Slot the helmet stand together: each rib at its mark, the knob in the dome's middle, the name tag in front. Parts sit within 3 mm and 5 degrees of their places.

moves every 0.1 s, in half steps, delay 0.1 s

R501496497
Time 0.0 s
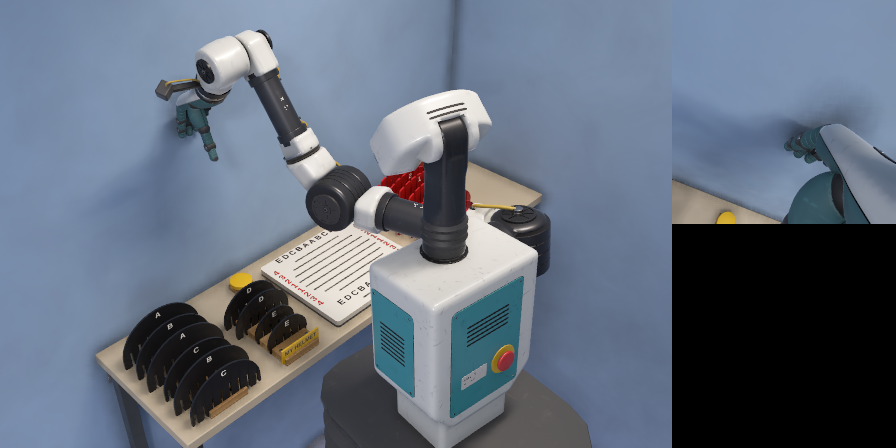C536 R430683572500600499440501580096t515488623i521606624m504606625r487607622l472604602e497693538

R500492496
R500482496e502484499
R500468496e506468498
R502452495e507452497
R502446495e507444497
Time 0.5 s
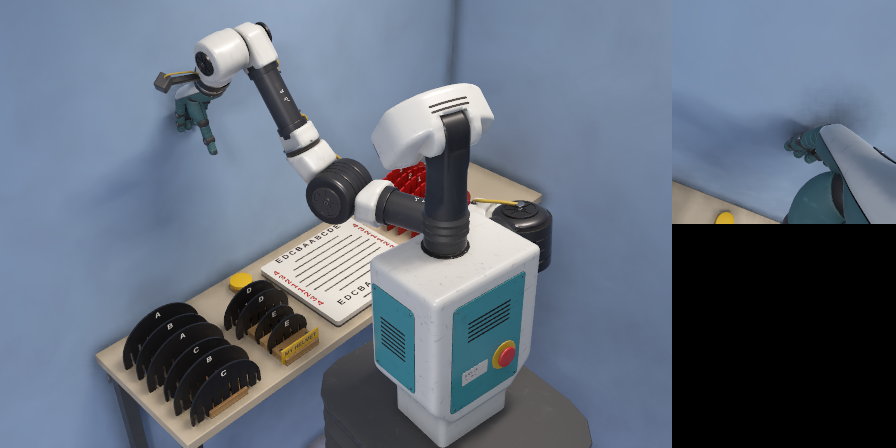C536 R430678572500600499440501580096t515488623i521606624m504606625r487607622l472604602e498689537

R501442497e508438499
R500444500e508440499
R499454498e506450498
R499458498e506456498
R499458498e504456499
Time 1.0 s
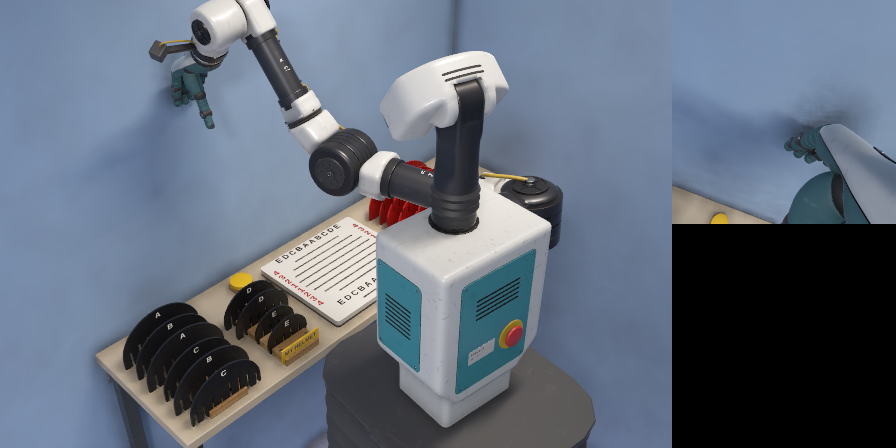C536 R430665572500600499440501580096t515488623i521606624m504606625r487607622l472604602e500673537

R499456498e504456499
R501458497e503458497
R501458497e503458497
R499456498e503454497
R499456496e501454497
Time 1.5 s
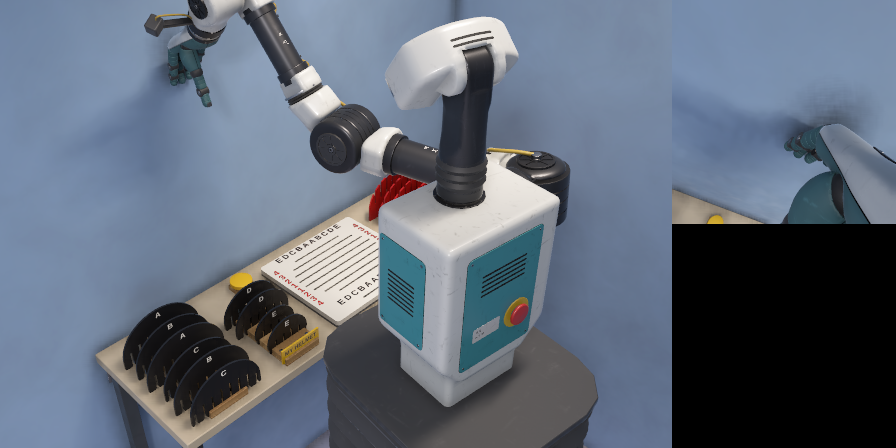C536 R430654572500600499440500580096t515488623i521606624m504606625r487607622l472604602e501661536

R499458496e501458497
R500464496e500466496
R501474497e499478498
hold
hold
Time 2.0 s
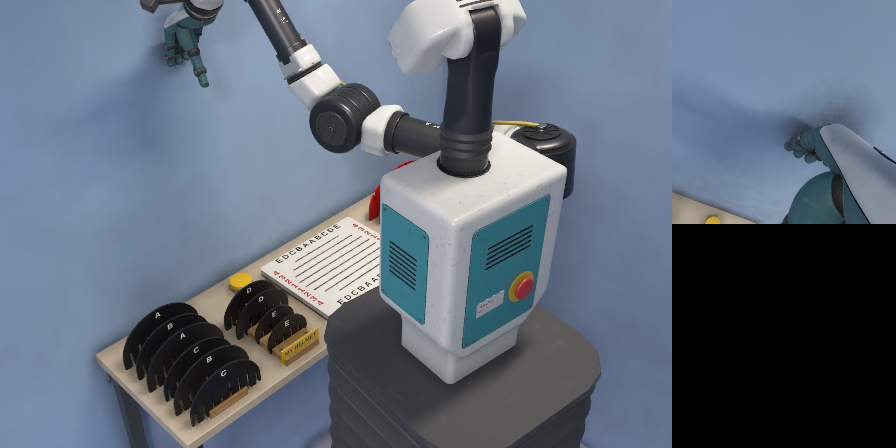C536 R430645572500600499440501580096t515488623i521606624m504606625r487607622l472604602e501651536

hold
hold
hold
hold
Rr500499500
Ri501500500m501500500r500480501l501492504
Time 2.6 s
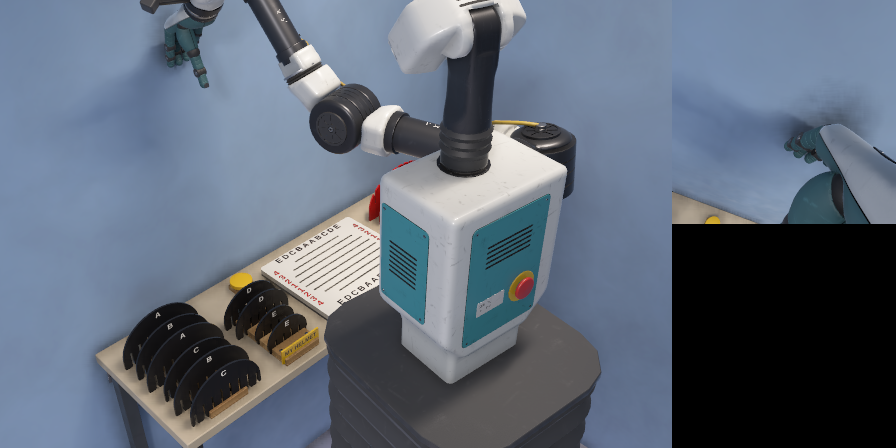C536 R430645572500600499440501580096t515488623i521606624m504606625r487607622l472604602e501651536

Ri502500500m502500500r501448487l503463506
Ri502500500r502438457l507439486
Rr502459447l506447460
Rl504474456
Rr501499488l500497474
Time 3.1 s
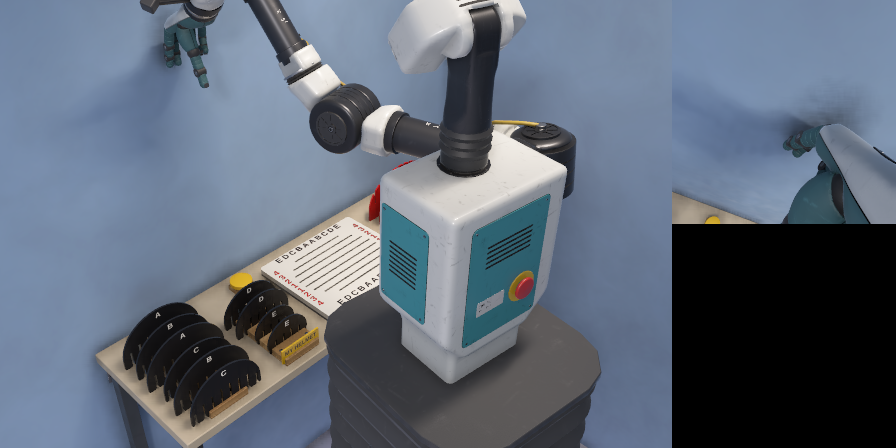C536 R430645572500600499440501580096t515488623i523606624m506606625r489540575l479539579e501651536

Rr500500498l500500492
R501496497503502501500t500505501i500493501m500494500r500500497l501501495
R507498506502504506500t500512501i500485501m500488500
R517500515504508511500t500513501i501486501m500488500
R534504526505514519500t500513500i501489500m500488500r500500499l500500499
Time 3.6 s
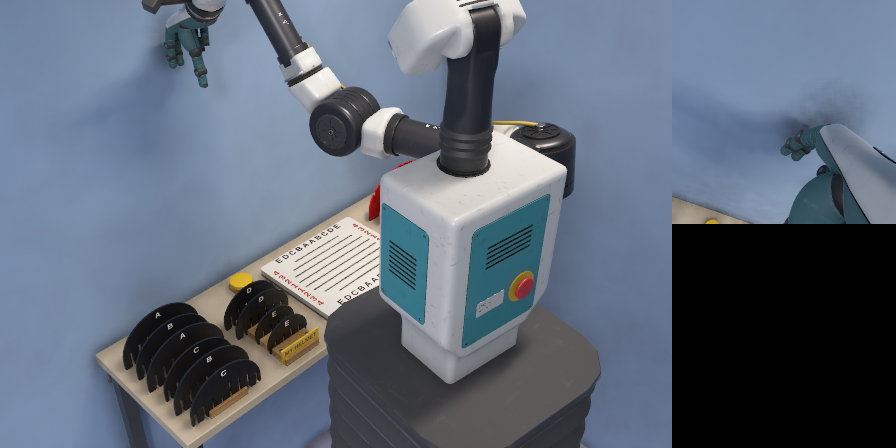C536 R431645573497600501442498581084t515496624i523594626m506598625r490540567l479539560e501653535

R550508530508518527500t500512500i500489500m500488500
R564512531509522529500t500513500i500489500m500488500
R573512528511524528500t500513500i500489500m501488500
R581514520510524526500t500511500i500488500m501488500
R583514515509524524500t500510500i500487500m500488500
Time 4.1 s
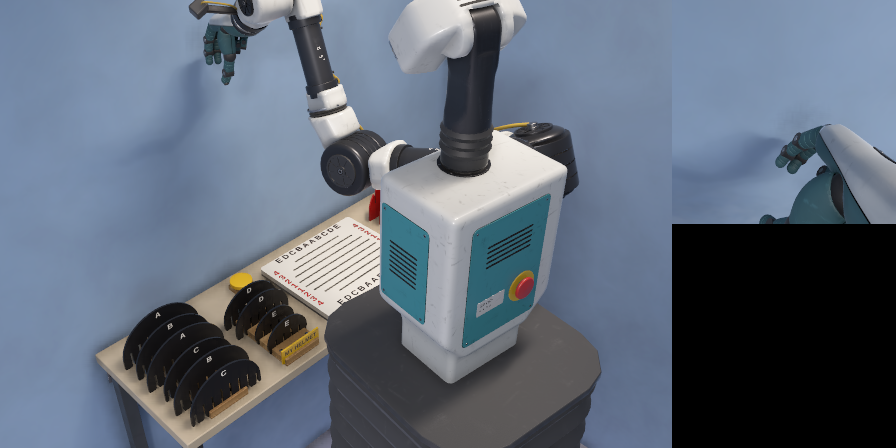C536 R445649582475596511460479589047t515516624i524577626m506579625r490540566l479539560e505673535

R576512507508522521500t500509500i500487500m500488500
R563510501508518514500t500509500i500494500m500488500
R535504497505510507500t500510500i500494500m500494500
Rt500504500m500495500
R499498496500500500500t500504500
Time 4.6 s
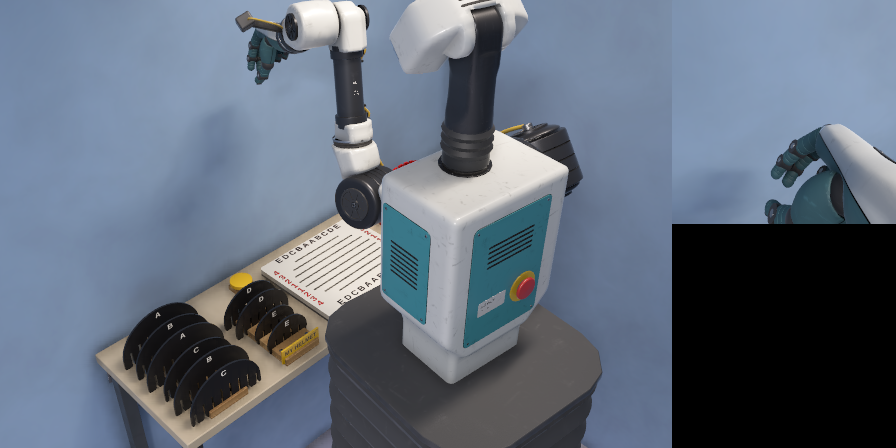C536 R460651584464591522478469592016t515530625i524562626m506563626r490540566l479539560e511689532

R497498497t500503499i499498499m500497499r500500499
Rt500502500i500500499m500499500r500501500
Rr500501500
Ri500501500m500501500r500500501
R500494494
R499492492
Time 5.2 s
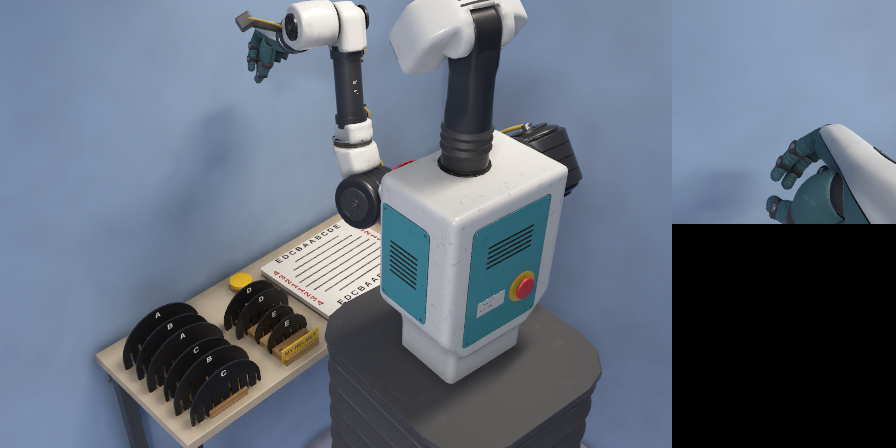C536 R460652584464591521477469592013t515532625i524561625m506561625r490540566l479539560e511689532

hold
Rr500500499
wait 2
B499499501
B490496510
B477491524
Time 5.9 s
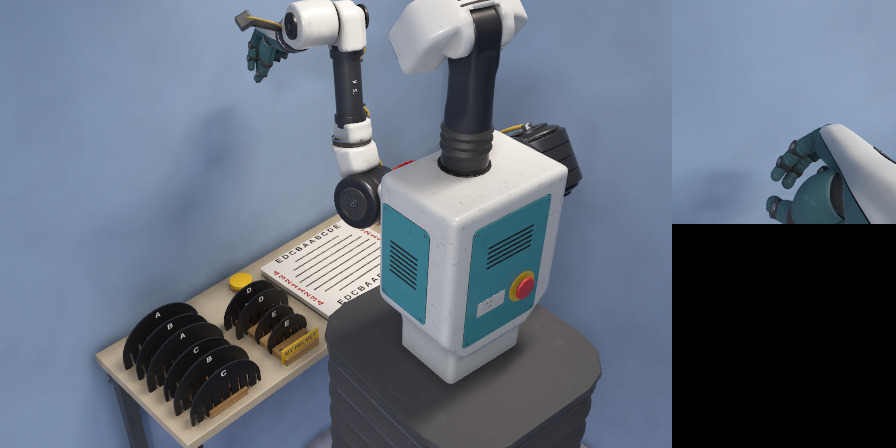C536 R460651583464591521477469592013t515532625i523561625m506561625r490540566l479539560e510688532

B466487537
B462485541
B466486535
B478491522
hold
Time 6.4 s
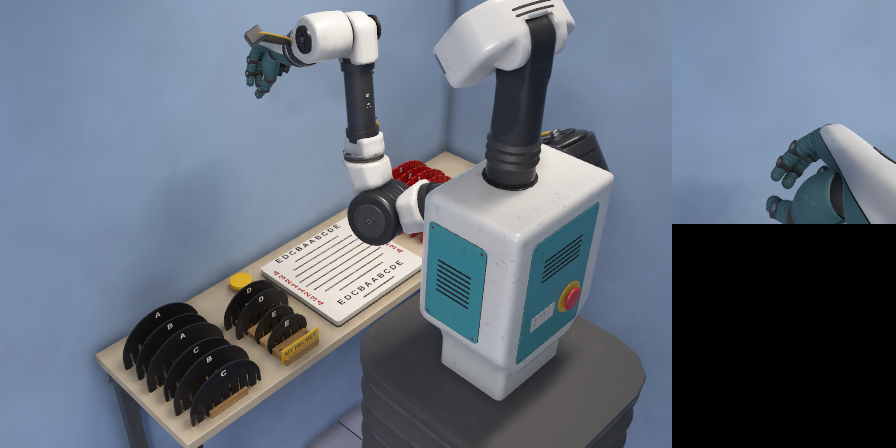C536 R463650563461590518467468589013t515532625i523561625m506561625r490540566l479539560e517688519

hold
hold
hold
hold
hold
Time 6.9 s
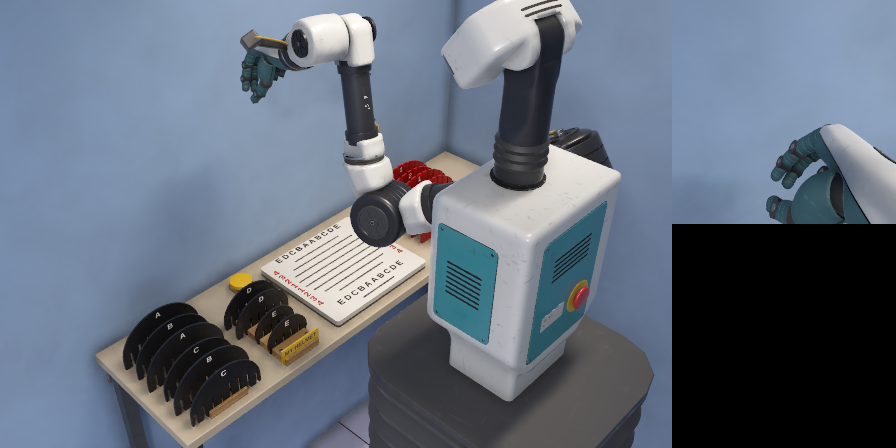C536 R460652564462591516465469589013t515532625i523561625m506561625r490540566l479539560e518688519

hold
hold
hold
hold
hold
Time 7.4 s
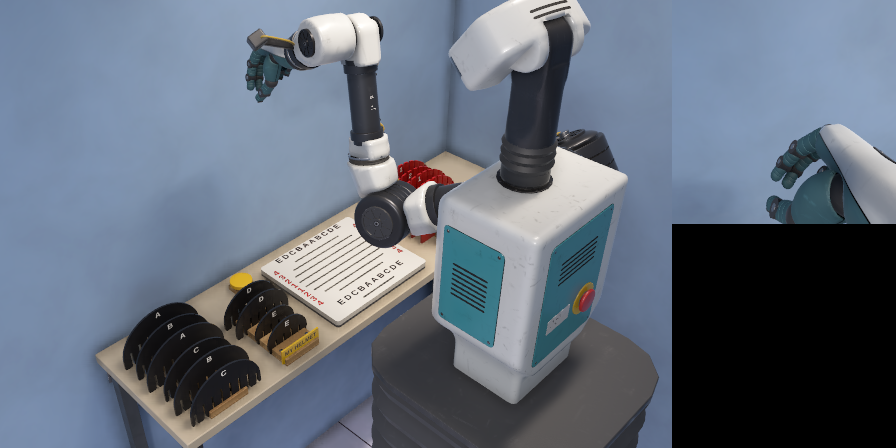C536 R462651563461591517465469589013t515532625i523561625m506561625r490540566l479539560e518688519

R502498499
R504500505501504502500
R507504517501510504500
R508508531504514505500
R509512546507518506500
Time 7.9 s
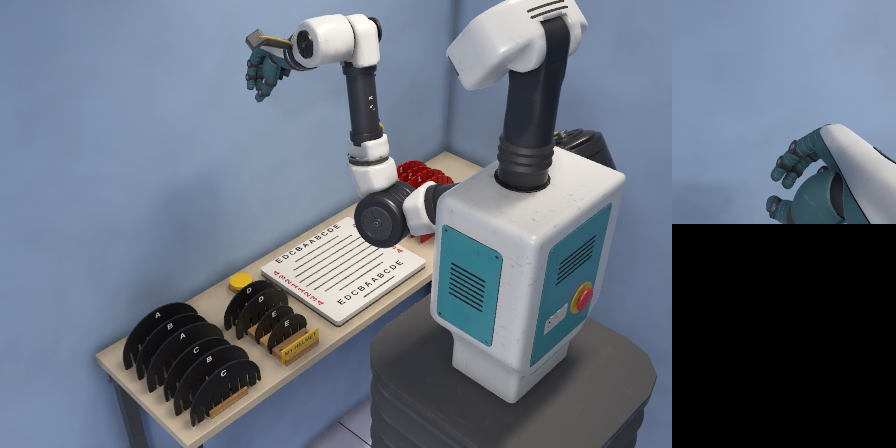C536 R462652565461590518469468589013t515532625i523561625m506561625r490540566l479539560e519689519

R514516559507524506500
R520516569510528509500
R526520578513532510500
R533522584517534511500
R541522589521534511500
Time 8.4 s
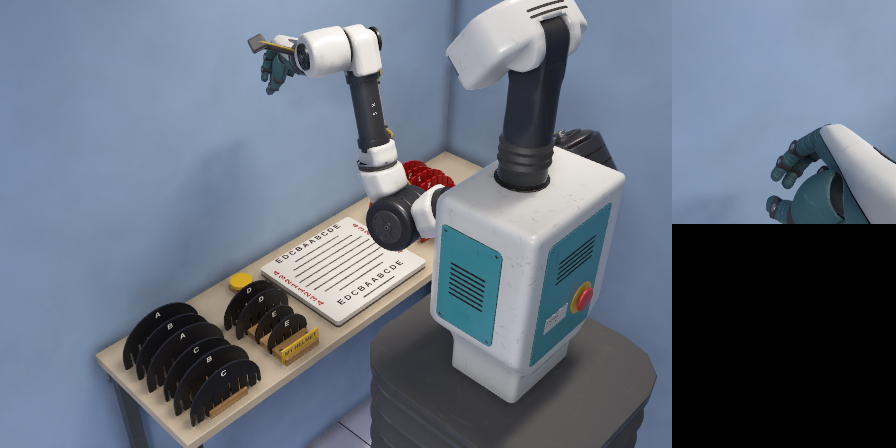C536 R467657583460586533491460591013t515532625i523561625m506561625r490540566l479539560e525694524

R548520595526534511500
R555520597528534513500
R561518596535532512500
R568514592540528510500
R569510585543524507500
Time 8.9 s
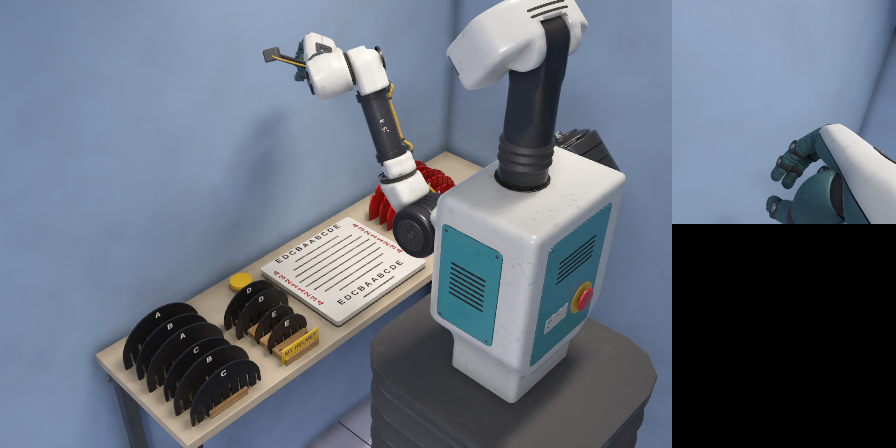C536 R480662610467570563522441578013t515532625i523561625m506561625r490540566l479539560e538703530

R568508577546518503500
R565506567549510500500
R558506557551502498500
R552508546549494494500
R543510535548484490500
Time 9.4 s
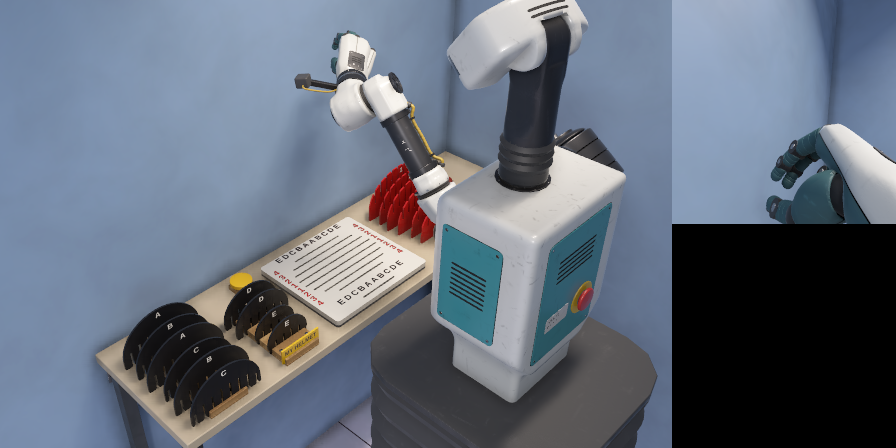C536 R498664631475537590532416544013t515532625i523561625m506561625r490540566l479539560e558712535

R535514523544476487500
R529520514540466482500
R524530506533460479500
R520542497521454472500
R516558492509452469500
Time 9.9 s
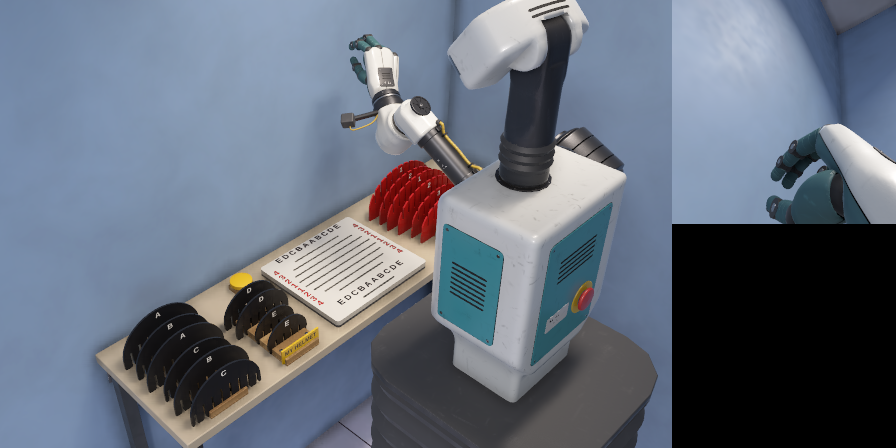C536 R507670637452507587509401513013t515532625i523561625m506561625r490540566l479539560e588714539

R519574488498450462500
R527588487488452458500e590472510
R537596486480458454500e585468508
R548604486472466451500
R561604487465472449500
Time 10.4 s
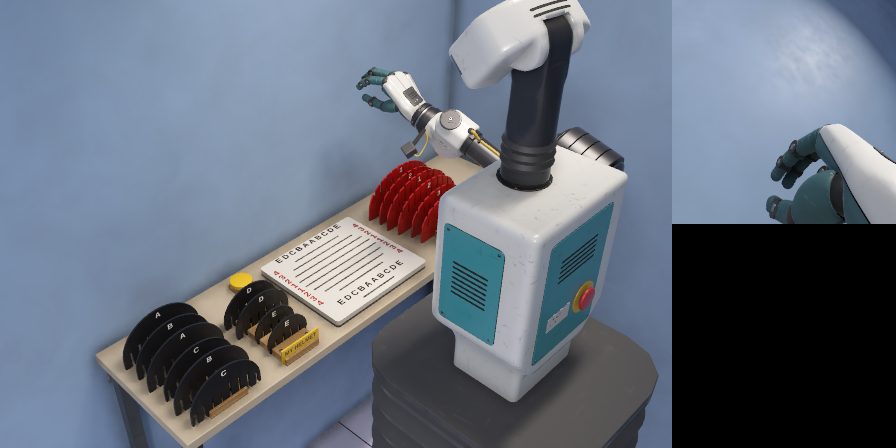C536 R513691635428531562472405515013t515532625i523561625m506561625r490540566l479539560e606709541

R575600488460480447500
R588596489458490446500
R595586491458498448500
R601576495459504449500
R604562496462510452500
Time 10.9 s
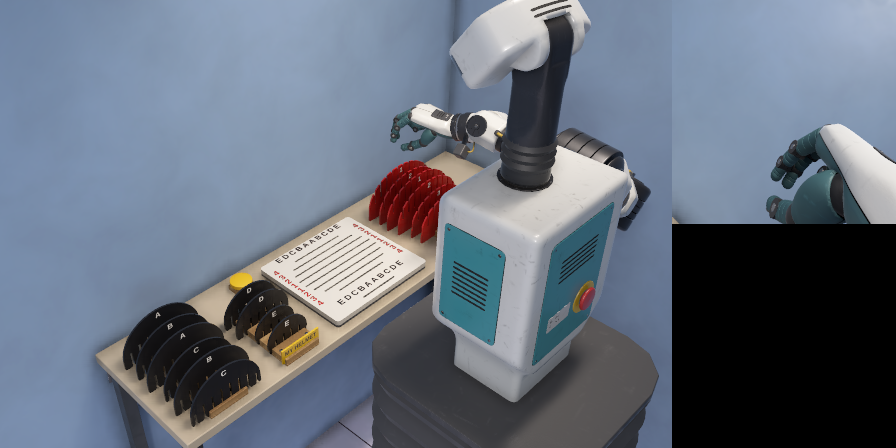C536 R534720631447579532430438537013t515532625i523561625m506561625r490540566l479539560e624698543

R600548498468514457500
R594534498472516461500
R581520499476518466500
R566510500481518473500
R554502501485518478500
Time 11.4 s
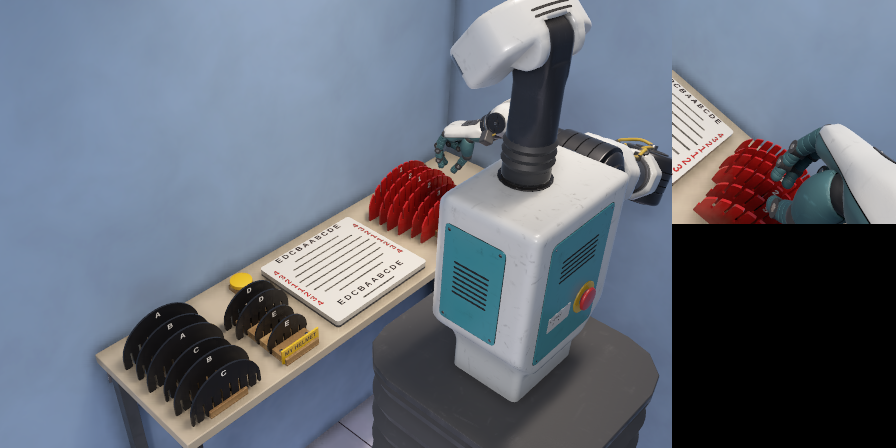C536 R561733630483598510421480559013t515532625i523561625m506561625r490540566l479539560e633686545

R541498501491516482500
R532496500493512488500
R523494500496508491500
R514494499498506494500
R506496498
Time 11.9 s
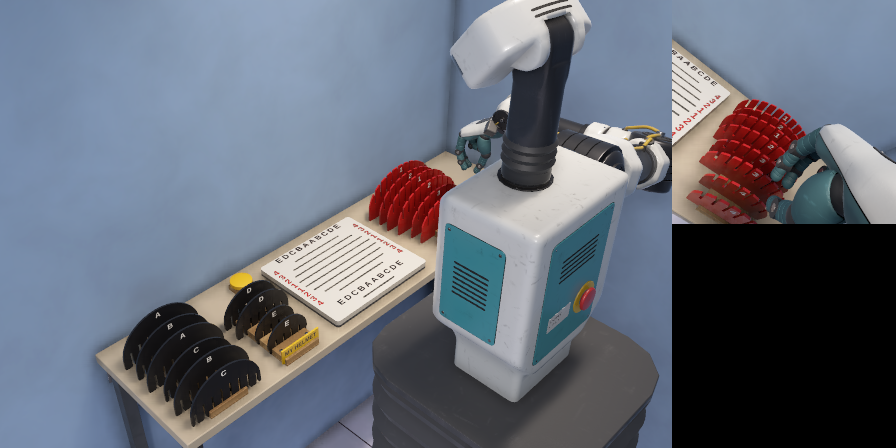C536 R573734630497600502428497569013t515532625i523561625m506561625r490540566l479539560e635681545

hold
hold
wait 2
R497496499
hold
R497498499
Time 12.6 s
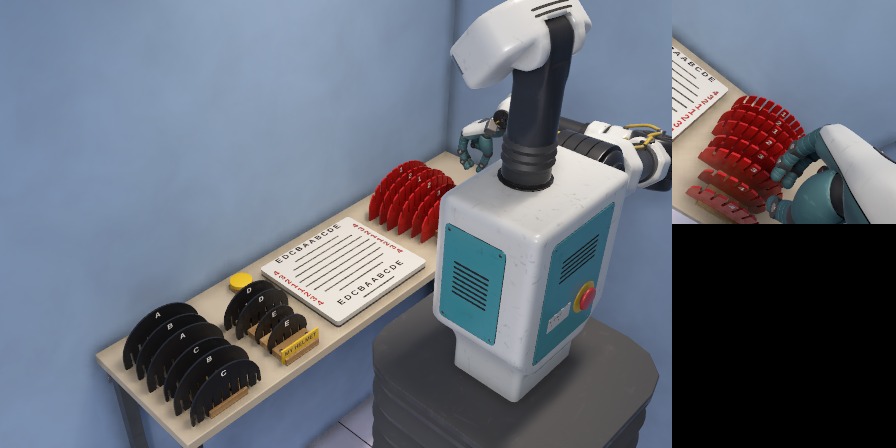C536 R574734630498600501429498570013t515532625i523561625m506561625r490540566l479539560e636680545

hold
hold
hold
R499516496
R499540498
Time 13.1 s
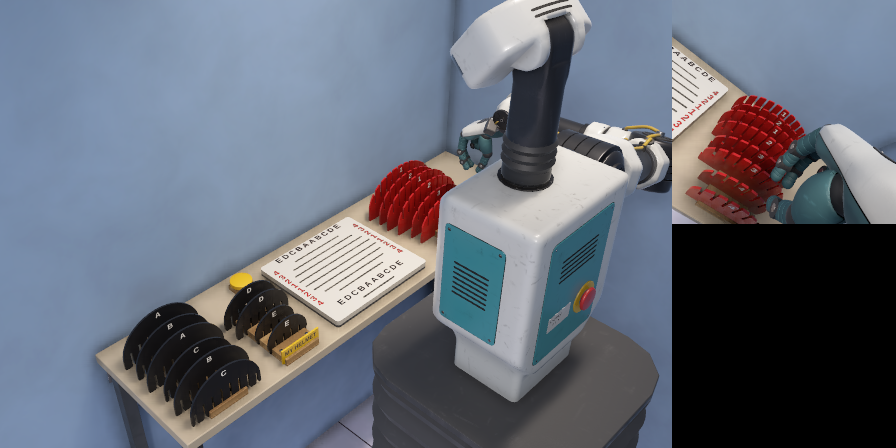C536 R574734631498600502429498570013t515532625i523561625m506561625r490540566l479539560e635681545

R499568498
R499586498499502498500
R499596498
R497590499
R499570496
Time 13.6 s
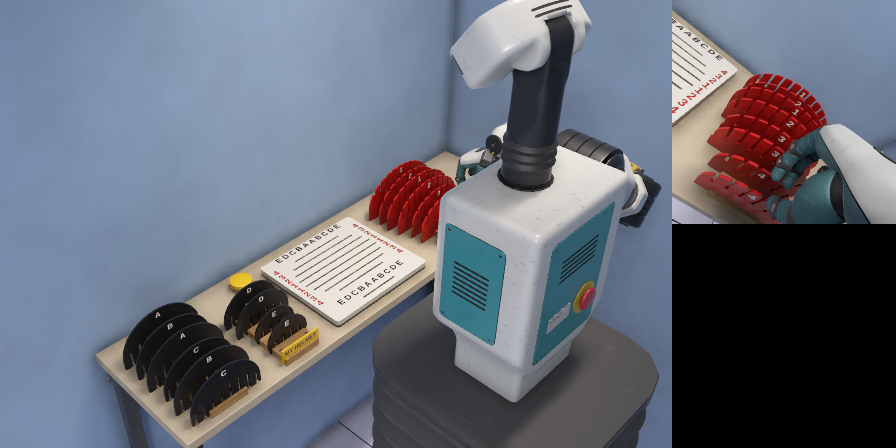C536 R574755631499600501429499571013t515532625i523561625m506561625r490540566l479539560e626697541

R499546496
R499522498
hold
hold
hold
Rm500501501
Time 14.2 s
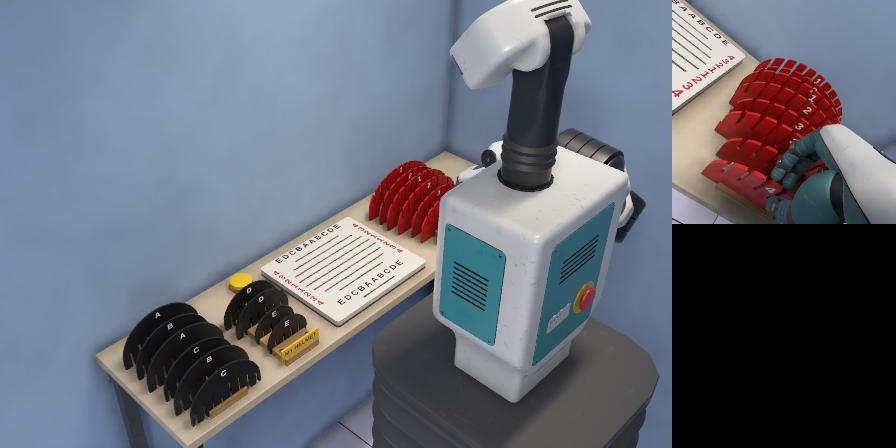C536 R574764631499600501429498571013t515532625i523561625m506560625r490540566l479539560e620703540

hold
R500496500
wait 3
R499498496t500506500i500496500m500495500
R498498494501498502500
Rt500506500i500496500m500494500
R499494498t500505500i500496500m500494500
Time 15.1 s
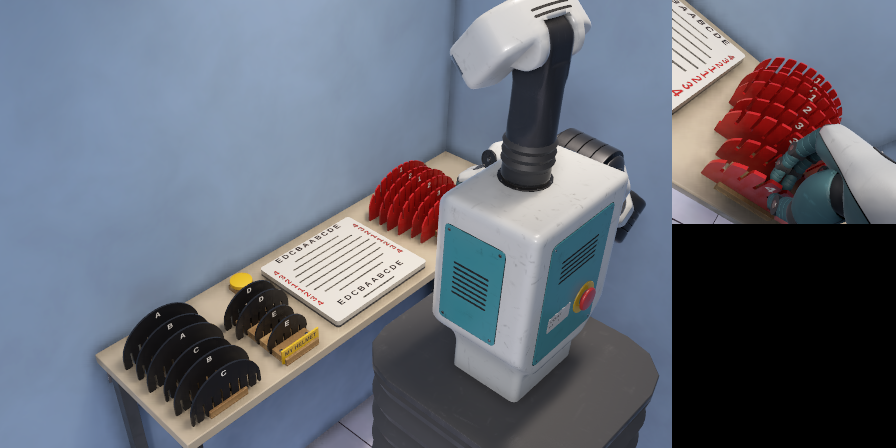C536 R574764630498600501429498570004t515537625i523557625m506556626r490540566l479539560e620703540

R497474499t500505500i500496501m500497500
R497448497t500500499i500496500m500500499
R499418496t500505498i500498499m500497498
R499396496t500509497i499498498m499494498r500500499l500500499
R488388492499500498500r500500497l500500497
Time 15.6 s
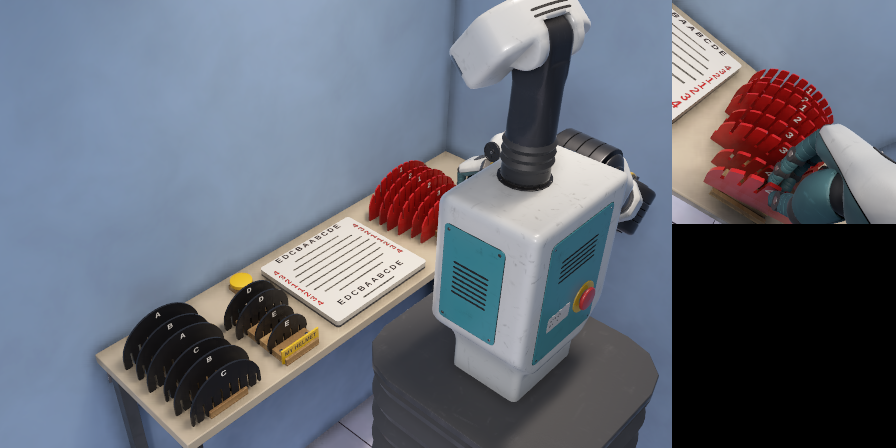C536 R574755631498600502429498570001t515538625i524554626m507555626r490540566l479539560e626698541

R471396481m499495498
R442430462500500496500i500497499m500496498r500500497l501500497
R415464447502500493500r500501497l501501498
R400488440501500491500
R397494439501500491500
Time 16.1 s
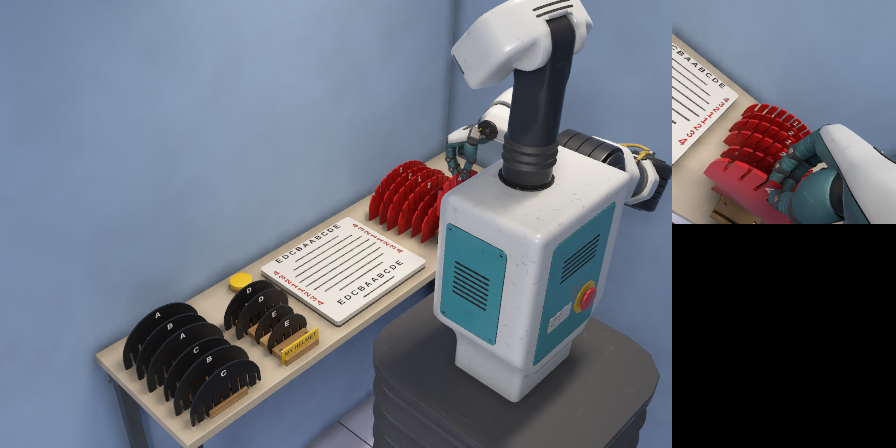C536 R563735624501600502429500570000t515539625i524555625m506553626r490540562l479540556e629692543

R397498439501500491500
R399498438501500491500
R399498438501500491500
R399496438501500491500
R398496436501498491500
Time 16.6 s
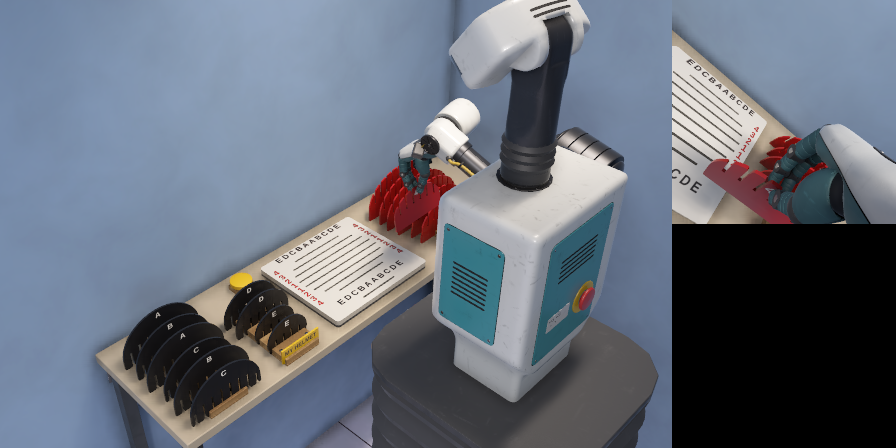C536 R537734609509600503429505570000t515539625i524555625m507553626r490541561l479540555e596717534

R400500436501498491500
R403510437501500491500
R412524444502500493500
R440556461502500495500
R471584481
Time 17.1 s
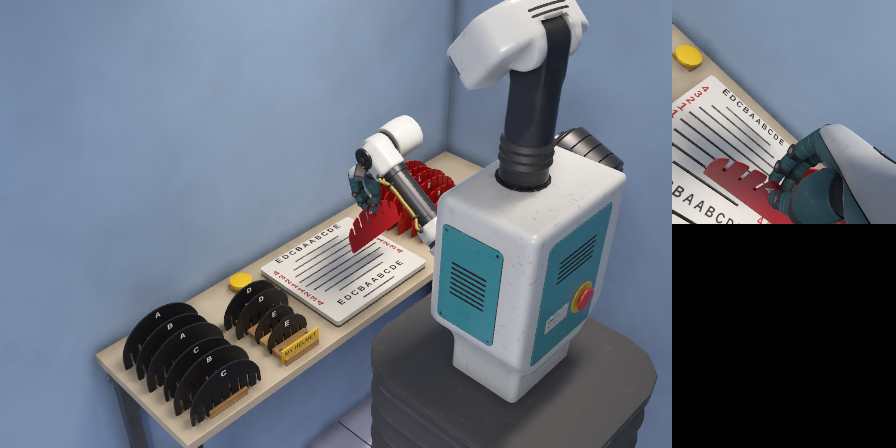C536 R511737594516599503429509570000t515539625i524555625m507553626r490541561l479540555e560722517

R495582491
R501558497
R501528497
hold
R499496496
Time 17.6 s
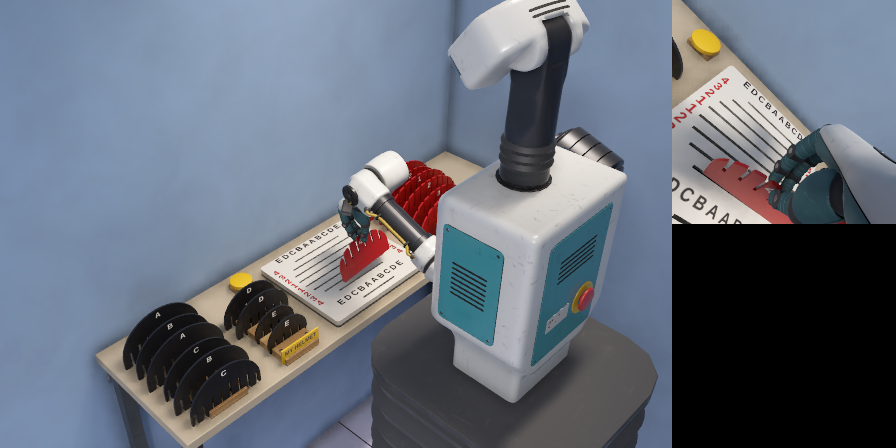C536 R508754591518598504429510570000t515539625i524555625m507553626r490541561l479540555e559725510

hold
R499498498
R502502495503498501500
R505506490503496503500
R506508487501496504500
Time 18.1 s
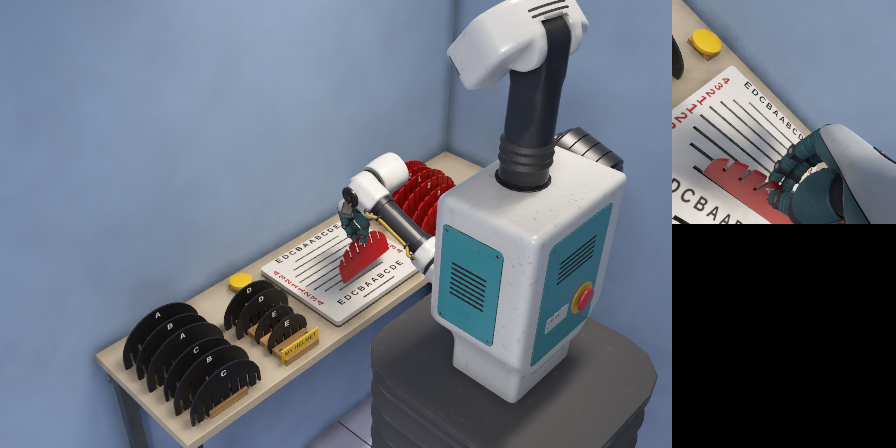C536 R508755591517598505429509570000t515539625i524555625m507553626r490541561l479540555e560725510

R504508488501496504500
R500506496503498503500
R496506500
R491504505
R488500509
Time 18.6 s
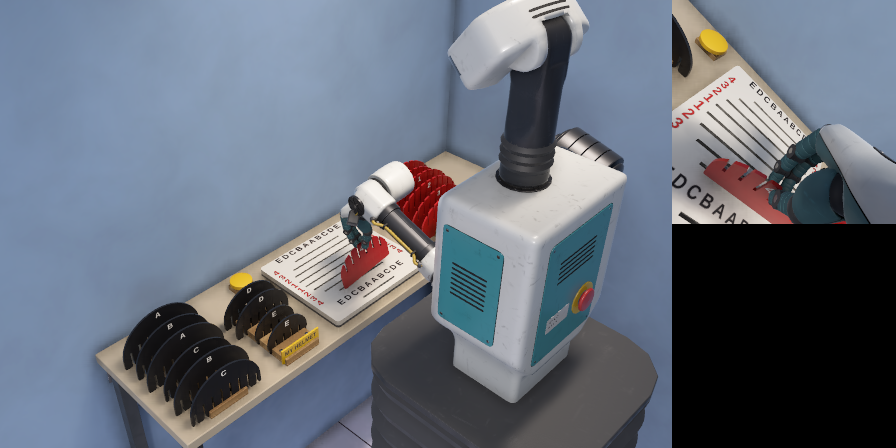C536 R508758590515599507427506568000t515539625i524555625m507553626r490541561l479540555e562727508

R490500506501500502500
R490500502504500505500
R498500490510496509500
R507500478513492512500
R506500476509490512500
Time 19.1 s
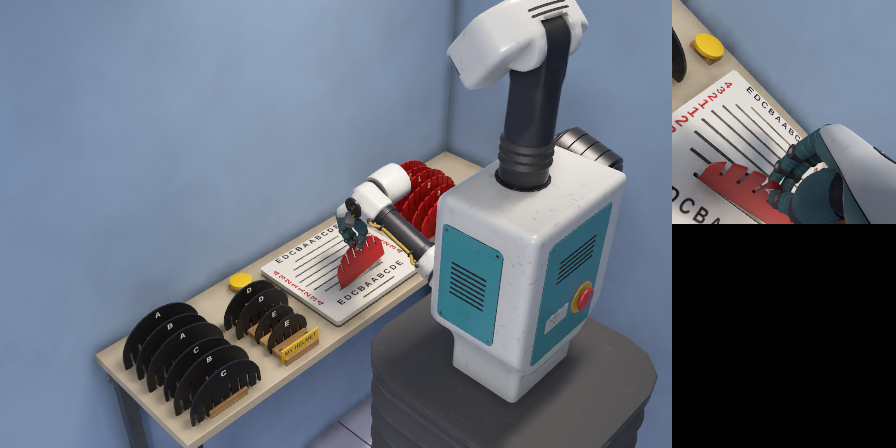C536 R506759591511599510426501568000t515539625i524555625m507554626r490541561l479540555e562727507

R502500482503492507500
R500502489498498505500
R503506497494502507500
R506508504491502510500
R513510510489502511500
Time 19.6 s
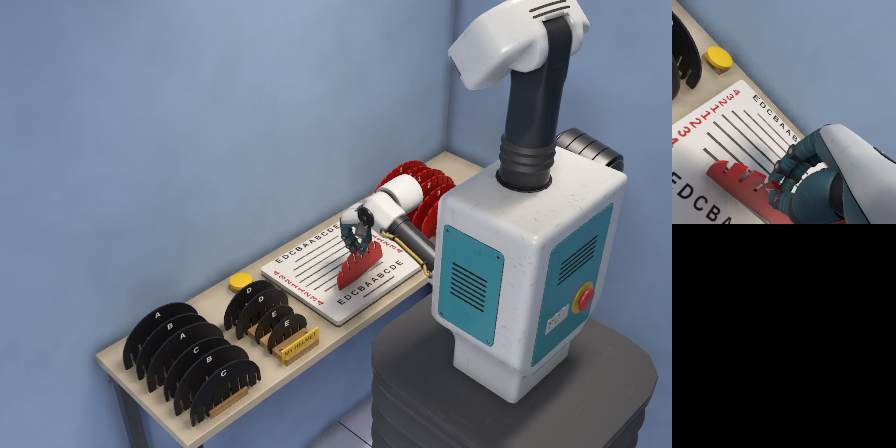C536 R506760588503599513424494564000t515539625i524555625m507554626r490541561l479540555e568729503

R513510512489500511500t501507498i499496499r500501499l500500499
R512508508491500510500
R506502504
hold
R499496498500500500500
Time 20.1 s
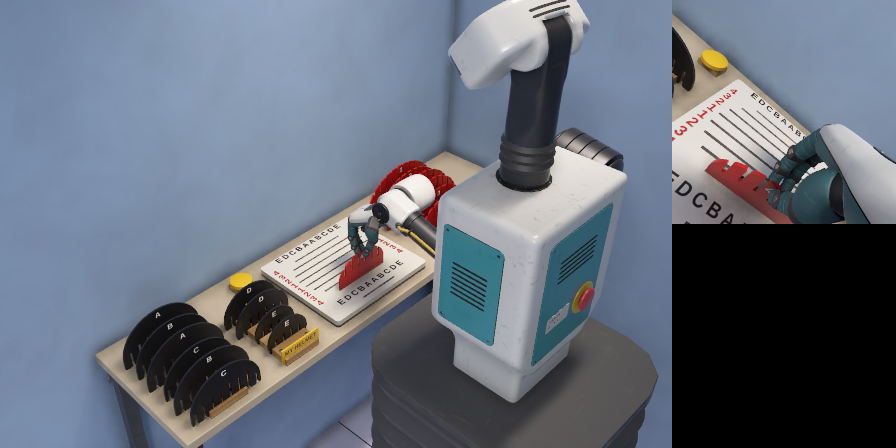C536 R509763590495600505425493565000t516539625i524555625m507553626r490542560l479540554e575729508

hold
hold
Rt500506499i499497499m500497499
Rt500502500i500499500m500499500
Rt500499500i500501500m500501500
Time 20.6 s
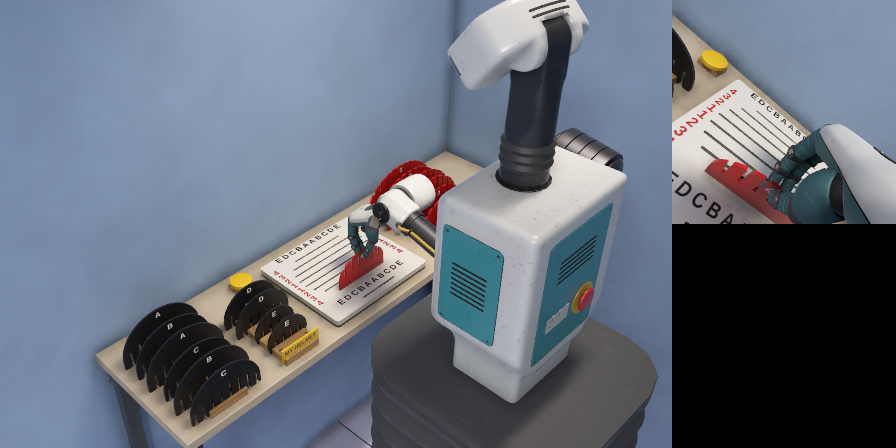C536 R509763590495600504425493565000t516539625i524555625m507554626r490542560l479540554e575729509

Rt500497500i500503500m500503500
Rt500495499i500505499m500505499
Rt500494499i500507500m500507499r500500502l500500502
Rt500496499i500503500m500505499r500499504l500498503
Rt500499500r500499505
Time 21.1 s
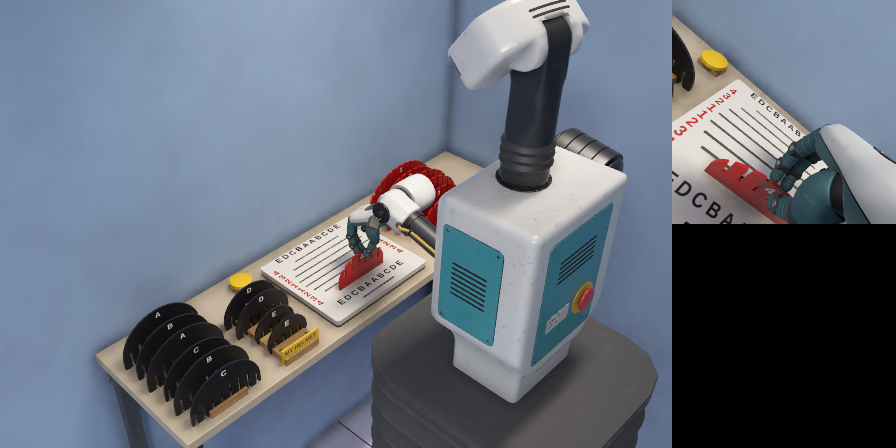C536 R509763590495600504425493565010t516534625i524560625m507559626r490542560l479540555e575729509

R499494498r500499503l501499503
R499478498r500500502
R500458500m499499500
R507438508l500500501
R521428520
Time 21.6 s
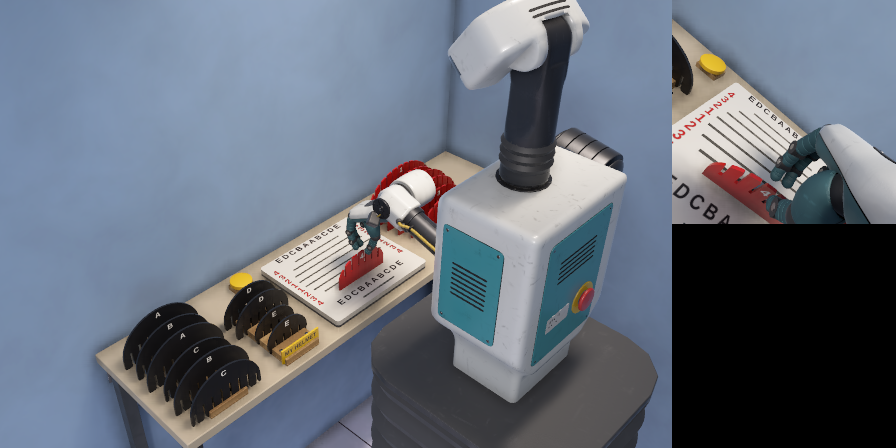C536 R509759590495600505425493565013t516533625i524561625m507561625r490541565l479539559e575729509

R544446541499502498500
R564472561
R575492572497502499500
R578496573497504499500
R576496574
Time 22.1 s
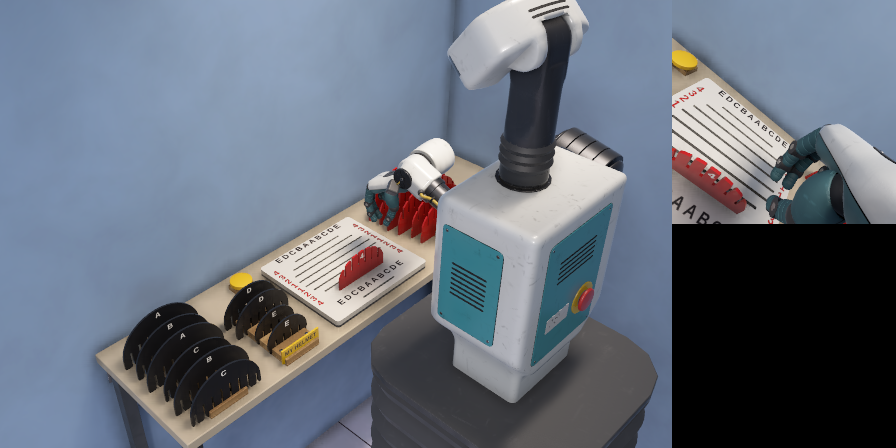C536 R522749602496600504425494566013t516533625i524561625m506561625r490541566l479539559e587724524

R575496572499502498500
R575496572499502498500
R575496572499504498500
R575496572499504498500
R576496574
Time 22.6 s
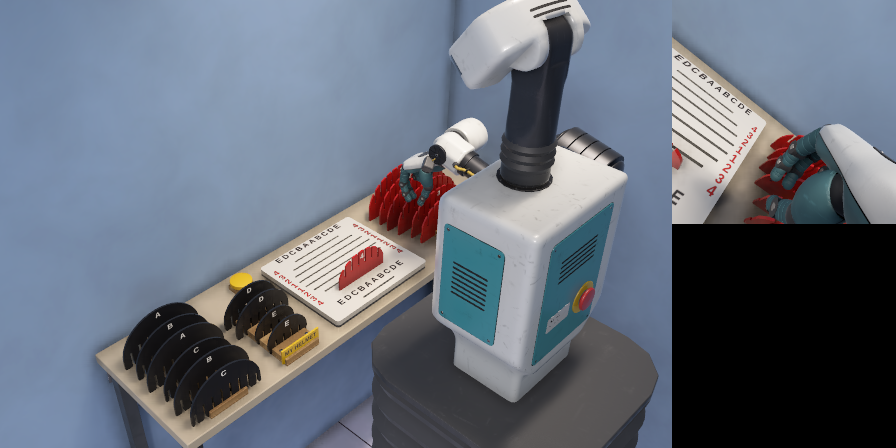C536 R542749622497600502427497568013t516533625i524561625m506561625r490541566l479539559e603713538

R576496574499502498500
R571500567499504498500
R554524550
R533548530
R513552510
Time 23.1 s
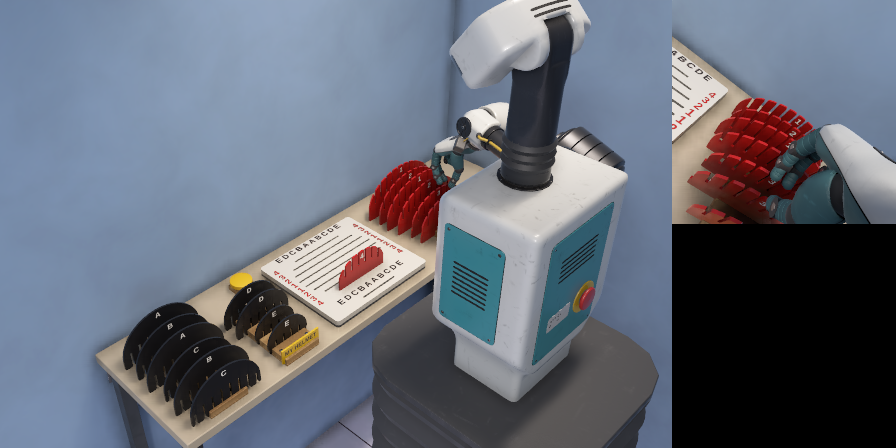C536 R561750640498600501429498570013t516533625i524561625m506561625r490541566l479539559e605703548

R503540501
R499518496
hold
Rm501501501
R500504496
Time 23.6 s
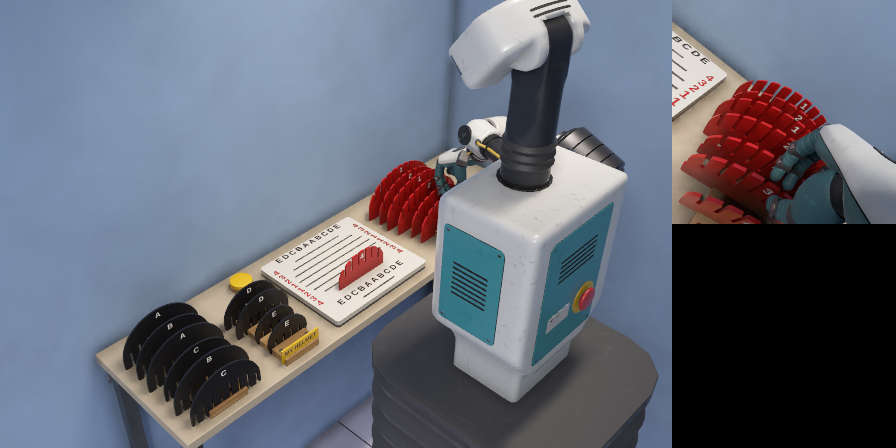C536 R563759642498600502429497570012t516533625i524561625m506560625r490541566l479539559e601704548

hold
Rm500502501
R499506492497500497500
R498510490
hold
hold
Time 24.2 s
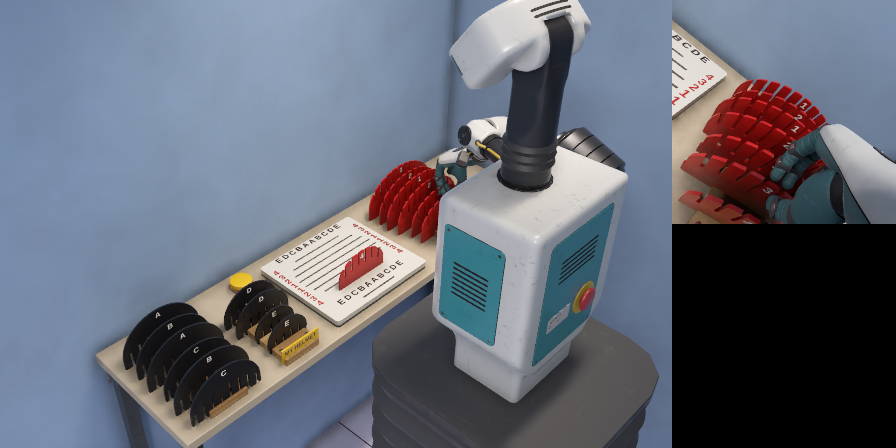C536 R563759642499600502429497570013t516533625i524561625m506560625r490541566l479539559e601704548

Rt499506500i500495500m500496500
hold
Rt500506500i500495500m500496500
Rt500506500i500495500m500497501
Rt500501499i500495500m500502501
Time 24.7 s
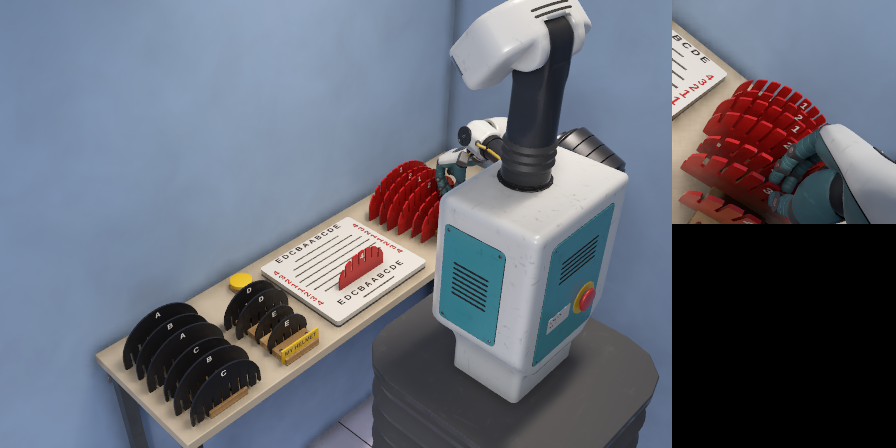C536 R563759642499600502429497570003t515538625i524556625m506555624r490541566l479539559e601704548

Rt500505498i499499499m500501500
R499508492t501508497i499498498m500500499r500500498l500501498
R499490492i499499499r500500497
R500466494t501507498l501500497
R499430496t501505499i499497499m500498500r500500497l501500498
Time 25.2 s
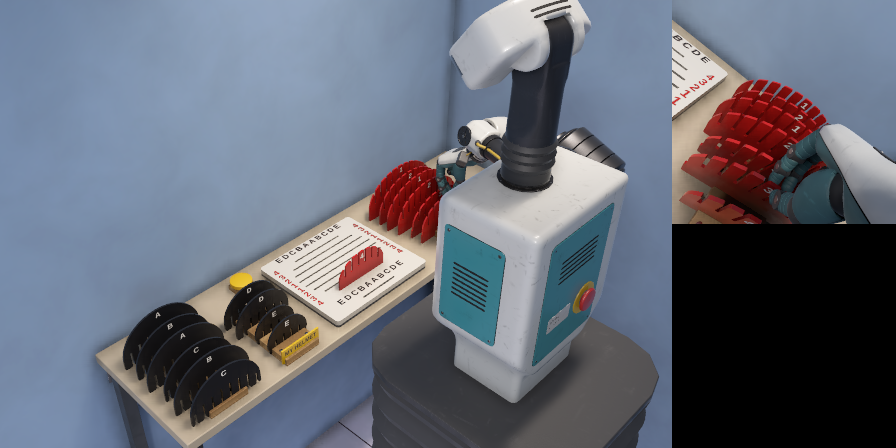C536 R563759641499600501429498570001t515540624i524555625m506556624r490541564l479539558e602704548

R499402496
R498390494m500497499r499501498l500501498
R493390492
R472408477499500498500
R449430457500500496500
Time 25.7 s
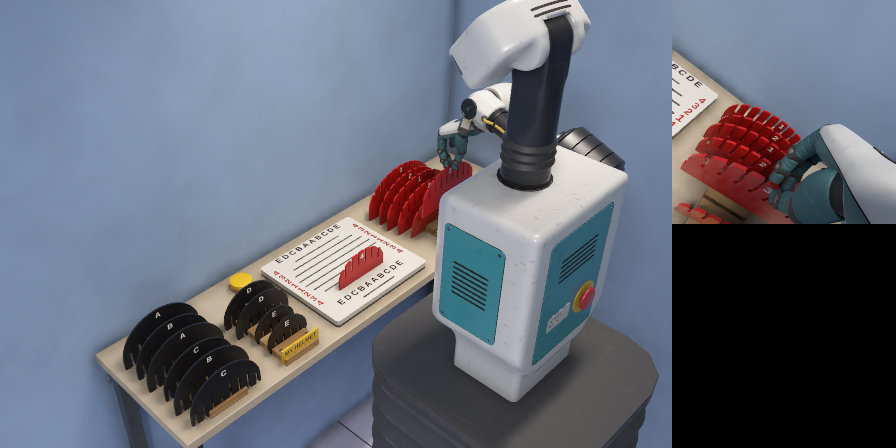C536 R562734641499600501429499570001t515539625i523555625m506555625r490541561l479540555e610697551

R428462442500500494500
R419484435499500492500
R413496431499500492500
R413498431499500492500
R413496431500500494500
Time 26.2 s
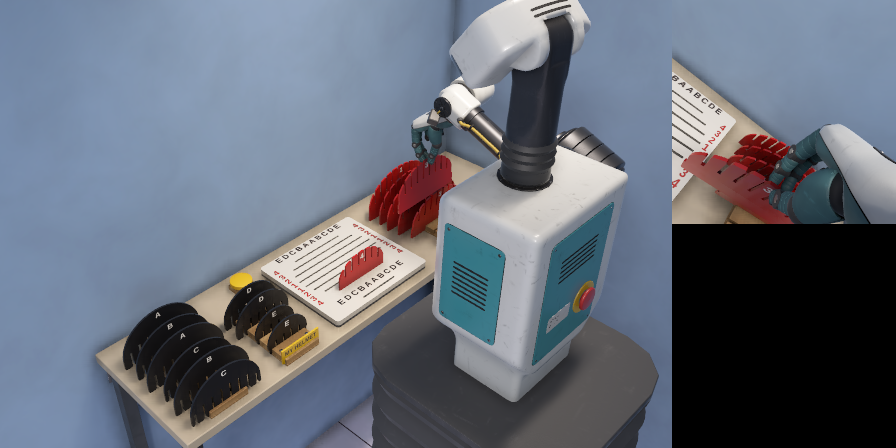C536 R545727627505600501429503570001t515539625i523555625m506555625r490541561l479540555e600705547

R415496430502500493500
R415496430501498491500
R415496430499498492500
R415498430499500492500
R418500431501500491500
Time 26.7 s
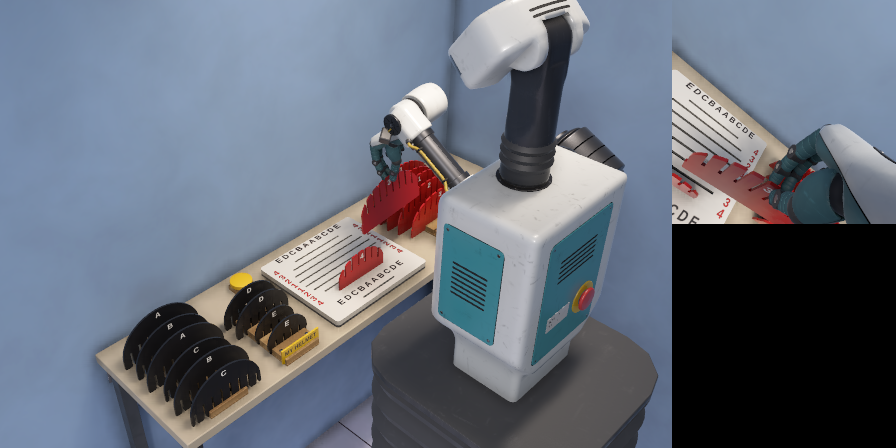C536 R522727610512599501429508570001t515539625i523555625m506555625r490541561l479540555e572716536

R421508434502500493500
R430518441500500494500
R455528462
R480532482
R496524495
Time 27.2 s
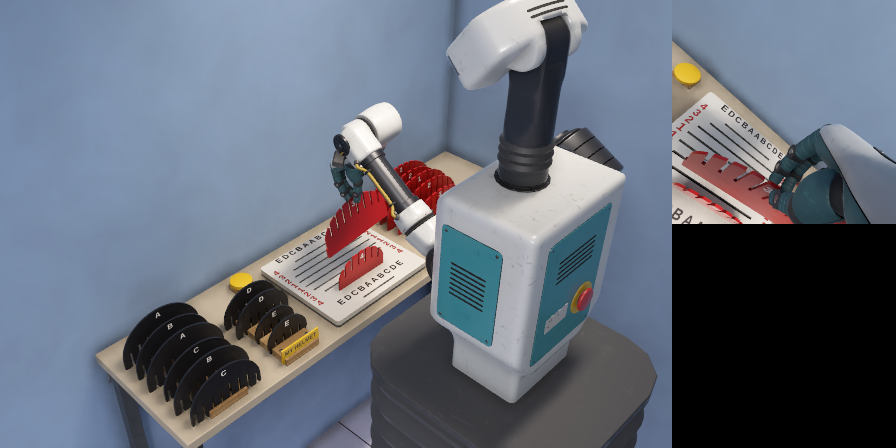C536 R503731595518598501430512570001t515539625i523555625m506555625r490541561l479540555e551717521

hold
hold
hold
Rt500506498i500498499r500500499
hold
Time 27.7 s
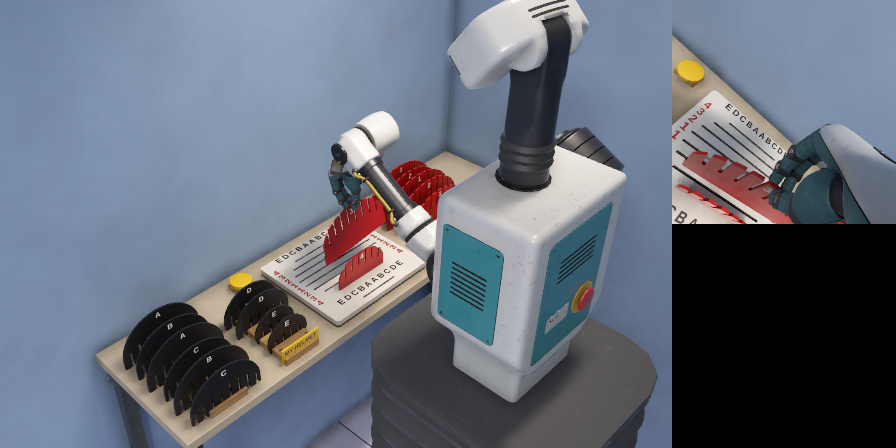C536 R503735595517598501430512570001t515539625i523555625m506555625r490541561l479540555e551718519

R500496496
hold
hold
hold
R501510497502498495500
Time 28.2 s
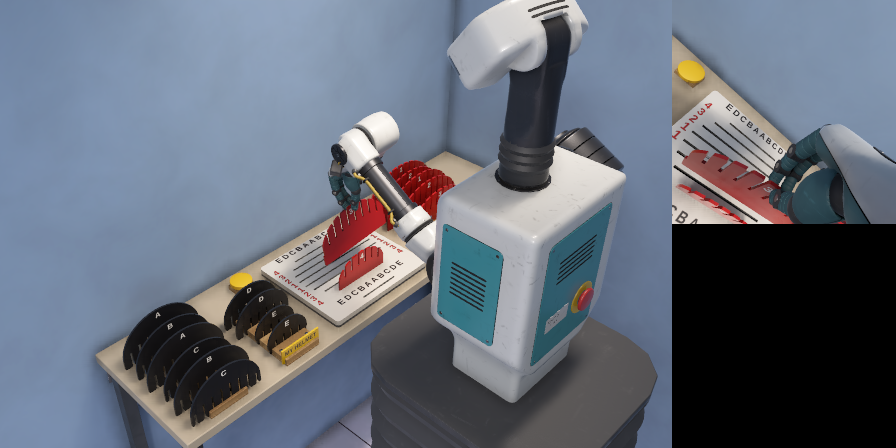C536 R503735595517598501430512570001t515540625i524556625m506555625r490541560l479540554e551718519

R503528497503498492500
R506552493502502495500
R507564491501504497500
R507562491502504499500
R504544494
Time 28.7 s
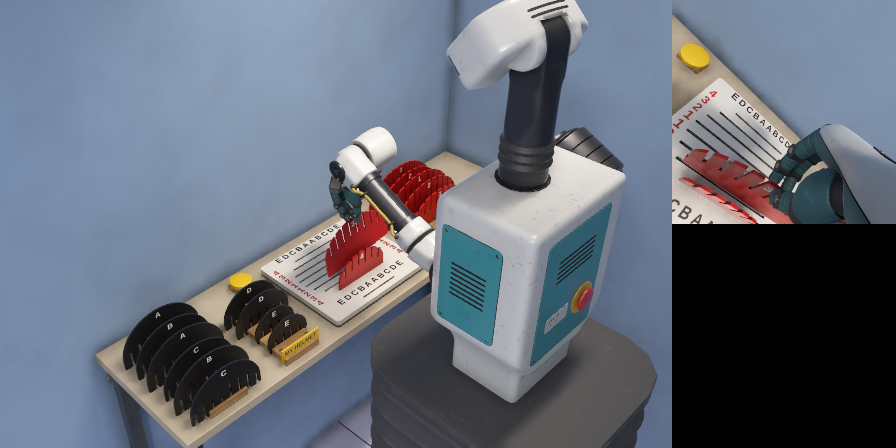C536 R504745594521598502431514571001t515540625i524556625m506555625r490541560l479540554e553720516

R499524498
R494512502
R492504507
R490500508
R491498505503500501500
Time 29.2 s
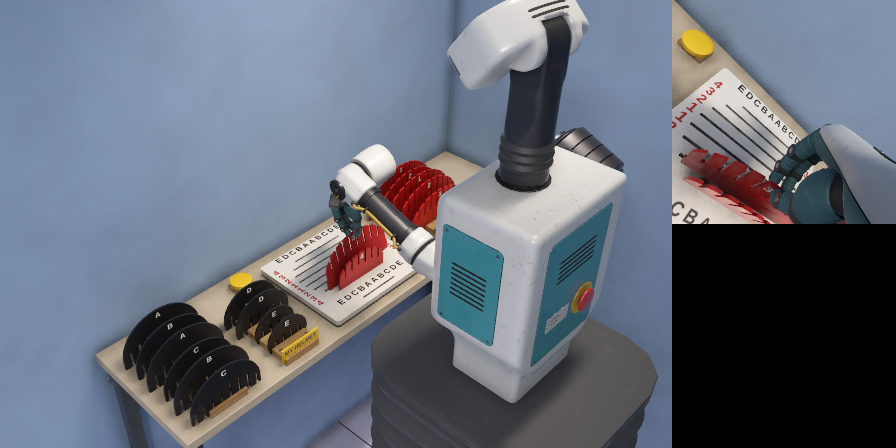C536 R504753595521598502431513571001t515540625i524556625m506555625r490541560l479540554e554721514

R492498501506500504500
R499498487511498511500
R508498476514494514500
R509500473510492513500
R503500480504494509500
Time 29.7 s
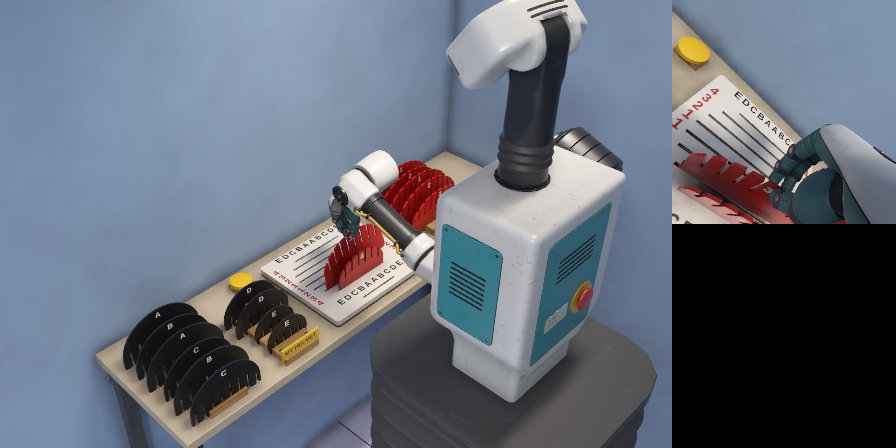C536 R503753594515598509429504571001t515540625i524556625m506555625r490541560l479540554e556724510

R501502491498498505500
R501506497495502504500
R506510504492502507500
R512512508491500510500
R515510511491500510500
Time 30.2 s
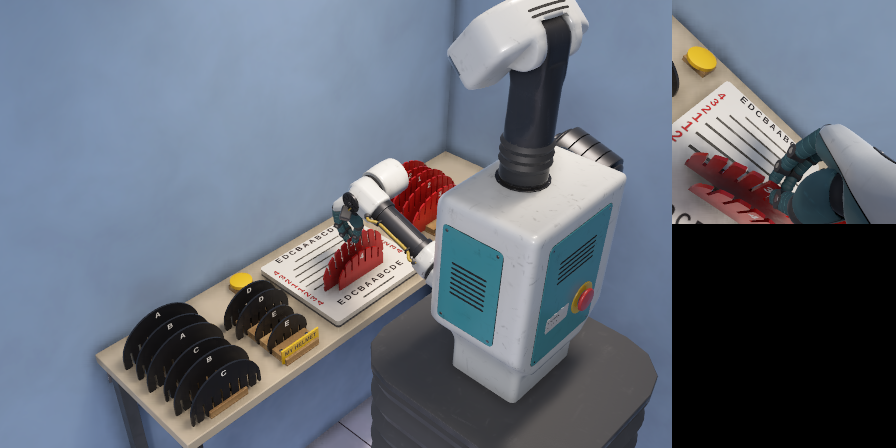C536 R503755592508599508428500570001t515540625i524556625m506555625r490541560l479540554e561726509

R513508510492500507500
R506502504495500504500
R502498499
hold
hold
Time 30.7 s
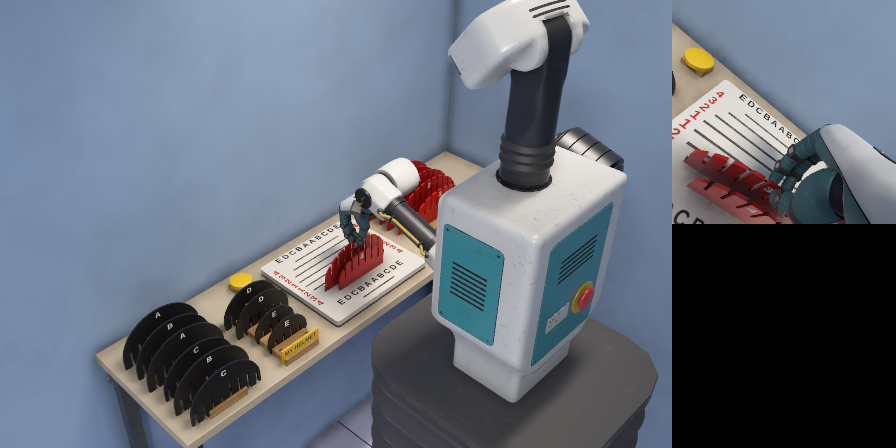C536 R506758594503600502428500569001t515540625i524556625m506555625r490541560l479540554e566726513

Rt500504499i500498500
Rt500501500i500499500m500499500
Rt500499500i500501500m500501500
Rt500497500i500503500m500503500
Rt500495500i500506500m500506500
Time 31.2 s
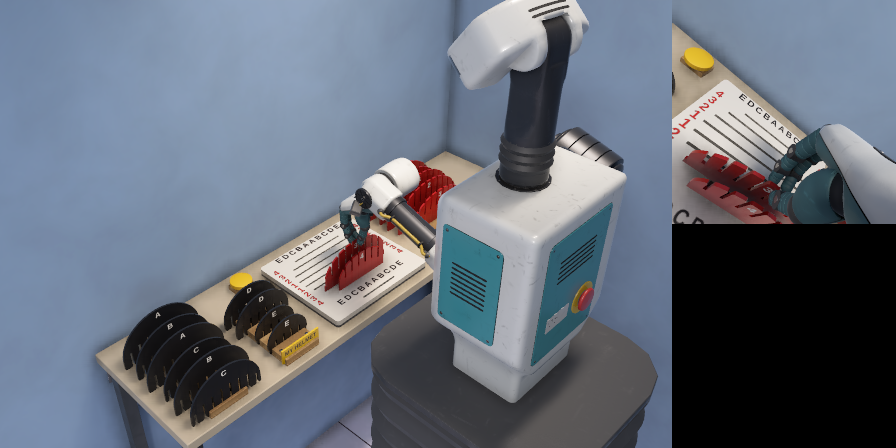C536 R506758594503600502428500570003t515538625i524556626m506556625r490541560l479540554e566726513

Rt500494499r500500502l500500502
Ri500502500m500502501r500499504l500500503
Rt500498500r500499505
R499494498r500499503
R499476498r500500502l500500502
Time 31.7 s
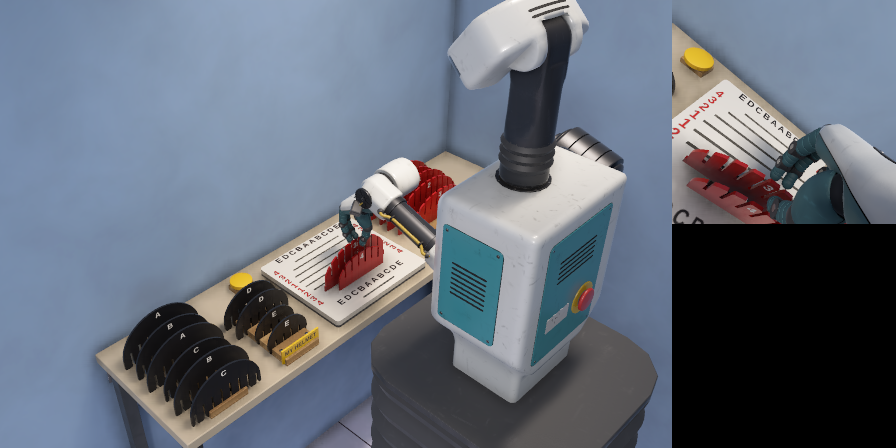C536 R506758594503600502428500570013t515532624i524561626m506561626r490540564l478540557e566726513

R503456501
R517442521501500502500
R537444546501500504500l501499501
R556464568501500504500
R569484583503500503500
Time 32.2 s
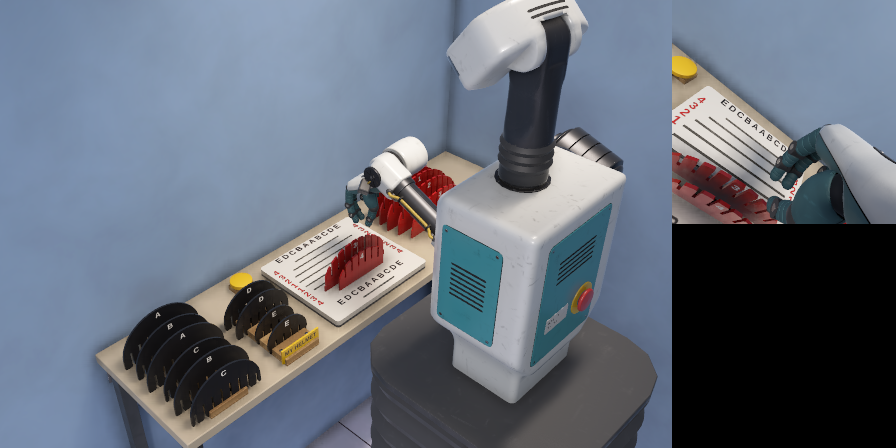C536 R511747601501600503428499570013t515532625i524561626m506561626r490540566l479540559e569724520

R573494588504502505500
R571496588502502506500
R570496587502500506500
R571496588504500505500
R570496587504500505500
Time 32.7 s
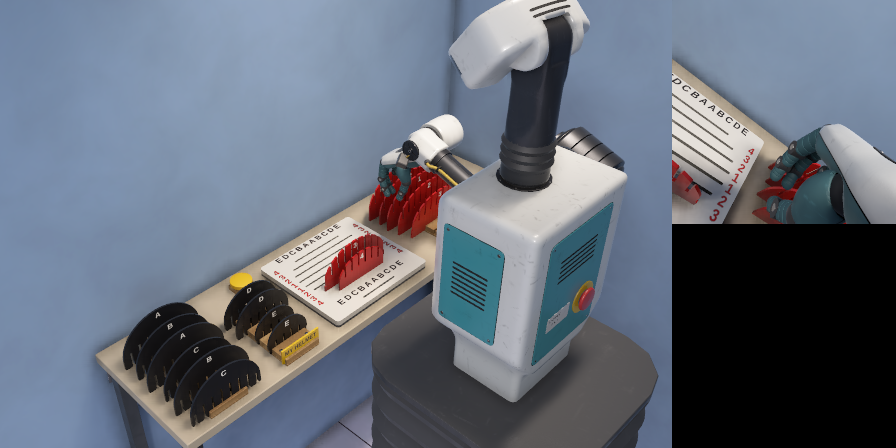C536 R530746625497600505429494570013t515532625i524561626m506561626r490540566l479539559e587716537

R573496588504500505500
R573496588504500505500
R569500583504502505500
R554520567
R536544544503500501500
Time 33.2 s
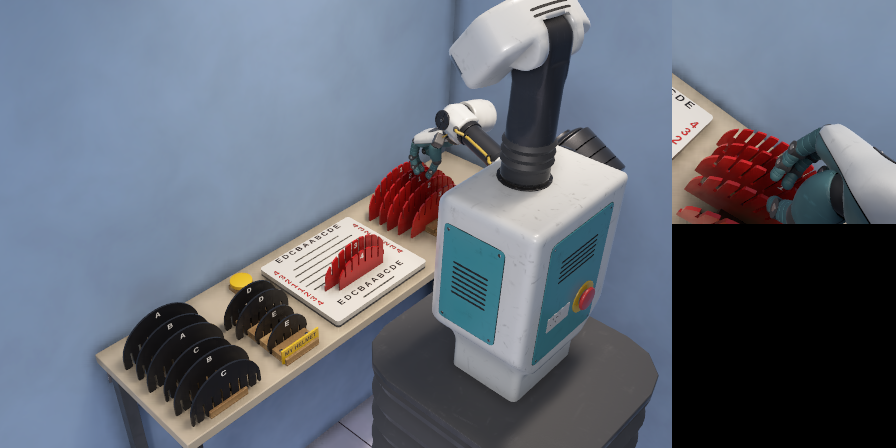C536 R549747648492599507429489570013t515532625i524561626m506561626r490540566l479539559e592703550

R518550519
R505542502
R500522494
R500506494
hold
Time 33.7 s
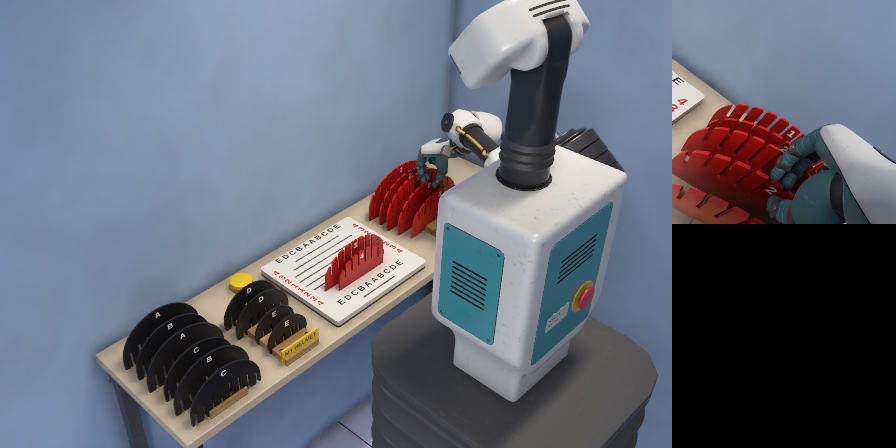C536 R552758652492599508429489570013t515532625i524561626m506560626r490540566l479539559e586698555

hold
hold
R499492496t500506500i500494500m500494500
R499490496501502502500
Rt500506500i500494500m500494500
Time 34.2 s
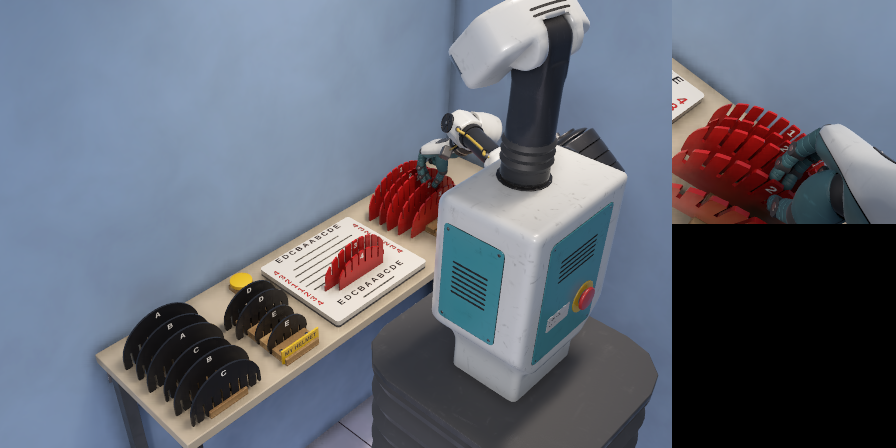C536 R552757653492599508429489570008t515535625i524558626m506558626r490540566l479539559e586698555

R502490495t500506500i500494500m500494500
R500470496t500503499i499498499m500498499
R500446496t501506497i499497498m500497497r500500498l500500498
R500418496t501507497i499499498m500498498r500500497
R500396496t501509498i499496499m500495499l500500497
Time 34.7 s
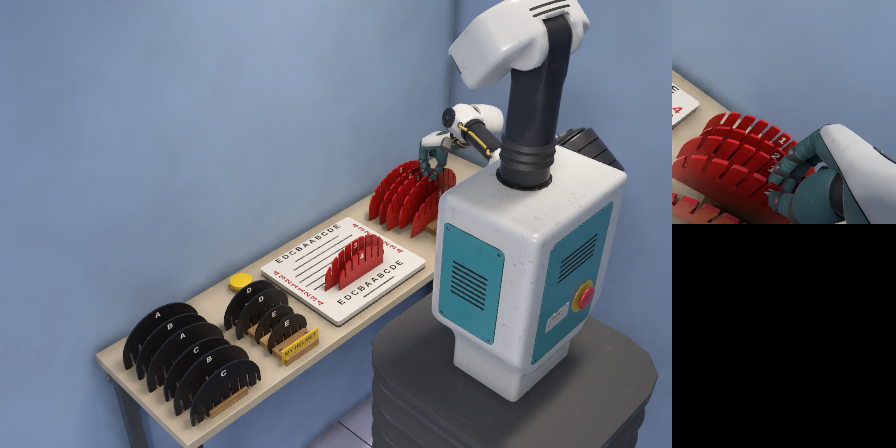C536 R552750652492599508430488570001t515538625i524554625m506554625r490540565l479539558e589699554

R498382494r500500497
R490386487i499495499l500501498
R466410462499498498500
R441444437500498494500r500501498l500501498
R424474420499500492500
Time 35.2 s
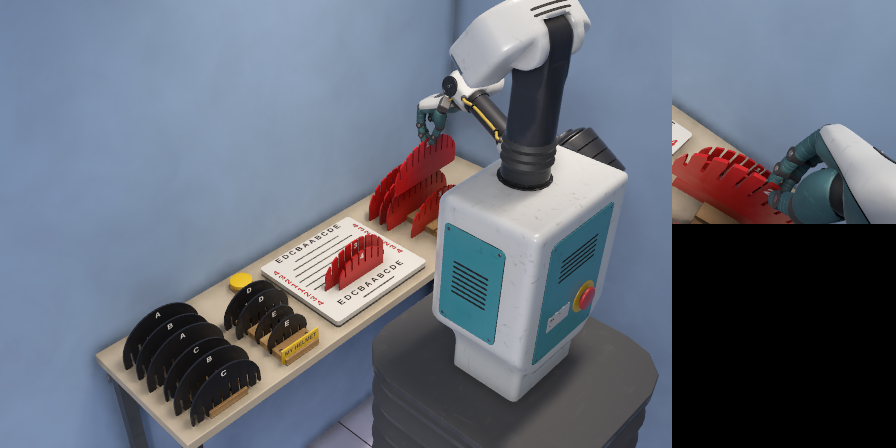C536 R548725648493599509429489570000t515538625i524554626m507553626r490540561l478540555e595697555

R420488415499500492500
R417494412497500493500
R419496413497500493500
R420496415499500492500
R420498415499498492500
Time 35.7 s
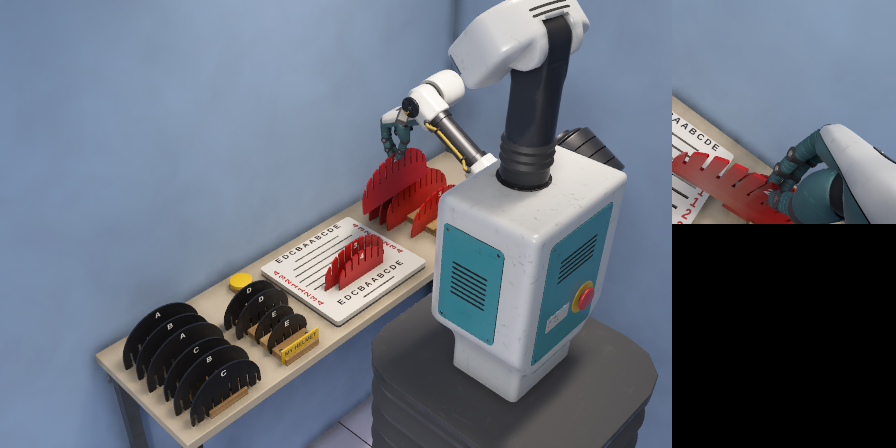C536 R527723626500600508429495570000t515538625i524554626m507553627r490541560l478541554e584708546

R417496414498498490500
R417496414498500490500
R420496415499500492500
R429502422499500492500
R447512441
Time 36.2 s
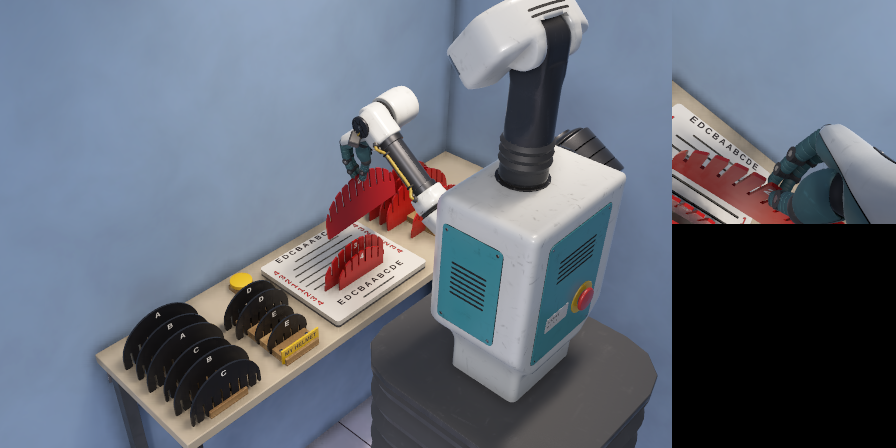C536 R505723605508599507429501570000t515538625i524554626m507553627r490541560l478541554e559715531

R467522464499500496500
R487516484i500497499m499495497r500501500
hold
R501498497
hold
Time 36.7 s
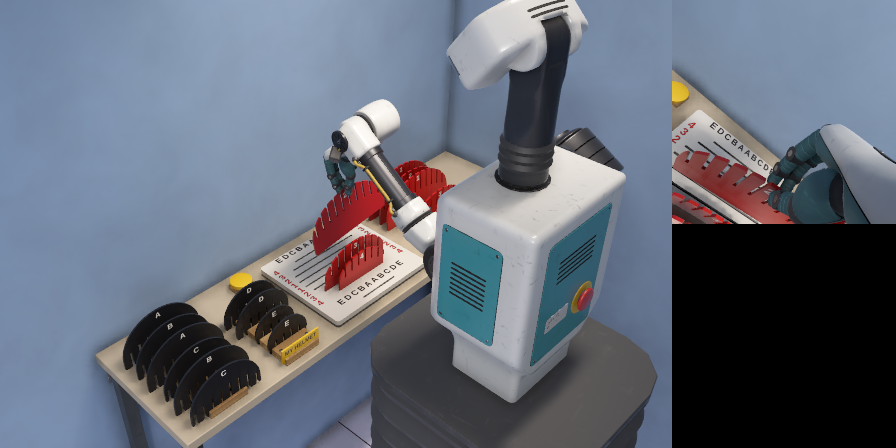C536 R499727599510599506429503570000t515538625i525554626m506553626r490542560l478541554e550716522

R499496496
hold
R499500498499498498500
R498510501494498496500
R498528501492500495500
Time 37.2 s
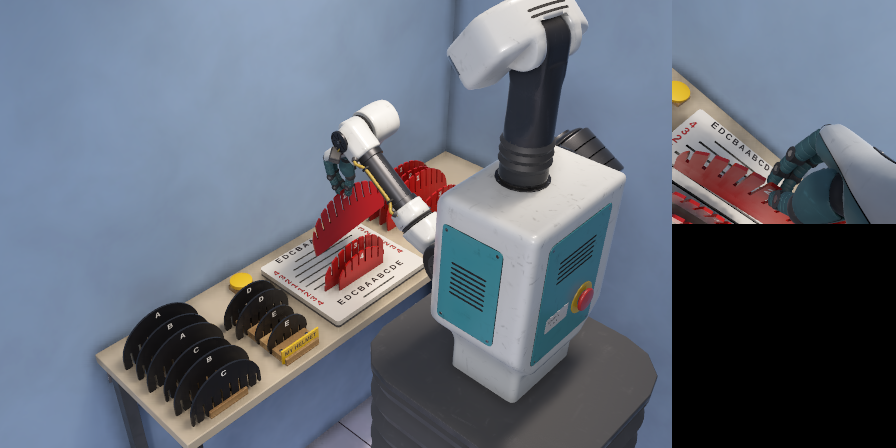C536 R499728599511599505428504569000t515538625i525553626m506553626r490542560l478541554e550716522

R501552497494502496500
R504570494497502497500
R505572492
R503562492500502500500
R503548492
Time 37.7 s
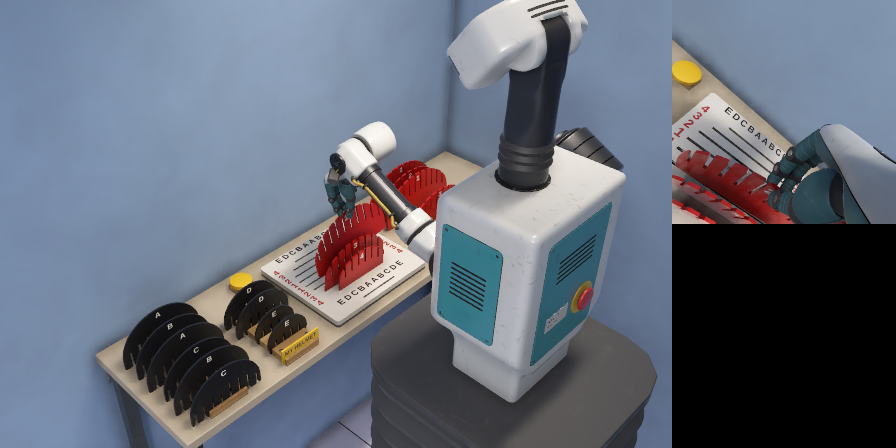C536 R500744598514599500429510570000t515538625i525553626m506553626r490542560l478541554e552718521

R501528497501502502500
R498514501
R493504505
R490500506
R490498506502500499500
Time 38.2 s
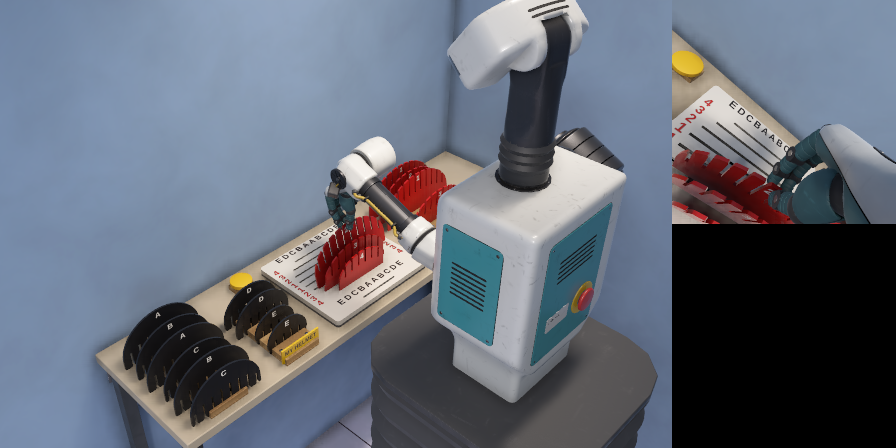C536 R499751599513599500430509571000t515538625i525553626m506553626r490542560l478541554e554720519

R491498504505500502500
R496500495509498507500
R505500479514496514500
R508500471515494516500
R505500474509494512500
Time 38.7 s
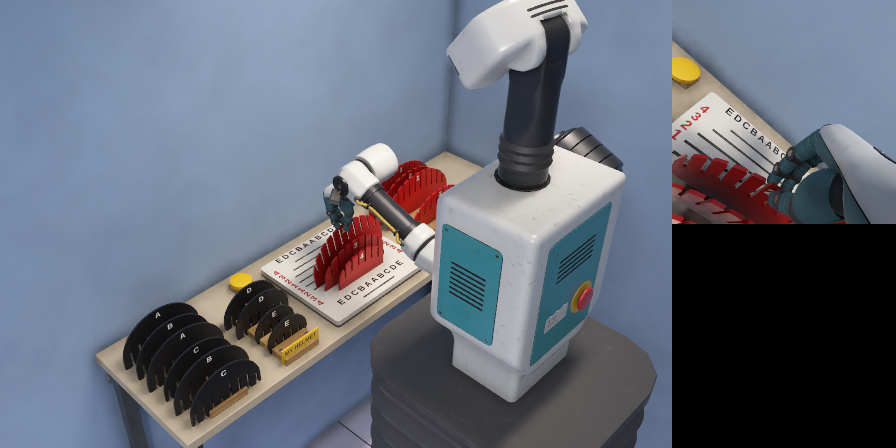C536 R498751597505599509428498569000t515538625i525553626m506553626r490542560l478541554e557723514

R501500487500496506500
R502504493498500505500
R504508500494502507500
R511512506492502507500
R513510510492500507500t501509497m500496498
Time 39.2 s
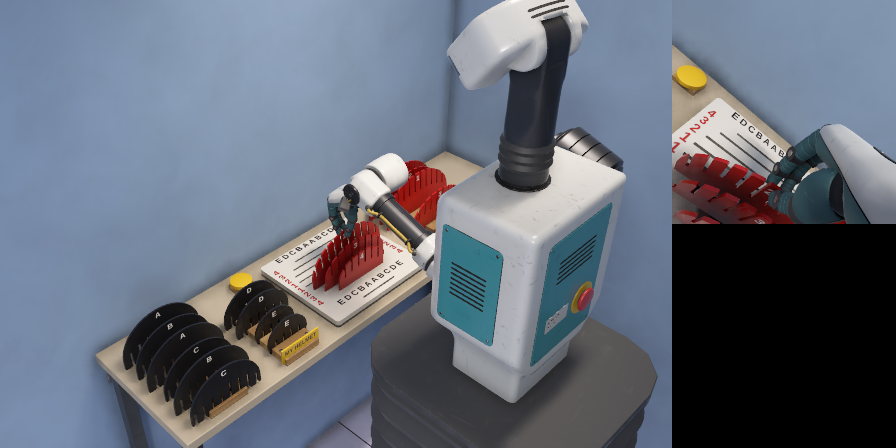C536 R499754597499600507428495569000t515538625i525554626m506553626r490542560l478541554e561724514

R512508508494500507500
R506504504495500504500
hold
hold
hold
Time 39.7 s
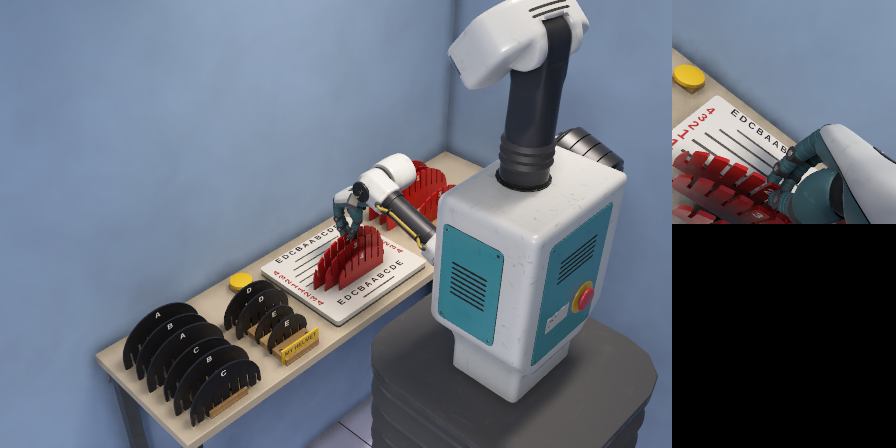C536 R501756598496600503428495569000t515538625i525554626m507553626r490542560l478541554e564724516

Rt501504499i499498500m500498499
R501496497t500500501i500499500m500499500
Rt500498500i500502500m500502500
Rt500496499i501507500m500504499
Rt500494498i501509499m500509499r500499502l500500501
Rt500495499i499506499m500506500r500500502l501499503
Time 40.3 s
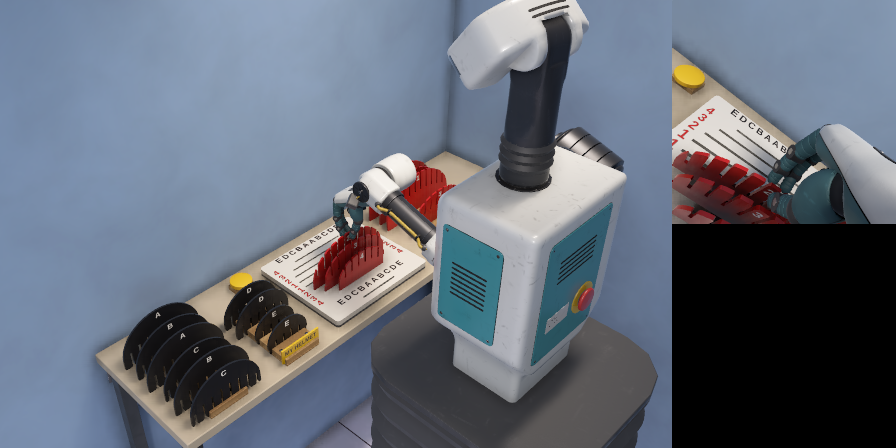C536 R501756598496600503428495569007t515535625i525558626m507556625r490542560l478541554e564724516

Rt500498500i499502500r500500503l501498503
Rr500500502l501499503
R501486497t500501500i499499500r500500502l500500502
R502468499r500500502l500500502
R518456508
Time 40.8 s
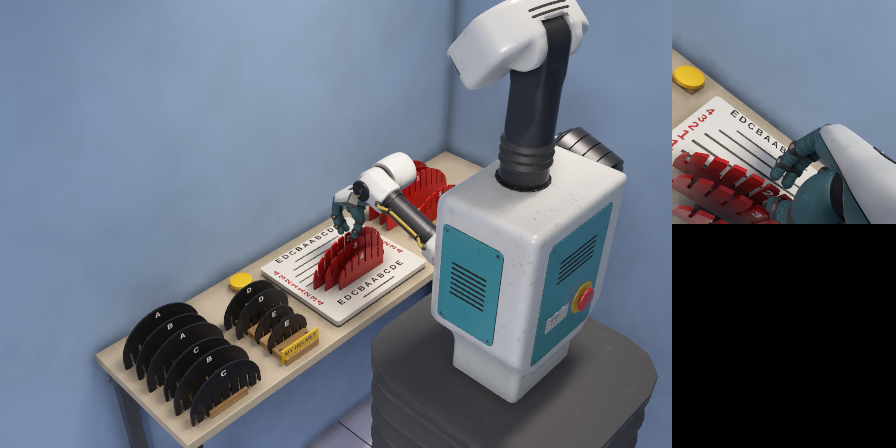C536 R501754598496600503428495569014t515532625i524561626m507561626r490541564l479539558e564724516

R544456524r500499501l500500501
R571468539r500499501
R587482548r500499501
R592492550499502498500
R593496552
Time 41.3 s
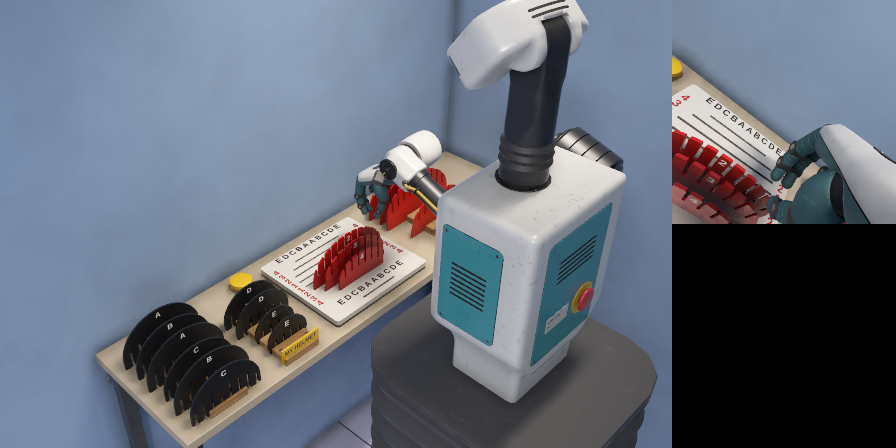C536 R517747607496600503428495569013t515532624i523561625m507561626r490540566l479539559e577723525

R593496552
R593496552499500498500
R593496552
R592496550
R593496552
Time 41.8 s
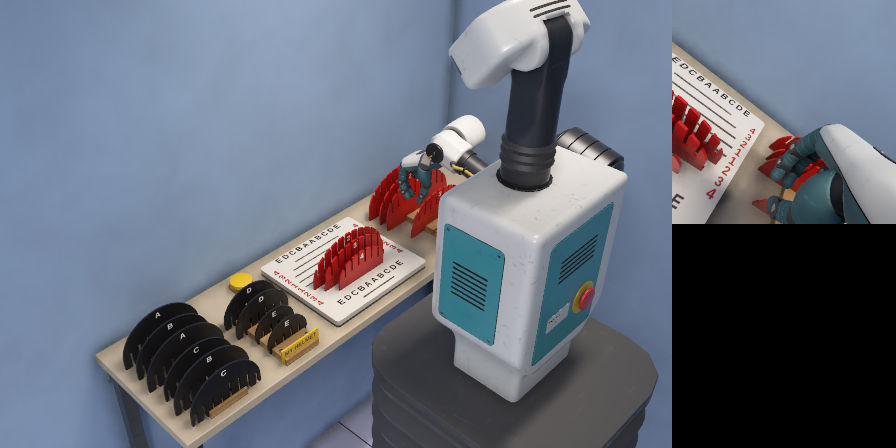C536 R542747621498600502428497570013t515532624i523561625m507561626r490540566l479539559e601714537

R593496552499502498500
R590506551
R585522547
R563544536
R536566520
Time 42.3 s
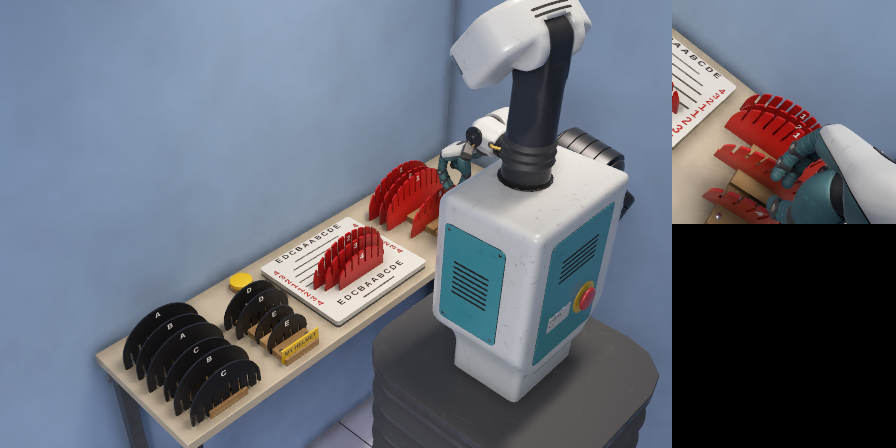C536 R565750634498600501429498570013t515532624i523561625m507561626r490540566l479539559e616702544

R512570504499500498500
R501556497
R497530499
R499512496
hold
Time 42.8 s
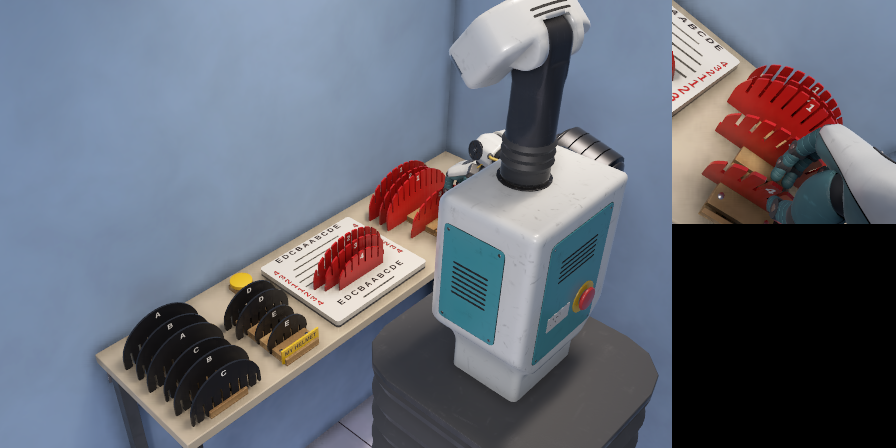C536 R568764636499600501429499570013t515532624i523561625m507561626r490540566l479539559e610705544

hold
hold
hold
Rt500505500i500495500m500494500
hold
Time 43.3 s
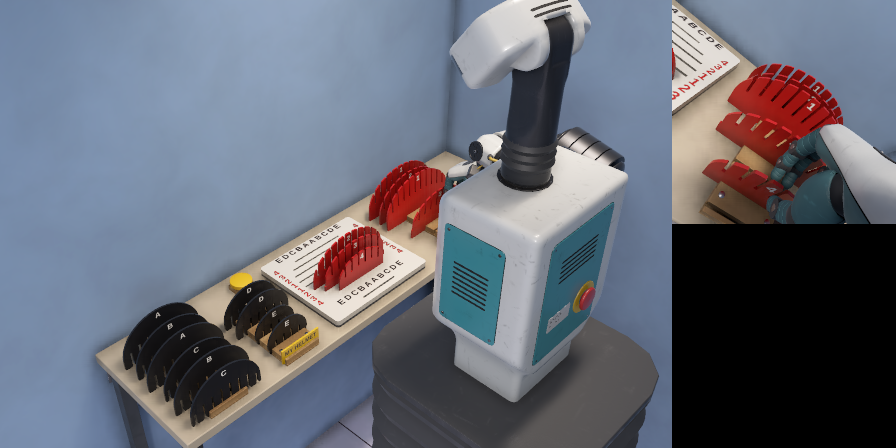C536 R568764636499600501429499570013t515533624i523561625m507561626r490540566l479539559e610705543

R499496498t500505500i500495500m500494499
Rt500505500i500495500m500494499
Rt500505500i500495500
Rt500502499i500499499m499499499
Rt501506498i499499499m499498499r500501498l500500499
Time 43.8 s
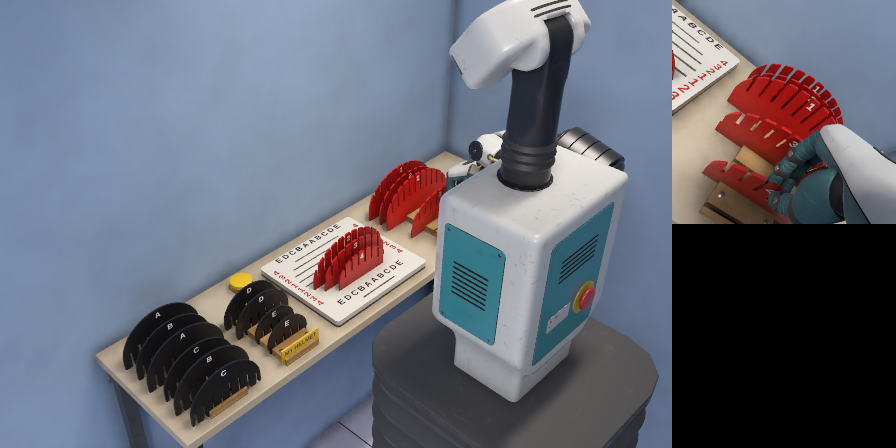C536 R568764636499600501429498570001t515538625i524554626m507554626r490540566l479539559e610705543

Rr500500497l501500497
R499484496t501507498i500496499m500496499
R499462496i500496499r500500497l501500497
R501432497
R501404497
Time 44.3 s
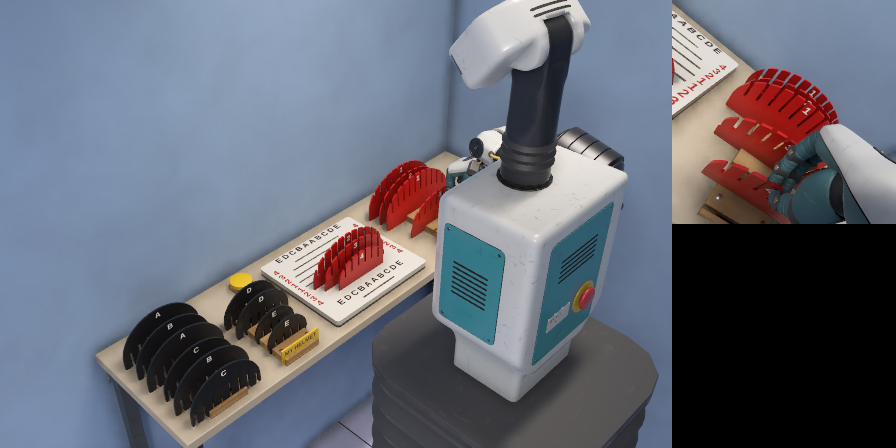C536 R568760636499600501429499570000t515538625i524554626m507554626r490540562l479539556e611705543

R494390496t500506498r499501498l500501499
R483388494
R456406487503500501500
R422444476506500500500
R396476470506500500500
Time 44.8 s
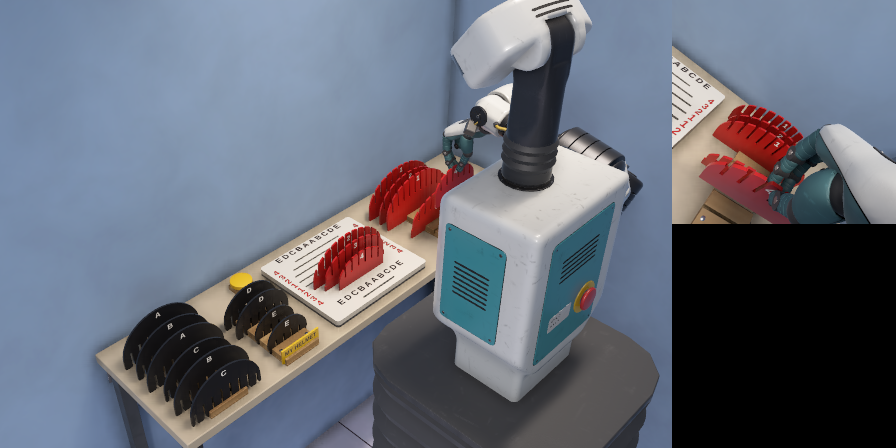C536 R562735634499600503429497570000t515538625i524554626m507554626r490541560l479540555e619696547

R387492469506500500500
R387496469508500499500
R386496467508500499500
R386496467508500499500
R388496466508500499500
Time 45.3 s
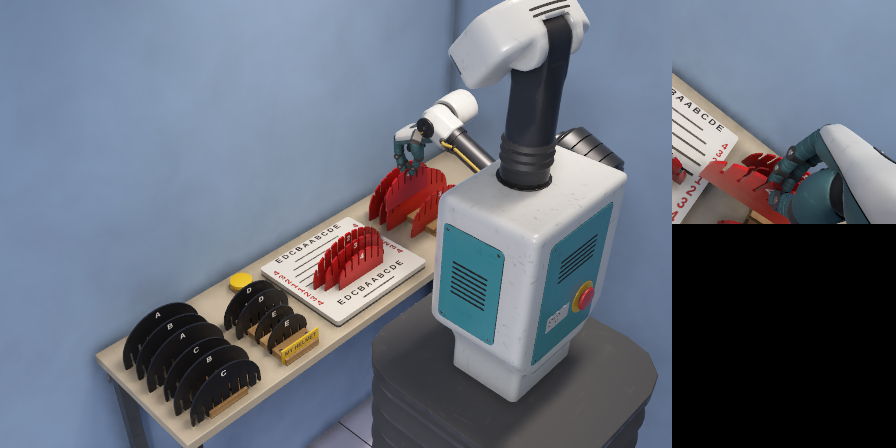C536 R533734627500600509429493570000t515538624i524554626m507554626r490541560l479540555e594711543

R388498466507500497500
R388496466508500499500
R388496466508500499500
R391496467508502499500
R391504467508500499500
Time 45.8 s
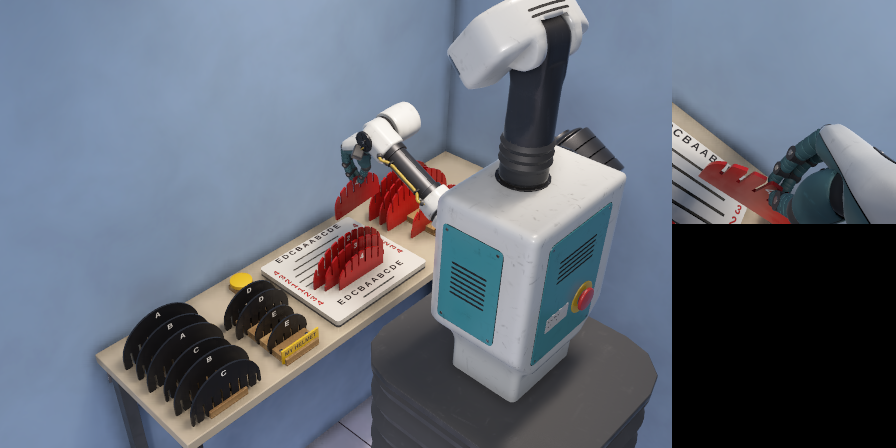C536 R504734620501599516429490570000t515538624i524554626m507554626r490541560l479540555e563715534

R396518470506500500500
R422544475506500500500
R457576484
R486586492
R499570498
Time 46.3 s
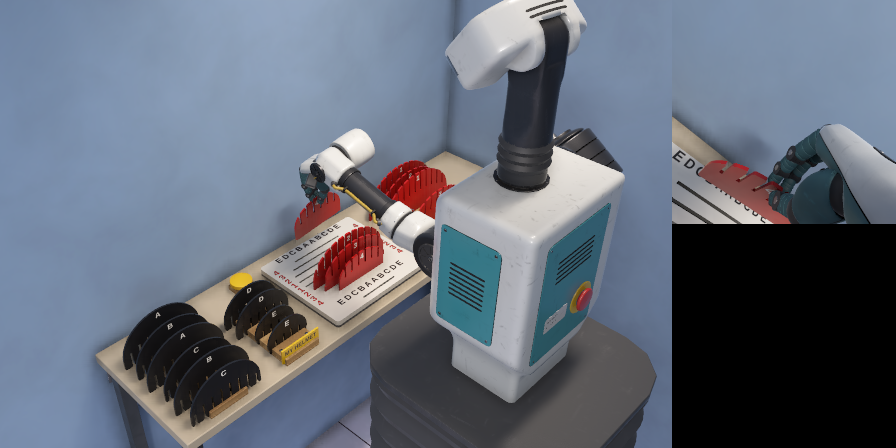C536 R484746615502598520429488569000t515538624i524554626m507554626r490541560l479540555e546712525

R501542497
R501518497
hold
hold
hold
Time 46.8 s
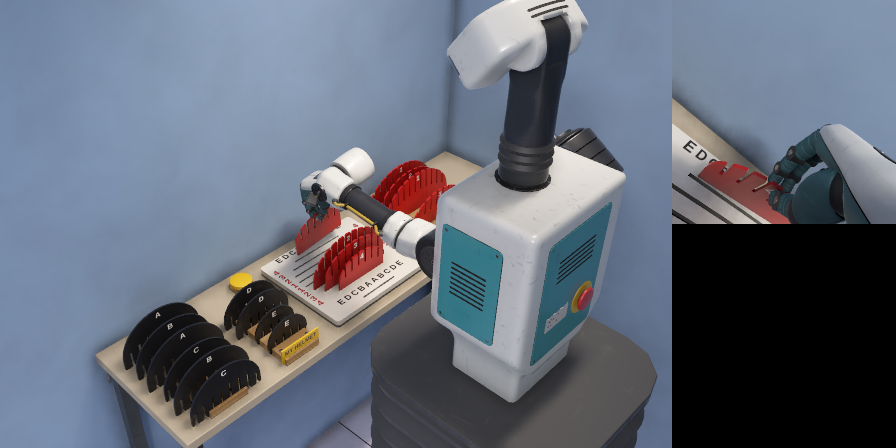C536 R483754615502598520429487569000t515538624i524554626m507554626r490541560l479540555e546713524

R500500500503498501500
R496506501505494502500
R494512502507492502500
R494510502507494502500
R499506498t501506498m499496497
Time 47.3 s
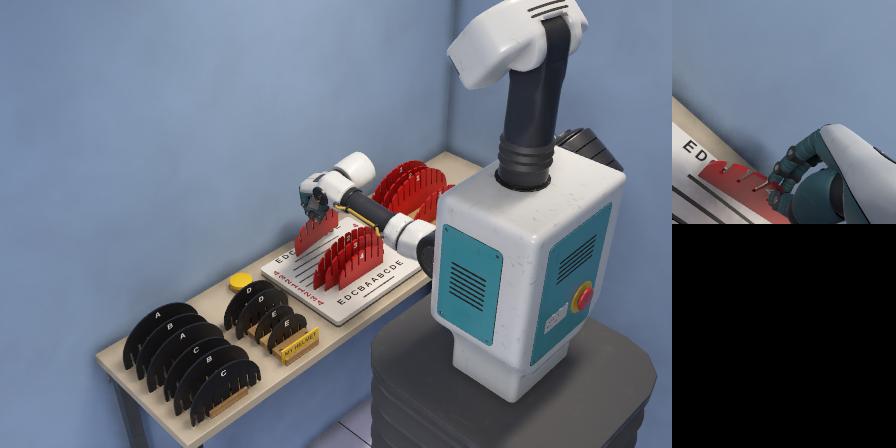C536 R483757616500597524427484566000t515538624i524554626m507554626r490541560l479540555e547713524

R504504494
R509502490
R510500487
R509500486499500498500
R505500490496500495500
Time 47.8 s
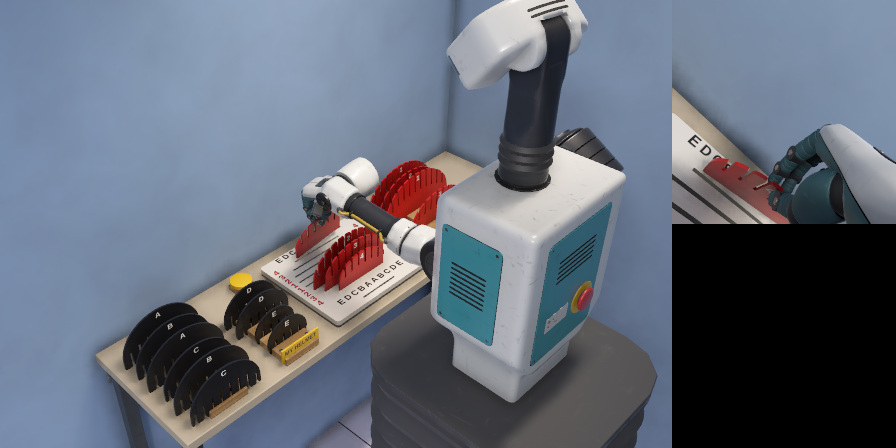C536 R484758614499597525426483565000t515538624i524554626m506553625r490541560l479540555e548715523

R490498497492504490500
R477498502489506487500
R477500500489508489500m500497499
R484500498492508497500
R494502496494504502500
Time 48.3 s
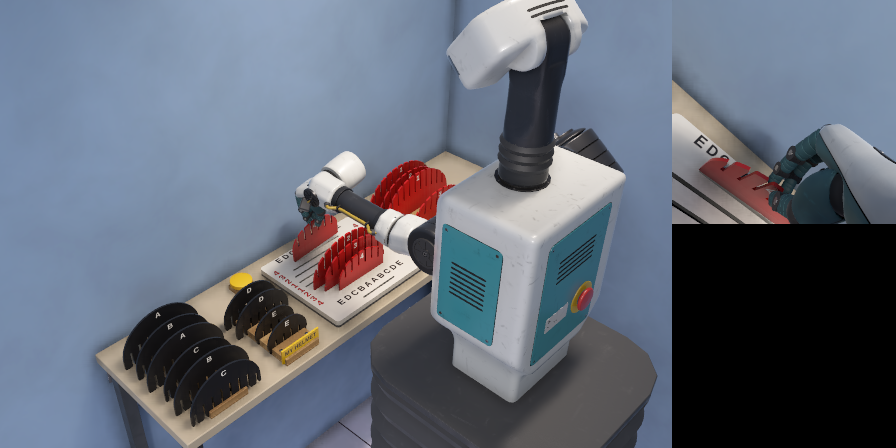C536 R481759614508598517428494570000t515538624i524553625m506553625r490541560l479540555e543710526

R499508498494498507500
R505512502491498510500
R508516505487498511500
R511516506487500511500
R511514506489500511500
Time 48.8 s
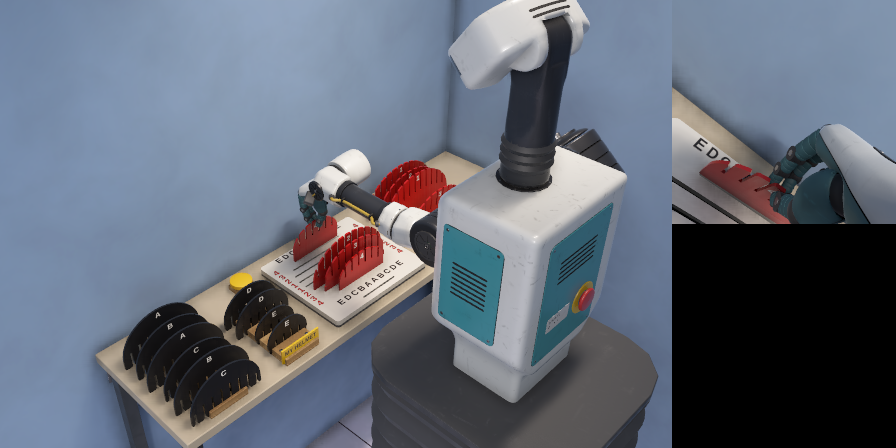C536 R482761616501600509429494570000t514538624i524553625m506553625r490541560l479540555e544708529

hold
hold
hold
R504494494504500499500
R504482494507500497500
R503478490514500497500
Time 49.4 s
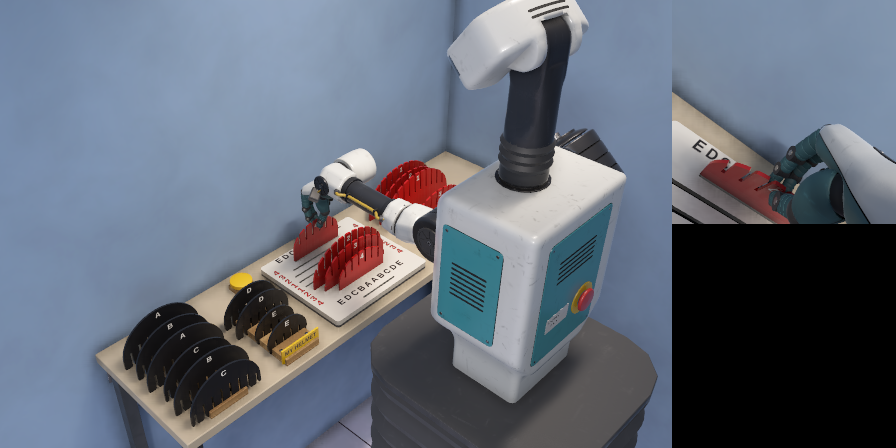C536 R483762617498600507429493570000t515538624i524554625m506553625r490541560l479540555e546708531

R502480489520502497500
R503490486521502494500
R503490490519500495500
R500492496512500498500
hold
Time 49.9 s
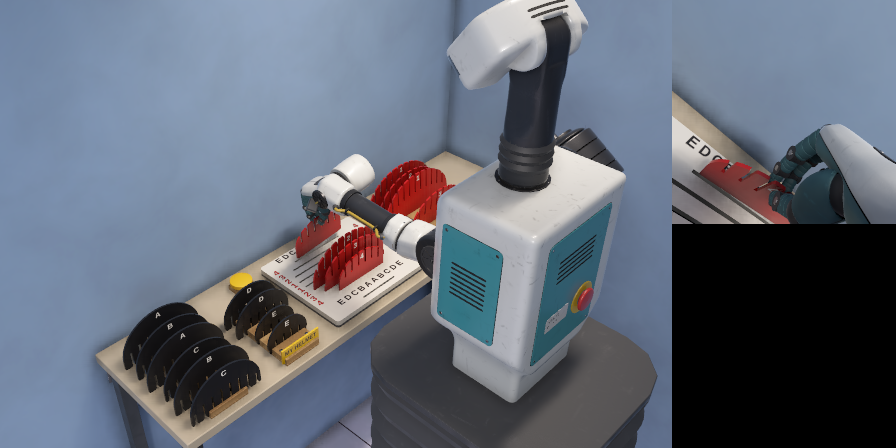C536 R484758615502598522429486569000t515538624i524554625m506553625r490541560l479540555e547713524

R499496498
hold
hold
R497496497500496500500
R494496500500494500500
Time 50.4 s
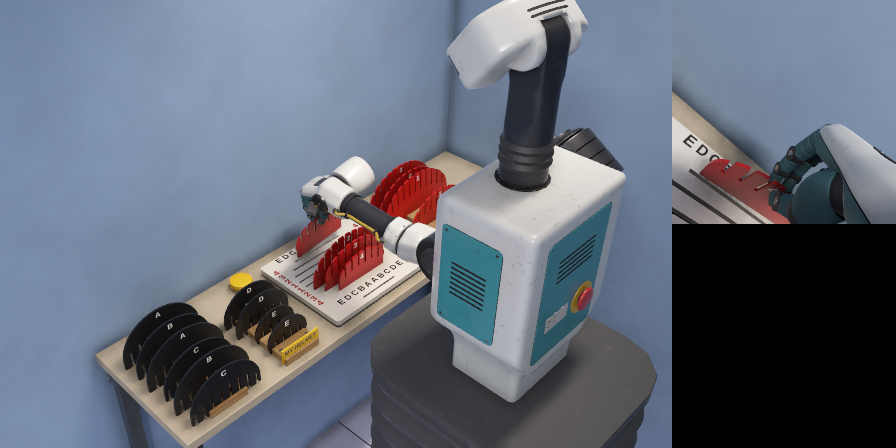C536 R484758615502597524429485569000t515538624i524554625m506553625r490541560l479540555e547714523

R491496504502494499500
R493498503502494499500
R499502496
R504502494500498500500
R508502488
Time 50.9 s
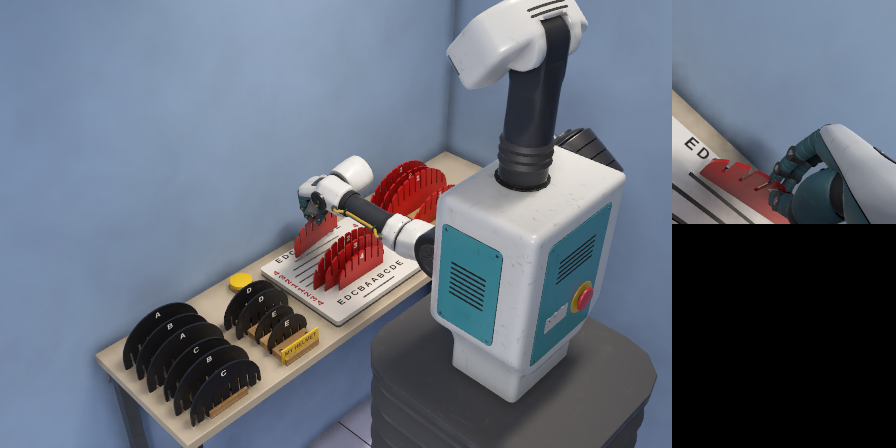C536 R482759616501597524426485565000t515538624i524554625m506553625r490541560l479540555e546713525

R510500487
R509500486499500498500
R505498490496500495500
R492500497492504490500
R480500503489508487500
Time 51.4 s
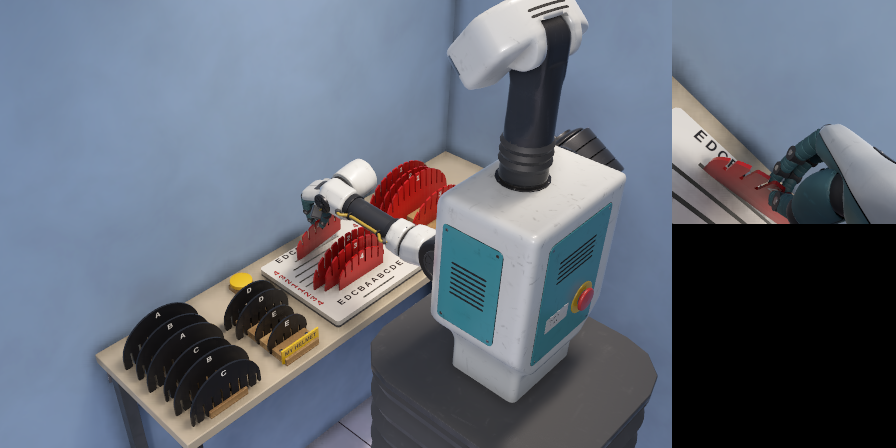C536 R484760614503597523425487565000t515538624i524554626m506553625r490541560l479540555e547714523

R477498500490508491500
R486500497492508497500
R494502496494504502500
R500502500494498507500
R506506504491498510500
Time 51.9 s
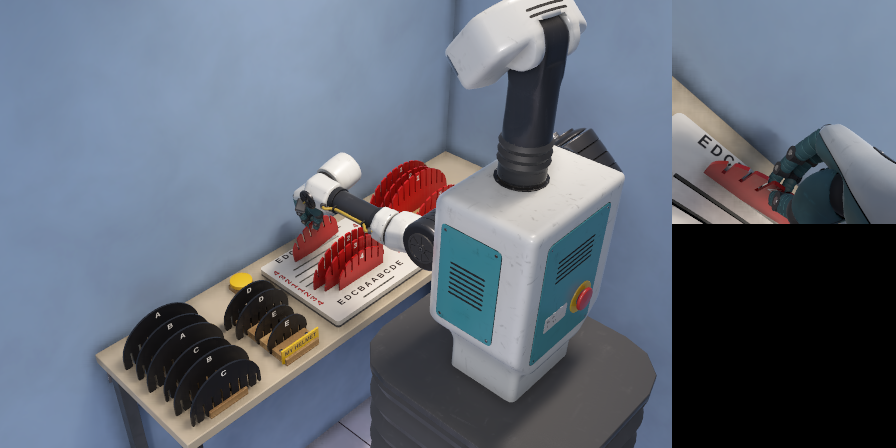C536 R480761614509599515429496570000t515538624i524554626m506553625r490541560l479540555e541708527

R510510509489498511500
R513512510489500511500
R512510508491500510500
R505502502494500507500
hold
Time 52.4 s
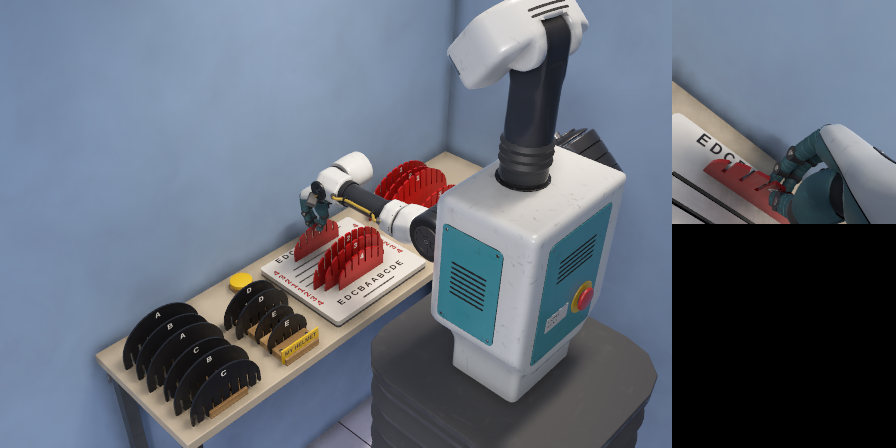C536 R483764616500600506428496570000t515538624i524554626m506553625r490541560l479540555e544707532

hold
Rt500505499m500498499
Rt500502500i500499500m500499500
Rt500499500i500501500m500501500
Rt500497500i500503500m500503500
Rt500495500i500506500m500505500
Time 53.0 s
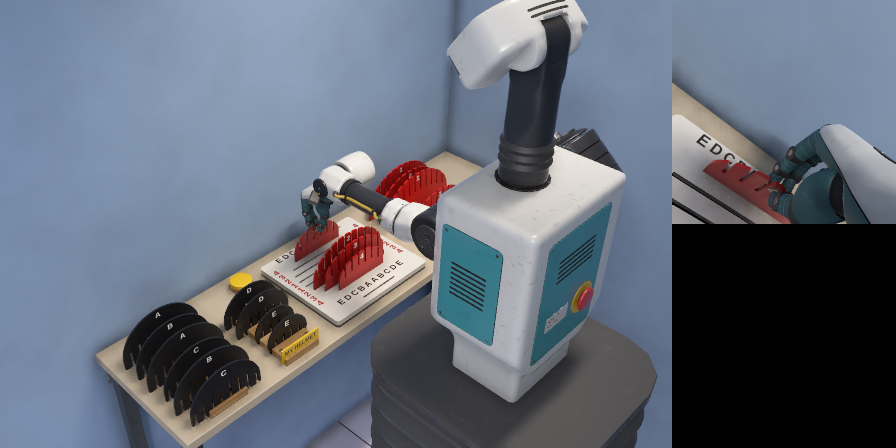C536 R483764617499600505428496570003t515537625i524554626m506554626r490541560l479540555e545707532

Rt500495500i500506500m500506500r500500502l500500502
Rt500498500r500498503l500499504
Rr500498503
R501494497r500499503
R501478497l500500501
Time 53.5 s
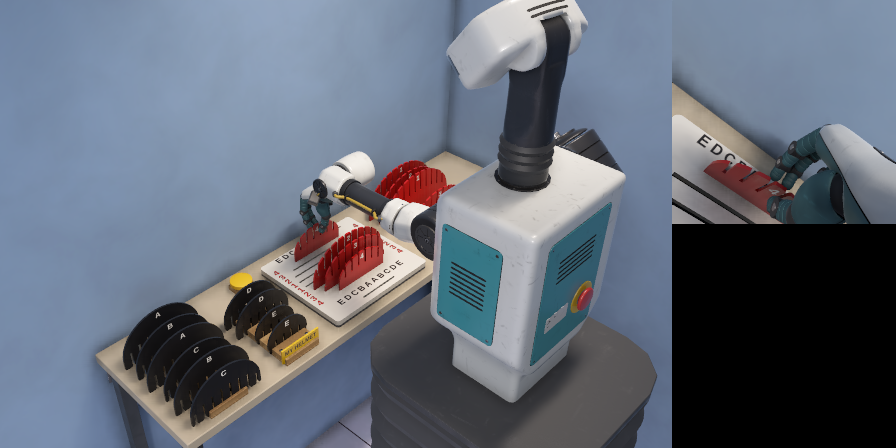C536 R483764616499600505428496570013t515533625i524561626m506561625r490539563l478539558e545707532

R501458497
R504432500r500501501l501500501
R514420503r500501501
R543430516r500501501
R573458528
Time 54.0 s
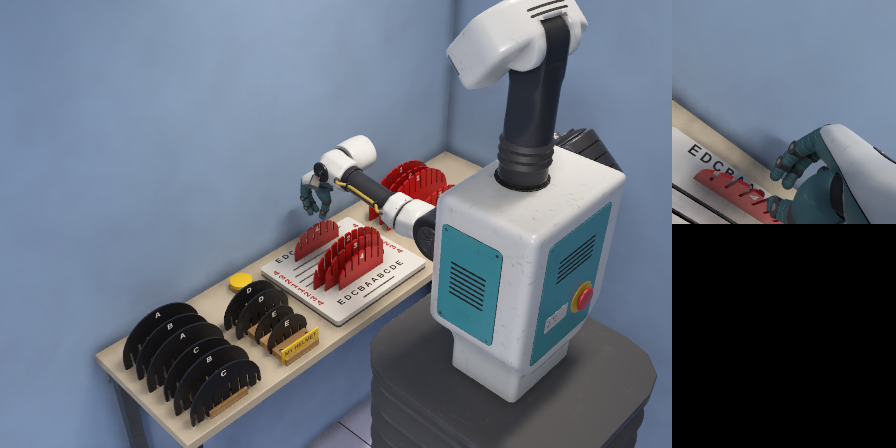C536 R484753617499600505428495570013t515533625i524561626m506561625r490540565l479539559e546708532

R594480537497500499500
R596490538
R597496540
R596496538498500501500
R596496538
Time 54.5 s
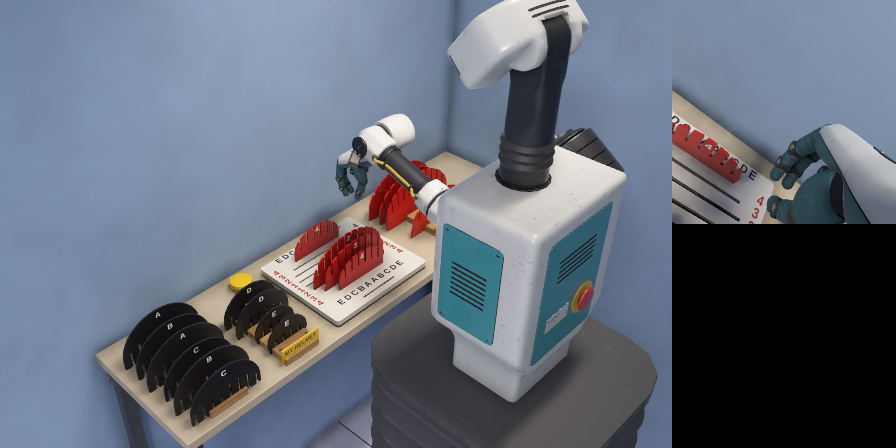C536 R507747626499600504428497570013t515533625i524561626m506561625r490540566l479539560e562711539

R598496537
R599496539500502500500
R596496538498502501500
R596496538
R596496538
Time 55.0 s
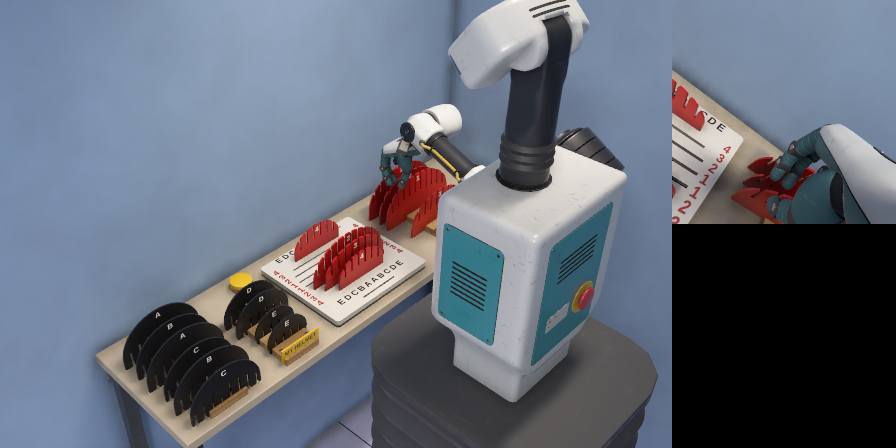C536 R532747637499600503429497570013t515533625i524561626m506561625r490540566l479539560e582708546

R596498538499500498500
R591504536497500499500
R566528526
R537552513
R513556501
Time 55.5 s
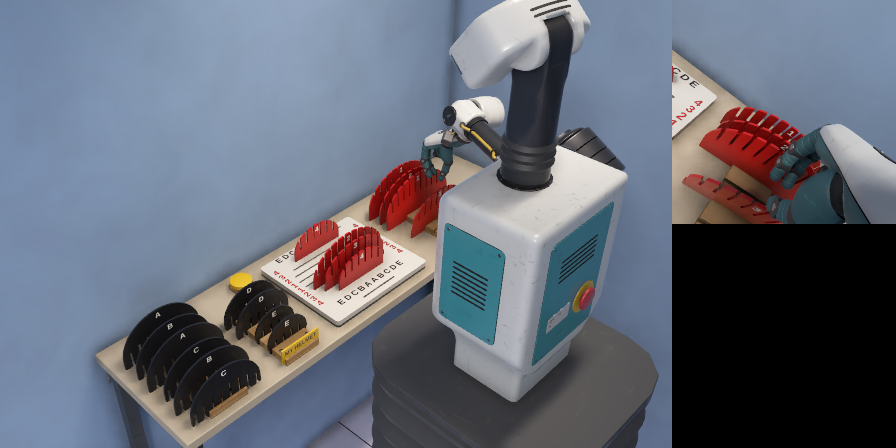C536 R556750646499600501429498570013t515533625i524561626m506561625r490540566l479539560e593701552

R501540497
R499518496
R500502496
hold
hold
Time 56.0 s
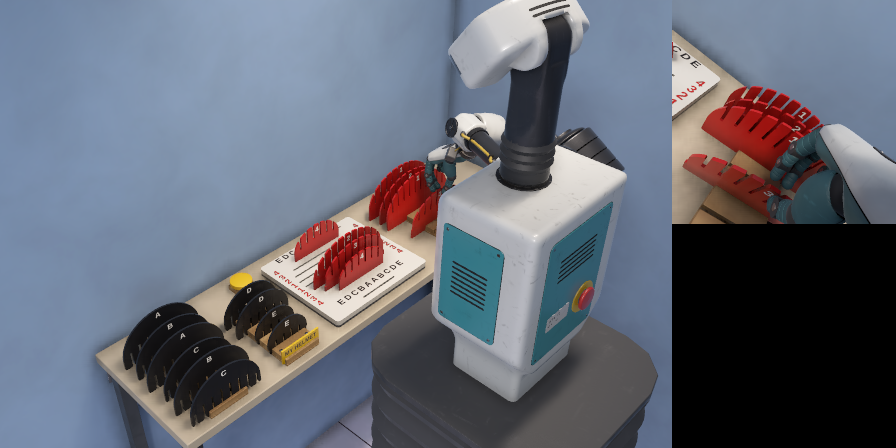C536 R557760647499600501429498570013t515533625i524561626m506561625r490540566l479539560e590700553

hold
R503496492
R504498488
hold
R502494493501500502500
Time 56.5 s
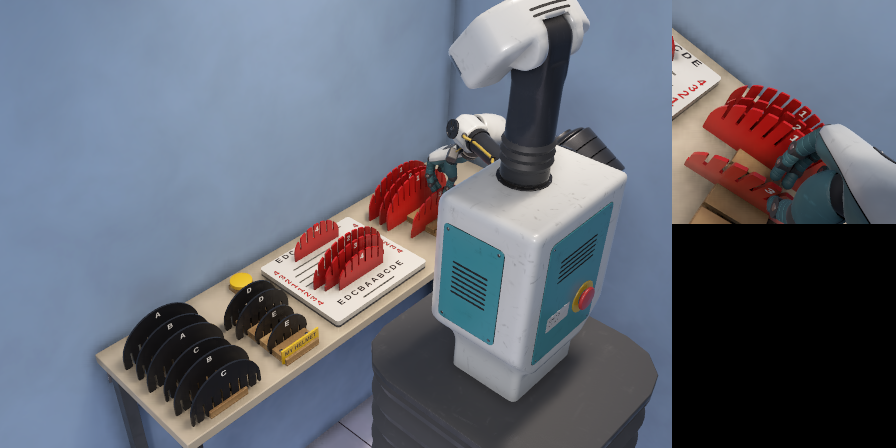C536 R558760646499600501429498570013t515533625i524561626m506561625r490540566l479539560e592701552

R500494496
hold
Rt500506500i500494500m500495500
hold
Rt500506500i500494500m500495500
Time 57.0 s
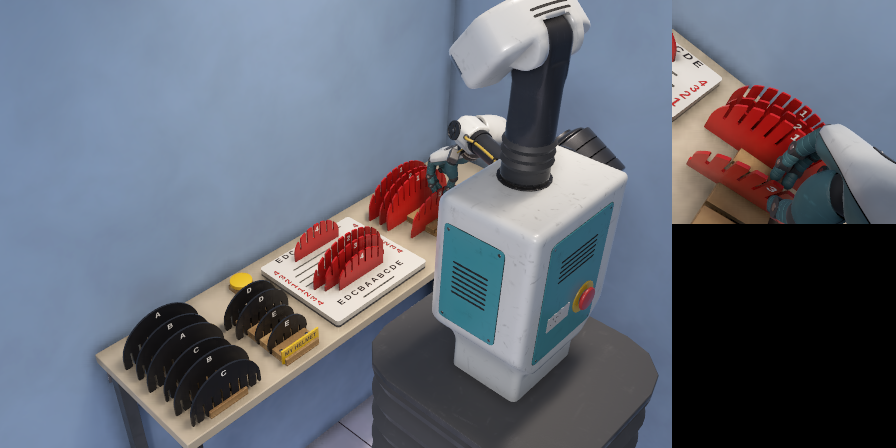C536 R558760646498600501429498570011t515534625i524560626m506560625r490540566l479539560e593702551

Rt500506500i499495500m500494500
R500492496i499498499m500499499
R502474495t501506498i499496498m500498498r500500499l500500499
R503450497r500500497l500500497
R501420497t501507497i499494498m500496498
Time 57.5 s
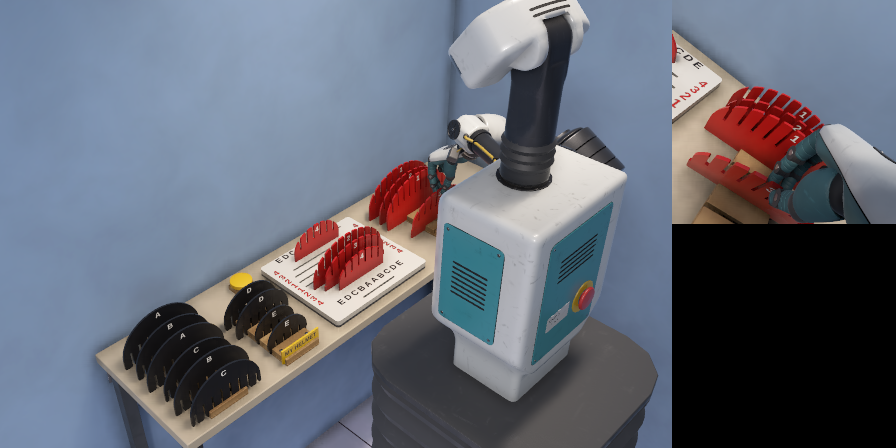C536 R558758646498600501429498570001t515540625i524556626m506556625r490540566l479539559e594702551

R499398496i499495499m500496499r500500497
R498388494r500501497l500501498
R493388492
R467406481502500499500
R437434464504500499500
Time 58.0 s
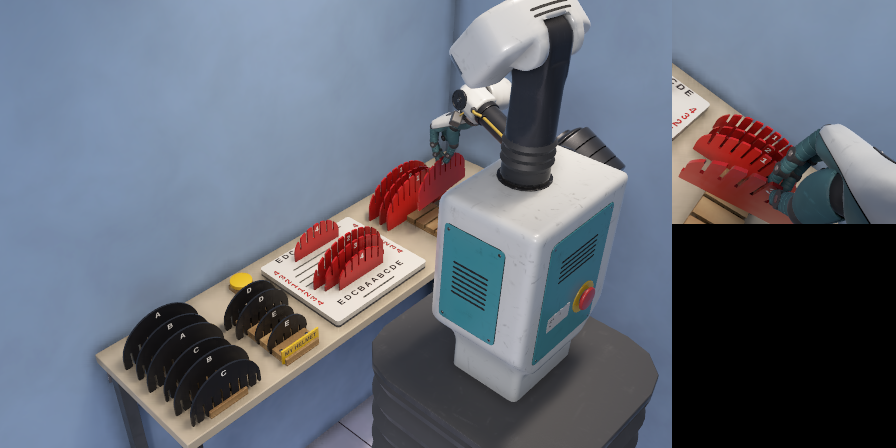C536 R558734646498600502429498570000t515539625i524554626m507555626r490541561l478540556e601697553

R413464452506500498500
R402486446506500498500
R399496445506500498500
R399496445506500498500
R400496447506500500500
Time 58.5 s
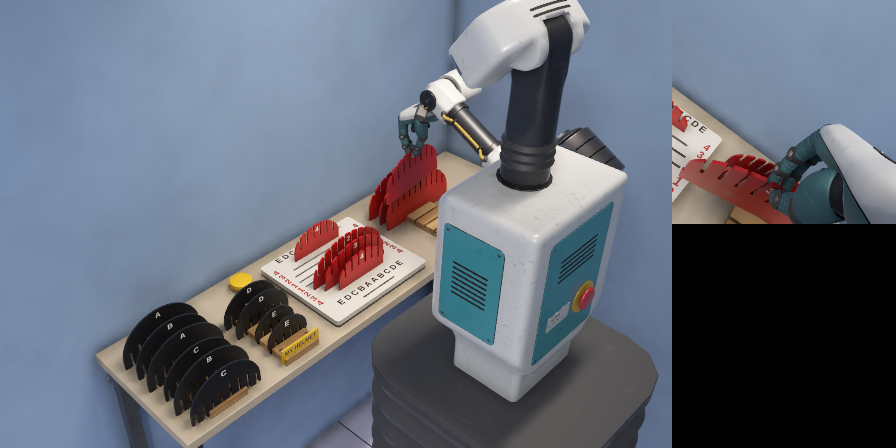C536 R536726635500600506429496570000t515539625i524554626m507555626r490541561l478540555e589705549

R401496444506500500500
R401496444506500498500
R399496445506500498500
R399496445506500498500
R402500446506502498500
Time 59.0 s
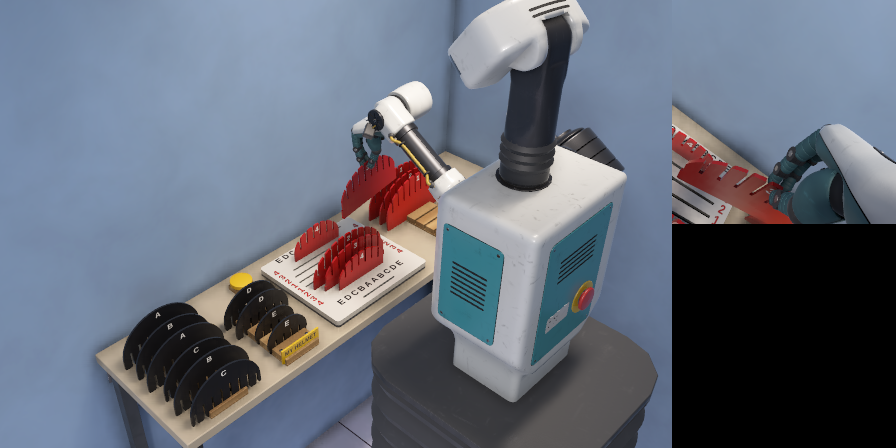C536 R510726622502599512429493570000t515539625i524554626m507555626r490541561l478540555e564712538

R410510449506502498500
R421524456506500500500
R450534470
R479538485
R496524495
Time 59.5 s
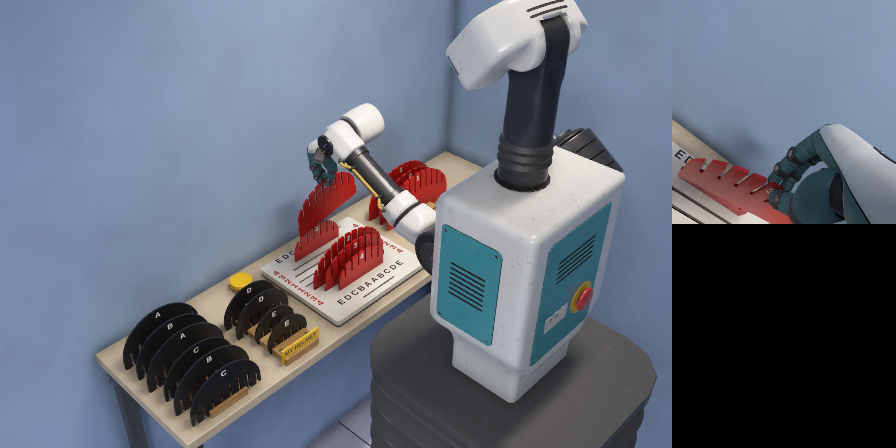C536 R488731611503599516429491570000t515539625i524554626m507555626r490541561l478540555e546712525

R501508497
hold
hold
R499500496503502503500
R499506496507504508500i500497499r500501499l500500499
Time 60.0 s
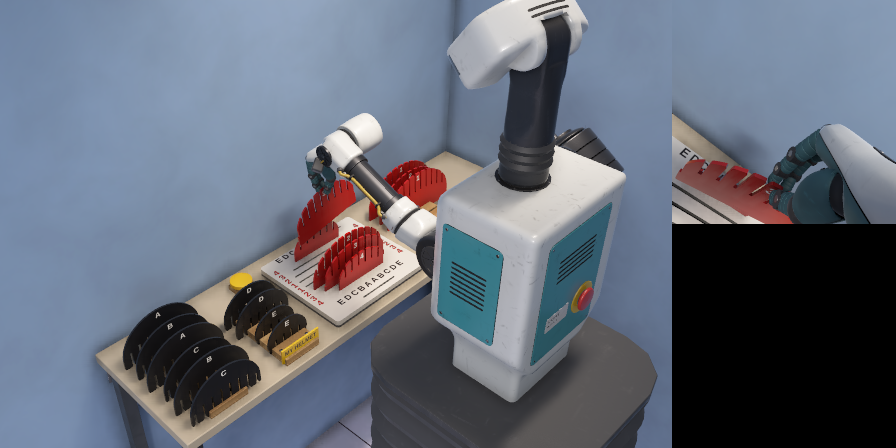C536 R488734611503599516429491570000t515539625i524554626m507555626r490541561l478540555e547713524

R499522496509504512500
R499538498510504513500
R496558501
R495566504503498503500
R494554502
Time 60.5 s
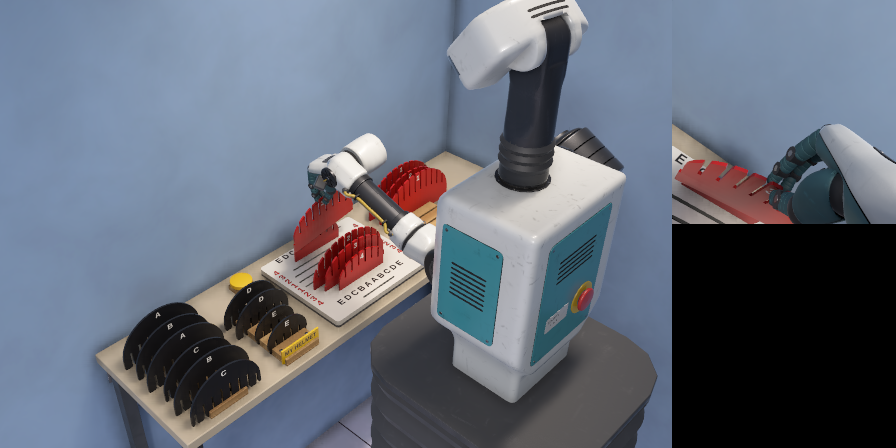C536 R487743611495597522433481571000t515539625i525554626m507555626r490542560l478540554e550717520

R498538501501498502500
R501520497501498502500
R505510492
R508502488
R510498487
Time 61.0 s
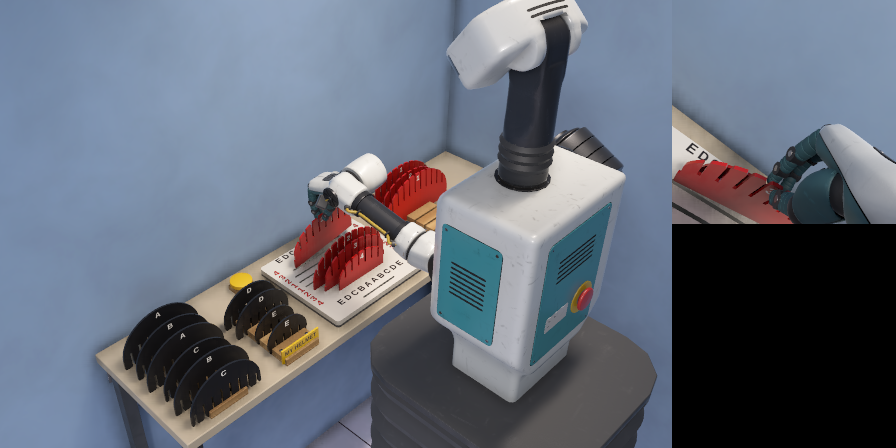C536 R487753611494597522431480570000t515539625i525554626m507555626r490542560l478540554e552719519

R508500488499500496500
R505500490495500493500
R489498498489504489500
R478498504486506486500
R475498503487508490500
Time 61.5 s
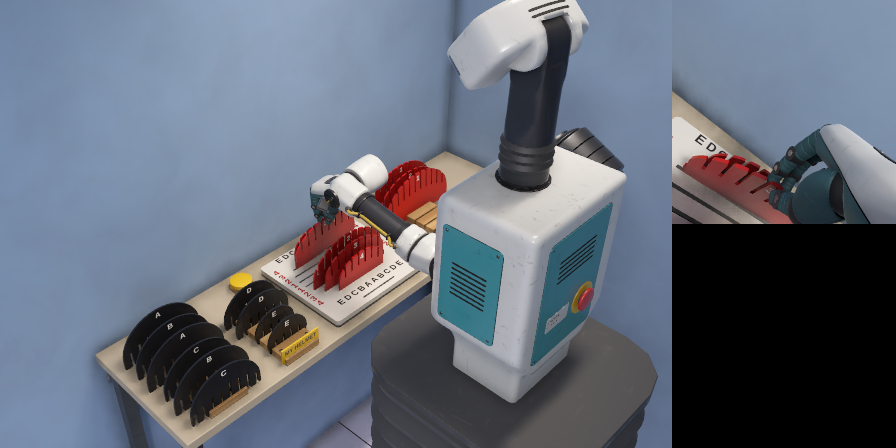C536 R488754610498598519431485571000t515539625i525554626m507555626r490542560l478540554e551718519

R484500498492506497500
R492500497496502501500
R500502500495498504500
R507506506492498507500
R511512511491500510500
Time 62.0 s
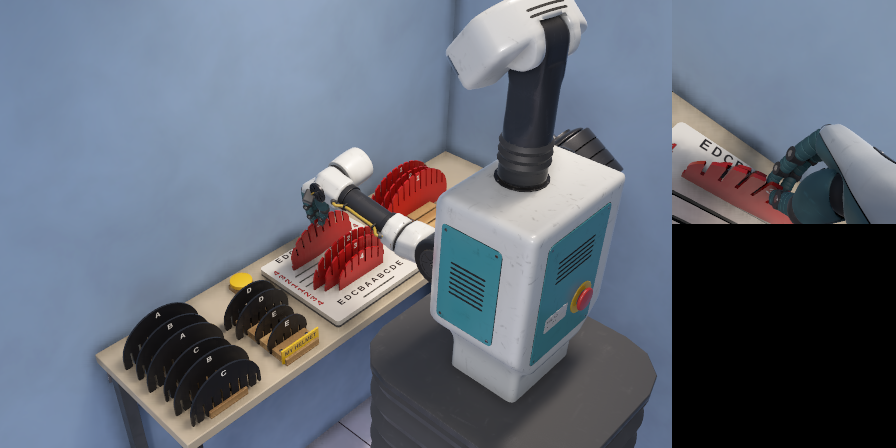C536 R484755610502599511433493574000t515539625i525554626m507555626r490542560l478540554e546714523

R513512510491500510500
R512508508493500509500
R508502503
hold
R499496496500500500500
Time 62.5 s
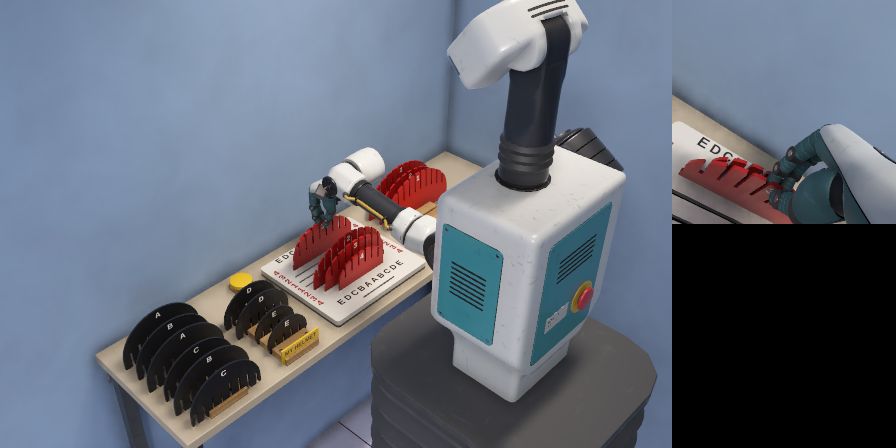C536 R487759613494600504434493575000t515539625i525554626m507555626r490542560l478540554e550714527

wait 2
Rt501506499i499498500m499497499
Rt500502500i500499500m500499500
Rt500499500i500501500m500501500
Rt500497499i500503499m500503499
Rt500495499i500505499m500505499
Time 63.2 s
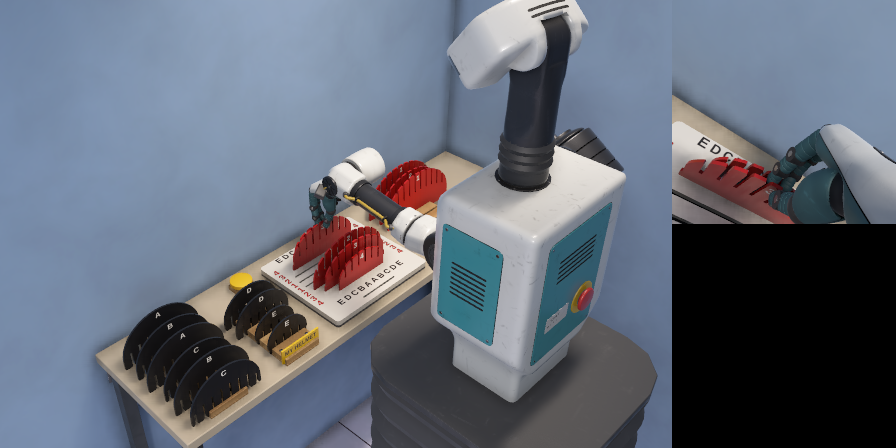C536 R487759613494600504434493575003t515538625i525555626m507556626r490542560l478540554e550714527

R501496497t500494500i500507500m500506500r500500502l500500502
Rt500496500i499505500m500503500r500500503l501499504
Ri499502500
R501494497r500500502
R499482498r500500502l500500502
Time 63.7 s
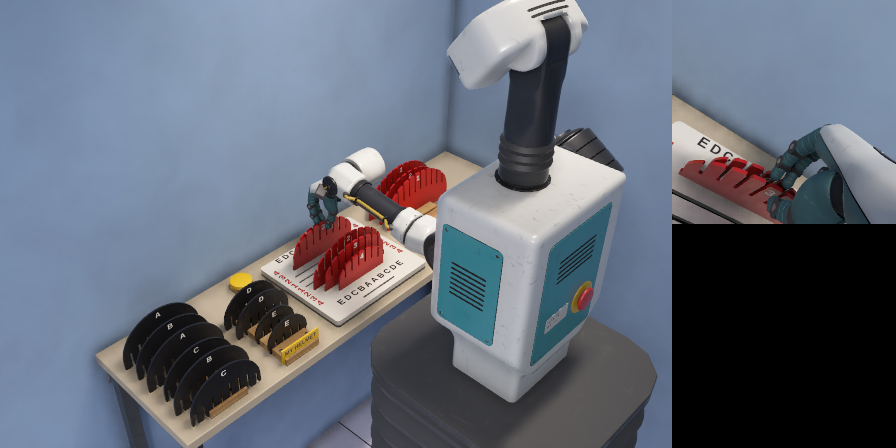C536 R487759613494600504434493575014t515532624i524561626m507561625r490542563l479539558e550714527

R499466496
R499446496r500499501
R500434496r500499501
R501432497
R501442497r500499501
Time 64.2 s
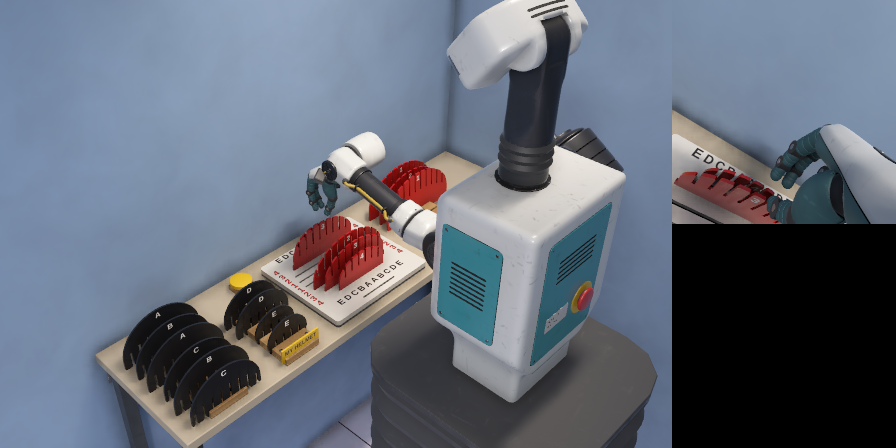C536 R487747613494600504434493575014t515532624i524561626m507561625r490541565l478539560e550713527

R499464498
R499484498
hold
hold
hold
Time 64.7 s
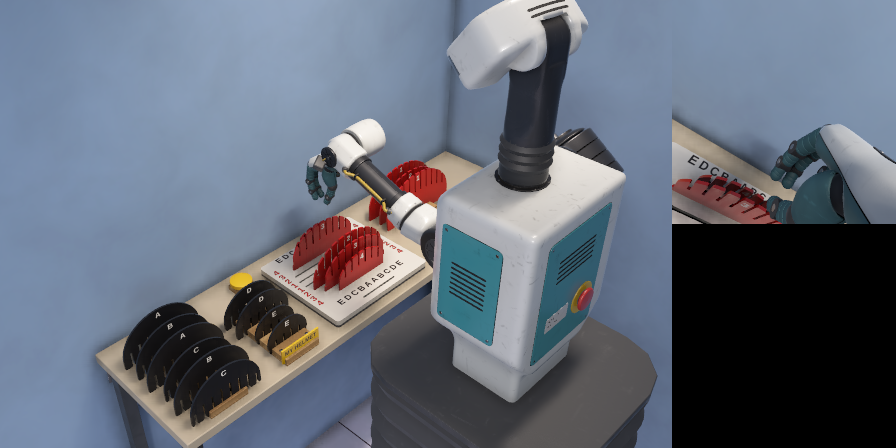C536 R487742613494600504434493575014t515532624i524561626m507561625r490540566l479539560e549712529

hold
hold
B499498502
B496493509
B492486520
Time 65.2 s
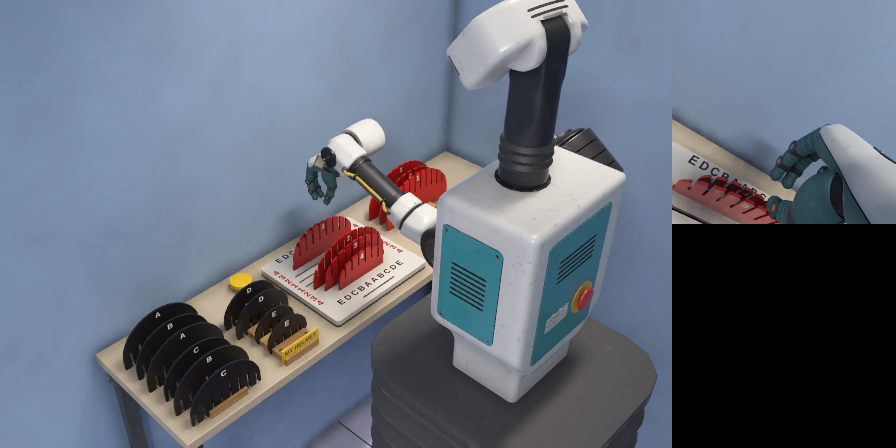C536 R486742613495600504433493574014t515532624i524561626m507561625r490540566l479539560e549712529

B488479531
B485472540
B483466546
B481462551
B480460555
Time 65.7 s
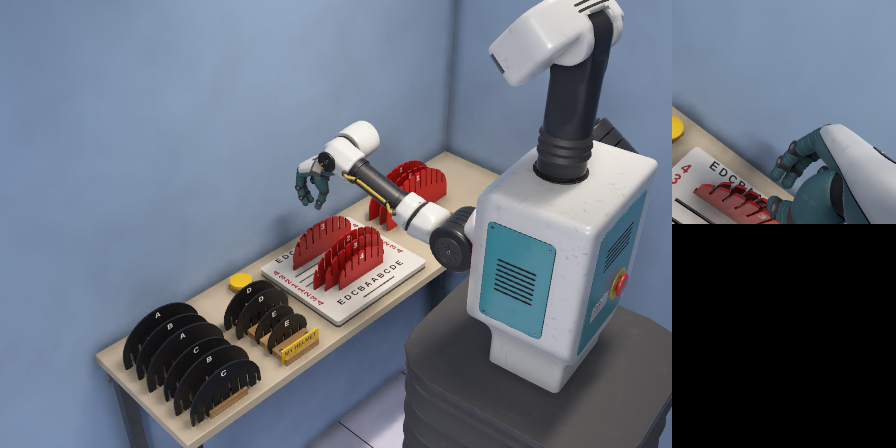C536 R481742607494600503424493565014t515532624i524561626m507561625r490540566l479539560e554712532

B480460556
B480461555
B481464551
B483467546
B486472539
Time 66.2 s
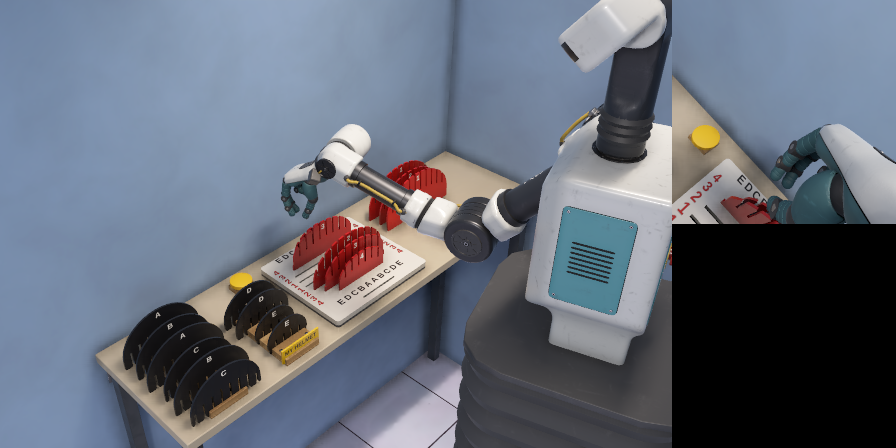C536 R474742598493600502413493549014t515532624i524561626m507561625r490540566l479539560e560712538

B489479529
B493487519
B497494509
hold
hold
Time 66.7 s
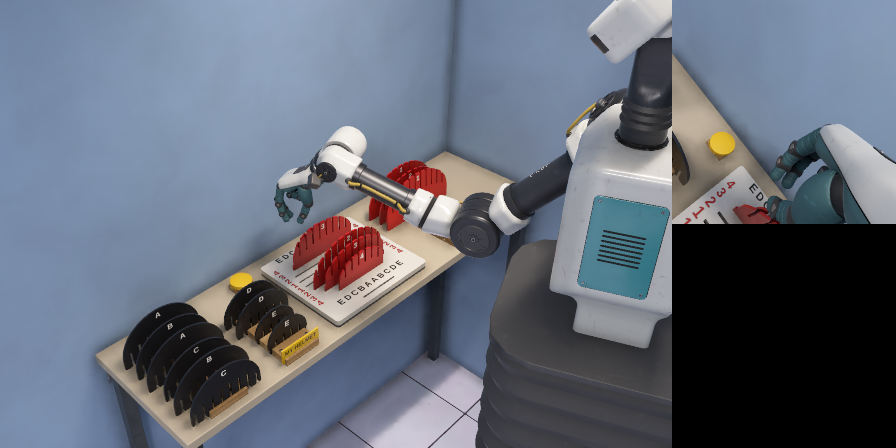C536 R471742593493600502409493542014t515532624i524561626m507561625r490540566l479539560e562712541

hold
hold
hold
hold
hold
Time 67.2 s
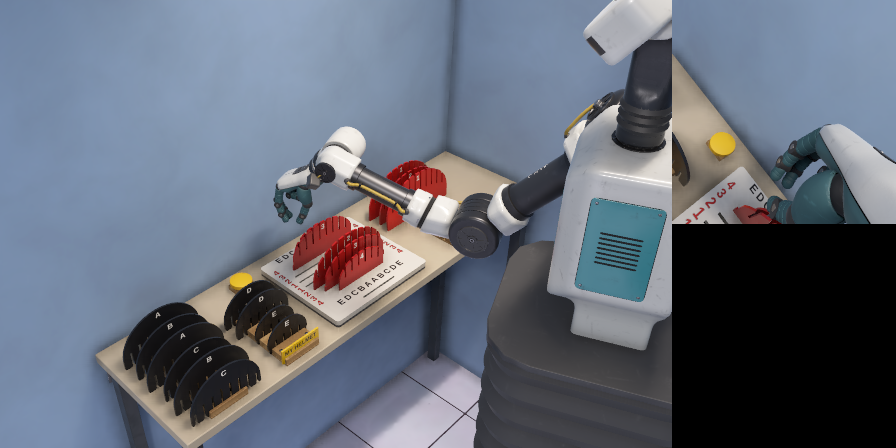C536 R471742594493600501409493542014t515532624i524561626m507561625r490540566l479539560e562712541

hold
R513496512500502500500
R530498533500504500500
R550500556500508500500
R562500570499510498500
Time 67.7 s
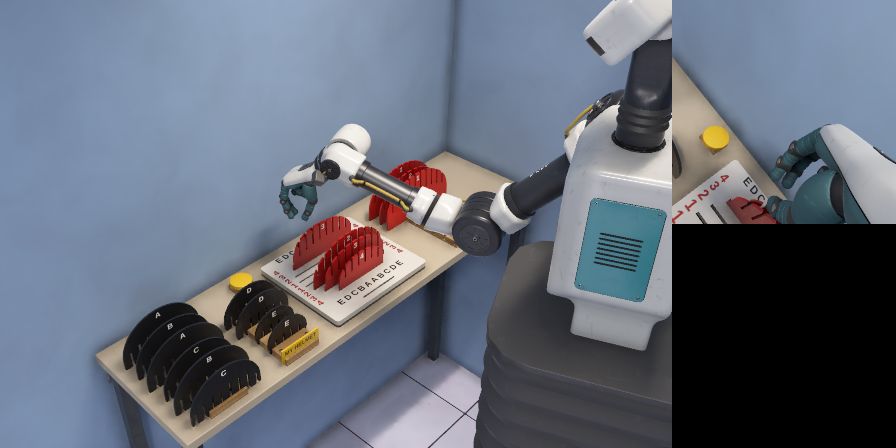C536 R475742598493600502410493543014t515532624i524561626m507561625r490540566l479539560e564713544

R570500580499510498500
R573498583499510498500
R575500583499512498500
R574498585501512497500
R574500585501512497500
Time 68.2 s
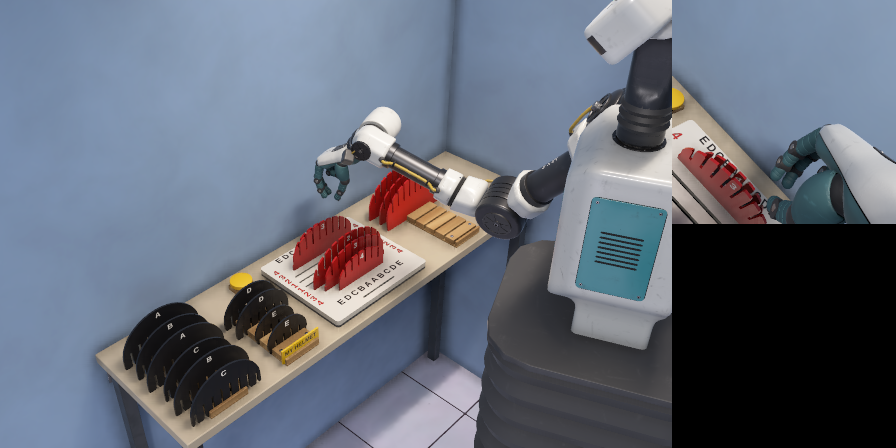C536 R494743620495600501415495552014t515532624i524561626m507561625r490540566l479539560e577714558

R574500587499512498500
R574502585500512500500
R572500586500512500500
R574500585499512498500
R573498583501512497500
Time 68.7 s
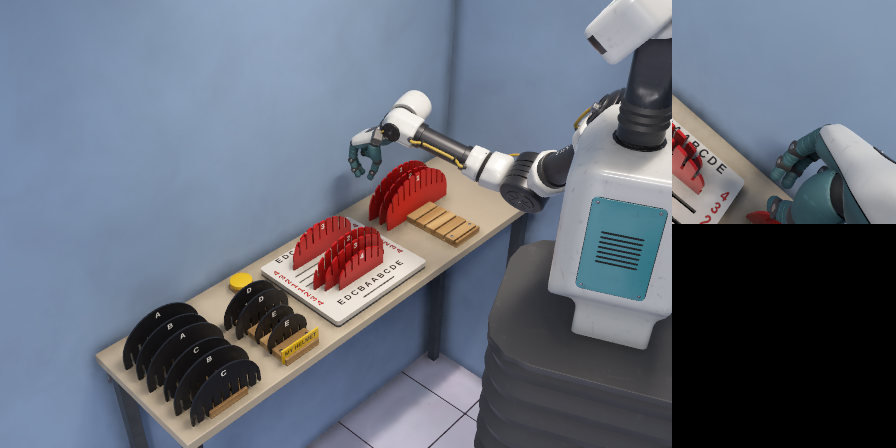C536 R515744645497600501422497562014t515532624i524561626m507561625r490540566l479539560e594707575

R573498583501512497500
R573500583501510497500
R567500579500510500500
R560506567500510500500
R537516541
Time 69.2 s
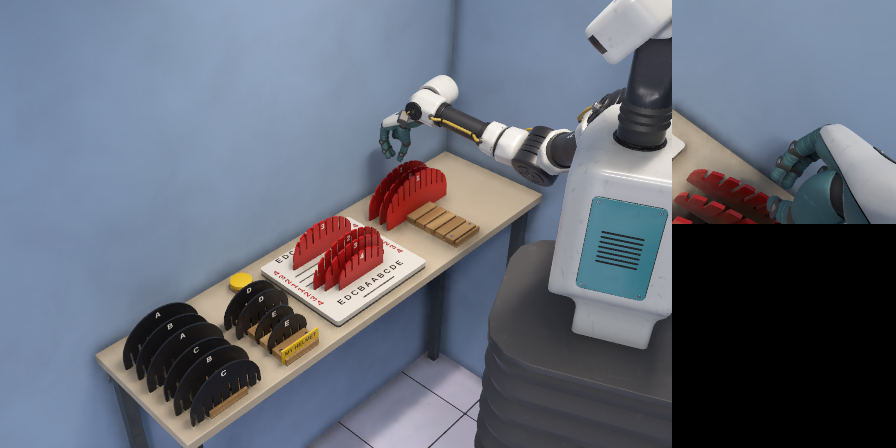C536 R532745665498600501427498569014t515532624i524561626m507561625r490540566l479539560e598700583

R516528513
R501520497
hold
hold
hold
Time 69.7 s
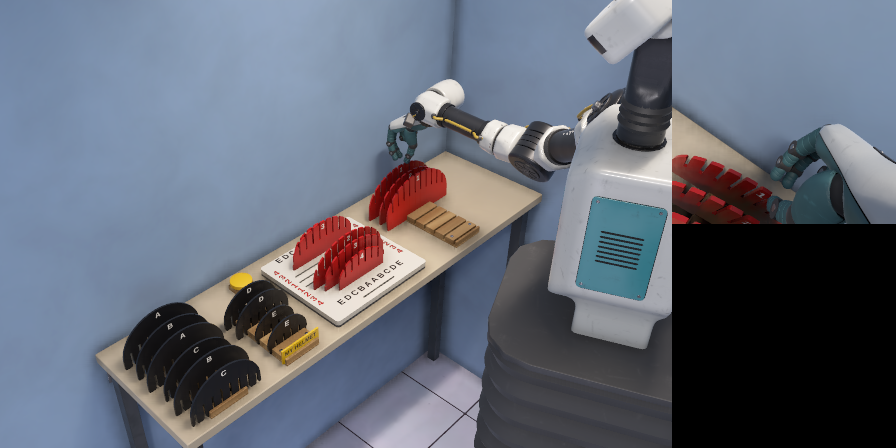C536 R535750669498600501429498570014t515532624i524561626m507561625r490540566l479539560e597698584

R503508497
R503522497502502499500
R501526497
R501522497
R503510497
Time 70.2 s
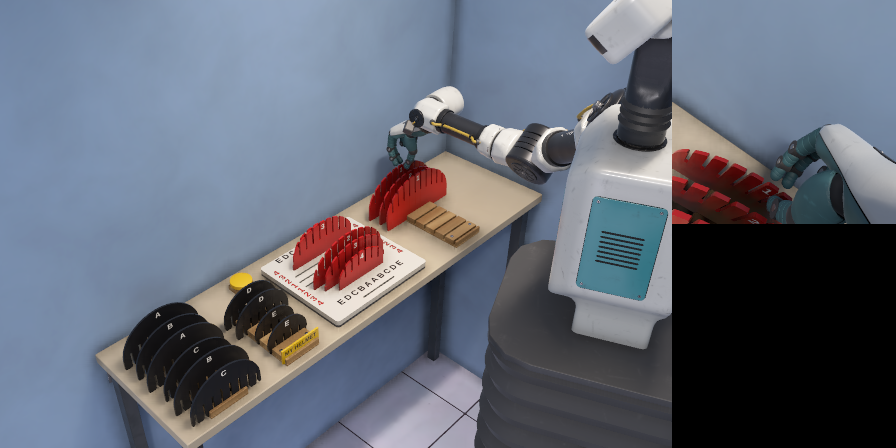C536 R536755669499600502429498571014t515532624i524561626m507561625r490540566l479539560e595699583

hold
R502496495
hold
Rt500505500i500494500m500495500
hold
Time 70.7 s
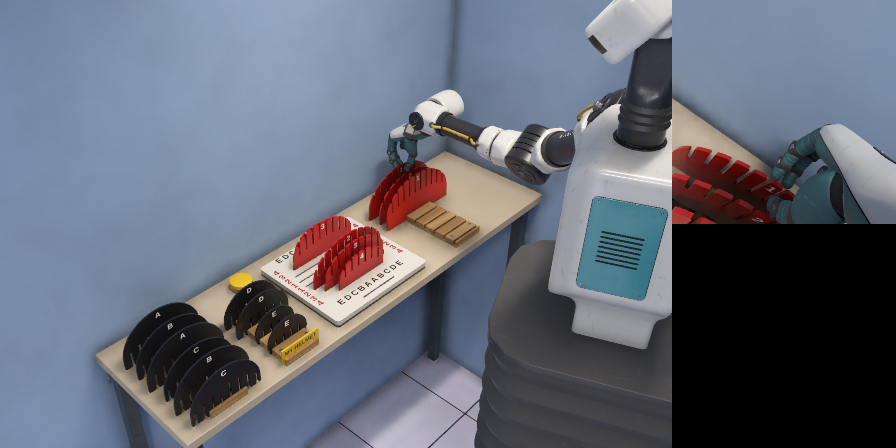C536 R536756669499600502429498571013t515533624i524561626m507561625r490540566l479539560e595699583

Rt500505500i500494500m500495500
Rt500505500i500494500m500495500
Rt500505500i500495500m500495500
Rt500502499i499498499m500499499
R501496497t501506497i499497498m499499498r500500499l500500499
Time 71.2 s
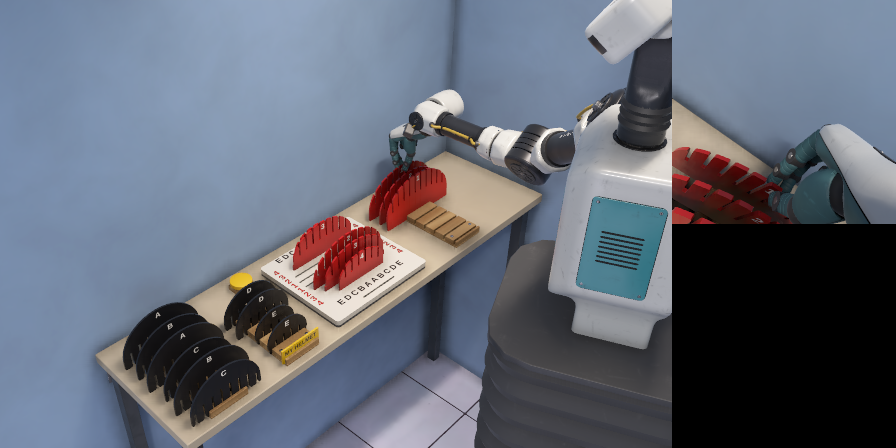C536 R536756669499600502429498571001t515538625i524554626m507554626r490540566l479539560e595699583

Rr500500497l500500497
R501492497t501507498i499496499m500497499
R500474496i499495499r500500497
R503450497r500501497l501501498
R503424497
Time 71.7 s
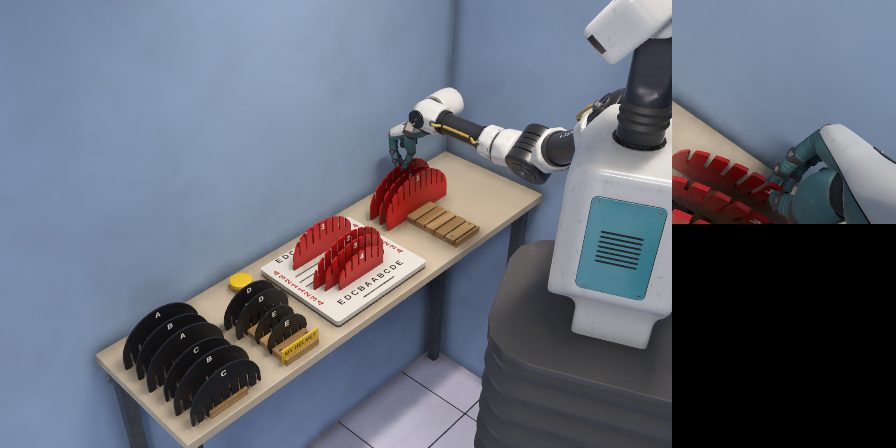C536 R535754669499600502429498571001t515538624i524554626m507554625r490540562l478539557e595699583

R502404495
R500394496
R499392492
R487404473499500496500
R472420451
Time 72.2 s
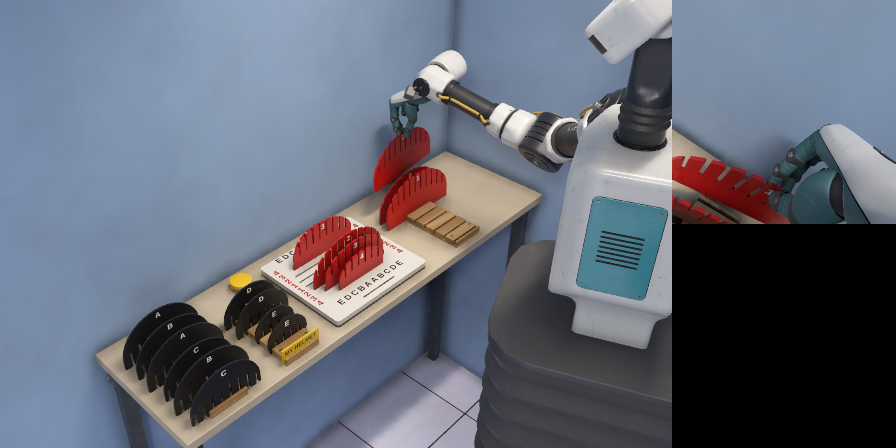C536 R535730668499600502429498571000t515538624i524553626m507554625r490541561l479540555e602695587

R457454427498500494500
R449482413497500493500
R445494403497500493500
R446496405500500494500
R447498407499498492500
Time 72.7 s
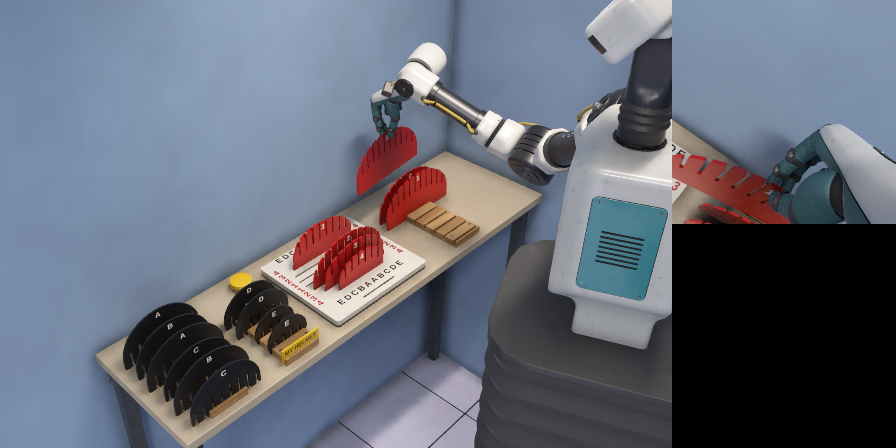C536 R523722648504600501429503571000t515538624i524553626m507554625r490541561l479540555e597700583

R447496407497498493500
R446496405497500493500
R446496405499500492500
R446496405499500492500
R447496407500500494500
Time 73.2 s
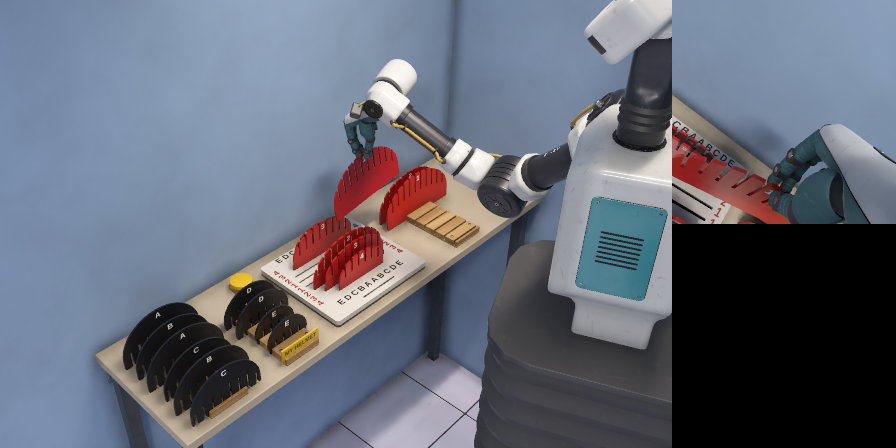C536 R509722624511599500429508570000t515538624i524553626m507554625r490541561l479540555e580708568

R448496411500500494500
R452498416499500492500
R464502435498498494500
R476508456499498496500
R489504478
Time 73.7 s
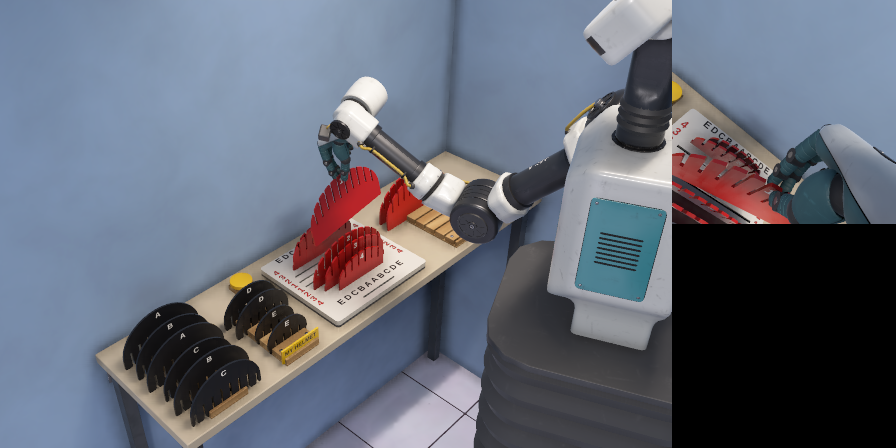C536 R496723604517599499430513570000t515538624i524553626m507554625r490541561l479540555e563710548

hold
hold
hold
hold
R501502497503506503500
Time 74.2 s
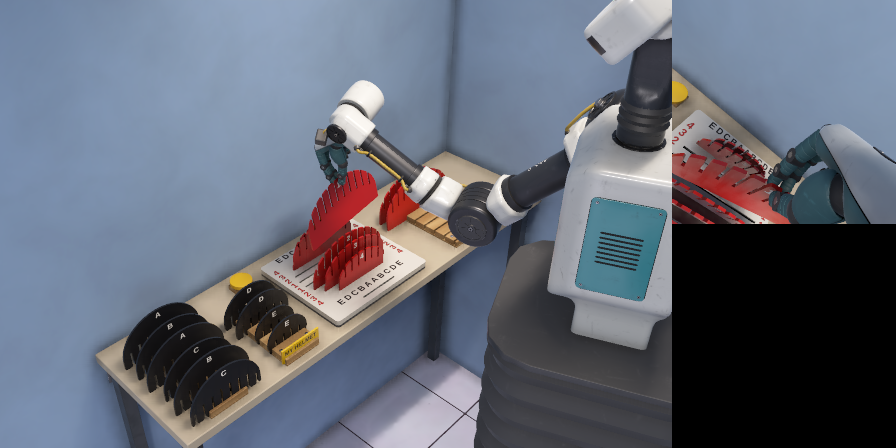C536 R496724603517599499430513570000t515538624i524553626m507554625r490541561l479540555e563710548

R500512496506512504500
R502540495506512504500
R504568494506512504500
R506586493503508503500
R506586493501504502500
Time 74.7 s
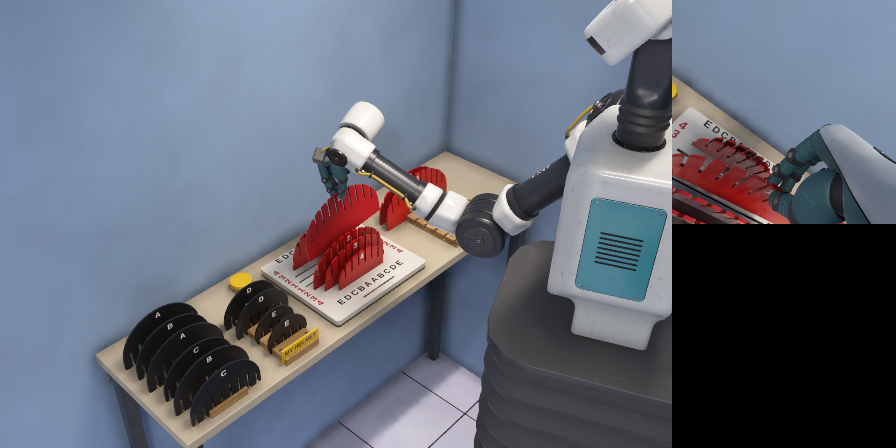C536 R496735602514599501436508577000t515538624i524553626m507554625r490541561l479540555e566714544

R506570493
R504550494500502500500
R499526498
R496512501
R493502505
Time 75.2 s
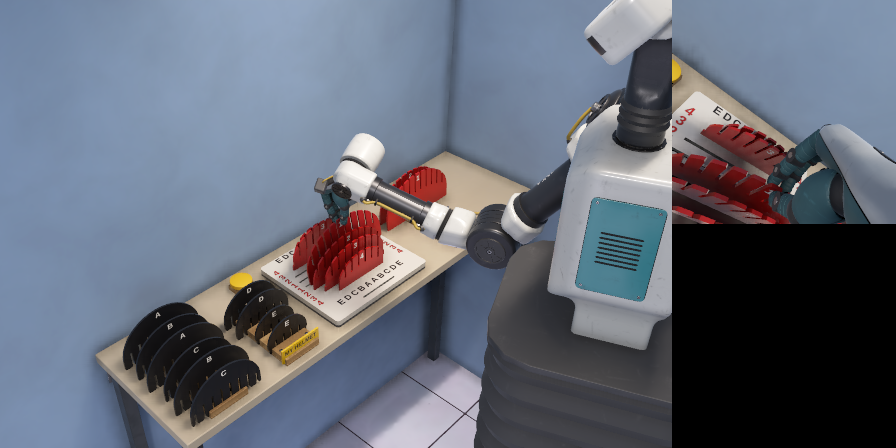C536 R496750602514599501437508577000t515538624i524553626m507554625r490541561l479540555e570718541

R492498507
R491498505503500503500
R494498500507500506500
R503498486513498512500
R510496475517494517500
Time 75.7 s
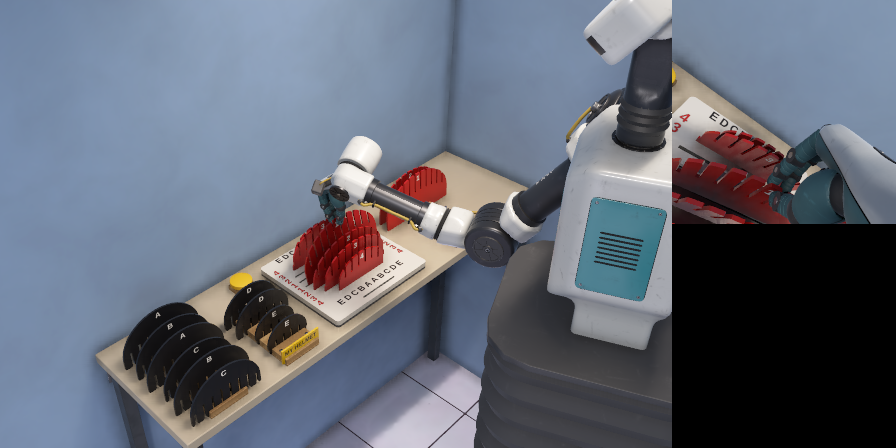C536 R494750604511599504437504578000t515538624i524552626m507554625r490541561l479540555e570717541

R509500473512494515500
R504500481505496509500
R502504489500498504500
R502506495495500504500
R508508503494502507500
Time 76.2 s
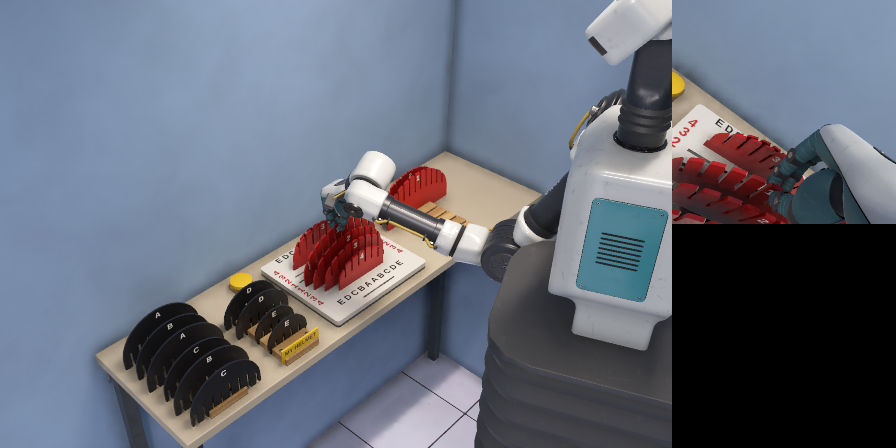C536 R495752599502599511434493575000t515538624i524553626m507554625r490541561l479540555e576723535

R512508508494500507500
R511508506495500504500
R505502502
hold
hold
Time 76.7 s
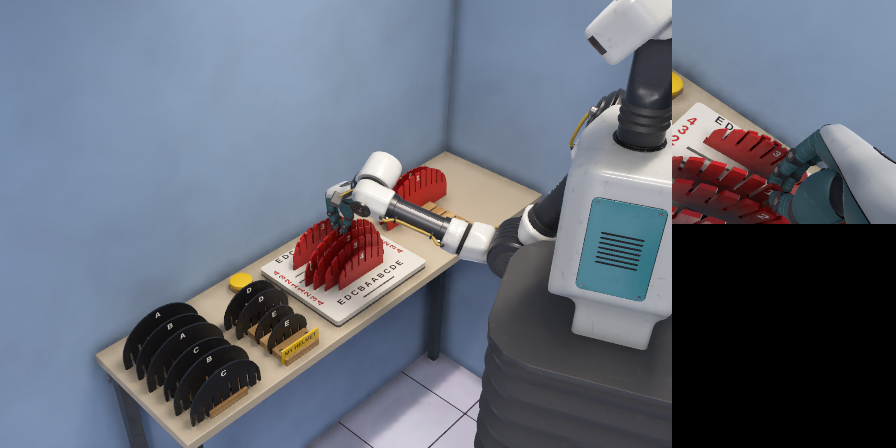C536 R497754601498600507435494576000t515538624i524553626m507554625r490541561l479540555e580724537

R501496497t502505499i499498499m499498500l500500499
Rt501502500i500499500m500499500
Rt500499500i500501500m500501500l500500501
Rt500497500i500503500m501503500l500500501
Rt500495499i501507500m500505499
Rt500494500i500508500m500505500r500500502l500500501
Rt500497500r500499504l501499503
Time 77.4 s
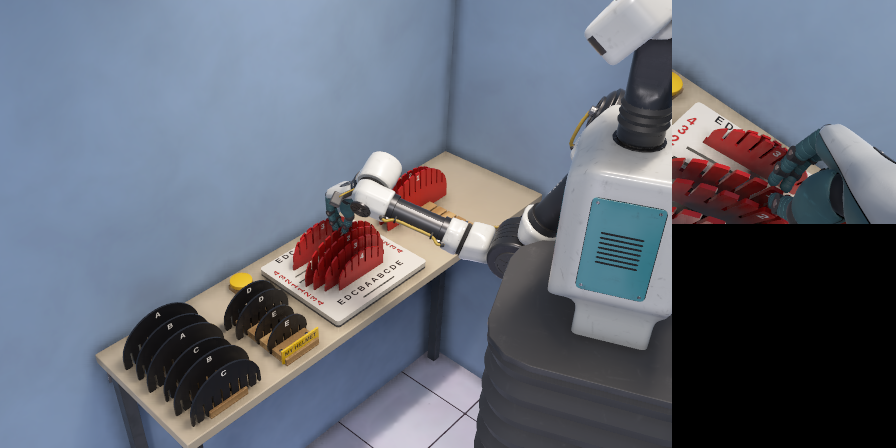C536 R497754601498600507435494576007t514535625i524556626m507557625r490541560l478540555e580724537

Rt501500500i499502499r500499504
R501492497l500499503
R504476500r500500502
R508458510
R526454535500498500500
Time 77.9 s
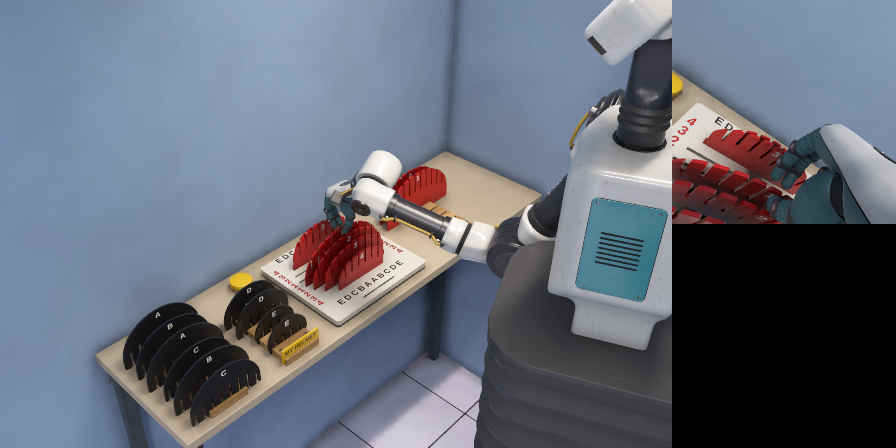C536 R497753601498600507435494576013t515533624i524561625m507560626r490540565l479539559e580724538

R545464562
R560480582497496499500
R565490591
R568494592497496499500
R566496592498496501500
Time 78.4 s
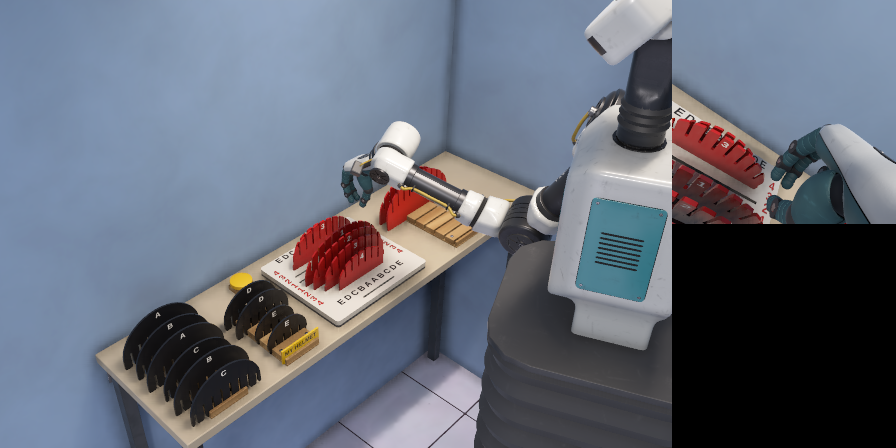C536 R509746618498600506433495574013t515533624i524561625m507560626r490540566l478539560e590721554

R566496592498496501500
R566496592497498499500
R565494591497498499500
R566496592498496501500
R566496592498496501500
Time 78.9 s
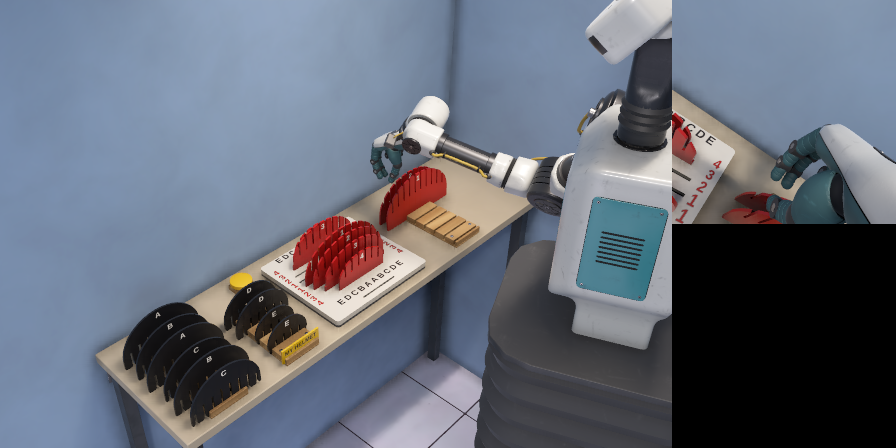C536 R526746642499600503431497572013t515533624i524561625m507560626r490540566l478539560e606710574

R564500589
R551522570500498500500
R535548546
R516552519
R503542503
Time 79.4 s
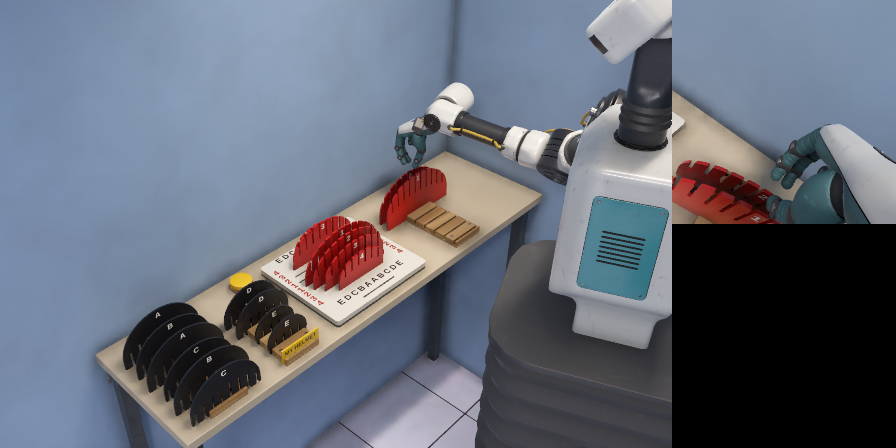C536 R541751663498600501429498571013t515533624i524561625m507560626r490540566l478539560e610701583

R499522496
hold
hold
Rt500505500i500496500m499494500
hold
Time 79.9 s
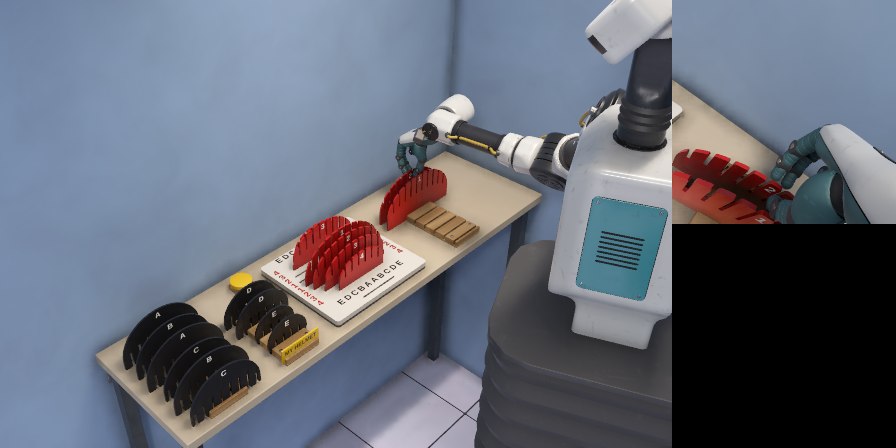C536 R541757664498600502429498571013t515533624i524561625m507560626r490540566l478539560e607703582

Rt500505500i500496500m500494499
Rt500504500i500496500m500494499
Ri500496500m500498500
Rt500499500i500495500m500500499
Ri500495500m500500499
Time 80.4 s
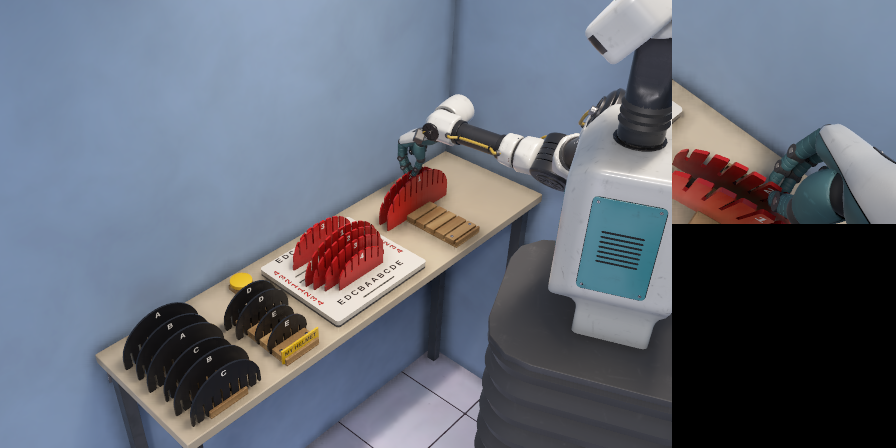C536 R541757664498600502429498571002t515538625i524555625m506554626r490540566l478539560e607703581

Rt500507498i499499499m500496498r500500499l501500499
R501494497t500510497r500500497l501500497
R501474497
R501448497t501507498r500500497l500500497
R501416497i500498500m499496499r500501498
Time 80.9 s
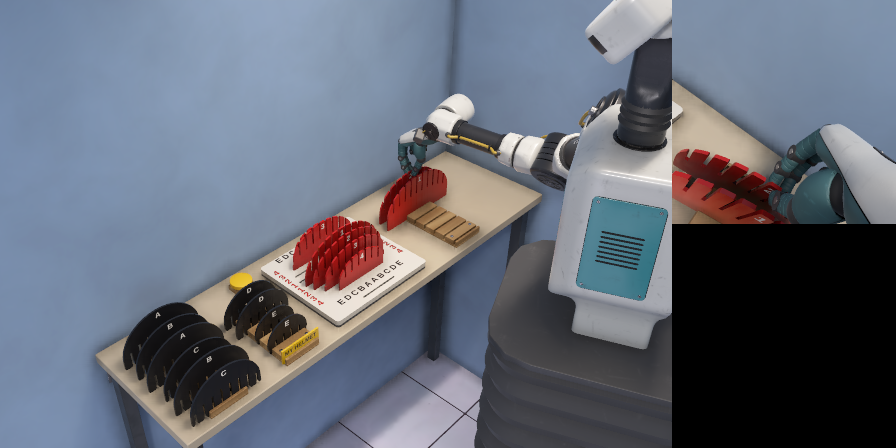C536 R541756664499600501429498571001t515539624i523555625m507554625r490540563l479539557e608703582

R501392497t500506499r500501498l500501498
R500380496
R496384489
R474408465502498499500
R451434440504498500500t500506498i499497499r499501499
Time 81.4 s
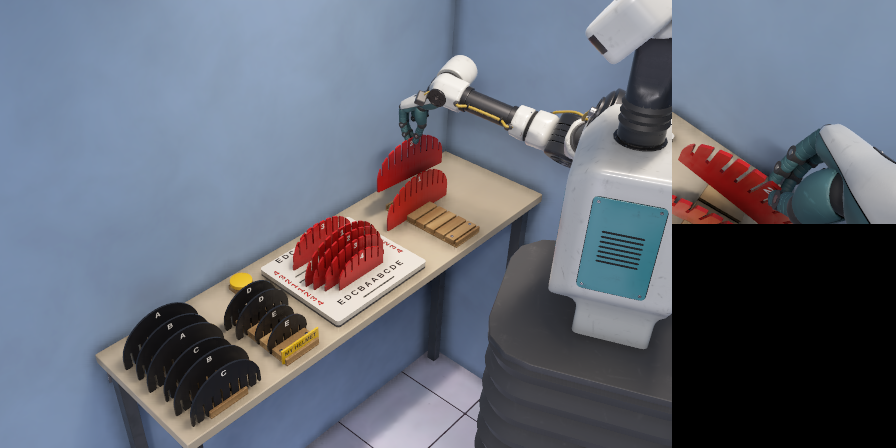C536 R541730663498600502429497571001t515538625i524555626m506553626r491541561l479540555e615694588

R434466418506500500500
R427484410507500502500
R424496409507500502500
R426498409509500501500
R425498407509500501500
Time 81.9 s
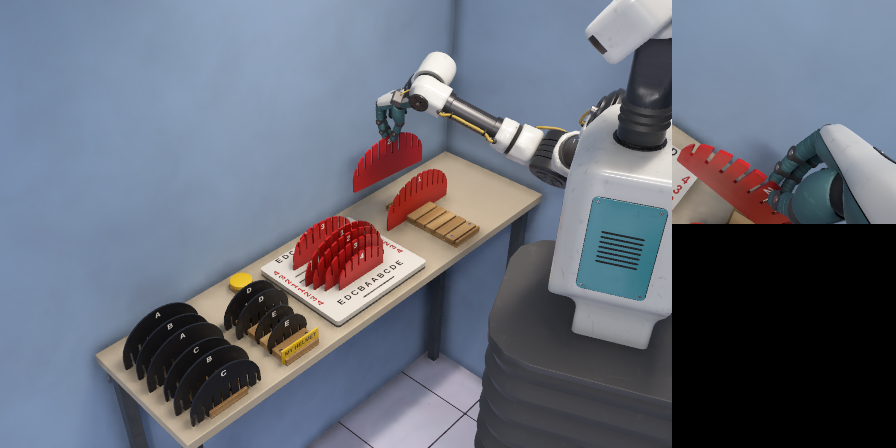C536 R524722644498600508429493570001t515538625i523555626m506553626r490542560l479540555e605703581

R425498407508500499500
R426496409506500500500
R426496409507500502500
R429498410509500501500
R435498416509500501500
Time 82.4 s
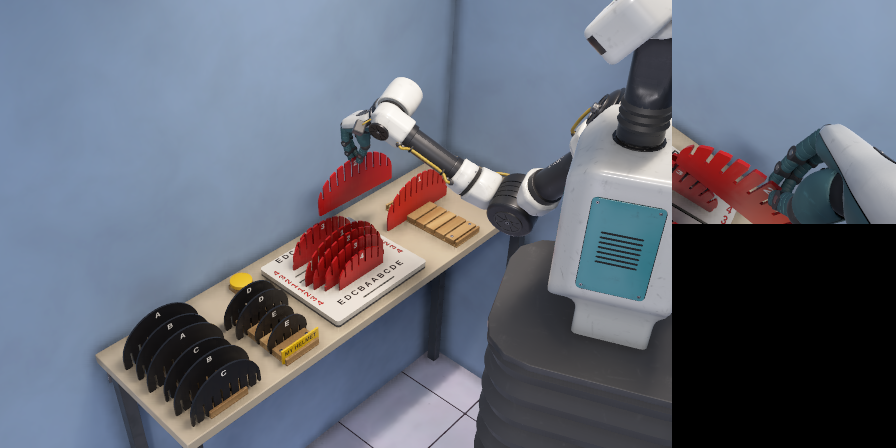C536 R504722621497599515429488570001t515538625i523555626m506553626r490542560l479540555e581715559

R449502434
R465506454504500500500
R485504478
hold
R502496499
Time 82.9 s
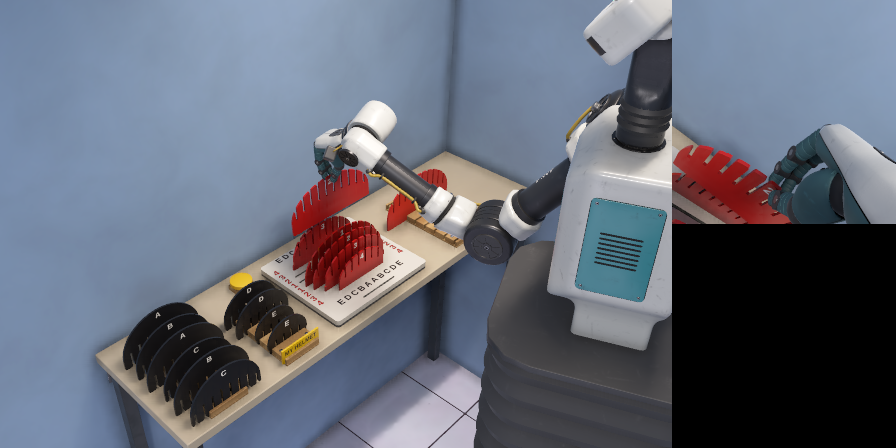C536 R492724606497598520429484569001t515538625i523555626m506553626r490542560l479540555e570717542

hold
R500496496500498500500
R500500496503492501500
R499510498505488502500t499505498m500496498
R499538503507486502500
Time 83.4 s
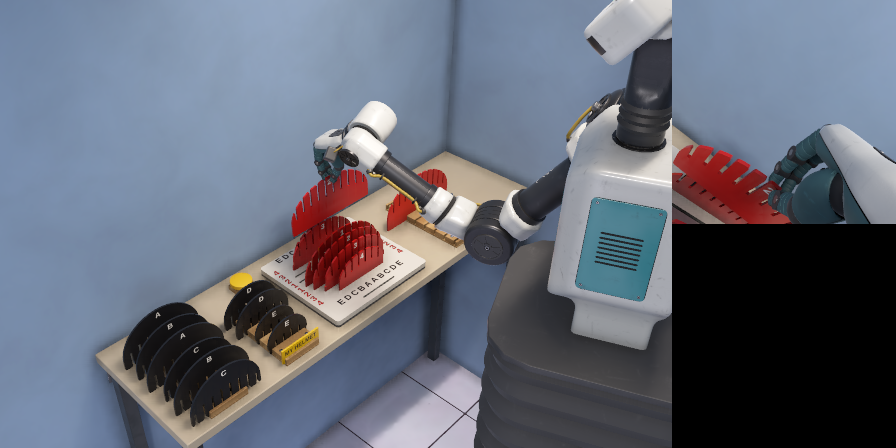C536 R491724607496598521427483566001t515538625i523555626m506553626r490542560l479540555e571718543

R497566503507484502500
R497586503504488500500
R497590503
R496578501500498500500
R497554499
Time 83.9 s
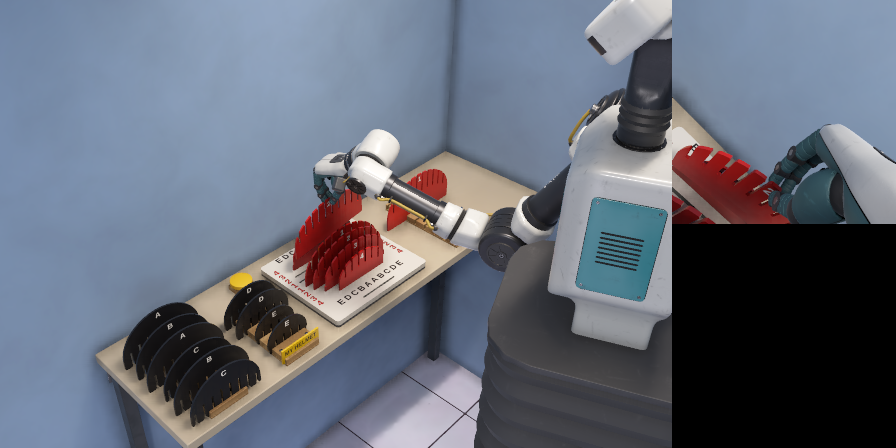C536 R491742608494597524421481559001t515538625i523554626m506553625r490542560l479540555e577721541

R502528495
R507512491
R509502490
R510500487
R510498487497498499500
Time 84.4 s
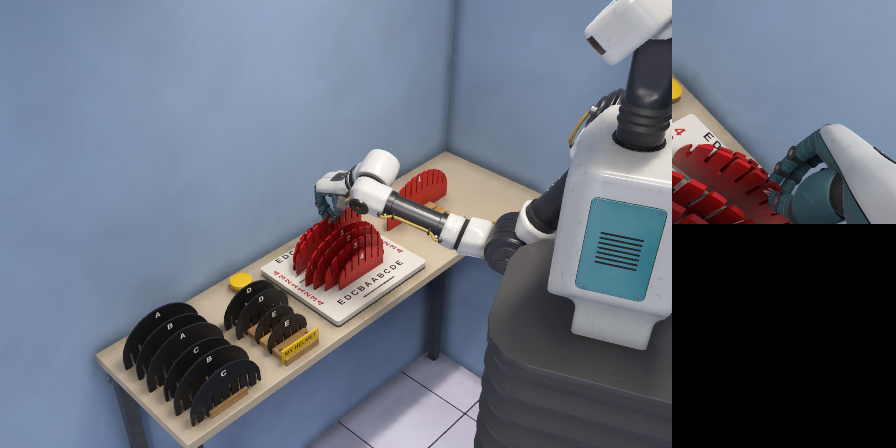C536 R491751608494597523421481558001t515538625i523554626m506552625r490542560l479540555e579723540

R505498490496500495500
R489498500489502489500
R476498505485506484500
R476498505487506488500
R484500498492506495500
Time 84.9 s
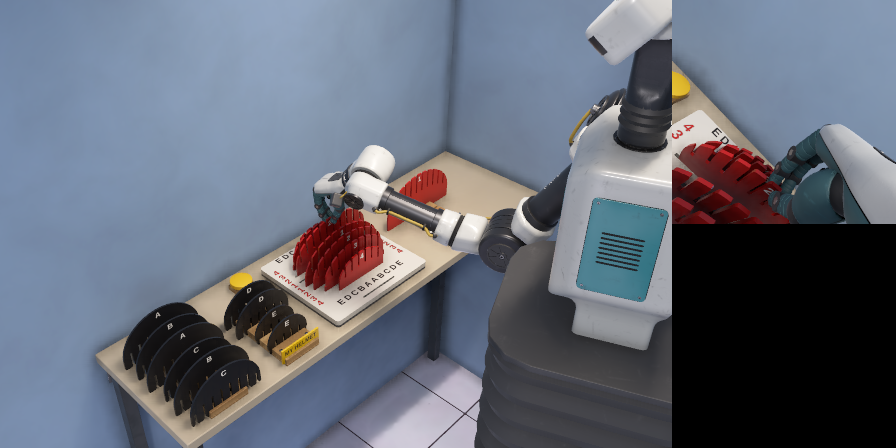C536 R490751607501599517421490561001t515538625i523554626m506552625r490542560l479540555e575720542

R495502498496502500500
R500502500495498504500
R507506506495498508500
R513510510493500509500
R513512510492500507500
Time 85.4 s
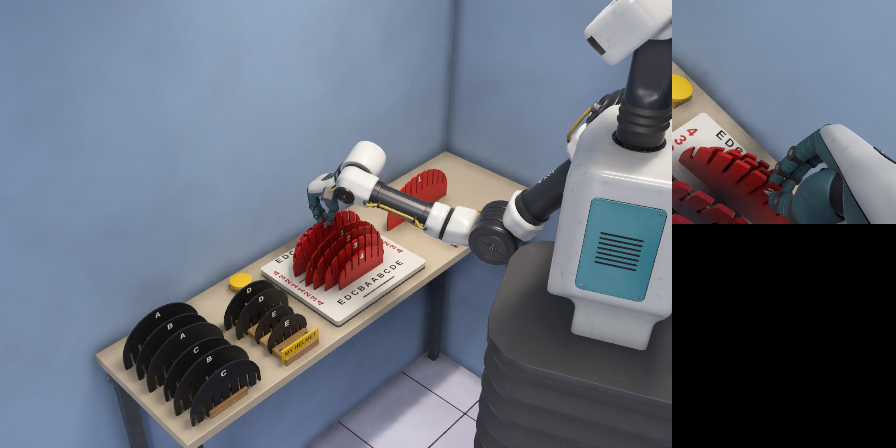C536 R488753607501599510422494562001t515538625i523554626m506552625r490542560l479540555e573718544

R509508507494500507500
hold
R504496499
hold
hold
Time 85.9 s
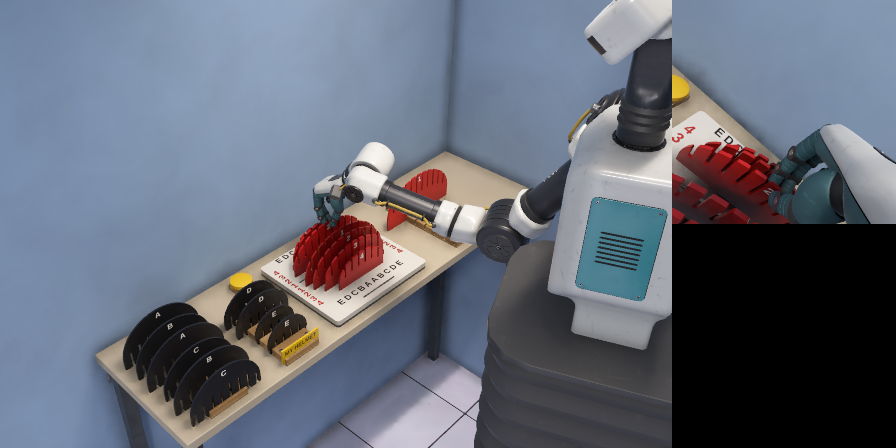C536 R490756609496600506422493562001t515538625i523554626m506552625r490542560l479540555e576719546

Rt500505499i500498499m500498499
Rt500502500i500499500m500499500
R501496497t500499500i500501500m500501500
Rt500497500i500503500m500503500
Rt500495500i500505500m500505500
Rt500495500i500506500m500507500r500500502l500500502
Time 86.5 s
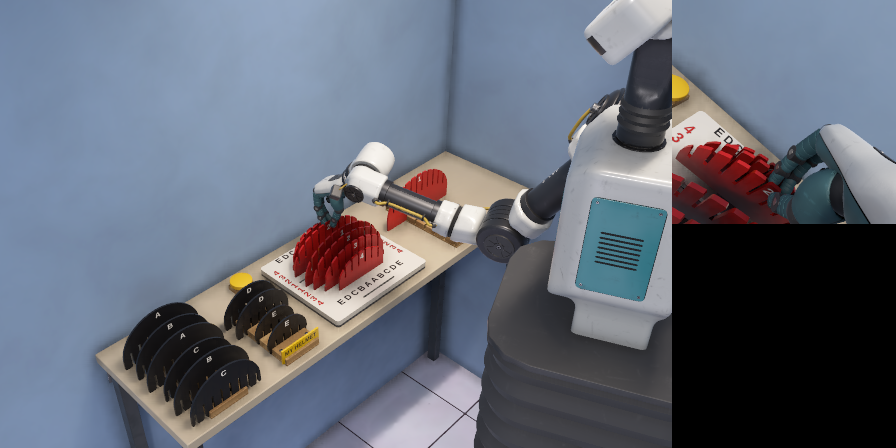C536 R490756609496600506422493562004t515536625i523556626m506554626r490542560l479540555e576719546

Rt500498500i500504500r500498503l500499503
R501498497r500499504
Rr500499503l501499503
hold
R501492497r500500502
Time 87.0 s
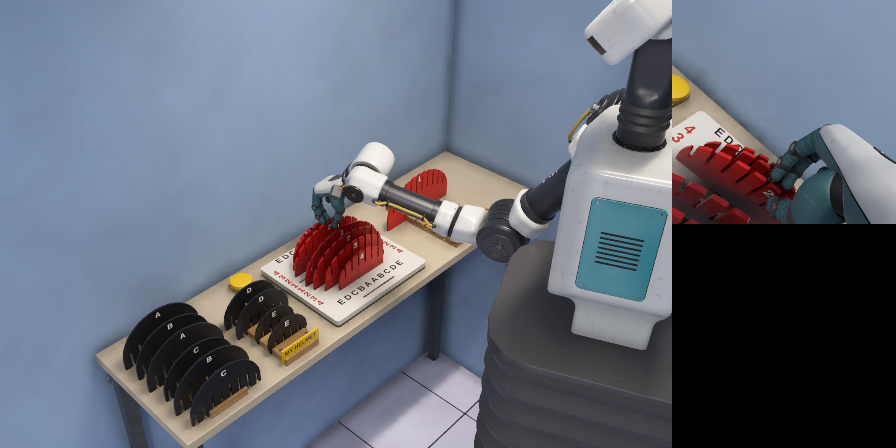C536 R490756609496600506422493562013t515532625i523561626m506561626r490540564l478539558e576719546

R501474497
R507456502
R525444520
R550448541499502498500
R571466561497504499500
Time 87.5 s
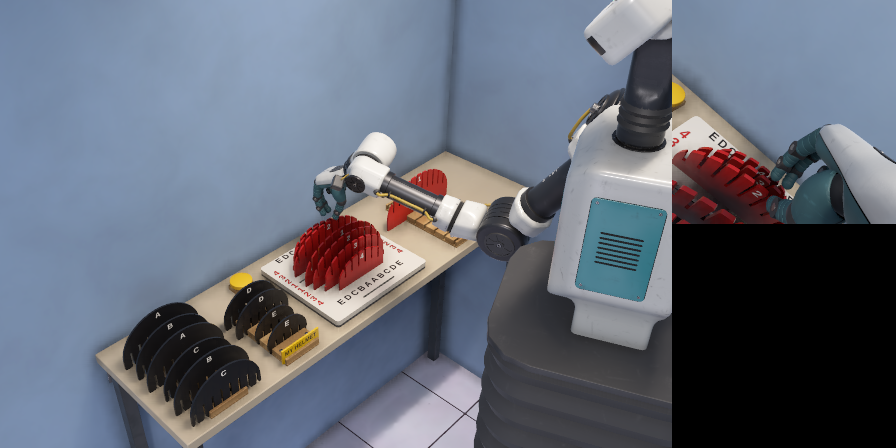C536 R492749611496600506422493563013t515532625i523561626m506561626r490540566l479539559e577719549

R583486571497504499500
R587496576497504499500
R587496576497506499500
R586496574
R586496572497504499500
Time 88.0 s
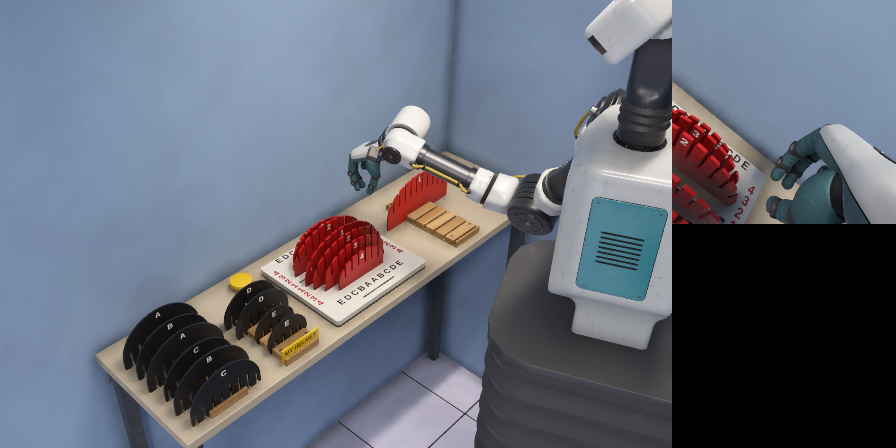C536 R513745629497600504425495566013t515532625i523561626m506561626r490540566l479539559e596716566

R586496574497504499500
R586496574497506499500
R586496574
R583500571500504500500
R567522558500504500500
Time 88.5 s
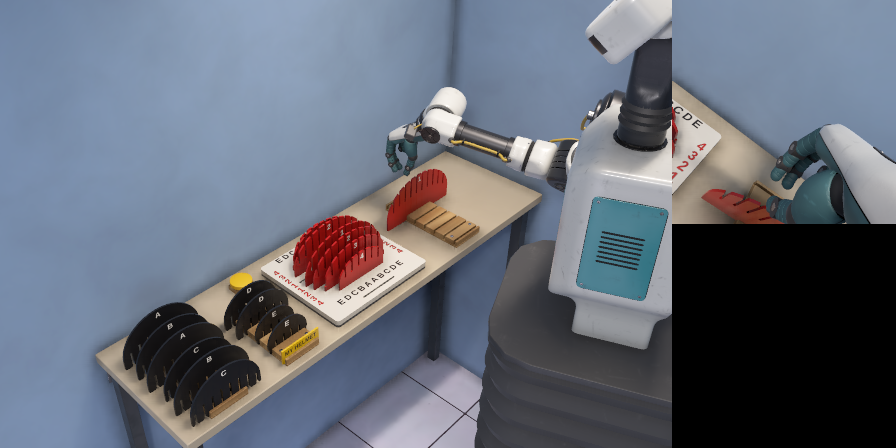C536 R536745649498600502427498569013t515532625i523561626m506561626r490540566l479539559e617704581

R545544538499504498500
R522552517
R505542502500500500500
R499522496
hold
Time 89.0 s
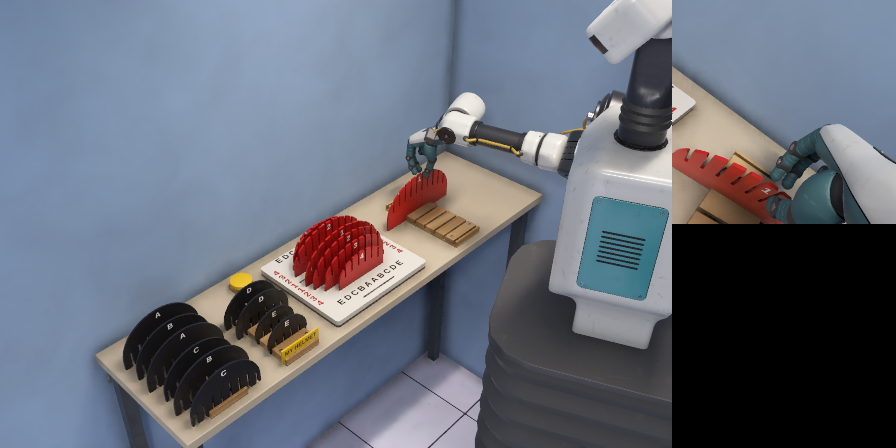C536 R547755658499600501429498570013t515532625i523561626m506561626r490540566l479539559e620702582

R501498497
hold
hold
hold
Rt500507500i500494500m500494500
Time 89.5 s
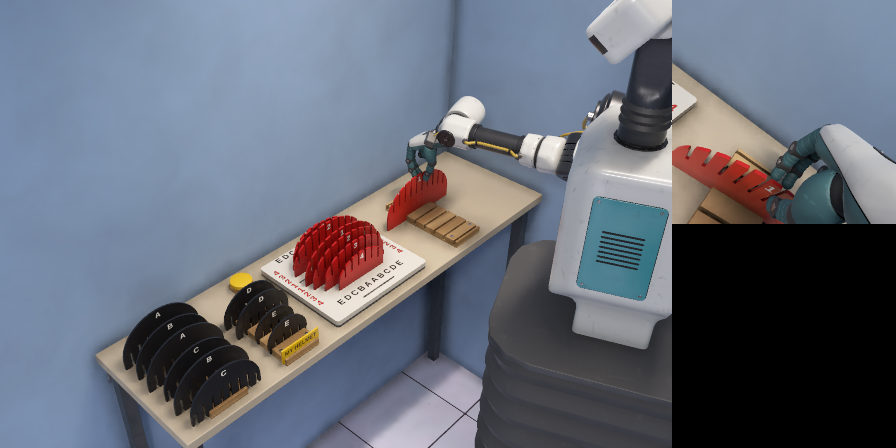C536 R547756658499600501429498570013t515532625i523561626m506561626r490540566l479539559e619702582

R499494496
Rt500507499i500494499m500494499
R499492496t500506499i500494499m500494499
R501474497t500506498i500498499m500498499
R501448497t501508498i500498499m500498499r500500497l500501498
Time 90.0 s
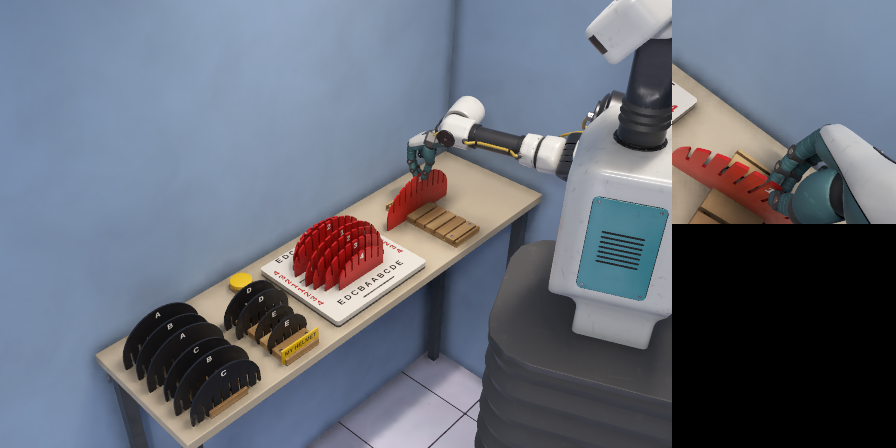C536 R546756658499600501429498570001t515538625i524555625m506555626r490540566l479539559e619702582

R501416497l500500497
R499394498i499497499r500500497
R499384496t500506498m500497498r500500497l500500498
R494388490
R472408468501500497500
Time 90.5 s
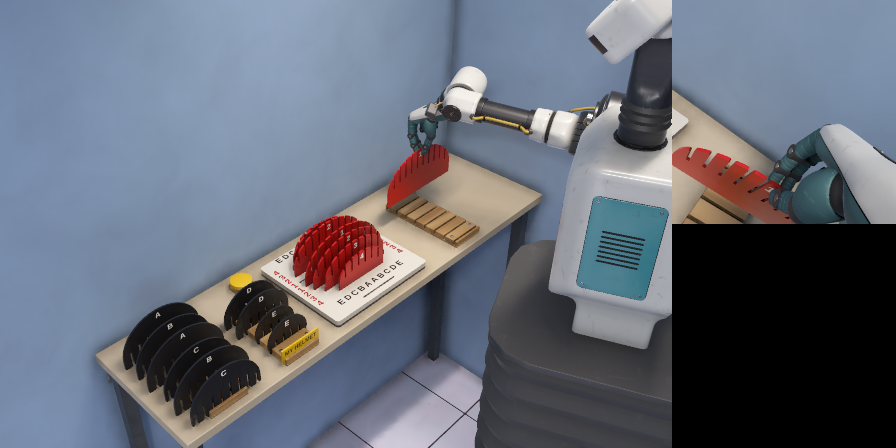C536 R546735658499600502429498570001t515540625i524555625m507555626r490540562l479539556e627691588

R447434446500500496500r500501499l501501498
R427466428500500494500
R417486419499500492500
R414496415499500492500
R414496417499500492500
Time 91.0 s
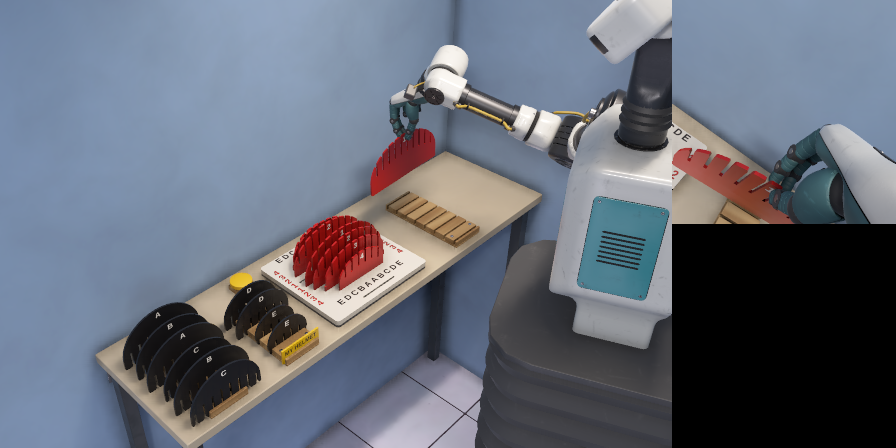C536 R533721645503600502429501570001t515540625i524555625m507555625r490541560l479540554e613698585

R417496419499500492500
R418496416500500494500
R421496417502500493500
R421496417502500493500
R421498417499500492500
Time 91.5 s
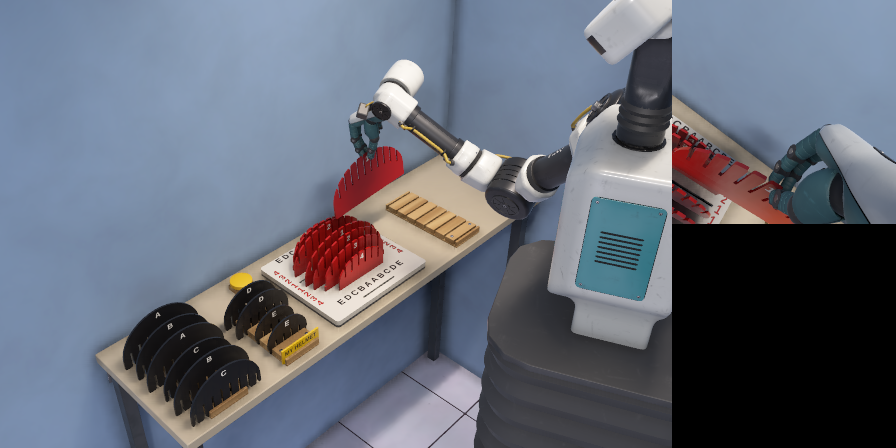C536 R510721624509600501429506570001t515540625i524555625m507555625r490541560l479540554e581710566

R425498424500500494500
R442502439500498496500
R463504459500498496500
R483504479
R495498493
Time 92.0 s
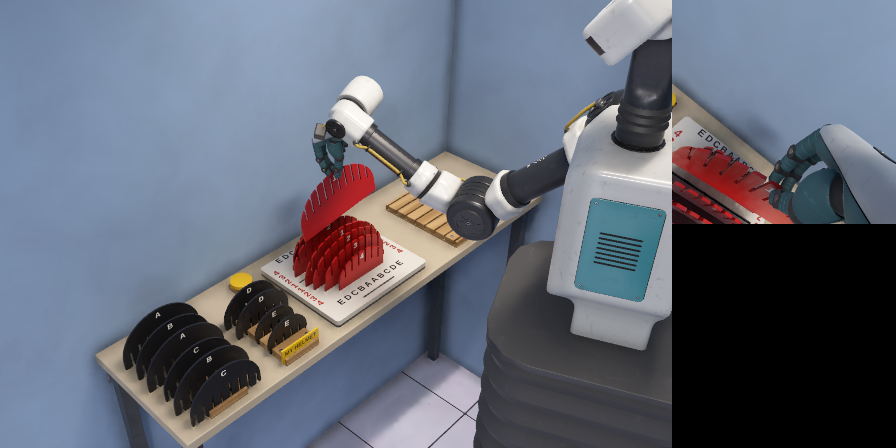C536 R493722607515599501429510570001t515540625i524555625m507555625r490541560l479540554e562708550

hold
R501496497
R501498497
R501514497499502503500
R501532497495504504500
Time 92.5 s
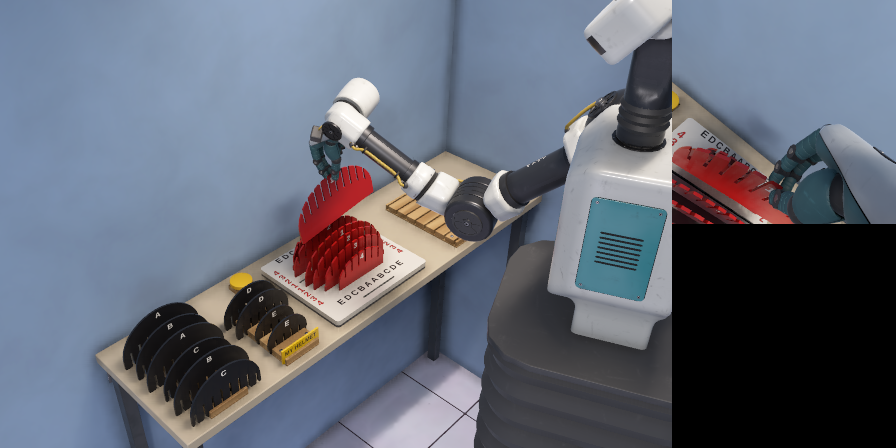C536 R492723606515599501429510570001t515540625i524555625m507555625r490541560l479540554e561708549

R505556496
R506570493498502501500
R505578492500502500500
R505574492500504500500
R506560493t502506498r500501499
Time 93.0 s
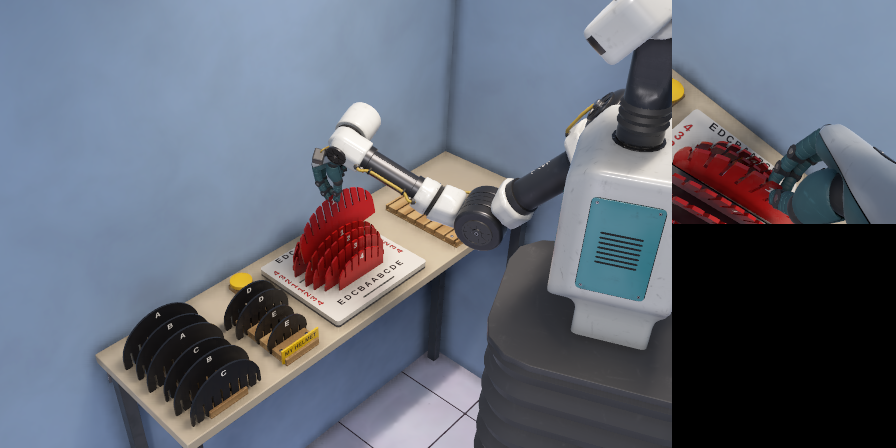C536 R493738606514599498431511571001t515540625i524555625m507555625r490541560l479540554e566713547

R503540497
R500524500
R496510501
R493502505
R491498505
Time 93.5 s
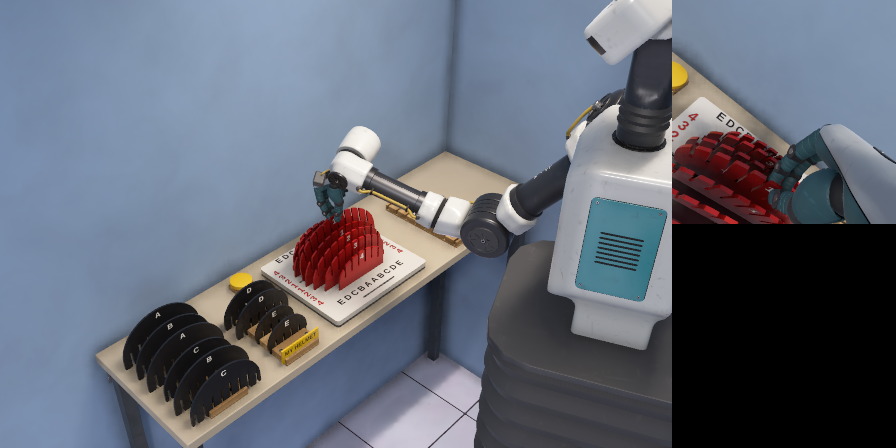C536 R493750605514599497432512572001t516539625i524555625m507555625r490542560l479540554e568715545

R493498505503500503500
R496498500506500504500
R502498489510498509500
R507498478513496512500
R506500476509494512500
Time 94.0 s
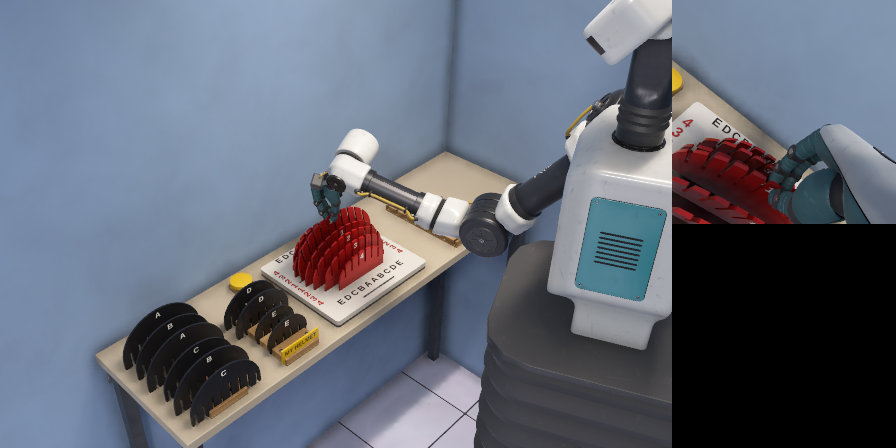C536 R491750606511599501431506572001t516540625i524555625m507555625r490542560l479540554e569715544

R500500483504494509500
R499502492500498504500
R502506495497502503500
R506506500495502504500
R508506503495500504500
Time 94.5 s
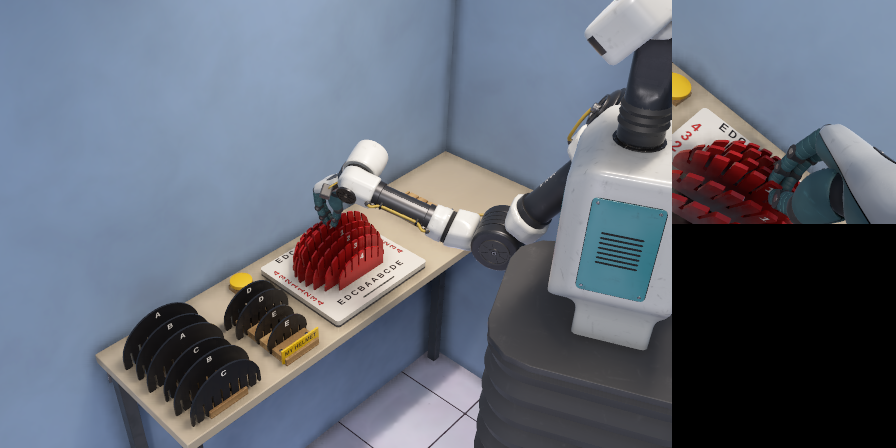C536 R492752603504600505429499570001t516540625i524555625m507555625r490542559l479540554e573719541

R508504503
R504500500
hold
Rt500506498m499498499
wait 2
Rt500503499i500499499m500499499
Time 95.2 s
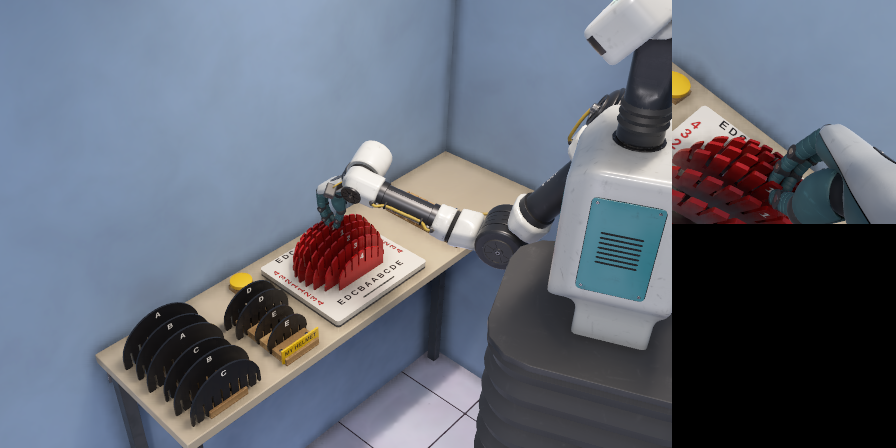C536 R493753604502600503429500570001t515539625i524555625m506555625r490542559l479540554e575720543

Rt501500500i500499500m501500500
Rt500498500i500502500m501502500
Rt500496500i500504500m500504500
R501498497t500494500i500506500m500506500r500499502l500500501
Ri500504500m500504500r500498503l500500503
Rt500497500r500498503
Rr500499503l500500503
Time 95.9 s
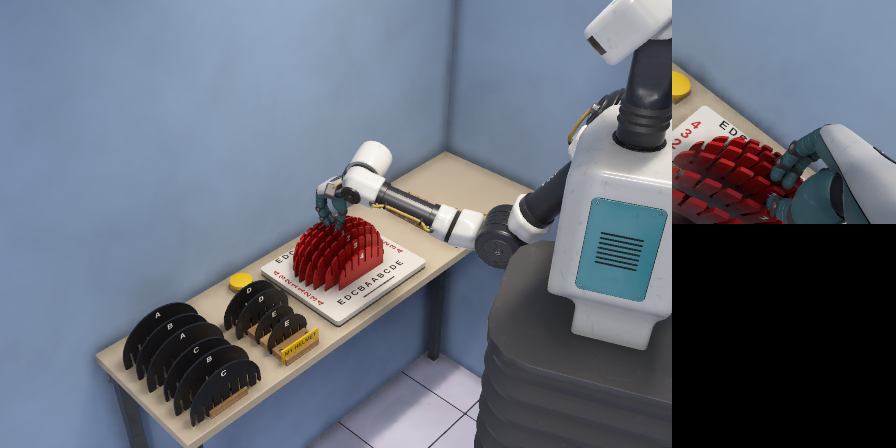C536 R493753604502600503429500570013t515533625i524561625m507561625r490540562l479540556e575720543

R501484497
R501466497r500500502
R501446497r500500502l500499501
R501434497
R501442497r500501501
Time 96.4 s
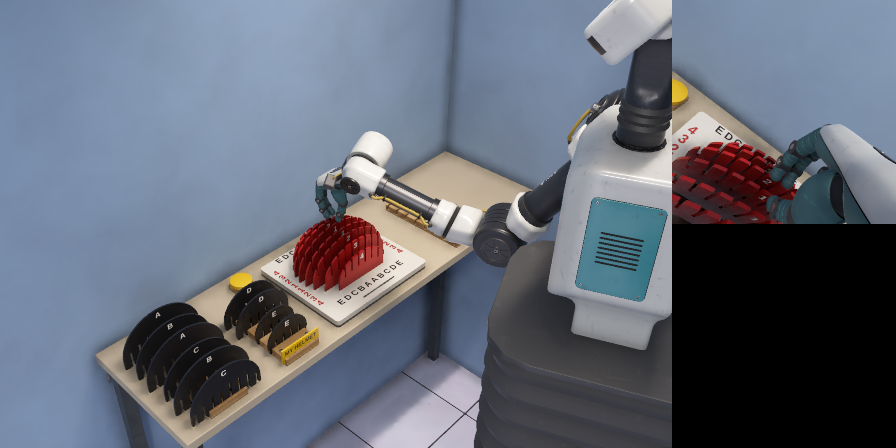C536 R493746604502600503429499570013t515533625i524561625m507561625r490540565l478540558e574719543

R501468497l501500501
R501492497500500500500
hold
hold
R501496497
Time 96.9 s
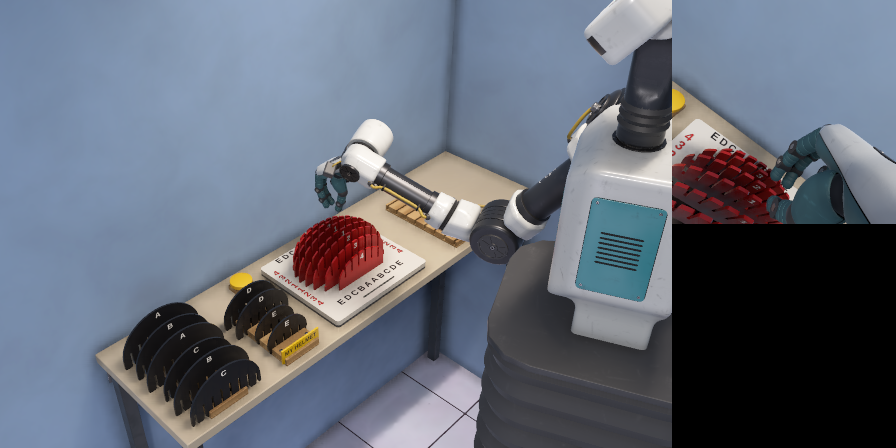C536 R493741604502600503429499570013t515533625i524561625m507561625r490540566l479539559e573718544

hold
hold
hold
hold
hold
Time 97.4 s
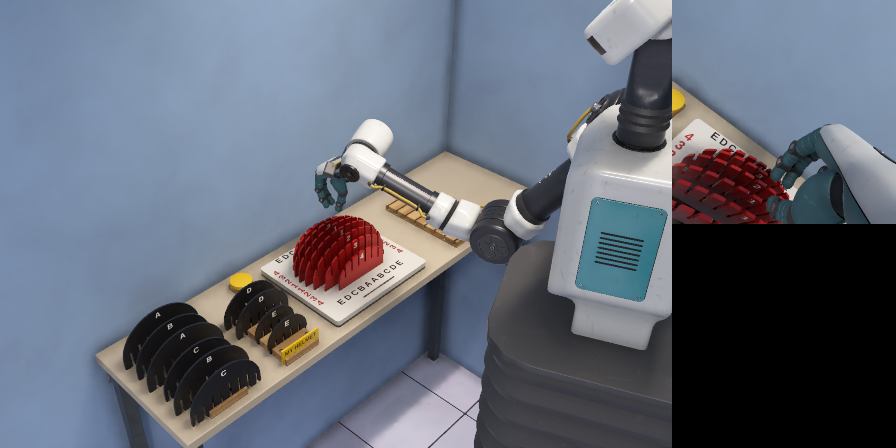C536 R493741604502600503429499570013t515533625i524561625m507561625r490540566l479539559e573718544

hold
hold
hold
hold
hold
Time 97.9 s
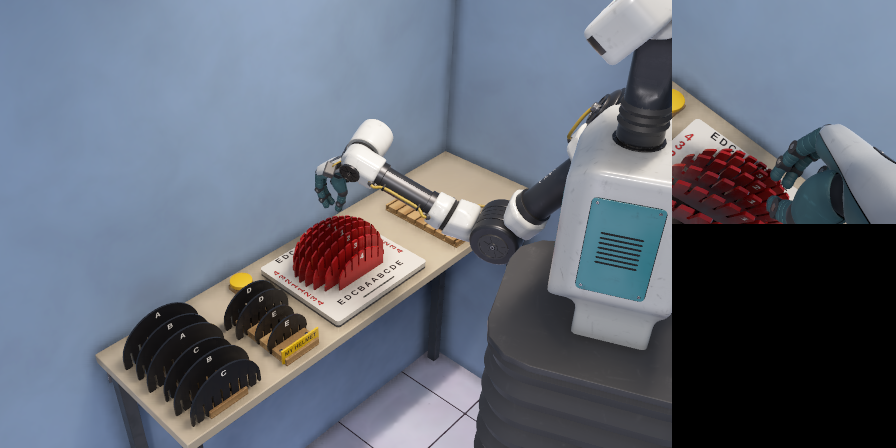C536 R493741604502600503429499570013t515533625i524561625m507561625r490540566l479539559e573718544

Rt500495501i500507502m499497498
Rt499482502i498521503m498486486
Rt500467501i497533501m499480467
Rt500464498i494535497m501487458
Rt501472496i495524495m501496468
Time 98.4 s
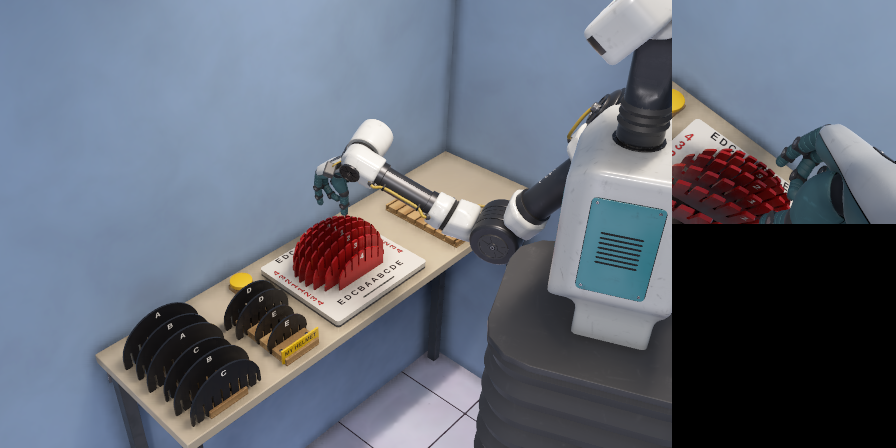C536 R493741604502600503429499570042t514509627i522588628m505543600r490540566l479539559e573718544

Ri495511497
hold
Rm500501497
hold
hold
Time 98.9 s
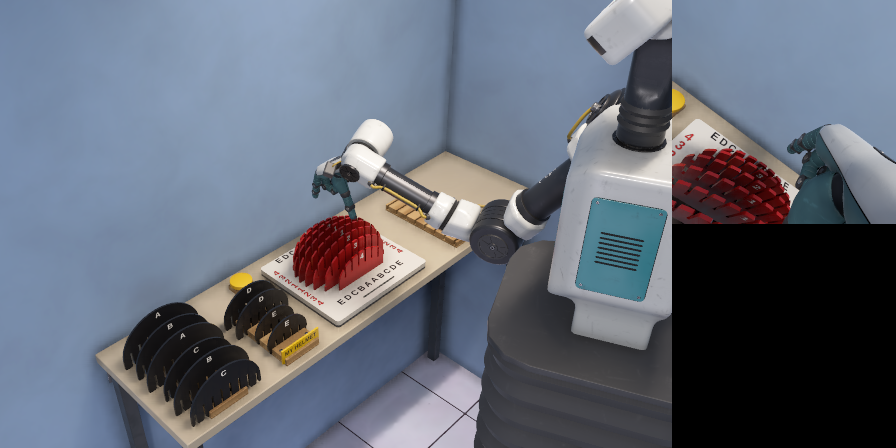C536 R493741604502600503429499570071t515488623i516605624m506543575r490540566l479539559e573718544

hold
hold
R501492497t500508501i500493501
R501490497t500516501i500484501
Rt500515501i500485501
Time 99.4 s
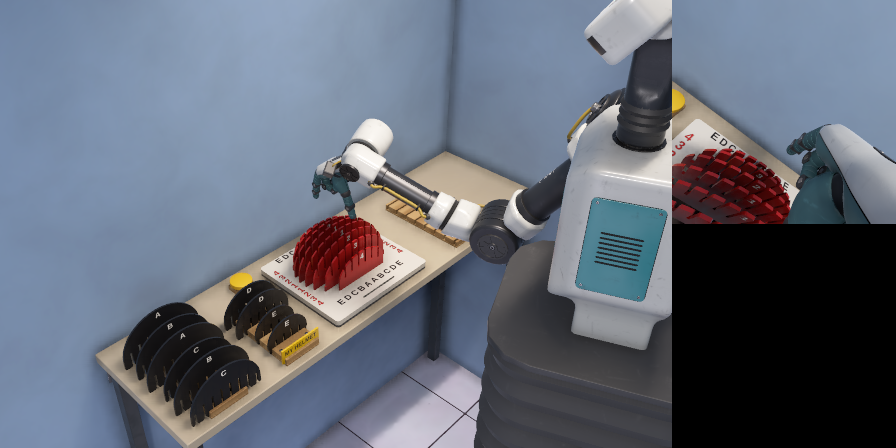C536 R493740604502600503429499570064t515492624i516600625m506543574r490540566l479539559e573718544

Rt499513500i499487500
Rt499513500i499487500
Rt500514500i500488500
Rt500512500i500488500
Rt500510500i500488500
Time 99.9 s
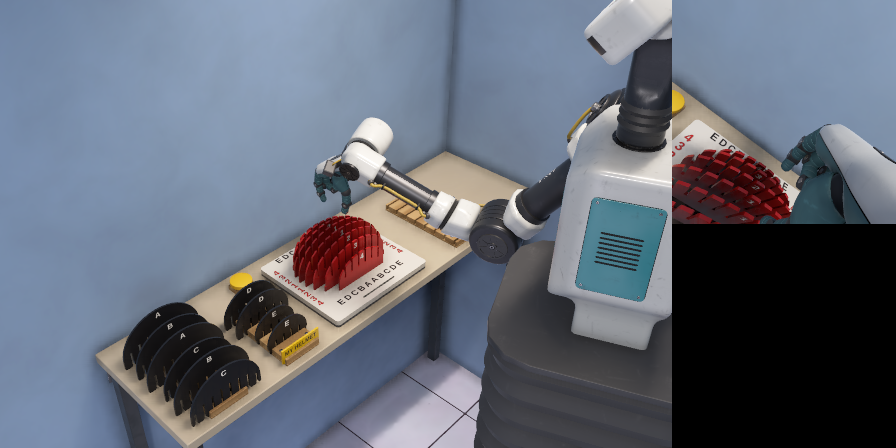C536 R493740604502600503429499570028t515517624i515576625m506543574r490540566l479539559e572718544

Rt500509500i500488500
Rt500509500i500489500
Rt500510500i500494500 B500500501
Rt500501500 B499503509
Rt501504499i501493499m500500498r500500498l500500499 B497508523
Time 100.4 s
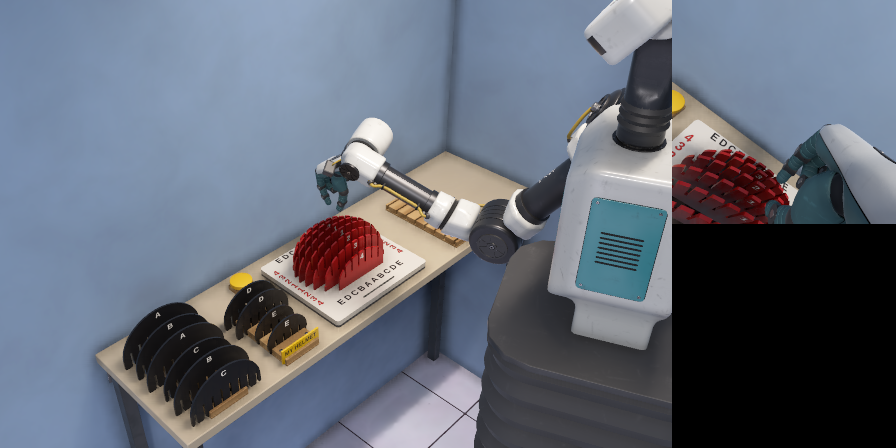C536 R493740604502600503429499570008t515529625i515563626m506543574r490540566l479539559e572718544

Rt500503500i500498500m500501500r499500500l500499500 B496513538
Rt501504499i501497499m500500499r500500499l500500499 B494517552
Rt500502500i500502500m500500501r500500501l500500501 B493521563
B491524570
B491524573
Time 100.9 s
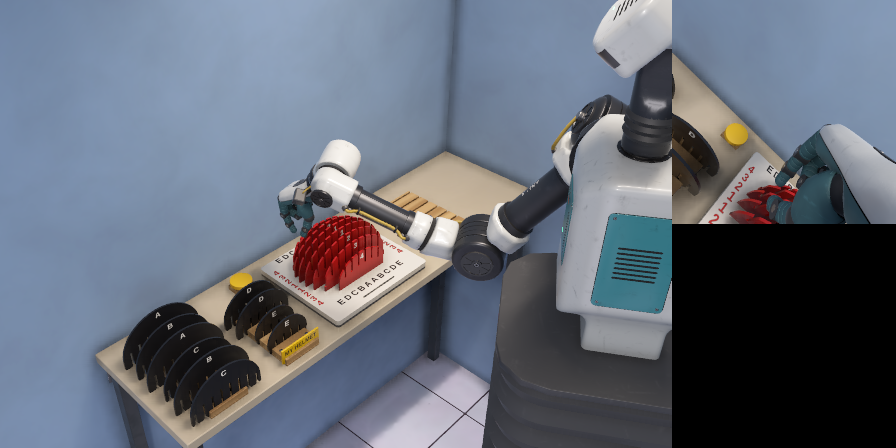C536 R471740575501600503418499557004t515533624i516559625m506543574r490540566l479539559e562718532

B491524573
B491523571
B492521564
B493518554
B495514541
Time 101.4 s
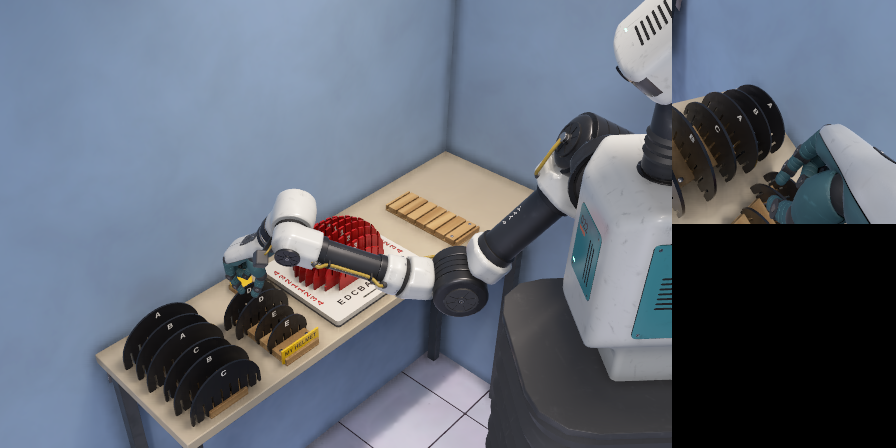C536 R451740527501600503406499534004t515533624i516560625m506543574r490540566l479539560e549718509

B497509527
hold
hold
hold
hold
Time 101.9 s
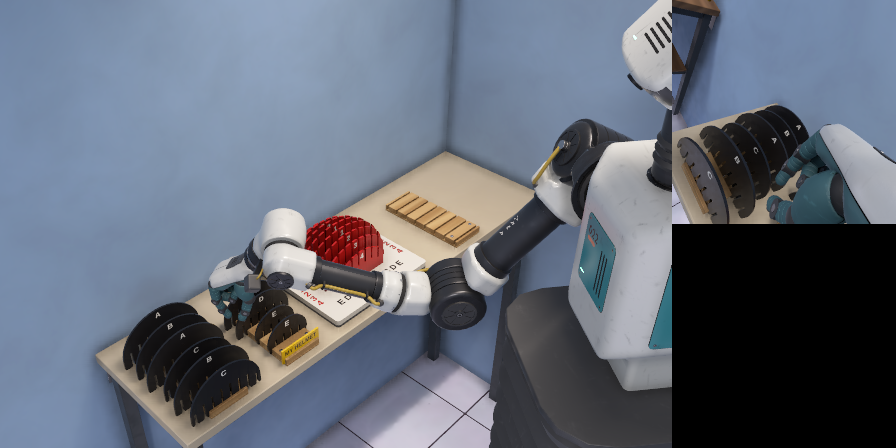C536 R448740515500600503404499528004t515533624i516560625m506543574r490540566l479539560e546718500

hold
hold
hold
hold
hold
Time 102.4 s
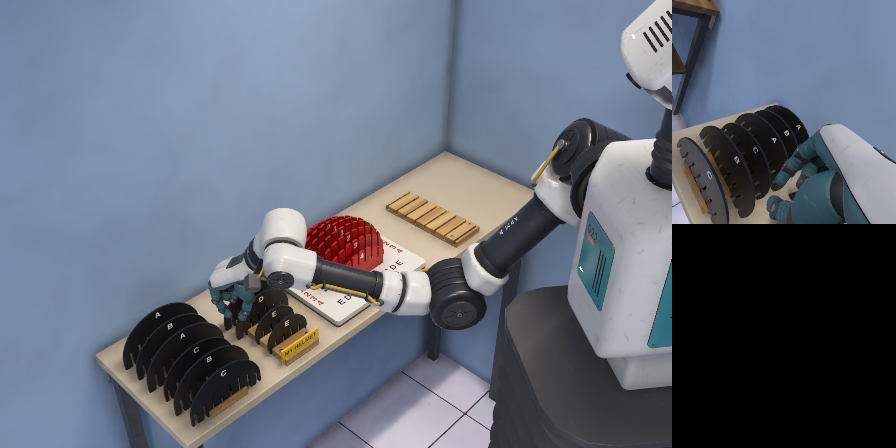C536 R448740515500600503404499528004t515533624i516560625m506543574r490540566l479539560e546718500

R511502511500508500500
R522506524501516502500
R534514538500524504500
R545518549500532504500
R550522558500538504500
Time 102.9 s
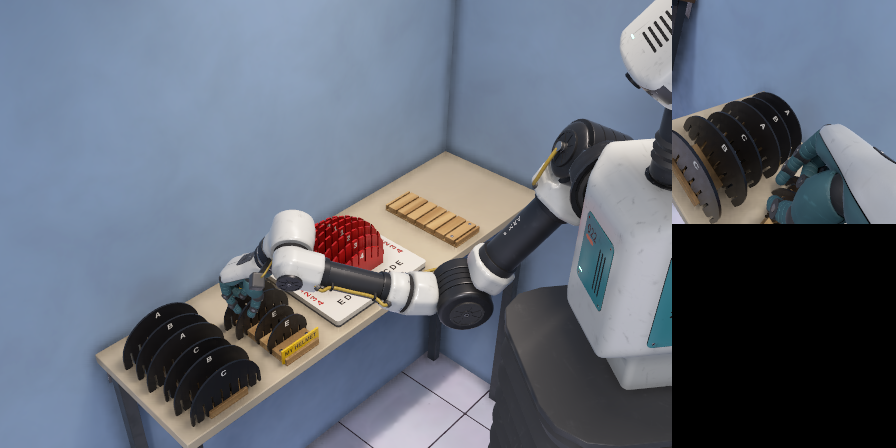C536 R453743521499600503409498541004t515533624i516560625m506543574r490540566l479539560e550720503

R550522562501538504500
R550524562501538502500
R550528562499538503500
R544544554500534504500
R536556542501528504500
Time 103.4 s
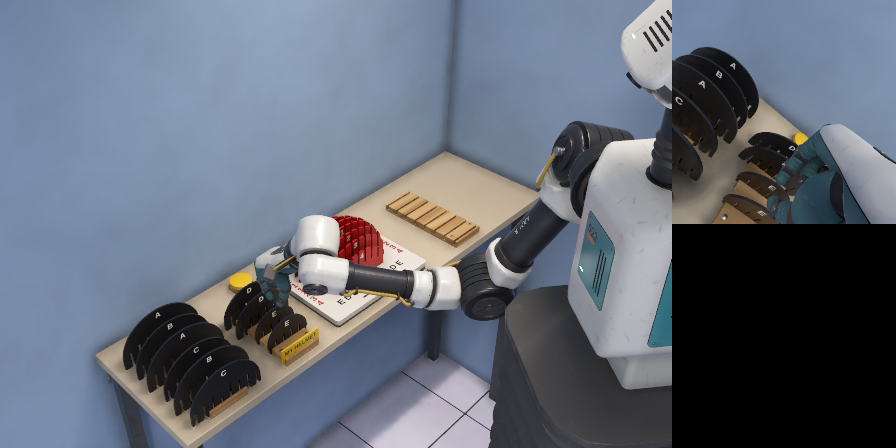C536 R467752539496600503430495571004t515533624i516560625m506543574r490540566l479539560e564725514

R521556522
R508542505502506499500
R501524497
R500506496500500500500
hold
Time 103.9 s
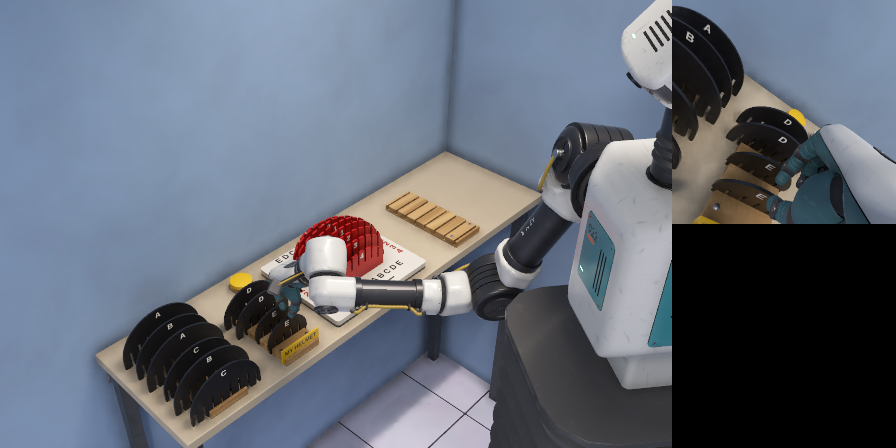C536 R469762541496600504435494576004t515533624i516560625m506543574r490540566l479539560e567726514

R502496499
hold
hold
R499496498
hold
hold
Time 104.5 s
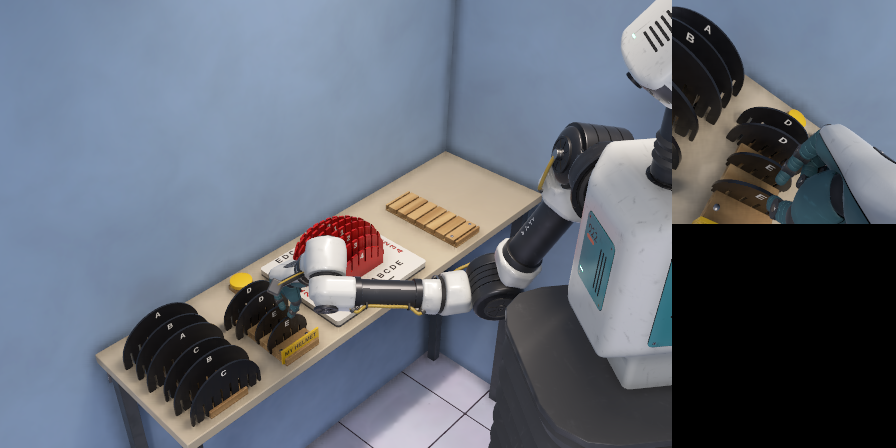C536 R469762542496600504435495576004t515533624i516560625m506543574r490540566l479539560e567726514

hold
R499510496
R497522493
R500528494
R500524496
R501514497
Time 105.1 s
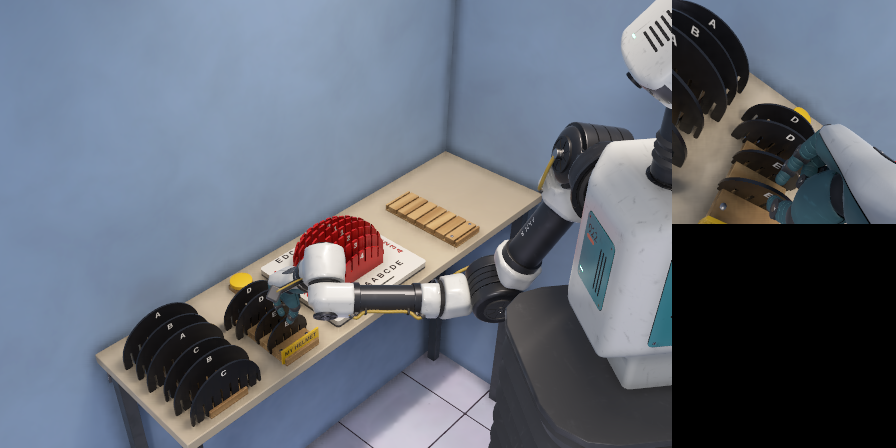C536 R468766541496600504435495576004t515533624i516560625m506543574r490540566l479539560e567726512

hold
R502496499
hold
Rt500504500i500497500
hold
Rt500504500i500496500
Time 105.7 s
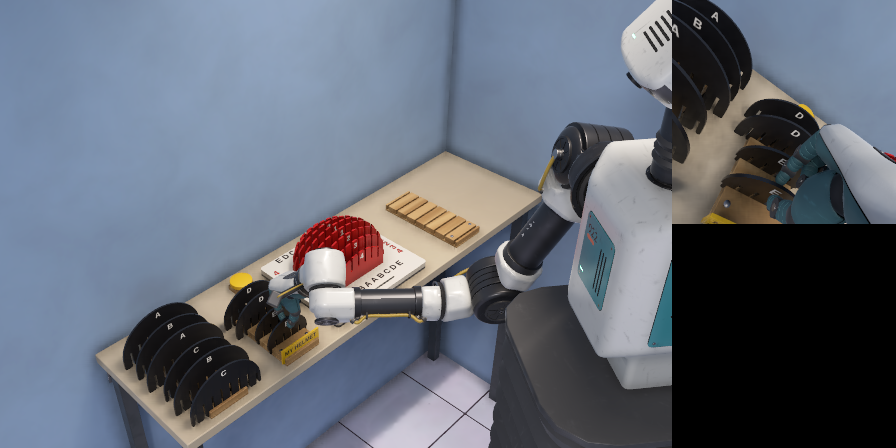C536 R469768541496600504435495576002t515534624i516559625m506543574r490540566l479539560e567726512

Rt500504500i500496500
hold
Rt500504500i501496500
Rt499500500i500499500
Rt500504498i501495498m500500498r500500498l500500498
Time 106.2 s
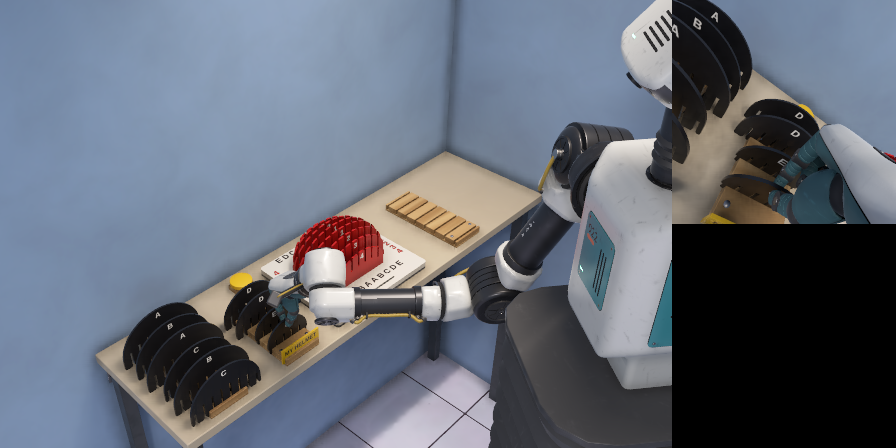C536 R469768541496600504435495576000t515539625i516555626m506543574r490540566l479539560e567726512

R501494497m500500497r500500497
R501476497t501506498i501494498m500500497l501500497
R499452498m500500497r500500497
R500424500m500500497r500500497l501500498
R502404499500498500500m500500497r500500497l500500498
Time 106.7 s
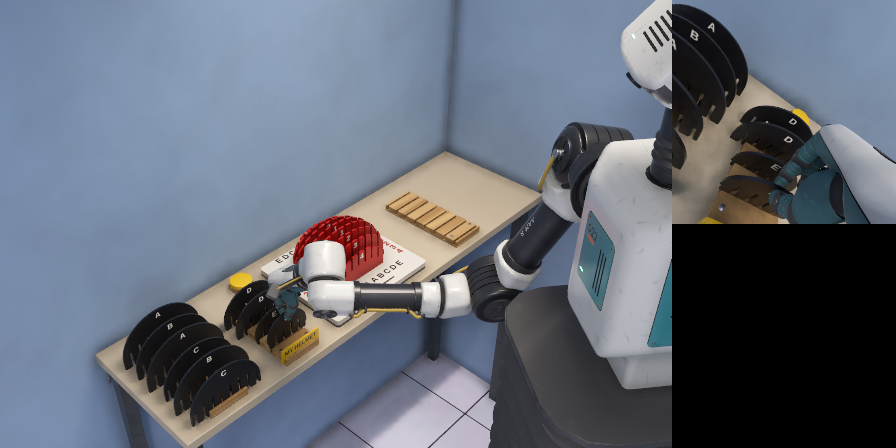C536 R468760541496600504435494576000t515539624i516554625m506544570r490540562l479539556e566726513

R504394505500488500500m500500497r500501498
R505400513500476500500
R506426521500460500500r499501499l500501499
R509458529499448498500
R510480532499442498500
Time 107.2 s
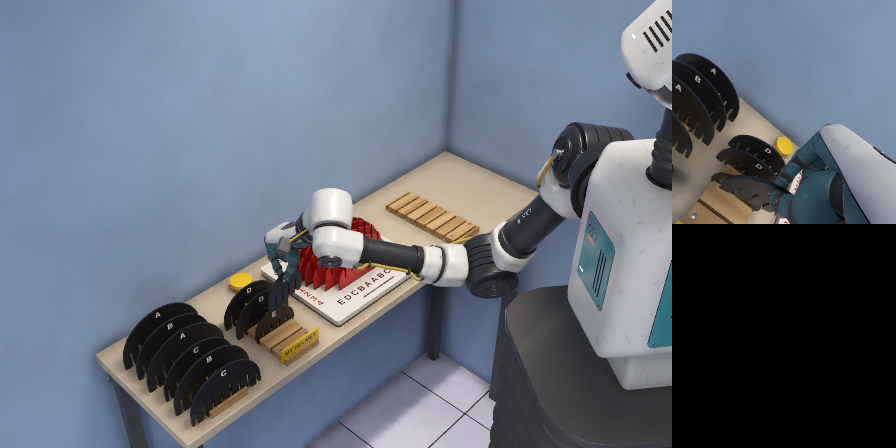C536 R469740544495600503420494560000t515539624i517554625m506544567r490541560l479540554e566722524

R509488533500442500500
R508494531500442500500
R509496533498442501500
R510498537498442501500
R511498545498442501500
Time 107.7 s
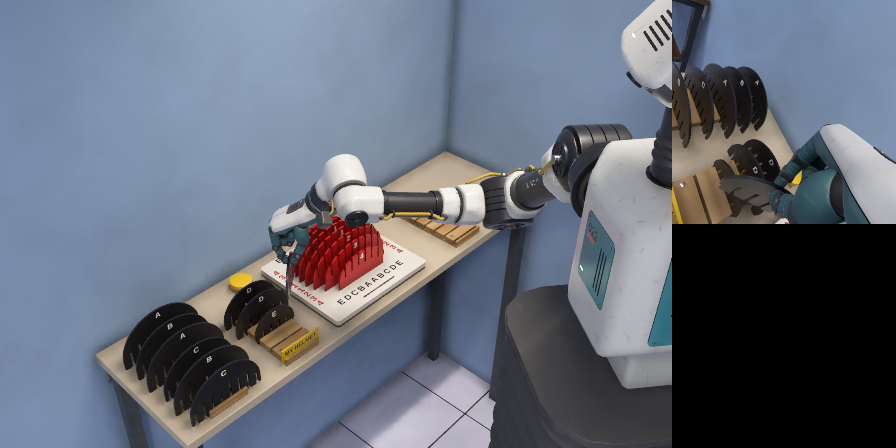C536 R471738553495600501401495512000t515539624i517554625m506544567r490541560l478540554e576707553

R511498551498442501500
R510498560498444501500
R512496570500446500500
R514494576501450502500
R518498579499454503500
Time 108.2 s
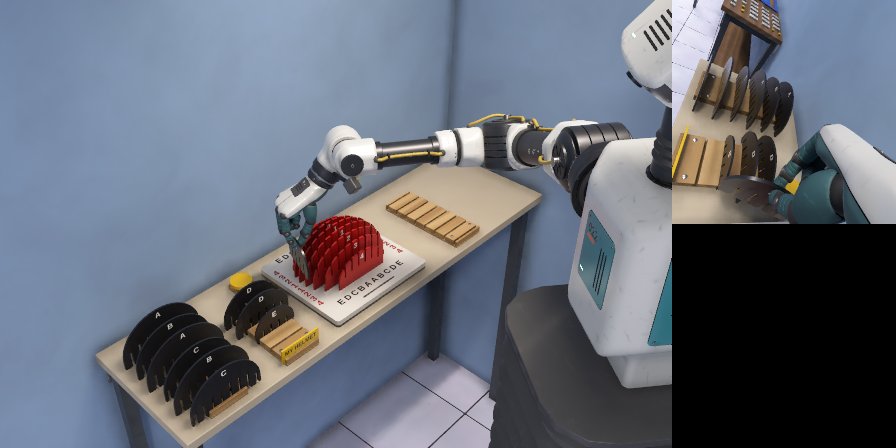C536 R475738569496600498408496462000t515539624i517554625m506544567r490541560l478540554e578685569

R517506577498458501500
R515514565500464500500
R511524539500474500500
R507528517500486500500
R505518502
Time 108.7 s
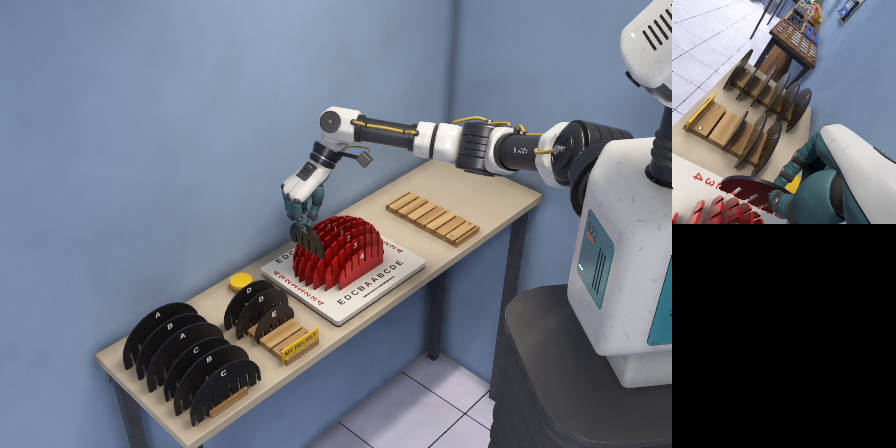C536 R478743586496600495424494435000t515539624i517554625m506544567r490541560l478540554e564686564

hold
R505496496502500499500
R504496499
hold
R501496497
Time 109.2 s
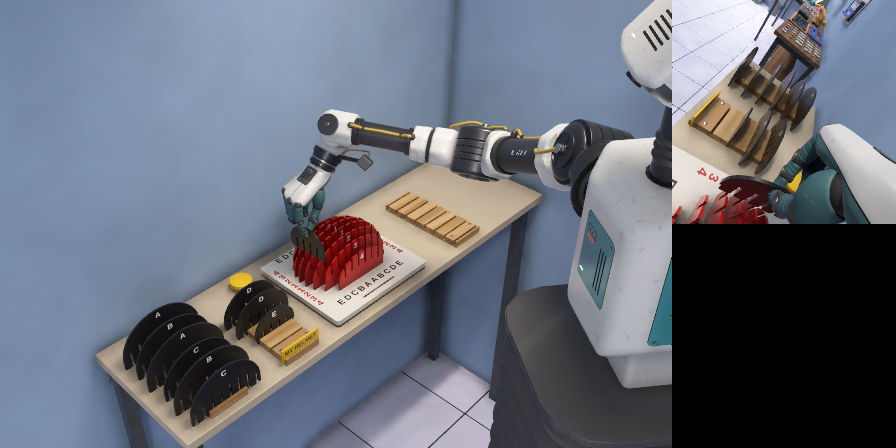C536 R478744586496600496424494435000t515539624i517554625m506544567r490541560l478540554e563687564

R501498497
R503506497499502503500
R505514496500504504500
R506516498
R503512497
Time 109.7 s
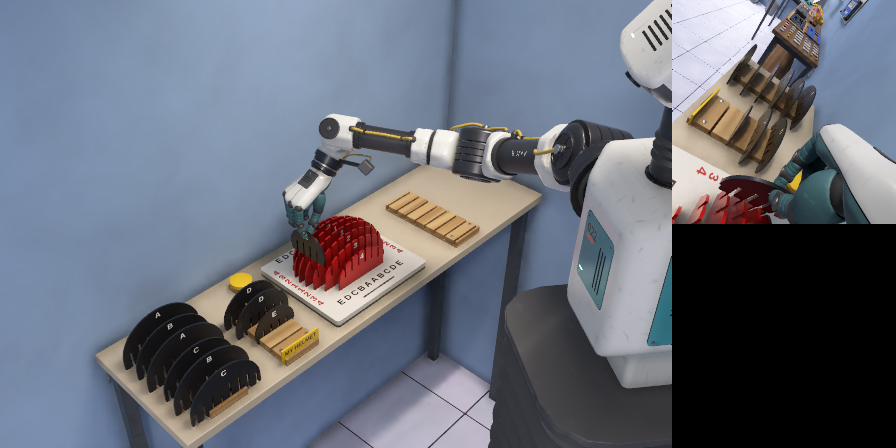C536 R478747586494600496423493436000t515539624i517554625m506544567r490541560l478540554e564687564

R500506496
hold
hold
hold
hold
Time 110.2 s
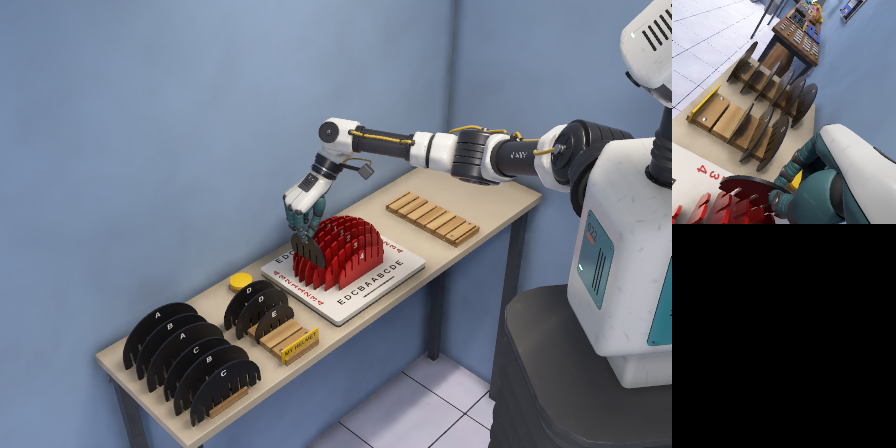C536 R478749586494600496423493436000t515539624i517554625m506544567r490541560l478540554e564688563

hold
R505496496
hold
hold
R504512499498500501500
R504532499497500499500
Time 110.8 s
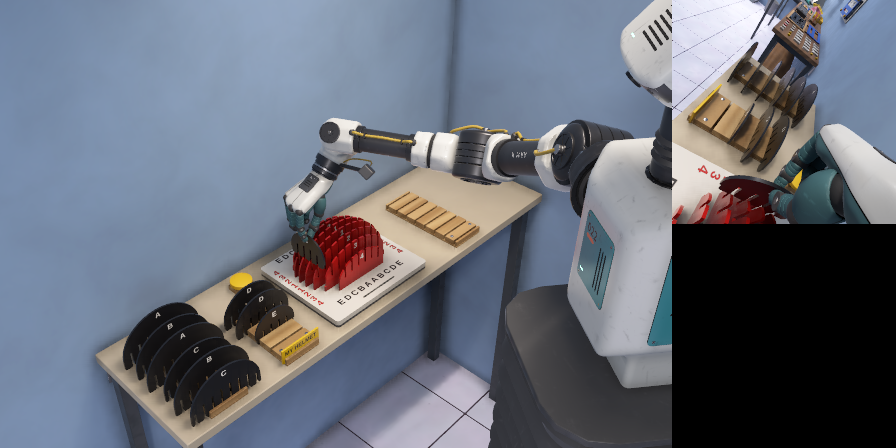C536 R478749586494600496423493436000t515539624i517554625m506544567r490541560l478540554e564688563

R500540496t502506499r500501499l500500499
R500536496500500500500
R502522495
hold
R504494499
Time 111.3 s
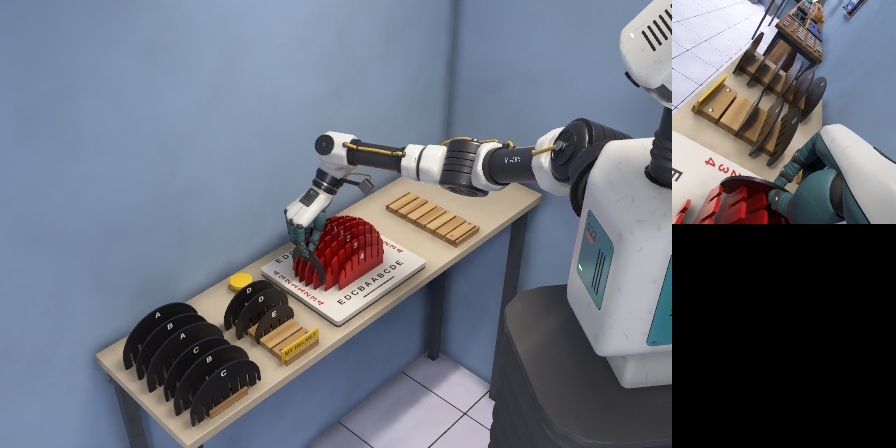C536 R478758586494600494423492436000t516539624i516554625m506544567r490542559l478540553e558691558

hold
R503494497
R502498495
R502508495
R503518497
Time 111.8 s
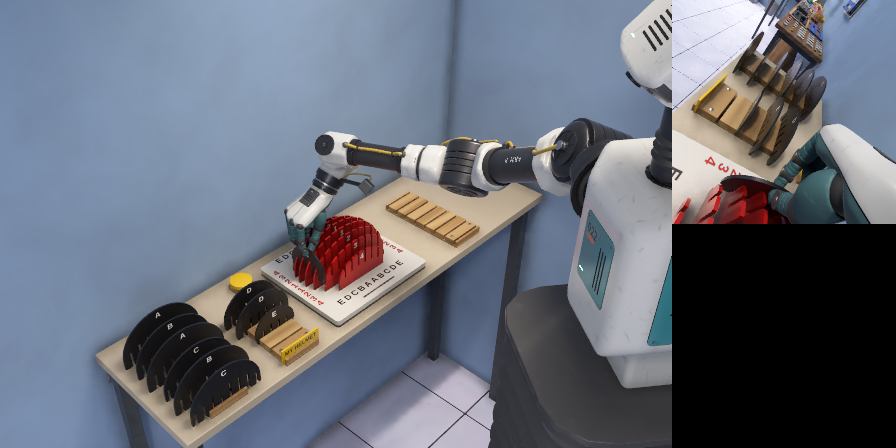C536 R478759586494600494423492436000t516539624i516554625m506544567r490542559l478540553e557691558

R503522497
R502518495
hold
hold
R507498495
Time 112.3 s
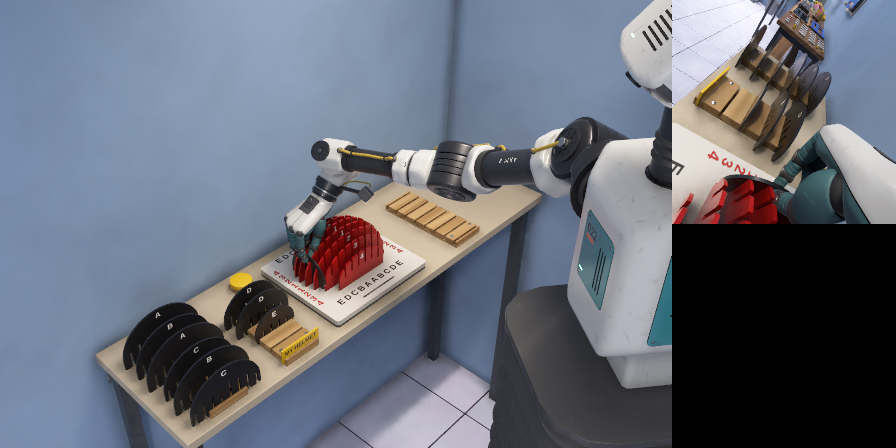C536 R478763586494600494423492436000t516539624i516554625m506544567r490542559l478540553e552691555

hold
Rt501504499i501496499
Rt500501500i500499500
Rt500499500i500501500
Rt500497500i499503500
Rt500495500i499505500
Rt500494500i499506500m500500502r500500502l500499502
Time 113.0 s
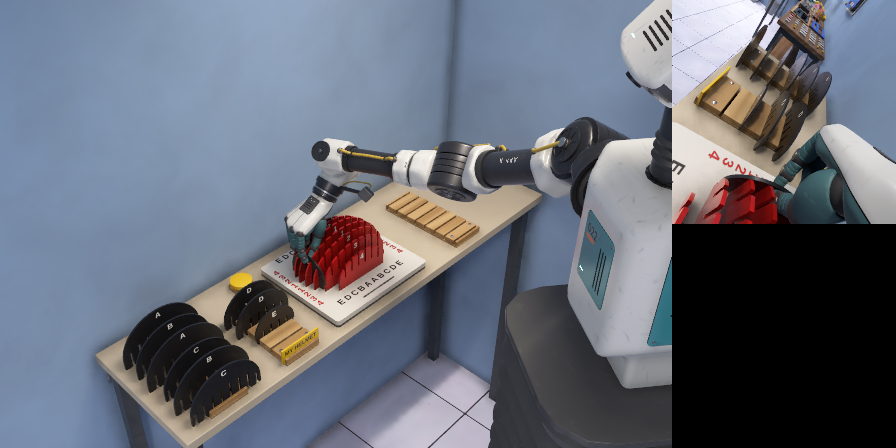C536 R478763586494600494423492436000t516538625i516556626m506544567r490542559l478540553e552691555

Ri500504500m500499504l501498503
Rt500497500i500502500m500498504r500497504l501498503
R505490496t500499500m500499503r500498504l501499502
R503474497m500500502r500499504l501500502
R502454495500502500500t500501500m500501502r500500502
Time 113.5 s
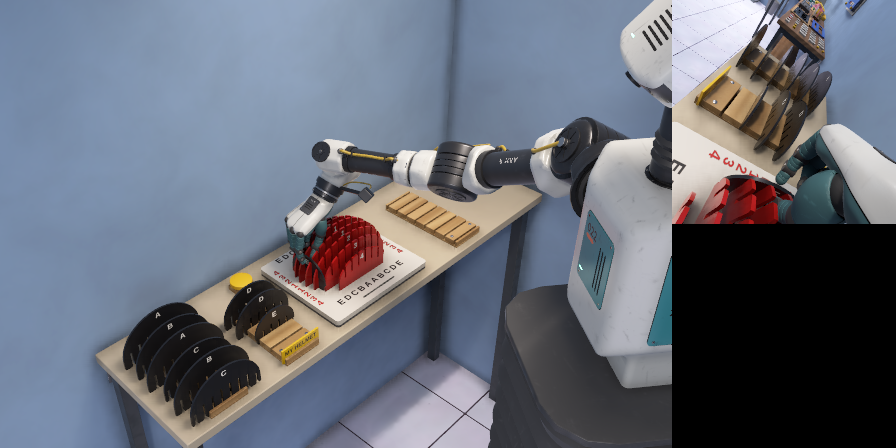C536 R478764586494600494423492436004t515532624i516561626m506542571r490540563l479538557e553691555

R500442489500510500500r500500502
R495438482500520500500m500501502l500501501
R488446475500532500500
R480464465500544500500
R474482456499554498500l500500501
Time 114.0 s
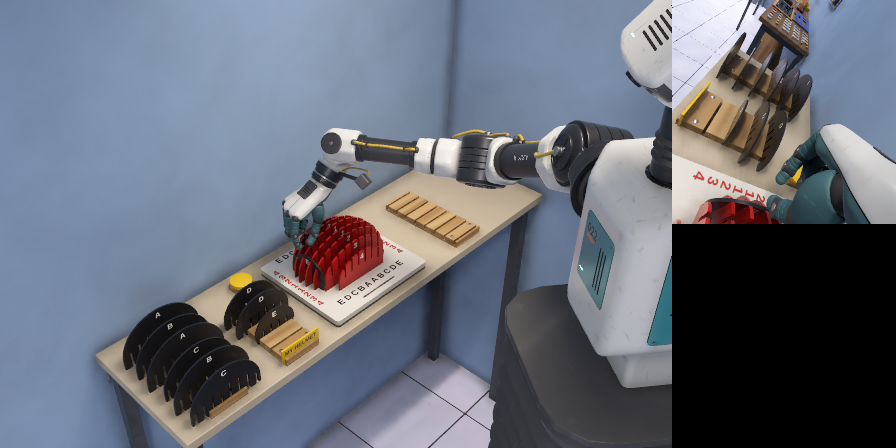C536 R476751584494600496415493447004t515533624i516561626m506543574r490540566l479539559e568690563

R471492453499558498500
R469496452500560500500
R467498453500562500500
R467498455500562500500
R467496455500562500500
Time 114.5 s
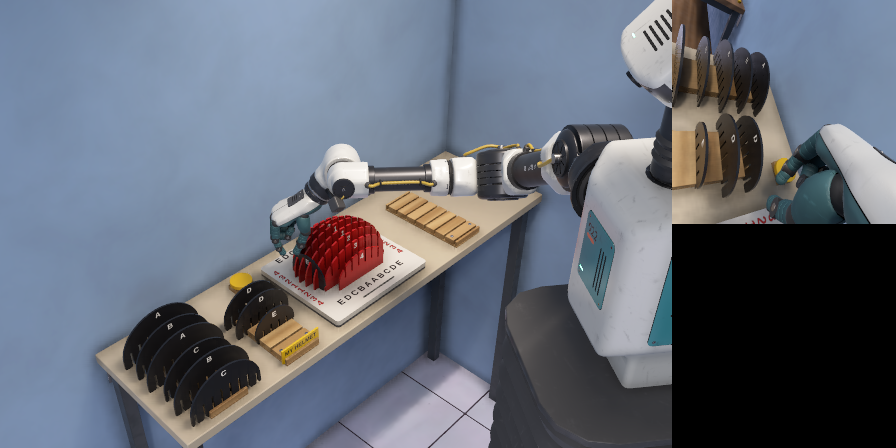C536 R469749573494600499400494495004t515533624i516561626m506544574r490540566l479539559e574699560

R467496455502562499500
R467496455502564499500
R468500457502564499500
R468506457501562497500
R471520458501558497500
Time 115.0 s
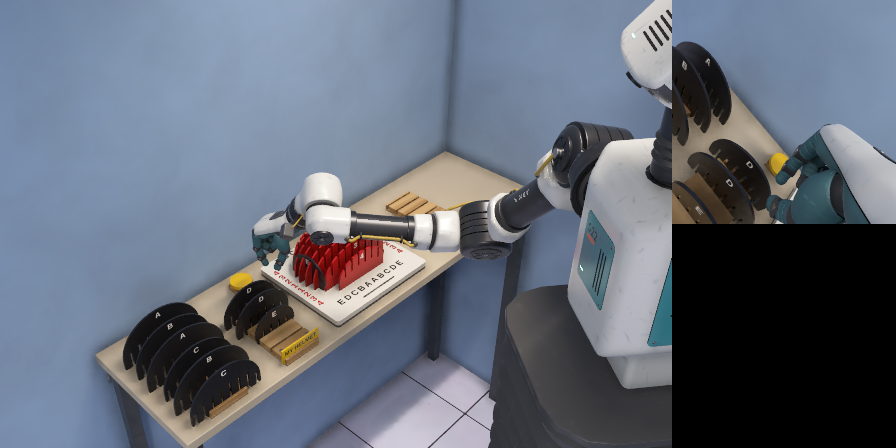C536 R460749562494600502413494549004t515533624i516561626m506544574r490540566l479539559e563715537

R479544467502544499500
R488562479502528499500
R496560489500514500500
R500540496500504500500
R504518499
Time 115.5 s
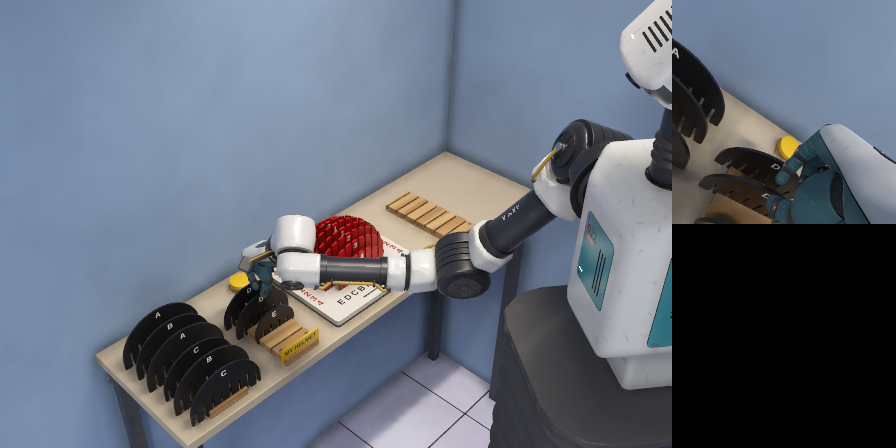C536 R454761555496600504435494576004t515533624i516561626m506544574r490540566l479539559e552718519

hold
hold
Rt500503500i500497500
R502498499t500505500i500495500
Ri500494500
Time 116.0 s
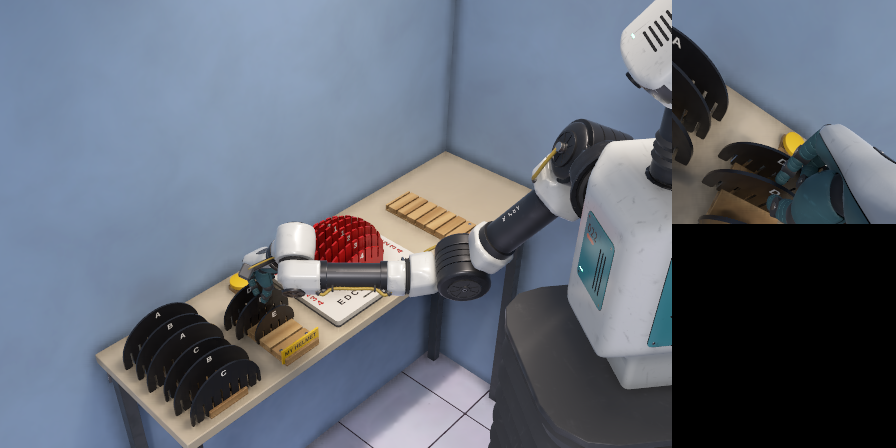C536 R455764555496600504435494576002t515534624i516560626m506544574r490540566l479539559e552718518

R502496499t500505500i501494500
Rt500505500i501494500
Rt500503500i501497500
Rt500504498i501494498m500500499l500500499
Rt500506497i501493497m500500497r500500497l501500498
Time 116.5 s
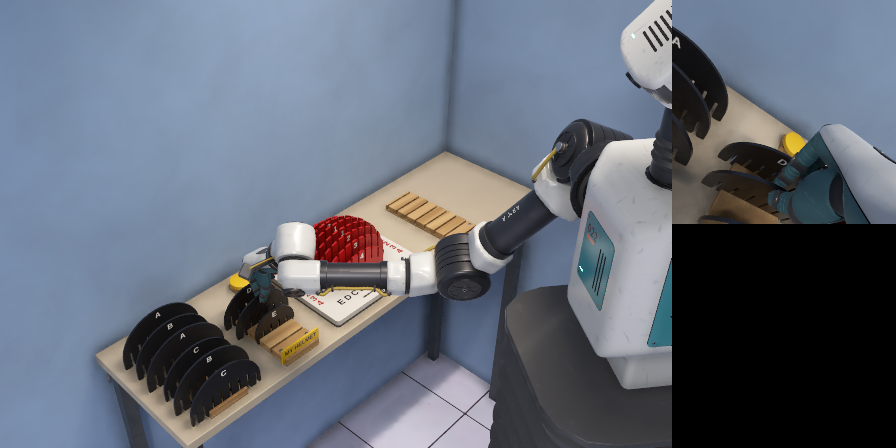C536 R455764555496600504435494576000t515538625i517554626m506544574r490540566l479539559e552718518

Rt501508497i501493497l501500497
R503480497t501509498i501492498m500500497r500500497
R503458497m500500497r500500497l500500497
R502428499
R502402499i501491497m500500497r500501498l500501498
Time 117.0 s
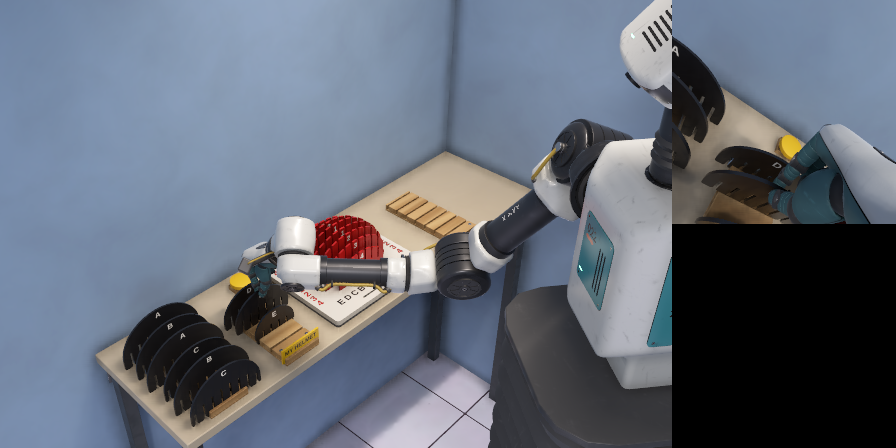C536 R455759555496600504435494576000t515539625i517553626m506544570r490540562l479539555e552718519

R503386501500494500500
R506382504500486500500
R513404512500470500500m500500499r500501499l500501499
R519440521500452500500
R523472526500442500500
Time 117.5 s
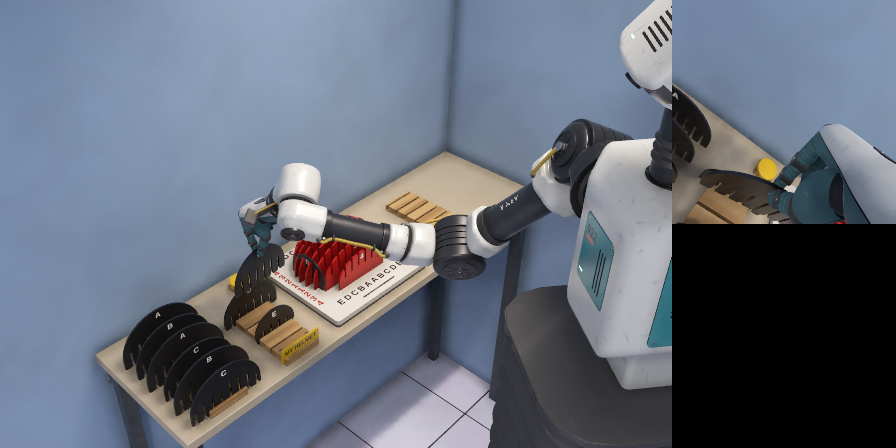C536 R456733557495600504424494565000t515539625i516553626m506544567r490541560l478540554e552714527

R523484527500440500500
R525492525500440500500
R525494525500438500500
R526496529498440501500
R528498534498440501500
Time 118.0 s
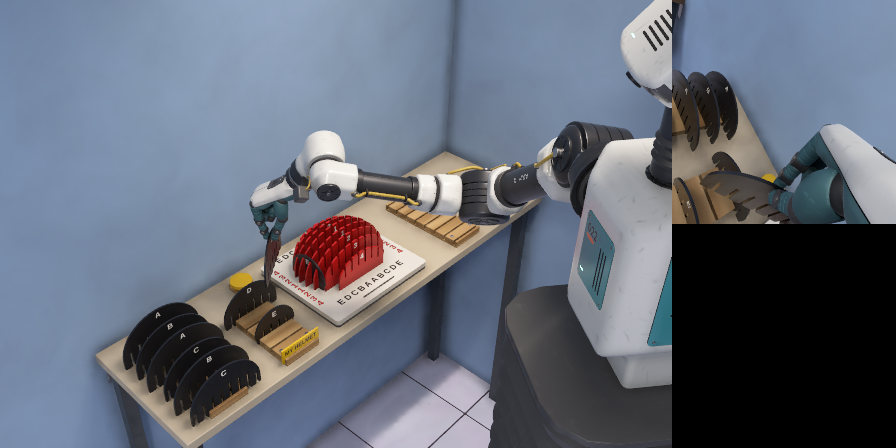C536 R462731564494600502401494515000t515539625i516553626m506544567r490541560l478541553e566704552

R533498541498440501500
R536498548498440501500
R545496560498442501500
R553496570500444500500
R557506575500446500500
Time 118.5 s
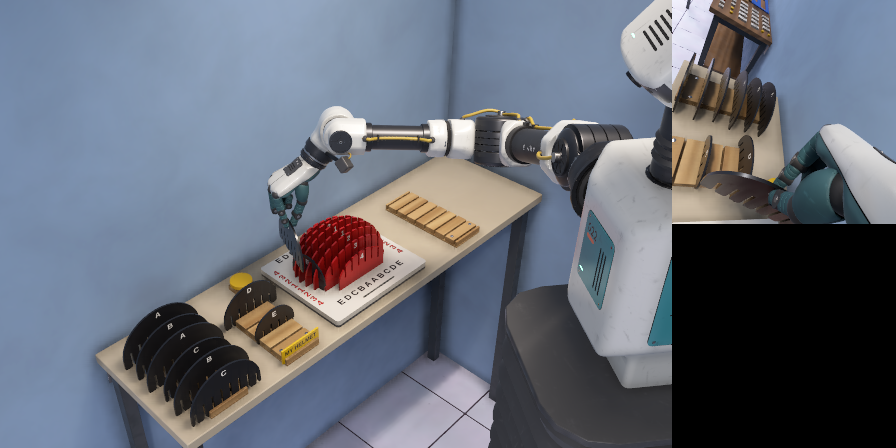C536 R472731577495600498407495463000t515539625i516553626m506544567r490541560l478541553e574683569

R555522571498450501500
R543538550498464501500
R523544521498480501500
R510532503
R503512497502498499500
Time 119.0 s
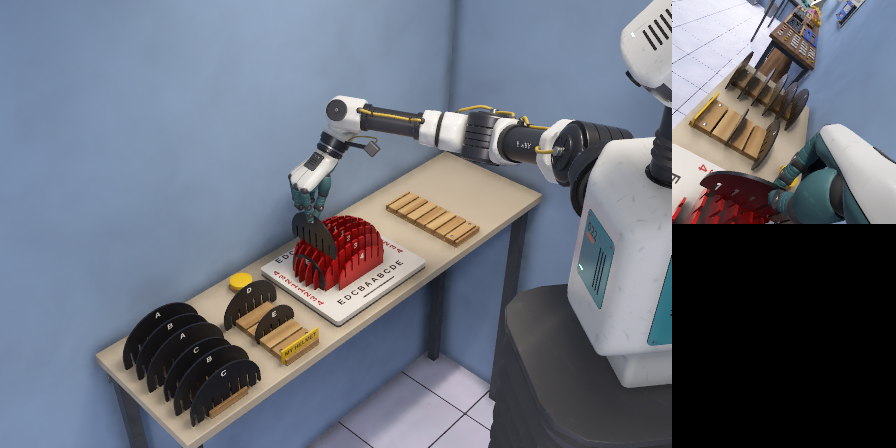C536 R482739590495600495424493436000t515539625i516553626m506544567r490541559l478541553e568681568

hold
hold
hold
hold
hold
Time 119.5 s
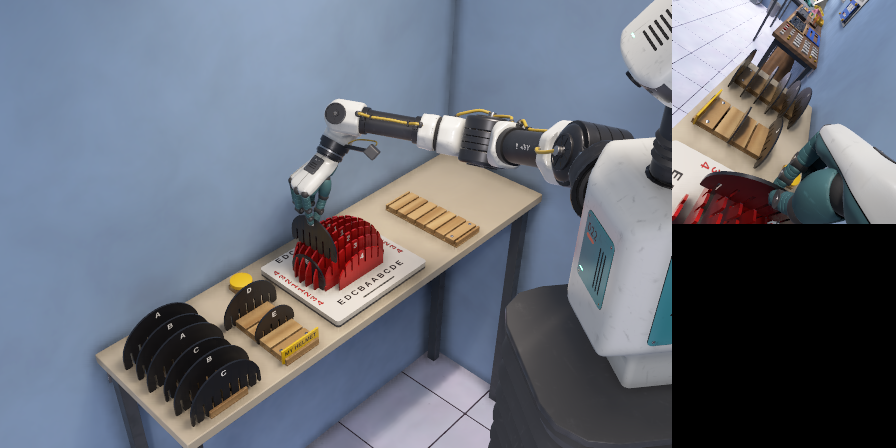C536 R482740590495600496424494435000t515539625i516553626m506544567r490541559l478541553e567682567

hold
R503496497
hold
R505510496
R505532496501500502500
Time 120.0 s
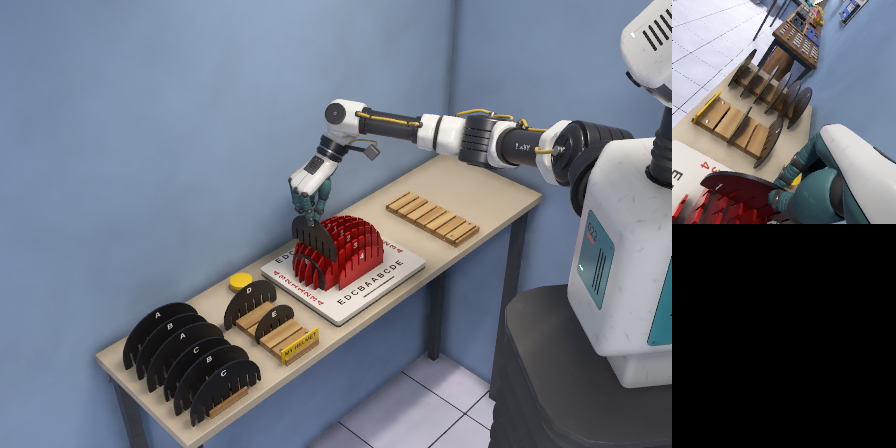C536 R482740590495600496424494436000t515539625i516553626m506544567r490541559l478541553e567682567

R505548496
R503550497
R503534497
R502514495
hold
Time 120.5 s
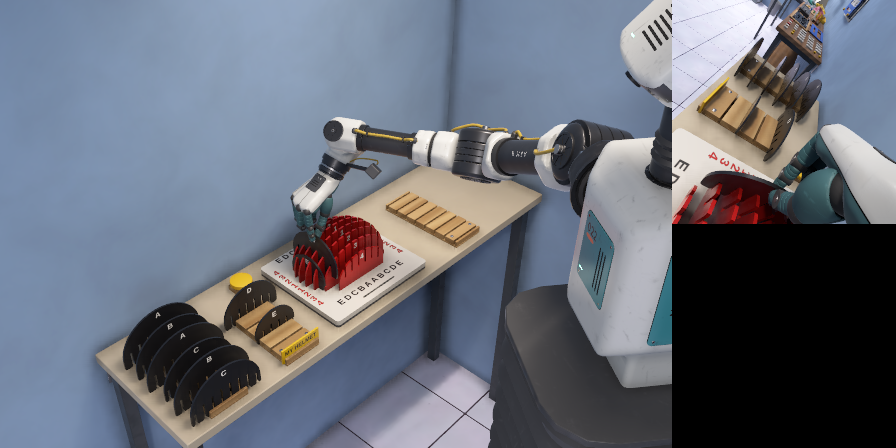C536 R482752590495600496424493435000t515539625i516553626m506544567r490541559l478541553e564688563

hold
R503496497
R503512497t502509498i501493498r500501499
R503528497
R503534497
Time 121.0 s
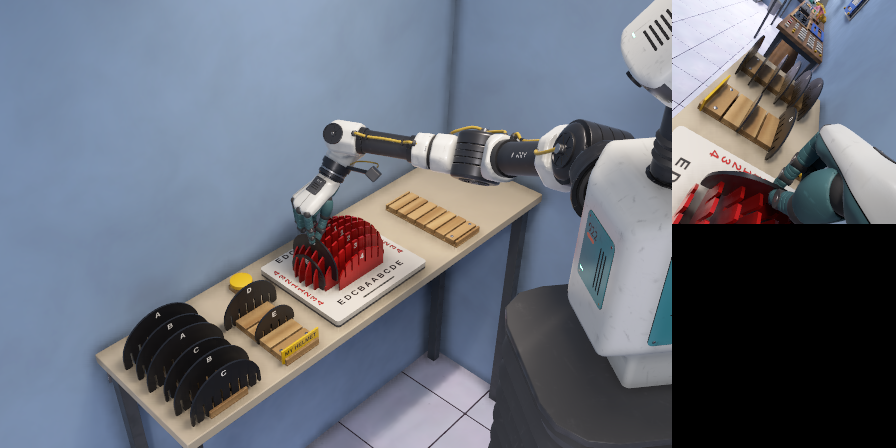C536 R482754590495600496424493435000t515540625i516554626m506544567r490542559l478541553e563688563

R501526497
R502512495
hold
R505496496
hold
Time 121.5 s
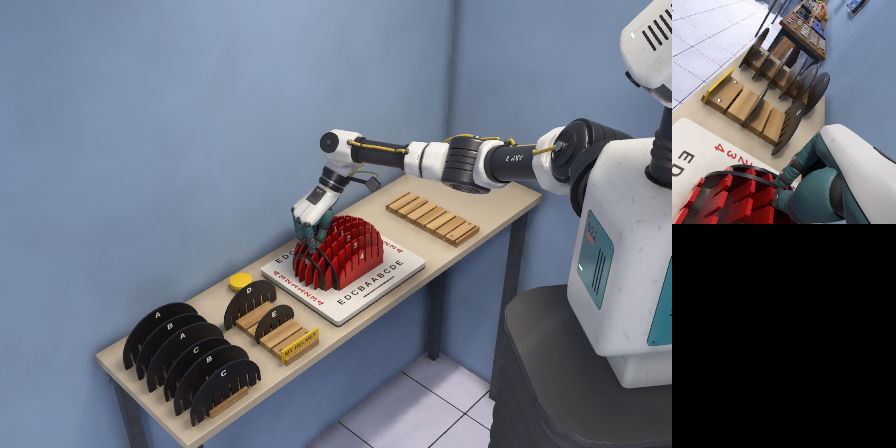C536 R482759590495600496424493435000t515539625i516554626m506544567r490542559l478541553e559690559

hold
Rt501506498i501494498
Rt500502499i500498499
Rt500499500i500501500
Rt500498500i499504501
Rt500496500i499509501
Rt500492499i498514500m500500503r500500502l500500502
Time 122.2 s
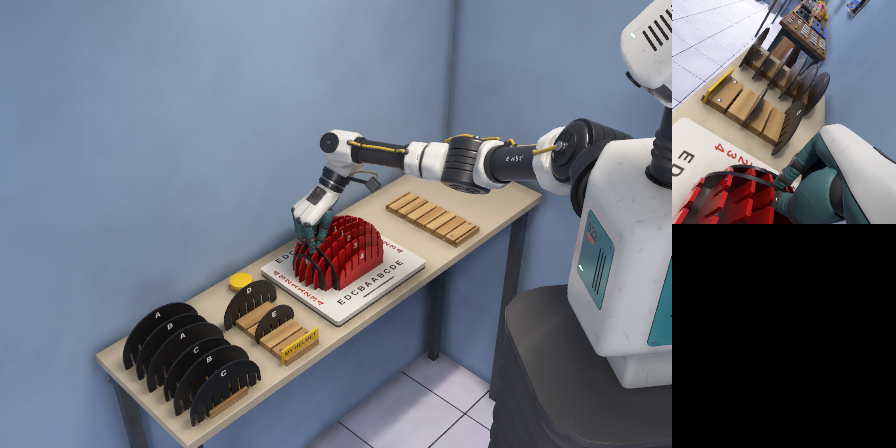C536 R482760590495600496424493435000t515537625i516555626m506544567r490542559l478541553e559690559

Rt500494499i499511500m500500505l500500503
Rt500495499i499504499m500500503r500497504
Ri500498499m500500502r500498504
Ri501496499m500500502r500499504l500500502
R503492497r500500502
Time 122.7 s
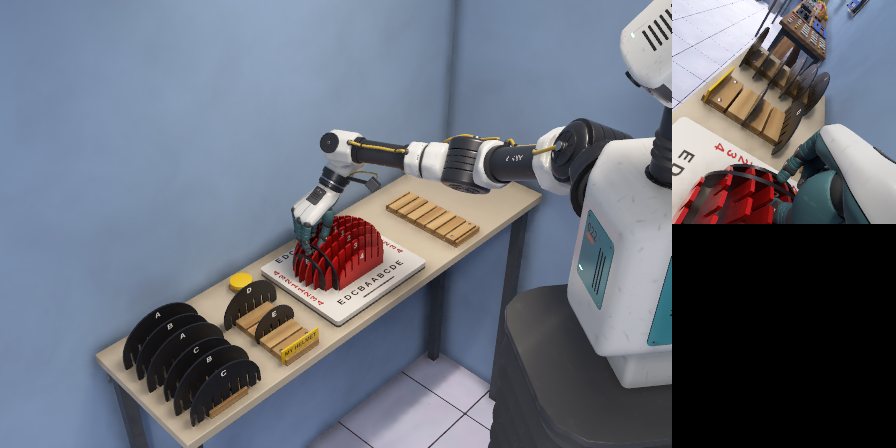C536 R482760590495600496424493435008t514531624i515563626m507544571r490540563l478541556e559690559

R503474497t501500500m500500502r500500502
R502454495501502502500m500500502l501498502
R497442482501510502500t501502500
R490440463500518500500t500502500l500499501
R482450443500526500500
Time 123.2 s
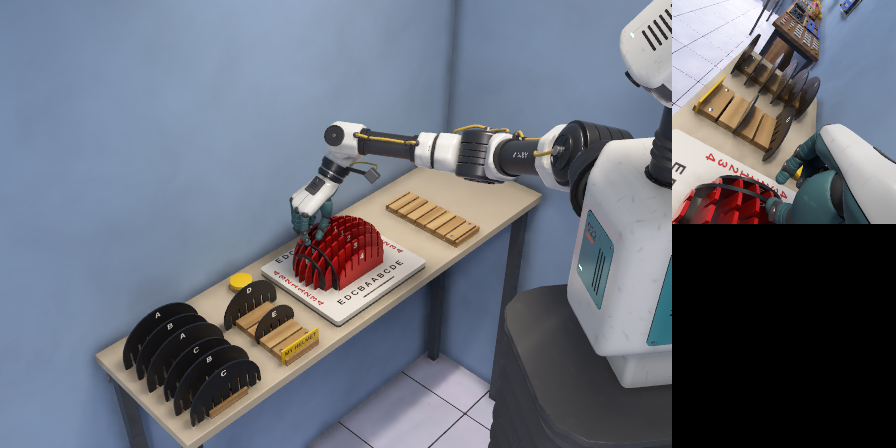C536 R481751588494600497421493439006t515531624i516561626m507543574r490540566l479539559e566688564

R470472422500536500500
R461492406497544499500l501500500
R458498396498548501500
R457498399498550501500
R457496399500550500500t500501500
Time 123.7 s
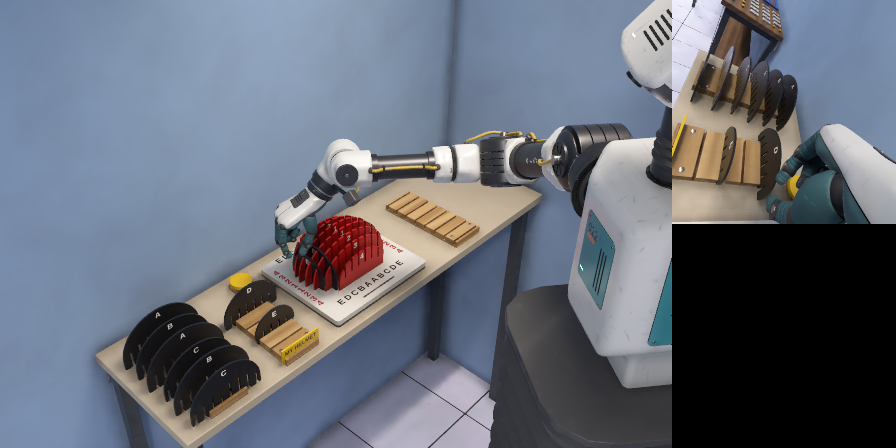C536 R472747566494600498405494470005t515532624i516561626m507544574r490540566l479539559e576692565

R454496398500552500500
R452496394501554502500
R451498390502556499500
R450496387502558499500
R447498381502560499500
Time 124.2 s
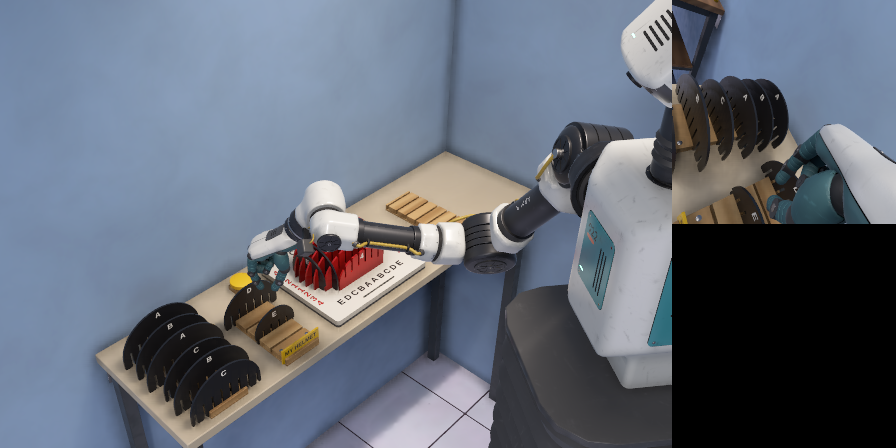C536 R459746539493600500402494518004t515533624i516561626m507544574r490540566l479539559e566717534

R449500380501562497500
R449500378501562497500
R449500380501560497500
R456512397502550499500
R467524421503538501500
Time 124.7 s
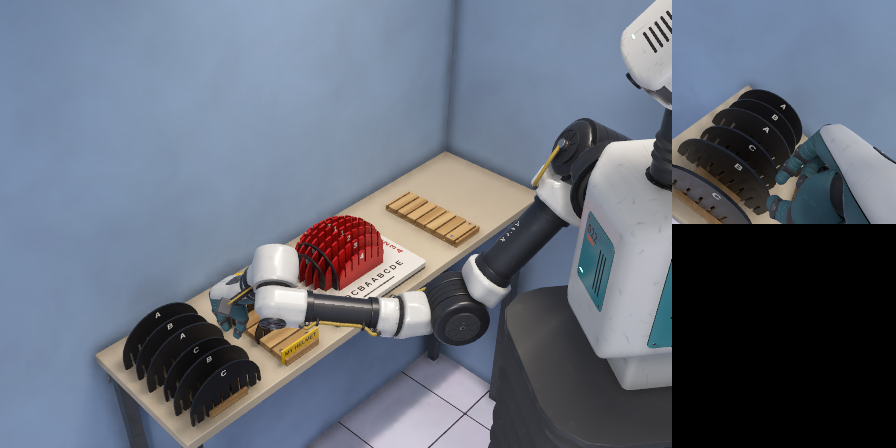C536 R444748506496600504428495569004t515533624i516561626m507544574r490540566l479539559e543715486

R483534455501522502500
R496534484
R504522499
R504508500500500500500
hold
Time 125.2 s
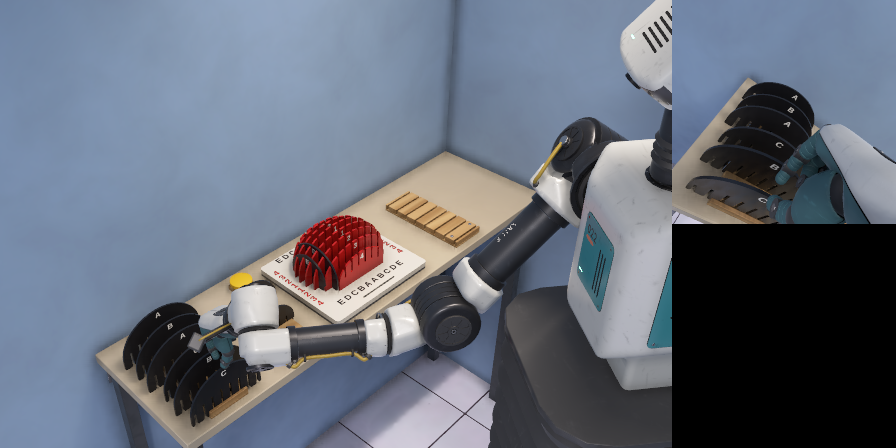C536 R441755501496600504435494576004t515533624i516561626m507544574r490540566l479539559e540712481

hold
hold
hold
hold
R503496501
hold
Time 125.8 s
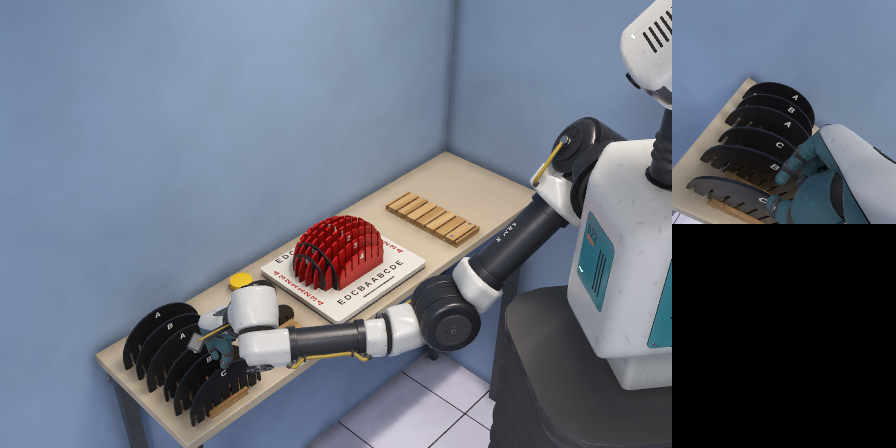C536 R441755501496600504435494576004t515533624i516561626m507544574r490540566l479539559e540712482

hold
hold
R503510497
R504522494
R504528494
R503524497
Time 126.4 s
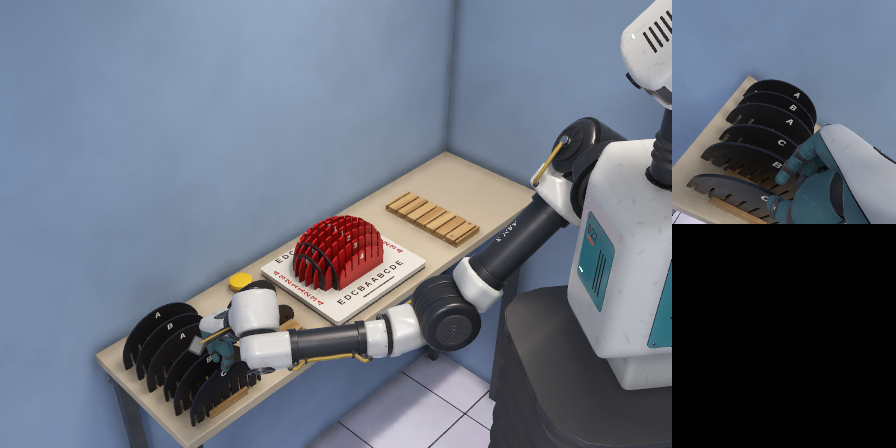C536 R442757501496600504435494576004t515533624i516561626m507544574r490540566l479539559e540712482

R504514499
hold
hold
hold
Rt500504500i500495500
hold
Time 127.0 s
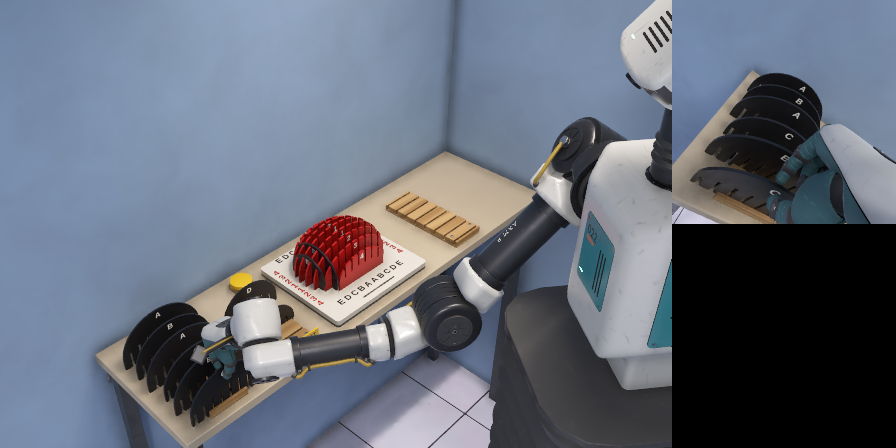C536 R442761500496600504435494576004t515533624i516561626m507544574r490540566l479539559e541712482

Ri500494500
Rt500504500i501494500
Ri501494499
Rt500504500
Rt500502499i501495498
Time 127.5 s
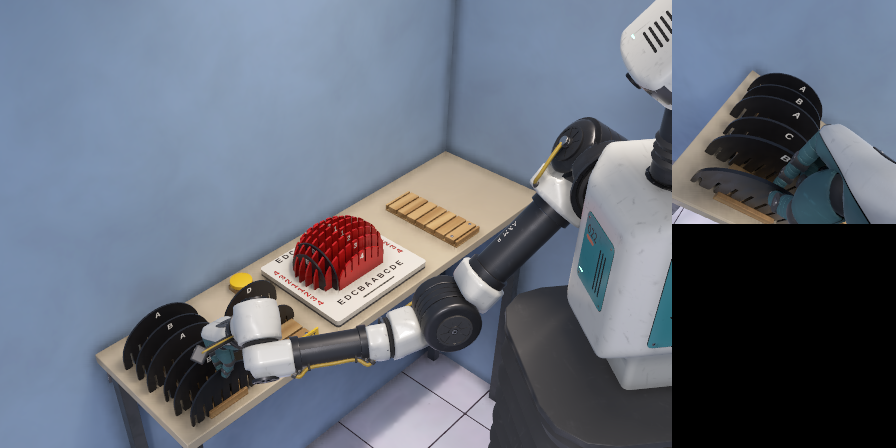C536 R442761500496600504435494576000t515538624i516554626m507544574r490540566l479539559e541712482

Rt500505498i501493498m500500497r500500498l500500498
R501484497r500500497
R501462497t500506498m500500497l500500497
R501432497m500500497r500500497
R502404499m500500497r500500497l500500498
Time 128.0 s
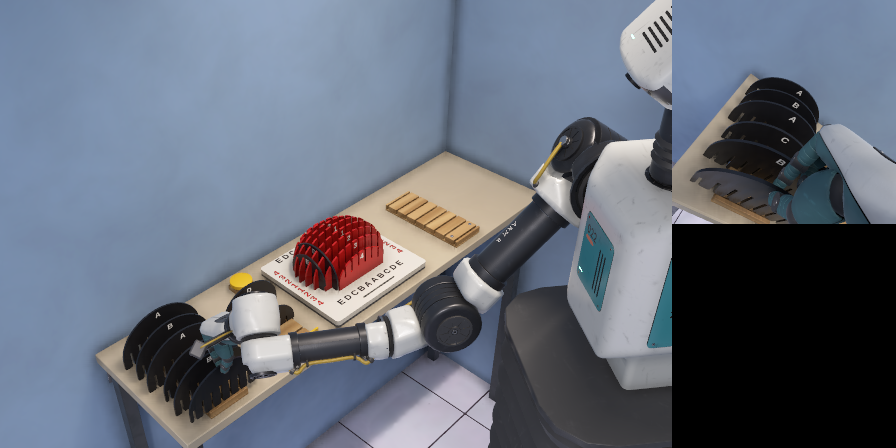C536 R442757500496600504435494576000t515538624i516553626m507544571r490540563l479539557e541712481

R503382503500496500500
R507374508499492498500t501506498m500500497r500501498l500501498
R515394527499478498500
R524432551500458500500
R535470568500444500500r499501499
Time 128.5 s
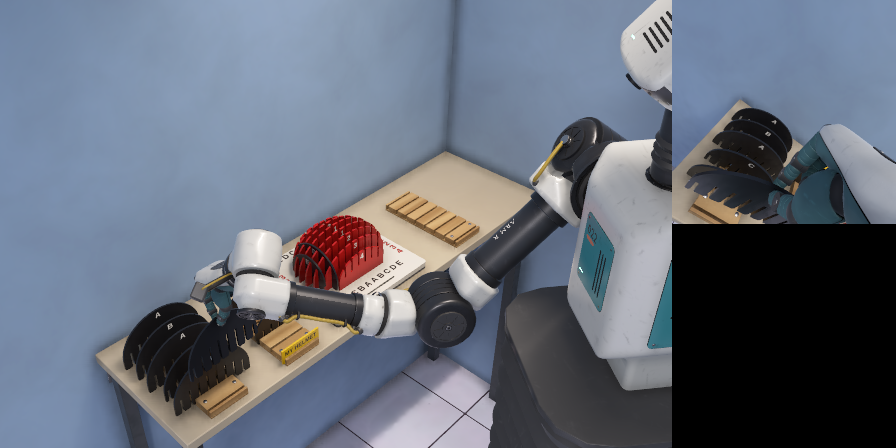C536 R443729504496600503427495568000t515538624i516553626m507544567r491541560l479540554e538710482

R537488574500440500500
R534492572501438502500
R534496571501438502500
R536496572501438502500
R538496575500438500500
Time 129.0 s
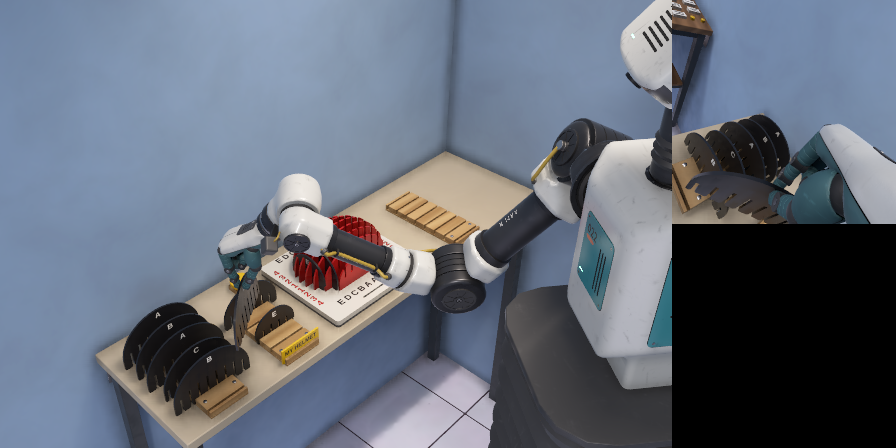C536 R452728524494600501402494519000t515538624i516553626m507544566r490541559l478540554e548718510

R541496585500440500500
R546496596498444501500
R551496603497452499500
R553496610497460499500
R554496616498466501500
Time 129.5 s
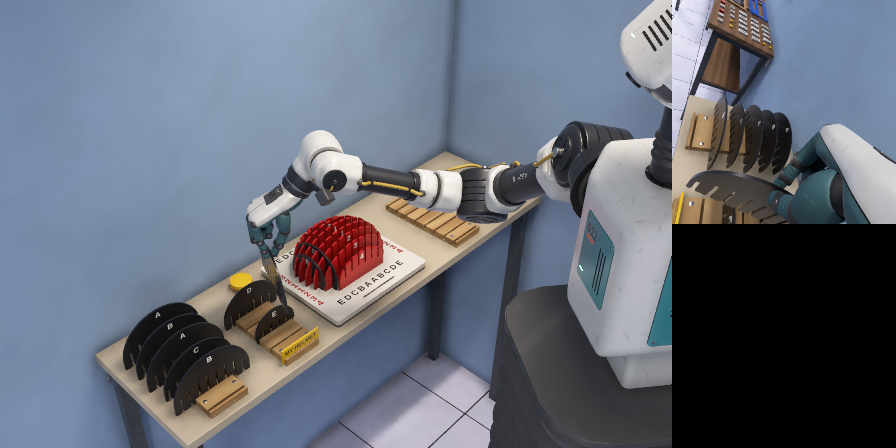C536 R464728548495600499405494470000t515538624i516553626m507544566r490541559l478540554e565703552

R554496618498472501500
R554496618498474501500
R554494616498474501500
R550496613500472500500
R547508604500474500500
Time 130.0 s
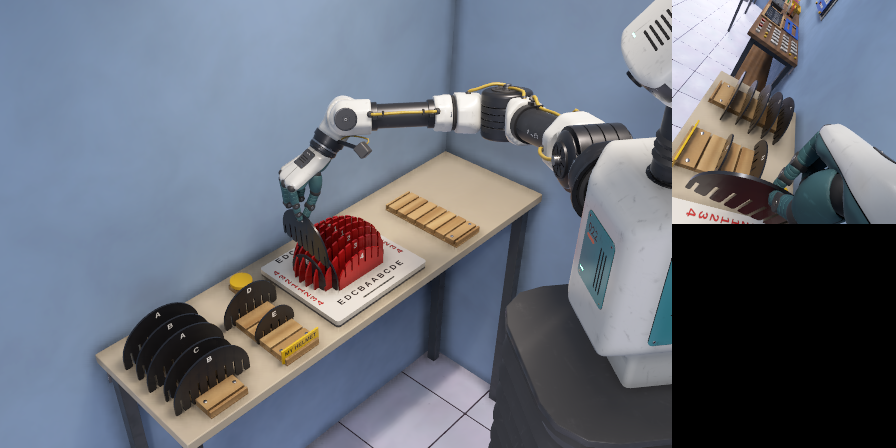C536 R478727579494600497416494446000t515538624i516553626m507544566r490541559l478540554e576671574

R539522579498478501500
R527536543
R513536512501494497500
R506520498
hold
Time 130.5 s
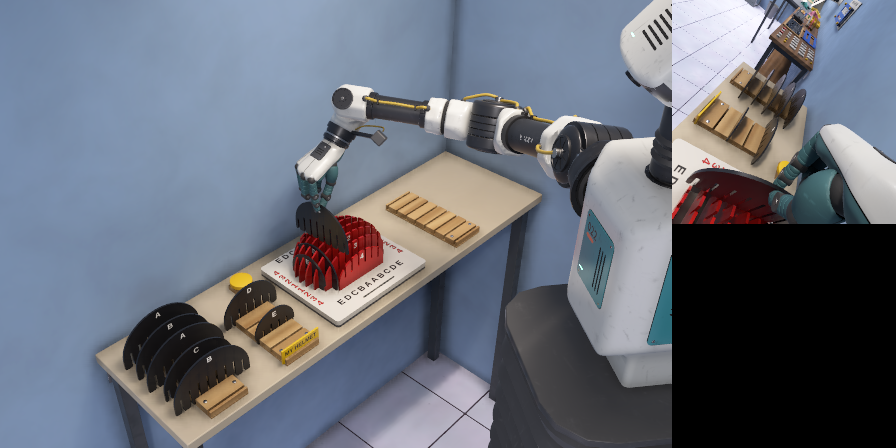C536 R485735594495600495424493436000t515538624i516553626m507544566r490541559l478540554e571676571

hold
hold
hold
hold
R502496495
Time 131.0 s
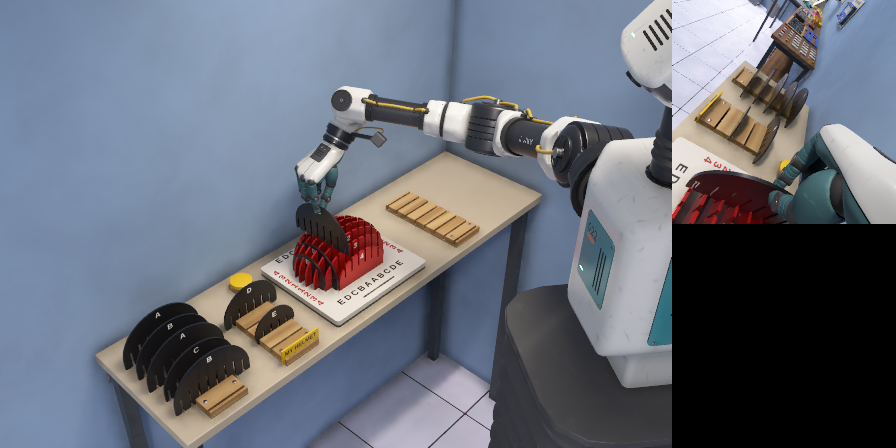C536 R485735594496600495424494436000t515538624i516553626m507544566r490541559l478540554e570677570

hold
hold
R505510496498500505500t502506498i501494498
R506528498497502508500
R507538497496502506500
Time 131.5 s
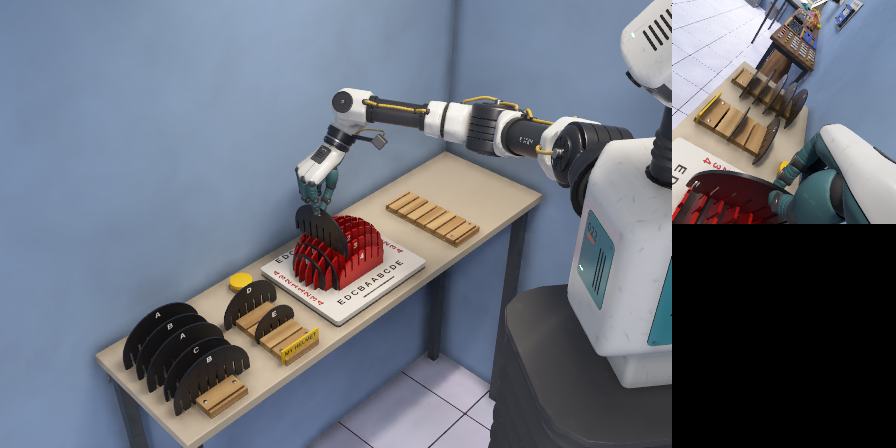C536 R485737593493600494424491436000t516538624i516553626m507544566r490541559l478540554e571677571

R506538498496502506500
R503536497
R502532495
R502518495
hold
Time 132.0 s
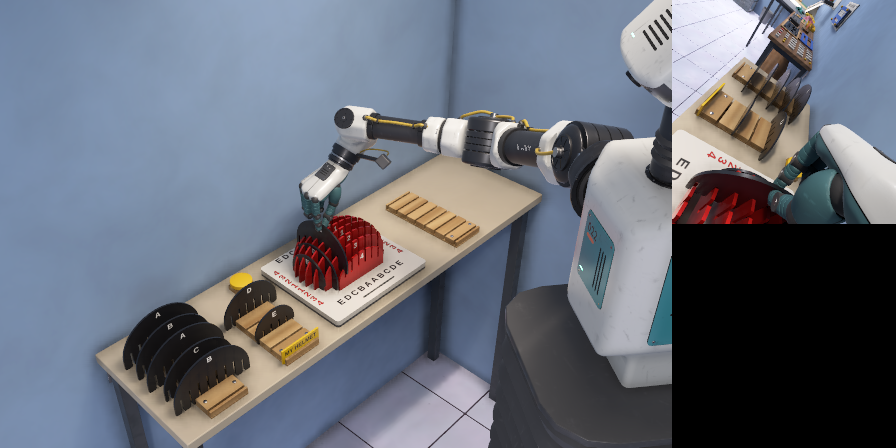C536 R486748593490599492423487437000t516538624i517553626m507544566r490541559l478540554e569683568

hold
hold
hold
R503514497
R501534497
R500542496
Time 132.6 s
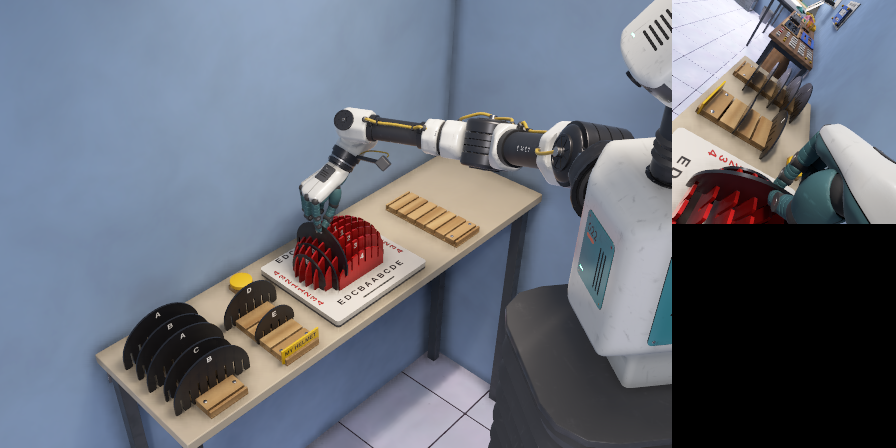C536 R486749594490599492424488437000t516538624i517553626m507544566r490541559l478540554e567684567

R500532496
R502516495
hold
hold
hold
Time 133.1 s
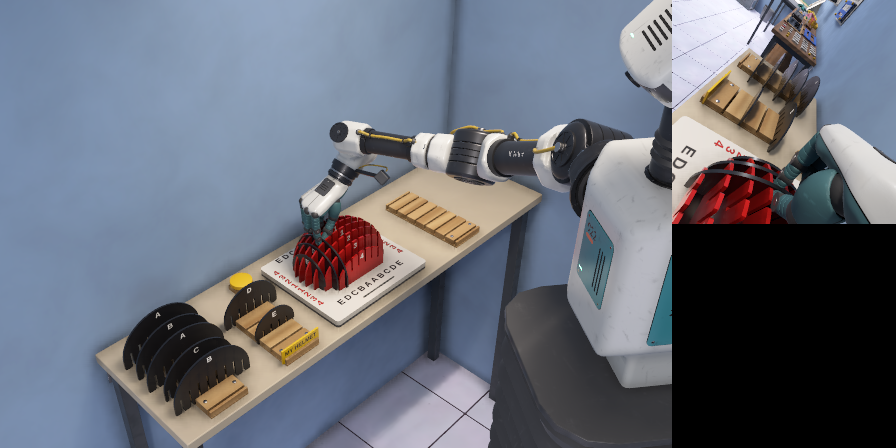C536 R485757594490599492424487437000t516538624i517553626m507544566r490541559l478540554e562688562

hold
R504494494
hold
hold
hold
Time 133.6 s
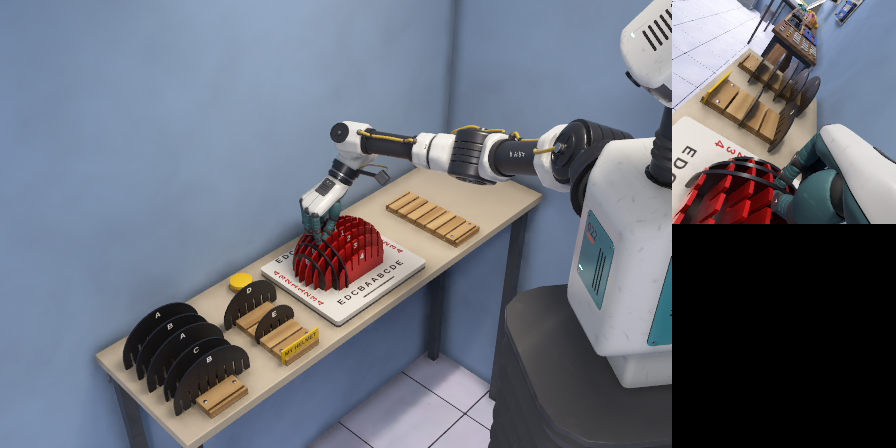C536 R485757593490599492424488437000t516538624i517553626m507544566r490541559l478540554e562688563

Rt500503499i500497499
Rt499500500i500499500
Rt500498500i500502500
Rt501496500i500504500
Rt501494500i499511500m500500502r500500502l500500501
Rt500494500i498514500m500500505l500499503
Rt499496500i499507498m500500506l501499504
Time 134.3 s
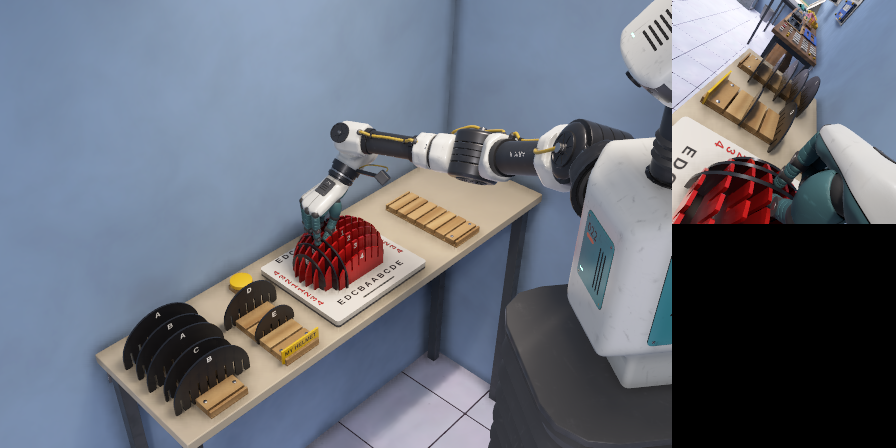C536 R485757593490599492424487437003t516533624i516558627m507544568r490541560l478540554e562688563

Ri499502499m500500505r500500502l501499504
R502486495i500499500r500500502l500500502
R502468495t500502500r500500502l500500502
R498452488502506499500t500503500r500500502
R488444470502514499500i500499500r500500502
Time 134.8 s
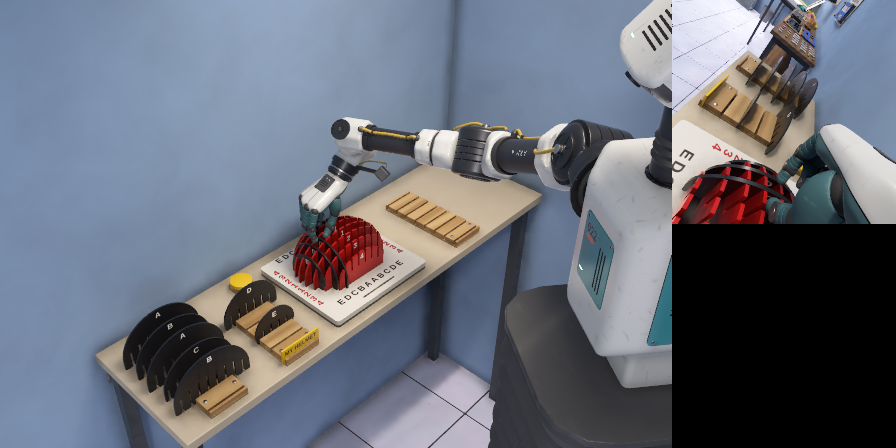C536 R485753593490599492423488437007t515531624i515562625m507543573r490541563l478539559e564687564

R479450450500522500500
R469468431499532498500m500500501r500499501
R459488415499542498500r500499501
R452496409497544499500
R451498412497542499500
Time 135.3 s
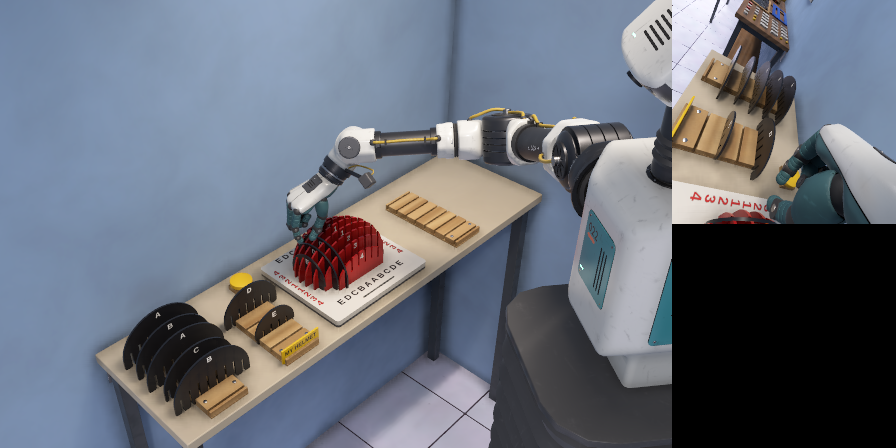C536 R477746578491599496409490460004t515533624i515561625m507543574r490540566l478539560e577682570

R452496416499542498500
R452496414500544500500
R449496413500546500500
R445496408502550499500
R440496401501554497500
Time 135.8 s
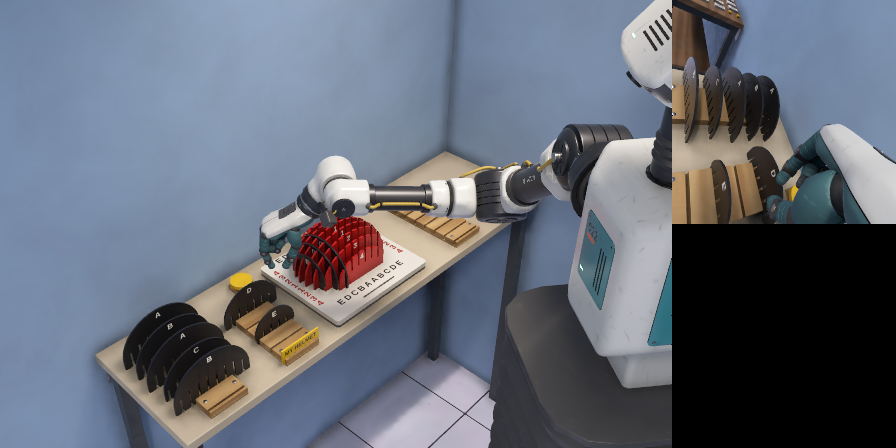C536 R464746556490600498400490498004t515533624i515561625m507543574r490540566l478539560e574705554

R439498393501556497500
R438498391501556497500
R438498391500556496500
R438498391500556496500
R440502395503554497500
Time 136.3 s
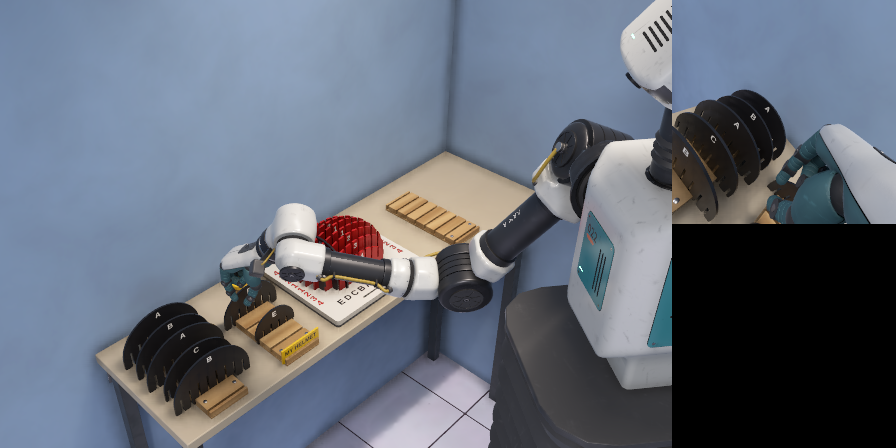C536 R447745529493600501412493546004t515533624i515561625m507543574r490540566l478539560e552719512

R445506403503550497500
R454516415501544497500
R470540445502528499500
R487560471500514500500
R499558492500506500500
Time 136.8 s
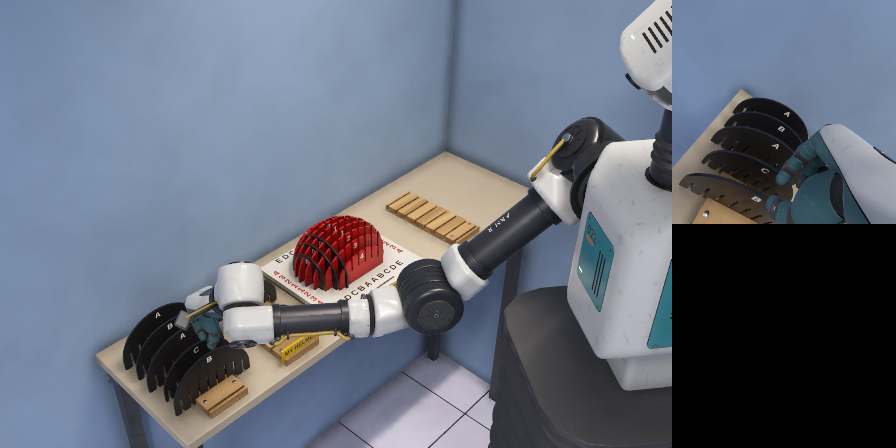C536 R435752508497600504434494575004t515533624i515561625m507543574r490540566l478539560e534707487

R501538497
R504516499
R504502499
hold
hold
hold
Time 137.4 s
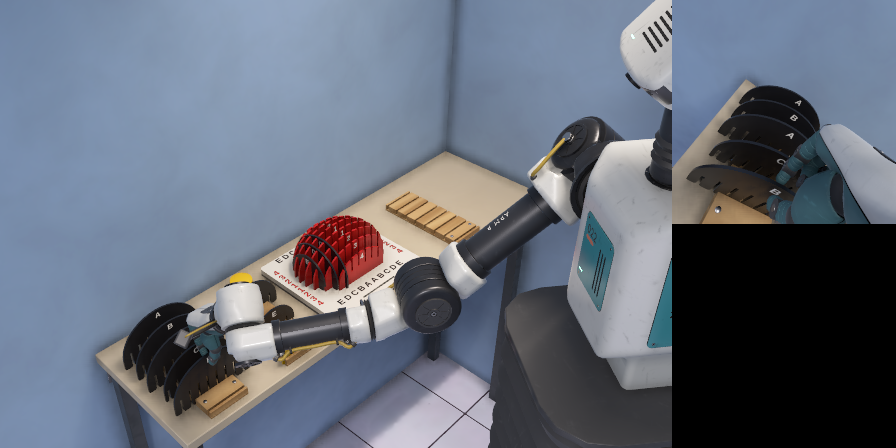C536 R434759507496600504435495576004t515533624i515561625m507543574r490540566l478539560e533706486

hold
R501498502
R501498504
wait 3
Rt500504500i501495500
hold
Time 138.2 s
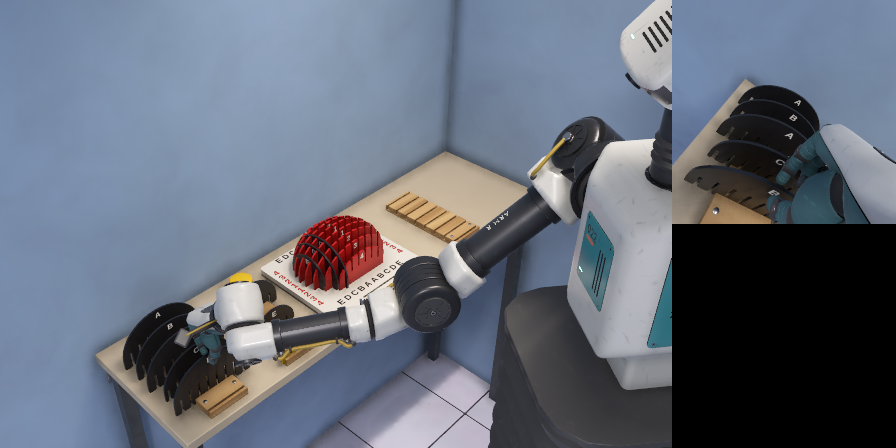C536 R434760508496600504435495576004t515533624i515561625m507543574r490540566l478539560e533706486

Ri501495500
Rt499503500i500495500
Rt500503500i500495500
Rt500503500i500495499
R501484497t500501500i500497499
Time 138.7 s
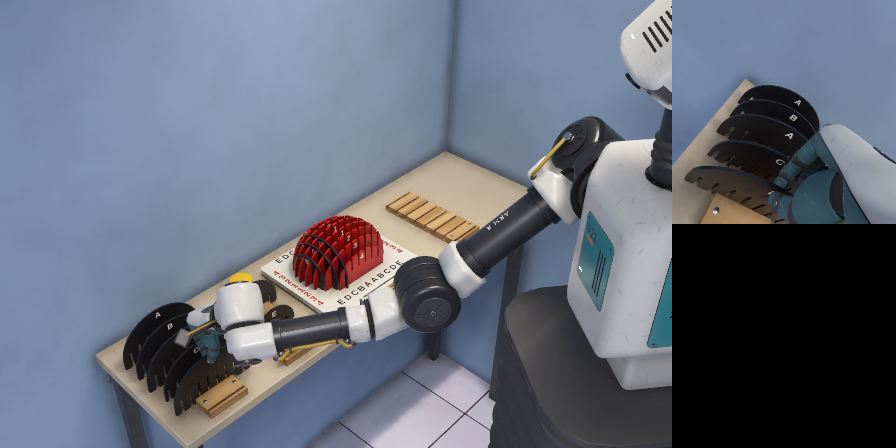C536 R434760508496600504435495576000t515537624i516554626m507543574r490540566l478539560e533706486

R502464499t501505498i501494498m500500498r500500498l501500498
R502436499m500500497r500500497
R504408499t500507498i501493498m500500497l501500497
R504386499500498500500i501494498m500500497r500500497
R505376502500494500500m500500497r500500497l500500498
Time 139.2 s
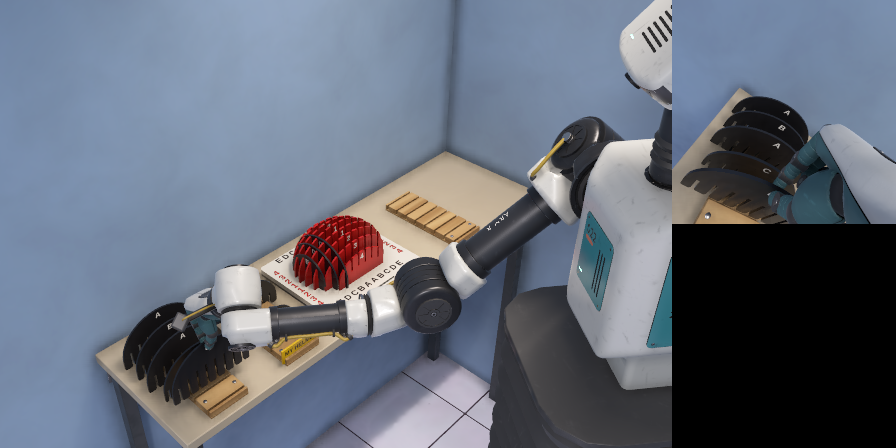C536 R434748508496600504435495576000t515538624i516553626m507544572r490540563l479539557e533706486

R511394513500480500500t501506498m500500497l500501498
R520426529500460500500
R529462540500446500500m500500497r500501499l500501498
R531482546501440502500
R530492544501440502500
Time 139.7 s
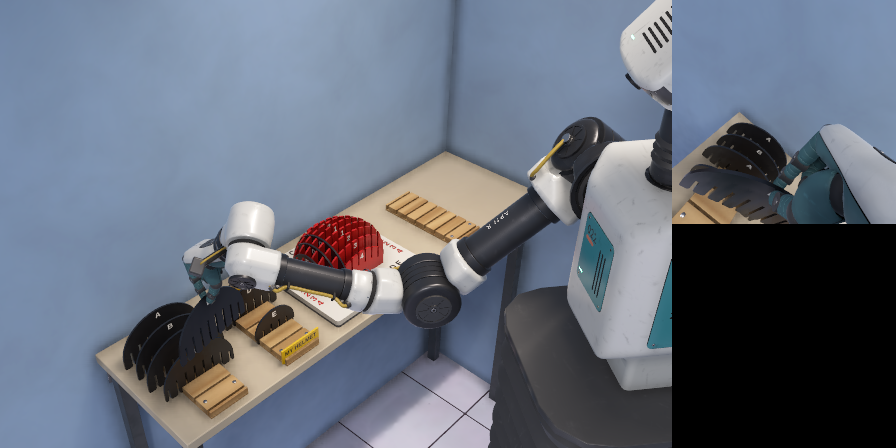C536 R438726514495600503418494557000t515538624i516553626m507544568r490540560l479540554e535708493

R527494541500440500500r500501499
R527496541500440500500
R529496540500440500500
R530498544500440500500
R531496546498442501500
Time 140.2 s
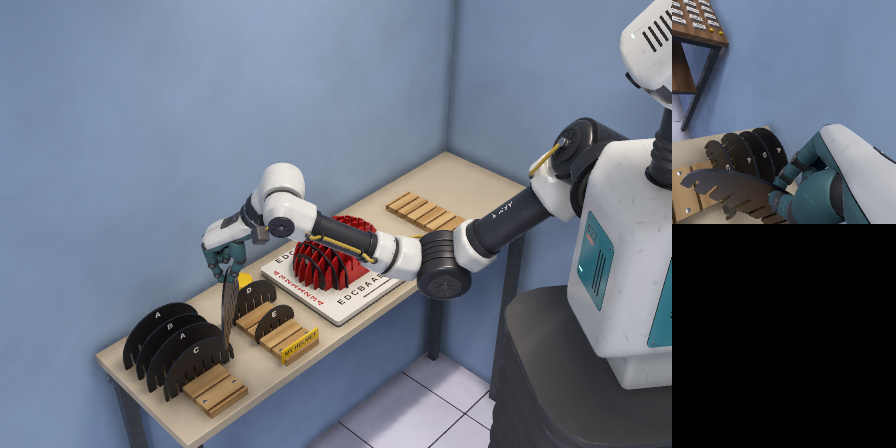C536 R445726525494600500400494506000t515538624i516553626m507544566r490541559l478540553e544713516

R534496553498442501500
R538496560498440501500
R546496574500444500500
R556498590500452500500
R563496602498464501500
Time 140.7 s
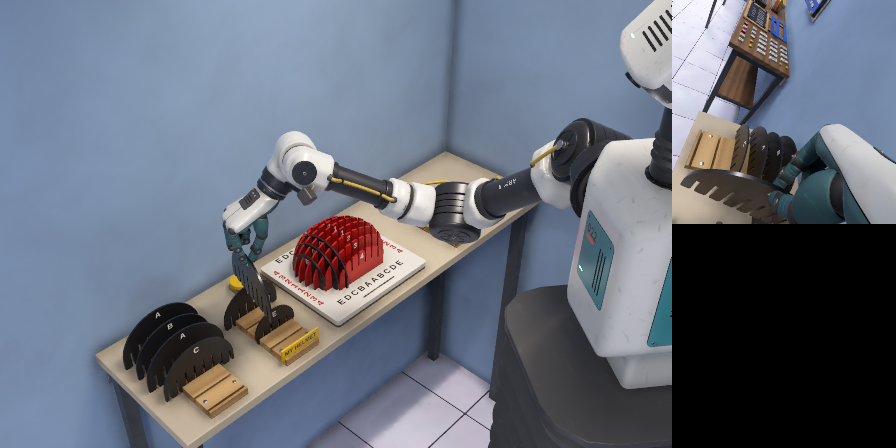C536 R454726540494600497411494454000t515538624i516553626m507544566r490542559l478540553e553703544

R567496607498480501500
R567496607498492501500
R569496606499496498500
R566496605499496498500
R566496603
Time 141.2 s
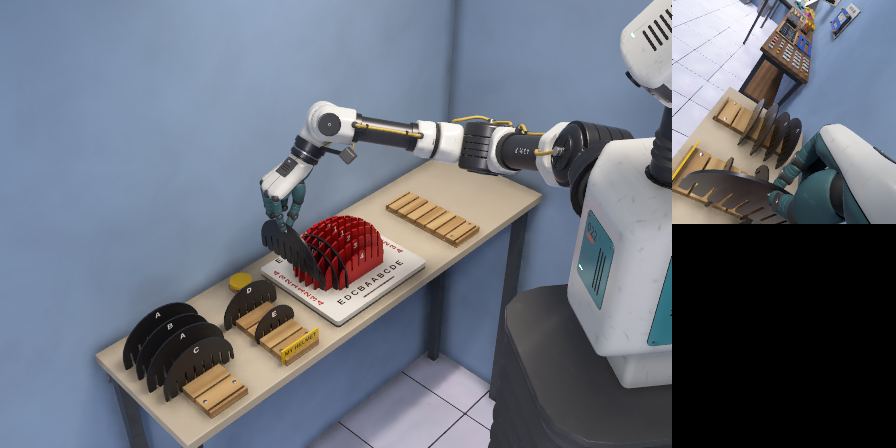C536 R473726570495600496421493438000t515538624i516553626m507544566r490542559l478540553e571679570

R563496602498496501500
R560496593
R550500575500496500500
R538504554
R523506527
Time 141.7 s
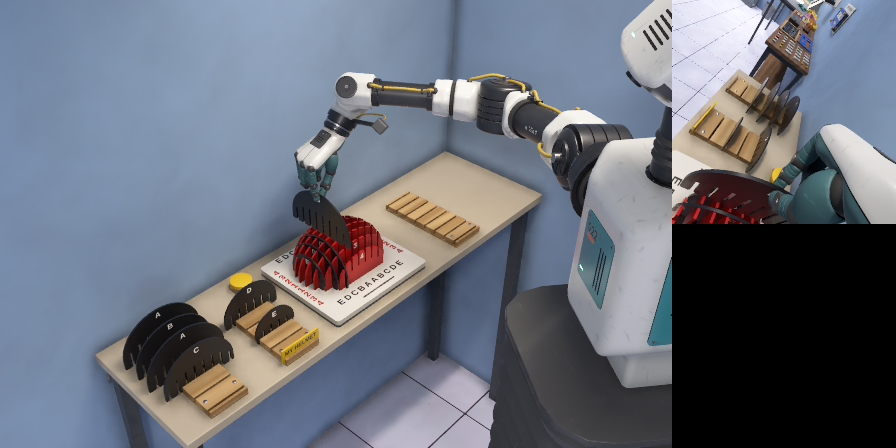C536 R486726593494600495423492436000t515538624i516553626m507544566r490541559l478540553e575667575

hold
hold
hold
hold
hold
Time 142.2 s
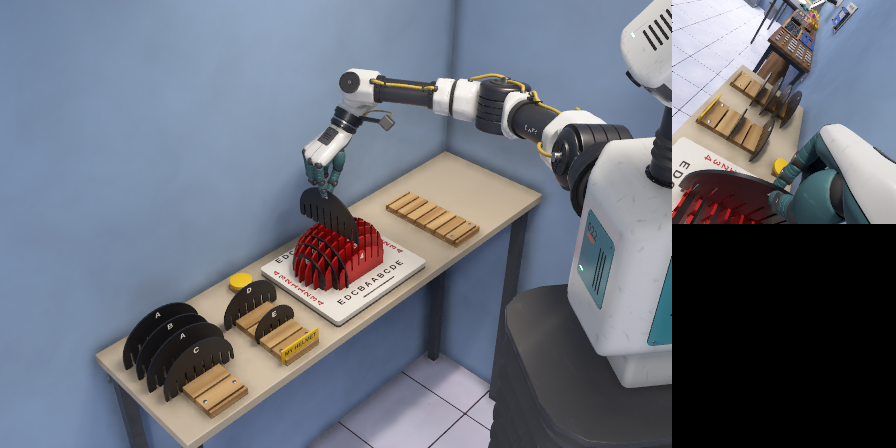C536 R489727597495600495424493436000t515538624i516553626m507544566r490541559l478540553e575668575

R504494494
hold
hold
R502496495
hold
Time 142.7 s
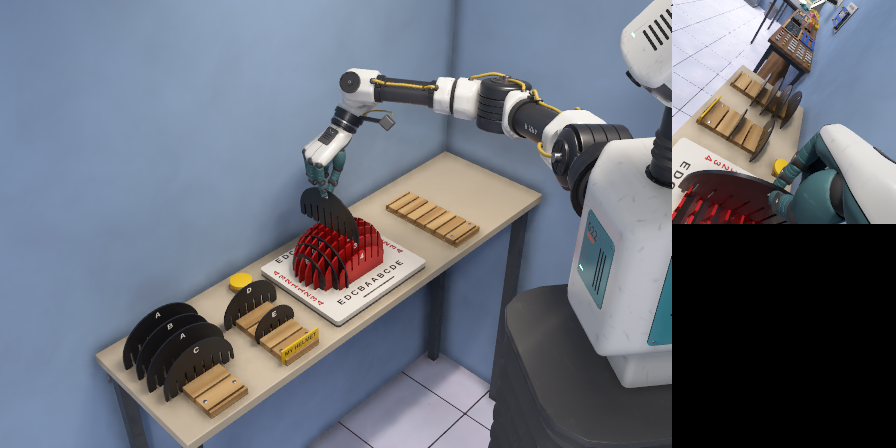C536 R489727597495600495424493436000t515538624i516553626m507544566r490541559l478540553e575667575

R502498495
R503506497497502503500
R506514498495504508500
R506518498
R503516497
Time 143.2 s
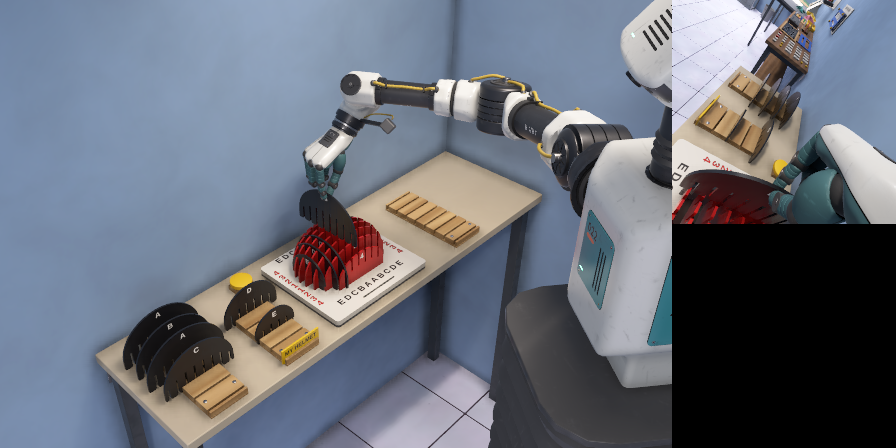C536 R489729597492599493423489437000t515538624i516553626m507544566r490542559l478540553e575668575

R502508493
R502502495
R503496497
hold
hold
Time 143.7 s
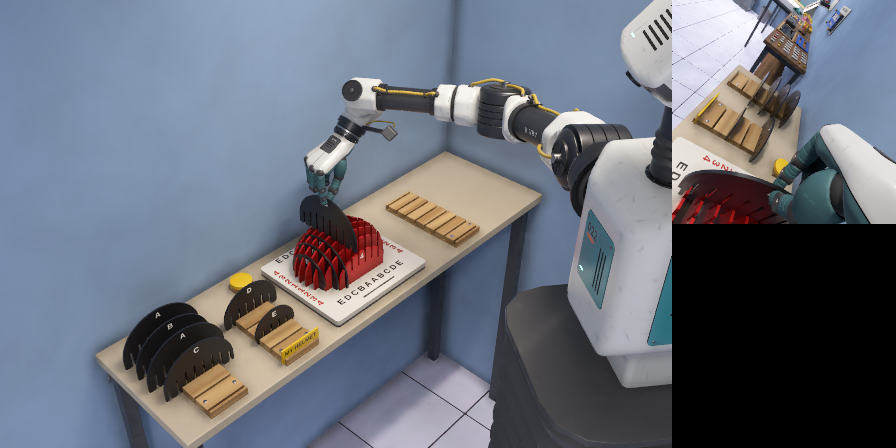C536 R489732597491599493423488437000t515538624i516553626m507544566r490541559l478540553e575670574

hold
R503512497500502500500
R503530497
R503540497
R503540497
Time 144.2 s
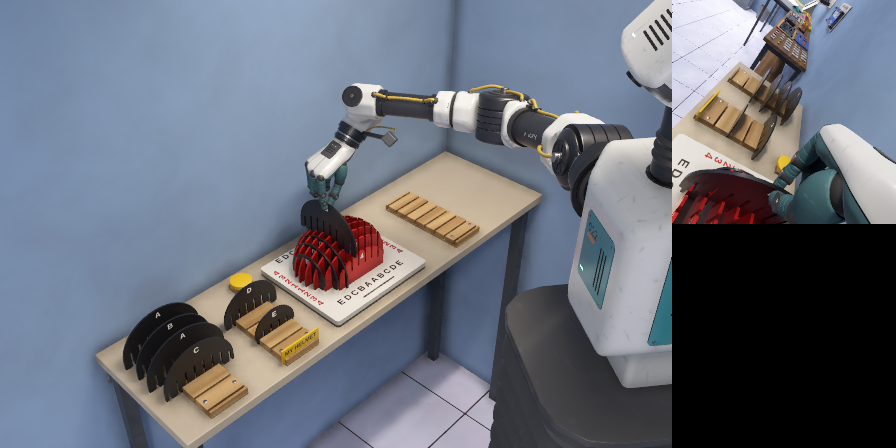C536 R489738597491599493422488438000t515538624i516553626m507544566r490542559l478540553e574674572

R502540495
R502534495
R502518495
hold
R503496497
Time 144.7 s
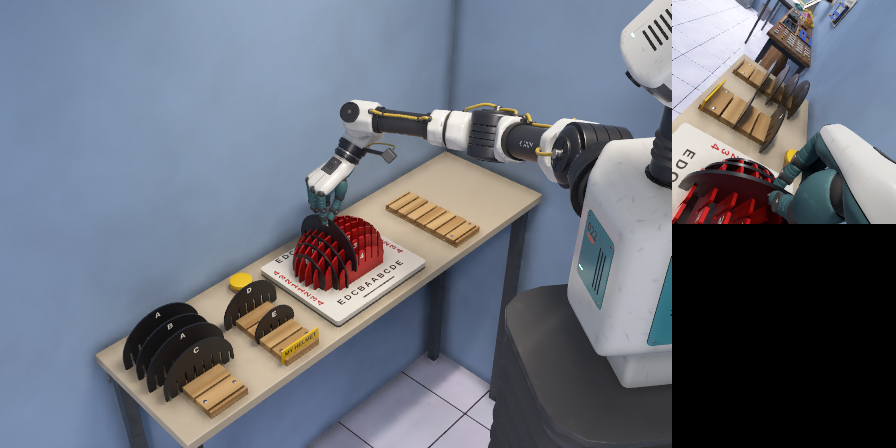C536 R489746597491599493422488438000t515538624i516553626m507544566r490542559l478540553e571680569

hold
hold
R503516497501502502500
R503536497
R503544497500500500500
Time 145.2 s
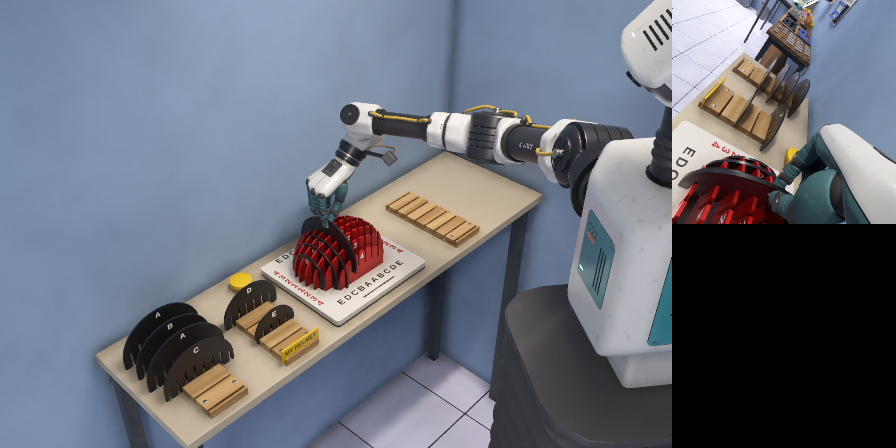C536 R489750597490599493422488439000t515538624i516553626m507544566r490542559l478540553e569683568

R500534496
R502520493
hold
hold
hold
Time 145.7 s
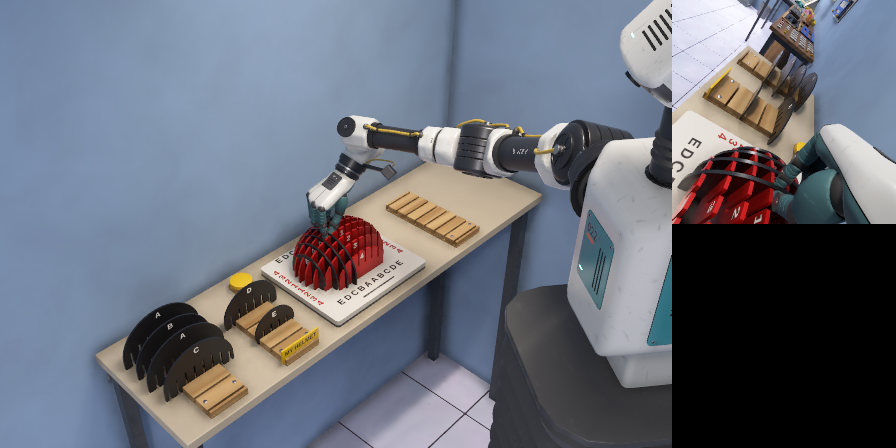C536 R489755597490599493422488438000t515538624i516553626m507544566r490542559l478540553e565686565

Rt501504499i501496499
Rt500501500i500499500
Rt500499500i500501500
Rt500497500i499503500
R503496497t500495500i499505500
Rt500494500i499507499m500500502r500500502l500499502
Rt500498500m500501504l500499504
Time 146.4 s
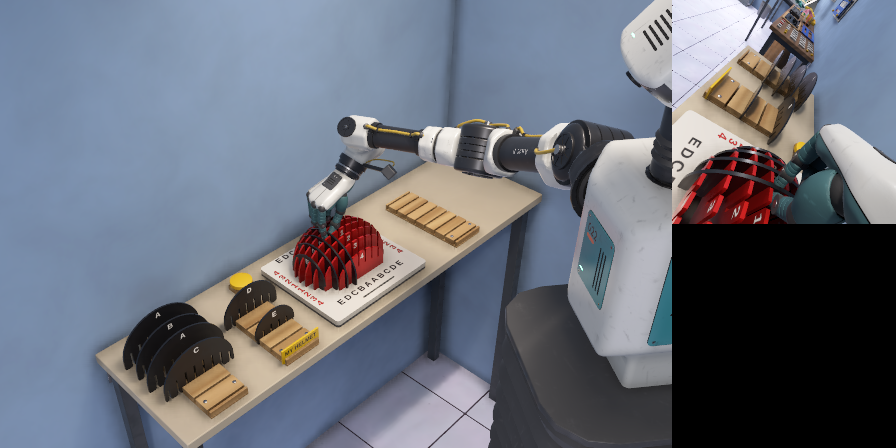C536 R489755597490599493422488438000t515535624i516556626m507544566r490542559l478540553e565686565

Rm500500504
R504490494m499501504r500500502l501500504
R502474493m499500502l501500502
R501458491500502500500i499503501m500500502r500500502l500500502
R491452476500512500500i500501500m500500502r500500502l500500501
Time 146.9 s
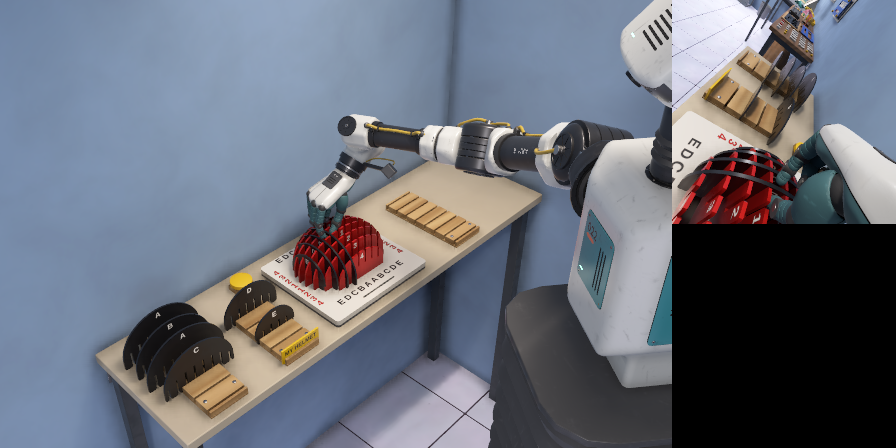C536 R489754597490599493422488438005t515533624i516561625m506544571r490541562l479539559e566685566

R481454456500520500500i500499500m500500502
R472466434499526498500i500499500r500500502
R463482420499532498500m500499501r500499501
R458494413499538498500r500499501
R461498421500540500500r500499501
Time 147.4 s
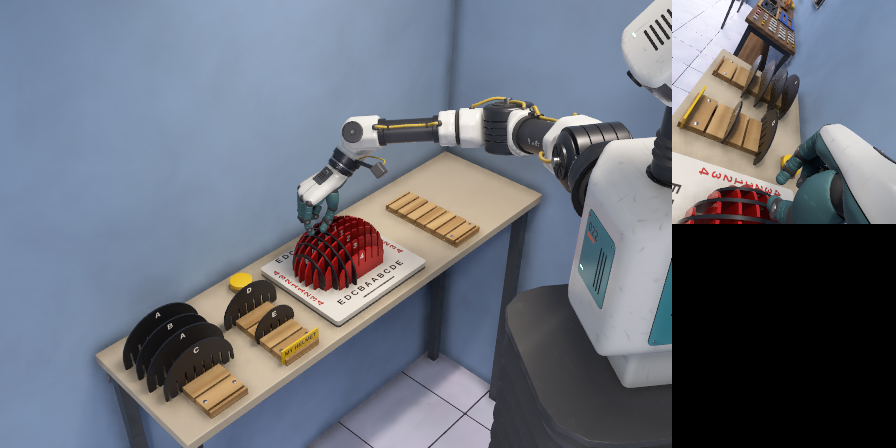C536 R483745586491599495412489454005t515533624i515561625m506544574r490541565l479539559e579677572

R466498429500540500500
R469496437499540498500
R469496443499546498500
R470496445500550500500
R472496449500554500500
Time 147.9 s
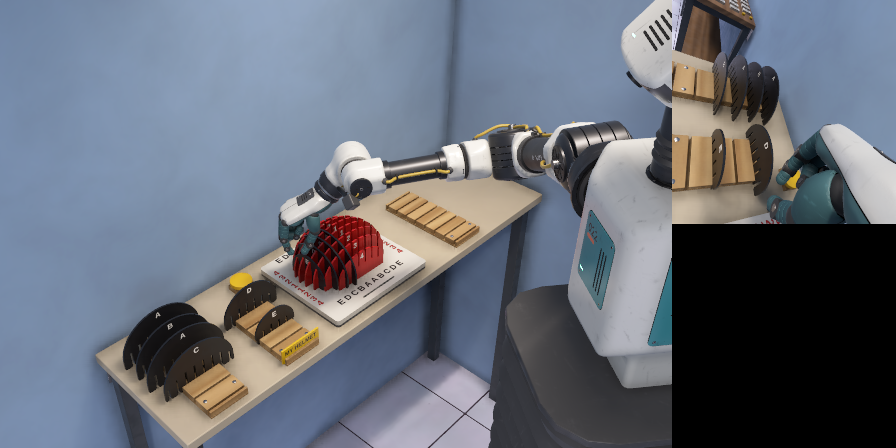C536 R473746568491600498401491489004t515533624i515561625m506543574r490540566l479539559e581692566

R473496453501558497500
R476496456501560497500
R477498457501560497500
R479502461501558497500
R481510462500558496500
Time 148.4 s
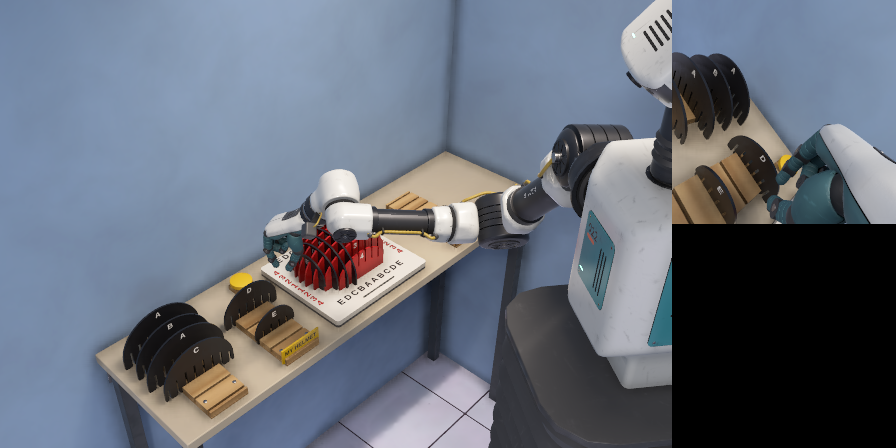C536 R466745556492600501408492539004t515533624i515561625m506543574r490540566l479539559e572714543

R482530464500556496500
R483556468501552497500
R489574478501532497500
R498580490502512499500
R502566499
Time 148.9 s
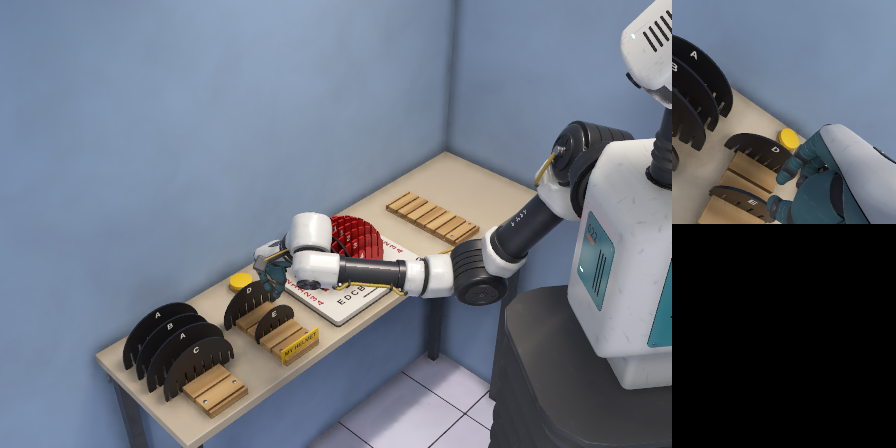C536 R462756548496600503434495575004t515533624i515561625m506543574r490540566l479539559e559722518

R504548500
R502524499
hold
R501498497
hold
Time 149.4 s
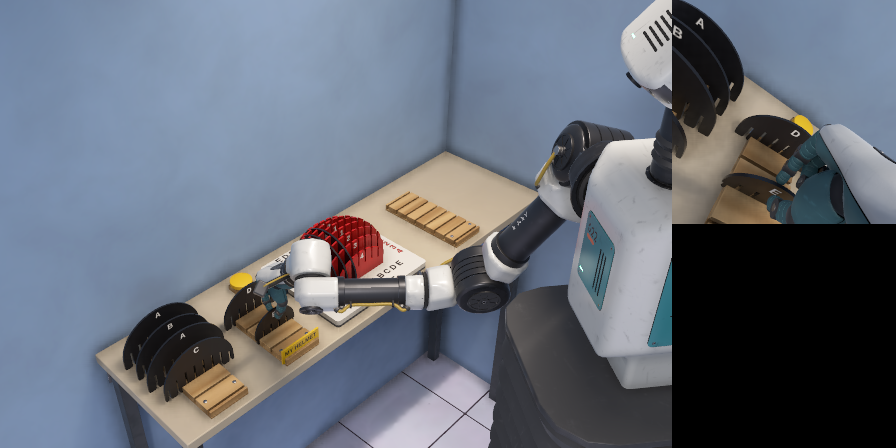C536 R462768548496600504435494576004t515533624i515561625m506543574r490540566l479539559e560723515

hold
hold
R502496499
R501496502
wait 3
Rt500504500i500496500
hold
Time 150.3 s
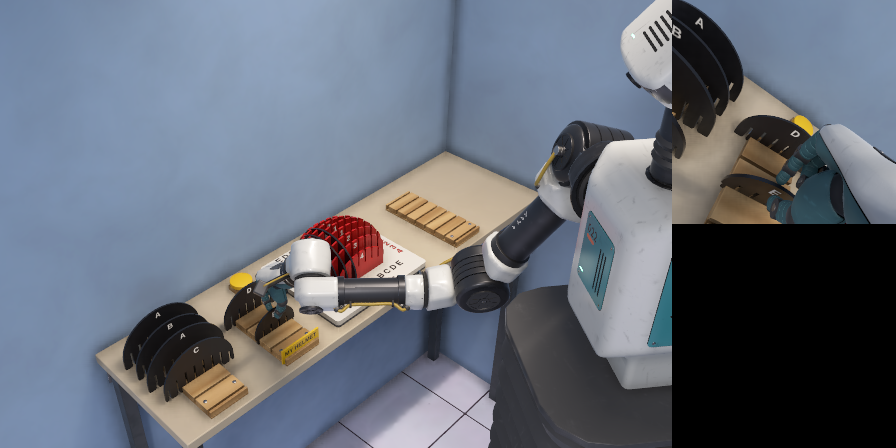C536 R462768548496600504435495576004t515533624i515561625m506543574r490540566l479539559e560723515

Rt500504500i501495500
Rt500504500i501495500
Rt500504500i501495500
Rt500504500i500495500
Rt500502499i500497499
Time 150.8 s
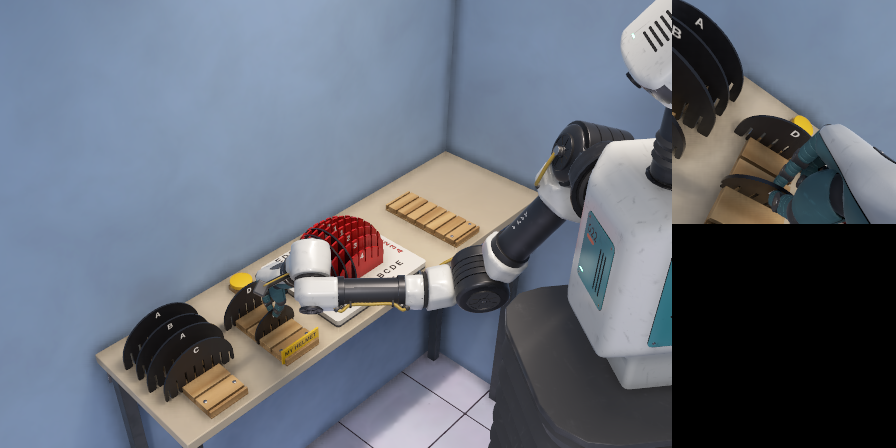C536 R462768548496600504435494576000t515538624i516555626m506543574r490540566l479539559e560723515

Rt501505498i501494497m500500497r500500498l500500498
R502490499r500500497
R501468497t501508498i501493498m500500497l501500497
R501440497t500507498m500500497r500500497
R502410499m500500497r500500497l501501498
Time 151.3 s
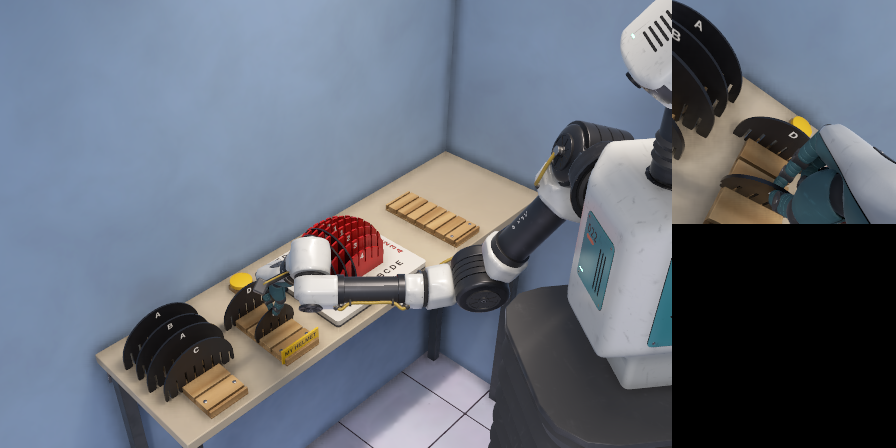C536 R462766548496600504435495576000t515539624i516554625m506543571r490540563l479539557e560723516

R503390501500502500500
R506376504m500500498r500501498l500501498
R518388519499508498500
R541422555502518499500
R561458586502528499500m500501499r499501499l500500499
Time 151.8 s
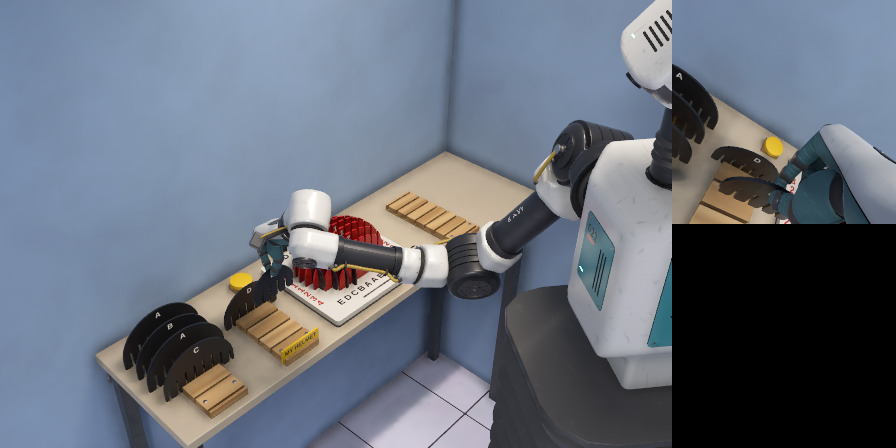C536 R463739550496600504437494577000t515539624i516554626m506543567r491541560l479541554e557719522

R572482603500532500500
R573492605500532500500
R574496602499534498500
R572496598499538498500
R569494595502546499500
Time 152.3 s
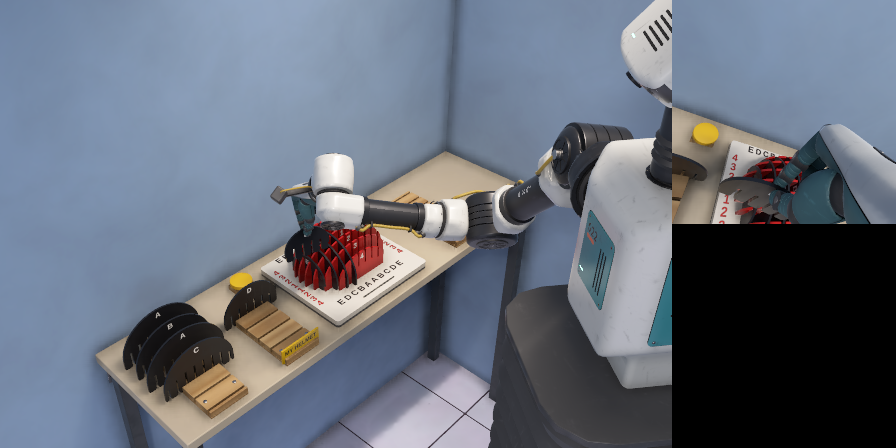C536 R481734575498600505461495592000t515539624i516554626m506544566r490541559l478541554e570710547

R566496592502554499500
R555496582502558499500
R548496569502560499500
R543496561502560499500
R539496556502562499500
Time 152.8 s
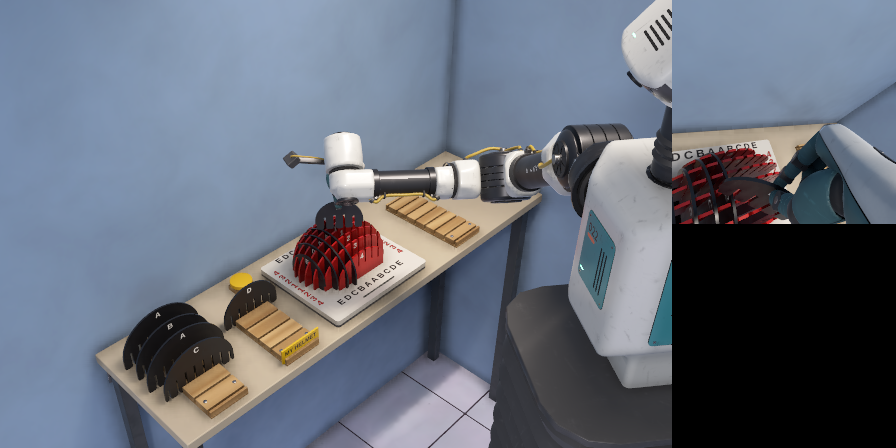C536 R497734598500600506507494600000t515539624i516554626m506544566r490541559l478541553e576698561

R537498552502560499500
R537500550501560497500
R537500552501560497500
R536514548502556499500
R530544540502546499500
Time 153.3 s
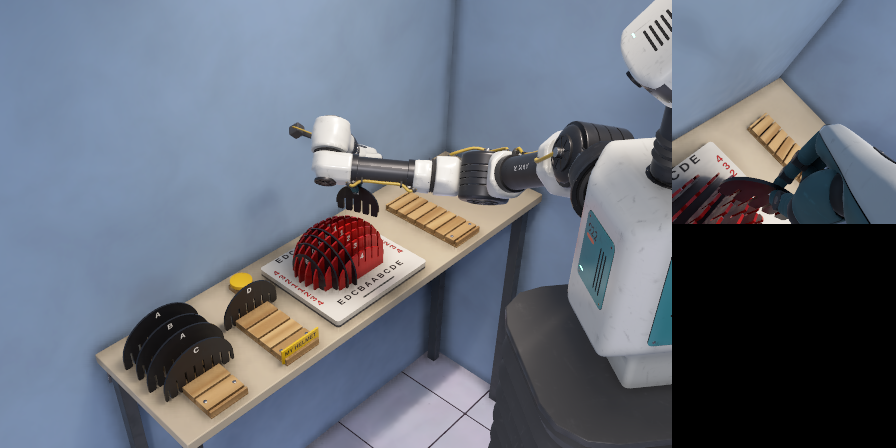C536 R507734613504600505559493581000t515539624i516554626m506544566r490541559l478541553e565696558

R521562526502532499500
R510562509502516499500
R504542499
R502520495
hold
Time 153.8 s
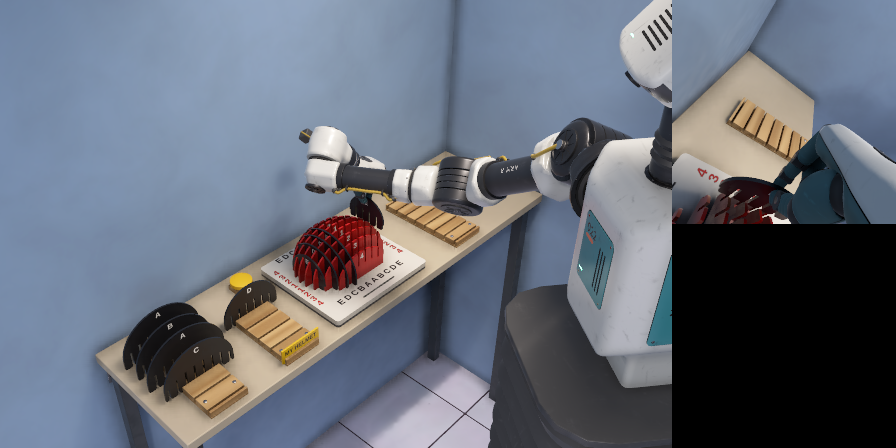C536 R511749619506600504577492563000t515539624i516554626m506544566r490541559l478541553e554697551

hold
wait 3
R503494497
hold
hold
R502512495504502499500
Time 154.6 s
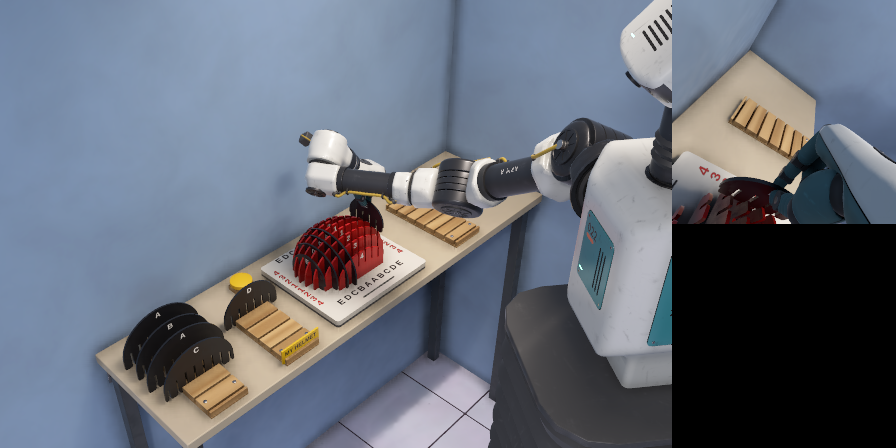C536 R511749619506600505577492564000t515539624i516554626m506544566r490541559l478541553e554697551

R502530495506504498500t502506499
R502542493504502499500
R502536495
R502522495
hold
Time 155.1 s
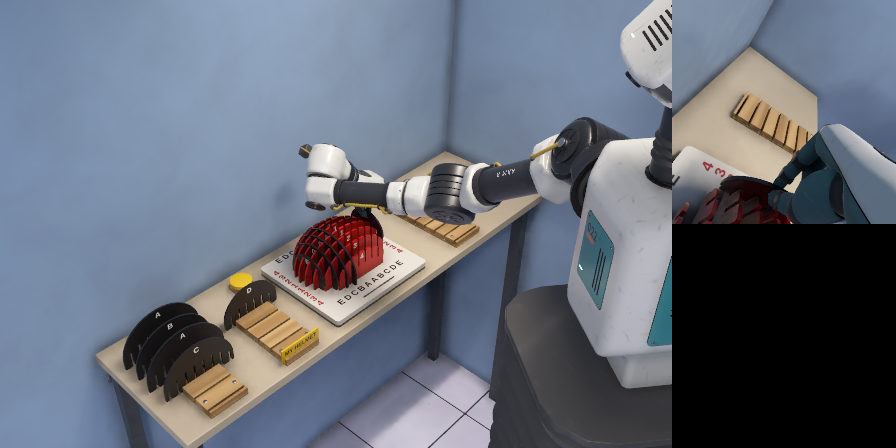C536 R511757619508599507578490562000t515539625i516554626m506544566r490541559l478541553e550698547

hold
hold
hold
R503508497
R503520497
R503522497
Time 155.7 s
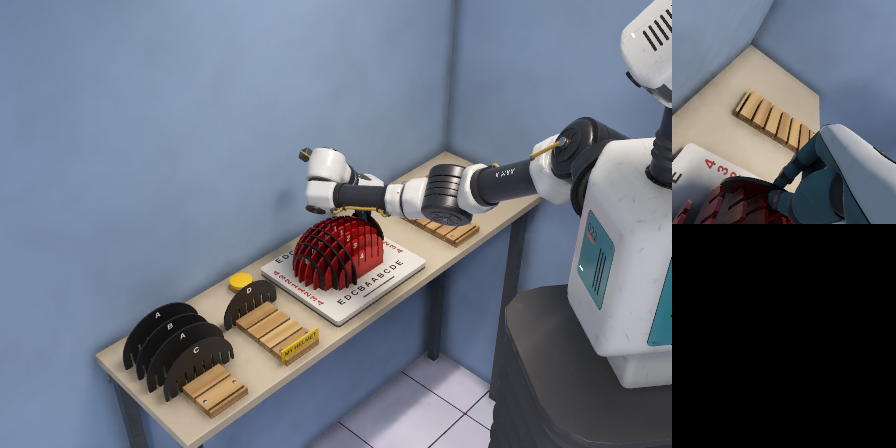C536 R511759619507599507578490562000t515539625i516554626m506544566r490541559l478541553e548698546

R503516497502500499500
R503508497
hold
hold
R502498495
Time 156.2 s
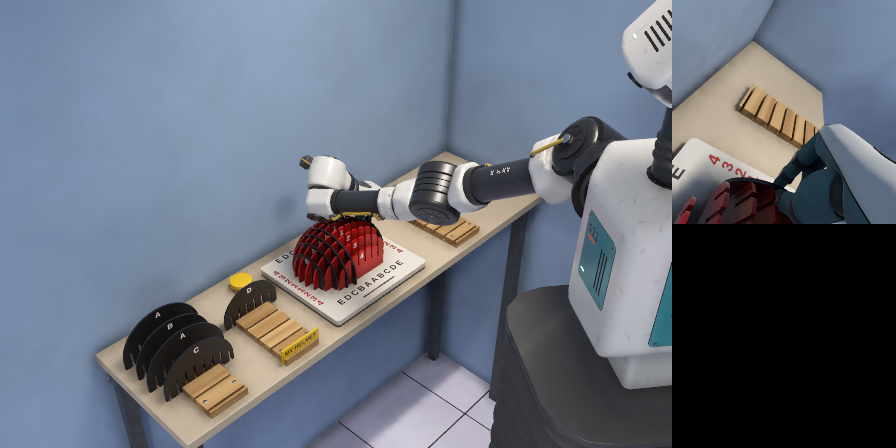C536 R512763619507599508578489562000t514540625i516554626m506544566r490541559l478541553e543695543

hold
hold
Rt502504498i501494498
Rt500501499i500498499
Rt500499500i500501500
Rt500497500i499503500
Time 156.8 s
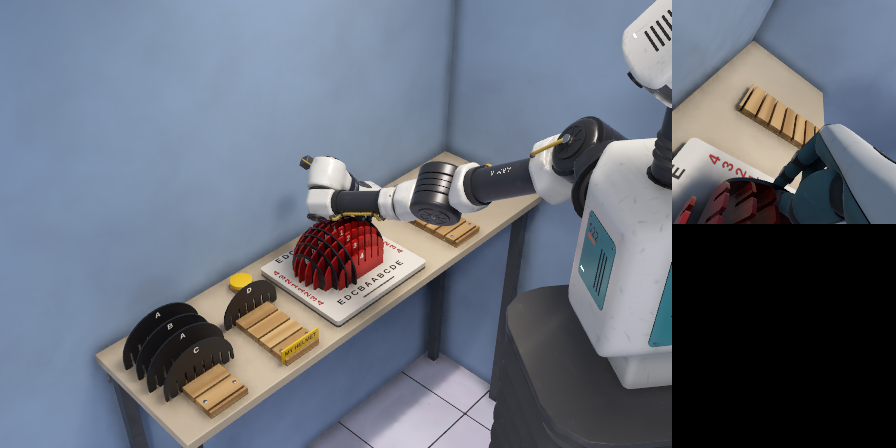C536 R512763620507599508578489562000t513539624i516554626m506544566r490541559l478541553e543695543

Rt501494500i499505500
Rt502491500i499507499m500499503r500500502l500499502
Ri500505500m500498504l500499504
Rt504492501i500502500m500499504
R502490495m500499503r500500502l501499504
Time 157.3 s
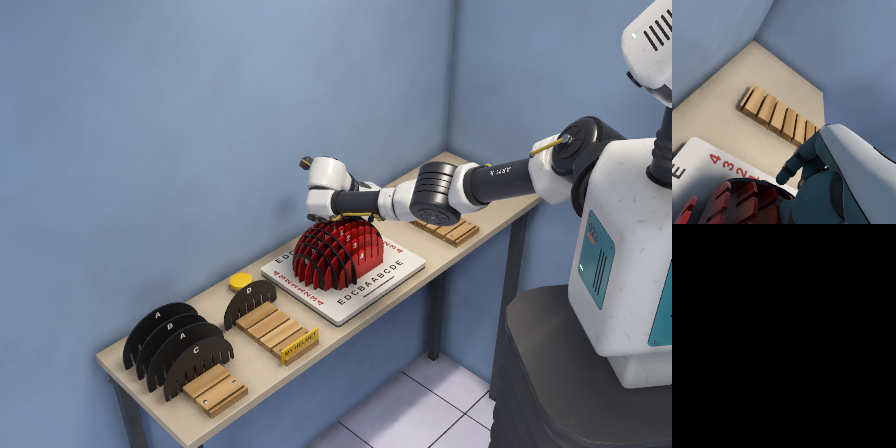C536 R511764620507599508577489562004t513533624i516561626m506543570r490541561l478540556e543695543

R502474495m500500502r500500502
R502454495t504497501m500500502r500500502
R505428496m500501502r500500502
R506410498t503500500r500500502
R507410495t501502500
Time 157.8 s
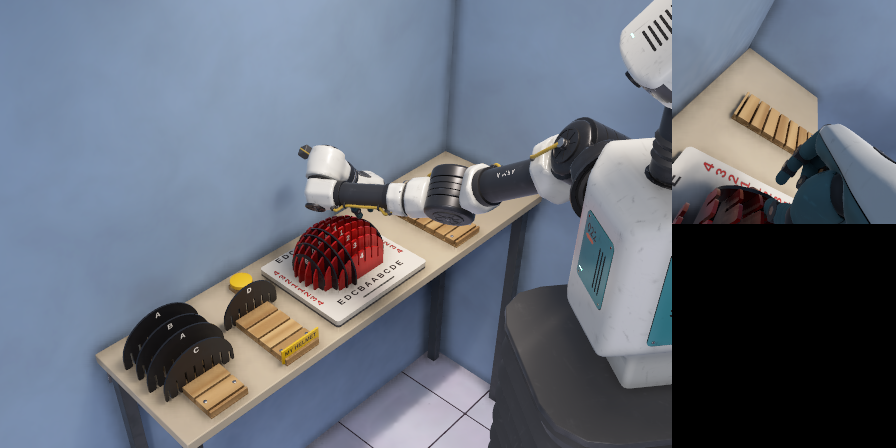C536 R511754619508599508577489562008t517529625i516561626m506543573r490541564l479539559e550698547

R507424495t498503500r500499501
R507454495t498503500r500499501
hold
hold
Rt499501500
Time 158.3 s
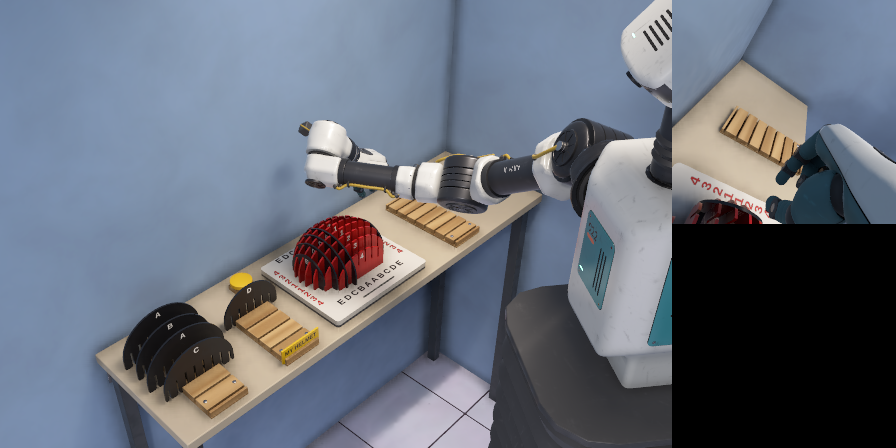C536 R512741619508599508577489562005t516532625i516561626m506543574r490540566l479539559e556697553

hold
B504502497
B511507492
B519512487
R495494491 B527516482
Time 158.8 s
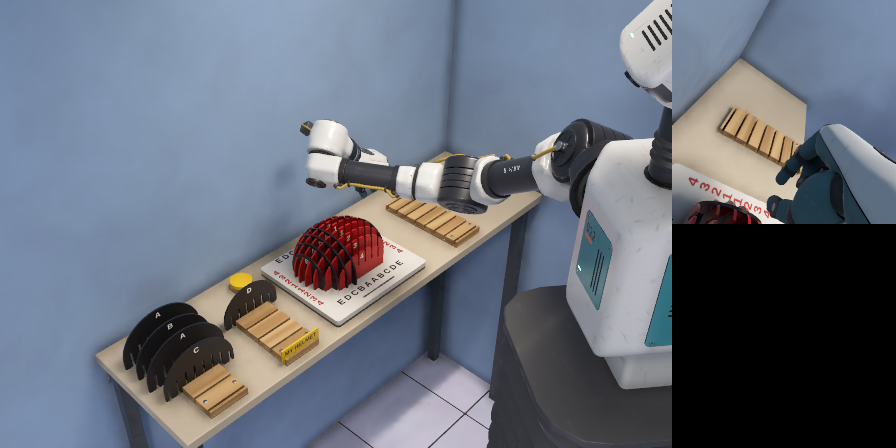C536 R513742619508599508578489561004t515533625i516561626m506543574r490540566l479539559e556697552

B534519477
B540523472
B544526469
B547527468
B550528466
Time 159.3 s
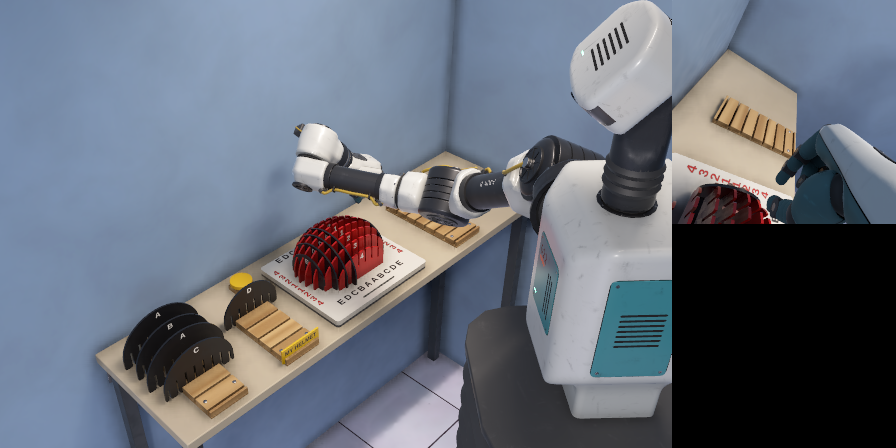C536 R509741612509599507584489553004t515533625i516561626m506543574r490540566l479539559e547697543

B551528465
B550528465
B547527467
B544525470
B540523473
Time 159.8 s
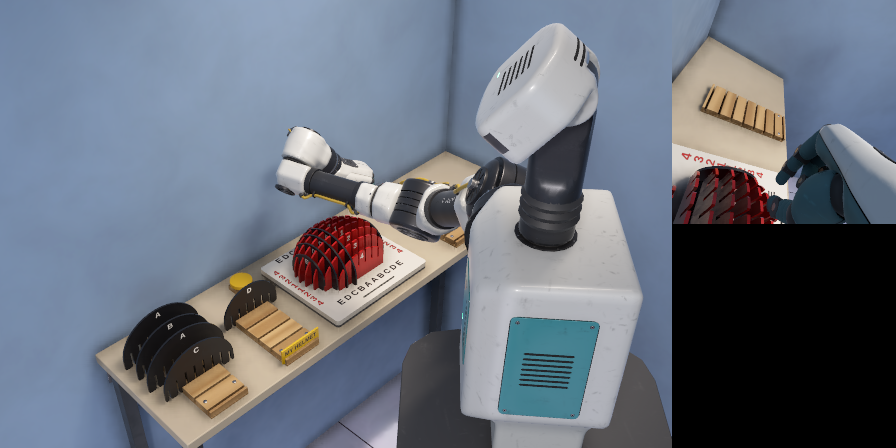C536 R505741606510599506590489542004t515533625i516561626m506543574r490540566l479539559e534697533

B534520476
B527516481
B519511487
B511507492
hold
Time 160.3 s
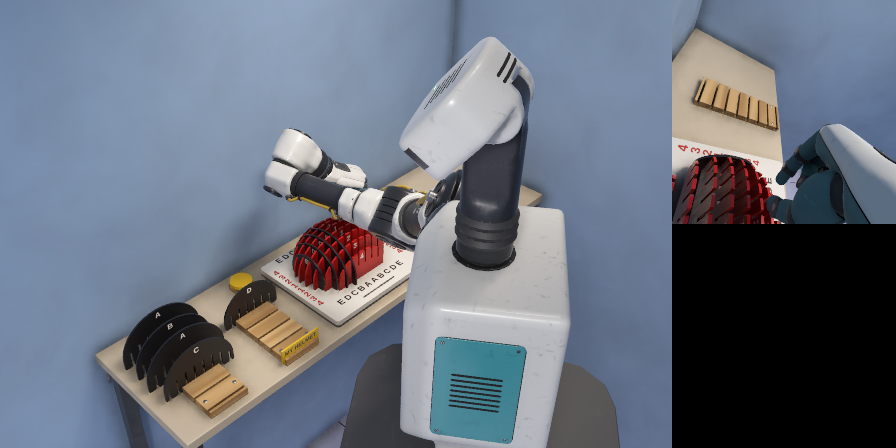C536 R502741602510599505593489536004t515533625i516561626m506543574r490540566l479539559e525697527

R505496496
hold
hold
hold
hold
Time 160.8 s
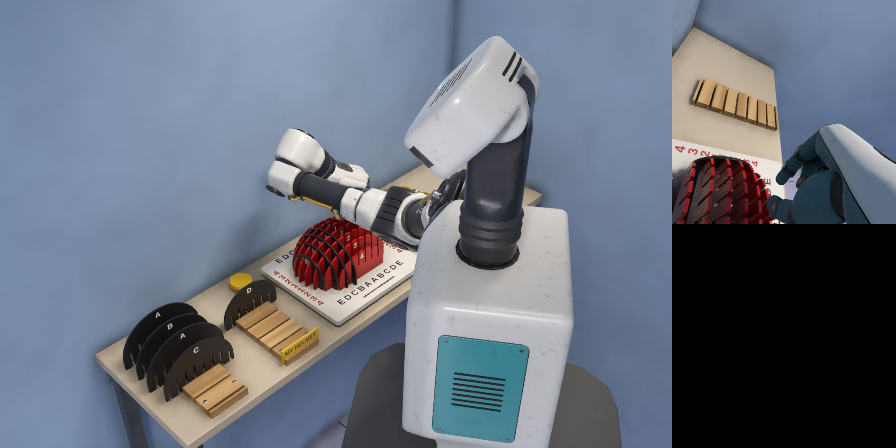C536 R503742602510599505593489536004t515533625i516561626m506543574r490540566l479539559e525697526

hold
hold
hold
R497496493500490500500
R490496487500478500500
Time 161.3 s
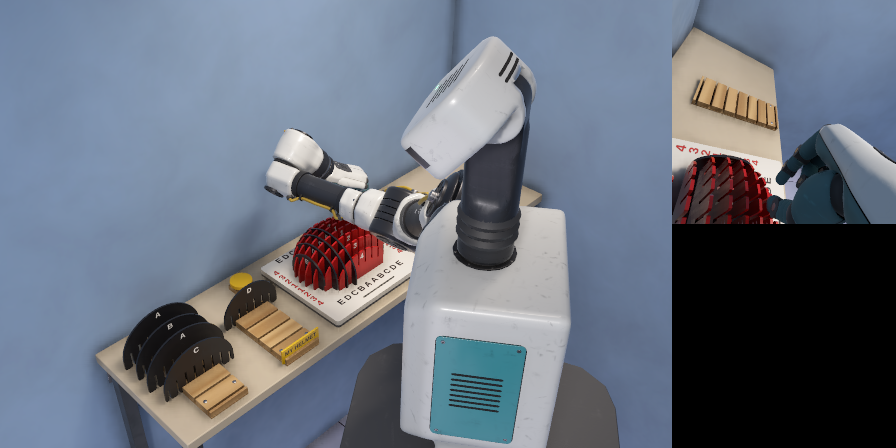C536 R503742602510599505593489536004t515533625i516561626m506543574r490540566l479539559e525697526

R482498481500464500500
R476498477498454501500
R470498473498446501500
R467498470498440501500
R467500470498438501500
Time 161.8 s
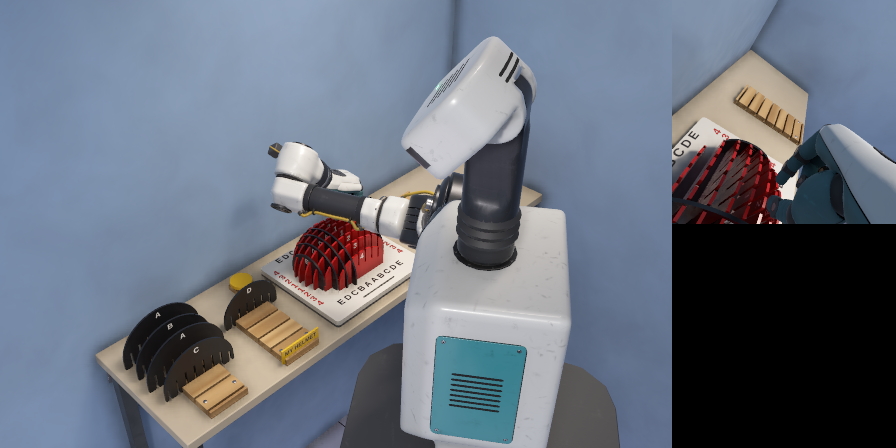C536 R496742597507599508572489569004t515533625i516561626m506543574r490540566l479539559e537700526

R467500470496438501500
R462498470496438501500
R460498468498438501500
R457500465498438501500
R453500460497438499500
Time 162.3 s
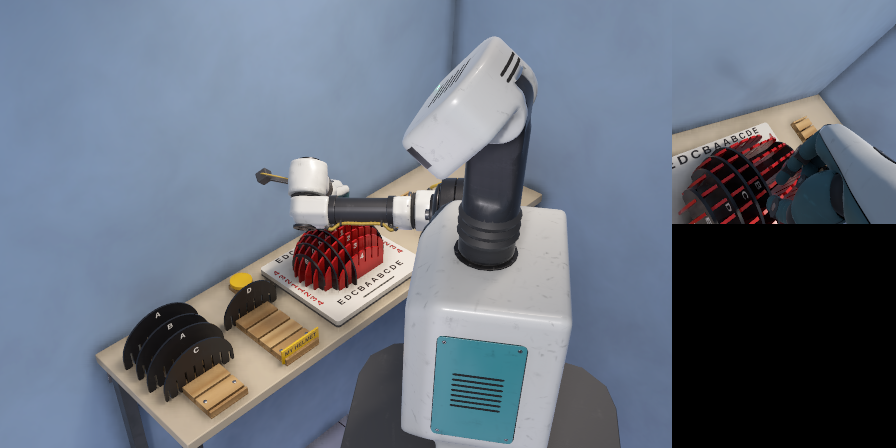C536 R486743590503600509523491597004t515533625i516561626m506543574r490540566l479539559e554695529

R445500457498438501500
R436502452496436501500
R423504440496438501500
R408504428498442501500
R397506422498446501500
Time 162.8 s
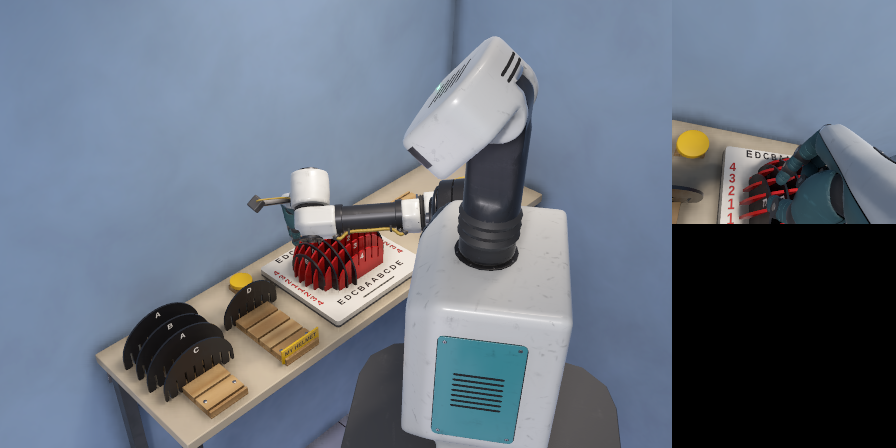C536 R469744577498600506467494594004t515533625i516561626m506543574r490540566l479539559e558694529

R398512424498448501500
R419534439498458501500
R445556457500472500500
R474558478500486500500
R492544490
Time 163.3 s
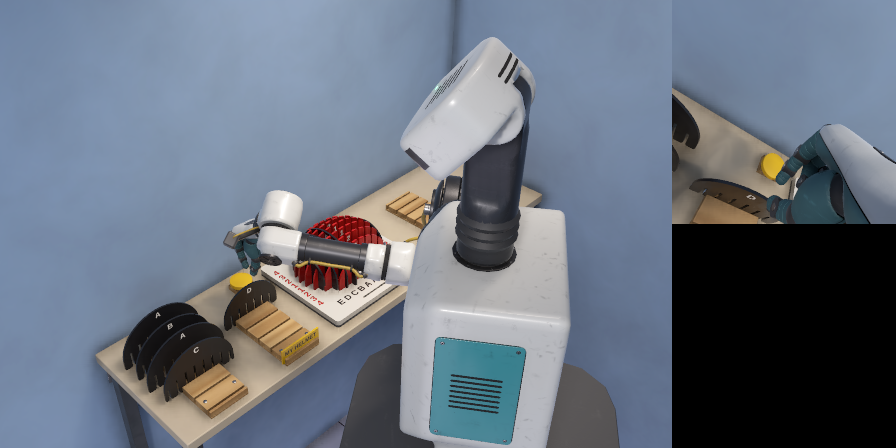C536 R448753562497600504436495577004t515533625i516561626m506543574r490540566l479539559e542714513

R502522499
R502506499501500502500
hold
R501496497
R499498498
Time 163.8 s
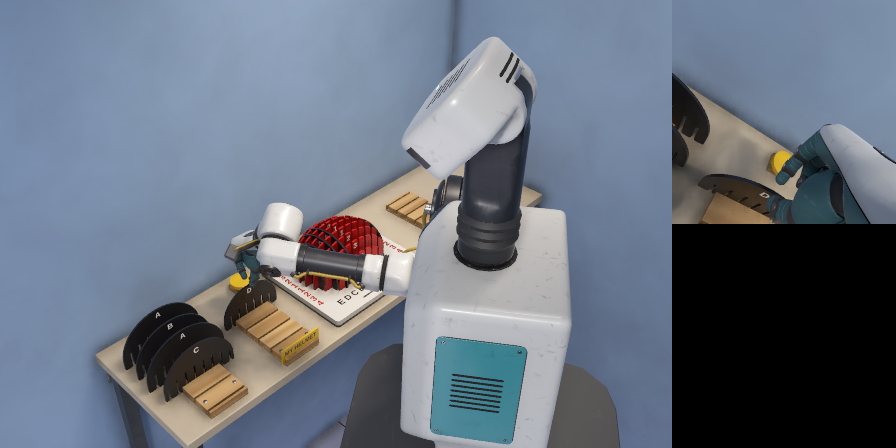C536 R448758562496600504435494576004t515533625i516561626m506543574r490540566l479539559e540716509

R498508501
R496520501
R498526501
R499522498
R499512498
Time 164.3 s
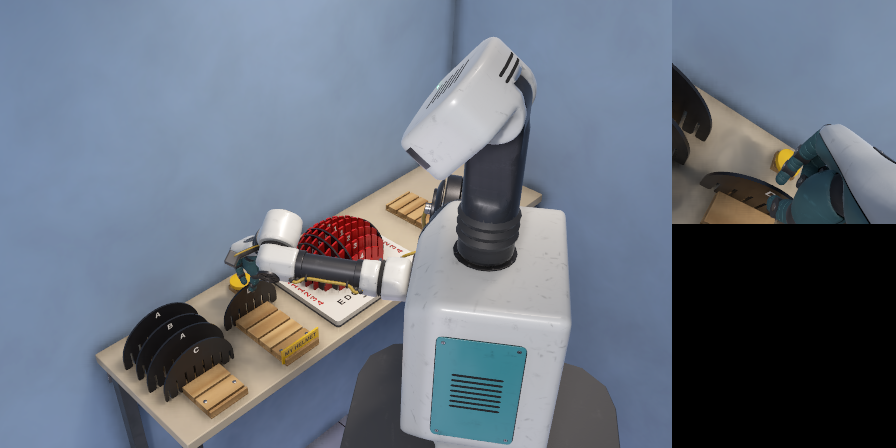C536 R448762562496600504435494576004t515533625i516561626m506543574r490540566l479539559e539717507

R499502498502498499500
hold
R501496497500500500500
Rt500506500i500495500
hold
Rt500506500i500494500
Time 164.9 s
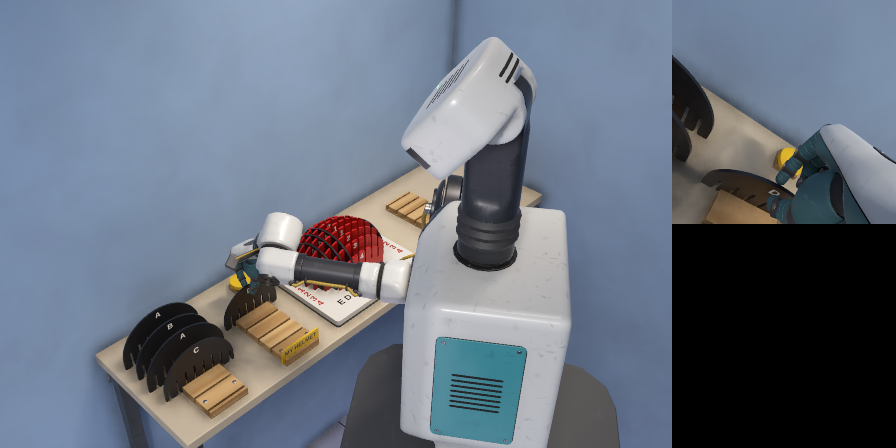C536 R448764562496600504435494576003t515534625i516560626m506543574r490540566l479539559e539718507

Rt500506500i501494500
R499492498t500503499
R499474498t501506498i501494498m500500499r500500499l500501499
R499450498t501507497i501494497m500500497r500500497l500500498
R501420497t501510497i501492497l501500497
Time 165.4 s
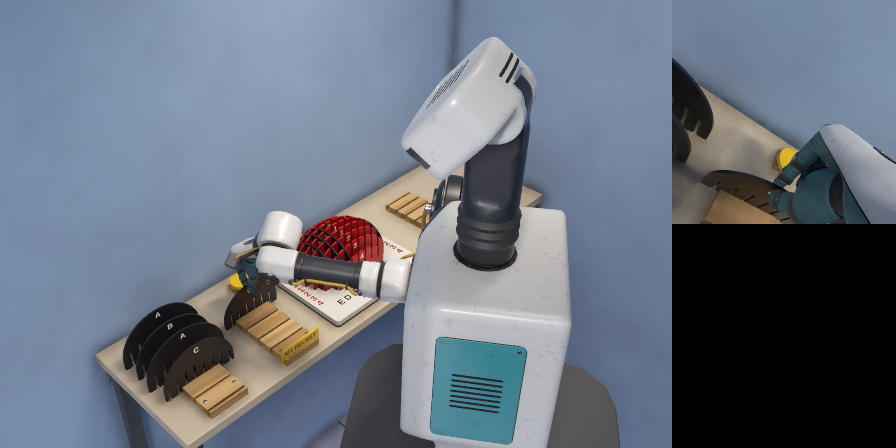C536 R447762562496600504435494576000t515539625i516554626m506543574r490540566l479539559e539717507

R501394497m500500497r500500497l501500497
R505378502500504500500m500500497r500500497
R513378510500510500500m500500497l500501498
R538412530500528500500
R563450553500548500500m500501498r500501498l500501499
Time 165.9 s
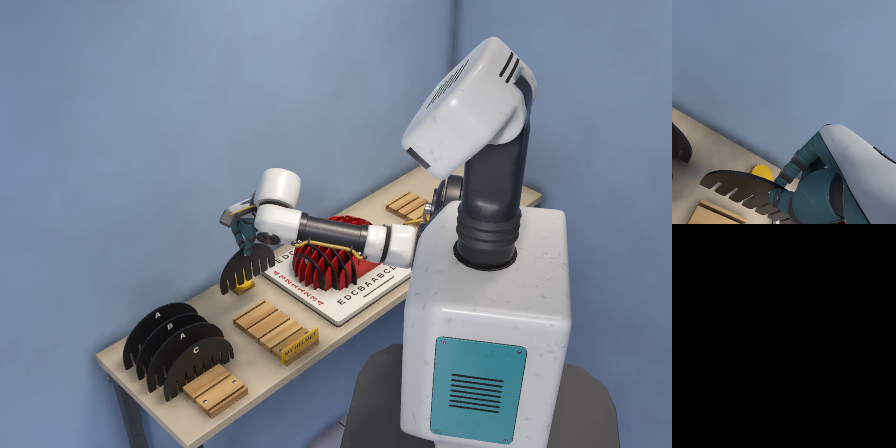C536 R449736563496600505437494578000t515540625i516555626m507544569r490540561l479539555e542707519

R577480565499558498500
R578490568502560499500
R581496570502562499500
R580496568502562499500
R580496568502562499500
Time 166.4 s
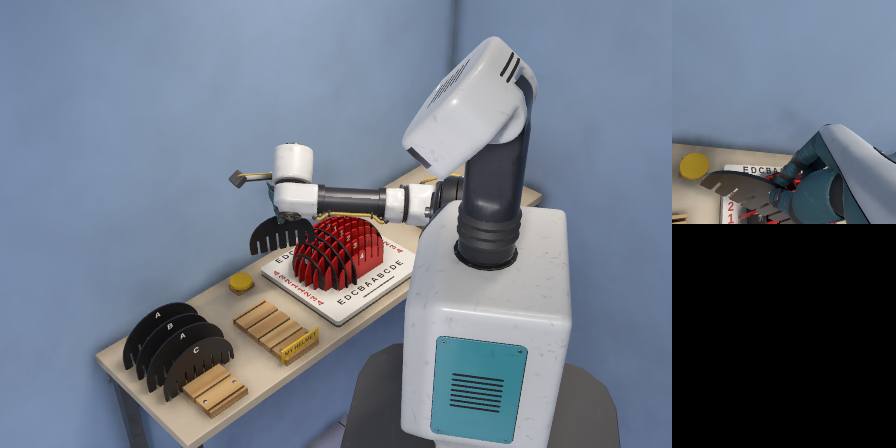C536 R468730580499600506482493598000t515540625i516555626m506545567r490541559l479540554e552692531

R577496567502560499500
R578496568502560499500
R578496568502560499500
R580496568502562499500
R577496567502560499500
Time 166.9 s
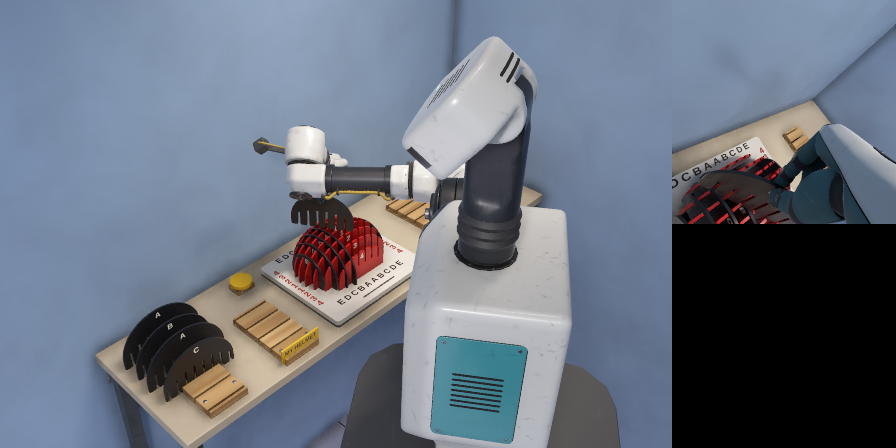C536 R489730598502600507536493593000t515540625i516555626m506545567r490541559l479540554e552684535

R574502564502556499500
R567508556501552497500
R546522536501536497500
R524532517502518499500
R510522505502506499500
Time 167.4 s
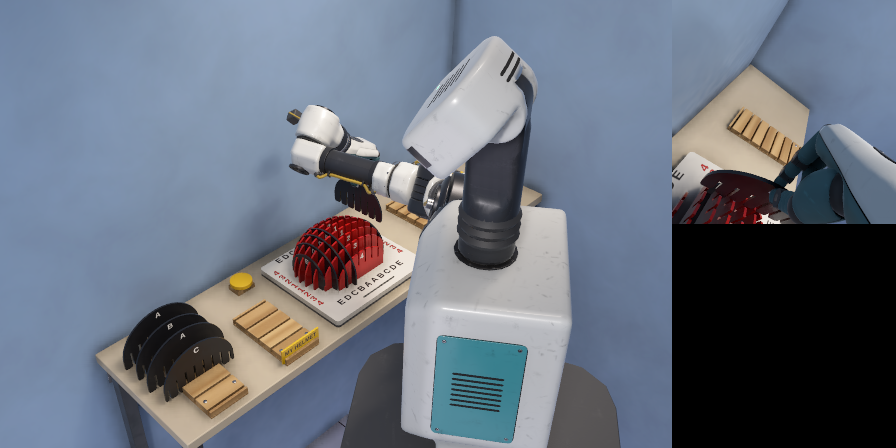C536 R507732614506600505575492566000t515540625i516555626m506545567r490541559l479540554e540689533

R504504499502502499500
hold
R500496496
hold
hold
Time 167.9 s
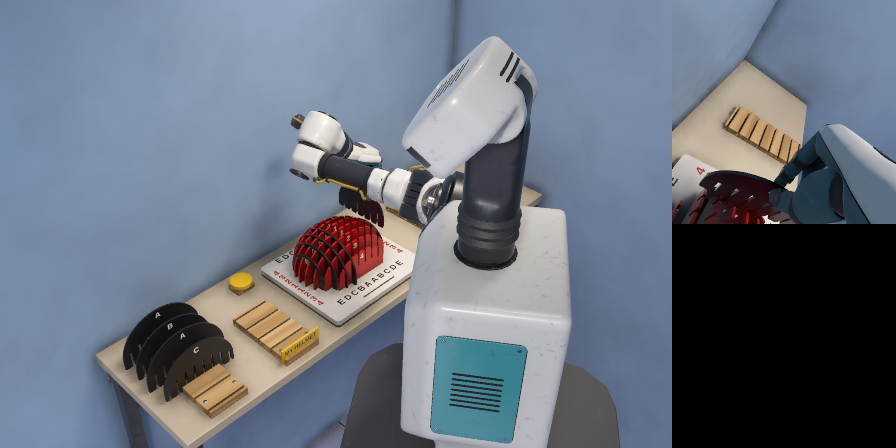C536 R508735615506600506577491564000t515540625i516555626m506545567r490541559l479540554e537691532

R500496496
hold
hold
R500496496
hold
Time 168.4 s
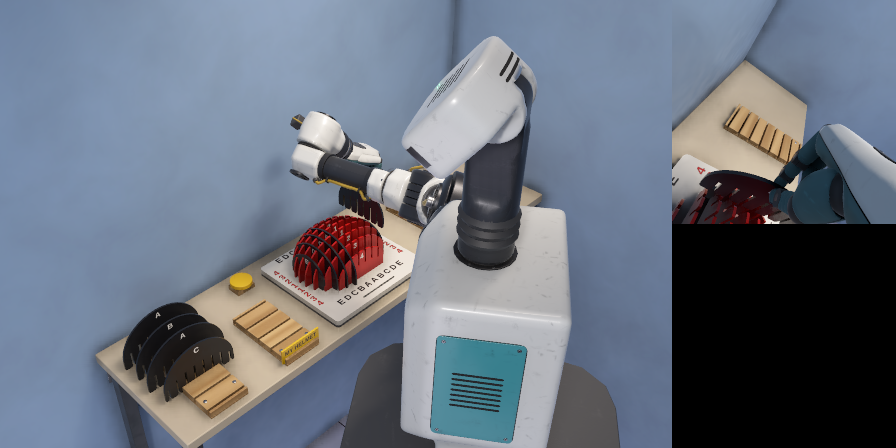C536 R508736615506600506577491564000t515540625i516555626m506545567r490541559l479540554e538691532

hold
R500504496
R499512496502498499500
R499518496
R501514497
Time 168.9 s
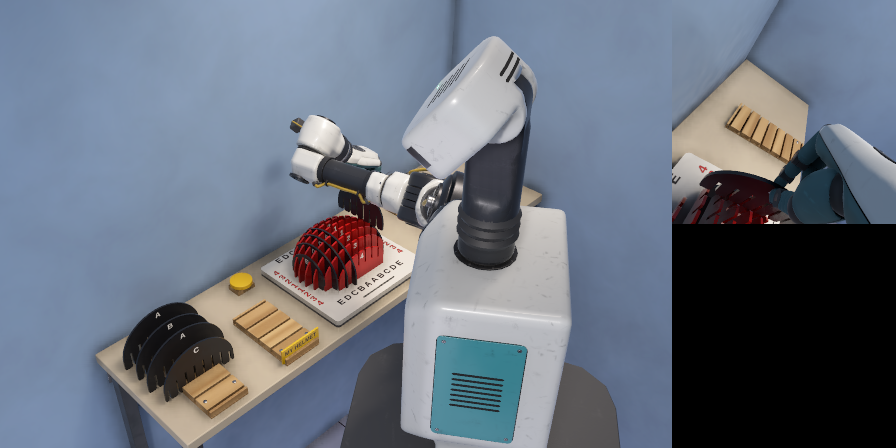C536 R508738615507600507576491564000t515540625i516555626m506545567r490541559l479540554e537692531

R501508497
hold
hold
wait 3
R503494497
hold
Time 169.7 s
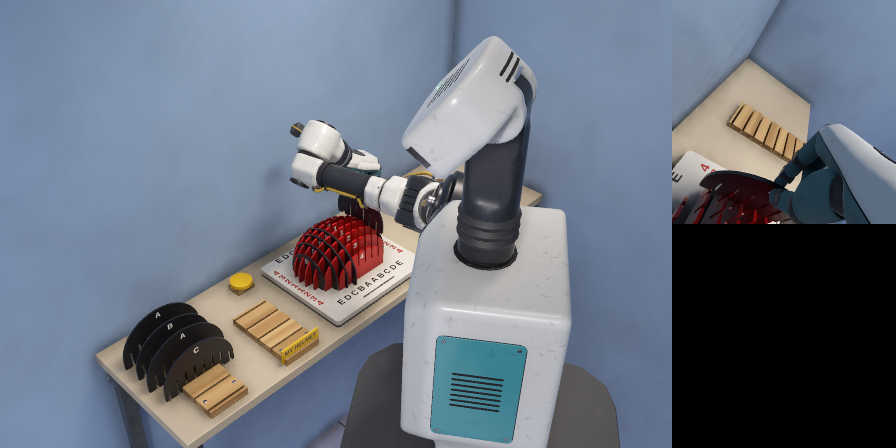C536 R508740615507600507576491564000t515540625i516555626m506545567r490541559l479540554e536693530

hold
hold
R500518496499500498500
R499540496
R498554494497498499500
R499546496
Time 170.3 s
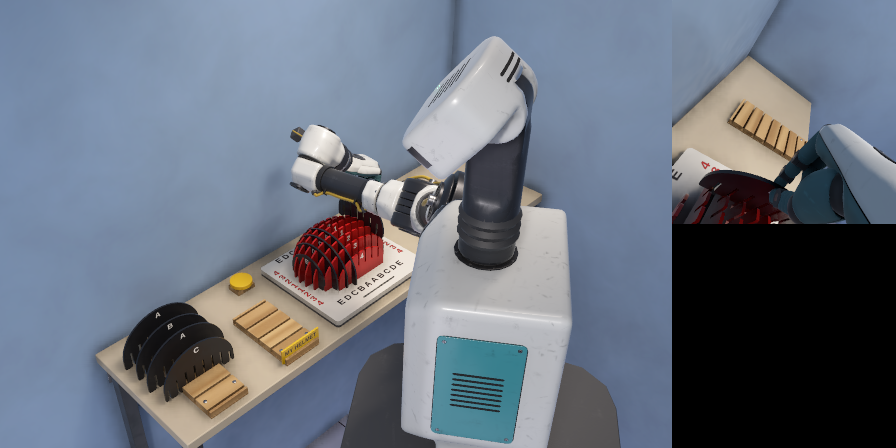C536 R508744615508600506576490564000t515540625i516555626m506545567r490541559l479540554e533695529

R500528496
hold
hold
hold
R501512497
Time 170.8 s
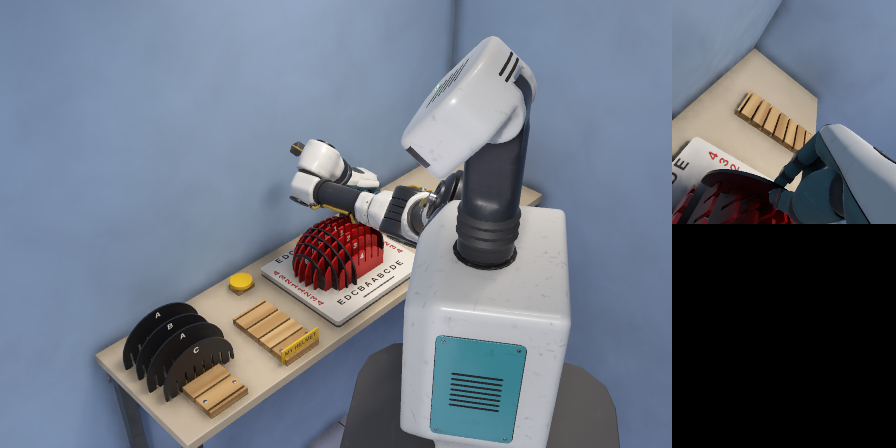C536 R507752615508600505575491565000t515540625i516555626m506545567r490541559l479540554e529697527

R501528497
R500534494
R500526496t501507498r500501499l500500499
R502514495
hold
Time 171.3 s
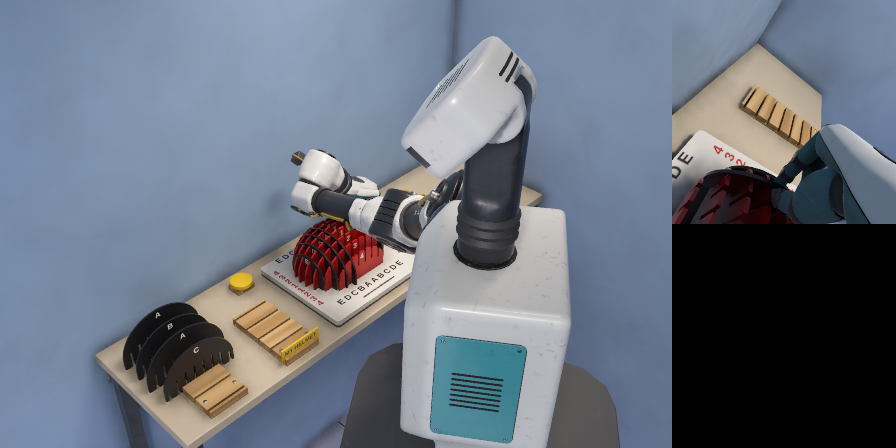C536 R507758615508600505575491565000t515541625i516555626m506545567r490541559l479540554e524697525

hold
hold
Rt501504499i501495499
Rt500501500i500501500
Rt500498500i500502500
Rt500496500i499504500
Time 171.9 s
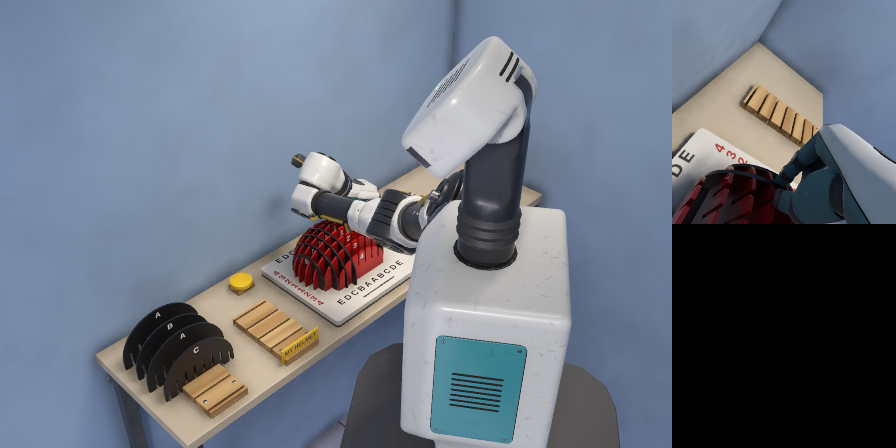C536 R507759615508600505575491565000t515540625i516556627m506545567r490542558l478540553e523698525

Rt500492499i499506499m500500502r500500502l500500502
Rt500492499r500499504l500500503
Rt501492499i500502499m500500502r500499505l500500503
R500496496t501495500m500500502r500499505
R500484496m500500502r500499503l500500502
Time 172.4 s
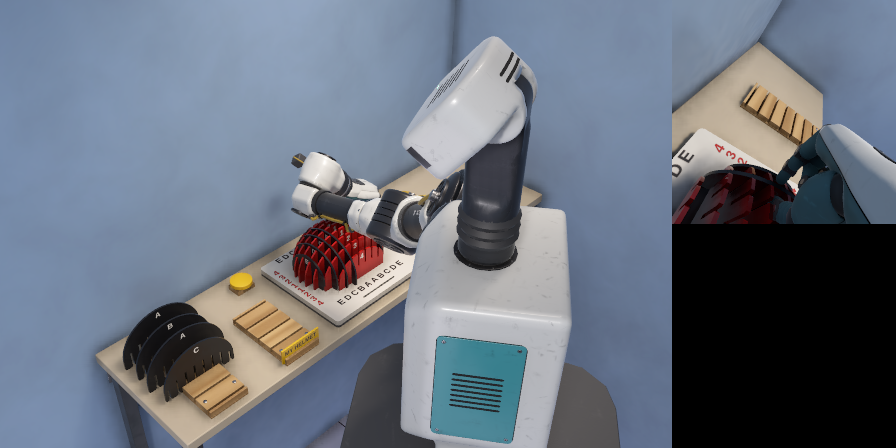C536 R508759615508600505575491565007t514531623i516561625m507545569r490541564l478540556e523698525

R500464496m500500502
R495442487502498499500t501499501m500500502r500500501l501499503
R482432470500496500500t501502500m500500502
R467438448500490500500t500503500l500499501
R444462421498484501500m500500502
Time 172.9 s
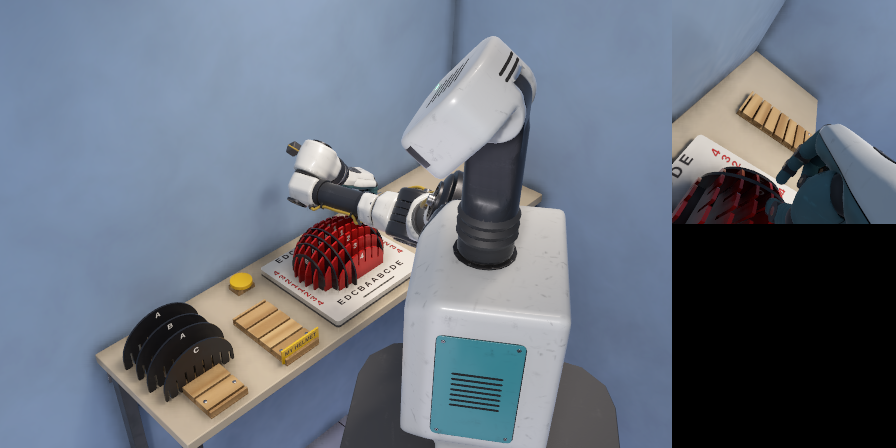C536 R505748612508600506574490567007t515530624i516561625m507544572r490540566l479539560e532698527

R427486400497478499500
R417496391497476499500m500499501l501500500
R417498391498476501500
R418498393498478501500
R418498394498478501500
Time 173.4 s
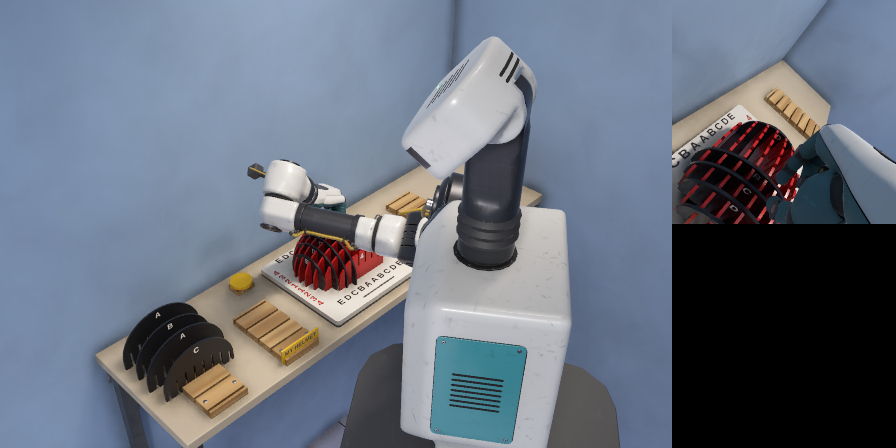C536 R485745587506600507559490580005t515532624i516561625m507544574r490540566l479539560e536706521

R418498394498476501500
R418498394498474501500
R418498394498470501500
R419498396498462501500
R422498397498450501500
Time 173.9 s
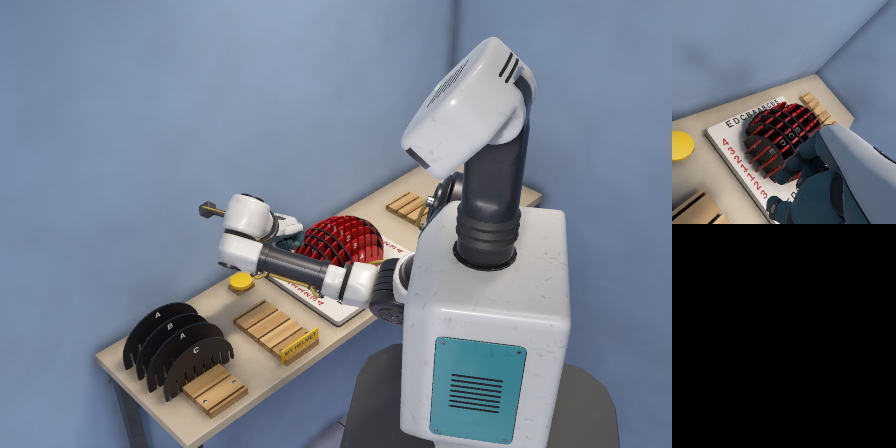C536 R463745560505600507538492592005t515532624i516561625m507544574r490540566l479539559e523718502

R425498400498442501500
R432498408499440503500
R440496416499438503500
R441496420498438501500
R439498421498438501500
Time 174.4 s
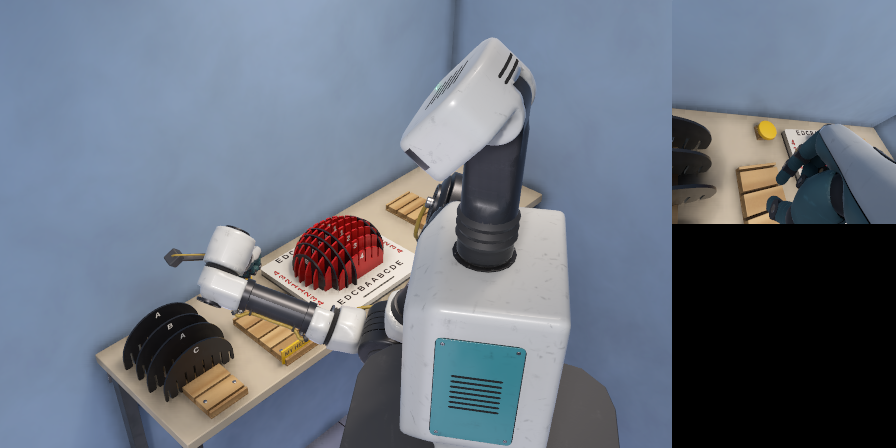C536 R444745536500600507486493599005t515532624i516561625m507544574r490540566l479539559e518725482

R439498421498438501500
R443504424496440501500
R451518433496448501500
R464530452499462503500
R484538474501480502500
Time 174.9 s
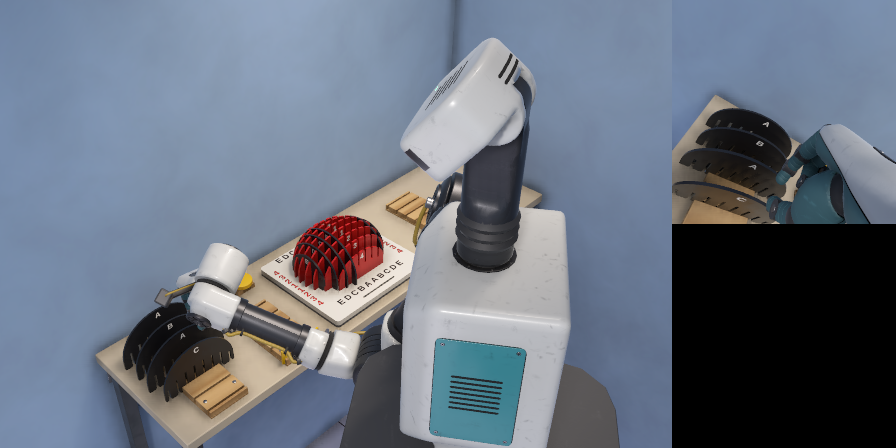C536 R428748517497600504439495579005t515532624i516561625m507544574r490540566l479539559e515727469

R496534491
R501518497
hold
hold
R499512498
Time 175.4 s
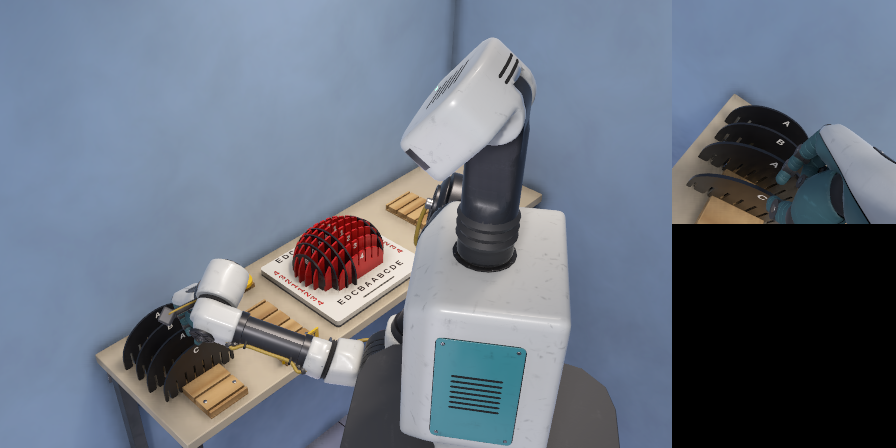C536 R427754515496600505435494576005t515532624i516561625m507544574r490540566l479539559e517728467

R500526500498500501500
R500532500
R500528500
R499516498
R501504497
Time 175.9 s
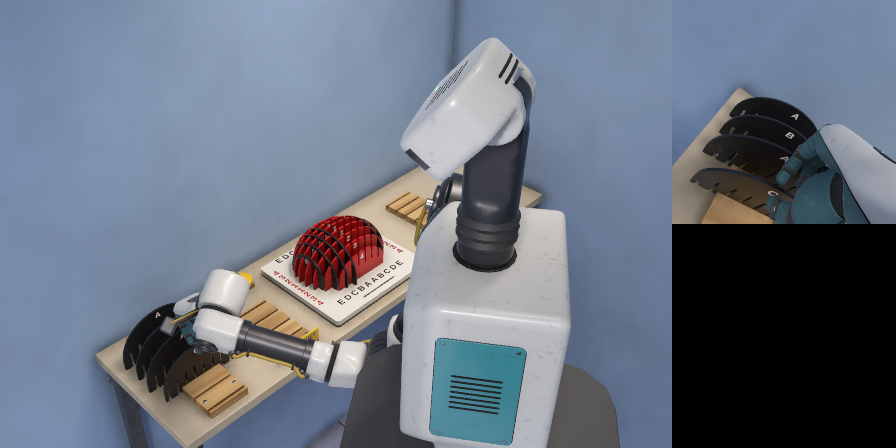C536 R427761516496600504435495576005t515532624i516561625m507544574r490540566l479539559e518728467

R501498497500500500500
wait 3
R499496498
R498496501
hold
hold
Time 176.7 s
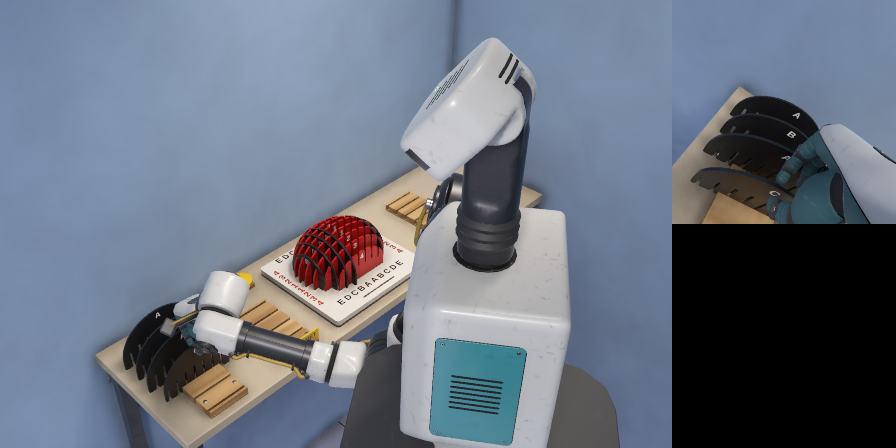C536 R427761516496600503435495576005t515532624i516561625m507544574r490540566l479539559e518728467

hold
Rt500504500i500496500
hold
Rt500504500i501496500
Rt500504500i501495500
Rt500504500
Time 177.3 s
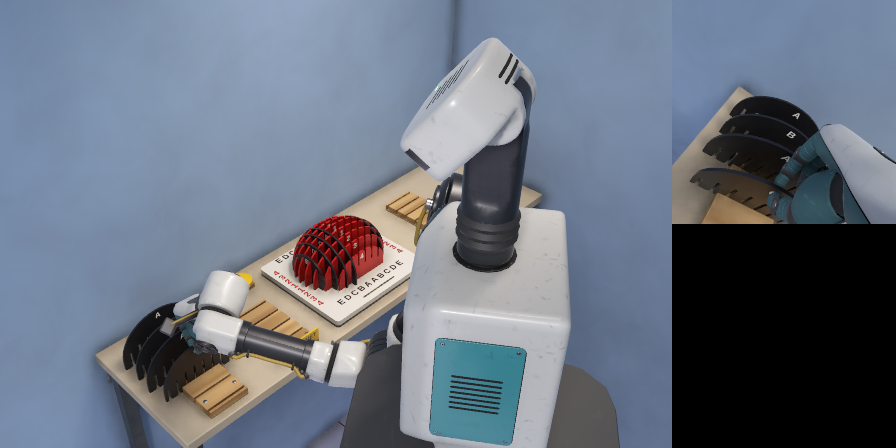C536 R427761516496600503435495576000t515537624i516556625m507544574r490540566l479539559e518728468

Ri500495500
Rt500500499i500498500
Rt500504498i501495498m500500499r500500499l500500499
R501486497t500505498m500500497r500500497l500500497
R501464497t501507498i501495498
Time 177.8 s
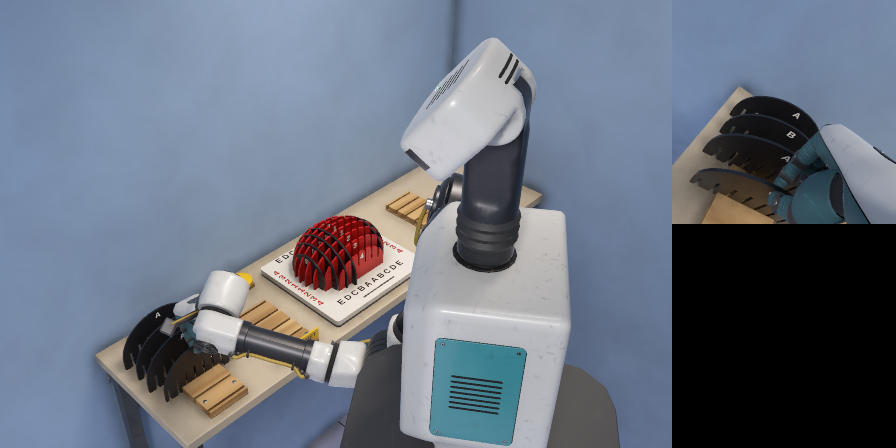C536 R427761516496600503435495576000t515538624i517553625m507544573r490540565l479539559e518728468

R501432497m500500497r500500497l500500497
R501402497t500506499m500500497r500500497l500500498
R503382501t500505499m500500497l500501498
R507374506500504500500m500500497r499501498l500501498
R523394527499514498500
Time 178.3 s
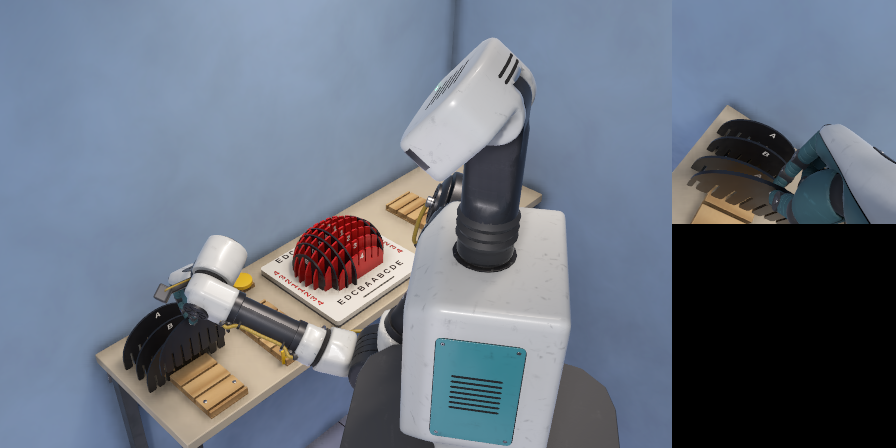C536 R427740516496600504435494576000t515539624i517554626m507544568r491540561l479540555e514726469

R550430562501530497500
R573466588502542499500
R581486599502548499500
R584494600502550499500
R581496599502550499500
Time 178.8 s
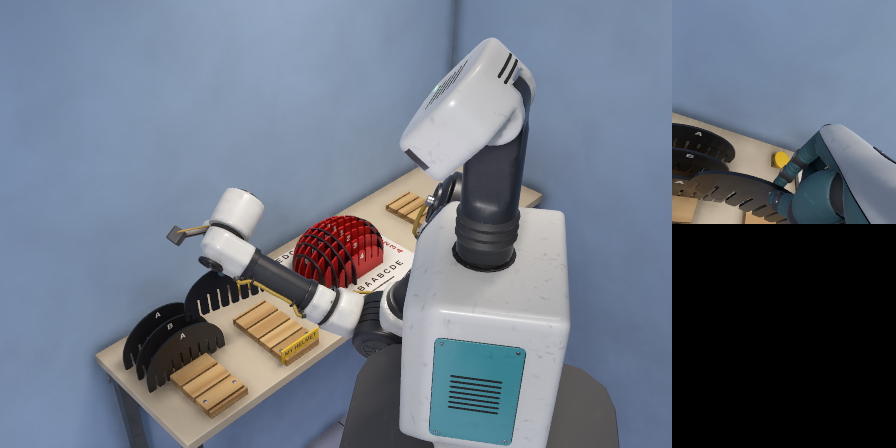C536 R442727536498600505462494593000t515539624i517554626m507544567r490541560l478540554e516723486

R581496597502548499500
R580496596502548499500
R581498597504548499500
R581496597504548499500
R581496599502550499500
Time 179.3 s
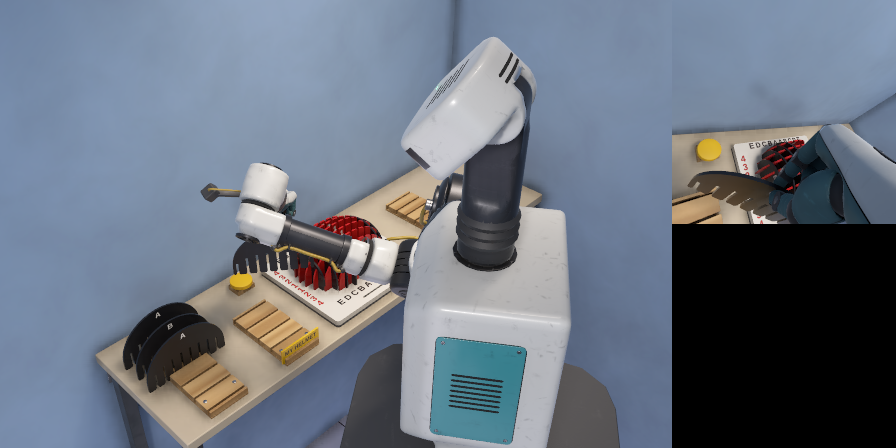C536 R464728562501600507506493600000t515539624i517554626m507544567r490541560l478540554e532714511

R581494597502548499500
R579496598502548499500
R580496600502548499500
R580496600502550499500
R579494598504548500500
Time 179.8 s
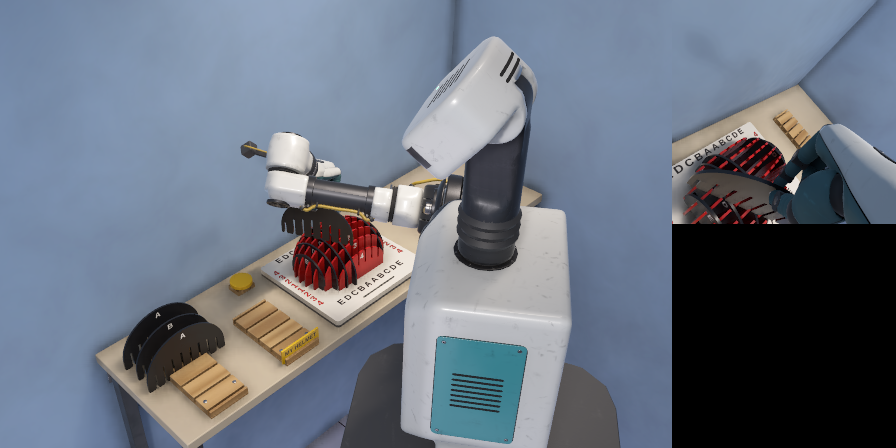C536 R488728591505600507552492585000t515539624i517554626m507544567r490541560l478540554e545693531

R577500594504546500500
R570510587502542499500
R552526563502532499500
R527538530502516499500
R511534506501506497500
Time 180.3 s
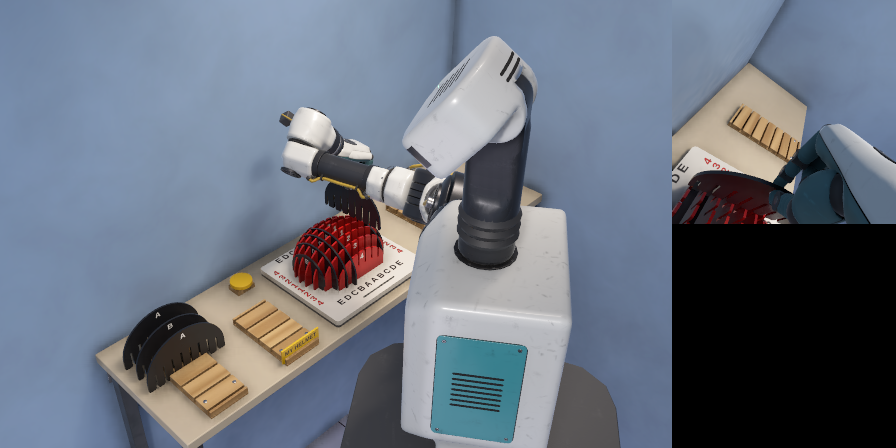C536 R504731611506600506576491565000t515539624i517554626m507544567r490541560l478540554e539690532

R503516497
hold
Rt502505498r500501499
hold
hold
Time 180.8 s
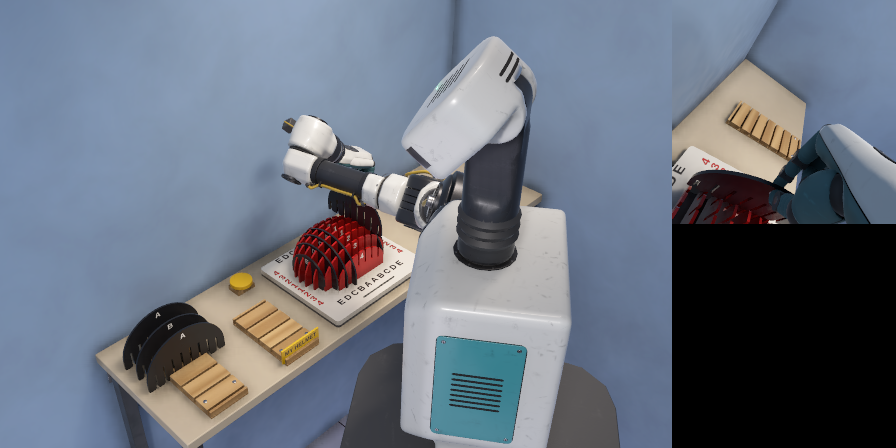C536 R504735611507600506577490564000t516539624i517554626m507544567r490541559l478540554e536693531

R499512498499502503500
R500530500
R500540500499502503500
R502538499498502501500
R501536497498502501500
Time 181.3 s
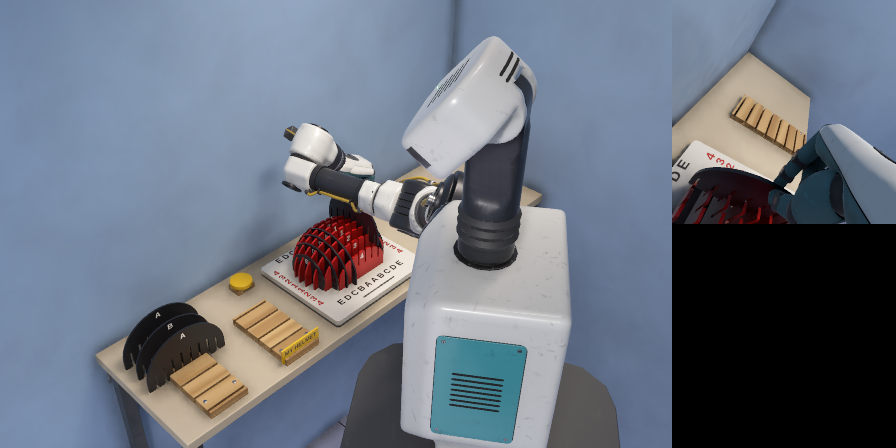C536 R504742612506600505578492563000t516539624i517554625m507544567r490542559l478540554e533695529

R500532496
R500518496
Rt500504499
hold
hold
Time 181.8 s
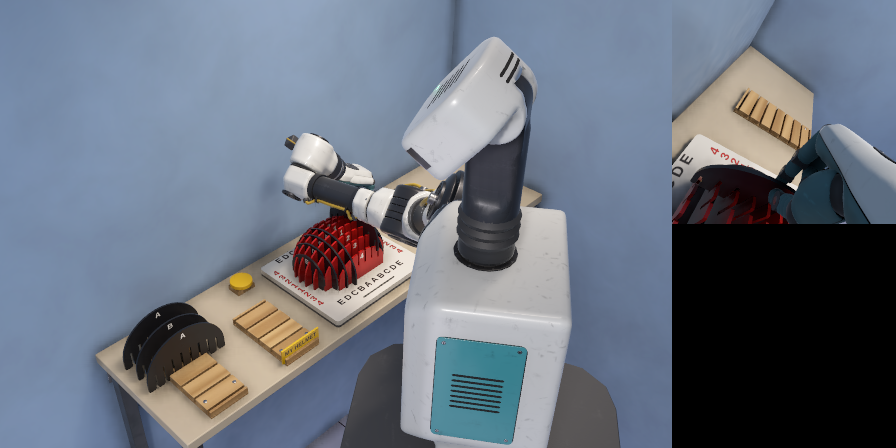C536 R504747612506600505578493562000t516539623i517554626m507544567r490542559l478540554e529696527

R500488496
R501470497
R501452497
R502450495
R502454495
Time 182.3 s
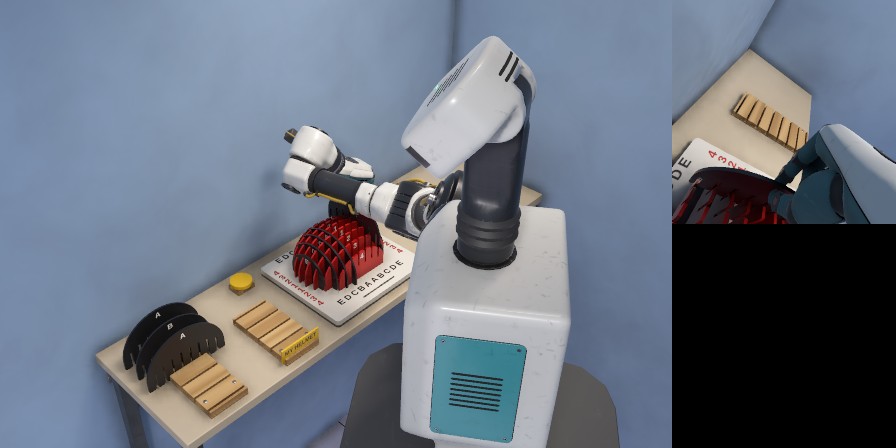C536 R504742612506600504578493562000t516538624i517554625m507544567r490542559l478540554e532695528

R503460497
R501476497
hold
R500496496
hold
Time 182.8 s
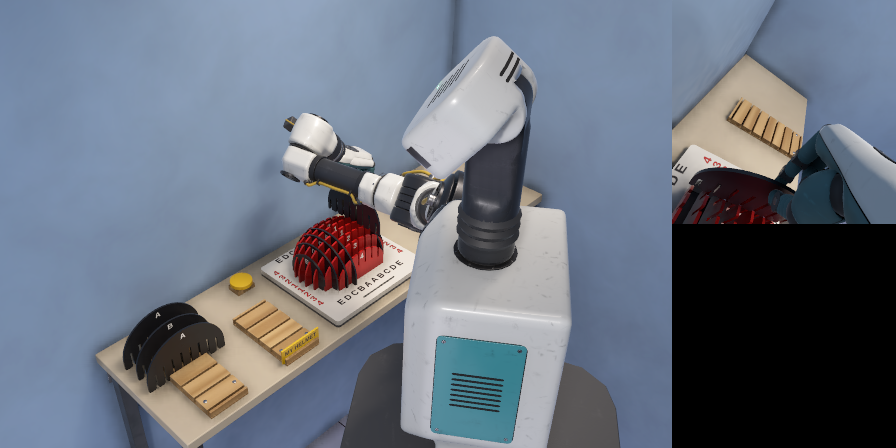C536 R504736612506600504578493562000t516538624i517554625m507544567r490542559l478540554e534693530

R502498495
R502512495
R502530495503498501500
R502540495504498500500
R503542497504498500500
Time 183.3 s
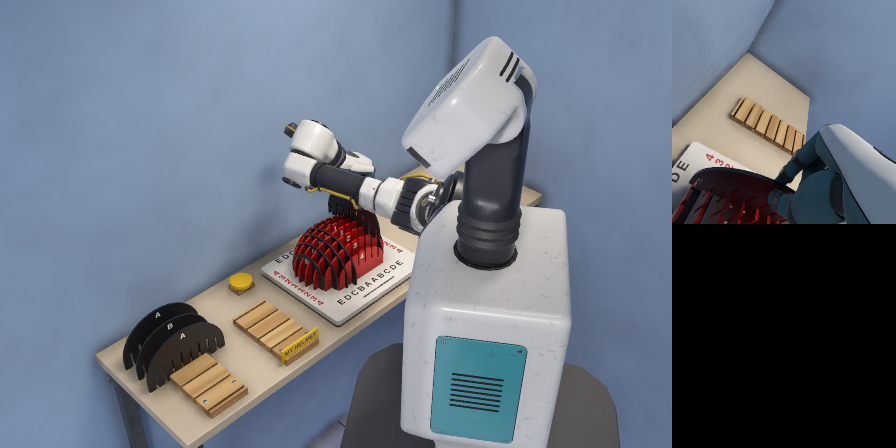C536 R504741612506600505578492563000t516538624i517554625m507544567r490542559l478540554e534694530

R503540497
R502536495
R500518496
R499504496
hold
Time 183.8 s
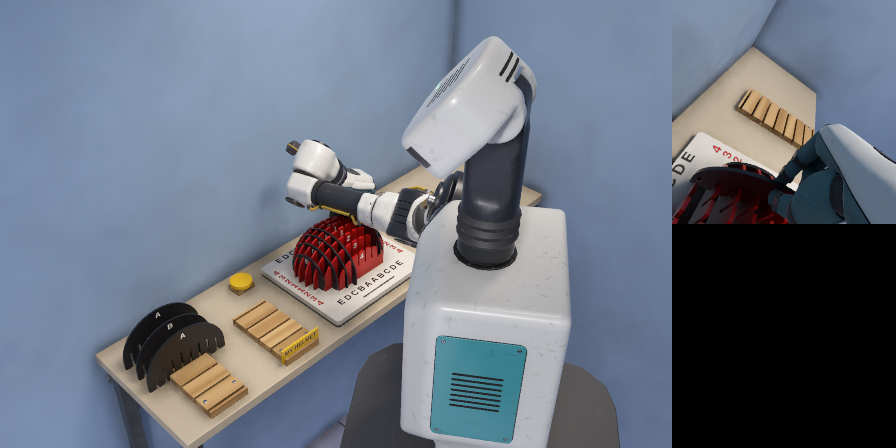C536 R504750612505600507577492563000t516538624i517554625m507544567r490542559l478540554e532698527

hold
hold
hold
R503494497
R502494495
R502494495
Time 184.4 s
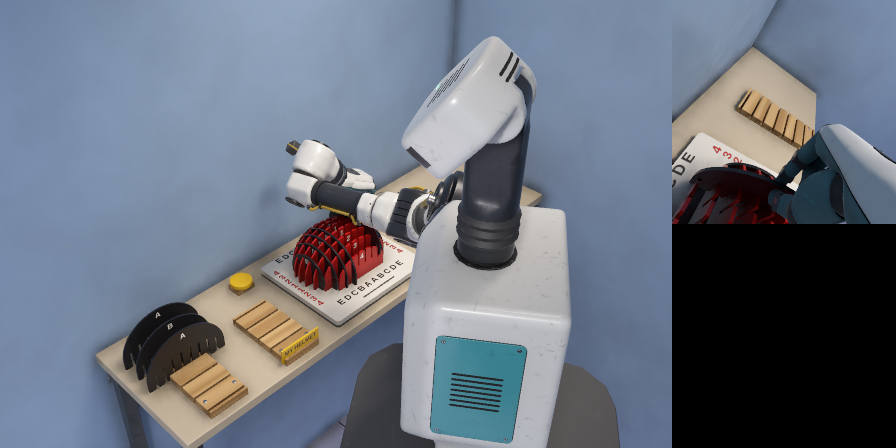C536 R504750612505600507577492563000t516538624i517554625m507544567r490542559l478540554e532698527

hold
hold
hold
R501512497
R501528497
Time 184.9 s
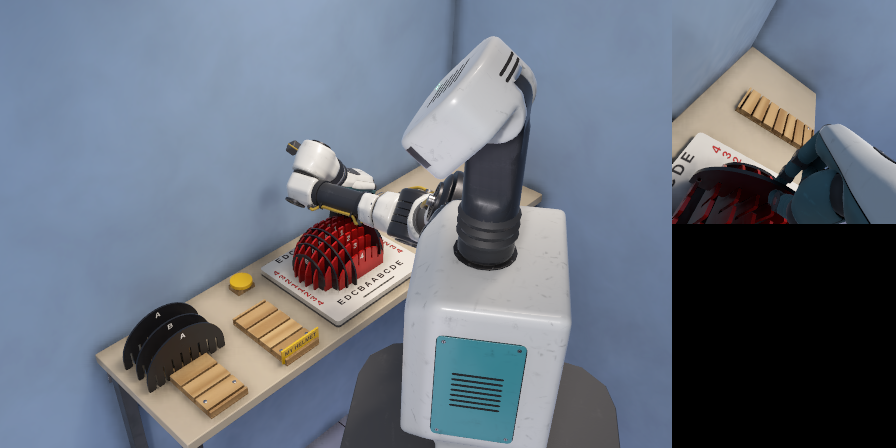C536 R505750612505600507577492563000t516538624i517554625m507544567r490542559l478540554e532698527

R500534496
R500526496
R500512496
hold
hold
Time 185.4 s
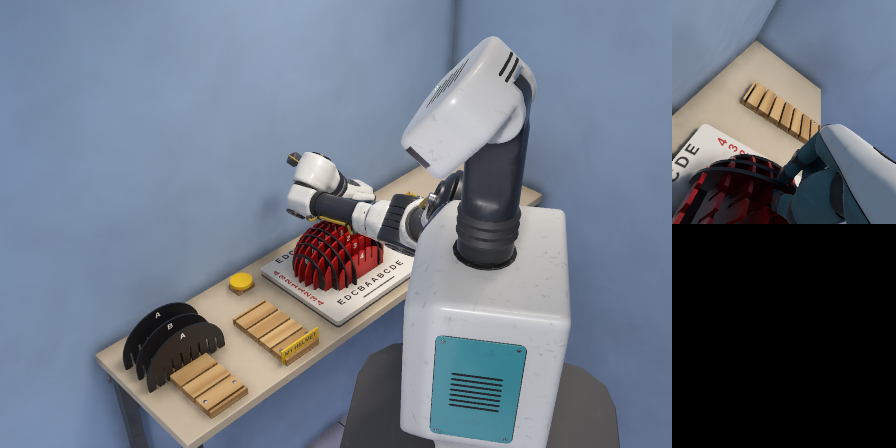C536 R504757612505600507577492563000t516538624i517554625m507544567r490542559l478540554e528700525

Rt500504499
Rt500501500i500498500
Rt500499500i500501500
Rt500497500i500503500
Rt500495500i500504500
Rt500496500
Rt500498500i499504500m500500502r500500502l500500502
Rm500499503r500499504
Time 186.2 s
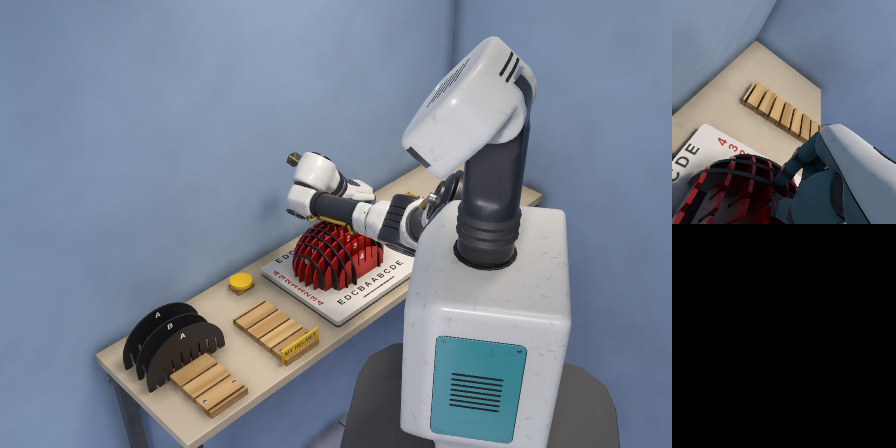C536 R504757611505600507577492563002t515534624i517558626m507544567r490542559l478540554e528700524

Rm500498504r500499505
Rm500499503r500498503l500500502
R501492497r500500502
R500474496m500500502r500500502l500500502
R497454493500498500500m499501502
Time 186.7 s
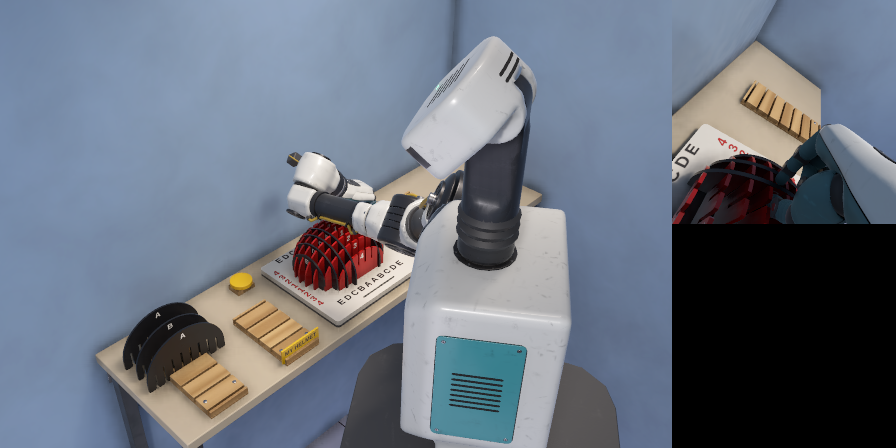C536 R504757612505600507577492563003t516533624i516560626m507542571r490540564l478540557e528700525

R480442476500488500500
R457442455500476500500m500501501l501500501
R430462431500464500500m500501501
R411484414497456499500
R400498408497452499500l500499501
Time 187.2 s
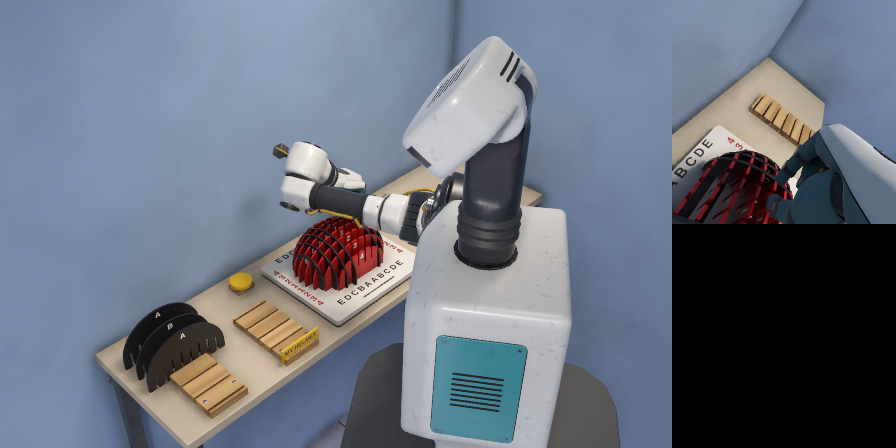C536 R496745604504600508566491574003t516533624i516561626m506543574r490540566l478540558e538700526

R398498409498450501500
R399496411498450501500
R403496411498450501500
R403496411500450500500
R401498410500450500500
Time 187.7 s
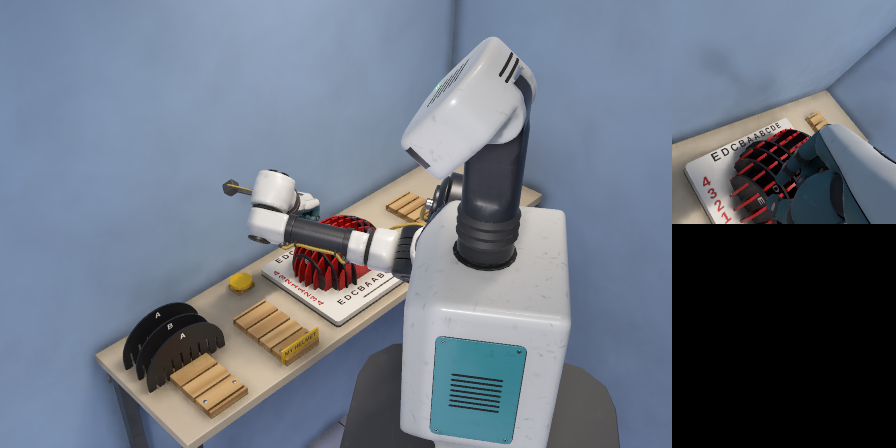C536 R469745581502600507528492596004t516533624i516561626m506544574r490540566l478539559e533711515

R401498410498450501500
R403498411498452501500
R403496411498452501500
R403496409498450501500
R403498411500450500500
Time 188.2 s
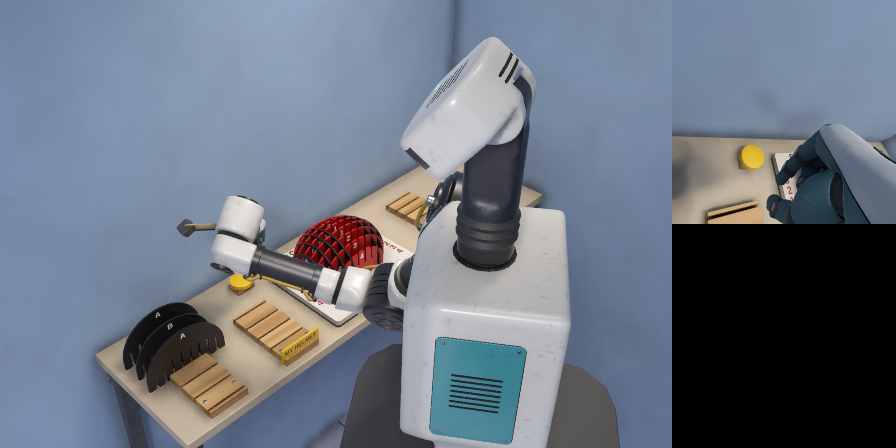C536 R443745558499600507483493598004t516533624i516561626m506544574r490540566l478539559e519719498

R403498411500450500500
R404500413498450501500
R410506417498454501500
R435536437498466501500
R461562461500480500500
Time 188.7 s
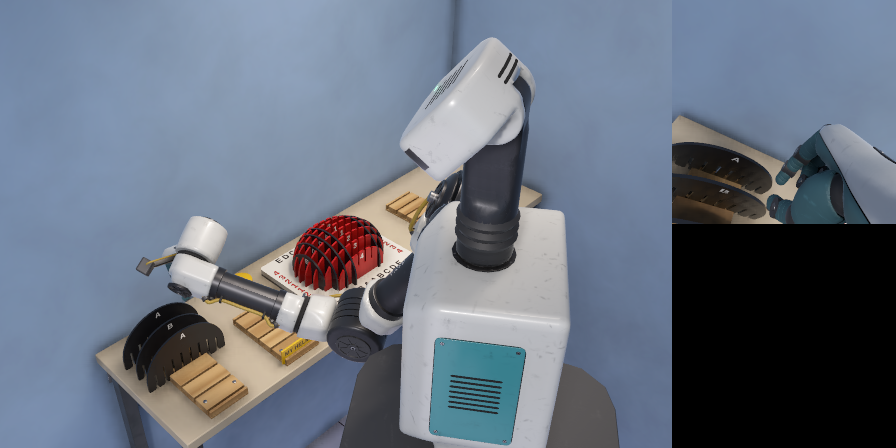C536 R417746535497600505442494582004t516533624i516561626m506544574r490540566l478539559e504719482

R487564484501492502500
R499546496499498503500
R504524499
hold
hold
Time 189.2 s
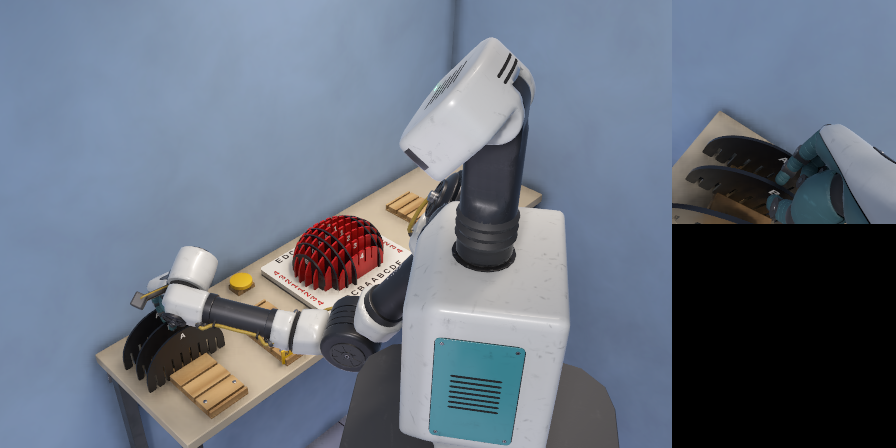C536 R412759531496600504435495576004t516533624i516561626m506544574r490540566l478539559e503720478

hold
R502498499t499504500i500494500
R501498502502500499500
Rt500504500i501493499
R501492497t500504500i501494499
R503472497
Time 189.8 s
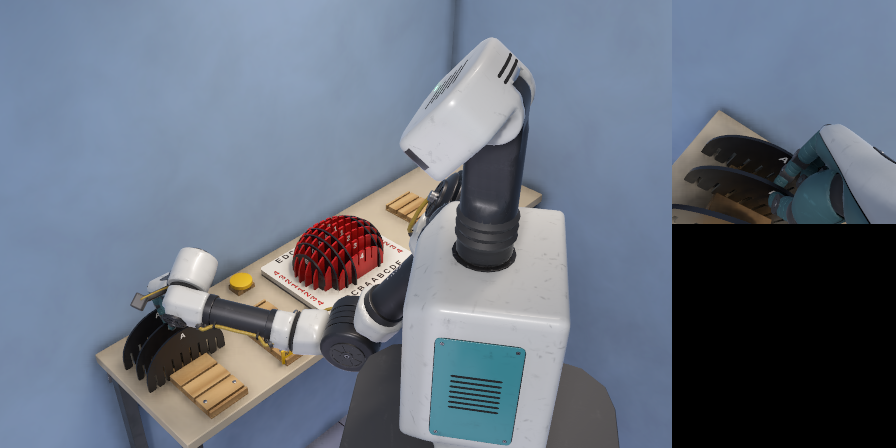C536 R412760531497600504435494576000t515537624i516555626m506544574r490540566l478539559e503720479

R501446497t500502499
R501412497t501505498i501495498m500500497r500500497l501500498
R502388499
R508374505500502500500t501507498i501494498m500500497r500500497l501500497
R521378515500510500500m500500497r500500497
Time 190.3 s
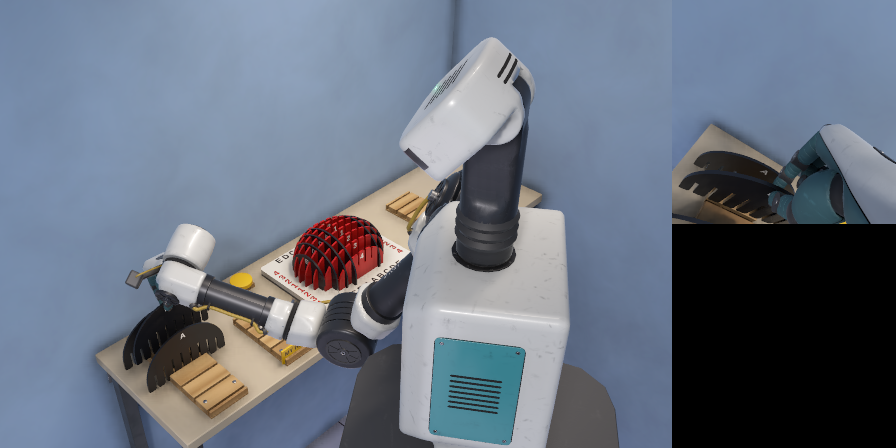C536 R412744531496600505435494576000t515538624i517553625m506544572r490540564l479539558e501718480

R550414541500526500500m500500497l500500498
R580456568500540500500i501493498m500500497r500501497l500501498
R598484582502548499500
R602492585502552499500
R602496585502554499500
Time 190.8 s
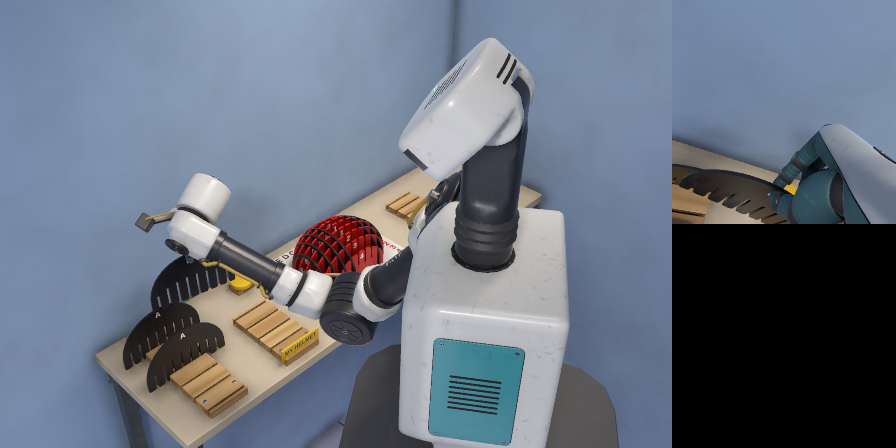C536 R427726544497600506457494590000t515538624i517553626m506544568r490541560l479540555e505716491

R600496586502552499500
R599496584500552500500
R602496585500552500500
R599496584501552497500
R600496586501552497500
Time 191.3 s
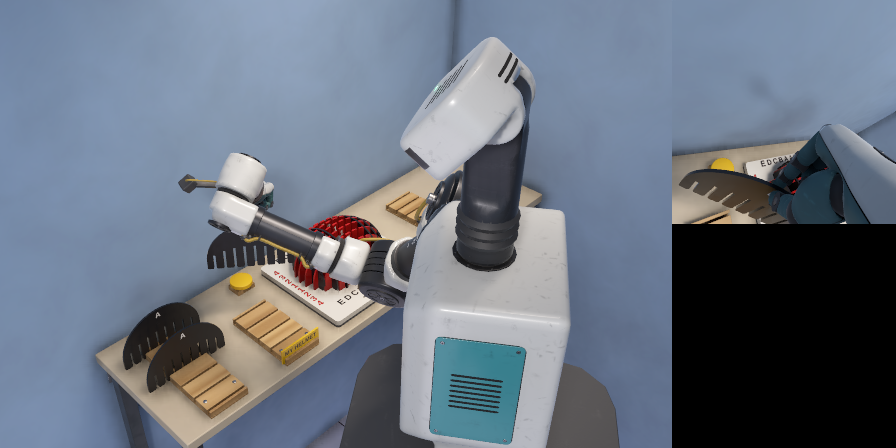C536 R453726567500600507503493600000t515538624i517553626m506544567r490541560l479540554e521712510

R599494584502552499500
R602494585502552499500
R602496585502552499500
R599496584502552499500
R594496582502550499500
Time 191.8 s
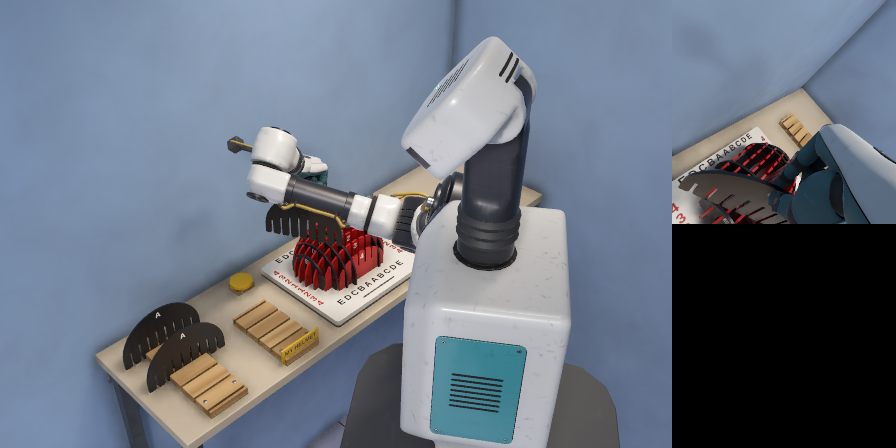C536 R480726590504600507548492587000t515538624i517553626m506544567r490541560l479540554e535699526

R586496572502546499500
R566500554502534499500
R543504535502522499500
R521504515502510499500
R507500502500504500500
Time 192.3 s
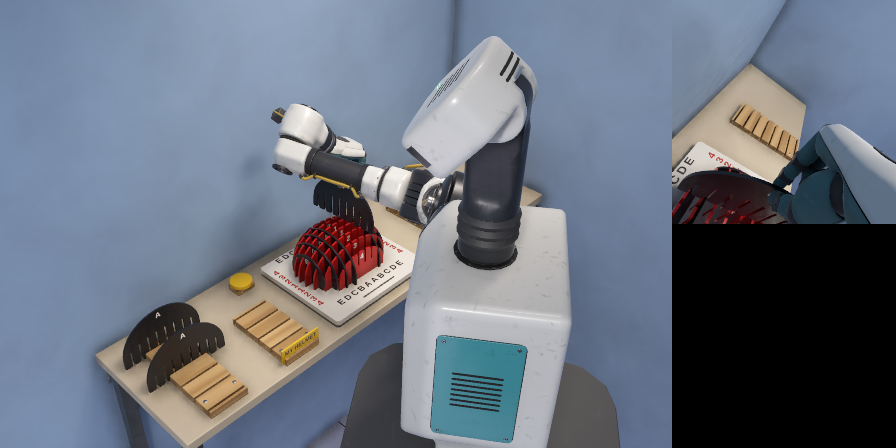C536 R500727607506600506576492565000t515538624i517553626m506544567r490541560l479540554e537691532

hold
hold
hold
hold
hold
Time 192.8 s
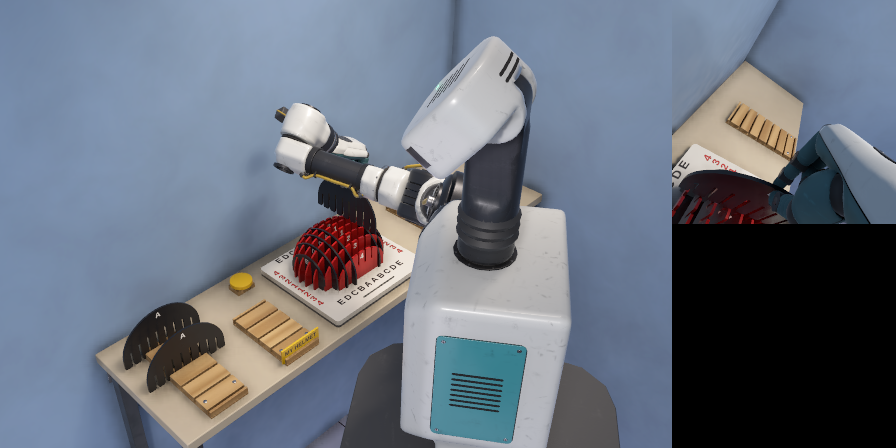C536 R501727607506600505577492564000t515538624i517553626m506544567r490541560l479540554e537691532

R499496498
hold
hold
hold
R501504497503504497500
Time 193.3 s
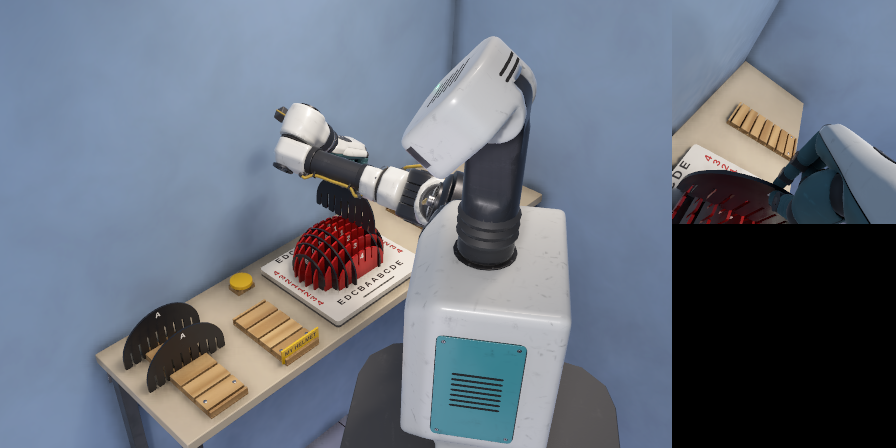C536 R500727608506600505577492564000t515538624i517553626m506544567r490541560l479540554e536691532

R504514499506506493500
R501520497
R501518497
hold
hold
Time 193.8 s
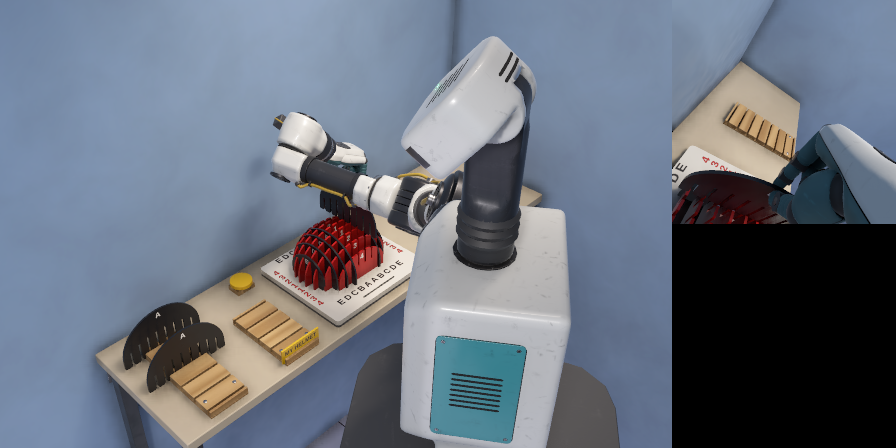C536 R500732608509599507578488561000t515538624i517553626m506544567r490541560l479540554e533694530

hold
R501496497
hold
R501506497
R501522497
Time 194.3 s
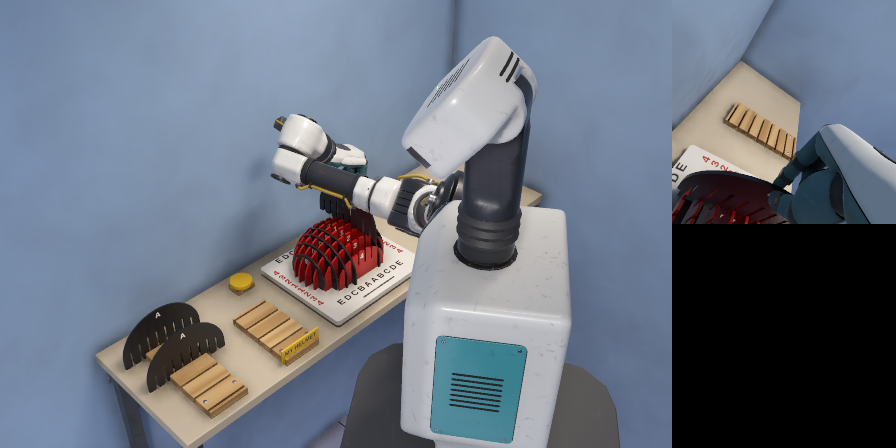C536 R501732608509599508578488561000t515538624i517553626m506544567r490541560l479540554e533694529

R501536497
R500542496499500498500
R501540497
R500538496
R501526497
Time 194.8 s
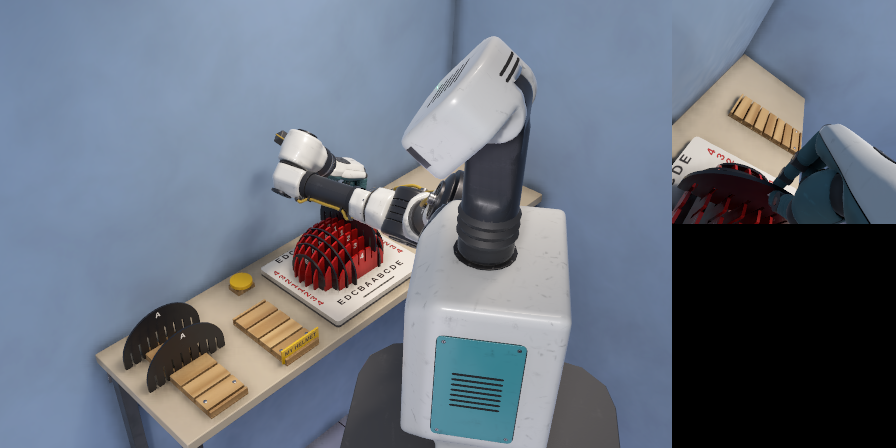C536 R501742608510599507578488561000t515538624i517553626m506544567r490541560l479540554e529697526

R500512496
hold
R503494497
hold
R503506497
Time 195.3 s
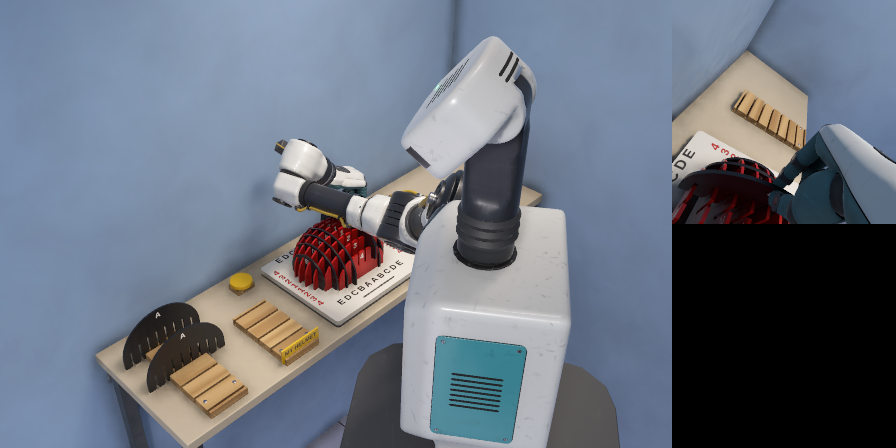C536 R501746608510599507578488561000t515538624i517553626m506544567r490541560l479540554e528699525

R501528497
R500540496
R500540496
R501528497
R500512496t502506499m500500499r500501499l500500499
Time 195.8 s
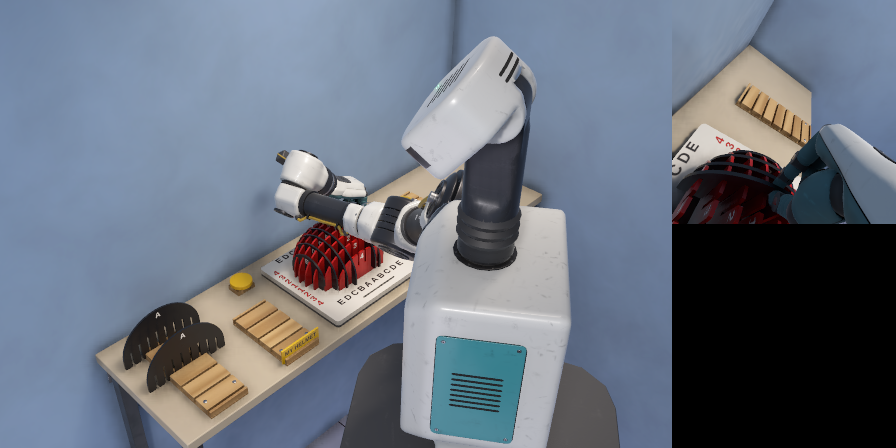C536 R501753608510599507578488561000t515538624i517553626m506544567r490541560l479540554e525700523

hold
hold
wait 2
Rt501504498i501495498
Rt500501500i500498500
Rt500499500i500501500
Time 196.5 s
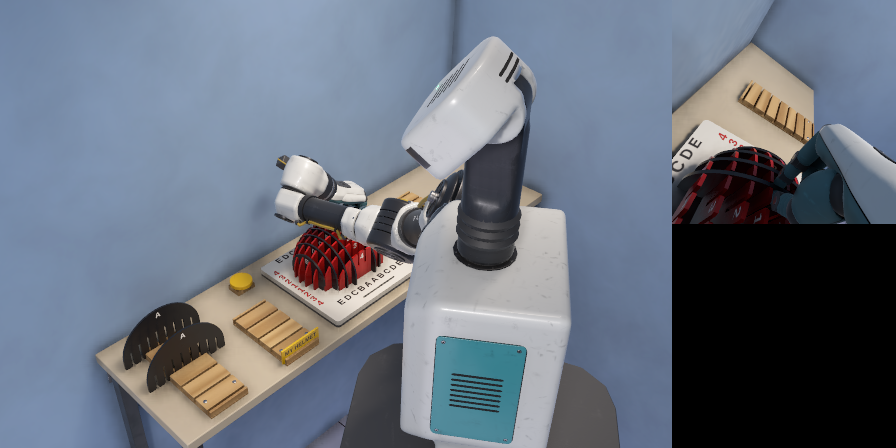C536 R501755608510599507578488561000t515538624i517553626m506544566r490542559l478540553e524701523

Rt500497500i499503500
Rt500495500i499505500
Rt500493500i499508500m500500502r500499503l500500502
Rt500496500i499506500m500501504r500499505
Rt500499500m500501504
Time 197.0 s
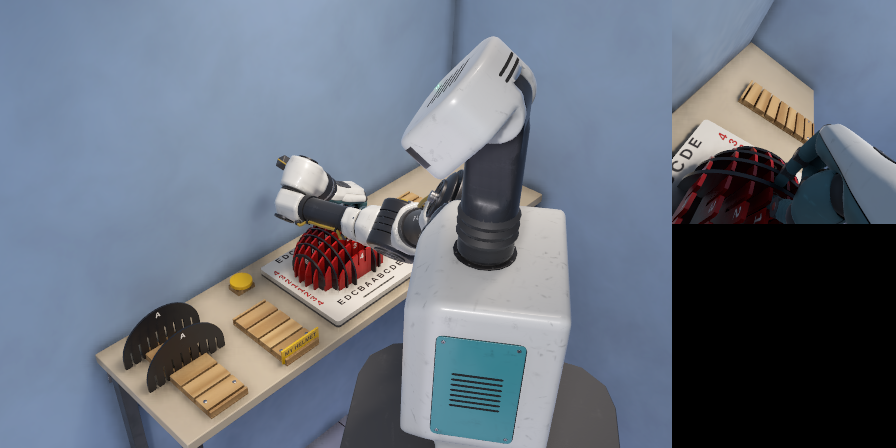C536 R501756608510599507578488561004t515532625i516558625m506544568r490541560l478540554e524701523

R503492497m500501503r500499504l500500502
R501476497i500503500m500500502r500500502
R497456493502498499500t500501500i500503500m500500502r500500502l500500502
R479448474500488500500i500501500l500500502
R458452448498474501500m500499501
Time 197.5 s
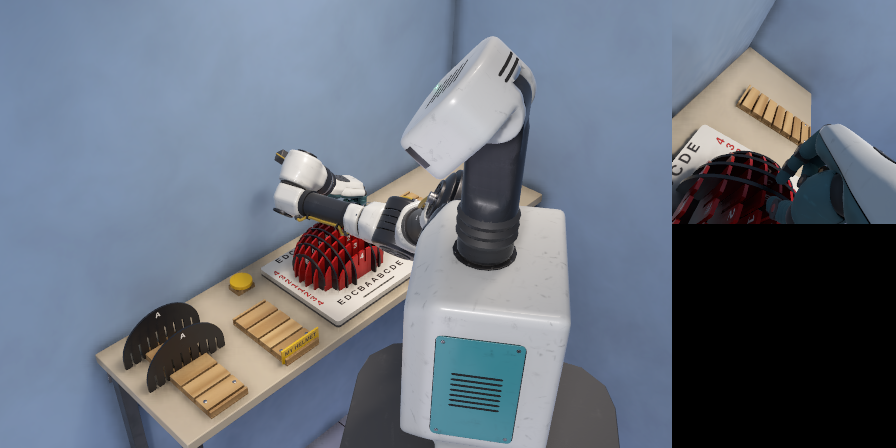C536 R500750607510599508577487562006t515532625i516562625m506545572r490541565l478540557e526700523

R437468426498462501500i500499500m500499501l501499502
R422486410498454501500
R416496404496450501500m500499501
R414498405496450500500
R412498405497450499500
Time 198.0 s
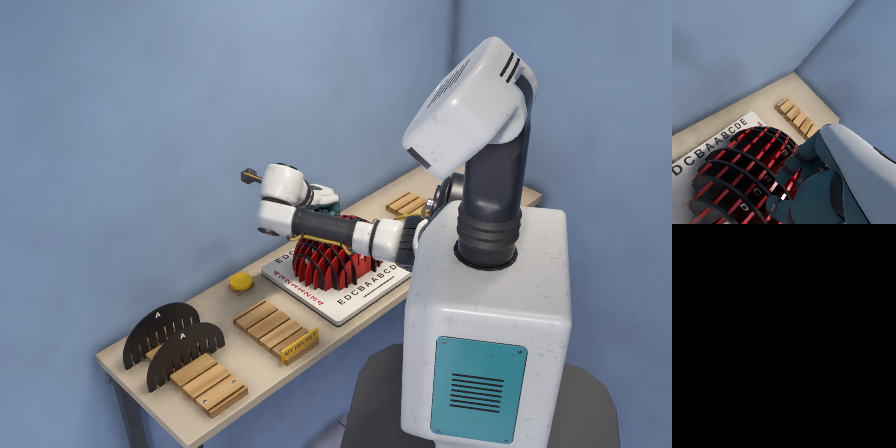C536 R481745587506599509548489587005t515532625i516561625m506544574r490540566l479539560e535707519

R414498407498450501500
R414498405496450501500
R416498406496450501500
R414498407496450501500
R415498408496450501500
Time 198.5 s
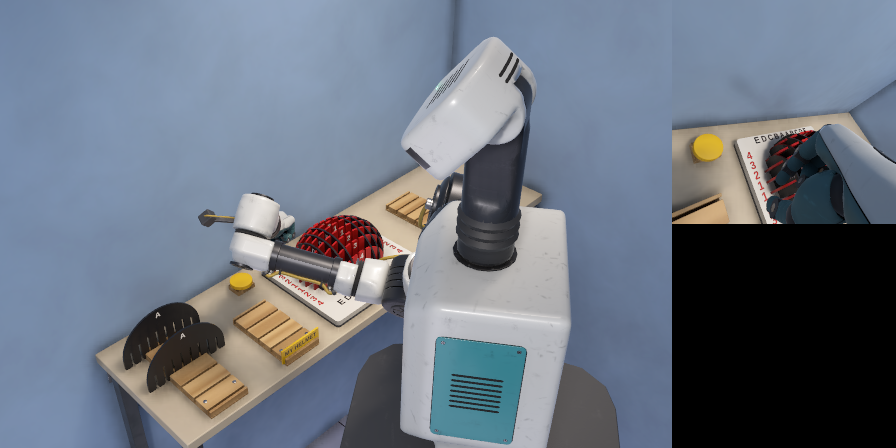C536 R458745563503600509505491599004t515532625i516561625m506543574r490540566l479539560e529718504

R415496408498450501500
R414496407498450501500
R414496407496452501500
R417498408496452501500
R417502408496450501500
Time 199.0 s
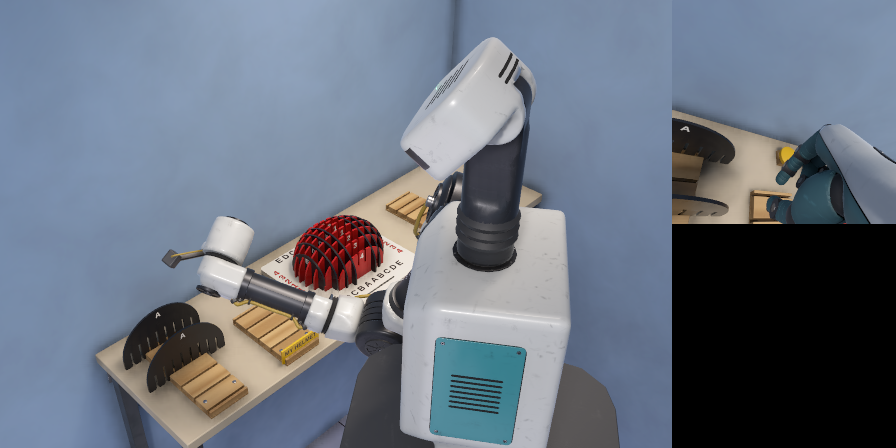C536 R432745537499600506457494590004t515532625i516561625m506543574r490540566l479539560e515724483

R421508413499452503500
R443534436499466503500
R469558465498482501500
R490562487498492501500
R500544496
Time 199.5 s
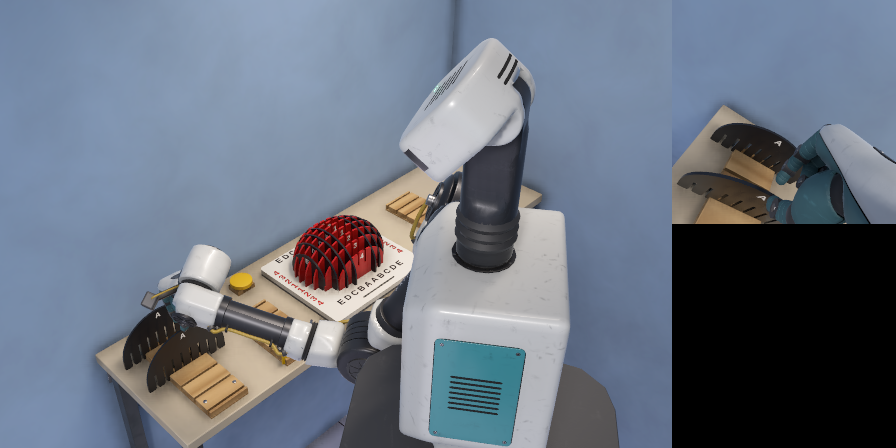C536 R419754523497600504435495576004t515532625i516561625m506543574r490540566l479539560e509724474

R504522499
hold
hold
hold
Rt500506500i500496500
R502494499
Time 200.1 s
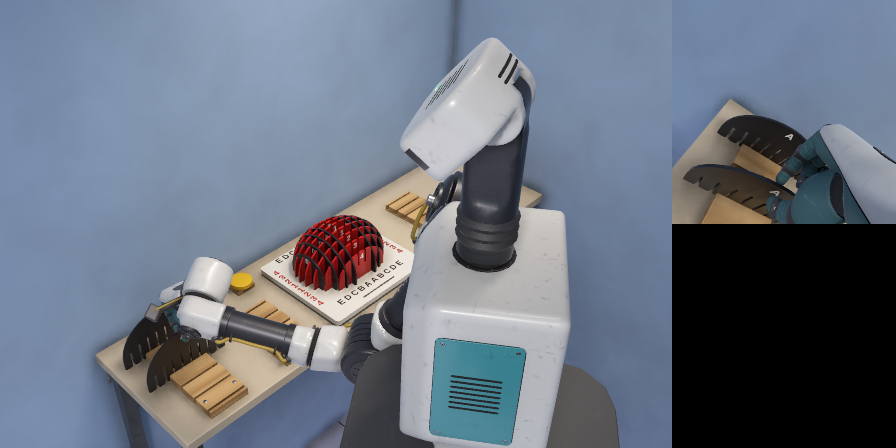C536 R419759523496600504435494576004t515533625i516561625m506543574r490540566l479539560e511725473

Rt500506500i500495500
R502492499t500505500i501495500
R502474499t500505500i501495500
R501448497t500503499i500498499
R499414498t501507497i501494497m500500498r500500499l500500499
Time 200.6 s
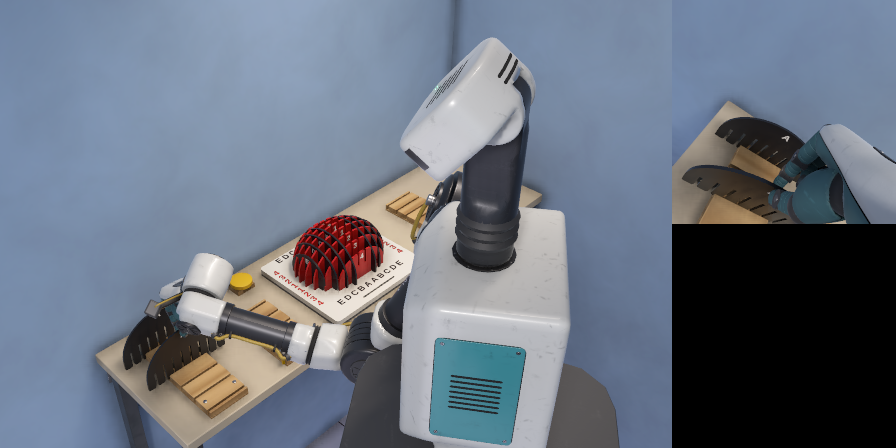C536 R419756523496600504435494576000t515539625i516555626m506543574r490540566l479539560e511725474

R501388497m500500497r500500497l500500497
R508374503500502500500t500507498i501493498m500500497
R518376514500506500500m500500497r500500497l501500497
R545412545500514500500m500500497r500500497
R571454573502522499500t501507498m500500497l500501498
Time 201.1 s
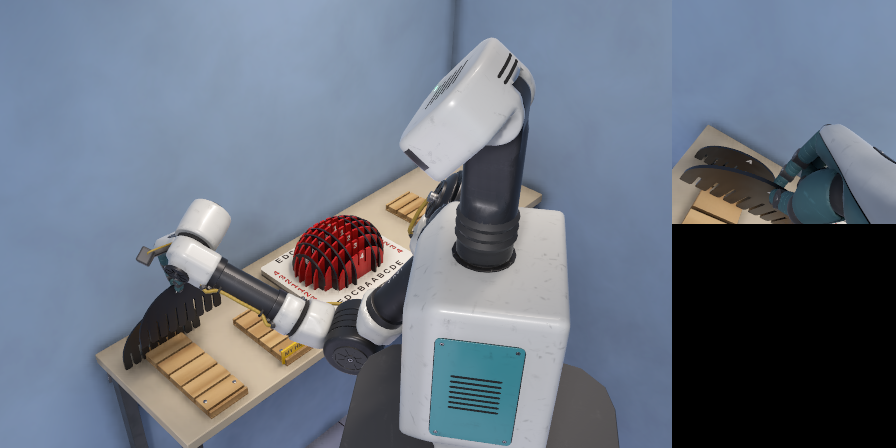C536 R421728526496600504437494578000t515540625i516555626m506543570r490540562l479539556e504721478

R589482592501526497500
R592492593500526500500m500501498r499501498l500501499
R592496593500526500500
R592496593502528499500
R589496592502528499500
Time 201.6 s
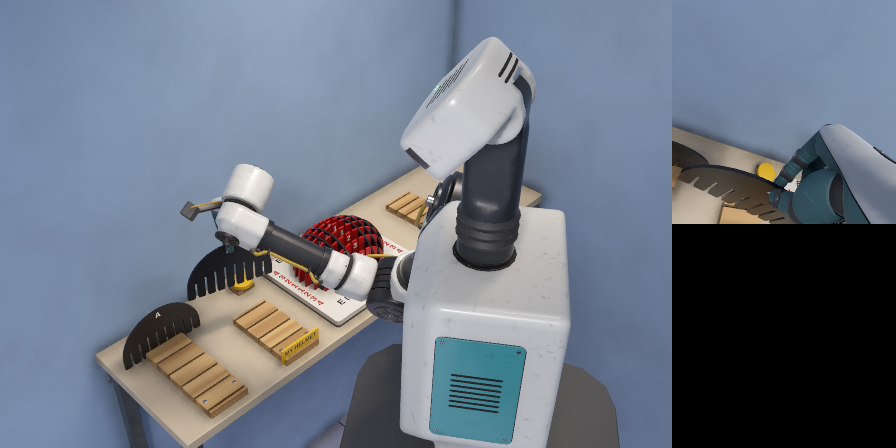C536 R445725550497600506457494590000t515540625i516555626m506544567r490541560l479541554e522718502

R589496590502530499500
R591494591502540499500
R589494592502550499500
R579494583502556499500
R569494574502560499500
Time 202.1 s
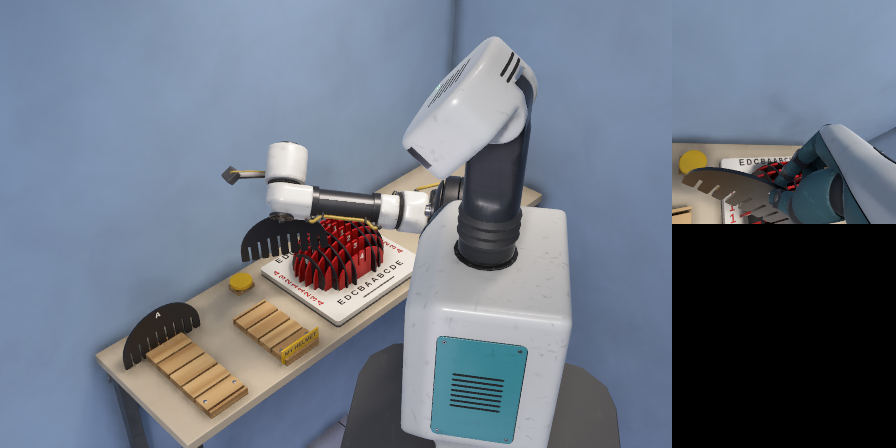C536 R469725575500600507491493599000t515540625i516555626m506544567r490541560l479541554e548697528

R562496566503564501500
R559496563502564499500
R558496561502562499500
R558496561504562499500
R557496559504560499500
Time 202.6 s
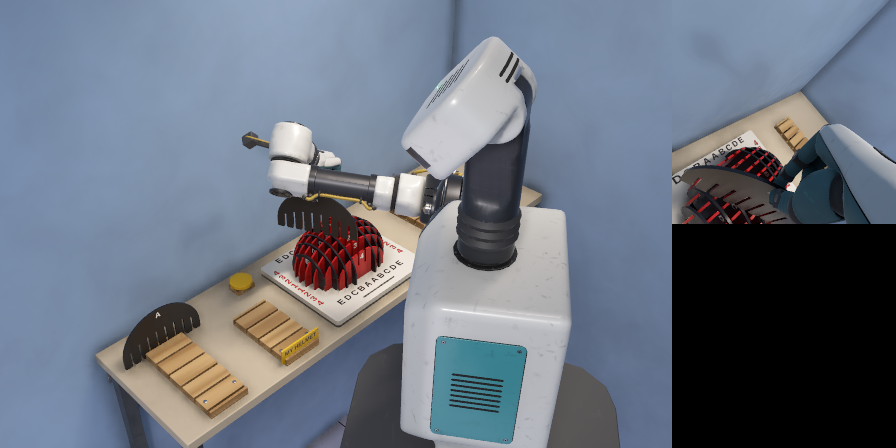C536 R487724594504600508551491585000t515540625i516555626m506544567r490541560l479541554e544692531

R552500551502554499500
R540502538502542499500
R526504524502530499500
R513502510
R504498500502504499500
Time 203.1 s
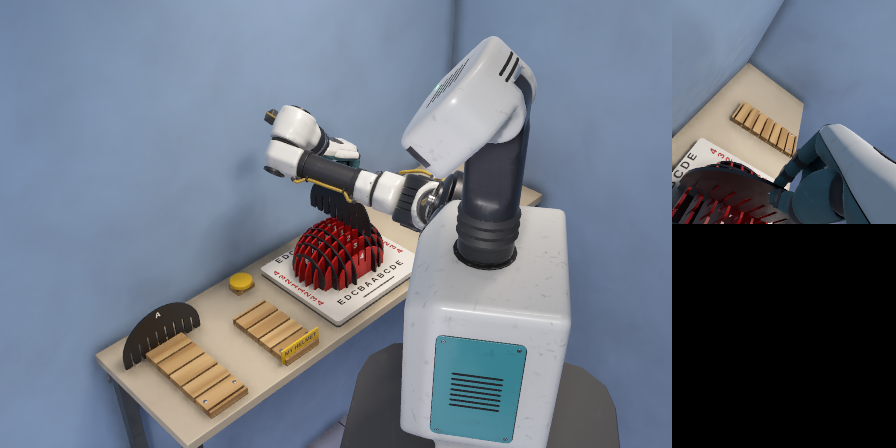C536 R496726604507600506577491564000t515540625i516555626m506544567r490541560l479541554e534693530

hold
hold
R503506501496500500500
R502516506493500498500
R501520504
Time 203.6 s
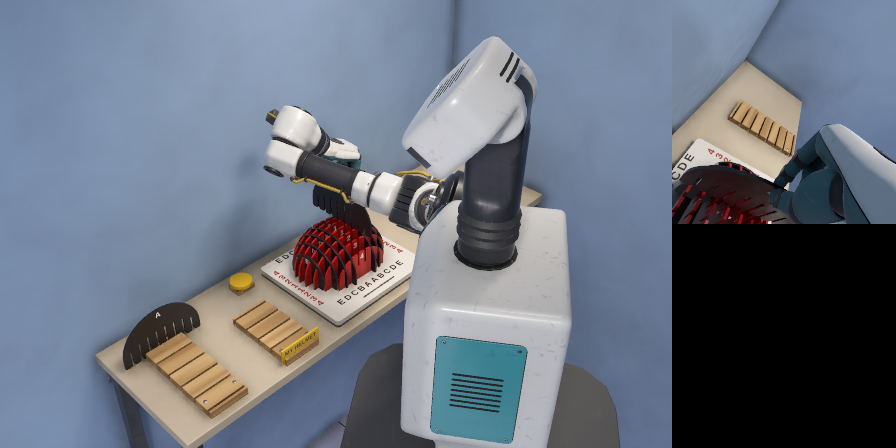C536 R497727604507600505577491563000t515540625i516555626m506544567r490541560l479541554e533693530

R500516500
R500508496500500500500
hold
hold
hold
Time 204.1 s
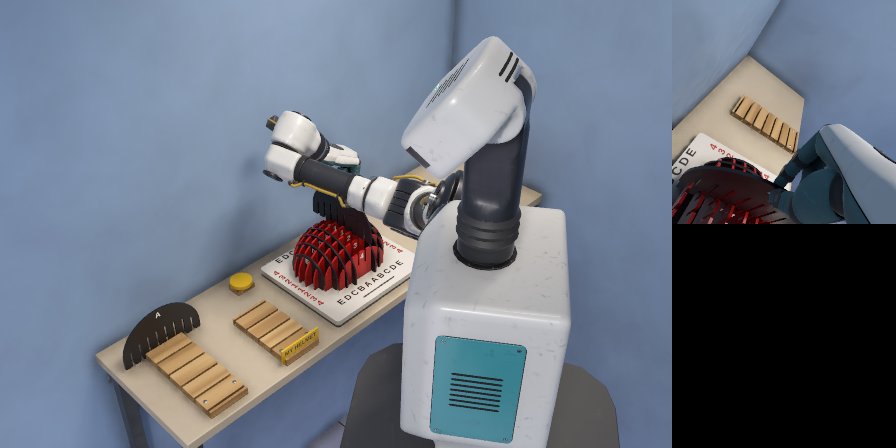C536 R497731604508600503577492564000t515540625i516555626m506544567r490541560l479541554e531694529

R501512497
R502530499499500503500
R501542497
R503542497
R500540496
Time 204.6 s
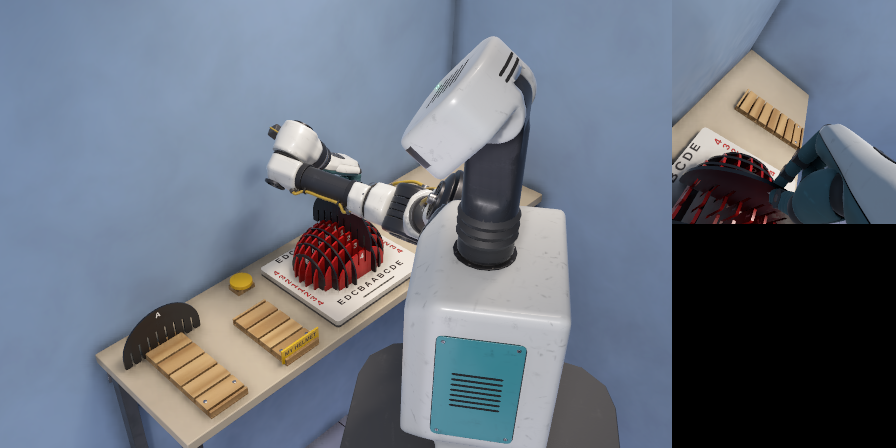C536 R497738605507600502577493564000t515540625i516555626m506544567r490541560l479541554e530696528

R501534497
R501520497500502500500
hold
hold
hold
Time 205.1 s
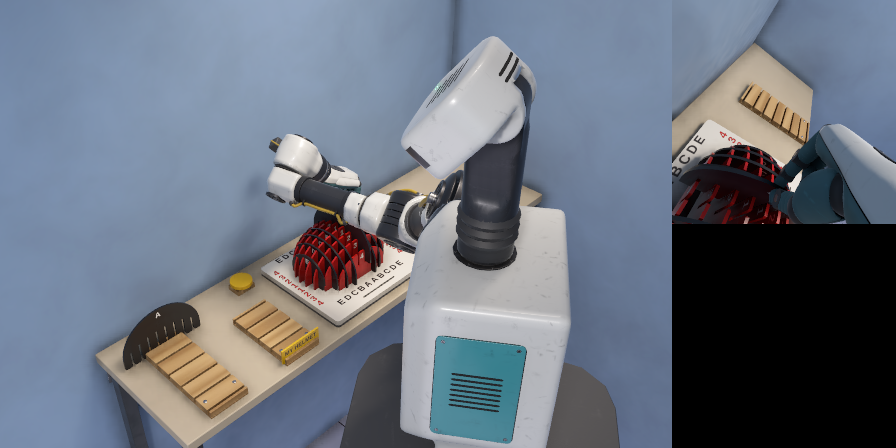C536 R497744605507600502577493563000t515540625i516555626m506544567r490541560l479541554e528698525

hold
hold
R500518496
R500538496
R500546496
R501536497
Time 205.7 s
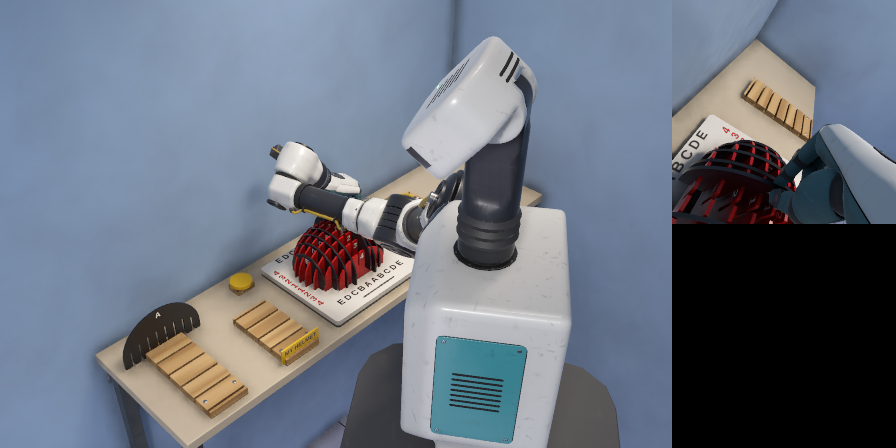C536 R497751605507600502577493563000t515540625i516555626m506544567r490541560l479541554e525700523

R500522496
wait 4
Rt501504499i500497499
Rt501500500i500499500
Rt500498500i500502500
Rt500496500i500504500
Rt500493499i499507499m500500502r500500502l500500501
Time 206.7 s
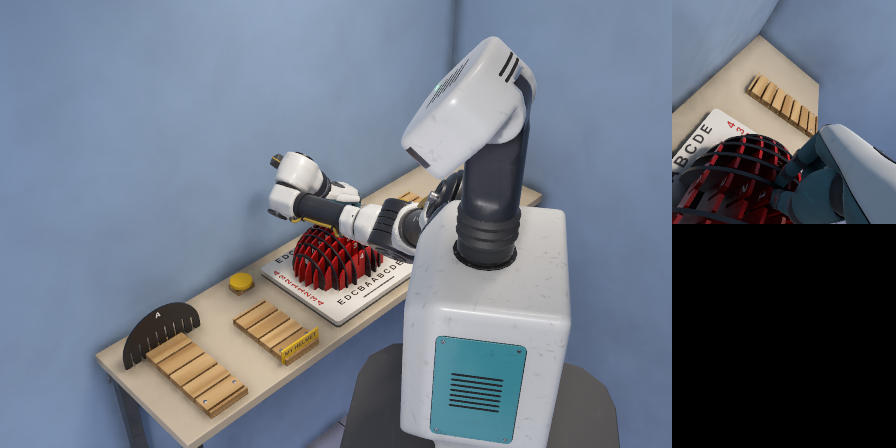C536 R497754604507600502577493563000t515539625i516556626m506544567r490541560l479541554e524701523

Ri499505500r500499503l500499503
Rt500496500i499502500m500500502r500498503l500499504
Rt500499500m500500502r500499503l501499503
R503488497i500501500m500500502l501499502
R503474497m500500502r500500502
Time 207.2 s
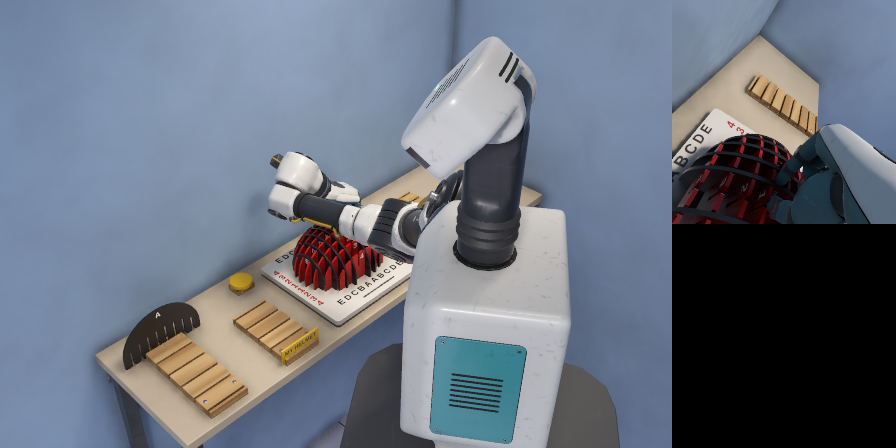C536 R496754604507600502577493563005t515532624i516560625m506544569r490539563l478539558e524701523

R505454496m500500502l500500501
R508440493m500500502r500501501
R518442485r500501501
R531458475m500500502
R529478474
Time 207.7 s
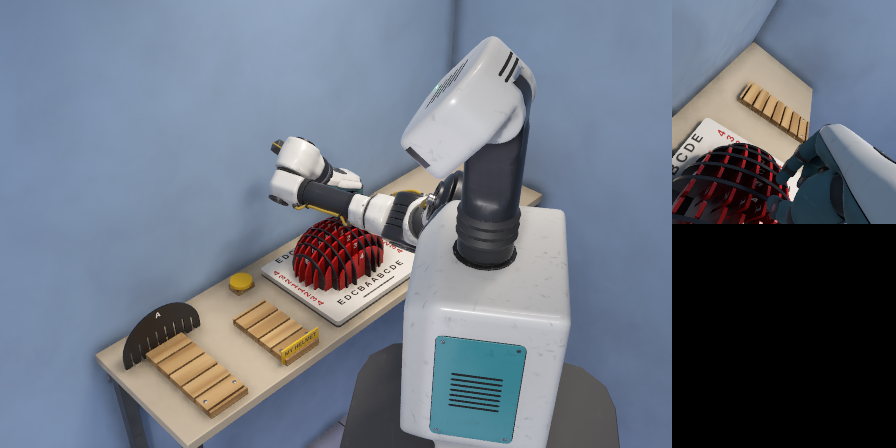C536 R498744603507600503577493563005t515533624i516561625m507544572r490540565l478539559e532698526

R517490483m500499501
hold
hold
hold
hold
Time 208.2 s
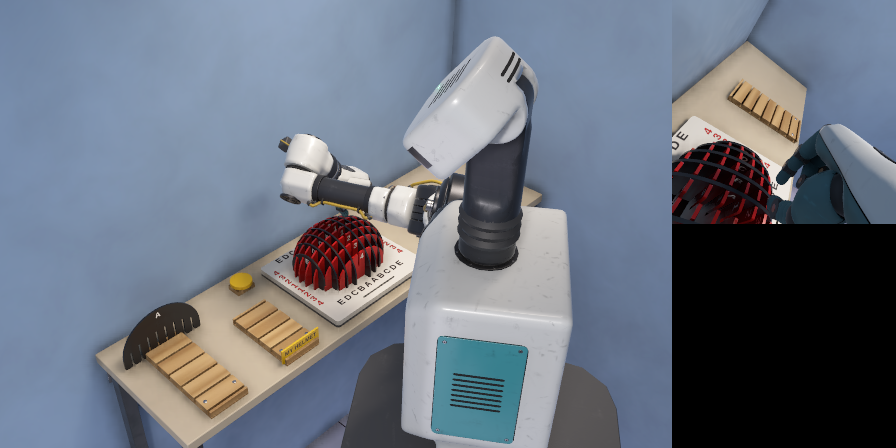C536 R502742600507600502577493563004t515533624i516561625m507543574r490540566l478539559e541696529

R501496497
B502493495
B504481488
B507468481
B508461477
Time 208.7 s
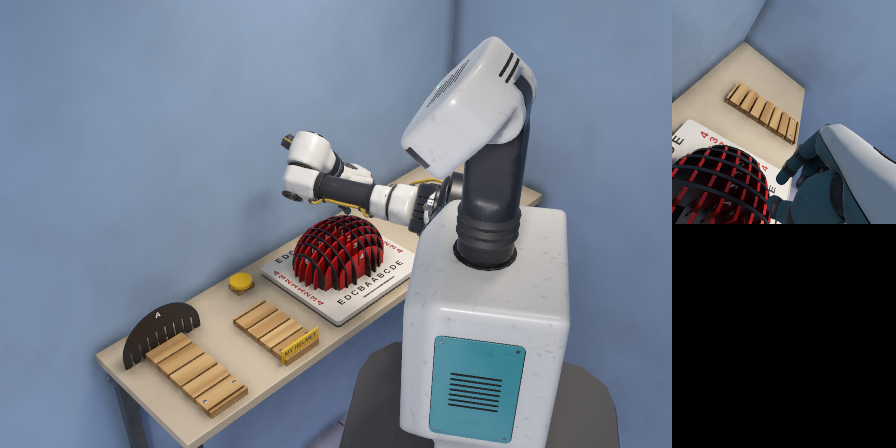C536 R505740602507600503578493562004t515533624i516561625m507543574r490540566l478539559e542696532

B508461476
B507467480
B505478486
hold
hold
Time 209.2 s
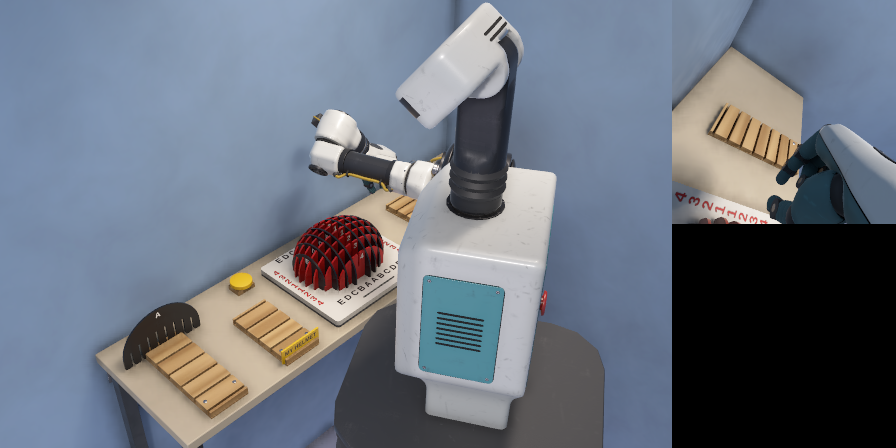C536 R519743626507600501583494556004t515533624i516561625m507543574r490540566l478539559e551696549

hold
hold
hold
hold
hold
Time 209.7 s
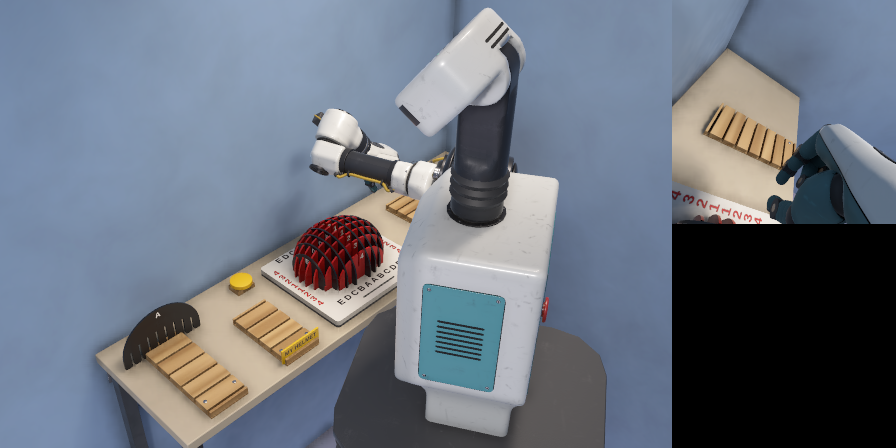C536 R519741623507600502583493556004t515533624i516561625m507543574r490540566l478539559e551696549

hold
hold
hold
R485496484500494500500
R468498472500486500500
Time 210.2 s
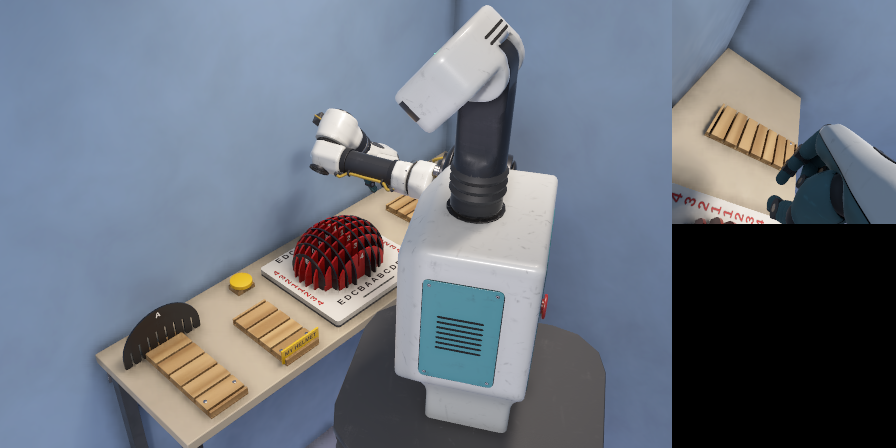C536 R519741624507600502583493556004t515533624i516561625m507543574r490540566l478539559e551696549

R444500455500476500500
R428500442500468500500
R412500429501462502500
R403500422501460502500
R399500421498458501500
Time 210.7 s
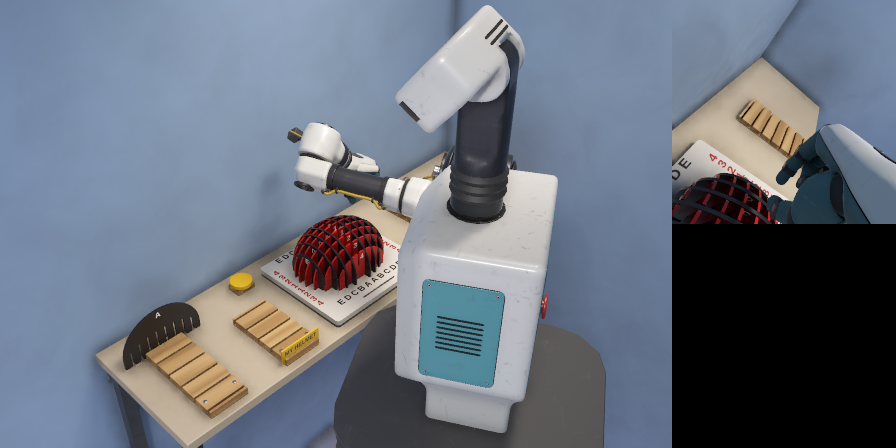C536 R503742612506600503568493573004t515533624i516561625m507543574r490540566l478539559e548704543

R399500421498458501500
R399500421501456502500
R401500422501456502500
R401500422501458502500
R401500422499458503500
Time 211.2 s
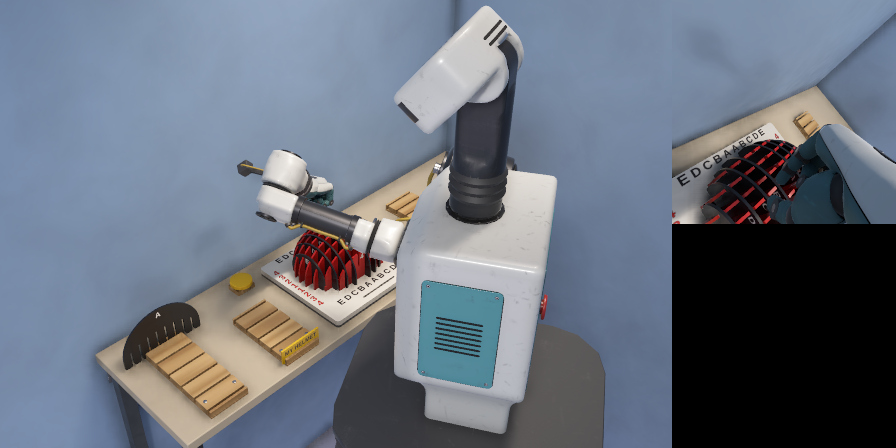C536 R477743592504600505535494594004t515533624i516561625m507543574r490540566l478539559e534717527

R401502421498458501500
R401502421500456500500
R401500421501456502500
R401500422499458503500
R403500422499458503500
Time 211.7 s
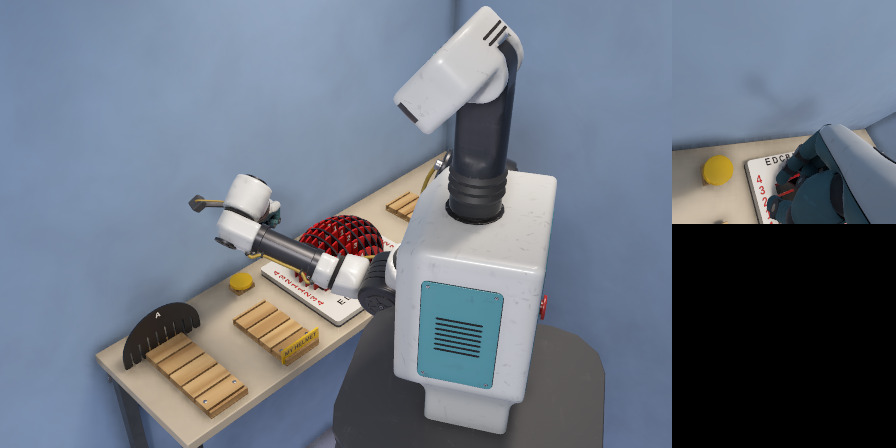C536 R450744572502600506496494600004t515533624i516561625m507543574r490540566l478539559e518722508

R403500422501458502500
R401500422501458502500
R401500422499458503500
R401500422499456503500
R406502425499458503500
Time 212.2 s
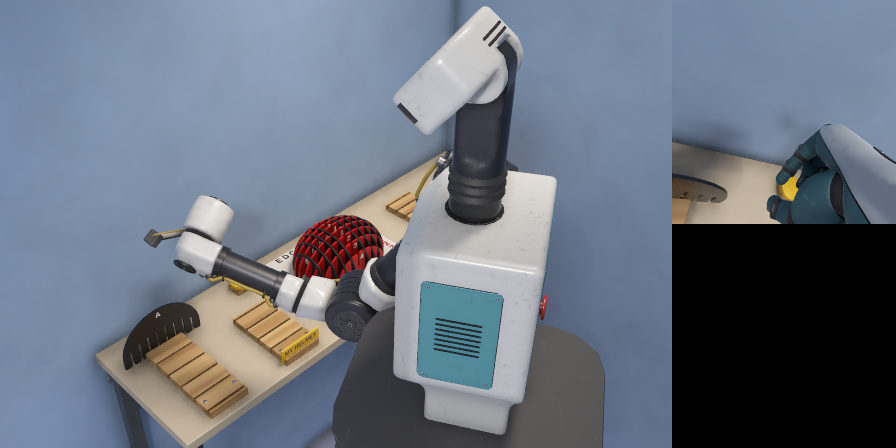C536 R423745553499600505459495591004t515533624i516561625m507543574r490540566l478539559e503719494

R421512434501464502500
R439524448501472502500
R468532472
R490532491499496503500
R502520499
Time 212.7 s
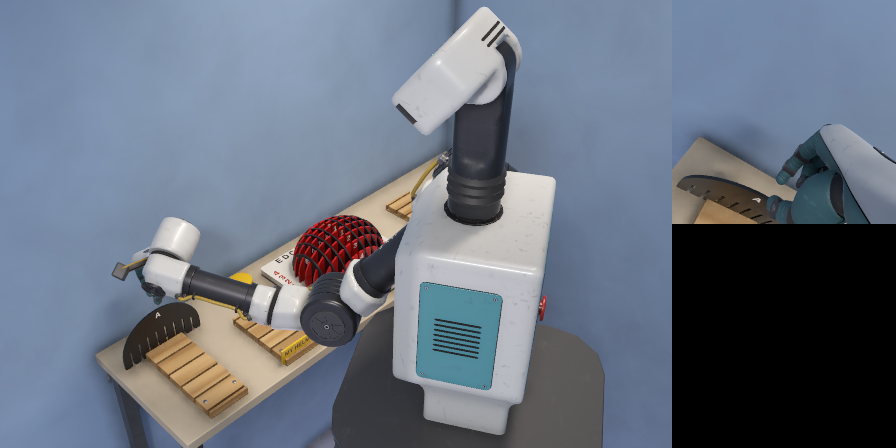C536 R404750538497600505435495576004t515533624i516561625m507543574r490540566l478539559e495714487

hold
R501498497500500500500
hold
R501496497
R501498497
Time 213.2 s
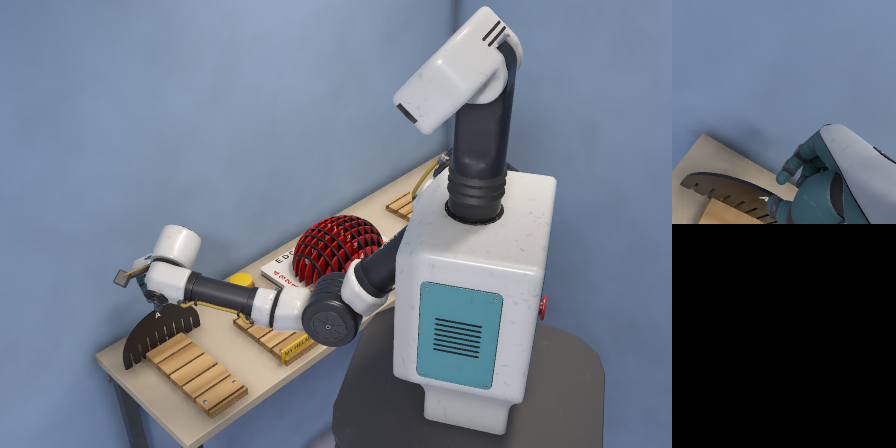C536 R404753538496600504435495576004t515533624i516561625m507543574r490540566l478539559e495714487

R504510499
R504520500
R504526500
R502522499
R501514497
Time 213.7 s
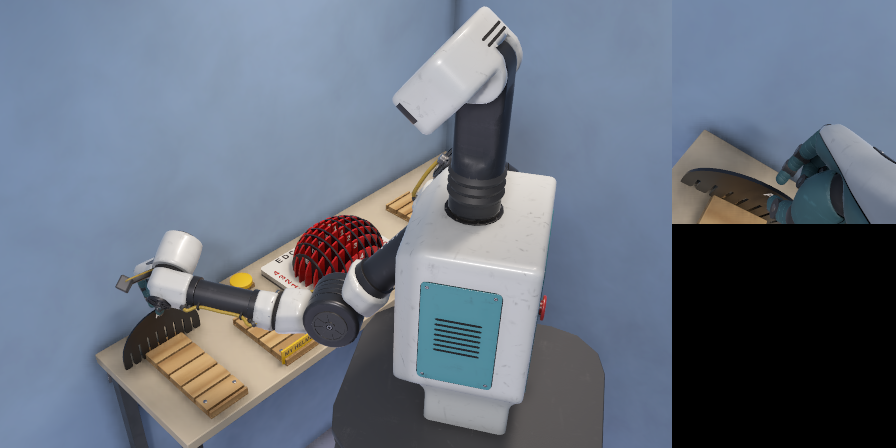C536 R404757539496600504435495576004t515533624i516561625m507543574r490540566l478539559e496714487

R501502497
hold
hold
Rt500504500i500496500
hold
Rt500504500i500496500
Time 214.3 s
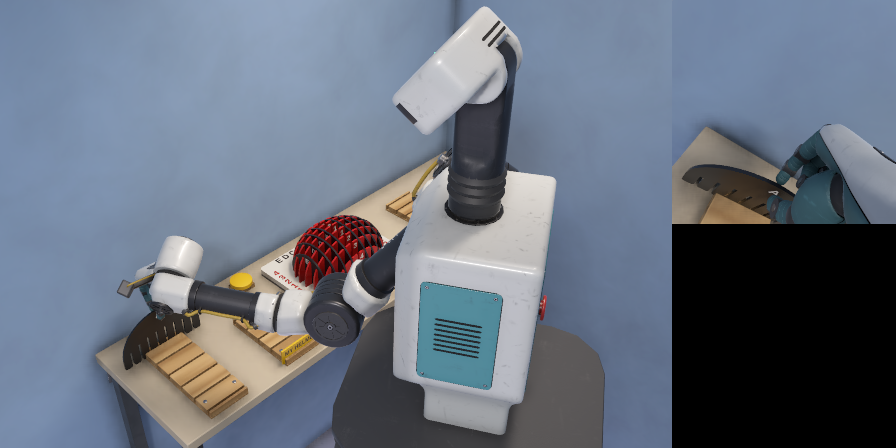C536 R404759539496600504435495576002t515535624i516559625m507543574r490540566l478539559e496715487

Rt500504500i501495500
hold
Rt500504500i501495500
Rt500501499i500498499
Rt501505498i501494498m500500498r500500498l500500498
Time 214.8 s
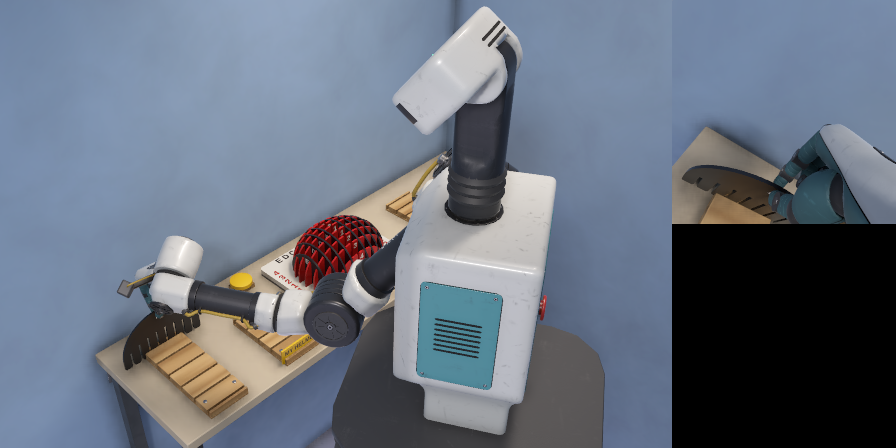C536 R404759539496600504435495576000t515538624i516555626m507543574r490540566l478539559e496714487

R501494497m500500497r500500497l501500497
R501474497t501506498m500500497
R501448497m500500497r500500497l501501497
R501416497m500500497r500500497
R502392499500498500500t500505499m500500497
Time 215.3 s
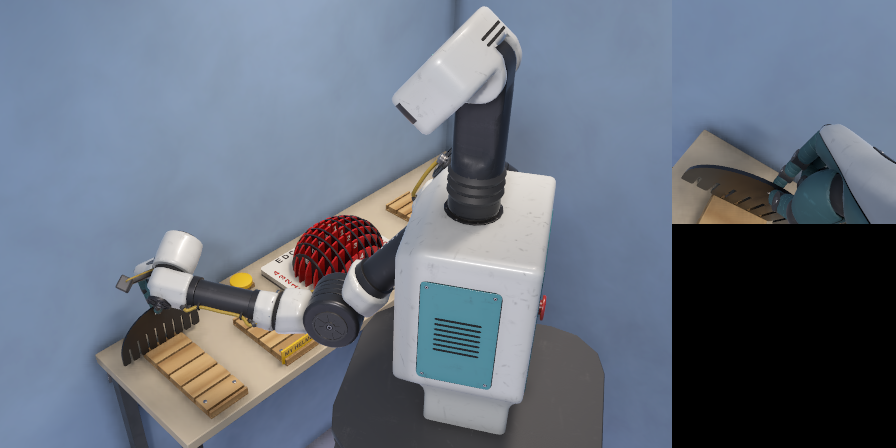C536 R404752539496600504435494576000t515539624i517554626m507543570r490540562l479540556e495714487

R505376502500496500500m500500497r500501498l500501498
R514376508500490500500
R537410522500470500500
R558448540500450500500
R573478549500440500500
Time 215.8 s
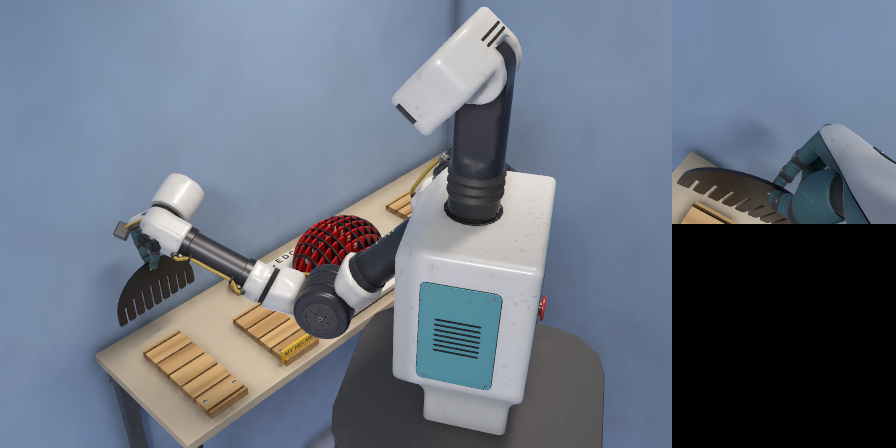C536 R407727541495600504428494569000t515539624i517554626m507544567r490541559l479541553e493712491

R573490549501438502500
R572496547501438502500
R572498547499438503500
R575498548498438501500
R579498553498440501500
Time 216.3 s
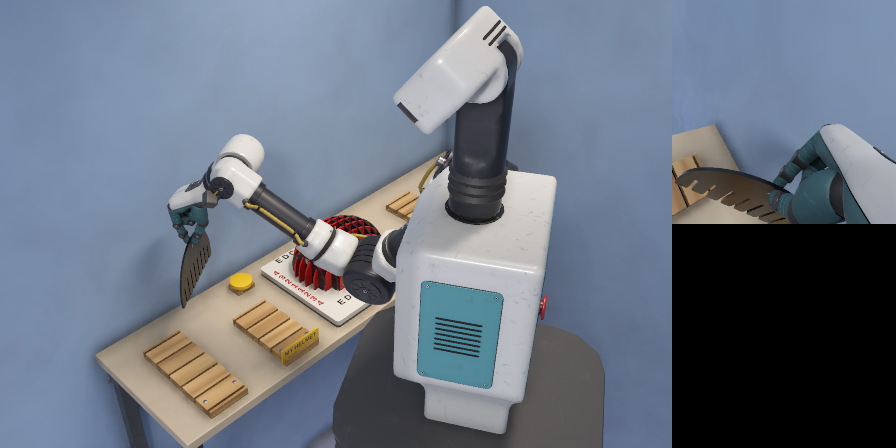C536 R426725554493600501402493521000t515539624i517554626m507543566r490541559l479541553e516716519

R588498560498442501500
R596496566499446503500
R603496572499456503500
R605496573498466501500
R606496575498470501500
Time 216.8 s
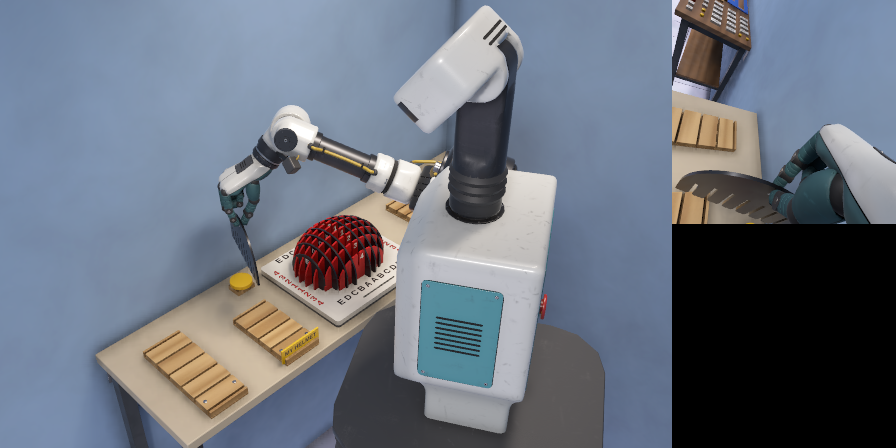C536 R449725569492600498405492471000t515539624i517554626m507543566r490541559l479541553e547696549

R606496575498474501500
R607496577498476501500
R606494575500474500500
R600494569500474500500
R590496562498476501500
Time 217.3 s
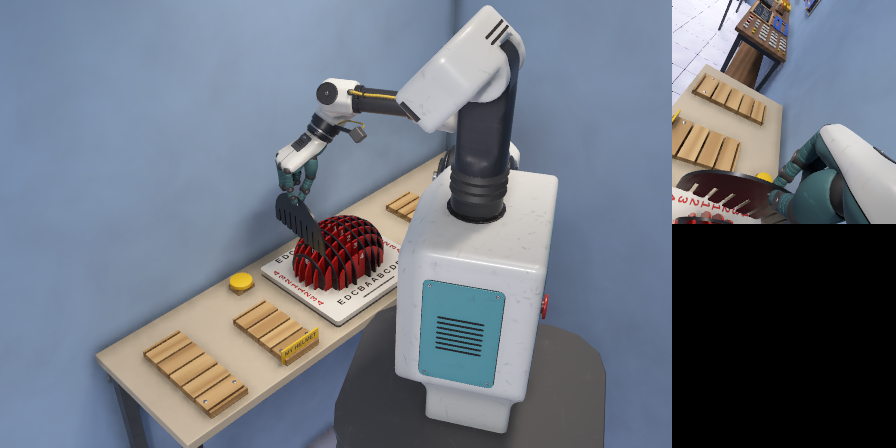C536 R479725591493600496416492446000t515539624i517554626m507543566r490541559l479541553e564661561

R574502546498482501500t502505498m500501500r500501499
R551506527499488498500
R528504511499494498500
hold
hold
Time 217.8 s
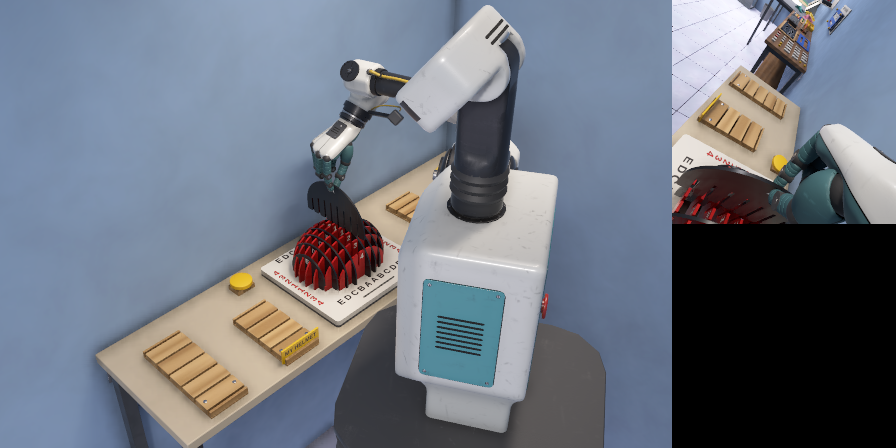C536 R493726601493600494423491437000t516539624i517554626m507544566r490542559l479541553e563664561

hold
hold
hold
R502498495
hold
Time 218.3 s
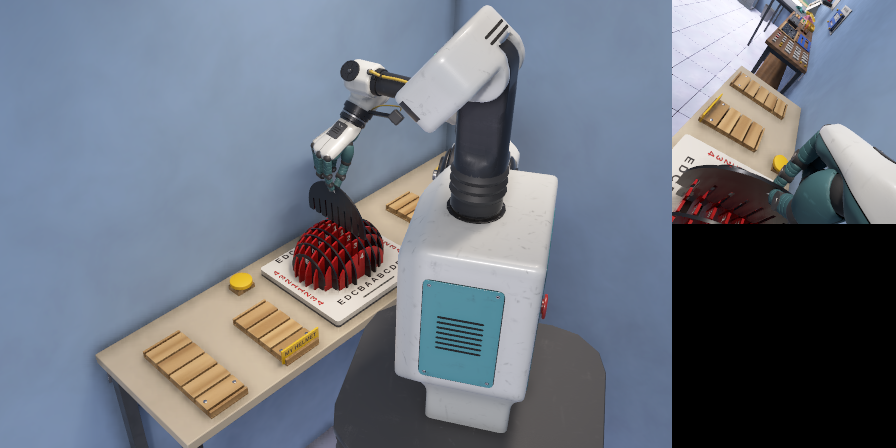C536 R493726601493600494423491437000t516539624i517554626m507544566r490542559l479541553e563664561

R502496495
hold
hold
R502502499500494504500
R503510501499490509500
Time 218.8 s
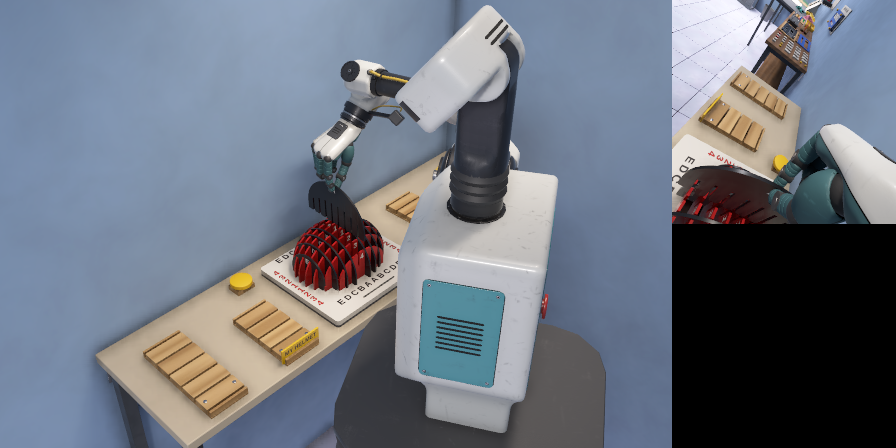C536 R493726601493600494423491437000t516539624i517554626m507544566r490542559l479541553e563664561

R499518498
R500520496
R500512494500500500500
hold
hold
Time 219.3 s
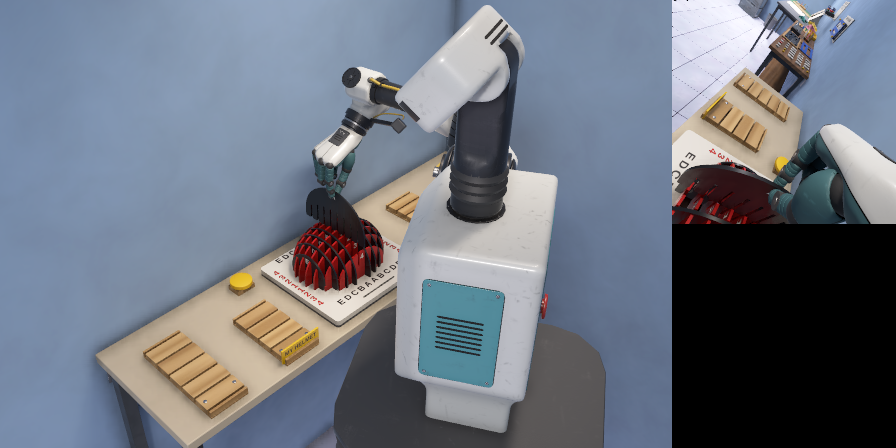C536 R493731601489599493426487434000t516539624i517554626m507544566r490542559l479541553e560671560

hold
hold
R501512497
R502530499498500501500
R501542497
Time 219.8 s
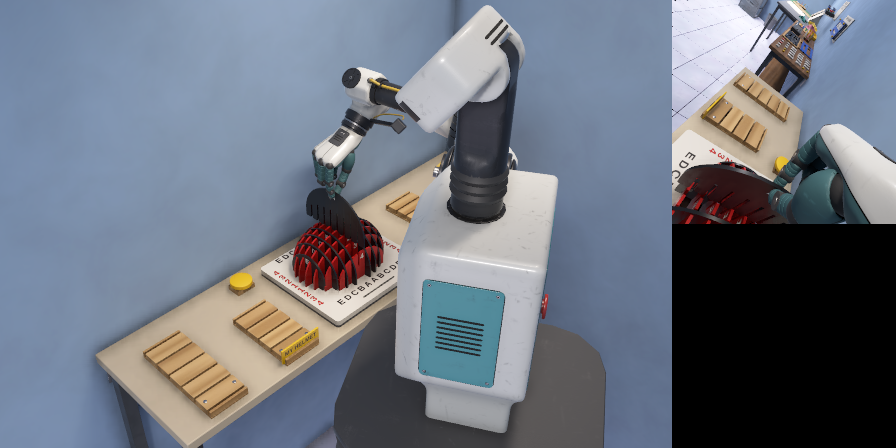C536 R493731601489599493426487434000t516539624i517554626m507544566r490542559l479541553e559672560

R499544496t500505499i501494498
R500542496500500500500
R500536496
R500520496
hold
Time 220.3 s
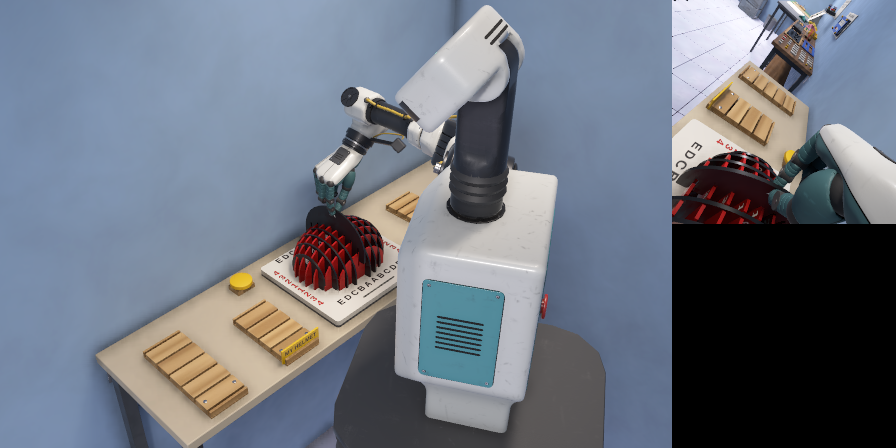C536 R493743601489599491426486434000t516539624i517554626m507544566r490542559l479541553e553681557

R502496495
hold
R502498495
R500516496
R500534496
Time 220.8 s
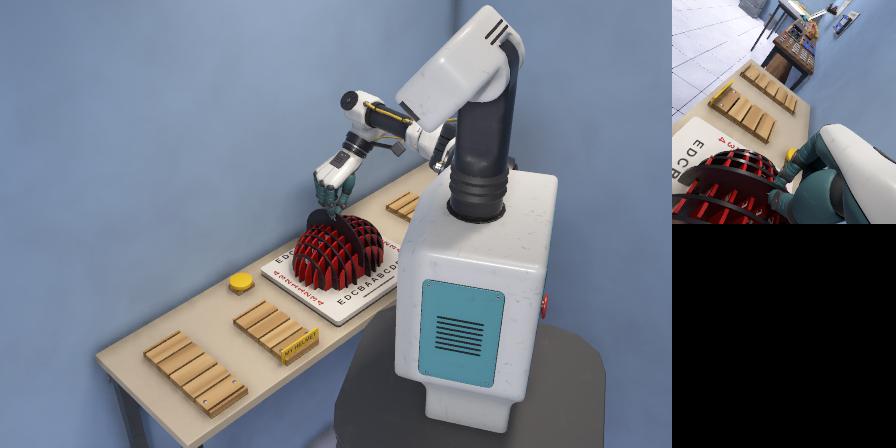C536 R493745601489599492426486434000t516539624i517554626m507544566r490542559l479541553e553682557

R500540496
R500534496
R500520496
hold
hold
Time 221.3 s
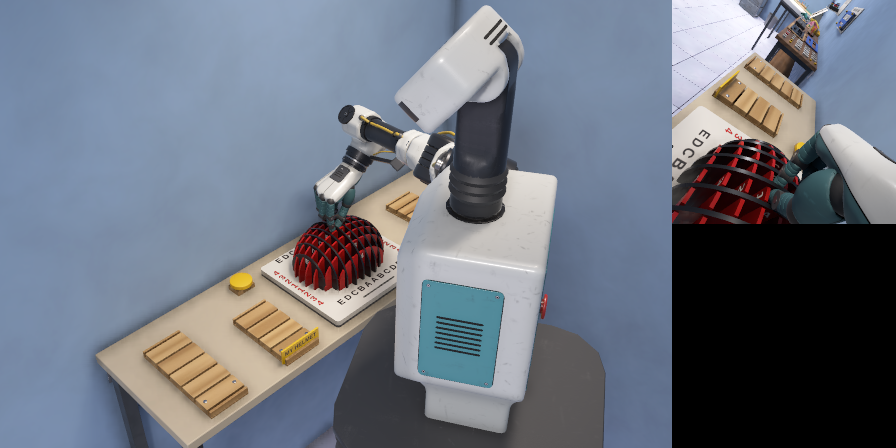C536 R493754601489599491426486434000t516539624i517554626m507544566r490542559l479541553e546687555

hold
hold
Rt500503499i500495498
Rt500501500i500498500
Rt500499500i500501500
Rt500496500i500503500
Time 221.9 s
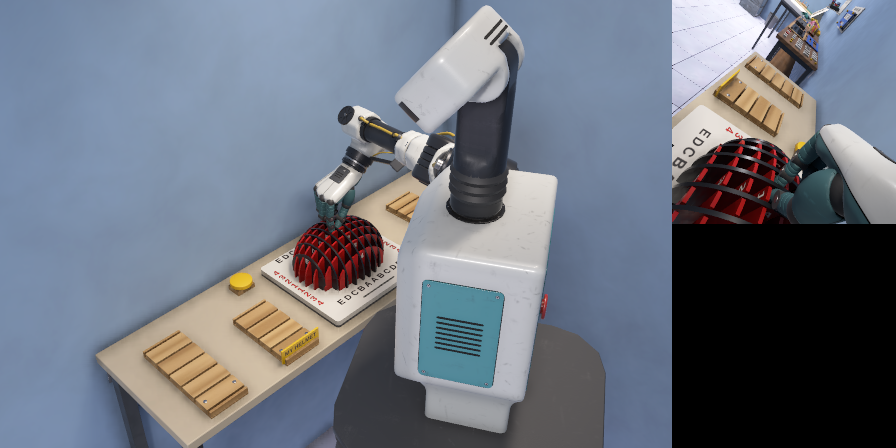C536 R493754601489599491426486434000t516540624i516555626m507544566r490542559l479541553e545687555

Rt500494500i500505499
Rt500492500i499506499m500500502r500499503l500500502
Rt499490501i499504500r500498503l500500503
Rt499489501m500500502r500498504l500498505
R503492497t499488502m500500502r500499503
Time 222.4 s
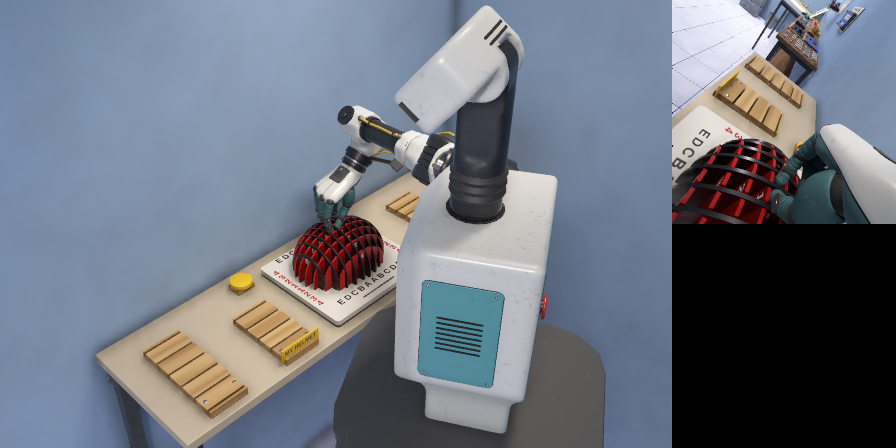C536 R493754601489599492426486434000t516538622i516559625m507544568r490540561l478541556e545687555

R503476497t499488503i499503501
R505458496t499488503m500500502r500500502l501500501
R505440496t499489502m500500502
R502434495t499497501i500499500r500500502l500500501
R500454494t500505500m499500502r500501501
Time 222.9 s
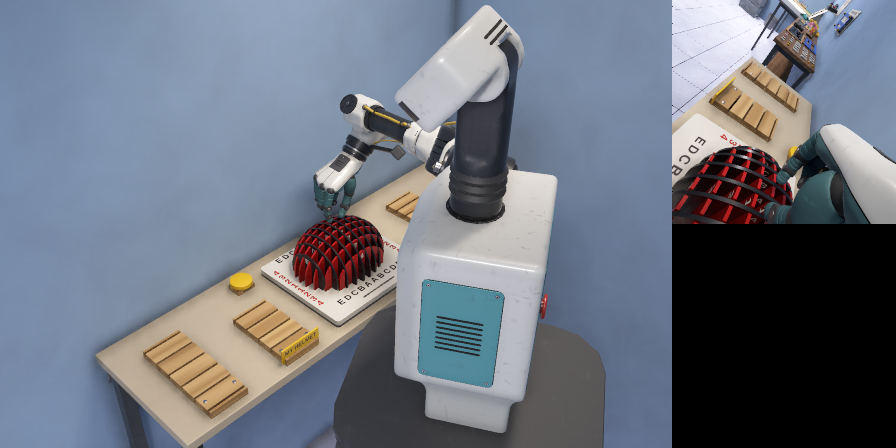C536 R493745602489599492426486434013t515525625i515562626m507544571r490540565l479539559e551683556

Rt500508499
R500494494t501506499m500500502
hold
hold
Rt500501500m500499501
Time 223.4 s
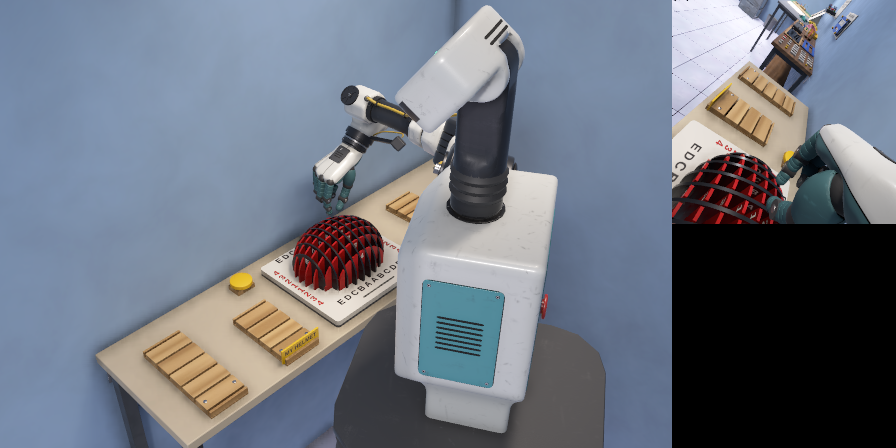C536 R493741601489599492426486434005t515532624i515561626m507544574r490540566l478539560e555680558

Rt500496501i500507501m499499505
Rt499483502i499522502m499503521
Rt500467501i504533501m498525542
Rt500462498i507534498m498548543
Rt501472496i507524496m501557527
Ri505512497
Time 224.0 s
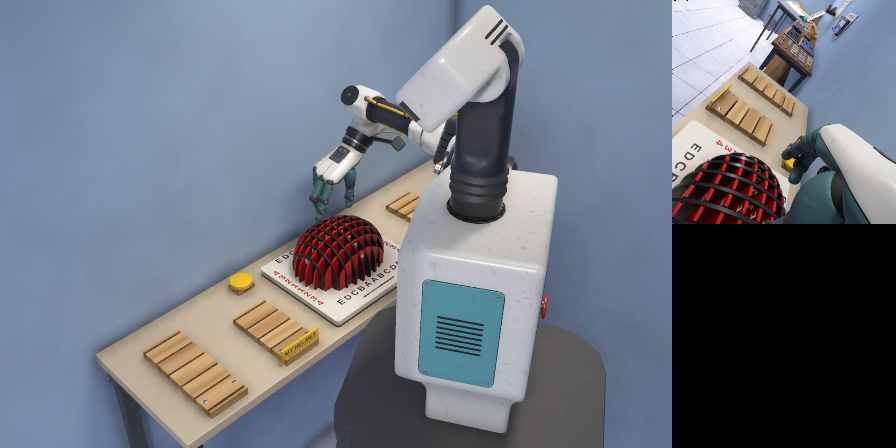C536 R493741601489599492426486434076t515496625i520598626m504577622r490540566l478539560e554680558

Rm502519501
Rm501506500
hold
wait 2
R486498492499510498500t500508502i500496501m500495500
R469498486499520498500t500518502i500488501m500488500
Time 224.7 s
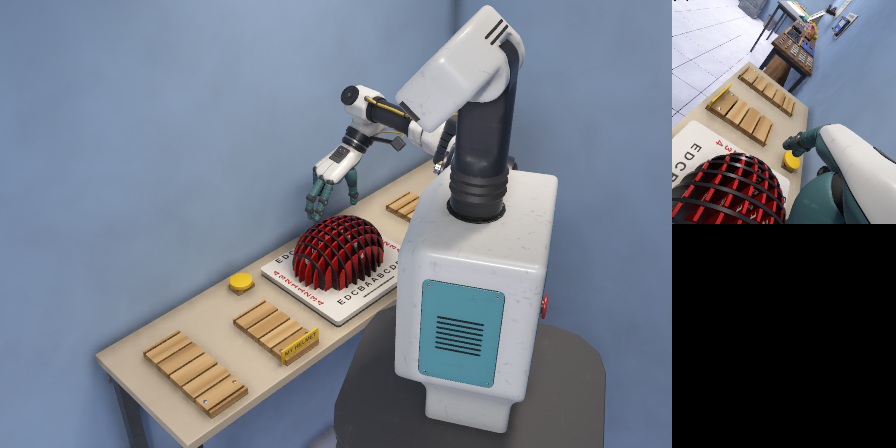C536 R493741601489599491426486434096t515488623i524606624m506606626r490540566l478539560e554680558

R449500479499532498500i500487500
R435500476499542498500t500511500i500489500m500489500
R422502470499552496500t500502500i500496500m500489500
R416502470499556496500t500503499i500494500m500495499
R420502471499560496500m500496500
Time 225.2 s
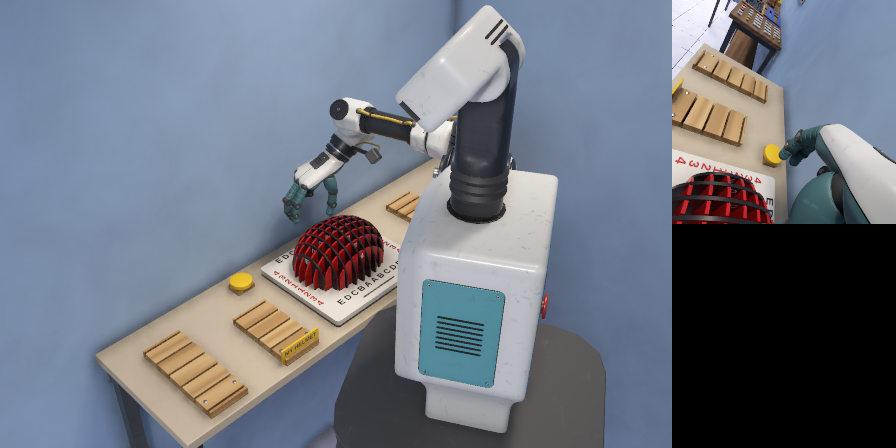C536 R479743597490599494409488460069t515506625i523590625m506590626r490540566l478539560e559680557

R429502476499560498500t500504500i500499500m500499500
R441500480499560498500t499500500i500499500m500499500
R448500482499560498500m500499500
R453500484499560496500t500499500
R457498484499562496500
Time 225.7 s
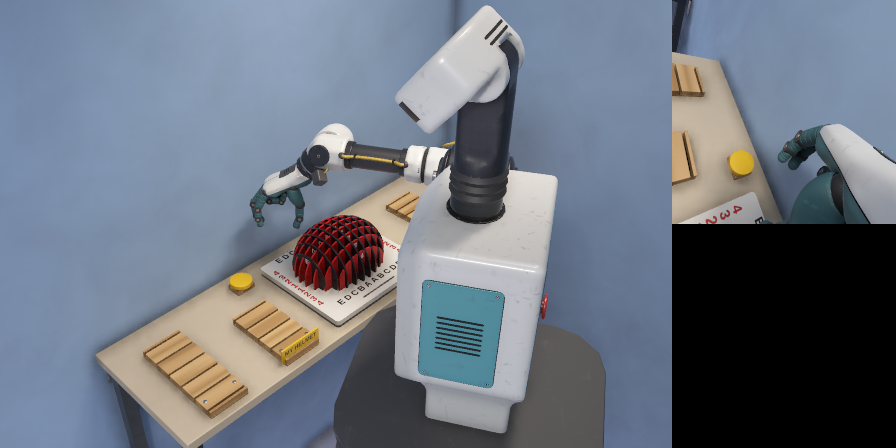C536 R462744592490599497401491512063t515508624i523586625m506586625r490540566l478539560e559692551

R461498487500562496500
R465498488500560496500
R467500487500560496500
R470500488500560496500
R472500489498560494500
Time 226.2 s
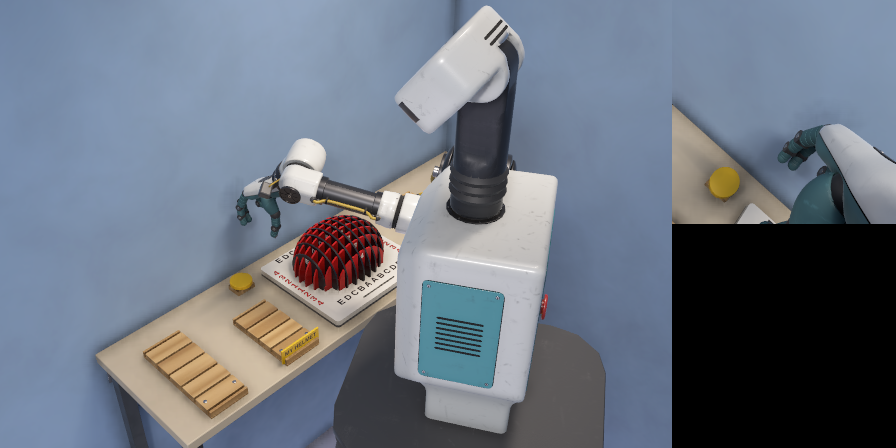C536 R452744589493600500421494562063t515508624i523585625m506586625r490540566l478539560e546710537

R472502489498560494500
R472506489498560494500
R472508489500560494500
R472514489500560494500
R474526489498558494500
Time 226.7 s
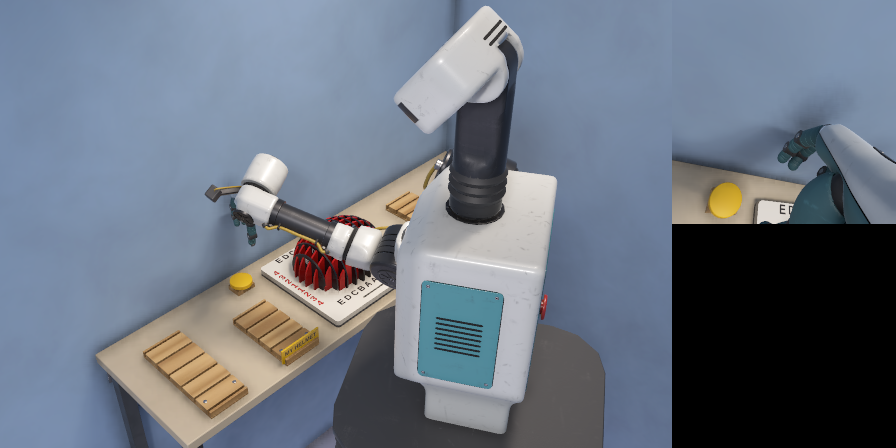C536 R445746587497600501464498593063t515508624i523585625m506586625r490540566l478539560e522717522

R479554491499548496500
R484582493500536496500
R494592496501520497500
R499586496
R503566497
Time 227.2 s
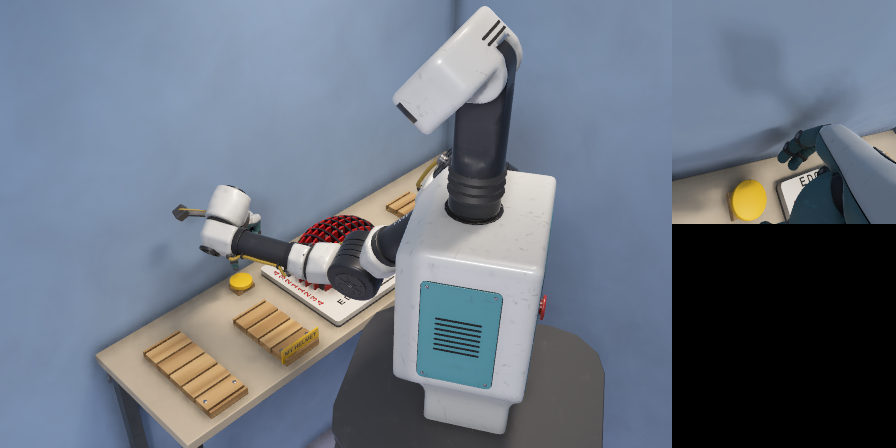C536 R440762586501600500502500600062t515508624i523585625m506586625r490540566l478539560e506713514

R503544497
R501520497
R501504497
hold
hold
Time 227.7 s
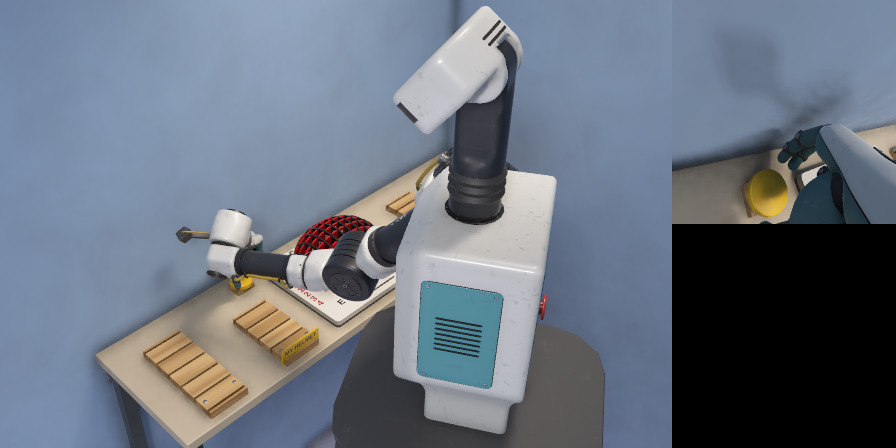C536 R440774586500600500502500600063t515508624i523585625m506586625r490540566l478539560e504712513

hold
hold
R503494501
hold
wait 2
R501510497
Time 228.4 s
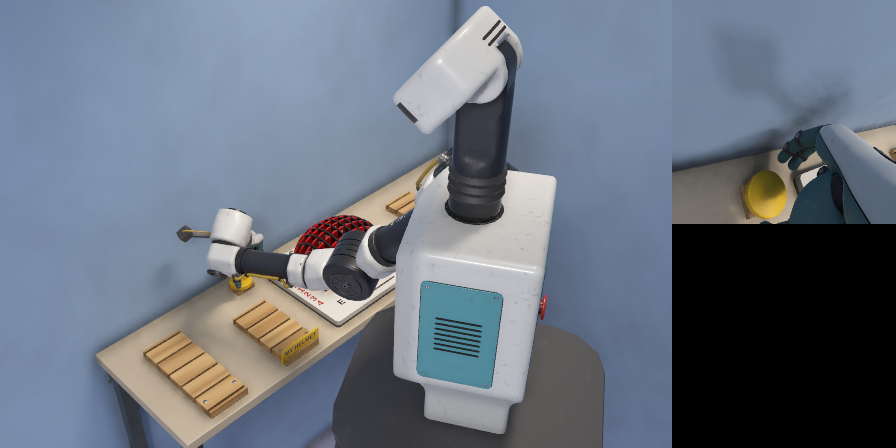C536 R440773586500600500502500600063t515508624i523585625m506586625r490540566l478539560e504712513

R499524498
R499528498498500501500
R499522498
R501514497
R501502497
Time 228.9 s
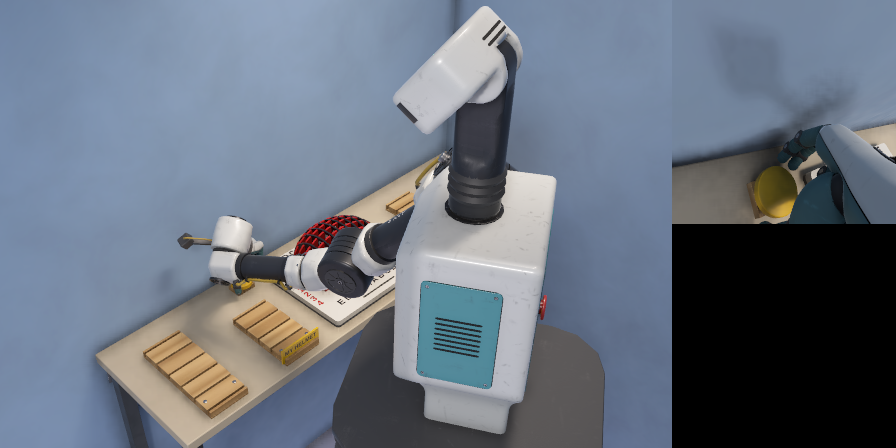C536 R440779586500600499502501600063t515508624i523585625m506586625r490540566l478539560e502711514

hold
hold
Rt500505500i500495500m500495500
hold
Rt500505500i500495500m500495500
Rt500504500i500495500m500495500
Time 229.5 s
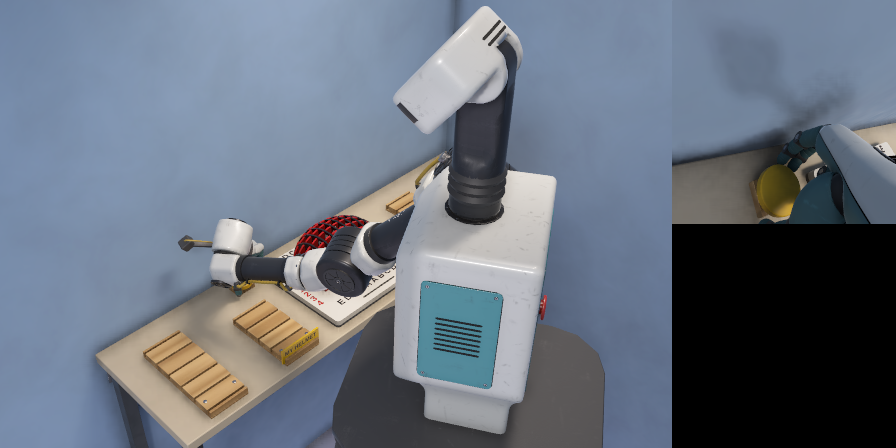C536 R440780586500600499502501600055t515511624i523582625m506582625r490540566l478539560e501710514

Rt500504500i500495500m500495500
Rt500504500i500495500m500495500
Rt500499500i501500500m500499500
Rt500504500i500499500m500497499
Rt500509499i500497499m500496498r500500497l501500498
Rt501512498i499494499m500494498
R501492497l501501497
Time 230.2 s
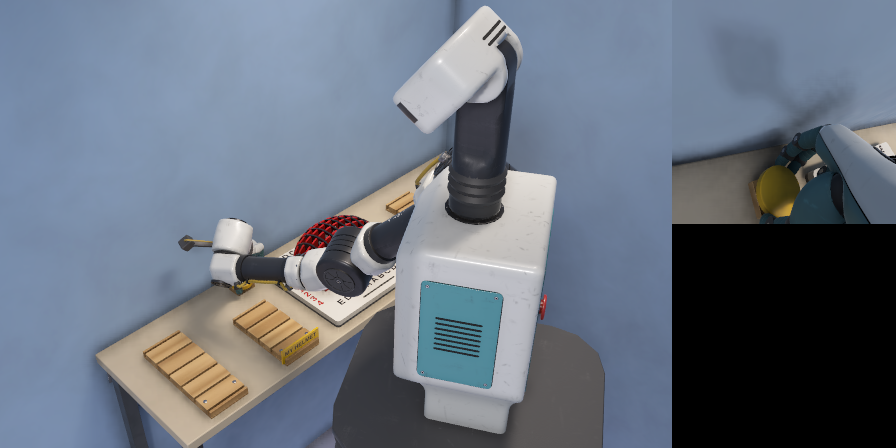C536 R440780586500600499502501600047t515516624i524577625m506578625r490540565l479539559e501710514

R501474497t501510499i499493500m500492499r500500497l501500497
R501450497
R501422497i499493499r499500497l500500498
R503402497t501512499m500495499r499500497l500500498
R502388499
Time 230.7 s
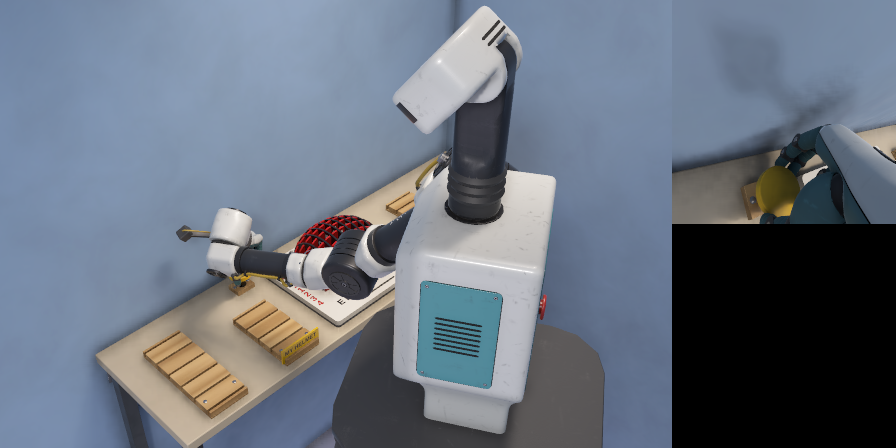C536 R439771586500600499502501600045t515516624i524576626m506576625r490540561l479539555e504712514

R508390499r500501497l500501498
R529404508
R558422516
R584454523r500501499l500501499
R601482527
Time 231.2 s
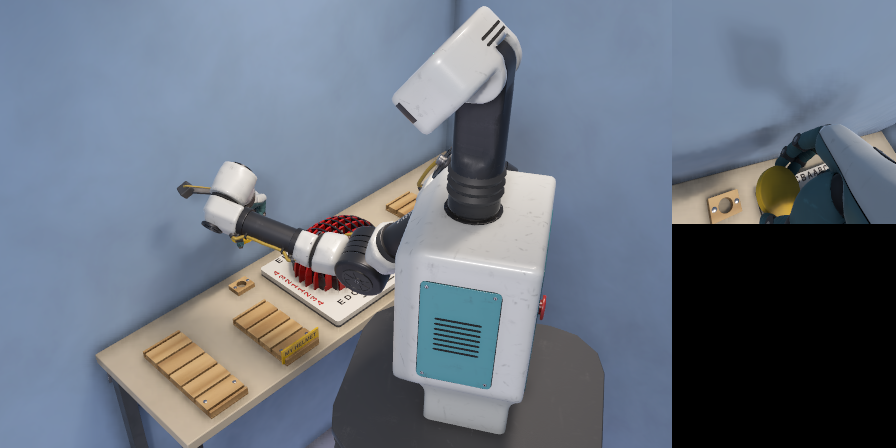C536 R445746588500600500502500600045t515516625i523576625m506576625r490541557l478540552e511714519

R608496531
R607496532t500512498r500502499l500501499
R605496532
R604496530
R603496529
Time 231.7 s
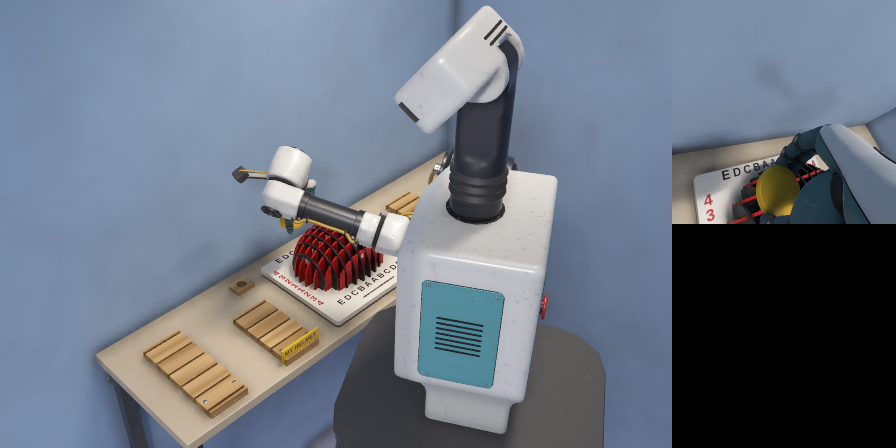C536 R472745596500600500502500600045t515516625i523576625m506576625r490543556l478542551e542714533

R596498527502500499500
R574500520
R550504513
R524502506
hold
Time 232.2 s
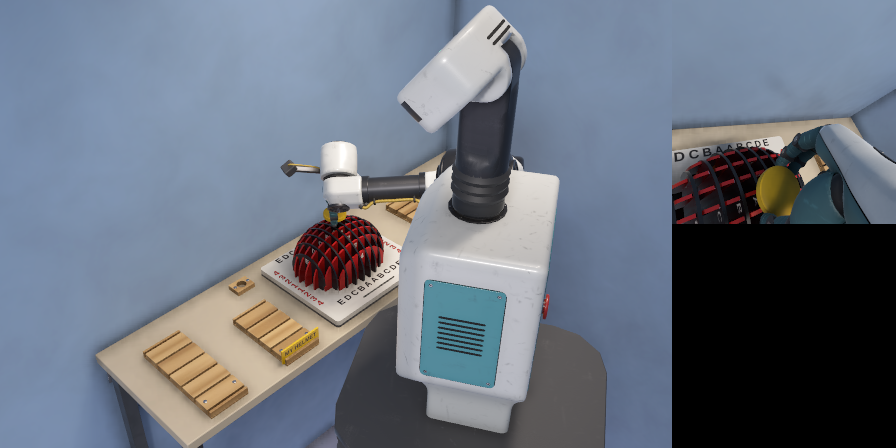C536 R494745602500600501502499600045t515516624i523576625m506576625r490543556l478542551e571690549

hold
hold
hold
hold
R497498499
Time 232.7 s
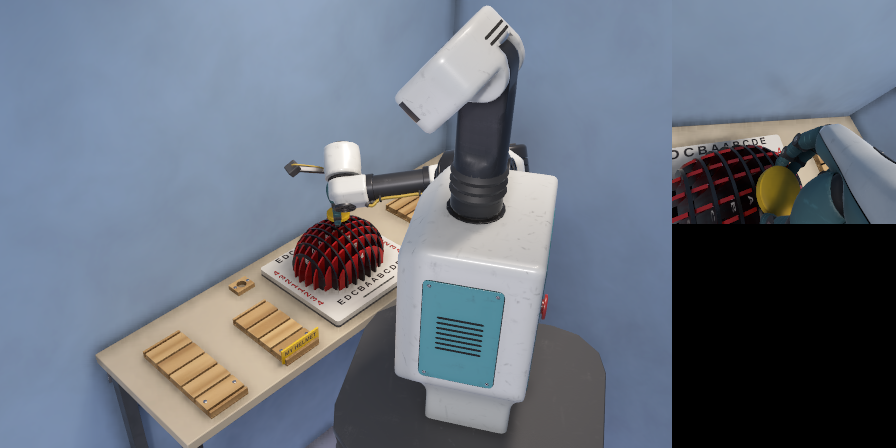C536 R495746603500600500502500600045t515516624i523576625m506576625r490543556l478542551e572688550

hold
hold
hold
R499504503483500500500
R498512505468500502500
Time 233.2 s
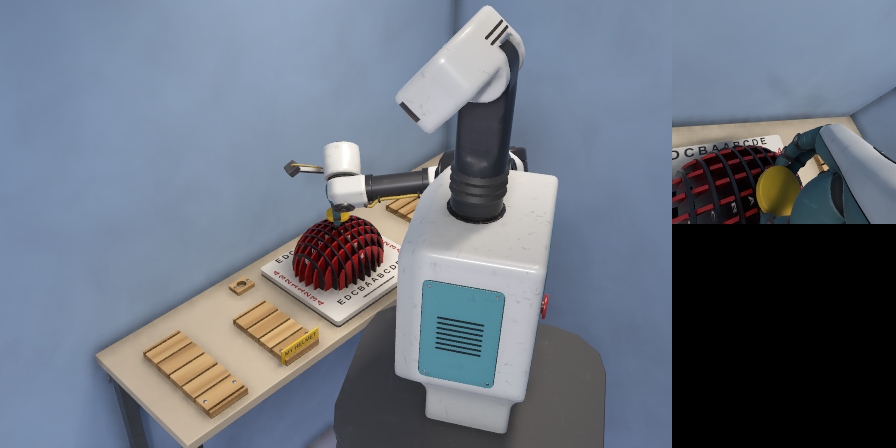C536 R495746603500600499502501600045t515516624i523576625m506576625r490543556l478542551e571689549

R498510505475500503500
R498506501492500501500
R500502500
R501500502
R501500497508500499500
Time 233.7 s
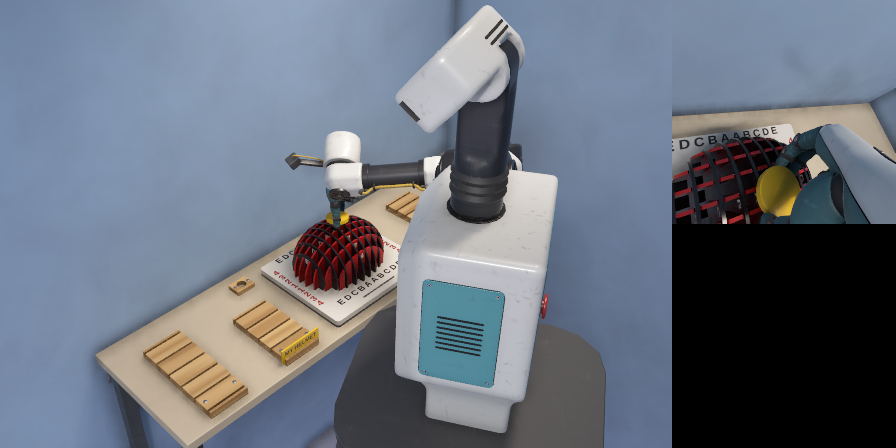C536 R495749604499599485502515599045t515516624i523576625m506576625r490543556l478542551e569687551

R500502494515500501500
R500506489517500500500
R498508490517500500500
R500508494
R499508496
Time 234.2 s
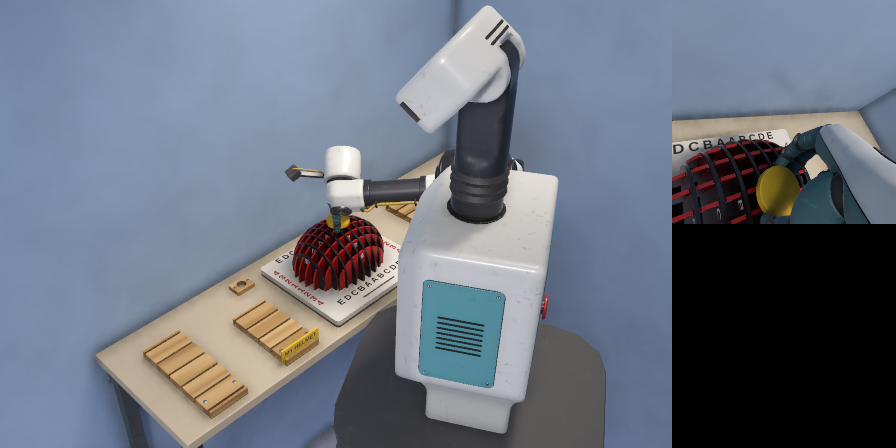C536 R495751603499600498502502600045t515516624i523576625m506576625r490543556l478542551e570693547

R499506498
R499504498
hold
R499504498
hold
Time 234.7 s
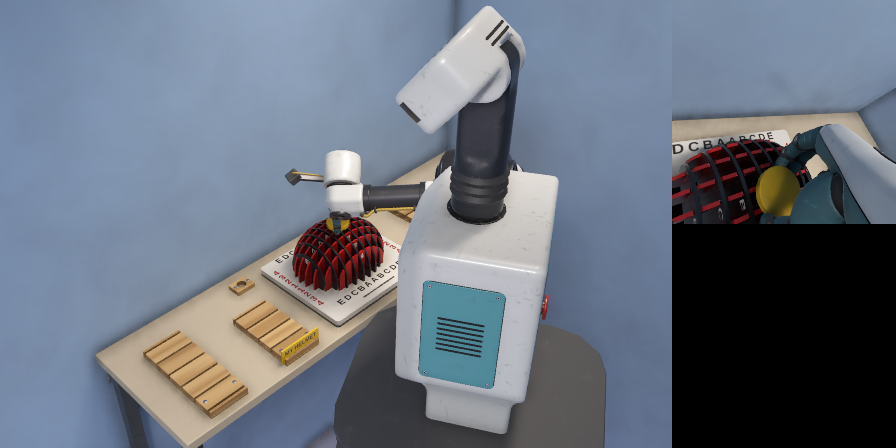C536 R495752603499600499502501600045t515516624i523576625m506576625r490543556l478542551e569696545

hold
Rt501509499i500496500m500497500
Rt500503500i500499500m500499500
Rt500499500i500501500m500501500
Rt500497500i500503500m500503500
Rt500496500i500505500m500506501
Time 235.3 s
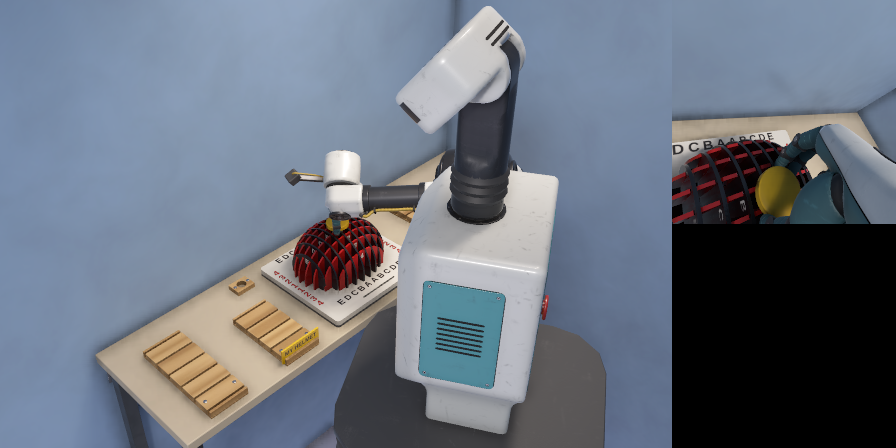C536 R495752603499600499502501600047t515514625i524576625m506576624r490543556l478542551e569696545

Rt500493500i500508500m500510501r500498504l501498502
Rt500495500m500510501l500499503
Rt500498500m500509501r500498507l500499504
R501496497m501506501r500500504l500499503
R499478498r500500502l501498504
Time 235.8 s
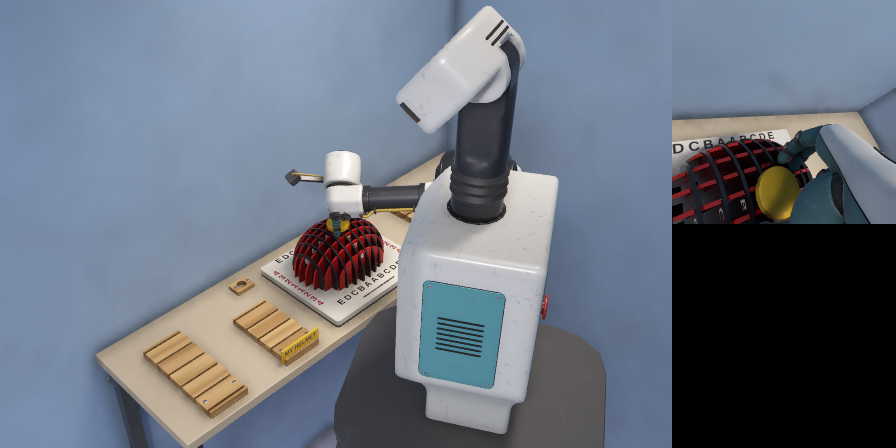C536 R495752603499600498502502600063t515508625i524585625m506586625r490541560l478541554e569697545

R499458498m501500500r500500502
R499448498m500497500l501499503
R501448497r500500502
R499454498r500500502
R497470497500500500500l500500501
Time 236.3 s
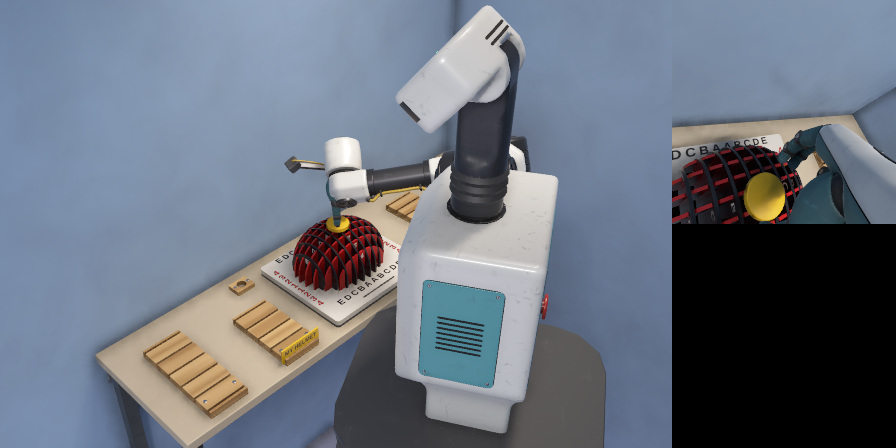C536 R495744603499600498502502600062t515508625i524585625m507587625r490541564l479539559e572682553

Rr500499501
hold
hold
B499500499
B491504491
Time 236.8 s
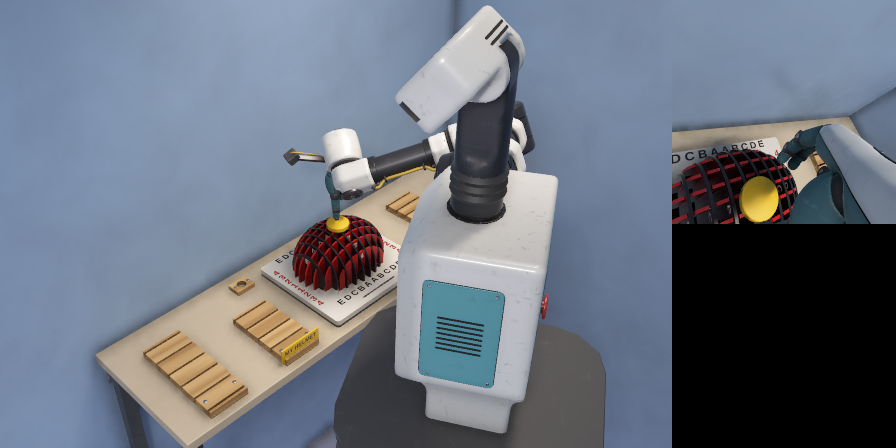C536 R495740603499600498502502600062t515508625i524585625m507586625r490540566l479539559e572671557

B477511478
B463518464
B454523455
B451524452
B453523454
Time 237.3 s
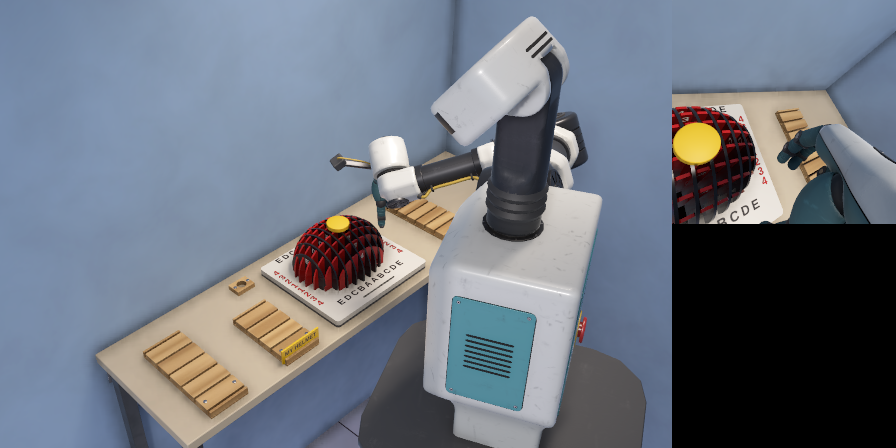C536 R526741594499600498513502599062t515508625i524585625m507586625r490540566l479539559e593670543

R501496502 B461519462
B475513474
Rm500499500 B490506488
R483508511
hold
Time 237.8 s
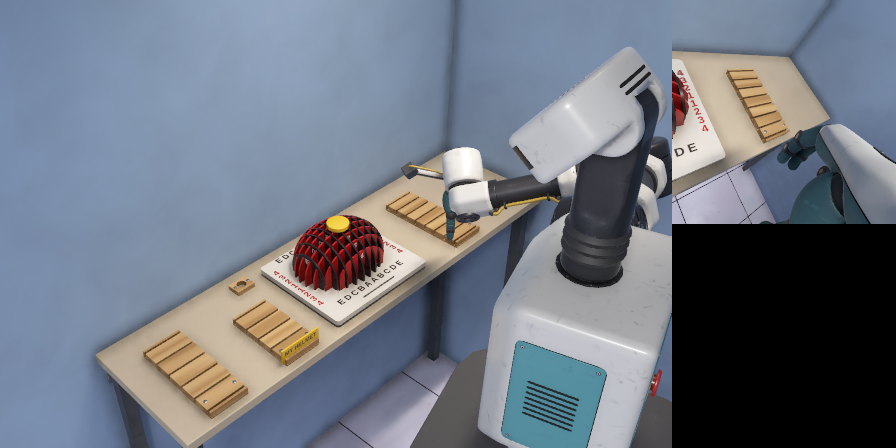C536 R555739582498600499523502597062t515508625i524585625m507586625r490540566l479539559e619670522

hold
hold
hold
hold
hold
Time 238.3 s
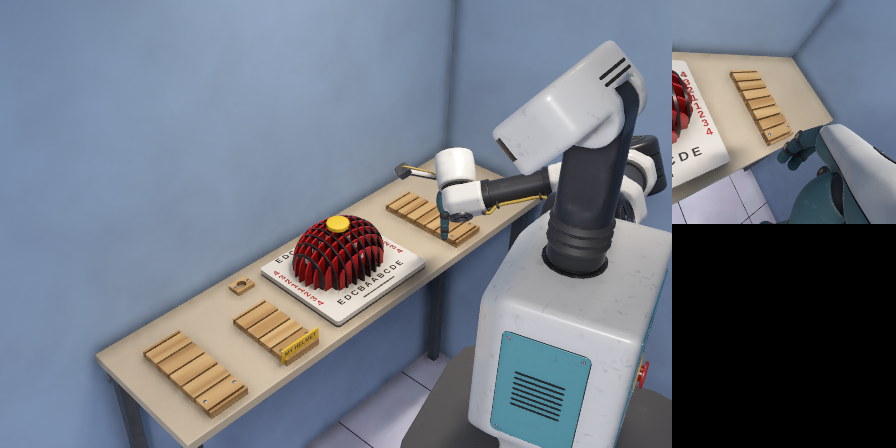C536 R553740583499600498523502597062t515508625i524585625m507585626r490540566l479539559e619670523

hold
hold
R486502491500498500500t500511500i500488500m500488500
R471506481500494500500
R450514466500490500500t500511500i500488500m500487500
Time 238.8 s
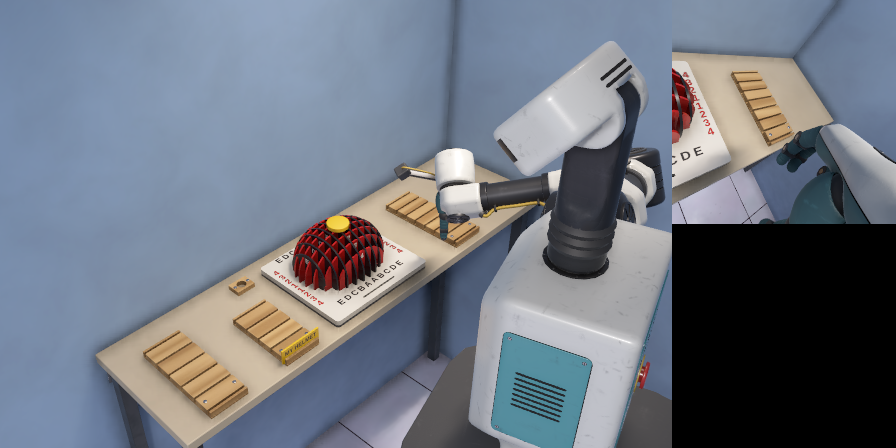C536 R552741582499600498522502598050t515513625i524579626m507579626r490540566l479539559e619675521

R436518456502488499500t500510500i500488500m500487500
R420526448502486499500t500510500i500489500m500489500
R410530445502482499500t500510500i500494500m500494500
R404530441500480500500t500505500i500497500m500497500
R403532439500480500500t500501499m500498499
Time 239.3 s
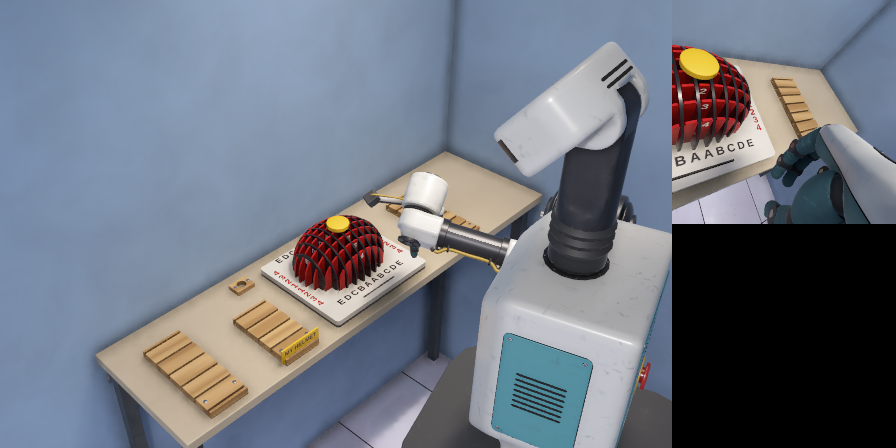C536 R530748569499600499507501600019t515529625i524563626m507563626r490540566l479539559e595716500

R403532439503478501500t500502500m500499500
R403532439503472501500t500502500
R406530440503466501500
R409530441502460499500
R410530440500452500500
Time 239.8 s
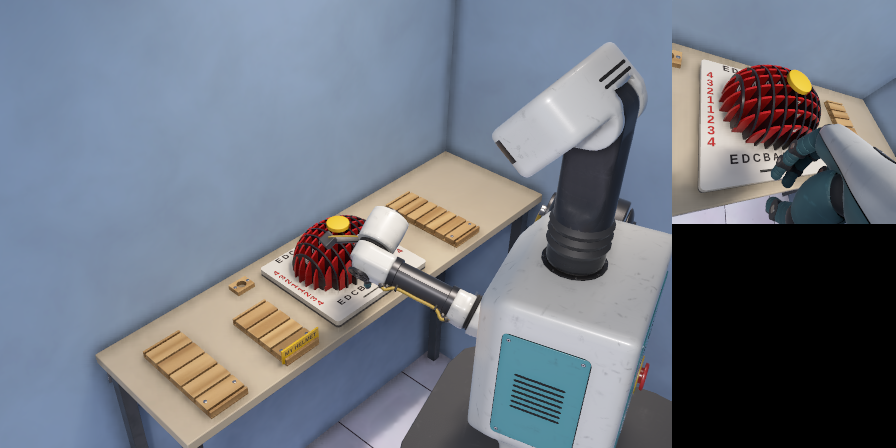C536 R507756555500600500483500599016t515531625i524563626m507562626r490540566l479539559e576726484

R411528442501448502500
R420526448503448501500
R425524452503448501500
R436524456501454502500
R445524463501460502500
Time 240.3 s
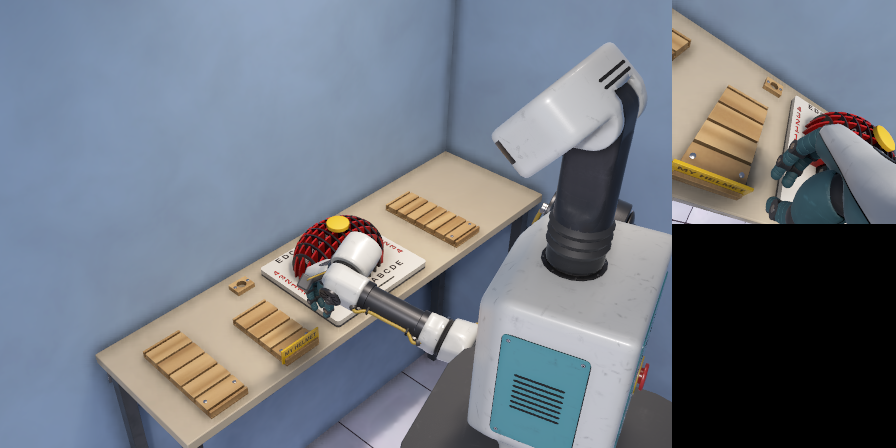C536 R485764542500600501441499581016t515531625i524563626m507562626r490540566l479539559e563728473

R465526475501474502500
R485530489501488502500
R499522496
hold
R501498497
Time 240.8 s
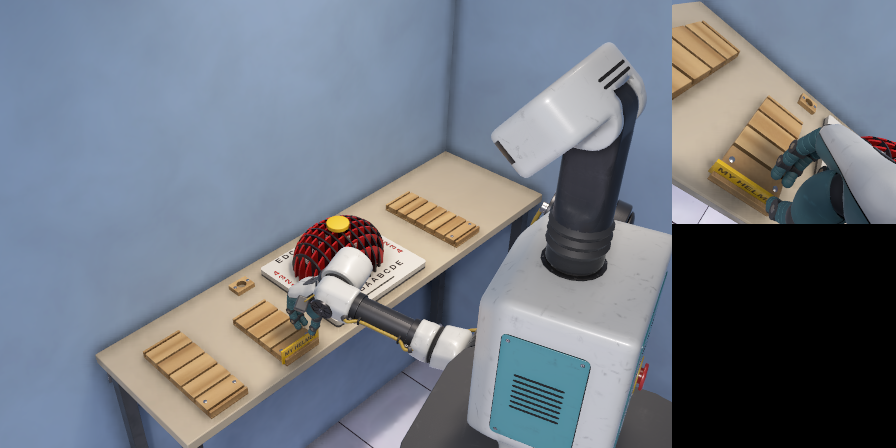C536 R479771538499600501429498570016t515531625i524563626m507562626r490540566l479539559e559728471

hold
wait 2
R501508497
R503520497
R503526497
R503520497
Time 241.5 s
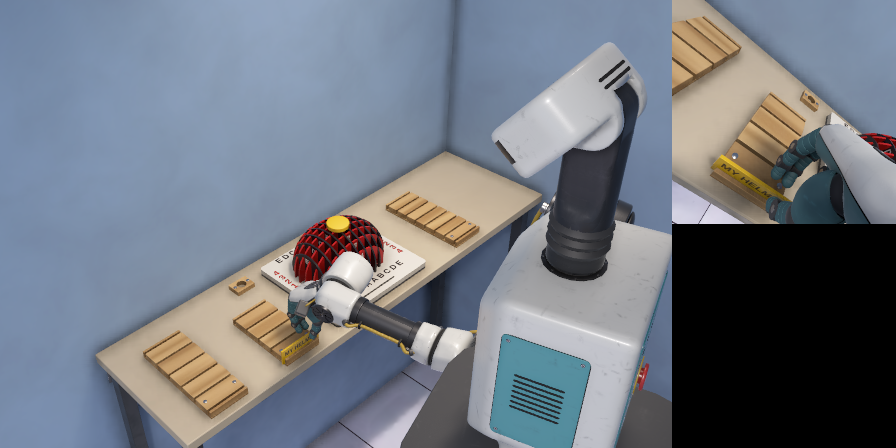C536 R479774538499600501429498570016t515531625i524563626m507562626r490540566l479539559e560728471

R500510496
hold
R499496498
hold
Rt499502500i499498500m499498500
Rt500504500i499497499m499497499
Rt500504500i499496499m499496499
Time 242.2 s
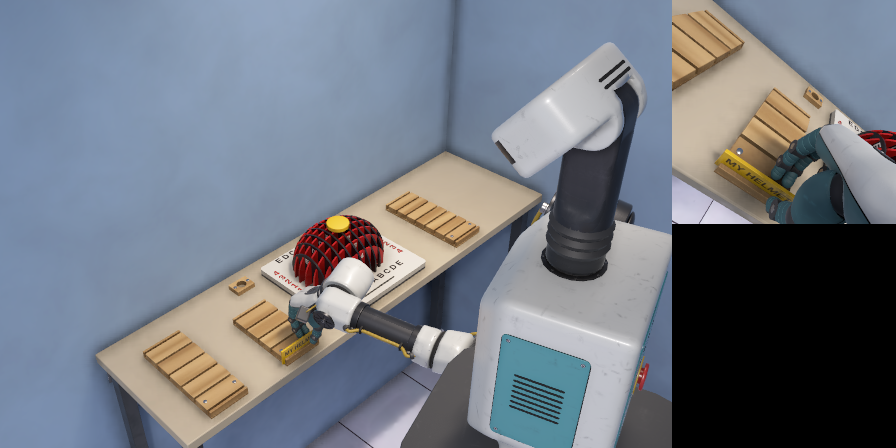C536 R479776538499600501429498570015t515532625i524562626m506562626r490540566l479539559e560728470

Rt500504500i499496499m499496499
Rt500505499m499497499
Rt501505499i499497499m499497499
Rt501505499i499497499m499497499
Rt501505499i499497499m500497499
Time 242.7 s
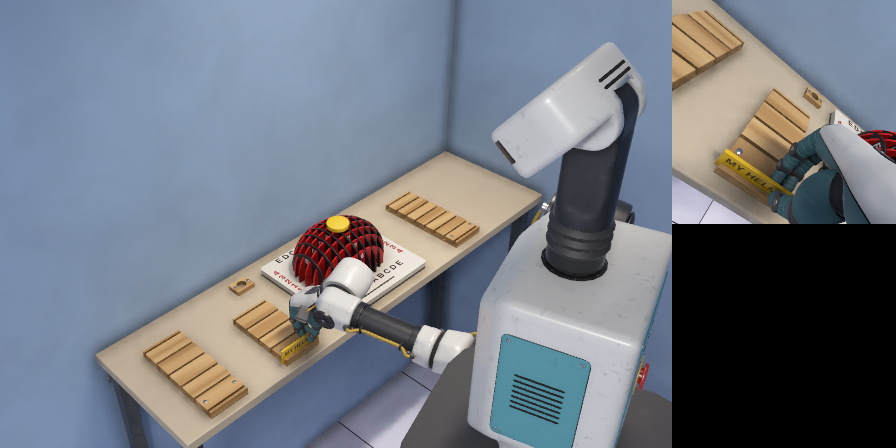C536 R479776538499600501429498570002t516539624i522556624m505556624r490540566l479539559e560728470

Rm500496498
Rt500506498i499497499
Rt500507498
Ri500497499
Rt500507498
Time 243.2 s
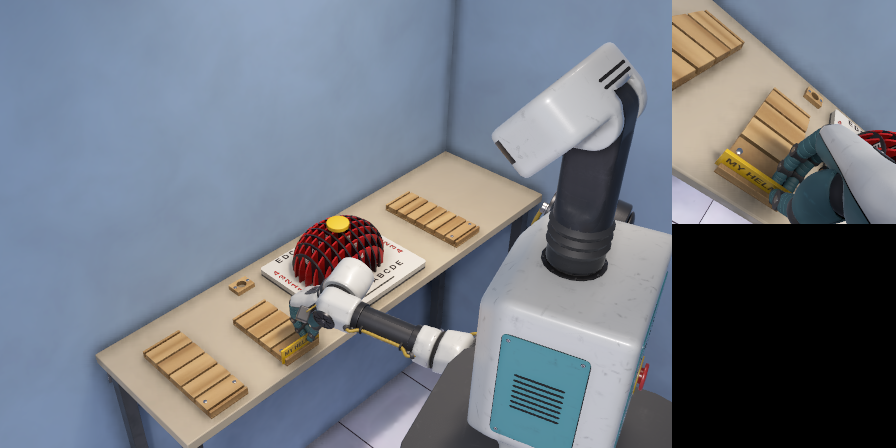C536 R480776538499600501429498570000t515540624i521555624m504555624r490540566l479539559e560728470

R499494498t500508497
R499474498
R503452501502500499500
R519436516506502500500
R540438536511502500500
R560460556516502502500
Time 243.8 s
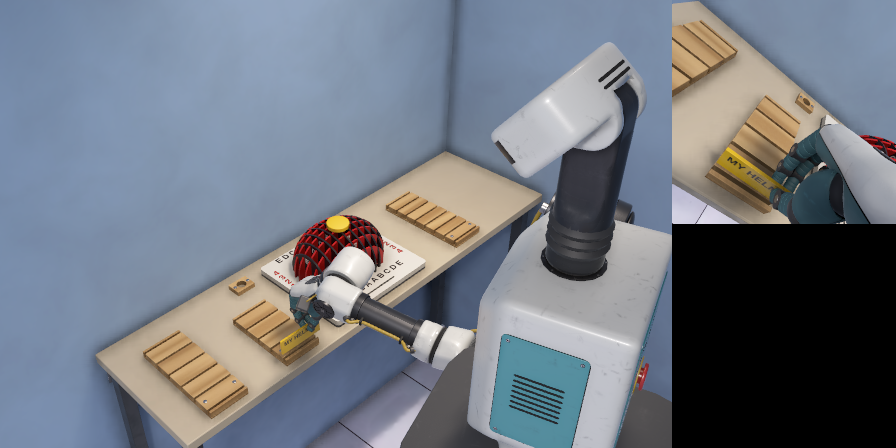C536 R481768539499600503429497571000t515540624i521556624m504555624r490540566l479539559e561728471

R575482572519500504500
R582496578520500503500
R580496578522502502500
R579498577522502500500
R579498577522502500500
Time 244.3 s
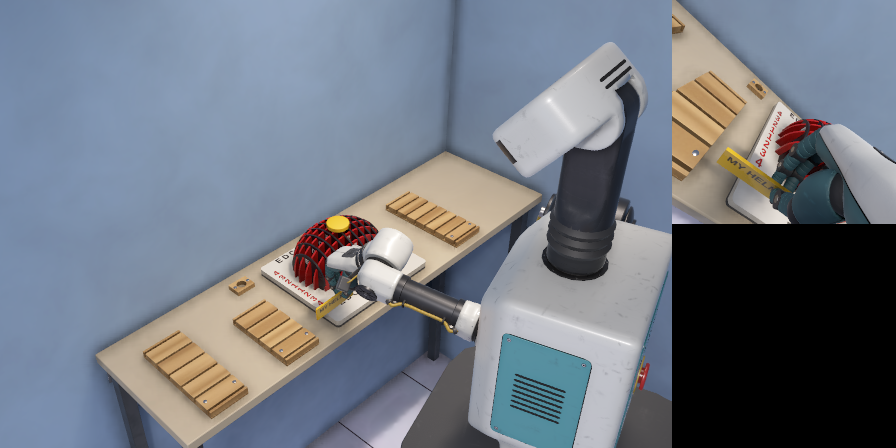C536 R502763560497598521430482570000t515540624i521556624m504555624r490540566l479539559e585725485

R579498577522502502500
R572498571520502503500
R556502556516502502500
R539506539511502500500
R520504518506500500500
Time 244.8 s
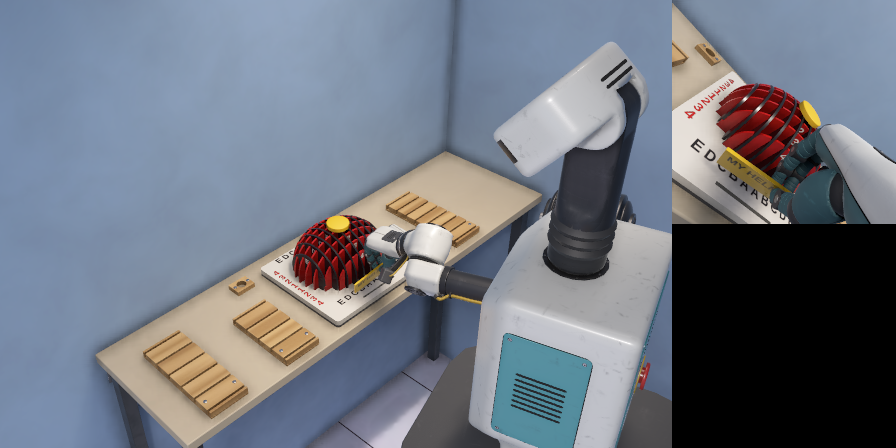C536 R519764578496593536432471567000t515540624i521556624m504555624r490540566l479539559e599719493

hold
R499498498
hold
hold
R500502500495498498500
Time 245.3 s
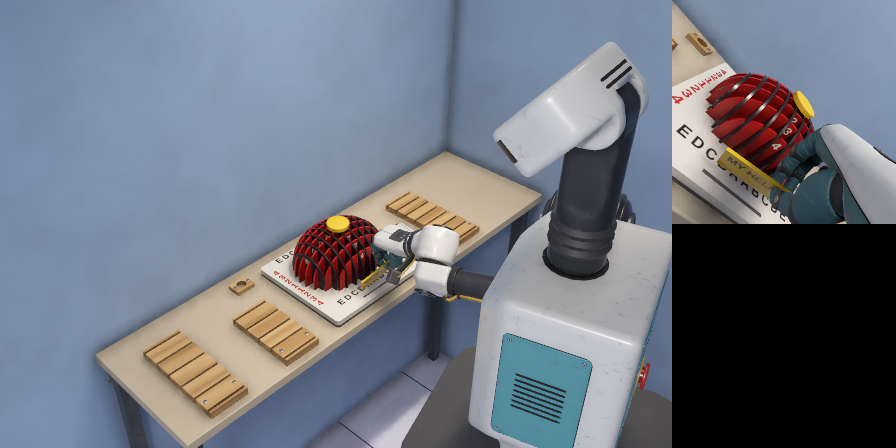C536 R522765580496592539432469566000t515540624i521556624m504555624r490540566l479539559e600718493

R500508500492496495500
R500510500491494493500
R499512498492494495500
R499508498495496498500
R499504498
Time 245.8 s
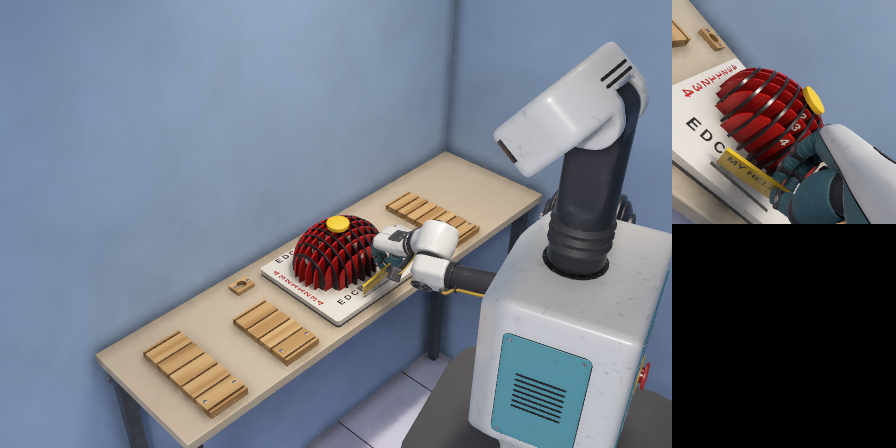C536 R522768580498594533428476565000t515540624i521556624m504555624r490540566l479539559e599718495

R501500497
R502498495
R502498495
R500498496499500498500
R493498503489500489500
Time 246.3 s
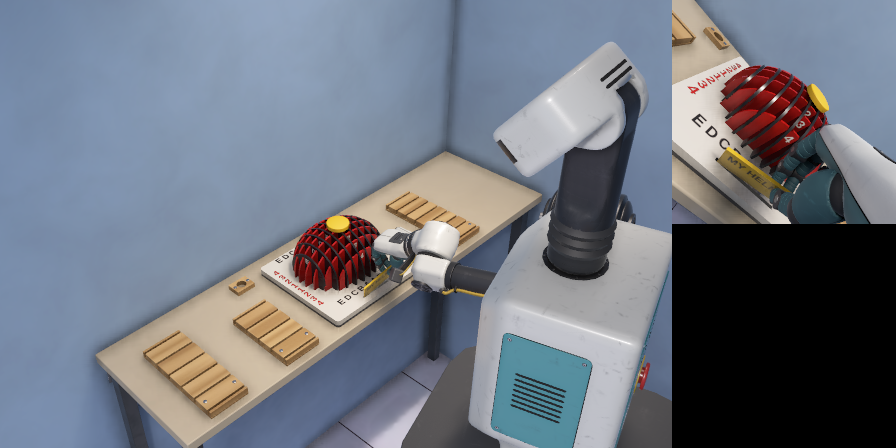C536 R522769580498595532428477565000t515540624i521556624m504555624r490540566l479539559e599718495

R485498510480500482500
R484500513475500484500
R491506510474500493500
R498506507478500504500
R504508505482500514500
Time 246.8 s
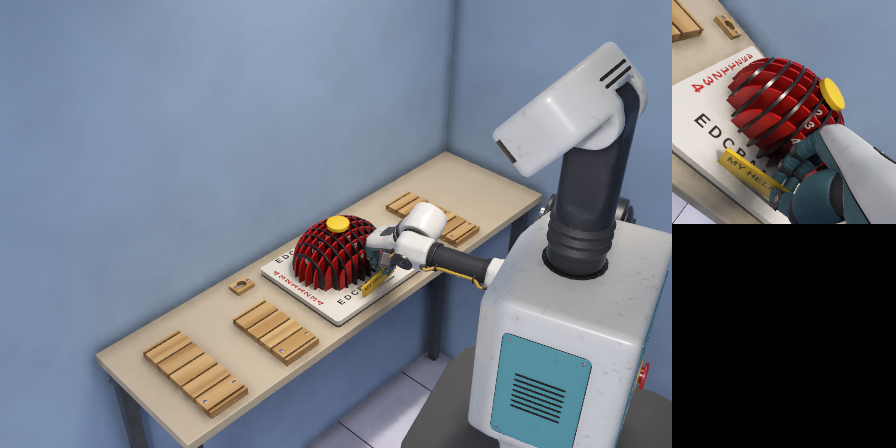C536 R520770582508598516426495567000t515540624i521556624m504555624r490540566l479539559e590716500

R508508503485500517500
R508508503485500517500
R506506504491500516500
R505506502500500517500
R506506498508500516500
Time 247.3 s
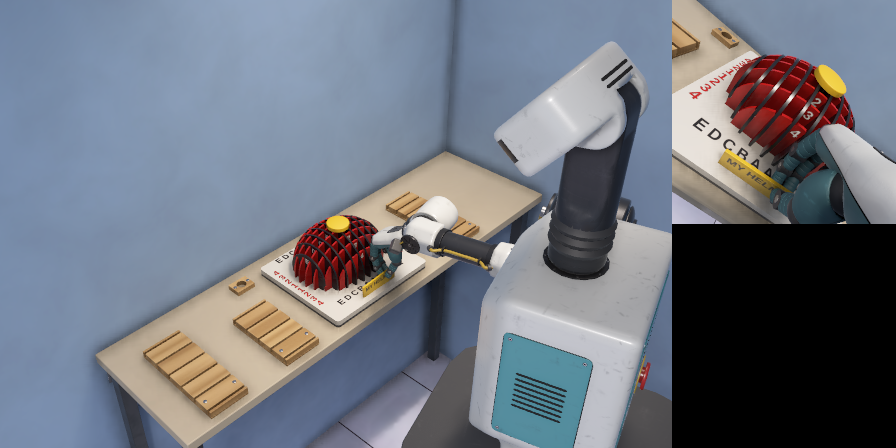C536 R521773583494600502427494568000t515540624i521556624m504555624r490540566l479539559e593712505

R504506494512500515500
R502502495510500509500
hold
hold
Rt500506498i500497499m500498499
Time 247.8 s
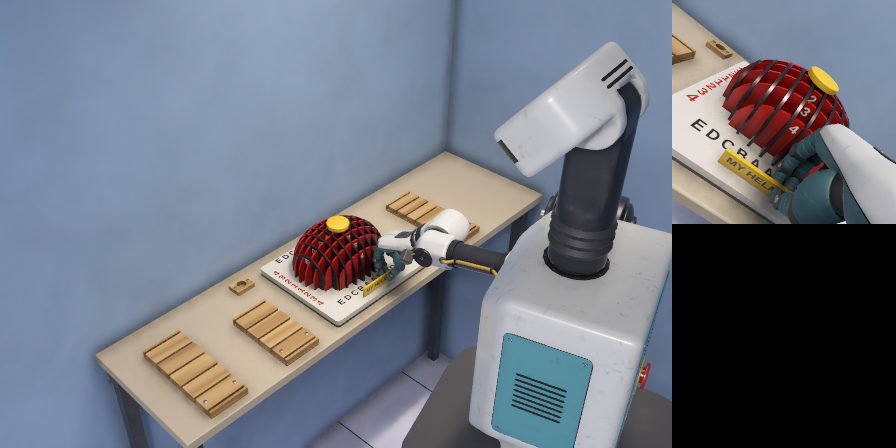C536 R522775583484598509428482567000t515540624i521556624m504555624r490540566l479539559e597713503

Rt500502500i500499500m500499500
Rt500499500i500501500m500501500
Rt500497500i500503500m500503500
hold
hold
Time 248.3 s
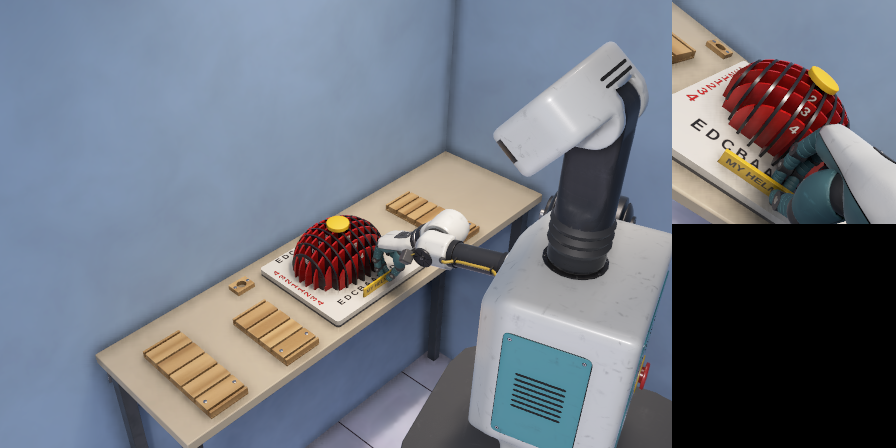C536 R522775583484598509428483567003t515539624i521557624m504557624r490540566l479539559e597713503

Rt500496500i501500500
Rt500496500i501501501m501502501
Rt500496500i502501501m502502501
R499496498i501502501m502502501
R499490498i501501500
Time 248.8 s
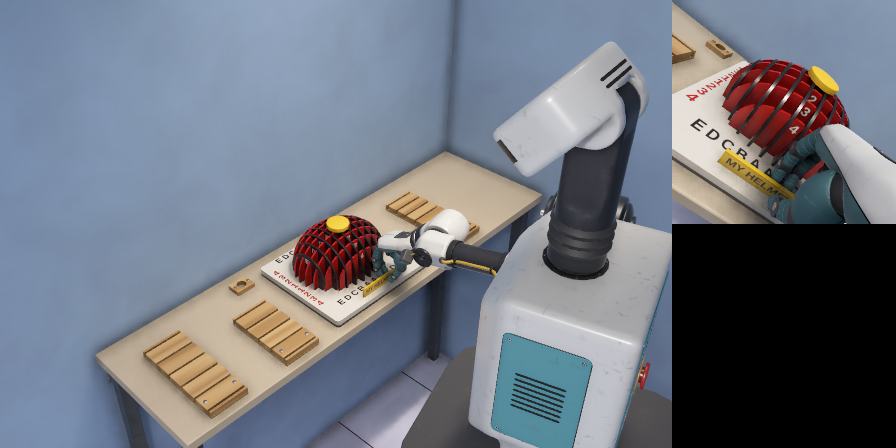C536 R522775583484598509428483567011t515534624i523560625m505560625r490540566l479539559e597713503

R499474498
R499456498m500501500
R499432498
R499412498
R501402497
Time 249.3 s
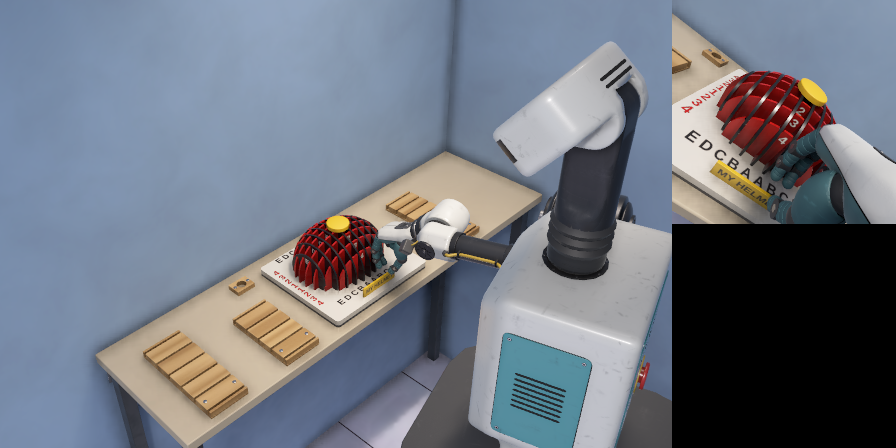C536 R522766583484598509428482567013t515533624i524561625m506561625r490540566l479539559e601710505

R499400496
R499410496
R499426496
R499458498
R497482499
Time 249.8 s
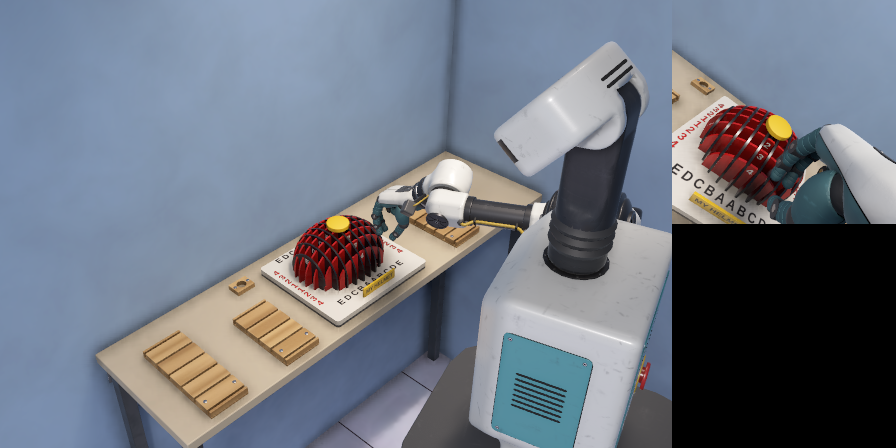C536 R522744583484598509428482567013t515533624i524561625m506561625r490540566l479539559e612694514

hold
hold
hold
hold
hold
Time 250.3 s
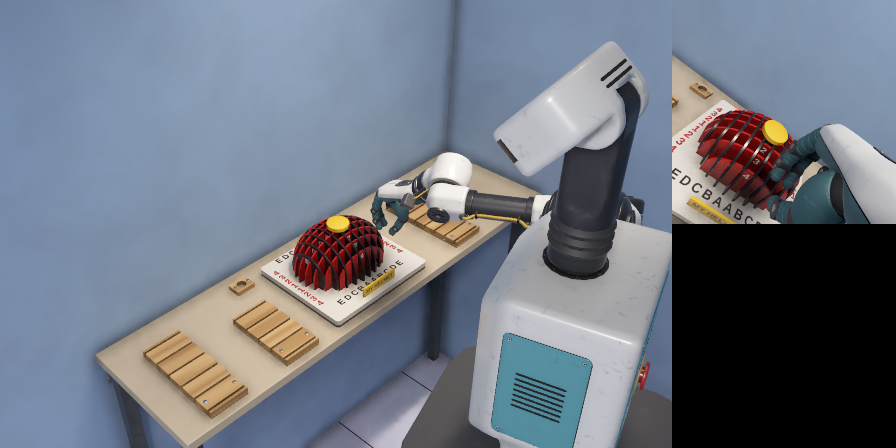C536 R522742583484598509428483567013t515533624i524561625m506561625r490540566l479539559e612692515

hold
hold
hold
hold
hold
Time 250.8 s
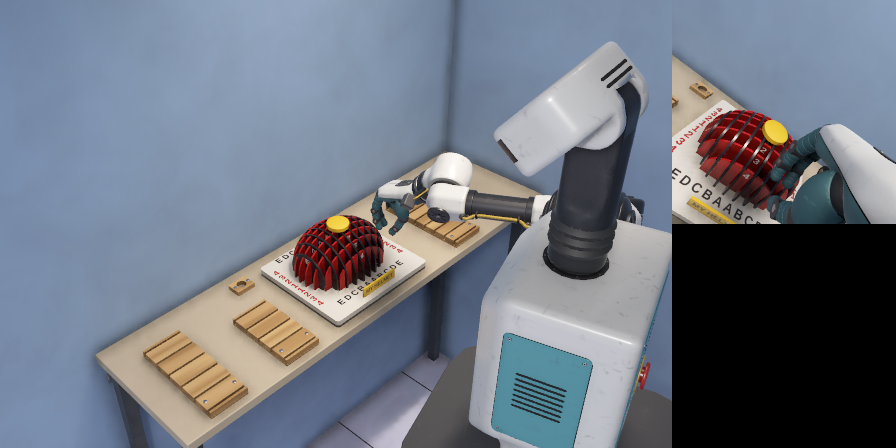C536 R522742583484598509428482567013t515533624i524561625m506561625r490540566l479539559e612692515

done
